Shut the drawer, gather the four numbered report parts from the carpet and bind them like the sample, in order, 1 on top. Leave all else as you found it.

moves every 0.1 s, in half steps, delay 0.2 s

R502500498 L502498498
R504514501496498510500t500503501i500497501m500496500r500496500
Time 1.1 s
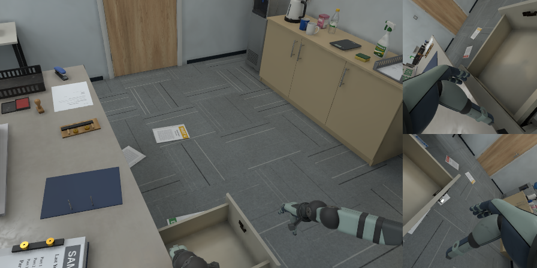C538 R589747434501600500467500595080t513490603i518589604m503590605r489590602e648676367 L492746388500600500532500405081t513510603i518411604m503411605r489410602e480697302

R508534503492494523500t500505501i500495501m500495500r500495500
R511550506491490531500m500495500r500495500 L502498500
R511554508491490533500t500505500i500495500m500495500r500495500
R511554506489492533500t500505500i500495500m500495500r500495500
R510552504488490535500t500505500i500495500m500495500r500495500
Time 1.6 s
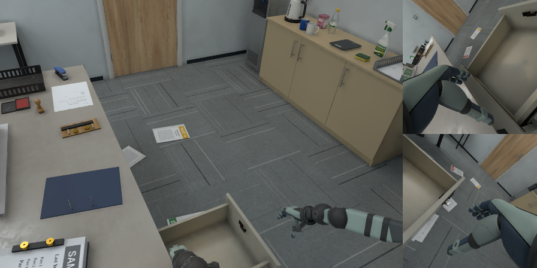C538 R590756434483598494463499593077t513495604i518584605m503584605r490584602e657681372 L492746388500600500532500405081t513510603i518411604m503411605r489410602e480697302

R510552504490490535500t500505500i500495500m500495500r500495500
R511554506491492533500t500505500i500495500m500495500r500495500
R509554506491492533500t500505500i500495500m500495500r500495500
R509554506491490533500t500505500i500495500m500495500r500495500
R509554506489490533500t500505500i500495500m500495500r500495500
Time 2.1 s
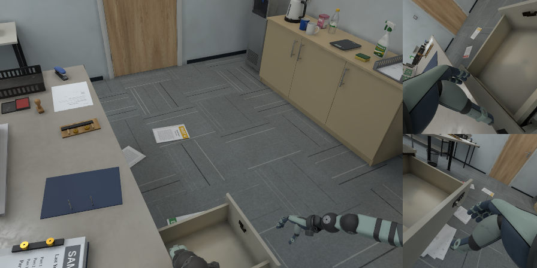C538 R591771436454587482456495590061t513502604i518575605m503576605r490576602e674699381 L492746388500600500532500405081t513510603i518411604m503411605r489410602e480697302

R507556505489490533500t500505500i500495500m500495500r500495500
R508554503490490535500t500505500i500495500m500495500r500495500
R506554503490492535500t500505500i500495500m500495500r500495500
R494550497491492531500t500505500i500495500m500495500r500495500
R478544488491490529500t500504500i500495500m500495500r500495500
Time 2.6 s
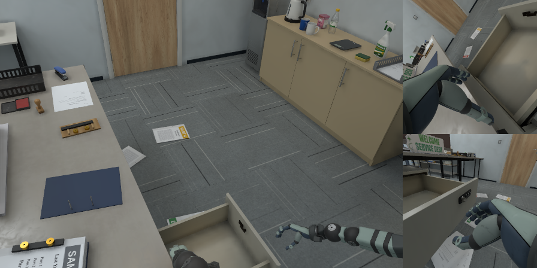C538 R593785437431566469451489586045t513510604i518567605m503569605r490568602e681719387 L492746388500600500532500405081t513510603i518411604m503411605r489410602e480697302

R450532474492494523500t500504500i500495500m500495500r500495500
R421518461t500504500i500495500m500495500r500495500
R404506452500500502500t500504500i500495500m500495500r500495500
R403502450t500504500i500495500m500495500r500495500
R401500446t500504500i501496500m500495500r500495500
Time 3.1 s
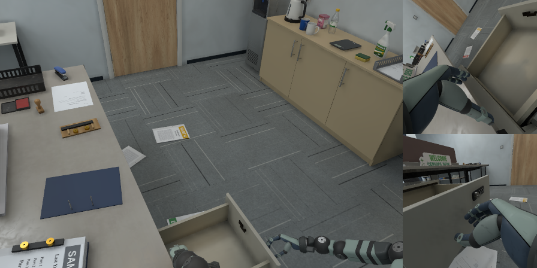C538 R579794431422550462449485585031t513516604i517560605m504561605r490561602e675734393 L492746388500600500532500405081t513510603i518411604m503411605r489410602e480697302

R397500445t500504500i501495500m500495500r500495500e438510522
R399500445t500504500i500495500m500495500r500495500
R401498446t500505500i500495500m500495500r500495500
R399498445t500505500i500495500m500495500r500495500
R399500445t500505500i500495500m500495500r500495500
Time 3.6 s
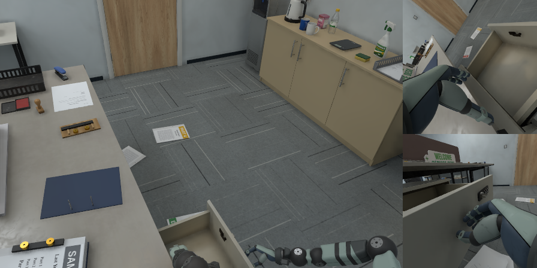C538 R553794418422550462449485585018t513522605i517552605m504553605r490553602e660736399 L492746388500600500532500405081t513510603i518411604m503411605r489410602e480697302

R399500445t500505500i500495500m500495500r500495500
R401498448t500505500i500495500m500495500r500495500
R401498448t500505500i500495500m500495500r500495500
R401498446t500505500m500496500e413520488
R401498446t500505500
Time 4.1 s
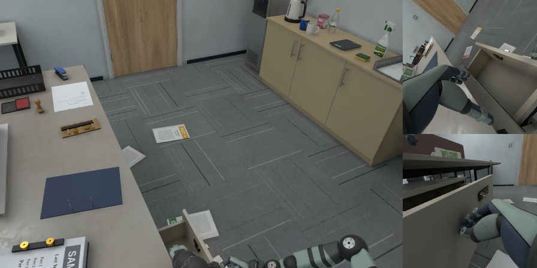C538 R526794404422550462449485585003t513529605i517545606m504545606r490545602e637738401 L492746388500600500532500405081t513510603i518411604m503411605r489410602e480697302

R401498446t500505500
R418498454t500506498i500496499m500498499
R446498469t502517493i500489496m500495497
R464500482
R470498485t501508497i499494498m500498499
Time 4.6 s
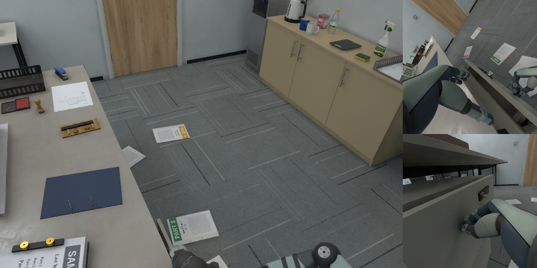C538 R501794392422550462449485584000t513535605i517543606m504541605r490542602e614742396 L492746388500600500532500405081t513510603i518411604m503411605r489410602e480697302

R479498491t500501500i498499500m500501501
R493498495t500500499
Rt501502499i500501500
R497500495t501504498m500499499
hold
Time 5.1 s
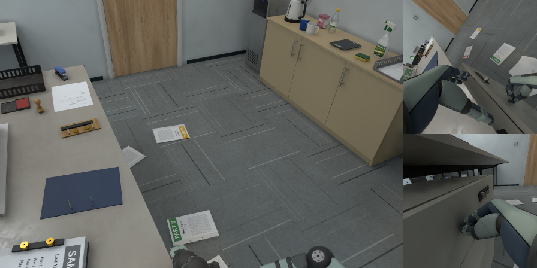C538 R496794389422550462449485585000t511533604i518540605m503541605r490542602e608743393 L492746388500600500532500405081t513510603i518411604m503411605r489410602e480697302

R524490502505494497500
R563476514514484488500
R589464526521480483500e571428527
R597462526523480483500e579430523
R595464525523480483500
R593464525523478481500
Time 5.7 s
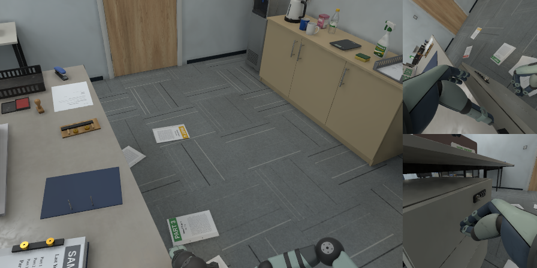C538 R507790392430559460440481578000t511533604i518540605m503541604r490542602e617733397 L492746388500600500532500405081t513510603i518411604m503411605r489410602e480697302

R594464523521478481500
R594462523521478483500
R594464523521480483500
R594464523521480481500
R594464523523478481500e567454474
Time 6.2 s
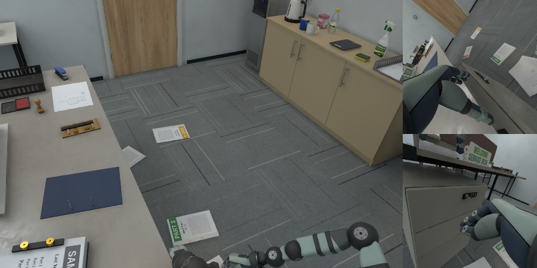C538 R533781399449578463423478559000t511533604i518540605m503541604r490542602e638714398 L492746388500600500532500405081t513510603i518411604m503411605r489410602e480697302

R594464523523478483500
R594464523521480483500
R592464523521480483500
R592464523521478481500
R594466521521478481500
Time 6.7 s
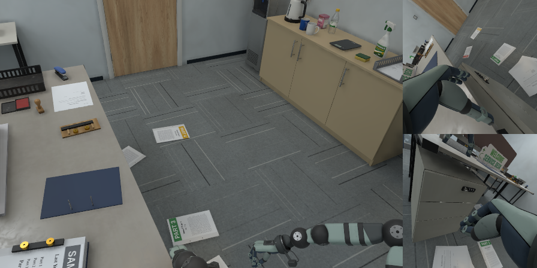C538 R560772406470591473410481538000t511533604i518540605m503541604r490542602e657700389 L492746388500600500532500405081t513510603i518411604m503411605r489410602e480697302

R592466521521480483500i501501500
R592464521521480483500
R594464521523480481500
R592466521523480481500
R567474515516484486500
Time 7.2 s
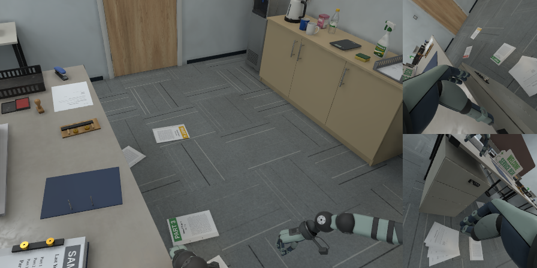C538 R586762413490599489402491516000t511533604i519540605m503541604r490542602e670691377 L492746388500600500532500405081t513510603i518411604m503411605r489410602e480697302

R529488507e508498491
hold
hold
Ri500501500
hold
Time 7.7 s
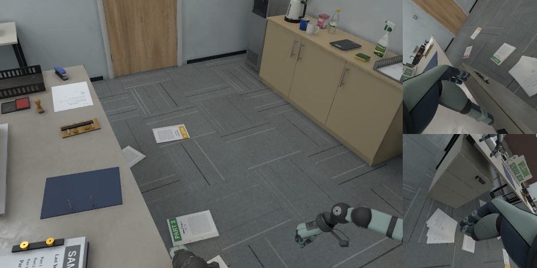C538 R600758416500600500400500504000t511534604i519540605m503541604r490542602e675687370 L492746388500600500532500405081t513510603i518411604m503411605r489410602e480697302

hold
L503498496
R501498496
hold
L500498498
hold
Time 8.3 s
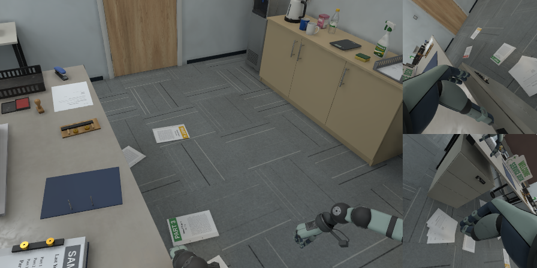C538 R600757416500600500400500505000t511534604i519540605m503541604r490542602e674687370 L493746388500600500532500405081t513510603i518411604m503411605r489410602e480697302

hold
B503497500
B508492500
B513486500
B518480500
B524475500
R502500500 B528471500
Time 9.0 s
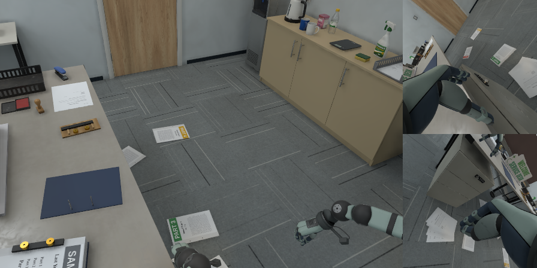C538 R602757420500600500400500505000t511534604i519540605m503541604r490542602e676687374 L494746392500600500532500405081t513510603i518411604m503411605r489410602e482697306

B532467500
B535463500
B538459500
B542456499
B544454499
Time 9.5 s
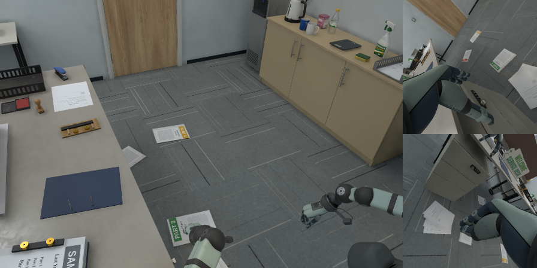C538 R613757441500600500400500505000t511534604i519540605m503541604r490542602e687687395 L505746413500600500532500405081t513510603i518411604m503411605r489410602e493697327

B546452500
B547451500
B548450500
B548449500
B547450500
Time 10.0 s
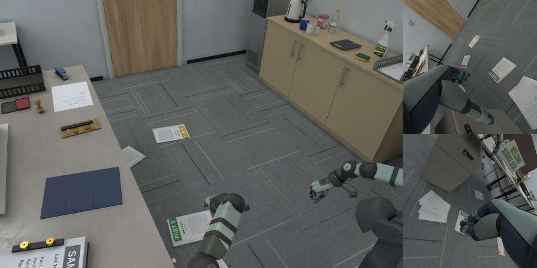C538 R630758473500600500400500505000t511534604i519540605m503541604r490542602e704687427 L522746445500600500532500405081t513510603i518411604m503411605r489410602e509697359

B546451500
B545453500
B543455500
B540458499
B537461500
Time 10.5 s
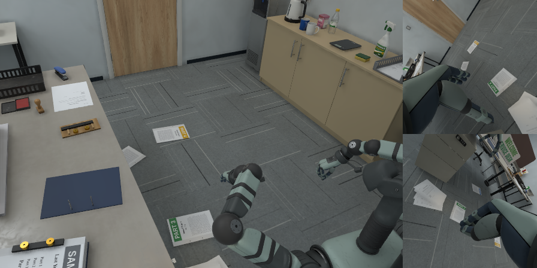C538 R648758506500600500400500505000t511534604i519540605m503541604r490542602e722687460 L540745478500600500532500405081t513510603i518411604m503411605r489410602e527697392

B534465500
B530469500
B525473500
B521478500
B516483500
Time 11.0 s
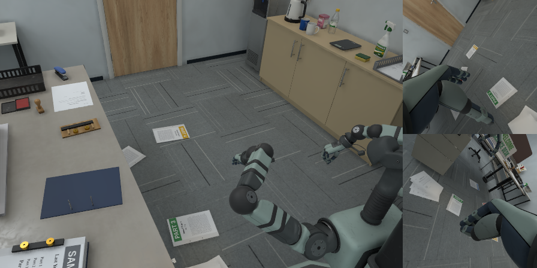C538 R663758534500600500400500505000t511534604i519540605m503541605r490542602e737687489 L555746506499600500532500405081t513510603i518411604m503411605r489410602e543697421

B511489500
B505494500
B502498500
B503500500
B506500501
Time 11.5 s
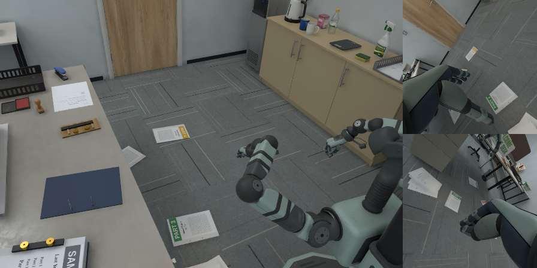C538 R667758543500600500400500505000t511534604i519540605m503541605r490542602e741687496 L559746515499600500532500405081t513510603i518411604m503411605r489410602e546697428

B509498502
Ri499500500 B513497502
Rt501504499 B516497502
B519497503
B522496504
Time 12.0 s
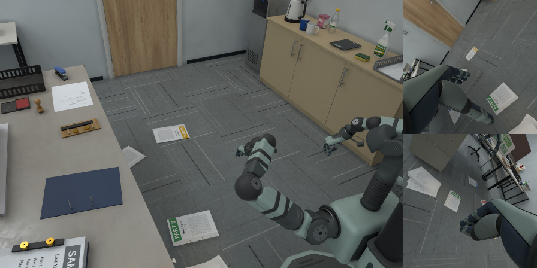C538 R666757546500600500400500504000t512534604i518541605m503541605r490542602e740687500 L558746518500600500532500405081t513510603i518411604m503411605r489410602e545697432

Ri500498499 B525496504
B528495504
B531495505
B534495506
B537494506
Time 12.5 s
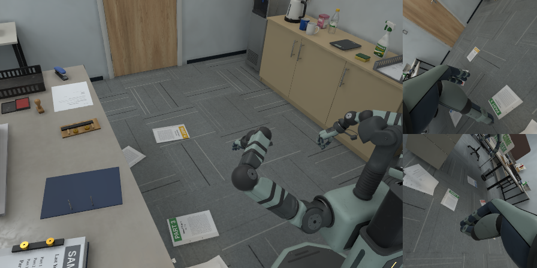C538 R662757559500600500400500503000t511534604i518540605m503541605r490542602e737687514 L555745529500600500533500406081t513510603i518411604m503411605r489410602e543697443

B539493506
B542493507
B544493507
Ri500501500 B546492508
B549492508
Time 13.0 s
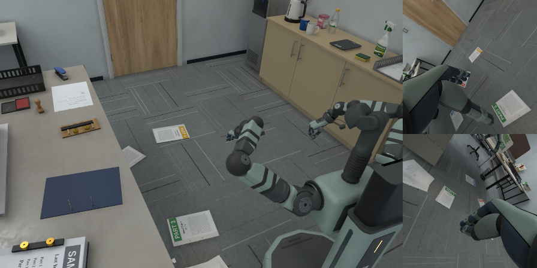C538 R655758580500600500400500501000t511534604i518540605m503541605r490542602e731687537 L549745548500600500536500407081t513510603i518411604m503411605r489410602e539697461

B551492508
B553492508
Rt501503499 B555491509
B557491509
B558490510
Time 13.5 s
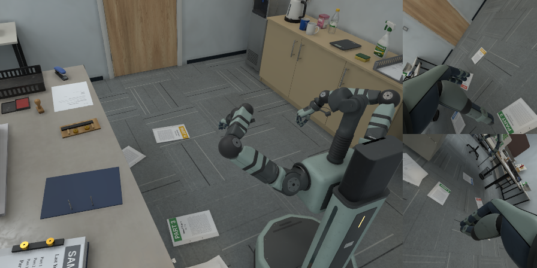C538 R645758607500600500400500497000t511534604i518540605m503541605r490542602e722687567 L540746572500600500539500408081t513510603i518411604m503411605r489410602e533697485

B559490510
Ri501501500 B561490510
Rt500503499 B563490510
B564490510
B564490510
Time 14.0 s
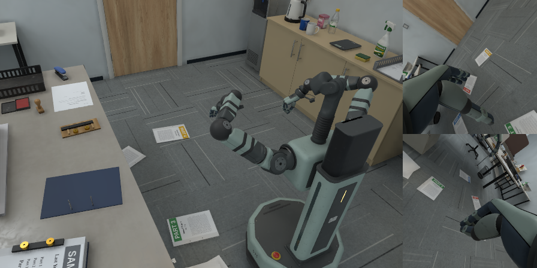C538 R633757639500600500400500494000t511534604i518540605m503541605r490542602e711687602 L529745600499600500542500409081t513510603i518411604m503411605r489410602e525697512

B565489510
Ri500501500 B565489511
B566489511
B566490511
Rt501504499 B566490511
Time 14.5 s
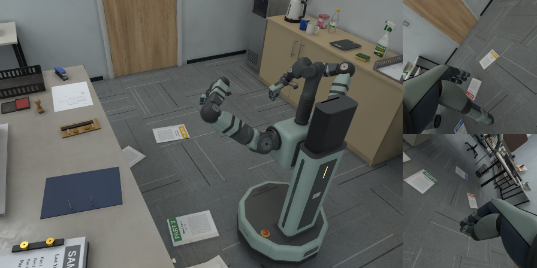C538 R617758674500600500401500490000t511534604i519540605m503541605r490542602e697687640 L515746630500600500546500411081t513510603i518411604m503411605r489410602e515697543

B566489511
B567489510
B566489510
B566490511
B564490511
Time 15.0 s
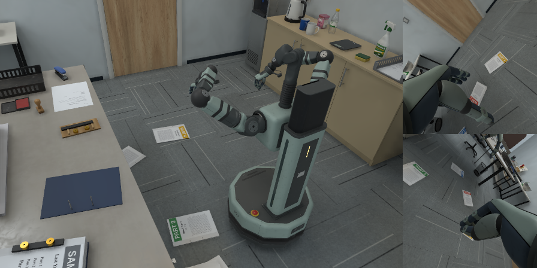C538 R600758709500600500401500485000t511534604i518540605m503541605r490542602e681687678 L500745661500600500549500413081t513510603i518411604m503411605r489410602e503697574

L500498498 B563490510
Rt501503499 B563489510
B562490510
B561490510
B560490510
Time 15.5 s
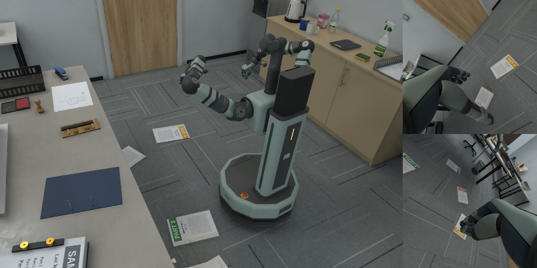C538 R582757742500600500402500481000t511534604i518540605m503541605r490542602e665687714 L483745690500600500553500415081t513510603i518411604m503411605r489410602e491697603

B558490509
B556491509
B554492509
B552492508
B550492508
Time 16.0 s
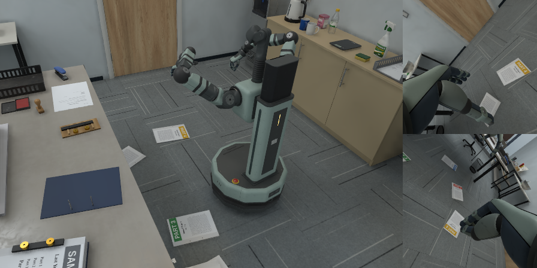C538 R564758772500600500402500478000t511534604i518540605m503541605r490542602e648687747 L468745716499600500556500417081t513510603i518411604m503411605r489410602e478697629

B548492508
B545492507
B543493507
B541493507
B538494506
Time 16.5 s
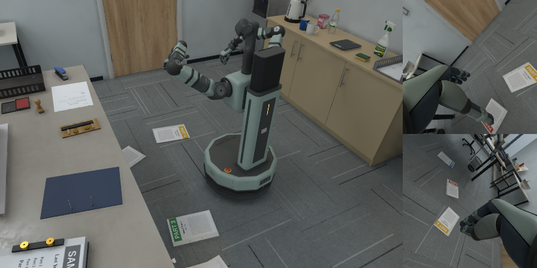C538 R548758796500600500403500475000t511534604i518540605m503541605r490542602e633687774 L454746737500600500559500419081t513510603i518411604m503411605r489410602e467697651

B535494506
B533495505
B530495505
B527495504
B524496504
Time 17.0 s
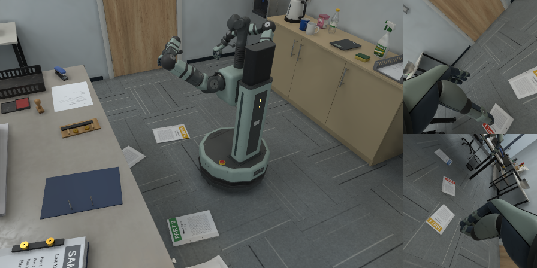C538 R536758814500600500404500472000t511534604i519540605m503541605r490542602e621687794 L443745753500600500560500420081t513510603i518411604m503411605r489410602e458697667

B521497503
B517497503
B514497503
B511498502
B509499501
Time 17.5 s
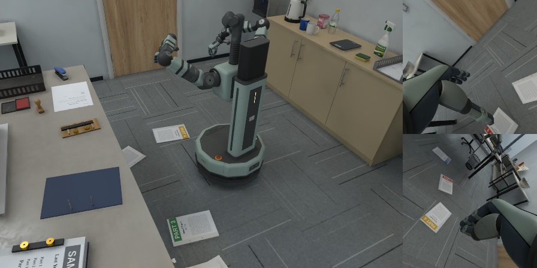C538 R528758825500600500404500471000t511534604i519540605m503541605r490542602e614687806 L436746763500600500562500421081t513510603i518411604m503411605r489410602e453697677

B505499501
hold
hold
hold
hold
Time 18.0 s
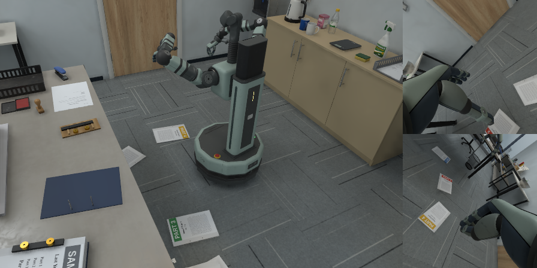C538 R526758829500600500404500471000t511534604i519540605m503541605r490542602e611687810 L434746766500600500562500422081t513510603i518411604m503411605r489410602e451697680

hold
Rt501504499 L503506494500486500500
L508512489500470500500
L510512487500464500500
L508514487500464500500e519470521
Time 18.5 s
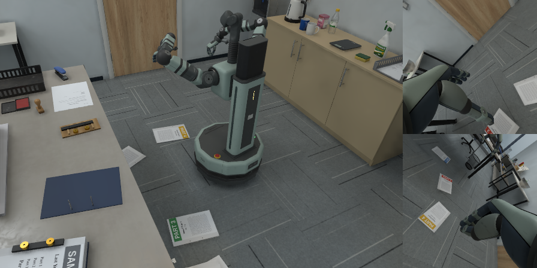C538 R526758828500600500404500471000t511534604i519540605m503541605r490542602e611687810 L434746765500600500565500424081t513510603i518411604m503411605r489410602e451696680

L508514487500466500500e527462523
L508514489500466500500e528462527
L508514489500464500500e529466533
L508514487500464500500e531468535
L508514487500466500500e530468537
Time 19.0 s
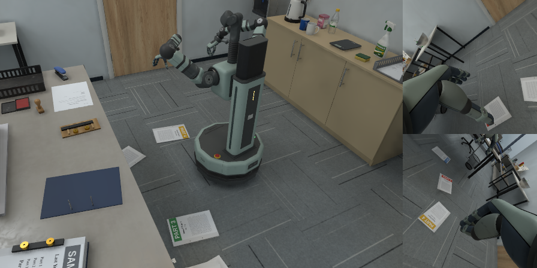C538 R526757828500600500404500471000t511534604i519541605m503541605r490542602e611687810 L436750762500600500587500450081t513510603i518411604m503411605r489410602e457688686

L506514489500466500500e532470540
L508514487500466500500e534474542
L508514487500464500500e532478542
L508514487500464500500e524486542
Ri499500500 L506514489500468500500e522490540
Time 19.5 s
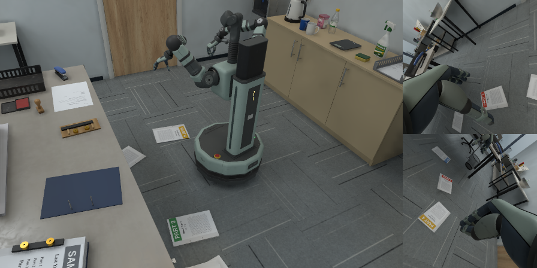C538 R526758828500600500404500471000t511534604i519541605m503541605r490542602e611687810 L438755759500600500599500485081t513510603i518411604m503411605r489410602e467678698

L503508492500480500500
hold
hold
hold
R500500498 L502500500
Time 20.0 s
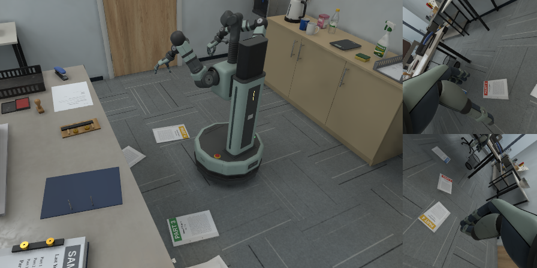C538 R526758828500600500404500471000t511534604i518542605m503541605r490542602e611687810 L439758757500600500600500505081t513510603i518411604m503411605r489410602e470677703

R500506498i500498499e498508502 L502506500e500508502
R500514498e498516502 L500514498e500516502
R502520498e498522500 L500520498e500522502
R502526498e498528500 L500526498e500530502
R500532498e498536502 L500534498e500536502
R500538500i500501500e497540504 L500540498e499540504
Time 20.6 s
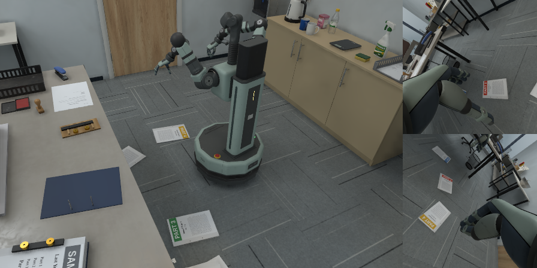C538 R526761828500600500404500471000t511534604i518540605m503541605r490542602e611690810 L439761757500600500600500505081t513510603i518411604m503411605r489410602e470680703

R500546500e497542504 L500546498e497542506
R500546498e495542503 L500546498e497544506
R500542498e498542502 L500542500e497542504
R500538498e498540502 L500538498e500540502
R500536498t501503499e498540502 L500536498e500540502
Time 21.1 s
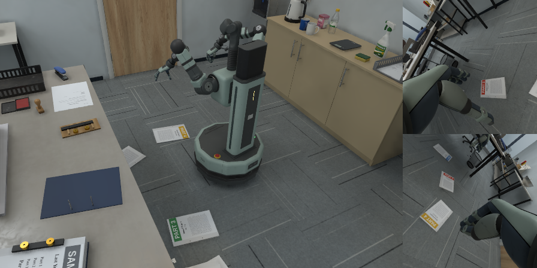C538 R526772828500600500404500471000t511534604i518540605m503541605r490542602e611701810 L439773757500600500600500505081t513510603i518411604m503411605r489410602e470691703

R500538498e498540502 L502538498e500540502
R500540500i501501500e498540502 L502540500e499542504
R502540500e498542502 L500540500e499542504
R502538498e498540500 L500538498e500540502
R500534498e498538500 L500536498e500540500
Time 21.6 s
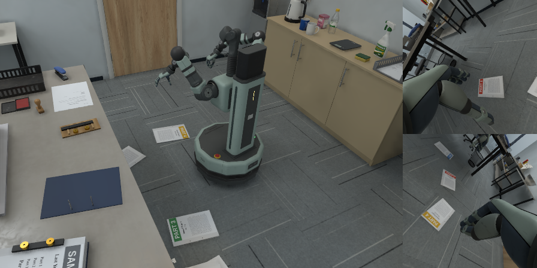C538 R526785828500600500404500471000t511534604i518540605m503541605r490542602e611714811 L439785757500600500600500505081t513510603i518411604m503411605r489410602e470704704

R500538498e498540502 L500538498e500540502
R500538500e498540502 L500538498e500540502
R500538500e498540502 L500538498e500540502
R500536498e498540500 L500536500e500540502
R500540498e498540502 L500540500e499542504
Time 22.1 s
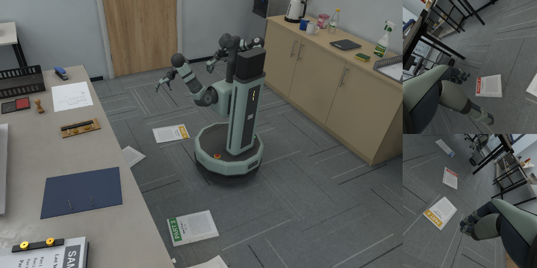C538 R526795828500600500404500471000t511534604i519540605m503541605r490542602e611723810 L439795757500600500600500505081t513510603i518411604m503411605r489410602e470713704

R500540498e498540502 L502540498e500542502
R500538498e498542502 L500538498e500540500
R500538498e500542502 L500538498e500542502
R500538500e498542500 L500538498e500542502
R502540500e498542500 L500540500e500542502
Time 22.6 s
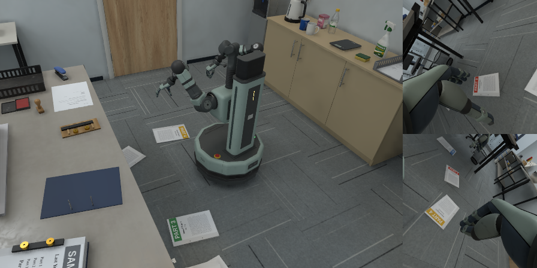C538 R526806828500600500404500471000t511534604i519540605m503541605r490542602e611734810 L439806757500600500600500505081t513510603i518411604m503411605r489410602e470724703

R502540498e498542502 L500542500e499542504
R500540498e498542502 L500542498e497542504
R500538500e498540502 L500538498e500540502
R500536500e498540500 L500536500e500540502
R500538498e498540502 L502538500e500542502
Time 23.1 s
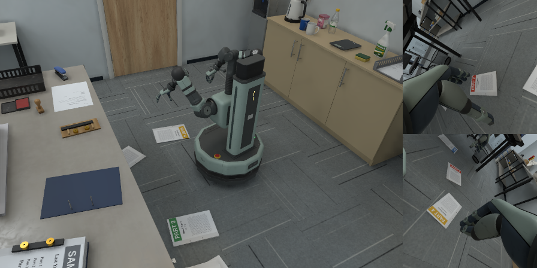C538 R526818828500600500404500471000t511534604i519540605m503541605r490542602e611746811 L439818757500600500600500505081t513510603i518411604m503411605r489410602e470736704

R500538498e498540502 L502540498e500542502
R500538500e498540502 L500538498e500540502
R500538500e498540502 L500538498e500540502
R500538498e498540502 L500538500e500540502
R500538498e498540500 L500538500e500540502
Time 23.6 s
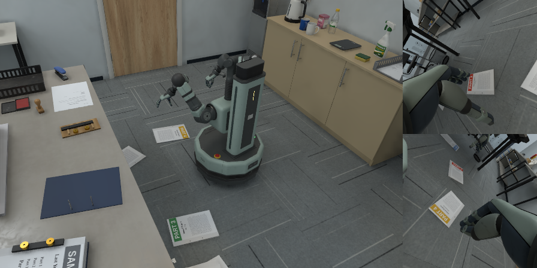C538 R526830828500600500404500471000t511534604i519540605m503541605r490542602e611759811 L439830757500600500600500505081t513510603i518411604m503411605r489410602e470749704

R500538500e498540500 L500538498e500542502
R500536500e500540500 L500536498e500540500
R500528498e500538498 L500528500e502538498
R502520498e500530498 L500520500e502530498
R502514500e500518500 L500514498e502518500
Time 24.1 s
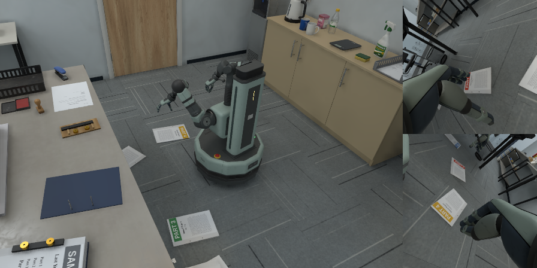C538 R526840828500600500404500471000t511534604i519540605m503541605r490542602e611768810 L439840757500600500600500505081t513510603i518411604m503411605r489410602e470758703

R500506500e498508502 Le500508502
hold
hold
L500502500
B503498498
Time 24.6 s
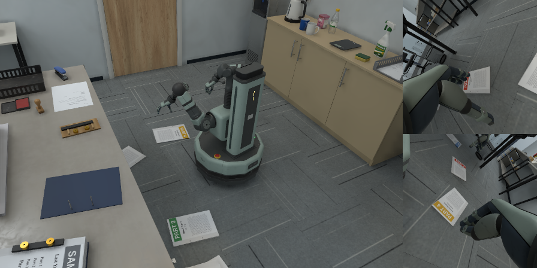C538 R526843828500600500404500471000t511534604i519540605m503541605r490542602e611773810 L439843757500600500600500505081t513510603i518411604m503411605r489410602e471762703

B510495493
B514492490
B510494493
hold
hold
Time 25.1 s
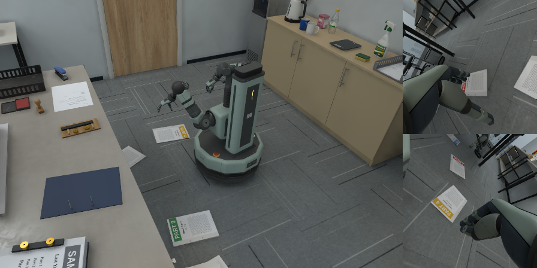C538 R528843834500600500404500473000t511534604i519540605m503541605r490542602e612773813 L439843764500600500600500503081t513510603i518411604m503411605r489410602e470762709

hold
hold
hold
hold
R475528478497504506500 L488520537498514500500
R448558457492510513500 L476544575494528501500
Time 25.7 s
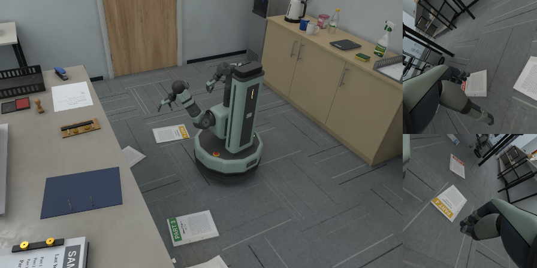C538 R528843834500600500404500473000t511534604i519540605m503541605r490542602e612773814 L439843764500600500600500503081t513510603i518411604m503411605r489410602e470762710

R439570450492512515500 L470556588492532501500
R439566448492512515500 L472552587494534501500
R439564448492510515500 L475554583494534501500
R441566450492510515500i500501500 L479558580494534501500
R441566450492512515500 L482562574494534501500
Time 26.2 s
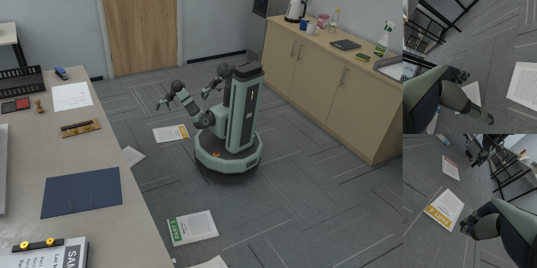C538 R515857824490599494402489481000t511534604i519540605m503541605r490542602e605778821 L433854782499600495598500479081t513510603i518411604m503411605r489410602e466770725

R441566448492512515500 L485564568494534501500
R441566448492512515500 L490566563494534501500
R441568448492512515500 L494568560494534501500
R441566450491510517500 L498570552494534501500
R441566450491510517500 L502574549494534501500
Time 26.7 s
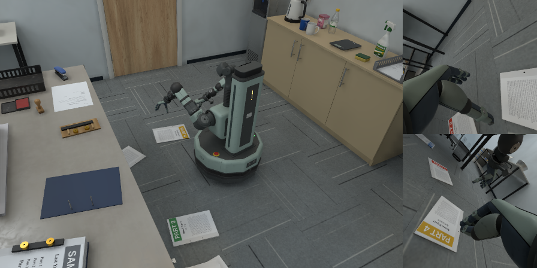C538 R498875809476596488403475493000t511534604i518540605m503541605r490542602e587791829 L429871803496599488586498449081t513510603i518411604m503411605r489410602e464783741

R441566448494512515500 L505576543494534501500
R441566448494512515500 L510578538494534501500
R441566448492510515500e437604486 L515582533494534501500
R441564448492510515500e443606479 L518586529494534501500
R441566448492512515500 L521588524494534501500
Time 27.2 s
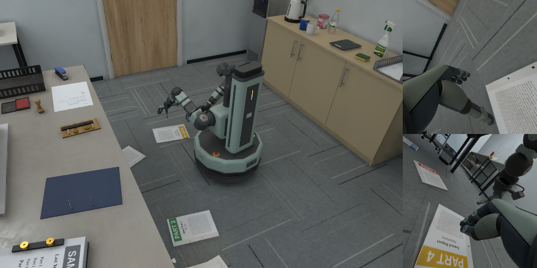C538 R481894795461591484408462506000t511534604i518540605m503541605r490542602e567813831 L429892816490598483565493424081t513510603i518411604m503411605r489410602e464800752

R441566448492512515500 L525588518494534501500
R441564448492510515500 L526590514494534501500
R441564448491510517500 L526584514494532499500
R441566450492512515500 L517552509496518499500
R445560453494512513500
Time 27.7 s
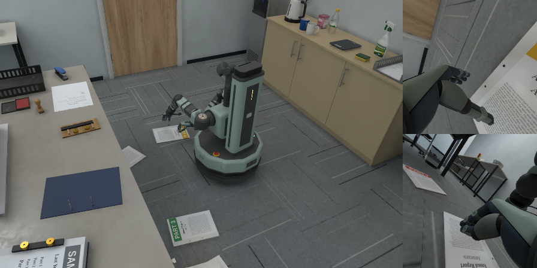C538 R464912781448583481415451520000t511534604i518540605m503541605r490542602e552841820 L435917822483597480537488408081t513510603i518411604m503411605r489410602e467820759

R466534470496506510500
L500496498500500500500
R500500500
hold
hold
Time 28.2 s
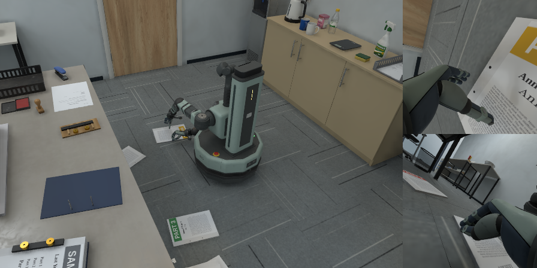C538 R453925771439577481422444528000t511534604i518540605m503541605r490542602e545859804 L437924823481596480529486405081t513510603i518411604m503411605r489410602e469826760

L500498500
R500498502
R501496504
hold
R500498500
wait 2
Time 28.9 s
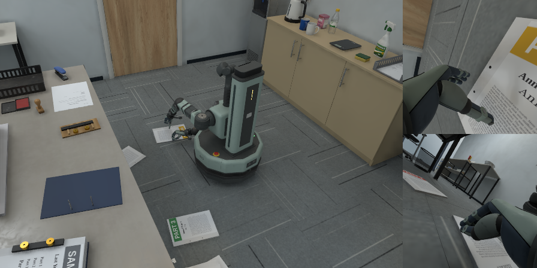C538 R453925772439577481422444528000t511534604i518540605m503541605r490542602e545859805 L437924823481596480529486405081t513510603i518411604m503411605r489410602e469826760

R499526496500502500500 L497522504
R497550493i500502500 L495542507500502502500
R499546496 L499538506
R500526500500500502500 L500518502
R499516506 L500514500
R496508510 L500514500
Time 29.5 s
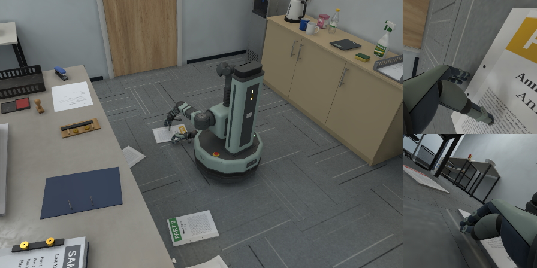C538 R453933771439577482422444529000t511534604i518540605m503541605r490542602e545865799 L437931825481596480528486405081t513510603i518411604m503411605r489410602e471834760

R496504510 L500510498
R498502512 L501508496
R499502508
L501508496498498500500i500498499
Rt500503499 Li501497499
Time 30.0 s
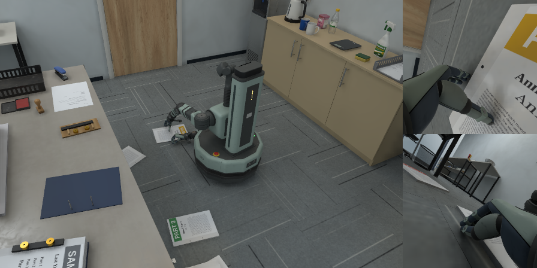C538 R452935773438576482422444529000t511534604i518540605m503541605r490542602e546867797 L437933825480596481528487405081t513510603i517413605m503411605r489410602e471837760

hold
Li501495498
R500500500 L501502494
R500502500 L501496494i501495498
Rt501506498i500499500r500499499 L501494496i501495498
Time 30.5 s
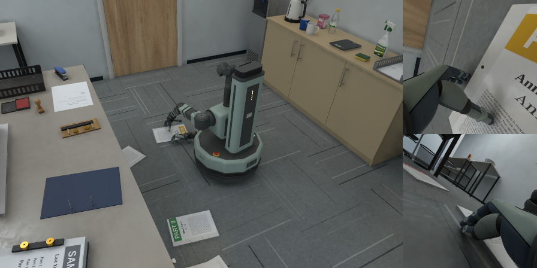C538 R452936774438576482422444529000t511534604i518540605m503541605r490542602e546867797 L437933825480596482528488405081t513510603i517413605m503410605r489410602e471837760

hold
Rt502507498 Li500498499
Ri499498499 Li499500500
Ri499497499r500499500
Rr500499500
Li501499500m500497500r500498499
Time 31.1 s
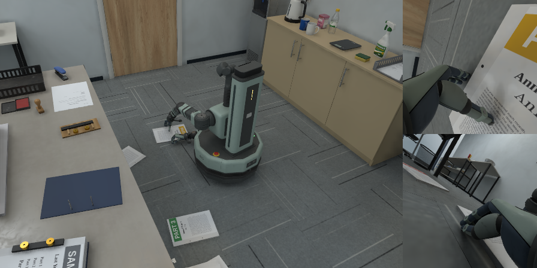C538 R452936774438576482422444529000t511536603i518542605m503541605r490542602e546867796 L437932825480596480529486405081t513510603i517412605m503410605r489410602e471836760

Rt502506498i499495498 Li501509503
Rt502503500i499497499 Li502515504
Rt501503499i500498499 Li502516503r500499500
Rt501503499 Li503516502
Li502516501
Li502516500
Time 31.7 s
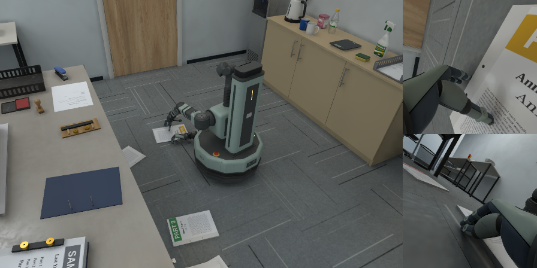C538 R452936774438576482422444529000t511535604i518541605m503541605r490542602e546867796 L437932825480596481529487405081t513510603i520424608m503407605r489408601e471836760

Rt502506498i499498499 Li500516500
Rt502507498
hold
hold
Ri500498499 L503504492
L504502490
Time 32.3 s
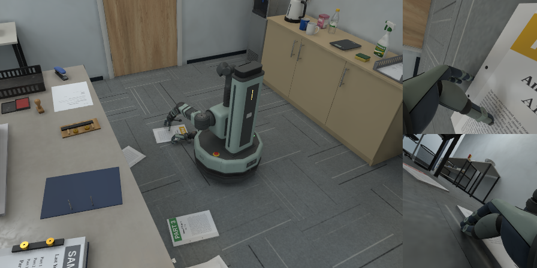C538 R452936773438576482422444529000t511535604i518540605m503541605r490541602e546867796 L436932825480596481529487405079t513510603i523430609m503407605r489407601e471836760

L504494490
L502482490
Rt502504499i499500500m500499500 L500460490497500493500
Rt502503499i500501500 L500444486494498487500
L501438484491496480500
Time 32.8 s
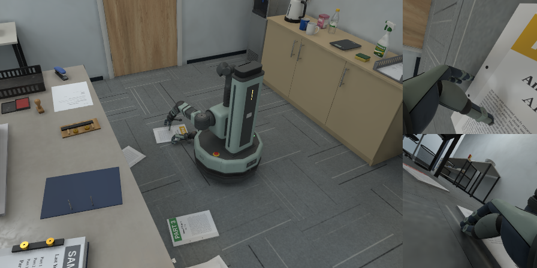C538 R452936773438576481422444529000t511535604i518540605m503541605r490540601e546867796 L437929825481596481529487405080t513510603i523430608m503407605r489407601e471833760

L501440480488496472500
L502444478487494468500
L502448476487492468500
L502452474489492466500
L502458474489490466500
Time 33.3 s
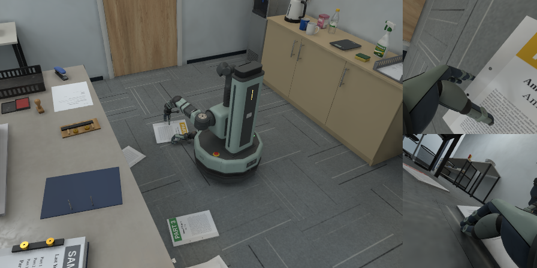C538 R452936773438576481422444529000t511534604i518540605m503541605r490540601e546867796 L438913821504596473528473408080t513511603i523429608m503407605r489407601e465820757

Rt501503499 L502464472489488466500
L502466472491488466500
L505468470491488468500
L505470468491488468500
L505472468493486468500
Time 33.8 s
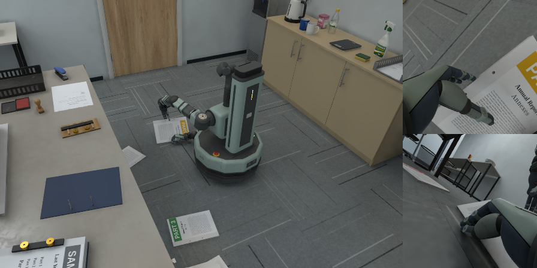C538 R452936773438576481422444529000t511534604i518540605m503541605r490540601e546867796 L439901816535588469527459413079t513511603i524430609m503407605r489407601e459816752

L505474468495484469500
L505476468495484469500
Ri501501500 L505478470495486471500
R501502506 L505486479497492481500i499508499
Li499509499
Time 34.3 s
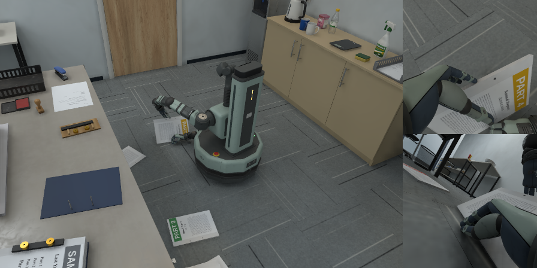C538 R452936773438576481422444529000t511534604i518540605m503541605r490540601e546867796 L440892809563573473525448418076t513511603i523438609m503407605r489407601e453816745

Rt501503499 Li499509499
L502502498498500500500i499509499
Li498509498
Li498509498
Li498509498
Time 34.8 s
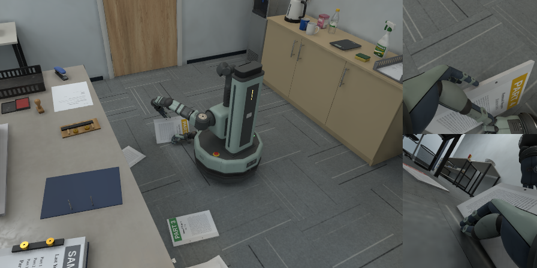C538 R452936773438576481422444529000t511534604i519540605m503541605r490540601e546867796 L441891807567569474524446419071t513511603i522447608m503407605r489407601e451816742

Li498508497
Li498508497
Lt501493501i500503498m500505500r500505501
Lt503484502i503489502m500508500r500506501
Lt504474502i503485503m500507500r500506501
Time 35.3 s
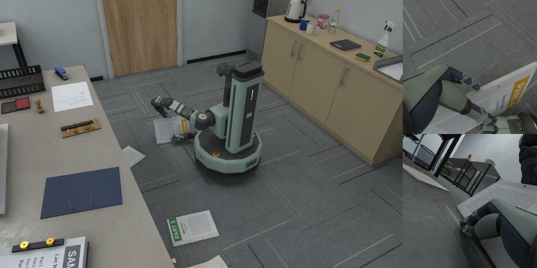C538 R452936773438576481422444529000t511534604i519540605m503541605r490540601e546867796 L441891807568569474524446419066t513510603i521457605m503407605r489408601e451816742

Lt503471501i500484503m500504500r500504500
Lt502475500i498484501
Lt501482499i497484500
Li495484498
Li497484496
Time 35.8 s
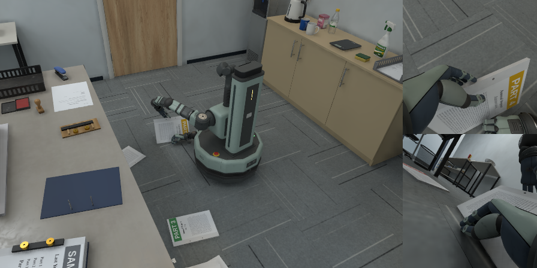C538 R452936773438576481422444529000t511534604i519540605m503541605r490540601e546867796 L441891807567569474524446419039t517475606i523431608m503416605r489416602e451816742

Li501487496m500502500
Li507491497m500504501
L500498498i508497499m501505501r501502500
Li505504501m501506501
Li500506502m501506500r500501500
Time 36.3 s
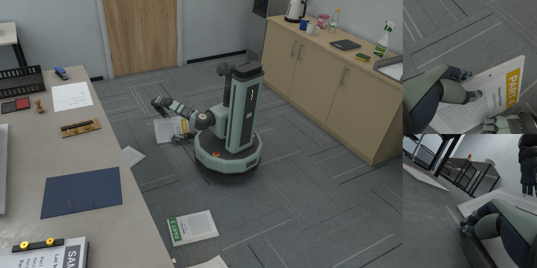C538 R452936773438576481422444529000t511534604i519540605m503541605r490540601e546867796 L441891807567569474524446419041t517468605i525414605m503415605r489415602e451816742

hold
Li498503501m499503499r499499500
L505500497499508506500m498500499r500499500
L511500492498520514500m498498499
L516502488497526518500i499503501m498496500
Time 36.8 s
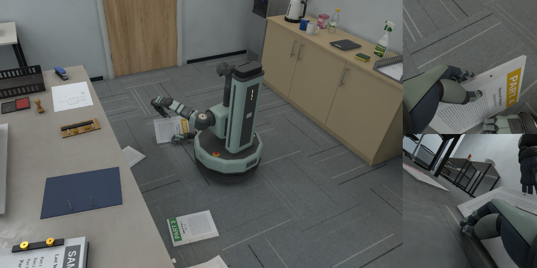C538 R452936773438576481422444529000t511534604i519540605m503541605r490540601e546867796 L441891807567569473524446419036t517468605i526419607m504418605r489416602e451816742

L516504486497530518500i499507502m499496501
L514502486497530518500i499509502m501498501
L516502486495530519500i499509502m502501501
L516502486497530520500i499506501m501502500
L514502488497530520500i500501500e520480513
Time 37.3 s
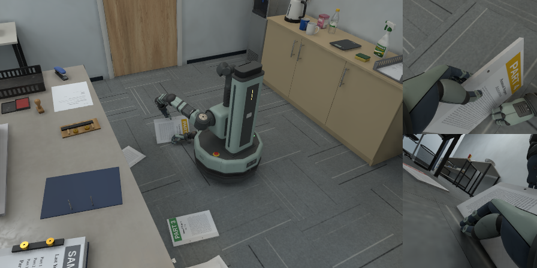C538 R452936773438576481422444529000t511534604i519540605m503541605r490540601e546867796 L444892803545578457511447416036t517468605i525425608m502414605r490415602e455809746

L514502488497530520500i501493499
Rr500502501 L516502486497530518500i502488498
L512500490498522514500i502488497
Li502488497
Rt501506498i500499500m501498499 Li501493498
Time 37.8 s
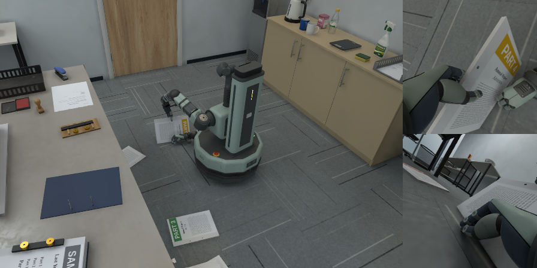C538 R452936773438576482422444529000t511534604i519540605m503541605r490540601e546867797 L447894800517582445497445416037t517468605i525420607m503416605r490415602e461802749

Li501497499
Rt502507498i499499499 L502500498i500506502
Ri499498499 Lt495499499i495503501m500501500r500502500
Lt495496500i491498500m500505500r500505500
Lt496497500r500505500
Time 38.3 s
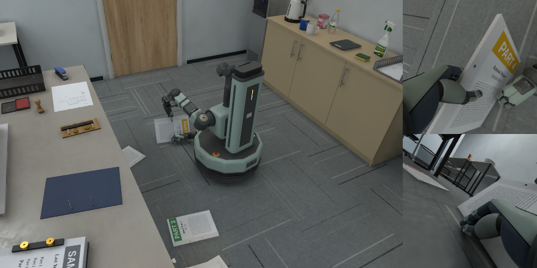C538 R452936773438576482422444529000t511536604i519541605m504541605r490541601e546867797 L447894799514582445497445417039t517468605i526416606m503416605r490415602e462801750

Rt502506498i499496498 Lt499497500m500505500r500505500
Lm500505500r500505500
Rt501503499i499497499m500499499 Lt500498500m500505500r500505500
Ri499498499 Lm500505500r500505500
Rt501502499i499498499 Lm500505500r500505500
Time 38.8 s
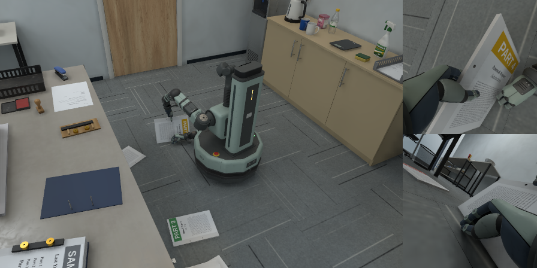C538 R452936773438576482422444529000t512536604i518542605m504541605r490541601e546867797 L447894799515582445497445417033t513464605i518414605m503423605r490423602e462801750

Lm500505500r500505500
Lm500505500r500505500
Ri500498500 Lt501491497i500505501r500498500
Lt502479492i500512503m500507499
Lt504469484i500518502m501510498
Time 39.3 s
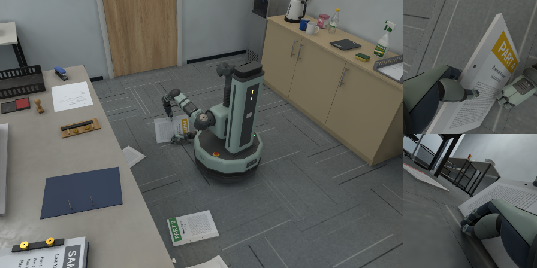C538 R452936773438576482422444529000t511535604i518542605m504542605r490541601e546867797 L447894799515582445497445417028t513462605i517414605m503429605r490431602e462801750

L500498500t504473483i500517501m501510498
Lt502484490i500510500m500510498
Lt502485490m500512497r500502500
Ri500498499 Lt502484490
Lt502483489i500509499
hold
Lt502482488i500510500
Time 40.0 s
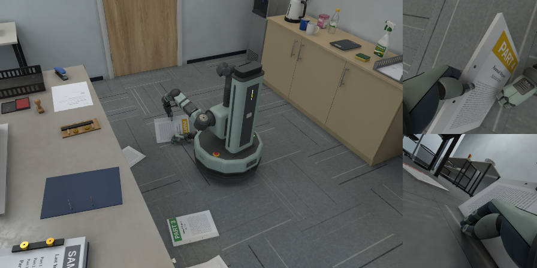C538 R452936773438576482422444529000t511535604i518542605m504542605r490541601e546867797 L447894799515582445497445417006t514447600i517427608m503431605r490428602e462801750

Li500511500m501513498
Lt502482487i500512499m501513497
Li500513499m501514497
Lt503481487
L500496500
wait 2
L504476499514500504500
L507456493529500509500
L510444485535500510500
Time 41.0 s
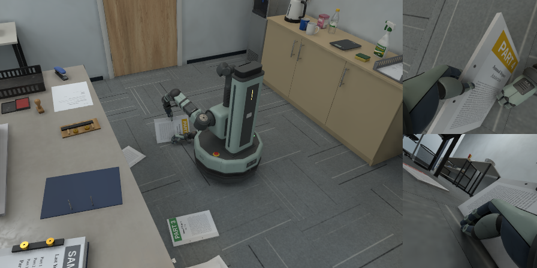C538 R452936773438576482422444529000t511535603i518542605m504542605r490541601e546867797 L447894799514582445497445417005t515447600i517427607m504431605r490429602e462801750

R504496503 L512442476533500507500
R520470501e510480536 L508440473533500507500t499481487r500501500
R538438502e516456565 L506442475529498507500
R555434521e524446577 L499446484516486501500
R566446543e537448575 L491448494504474490500
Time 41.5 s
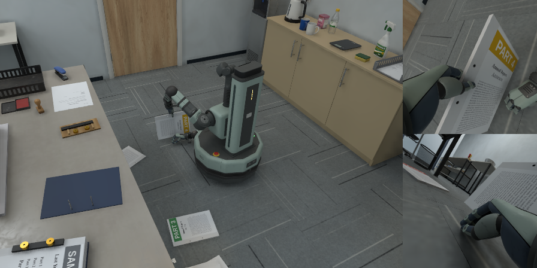C538 R454933773438577482422444529000t511535603i518542605m504542605r490542602e547865800 L449881795507596472500472404004t517446600i517427607m503433605r490429602e456784730

R572458556e546454568 L485452508498468488500
R573462562e551456563 L479452517498468488500t498482487i501513500r500501500
R573466564t501504500i499497500e554458555 L479454519498468488500
R571466564e557456550 L479454519498468488500
R571466564e561454546 L479454519498468488500t497482487
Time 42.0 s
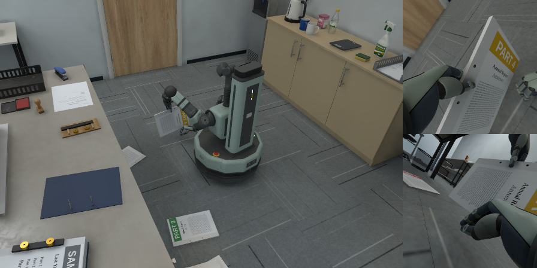C538 R472919785438577482422444529000t511535603i518542605m504542605r490542602e557851820 L446868795518597481521478405004t517446600i517428607m503433605r490430602e456779721

R573466564t501503499i500498499 L481456517498468488500
R573466564t501502499m500499500 L484456514498468488500
R571466562i500499500 L484458512498468488500
R571466564 L484460510498468489500
R573466564 L487462506498468489500
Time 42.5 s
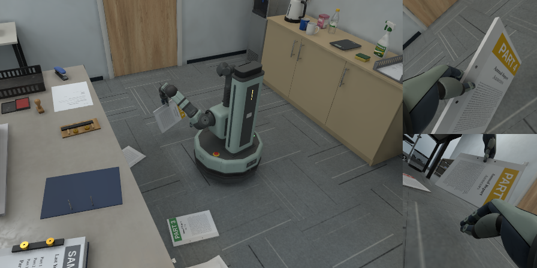C538 R492909803438576482422444529000t511535604i518540605m504542605r490542602e574838832 L441857800535593488546472416004t516447600i517428607m503433605r490431602e457777722

R573466564t501504498 L489460504498468488500
R573466564500500498500 L489460504500468488500t497481487i501511499m501513497
R573464562t501503499e577452500 L489462504500468488500
R569458560 L489464502498468488500
R559452552503496494500 L492464501498468488500
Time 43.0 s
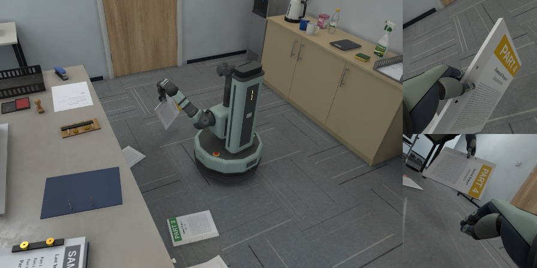C538 R512900821438577482422444529000t511535604i518541605m504542605r490542602e594824837 L438847803548588499566464434004t515448600i517429607m503433605r490431602e458776722

R544444541508490487500 L494466499498468488500
R526434524511484482500 L495466495498468488500
R510432512514482478500 L497468493498468488500
R501430504516482476500 L499468492500468488500
R498428502516482474500 L502470490498468488500
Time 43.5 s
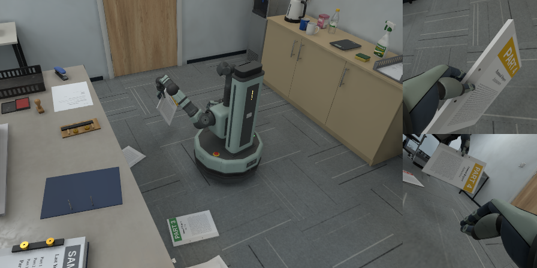C538 R526886833446582481416450521000t511535604i518541605m504542605r490542602e609804833 L436838803556582514578453458005t514449601i518430607m503433605r490431602e459774722

R498426500516480474500 L502470488498468488500
R498428500514480476500 L502470488498468488500
R498428500514482476500 L502470486498468486500e503502492
R496428497516482476500 L502470486500468488500t499478485i501509500
R497428495516480476500 L505472485500468488500
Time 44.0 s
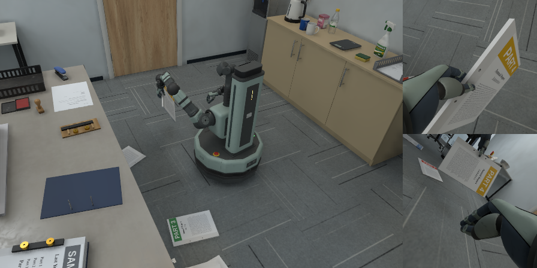C538 R527867834470594486405469498000t511535604i518541605m504542605r490542602e603778821 L436830801559575530581443484006t513449601i518430607m503433605r490431602e460771719

R496428497514480476500 L509472483498468488500
R496430497514482476500 L509476479498468488500
R496436497514482478500 L512476478498468488500
R498460498508488487500 L514478476498468488500
L514478476498468488500
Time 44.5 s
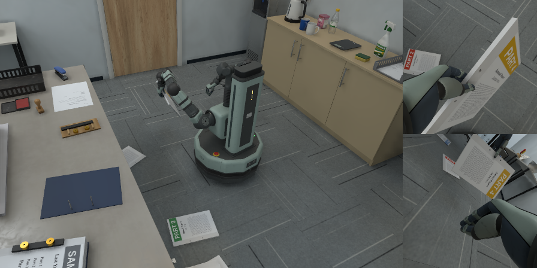C538 R526848834494600496403493478000t511535604i518541605m504542605r490542602e597762805 L438823797555569547574434510006t513449601i518429607m503432605r490431602e461770715

L514476476498468488500
L514476476498468488500t501479485m501515496
L516478476500468488500
L514480478500472488500
L508486485499484492500
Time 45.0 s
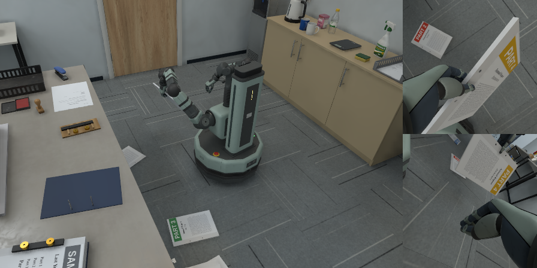C538 R526843834500600500404500472000t511535604i518541605m504542605r490542602e595760801 L441817791545564562559426533006t512449601i518429607m503431605r490431602e462768709

hold
hold
L500496500502500500500
hold
Lt502478485i499510499
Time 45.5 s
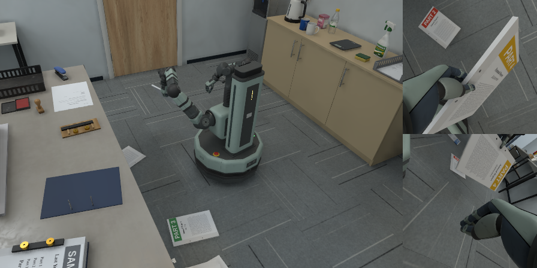C538 R526843834500600500404500472000t511535604i518541605m504542605r490542602e595760801 L443815789540562567549423541007t513450601i518429607m503432605r490431602e462768706

hold
R502494498 L502492498
R502488498e500490500 L502486498e498492502
R500482500e498482502 L500480498e498484502
R500478500e497478504 L500474498e498478502
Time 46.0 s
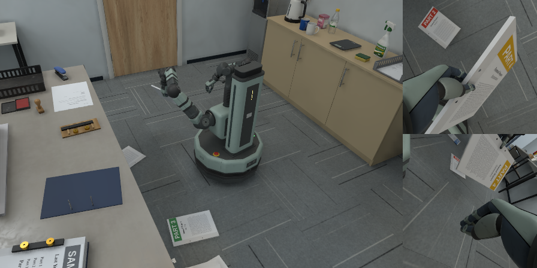C538 R526843834500600500404500472000t511535604i518541605m504542605r490542602e595760801 L443815789540562567549423541006t513449601i518429606m503432605r490431602e462767706

R500472500e498472502 L500470498e498472502
R500464498e498466502 L500462498e498466502
R502460498e500462502 L500456498e500462502
R502454500e500460500 L500452498e501460504
R500448500e502460498 L502446498e505456505
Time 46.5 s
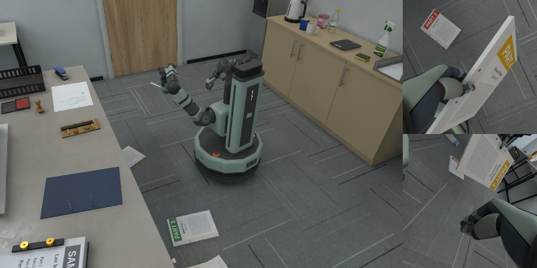C538 R526836834500600500404500472000t511535604i518541605m504542605r490542602e595753801 L443808789540562567550423541006t513449601i518429606m503432605r490431602e462760706

R500454498e500460500 L502452498e503458505
R502458498e500462502 L500456500e499462504
R502462500e498462502 L500460500e497464504
R500460500e498462502 L500458498e500462502
R500460498e498462502 L500456498e500462502
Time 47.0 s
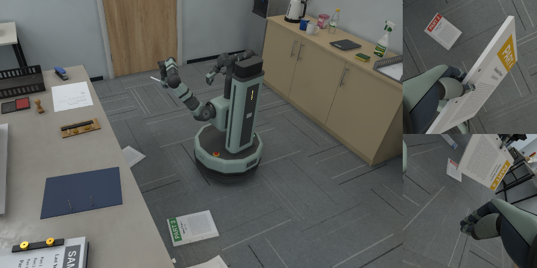C538 R526823834500600500404500472000t511535604i518541605m504542605r490542602e595742801 L443795789540562567550423541006t513449601i518429606m503432605r490431602e463749706

R500462498e500462502 L502458498e498462502
R502460500e500462502 L502460498e498462502
R502460500e498462502 L500460498e498462502
R500458498e498462502 L500456498e500462502
R500460498e500462502 L500456498e500462502
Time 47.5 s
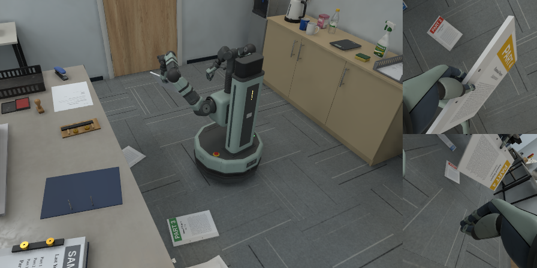C538 R526812834500600500404500472000t511535604i518541605m504542605r490542602e595731801 L443784789540562567550423541006t513449601i518429606m503432605r490431602e463738706

R502460498e500462502 L502458498e500462502
R502462500e497462504 L502460498e498462502
R500462500e497462504 L500458498e498462502
R500462498e497462504 L500458498e498462502
R502456498e500460502 L500454498e499460504
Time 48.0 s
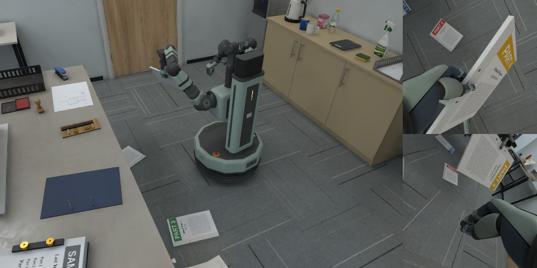C538 R526801834500600500404500472000t511535604i518541605m504542605r490542602e595720801 L443773789540562567550423541006t513449601i518429606m503432605r490431602e463727706

R502456500e498460502 L502454498e500460502
R500460500e498462502 L502456498e500460502
R500462498e498462502 L500460498e500462502
R502460498e500462502 L500458498e498462502
R502460498e498462502 L502458498e498462502
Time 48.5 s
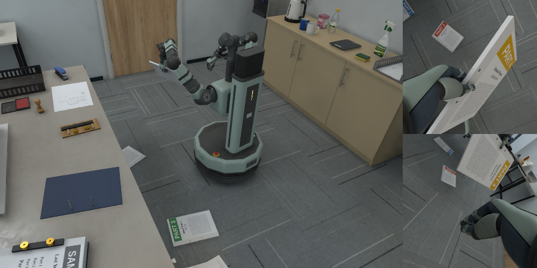C538 R526790834500600500404500472000t511535604i518541605m504542605r490542602e595709801 L443762789540562567550423541006t513449601i518429606m503432605r490431602e463716706

R500460498e497462504 L502458498t502477485e498462502
R500458498e498462502 L500456498e499462504
R502458500e498462502 L500456498e499462504
R502462500e497462504 L502460498e498462502
R502460498e497462504 L502458498e498460502
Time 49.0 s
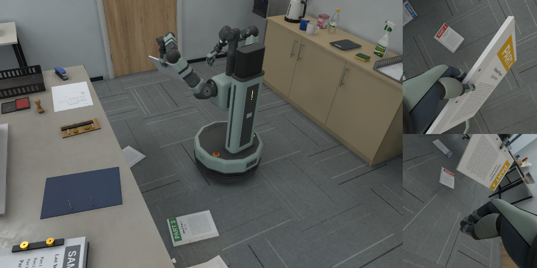C538 R526779834500600500404500472000t511535604i518541605m504542605r490542602e595698801 L443751789540562567550423541006t514449601i518429606m503432605r490431602e463705706

R500458498e500460502 L500454498e500460502
R500458498e500460502 L501454496e500460502
R502458498e498462502 L503456496e500460502
R502460498e498462502 L502458498e499462504
R502462500e497464504 L502460498e497464504
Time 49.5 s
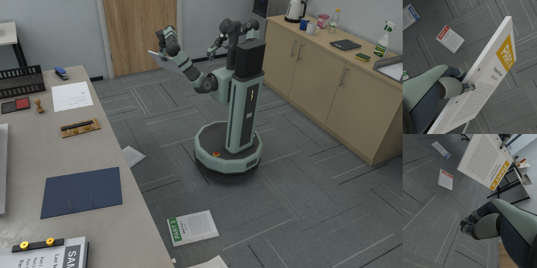C538 R526768834500600500404500472000t511535604i518541605m504542605r490542602e595686801 L443740789540562567550423541006t514449601i518429606m503432605r490431602e463694706

R500460500e497464504 L500458498e499462504
R500460498e500462502 L500458498e499462504
R502460498e498462502 L502458498e497462504
R502458498e498462502 L502458498e499462504
R502462498e497464504 L502458498e500462502
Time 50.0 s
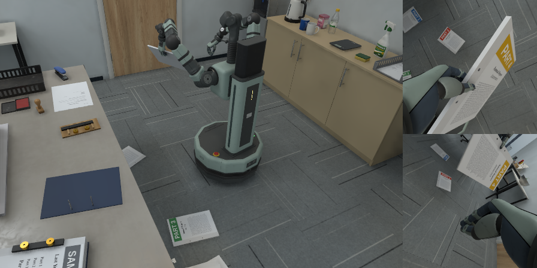C538 R526757834500600500404500472000t511535604i518541605m504542605r490542602e595676801 L443729789540562567550423541006t514449601i518428606m503432605r490431602e463683706

R502462498e497464504 L502458498e498462502
R502464498e497464506 L501462496e496464501
R500470498e495464507 L501468496e494466501
R500476498e495470507 L502474498e494472501
R502482500e495482503 L502480498e495482503
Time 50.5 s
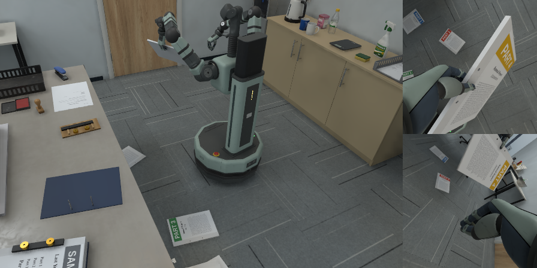C538 R526747834500600500404500472000t511535604i518541605m504542605r490542602e595665801 L443719789540562567550423541006t514449601i518428606m503432605r490431602e463672706

R502488500e498492502 L502486498e499492504
Re500498502 L500490498
hold
hold
hold
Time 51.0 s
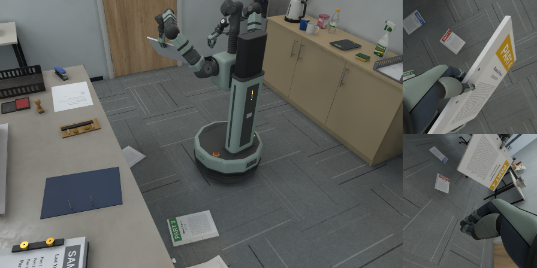C538 R526743834500600500404500472000t511535604i518541605m504542605r490542602e595660801 L443715789540562567550423541006t514449601i518428606m503432605r490431602e462668706

R502494498 L503492496
R502482498e498486502 L503480496e499486504
R502468498e497470504 L502466498e499470504
R502458498e498460502 L502454498e501458504
R502448498e500458500 L502446498e505456507
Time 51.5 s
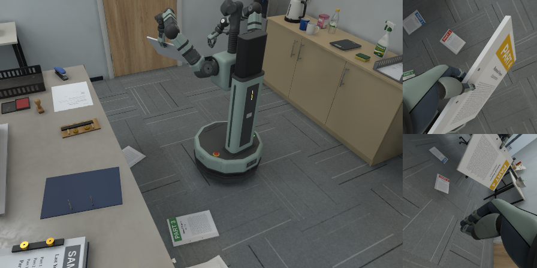C538 R526742834500600499404500472000t511535604i518541605m504542605r490542602e595659801 L443714789540562567549423541006t514449601i518428606m503432605r490431602e462666705

R500448498e500458500 L502446498e505456507
R500456498e498460502 L502454498e501460504
R502460498e497462504 L500458498e499462504
R502460498e497462504 L500458498e497462504
R502458498e499462504 L503456496e499460504
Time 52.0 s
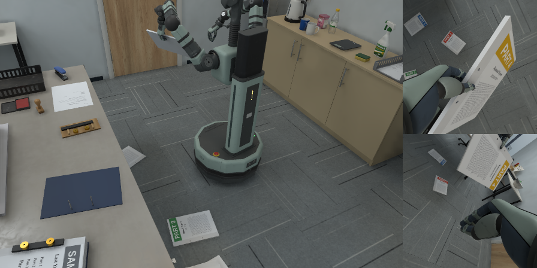C538 R526729834500600500404500472000t511535604i518541605m504542605r490542602e595647801 L443701789540562567550423541006t514449601i518428606m503432605r490431602e463654706

R502460498e497462504 L503458496e498462502
R502460498e497462504 L502456498e499462504
R502460498e497462504 L500456498e499462504
R502462498e497462504 L502460498e497462504
R502472498e493464507 L503470496e492466499
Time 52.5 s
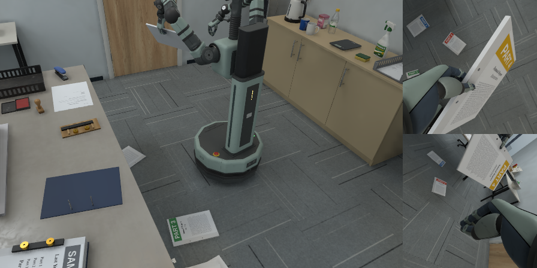C538 R526718834500600500404500472000t511535604i518541605m504542605r490542602e595636801 L443690789540562567550423541006t514449601i518428606m503432605r490431602e463643706

R502486498e493480507 Le492482501
R500496498e497496506
hold
hold
hold
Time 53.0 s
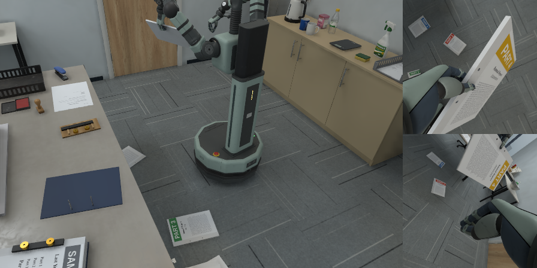C538 R526712834500600500404500472000t511535604i518541605m504542605r490542602e595629801 L443684789540562567550423541006t514449601i518428606m503432605r490431602e462637705

hold
R502498498 L502494498t502478484i500512500 B499500500
B496501500
B492502500
B488504499
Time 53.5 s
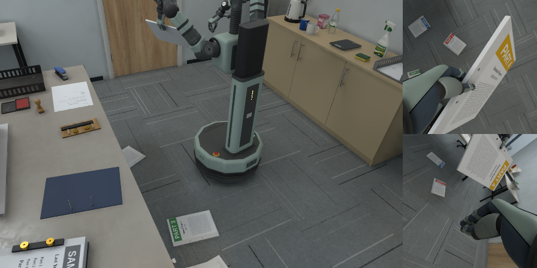C538 R526712834500600500404500472000t511535604i518541605m504542605r490542602e595629801 L443684789540562567550423541006t514448601i518428606m503431605r490431602e462637705

B484505499
B481506499
B478506499
B475507498
B471508498
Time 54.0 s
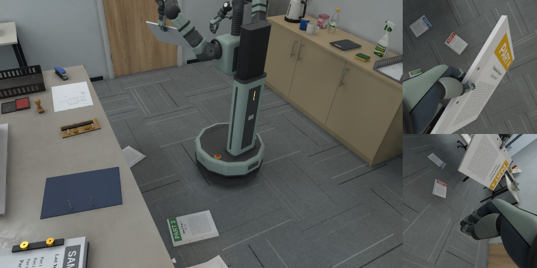C538 R530712825500600500404500473000t511535604i518541605m504542605r490542602e599629791 L446684781540562567550423541006t515448600i517428607m503432605r490431602e465637696

Lt500478485 B468509498
B465510499
B462511498
B459512498
B456513498
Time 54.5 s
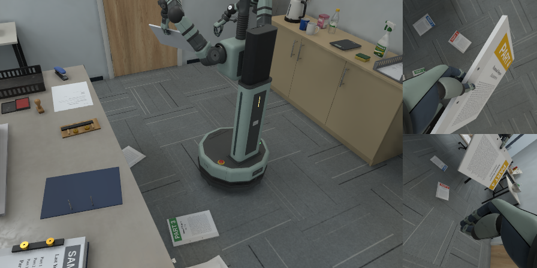C538 R536712811500600500404500473000t511535604i518541605m504542605r490542602e605629778 L453684767541562567550423541006t514448600i517428607m503432605r490431602e471637683

B453514498
B450515497
B448515497
B446516497
B444516497
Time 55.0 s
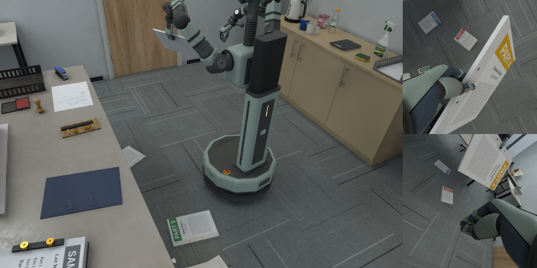C538 R546712786500600499403500474000t511535604i518541605m504542605r490542602e615629753 L462684743541562567550423540006t514448600i517428607m503432605r490431602e479637659

B441517497
B439518497
B438518496
B436519496
B435519497
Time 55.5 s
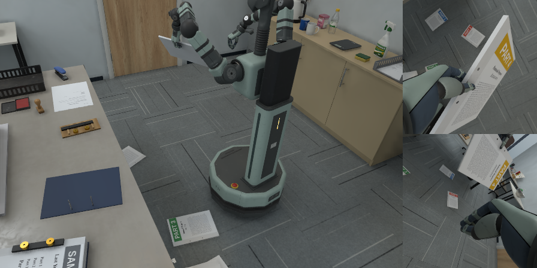C538 R559712755500600499403500475000t511535604i518541605m504542605r490542602e627629721 L475684713542562566551423540006t514448600i517428607m503432605r490431602e491637629

B433520497
B432520496
B431520496
B430520496
B430521496
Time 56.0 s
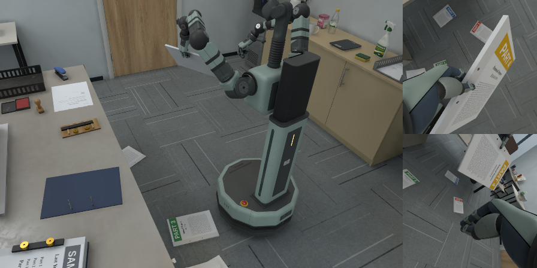C538 R573712719500600500403500477000t511535604i518541605m504542605r490542602e641629684 L488684678543562566551423539006t514448600i517428607m503432605r490431602e503637594

B429521496
B429521496
B429520496
B429520497
B429521497
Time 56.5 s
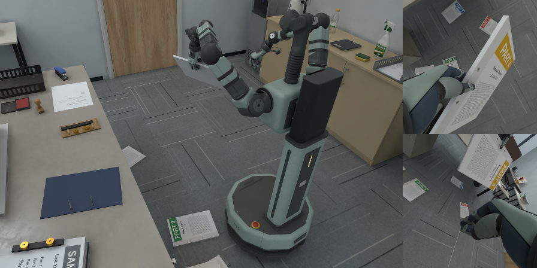C538 R588712681500600500402500478000t511535604i518541605m504542605r490542602e655629644 L502684641544562565552423538006t514448600i517428607m503432605r490431602e516637556

B429521496
B430521496
B431520496
B432520496
B434519496
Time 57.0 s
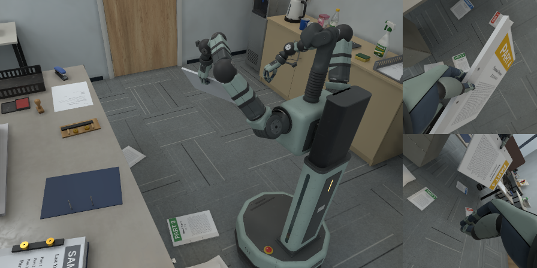C538 R602712642500600500402500479000t511535604i518541605m504542605r490542602e668629604 L516684603545562564552423537006t514448600i517428607m503432605r490431602e528637518

B435519497
B436519497
B438518497
B439518497
B441517497
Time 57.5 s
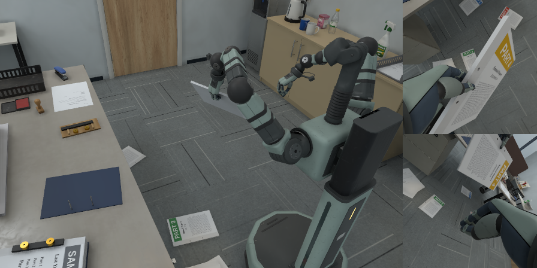C538 R615712605500600500402500481000t511535604i518541605m504542605r490542602e680629567 L528684568546562564553423536006t514448600i517428607m503432605r490431602e539637483

B443516496
B446516497
B448515497
B451514497
B453514497
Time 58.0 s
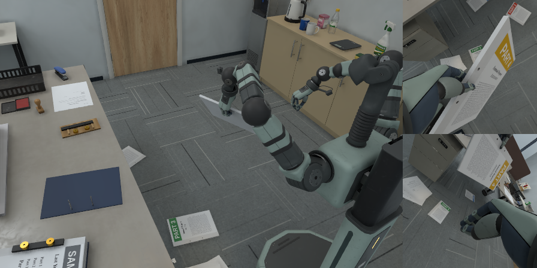C538 R625712573500600500402500482000t511535604i518541605m504542605r490542602e690629534 L538684536547562563553423536006t514448600i517428607m503432605r490431602e548637452

B456513498
B459512498
B462511498
B465511498
B468509498
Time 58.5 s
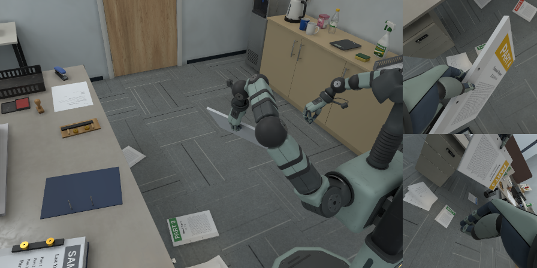C538 R633712547500600500401500483000t511535604i518541605m504542605r490542602e698629508 L546684511547562563554423535006t514448600i517428607m503432605r490431602e555637427

Ri500498499 B471508499
B474507499
B478507499
B482506499
B485504499
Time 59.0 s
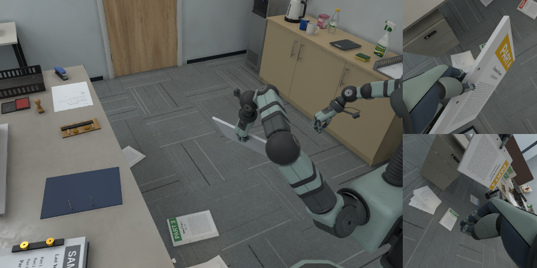C538 R639712530500600500401500484000t511534604i518540605m504542605r490542602e703629490 L551684495548562562554423535006t514448600i517428607m503432605r490431602e560637410

Ri500501500 B488503499
B492502499
Lt500478484 B496501500
B499502500
B501508499
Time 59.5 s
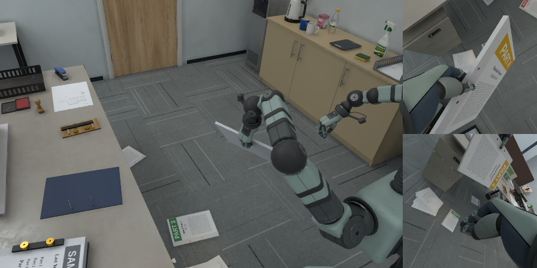C538 R641712522500600500401500484000t511534604i518540605m504542605r490542602e706629482 L553684487548562562554423535006t514448600i517428607m503432605r490431602e562637402

B503518497
Rt501503499 B506528495
B508537493
B509546492
B510553491
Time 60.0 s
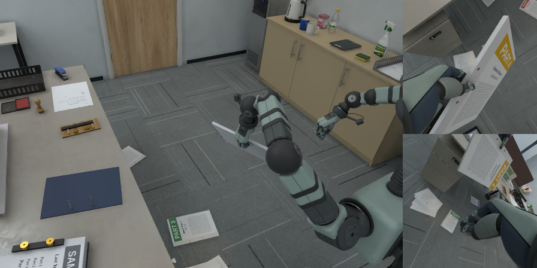C538 R636712520499600499401499485000t511534604i518540605m504542605r490542602e699629479 L548684486548562562555424534006t514448600i517428607m503432605r490431602e555637401

Ri501501500m500499499 B512558490
B512561489
B513563489
B513563489
B513562489
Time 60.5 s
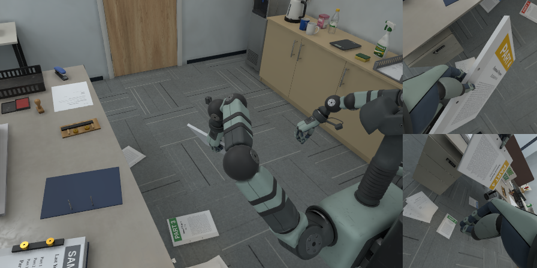C538 R611712511500600500401500488000t511534604i519540605m504542605r490542602e673629468 L521684480551562560556423532006t514448600i517428607m503432605r490431602e526637395

B512560489
B511555490
Ri500502500 B510549492
B508541493
B506533494
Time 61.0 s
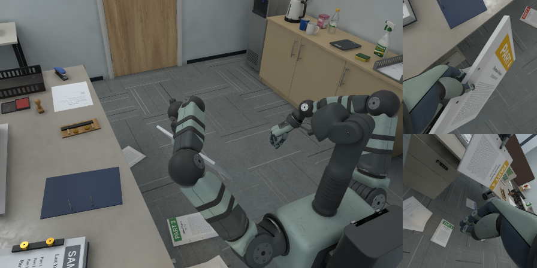C538 R582712502500600500400500493000t511534604i519540605m504542605r490542602e643629456 L491684475553562558557423530006t514448600i517428607m503432605r490431602e493637390

B504523496
B503513498
hold
hold
hold
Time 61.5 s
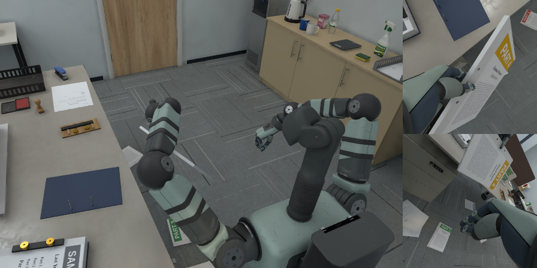C538 R568712498500600500400500494000t511534604i518540605m504542605r490542602e629629451 L477684473554562557557423529006t514448600i517428607m503432605r490431602e477636388

hold
hold
hold
hold
hold
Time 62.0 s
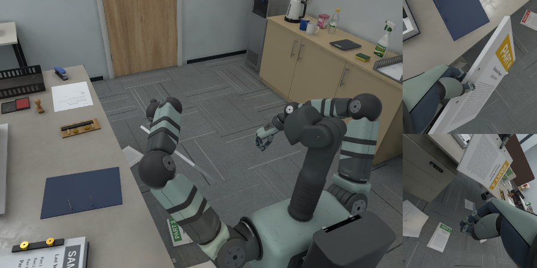C538 R569712498500600500400500495000t511534604i518540605m504542605r490542602e629629451 L478684473554562557557423529006t514448600i517428607m503432605r490431602e477637388

L466510486509488497500
Rt500502499 L429524476517476495500
L415530472519472493500
L417528475519472495500
Rt501503499 L421526477519472495500
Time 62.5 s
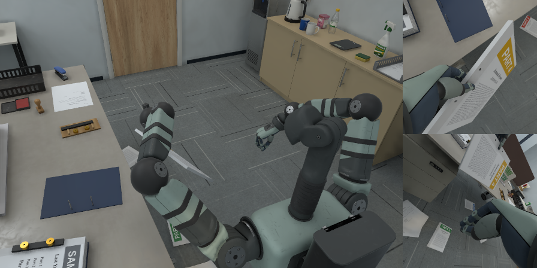C538 R569712499500600500400500495000t511534604i518540605m504542605r490542602e629629451 L470687471550558565553421529006t514448600i517428607m503431605r490431602e471641382

L423526477519472495500
L421528475519472495500
L421528475519472495500
L421528477519472495500
L420526479519472495500
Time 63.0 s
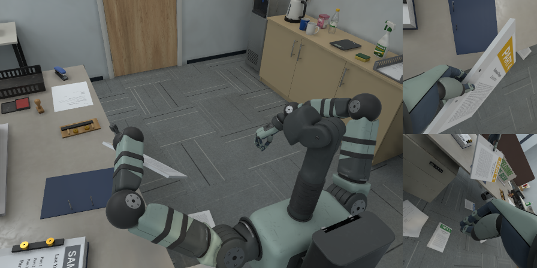C538 R569712498500600500400500495000t511534604i518540605m504542605r490542602e629629451 L443696465530541586540413527007t513449600i517428607m503431604r490431602e458657366

L422526479519472495500
L425526478519472495500
L423526477521472495500
L422526479521474495500
L422528479519472495500
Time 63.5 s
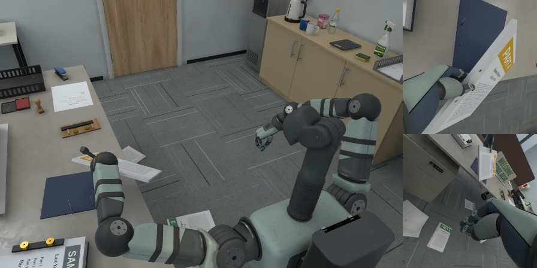C538 R569712498500600500400500495000t511534604i518540605m504542605r490542602e629629451 L422704460509526596530407522007t513449600i517428607m503431604r490431602e454668360

L424528480519472495500
L432528481521472495500
L440532482521474495500
L452540484524482500500
L466544486530490505500
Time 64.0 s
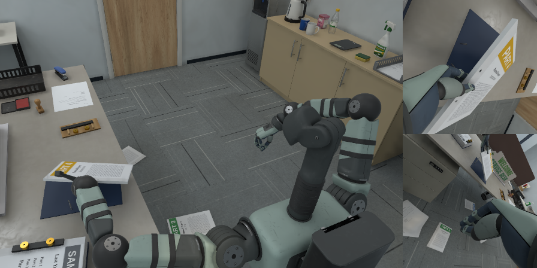C538 R569712498500600500400500495000t511534604i518540605m504542605r490542602e629629451 L399712455484509598520403512007t513449601i517428607m503431604r490431602e452678356

L483544489529496507500
L499540492525500506500
Ri500501500 L507522495517500505500
hold
hold
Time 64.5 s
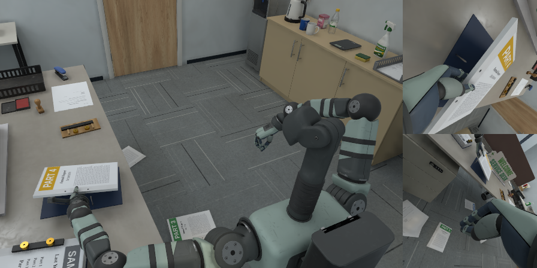C538 R569712498500600500400500495000t511534604i518540605m504542605r490542602e629629451 L389725452475487596522403492007t513449601i518428607m503430604r490431602e451689351

hold
Lt503477484
hold
L506492499
L507492497504500503500
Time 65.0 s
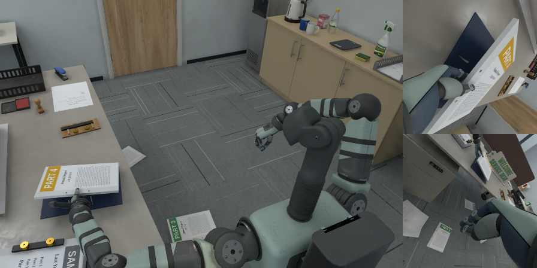C538 R569712498500600500400500495000t511534604i518540605m504542605r490542602e629629452 L390726452475484595522403490007t513449601i518428607m503430604r490430602e452690350

hold
L504494499
hold
hold
L500504498509498497500
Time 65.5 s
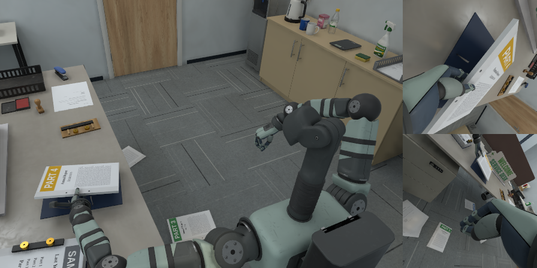C538 R569712498500600500400500495000t511534604i518540605m504542605r490542602e629629452 L390725452475484595523403490007t513449601i518428607m503430604r490430602e452690350

L499514496513494492500
L497520493514492490500
L497518495513494492500
L500508498509496495500
hold
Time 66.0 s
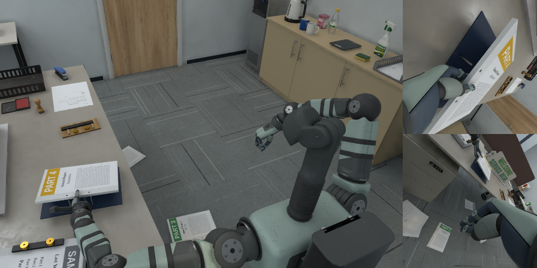C538 R569712498500600500400500495000t511534604i518540605m504542605r490542602e629629451 L389729451471480593518403484007t513449601i518428607m503430604r490430602e451691351

hold
hold
L503498496504502503500
L503504496504504503500
L505508497502504502500
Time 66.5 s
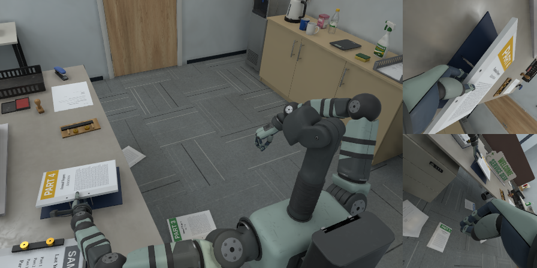C538 R569712498500600500400500495000t511534604i518540605m504542605r490542602e629629452 L389731451468478592516403482007t513449601i518428607m503430604r490430602e451691351

L503510496t503476483
L503510496
hold
Lt504474482i500510500
L503508494
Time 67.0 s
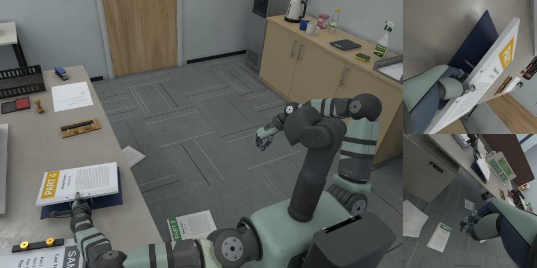C538 R569712498500600500400500495000t511534604i518540605m504542605r490542602e629629452 L389732452471477593517403481008t513450601i518429607m504431604r490431602e451690353

hold
L501508494
L501510492
L501514492
L501518492
L501518492
hold
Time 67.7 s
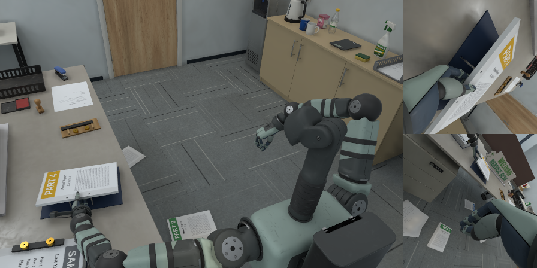C538 R569712498500600500400500495000t511534604i518540605m504542605r490542602e629629452 L389732452471476593517403481008t513451602i518430607m504432604r490431602e451690353

hold
L501506492
L501496492
L501486494t504472480m500513497
L503478494
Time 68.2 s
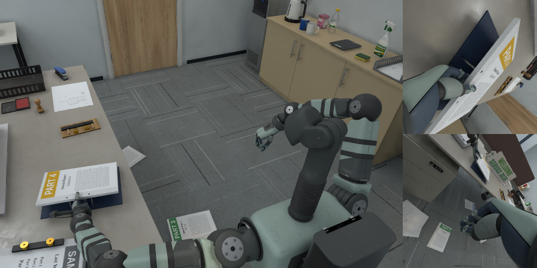C538 R569712498500600500400500495000t511534604i518540605m504542605r490542602e629629452 L389732451471477593517403482008t513451602i518430607m504432604r490431602e451690353

L505478495
Lt504476482i499513499m501517496
hold
Rt501503499
L504494501504500503500
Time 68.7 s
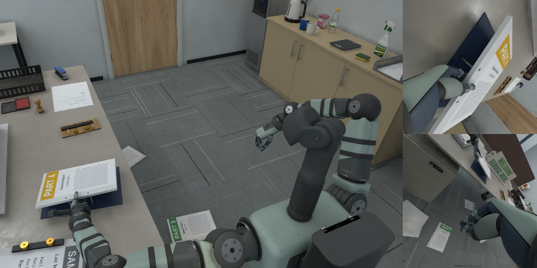C538 R569712498500600500400500495000t511534604i518541605m504542605r490542602e629629451 L389729451471478593516403482007t514448600i517427607m503430604r490431602e452691350

L508498503503502509500
L514500504502504514500
L512500504502502511500t502477484i500515500
L506496501503500505500
hold
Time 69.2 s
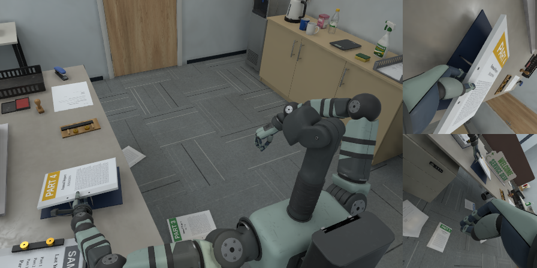C538 R569712498500600500400500495000t511534604i518541605m504542605r490542602e629629452 L390730452474476594522404482007t515448600i517427606m503430604r490431602e451691351

hold
L505498497501500504500
Ri500499500 L505504497501500508500
L505508497
L505508497
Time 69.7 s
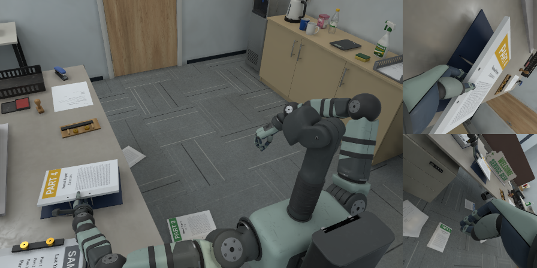C538 R569712498500600500400500495000t511534604i519541605m504542605r490542602e629629452 L390731452474476594525405483007t515448600i517427607m503430604r490431602e451691351

Rt501503500 Lt502476482i500513499r500505500
hold
Ri499499499
Rt501503499 Lt504475482i500511500m500516497
hold
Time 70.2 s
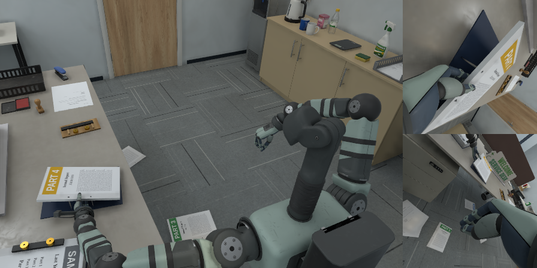C538 R569712498500600500400500495000t511535604i519542605m504542605r490542602e629629452 L391733452475476594526405483007t513450601i518429607m503430604r490431602e451691352

Rt501503499
hold
L505500497
L505502497
hold
hold
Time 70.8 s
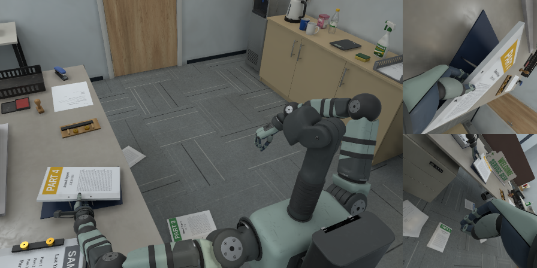C538 R569712498500600500400500495000t511535604i518542605m504542605r490542602e629629452 L391733452475476594526405483007t513450601i518429607m503431604r490431602e451691352

hold
L503500494
Ri500497499 L503502494t504474481i499510499
L503504496
hold
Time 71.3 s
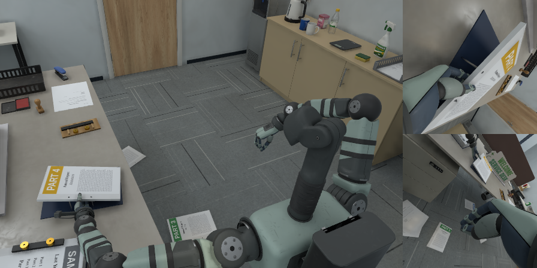C538 R569712498500600500400500495000t511535604i518542605m504542605r490542602e629629452 L391733452475476594526405483007t513450601i518430607m503431604r490431602e451691352

Rt501503499 Lt505473480i500508500m501514498r500503500
hold
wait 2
L501496496
L501490496
L502484498
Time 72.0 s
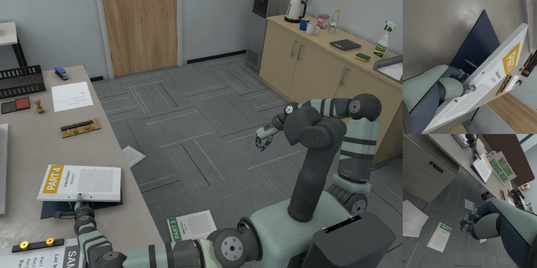C538 R569712498500600500400500495000t512535604i519542605m504542605r490542602e629629452 L391734452475475594526405482007t513451601i518430607m504432605r490431602e451691352

L502480498
hold
Lt504474481i499512499m500516497
Rt501504499i499497499 Lr500500499
hold
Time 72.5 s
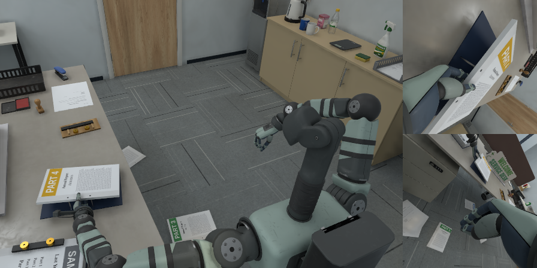C538 R569712498500600500400500495000t512535604i519542605m504542605r490542602e629629451 L390732451474476594526405483007t514449601i518428607m504431605r490432602e451692351

L504492499504500499500
Rt501503499i499498499 L504494499505496495500t503475482r501502500
L502496498508494491500
Ri500498499 L503502496507496493500
L503506496
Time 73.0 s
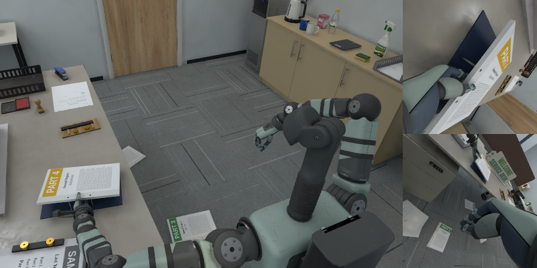C538 R569712498500600500400500495000t511536604i518542605m504542605r490542602e629629451 L391732451473476593524404483007t514449601i517428607m503431605r490432601e451692351

hold
L502500498t504473481i500510500r500505500
hold
hold
hold
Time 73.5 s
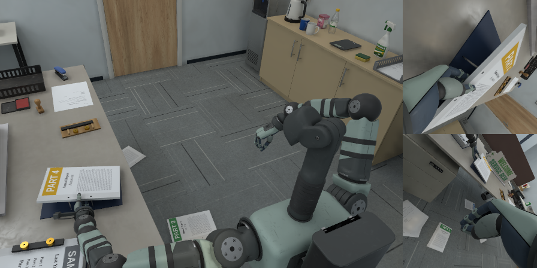C538 R569712498500600500400500495000t511536604i518542605m504542605r490542602e629629452 L390733451471475592521404481008t513450601i517430607m503431605r490431602e451691351

L503500496
L503502496
L503506496
Lt506472480i500508500m501515497
hold
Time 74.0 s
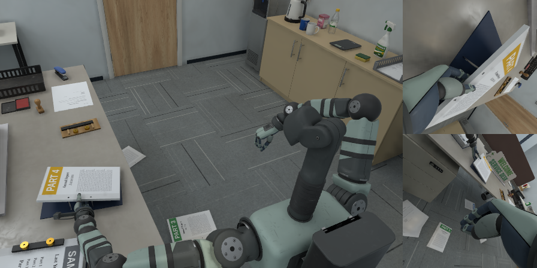C538 R569712498500600500400500495000t511536604i518542605m504542605r490542602e629629452 L390733451471476592521404481008t513451601i517430607m503431605r490431602e451691351

hold
hold
L501502496
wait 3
L503498496
L503490496t507471479
Ri499497499 L503486496
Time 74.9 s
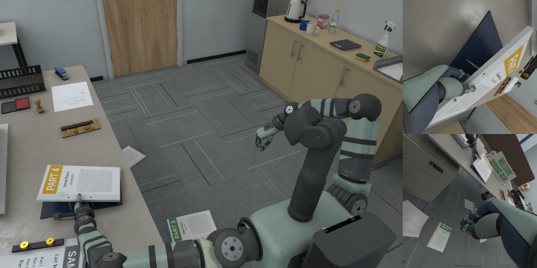C538 R569712498500600500400500495000t511536604i518542605m504542605r490542602e629629452 L390734451471475592522404481007t513451601i518431607m504431605r490431602e451691352

L503482496
L503484496
Lt505473480i499511499r499505499
Lr499503500
hold
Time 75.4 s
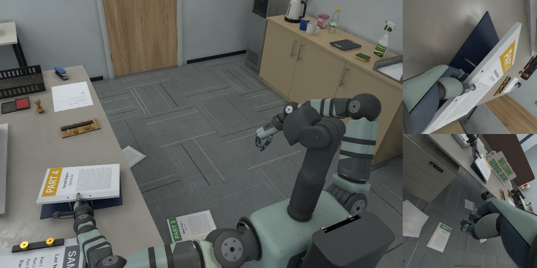C538 R569712498500600500400500495000t511535604i518542605m504542605r490542602e629629451 L390732451470476592521404482007t515449601i518429607m504431605r490432602e452692350

Ri500498499 L502494498502498498500
L502494500503496492500
L504496501504494488500
L504502499
L504508499
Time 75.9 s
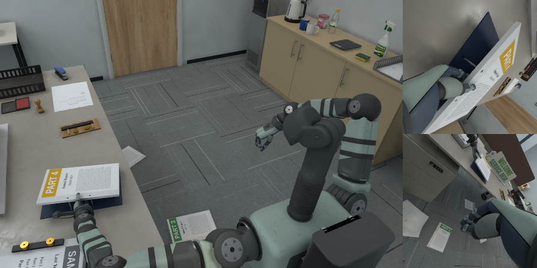C538 R569712498500600500400500495000t511536604i518542605m504542605r490542602e629629452 L390732451468477592519403482007t515449601i517429607m504430605r489431602e452692350

L502508498502498498500m500516497r501505499
hold
Li500508500
L502500498
hold
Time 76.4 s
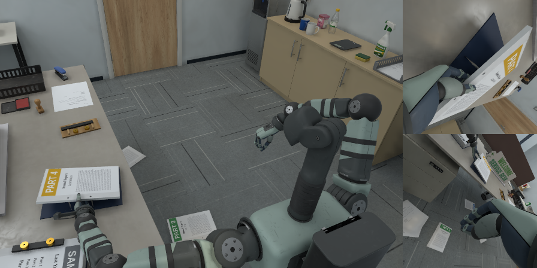C538 R569712498500600500400500495000t511536604i518542605m504542605r490542602e629629452 L390733451465478591516403482008t513450601i517430607m504430605r490430602e451691351

hold
hold
L504492503t503474481i500514499r500501500
L506496501t502476482i500516499r499498500
L504498499
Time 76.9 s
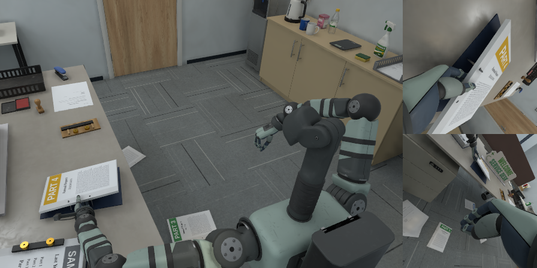C538 R569712498500600500400500495000t511536604i518542605m504542605r490542602e629629452 L390734451465478591515403483006t516447600i517427607m503430605r490433601e451691351

Lr500501500
Li500515499r500503500
hold
L504494501504500503500t501477482r500501500
L504496501498502512500r500499500
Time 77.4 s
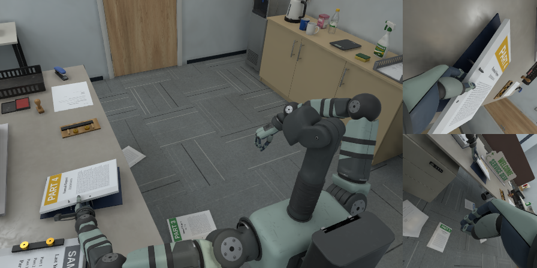C538 R569712498500600500400500495000t511536604i518542605m504542605r490542602e629629452 L390735451465478591515403482006t516447600i517427606m503430605r490433602e451691352

L506498501491502517500
L506500501488502514500
L504502503485502508500t500477483r500501500
L503500505482502501500
L504498503480500497500
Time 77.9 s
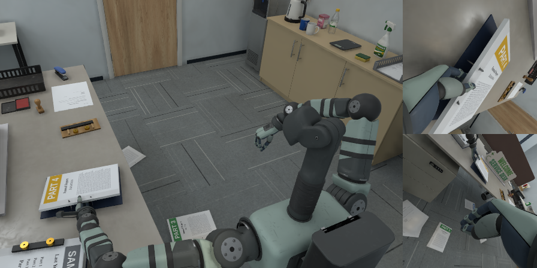C538 R569712498500600500400500495000t511536604i518542605m504542605r490542602e629629452 L391736451469483593524403490007t515448600i517427606m503430605r490432602e451691352

L504496501488500498500
L502496498
L502496498500500500500
L502496498
Ri499497499
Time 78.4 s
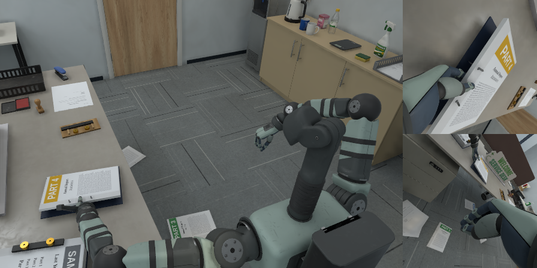C538 R569712498500600500400500495000t511536604i518542605m504542605r490542602e629629452 L391737452469495595523403502005t515447600i517427606m503431605r490432602e451688355

Lt499493496i500501500m500501500r500501500
Lt498517505i500501500r500501500
Lt497521506i500501500m500501500r500499500
Lt498520505r500501500
L502498498498500500500t497521503r500501500
Lt496522501r500501500
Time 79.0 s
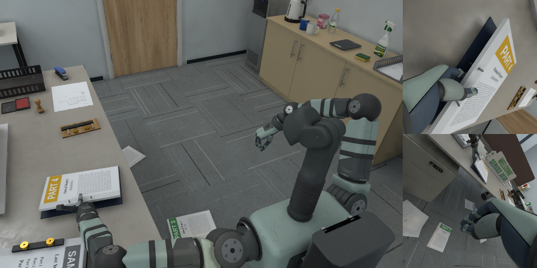C538 R569712498500600500400500495000t511535604i518542605m504542605r490542602e629629452 L391737452469495595523403502022t512462604i517426606m503429605r489432602e451687355

Ri500498499 Lt497516501
Lt498508500
hold
hold
L504500503486500498500
L503502505473500494500
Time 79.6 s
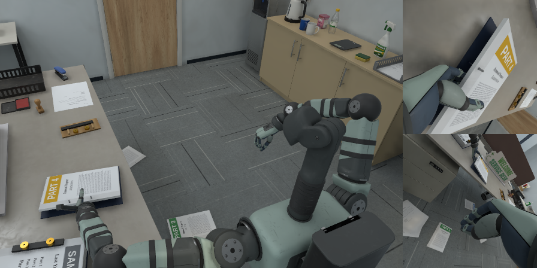C538 R569712498500600500400500495000t511536604i518542605m504542605r490542602e629629452 L391737452469496595522403503044t508485606i517426606m503429605r489432602e451687355

L501502504469500493500i500501500
L501502504469500493500
L501502504467500491500
L499502504467500491500
L499500504467500493500
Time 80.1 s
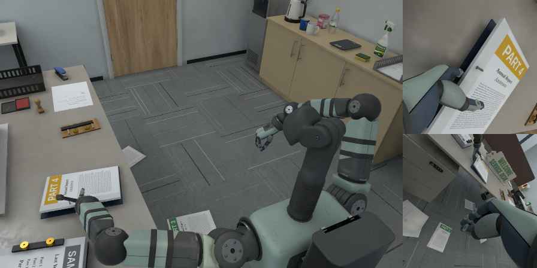C538 R569712498500600500400500495000t511536604i518542605m504542605r490542602e629629452 L391739454470518594518405524044t508485606i517426606m503430605r489432602e450679364

L502500502469500493500
L505498493481500495500
L507498481
L508498475
L508500475
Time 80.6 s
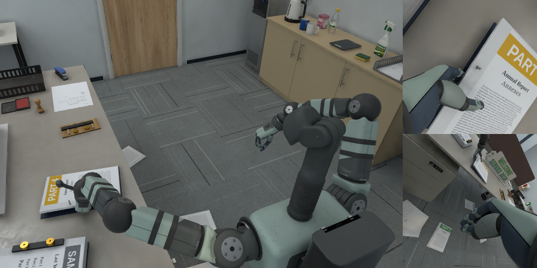C538 R569712499500600500400500495000t511536604i518542605m504542605r490542602e629629451 L391741454472545585511414549044t508485606i517426606m503431605r489433602e452672379

L510500475
L510498475r500499500
L508496475r500500499
L510490477t500501500r500499500
L512454476t499506499r500500501
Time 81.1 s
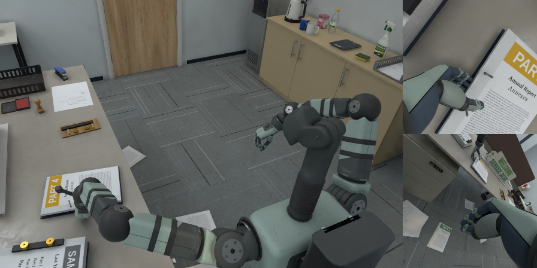C538 R569712498500600500400500495000t511536604i518542605m504542605r490542602e629629451 L392741447472545585511414549044t508485606i517426606m503430605r489432602e452672373

L516418474500502500500t499509499r500500501
L525416482495510505500t499509498r500501500
L532436489489518508500t499506499
L537460496484524510500t499504499
L540478502482528511500e508480503
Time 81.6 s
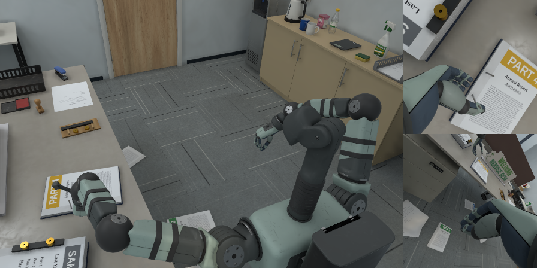C538 R569712498500600500400500495000t511536604i518542605m504542605r490542602e629629452 L396728441474546585514415550051t507492605i517427606m503431605r489432602e453667364

L544486505482528513500
L546488505482528513500
L546488505482528511500
L545488507482528511500
L545488507482528513500
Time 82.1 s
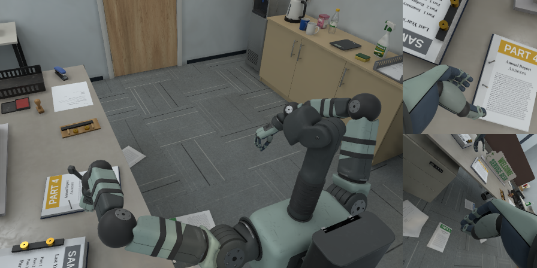C538 R569712498500600500400500495000t511536604i518542605m504542605r490542602e629629452 L408722442491559580539428558055t506496604i517427606m503431605r489433602e457659364

L546488505482528513500
L546488505482528511500
L545490507482528511500
L545490507482530511500
L545488507482530511500
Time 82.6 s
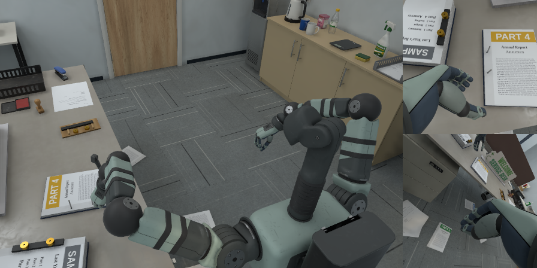C538 R569712498500600500400500495000t511536604i518542605m504542605r490542602e629629452 L420719443502571570560443556055t506496604i517427606m503431605r489433602e460654366

L546488505484528512500
L546490505484528512500
L545490507482528513500
L545488507482528513500
L547488508482528511500
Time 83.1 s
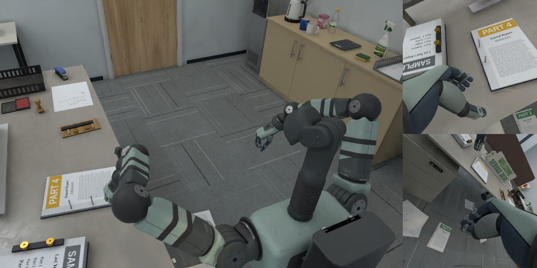C538 R569712498500600500400500495000t511536604i518542605m504542605r490542602e629629452 L432718445511583555580459545055t506496604i517427606m503431605r489433602e465646371

L547490508482528511500
L545490507482528511500
L545490507482528511500
L547490508482530511500
L548490506482528511500
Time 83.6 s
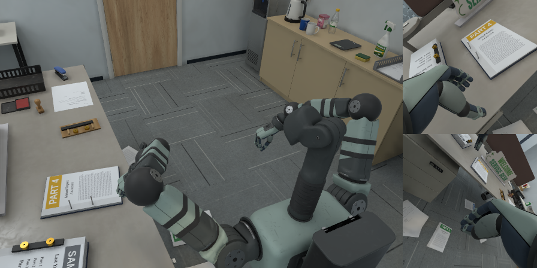C538 R569712498500600500400500495000t511536604i518542605m504542605r490542602e629629452 L445715447513592536593477527055t506496604i517427606m503431605r489433602e472639377

L546490505482528511500
L545492507482528511500e526486526
L547492508484528512500
L547492508484528512500
L547490508482528513500
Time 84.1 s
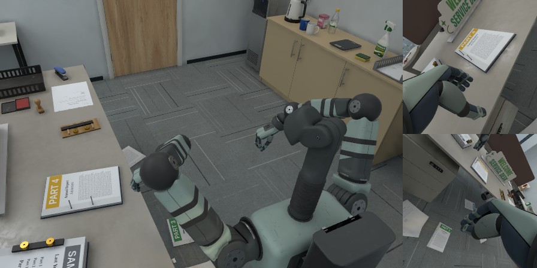C538 R569712498500600500400500495000t511536604i518542605m504542605r490542602e629629452 L458713448509598516600491503055t506496604i517427606m503431605r489433602e480633384

L544490505482526511500
L526494502489516506500
L508498499498506502500
hold
hold
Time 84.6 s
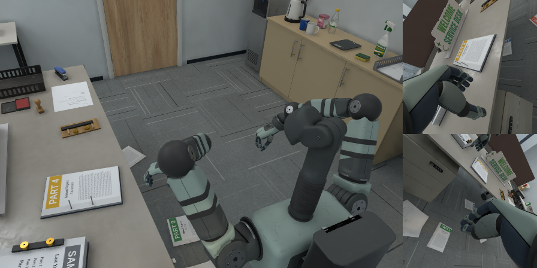C538 R569712498500600500400500495000t511536604i518542605m504542605r490542602e629629452 L469711450500600500598500481055t506496604i517427606m503431605r489433602e489629390

hold
hold
L500500498
L498500500
hold
L500500498
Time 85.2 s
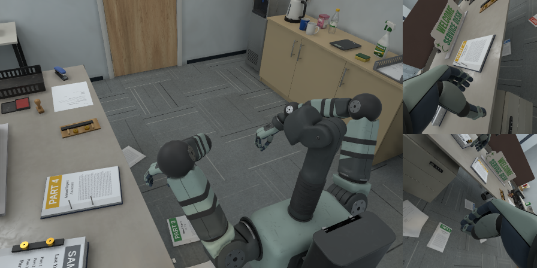C538 R569712498500600500400500495000t511536604i518542605m504542605r490542602e629629452 L469712450500600500598500480055t506496604i517427606m503431605r489433602e489629389

hold
hold
B499497501
B498488503
L502498498 B496475505
B494462508
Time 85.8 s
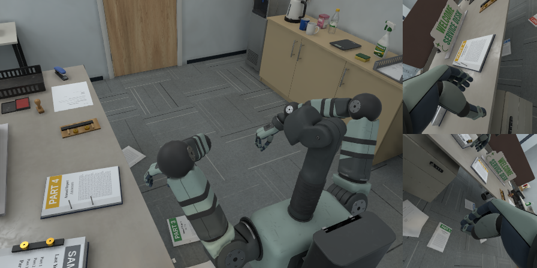C538 R569712498500600500400500494000t511536604i518542605m504542605r490542602e629629452 L469712450501600500598499480055t506496604i517427606m503431605r489433602e489629389

B492452510
B491446512
B491442513
B491440513
B491442513
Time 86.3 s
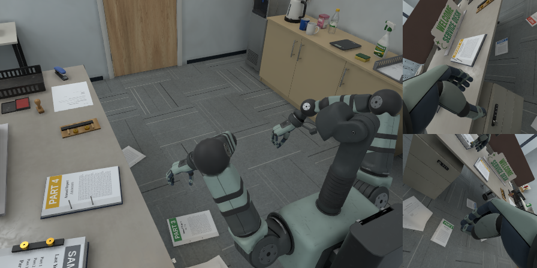C538 R589712505500600500400500491000t511536604i518542605m504542605r490542602e648629459 L491712453500600500599500484055t506496604i517427606m503431605r489433602e510629392

B491447512
B492454510
B494464508
B496476506
B498489503
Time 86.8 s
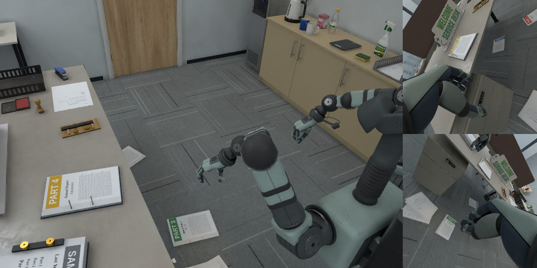C538 R614712514499600499401499486000t511536604i518542605m504542605r490542602e677629472 L518711457500600500599500489055t506496604i517427606m503431605r489433602e543629398

B501497501
B504497503
B507493506
B510488509
B513484512
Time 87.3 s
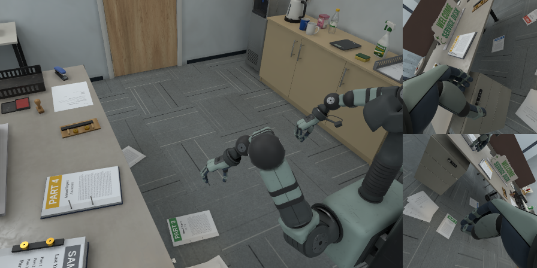C538 R614712515500600500401500485000t511536604i518542605m504542605r490542602e679629475 L519712457501600500599499490055t506496604i517427606m503431605r489433602e545629399

B515481515
B518478518
B522475521
B525472523
B527469526
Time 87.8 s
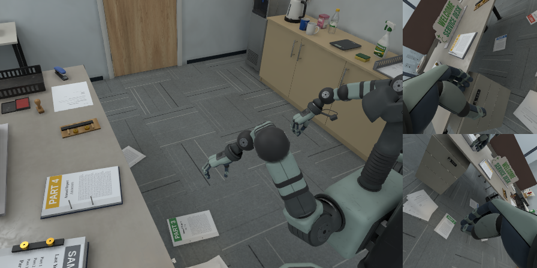C538 R612712527500600500402500479000t511536604i518542605m504542605r490542602e679629488 L520712463501600500600499495055t506496604i517427606m503431605r489433602e550629406

B529466528
B532463530
B534461532
B537459534
B539457536
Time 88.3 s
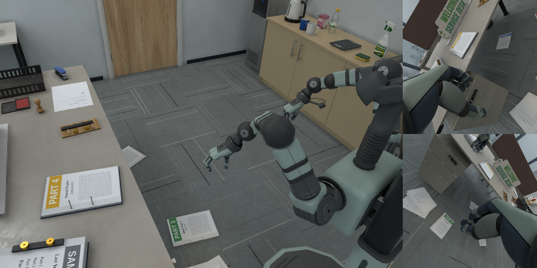C538 R606712547500600500405500469000t511536604i518542605m504542605r490542602e676629514 L521712474500600500600500506055t506496604i517427606m503431605r489433602e556629420

B541454538
B542452540
B544451541
B545450542
B546449543
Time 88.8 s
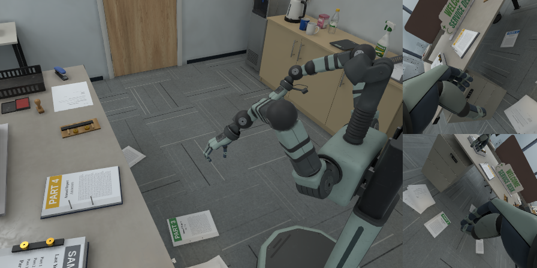C538 R592712576500600500411500454000t511536604i518542605m504542605r490542602e665629559 L520712491500600500597500522055t506496604i517427606m503431605r489433602e564629444

B548447545
B549446545
B549447545
B549446545
B548446545
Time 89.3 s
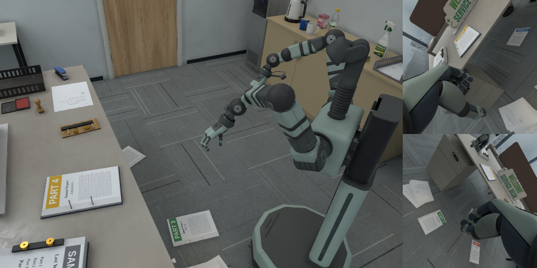C538 R574712602500600499420500441000t511536604i518542605m504542605r490542602e651629591 L517712506500600500593500537055t506496604i517427606m503431605r489433602e567629464

B548446546
B549447545
B548447545
B547447544
B546448543
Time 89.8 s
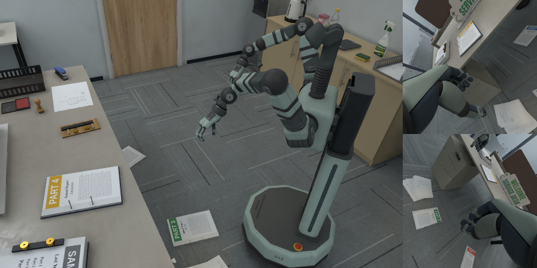C538 R550712627500600500431500427000t511536604i518542605m504542605r490542602e627629630 L510712522500600500585500553055t506496604i517427606m503431605r489433602e566629490

B545450542
B544452541
B542453539
B540455537
B538457536
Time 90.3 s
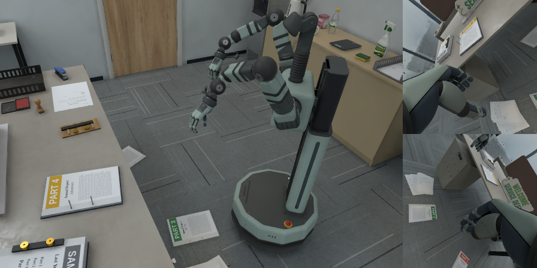C538 R523712646500600499444500417000t511536604i518542605m504542605r490542602e599629662 L501712536500600500575500566055t506496604i517427606m503431605r489433602e562629514

B536460534
B534462532
B531464529
B529467527
B526470525
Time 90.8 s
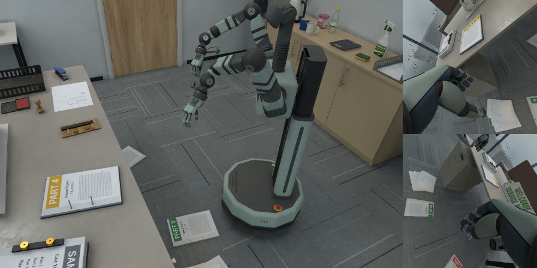C538 R499712658500600500456500410000t511536604i518542605m504542605r490542602e572629685 L492712546500600500566500576055t506496604i517427606m503431605r489433602e556629533

B524473523
B521476520
B518479517
B514482514
B511486511
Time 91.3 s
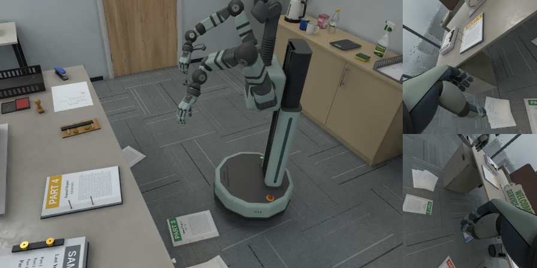C538 R483712664500600500464500407000t511536604i518542605m504542605r490542602e551629698 L485712552500600500559500581055t506496604i517427606m503431605r489433602e550629545

B509490508
B506493506
hold
hold
hold
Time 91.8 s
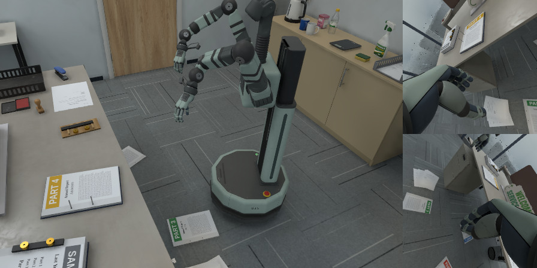C538 R476712666500600500467500406000t511536604i518542605m504542605r490542602e543629703 L483712555500600500556500583055t506496604i517427606m503431605r489433602e547629550

hold
hold
hold
hold
hold
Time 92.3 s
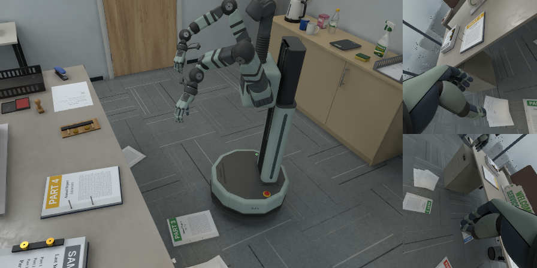C538 R476712666500600500467500406000t511536604i518542605m504542605r490542602e542629703 L483712554500600500556499583055t506496604i517427606m503431605r489433602e547629550

hold
R502504500 L502504500
R502510500e496512499 L502510500e498512502
R502516500e498522500 L502516500e500520502
R502520500e498526500 L502520500e500526500
R502526500e498532500 L502526500e498530500
R502534500e498538500 L502534498e498538502
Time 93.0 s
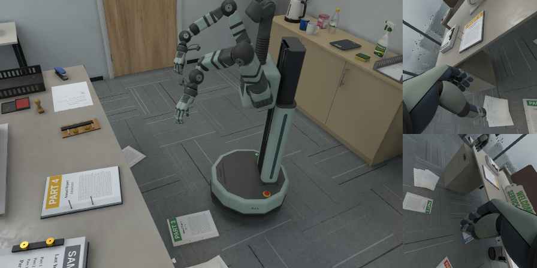C538 R476715666500600500467500406000t511536604i518542605m504542605r490542602e542631703 L483714554500600500556499583055t506496604i517427606m503431605r489433602e547631550

R502540498e496542499 L500540498e498542502
R502544498e494544501 L500544500e494544501
R502550500e492544501 L502550500e490544500
R502548500e492544499 L504548501e494542501
R502542500e494542499 L502542500e496542501
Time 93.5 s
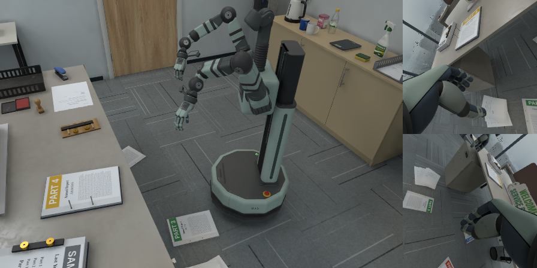C538 R476725666500600500467500406000t511536604i518542605m504542605r490542602e542641703 L483725554500600500556500583055t506496604i517427606m503431605r489433602e546642550

R502538500e496542499 L502538500e498542500
R502538500e498542500 L502538500e498542500
R502538500e498542500 L502538500e498542502
R502538500e498542500 L502538500e498540502
R502536498e498542500 L502538498e498540502
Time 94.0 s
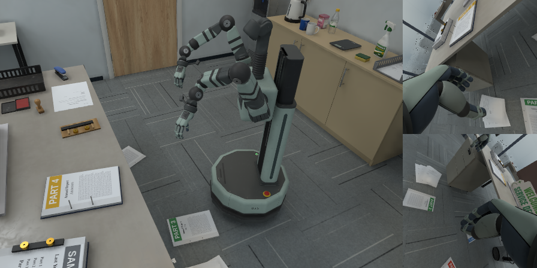C538 R476739666500600500467500406000t511536604i518542605m504542605r490542602e541655703 L483738554500600500556500583055t506496604i517427606m503431605r489433602e546656550

R502538498e498542500 L502540498e498542500
R502542500e496544499 L502540500e496542499
R502540500e496542499 L502540500e498542502
R502536500e498542500 L502538500e498540502
R502536500e498542502 L502536500e498540502
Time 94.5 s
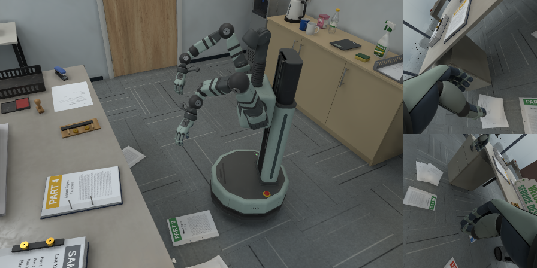C538 R476749666500600500467500406000t511536604i518542605m504542605r490542602e541664703 L483749554500600500556500583055t506496604i517427606m503431605r489433602e546665550

R500540500e496542501 L502538500e496542499
R500540500e496542499 L500540500e496542499
R502538500e498542500 L500540500e498540502
R502536500e498540500 L502538500e500540502
R502536498e498540500 L502536500e500540500
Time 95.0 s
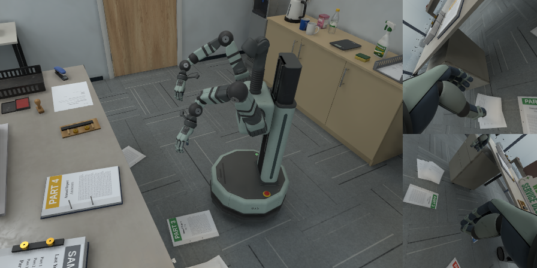C538 R476760666500600500467500406000t511536604i518542605m504542605r490542602e541676703 L483760554500600500556499583055t506496604i517427606m503431605r489433602e545676550

R502540498e496542499 L502540498e498542500
R502540500e496542499 L502540498e498542500
R502538500e498542500 L502538500e498540502
R502540500e496542499 L502538500e498540502
R502540500e496542499 L500538500e498540502
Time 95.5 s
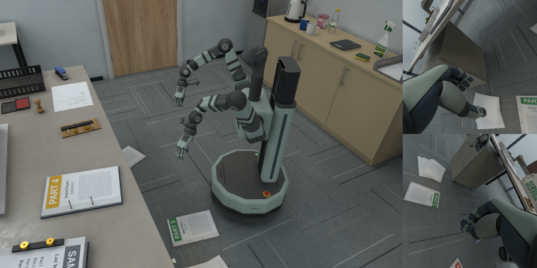C538 R476771666500600500467500406000t511536604i518542605m504542605r490542602e541687703 L483771554500600500556500583055t506496604i517427606m503431605r489433602e546687550

R500540500e496542499 L500540500e496542501
R500536500e498542500 L502538500e498542500
R502538500e500542500 L502538500e498542500
R502538500e498542500 L502538500e498542500
R502538500e498542502 L502538500e498540502
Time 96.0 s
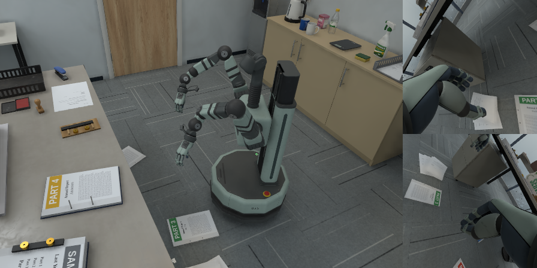C538 R476784666500600500467500406000t511536604i518542605m504542605r490542602e541700703 L483783554500600500556500583055t506496604i517427606m503431605r489433602e546701550

R502540500e496542501 L502540500e498540502
R502540498e498542500 L500540500e498540502
R502538498e498542500 L500540500e498542500
R500538500e498542500 L502540498e498542500
R500540500e496542499 L502540498e498542500
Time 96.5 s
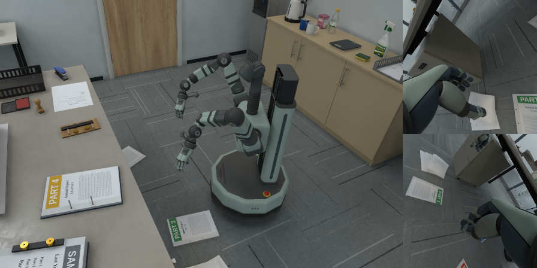C538 R476794666500600500467500406000t511536604i518542605m504542605r490542602e541709703 L483794554500600500556500583055t506496604i517427606m503431605r489433602e546710550

R502540500e496542499 L502540500e498542502
R502540500e498542500 L500538500e498542502
R502536500e500542500 L500536500e500540502
R502532500e502540500 L502532500e502540500
R500524500e502536500 L502524500e504534501
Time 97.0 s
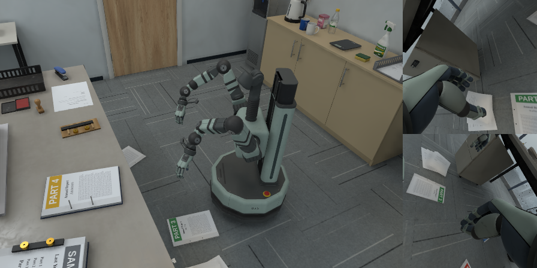C538 R476805666500600500467500406000t511536604i518542605m504542605r490542602e541721703 L483805554500600500556500583055t506496604i517427606m503431605r489433602e546721550

R500518500e500526500 L500518500e502524500
R500512500e498516500 L500512500e498514502
R502506500 L502508500e496508499
hold
hold
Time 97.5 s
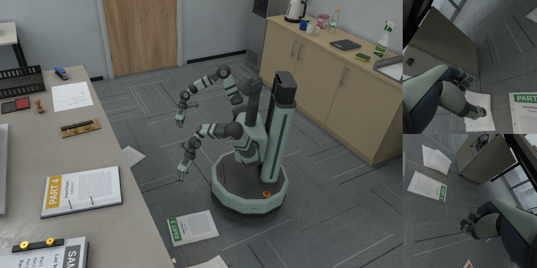C538 R476812666500600500467500406000t511536604i518542605m504542605r490542602e542729703 L483811554500600500556500583055t506496604i517427606m503431605r489433602e547729551

hold
R500506500 L500506500
R500520498e496520499 L502520500e498520502
R500536498e498538500 L502534500e500536502
R502544500e498544500 L500542500e500544500
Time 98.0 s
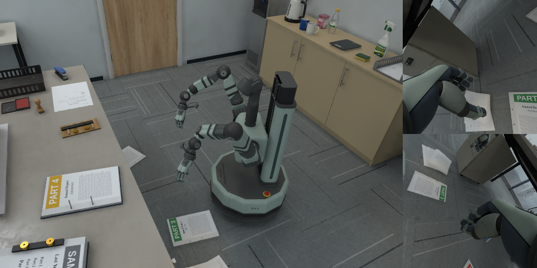C538 R476813666500600500467500406000t511536604i518542605m504542605r490542602e542729703 L483813554500600500556500583055t506496604i517427606m503431605r489433602e546729550

R502540500e498542500 L500538500e498542500
R502530500e500536500 L502530498e502536500
Re500520500 L502514500e502520500
R500500500 L500502500
hold
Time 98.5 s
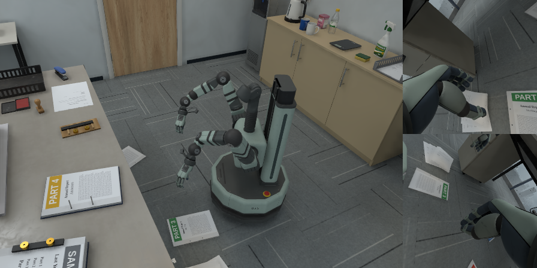C538 R477823666500600500467500406000t511536604i518542605m504542605r490542602e542740703 L483823554500600500556499583055t506496604i517427606m503431605r489433602e546740550

hold
hold
R506536475498500500500 L511544496501490496500t506502500i501496499m501493500r500490500
R509572447494498499500 L520586489503480494500t506505500i501493499m501489500r500487500
R508586438494496499500 L520602487503476492500t505508500i501490499m500487500r500487500
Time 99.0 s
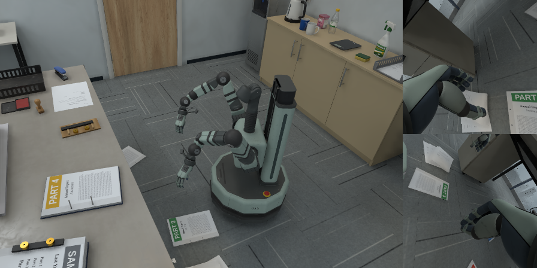C538 R476824665500600499467499406000t511536604i518542605m504542605r490542602e542740703 L483824554500600501555499584055t507496604i517427606m503430605r489432602e546740550

R510584439494498499500 L520600487503474492500t502510500i500491500m500488500r500491500
R510584439494498499500 L522600487501474492500t501510499i500494500m500490500r500493500
R510582439494498499500 L522600487501476492500i500495499r500494500
R510582439492498499500 L520598489503476492500r500494500
R510582439492498499500 L520598487503476492500e444572493
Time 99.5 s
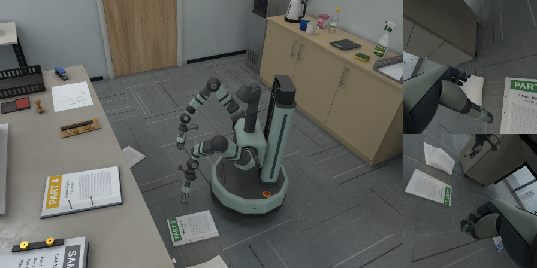C538 R479847648502600494469495405000t511536604i518542605m504542605r490542602e527748696 L489852551508600504533494594081t513509604i518414605m503412606r489415602e530751552

R510582439494498499500 L520598487503476494500
R512582439494498499500 L522598487503476492500
R509580441494498499500 L522598487503476492500
R509582441494498499500 L520600487501476492500
R510582439494496501500 L520598487501476492500
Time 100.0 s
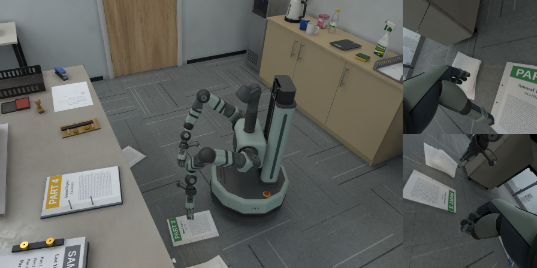C538 R482871631504599488471490405000t511536604i518542605m504542605r490542602e511764687 L495880548514599510510489599081t513511603i518411604m503411605r489410602e515770551

R509582441492498501500 L522598487503476494500
R509580441492498499500 L520598487503476494500
R510582439494498499500 L520598487503476492500
R510580439494498499500 L520598487503476492500
R509580441494498499500 L520590489501478494500
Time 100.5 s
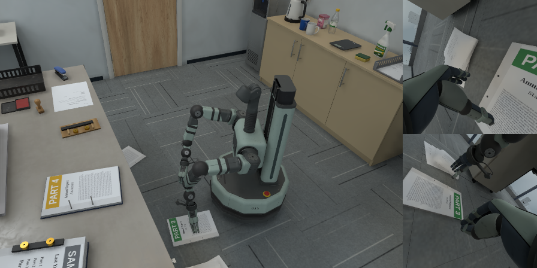C538 R484894614505598483473485405000t511536604i518542605m504542605r490542602e502787677 L500909544518597516486487598081t513511603i518411604m503411605r489410602e508794551

R509580441494498499500 L513554494501486496500
R510580439494498499500 L504516499
R510580439492498501500
R511574445494498501500
R507544467
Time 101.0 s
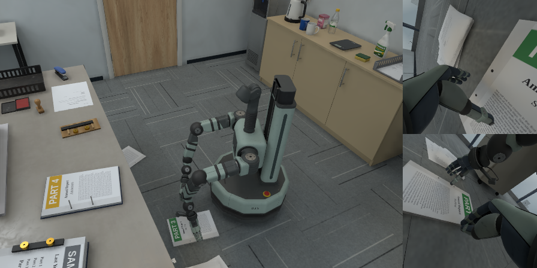C538 R487917597507597477475480405000t511536604i518542605m504542605r490542602e502814666 L504924542520596520472486595081t513511603i518411604m503411605r489410602e507812552

R502512490
hold
R500498502498500500500
hold
hold
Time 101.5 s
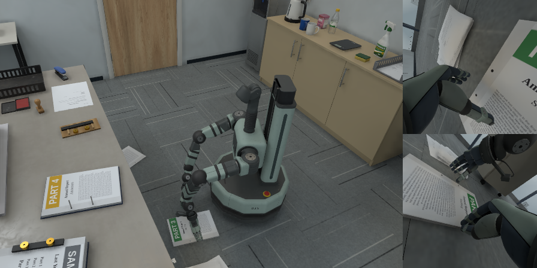C538 R488925591507597476475478406000t511536604i518542605m504542605r490542602e507828661 L504924542520596520472486595081t513511603i518411604m503411605r489410602e507812551

R500514500 L500510502
R500530500 L501520504
R502536502 L503524507
R502534502 L503522507
R502528500 L502520502
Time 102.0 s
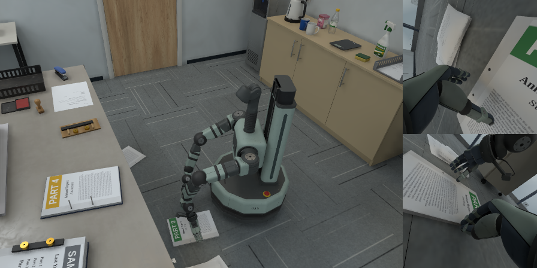C538 R488930591508597475475478406000t511536604i518542605m504542605r490542602e508832661 L504927543520596520473486595081t513511603i518411604m503411605r489410602e507814552

R503522496 L500516500
R501514492500500502500 L500510500
R502508490 L500506500
R504508488t501508497i500495498m500497499r500499500 L500504500
R506508487t503522490i499487495m500493497r500498499 L500504500
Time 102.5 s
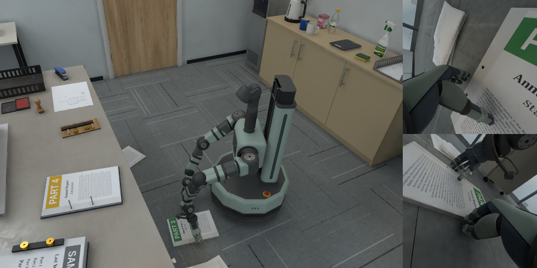C538 R488936590507597475475477406000t512535604i518542605m504542605r490542602e513840660 L504932544520596520472486595081t513511603i518411604m503411605r489410602e508819554

R508508489t505532481i498481491m501490495r500496498
Rt506531480i499480489
Rt507530481
Rt507529482i499480489
Rt506527483m502494497
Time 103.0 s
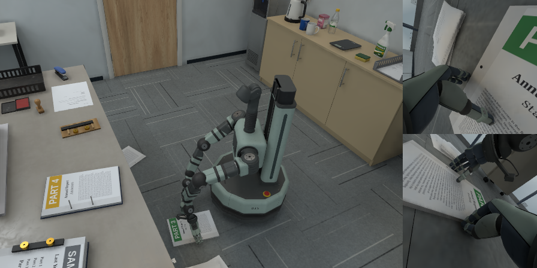C538 R488936588506597475475477406000t511540602i517540605m503538603r490538600e514842658 L504933544520596520473486595081t513511603i518411604m503411605r489410602e508820555

Ri498483491
hold
R506502501
Rt505521487i499486492m501495498
Rt503513493i499491496m501498499r500501501
Rt502508496i501494498m501499500r500502501
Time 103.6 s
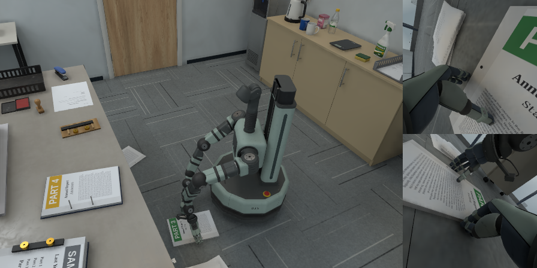C538 R488936588506597475475477406000t511542601i518539604m502538603r490538600e514842658 L504933544520596520472486595081t513511603i518411604m503411605r489410602e508820555

Rt501500499i502499500m501501502r500503501
Rt500495500i501502500m500502502
R506502499t499497500 Li500501500m500497499r500498499
Rr500501501
Rm499503502 Li500512503
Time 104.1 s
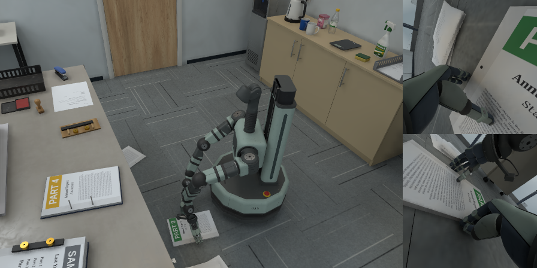C538 R488936589506597475475477406000t512538602i520540605m503538603r490541601e514841658 L504933544520596520472486595081t513511603i518411604m503410605r489410602e508820555

Rt499498500i501502501 Li501515503m500499500
Li502516502
Rt498498500m499504503 Li503516501
Li503516500
Li503516500
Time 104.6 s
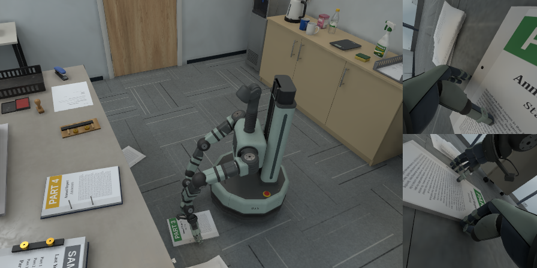C538 R489936588506597475475477406000t512538601i520540605m503538603r490542602e514841658 L504933543520596519472487595081t513511603i519424607m503407605r489408601e508820555

L499500506502502502500i502516499
Rt498498500i501503501 Li500515499
hold
Rt498498500
Rt498498500i502505502
Rm499504503
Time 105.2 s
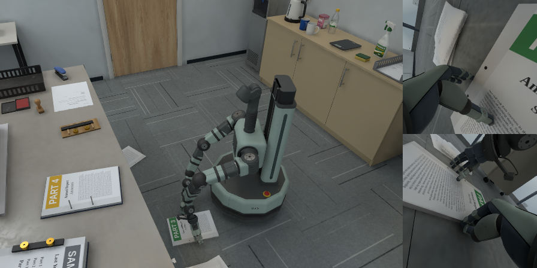C538 R489936588506597475476477406000t511537601i519538604m503538603r490542602e514841658 L505933542519596519473487595080t513511603i523430607m503407605r489408601e508820554

Rt498498500
Rm498505503 L496502510
Ri503506502 L496496510
Rt497498500 L496486512
L496468514503500505500
Rt497498500 L495448515505500509500
L495438517507498517500
Rt498498500 L497438522512496526500
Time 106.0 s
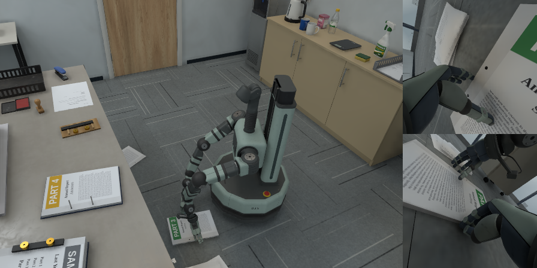C538 R489936589506597475476477406000t510536600i519536603m502539604r490542602e514841658 L504928543517597519473486595080t513511603i524430607m503407605r489408601e507813552

Rt498498500i504509503 L498440526513496530500e524436441
R504502499500500498500 L498444528513494532500
L498450528513492532500
Rt498498500 L497454530513492532500
L495458530511490532500
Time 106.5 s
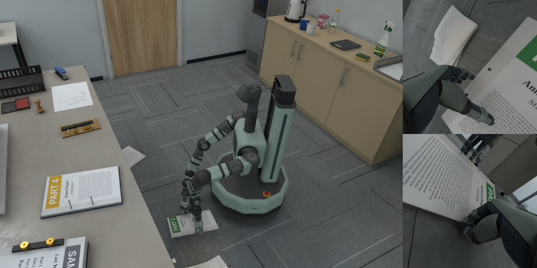C538 R489936589506597475476477406000t510536600i519535602m502539604r490542602e514841658 L504913546495596527473473593081t513511603i524428607m503407605r489408601e512799540

R503504496 L495462530511488532500
L495464532511488534500
L495466534509488534500
R505504497 L495468534507488532500
L493470533507486532500
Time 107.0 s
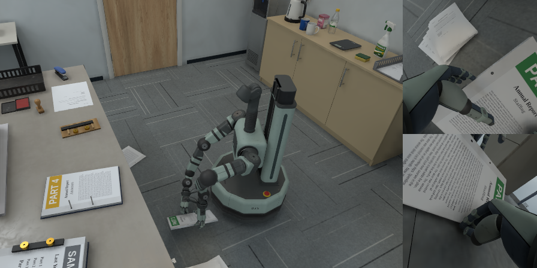C538 R489936589507597475476478406000t509535600i518535602m502539604r490542602e514841659 L502902552464588532474458587080t513511603i524430607m503407605r489408601e518791532

L493472533505484531500
L493474533505484531500
L494482525504490523500
Ri504509504 L497492516502496511500i499507499
Li499508499
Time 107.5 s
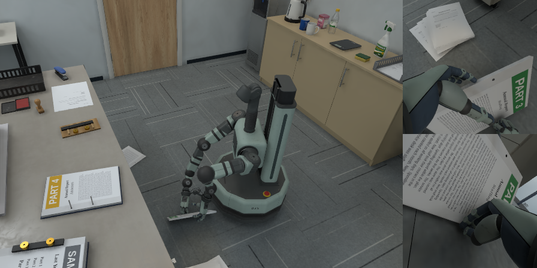C538 R489936589507597475476478406000t509535600i519536602m502539604r490542602e514841659 L500893559436572527476448582076t513511603i523437607m503407605r489408601e514790539

L499500504502500500500i499509498
Li499509498
Li499509498
Li499508498
Ri503508503 Li498508497
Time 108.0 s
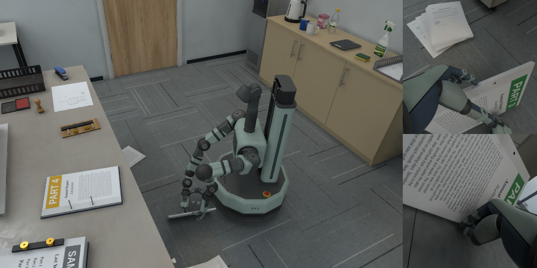C538 R489936589507597475476478406000t509534600i519536603m502539604r490542602e514841658 L500892561432569527477446581072t513511603i523445606m503407605r489408601e512791542

Rm498505503 Lt501491501i501501498m500506500r500507501
Lt503482502i502491501m500508501
Lt504471502i502485503r500506501
Lt503472501i499485502
Lt502477500i498484501
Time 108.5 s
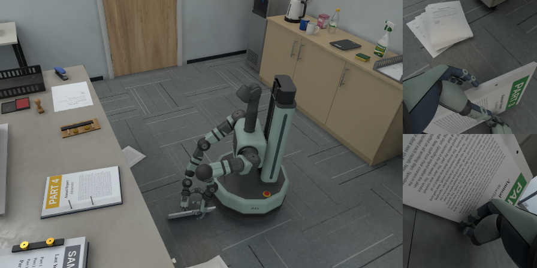C538 R489936589507597475476478406000t509534600i519537604m502539604r490542602e514841658 L500892561433569527477446581059t514502605i524448604m503412605r489413602e512791541

Ri502507502 Lt501484499i497484499
Ri502506502 Li500485498
Li504488497m500501499
Li509495499m500503499r500502500
Li506502501m500504499r501502499
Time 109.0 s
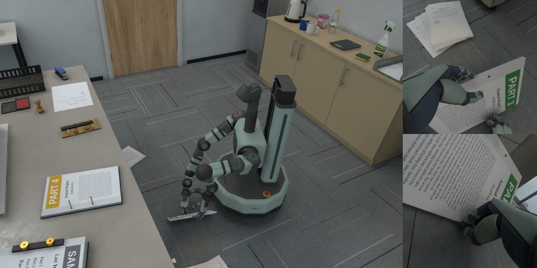C538 R489936589507597475476478406000t509534600i519537603m502539604r490542602e514841658 L500892561433569527477446581040t518470605i524420605m503414606r489415602e512791541

Li502504502m500504500r501503499
Li499501501
Ri501505502 Lm500503501r500500501
L500498502500502500500m500501502r499499501
L497500506501510494500m499500502r499498501
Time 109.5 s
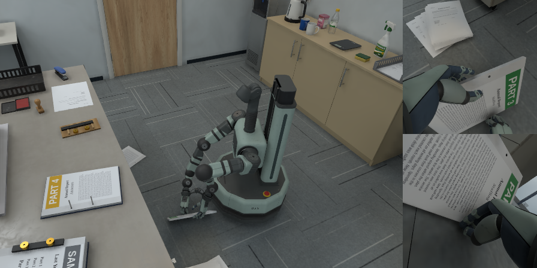C538 R489936589507597475476478406000t509534600i519537604m502539604r490542602e514841658 L500892561433569527477446581039t518468605i531416605m503417605r490417601e512791541

L492502509502520486500
Ri501504502 L488502510503526484500
L488500510503526484500m500502499r500501500
L488500512503526484500i500502501m501500498e526496466
L488502512503528484500e520496475
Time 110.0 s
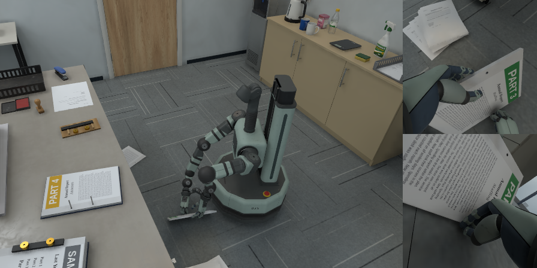C538 R489936589507597475476478406000t509534600i519537604m502539604r490542602e514841658 L499892563442573536483446583041t518468605i530414605m503416607r489415602e516789535

L490504511503528484500i500502500
L488502510503526484500i501497499
Ri500501500 L488502510503526484500i502494498
L490502513503526484500m500500501
Ri499500500 L490502513503526484500i502494497
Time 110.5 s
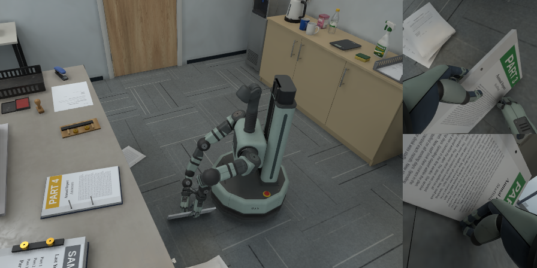C538 R489936589507597475476478406000t510534600i519540605m502539604r490542602e514841658 L496893566465580549496446584040t518468605i530415605m503416605r489416602e521786529

L488502510502524486500
L493500505501514492500i501496498
hold
L500500502
Li501497499
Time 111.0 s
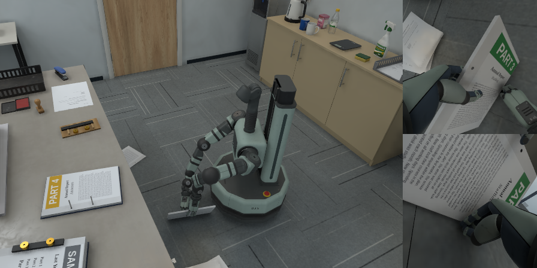C538 R489936589507597475476478406000t510534600i518540605m502539604r490542602e514841658 L494894568487582556506444583043t518468605i532408602m503416606r489416602e521785530

Ri500499500
Lt495498500i485504503m500502500r500502500
Ri499499500 Lt495496499m500504499r500504500
Lt496496500m500504500r500504500
Lt499497500m500505500r500504500
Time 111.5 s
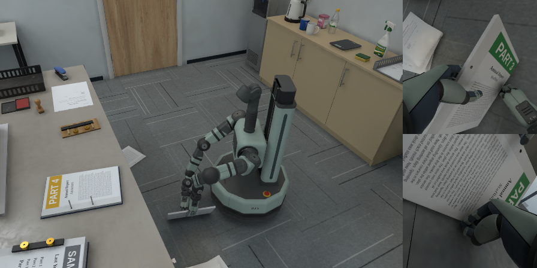C538 R489936589507597475476478406000t510534600i518539605m502539604r490542602e514841658 L494894569487582556506444583044t516468605i529405602m503416606r489416602e520785531

Lm500505500r500504500
Lm500505500r500504500
Lm500505500r500505500
Lm500505500r500505500
Lm500505500r500505500
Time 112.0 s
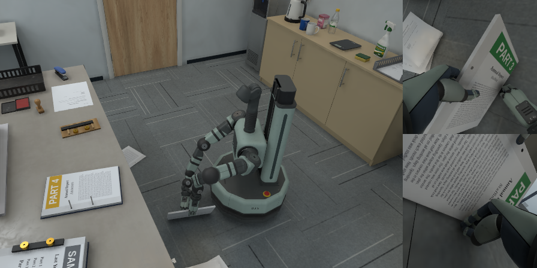C538 R489936589507597475476478406000t510534600i517539604m502539604r490542602e514841658 L494894569487582556506444583033t513463605i517412605m504425605r489423602e520785531

Rt499499500 Lt500495498i500503501m500501500r500498500
Lt501485494i500509503m500503500r500497500
Lt503475486i500516503m500507499
Rt499500500 Lt504472481i500520502m500510498
Lt503482487
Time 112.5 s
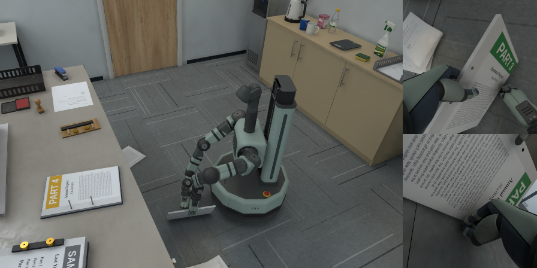C538 R489936589507597475476478406000t510533600i517539604m502539604r490542602e514841658 L494894569487582556506444583024t513458603i517416606m504427605r489425602e520785531

Lt501489494i500508500m500509498r500501500
Li500508501
Lt501487493i500509501m500510499
Lt502486492i500510501r500501500
Lt502484490i500511500m500511498
Lt502482488i500512499m501512497r500502500
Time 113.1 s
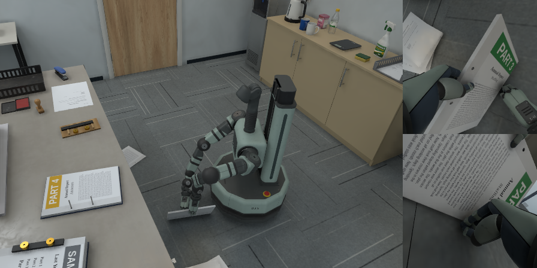C538 R489936589507597475476478406000t510533600i517539604m502538604r490542602e514841658 L494894569487582556506444583006t514446599i517426608m503430605r489425602e520785531

Lr500502500
Rm498506504 Lt502482487i500513500m501513497
Li500514500m500514497r500501500
R502488512 L498490502494502499500
R498458540 L495470505479502495500
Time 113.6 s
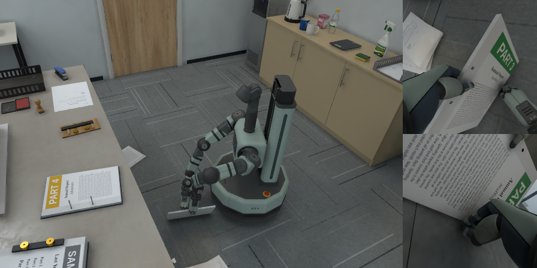C538 R489936589507597475476478406000t510533600i517539604m502538604r490542602e514841658 L494894569487582556506444583005t515445599i517425607m504429605r489428602e520785531

R490432563t500504498i500498499m499502500r500499499 L492452511467500493500
R486424575t502516492i499491496m500496497r500497499e451410555 L491442521464500494500
R487430579t504526485i499485492m500493495r501496498e464420559 L487432528466500495500
R487434581t504519489i499489494m500495497r500497499 L483424532469498493500
R487436583t502506497i500498499m500496498r500500499 L477416527481498495500
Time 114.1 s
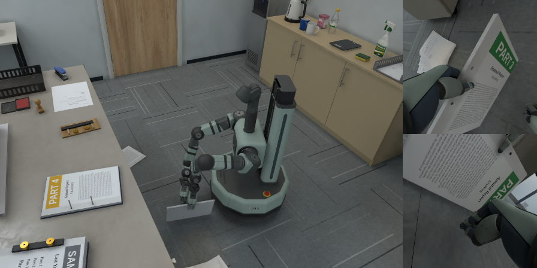C538 R487922603507597475475478406000t508539597i517534602m501543606r490540601e504825667 L492885572492593535505465594005t515445599i517426607m503430605r489428602e514777546

R487438583t501494504i501505502m500498499r500502501 L473406518504496503500
R487438583t500486507i502509504m500500501r500503501 L471398505521492507500e551446445
R489438583 L470396497525492508500e557456432
R487438583i502507503m500499500 L468396495525492508500
R487438583t501496502r499502501 L466396495525494508500
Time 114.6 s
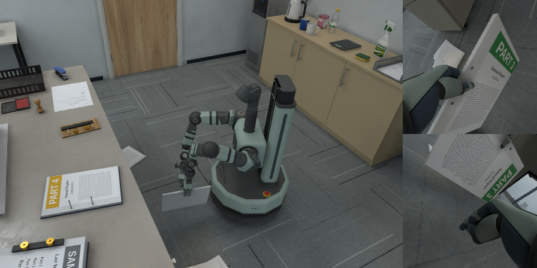C538 R483904626507597475475477406000t508540597i517534602m500545607r490540601e500804682 L485860576490594533500466594005t515445599i517426607m503430605r489428602e519762553

R487438583t502509497i499495498m500496498r500501500 L469396493523494508500
R487436583502500500500t504522489i498487493m501493495r500498499 L469396493523492508500
R489436583t501488503i500503501m500502501r500501501 L467396493523492508500t500482487m501513497r500501500
R489436581t501487504 L469398493525492508500
R488432575t501488505m500501501 L468398495525492508500
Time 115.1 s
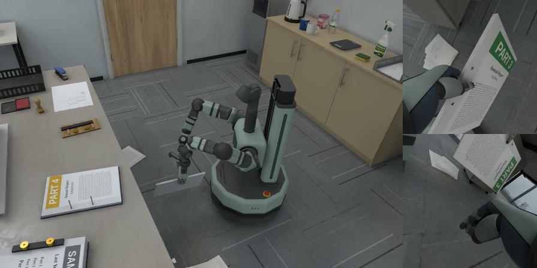C538 R479887649507597475475478406000t508541598i517533602m501544606r490540601e503787697 L476831575480583553497446584005t515445599i517426607m503430605r489428602e535753540

R490422565502500500500t501494502 L469398493523492508500
R494412552506502501500t501498501m500499499 L469396493523494508500
R497402534512504502500t501500501m501499499 L469396493525494508500
R499398516516506503500t502500501m501499499 L474418496519494507500
R501396504518508503500t502501501 L488458498510496504500
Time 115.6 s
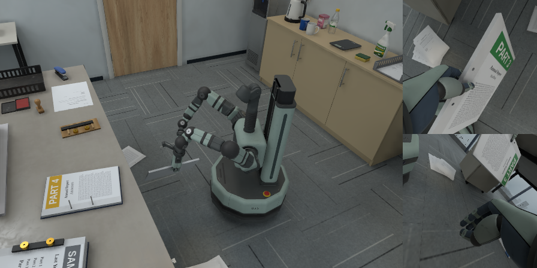C538 R477866666506597478475480405003t509527603i518541605m501545607r490542602e513771707 L467803574471567568496428569006t514446599i517426607m503429605r489429602e543748538

R502394500517508505500t501502500m501499499e565420474
R500394498515506505500t501503500i499501500 L502498498
R503394496516506503500t501503500m501499499
R502396498516506503500m501499500
R502416498512504504500t501502500
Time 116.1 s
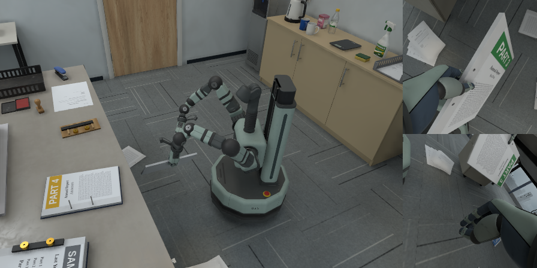C538 R476837668501600493469494405000t511529604i518541605m502544606r490542602e530747701 L464795574468562572496423564007t514447600i517426607m503429605r489429602e543747541

R502458500t500503500m500499500
R500490500502500500500t501503501m500499500 Lt501480485
hold
Rt501504501
Rt501507498i500497499m501498499
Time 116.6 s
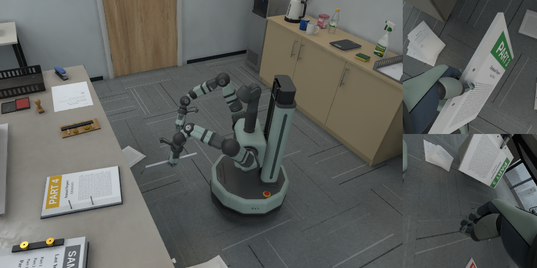C538 R476823667500600500467500406000t512532604i517542605m503542606r490542602e541738696 L464795574468562572496423564007t514447600i517426607m503429605r489429602e543747540

Rt503521490i499488495m501494496
R502500500t503526487i498484493m501492496
Rt502516493i498489496m500496498
R502500500t501504498i499495498m500499500
Rt500498500i500498499m499500500
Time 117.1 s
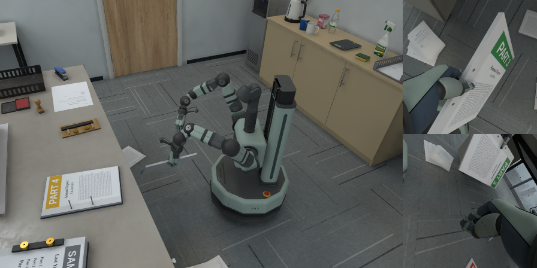C538 R476823667500600500467500406000t512539603i519542605m504540605r490542602e541738696 L464795574468562572496423564007t514447599i517426607m503429605r489429602e543747540

hold
R502498500
R502496500 L502494500
R502490500e498492500 L502488500e496496497
R502482500e496484499 L502480498e496486497
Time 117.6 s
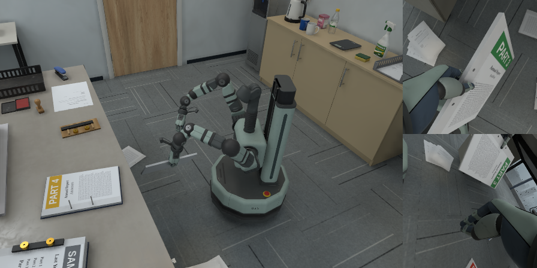C538 R476823667500600500467500406000t511535604i518540605m503541605r490542602e541738696 L464795574468562572496423564007t514447599i517426607m503429605r489429602e543747540

R502476500i500501500e496478499 L502474498e498480498
R500472500e496474501 L502470500e498474500
R500466500t500502499e496468501 L502464502e498468500
R502460500i501501500e496464499 L502458502e498462500
R502454500e498460500 L502452500e500460502
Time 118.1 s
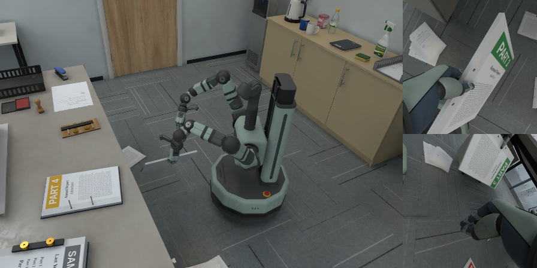C538 R476817667500600500467500406000t511535604i518540605m503541605r490542602e541734696 L464789573468562572496423564007t514447599i517426607m503429605r489429602e543742540

R502450500e502460502 L502446498502500500500e499456506
R502452500e500460502 L502450498e499458504
R502456500e498462500 L502454500e498460502
R500460500e496462499 L502458500e498462502
R500462500e496464501 L502458500e498462500
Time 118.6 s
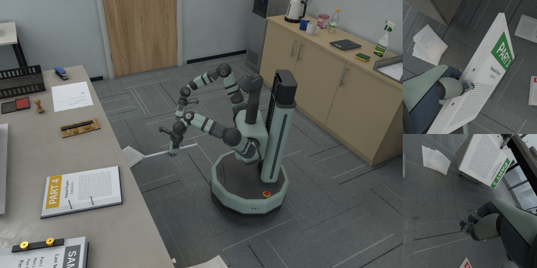C538 R476804667500600500467500406000t511535603i519540605m503541605r490542602e542722696 L464776574468562572496423564007t514446599i517426607m503429605r489429602e543731541

R502460500e496462501 L502456500e498462500
R502458500e496460499 L502456500e498460500
R502458500t500502499e496460499 L502456500e498460502
R502460500e496462499 L502458498e498462500
R502458500e498462502 L502456498t500479485e498462502
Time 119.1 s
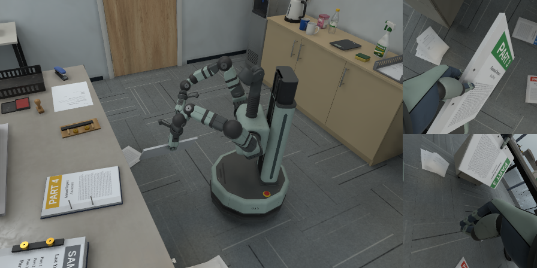C538 R476793667500600500467500406000t511535603i519540605m503541605r490542602e542711696 L464765574468562572496423564007t514447599i517426607m503429605r489429602e543719541

R502460500e496462501 L502456500e498462502
R502462502e496462499 L502458500e498462500
R502462502e494462499 L502460500e498462500
R502458500e498462502 L502456500e498460502
R502456500e498462502 L502454500e498460502
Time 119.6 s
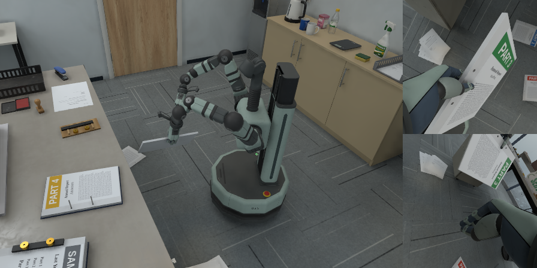C538 R476781667500600500467500406000t511534603i519540605m503541605r490542602e542698696 L464753574468562572496423564007t513447600i517426607m503429605r489429602e543706541

R502458500e496462499 L502456500e498462500
R502460500e496462499 L502458500e498462500
R502462500e496462499 L502460500e498462500
R502462500e496462501 L504458501e498462500
R502458500e496462501 L504454499e498460500
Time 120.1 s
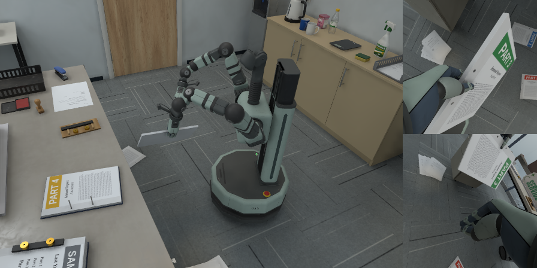C538 R476771667500600500467500406000t511534603i519540605m503541605r490542602e542689696 L464743574468562572496423564007t513447600i517426607m503429605r489429602e543697541

R502456500e496462499 L502454498e498460500
R502458500e496462499 L502458500t502479484e496462499
R502458500e496462501 L502456500e498462502
R502460500e496462501 L502456500e498460502
R502458500e496462499 L502456500e498460502
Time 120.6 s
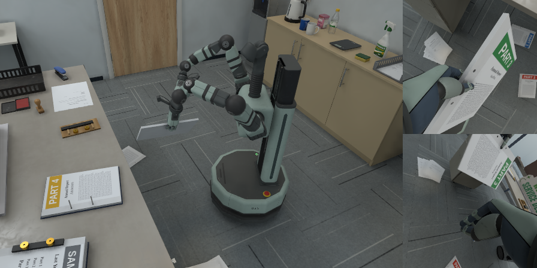C538 R476759667500600500467500406000t511534603i519540605m503541605r490542602e542677696 L464732574468562572496423564007t513446599i517426607m503429605r489429602e543686541

R502460500e494462499 L504458501e498462500
R502460500e496462501 L504458501e498462500
R502460500e496462501 L502456500e498462502
R502460500i500501500e496462499 L502456500e498462502
R502460502e496462499 L502458500e498462500
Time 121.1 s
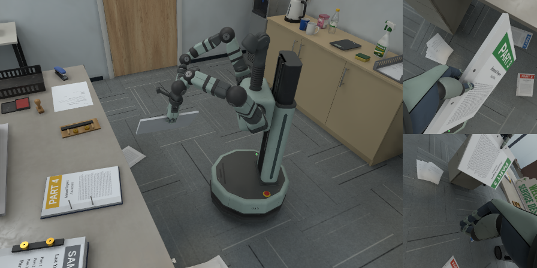C538 R476748667500600500467500406000t511535603i519540605m503541605r490542602e542666696 L464720574468562572496423564007t513446599i517426607m503429605r489429602e543675541

R502458502e496462501 L502458500e498462500
R502458500e496462501 L504456499e498462500
R502458500e496462499 L504454501e498460502
R504458501e496462499 L502454500e498460502
R504458501e496462501 L502456500e498462502
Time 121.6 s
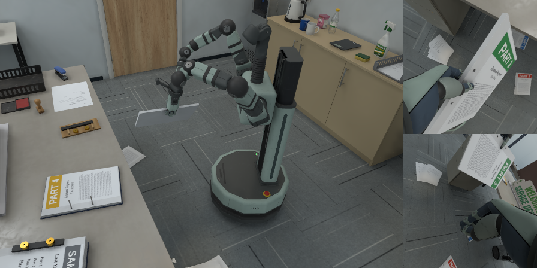C538 R476737667500600500467500406000t511534603i519540605m503541605r490542602e542655696 L464709573468562572496423564007t513446599i517426607m503429605r489429602e543664541

R502460500e496462501 L504460501e496462499
R502464500e492462501 L504462501e496462497
R502468500e490464498 L502466500e497464495
R502474500e492470499 L502470500e497470495
R502480500e494480501 L504478499e496480499
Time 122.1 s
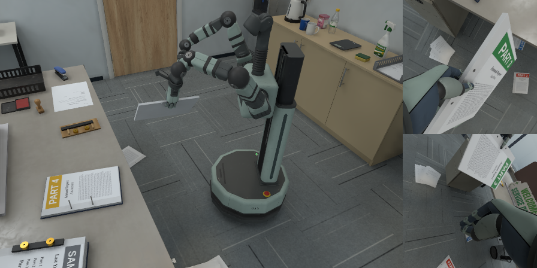C538 R476727667500600500467500406000t511534603i519540605m503541605r490542602e542644696 L464699574468562572496423564007t513446599i517426607m503429605r489429602e543653541

R502484500e496488501 L504484501e496488499
Re498496500 L502488500
hold
Lt502478484
hold
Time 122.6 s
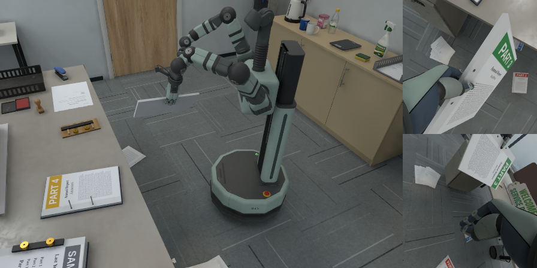C538 R476723667500600500467500406000t511534603i519540605m503541605r490542602e541638696 L464695573468562572496423564007t513446599i517426607m503429605r489429602e543647540

hold
L504496501 B501500500
B505502501
B511505504
B518509506
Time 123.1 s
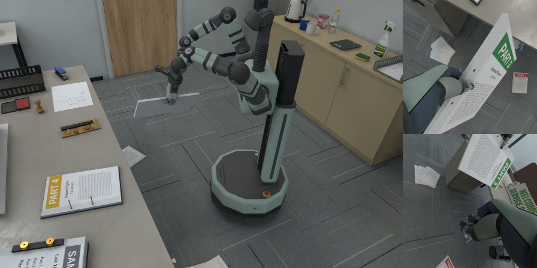C538 R476723667500600500467500406000t511534603i519540605m503541605r490542602e541638696 L464695573468562572496423564007t513446599i517426607m503428605r489429602e543648540

B525512508
B532515510
B538517511
B542519513
B546522514
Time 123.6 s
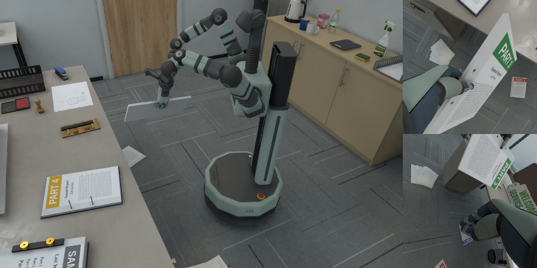C538 R462723657500600500470500405000t511534603i519540605m503541605r490542602e528639689 L453695563466562571494423564007t513446599i517426607m503428605r489429602e534648533

B550524516
B554525517
Lt503478483m502515498 B555526517
B556526517
B557527518
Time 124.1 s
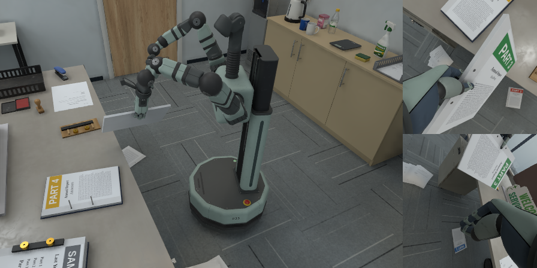C538 R433723635500600500475500403000t511534603i519540605m503541605r490542602e499639671 L430695540462562569490423563007t513446599i517426607m503428605r489429602e514648516

B557527518
B555526517
B553524516
B550523516
B546522515
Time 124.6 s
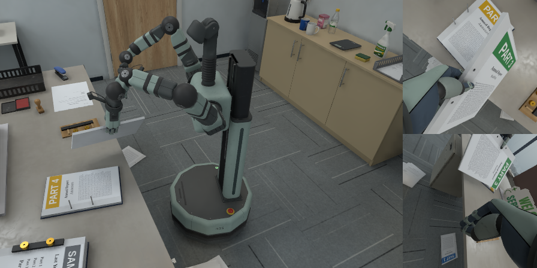C538 R403723607500600500482500402000t511535603i519541605m503541605r490542602e466638648 L405695513457562566486423562006t514446599i517426607m504428605r489429602e491647494

B541520513
B536517511
B531514509
B525511508
B518508506
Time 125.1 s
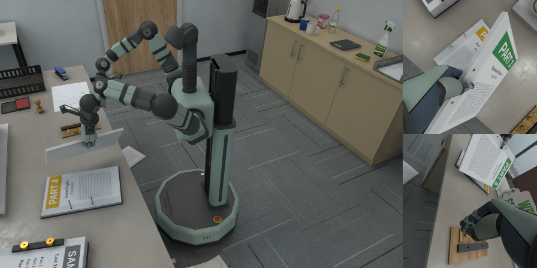C538 R381723586500600501487500401000t511535603i519541605m503541605r490542602e441638629 L389695491454562564482423561006t514446599i518425607m504428606r489429602e474647476

Rt501502499 B511505503
hold
hold
R503498505
hold
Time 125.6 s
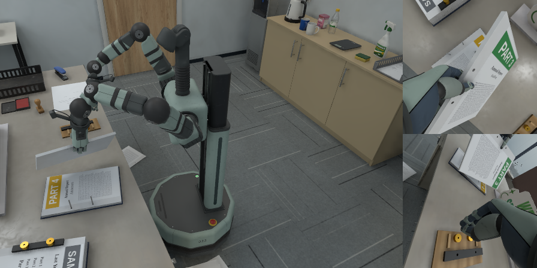C538 R375723579500600500489500401000t512535603i519541605m503541605r490542602e432638622 L384695485453562563482423561006t514446599i518425607m504428606r489429602e469647470

hold
Ri499500500
hold
hold
Rt500503500
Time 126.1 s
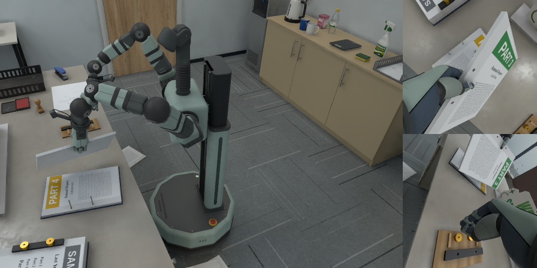C538 R375723579500600500489500401000t512535603i518541605m503541605r490542602e432638622 L384695485453562563482423561006t514446599i518425607m504428606r489429602e468648470

hold
L503498496502502502500
Ri500498499 L505510481513506506500
Rt501502499 L508522463525512508500
L508526451529514509500
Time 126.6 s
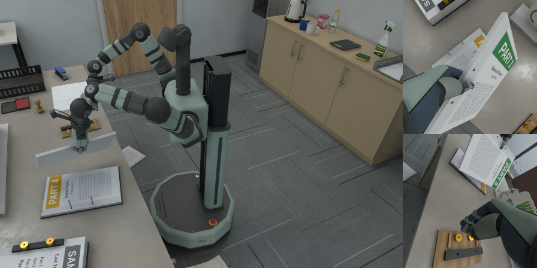C538 R375723580500600500489500401000t511536603i518542606m503541605r490542602e432638622 L384695485453560565483422560006t514446599i518425607m504428606r489429602e469648470

L508526451529514511500
L507526455529516511500
L507526455529516511500
Ri500501500 L507526455529514511500
Rt501502499 L507526457531514511500
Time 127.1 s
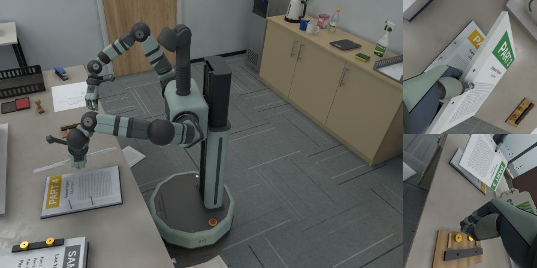C538 R375723579500600500489500401000t511535603i518540605m503541605r490542602e432638622 L385703472460537584497408539007t514446599i518425607m504428606r489429602e473659456

L507526457531514511500
L507526457529514511500
Rt500502499 L506530461529516511500
Ri501501500 L503534466531514511500
L504540472531510511500t503477483i499515500m500516497
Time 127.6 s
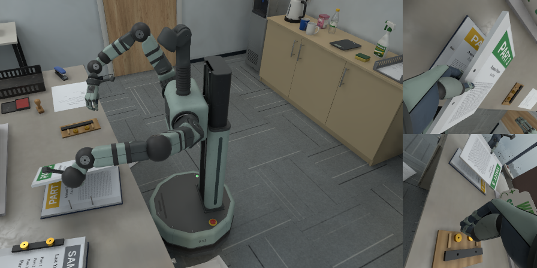C538 R375723579500600500489500401000t511534603i518540605m503541605r490542602e432638622 L387710459470509595510401512007t514446599i518425607m504428606r489429602e470671449

L505544479531506509500
L506544487529502509500
L505540495525500508500
L504522501515498505500
L504504503
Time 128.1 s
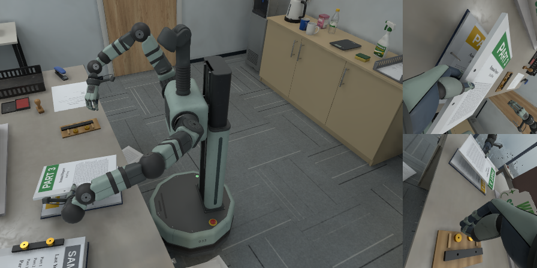C538 R375723579500600500489500401000t511534603i519540605m503541605r490542602e432638622 L388722453478481596519403485007t514446600i517425607m504428605r489429602e465687445

L503496505504500501500
hold
hold
hold
hold
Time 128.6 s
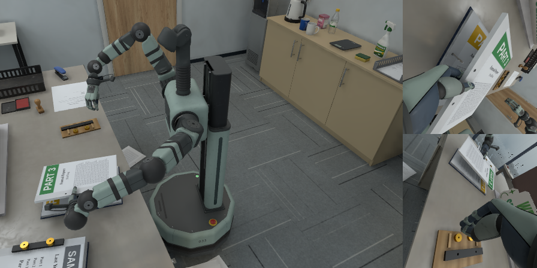C538 R375723579500600500488500401000t511534603i519540605m503541605r490542602e432638622 L388724452478476595520404480007t514446600i517425607m504428605r489429602e465692444

L503494507
hold
L503494505
hold
hold
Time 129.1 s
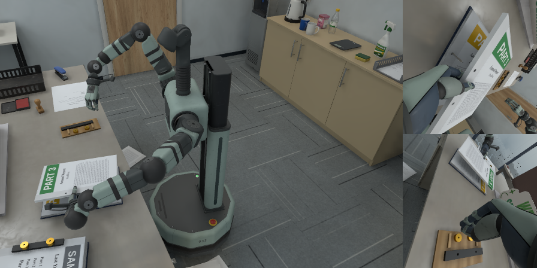C538 R375723579500600500489500401000t511534603i519540605m503541605r490542602e432638622 L388724453478476595520404481007t514446600i517425607m504428605r489429602e465692444

L504506503
L504518501500498502500t503477482i501516500m500515497
L504522501498496502500
Rt501503500 L504518503
L506510503
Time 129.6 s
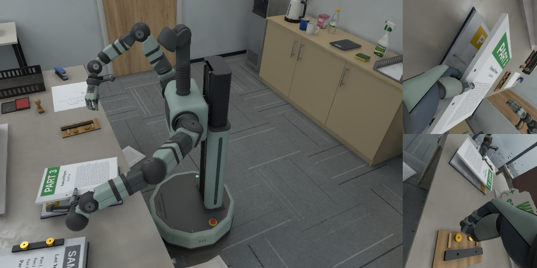C538 R375723579500600500489500401000t511534603i519540605m503541605r490542602e432638622 L388727452477477595520404482007t515446599i517425607m503428605r489429602e465693444

Ri500501500 L504500503
hold
hold
L501502504502498502500
L501508506500496502500
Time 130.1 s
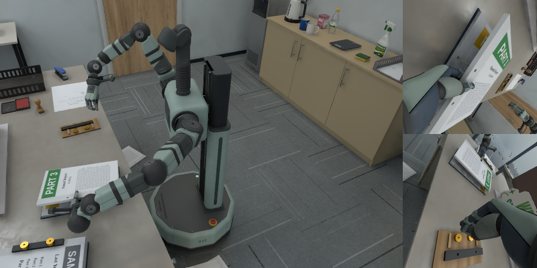C538 R375723579500600500489500401000t511535604i519540605m503541605r490542602e432638622 L389730452476478595521404483007t514446599i517425607m503428605r489429602e466694443

L501510506494496499500
L501506506488498496500
L501502504490500496500
Lt502476481m501515498
hold
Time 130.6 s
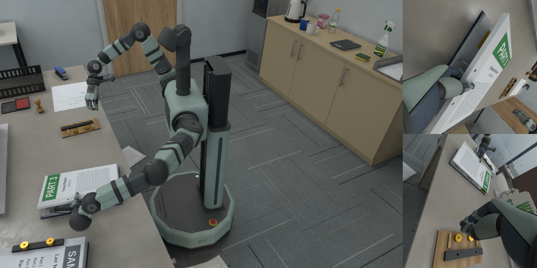C538 R375723579500600500489500401000t511535604i519540605m503541605r490542602e432638622 L388733453474485595519402490007t514446599i517425607m503428605r489429602e467693443

Rt500502499i500501500
L503496505500500500500
L503496505494500499500
L501498506486500498500
L501500508483500495500
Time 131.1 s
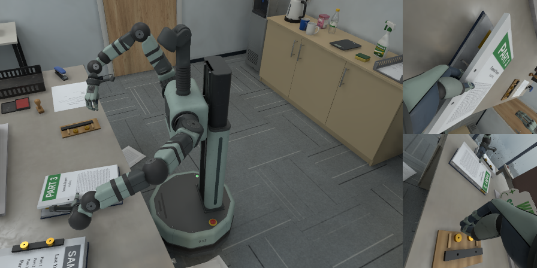C538 R375723579500600500489500401000t511534603i519540605m503541605r490542602e432638622 L389733453474488596519402492007t514446599i518425607m503428605r489429602e467692443

L501500508483500495500
hold
L501498504498500500500
L502498502t502479483m501516497r500506499
hold
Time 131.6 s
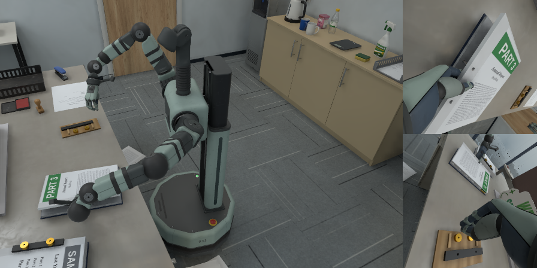C538 R375723579500600500489500401000t511534603i519540605m503541605r490542602e432638622 L388734454474501596516401505005t514444598i518425607m503428605r489428602e467687444

Lt500494496i500500501m500501500r500499500
Lt498516505
Lt497521507i500501500m500501500
Lt498521506m500501500
L501498504498500500500t497522503i500502499
Lt496521502i500500499
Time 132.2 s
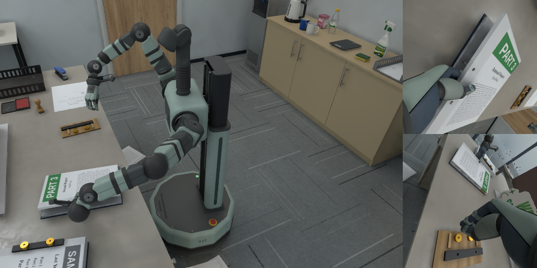C538 R375723579500600500489500401000t511534603i519540605m503541605r490542602e432638622 L388734454474501596516401505021t512459604i518424608m504428605r489428602e467687444

Lt497517501i500499499
Lt498509500i500499499
Li500499499
Li500498499
hold
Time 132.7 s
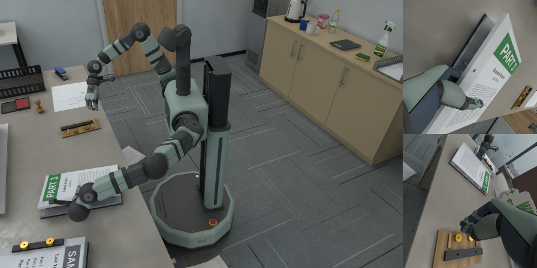C538 R375723579500600500489500401000t511534603i519540605m503541605r490542602e432638622 L388735454474501596515401506043t508483606i517427608m504428605r489428602e467687444

hold
L501498504486500496500
L501498504475500494500
L503498505471500493500
L504500503471500491500
Ri500501500 L502502502471500491500
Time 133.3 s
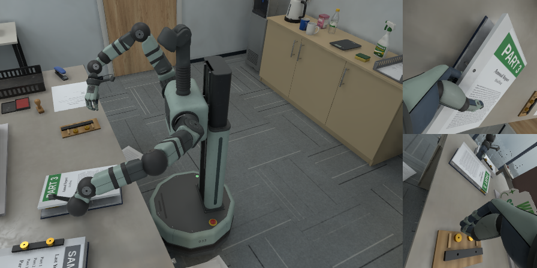C538 R375723580500600500489500401000t511534603i519540605m503541605r490542602e432638622 L388735454474517595512403520044t508484606i517427608m504428605r489428602e467682446

L501502504471500493500i500498499
L501500504471500493500
L502498502473502492500
L505498493483500495500
L507500483
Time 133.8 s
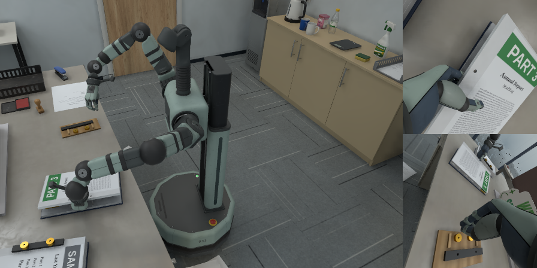C538 R375723579500600500489500401000t511534603i518540605m503541605r490542602e432638622 L388737454476541588505410543044t508484606i517427608m504428605r489428602e465675449

L508502477
L507502479
Rt500502499 L507500481
L507498479
L509496479
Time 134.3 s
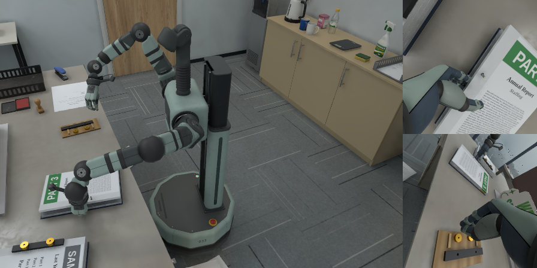C538 R375723579500600500489500401000t511534603i518540605m503541605r490542602e432638622 L390738448476545586504412547044t508484606i517426608m504428605r489428602e464673450

Ri501502500 L509490479t500502500
L509456479t499507500
L509420481498502500500t499509499i501497499
L511418496488506498500t499509499i501497499
L512440512478508498500t499507499i500497499
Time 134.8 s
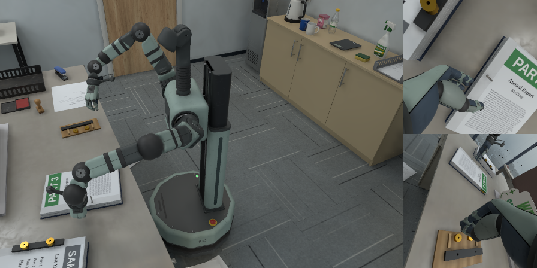C538 R375723579500600500489500401000t511534603i519540605m503541605r490542602e432638622 L392732442476545586504412548047t507488606i517428608m504428605r489428602e463672452

L514466525472510500500t500504499i500497499
L515484531470512499500t500503499i500497499
L515494535468512499500i500497499
L514498537466514499500i500496499
Rt501502499i500501500 L514498539468514499500i500496499
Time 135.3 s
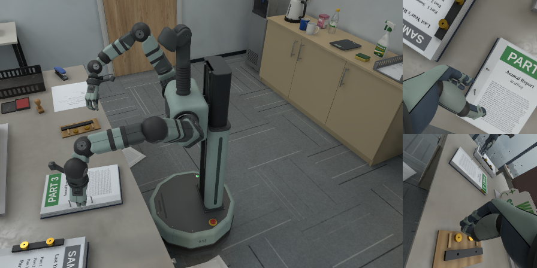C538 R375723580500600500489500401000t511534603i519540605m503541605r490542602e432638622 L395721446484565575508425566055t506496604i517429608m504428605r489428602e466659458

L516498539468512499500i500496499e516478515
L516498537468512499500i500496499
L514498537468512499500
L514498539468512499500
L516498539468514499500
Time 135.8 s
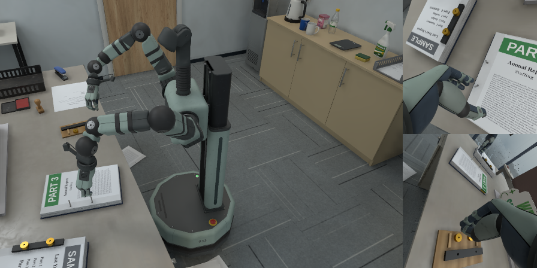C538 R375723579500600500489500401000t511534603i519540605m503541605r490542602e432639622 L400722456493587549518452586056t506497604i517429608m504428605r489428602e473650464

L516500539468514499500
L516500539468512499500
L516500537468512499500
L516500537468512499500
L516500537468512499500
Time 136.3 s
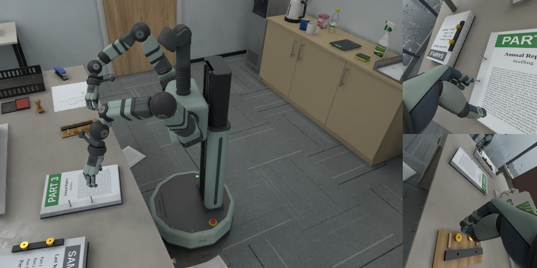C538 R375723580500600500489500401000t511534603i519540605m503541605r490542602e432639622 L404722465498597523528478594056t506497604i517429608m504428605r489428602e473644472

L515500535470512499500
L509500522482508499500
hold
hold
hold
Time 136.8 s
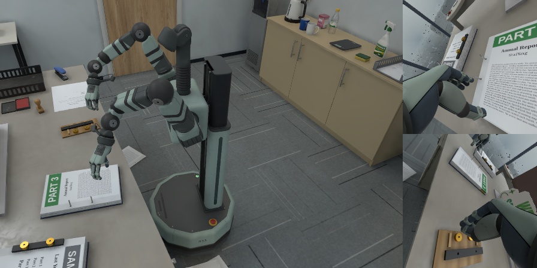C538 R375723580500600500489500401000t511534603i519540605m503541605r490542602e432639622 L407722472500600499536501593056t506497604i517428608m504428605r489428602e470639484

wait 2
Li501497499
L500500500i501497499
Li500497499
Li500496499
Li500496499
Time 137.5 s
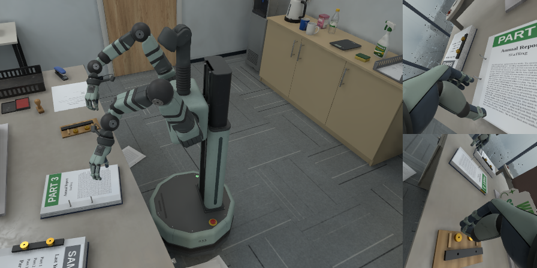C538 R375723580500600500489500401000t511534603i519540605m503541605r490542602e432639622 L406723472500600500536500593056t506497604i518429608m504428605r489428602e470639484

Li500496499
Li500496499 B499498500
Li500496499 B498493500
Li500496499 B496486500
Li500496499 B493478500
B491470500
B489464500
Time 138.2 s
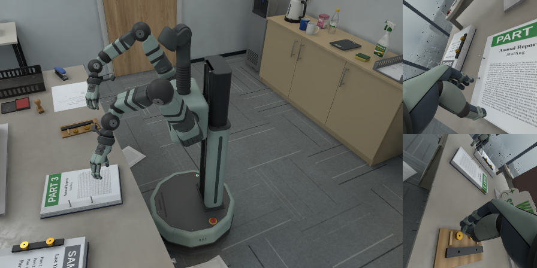C538 R375723582500600501489501401000t511534603i519540605m503541605r490542602e432639625 L406723474500600500536500593056t506497604i517429608m504428605r489428602e470639488

B487458499
B485453499
B484448500
Ri500501500 B482443500
B481439500
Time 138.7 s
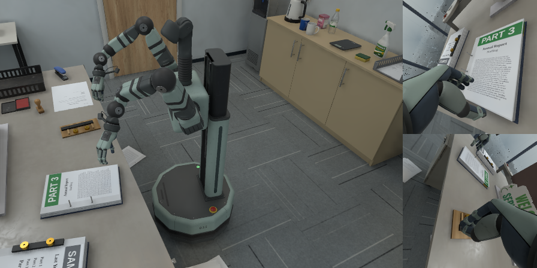C538 R376723605500600500488500401000t511534603i519540605m503541605r490542602e434638647 L407723497500600500536500593056t506497604i517429608m504428605r489428602e471639510

B480437500
B480435499
B480434499
B480434500
B480435500
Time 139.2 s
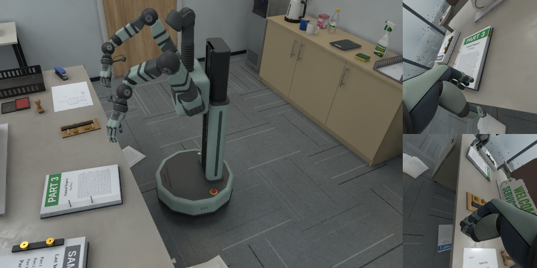C538 R378723641500600500488500401000t511534603i519540605m503541605r490542602e435639683 L409723533500600500537500593056t506497604i517428608m504428605r489428602e472639545

B480436500
B481439499
B482442499
L502500498 B483446500
B484450500
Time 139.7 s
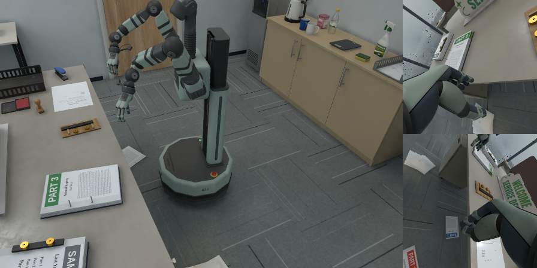C538 R380723679500600500488500401000t511534603i519540605m503541605r490542602e437639721 L411723571500600500537500593056t506497604i517428608m504428605r489428602e474639583

B486456500
B488462500
B490468500
B493475500
B495482500
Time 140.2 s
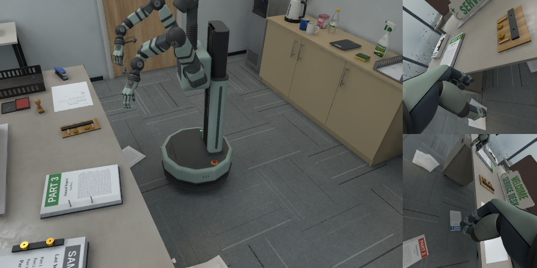C538 R381723707500600500488500401000t511534603i519540605m503541605r490542602e438639748 L412723599500600500537500593057t506497604i517428608m504428605r489428602e475639611

Li500497499 B497490500
hold
hold
hold
hold
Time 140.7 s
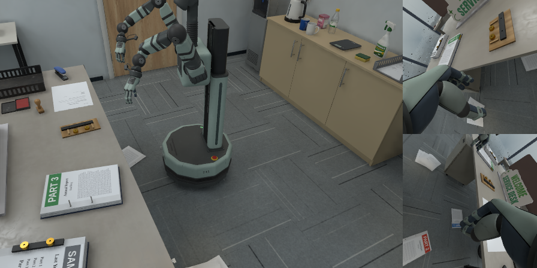C538 R381723716500600500488500401000t511534603i519540605m503541605r490542602e439639757 L412723608500600500537500593056t506497604i517428608m504428605r489428602e476639620

Li501497499
Li501497499
Li500497499
Li500496499
Li500496499
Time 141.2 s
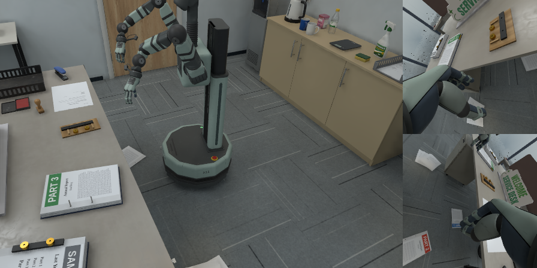C538 R381723715500600500488500401000t511534603i519540605m503541605r490542602e439639757 L412723608500600500537500593056t506497604i517429608m504428605r489428602e476639620

Li500496499
Li500496499
R502504500 L502504500i500496499
R502510500e496512499 L502510500i500496499e498512500
R502516500e498522500 L502516500e500520500
R502520500e500526500 L502520500e500526502
R502526500e498530500 L502526500e498530502
R502534500e498538500 L502534500e498536500
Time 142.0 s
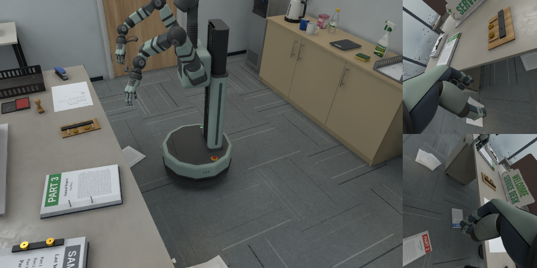C538 R381726716500600500488500401000t511534603i519540605m503541605r490542602e439641757 L412726608500600500537500593056t506497604i517429608m504428605r489428602e476641620

R502540500e496542499 L502540500e496542499
R502544500i500501500e494544499 L502546500e494544499
R502550500e492544499 L502550500e492544499
R502546500e492544499 L502546500e494542499
R502538500e496542499 L502538500i501496499e496540499
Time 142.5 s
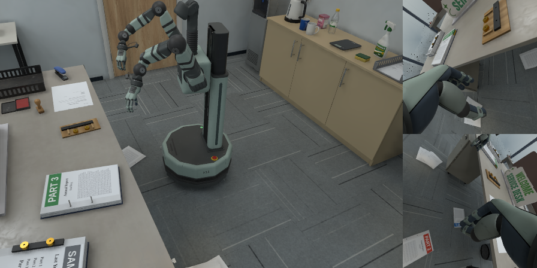C538 R382737716500600500488500401000t511534603i519540605m503541605r490542602e438651757 L412737608500600500537500593056t506497604i517429608m504428605r489428602e475651620

R502536500e498540500 L502536500e498540500
R502536500e498540500 L502536500i500496499e498540502
R500538500e496542499 L502538500i500496499e498540502
R500540500e496542499 L502540500i500496499e496542499
R502538500e498542500 L500538500i500496499e498540500
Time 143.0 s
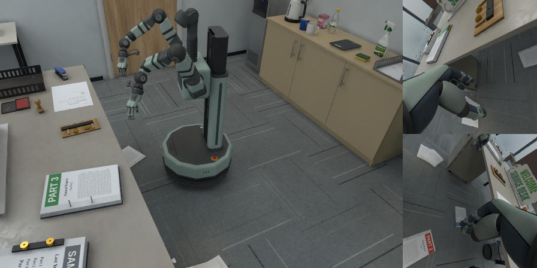C538 R381749716500600500488500401000t511534603i518540605m503541605r490542602e438662757 L412749608500600500537500593056t506497604i517429608m504428605r489428602e475663620

R502538500e498542500 L500538500i500496499e498540502
R502540500e496542499 L502540500i500496499e496542499
R502540500e498542500 L502540500i500496499e496542499
R502538500e498542500 L502538500i500496499e500540500
R502538500e498542500 L502540500e498542500
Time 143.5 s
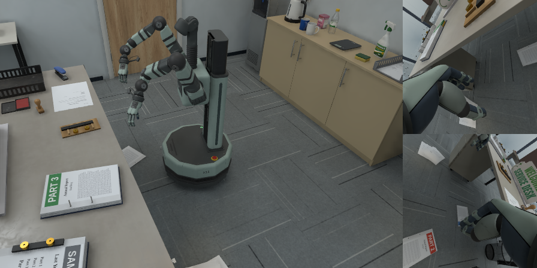C538 R381760715500600500488500401000t511534603i518540605m503541605r490542602e438673757 L412760608500600500537500593056t506497604i517429608m504428605r489428602e475674620

R502538500e498542500 L502540500e498542500
R502538500e498542500 L502538500e498540502
R502536500e498540500 L502536500e500540502
R502540500e496542499 L502540500e496542499
R500540500e496542499 L502540500e496542499
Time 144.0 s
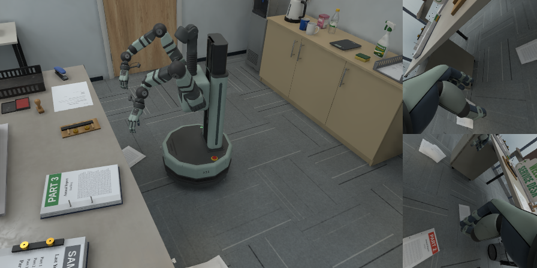C538 R382771715500600500488500401000t511534603i518540605m503541605r490542602e438685757 L412771608500600500537500593056t506497604i517429608m504428605r489428602e475685620

R500538500e498542500 L500538500e498540500
R502536500e498542500 L500536500e500540500
R502540500e498542500 L502540500e498542500
R502540500e498542500 L502540500e498542500
R502540500e498542500 L502540500e498542500
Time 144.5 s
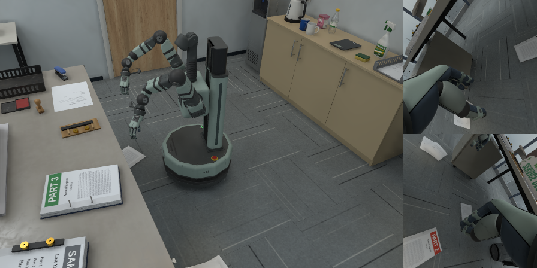C538 R381783715500600500488500401000t511534603i518540605m503541605r490542602e438696757 L412783608500600500537500593056t506497604i517429608m504428605r489428602e475696620

R502540500e496542499 L502540500e498542500
R502538500e498542500 L502538500e498540502
R500538500e498542500 L500538500e498540502
R500538500e498542500 L500538500e498542500
R502542500e496544499 L502542500e496542499
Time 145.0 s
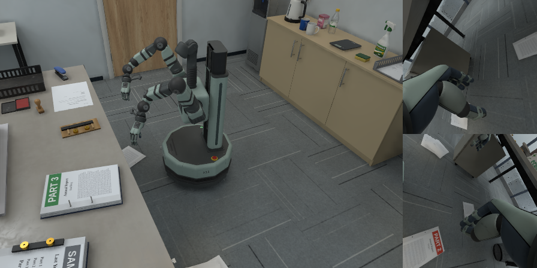C538 R382794715500600500488500401000t511534603i518540605m503541605r490542602e438708757 L412794608500600500537500593056t506497604i517428608m504428605r489428602e475708620

R502540500e498542500 L502540500e498542500
R502540500e498542500 L502540500e498542500
R500540500e498542500 L500540500e498542500
R500540500e496542499 L500540500e498542500
R502540500e498542500 L502540500e498540500
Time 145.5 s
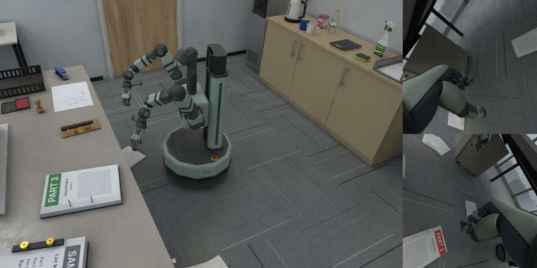C538 R382806715500600500488500401000t511534603i519540605m503541605r490542602e438719757 L412806608500600500537500593057t506497604i517428608m504428605r489428602e475719620

R502538500e500540500 L502538500e498540500
R502536500e498540500 L500536500i500497499e498540500
R500534500e498540500 L500534500e500540502
R500532500e502540502 L502532500e502538502
R502526500e504536503 L502526500e504536503
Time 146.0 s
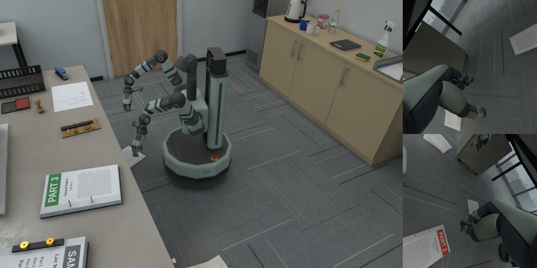C538 R382817715500600500488500401000t511534603i519540605m503541605r490542602e438730757 L412817608500600500537500593056t506497604i517428608m504428605r489428602e475731619

R502518500e502526500 L502518500i501497499e502526500
R500512500e498516500 L500512500i501497499e498514500
Re496508499 L500506500i500496499e496506499
Li500496499
Li500496499
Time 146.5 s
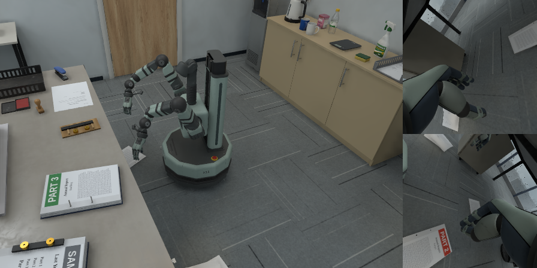C538 R381823715500600500488500401000t511534603i519541605m503541605r490542602e439738757 L412822608500600500537500593056t506497604i518429608m504428605r489428602e476739620

Li500496499
Li500496499
Li500496499
B500499501
B501494503
R502500502 B501488506
B502482509
Rt501503500 B503477512
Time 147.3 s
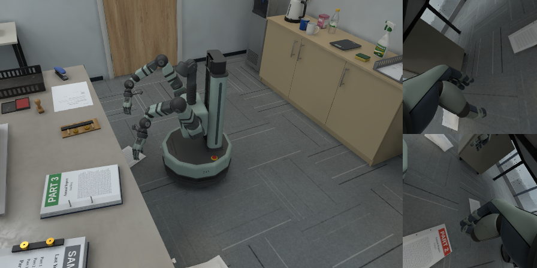C538 R381822716500600500489500401000t511534603i519541605m503541605r490542602e438738758 L412823608500600500536500593056t506497604i517429608m504428605r489428602e476739621

B503472515
B504467518
B505462521
R500500500i500499500 B505457523
B506452525
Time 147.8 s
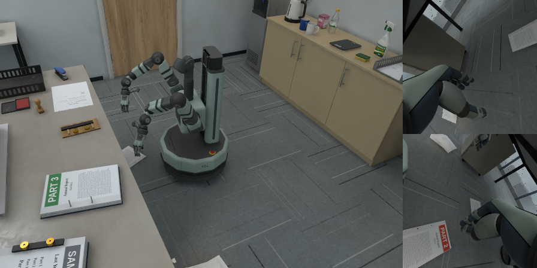C538 R375823723499600500494500400000t511535603i519541605m503541605r490542602e430738767 L412823618500600500531500595056t506497604i517429608m504428605r489428602e475739632

B507448527
B507444530
Li500497499 B507441532
Li500497499 B508438533
Ri499498499 Li500497499 B509436534
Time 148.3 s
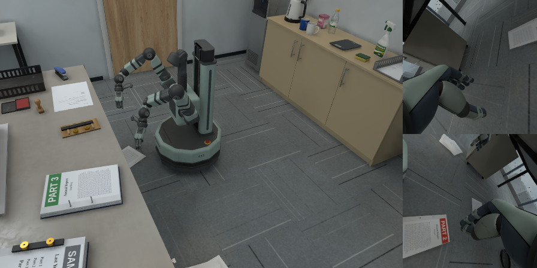C538 R362823736500600500505500400000t512535603i519542605m503541605r490542602e413738785 L410823635500600500520500598056t506497604i517428608m504428605r489428602e471739655

Li501496499 B509433535
Li501496499 B509431537
Li500496499 B510430537
Li500496499 B510429538
Li500496499 B510429538
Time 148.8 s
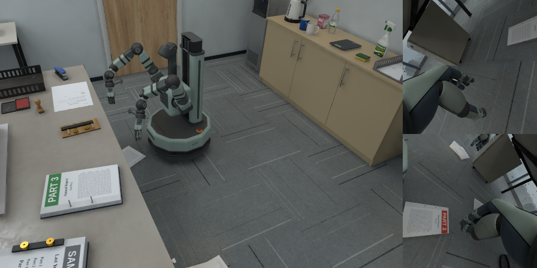C538 R343823750500600500519500402000t512535603i519542605m503541605r490542602e388738806 L405823657500600500507500600056t506497604i518429608m504428605r489428602e463739685

Li500496499 B510429538
Li500496499 B510430538
Li500496499 B509431537
Li500496499 B509432536
Li500496499 B509433536
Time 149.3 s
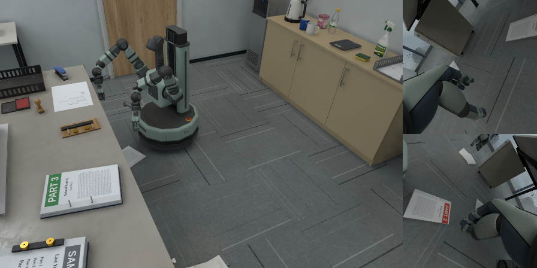C538 R321823762500600500533500406000t512535603i519542605m503541605r490542602e357738824 L396823679500600500492500600056t506497604i517429608m504428605r489428602e449739715

B509435535
B508438533
B508442531
Li501496499 B507445529
Li501496499 B506448527
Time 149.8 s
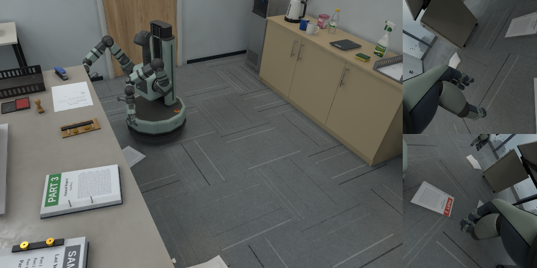C538 R300823771500600500545500411000t512535603i519542605m503541605r490542602e327738836 L385823698500600500479500598056t506497604i517429608m504428605r489428602e433739742

Li500496499 B506453525
Li500496499 B506458523
Li500496499 B505462521
Li500496499 B504467518
Li500496499 B503472514
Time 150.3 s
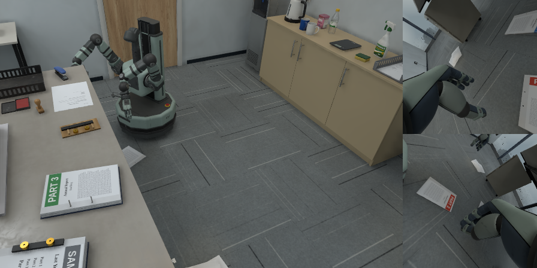C538 R283823775500600500554500416000t512535603i519542605m503541605r490542602e303738843 L376823711500600500469500595056t506497604i517429608m504428605r489428602e418739760

Li500496499 B502478512
Li500496499 B501483509
Li500496499 B501489506
B501494503
hold
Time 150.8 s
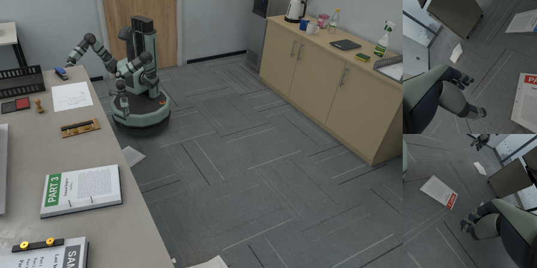C538 R275823777500600500558500419000t512535603i519542605m503541605r490542602e290738846 L371823718500600500465500594056t506497604i517429608m504428605r489428602e410739769

hold
R504504499 L502506500t503501500i501495498m500496500r500496500
R521534485498502498500 L501542494502494498500t506506500i501489497m500490500r500490500
R537568471497504495500 L502582488507488497500t506510500i500486497m500488500r500487500
R544584465497506493500 L500600486509484497500t503511500i500485497m500488500r500487500
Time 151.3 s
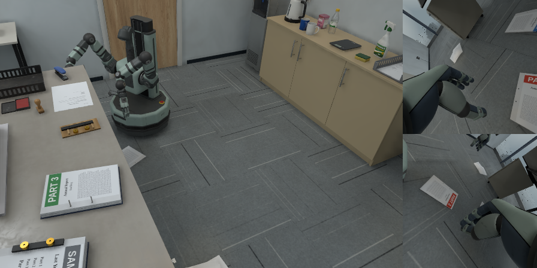C538 R276824776500600500558500419000t512535603i519542605m503541605r490542602e289738846 L371824718500600500464500593058t508498604i517428608m503425605r489426602e409739769

R546582465497506495500 L500600486507484497500t501508499i500489497m500492500r500491500
R546582467497506495500 L502600486507486497500i500493498
R546582467495506495500t501503500 L502600486507486497500
R546582465495506493500 L502598486507484497500
R546582465497504493500 L502598486507486497500
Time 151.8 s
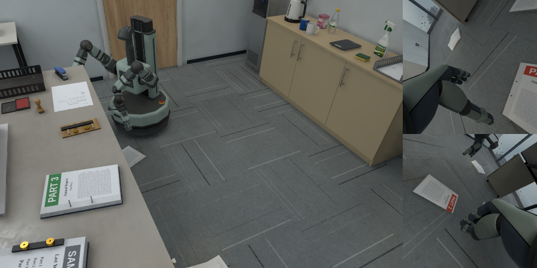C538 R288847766505600497553495416000t512535603i519542605m503541605r490542602e286746831 L371852714503600508451494587081t512510603i518411604m503411606r489410602e395751755

R546582467497504495500t501502499 L502598486507486497500
R546582467495506495500 L502598486507484497500
R544582465495506495500 L500598486507486497500e471592467
R546582467497506495500 L502600486507486497500e474596474
R546582467497506493500 L502600486507486497500
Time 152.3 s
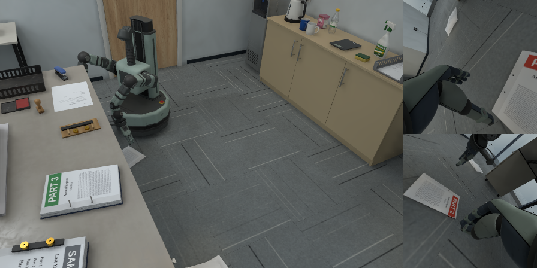C538 R301870757510599493548489413000t512536603i519542605m503541605r490542602e283763814 L371880710505599516438491578081t512510603i518411604m503411606r489410602e383772744

R546582467495506493500 L500598486507486497500
R546580467495506495500 L503598484507484497500
R546580467497506495500 L503598484507484497500
R544580467497504495500 L502596486506486499500
R544578467495504495500 L502590486504488499500
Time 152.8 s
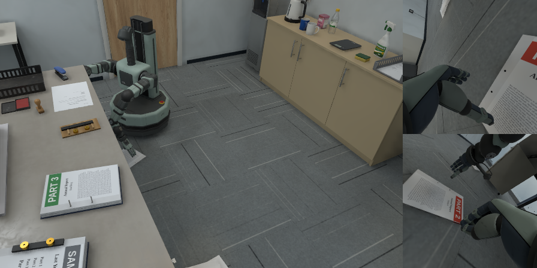C538 R313893747514598490543485411000t512536603i519542605m503541605r490542602e285785801 L371909706505597524427487567081t512510603i518411604m503411606r489410602e375800740

R544578468495506495500 L500556490502492498500
R546578467497506495500
R546578467497506495500
R544576468495506495500
R527548480497504495500
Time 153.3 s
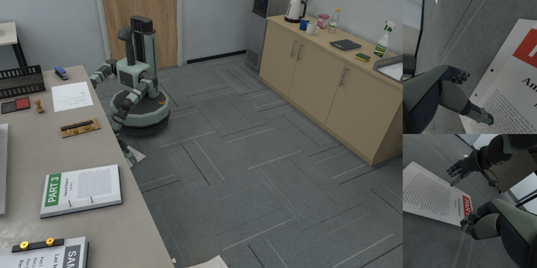C538 R326916738518597486538480409000t512536603i519542605m503541605r490542602e291811796 L371924703504596528422486561081t512510603i518411604m503411606r489410602e371823745

R509514493
hold
hold
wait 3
R498498500 L502498498
hold
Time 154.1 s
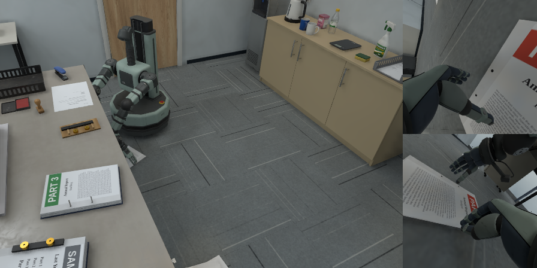C538 R331925734520597484535478409000t512536603i519542605m503541605r490542602e297825797 L371924703504596527422486561081t512510603i518411604m503411606r489410602e371822745

hold
R500498500 L500498502
hold
R500504500 L500502502
R502520500 L497512506
R504532503 L497520508
R502534502498502500500 L499524508
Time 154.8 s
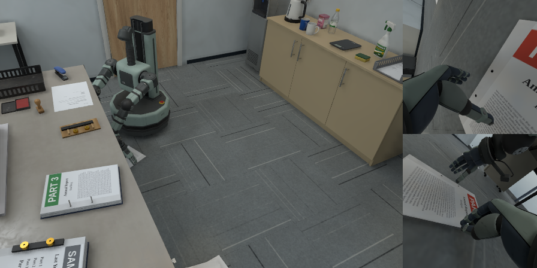C538 R330926734520597484535478409000t512536603i519542605m503541605r490542602e297826797 L371925703504596527422486561081t512510603i518411604m503411606r489410602e372823745

R502530500 L499522508
R502524500 L499518504
R504518499 L500512500
R507512495 L500508500
R507506493 L502506502
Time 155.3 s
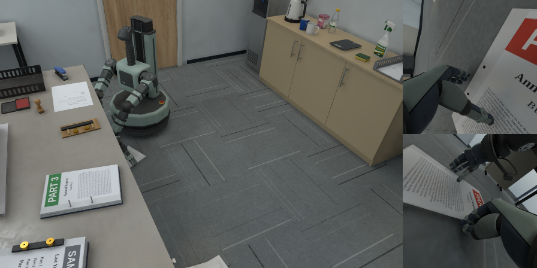C538 R331935734520596483534477409000t512536603i519542605m503541605r490542602e300836800 L371931705504596527422486561081t512510603i518411604m503411606r489410602e371830748

R509502493 L500502500
R509502493 L500500500
R509502497t503514495i498492497m501497499
Rt505527487i498485493m501493496
Rt506532481i497481490m501491495
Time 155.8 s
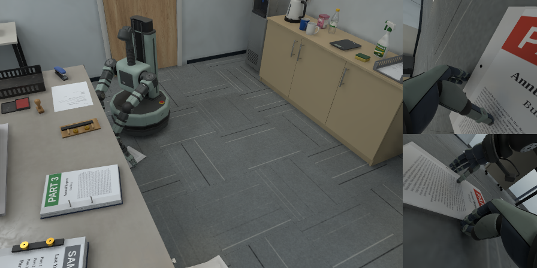C538 R332936732520597483534477409000t511535604i518541605m503540605r490542602e303840801 L371933705504596527422486562081t512510603i518411604m503411606r489410602e371833749

Ri498480489m501492495
Lm500497499r500498499
Rt505521488i498487493m500494497 Li501508502
Rt506527483i498484491m500491496 Li501515504
Li502516503
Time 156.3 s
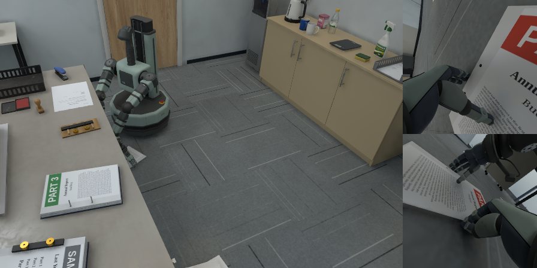C538 R333936732520597483534477409000t511541602i518538604m504540604r490542602e303840802 L371933705504596527422486561081t512510603i518411604m503409605r489409602e371833749

Rt505524485i498485492m501492496 Li502516502m500499500
Rt503517490i500490495m500495497 Li503516501
Rt502509494i501495498m499497499 Li503516501
Rt501502498i503500500m498500501 Li501516500
Rt501497500i504504502m500501502
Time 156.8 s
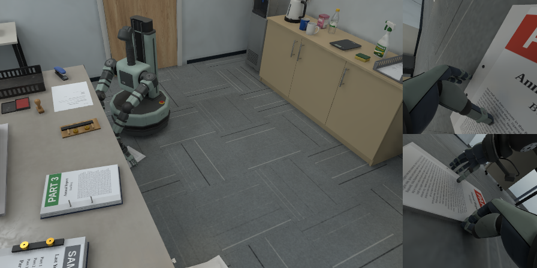C538 R333936732520597483534477409000t509540602i515538604m503541604r490542602e303840801 L372932704505596527422487561081t512510603i521425608m503408605r489408601e371833749

hold
Rt499498500
Ri502506502m499502501 Li499513500
hold
Rt499498500 L493502505
Ri503507503 L495502503
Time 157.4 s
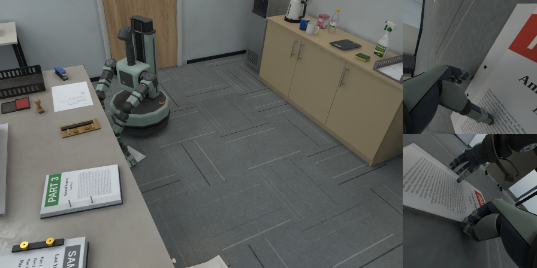C538 R333936732520597483534477409000t510538601i518536603m502540605r490542602e303840801 L372932704505596527422487561080t512510603i523427608m503407605r489408601e371833749

Rt499498500m499502502 L495498503
L493490505
L493472507
Rt498498500 L491450509499500508500
L488438510497498518500
Ri504508503 L486436514494498525500
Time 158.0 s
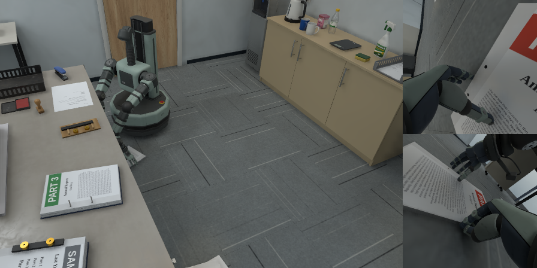C538 R333936732520596483534477409000t510537601i518535603m502540605r490542602e303840801 L372930704505596527422487561080t512510603i524428608m503407605r489408601e371829747

Rm499503501 L481438517493496531500
L478442521492494535500
L478446521492494535500
L478452521490492535500
L478458523488490535500
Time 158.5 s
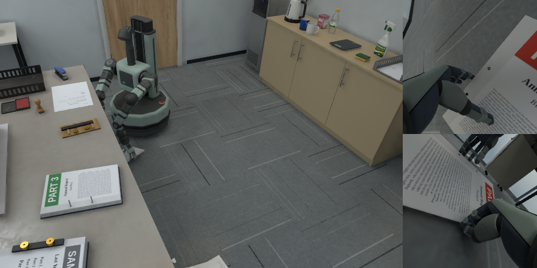C538 R333936732520597483534477409000t510537601i519535603m502540605r490542602e303840801 L370913706482596519424474559081t512510603i524426608m503407605r489408601e385803735

L476462523489490533500
Rt498498500 L474464524491490533500
L474466524491490533500
L474468526489488531500
L474470526489486531500
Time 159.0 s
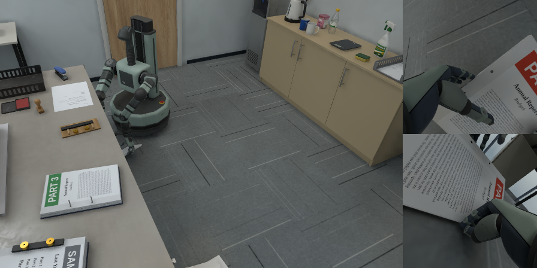C538 R333936732520597483534477409000t510537600i519535603m502541604r490542602e303840801 L365901710454589505428459556081t512510603i524426608m503407605r489408601e402791733

Ri504508503 L473472528487486530500
L474474526487486528500
L478480523490488523500
L486490514498494514500
hold
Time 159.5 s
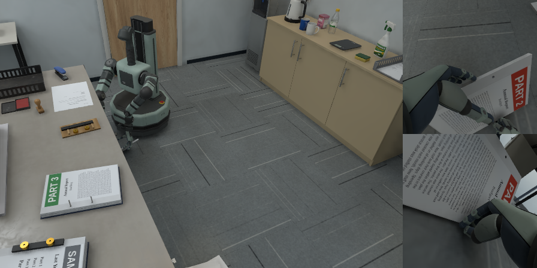C538 R333936732520597483534477409000t510537600i519536603m502541604r490542602e303840802 L360892715433573486432449553078t512510603i525432608m503407605r489408601e411789733

Ri502505502
hold
Lt503486501i502495500m500508500r500506501
Lt504478502i501497500
Ri500503501 Lt504466501i499497500r500506500
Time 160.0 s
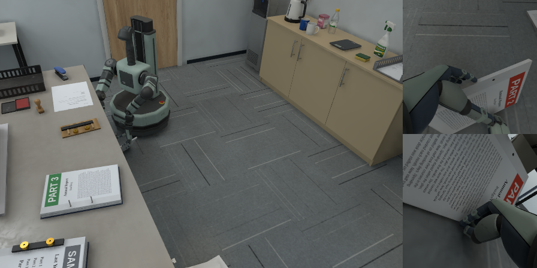C538 R333936732520597483534477409000t510536600i521539604m502540604r490542602e303840802 L358890716430569482434446552076t513510603i524436608m503408605r489408601e412789733

Lt502476501i494498501r500503500
Ri499501500 Lt502479500i493501501m500501501
Lt501488499i493504501
Li493505501
L497504508m500502500
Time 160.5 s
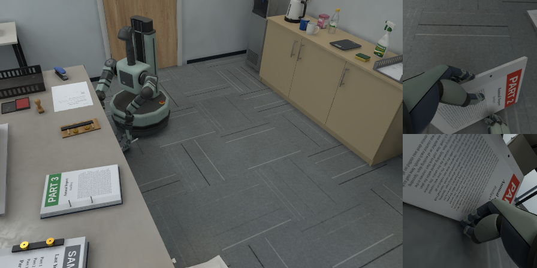C538 R333936732520597483534477409000t510536600i519539604m502540604r490542602e303840802 L358890716430569482434446552041t517472606i524423608m503415605r489415602e412789733

Li496502501m500501500
Ri500502501 Li499501500m500501500
Li502500500m500502500
Li504504501
Li504507501m500503500r501501500
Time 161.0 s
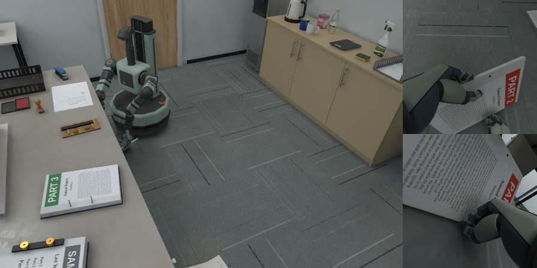C538 R333936732520597483534477409000t510536600i519539604m502540604r490542602e303840802 L358890716430569482434446552037t518468605i523422607m503415605r489415602e412789733

Ri500501500 Li502509501m500504499r501502500
L493502503502502500500i498508501m500504499r500501500
L490502500507514495500i495505501m500503500
L484504501512526490500i493502501m500501501
Ri500501501 L479504503514532488500i493502501m500498502
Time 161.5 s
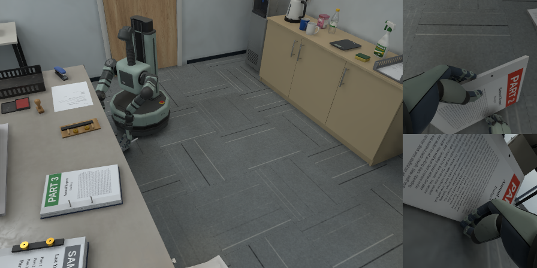C538 R333936732520597483534477409000t510536600i518539604m502540604r490542602e303840802 L358891716430570484434446553033t518468605i528426608m503418604r490416602e412789733

L477506504516534488500i493502501m500498502
R504502501 L475510504518534489500i493502500r500499500
L473512506520534489500i494506501m500502500
L468514509522534489500i497509502m501505499r501503501
L466516513522536491500i501511502r501505501
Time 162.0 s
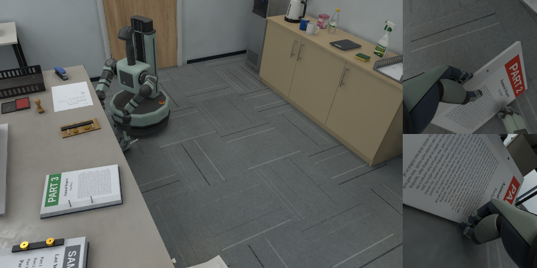C538 R333936732520597483534477409000t508535601i518535603m502540605r490542602e303840802 L356890715441580509442450564040t518468605i522418606m503412606r489413602e410785734

L463518516523538494500i505512502m502506499r501507501
L463520518523536494500i506511503m503509500r501507501
L486506502511520496500i504503501m500502500r501500500
L496496501504506501500i500502500m499498500r500497500
L500496500i496500500r499496499
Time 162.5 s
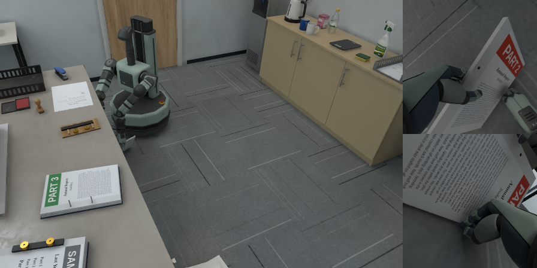C538 R333936732520597483534477409000t509535601i518537604m502540604r490542602e303840802 L350893717457583537456445571033t518468605i526424608m505419605r490420603e400785734

Li494494499
Rm499503502 Li494488497
Ri500502501 Lt495499500i495487497m500503501r500502500
Lt495496500m500506501r500505500
Lm500505500r500506500
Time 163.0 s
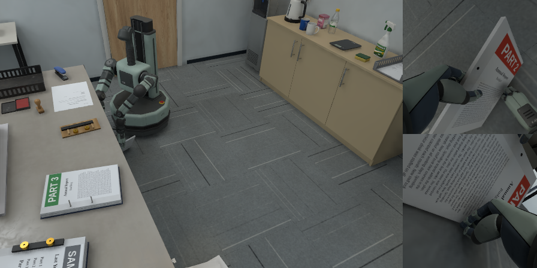C538 R333936732520597483534477409000t509535601i518537604m502540604r490542602e303840801 L350893717457582538457444571037t517467605i519420607m504417605r489416602e400785734

Lm500504500r500505500
Lm500505500r500505500
Lm500505500r500505500
Lm500505500r500505500
Lt500494498i500503501m500501500r500499500
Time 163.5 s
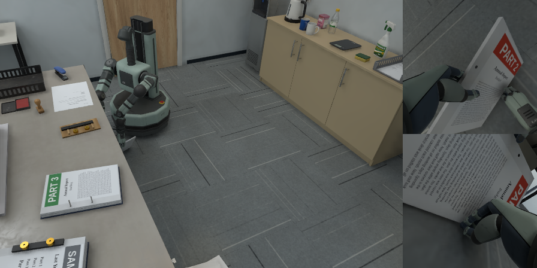C538 R333936732520597483534477409000t509535601i518537604m502540604r490542602e303840801 L350893717457582538457444571033t513464605i517412605m504424606r490424602e400785734

Ri500501501 Lt502483492i500510502m500504499r500497500
Lt504472484i500517503m500508498
Lt504473481i500520502m500510498
Lt502485489
Lt501490495i500510501r500501500
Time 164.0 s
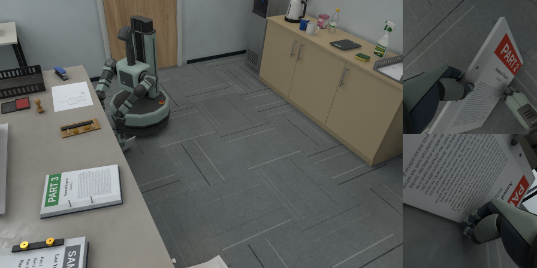C538 R333936732520597483534477409000t509535601i518537604m502540604r490542602e303840801 L350893717457582538457444571007t515445596i517424607m504428605r490424602e400785734

hold
Lt501488493m500508499
Lt501486491i500511500r500501500
Rt499499500m499504503 Lt502484490i500513500m500510499
Lt502483488i500513499r500503500
Lt502483488i500514499m500511498
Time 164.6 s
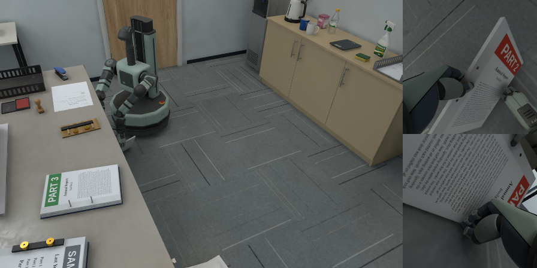C538 R333936732520597483534477409000t509535601i518537604m502540604r490542602e303840801 L350893717457582538457444571005t515445598i517426608m503429605r490425602e400785734

R499494506m499504502 L498496502498500498500t502482487
R483468520 L493480503492500489500t502483488i500515500m501512498
R464440533t500503499i500499500 L489464502483502481500e459474514
R449424542t502515493i499492497m500496498 L485450506477500476500
R442426547t504526485i498484492m501492496 L480442513478500474500
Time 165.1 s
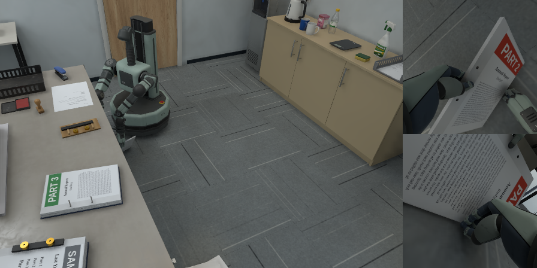C538 R331934734520597484534477409000t508534600i518538604m501543606r490542602e300835800 L350892717460584536455448572005t515444598i517426607m503429605r490428602e397784735

R435428550t504524485m501492495 L473432518478500474500t502481486
R433430552t502512493i499495497m501493496 L473426518477500476500
R433430552t501498502i501501501m501495498e446426524 L480416513489494492500
R433432552t500489506i502506502m501498499e449430530 L491408505502484511500e508470513
R433432550t499485507i502508503m501500500e454432533 L498400498511480522500e568450505
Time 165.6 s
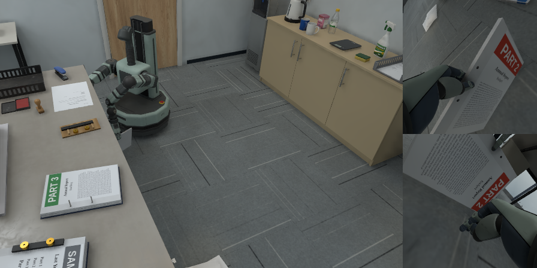C538 R315913747520596483534477409000t509549593i516530600m501544606r490542602e284810799 L344876720481597517446476581004t516445599i517426607m504430605r490428602e380772745

R433432550 L505396493514480527500
R433430552 L508394489512480524500
R433432552t500496502m501498499 L508396487513482522500
R433432552t501508498i499495498m501495498 L506396487513482522500t500481485
R433430550t504521490i498488494m501492495 L508396489510480524500
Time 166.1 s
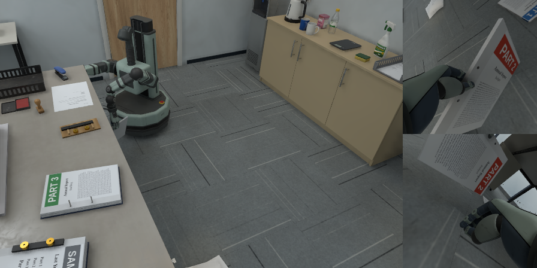C538 R296894761520596483534477409000t508536600i518538603m501545607r490542602e272790809 L344849719462591519438460567005t516445599i517426607m504430605r490428602e397758748

R440424547502498502500t505527485i498485492m502490494 L508396489510480524500
R447416542t503517492i499493496m502492496 L508396489513482522500
R461406530503494507500t501506498i501500500m502493497 L506396489513482522500
R475398518508488511500t500496502i502504502m502495498 L506396489510480524500
R488392510510484514500t500491504i502506502m502496498 L508398489510480524500
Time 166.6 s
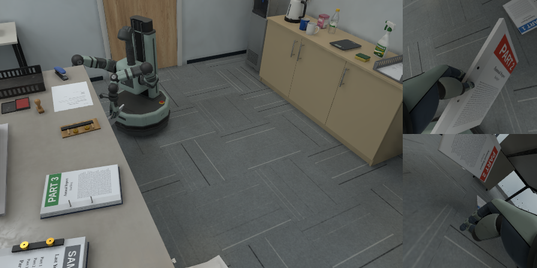C538 R279873774520597484535477409000t508544598i516531601m500545607r490542602e267771824 L345821716440578520438439550005t515445599i517426607m504429605r490428602e413751754

R497392504510484516500 L508400489512482524500
R502392500510486516500m502496498 L505432493508488515500
R502390500510486514500 L502474498
R502390500510486514500t500497501i500502501
R502394500508486513500 L500498500500500502500
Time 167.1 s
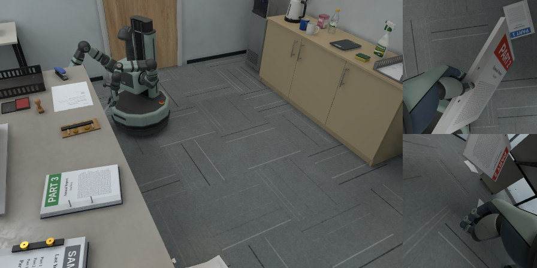C538 R276844777509599493549490413000t508539601i518537602m502544606r490542602e283747833 L346795713423562516445423533006t515446599i517426607m504429605r490428602e418747759

R502430500505490509500
R502474502
hold
R500500502500500500500 Lt500478484
R500500500 L502496502
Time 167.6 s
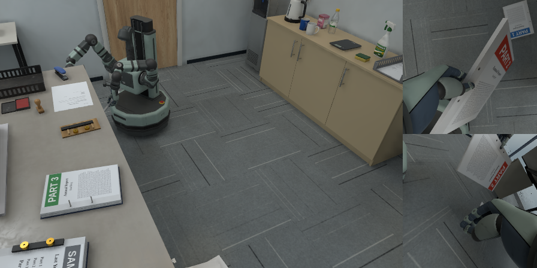C538 R276823777500600500558500418000t509538601i518538603m502544606r490542602e294738840 L346795713423562516445423533007t515446599i517425607m504429605r490428602e418747759

B498505500
B494515500
B490528500
B486539500
B482548500
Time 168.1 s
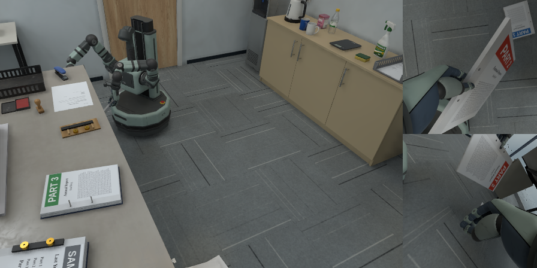C538 R278823776501600500558499418000t509538601i518538603m503544606r490542602e297738839 L348795713423562516445424533007t514446599i517426607m504428605r490428602e421747758

B480554500
B480556500
Lt502478483 B480556500
B481553500
B483547500
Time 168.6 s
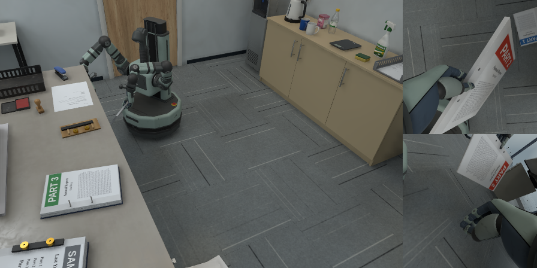C538 R307823770500600500558500418000t509538601i518538603m503544606r490542602e325738833 L377795706423562516445423533007t514446599i517425607m504428605r490428602e449747752

B486537500
B490527500
B494515500
hold
hold
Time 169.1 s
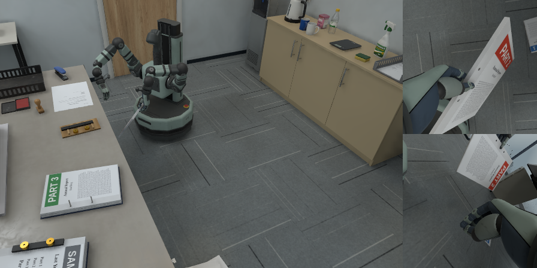C538 R332823763500600500558500418000t509538601i518538603m503544606r490542602e351738827 L402795700423562516445423533007t514446599i517425607m504428605r490428602e475747746

hold
hold
hold
hold
Lt501477482i501516499
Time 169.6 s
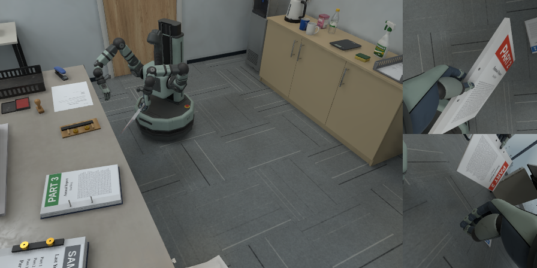C538 R332823764500600500558500418000t509538601i518538603m503544606r490542602e350738827 L402795700423562516445423533007t514446599i517425607m504428605r490428602e475747746

hold
hold
hold
R500494502 L502490502
R500486502e498488498 L502484502e498488500
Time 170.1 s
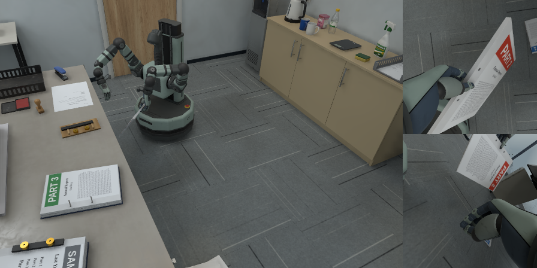C538 R332823764500600500558500418000t509538601i518538603m503544606r490542602e351738827 L402795700423562516445423533007t514446599i517425607m504428605r490428602e475747746

R500478500e497480495 L500478502e498478498
R502474500e497474495 L500472500e498474498
R502470502e498470498 L502466500e498472498
R500464502e498466498 L502460502e498466498
R500458502e498462500 L502454502e498462500
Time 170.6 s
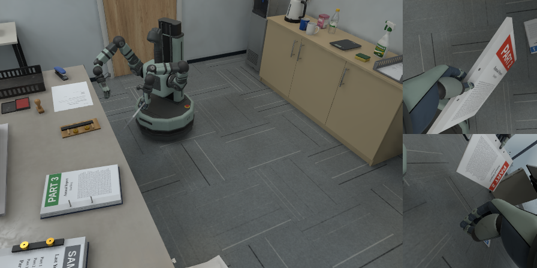C538 R332819763500600500558500418000t509538601i518538603m503544606r490542602e351734827 L402791700423562516445423533007t514446599i517425607m504428605r490428602e475743746

R500452502e500460502 L500450502t502477481e494458501
R500450500t500498501e500460502 L502448502e494458501
R500456500e498462500 L502452502e496460501
R502460502e498462498 L502458502e498462500
R502462502e498462498 L502460500e498462498
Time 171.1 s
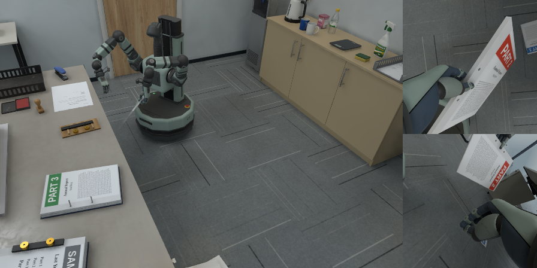C538 R332807764500600500558500418000t509538601i518538603m503544606r490542602e351723828 L402779700423562516445423533007t514445599i517425606m504427605r490428602e474732747

R500462502e496462497 L502458500e498462498
R500460502e496462497 L500456502e498462498
R500458502e498462498 L500456502e498462498
R502460502e499462496 L502458502e498462498
R502462500e499462496 L502460502e498462498
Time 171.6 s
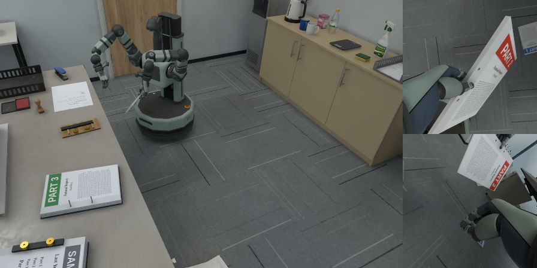C538 R332796764500600500558500418000t509538601i518538603m502544606r490542602e351712828 L402768700423562516445423533006t514445599i517425606m504427605r490428602e474721747

R500460500e496462497 L502458502t503477481m500514498e498462498
R500460502e496462497 L502456502e498462498
R500460502e498462498 L502458502e498462498
R502460502e498462498 L502460502e498462498
R502458502e498462498 L502454502e496460499
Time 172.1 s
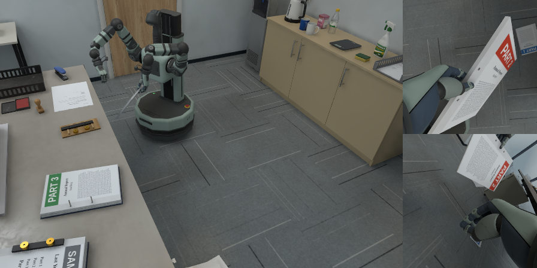C538 R332785763500600500558500418000t509538601i518538603m502544606r490542602e351701828 L402757700423562516445423533006t514445599i517425606m503428605r490428602e474710747

R500458502e498462498 L502454502e496460499
R500460502e496462497 L502456502e496462497
R500460502e496462497 L500458500e496462497
R502460502e496462497 L500458500e498462498
R502460502e496462497 L502458502e498462498
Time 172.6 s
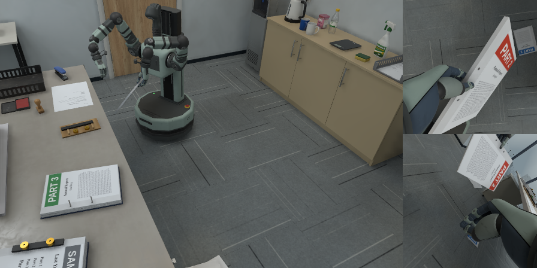C538 R332774764500600500558500418000t509538601i518538603m502544606r490542602e351690828 L402745700423562516445423533006t515445599i517425606m503428605r490428602e474699747

R500460502e497462495 L501458504e498462498
R500458502e498462498 L502456502t503476480i500517500e498460498
R500460502e498462498 L502456502e498462498
R502460502e496464497 L502458502e498462498
R502462502e497464495 L502460502e498462498
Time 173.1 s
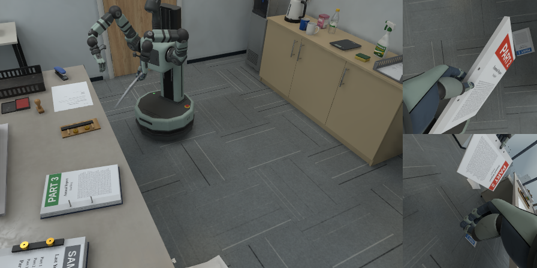C538 R332761764500600500558500418000t509538601i518538603m502544606r490542602e351677828 L402733700423562516445423533006t515445599i517425607m503427605r490428602e474685747

R502460502e496462497 L502456502e496462497
R500458502e496462497 L502454502e496460499
R500460502e496462497 L502458502e498462498
R500460502e497462495 L502458502e498462498
R502460502e497462495 L502458502e496462497
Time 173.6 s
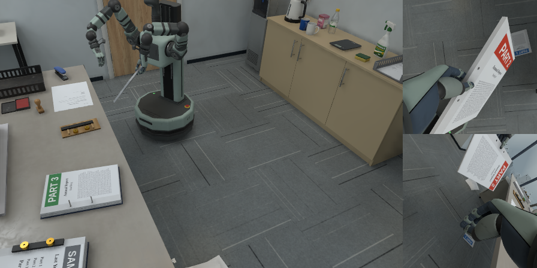C538 R332752764500600500558500418000t509538601i518538603m502544606r490542602e351668828 L402723700423562516445423533006t515445599i517424607m503428605r490428602e474677747

R502458502e498462498 L502456502e496460499
R500460502e496462497 L502458502e496462497
R500460502e496462497 L499458504e496462497
R502460502e496462497 L500458502e496462497
R502460502e498462498 L502456502e496462497
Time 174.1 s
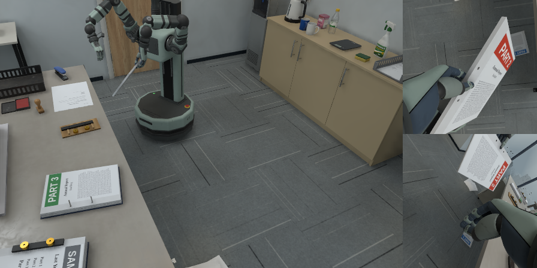C538 R332741764500600500558500418000t509538601i518538603m502544606r490542602e351657828 L402713700423562516445423533006t515445599i517424607m503428605r490428602e474666747

R500458502e498462498 L504456503e498462498
R500458502e496462497 L502456502e498462498
R502462502e497462495 L502460502e498462498
R502468502e497464493 L501464504t502476480i501519500e501464496
R500474502e495468491 L501470504e501468492
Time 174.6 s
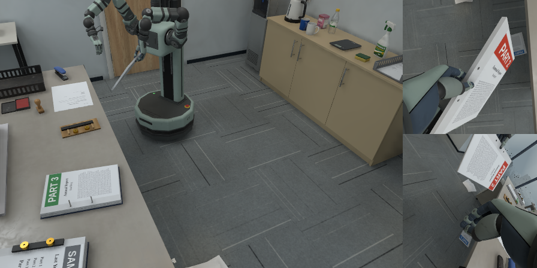C538 R332729763500600500558500418000t509538601i518538603m502544606r490542602e351646828 L402702700423562516445423533006t515445599i517424607m503427605r490428602e474655747

R500480502e495478493 L502478502e499478494
R502486502e496488497 L502484502e497488495
R502490502e498496500 L502490502
hold
hold
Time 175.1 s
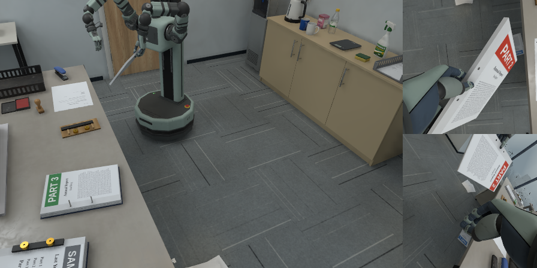C538 R332723763500600500558500418000t509538601i518538603m502544606r490542602e351638827 L402695700423562516445423533006t515444598i517425607m503427605r490428602e475647746

hold
hold
B501502499
B503506497
Lt501476479m501514497 B505511496
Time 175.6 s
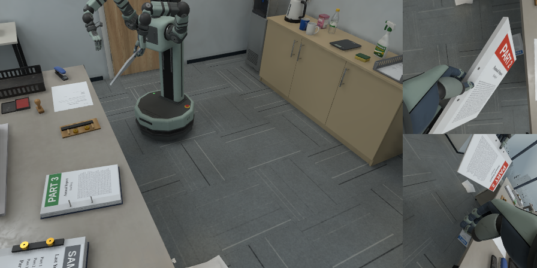C538 R332723763500600500558500418000t509538601i518538603m502544606r490542602e351638827 L402695700423562516445423533006t515445598i517424607m503427605r490428602e475647746

R502500500 B506515494
B507519493
B509522491
B511526490
B513529488
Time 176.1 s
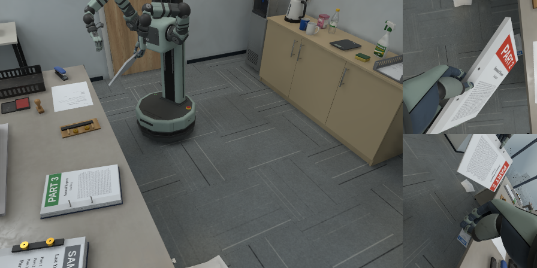C538 R335723759500600500556500417000t509538601i518538603m502544606r490542602e354638823 L404695695423562517446423534006t514444598i518425607m504427605r490428602e477647739

B514533486
B516536485
B517540484
B519543483
B520546481
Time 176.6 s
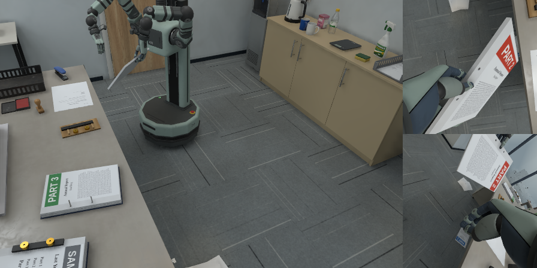C538 R341723749500600500552499415000t509538601i518538603m502544606r490542602e364638811 L407695681424562521447423537006t514444598i518425607m504427605r490428602e482647721

Lt503475479 B521548480
B522551479
B523553479
B525556478
B526558476
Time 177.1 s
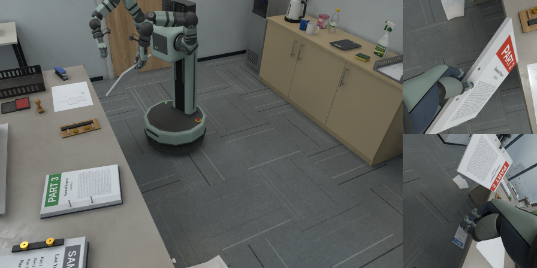C538 R350723731500600500546500411000t509538601i518538603m502544606r490542602e377638792 L410695659426562526450423541006t514444598i518425607m504427605r490428602e489647694

B527560475
B527562475
B528563475
B528564474
B529565473
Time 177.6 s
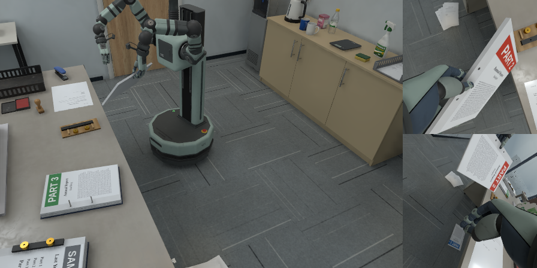C538 R359723709500600500537500407000t509538601i518538603m502544606r490542602e392638766 L413695631429562533454423545006t514444598i518424607m504427605r490428602e494647658

B529566473
B530567473
B530567472
B530567472
B530567473
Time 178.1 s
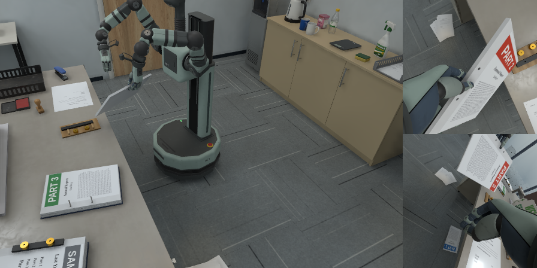C538 R368723682500600500527500404000t509538601i518538603m502544606r490542602e406638736 L413695599433562540459423550006t514444598i518424607m504427605r490428602e496647618

B530567473
B529566473
B529566473
B529565474
B528563474
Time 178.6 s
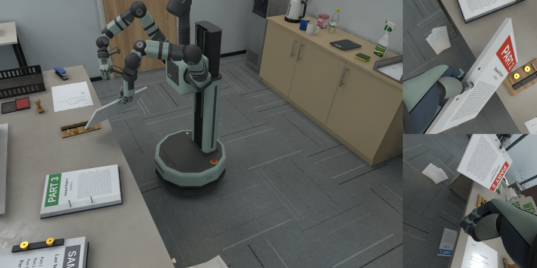C538 R373723655500600500517500401000t509538601i518538603m502544606r490542602e417638705 L408695567437562547465423554006t514444598i518424607m504427605r490428602e494647577

B527562474
B527560475
Lt503475478i499520499 B526558477
B525556477
B523554478
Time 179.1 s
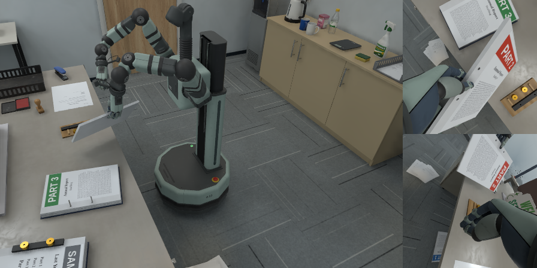C538 R375723629500600500507500400000t509538601i518538603m502544606r490542602e424638674 L402695538442562553470423557006t514444598i518424607m504427605r490428602e487647539

B522552479
B522549480
B521546481
B519543482
B517541484
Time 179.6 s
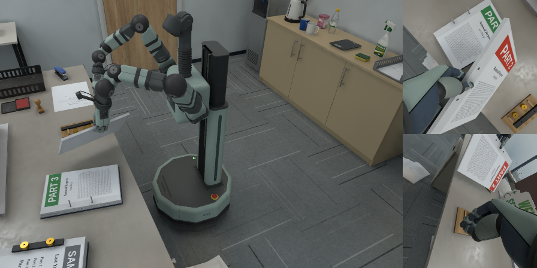C538 R375723605500600500498500400000t509538601i518538603m502544606r490542602e427638643 L393695512447562559476423559006t515444598i517424607m504427605r490428602e478647503

B516537485
B514533486
B513530488
B511527489
R502498502 B510523491
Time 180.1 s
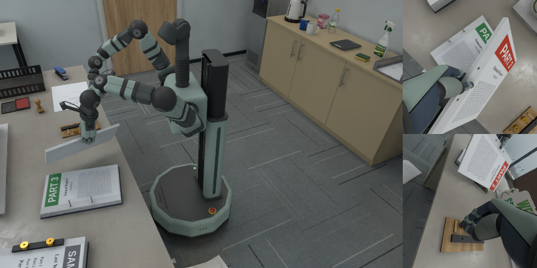C538 R373723590500600500492500400000t509538601i518538603m502544606r490542602e428638628 L387695497451562561479423561006t515444598i517424607m504427605r490428602e472647486

B508519492
B506515494
B504511495
B503507497
B502504499
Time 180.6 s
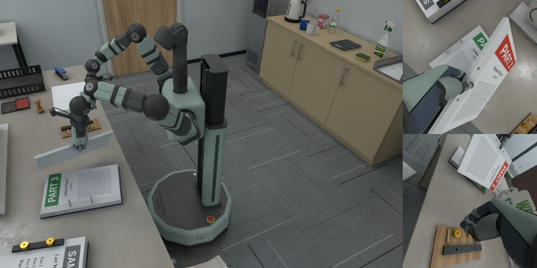C538 R372723581500600500489500401000t509538601i518538603m502544606r490542602e428638617 L382695487453562563481423561006t515444598i517424607m504427605r490428602e467647473

hold
hold
hold
L507508479513506506500
L513522456524512512500
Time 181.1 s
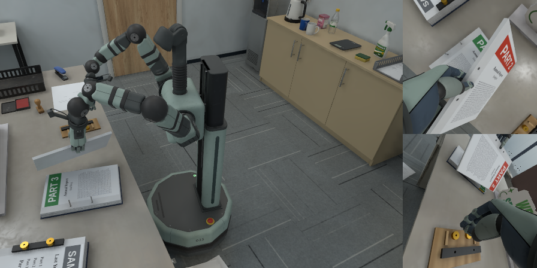C538 R372723580500600500488500401000t509538601i518538603m502544606r490542602e428638615 L381695486453562563481423561006t515444598i516424607m504427605r490428602e466647471

L517528442528514513500
L517526444528514513500
L514524450528514513500
L514524452528514513500
L514524450528512513500
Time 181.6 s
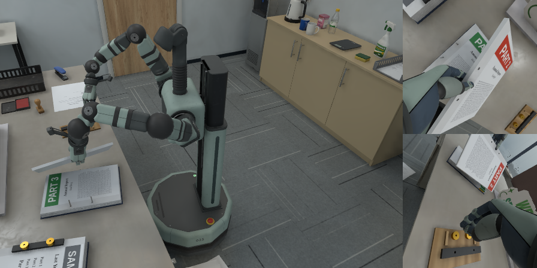C538 R372723580500600500488500401000t509538601i518538603m502544606r490542602e428638615 L384700475456544578494412547006t515444598i516424607m504427605r490428602e472657458

L514526450528512513500
L514524450528514513500
L512524451528514515500
L511530457528512515500
L510534463528512513500
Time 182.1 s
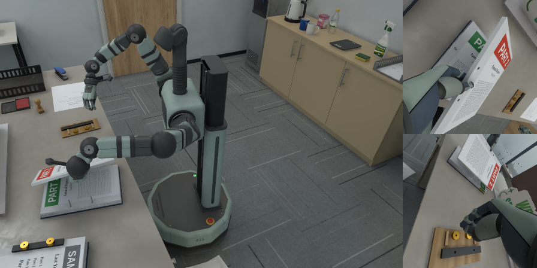C538 R372723580500600500488500401000t509538601i518538603m502544606r490542602e428638615 L388708461464518591508403522007t515444598i516424607m503427605r490428602e474669449

L509540469531508511500
L508544477531504509500
L508544485529500509500
L507540495523500508500
L504522501514500504500
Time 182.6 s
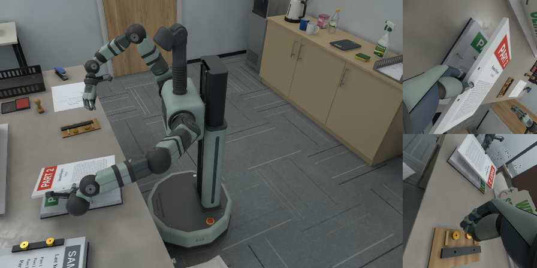C538 R372723580500600500488500401000t509538601i518538603m502544606r490542602e428638615 L390718450472489595520402494007t515444598i516423607m503426605r490428602e470683445

hold
L501494504
L501494504504500501500
hold
hold
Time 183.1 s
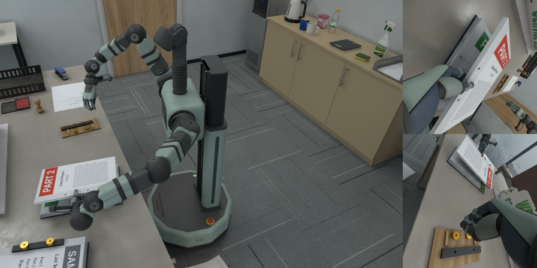C538 R372723580500600500488500401000t509538601i518538603m502544606r490542602e428638615 L390724449472479594523404485007t515444599i516423606m503426605r490428602e470690443

hold
Lt502475478i502521499m501515498
L503496505
L505496507
hold
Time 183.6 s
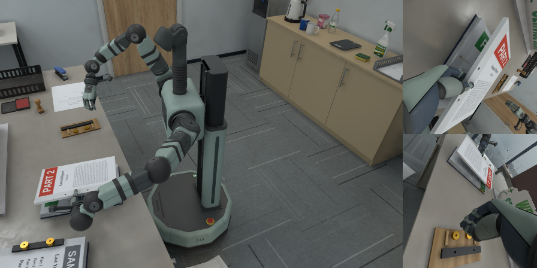C538 R372723580500600500488500401000t509538601i518538603m502544606r490542602e428638615 L390724449472478594522404484007t515444599i517423606m503426605r490428602e469691443

Li500519500r500506500
hold
hold
L502504502506500499500r500502500
L504512501509502497500i500520499r501500500
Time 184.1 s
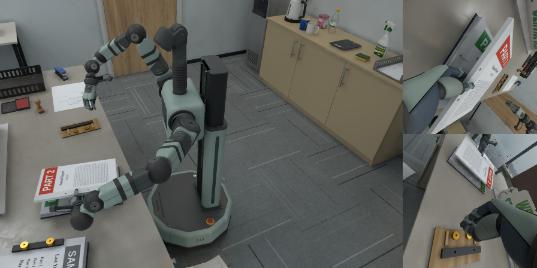C538 R372723580500600500488500401000t509538601i518538603m502544606r490542602e428638615 L391724449472478594522404484008t515445599i518424607m504426605r489429602e470690443

L504518501509502495500
L502516502509502497500r500503500
L502506502506500499500i500519500r500505500
L504498503
Lr500502500
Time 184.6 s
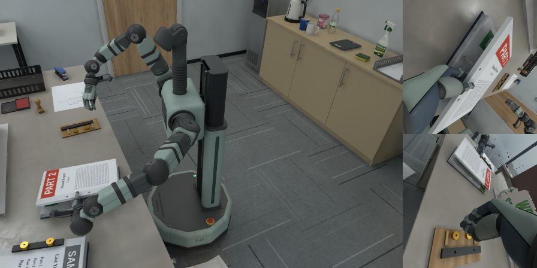C538 R372723580500600500488500401000t509538601i518538603m502544606r490542602e428638615 L391728449473475593519404479008t515446599i517424606m504427605r490428602e468694443

L503496505i500520499r500500499
L501496504502502502500
L501496504500504510500r500502500
L503498505501506516500
L504498503502506511500
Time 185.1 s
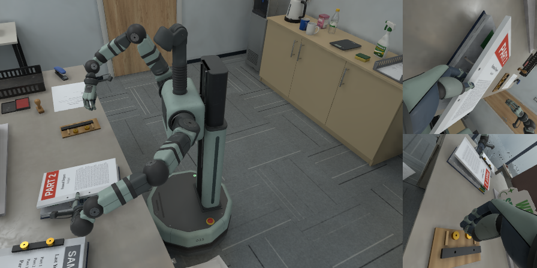C538 R372723580500600500488500401000t509538601i518538603m502544606r490542602e428638615 L391728449473474593519404479008t515445599i517424606m504427605r490429602e467694443

hold
L501494504
hold
hold
hold
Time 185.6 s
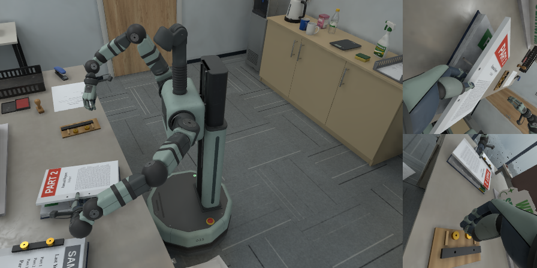C538 R372723580500600500488500401000t509538601i518538603m502544606r490542602e428638615 L391729449478473594524405479008t515446599i517424606m504427604r489429602e467695443

L503494507492498499500
L503494509481498495500
L503494509477498492500
L501494508479498493500
L501496506486500496500
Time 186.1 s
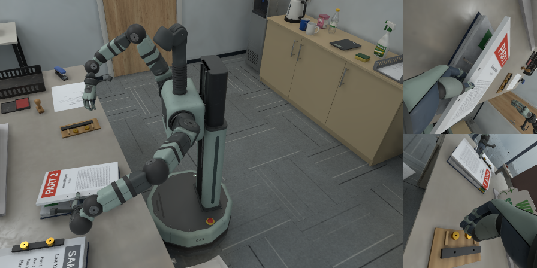C538 R372723580500600500488500401000t509538601i518538603m502544606r490542602e428638615 L391729450477481595523403487008t515446599i517424606m504427605r489429602e468691443

hold
hold
hold
L501500504504498499500
L501506504505498497500
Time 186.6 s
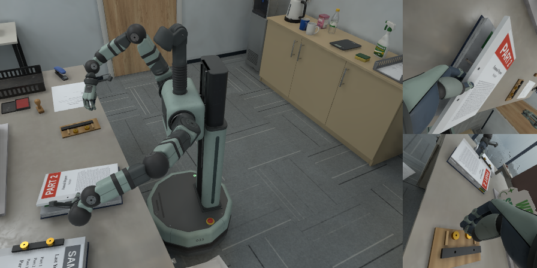C538 R372723580500600500488500401000t509538601i518538603m502544606r490542602e428638615 L391729450476494597519402498006t514445599i517424606m504427605r489429602e468686444

L502510502
L501508504498500500500t503475478i501519500m500515499r500504500
L501504504
hold
hold
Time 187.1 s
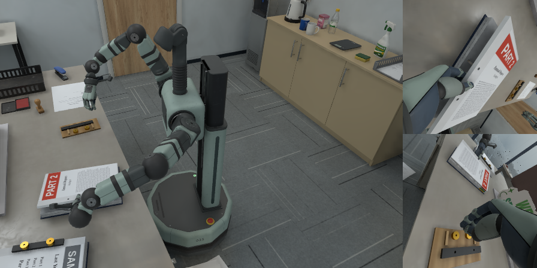C538 R372723580500600500488500401000t509538601i518538603m502544606r490542602e428638615 L391732451475494597517402498006t514444598i517425606m504427605r489429602e467687444

hold
Lt499503501i500501500m500501500r501500500
Lt497519506i500501500r501500500
Lt499520506i500501500r499500500
L502496502t499521505r499500500
L502498502498500500500t497523503i500501500m500501500
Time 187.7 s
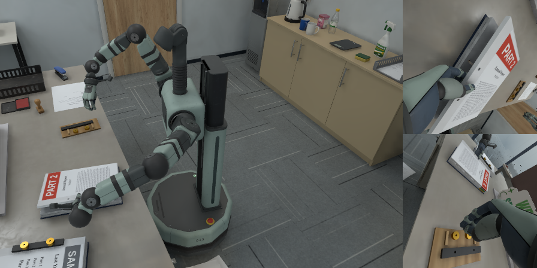C538 R372723580500600500488500401000t509538601i518538603m502544606r490542602e428638615 L391732451475494597517402498016t513454602i518424607m504427606r490429602e467687444

Lt496522502m500501500
Lt497515501
Lt498507500
hold
hold
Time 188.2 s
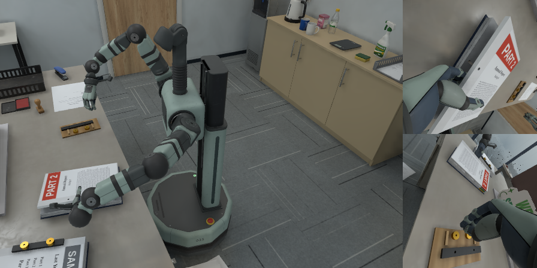C538 R372723580500600500488500401000t509538601i518538603m502544606r490542602e428638615 L391732451475495597517401499046t509483606i518423606m503426606r489428602e467687444

hold
L501496506486500496500t500499500
L500496512473500492500
L500494514467500491500
L500498512467500493500
L498500512467500493500i500501500
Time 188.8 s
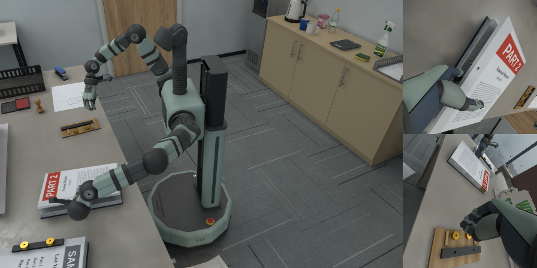C538 R372723580500600500488500401000t509538601i518538603m502544606r490542602e428638615 L390732452475508596513402512047t509484606i518424606m503426606r489428602e467683445

L498500512467500491500
L500500512467500491500
L500500510469500491500
L504500499481500495500
L506500487492500499500
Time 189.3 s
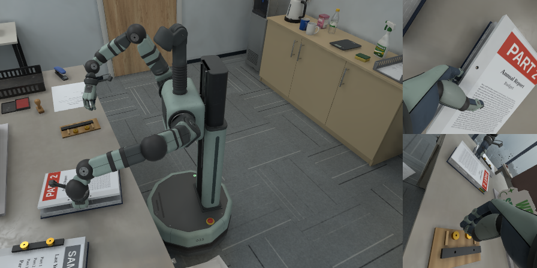C538 R372723580500600500488500401000t509538601i518538603m502544606r490542602e428638615 L390734454476540589505409542046t509483606i518423606m504427606r489429602e466672450

L507500479
L507500479
L507500479
L507500479
L509498479
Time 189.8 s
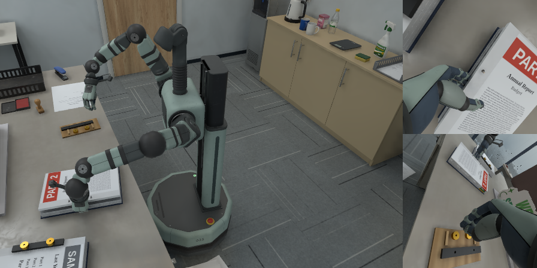C538 R372723580500600500488500401000t509538601i518538603m502544606r490542602e428638615 L391735449477545586504412547046t509483606i518423606m503426606r489428602e465670452

L509490479t500504500
L507454479t499508499
L509420481498500500500t499510499
L511420496488504500500t499509498
L510442512478510498500t500506499
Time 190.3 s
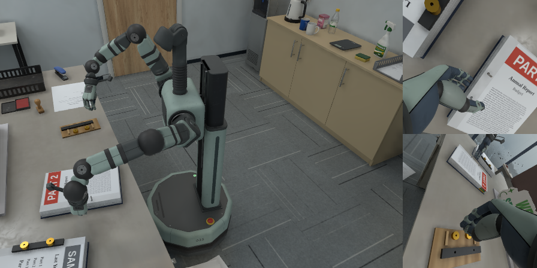C538 R372723580500600500488500401000t509538601i518538603m502544606r490542602e428638615 L393728442477545586504412547050t508488606i518424606m503427606r489429602e464668453

L510468524472512498500t500504499
L509488530470512499500
L509498534468512499500
L510500538468512499500
L510502538467512501500
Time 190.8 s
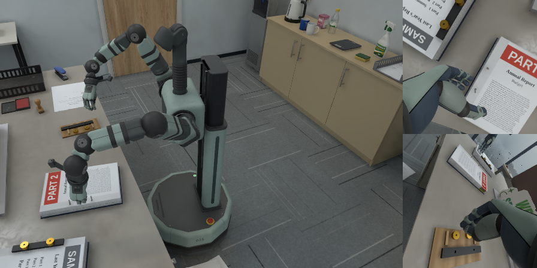C538 R372723580500600500488500401000t509538601i518538603m502544606r490542602e428638615 L396718447485564575508425566058t508496604i518424606m503427606r489429602e466656461

L510502538467512501500e513478518
L510500538468512499500e509478522
L510500538468512499500
L510502538468512499500
L510504538468514499500
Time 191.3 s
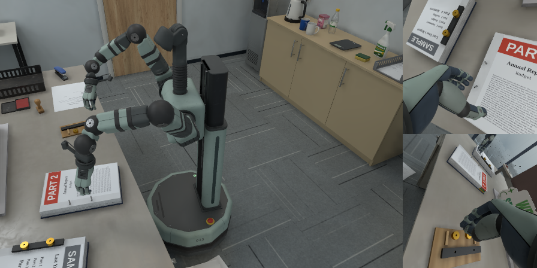C538 R372723580500600500488500401000t509538601i518538603m502544606r490542602e428638615 L398720456493585553517449584059t508497604i518424606m503427606r489429602e472649467

L510502538468512499500
L510502538468512499500
L512504538468512499500
L510504538468512499500
L510504538468512499500
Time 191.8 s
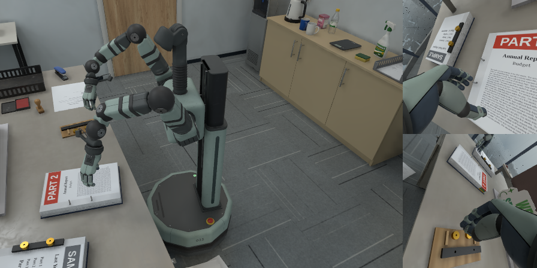C538 R372723580500600500488500401000t509538601i518538603m502544606r490542602e428638615 L401722465498597524527477594059t508497604i518424606m503427606r489429602e471642477

L511504534470512499500
L507502521482508501500
hold
hold
hold
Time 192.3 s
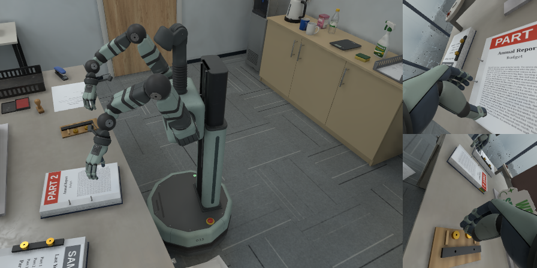C538 R372723580500600500488499401000t509538601i518538603m502544606r490542602e428638615 L403723473499600500536500593059t508497604i518424606m503427606r489429602e467637489

Rt500497501
hold
hold
L502500498
hold
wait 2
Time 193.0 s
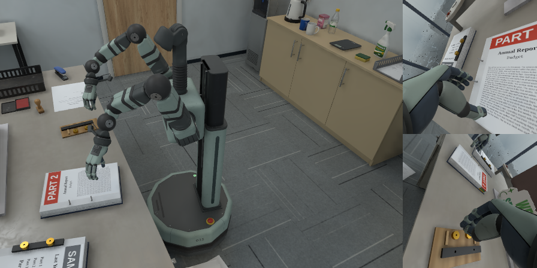C538 R372723580500600500488500401000t509538601i518538603m503544606r490542602e428638615 L403723472499600500536500593059t508497604i518424606m503427606r489429602e467637489

B498498500
B493492500
B484484500
B476476500
L505492509498500500500 B469469500
B464463500
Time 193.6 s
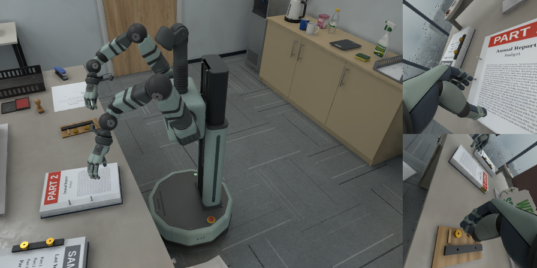C538 R374723583500600500488500401000t509538601i518538603m503544606r490542602e431638619 L405724475500600501536499593059t508497604i518424606m503427606r489429602e470637493

B460459501
B457456501
L502500500 B455454500
B456455500
B458457500
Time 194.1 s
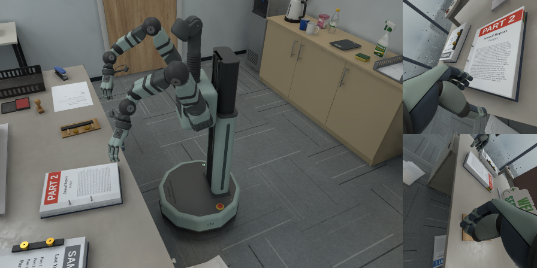C538 R389723609500600500489500401000t509538601i518538603m503544606r490542602e445638644 L420723502500600500536500593059t508497604i518424606m503427606r489429602e484637519

Rt500498501 B461460500
B466465501
B473472501
B479479500
B487487500
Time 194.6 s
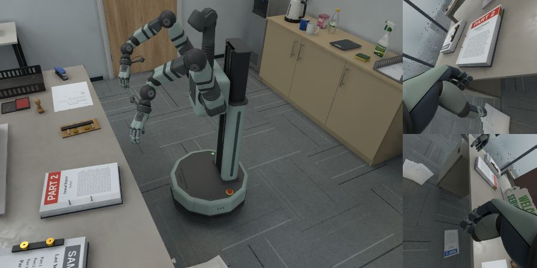C538 R405723638500600499489499401000t509538601i518538603m502544606r490542602e460638673 L436723530500600500535500594059t508497604i518424606m503427606r489429602e500637547

hold
hold
hold
hold
hold
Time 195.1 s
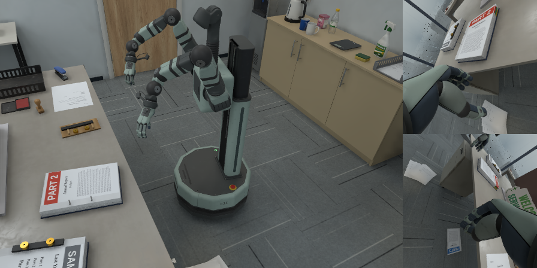C538 R409723645500600499489499401000t509538601i518538603m502544606r490542602e465638680 L440723537500600500535500594059t508497604i518424606m503427606r489429602e504637555

hold
hold
hold
hold
R502502500 L502502500
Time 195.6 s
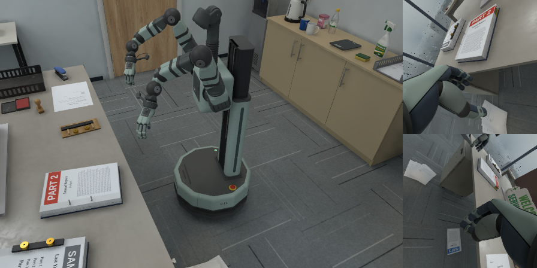C538 R409723645500600500489499401000t509538601i518538603m502544606r490542602e465638680 L440723537500600500535500594059t508497604i518424606m503427606r489429602e504637555

R504508501e498510500 L502508500e498510500
R502514500e498518500 L502514500e498518500
R502520500e498526502 L502520500e500524500
R502526500e498530502 L502526500e500530502
R502532500e498536500 L502532500e498536502
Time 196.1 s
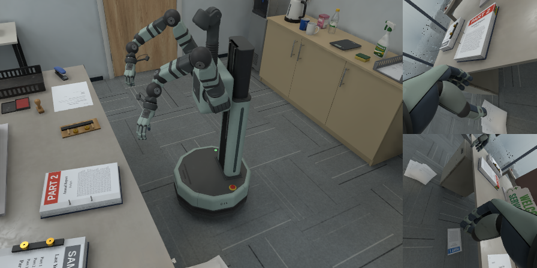C538 R409725645500600500489500401000t509538601i518538603m502544606r490542602e465640680 L440725537500600500535500594059t508497604i518424606m503427606r489429602e504639555

R502538500e496540499 L502538502e496540499
R502544500t500497501e494542499 L502544502e494542499
R502548500e492544499 L502550500e492544499
R502546500e494544499 L502546498e494542499
R502542502e496542499 L502540500e496542499
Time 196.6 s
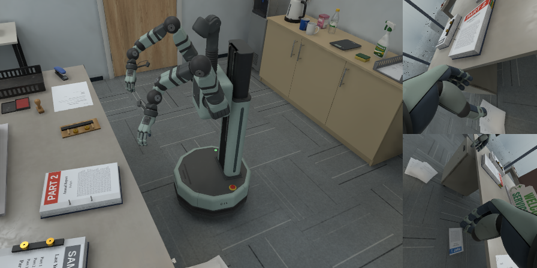C538 R409735645500600500489500401000t509538601i518538603m502544606r490542602e465650680 L440735537500600500535500594059t508497604i518424606m503427606r489429602e504649555

R502538500e496542499 L502536502e498540500
R502536500e498542500 L502538500e498540500
R500538500e498542500 L502538500e498542500
R500538500e498542500 L502538500e498542500
R502540500e496542499 L500540500e496542499
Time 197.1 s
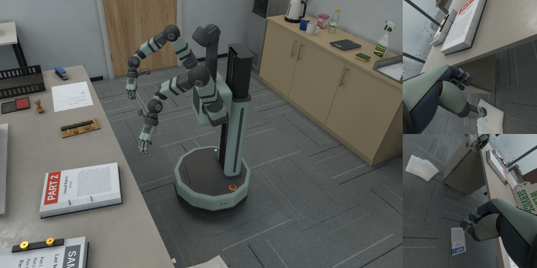C538 R409747645500600500489500401000t509538601i518538603m503544606r490542602e464661680 L440747537500600500535500594059t508497604i518424606m503427606r489429602e503660554

R502538500e498542500 L502538500e498540502
R502540500e498542500 L502540500e498540502
R502538500e498542500 L502538500e498542500
R502540500e498542500 L502540500e496542499
R502538500e498542500 L502540500e498542500
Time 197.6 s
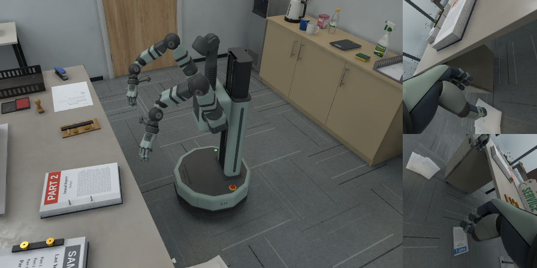C538 R409760645500600500489500401000t509538601i518538603m503544606r490542602e464675680 L440760537500600500535500594059t508497604i518424606m503427606r489429602e503674555

R502538500e498542502 L502538500e498542500
R500540500e496542501 L500540500e496542499
R500540500e496542499 L500540500e496540499
R502538500e498540500 L502538500e498540502
R502536500e498540500 L502536500e500540502
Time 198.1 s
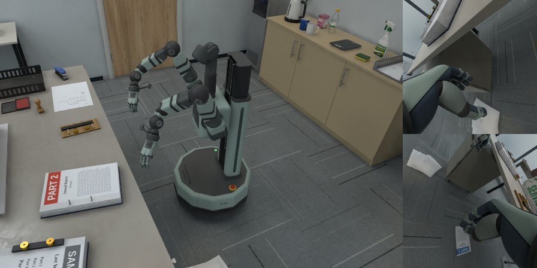C538 R409770645500600500489500401000t509538601i518538603m503544606r490542602e464684680 L440770537500600500535500594059t508497604i518424606m503427606r489429602e503683554

R502536500e498542500 L502536500e498540500
R502538502e498540500 L502536500e498540500
R502538502e498540500 L502536502e498540500
R502540500e496542499 L502540502e496542499
R500538500e498542500 L500540500e496542499
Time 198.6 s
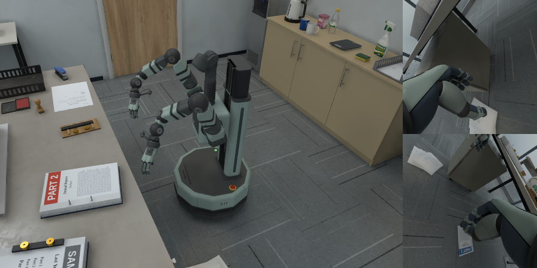C538 R409781645500600500489500401000t509538601i518538603m503544606r490542602e464695680 L440781537500600500535500594059t508497604i518424606m503427606r489429602e503694555

R500538500e498542500 L500540498e498542500
R502540500e498542500 L502540500e498542500
R502538500e498542500 L502538500e500540502
R502538500e498542502 L502538500e498540502
R502538500e498540502 L502538500e498540500
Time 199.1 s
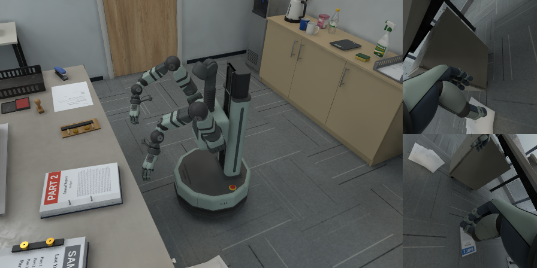C538 R409793645500600500489500401000t509538601i518538603m503544606r490542602e464707680 L440793537500600500535500594059t508497604i518424606m503427606r489429602e503706554

R500538500e498540500 L500538500e498540500
R500538500e496542499 L500540500e496542499
R502540500e498542500 L502540500e496542499
R502540500e498542500 L502538500e498540500
R502536500e498540500 L502536500e500540500
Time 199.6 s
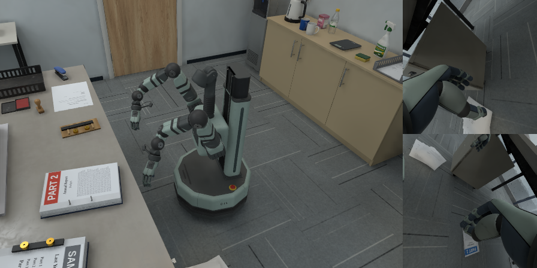C538 R409804645500600500489500401000t509538601i518538603m503544606r490542602e464718680 L440804537500600500535500594059t508497604i518424606m503427606r489429602e503717555

R500538500e498540500 L500538500e498540500
R500540500e498542500 L500540500e496540499
R502538500e498542500 L502538500e498540500
R502534500e500540500 L502534502e502540502
R502528500e504538503 L502528502e504538503
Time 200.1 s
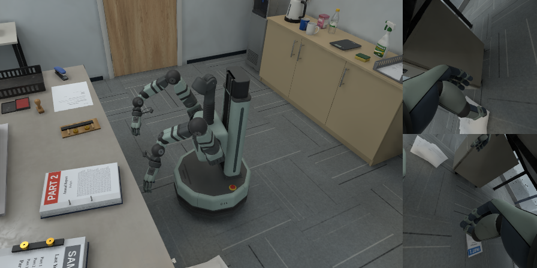C538 R409815645500600500489500401000t509538601i518538603m503544606r490542602e464729680 L440815537500600500535500594059t508497604i518424606m503427606r489429602e503728554

R500522500e504532503 L500522500e504530501
R500514500e500520502 L500514498e500520500
R502508500e498510500 L502508500e498510500
L502504500
hold
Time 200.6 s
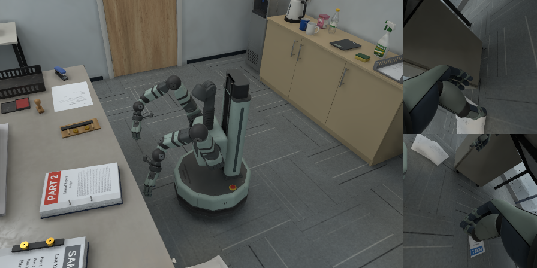C538 R409822645500600500489500401000t509538601i518538603m503544606r490542602e465738680 L440822537500600500535500594059t508497604i518424606m503427606r489429602e504737555

hold
hold
R500506500 L500504500
R500518500e496520499 L500516500e498518502
R502532500e500536500 L502534500e500536502
R502544500e498544500 L502544500e498544500
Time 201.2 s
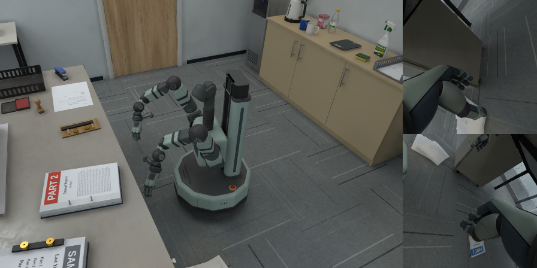C538 R409823645500600500489500401000t509538601i518538603m503544606r490542602e465738680 L440823537500600500535500594059t508497604i518424606m503427606r489429602e504737555

R500550500e492544497 L500550500e490544496
R500546500e494542499 L500548502e492542499
R502538500e498540500 L502538502e498540500
R502536500e500540500 L502534500e500540500
R500538500e498542500 L500538500e498540500
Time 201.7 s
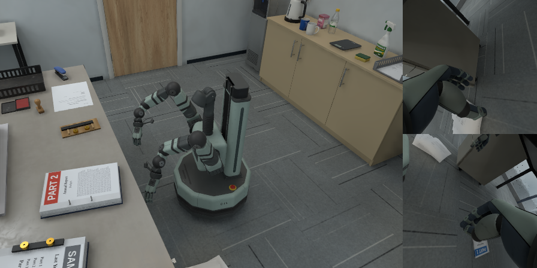C538 R409835645500600500489500401000t509538601i518538603m503544606r490542602e464749680 L440835537500600500535500594059t508497604i518424606m503427606r489429602e503748555

R500538500e498542500 L500540500e498540500
R500532500e502540502 L502532500e502538500
R500518500e504530503 L502518500e506530503
L500504500
hold
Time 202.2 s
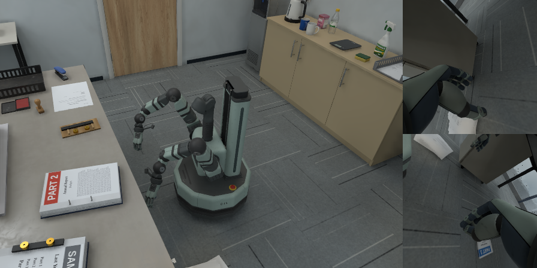C538 R409846645500600500489500401000t509538601i518538603m503544606r490542602e464760680 L440846537500600500535500594059t508497604i518424606m503427606r489429602e504759555

R502500500
hold
hold
L473536504502506502500t505498501i500498499r501498500
L446572508501512504500i500500499
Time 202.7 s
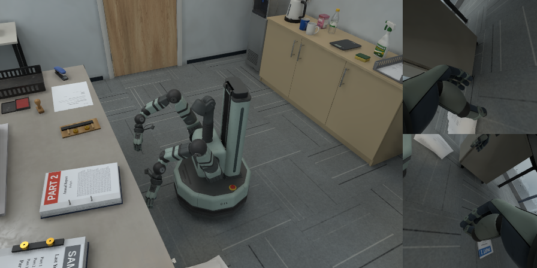C538 R409846645500600500489500401000t509538601i518538603m503544606r490542602e465762680 L440846537500600500535500594059t508497604i518424606m503427606r489429602e504761555

L436586508503512505500t504498500i500501499
L436584508503512505500t501501500i500500499r500499500
L438584508503514507500t501495500i500502500m500502500
L438584508503514507500t500499500i500502500m500499500
L436582508503514505500m500499500
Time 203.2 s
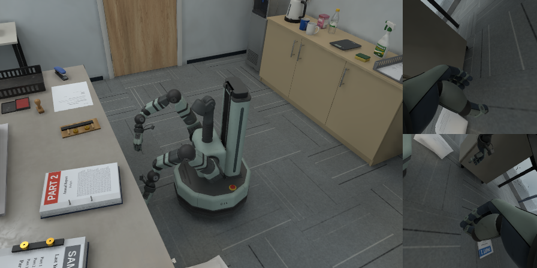C538 R409846645500600500489500401000t509538601i518538603m503544606r490542602e465762680 L427864539498600502544499590057t512495605i518425605m503427606r490427602e488770553

L436582508501514504500t500502500
L438582506501512506500
L438582506503512507500
L438582508503514505500
L438584508503514505500
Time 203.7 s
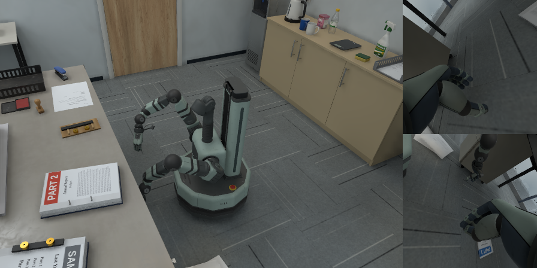C538 R409846645500600500489500401000t509538601i518538603m503544606r490542602e465762680 L409887541494600505555499583055t512494605i518427605m503427606r490426602e470788553

L436584506503514507500
L436582506503514507500
L436582508503512507500
L442576507501512504500
L465546505501508504500
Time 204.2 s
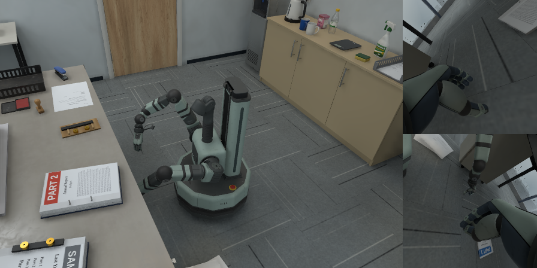C538 R409846645500600500489500401000t509538601i518538603m503544606r490542602e465762680 L391911544491599509566499575055t512494605i518427605m503427606r490426602e459812555

Rt500498501
hold
hold
hold
hold
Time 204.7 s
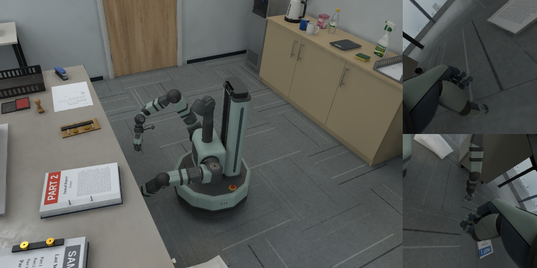C538 R409846645500600500489500401000t509538601i518538603m502544606r490542602e465761680 L382922545488599511570500571055t512494605i518427605m503427606r490426602e456825558

L498498498
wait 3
B502500499
B509500498
B518499496
B527498493
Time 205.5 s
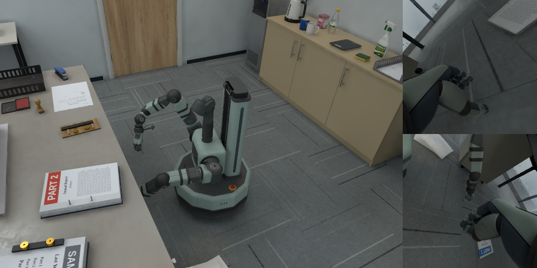C538 R409846645500600500489500401000t509538601i518538603m502544606r490542602e465762680 L382922545488599511570500571055t512494605i518427605m503427606r490426602e456826558

Rt500497501 B535498491
B543497489
B549497488
B555496486
B559496485
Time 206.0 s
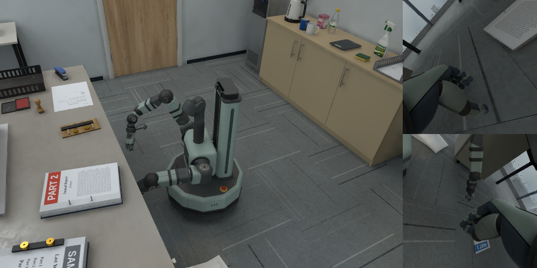C538 R393846645500600500486500401000t509538601i518538603m503544606r490542602e450762679 L363922546489599512572500569055t512494605i518427605m503427606r490426602e438826557

B562496485
B564496484
B565495484
B564495484
B561496485
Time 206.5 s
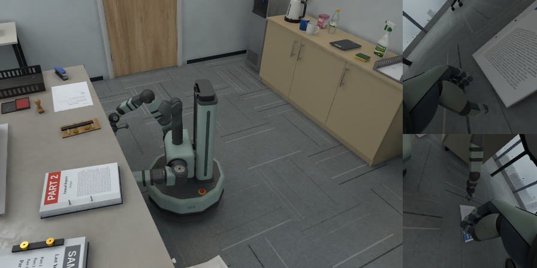C538 R361846647500600500480500402000t509538601i518538603m503544606r490542602e420762677 L326922549489599512576500565055t512494605i518427605m503427606r490426602e401826557

B557496485
B553497486
B547497488
B540497490
B533498492
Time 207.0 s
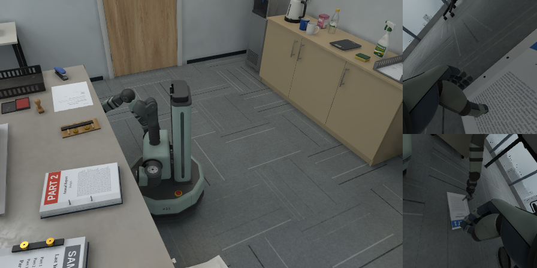C538 R329846651500600500474499403000t509538601i518538603m503544606r490542602e390761678 L288922556490599513580500560055t512494605i518427605m503427606r490426602e363825558

B525499494
B515499496
B506499498
hold
hold
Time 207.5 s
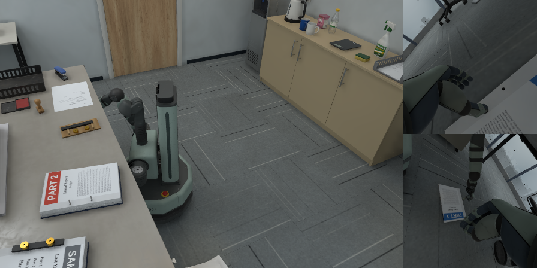C538 R314846654500600500472500404000t509538601i518538603m503544606r490542602e375761679 L270922560491599513581500558055t512494605i518427605m503427606r490426602e345825560

hold
hold
Lt513492500i500501501m500501500r500501500
Lt516479500i500501501
Lt514476498i500501500
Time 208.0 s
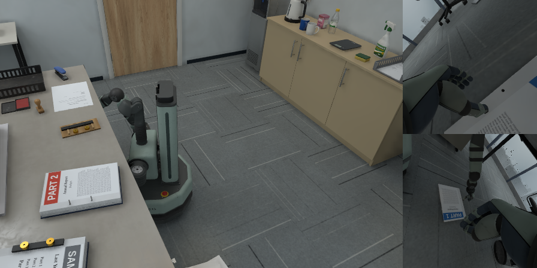C538 R314846654500600500471500404000t509538601i518538603m503544606r490542602e375762679 L270922560490599513581500558055t513494605i518427605m503427606r490426602e345826560

Lt511476496
Lt509483495
Lt508490496
Lt506495497
Lt506498498
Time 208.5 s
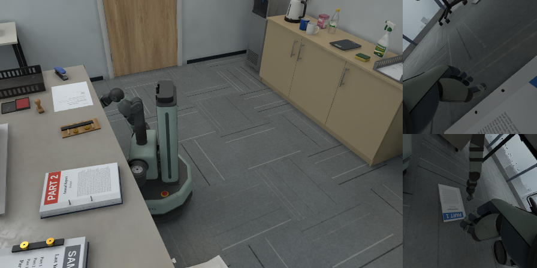C538 R314846654500600500471500404000t509538601i518538603m503544606r490542602e375762679 L270922560490599513581500558024t534464601i518428605m503428606r490427602e345826560

Lt506499498
Lt506499498
Lt506499498
Lt506499498
L502502502t506499498
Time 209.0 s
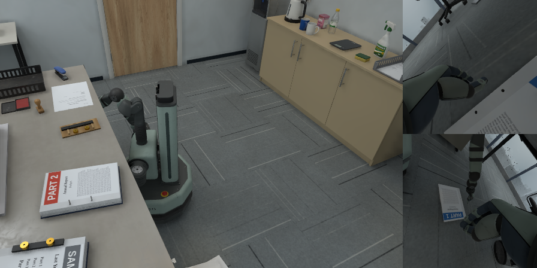C538 R314846654500600500471500404000t509538601i518538603m503544606r490542602e375762679 L270922560490599513581500558020t544460598i518428605m503428606r490427602e345826560

L503522509t506499497
L506542515500502500500t506499497
L508544515t505499497
L506536511t505499497
L503528507t505499497
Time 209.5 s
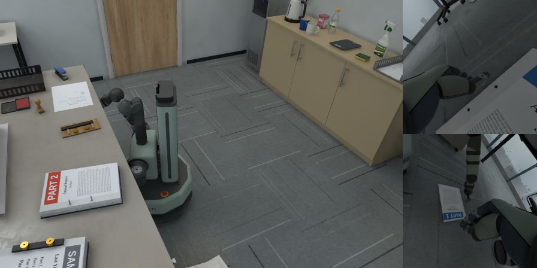C538 R314846654500600500471500404000t509538601i518538603m503544606r490542602e375762679 L270928562491599513582500557019t554459594i518428605m503428606r490427602e345830562

L501522504t506499496
L500512502t508498493
Lt510497491
Lt510496490
L504502501500502498500t509495489
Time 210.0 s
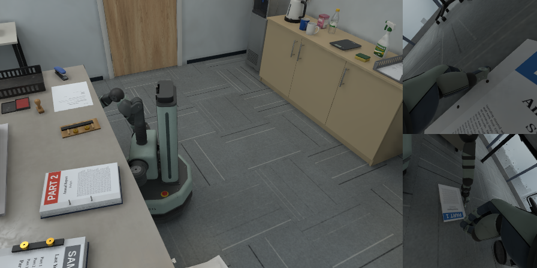C538 R314846654500600500471499404000t509538601i518538603m503544606r490542602e375761679 L271934563490599513582501557016t564457586i518428605m503428605r490427602e345837564

Lt508495489m500498501
Lt507495489
Lt506495490
L507502505
L513500508m499498501
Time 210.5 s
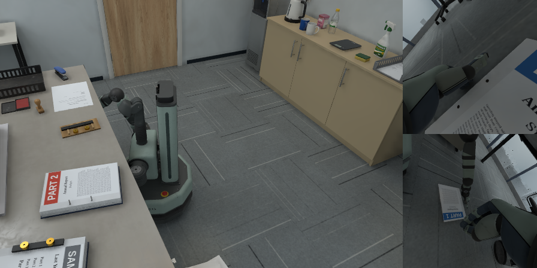C538 R314846654500600500471500404000t509538601i518538603m503544606r490542602e375762679 L271934563491599512582501557009t578449569i518428605m503428605r490427602e345837564

L517498511m499500500
L515498508m500505500
L509498506m500508499
Lm501510498
Lm501508497
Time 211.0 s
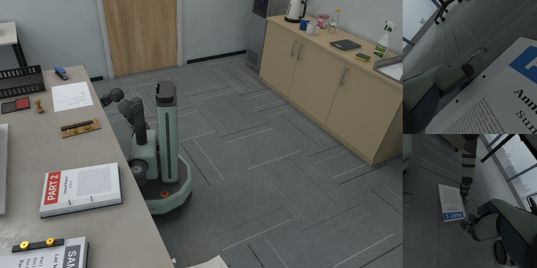C538 R314846654500600500471500404000t509538601i518538603m503544606r490542602e375762679 L274933565491599513582500557007t580446565i518428605m503427606r490427602e345834564

Lm501505498
Rm500498499 Lm501501499
Lm500496501 B499500500
Lm499492502 B496498500
B491495500
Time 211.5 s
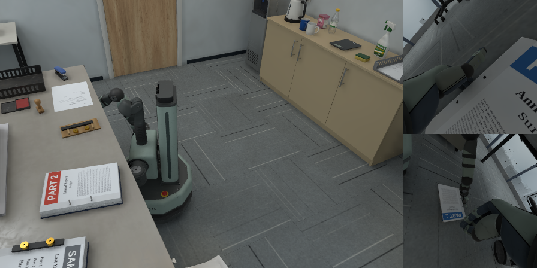C538 R314846654500600500471500404000t509538601i518538603m502544606r490542602e375762679 L274934566491599513582500557004t580446565i518428605m504432604r490427602e345834564

Lm499498501 B485491500
Li500502500m500502500 B479488500
Li500504500r500503500 B474485500
Li500506500m500504499r499504499 B469483500
Li500508500m501505499r499504499 B464480500
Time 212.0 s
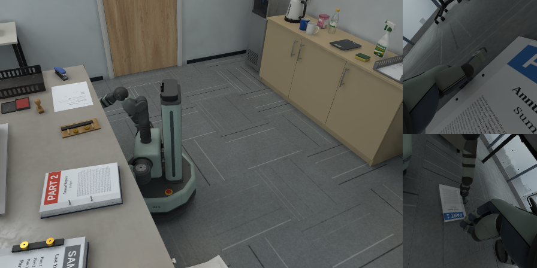C538 R321846659500600500472500404000t509538601i518538603m502544606r490542602e381761683 L281933570491599513582500557008t580446564i518426605m503426606r490426602e351834568

Lm501506499r499504499 B459477500
Lr500502500 B455475500
Li499504500m500502500r501499501 B452473500
Li499501500m499499501r501497501 B448471500
Li499498500m498497501 B445469500
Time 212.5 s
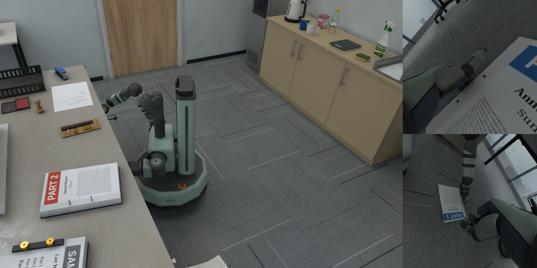C538 R342846673500600500472500404000t509538601i518538603m502544606r490542602e401761696 L302933584491599513582500557003t580446565i518431605m504431605r489430601e371834581

Li500497499m498496501 B443468500
Li501498499m499497500 B441467500
Rt500498501 Li501501500 B439466500
Li502504501m501503499r500503500 B439466500
Li501508501m502507498r500505499 B438466500
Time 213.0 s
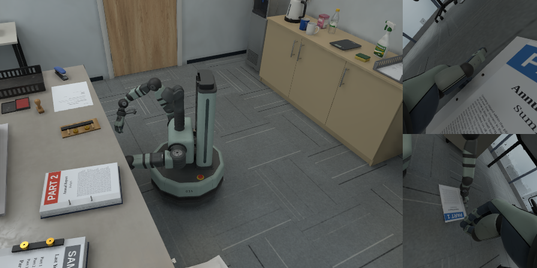C538 R372846694500600500472500404000t509538601i518538603m502544606r490542602e430762716 L332933605491599513582500557009t580446565i518425605m502424606r490426602e400834601

Li500510501m503509498r500507499 B438466500
Li499511501m503510498r500507499 B439466500
Li498509500r500503500 B441466500
Rm501497498 Li498505499m499503501r500497501 B442467501
Li497500498m497497502r500495501 B444469501
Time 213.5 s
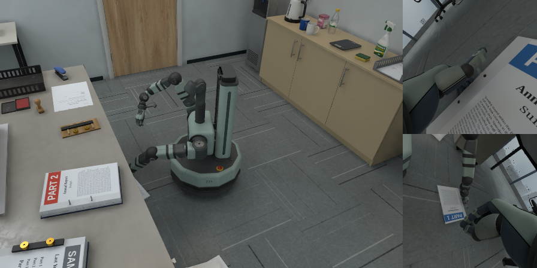C538 R405846716500600500472499404000t509538601i518538603m502544606r490542602e463762738 L364933627491599513582500557002t580446564i518432606m506432604r490432601e433834623

Li498495498m494494502 B447470500
Li500492498m493491501 B450472500
Li502493499m495491500 B454474500
Li505497501m500495500 B458477500
Rm500498499 Li505505502m504502499r501504500 B462479500
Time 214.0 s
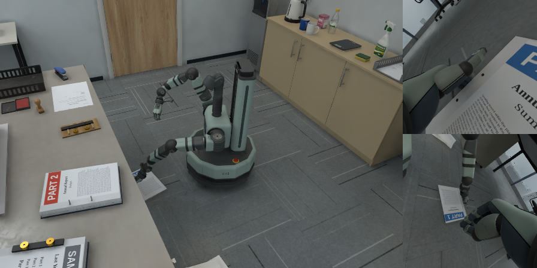C538 R433846735500600499472499404000t509538601i518538603m503544606r490542602e491762758 L393933646491599513582500557009t580446565i516424604m499424606r489426602e462834643

Li504507502m504506499r502507499 B467481500
Rt500497501 Li501507502r501510499 B472484500
Li499506502m501504500r501509499 B477487500
Li499506501r500507500 B482491500
Lr499503501 B488494500
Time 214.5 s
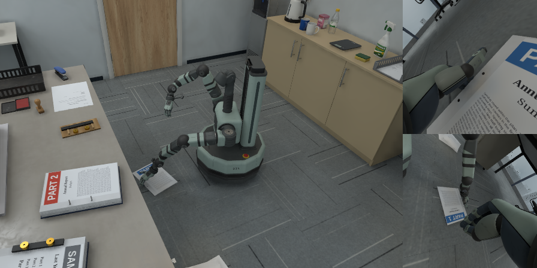C538 R451846747500600499472499404000t509538601i518538603m502544606r490542602e510762771 L411933658491599513582500557008t580446564i521426606m503426605r490430601e481834656

Li500505500r498498501 B494497500
Li500505501r497493501
Li499506501r498491500
Lr500496500
Li499505500r502500499
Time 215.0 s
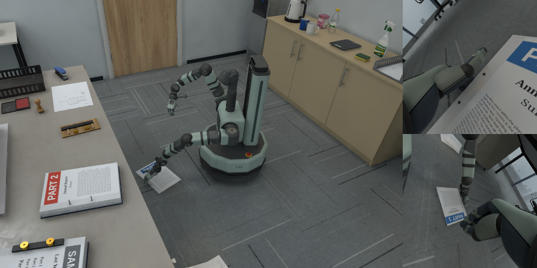C538 R455846750500600500472500404000t509538601i518538603m502544606r490542602e516762775 L415933661491599513582500557005t580446565i521430607m503428605r488428603e486834660

Li500505500r502502500
Lr501502500
hold
hold
hold
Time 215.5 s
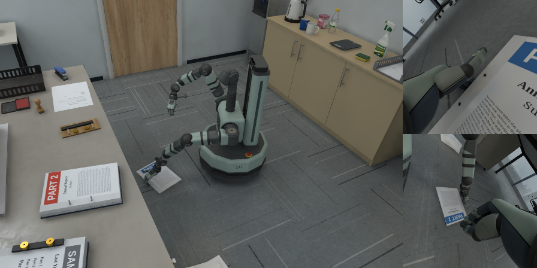C538 R455846750500600500472500404000t509538601i518538603m502544606r490542602e516762775 L415933661491599513582500557003t580446564i520433608m503428605r490427602e486834660

hold
L503454494t497505507i498509498m500511501r500512500
L506410489t486517522i497506497m500511500r500511500
L519396483498494500500t469527532i497500497m500505499r500505500
Rt500498501 L538406480497488495500t449532530i499492499m500496499r500495500
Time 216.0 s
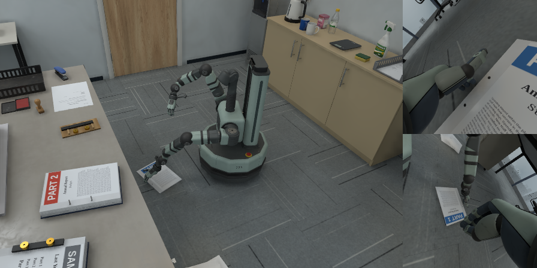C538 R455846750500600500472500404000t509538601i518538603m502544606r490542602e516761775 L416924660491599513582500557002t576453574i519441606m503436606r490436603e486824658

L548408479497486495500t447530518i500489500m500491500r500491500
L556412477497486495500t463523507i500488501m500489501r500489500
L558414477497486495500t483517501i500488500m500489500r500489500
L558416477497486495500t494513500i500489500m500489500r500489499
L560416477497486495500t497512499i500489500m500489500r500489499
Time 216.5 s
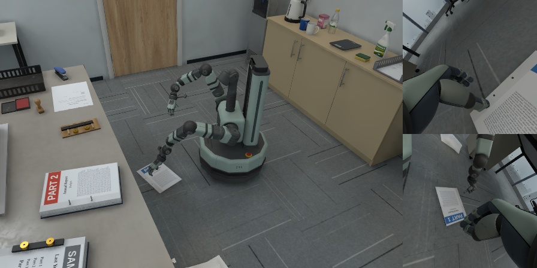C538 R455846750500600500472500404000t509538601i518538603m502544606r490542602e516762775 L428901655493599509575499566053t516492605i517427605m503427606r489426603e491803653

L560416477497486495500t499512498i500490499m500489500r500490500
L558416477497486495500i500494499m500492500r500492500
L558416477497486495500r500496500
L558416477497486495500
L559416475497486495500
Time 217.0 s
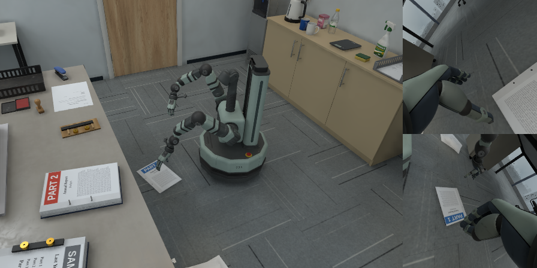C538 R455846750500600500472500404000t509538601i518538603m502544606r490542602e516762775 L444878648495600505566499575081t513509603i518413605m503411606r489410602e504781649

L559416475495486495500i500499500
L558418477495486495500
L558418477497486495500
L556422479497488495500e568468491
L534452487498492498500
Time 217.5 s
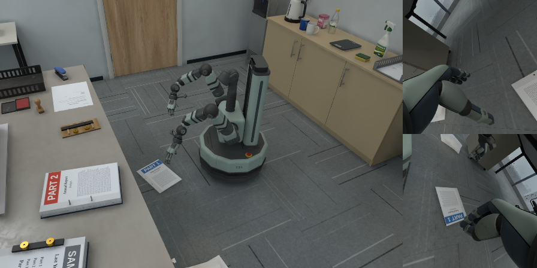C538 R455846750500600500472500404000t509538601i518538603m502544606r490542602e516762775 L461855641498600501555500584081t513510603i518412605m503410606r489410602e523765646

hold
L500498500
hold
Rt500497501
L500500500
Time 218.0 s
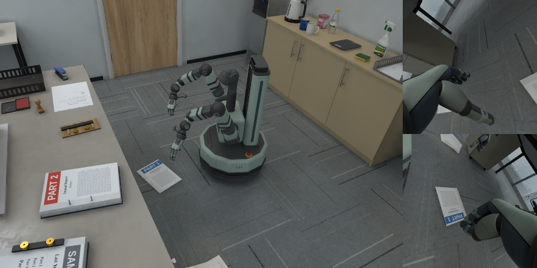C538 R455846750500600500472500404000t509538601i518538603m502544606r490542602e516762775 L467846639500600500551500586081t513510603i518412605m503410606r489410602e533761645

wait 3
B503500499
B514501495
B529501490
B540501487
B540501487
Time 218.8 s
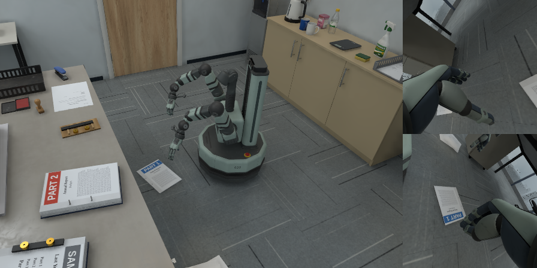C538 R451846751499600500471499404000t509538601i518538603m502544606r490542602e514762775 L462846639499600500552500586081t513510603i518412605m503410606r489410602e530761645

B529502491
B512501496
hold
hold
hold
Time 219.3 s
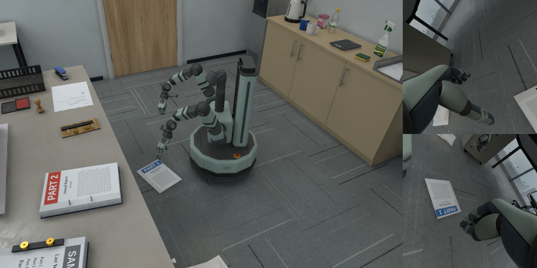C538 R437846753500600500468500405000t509538601i518538603m502544606r490542602e500762775 L445847641500600500554500584081t513510603i518412605m503410606r489410602e511760644

hold
hold
hold
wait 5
R510532477496494497500 L486542512499504496500
R517568454492486497500 L472584524499508492500
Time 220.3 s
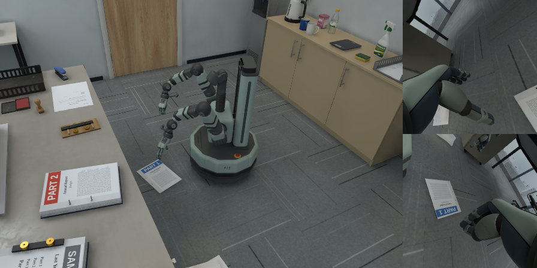C538 R438846753500600500468500405000t509538601i518538603m502544606r490542602e500762775 L445846641500600500554500584081t513510603i518412605m503410606r489410602e511761645

R519582446491484494500 L465602527498510489500
R521576447490484496500 L465598527498510489500
R521576447490484496500 L468596525500510490500
R523578447491484494500 L468598525499510492500
R521578447490484496500 L465598527497510491500
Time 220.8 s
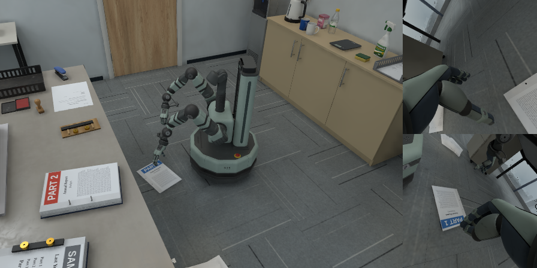C538 R443865740504600493480494402000t509538601i518538603m502544606r490542602e489768772 L437870648509600498561496579081t513510603i518412605m503410606r489410602e493770651

R521576447490484496500 L465596527497510491500
R521576447490484496500 L467596527497510491500
R521576447490484496500 L467598527498510489500
R521578447491484494500 L466598525500510490500
R521578447491484494500 L466598525499510492500
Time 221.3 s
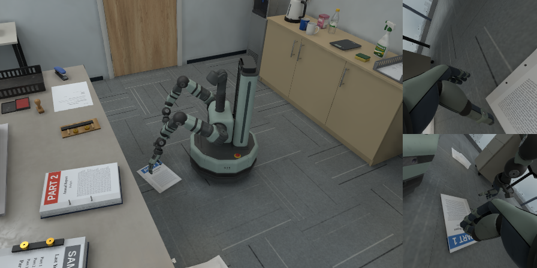C538 R449889724511598484496485401000t508538601i518538603m502544606r490542602e472787766 L427900656519598494568491573081t513510603i518412605m503410606r489410602e472796663

R521576447490484496500 L465596527497510491500
R521576447490484496500 L470590526497508491500
R521576447490484496500 L481554515499506496500
R520576449492486497500 L493516505
R521576447492486497500
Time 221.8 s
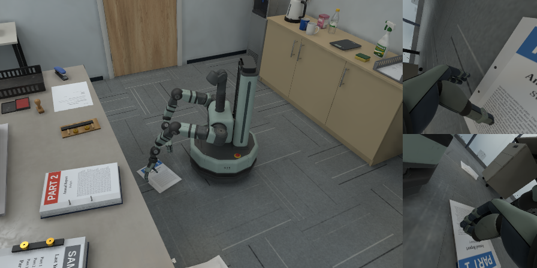C538 R455908710518596479509477403000t508538601i518538603m502544606r490542602e464806761 L419924662527596491572486567081t513510603i518412605m503410606r489410602e466818671

R520572451490486496500
R513544470494490497500
hold
hold
hold
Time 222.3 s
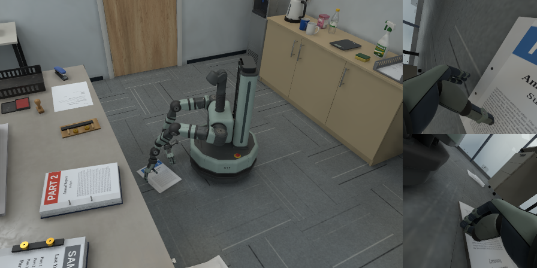C538 R459925698524594475519470406000t508538601i518538603m502544606r490542602e461829756 L419924662526596491573486567081t513510603i518412605m503410606r489410602e466821672

hold
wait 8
R502514498 L502508500
R503528496 L502518500
R503534494500502502500 L500524500
R503532494 L500522500
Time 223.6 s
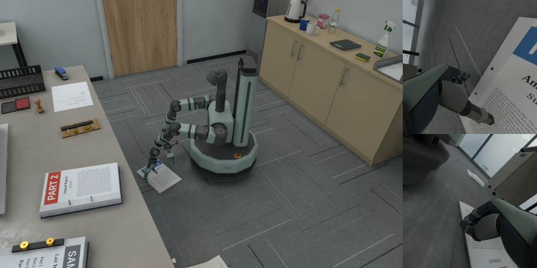C538 R460927698523594475519470406000t508538601i518538603m502544606r490542602e461833755 L419926662526596491573486567081t513510603i518412605m503410606r489410602e466822672

R503528496 L500520500
R500522498 L502516500
R497514495 L500510500
R493508493t500498501 L500508500
R491504491
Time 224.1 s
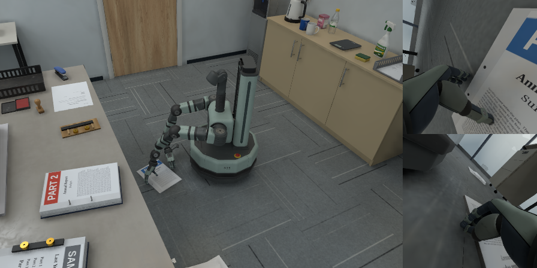C538 R460935697522594475518471406000t508538601i518538603m502544606r490542602e462839755 L419931662526596491573486567081t513510603i518412605m503410606r489410602e466827672

R489504492 L500502500
Rt500498500
R494504497
hold
hold
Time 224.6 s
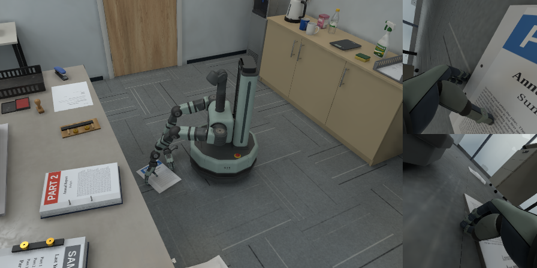C538 R458936696523594475518470406000t509538602i518538603m503543605r490541602e463841755 L419933662526596491573486567081t513510603i518412605m503410606r489410602e466828673

hold
Rt500498500 Lm500497499r500498499
Li501506502
Li501515503
Rt500498501m500500501 Li502516503r500499500
Li503516502
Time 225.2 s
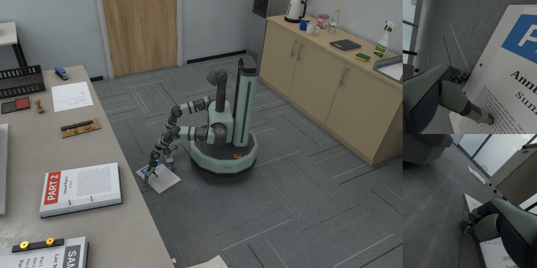C538 R458936695522594474518470406000t509537601i518538603m503543605r490541602e463841755 L419933662526596491573486567081t513510603i518413605m503408605r489409601e466828673

Li503516501
L504500503502500498500i502516501
Li501516500
Li499516500
Rr499503501 Li498515500
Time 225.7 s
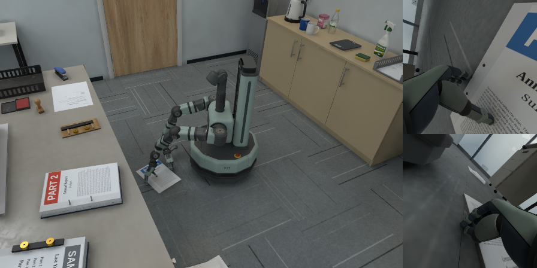C538 R458936695522594474518470406000t509536601i518538603m503543605r490539601e463841755 L418932661526596491573487567081t513510603i523424607m503408605r489407601e466828672

hold
hold
Rm500499500 L505500507
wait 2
L505498507
hold
Rt500499501 L505500507
hold
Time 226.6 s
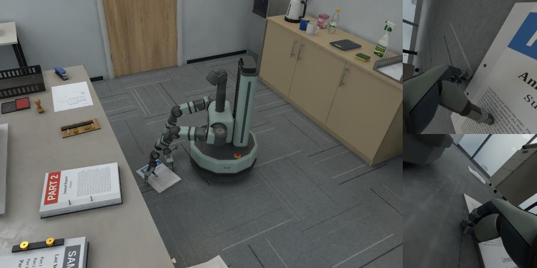C538 R458935696522594474518470406000t509536601i518538603m502543606r490537600e463841755 L418932661526596491573486567081t513510603i523426607m503408605r489407601e466828672

hold
hold
hold
Rt500499500 L505498505
hold
L503498507
Rt500499501m500498499
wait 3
L505498505
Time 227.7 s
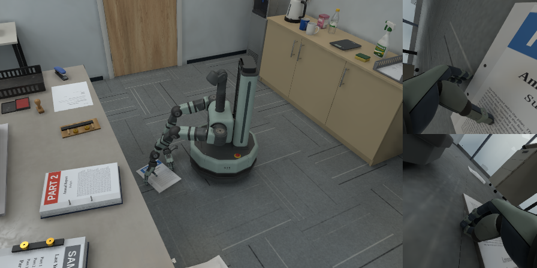C538 R458936696522594474518470406000t508536602i518539603m502543605r491537599e463841755 L418932661526596492573486567081t513510603i523426608m503408605r489407601e466828672

hold
Rt500499500 L503498507
Rm501498499
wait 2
Rt500500501 L503502505
L501500504
L503490505
L505478505
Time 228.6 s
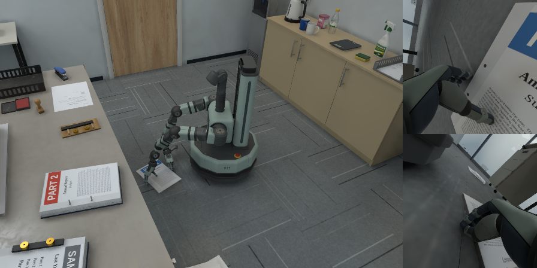C538 R458936696522594474518470406000t509537602i518539603m503543605r491537599e463841755 L418932661526596492573486567081t513510603i523426608m503408605r489407601e466828672

Rt500499500 L507460507506500501500
L511444510512500500500
L515438510522498502500
L516440513532496503500
L518442513534494501500
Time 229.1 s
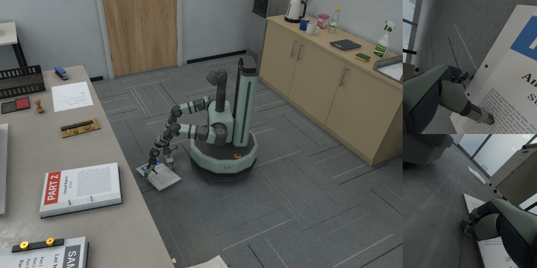C538 R458936696522594474518470406000t509537602i518539603m502543605r491536599e463841755 L419923662525597495572484567081t513510603i523427608m503408605r489407601e466818669

L520446515534494501500
L522450516536492504500
L522456516536490506500
L523460518534490505500e530474426
L523464518534490505500e532482426
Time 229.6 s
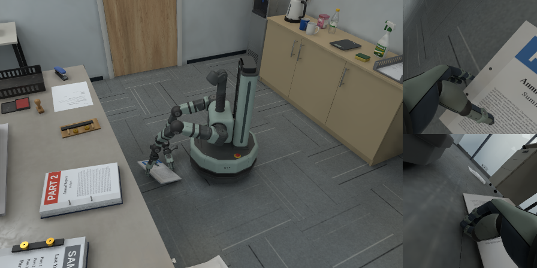C538 R458936696522594474518470406000t509537602i518539603m502543605r491535598e463841755 L422908664520595525569468565081t513510603i523427608m503408605r489407601e471801650

L523466518534488505500e533488432
L525468520532488505500e532492436
L527470521531488507500e534496441
L527470521531486509500i499510500e535500443
L527472521529484509500i499510499
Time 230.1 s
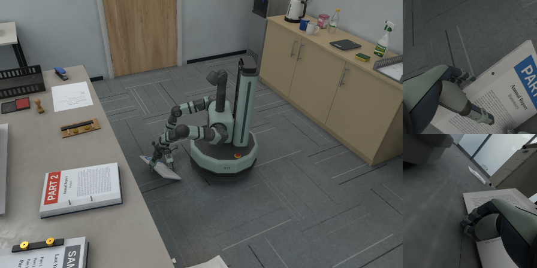C538 R458936696522594475518470406000t509537602i518539603m503544605r491534598e463841755 L427897668509584554565454561079t513510603i522431608m503408605r489407601e480795631

L525476520527486508500i499510499
L516486515517492505500i498510499
Rm500498500 L507494507508498501500i498509499
Li498509498
Li499509498
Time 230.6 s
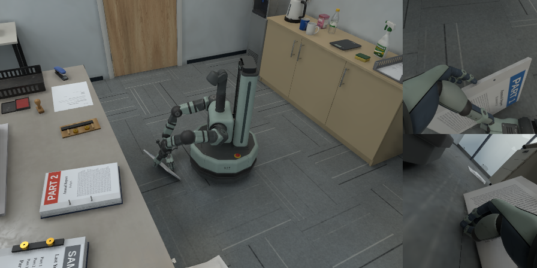C538 R458936696522594475518470406000t509537602i518539603m503543605r491536599e463841755 L432890673494569572562446557074t513510603i522440607m503408605r489407601e488795619

Li499509498
Li499509498
Li498508497
Lt503483501i501492500m500508500r500506501
Lt503474503i502485503
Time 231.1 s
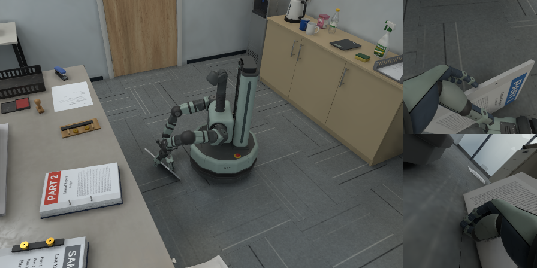C538 R458936696522594474518470406000t509537602i518539603m503543605r490537600e463841755 L432890673494568573562445556069t513511603i521450606m503408605r489407601e489796618

L502500500t503469502i501485503r500506500
Lt502476501i500484501m500502501
Lt502480499i499484499
Li500484498
Li501486497
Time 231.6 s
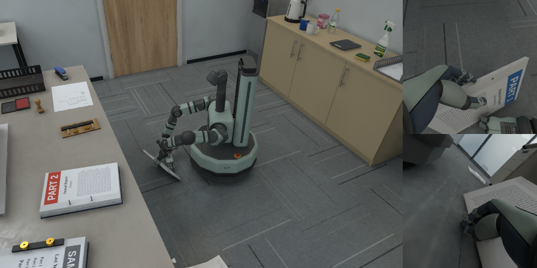C538 R458936695522594474518470406000t509536602i518539603m503543605r490538600e463841755 L432890673494568573562445557043t516479606i523432608m503415605r489415602e489796618

Lt500498499i503490497m501503499r500502501
Li504496499m501504500r500503501
Rt500499500 Li502502501m501506500r501503501
Li501503501r501503501
Lr500502501
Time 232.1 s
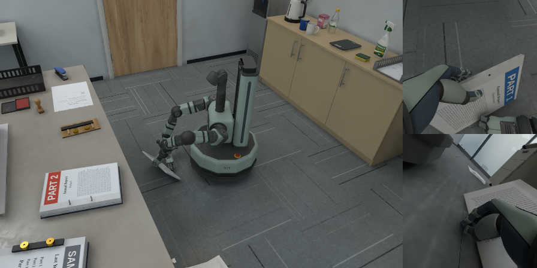C538 R458936695522594474518470406000t509536602i518539603m503543605r490540601e463841755 L432890673495568573562445556041t518468605i525412605m504415605r489415602e489796618

Lr500499500
L499498504496506497500i499501500m499500500
L500498510491518494500m499498501r500498499
L500498514485526490500m498497501
L500498514483528489500i500503501m499498501
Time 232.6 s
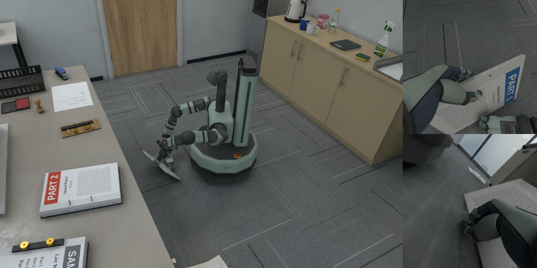C538 R458936695522594474518470406000t509536602i518539603m503543605r490540601e463841755 L432890673497569572562445556039t518468605i526416606m504418605r490417603e488795619

L499498516483530489500i500507502
L502500514485530490500i500507502m501501500
L502500514485528490500i500507501m501502499
L500500514484528487500i499507501
L499500516484528487500i499506501
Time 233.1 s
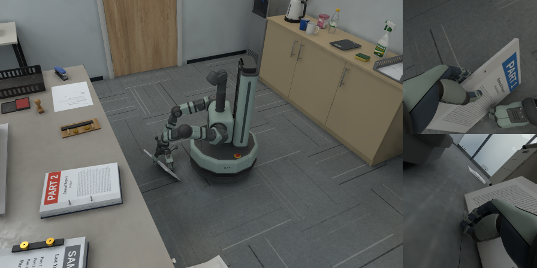C538 R458936695523594474518470406000t509536602i518539603m503543605r490541602e463842755 L433890677522578559571446546039t518468605i526418606m502414606r490415602e483791629

L499502516485528490500i498506501
L502500512489522492500i498506501
L501500506494510497500i498504501
Li500501500
L502500500500500500500i501494499
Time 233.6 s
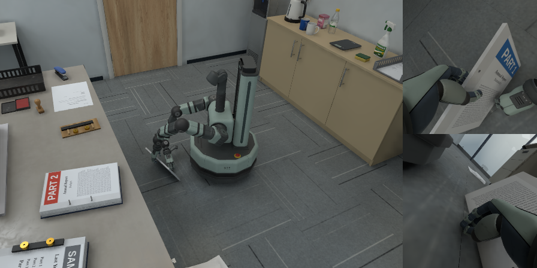C538 R458936695522594474518470406000t509536602i518539603m503542605r489542602e463842755 L434891680542581540575444535035t518468605i524426608m503416605r490415602e478790642

L502498500i504488497
Lt495502500i499488497m500501500r500501500
Lt495498500i493492498m500505500r500504500
Lt496498500m500505500r500505500
Lm500505500r500505500
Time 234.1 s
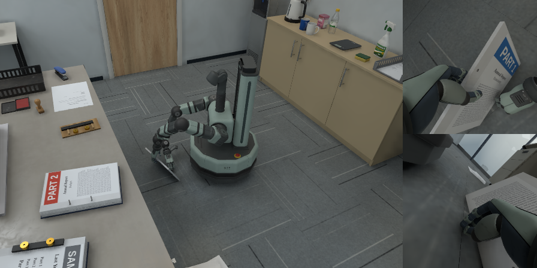C538 R458936695522594474518470406000t509536602i518539603m503542605r489542602e463842755 L434891680543582539575444535040t515469605i524416606m503417605r490416602e478790643

Lt500497500m500505500r500505500
Lt500497500m500505500r500505500
Lt500499499i500501500m500501500r500501500
Lt501491496i500507502m500503500
Lt503480489i500514503m500507500
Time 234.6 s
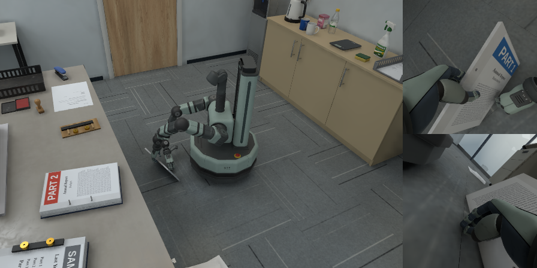C538 R458936695522594474518470406000t509536602i518539603m503542605r489542602e463842755 L434890680543582539575444535035t513465605i518413605m503423605r490424602e478790643

Lt504472482i499520503m500510499
Lt503480486i499516501
Lt501489493m500505499r500501500
Lt500493496i500508500m500504499
Lt501492496i500509500
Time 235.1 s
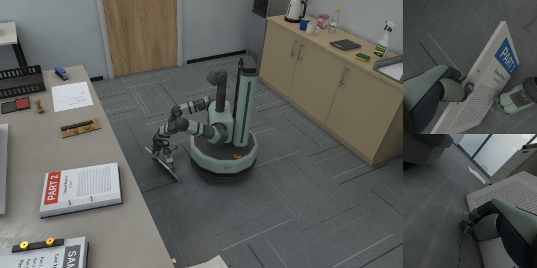C538 R458936695522594474518470406000t509536602i518539603m503542605r489542602e463842755 L434891680543582539575444535007t515448596i517426608m503430605r490423602e478790643

Lt501491495i500510500m501505500r500501500
Lt501490494i500511500m501506500r500502500
Lt501489493i500512500m500507499
Lt501488492
Li500513499m500508498
Lt501487491i500514499
Lr499501500
Lm501508499
Lt501487491i501514499m501509499r500502500
L502498500
hold
Lt501486490i500515499
hold
R500492512 L500492502497500504500
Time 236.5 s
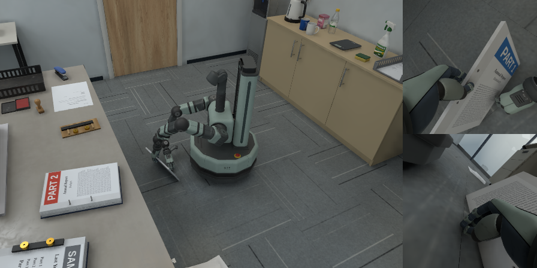C538 R458936695522594474518470406000t509536602i518539603m503542605r489542602e463842755 L434891680543582538575444535006t515447597i517427607m503430605r490428602e478790643

R505460535 L501474506488500514500
R501432557 L504454513480500523500
R486430573 L513442518477500527500
R477438579 L521442522476500524500t501484489m500510498r500501500
R468444584 L523442520476500524500
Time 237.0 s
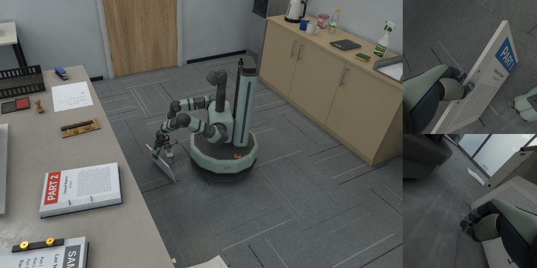C538 R458926705522594475518471406000t509536602i518539603m502543606r489542602e461832758 L435885682532590529581458540007t515448598i517427607m503430605r490428602e481784647

R464448585 L520442513483496520500t502483489m500511498
R464450585 L514444504498484510500
R462450583 L505448493512476500500
R462450583 L497452481517472497500t502483488m500511497r500501500
R463448581502500500500t500501500 L492452476517470497500
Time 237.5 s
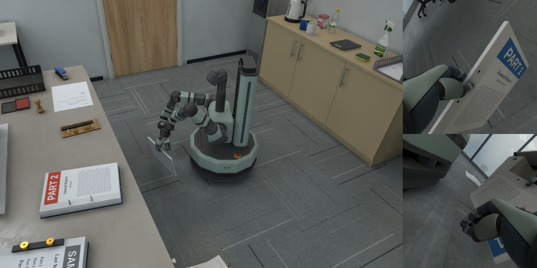C538 R448911728522594474518470406000t509536602i518539603m502543606r489542602e461819772 L439870685515597520583476551005t514446598i517428607m503430605r490428602e491771657

R465442579m501498499 L490452472517470497500
R471434570504504501500 L490452472517472495500t503481487i500516498m501513497r500502500
R478426551508512503500 L490452472517472495500
R487418532511520506500 L492452472517470497500t503480485m501512497
R495412515515526508500 L492454472517470497500t503478484r500501500
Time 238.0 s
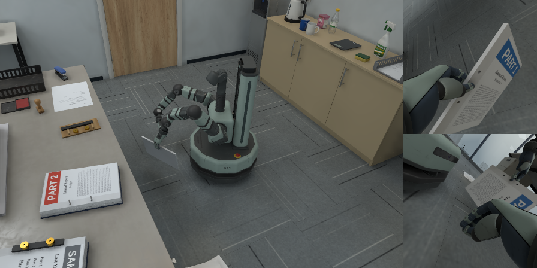C538 R439895749521595475515472405000t509536602i518539603m503543606r489542602e464812788 L436857679511591539565463567005t515447599i517428607m503430605r490430602e497768646

R501408504517528509500 L490454474517472497500
R502406500517530509500 L490452474517472497500
R502406498517530509500 L492452472517472497500t502479484i501518498m500513497
R503404496517528509500 L492454472517470497500
R503404496517528509500 L490454474517470497500
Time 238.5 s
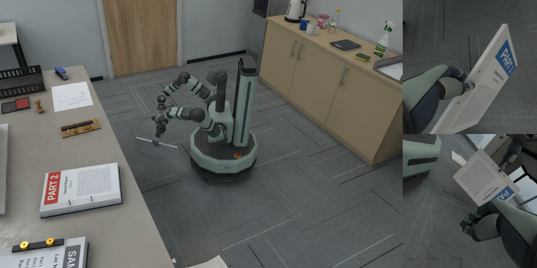C538 R437870752509599486492487401000t509536602i518539603m503543606r489542602e477783783 L434845672501583555543450575005t516446599i517427606m503430605r490431602e503767638

R502406498519530509500 L490454474517472497500
R502420498515526506500 L492452474519472497500t502478483
R502458498 L492454474519470497500
R502490500502502500500 L492454474517470497500
L492454474517472497500t502477482
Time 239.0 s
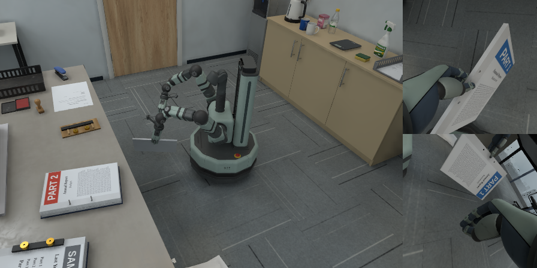C538 R437847752500600500468500405000t509536602i518539603m503543606r489542602e498763772 L431832665486573567519436574006t515447600i517427606m503430605r490431602e507768632

L494452477517472497500
L492454476517470497500
L493460481514476498500
L498478489508488499500t502476481m501513497
hold
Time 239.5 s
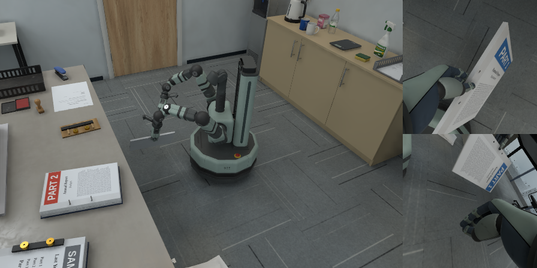C538 R437847752500600501468501405000t509536602i518539603m503543606r489542602e499762772 L427820658469563571497424565006t515447600i517427606m503430605r490431602e510768629

L502496500
L502496500
L502496500502500500500
Lt502475480
hold
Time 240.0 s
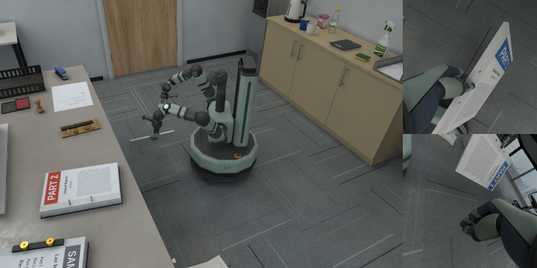C538 R437847752500600501468500405000t509536602i518539603m503543606r489542602e499762772 L427819658467562572495423564006t515447600i518427606m503430605r490431602e510768629

hold
R502498500
R502494500 L502492500e495500495
R502488500e496488497 L502484500e495492495
R502480500e496482497 L500478500t502474479e496482497
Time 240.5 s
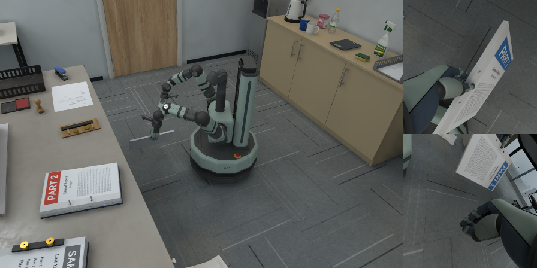C538 R437847752500600500468500405000t509536602i518539603m503543606r489542602e499762772 L427819658467561572494423563006t515447600i518427606m503430605r490431602e510768629

R500476500e496478499 L500472500e498476500
R500470500e498472500 L502468500e498472500
R502464500e498466500 L502460500e498466498
R502456500e500460500 L502454500e498460500
R500452500e500458502 L502450500e500458502
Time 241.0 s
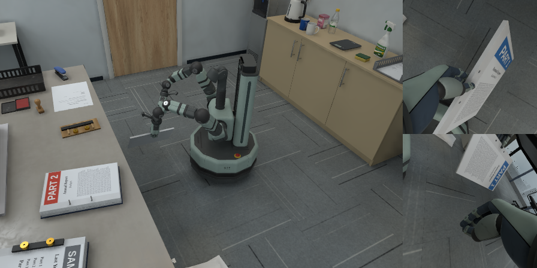C538 R437840752500600501468500405000t509536602i518539603m503543606r489542602e499756771 L427812658467561572494423563006t515447600i518427606m503430605r490431602e509762629

R500448500e502458502 L502446498t502473478e499456506
R502454500e500460500 L502450498e500460502
R502458500e500462500 L502454500e498462500
R502460500e498462502 L500458500e498462500
R502458502e498462502 L502458500e498462500
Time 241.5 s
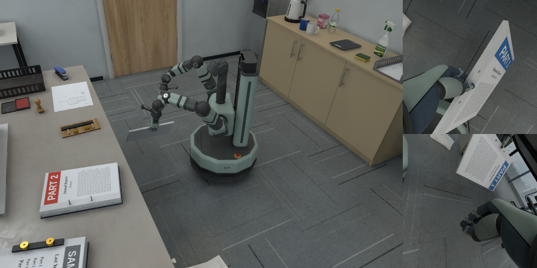C538 R437827752500600500468500405000t509536602i518539603m503543606r489542602e499745771 L427799658467561572494423563006t515446599i518427606m503429605r490431602e510751629

R502462500e496462499 L502460500t503473477i500520498r500506499e498464498
R500460500e496462499 L502458500e498462498
R500458500e498462500 L502456500e498460500
R502460500e498462502 L502456500r500501500e498462500
R502462500e496462499 L502460500r500499500e498464498
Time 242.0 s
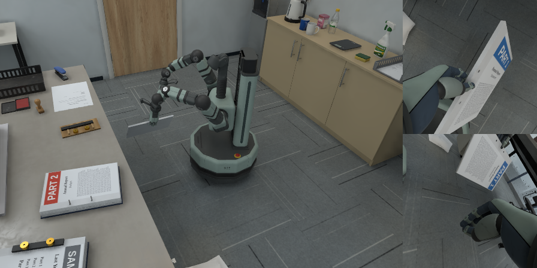C538 R437816752500600501468500405000t509536602i518539603m503543606r489542602e499734771 L427788658467561572494423563006t515447600i517426606m503430605r490433602e510740629

R502458502e498462500 L502458500e498462500
R502458502e498462502 L502456500r500503500e498462500
R502460500e498462502 L502456500e498462500
R500462500e496462499 L502458498e498462498
R500462500e496462499 L502458498r500501500e498462498
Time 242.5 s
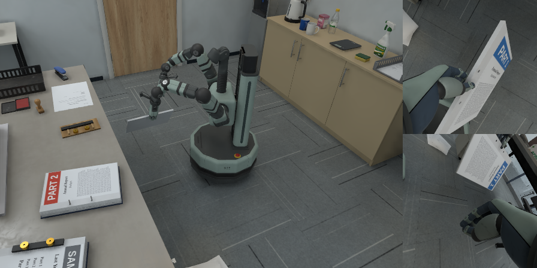C538 R437805752500600500468500405000t509536602i518539603m503543606r489542602e500723772 L427777658467561572494423563006t515446599i517426606m503430605r489433602e510729629

R502458500e498460500 L502454500e498460500
R502456500e498460500 L502454500e498460500
R502458500e498462500 L502458500e498462500
R502462500e498464502 L502460500e498464500
R502462500e498464502 L502458500e498464500
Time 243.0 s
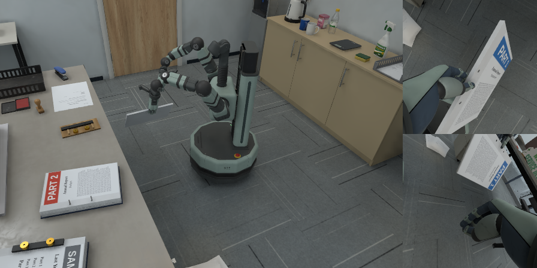C538 R437794752500600500468500405000t509536602i518539603m503543606r489542602e500711771 L427766658467561572494423563006t515446599i517426606m503430605r489433602e510717629

R502460502e496462499 L502456500e498462500
R502460500e496462499 L502458500e498462498
R502458500e498462502 L502456500e498462500
R502460500e498462502 L502458500e498462500
R502458502e496462501 L502456500e498462500
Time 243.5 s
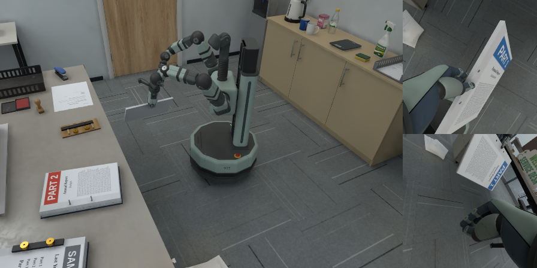C538 R437783752500600500468500405000t509536602i518539603m503543606r489542602e499701771 L427755658467561572494423563006t515446599i517426606m503430605r489433602e510706629

R502460500e496462499 L502458500e496462497
R500460500e496462499 L504458501e498462498
R502460500e496462501 L504456501e498462500
R502460500e498462502 L502456500e498462500
R502458500e498462500 L502456500e498462502
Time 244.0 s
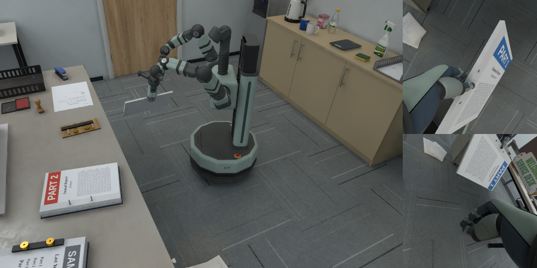C538 R437771752500600501468500405000t509536602i518539603m503543606r489542602e499687771 L427743658467561572494423563006t515446599i517426606m503430605r489433602e510693629

R502460502e496464499 L502458500e498462500
R502460502e496462501 L502456500e496462499
R502458500e498460502 L502456500e496462499
R502458500e498462500 L502456500e498462500
R502462500e496464499 L504458501e498462500
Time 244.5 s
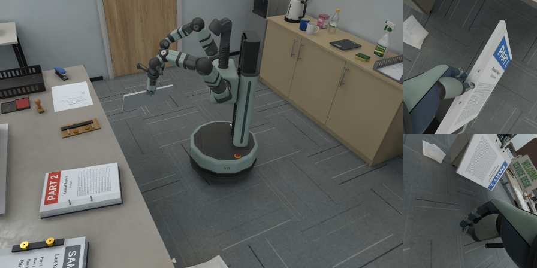C538 R437761752500600500468500405000t509536602i518539603m503543606r489542602e499678771 L427733658467561572494423563006t515446599i517426606m503430605r489433602e510684629

R502462500e496464499 L504458501e498462500
R502462500e496462501 L502460500e496464497
R502466502e494464501 L502466500e497464495
R502474500e492468499 L502472500e497470493
R502482500e494478499 L502478500e497480495
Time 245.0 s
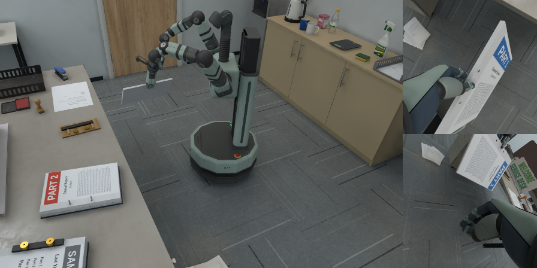C538 R437750752500600500468500405000t509536602i518539603m503543606r489542602e499667771 L427722658467561572494423563006t515446599i517426606m503430605r489433602e510673629

R502488500e496490499 L502484500e496490499
hold
hold
L504494501
R502492500 L504490501
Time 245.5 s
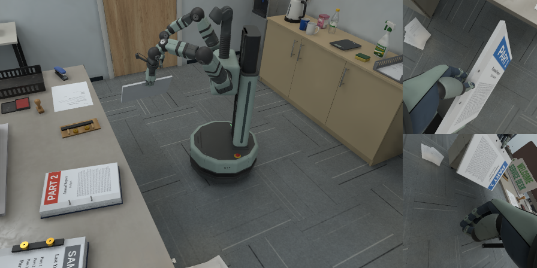C538 R437747752500600501468501405000t509536602i518539603m503543606r489542602e499662771 L427719658467561572494423563006t515446599i517426606m503430605r489433602e509668628

R502482500e498486502 L504482501e498486502
R502472502e496474501 L502470500e498472500
R504464503e496464499 L502460500e496464499
R504456501e498460500 L502452500e498460502
R502446500e502458502 L502444500e497456506
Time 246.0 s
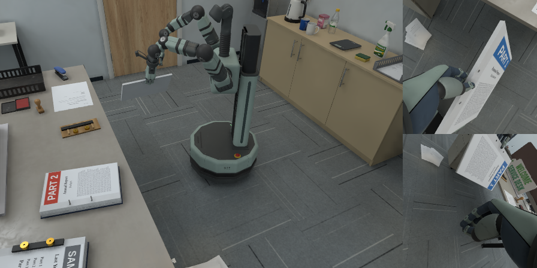C538 R437743752500600501468500405000t509536602i518539603m503543606r489542602e499659771 L427715658467561572494423563006t515446599i517426606m503430605r489433602e510665628

R502448500e502458502 L504444501e499458506
R502454500m500497499e498462502 L504452501e498460502
R502462500e496462501 L502460500e496462499
R502462500e496462501 L502460500e496462499
R502458502e496462499 L504456501e498462500
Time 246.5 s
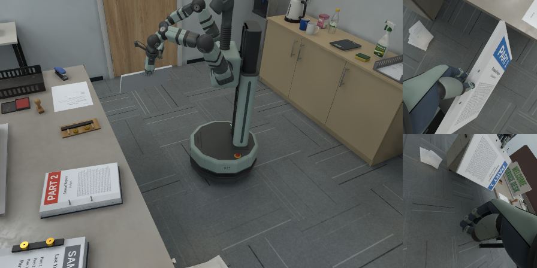C538 R437729752500600500468500405000t509536602i518539603m503543606r489542602e500645771 L427701658467561572494423563006t515446599i517426606m503430605r489433602e510651629

R502456502e498462500 L504454501e498462500
R504460501t500501500e496462501 L504456501e496462499
R502460500e496462501 L502458500e496462499
R502458502e496462501 L502458500e496462501
R502460502e496462501 L502456500e498462502
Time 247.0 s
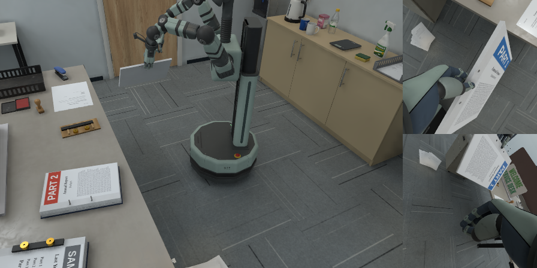C538 R437719752500600500468500405000t509536602i518539603m503543606r489542602e500636771 L427690658467561572494423563006t515446599i517426606m503430605r489433602e510642629

R504460501e496462499 L504456501e498462500
R504460501e496462499 L504458501e498462500
R502458500e498462502 L504456501e498462500
R502460500e496462501 L504456501e496462501
R502460500e496462499 L502458500e496462499
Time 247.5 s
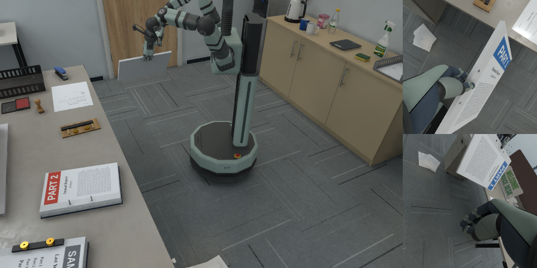C538 R437707752500600501468500405000t509536602i518539603m503543606r489542602e500625771 L427680658467561572494423563006t515446599i517426606m503430605r489433602e510631629

R502466502e492464499 L502464500e495464495
R502476502e490470498 L504474501e495470493
R504488501e494484501 L504484501e495486495
Re496498501 Le496498499
hold
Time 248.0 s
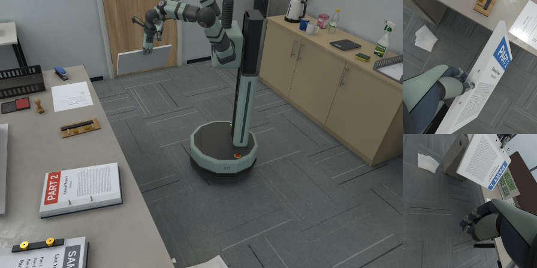C538 R437699752500600501468501405000t509536602i518539603m503543606r489542602e499615771 L427671657467561572494423563006t515446599i517426606m503430605r489433602e510621628

hold
hold
hold
B502503501
B505509502
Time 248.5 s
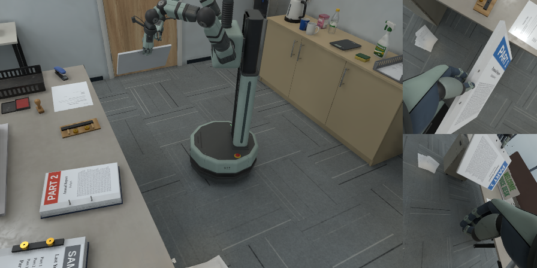C538 R437699752500600500468500405000t509536602i518539603m503543606r489542602e499614771 L427671658467561572494423563006t515446599i517426606m503430605r489433602e510620628

L500498498 B509515503
B513520504
B516525506
B519530507
B522535507
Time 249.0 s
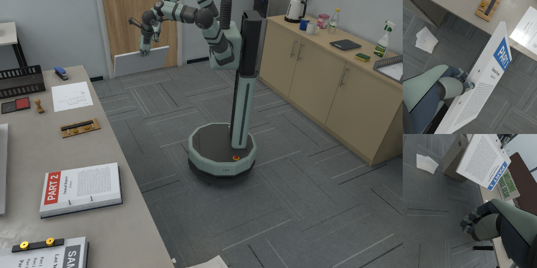C538 R433699743500600500469500405000t509536602i518539603m503543606r489542602e495614765 L423671649467562571494423563006t515446599i517426606m503430605r489433602e507620622

B525540508
B528544510
B530547511
B532550511
B533553511
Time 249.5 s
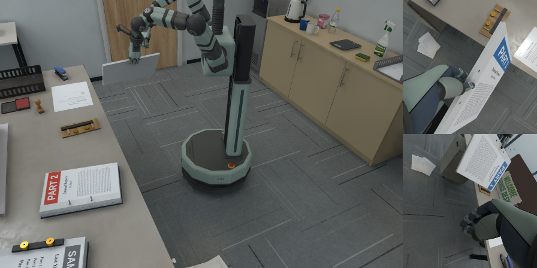C538 R419699717500600500472500404000t509536602i518539603m503543606r489542602e481614742 L413671622464561570492423563006t515446599i517426606m503430605r489433602e498620599

B535556512
B536558513
B537559513
B537559513
B537560513
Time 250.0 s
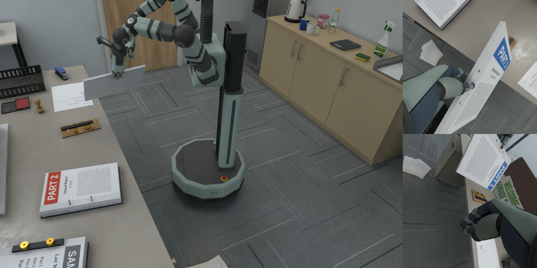C538 R402699678500600500477500403000t509536602i518539603m503543606r489542602e463614707 L400671584461561569489423563006t515446599i517426606m503430605r489433602e486620565

B537560513
Rm500498499 B537559513
B536557513
B535555512
B533553511
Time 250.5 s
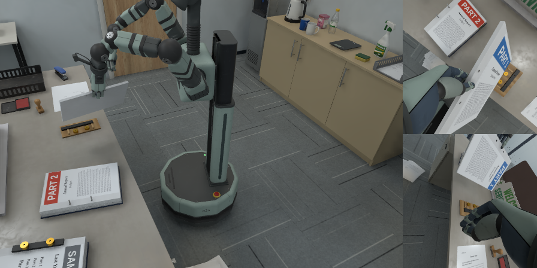C538 R385699636500600501482501402000t509536602i518539603m503543606r489542602e445614668 L389671541457561567485423562006t515446599i517426606m503430605r489433602e475620527

B531550511
B529546511
B527543510
B525539508
B522534507
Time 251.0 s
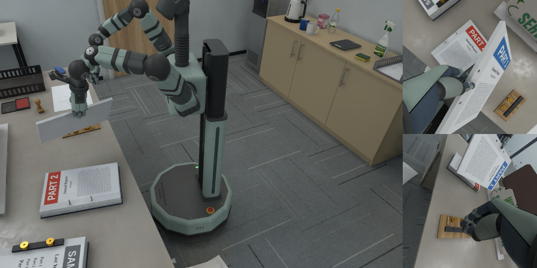C538 R373699599500600501486501401000t509536602i518539603m502543606r489542602e431614633 L380671505455561565483423561006t515446599i517426606m503430605r489433602e468620494

B518529506
Lt501473477m502514497r501502500 B515524505
B512519504
B509513503
B505507502
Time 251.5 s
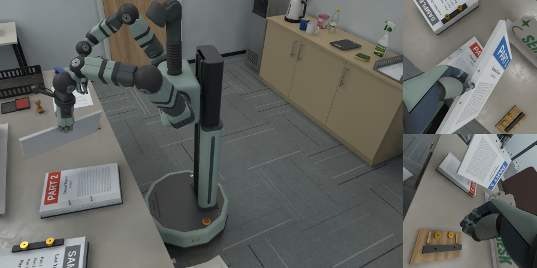C538 R366699578500600501489501401000t509536602i518539603m502543606r489542602e423614611 L376671483453561564481423561006t515446599i517426606m504430605r490433602e463620473

Rm501498498
hold
hold
hold
Rm500497499
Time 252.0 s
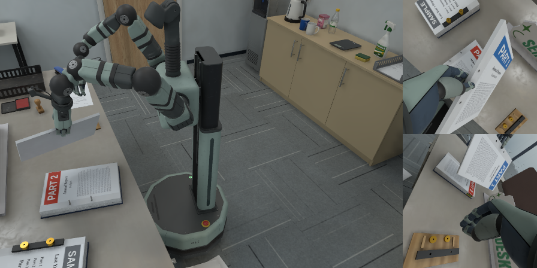C538 R365699575500600500489500401000t509536602i518539603m503543606r489542602e421614606 L375671480453561563481423561006t515446599i517426606m504429605r490432602e462620469

hold
hold
hold
L513522482513508506500
L520550461524514512500
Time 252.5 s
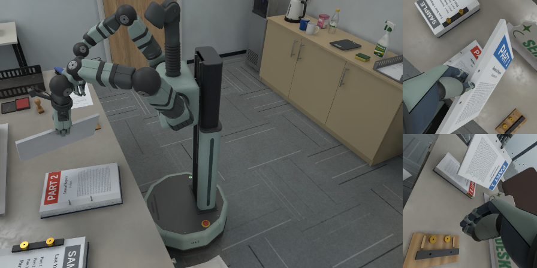C538 R365699574500600501489500401000t509536602i518539603m503543606r489542602e421614606 L375671480453561563481423561006t515446599i517426606m504429605r490432602e462620469

L522562449530516515500
L522562449530518515500
L523560455528518515500
L523558459528516513500
L521556459528516513500
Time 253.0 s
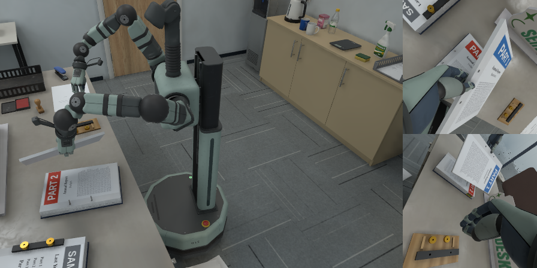C538 R365699574500600501489501401000t509536602i518539603m503543606r489542602e421614606 L380685469458540581497410543006t515447600i517426606m504429605r490432602e469634452

L519558456530516515500
L519560454530516515500
L521560457528518513500
L518558460528518513500
L518560466530514515500t503472477m500515498
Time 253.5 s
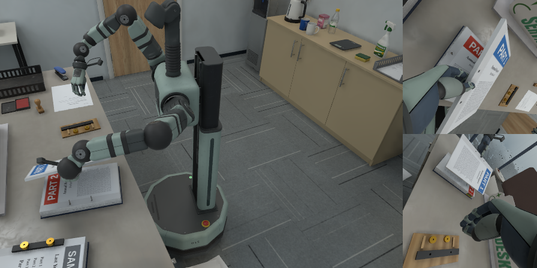C538 R365699574500600501489501401000t509536602i518539603m503543606r489542602e421614606 L385702457469512594514402517007t515447600i517426606m504429605r490432602e472651441

L515562472532510513500
L514562476533506511500
L510558485531502509500
L507548495525500508500
L506524501515500505500
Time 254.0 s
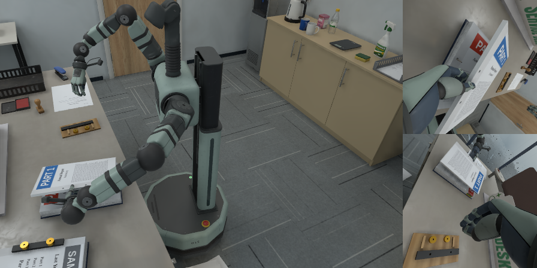C538 R365699574500600501489501401000t509536602i518539603m503543606r489542602e421614606 L389719448480483596525404488007t515447600i517426606m504429605r490432602e466670437

L503504505
hold
hold
L501494504504498501500
hold
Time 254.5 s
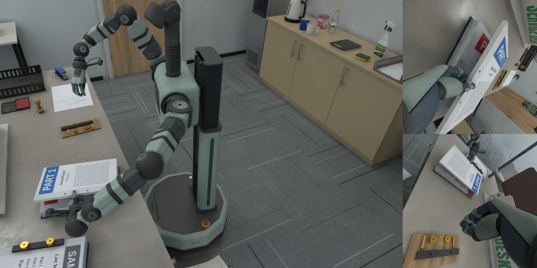C538 R365699574500600500489500401000t509536602i518539603m503543606r489542602e421614607 L390725447481474595527406480007t516447600i517426606m504429605r490432602e464680437

L505500505504498501500
L509508508506496499500
L509508506508496499500
L506502503
hold
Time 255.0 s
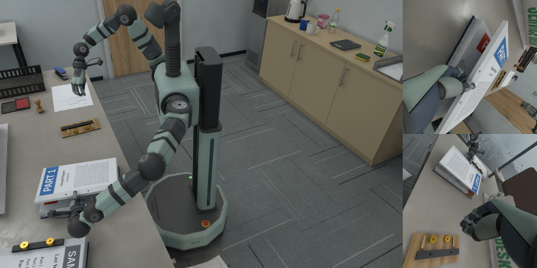C538 R365699574500600501489501401000t509536602i518539604m503543606r489542602e421614606 L390726447478472593527406478007t516447600i517426606m504429605r490432602e466681437

hold
hold
L503494505
L503496505
L503500507502500500500
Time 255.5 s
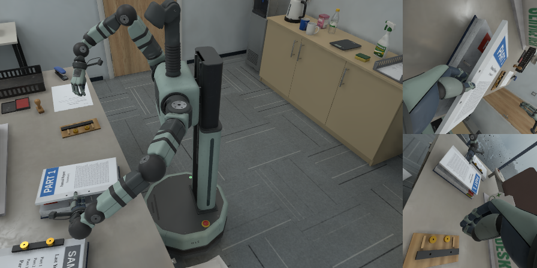C538 R365699574500600501489501401000t509536602i518539603m503543606r489542602e421614606 L390727447477471593527406478007t516447600i517426606m504429605r490432602e466682437

L503502509
hold
hold
hold
hold
hold
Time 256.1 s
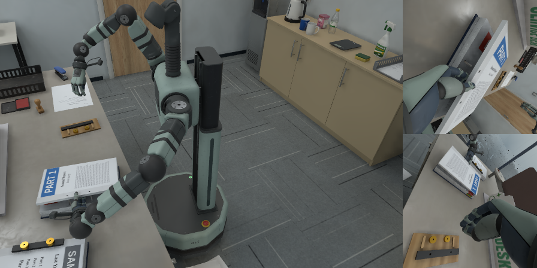C538 R365699574500600501489501401000t509536602i518539603m503543606r489542602e421614606 L391728448477472593527406478007t516447600i517426606m504429605r490432602e466682437

L503494507
hold
L503494507
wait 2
L501494504490500498500
L499494506479500495500
L499494508475502494500
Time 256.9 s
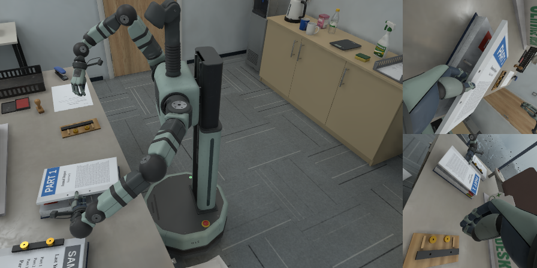C538 R365699574500600501489501401000t509536602i518539604m503543606r489542602e421614606 L391727449477472593527406478007t516447600i517426606m504429605r490432602e467682436

L501496508477502494500
L501498506477500494500
L501498506475500492500t502473477i500520499r501504500
L501498508473500492500
L501498508475500494500
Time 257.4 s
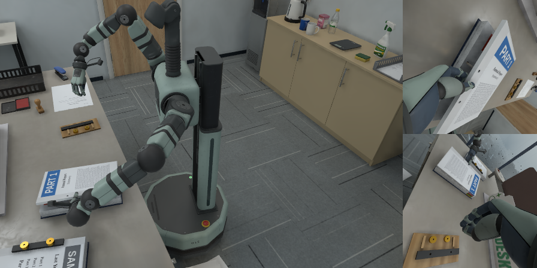C538 R365699574500600501489500401000t509536602i518539603m503543606r489542602e421614606 L390728449477496597521402501005t515446599i518426606m504429605r490432602e466670437

L501498504486500496500
L502496502496500497500
hold
hold
L501500504502500498500
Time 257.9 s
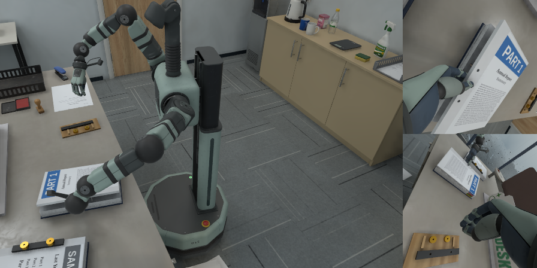C538 R365699574500600500489500401000t509536602i518539603m503543606r489542602e421614606 L390729450477514596516403518004t515443598i518426606m504429606r491431603e465663439

L501504506504500499500
L501506508500500498500
L501506506496498497500
hold
hold
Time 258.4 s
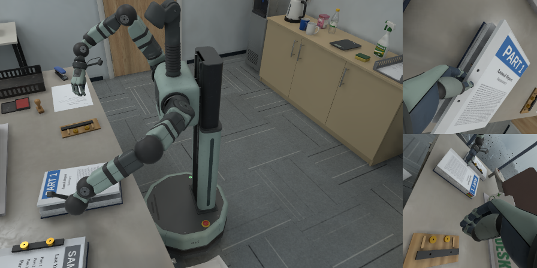C538 R365699574500600501489501401000t509536602i518539603m503543606r489542602e421614606 L390731451477514596515403518003t515443598i518426606m504428606r491430603e464664439

hold
Lt499505501i500501500m500501500r500501500
Lt497519507i500501500r500501500
Lt498521507i500501500r500501500
Lt498523506
L502498502498500500500t497521503i500501500m500501500r501500500
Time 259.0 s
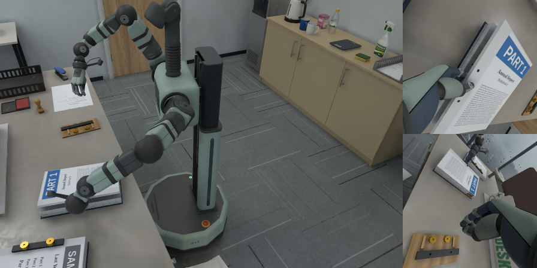C538 R365699574500600501489501401000t509536602i518539604m503543606r489542602e421614606 L390731451476515596514403519009t514449600i518426606m504428606r491430603e464663439

Lt496521502r501500500
Lt497514501r500501500
L502498502t499507500i500501500m500501500r499501500
hold
hold
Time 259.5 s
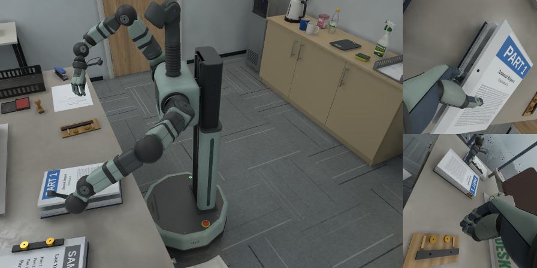C538 R365699574500600501489500401000t509536602i518539603m503543606r489542602e421614606 L390731451476516596514403519042t509481607i518425606m504428606r491430603e464663439

hold
L501494508488500498500
L498494514477500494500
L497494516475500494500
L499496516475502494500r501500500
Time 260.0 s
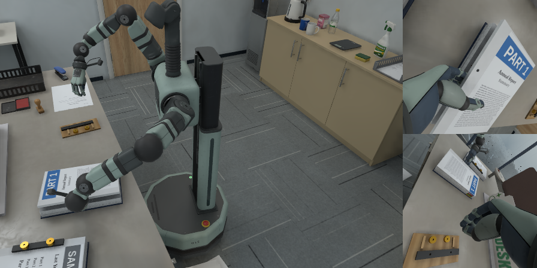C538 R365699574500600501489501401000t509536602i518539604m503543606r489542602e421614606 L389731451476522595512404525044t509483606i518425606m504428606r490430603e464662439

L499498516473502492500
L498500512475500492500
L502500500485500495500
L506498489
L507500479
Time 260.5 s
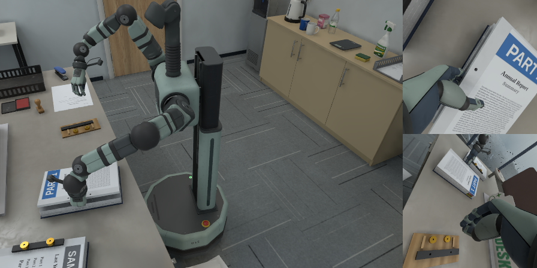C538 R365699574500600501489500401000t509536602i518539604m503543606r489542602e421614606 L389732454479544587506412547045t509483606i518424606m504429606r491430603e462653443

L510502477
L509502479r500501500
L507500479i500501500
L507498479
L507490479t499503500
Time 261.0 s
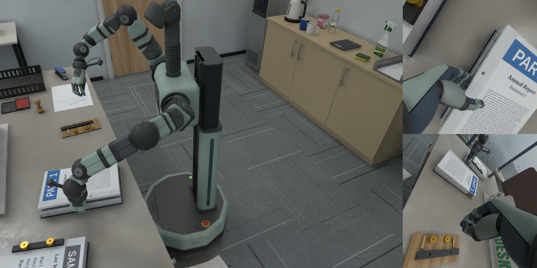C538 R365699574500600501489501401000t509536602i518539604m503543606r489542602e421614606 L391733448479545587506412547045t509483606i518425606m504427606r491430603e462653443

L507454479t499508499
L509418481498500500500t499510499
L509412493490504500500t499509498
L507428507480508501500t499506499
L505450519472510500500t500504499
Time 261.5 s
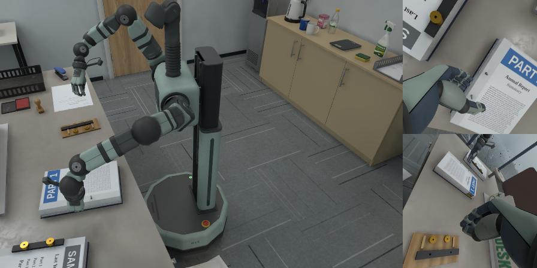C538 R365699574500600501489501401000t509536602i518539604m503543606r489542602e421614606 L392721442479547586506413549052t508491606i518426606m504429606r491430603e463649444

L504466525468510499500
L505474529468512499500
L505478531468512499500t500501500
L505478533468512499500
L503478535468512499500
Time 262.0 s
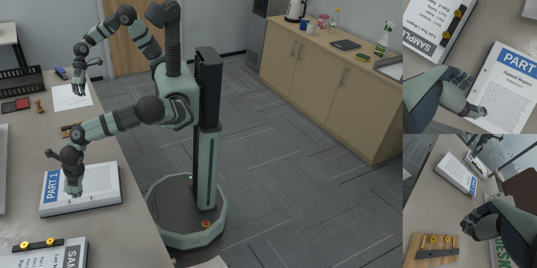C538 R365699574500600501489501401000t509536602i518539604m503543606r489542602e421614606 L394711447488569571512430570057t508496604i518426606m504429606r491430603e466635452

L505478533466510499500
L505478531468510499500e494468536
L505478533468512499500e492472537
L505480533468512499500
L505480533468512499500
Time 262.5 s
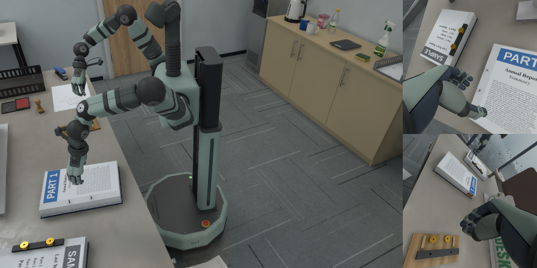C538 R365699574500600500489500401000t509536602i518539604m503543606r489542602e421614606 L395706455495588547520455587057t508497604i518426606m504429606r491430603e466625461

L505480533468512499500
L507480533468510499500
L505480533468510499500
L505482531468512499500
L505484531470512499500
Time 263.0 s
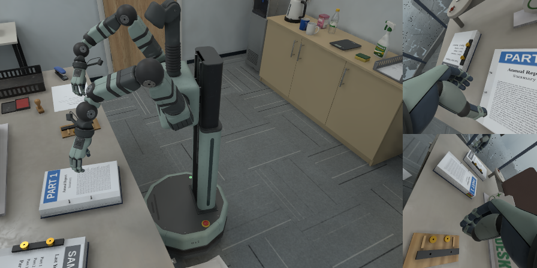C538 R365699574500600500489500401000t509536602i519539604m503543606r489542602e421614606 L396701463499598518529483594057t508497604i518426606m504429606r491430603e464616475

Rm500498499 L505488519482506501500
hold
L502500498500500500500
hold
hold
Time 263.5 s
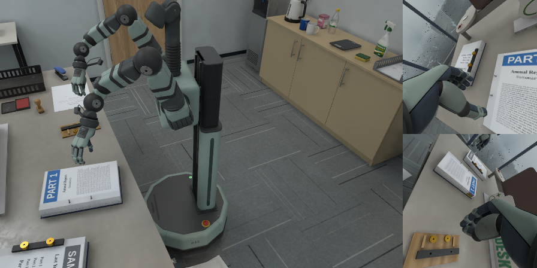C538 R365699575500600500489500401000t509536602i519539604m502543606r489542602e421614606 L397698467500600500535500594057t508497604i518426606m504429606r491430603e461612487

hold
hold
L502500500
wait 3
Lt500501500
Rm501497499 Lt501503500i501496500m500497500r499505499
Lt503508500i501491500m501491500r499520491
Lt504510500i502490500m501485500r500534471
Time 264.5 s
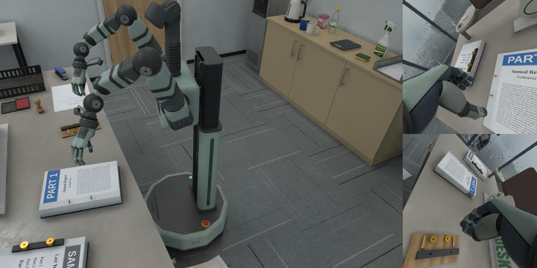C538 R365699574500600500489500401000t509536602i518539604m502543606r489542602e421614606 L397699467500600500535500594057t508497604i518426606m504429606r491430603e461612487

Lt504510499i501490498m501485499r501528459
Li501494498r501513468
Lr501502482
hold
Lr500500496
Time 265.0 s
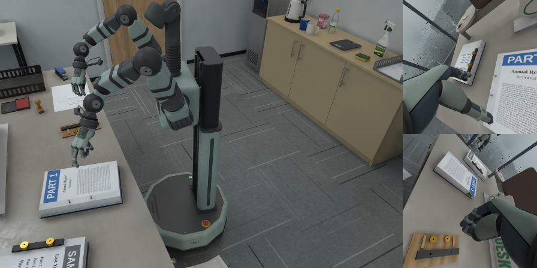C538 R365699574500600500489500401000t509536602i518539604m503543606r489542602e421614606 L397699467500600500535500594081t513509604i519414605m505411606r491466563e461612487

L497520504500510500500t500497501i500502500m501504500
L488558510500524500500t500494501i500506500m501507500
L470576522500534500500t500491501i500508500m500510500
L446564536500538500500t500490500i500507499m500510500
L429542549500538500500t500489500i500507499m500511500
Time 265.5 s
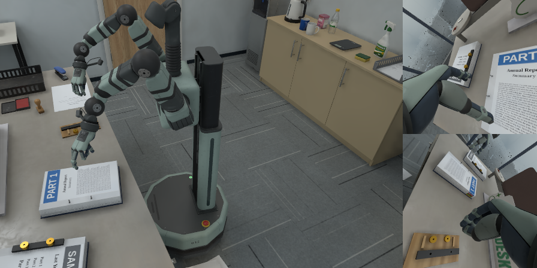C538 R365699574500600500489500401000t509536602i518539604m503543606r489542602e421614606 L395705468500600500543500590079t513507604i519418606m506414605r491466555e458614485

L422526556500538500500t500489500i500509500m500511500
L418516558502538502500t500489500i501510500m500511500
Rm500498498 L418514556502538502500t500495500i500502500m500502500
L418516556500538502500t501483498i500507499m500507499r500500498
L418516556500538500500t500499500i500502500m500503500r501500500
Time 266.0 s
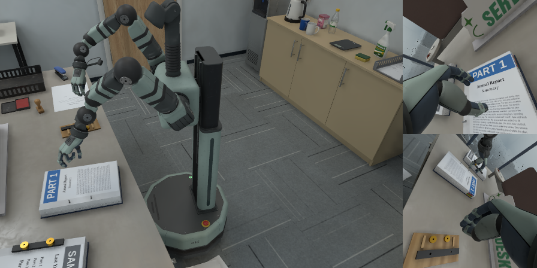C538 R365699574500600500489500401000t509536602i518539604m503543606r489542602e421614606 L375716481501600500573500569047t513491605i520432606m505431605r491466555e443621487

L418514556502538500500t500498500i500502500r500500501
L418514556502538502500t499505500
L438510543502548502500
L473504520502568502500
L498498502502582502500
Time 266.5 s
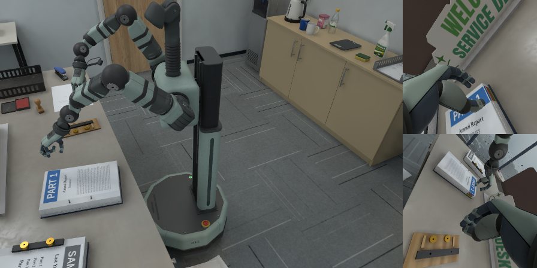C538 R365699574500600500489500401000t509536602i519539604m503543606r489542602e421614606 L352721497501600500593500538037t513484604i520435605m505435605r492466555e430631492

L507498497502586500500
L505498497502586500500
L502500500500588500500
L502500500500568502500
L502498498502532502500
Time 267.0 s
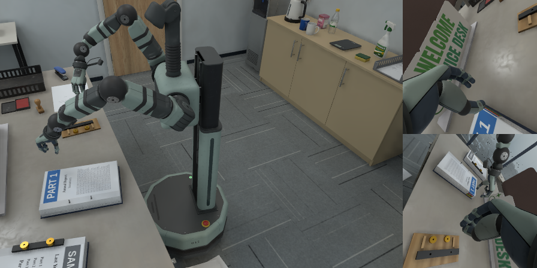C538 R365699574500600500489500401000t509536602i519539604m503543606r489542602e421614606 L348722499500600500593500464039t512486604i520435605m505435605r491466556e431636480

hold
hold
hold
B499499496
B496495485
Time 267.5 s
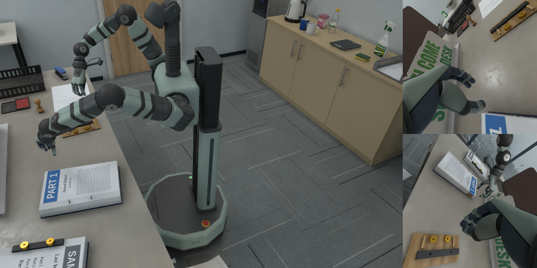C538 R365699574500600500489500401000t509536602i519539604m503543606r489542602e421614606 L348722499500600500578500437039t512486604i520435605m505435605r491466556e430640477

B493490469
L505496509498500500500 B489486454
B486482442
L503496505 B484480435
B484480433
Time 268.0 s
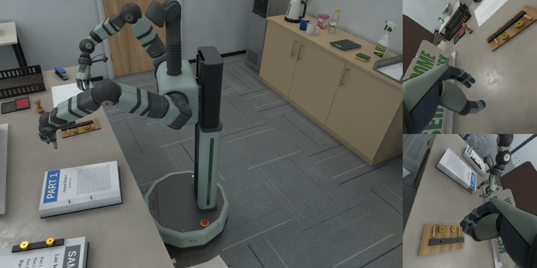C538 R368699589500600501480501402000t509536602i519539604m503543606r489542602e427614616 L345722516500600500572500431039t512486604i520435605m505435605r491466556e424640487

B484480435
B485482441
B488485451
B492489464
B496494480
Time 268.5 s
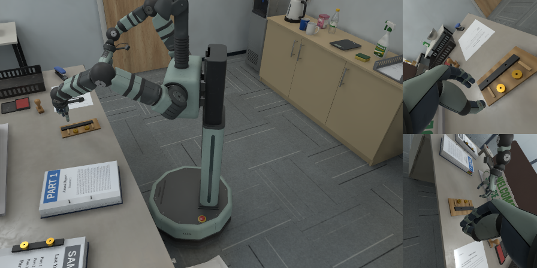C538 R385699631500600500457500410000t509536602i519539604m503543606r489542602e448614642 L344721565500600500553500415039t512486604i520435605m505435605r491466556e413640517

hold
hold
hold
hold
hold
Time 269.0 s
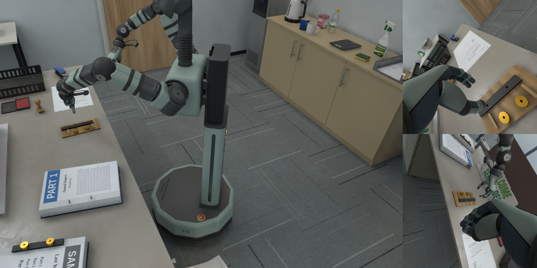C538 R391699641500600501451501413000t509536602i519539604m503543606r489542602e455614648 L345722578500600500547500412039t512486604i520435605m505435605r491466556e411640526

hold
hold
hold
hold
hold
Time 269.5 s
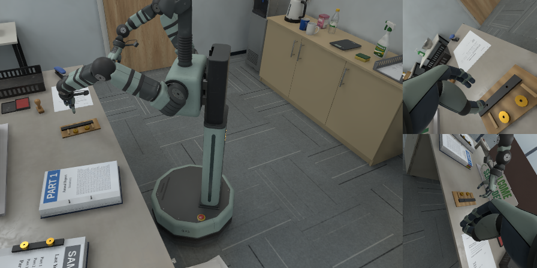C538 R391699641500600500451500413000t509536602i519539604m503543606r489542602e455614648 L346721579500600500547500412039t512486604i520435605m505435605r491466556e411640526

L497530506500502500500
L492562511500504500500
L492576511
L497570506
L502542502
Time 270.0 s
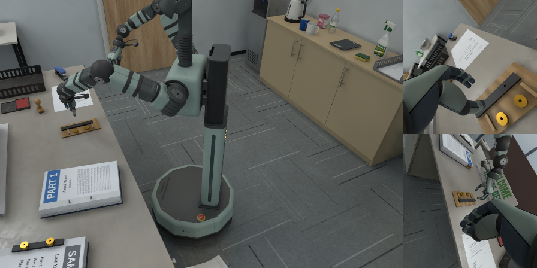C538 R391699641500600500451500413000t509536602i519539604m503543606r489542602e455614648 L345728580500600500545500411039t512486604i520435605m505435605r491466556e408645528

hold
hold
hold
hold
Rm500497499
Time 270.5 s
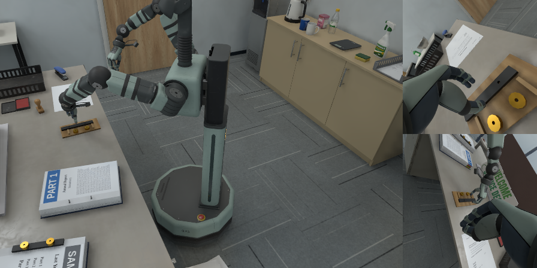C538 R391699641500600500451500413000t509536602i519539604m503543606r489542602e455614648 L344738581500600500545500411039t512486604i520435605m505435605r491466556e405651529

L500500498
hold
hold
hold
L502514498
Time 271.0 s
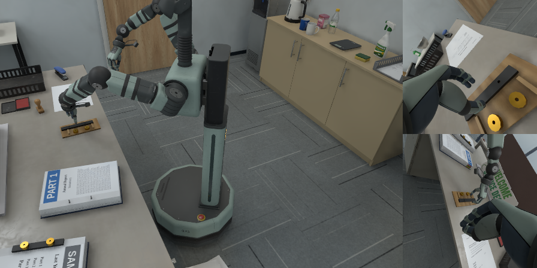C538 R391699641500600500451500413000t509536602i519539604m502543606r489542602e455614648 L344739581500600500545500411039t512486604i520435605m505435605r491466556e405651529

L502530498
L504534501
L504526501
L504520501
L502516500
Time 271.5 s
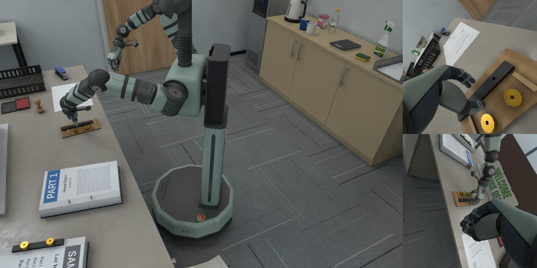C538 R391699641500600500451500413000t509536602i519539604m502543606r489542602e455614648 L344745581500600500545500411039t512486604i520435605m505435605r491466556e404655530

hold
L502502498
L502502498
L502502498500500500500m500499500
Lt500498500i500502500m500501500
L502498498t500495500i500505500m500504500
L502496498
Lt500496500i500505500m500504500
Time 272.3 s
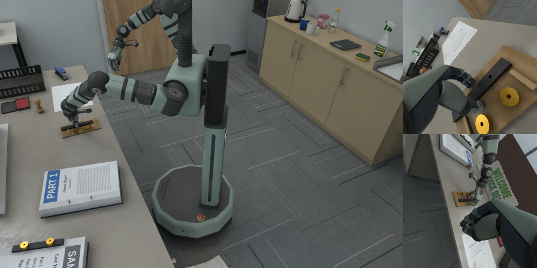C538 R391699641500600500451500413000t509536602i519539604m502543606r489542602e455614648 L344747581500600500545501411038t512486604i520436605m505436605r491466556e403657530

Lt500497500i500505500m500504500
L502496500t500497500i500505500m500504500
Lt500497500i500505500m500504500
Lt500497500i500505500m500504500
Lt500496500i500505500m500504500
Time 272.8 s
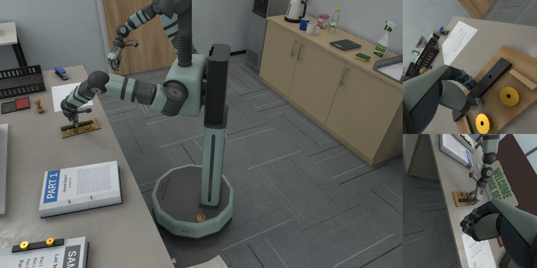C538 R391699641500600500451500413000t509536602i519539604m502543606r489542602e455614648 L344747581500600500545500411025t513480604i520444605m505442605r491466556e403657530

Lt500501500i500501500m500504500
Lm500505500
Lt500494499i499504499m500501499
Lt501482495i499509497m500505497r500500498
L502492498500502500500t503473490i498513495m499509495
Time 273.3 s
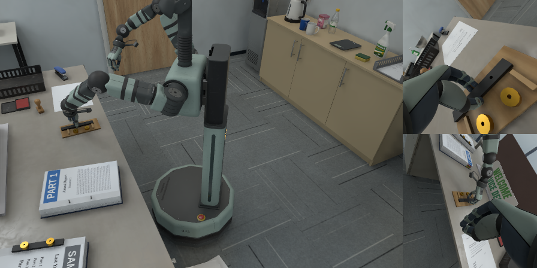C538 R391699641500600500451500413000t509536602i519539604m502543606r489542602e455614648 L344747581500600500545500411021t513480604i520447606m505448605r491466556e403656530

L505460493500506500500t503472489i498515494m499512494r500500497
L506426485500512500500
L517422460500514500500r500500498
L527438435502514500500t504475490r500500498
L533460418502516500500m499510496r500500498
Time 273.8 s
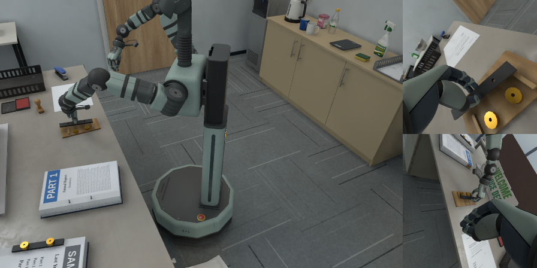C538 R391699641500600500451500413000t509536602i519539604m502543606r489542602e455614648 L344739579500600500541500409011t511474603i520452604m505450603r491466553e405651528

L534476412500516500500
L535484410500514500500r500499498
L535484410500514498500
L535484410500516498500
L534486412500516500500r500499498
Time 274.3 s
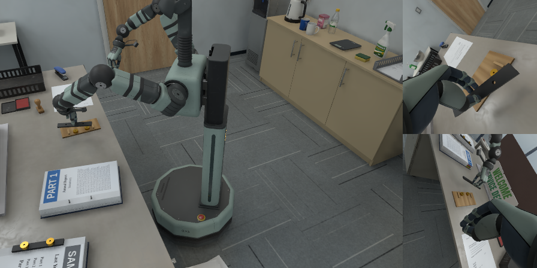C538 R391699641500600500451500413000t509536602i519539604m502543606r489542602e455614648 L353728557499600501528501404010t510474604i520453604m504450604r491466550e413641513

L536486413500514500500e528496452
L536486413500514500500e530498454
L535486410498514500500e527498460
L534486412498514500500e524500465
L534486412500514500500
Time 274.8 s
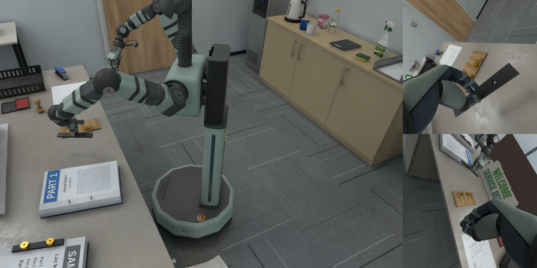C538 R391699641500600500451500413000t509536602i519539604m502543606r489542602e455614648 L362725532500600501513501401010t510474604i520453604m504450604r491464547e422639499

L533486418500514500500
L520490451
L506496485
hold
L501498504
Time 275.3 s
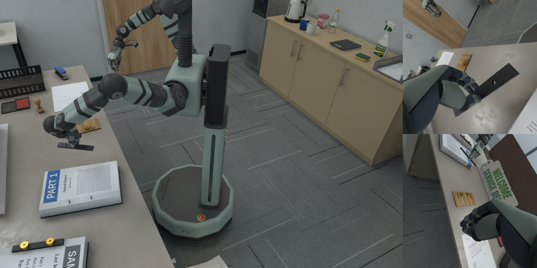C538 R391699640500600501451501413000t509536602i519539604m502543606r489542602e455614648 L370722510499600501502501400010t510474604i520453604m504450604r491464547e429638491

hold
L504496503500502500500
B500504505
B501515518
B501529535
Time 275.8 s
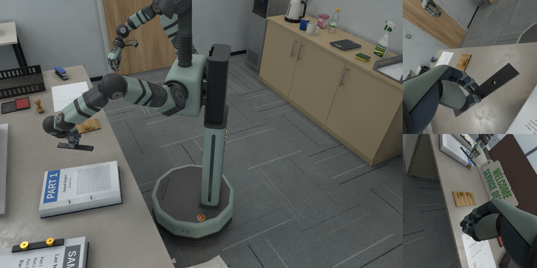C538 R391699641500600501451500413000t509536602i519539604m502543606r489542602e455614648 L370721510500600501501501400010t510474604i520453604m504450604r491464547e429638491

L500504488 B500541549
B500547556
B500547556
B501541549
B501529535
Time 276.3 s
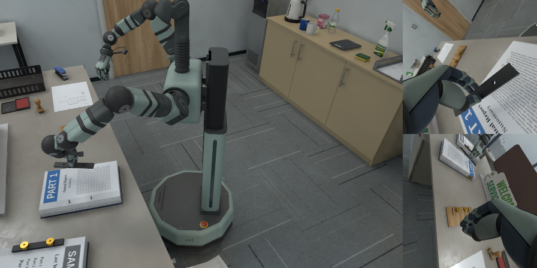C538 R382699608500600501463501407000t509536602i519539604m502543606r489542602e444614624 L379722476500600501515501401010t510474604i520453604m504450604r491464547e440639465

B500514517
hold
hold
L501498504
hold
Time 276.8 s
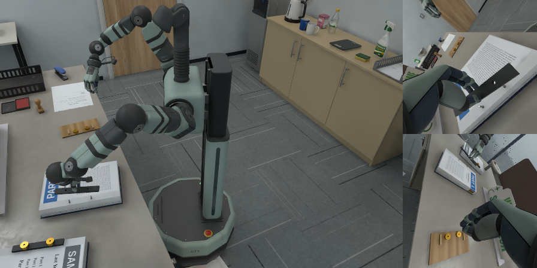C538 R378699581500600501474501403000t509536602i519539604m502543606r489542602e438614605 L390721450500600501526501403010t510474604i520453604m504450604r491464547e452638447

hold
hold
hold
hold
hold
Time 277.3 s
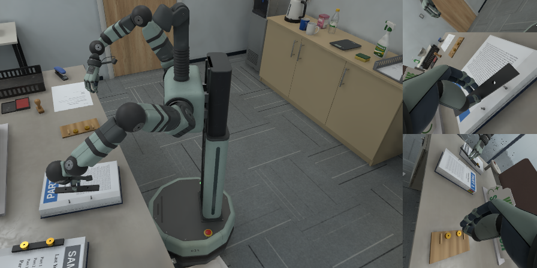C538 R378699582500600501474501403000t509536602i519539604m502543606r489542602e438614605 L390722450500600501526501403010t510474604i520453604m504450604r491464547e452639447

L502512500504490503500
L502528500509480506500
L502534498511478506500
L502532500509480506500
L502528502506486503500
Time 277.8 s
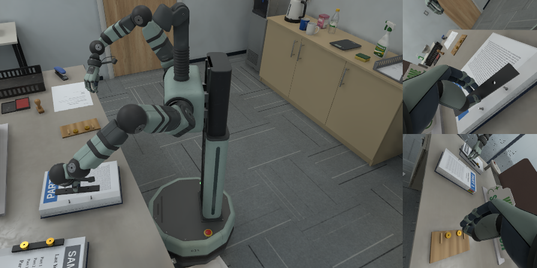C538 R378699582500600500474500403000t509536602i519539604m502543606r489542602e438614605 L390725451498600504533504406010t510474604i520453604m504450604r491464547e453640444

L502522502502492502500
L502512502
hold
hold
hold
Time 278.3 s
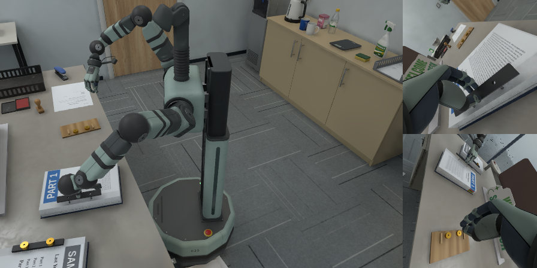C538 R378699582500600501474500403000t509536602i519539604m502543606r489542602e438614605 L390732450494599508543510410010t510474604i520453604m504450604r491464547e454645441

hold
hold
L501498504
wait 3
L504502501502500500500
L504506501504500501500
L502506500
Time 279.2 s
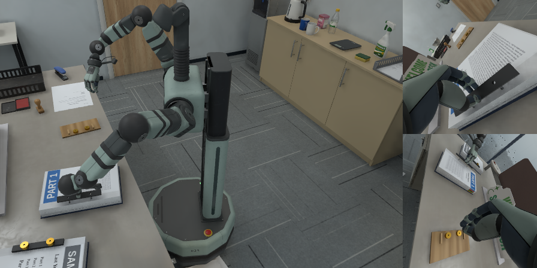C538 R378699582500600501474500403000t509536602i519539604m502543606r489542602e438614605 L390732451494599508543510410010t510474604i520453604m504450604r491464547e454645441

L502504502
L502506502500500500500
hold
L502506500
L504508501
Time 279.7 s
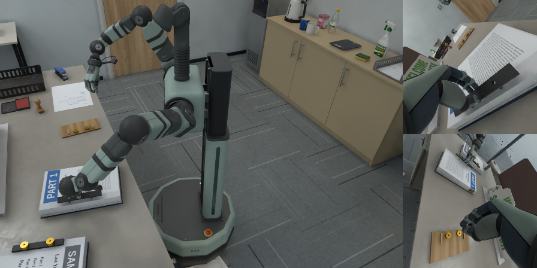C538 R378699582500600501474500403000t509536602i519539604m502543606r489542602e438614605 L390733451493599510543512411010t510474604i520453604m504450604r491464547e454646440

L504508503
L501508504
hold
L501498504
hold
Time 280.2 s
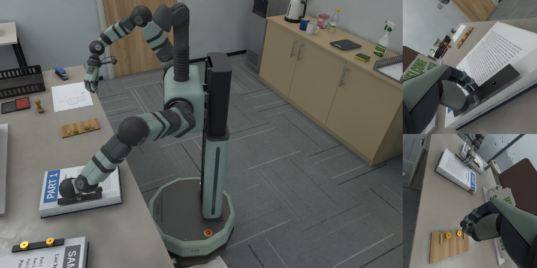C538 R378699582500600501474501403000t509536602i519539604m502543606r489542602e438614605 L390735450494599510543512411010t510474604i520454604m504450604r491464547e454647440

hold
hold
L501502504502500500500
L501508504
L499512504502502498500
L500516502
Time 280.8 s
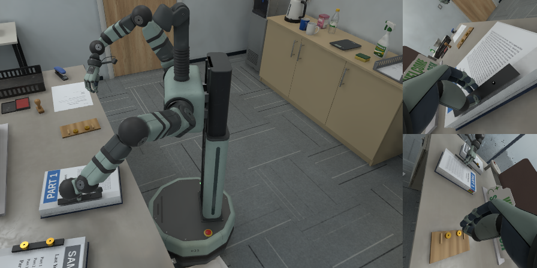C538 R378699582500600501474500403000t509536602i519539604m502543606r489542602e438614605 L390735450494599511543512411010t510474604i520454604m504450604r491464547e454647440

L500516502502500498500
hold
L502516502
hold
Lt505476491i498509497
L502518502t504484495i499503499m500504498r500500501
Lt503500500i500491501m501493501r500501504
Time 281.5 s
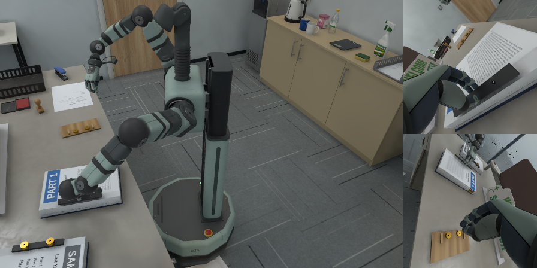C538 R378699582500600500474500403000t509536602i519539604m502543606r489542602e438614605 L390735450494599511543513411010t510474604i520454604m504450604r491464547e453649439

Lt503511501i501484501m501485501r500500506
Lt503514501i500484501m501485501r500501505
Lt502516502i500489501r500501504
Lt502516501r500501503
Lt502516501i500498500
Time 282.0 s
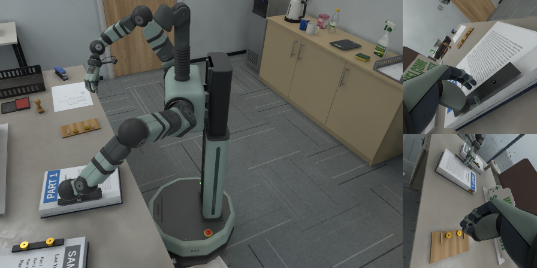C538 R378699582500600500474500404000t509536602i519539604m502543606r489542602e438614605 L389735450494599511543513410026t512477603i520440605m505438605r491465553e453649439

L506518499t502516501
Lt502512501m500501500
Lt500498501
Lt499493501
L503492505t499492500
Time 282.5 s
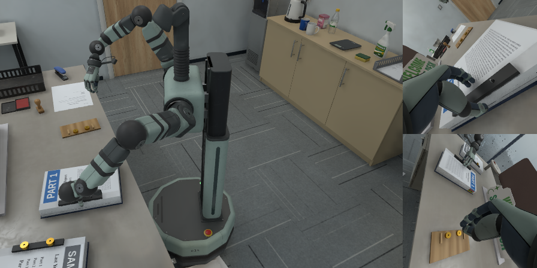C538 R378699582500600501474501404000t509536602i519539604m502543606r489542602e438614605 L389738450495599512543513411048t514495604i520435605m506434605r491466556e452650439

L502480502
L500466500
L502460500
L504460503
L501474504
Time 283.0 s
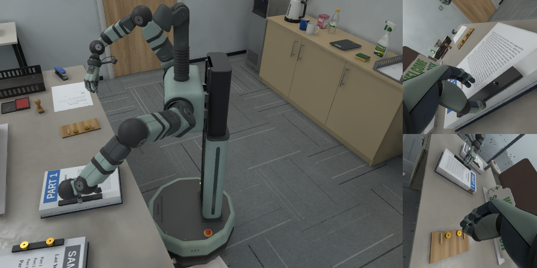C538 R378699582500600501474501403000t509536602i519539604m502543606r489542602e438614605 L389734450495599512543513411040t513487604i520434605m506435605r491466556e454648439

hold
hold
hold
L485482528498496500500
L468468558496492497500
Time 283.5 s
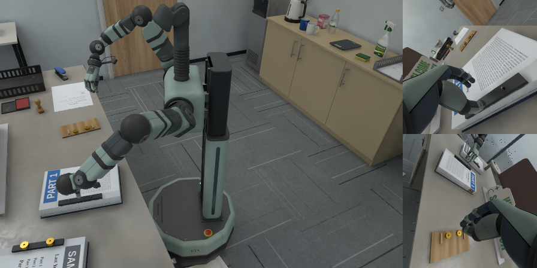C538 R378699582500600501474500403000t509536602i519539604m502543606r489542602e438614605 L390729451495599512543513411040t513487604i520434605m506435605r491466556e456645440

L457472576496490497500
L452484583496490497500
L452492583494490497500
L452496583494490497500
L452494583496490497500
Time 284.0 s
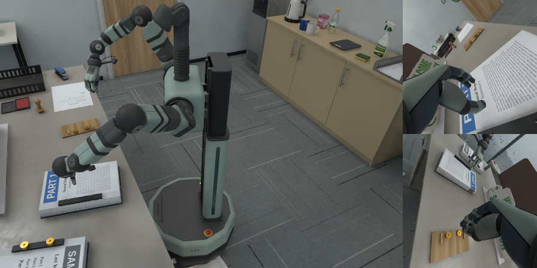C538 R378699582500600500474500404000t509536602i519539604m502543606r489542602e438614605 L380724466496600509549510413040t513487604i520434605m506435605r491466556e450639447

L452494585496490497500
L450494583496490499500
L450494583496490499500
L452494585496490497500
L452496583494490497500e457510554
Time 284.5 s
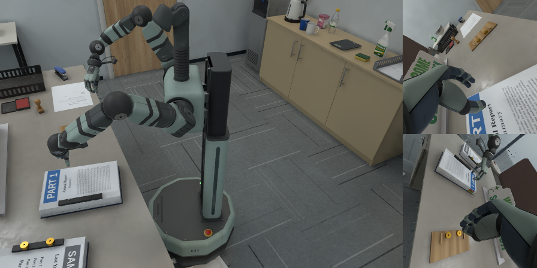C538 R378699582500600501474500403000t509536602i519539604m502543606r489542602e438614605 L366723489498600505558505418040t513487604i520434605m506435605r491466556e438637460

L450496583494490499500
L455494576496490499500
L474496549498494500500
hold
hold
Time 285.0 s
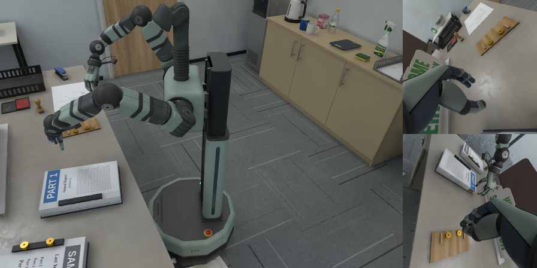C538 R378699582500600501474500403000t509536602i519539604m502543606r489542602e438614605 L353722512501600500565500424040t513487604i520434605m506435605r491466556e427639476

hold
L502498498
hold
L500498498
hold
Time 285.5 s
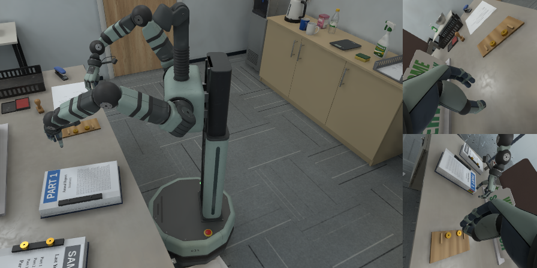C538 R378699582500600500474500403000t509536602i519539604m502543606r489542602e438614605 L352722514501600500566500425040t513487604i520434605m506435605r491466556e427639477

hold
hold
B500498495
B500492482
B500483464
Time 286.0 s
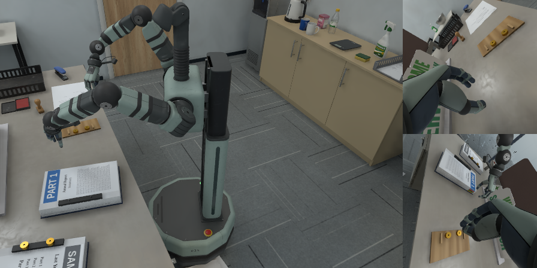C538 R378699582500600500474500403000t509536602i519539604m502543606r489542602e438614605 L351721513500600500566500425040t513487604i520434605m506435605r491466556e427639477

B499476450
B499473442
B499474443
B499478451
B499484465
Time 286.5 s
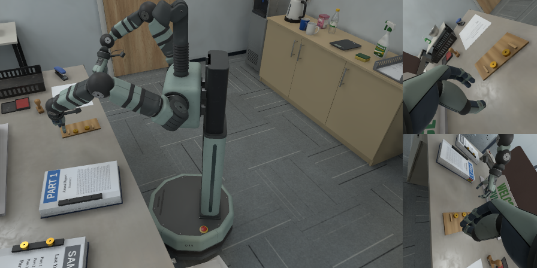C538 R383699609500600500460500408000t509536602i519539604m502543606r489542602e446614623 L346722545501600500554500416040t513487604i520434605m506435605r491466556e416639498

B500493483
hold
hold
L501500496
hold
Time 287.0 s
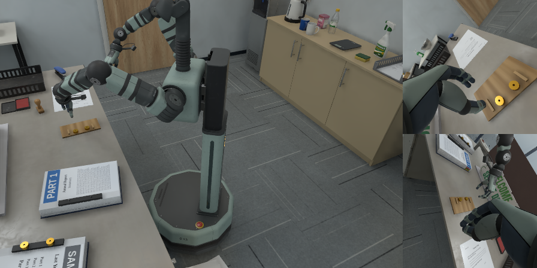C538 R390699629500600500450500413000t509536602i519539604m502543606r489542602e454614635 L346721569500600500544500410040t513487604i520434605m506435605r491466556e410639514

hold
hold
hold
hold
L502536500
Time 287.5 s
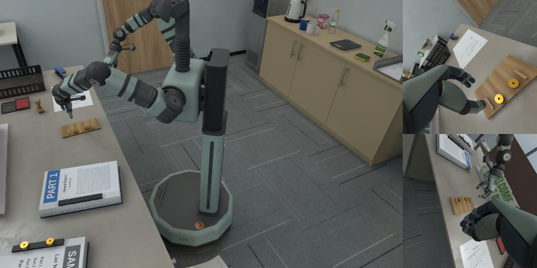C538 R389699628500600500450500413000t509536602i519539604m502543606r489542602e453614635 L346721568500600500544500410040t513487604i520434605m506435605r491466556e410639514

L502572500500498502500
L502586500
L502580500
L502548498
hold
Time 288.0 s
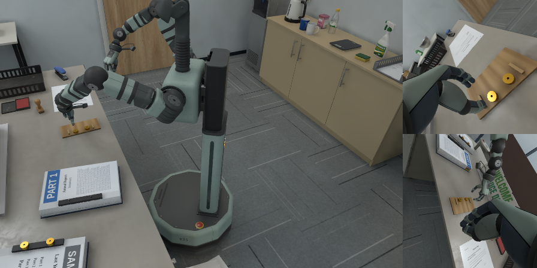C538 R389699628500600500450500413000t509536602i519539604m502543606r489542602e453614635 L346734568500600500545500411040t513487604i520434605m506435605r491466556e406646515

hold
L504498501
L502502500
L502512500
L504520501
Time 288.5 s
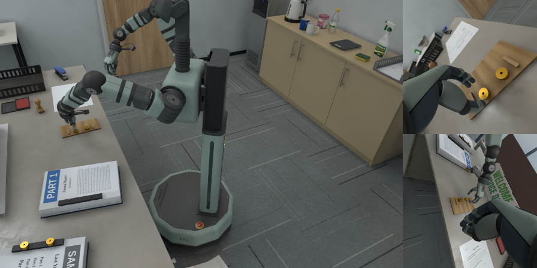C538 R389699628500600500450500413000t509536602i519539604m502543606r489542602e453614635 L346741568500600500545500411040t513487604i520434605m506435605r491466556e404649516

L504522501
L504518501
L504510501
L502502498
hold
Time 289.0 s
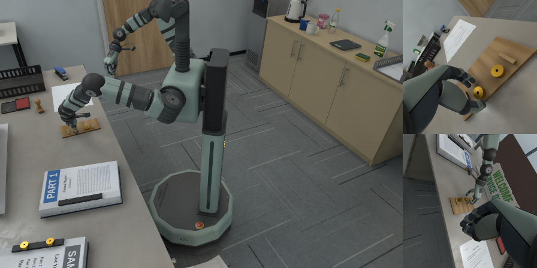C538 R389699628500600500450500413000t509536602i519539604m502543606r489542602e453614635 L346746568500600500545500411040t513487604i520434605m506435605r491466556e402653517

hold
L502500500t500499500i500502500m500501500
L502502500t500496500i500505500m500504500
Li500505500
Lt500496500i500505500m500504501
Lt500496500i500505500m500504501
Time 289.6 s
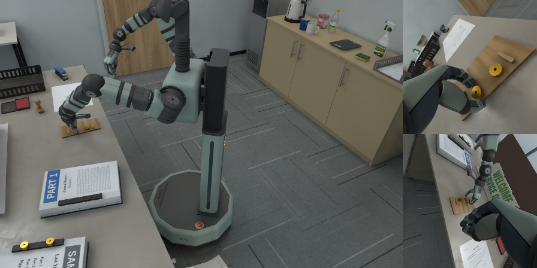C538 R389699628500600500450500413000t509536602i519539604m502543606r489542602e453614635 L346747568500600500545500411035t513485604i520438605m506437605r491466556e402653517

Lt500496500i500505500m500505500
Lt500496500i500506500m500506500
Lt500496500i500506500m500506500
Lt500496500i500506500m500505500
Lt499500500i500501500m500506500
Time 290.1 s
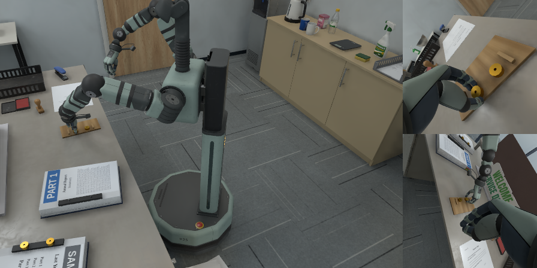C538 R389699628500600500450500413000t509536602i519539604m502543606r489542602e453614635 L346747568500600500545500411022t513479605i520445606m506445606r491466556e402653517

L502492498500498500500m500506500
L504458490500484500500t500495499i499504499m500502499
L504422476500470500500t501488497i499507498m500502498r500500498
L510420449500464500500t501488497i499508498m499503498
L513440419500462500500t501490497m499503498r500500497
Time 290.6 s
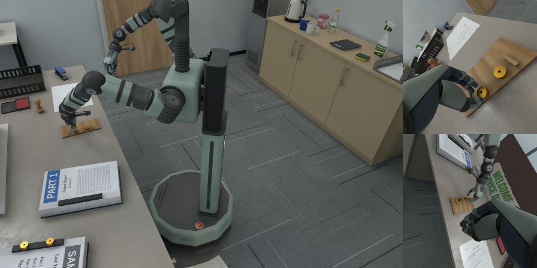C538 R389699628500600500450500413000t509536602i519539604m502543606r489542602e453614635 L346740567500600500553500415015t513477604i520449605m506451605r491466556e404650516

L514462403500462500500t499503502i501500501m500501501r500500501
L514478397500462498500t499503503i501501502m501502502
L514484397500462498500t499502502i500502501e534480441
L516484397498464500500t500496501i500505500m500505500e535484443
L516484397498464500500t500495500
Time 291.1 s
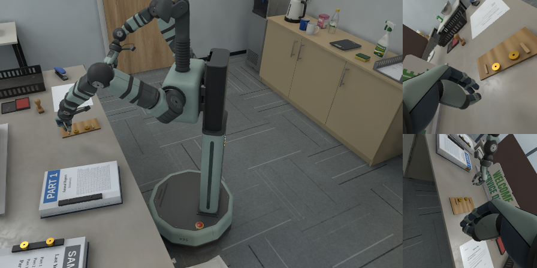C538 R389699628500600500450500413000t509536602i519539604m502543606r489542602e453614635 L349728543500600501580500440005t513471604i520454606m506454606r491466555e415634503

L516484397500462500500t500494500
L514484397500462500500t500497499i499502499
L514486397498462500500t501493497i499503498m500504498r500500499
L514486397498462500500t501488496i498505498m499506497r500500497
L515484405498458500500t500496499i499502500m500502499
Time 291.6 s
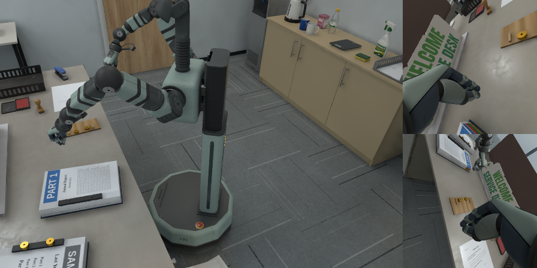C538 R389699628500600500450500413000t509536602i519539604m502543606r489542602e453614635 L353724513500600501596500472000t513466605i520459605m505458605r491466555e427630488

L509490443498434500500r500500498
L503496482498408500500r500500498
L500498502498398500500r500499498
L501498504498396500500
L502498502498394500500
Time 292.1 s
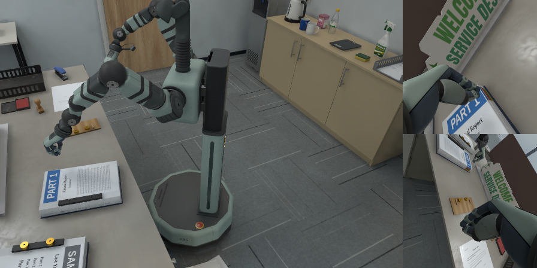C538 R389699628500600501450501413000t509536602i519539604m502543606r489542602e453614635 L355722497500600501594500535000t512466604i519459605m506459605r491466551e430626490

L502498500498400500500r500500501
L502498502498438500500
hold
hold
hold
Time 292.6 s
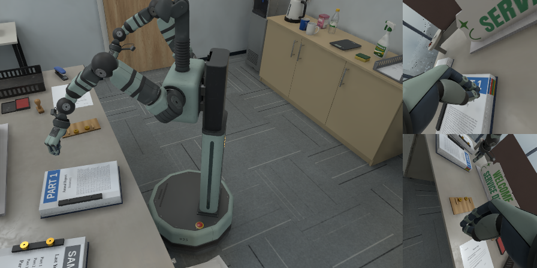C538 R389699628500600500450500413000t509536602i519539604m502543606r489542602e453614635 L355722498500600500542500591000t512466604i519459605m506459605r491465551e417629513

hold
B500501502
B500505512
B499513528
B497521545
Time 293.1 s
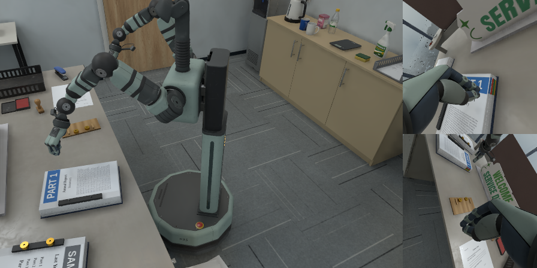C538 R388699626500600500451500413000t509536602i519539604m502543606r489542602e452614634 L356721495500600500541500591000t512466604i519459605m506459605r491465551e418629511

B496525555
B497526558
B497524554
B498519542
B499511525
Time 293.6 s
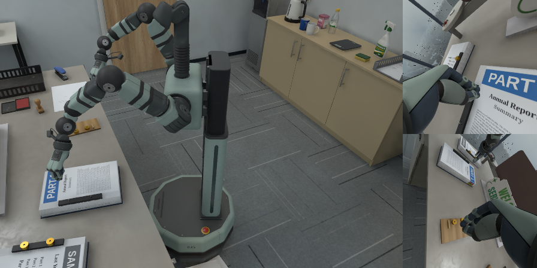C538 R380699593500600501468501405000t509536602i519539604m502543606r489542602e443614615 L372722458500600500524499597000t512466604i519459605m506459605r491465551e428629489

Li500501499
hold
hold
Li500499500
hold
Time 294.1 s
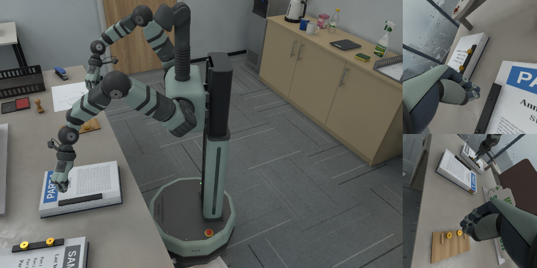C538 R379699583500600500474500403000t509536602i519539604m502543606r489542602e439614605 L379721448500600500518500598000t512466605i519460605m506459605r491465551e435629478

Lt501496498
Li501499500
hold
hold
Lt500496499r500500499
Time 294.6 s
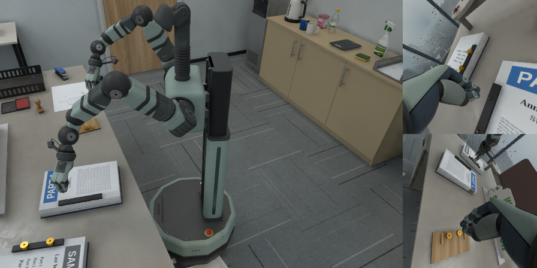C538 R379699582500600501474500403000t509536602i519539604m502543606r489542602e439614605 L379722447500600500518500598000t512466604i519460605m506459605r491465551e435629478

L502508500
L504532499
L507548497
L509544497500498502500
L509528497
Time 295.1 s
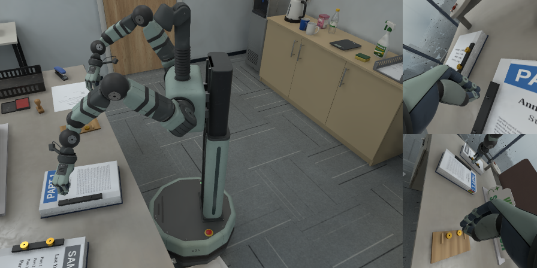C538 R379699582500600500474500403000t509536602i519539604m502543606r489542602e439614605 L380726447500600500518500598000t512466604i520461605m506459605r491465551e434631477

L506512499500500500500
hold
hold
Li500499500
L498490510500506500500t500497499i501497501m499500500
L489470533500522500500t500505500i502490502m500492501r500501502
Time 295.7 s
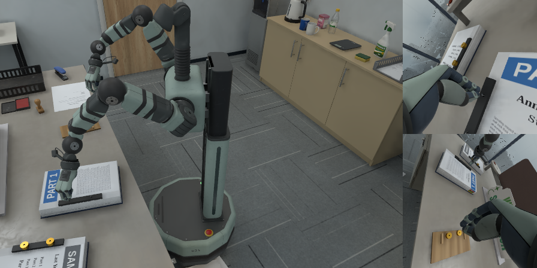C538 R379699582500600500474500403000t509536602i519539604m502543606r489542602e439614605 L381732447500600500518500598000t512466604i520461605m506459605r491465551e431634476

L479460557500534500500t500516501i502480502m501481502r500501504
L469468578500538500500t500520500i500477500m500479500r500501504
L464482587500538500500i500483499m500484499r500500503
L463490589500538500500t501508500i499490499
L463492589502538500500i499496499
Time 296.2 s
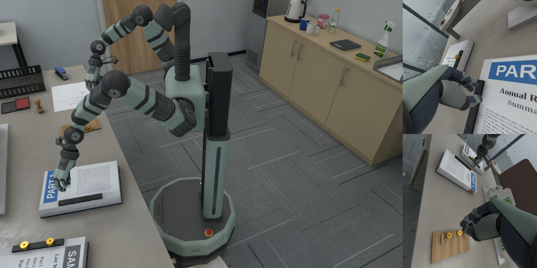C538 R379699582500600500474500403000t509536602i519539604m502543606r489542602e439614605 L376725458500600500539500592023t512479605i521444607m506443606r491466554e434629481

L463492589502538502500
L463494589500538502500
L465494590500538500500
L463494589502538500500
L463494589502538500500
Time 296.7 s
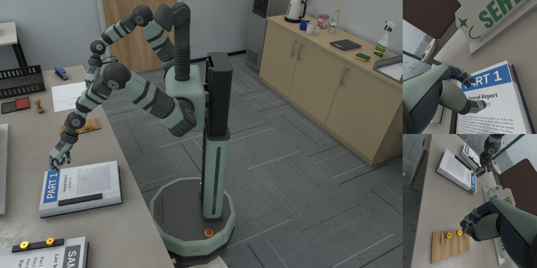C538 R379699582500600500474500403000t509536602i519539604m502543606r489542602e439614605 L364723486500600500572500569040t513487605i520435605m506434605r491466555e432628494

L464492587500536500500
L464492587500536500500
L470496574502548500500
L485498540502576500500
L499498506502596500500
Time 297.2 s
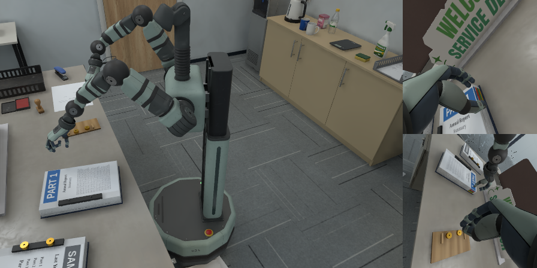C538 R379699582500600500474500403000t509536602i519539604m502543606r489542602e439614605 L355722508500600500590500543040t513487605i520435605m506434605r491466555e430631501

L505498495504604501500
L503498496504606501500
L502498498502606500500
L503498496502588502500
L503498496502546502500
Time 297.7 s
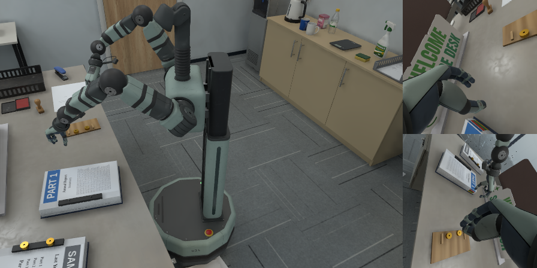C538 R379699582500600501474500403000t509536602i519539604m502543606r489542602e439614605 L352722514501600500591499458040t513487605i520435605m506434605r491466555e430633485

hold
L504498501500502500500
hold
hold
hold
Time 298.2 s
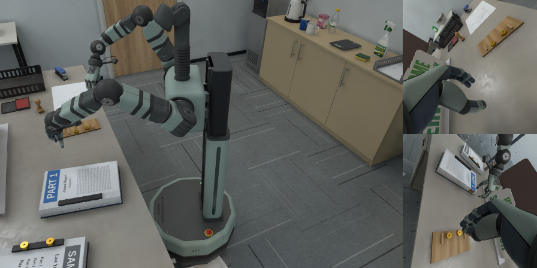C538 R379699582500600500474500403000t509536602i519539604m502543606r489542602e439614605 L353722513500600500566500425040t513487605i520435605m506434605r491466555e428638480

hold
B500497492
B500490477
B501482459
B501476447
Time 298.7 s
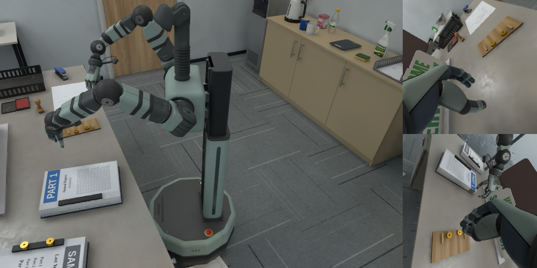C538 R379699583500600501473501404000t509536602i519539604m502543606r489542602e439614606 L352722514500600500565500424040t513487605i520435605m506434605r491466555e427638481

B501474442
B500474444
B500479452
B500486467
B500494485
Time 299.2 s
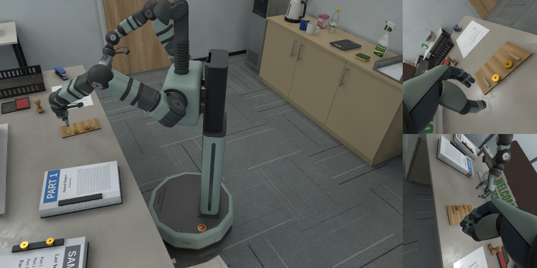C538 R386699619500600500455500411000t509536602i519539604m502543606r489542602e450614629 L346722557500600500549500413040t513487605i520435605m506434605r491466555e413638508

hold
hold
hold
hold
hold
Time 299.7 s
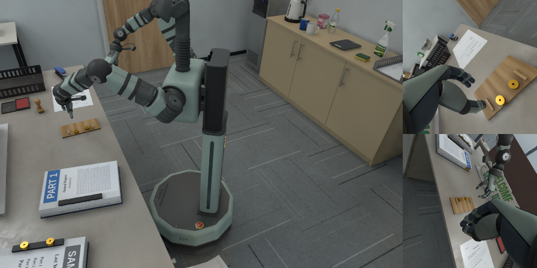C538 R390699628500600501450501414000t509536602i519539604m502543606r489542602e454614635 L346722568500600500544500410040t513487605i520435605m506434605r491466555e410638517

hold
hold
hold
L503534494
L503570492500498500500
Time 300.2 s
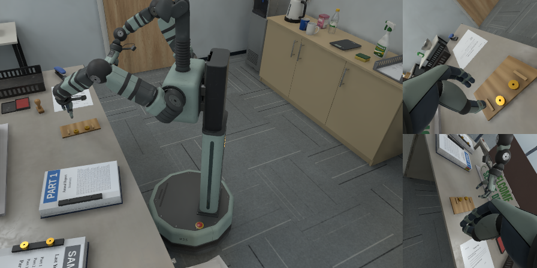C538 R390699629500600500450500414000t509536602i519539604m502543606r489542602e454614635 L346722569500600500544500410040t513487605i520435605m506434605r491466555e410638517

L503586494
L503580496
L502548498
hold
L504498501
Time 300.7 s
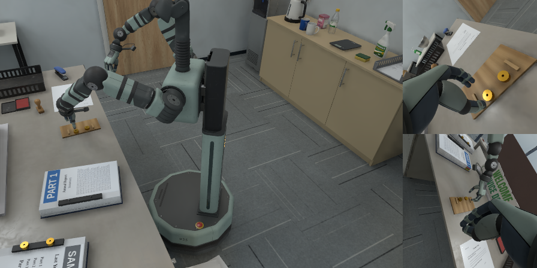C538 R390699629500600500450500414000t509536602i519539604m502543606r489542602e454614635 L346739568500600500545500411040t513487605i520435605m506434605r491466555e405647518

hold
L502500498
L502512498
L504524501
L504524501
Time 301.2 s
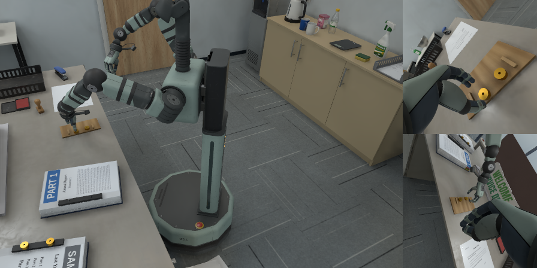C538 R390699629500600500450500414000t509536602i519539604m502543606r489542602e454614635 L347741568500600500545500411040t513487605i520435605m506434605r491466555e404648518

L504520501
L504510501
hold
hold
hold
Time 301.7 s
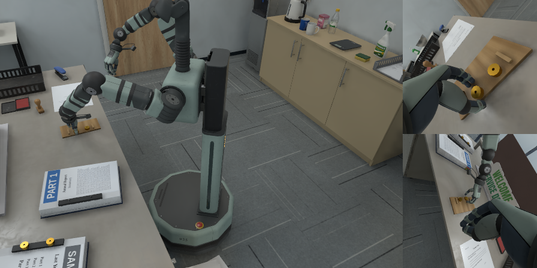C538 R390699629500600500450500414000t509536602i519539604m502543606r489542602e454614635 L347746568500600500545500411040t513487605i520435605m506434605r491466555e403652519

L500500500t500495499i500503500m500503500
L500502500t500493499i500505500m500505500
Lt500494500
Lt500496500i500504500m500505500
Lt500497500i500504500m500505500
Lt500496500i500504500m500505500
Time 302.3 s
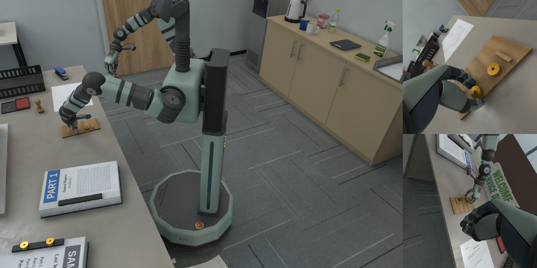C538 R390699629500600500450500414000t509536602i519539604m502543606r489542602e454614635 L347747568500600500545500411029t513481604i520439605m506439605r491466555e402652519

L502498498i500504500m500505500
Lt500496500i500504500m500505500
Lt500496500i500504500m500505500
Lt500499500i500500499m500501500
Lt500494498i500501499m500502498r500500499
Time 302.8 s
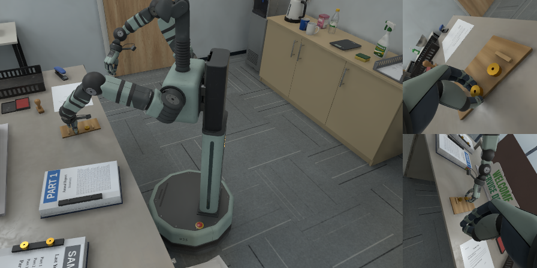C538 R390699629500600500450500414000t509536602i519539604m502543606r489542602e454614635 L347747568500600500545500411020t513477605i520445605m506446605r491466555e402652519

Lt501489497i499504499m499504498r500500497
L502492498500496502500t501487496i499506499m499505498
L503456492500484502500r500500498
L505422479500470500500i499507498m500506498r500500498
L510420451500462500500r500500498
L512438423500462500500t500489497r500500498
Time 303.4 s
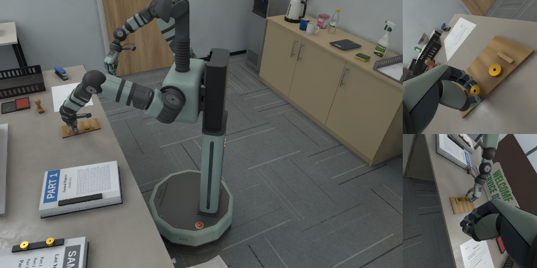C538 R389699629500600500450500414000t509536602i519539604m502543606r489542602e454614635 L347743567499600500550500413017t513475604i520444605m505447605r491466553e404648518

L513460407500462500500
L514476399500462498500r500499498
L514484397498462498500
L514484397498462500500
L516482399500464500500r500499498e535484449
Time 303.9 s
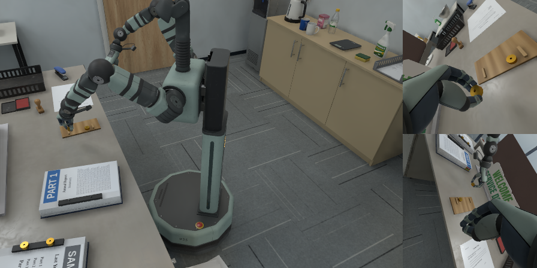C538 R390699629500600500450500414000t509536602i519539604m502543606r489542602e454614635 L350728546500600500578501437017t513475604i520445605m505447605r491466550e415633507

L516484397500462500500e535488449
L514484397498462500500
L514484399498464500500
L514484399500462500500
L513484405500458500500
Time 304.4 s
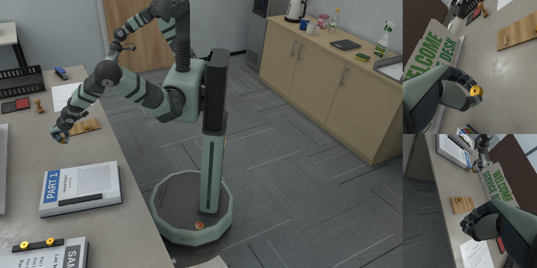C538 R390699629500600500450500414000t509536602i519539604m502543606r489542602e454614635 L353724517500600500595500469017t513475604i520445605m505447605r491464547e426627493

L509490443498434500500
L505496483496408499500
L502496502496400499500
L499496506498398500500
L500498502498396500500
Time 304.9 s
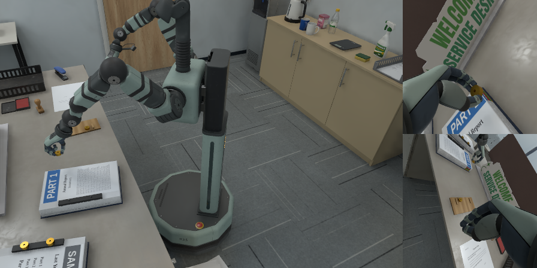C538 R390699628500600501450501414000t509536602i519539604m502543606r489542602e454614635 L356722497500600500597500526017t513475604i520445605m505447605r491464547e429623496

L502500500498402500500
L502498502498438502500
hold
L504498499500498500500
hold
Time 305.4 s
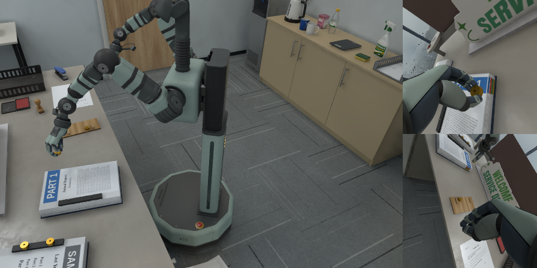C538 R390699629500600500450500414000t509536602i519539604m502543606r489542602e454614635 L356721498500600499544500590017t513475604i520445605m505447605r491464547e418628517

hold
hold
B500502505
B499508518
B498515535
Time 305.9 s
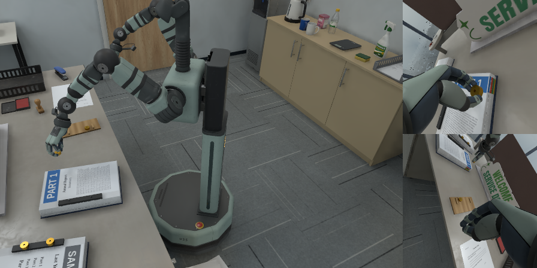C538 R390699629500600501450500414000t509536602i519539604m502543606r489542602e454614635 L356721498501600500543500590017t513475604i520445605m505447605r491464547e418628517

B497522550
L501502492 B497525559
B497526559
B497523553
B498517540
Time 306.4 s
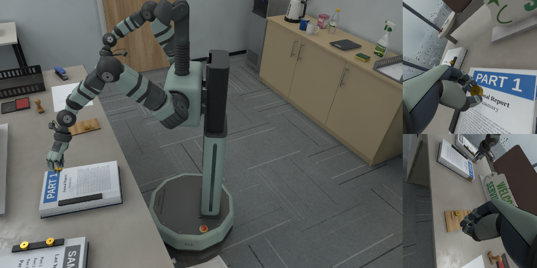C538 R381699599500600501465501406000t509536602i519539604m502543606r489542602e442614614 L370722464501600500527500596017t513475604i520445605m505447605r491464547e430628491

B499509524
hold
hold
hold
hold
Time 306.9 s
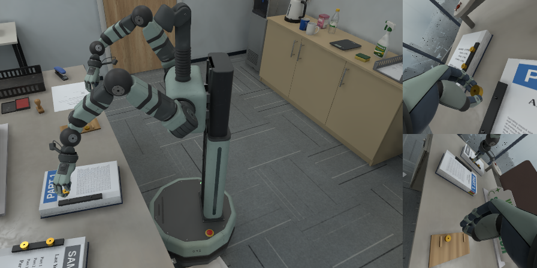C538 R379699580500600501475501403000t509536602i519539604m502543606r489542602e439614604 L382722445500600500517500599017t513475604i520445605m505447605r491464547e437628481

hold
hold
hold
hold
L502522502
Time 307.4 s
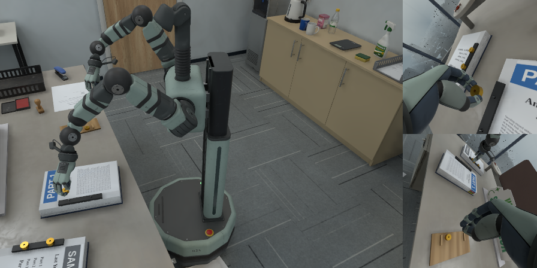C538 R379699581500600501475500403000t509536602i519539604m502543606r489542602e439614605 L382722446501600500517500598017t513475604i520445605m505447605r491464547e436628481

L500546502
L499548504
L497536504500502502500
L499518504
hold
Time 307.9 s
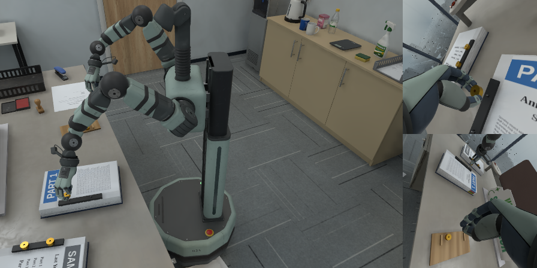C538 R379699581500600501475500403000t509536602i519539604m502543606r489542602e439614605 L381729447501600500517500598017t513475604i520445605m505447605r491464547e432632481

hold
hold
L504504501
L506510503
L506512503
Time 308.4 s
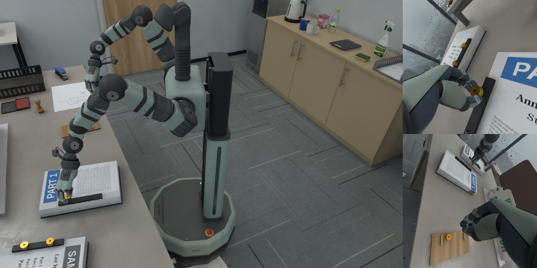C538 R379699581500600500475500403000t509536602i519539604m502543606r489542602e439614605 L381732447500600500518500598017t513475604i520445605m505447605r491464547e431633481

L504510501
L502508500
L502506500
hold
hold
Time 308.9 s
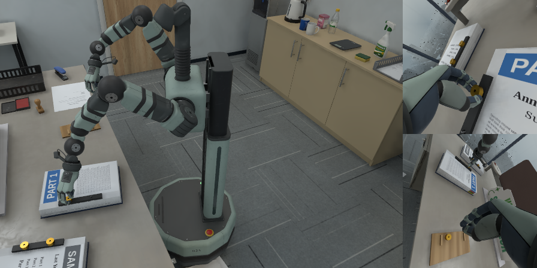C538 R379699581500600500475500403000t509536602i519539604m502543606r489542602e439614605 L381735447500600500518500598017t513475604i520445605m505448605r491464547e430635480

L502502500502514500500t502487496i499508498
L504502501502528500500t502486496m500506498
L504500501500534500500
L502500500500536500500
L502502500502536500500
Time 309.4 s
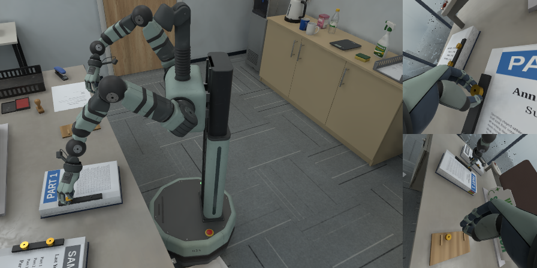C538 R379699581500600500475500403000t509536602i519539604m502543606r489542602e439614605 L381735447500600500528500596016t514475604i520445605m505448605r491464547e432634479

L502502500502540500500
L502502500502564498500
L502502500502590498500
L504502501502602500500
L504502501502604500500
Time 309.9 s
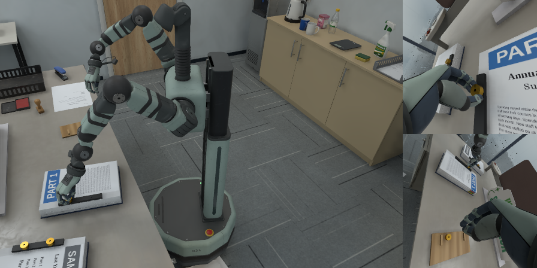C538 R379699581500600500475500403000t509536602i519539604m502543606r489542602e439614605 L381735447501600500566500575016t514475604i520445605m505448605r491464547e438630471

L502502502502606500500t499487496i499509497
L502502502502606500500
L502502502502606500500
L502502500502606500500
L502502500502606502500
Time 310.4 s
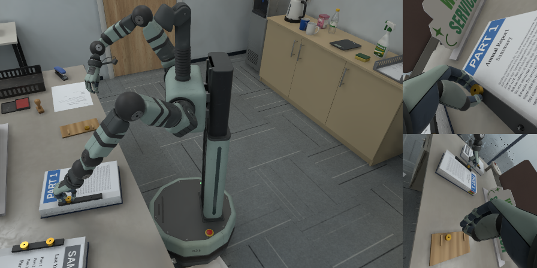C538 R379699581500600501475500403000t509536602i519539604m502543606r489542602e439614605 L381735446501600500599499487016t513475604i520445605m505448605r491464547e451634452

L502500500500604502500
L502500500500604500500
L502500500500606498500
L502500498500606500500
L502500498500604500500
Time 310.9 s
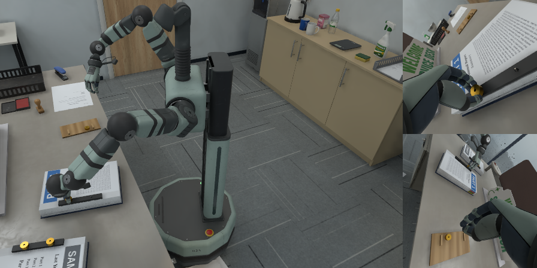C538 R379699581500600500475500403000t509536602i519539604m502543606r489542602e439614605 L380735447500600500543500410016t513475604i520445605m505448605r491464547e443651447

L502500498500604500500e451588531
L502500498500604500500
L504502499500602500500t499490496i498511497m500508496e452544557
L504502499500604500500e456510560
L504500499500604500500e465498555
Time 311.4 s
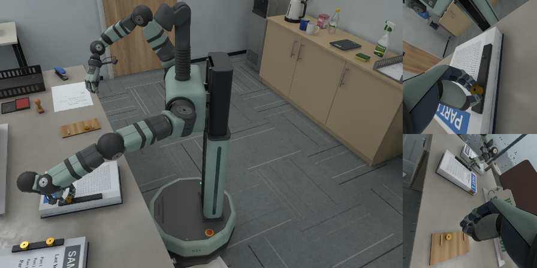C538 R379699581500600500475500403000t509536602i519539604m502543606r489542602e439614605 L380735447500600500447500415016t513473604i520443605m505446605r491464547e430674452

Re496502501 L504498499500596500500t502489497
L503498496500560500500
Li499509498m500508497
Lt503488497
L501500496498500500500
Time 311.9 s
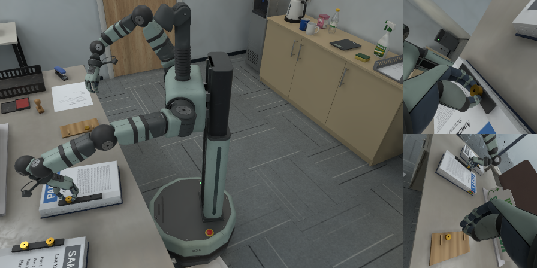C538 R379699581500600500475500403000t509536602i519539604m502543606r489542602e439614605 L380735448500600501401500483016t511474604i520445605m505446605r491464547e422674464

hold
hold
L505498497500496502500t503491498i499507498m500507498
L506496499500492502500t501497499i500502499m500502499
L506496499498492500500t500500499i500499500m500499500
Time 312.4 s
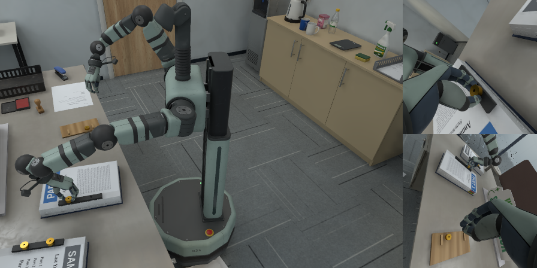C538 R379699581500600500475500403000t509536602i519539604m502543606r489542602e439614605 L380735448500600500401500485016t511474604i520445605m505446605r491464547e421674464

L506496499498484500500t500500499
L504496501498450500500t501500500i500498500m500499500
L504496503498416500500t501500500m500499500
L504498503500402502500t501502500i500496500m500497500
L504498503500400502500t502505500i500495500m500493500r500501502
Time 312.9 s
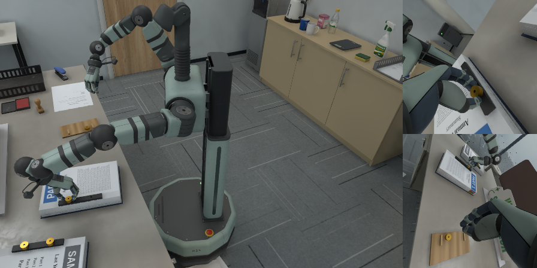C538 R379699581500600500475500403000t509536602i519539604m502543606r489542602e439614605 L381735448500600500406500465020t510477604i520444605m505445605r491464547e423672462

L502496502500398500500t502506500m500494500r500501504
L501496504498398500500r500501504
L501498504498400500500m500499500r500501505
L501498504500400500500r500501504
L500498502500400500500t501500501r500500503
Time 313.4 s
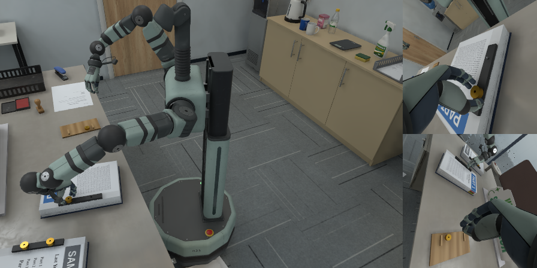C538 R379699581500600501475501403000t509536602i519539604m502543606r489542602e439614605 L381735448500600499475499403032t512483604i520438605m505438605r491465551e435661449

L500498502500400500500r500500502
L500498502498400500500e567466474
L500498502498400500500
L500498502498400502500
L500498500498400500500
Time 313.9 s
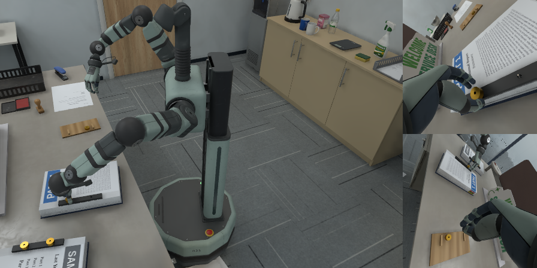C538 R379699581500600501475501403000t509536602i519539604m502543606r489542602e439614605 L380735447501600500566499425033t513484605i520438605m505438605r491466555e453648441

L500498500498400500500
L500498500498398500500
L502498500498398500500
L502498498498398500500
L500498498498398500500e418486570
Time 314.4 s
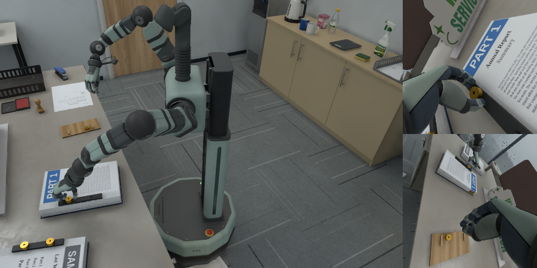C538 R379699581500600501475501403000t509536602i519539604m502543606r489542602e439614605 L380735447501600500599499512033t513484605i520438605m505438605r491466555e458641442

L500498498498398500500
L502498498498398500500
L502498500498398500500
L504498501498398500500
L506498499498396500500
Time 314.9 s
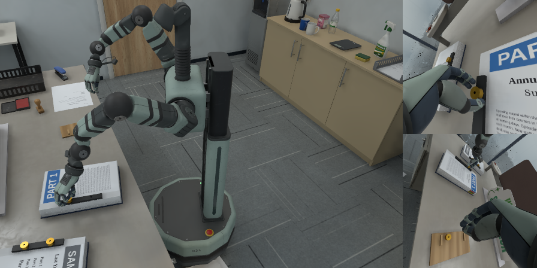C538 R379699581500600501475501403000t509536602i519539604m502543606r489542602e439614605 L380735447501600501546499589033t513484605i520438605m505438605r491466555e438638461

L506500499498398500500e438550581
L504500499498400500500e442554594
L502496500498406500500e450566583
L502496502498412500500
L501496504500438500500
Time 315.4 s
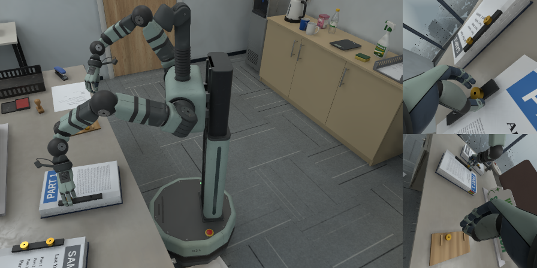C538 R379699581500600501475500403000t509536602i519539604m502543606r489542602e439614605 L381735446500600500452500588033t513483605i520438605m505438605r491466555e421650482

L501500504502476502500
L504498501
hold
L504498501500500500500t500499500
L504500501500502500500t500495500i500503500m500504500
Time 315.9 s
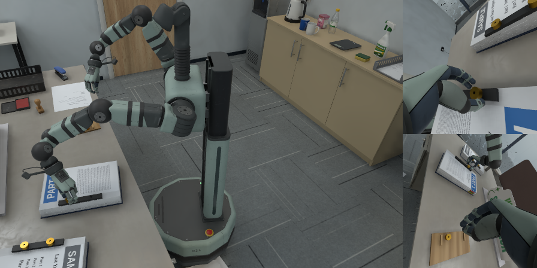C538 R379699581500600500475500403000t509536602i519539604m502543606r489542602e439614605 L381735447500600500418500558033t513484605i520438605m505438605r491466555e415663490

L506500503500506500500t500494500i500504500m500505500e504486501
L506498501500508500500t500495500i500504500m500505500e504482503
L506498501500508500500t500495500i500504500m500505500e504488501
L504498501500508500500t500500499i500504500m500505500e502492502
L504500501500508500500i500504500m500505500
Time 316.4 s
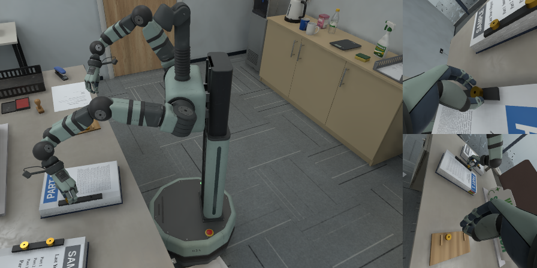C538 R379699581500600500475500403000t509536602i519539604m502543606r489542602e439614605 L381735447500600500421500561025t513479605i520442605m505442605r491466555e416661490

L504500501500508500500i500504500m500505500
L504498499500508500500i500504500m500501500
L503498496500534500500i500504500m500499500
L503500496500576500500t500496500i500501500m500502499
L502498500502602500500t500489498i499502499m500506498r500500498
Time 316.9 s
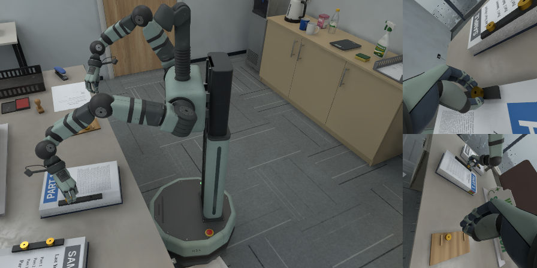C538 R379699581500600500475500403000t509536602i519539604m502543606r489542602e439614605 L381735447500600500426500567020t513480604i520447605m505448606r491466555e417657489

L502498502502608500500t500487497i499503498m500507497
L502500502502608502500t499487496i499504498r500500497
L502498500502608500500t499487496i499506498m499508497
L502498500502608500500t498487496r500500498
L502500500502608500500r500500498
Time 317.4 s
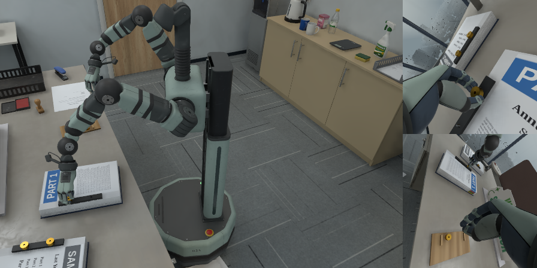C538 R379699581500600500475500403000t509536602i519539604m502543606r489542602e439614605 L381735447500600500506500600017t515478604i520448605m506448605r491466553e428637482

L504500503502606500500m500509496r500500498
L504500503502604500500
L502500502502606500500t498488497r500499498
L502498502502608500500
L504498503502610500500e529538434
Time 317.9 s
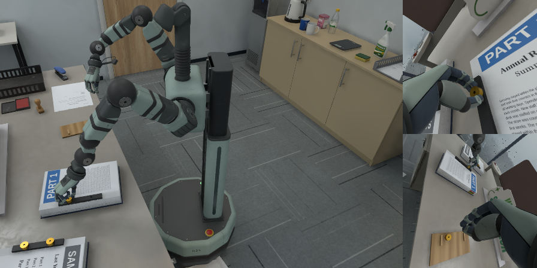C538 R379699581500600500475500403000t509536602i519539604m502543606r489542602e439614605 L380735447500600500588500548017t514477604i520448605m505448605r491466550e444630464

L504498503502610502500r500499498
L502498502502608502500t498492498i500503499m500507498
L502498502500608502500t499490497m500507497
L502498502500608502500t499487497i499504499r500499499
L502498502500608500500t499485496m499508497
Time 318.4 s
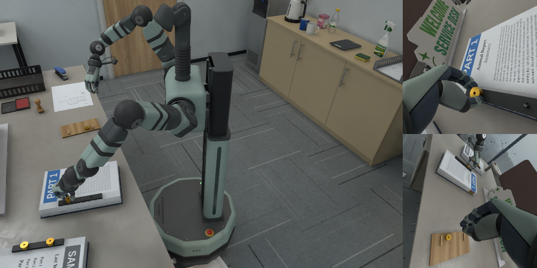C538 R379699581500600501475500403000t509536602i519539604m502543606r489542602e439614605 L380735447500600501586500449017t513478604i520449605m505449605r491464547e449640449

L504498503500608500500
L502498502500608500500t498486496
L502498500500608500500
L502498500500606500500e451584529
L502498500500606500500
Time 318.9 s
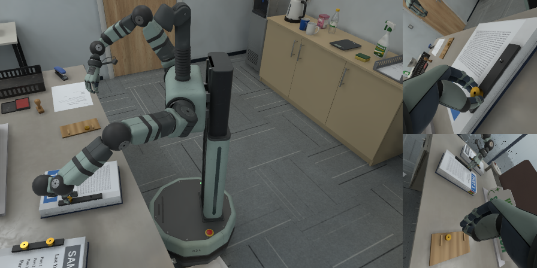C538 R379699581500600501475500403000t509536602i519539604m502543606r489542602e439614605 L381735448500600500499500400017t514478604i519449605m505449605r491464547e437661447

L502498502502606500500t497489497i499507498m500510496e451534555
L502498502500608500500e455502564
L502498502500608500500e462492561
L502496502500582500500
L502498502500538500500e488494522
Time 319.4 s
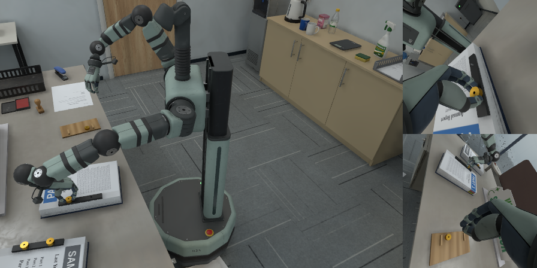C538 R379699581500600501475500403000t509536602i519539604m502543606r489542602e439614605 L381735447500600500414500450017t513477604i519448605m505447606r491464547e425673459

hold
Lt499489497i500504499m500509496
L504498503498500500500t499492498i500502499m500508496
hold
L502498502
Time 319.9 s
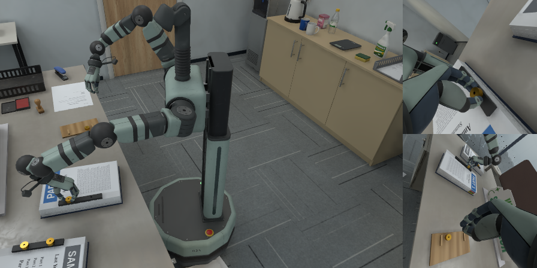C538 R379699581500600501475500403000t509536602i519539604m502543606r489542602e439614605 L381735447500600501401500485017t512478604i520449605m505448606r491464547e422671464

Lm499507497
Lt499491498m499508497
L502496502500498502500t500495499i500501500m500504499
L502496502500494502500t500501500i500501500m501500500
L502496502500492500500i500499500m501500500
L502498502500492500500t500501500m500500499
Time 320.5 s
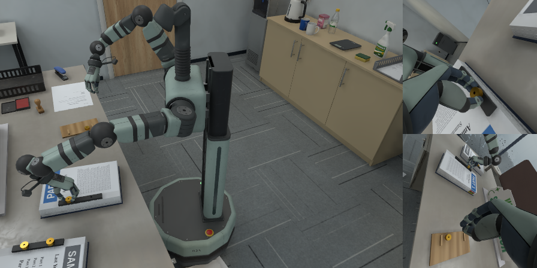C538 R379699581500600501475500403000t509536602i519539604m502543606r489542602e439614605 L381735447500600500401500485018t512478604i520448605m505447606r491464547e422671464

L502498502500472500500t500501500i500499500m500500499
L504498503500434500500t500502500i500499500m500500499
L504498503500408500500t500505500i500495500m500496499
L501498504498400500500t500505500i499491499m500492499r500501504
L501498504498398500500t500503500i500493500
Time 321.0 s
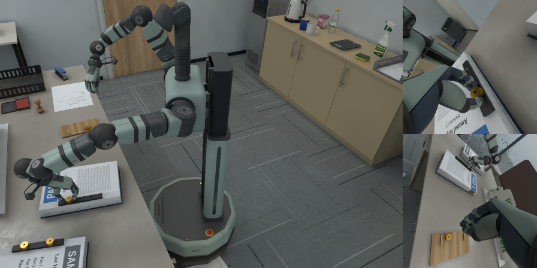C538 R379699581500600500475500403000t509536602i519539604m502543606r489542602e439614605 L381735447500600500409500458022t512480604i520446605m506445606r491464547e424671461

L501498504500400500500m500496500r500501504
L502498502500400500500r500501504
L502496502500400500500m500501500r500501504
L502496502498400500500t500499500r500501504
L502498502498400500500
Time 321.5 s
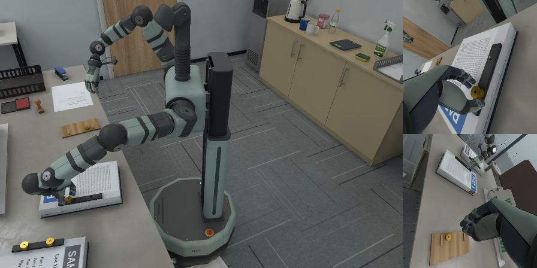C538 R379699581500600501475500403000t509536602i519539604m502543606r489542602e439614605 L380735448500600500484500401034t512484604i520438605m506437605r491465552e436660448

L502500502498400502500
L500500502498400502500e567476472
L500498502500400500500
L500498502500400500500
L500498500498400500500
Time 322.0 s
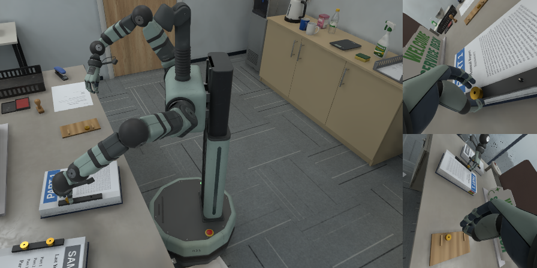C538 R379699581500600501475500403000t509536602i519539604m502543606r489542602e439614605 L380735447500600500573500432033t512483604i520438605m506438605r491466555e456648439

L500498500498398500500
L500496500498398500500e467474531
L502498498498400500500
L502498498498400500500
L502498498498398500500
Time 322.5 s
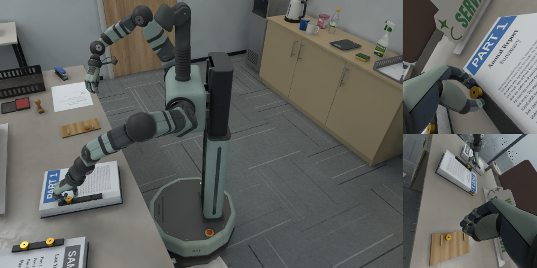C538 R379699581500600501475500403000t509536602i519539604m502543606r489542602e439614605 L381735447501600501598499522033t512483604i520438605m506438605r491466556e459642441

L500496500498396500500
L502498500498396500500
L504498501498398500500
L504498501498398500500e429538574
L504500499498396500500e435538589
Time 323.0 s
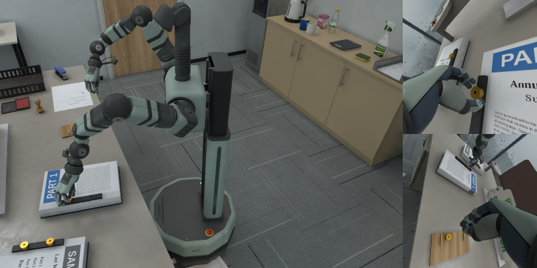C538 R379699581500600501475500403000t509536602i519539604m502543606r489542602e439614605 L381735447500600500538500593033t512483604i520438605m506438605r491466556e436640461

L504500499498396500500e438550593
L504496503498404500500e449562581
L504496503500414500500e458574562
L504498501500424500500
L502500502500454500500e479564531
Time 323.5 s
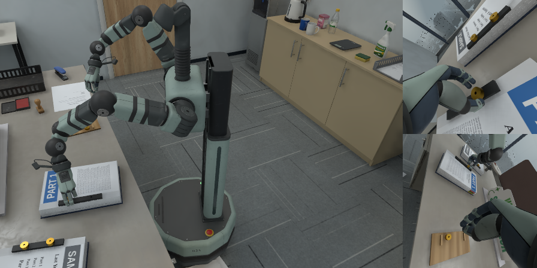C538 R379699581500600500475500403000t509536602i519539604m502543606r489542602e439614605 L381735447500600499445501583033t512483604i520438605m506438605r491466556e420652483

hold
hold
hold
L504498501
hold
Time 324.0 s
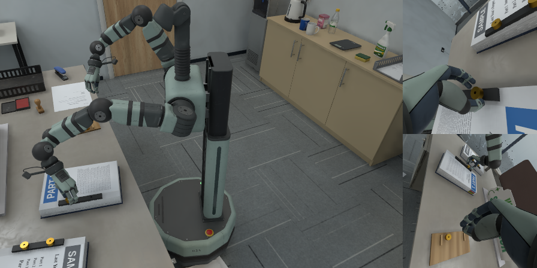C538 R379699581500600500475500403000t509536602i519539604m502543606r489542602e439614605 L381735447500600500419501558033t512483604i520438605m506438605r491466556e415663490

Lt500498500i500503500m500502500
L502500500502502502500t500496500i500505500m500504500
L500500500502506502500t500496500i500505500m500504500
L502498500500508500500t500496500i500505500m500504500e504490503
L504498501500508500500t500496500i500505500m500504500e501488504
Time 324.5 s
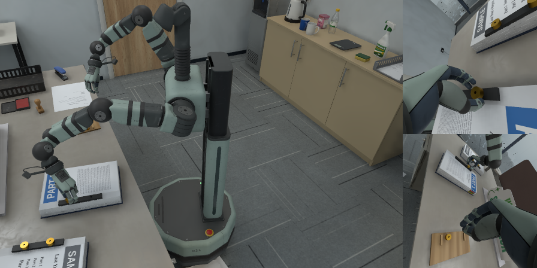C538 R379699581500600500475500403000t509536602i519539604m502543606r489542602e439614605 L381735447500600500419500559029t512482604i520440605m506440605r491466556e415662490

L504498501500508502500i500505500m500504500e500492498
L504500501500508500500t500501500i500505500m500504500e502496498
L504500501500506500500t500502500i499500500m500504500
L504500499500526500500t500494499i499502499m499501500
L503500496500568500500t501487497i499504498m499502498r500500498
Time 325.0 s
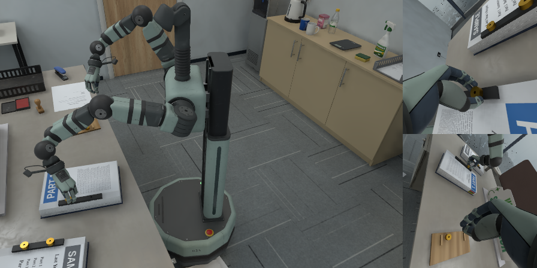C538 R379699581500600500475500403000t509536602i519539604m502543606r489542602e439614605 L381735447500600500424500565020t513479605i520447606m506446605r491466556e416659489

L502498498502598500500t501484496i499506498m500503498
L504498501502606500500t500484495m500504498r500500497
L504498501502608502500t500484495i499506498m500505498
L504498499502608502500t499485496r500500498
L504500499500608500500i499507498r500500498
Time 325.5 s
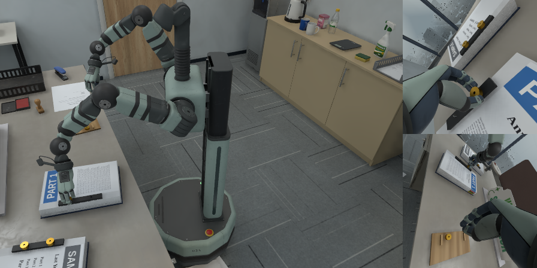C538 R379699581500600500475500403000t509536602i519539604m502543606r489542602e439614605 L380735447500600501480499598017t514477604i520448605m505446604r491466553e425642483

L502500498500608500500r500500498
L502500498502608500500
L502500498502606500500t499486496r500499498
L502500498502606500500
L502500498502606502500
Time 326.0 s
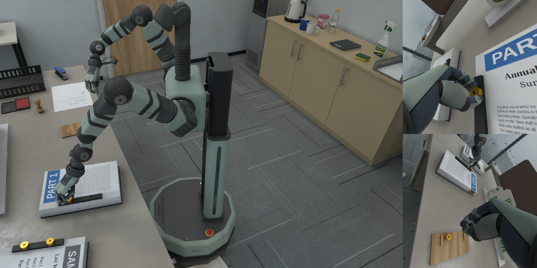C538 R379699581500600500475500403000t509536602i519539604m502543606r489542602e439614605 L380735447501600501574499568017t514476604i520448605m505446604r491466550e440630468

L500498500500608502500r500499498
L500498500500610502500
L500498500502610502500
L498498500502610502500
L498498500500610502500
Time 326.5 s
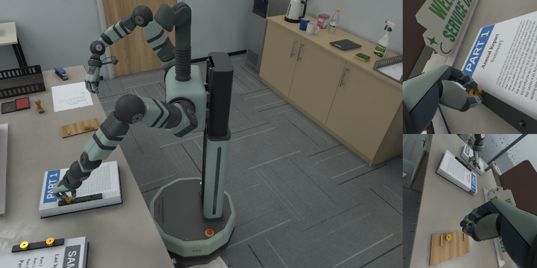C538 R379699581500600501475500403000t509536602i519539604m502543606r489542602e439614605 L381735448501600500596499473017t513477604i520449605m505447604r491464548e450636451

L500498500500610502500
L500498500500610500500
L498498500500610500500t497484495i499505498m500503499
L500498500500610502500e454594511
L500498500500610502500
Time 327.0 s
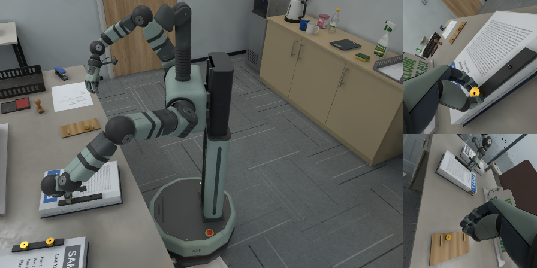C538 R379699581500600501475501403000t509536602i519539604m502543606r489542602e439614605 L381735448501600500526500403017t514478605i520449605m505447604r491464547e440654447

L500498502500610500500
L502498502500610500500e449548555
L502498502500610500500t497487496i499508498m500506498e453508563
L502498502500610500500
L503496505500592500500e472498546
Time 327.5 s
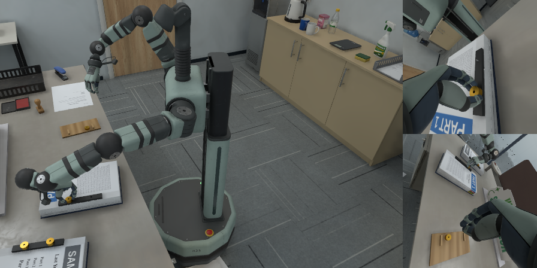C538 R379699581500600501475501403000t509536602i519539604m502543606r489542602e439614605 L381735447499600500430499429017t513476604i520447605m505445605r491464547e427674455

L504496503498550500500
hold
hold
hold
L501496504500498500500t500492498i499504499m500504499
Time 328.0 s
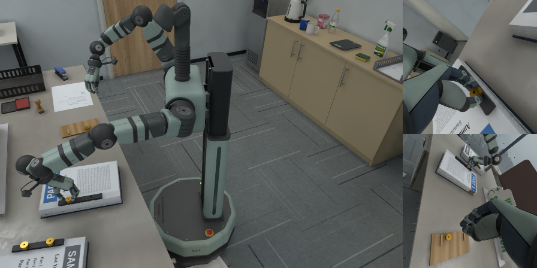C538 R379699581500600501475501403000t509536602i519539604m502543606r489542602e439614605 L381735447499600500401499484017t512476604i520448605m506446605r491464547e422672464

L501496504500494500500t500499500i500501500m500501500
L502496502498492500500t500501500i500499500m500499500
L502496502498486500500
L503498505498452500500t500501500i500499500
L503498505498416500500t500501500m500499500
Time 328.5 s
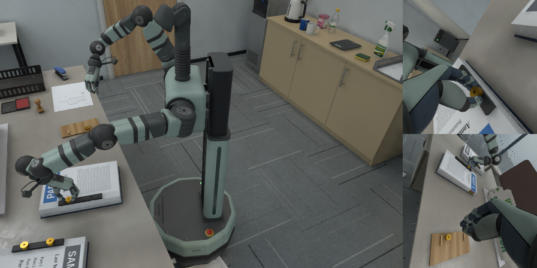C538 R379699581500600501475501403000t509536602i519539604m502543606r489542602e439614605 L381735447499600500402499481019t512477604i521447606m506444605r491464547e422672463

L502498502500402500500t500504500i500497500m500496500
L502498500500400500500t500506500i499492499m500494500r500501503
L502498502498400500500t501504500i499492499r500502505
L502498502498400500500i499496500r500502505
L502496502500400500500r500501505
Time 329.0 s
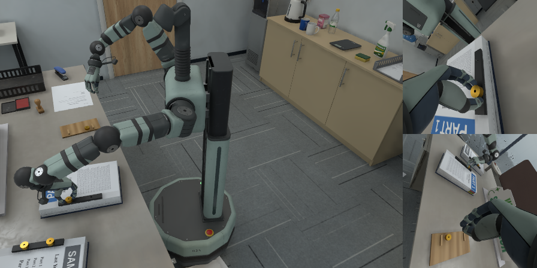C538 R379699581500600501475500403000t509536602i519539604m502543606r489542602e439614605 L380735447500600500440500420028t512481604i520442605m506440605r491465548e429668454

L502498502500400500500t500501500m499500500
L502498502500400500500
L501498504500400500500e572458467
L501498504498400500500r500500501
L502498502498400500500
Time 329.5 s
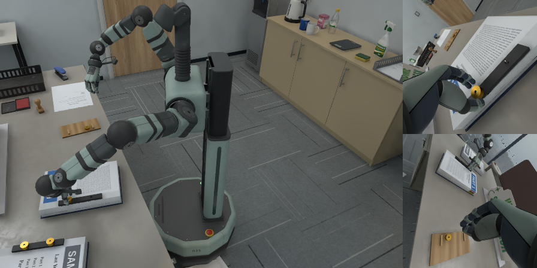C538 R379699581500600501475500403000t509536602i519539604m502543606r489542602e439614605 L380735447501600500542500409033t513483604i520438605m505438605r492466555e450651441

L500498500498400500500
L500498500498398500500
L500498500498398500500
L500498500498400500500e482478521
L500498500498400500500
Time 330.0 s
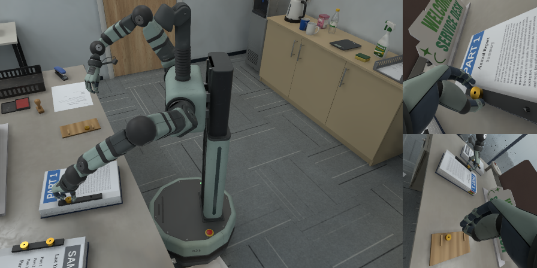C538 R379699581500600501475501403000t509536602i519539604m502543606r489542602e439614605 L380735447501600501597499474033t512483604i520438605m505438605r491467556e460645438

L502498500498398500500
L502498500496398499500
L502498500498398500500
L502498500498398500500
L502498498498396500500
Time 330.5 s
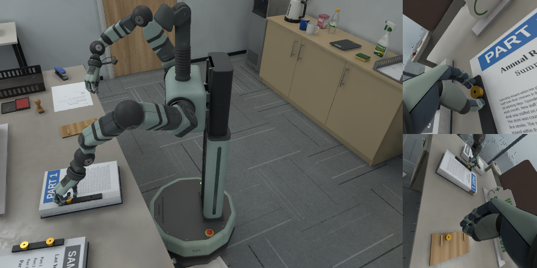C538 R379699581500600501475501403000t509536602i519539604m502543606r489542602e439614605 L381735447501600501576499565033t512483604i520438605m505438605r491467556e447638451

L502498498498396500500
L504498501498398500500e434544572
L506500501498398500500e440544586
L504498501498400500500e443554590
L502496502498406500500e451572577
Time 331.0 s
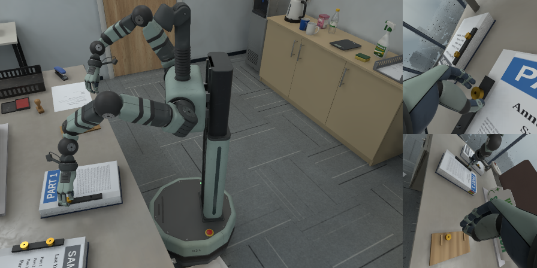C538 R379699581500600501475500403000t509536602i519539604m502543606r489542602e439614605 L381735447500600501489499599033t512483604i520438605m505438605r491467556e427645472

L502498500500414500500e458588558
L502498502500438500500
L501498504500472502500
hold
hold
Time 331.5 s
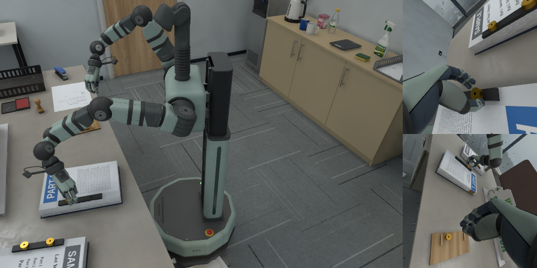C538 R379699581500600500475500403000t509536602i519539604m502543606r489542602e439614605 L381735447500600500420500560033t512483604i520438605m505438605r491467556e415662490

hold
hold
hold
L506500501
hold
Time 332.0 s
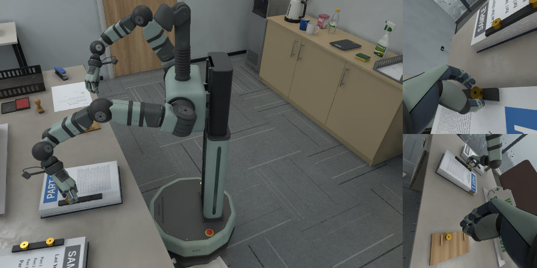C538 R379699581500600500475500403000t509536602i519539604m502543606r489542602e439614605 L381735447499600500418499557033t512483604i520438605m505438605r491467556e415663490

hold
hold
L502500500500504498500t500497500i500504500m500504500
L502500500500510498500t500495500i500505500m500505500e501494506
L502498500500510500500i500505500m500505500
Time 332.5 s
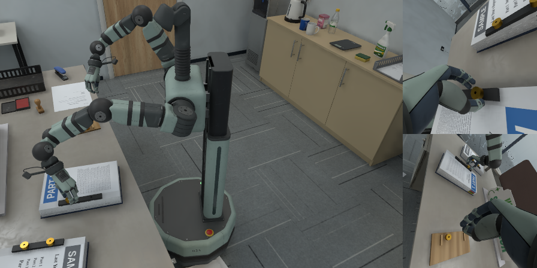C538 R379699581500600500475500403000t509536602i519539604m502543606r489542602e439614605 L381735447499600500418500557033t512483604i520438605m505438605r491467556e415663490

L504496501500508500500t500496500i500505500m500505500
L504498501500508500500t500496500i500505500m500505500
L502500500500508500500t500501500i500505500m500505500
L504500501500508500500i500505500m500505500
L504498501500514500500t500496499i500502499m500501499
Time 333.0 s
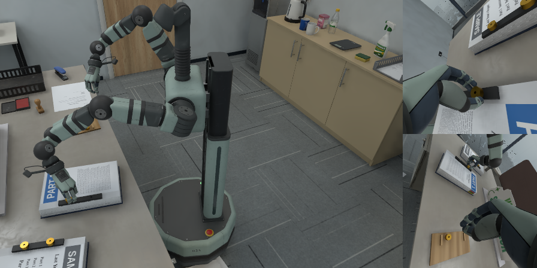C538 R379699581500600500475500403000t509536602i519539604m502543606r489542602e439614605 L381735447500600500424500565020t513479605i520446606m505446605r491467556e416659490

L504500499502550500500t501488497i500503498m500503498r500499498e520446487
L502500498502588500500t501483496i499506498m500505497r500500497
L502498500502606502500t501482495i499506498
L502498498502608502500m500505498r500500498
L502498498502608502500i499507498m500506498r500500498
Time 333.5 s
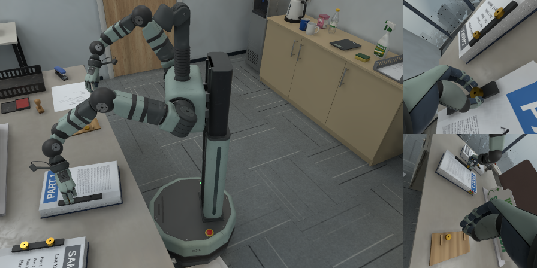C538 R379699581500600500475500403000t509536602i519539604m502543606r489542602e439614605 L381735447501600500454500589018t513478604i520447605m505448605r491466554e421648487

L502500498500608500500t500485496i499508498r500500498
L502500500500608500500r500500498
L502500500502608500500
L502500500502606500500r500499498
L502500500502604500500
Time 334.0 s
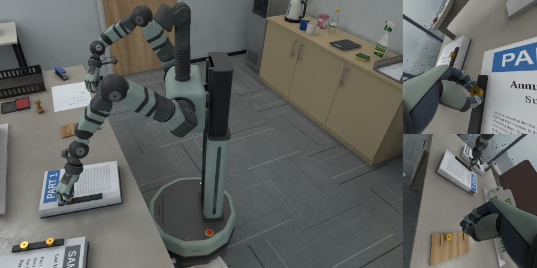C538 R379699581500600500475500403000t509536602i519539604m502543606r489542602e439614605 L381735447501600500561500579017t514477604i520446606m505447605r492466550e438630472

L502500502502604500500
L500500502502608500500r500499498
L500500502502610502500e520542436
L500498502502610502500t500487496
L500498502500610502500t500485495r500499499
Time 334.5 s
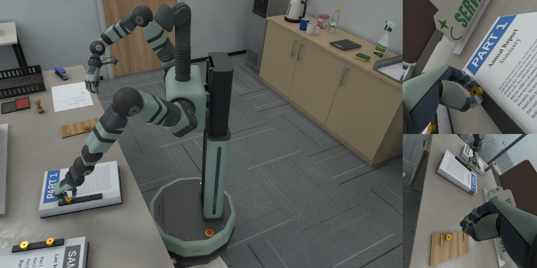C538 R379699581500600500475500403000t509536602i519539604m502543606r489542602e439614605 L380735447501600500600499501017t513477604i520447605m505447605r491465548e449633455

L499498504500608502500
L501498504500608502500
L502498502500608500500m500505498
L500498502500608500500
L502498502500608500500
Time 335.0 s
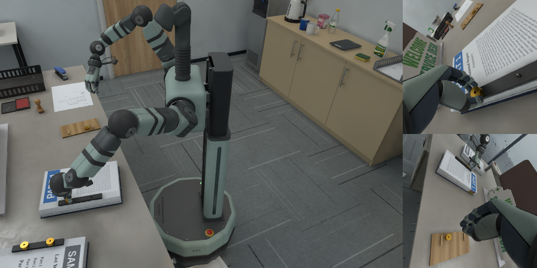C538 R379699581500600501475500403000t509536602i519539604m502543606r489542602e439614605 L380735447499600500550500414017t513478604i520448605m505448605r491464547e443648447

L502496502500606500500e452594519
L502498500500606500500
L502498502500606500500e449552555
L502498502500608500500t500487497i498510497m500508497e452520561
L502498502500608500500e460496560
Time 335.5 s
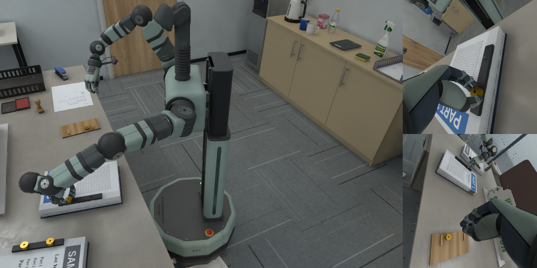C538 R379699581500600501475500403000t509536602i519539604m502543606r489542602e439614605 L381735447500600500451500413017t513476604i520446606m505446605r491464547e431672451

L504496503500602500500t502488497i498509497e467486555
L504496503500566500500t502486496
Lt502488497i499507498m500506498
Lt501489497i499506498m500505498
L502498500500500500500t501487497i499507498m500506498
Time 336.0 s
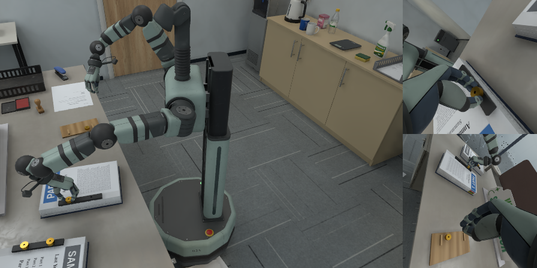C538 R379699581500600500475500403000t509536602i519539604m502543606r489542602e439614605 L381735447500600500401500484018t512477604i519447605m505447605r491464547e422672464

Lt502486496i499508497m500507497
Lt502485496
Lt502488497i499507498m500506498
L504496501500496500500t500495499i500503499m500502499
L504496501500492500500t500501500i500499500m500499500
L502496502498490502500
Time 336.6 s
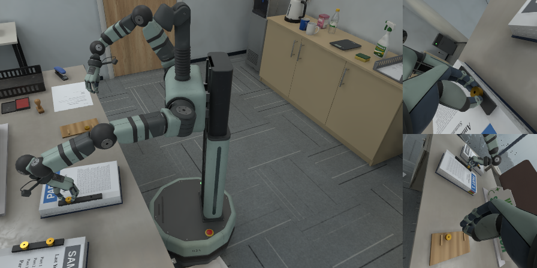C538 R379699581500600500475500403000t509536602i519539604m502543606r489542602e439614605 L381735447500600501401500486018t512477604i520447605m506447605r491464547e422672464

L502496502498486502500t500501500i499499500m500499500
L504498503500456500500i500499500
L504498503500418500500t500503500i500497500m500498500
L502498502500402500500t500506500i500493500m500493500r500501502
L502498502500400500500t500505500r500501504
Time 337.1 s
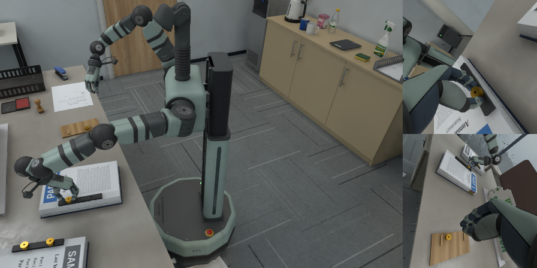C538 R379699581500600500475500403000t509536602i519539604m502543606r489542602e439614605 L381735447500600500405500468022t512479605i519445606m506444606r491464547e423672462

L501498504498400500500t501502500m500496499r500501504
L501498504498400500500r500501505
L501498504500400500500r500501504
L502498502500400502500r500501504
L502498502498400502500
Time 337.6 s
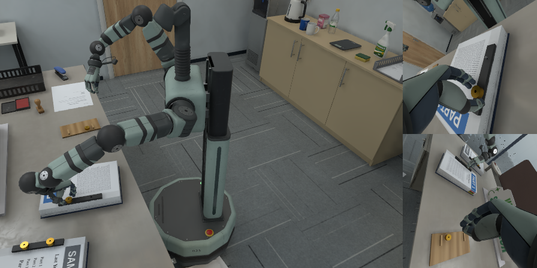C538 R379699581500600501475500403000t509536602i519539604m502543606r489542602e439614605 L380735447500600500473500404033t513484605i519438606m506438605r492465551e434662449

L502498502500400500500e572462465
L502498502500400500500
L502498502498400500500
L500498502498400500500
L500498502498400500500e532486493
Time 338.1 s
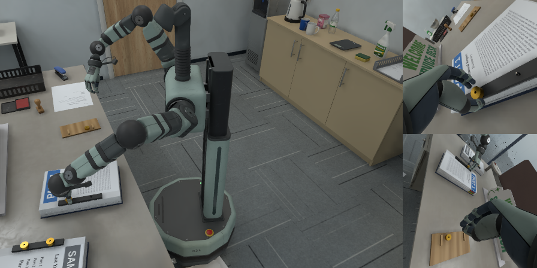C538 R379699581500600501475501403000t509536602i519539604m502543606r489542602e439614605 L380735447500600500571500430033t513483605i519438606m506438605r492466555e457648438

L500498502498398500500
L502498500498398500500
L500496498498400500500
L500498498498398500500
L502498500498398500500
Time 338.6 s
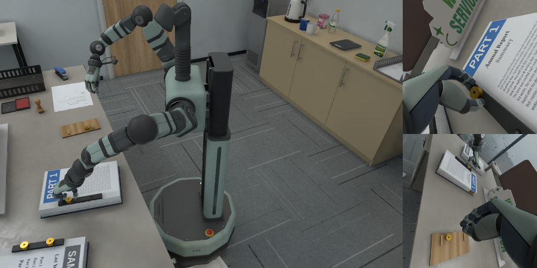C538 R379699581500600501475501403000t509536602i519539604m502543606r489542602e439614605 L381735447501600500600499510033t513483605i519438606m506438605r492466555e460643439

L502498500498398500500
L500498500498398500500e410512579
L502498500498398500500
L504498499498396500500
L504498501498396500500e432536586
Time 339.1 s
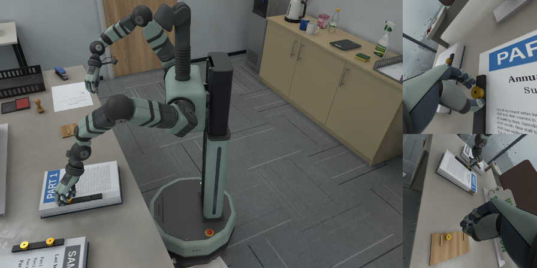C538 R379699581500600501475500403000t509536602i519539604m502543606r489542602e439614605 L380735447501600500549499587033t513483605i519438606m506438605r492466555e439639459

L504500501498398500500e436538597
L504498501498400500500e443552592
L502496500498408500500e451568577
L502498500498418500500
L502498502500434500500e471584540
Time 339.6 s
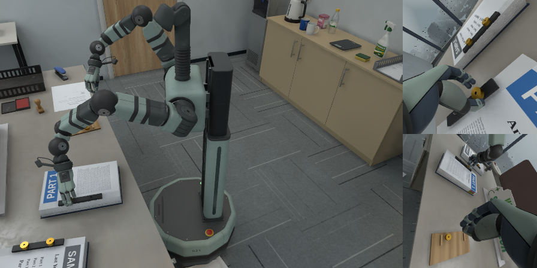C538 R379699581500600500475500403000t509536602i519539604m502543606r489542602e439614605 L381735447501600500454500589033t513483605i519438606m506438605r492466555e421649481

L501500504502466502500
hold
L506498501500498500500
hold
hold
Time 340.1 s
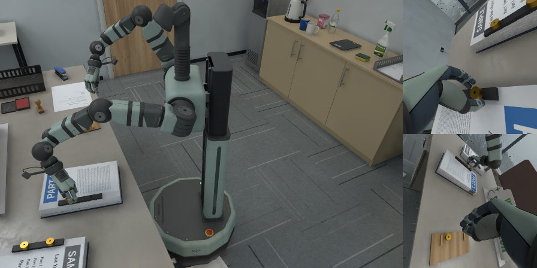C538 R379699581500600500475500403000t509536602i519539604m502543606r489542602e439614605 L380735447500600500419500559033t513483605i519438606m506438605r492466555e415663490

L502498500502504500500t500497500i500503500m500502500
L502498500502508500500t500495500i500506500m500505500
L504498501500508502500t500495500e502486498
L504498501500508502500t500495500i500506500m500505500e502484500
L504498501500508500500t500496500i500506500m500505500e502490502
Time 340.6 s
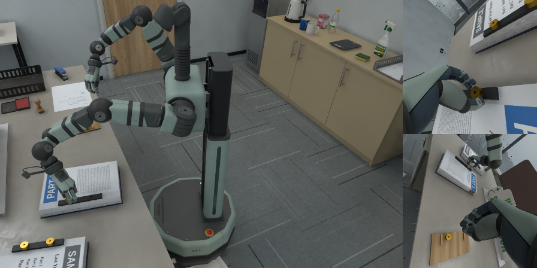C538 R379699581500600500475500403000t509536602i519539604m502543606r489542602e439614605 L380735447500600501420500561028t513481605i519441606m506440605r492466555e415663490

L504500501500508500500t500498500i500506500m500505500
L504500501500508500500t500501499i500501499m500505500
L504500501500514500500t500494498i500504498m500501499
L504500499500550500500t501487497i499507498m499503498r500500498
L502500498502588500500t501482495i499509497m499505497
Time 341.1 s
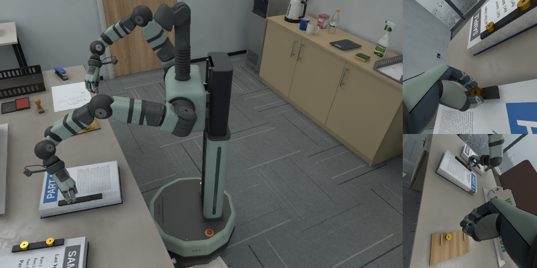C538 R379699581500600500475500403000t509536602i519539604m502543606r489542602e439614605 L381735447500600500425500566020t513479605i520446606m506446606r492466555e416658489

L502498498502606500500i499508498r500500498
L502498498502608500500r500500498
L502500498502608500500r500500498
L502500498502608500500r500500498
L502500498502608502500
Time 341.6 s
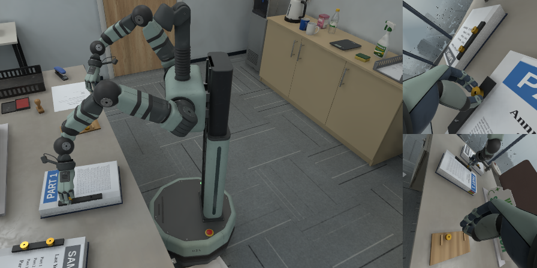C538 R379699581500600500475500403000t509536602i519539604m502543606r489542602e439614605 L380735447501600501493499600017t514476604i520447605m504447604r492466553e426639482

L502502498502608502500t499486496r500500498
L502500498500606500500
L502500498500604500500
L502502500502604500500i498509497m501506498r500499498
L500500500502606502500
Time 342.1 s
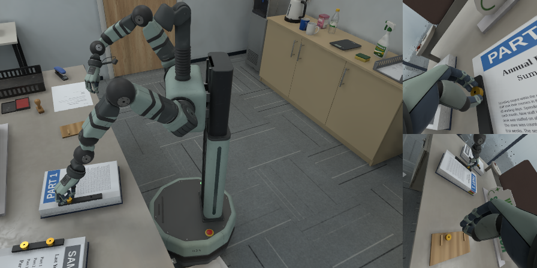C538 R379699581500600500475500403000t509536602i519539604m502543606r489542602e439614605 L380735447501600500587499549016t513476604i520447606m504446604r492466550e446630461

L500500500502610502500
L500500500500610502500e499550457
L500500500500610502500i498507497r500499499
L500500500500608500500
L500498500500608500500
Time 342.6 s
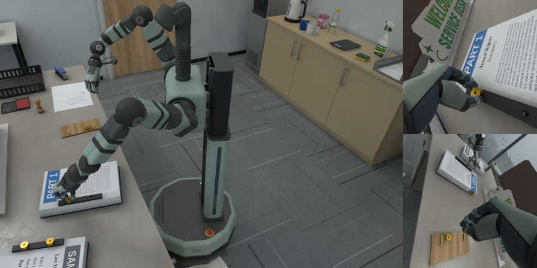C538 R379699581500600501475500403000t509536602i519539604m502543606r489542602e439614605 L381735447500600500592500460017t513477604i520448605m505447604r492465548e451638449

L500498500500610500500
L500500500500610500500
L500500500500608500500
L500500500500608500500
L500500500500608500500e445580538
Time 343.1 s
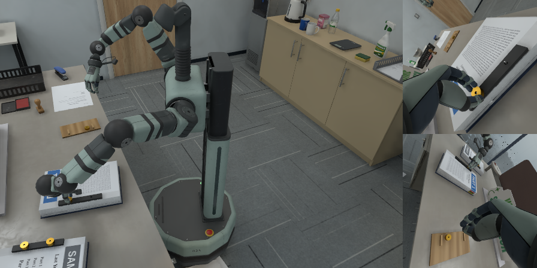C538 R379699581500600501475500403000t509536602i519539604m502543606r489542602e439614605 L381735447500600500511500401017t515477604i520447605m505447604r492464547e439658446

L502500500500608500500e447550552
L504502503498608500500t497490497m500505498e452522559
L504502503498608498500t496497499i499507498m500503499r500500501e458506562
L504502503500602498500t500497499i500504499r500501502e467500553
L502504502500566498500
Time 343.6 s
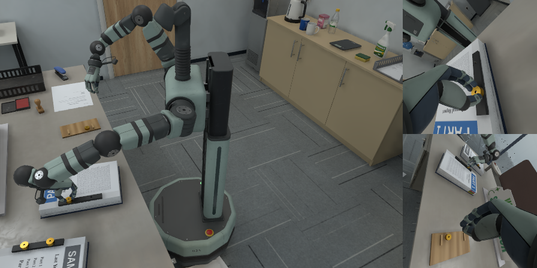C538 R379699581500600500475500403000t509536602i519539604m502543606r489542602e439614605 L381735447498600500420499440014t514473604i519447605m505446604r492464547e426673457

L502504502498524498500t500496499i500502500r500501502
L502504500498504500500t500495499i500503500r500500501
Lt500494498i500504499m500503499
Lt500493498r500499499
Lt500492498i499504499m500504499
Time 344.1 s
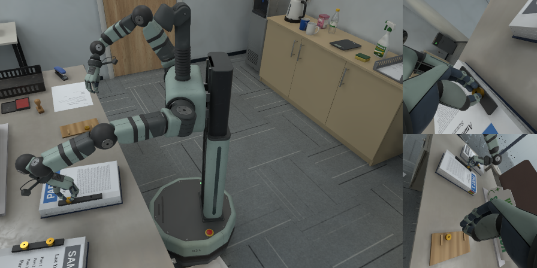C538 R379699581500600500475500403000t509536602i519539604m502543606r489542602e439614605 L381734447499600501401499486011t514472603i519450605m505447604r492465550e422672464

L502504502498496500500t500496499i499500500m500501500r500500501
L502504502498492500500t499504501i500494501m500496501r500501504
L502504502498490500500t499511501i500489501m500492501r500501505
L504504503498486500500t500513501i501488501m500491501r500501504
L501502504498454500500t500514501i500492500r500501503
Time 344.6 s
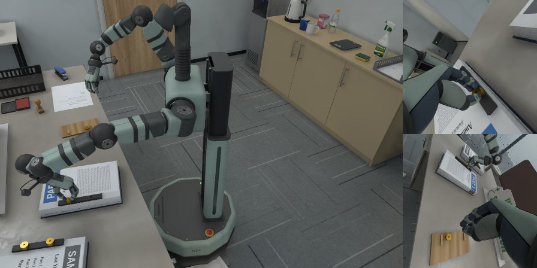C538 R379699581500600500475500403000t509536602i519539604m502543606r489542602e439614605 L381734447499600501401499484011t513472603i519450604m505446605r492465551e422672463

L501500504498416500500i500497500m500498500
L504498503500398500500t500501500
L504498503500396500500
L502498502498398500500
L502498502498398500500
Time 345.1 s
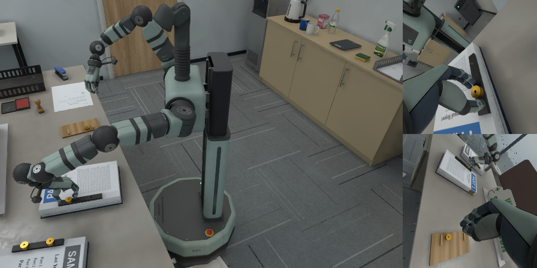C538 R379699581500600500475500403000t509536602i519539604m502543606r489542602e439614605 L380735447499600500425499434035t513485604i520438605m505438605r492466555e426670457

L502496502500396500500
L502496502500396500500
L501498504500398500500e571452463
L501500504500398500500
L502500502498398500500
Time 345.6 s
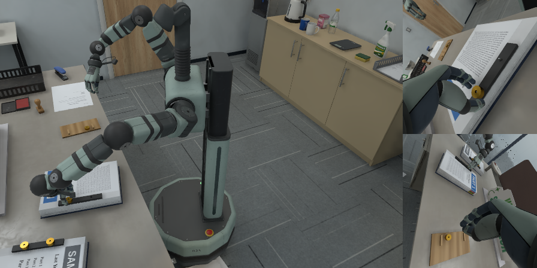C538 R379699581500600501475501403000t509536602i519539604m502543606r489542602e439614605 L380735447500600499516499401034t513484604i520438605m505438605r492466555e442655445

L500498502498398500500
L500498502498396500500
L502498500498396500500
L502498500498396500500
L500498500498396500500e473476528
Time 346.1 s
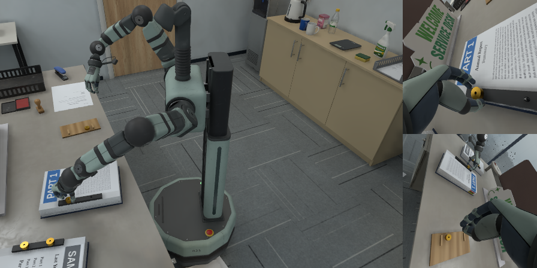C538 R379699581500600501475501403000t509536602i519539604m502543606r489542602e439614605 L380735447501600500591499459034t513484604i520438605m505438605r492466555e460646438

L500498500498398500500
L500498500498400500500
L502498500498400500500
L502498498498400500500
L502498500498430502500
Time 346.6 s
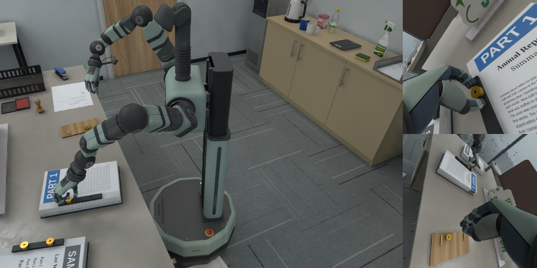C538 R379699581500600501475501403000t509536602i519539604m502543606r489542602e439614605 L381735447501600501579499561034t513484604i520438605m505438605r492466555e446638452

L502498502498472502500
L504498499500494500500
hold
Lt500499500i500501500m500501500
L500498500500502500500t500496500i500505500m500505500
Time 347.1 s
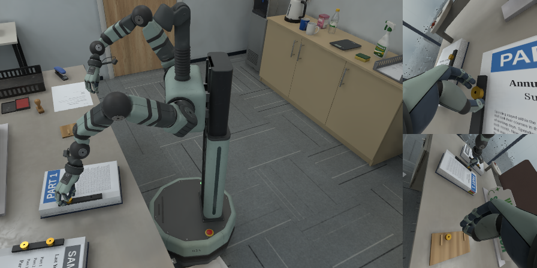C538 R379699581500600500475500403000t509536602i519539604m502543606r489542602e439614605 L381735447500600500548500588034t513484604i520438605m505438605r492466555e439638460

L500498500500506500500t500495500m500505500
L502498500500508500500i500505500m500506500
L502500500500508500500t500496500i500505500m500506500
L502498500500508500500t500496500i500505500m500506500
L502498500500508500500t500501500i500505500m500506500
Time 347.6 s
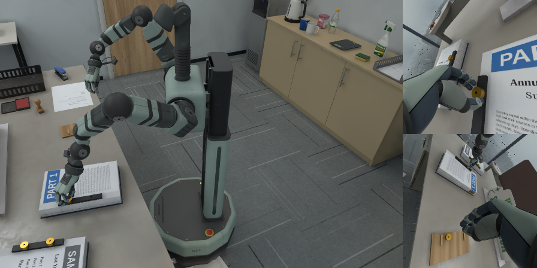C538 R379699581500600500475500403000t509536602i519539604m502543606r489542602e439614605 L381735447500600500551500586024t513480604i520443605m505443605r492466555e439638459

L502500500500506500500i500506500m500501500
L502500502500508500500t500494499i500502499m500503498
L502500502500532500500t500486497i499503498m500505497r500500498
L504498503500558500500t500484496i499505498m499506497e549506447
L502498500502548502500r500500497
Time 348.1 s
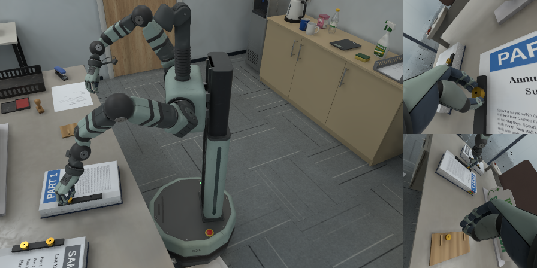C538 R379699581500600501475500403000t509536602i519539604m502543606r489542602e439614605 L380735447501600500558500582019t513480604i520448606m506448606r492466555e441638458

L502498500i499507498m500507497
Lt498486496i499508497m500508497r500500498
L500498500498500500500r500500498
Lr500500498
L502498500i499507498r500500498
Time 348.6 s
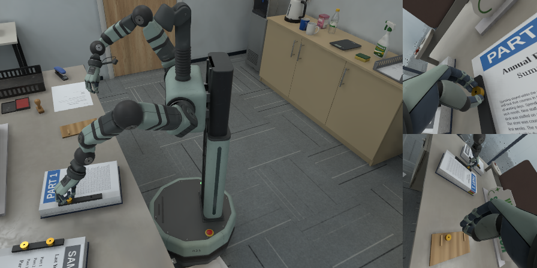C538 R379699581500600501475500403000t509536602i519539604m502543606r489542602e439614605 L381735447500600501579499561017t515477604i520447605m505448605r492466552e449639449

hold
Lt497485496m500507497r500499498
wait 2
L500498502500534500500
L500498502500560500500r500499499
L500498500502544502500
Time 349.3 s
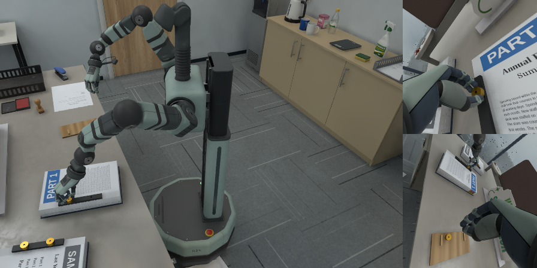C538 R379699581500600500475500403000t509536602i519539604m502543606r489542602e439614605 L381735447500600500579500561017t515477604i520448605m505448605r492465548e449639450

hold
hold
Lt496491497i499503499m500504498
L502500500500506500500t496494498i499501499m500502499r500500501
L502502500500532500500r500500502
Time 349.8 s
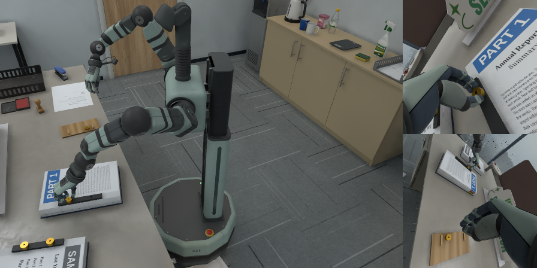C538 R379699581500600500475500403000t509536602i519539604m502543606r489542602e439614605 L380734447500600500594500535016t514477604i520449605m505449605r492464547e456640444

L502504498500556500500t501496499i500501500m500504499r500501503
L502504498500542500500t501495499i500502500
Lt500494499i500503500m500505499r500500501
L502504500500502500500t499493498m500505498r500500499
Lt499491498i500503499
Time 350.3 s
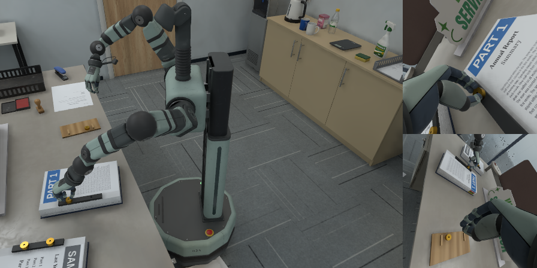C538 R379699581500600501475500403000t509536602i519539604m502543606r489542602e439614605 L380734447500600500600500508011t514474603i519450604m505450605r492465550e460643440

L504506501r500500499
Lt499495499i500498500m500501499r500500501
Lt498504500i500491501m500493500r500501504
Lt498510501i501487501m500489500r500501506
Lt498511501i501487501m500489500
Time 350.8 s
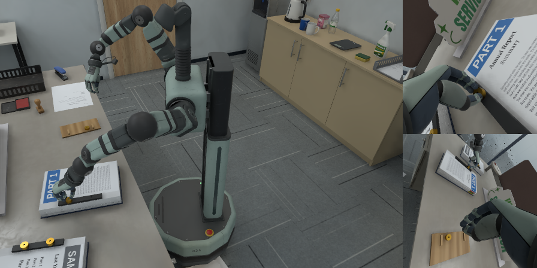C538 R379699581500600500475500403000t509536602i519539604m502543606r489542602e439614605 L380734447500600500600500506010t515473604i519452604m505450605r492465550e460643440

Lt498512501
Lt498512501i500497500
Lt498512501
Lt499506500
L502498502t500499500
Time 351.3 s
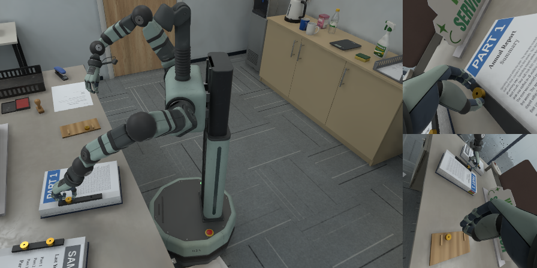C538 R379699581500600500475500403000t509536602i519539604m502543606r489542602e439614605 L380735447500600500600500506034t513484604i520437605m505438605r492466555e460643440

Lt500496500
hold
Lt500498500
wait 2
L502502500t500497500i500503500m500503500
L502504500t500495500i500504500m500504500
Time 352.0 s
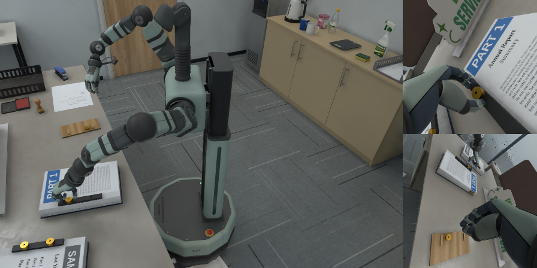C538 R379699581500600501475500403000t509536602i519539604m502543606r489542602e439614605 L380735447500600500600500507034t512484604i520437605m505438605r492466555e460643440

Li500504500m500504500
Lt500496500i500504500m500504500
Lt500496500i500504500m500504500
Lt500501500i500504500m500504500
Li500504500m500504500
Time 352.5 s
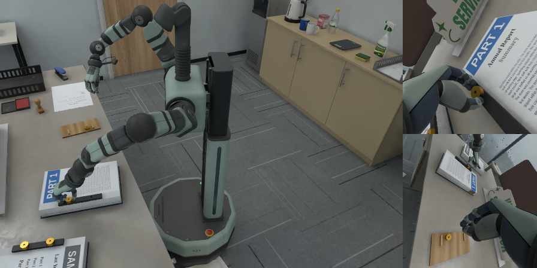C538 R379699581500600501475500403000t509536602i519539604m502543606r489542602e439614605 L380736446500600500600500507024t512479604i520443605m505443605r492466555e460643439

Li500504500m500504500
Li500504500m500504500
Li499500500m500504500
Lm500505500
Lt501495499i499503499m500501499
L504498503t501490498i500506499m500503498r500500498
Lt501490498
L504498503t501490498i499506498m500505498r500500497
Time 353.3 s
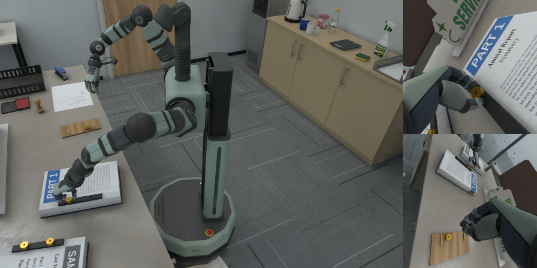C538 R379699581500600501475500403000t509536602i519539604m502543606r489542602e439614605 L380736446500600500600500507020t512480604i520447605m505450606r492466555e460643439

hold
Lt501490498i499507498r500500498
Lt501488497m500506497r500500498
L503498505500524500500t501486496i499509497m500507497r500500498
L501498504500564500500r500500498
L501498504500590500500r500499498
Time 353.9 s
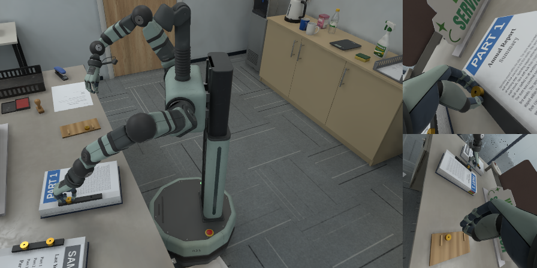C538 R379699581500600501475501403000t509536602i519539604m502543606r489542602e439614605 L380736446500600500600500504017t513478604i520448605m505450605r492466551e460643439

L504498503500600500500r500499498
L504498503502602500500t500488497i498508497m500505497
L504498503502600500500t499487496i498510497m500506497r500499499
L504498503500600502500t497487497r500499499
L504498503500600502500
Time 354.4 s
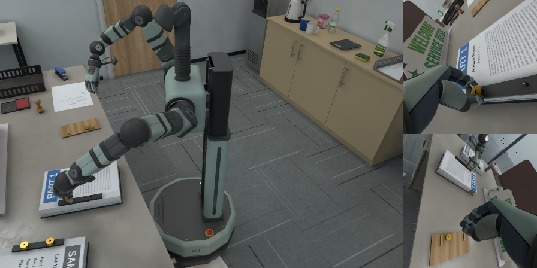C538 R379699581500600501475501403000t509536602i519539604m502543606r489542602e439614605 L380736447500600500568500427017t516478604i520446605m505450605r492465548e455648439

L506498501500600500500t494488497
L506498501500600500500
L506498501500600500500t493488496i498513496m500505498
L508498499500600498500
L511498498498600498500t499489497i498516495m500505499e447556550
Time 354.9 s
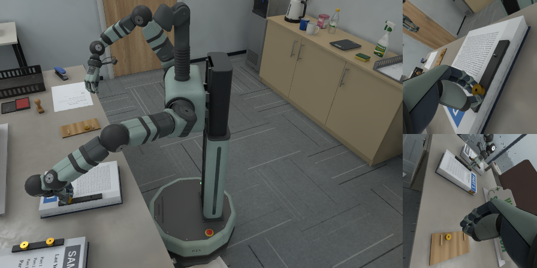C538 R379699581500600501475500403000t509536602i519539604m502543606r489542602e439614605 L379736448499600500479500402015t513475604i520445606m505452604r492464547e437660447

L509498497500598500500t502492498i498516495e455544552
L507498497500598500500i498513496m500501500
L505500493500600500500m500501499
L504500490500578502500t503493498i499511497
L503498494498536502500
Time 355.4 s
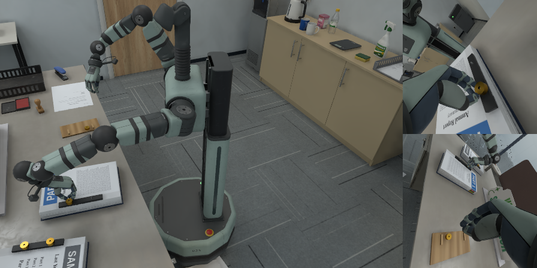C538 R379699581500600500475500403000t509536602i519539604m502543606r489542602e439614605 L380736448500600501408500460003t511468602i519448606m505457603r492464547e424672460

hold
L501498496500500500500t502496499i500510497m500503499
hold
hold
hold
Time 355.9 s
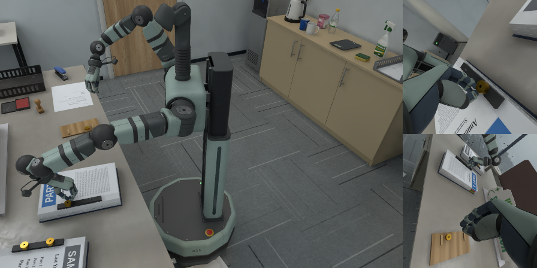C538 R379699581500600500475500403000t509536602i519539604m502543606r489542602e439614605 L381736448501600501401501486000t513464601i520451606m505457603r492464547e422673464

L499492496t501499499i499507497m500501499
L499484496t500508502i499499499m500492502r500501503
L499478496t499517503i501490499m501483502r500502506
L501478496t499520503i501488499m500481502r500501505
Li500488500r500500505
Lt500507501r500500503
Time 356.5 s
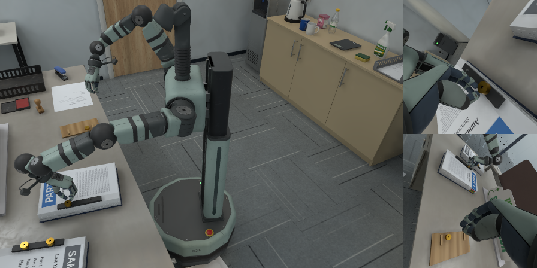C538 R379699581500600500475500403000t509536602i519539604m502543606r489542602e439614605 L380733447500600501401501485009t513471603i520448605m506449604r492465550e422672464

Li499498500
L504496503
hold
L504498503
Lt500499500i500501500m500501500
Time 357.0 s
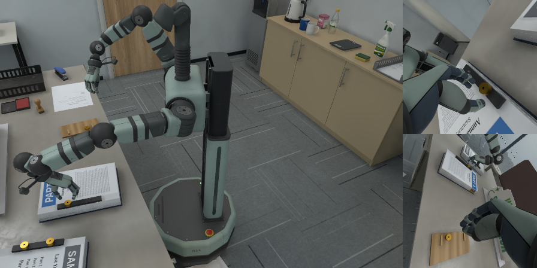C538 R379699581500600500475500403000t509536602i519539604m502543606r489542602e439614605 L380732447500600500401500485036t513485605i520437605m505437605r492466555e422671464

L504498499500498500500
L505498495500494500500
L505500493500492502500
L505500493500486502500
L505498495498454500500
L505498497498418500500
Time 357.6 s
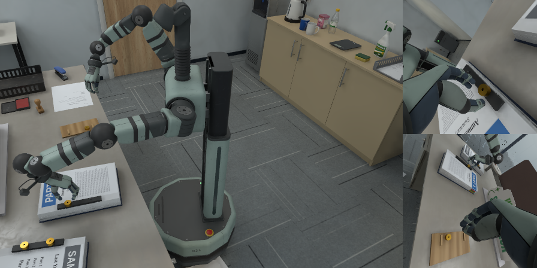C538 R379699581500600501475500403000t509536602i519539604m502543606r489542602e439614605 L380732446500600500402500481034t513484605i520438605m505437605r492466555e422671463

L504498499500404500500
L504498499500402500500
L504496499500402500500
L504496501500402500500
L502498500498402500500
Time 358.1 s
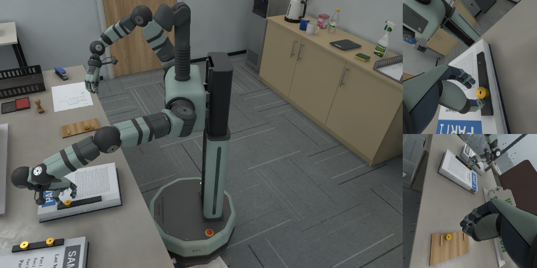C538 R379699581500600501475500403000t509536602i519539604m502543606r489542602e439614605 L381732444500600500439500421034t513484605i520438605m505437605r492466555e429668454

L502498500498402500500
L502498500500402500500
L502498500500402500500
L500498500498402502500e571466473
L500498500498402502500
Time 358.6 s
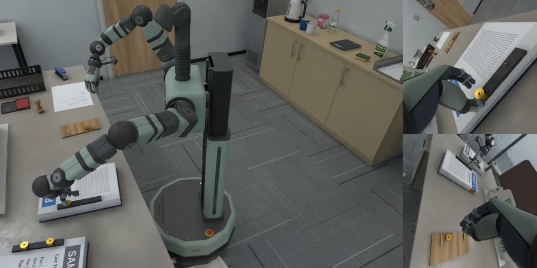C538 R379699581500600501475500403000t509536602i519539604m502543606r489542602e439614605 L381732443501600500529500404034t513484605i520438605m505437605r492466555e446653442

L502498502498402500500
L502498502498402500500
L502498500498402500500
L500498500498402500500e494480513
L500498500498400500500
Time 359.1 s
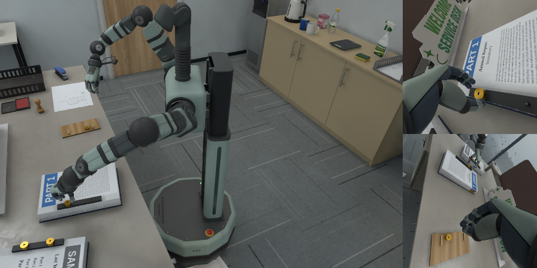C538 R379699581500600501475500403000t509536602i519539604m502543606r489542602e439614605 L381732443501600500595499468034t513484605i520438605m505437605r492466555e463645437

L502498500498400500500
L502498502498402500500
L502496502498408500500
L502496502500442502500
L502498500500478502500
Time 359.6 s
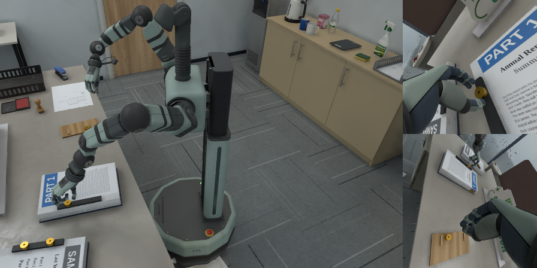C538 R379699581500600501475501403000t509536602i519539604m502543606r489542602e439614605 L381732443501600500581499558034t513484605i520438605m505437605r492466555e453638447

hold
hold
hold
hold
L500498502
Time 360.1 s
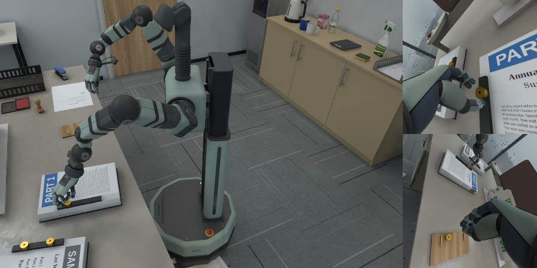C538 R379699581500600501475500403000t509536602i519539604m502543606r489542602e439614605 L381732443500600500563500578034t513484605i520438605m505437605r492466555e446637454

L500498502
hold
hold
L500506500
L500514500500502500500
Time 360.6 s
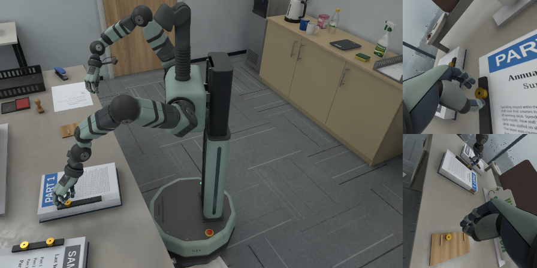C538 R379699581500600501475500403000t509536602i519539604m502543606r489542602e439614605 L381732443500600500563500578034t513484605i520438605m505437605r492466555e446637454

L500516500
L502514498
L504508501
hold
hold
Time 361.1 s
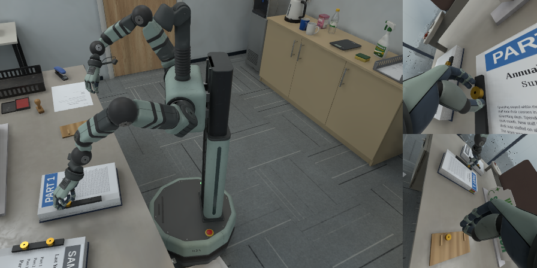C538 R379699581500600501475500403000t509536602i519539604m502543606r489542602e439614605 L381736443500600500564500577034t513484605i520438605m505437605r492466555e444639453

hold
L500498500
Lt500498500m500502500
L502498500500502502500t500495500i500504500m500505500
L502498500500506502500t500495500m500505500
L502498500500508500500t500495500i500504500m500505500
L502498500500508500500t500499500i500504500m500505500
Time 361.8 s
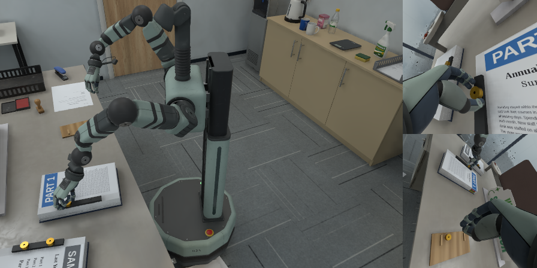C538 R379699581500600501475500403000t509536602i519539604m502543606r489542602e439614605 L381736443500600500565500576028t513481605i520440605m505441605r492466555e445639453

L502500500500506500500m500505500
L502500500500506500500t500500499i500504500m500505500
L502498500500508500500i500504500m500505500
L502498502500514500500m500501500
L502498502500538500500i500504500
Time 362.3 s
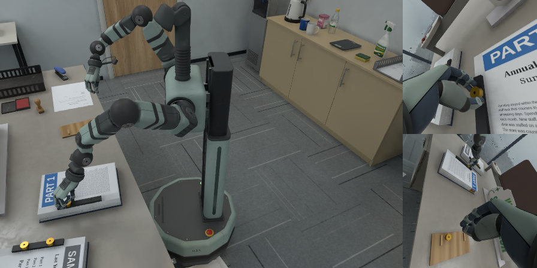C538 R379699581500600500475500403000t509536602i519539604m502543606r489542602e439614605 L381736443500600500569500572022t513480605i520445605m505447605r492466555e446639451

L502498502500558500500t499500500i500504500m500499499e552516452
L502498502502542502500t499499500i500499500m500502499
Lt500493499i500502499m500505499
Lt501487497i499505498m500507498r500500497
Lt501487497i499506498m499507497
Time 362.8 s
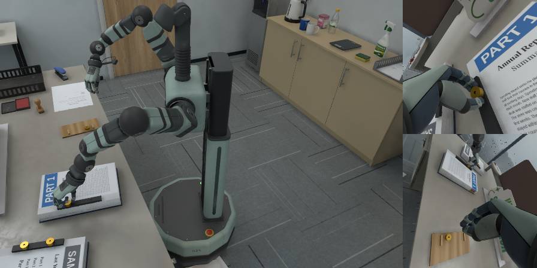C538 R379699581500600501475501403000t509536602i519539604m502543606r489542602e439614605 L381736442499600500589500546021t513481604i520447606m505448605r492466555e455641444

L502498502500506500500t501489497
L500498502500532500500t501488497i499506498r500500498
L500498502500556500500t501489498r500500498
L500496502500542502500t500491498i500505499m501504499r500500498
L499498504500516502500t498489497m501504498r500500498
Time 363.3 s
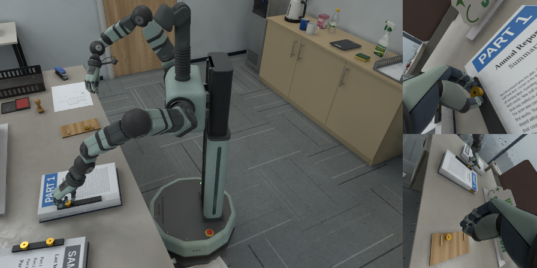C538 R379699581500600500475500403000t509536602i519539604m502543606r489542602e439614605 L381736442500600500593500536017t513479604i520448605m504450605r492466552e457642442

L499498504t496487497i499507498m501504498r500500498
Lt495486496m500505498r500499498
Lt496489497i499505498m500504498
Lt499496499i500502499m500501499r500500501
Lt501500500i500499500m500499500
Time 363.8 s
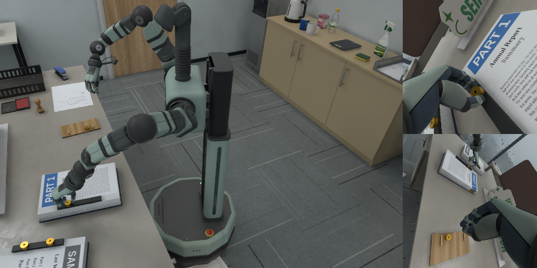C538 R379699581500600501475501403000t509536602i519539604m502543606r489542602e439614605 L380736442499600500599501517018t516480604i520448605m505451604r492465549e460644439

Lt500501500
Li500499500m500499500
Lt500501500i500498500m500499500
L502500502t500502500i500496500m500497500
Lt499506500i500491500m500490500r500501502
Lt498509500i500490500m501486500r500501504
Lt497507500r500500504
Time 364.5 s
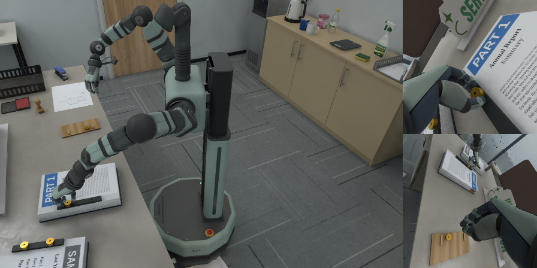C538 R379699581500600501475500403000t509536602i519539604m502543606r489542602e439614605 L380736443499600500599501517023t516482604i520445605m505448605r492465549e460644439

Li500496500r500500503
Lt498500500r500500502
Lm500499501
Lr500500501
L502496500
L502482500t500499500
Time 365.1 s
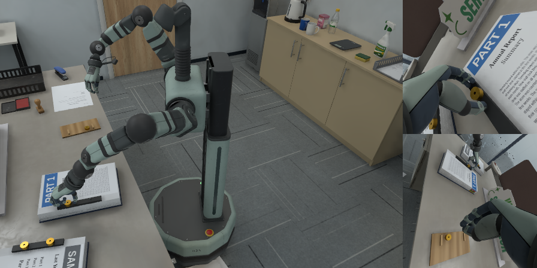C538 R379699581500600501475500403000t509536602i519539604m502543606r489542602e439614605 L380736443499600500598501517042t513489604i520435605m505435605r492466555e460644439

L502466502t500498500
L502458502t500498500
L502458502
L502474502
hold
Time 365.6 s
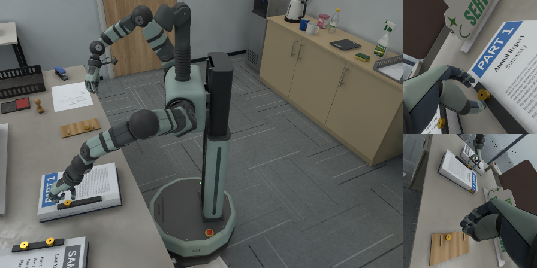C538 R379699581500600501475500403000t509536602i519539604m502543606r489542602e439614605 L380728443499600500598501517041t513488604i520435605m505434606r492466555e463640440

hold
L492486537500516500500
L484474576500532500500
L481478596500538500500
L478488602500538500500
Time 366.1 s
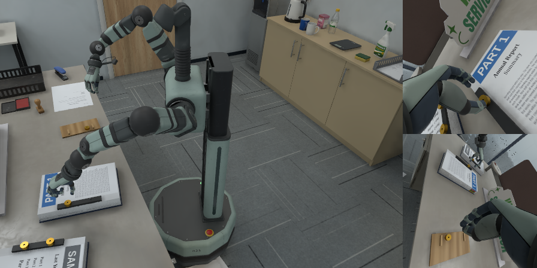C538 R379699580500600501475501403000t509536602i519539604m502543606r489542602e439614605 L379725448499600500600501509040t513487605i520435605m505434606r492466555e463638442

L475492603500538500500
L475494603500538500500
L477494604500538500500
L478494602502538500500
L478494602502538500500e452508535
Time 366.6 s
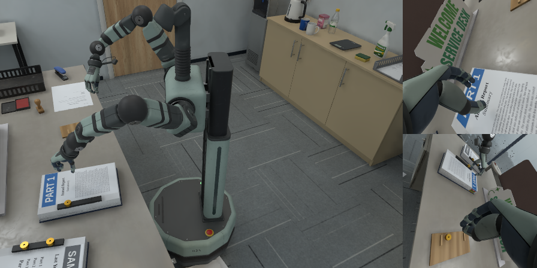C538 R379699581500600501475501403000t509536602i519539604m502543606r489542602e439614605 L372723476500600500596500473040t513487605i520435605m505434606r492466555e453635450

L478496602500538500500
L478496602500538502500
L479494596502536502500
L487496559502536500500
L497498518500532500500
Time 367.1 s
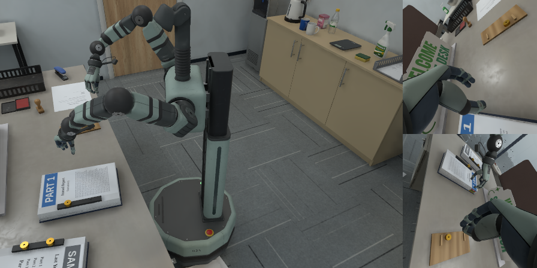C538 R379699581500600501475500403000t509536602i519539604m502543606r489542602e439614605 L365722505500600500580500439040t513487605i520435605m505434606r492466555e440635462

L502498498500518500500
hold
hold
hold
B500499499
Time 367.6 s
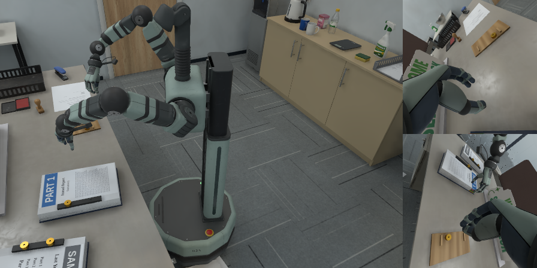C538 R379699581500600501475500403000t509536602i519539604m502543606r489542602e439614605 L364722509500600500567500426040t513487605i520435605m505434606r492466555e436637466

B500492490
B499480473
B497467456
B496458446
B496455442
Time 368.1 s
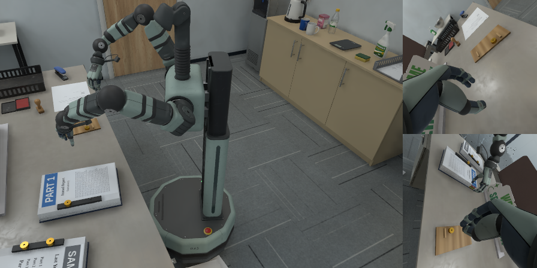C538 R380699591500600501470501405000t509536602i519539604m502543606r489542602e440614611 L361722521500600501563501422040t513487605i520435605m505434606r492466555e432637472

B497457445
L503500492502500500500 B498466455
B498479471
B499492489
hold
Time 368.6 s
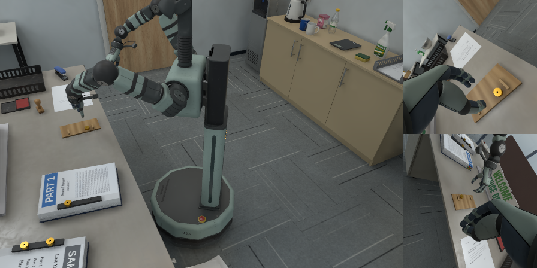C538 R391699639500600500451500413000t509536602i519539604m502543606r489542602e454614644 L359722574500600500546500411040t513487605i520435605m505434606r492466555e417637510

hold
hold
L503496507
hold
hold
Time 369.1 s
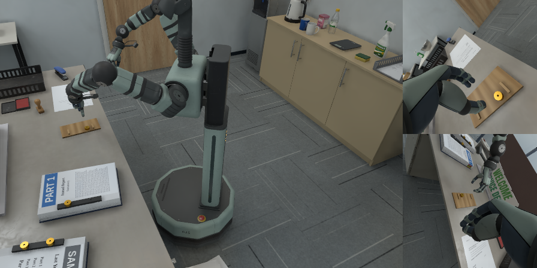C538 R391699639500600501451501413000t509536602i519539604m502543606r489542602e455614646 L358722573500600501546500411040t513487605i520435605m505434606r492466555e416637513

hold
L502504498
L501536504
L501568508500502500500
L499584506
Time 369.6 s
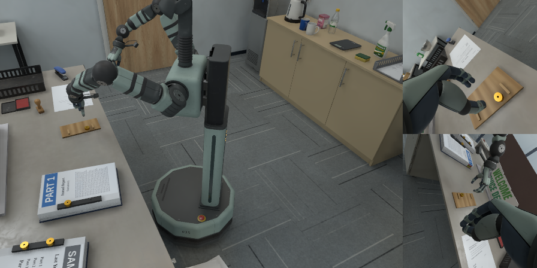C538 R391699639500600500451500413000t509536602i519539604m502543606r489542602e455614647 L358723574500600501546501411040t513487605i520435605m505434606r492466555e416637513

L500580502
L502548498
L504514501500500502500
hold
hold
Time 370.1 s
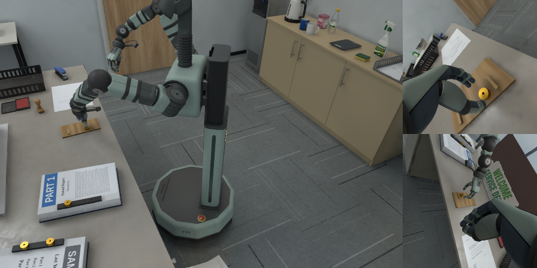C538 R391699639500600501451500413000t509536602i519539604m502543606r489542602e455614647 L358741575500600501545500411040t513487605i520435605m505434606r492466555e409648516

hold
L500498498
L501498496
L501496496
hold
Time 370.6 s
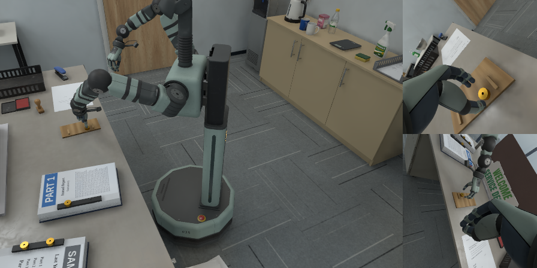C538 R391699639500600500451500413000t509536602i519539604m502543606r489542602e455614647 L358741575500600500545500411040t513487605i520435605m505434606r492466555e409648516

hold
hold
L502512502
L504526503
L504526503
L504520503
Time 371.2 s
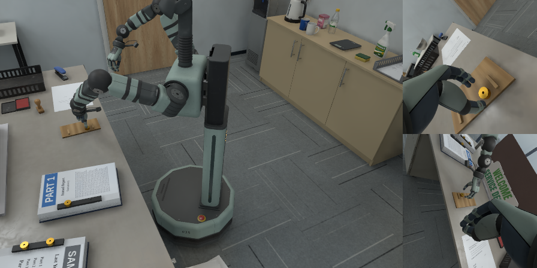C538 R391699639500600500451500413000t509536602i519539604m502543606r489542602e455614647 L358742575500600500545500411040t513487605i520435605m505434606r492466555e409648516

L504512501
hold
L502498500
hold
hold
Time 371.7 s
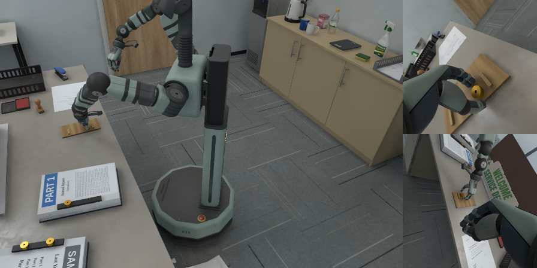C538 R391699639500600500451500413000t509536602i519539604m502543606r489542602e455614647 L358747575500600500545500411040t513487605i520435605m505434606r492466555e407651517

hold
hold
L504498501
hold
L502500500
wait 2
Lt500497500i500503500m500504500
L502500500t500495500i500505500m500506500
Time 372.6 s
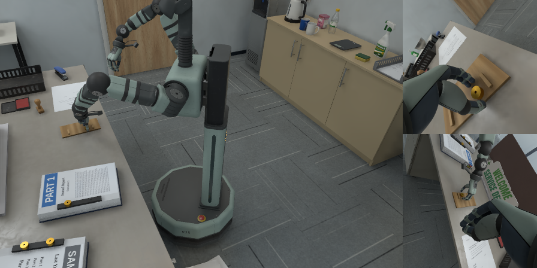C538 R391699639500600500451500413000t509536602i519539604m502543606r489542602e455614647 L359747576500600500545500411040t513487605i520435605m505434606r492466555e407651517

L502502500m500506500
Lt500496500i500504500m500506500
Lt500496500i500504500m500506500
Lt500496500i500504500m500506500
Lt500496500i500504500m500506499
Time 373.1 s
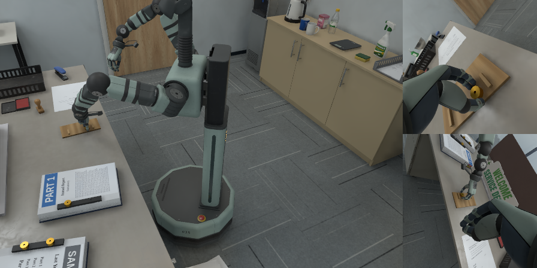C538 R391699639500600500451500413000t509536602i519539604m502543606r489542602e455614647 L359747576500600500545500411028t513482605i520440605m505442606r492466555e407652517

Lt500495500i500504500m500506499
Lt500498500i500504500m500501500
Lt499500500i500504500
Lt500496499i499500500m500502499
Lt500490498i499502499m500505498r500500499
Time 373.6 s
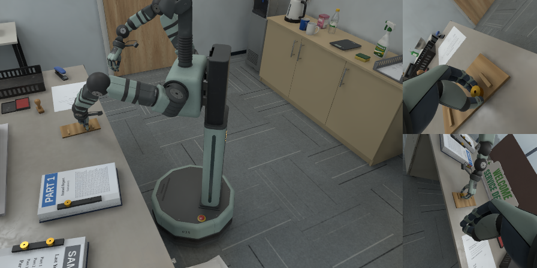C538 R391699639500600500451500413000t509536602i519539604m502543606r489542602e455614647 L359747576500600500545500411020t513479605i520446605m505447606r492466555e407652517

L502492498500496500500t501490498r500500497
L504456490500484500500i500504499
L508420477500470500500t501491498r500500498
L518418450498464500500m499505498r500500498
L526438423498462500500t501490497i499504499r500500498e553452438
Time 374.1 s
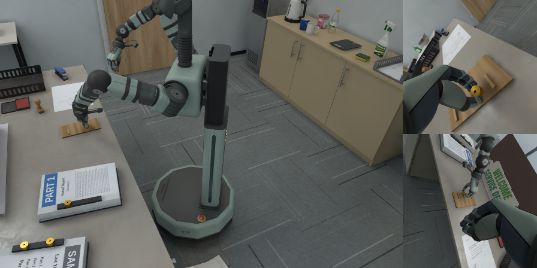C538 R391699639500600500451500413000t509536602i519539604m502543606r489542602e455614647 L359741574500600500552500415018t513477605i520446605m506448605r492466553e409648516

L527462405500462500500r500500498
L528478399500462500500i499505498r500500498
L531484398500462500500m500505498r500500498
L531482398500462500500r500499498
L531482398498462500500t501490498
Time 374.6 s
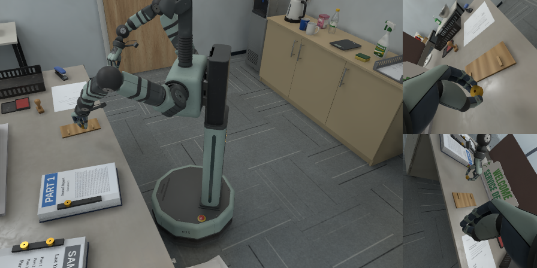C538 R391699639500600500451500413000t509536602i519539604m502543606r489542602e455614647 L365728550500600500580500440017t513477604i520446605m505448605r492466550e424636499

L532484400498464498500t501489497m500505498r500499499
L530484400500464498500t501488497i499506499m500506498r500499499
L530486403500464500500
L524488427498472500500r500499499
L516490452498482500500
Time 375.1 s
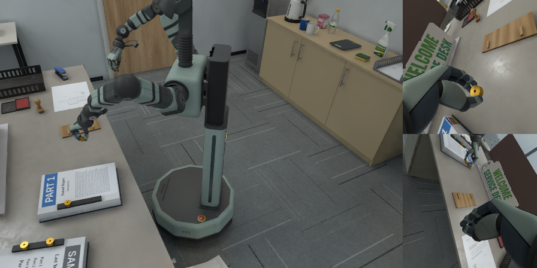C538 R391699639500600500451500413000t509536602i519539604m502543606r489542602e455614647 L374724522500600501596500472017t513477604i520446605m505449605r492465547e442634483

L512496463498486500500e513472520
L512496463498486500500e497430570
L512490463498482500500e497436572
L510490475500462500500e486456565
L506496489500436500500e465464577
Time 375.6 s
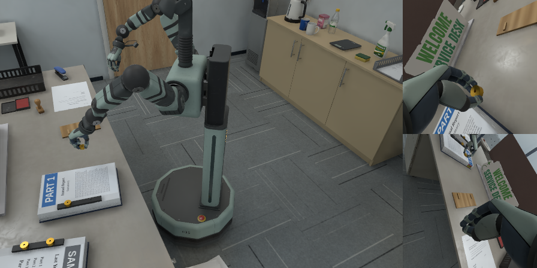C538 R391699639500600501451501413000t509536602i519539604m502543606r489542602e455614647 L378722508500600500599500490017t513477604i520446605m505449605r492464547e450627485

L502498498498424500500
L500498502498420500500
L502498502498418500500
L502498500500418500500
L502498498500420502500
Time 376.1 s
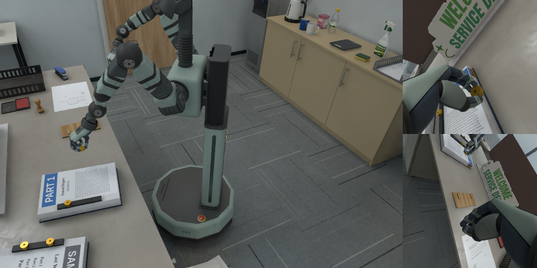C538 R391699639500600501451501413000t509536602i519539604m502543606r489542602e455614647 L378722505501600500586499551017t513477604i520446605m505449605r492464547e441617508

L502498498500422502500
L502498500500446500500
L500498500500478500500
hold
hold
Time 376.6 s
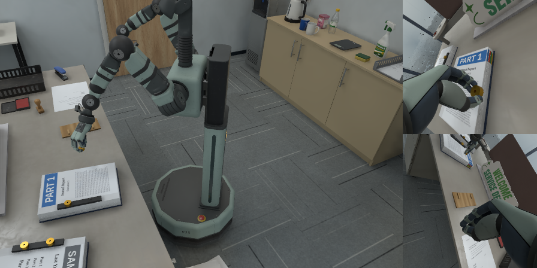C538 R391699639500600500451500413000t509536602i519539604m502543606r489542602e455614647 L378722506500600500540500592017t513477604i520446605m505449605r492464547e431619528

hold
B500506508
B501519523
B501533541
B500543553
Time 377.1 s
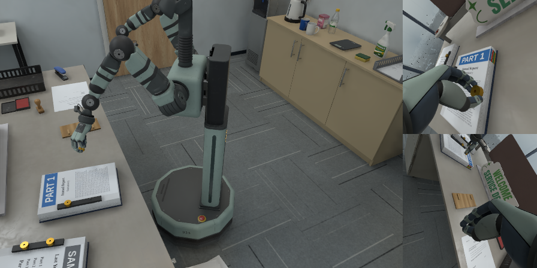C538 R390699637500600500452500412000t509536602i519539604m502543606r489542602e455614645 L379721503500600500538500593017t513477604i520446605m505449605r492464547e431619527

B499547558
B500545556
B500537547
Li499507498 B500524531
B500509512
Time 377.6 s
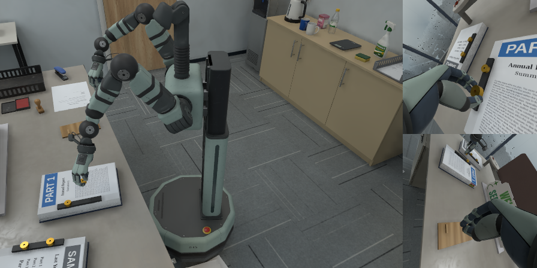C538 R379699588500600501471501404000t509536602i519539604m502543606r489542602e441614613 L396722454500600501519499598017t513477604i520446605m505449605r492464547e441619492

hold
hold
hold
hold
hold
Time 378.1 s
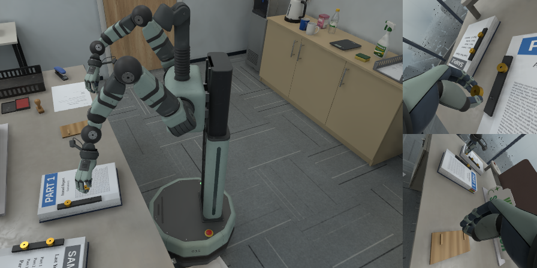C538 R378699582500600500474500403000t509536602i519539604m502543606r489542602e438614605 L399721449500600500515500599017t513477604i520446605m505449605r492464547e445619484

hold
hold
hold
L502524502
L504548503
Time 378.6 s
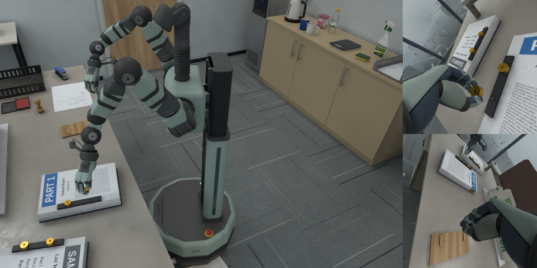C538 R379699581500600500475500403000t509536602i519539604m502543606r489542602e438614604 L400722448500600500515500599017t513477604i520446605m505449605r492464547e445619483

L502548502
L502536502
L504518503
hold
hold
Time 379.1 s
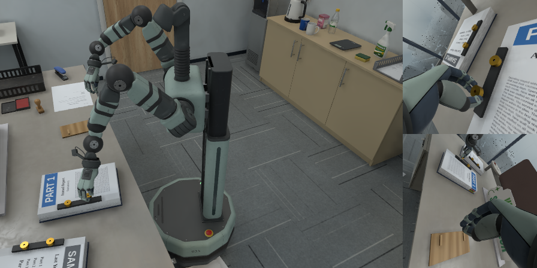C538 R378699581500600500474500403000t509536602i519539604m502543606r489542602e438614604 L400732448500600500515500599017t513477604i520446605m505449605r492464547e438625482

hold
L504504501
L506510503
L506510503
L502508500
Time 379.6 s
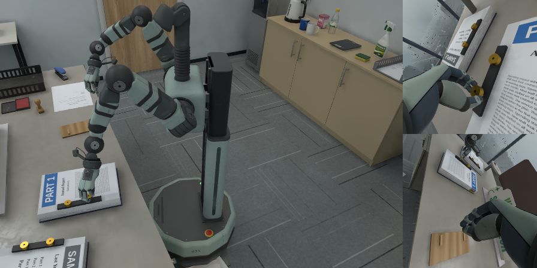C538 R379699581500600500474500403000t509536602i519539604m502543606r489542602e438614604 L400733449500600500515500599017t513477604i520446605m505449605r492464547e437626482

L502508500
L502508500
hold
hold
hold
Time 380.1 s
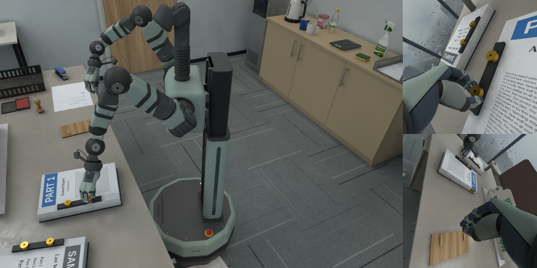C538 R379699581500600500474500403000t509536602i519539604m502543606r489542602e438614604 L401735449500600500515500599016t513477604i520447605m505450605r492464547e436627482

L502502498500544500500t502485496i498508497
L500502498500588500500
L500502498502600502500e550482439
L500504498502596502500e544486454
L500504500502592500500e532496463
L498502500500590500500e518506462
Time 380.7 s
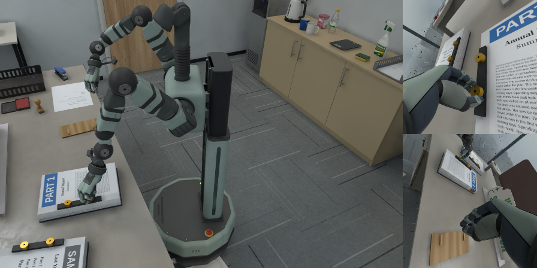C538 R379699581500600500475500403000t509536602i519539604m502543606r489542602e438614604 L400735449500600500562500579016t514477604i519447605m505450605r492464547e443624473

L498502500502594502500e519518444
L498500500502602502500t500485496
L496500499502606502500
L496500499502606502500
L496500499500606502500
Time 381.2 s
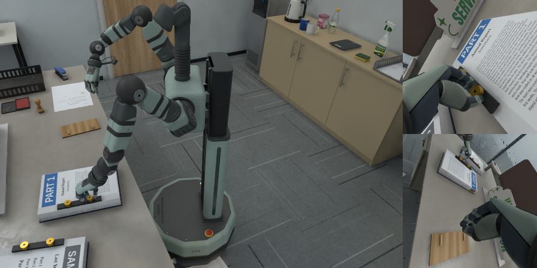C538 R379699581500600500474500403000t509536602i519539604m502543606r489542602e438614604 L400735448500600500600500501016t514477605i519447605m505450605r492464547e451626460

L496500499500606502500t498484496e479550466
L496500499502606502500
L498500500502606502500
L498500502502606502500
L498500502502606502500t496486495
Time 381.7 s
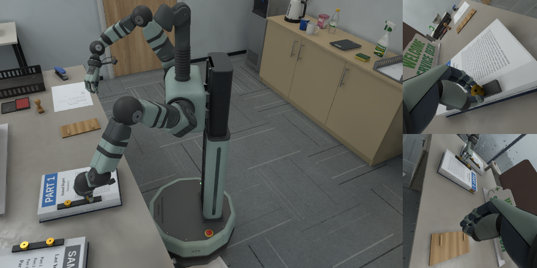C538 R379699581500600500474500403000t509536602i519539604m502543606r489542602e438614604 L399735449501600501555500416016t515477605i519446605m505451605r492464547e448638450

L498500502500606502500
L500500502500606502500
L500500502500606502500t496489497i499512497
L500500502502606502500
L502500502500606500500m500508497e445518568
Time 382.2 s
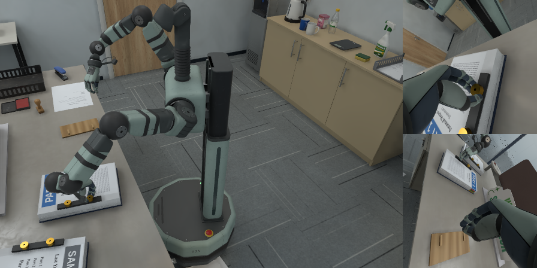C538 R379699581500600500474500403000t509536602i519539604m502543606r489542602e438614604 L399736449501600500459501409016t514474604i519444605m505449605r492464547e435652452

L502502502500606500500e438498608
L502500502500586500500
L500500500500544502500e473502565
Lt500489497
hold
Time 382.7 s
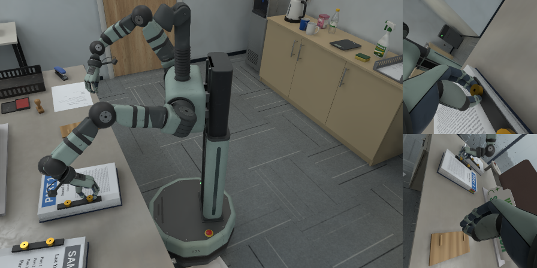C538 R379699581500600500474500403000t509536602i519539604m502543606r489542602e438614604 L400736450501600500402501479016t511475604i520445605m505448606r492464547e420655473

L498500500500502500500t501489496
hold
hold
L500500498500496502500t501494498i499506498m500505498
L504498499500494502500t500499500i500501500m500501500
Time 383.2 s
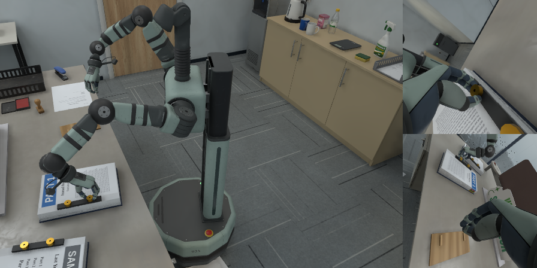C538 R379699581500600500475500403000t509536602i519539604m502543606r489542602e438614604 L400736450501600500401501485016t511475604i520445605m505448606r492464547e420655476

L502498498500492502500t500500501i500499500m500499500
L502498498500486500500t500500501
L502500498500454500500t500501500i500499500m500499500
L502500500498418500500i500499500m500499500
L500498500500402500500t500504499i500495500m500496499
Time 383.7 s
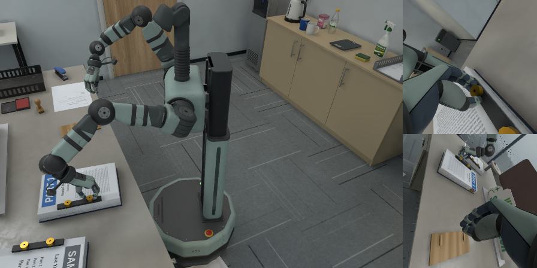C538 R378699581500600500474500403000t509536602i519539604m502543606r489542602e438614604 L400735450501600500402501478019t511476605i521444606m505446606r492464547e421654473

L500498500500398500500t501508500i500493500m500491499r500501504
L500498502498398500500t502506500
L499498504498400500500i499498500m500496500r500501504
L501498504500400500500t501500500i499501500r500501505e560462467
L502498502500400500500m500501500
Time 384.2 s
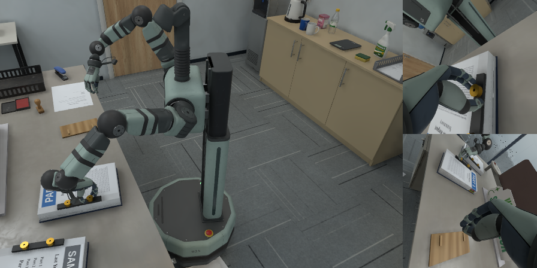C538 R379699580500600501475501403000t509536602i519539604m502543606r489542602e439614604 L399736449501600500457501410033t511483604i521437606m505438605r492465550e436650452

L502498500498400500500r500501503
L500498500498400500500
L500498500498400502500r500500501
L500498500498400500500
L502498500498400500500
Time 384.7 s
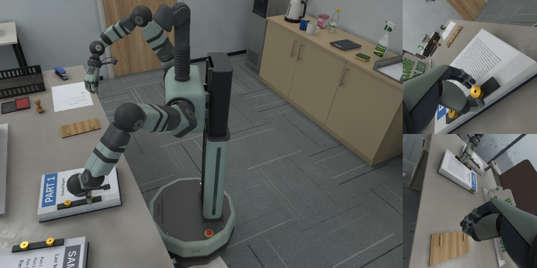C538 R379699580500600501474500403000t509536602i519539604m502543606r489542602e438614604 L399736449501600501550500414033t512483604i520438606m505437605r492466555e452638447

L502498500498400500500
L502498498498400500500
L502498498498400500500e481472544
L502498500498406500500
L502498500498412502500
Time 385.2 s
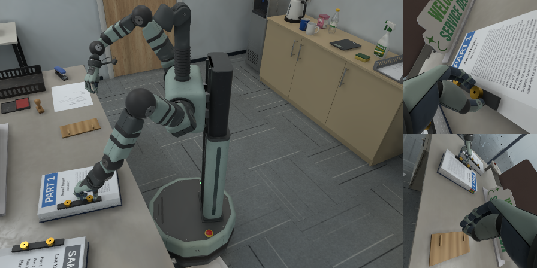C538 R379699580500600501474501403000t509536602i519539604m502543606r489542602e438614604 L399736448501600500600499493033t512483604i520438606m505438605r492466555e459628452

L502498500498416502500
L502498500498418500500
L502498500500416500500
L502498500500408500500
L502498500498400500500
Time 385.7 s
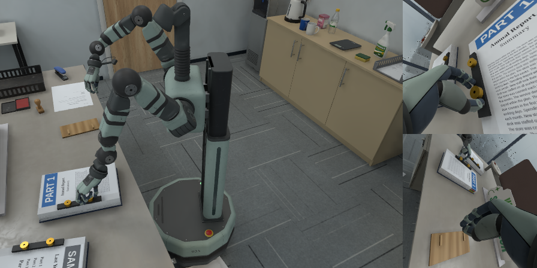C538 R378699581500600501474501403000t509536602i519539604m502543606r489542602e438614604 L400736448500600500572500569033t512483604i520438606m505438605r492466555e444623474

L502498500498398500500
L502498500498398502500
L502498500498398500500
L504498503500398500500
L504500503500398500500
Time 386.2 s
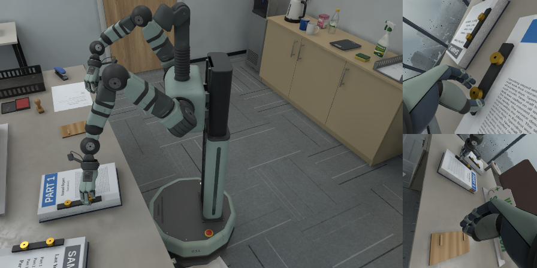C538 R378699581500600500474500403000t509536602i519539604m502543606r489542602e438614604 L400736449500600499488501599033t512483604i520438606m505438605r492466555e431630490

L504500503500408500500
L504500503500446500500
hold
hold
L502498500500500500500
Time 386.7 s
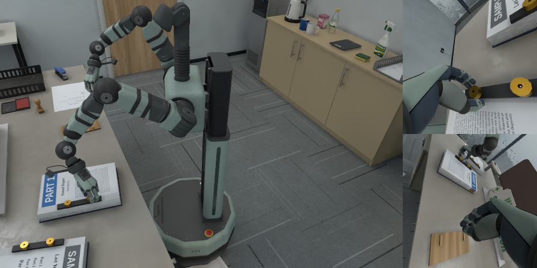C538 R378699581500600501474500403000t509536602i519539604m502543606r489542602e438614604 L400736450500600500419500559033t512483604i520438606m505438605r492466555e424640485

hold
hold
L502498500
hold
hold
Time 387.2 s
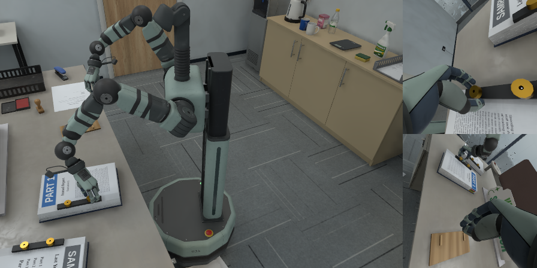C538 R378699581500600500474500403000t509536602i519539604m502543606r489542602e438614604 L400736450500600500419500558033t512483604i520438606m505438605r492466555e424640485

hold
L504500499500504500500t500498500i500503500m500502500
L506500499502508500500t500495500i500506500m500505500
L504498499502508500500i500506500m500505500
L504498499500508500500t500496500i500506500m500505500
L502500500500508500500t500496500i500506500m500505500
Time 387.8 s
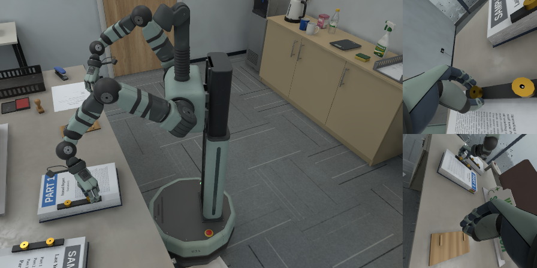C538 R378699581500600500474500403000t509536602i519539604m502543606r489542602e438614604 L400736449500600501421500561026t512480604i520442606m505441605r492466555e425639485

L502500500500508500500t500501500i500506500m500505500
L502500500500508500500i500502500m500505500
L502500500500514500500i500501499m500505500
L502500500500550500500m500503500
L500498500500590502500t501493499i499506499m500502499
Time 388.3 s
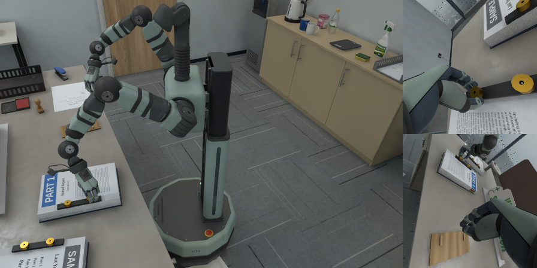C538 R379699581500600500474500403000t509536602i519539604m502543606r489542602e438614604 L400736449500600500426500567021t512480605i520447606m505448606r492466555e425638486

L500498500502606502500t501487497i499509498m500503497r500500497
L500498500502606500500t501489498i499508498m500503498
L500500498502608500500t500489497i499509497m500504498
L500500498502608502500t500488497i498510497m500505498r500500498
L500498500502602502500t500486497m500506498r500500498
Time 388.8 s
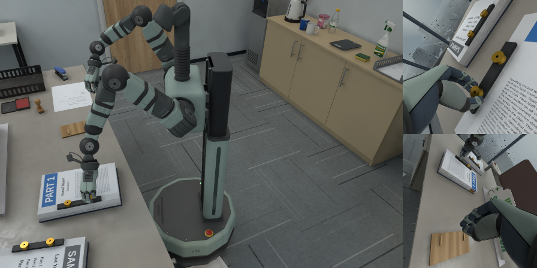C538 R379699581500600500475500403000t509536602i519539604m502543606r489542602e438614604 L400736449501600500504500600018t513478604i520448606m505449605r492466553e432629490

L500500500502596500500t500485496i498511497r500500498e539482444
L500500500500590500500i498511496m500507497r500500498e529492458
L500498502500586502500m500506497r500500498e534500439
L500500502502584500500r500500498
L500500500502590500500
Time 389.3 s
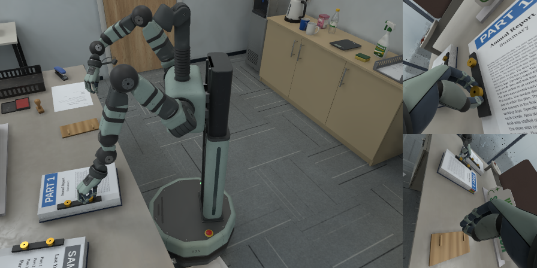C538 R379699581500600500474500403000t509536602i519539604m502543606r489542602e438614604 L400736449501600499583500556017t513478604i521448606m505449605r492466550e442623478

L500498500502598502500
L500498502502602502500r500499499
L500498502500606502500
L500498502500610502500
L500498502500610500500
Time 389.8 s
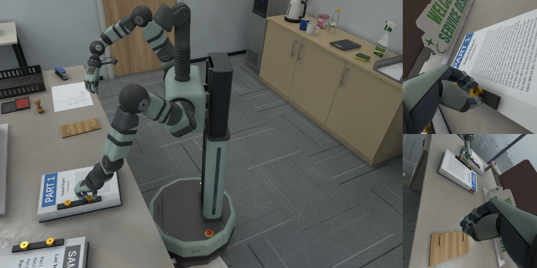C538 R379699580500600501474500403000t509536602i519539604m502543606r489542602e438614604 L399736449500600501595500470017t512478604i521449606m505449605r492465548e453628455

L502498502500608500500r500499499
L502498500500608502500
L502496500500610502500
L502496500500608500500
L502498500498608500500
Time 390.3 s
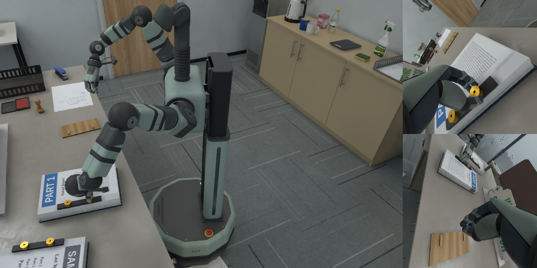C538 R378699581500600501474500403000t509536602i519539604m502543606r489542602e438614604 L400736449499600501522501402017t513478604i521448606m505449605r492464547e445641450

L502498500498608502500
L502498500500608500500
L502498500498608500500
L502498500498608500500e439510591
L504498501498604500500e438502620
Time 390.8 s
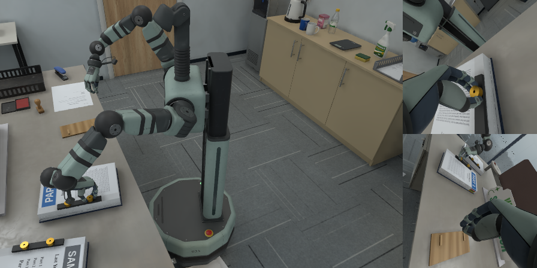C538 R379699581500600501474500403000t509536602i519539604m502543606r489542602e439614604 L400736450499600501427500432017t512477604i521448606m505448605r492464547e431653456

L502498500498566500500
L502496500498524500500t503486496i498511496
hold
hold
L502496500498496500500t502489497i498509497m500506498
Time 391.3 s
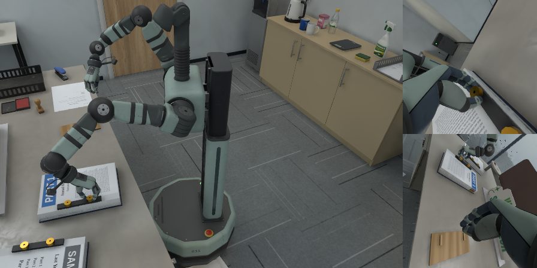C538 R378699581500600500475500403000t509536602i519539604m502543606r489542602e439614604 L400736450500600501401500486017t512477604i521448606m505448605r492464547e419655478

L500496500498494500500t501496499i499503499m500502499
L500496500500492500500t501500500i500499500m500499500
L502496500500484500500t500501500
L502498500498452500500i499500500
L500500502498418500500t500501500i500499500m500500499
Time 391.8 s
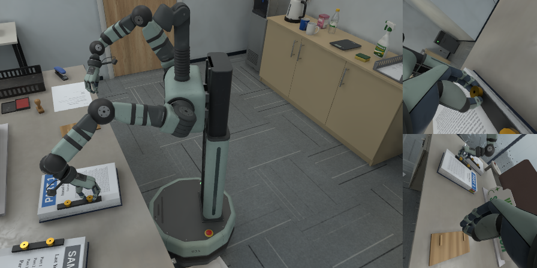C538 R379699581500600500474500403000t509536602i519539604m502543606r489542602e439614604 L400736450500600501402500481019t512478604i521446606m505447606r492464547e420654476

L500498502500402502500t500503500i500498500m500498500
L500498502500398500500t501506500i500492499m500492499r500501502
L500498502500398500500i499492499m500491499r500501504
L500498502498400500500t501503500r500501505
L502498502498400500500t501500500i499498500m500498500r500501505e558462469
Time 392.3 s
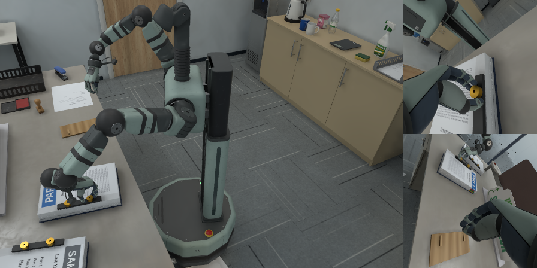C538 R379699580500600501475500403000t509536602i519539604m502543606r489542602e439614604 L400736449500600500448500415029t512483604i521441605m505441605r492465548e433651455

L502498502500400500500t500499500m500501501r500501504
L502498502500400500500r500501503
L500500500498400500500r500500502
L500498500498400500500
L500498500498400500500
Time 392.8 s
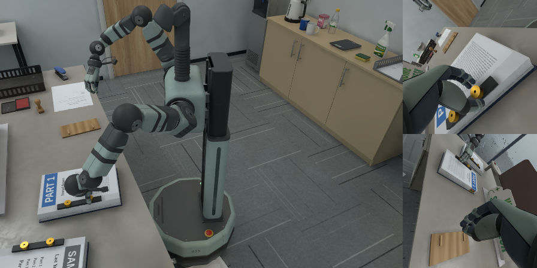C538 R379699580500600501474501403000t509536602i519539604m502543606r489542602e438614604 L399736449500600500541500409033t513484604i520438605m505438605r492467555e449640447

L502498500498400500500
L502498500498400500500
L500498500498400500500
L500498500498402500500
L502498498498406500500e465476553
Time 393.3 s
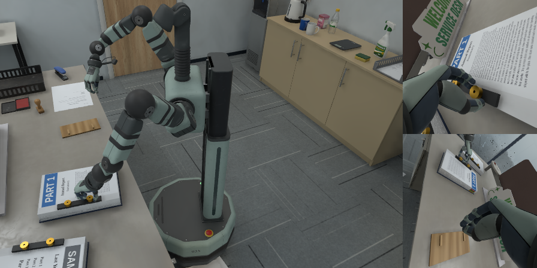C538 R379699580500600501474501403000t509536602i519539604m502543606r489542602e438614604 L400736449501600500598499482033t512484604i520438605m505438605r492466555e459629450

L502498500498412500500
L502498500498414502500
L502498500498414500500
L502498500500412500500
L504498499498406500500
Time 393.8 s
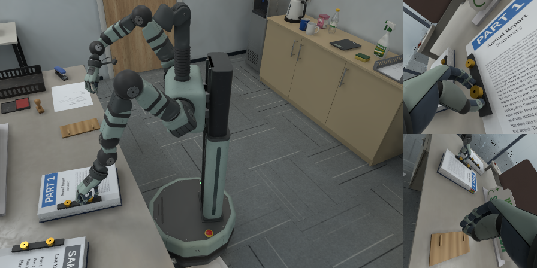C538 R379699581500600501474501403000t509536602i519539604m502543606r489542602e438614604 L400736449501600500577500563033t512484604i520438605m505438605r492466555e447623468

L504496499498400500500
L502496500498398502500
L502498500498398502500
L504500501498398500500
L504500501500398500500
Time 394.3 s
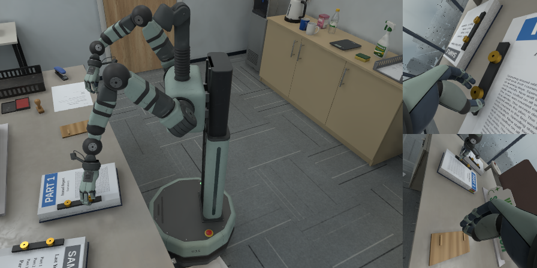C538 R379699581500600500474500403000t509536602i519539604m502543606r489542602e438614604 L400735449500600500497500600033t512484604i520438605m505438605r492466555e433628489

L504500501500398500500
L504498503500412500500
L504498503500450500500
hold
hold
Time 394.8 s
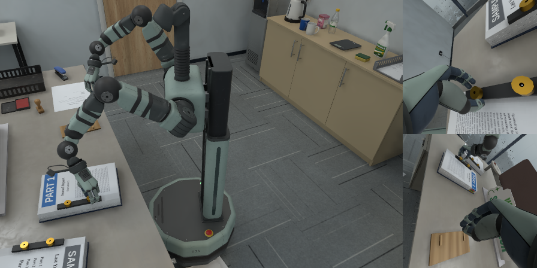C538 R378699581500600501474500403000t509536602i519539604m502543606r489542602e438614604 L400736449500600500420500560033t512484604i520438605m505438605r492466555e425639485

hold
L500500500500504498500t500498500i500502500m500503500
L500500500500508498500t500495500i500505500m500505500
L500500500500508500500m500505500
L502498500500508502500t500496500i500505500m500505500
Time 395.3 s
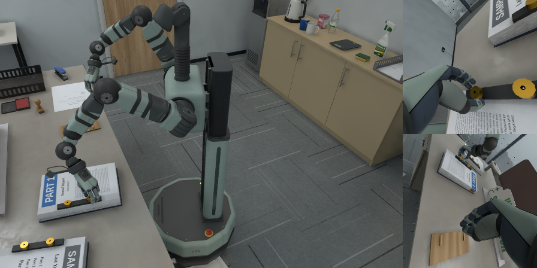C538 R379699581500600500474500403000t509536602i519539604m502543606r489542602e438614604 L400736449501600500420500560031t513483604i520439605m505439605r492466555e425640485

L502498500500508500500t500496500i500505500m500505500
L502500500500508500500i500505500m500506500
L502500500500508500500t500501500i500505500m500506500
L502500500500514500500t500499500i500501500m500501499
L502500498500550500500t500492498i499502499m500503498r500500499
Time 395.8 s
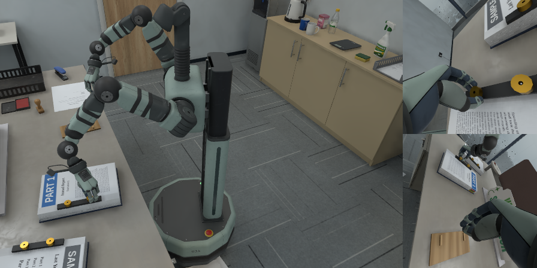C538 R379699581500600500474500403000t509536602i519539604m502543606r489542602e438614604 L400736449501600500425500566020t513478605i520446605m505446606r492466555e425639486

L500500498502590500500t501485496i499504498m500505497r500500497
L502498500502604500500t501482495i499506498m500507497
L504498499502608502500t500484495r500500498
L503498496502608502500i499506498m500507497r500500498e536464479
L503498496500606500500r500500498
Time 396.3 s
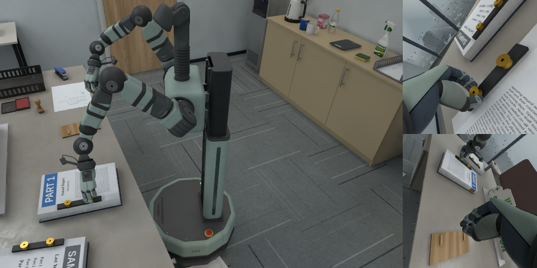C538 R378699581500600500474500403000t509536602i519539604m502543606r489542602e438614604 L400736449501600500483500599017t514477604i520448605m505447605r492466553e430632490

L503500496500602500500t498485496r500500498
L502500498502598502500r500500498e542482442
L502500498502592502500e534490453
L501498496500586500500r500499498e537498435
L501498496502584500500
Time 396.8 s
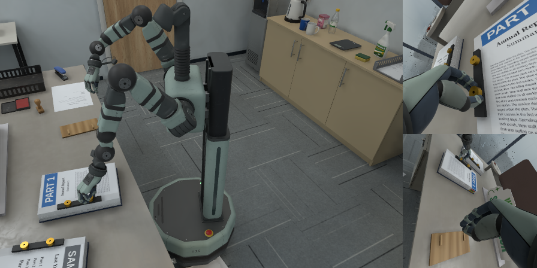C538 R379699581500600500474500403000t509536602i519539604m502543606r489542602e438614604 L400736449500600500578500563017t514477604i520448605m505448605r492466549e442623477

L500498498502590502500
L498498498502598502500t497485495r499499499
L498498498502604502500
L498498498502608502500
L496498497502610502500
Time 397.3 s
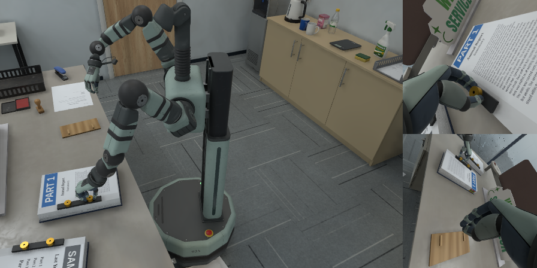C538 R379699580500600500475500403000t509536602i519539604m502543606r489542602e438614604 L400736449501600500599499490017t514477604i519448605m505448605r491465548e453626458

L496498499500610502500
L498498500500608502500
L498496500502608502500
L498496500502610502500
L498498500500610502500
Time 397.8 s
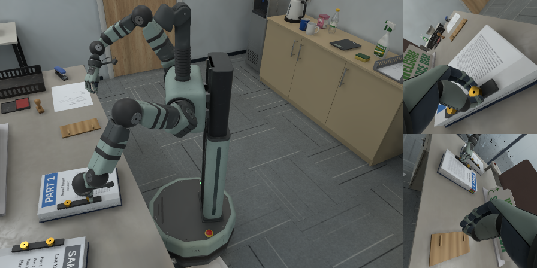C538 R379699580500600501475500403000t509536602i519539604m502543606r489542602e438614604 L400736449500600500533500405017t514477604i520448605m505448605r491464547e445640450

L498496500500610502500
L500496502500610500500
L500498502500610500500t496485495
L500496500500610502500
L502496500500610502500e440514586
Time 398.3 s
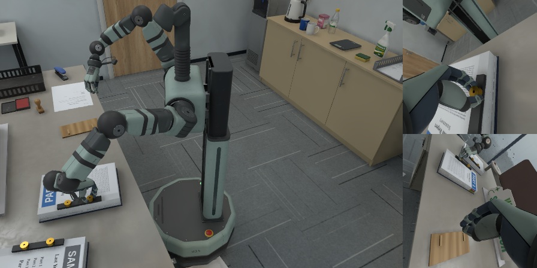C538 R379699580500600501474501403000t509536602i519539604m502543606r489542602e438614604 L400736449500600501443500418017t514476604i520447605m505447605r491464547e434651453

L502498502500604500500e439506618
L502496502498568500500
L502496502498526500500
hold
hold
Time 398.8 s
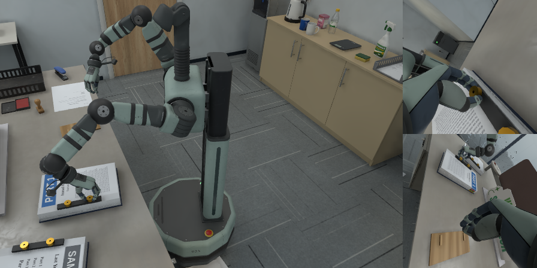C538 R378699581500600500474500403000t509536602i519539604m502543606r489542602e438614604 L400736449500600500401500485017t513476604i520447605m505446605r491464547e420655476

L502496502500496500500t498489497i500505499m500507498
L502494502500494500500t499496499i500502499m500503499
L502496502498494500500t501500500i500499500m500500499
L502496502498486500500t500501500m500500499
L502496502500452500500i499499500m500499500
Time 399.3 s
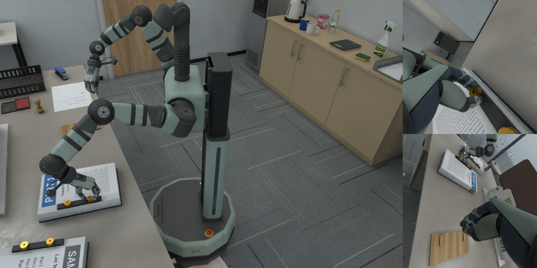C538 R379699580500600501474501403000t509536602i519539604m502543606r489542602e439614604 L400736449500600501401500483018t512477604i520447605m506445606r491464547e420655475

L502498502500416500500t500501500
L500498500500402500500t500503500i499498500m500498500
L500498502498400500500t500506500i500494500m500494500r500501502
L501500504498400500500t500505500i500493500r500501504
L502498502500400500500i500495500r500501505
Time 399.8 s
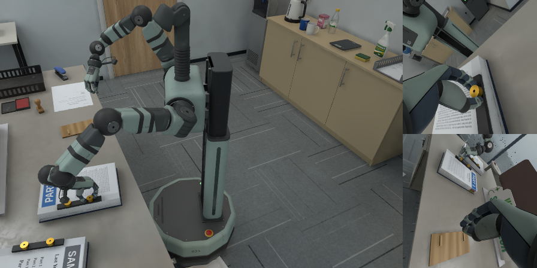C538 R379699580500600501474501403000t509536602i519539604m502543606r489542602e438614604 L400736449500600501432500427024t512479604i519443605m506443606r491464547e430652458

L502498500500400500500i500499500r501501505e560464465
L502498500500400500500r501501504
L502498500498400500500
L500498502498400500500
L500498502498400500500
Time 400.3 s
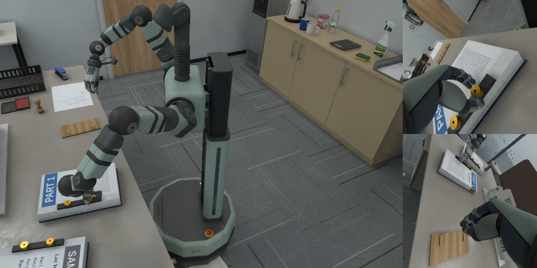C538 R379699580500600501474500403000t509536602i519539604m502543606r489542602e438614604 L399736449500600501522501403033t512483604i520438605m506438606r492466554e446643448

L500498500498400500500
L502498500498400500500
L502498500498400500500
L500498500498400500500
L500498500498400500500e481472546
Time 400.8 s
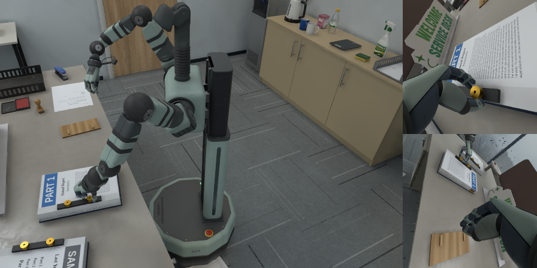C538 R379699580500600501474501403000t509536602i519539604m502543606r489542602e438614604 L400736449501600500593499464033t512483604i520438605m506438606r492466555e458631449

L502498500498406500500
L502498498498412502500e449482567
L502498498498416502500
L502498500500416500500
L504498501500414500500
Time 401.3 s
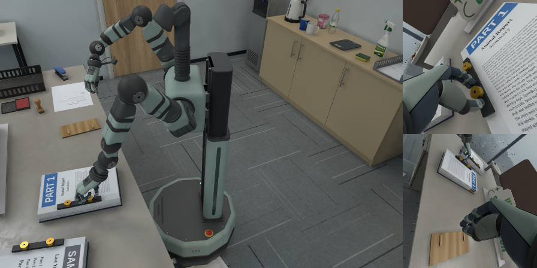C538 R378699581500600501474501403000t509536602i519539604m502543606r489542602e438614604 L400736448500600500587500550033t512483604i520438605m506438606r492466555e452624462

L504498501498408500500
L502498500498402500500
L502498500498398500500
L502498498498396500500
L504498501498398500500
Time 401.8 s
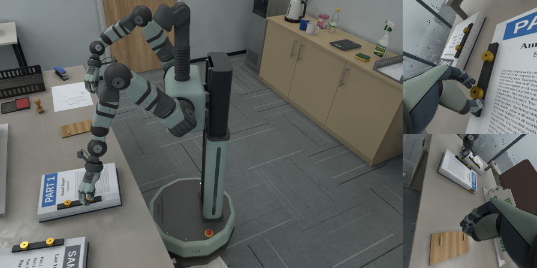C538 R378699581500600500474500403000t509536602i519539604m502543606r489542602e438614604 L400736449501600500518500598033t512483604i520438605m506438606r492466555e435626486

L504498501500398500500
L504500503500398500500
L504500503500408500500
L504500501500448500500
L504498501500484500500
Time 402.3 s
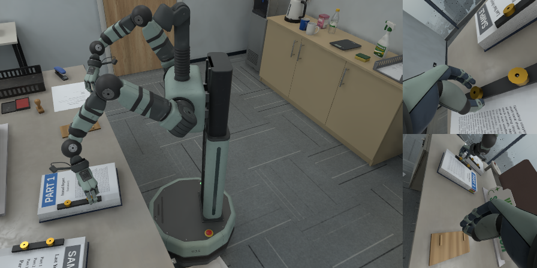C538 R378699581500600500474500403000t509536602i519539604m502543606r489542602e438614604 L400736449500600500429500570033t512483604i520438605m506438606r492466555e426637487

hold
hold
L500500500500504500500t500499500i500502500m500503499
L500500500500508500500t500496500i500505500m500506499
L502500500500508500500m500505500
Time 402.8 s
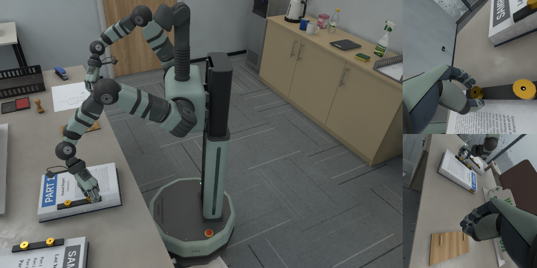C538 R379699581500600500474500403000t509536602i519539604m502543606r489542602e439614604 L400736449500600500419500559033t512483604i520438605m506438606r492466555e425640484

L502498500500508500500t500496500i500505500m500504500
L502498500500508500500t500497500i500505500m500504500
L502498500500508500500t500497500i500505500m500505500
L502500500500508500500t500501500i500505500m500505500
L502500500500516502500t500499500i500501500m499500500
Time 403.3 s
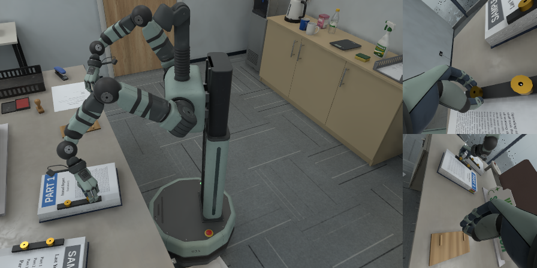C538 R379699581500600500474500403000t509536602i519539604m502543606r489542602e438614604 L400736449500600500424500565021t513479604i520446605m506445605r492466555e425639485

L502498500500550502500t501493499i500502499m500502499
L502498498500588500500t501486497i499505498m500504498r500500498
L502498498500606500500t501484495i499507497m500506497
L502498498502608500500t500487496i499506498m500505498r500500497
L502498498502606500500t500486496
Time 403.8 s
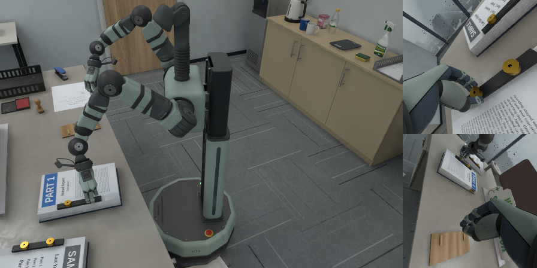C538 R378699581500600500474500403000t509536602i519539604m502543606r489542602e438614604 L400736449500600500464500593018t513478604i520447605m505447605r492466554e428634488

L501498496502606502500i499507498m500505498r500500498
L500500498502602502500r500500498
L500500498502596502500r500500498e542482442
L500500498502590502500e534490455
L500498498500586502500t499486496r500500498e537498435
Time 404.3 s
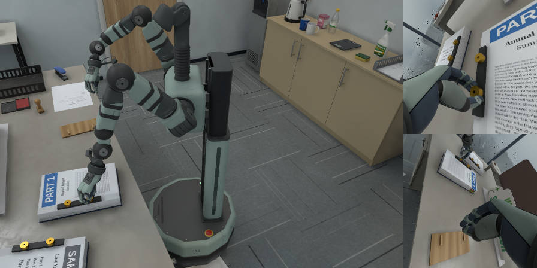C538 R379699581500600500474500403000t509536602i519539604m502543606r489542602e438614604 L400736449500600500559500581018t514477604i520447605m506447605r492466551e439624481

L498498498500586500500
L498498498502590500500
L498498498502596502500r500499499
L496498499502604502500
L496498499502608502500
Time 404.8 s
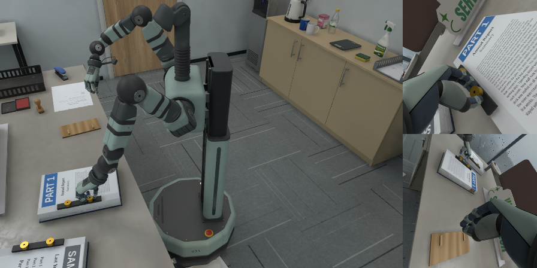C538 R379699581500600500475500403000t509536602i519539604m502543606r489542602e438614604 L400736449500600500600500509018t513477604i520447605m506447605r492466548e451624462

L498498500502608502500
L498498500502608500500r499499499
L498498500500610500500
L498496500500610502500
L500496500500610500500
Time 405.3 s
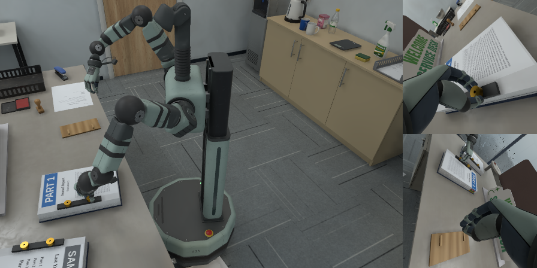C538 R379699580500600501474500403000t509536602i519539604m502543606r489542602e438614604 L400736449500600501560500420017t514478604i520447605m506448604r491465547e450635450

L500498500500610500500t498484496i499509498m499505499r500499500
L502498500500608500500
L502496500500608500500
L502498500500608500500t498486496i498511497m500507497
L502498500498608500500
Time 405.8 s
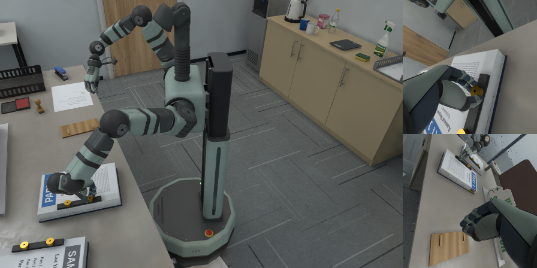C538 R379699580500600501474501403000t509536602i519539604m502543606r489542602e438614604 L400736449500600501461500408017t513476604i521446606m505447605r491464547e437649451

L504498501498610500500e437516589
L504500501498604500500e438502622
L502498498498566500500
L502496500498526500500
L502498498
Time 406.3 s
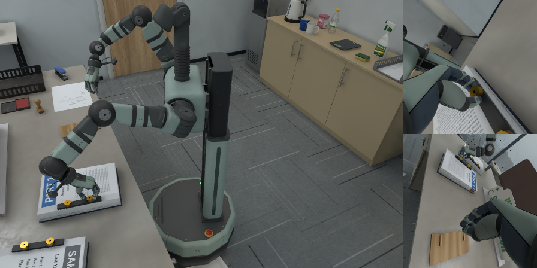C538 R378699581500600501474500403000t509536602i519539604m502543606r489542602e438614604 L400736450500600500402500481016t511476604i521447606m505448605r491464547e421654472

Lt501486495
Lt502489497i498508498m500506498
L500496500498496500500t501495499i499503499m500502499
L500496500500494500500t501500500i500499500m500500499
L500496498500492500500t500501500m500500499
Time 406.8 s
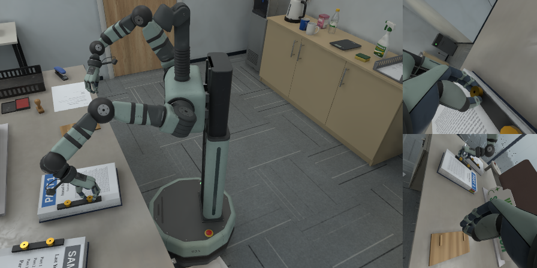C538 R379699581500600500474500403000t509536602i519539604m502543606r489542602e439614604 L400736450500600500401500486017t511477604i520447606m505447605r491464547e419655478

L502498500500488500500i500499500m500500499
L502498500498456500500t500501500
L502498500498420500500t500503500i500498500m500499500
L502498500500402502500t501506500i500493499m500494500r500501502
L500500502500400500500t501506500i499492499m500493500r500501504
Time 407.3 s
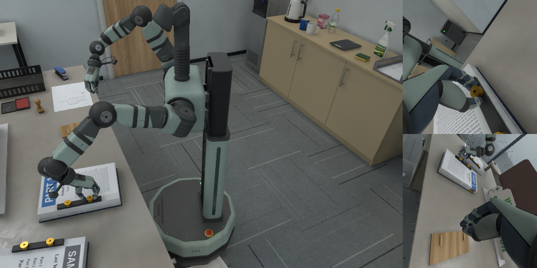C538 R378699581500600500474500403000t509536602i519539604m502543606r489542602e439614604 L400736449501600499408500460022t511478604i521444606m505444605r491464547e423653469

L499500504500400500500t501503500i499495499r500501504
L501498504500400500500t501501500m500498500r500501505
L502496502500400500500i500501500
L502498500498400500500m500501500r500501504
L502498500498400500500e559456483
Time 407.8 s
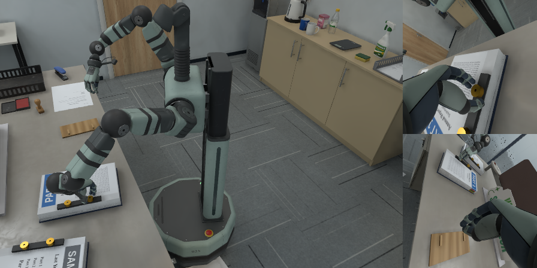C538 R378699580500600501474500403000t509536602i519539604m502543606r489542602e439614604 L399736449500600500482501402034t512484604i520437605m505437605r491465553e439648450

L502498500500400500500
L502498500500400500500
L500498500498400500500
L500498502498400500500
L500498502498400500500
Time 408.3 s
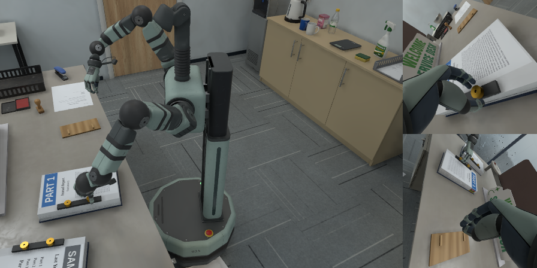C538 R379699580500600501475501403000t509536602i519539604m502543606r489542602e438614604 L399736449500600501571500430033t512484604i520438605m505438605r491466556e455636446

L502498500498400500500
L502498498498400500500
L502498500498406500500e463474555
L502498500498412500500e451480565
L502498500498416500500
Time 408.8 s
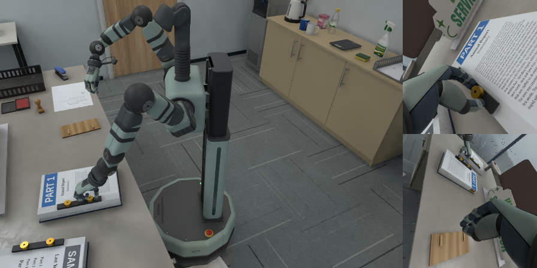C538 R379699580500600501474501403000t509536602i519539604m502543606r489542602e438614604 L400736448500600500598500518033t512484604i520438605m505438605r491466556e458626454

L502498500498416500500
L502498500498416500500
L502498500500408500500
L502498500500400502500
L504498501498398502500
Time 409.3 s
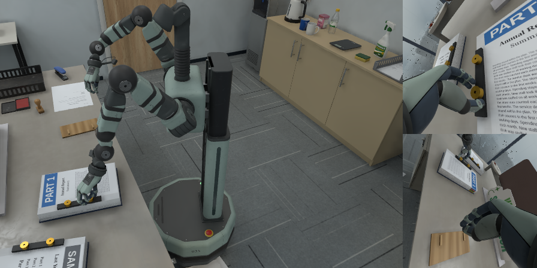C538 R378699581500600501474500403000t509536602i519539604m502543606r489542602e438614604 L400736449501600500555500583033t512484604i520438605m505438605r491466556e441624477

L504498501498398500500
L502498500498398500500
L502498500498398500500
L502500500500398500500
L504500501500406500500
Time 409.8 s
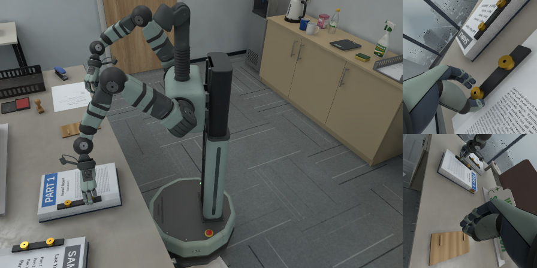C538 R378699581500600500474500403000t509536602i519539604m502543606r489542602e438614604 L400735449500600499462501593033t512484604i520438605m505438605r491466556e430632489

L504500501500442498500
hold
L504498503500498500500
hold
L502498500
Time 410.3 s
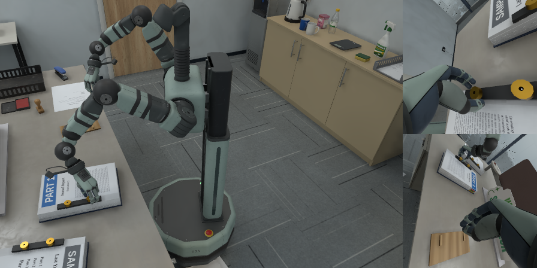C538 R378699581500600500474500403000t509536602i519539604m502543606r489542602e439614604 L400736449501600500419501559033t512484604i520438605m505438605r491466556e424640485

hold
hold
hold
L502500498
hold
hold
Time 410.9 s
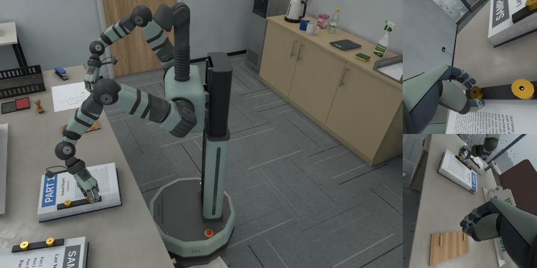C538 R378699581500600500474500403000t509536602i519539604m502543606r489542602e439614604 L400736449500600500419500559033t512484604i520438605m505438605r491466556e424640485

hold
L502498502500502500500t500497500i500503500m500504500
L502498502500506502500t500495500i500505500m500505500
L502498502502508502500i500505500m500505500
L502498502502508500500t500496500i500505500m500505500
L502498500500508500500t500496500i500505500m500505500
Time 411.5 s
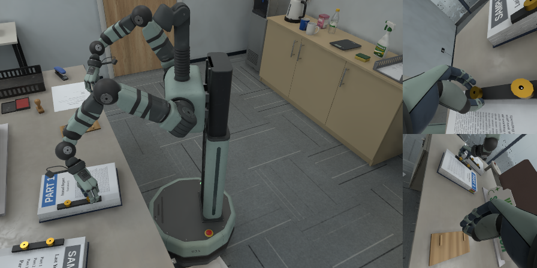C538 R378699581500600500474500403000t509536602i519539604m502543606r489542602e439614604 L400736449500600500420500561028t512481604i520441605m505441605r491466556e425640485

L502498500500508500500t500496500i500505500m500505500
L502500500500508500500t500501500m500501500
L502500500500514500500t501495499i499503499m500503499r500500499
L502500500500550500500t501488497i499505498m500505497r500500497
L500500500500588500500t501483495i499507498m500507497
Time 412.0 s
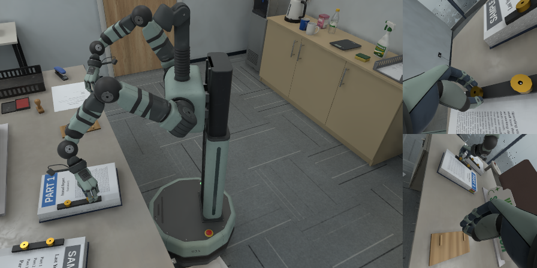C538 R379699581500600500474500403000t509536602i519539604m502543606r489542602e439614604 L400735449500600500425500566020t512478605i520446606m505446606r491466556e425639485

L502498498502604502500i499507498r500500498
L502498498502606502500i499508497m499507497r500500498
L500498498500606500500r500500498
L500498498502606500500r500500498
L500500498502602502500
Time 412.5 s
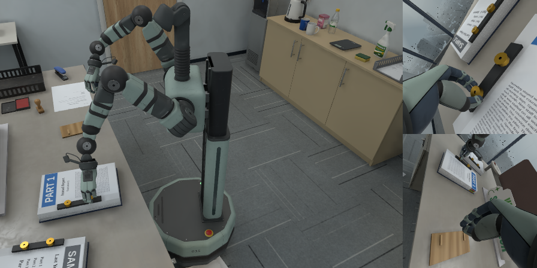C538 R379699581500600500474500403000t509536602i519539604m502543606r489542602e438614604 L400736449500600500493500600017t513477604i520447605m505447605r491466552e432629489

L500500498502598502500i499508498m500506498r500499498e542482442
L500498498502592500500e534490455
L500498500500586502500
L498498500500586502500r500499498e549508409
L498500500502590500500
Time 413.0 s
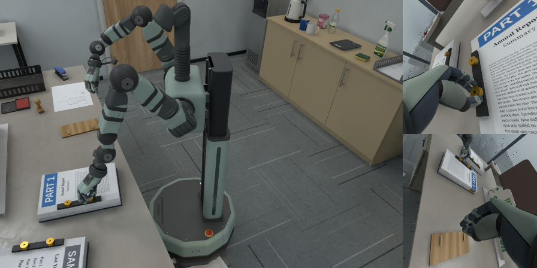C538 R379699581500600500474500403000t509536602i519539604m502543606r489542602e438614604 L400736449501600501578499563017t513477604i520446605m504448605r491465549e443623477

L498498500502598500500t500488497i499506499m501504499
L498498500502604502500t500487496i498507498m501504498r500499499
L496498501500606502500t500485496m500505498
L498498502500608502500t500483495
L498498502500610502500
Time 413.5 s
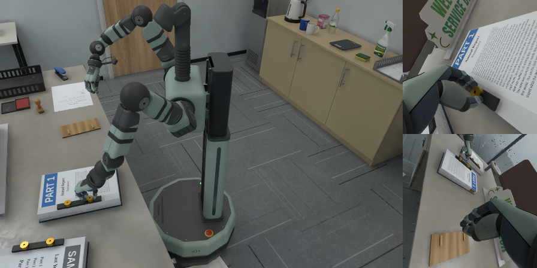C538 R379699580500600501474500403000t509536602i519539604m502543606r489542602e438614604 L400736449500600501595500470017t513478604i520447605m505448605r491464547e454630453

L498498500500608500500
L498498502500608500500
L500498502500608500500
L500498502500608500500
L500498502500608500500t498485495i499509497
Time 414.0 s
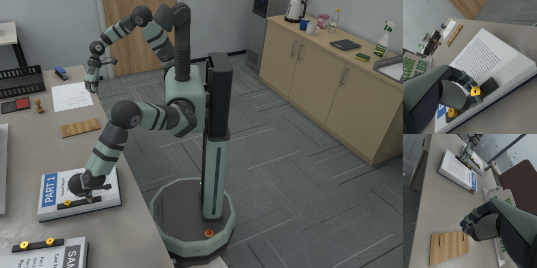C538 R379699580500600501474500403000t509536602i519539604m502543606r489542602e438614604 L400736449500600500533500406017t514477604i520446605m505448605r491463547e446640449

L500498502500608500500
L502498502498608500500
L502498502498608500500
L502498502498608500500e438520583
L502498502498600500500e440504610
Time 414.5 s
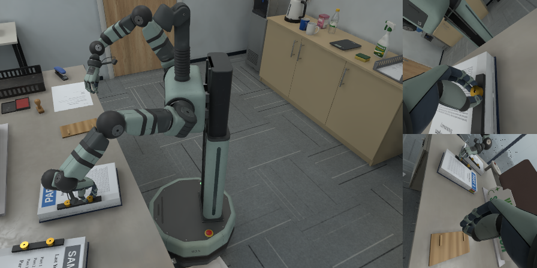C538 R379699580500600501474501403000t509536602i519539604m502543606r489542602e438614604 L400736449499600501436500423017t512475604i520446606m505447605r491463547e431652456

L502498502498562500500m500508497
L502498502498522500500
hold
hold
hold
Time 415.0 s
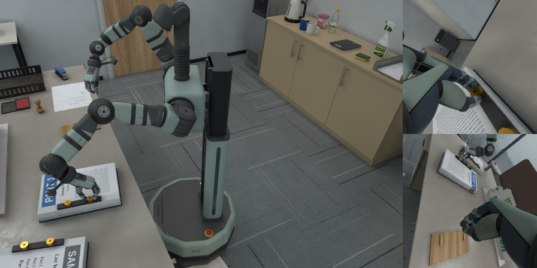C538 R378699581500600500474500403000t509536602i519539604m502543606r489542602e438614604 L400736449500600500402500481017t511475604i520446605m505447605r491463547e420654475

hold
hold
hold
L502496500500496500500t501491497i499506498m500505498
L502496500500494500500t500498500i500501500m500501500
L502496500500494500500t500501500i500499500m500499500
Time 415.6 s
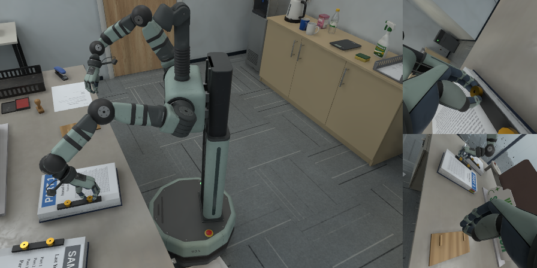C538 R379699581500600500474500403000t509536602i519539604m502543606r489542602e438614604 L400736449500600500402500481017t511476604i520446605m505447605r491463547e420654475

L502496502500486502500
L502498502500450502500i500499500
L502500502500416500500t500501500m500500499
L502500498500400500500t500504500i500497500m500497500
L500498500500398500500t501507500i499493499m500492499r500501503
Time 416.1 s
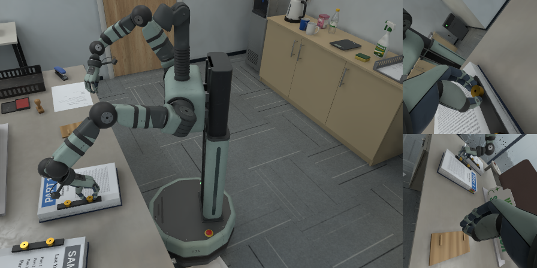C538 R378699581500600500474500403000t509536602i519539604m502543606r489542602e438614604 L399735450499600500412499453021t511477604i520444606m505445606r491463547e424653468

L499498504500398500500t501505500i499493499m500492499r500501504
L499498504500398500500t501503500i500497500m500496500r500501504
L502498502498398498500t501501500r500501504e559462471
L502498500498398498500m500501500r500501504
L502498500500398500500m500501500r500501504
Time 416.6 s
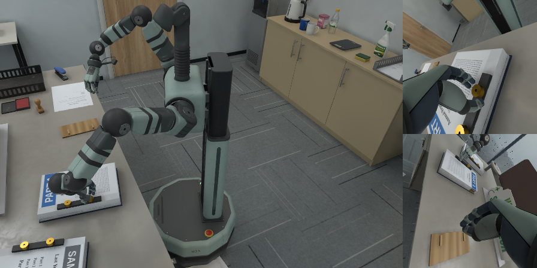C538 R379699581500600501474500403000t509536602i519539604m502543606r489542602e438614604 L399736449500600500490500400034t512483604i520437605m505436605r491465551e439647450

L502498500498398502500
L502498502498398500500
L500498502498398500500
L500498500498398500500
L502498500498398500500
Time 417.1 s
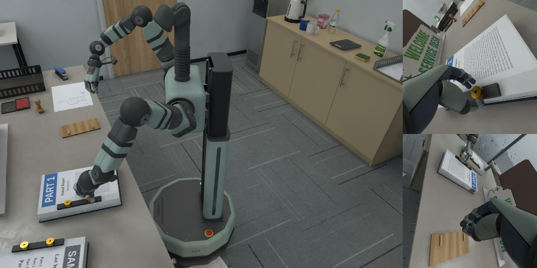C538 R379699580500600501475500403000t509536602i519539604m502543606r489542602e438614604 L399736449501600500578500438034t512484604i520438605m505437605r491466555e455635448

L502498500498398500500
L502498500498400500500e469472554
L502498500498406500500e456478562
L502498500498412500500
L502498500498414500500
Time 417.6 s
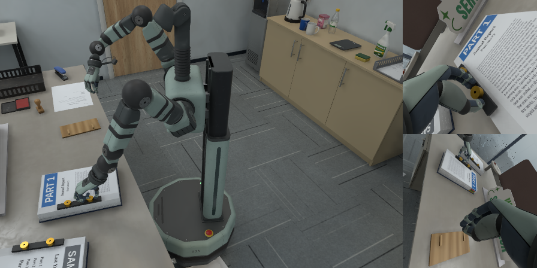C538 R379699581500600501474500403000t509536602i519539604m502543606r489542602e438614604 L400736449501600501596499529034t512484604i520438605m505437605r491466555e456625457

L502498500498414502500
L502498500498422502500
L502496500500454502500
L502498498500484500500
hold
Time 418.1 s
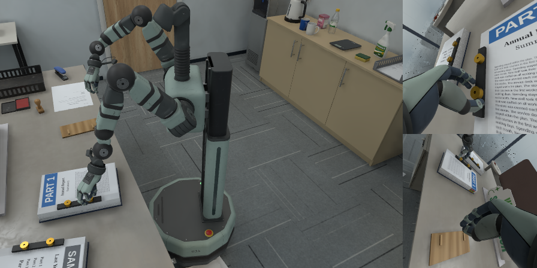C538 R378699581500600500474500403000t509536602i519539604m502543606r489542602e438614604 L400736449500600500550500586034t512484604i520438605m505438605r491466555e439624481

hold
L502498500500504502500t500499500i500502500m500502500
L500500500500506502500t500496500i500505500m500505500
L502500500500508500500i500505500
L502498500500508500500t500496500i500505500m500505500
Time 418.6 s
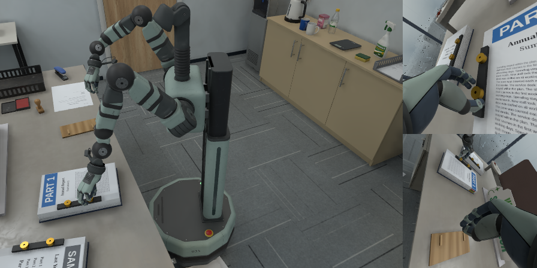C538 R379699581500600500474500403000t509536602i519539604m502543606r489542602e438614604 L400736449500600500550500587030t512482604i520440605m505440605r491466555e438624482

L502498500500508500500t500497500i500505500m500505500
L502500500500508500500t500501500i500505500m500505500
L502500500500508500500i500506500m500505500
L502498500500512500500i500506500m500505500
L502498500502536500500i500501500m500505500
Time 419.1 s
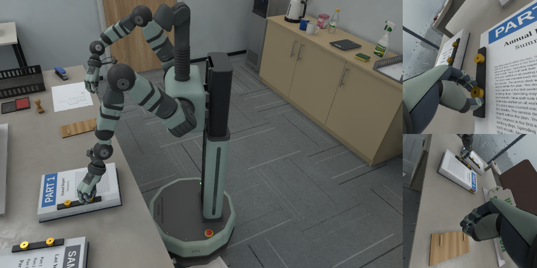C538 R379699581500600500474500403000t509536602i519539604m502543606r489542602e438614604 L400736449500600500556500583021t512480604i520447606m505447605r491466555e439624481

L502500502502558500500t501496500i499503499m500501499
L502500502500544502500t501490499i498506498m500503498r500500498
L502498502t501485497i498509497m500505497
L502498502500502500500t501488497r500500498
Lt500488497r500500498
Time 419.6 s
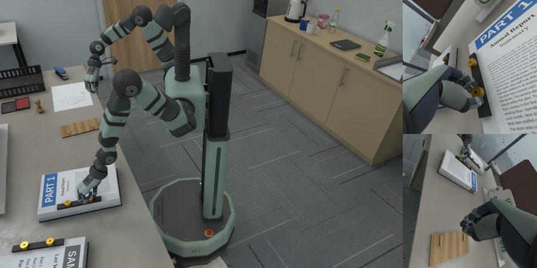C538 R379699580500600501474501403000t509536602i519539604m502543606r489542602e438614604 L400736448499600500579501561018t513479604i520447606m505450605r491466554e446623470

Lr500500498
Lt501486496i499510497r500500498
Lr500500498
Lr500500498
L501498504500524500500r500499498
L499498504502554500500
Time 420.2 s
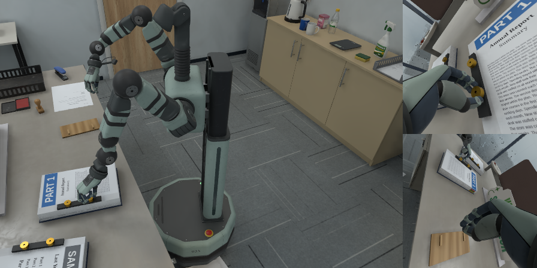C538 R379699581500600501474500403000t509536602i519539604m502543606r489542602e438614604 L400736448500600500579500561017t512478604i521448606m505450605r491466551e447623470

L499498504502550500500m500506497r500499498
hold
L501498504500506500500
Lr500499499
hold
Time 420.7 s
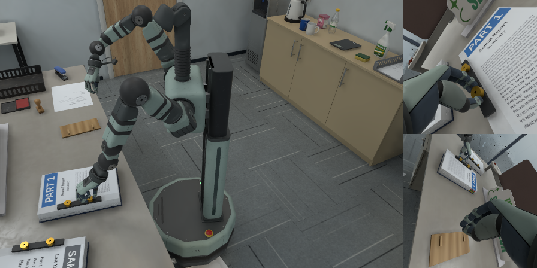C538 R379699580500600501475501403000t509536602i519539604m502543606r489542602e438614604 L400736448500600500593500536017t512478604i521448606m505450605r491465548e454624460

hold
L501498504500522500500
L501498504500554500500
L502498502502550500500
hold
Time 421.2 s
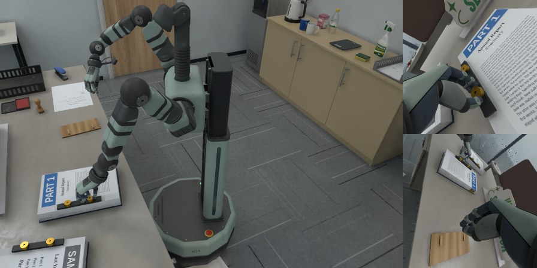C538 R378699581500600501475500403000t509536602i519539604m502543606r489542602e438614604 L399736448500600500596500529017t512478604i521448606m505450605r491464547e455625458

L501498504500504500500
hold
L502498502500502500500
L502498502500524500500
L501498504500554500500m500505498
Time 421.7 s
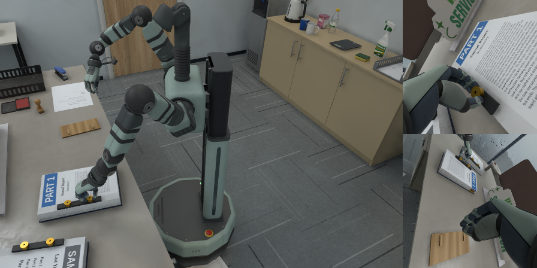C538 R379699581500600501474500403000t509536602i519539604m502543606r489542602e438614604 L399736448500600500600500507017t513478604i521448606m505450604r491464547e459627453

L504498503502548502500
L504498503502522502500
hold
hold
L503498505500532500500
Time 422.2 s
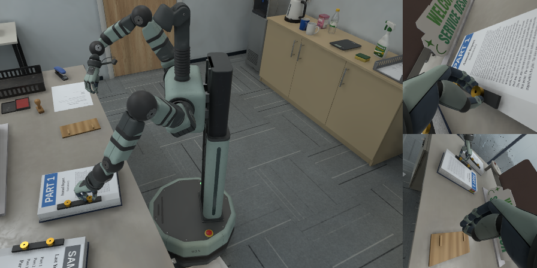C538 R378699580500600501474501403000t509536602i519539604m502543606r489542602e438614604 L399736448500600501597500477017t514478604i521448606m505450604r491464547e461630449

L503498505500558500500
L504498503500542500500
L504498503500516500500
Lt497487496i497511496m501504499
hold
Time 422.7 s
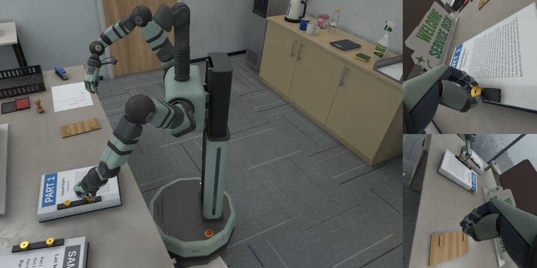C538 R378699580500600501474501403000t509536602i519539604m502543606r489542602e438614604 L399736448500600500587500452017t515478604i521448606m504450604r491464547e459632447

L504498503500506498500
L503498505500532498500t496487496m501503499
L505498505500556500500
L506498503500542500500
Lt494487497
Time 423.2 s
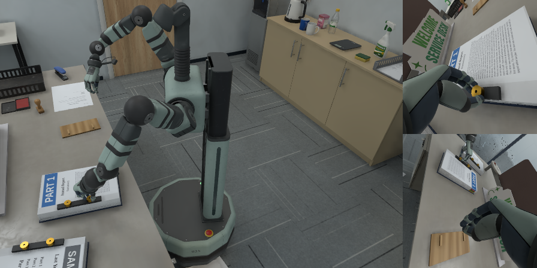C538 R379699580500600501474500403000t509536602i519539604m502543606r489542602e438614604 L399736448500600500581500441017t516478604i520447606m505450605r491464547e458633447

hold
hold
L505498505500534498500t492487496
L505498505500562498500
L506500503500544500500
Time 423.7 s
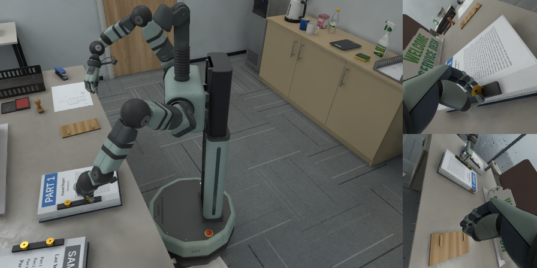C538 R378699580500600501474501403000t509536602i519539604m502543606r489542602e438614604 L399736448500600500569500428017t516478604i520447606m505450605r491464547e456635446

L508498503500516498500
Lt501488497i498516495m500505499
L510498504
Lt502491498i498512497m500503499
L510500504500496498500t501497499i499503499m500500499
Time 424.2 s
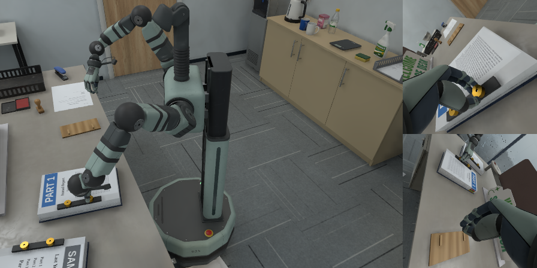C538 R378699581500600501474501403000t509536602i519539604m502543606r489542602e439614604 L399736449500600500544500410013t508475603i520447606m505452605r491464547e451639446

L510502504500492498500t500500499i499499500m500499500
L508500503500492498500i500499500m500498500
L508500503500486498500t500501500i500499500
L507500505500458498500i500499499m501498500
L505500505498426498500t500503500i499497499m501496500
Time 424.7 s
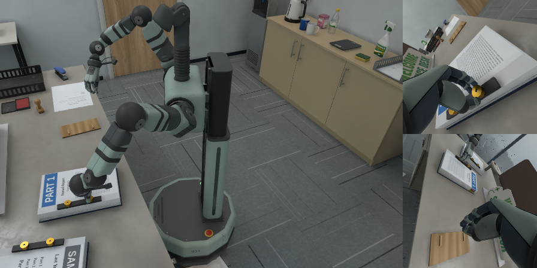C538 R379699580500600501475501403000t509536602i519539604m502543606r489542602e439614604 L399736449500600500549500413016t508477603i520445607m504451605r491464547e452638446

L505500505498412498500t502507501i499492499m501490500r500501502e538472504
L506500503498416500500t505510501m501486500r500501504
L502498500500448500500i500496500m500488500r500501504
Lt503502500m500496500r500501505
Lt501498500m500501500
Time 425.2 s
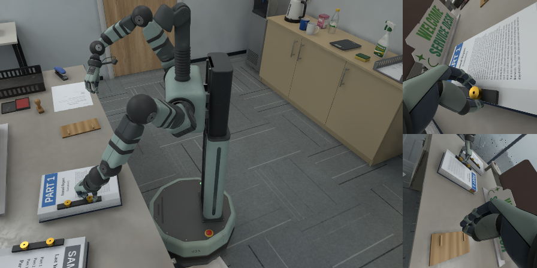C538 R379699581500600500475500403000t509536602i519539604m502543606r489542602e439614604 L400736449500600500592500460035t511485604i519438605m506438605r491465550e460632447

Lt501496500r500501503
hold
hold
L501498504
L501498504
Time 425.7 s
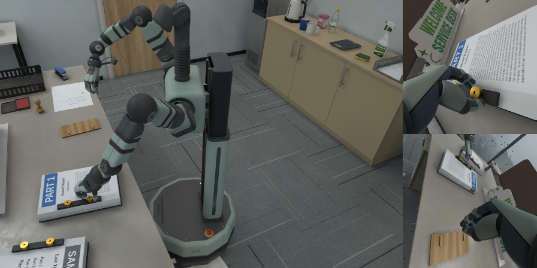C538 R379699580500600501474500403000t509536602i519539604m502543606r489542602e438614604 L400736449500600501593500463034t513484604i519438606m506438605r491466555e461631448

Lr500500501
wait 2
L502496500498502500500t500497500i500505499m500503500
L502496500498504502500t500496500i500506499m500504500
L500498500500506502500t500496500i500505500m500504500
L502498500500508500500t500496500i500504500m500504500
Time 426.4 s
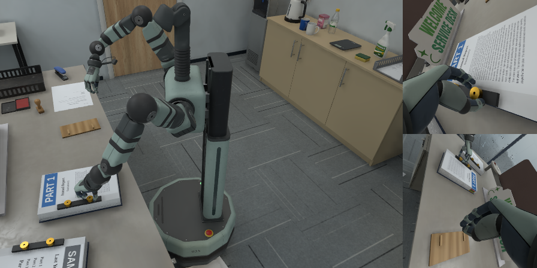C538 R379699580500600501474500403000t509536602i519539604m502543606r489542602e438614604 L400736449500600500593500462032t513483604i519439605m506438605r491466556e460631448

L502498500500508500500t500501500i500504500m500504500
L502500502500508500500i500504500m500504500
L502500502500508500500i500504500m500504500
L502498502500512500500i500504500m500504500
L502498502500536500500i500499500m500504500
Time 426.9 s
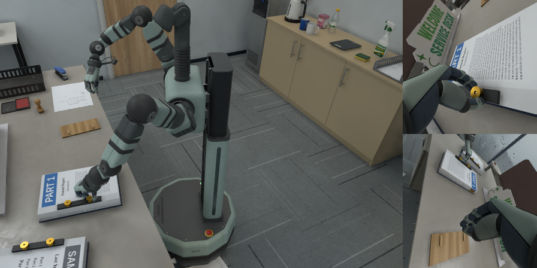C538 R379699580500600501474500403000t509536602i519539604m502543606r489542602e438614604 L400736449500600500590500456023t513481605i520446605m506445605r491466556e460632447

L502498500500558500500i500499500m500505500
L502498500500542500500t500494499i500503499m500501499r500500499
Lt501489498i499507498m499503498r500500497
L506498503500502500500t501484496i499509497m499505497
Lt500490498i499507498m500504498r500500498
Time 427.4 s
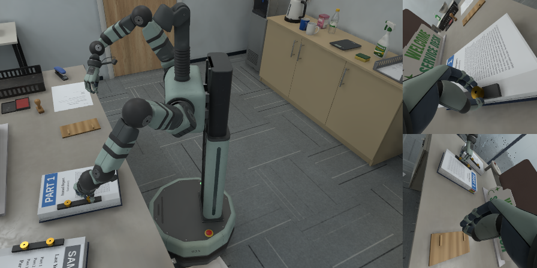C538 R378699580500600501474501403000t509536602i519539604m502543606r489542602e438614604 L399736449500600500571500430020t513481604i520447605m506449605r491466556e457635446

L504498503500506500500t501490498i499508498r500500498
L504498503500532500500t501488497m500505498r500500498
L504498503500556500500t501486496i498509497m500506497r500500498
L504498503500542500500r500500498
Lt498489497i499507498m500505498r500499498
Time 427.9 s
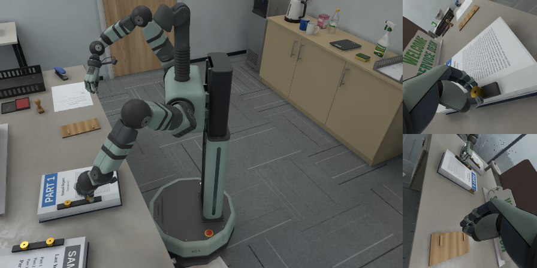C538 R379699580500600501474500403000t509536602i519539604m502543606r489542602e438614604 L399736449500600500563500422018t513478604i520448605m505449605r491466552e455636446

Lt497488497i499508497m500505498r500499498
Lt497487496i499509497m500506498r500499498
Lt497490497i499507498m500504498
Lt499497499i500502499m500502499r500500501
Lt500501500i500499500m500499500
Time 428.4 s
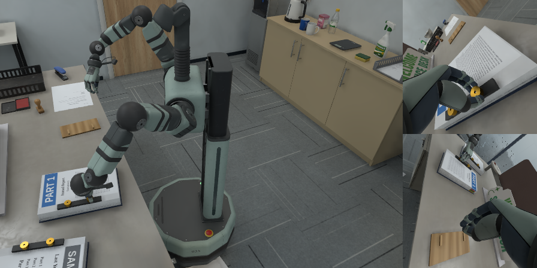C538 R379699581500600501474500403000t509536602i519539604m502543606r489542602e439614604 L400736449500600500548500412019t515479604i520447605m505448604r491465549e453638446

hold
Lt500501500i500499500m500499500
Lt500501500i500499500m500499500
Lt500503500i500497500m500497500
Lt499506500i500492500m500491500r500501502
Lt498509500i500489500m500488500r500501504
Lt498511500i500488500m500487500r500501504
Lt498511500i500488500m500488500r500500503
Lt499511500i500489500m500489500r500500502
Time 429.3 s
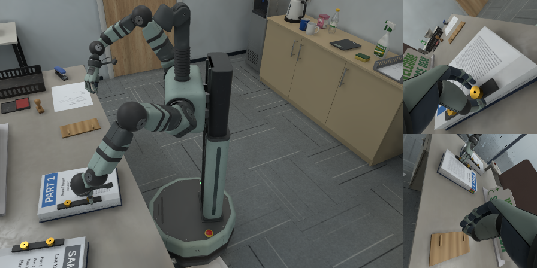C538 R379699580500600501475500403000t509536602i519539604m502543606r489542602e438614604 L400736449500600500548500412038t514487604i520437605m505437605r491466552e453638446

Lt499511500i500489500m500489500
Lt500511500i500489500m500489500
Lt500511499i500489499m500489500r500500501
Lm500490500
Lt500504499i500495499
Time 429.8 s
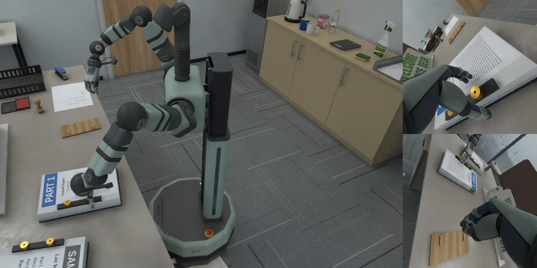C538 R379699580500600501474500403000t509536602i519539604m502543606r489542602e438614604 L400736449500600500548500412078t513507604i520416605m505417605r491466555e453638446

hold
hold
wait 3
L502500502
hold
L502496500
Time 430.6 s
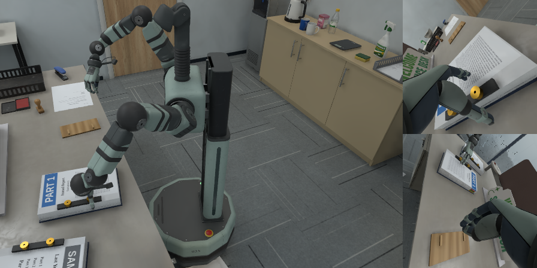C538 R379699580500600501474500403000t509536602i519539604m502543606r489542602e438614604 L400736449500600500548500412081t513511603i520411604m505410605r491466555e453638446

L502480500
L502464502
L502458502
L503456505
L517448519
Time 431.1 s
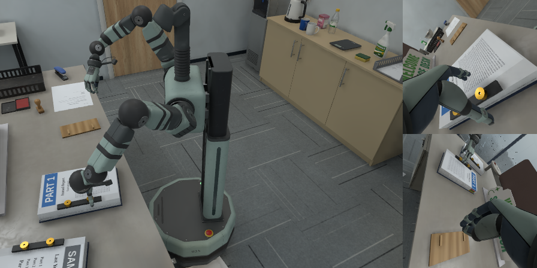C538 R379699580500600501475501403000t509536602i519539604m502543606r489542602e438614604 L400731449500600500548500412081t513511603i520411604m505410605r491466556e454636447

L531440533
L538434541
L538434541
L536436540500502500500e537454544
L533442536e524458550
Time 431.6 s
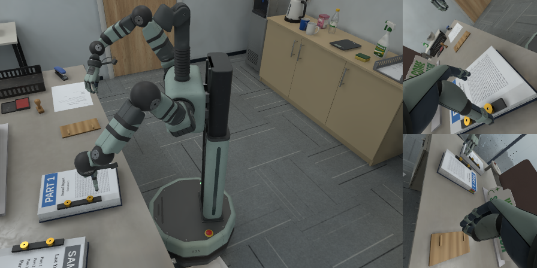C538 R379699581500600501475500403000t509536602i519539604m502543606r489542602e438614604 L406715456500600500548500412081t513511603i520411604m505410605r491466556e463624454

L521464522e511476534
L509488509
hold
hold
hold
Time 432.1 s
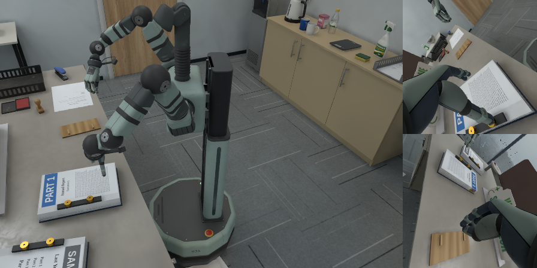C538 R379699581500600500474500403000t509536602i519539604m502543606r489542602e438614604 L412706462500600499547500412081t513511603i520411604m505410605r491466556e469616464

hold
hold
hold
hold
hold
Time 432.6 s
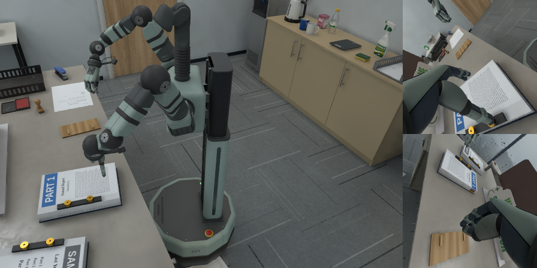C538 R379699581500600500474500403000t509536602i519539604m502543606r489542602e438614604 L412706462500600500547500412081t513511603i520411604m505410605r491466556e469616463

hold
hold
hold
hold
hold
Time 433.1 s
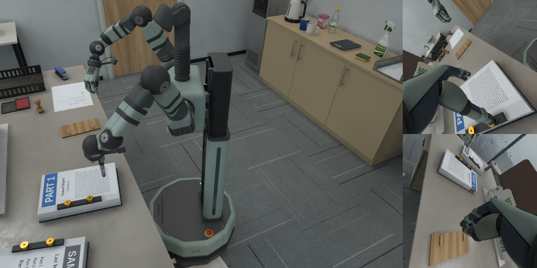C538 R379699581500600501474500403000t509536602i519539604m502543606r489542602e438614604 L412706462500600500547500412081t513511603i520411604m505410605r491466556e469616463

done
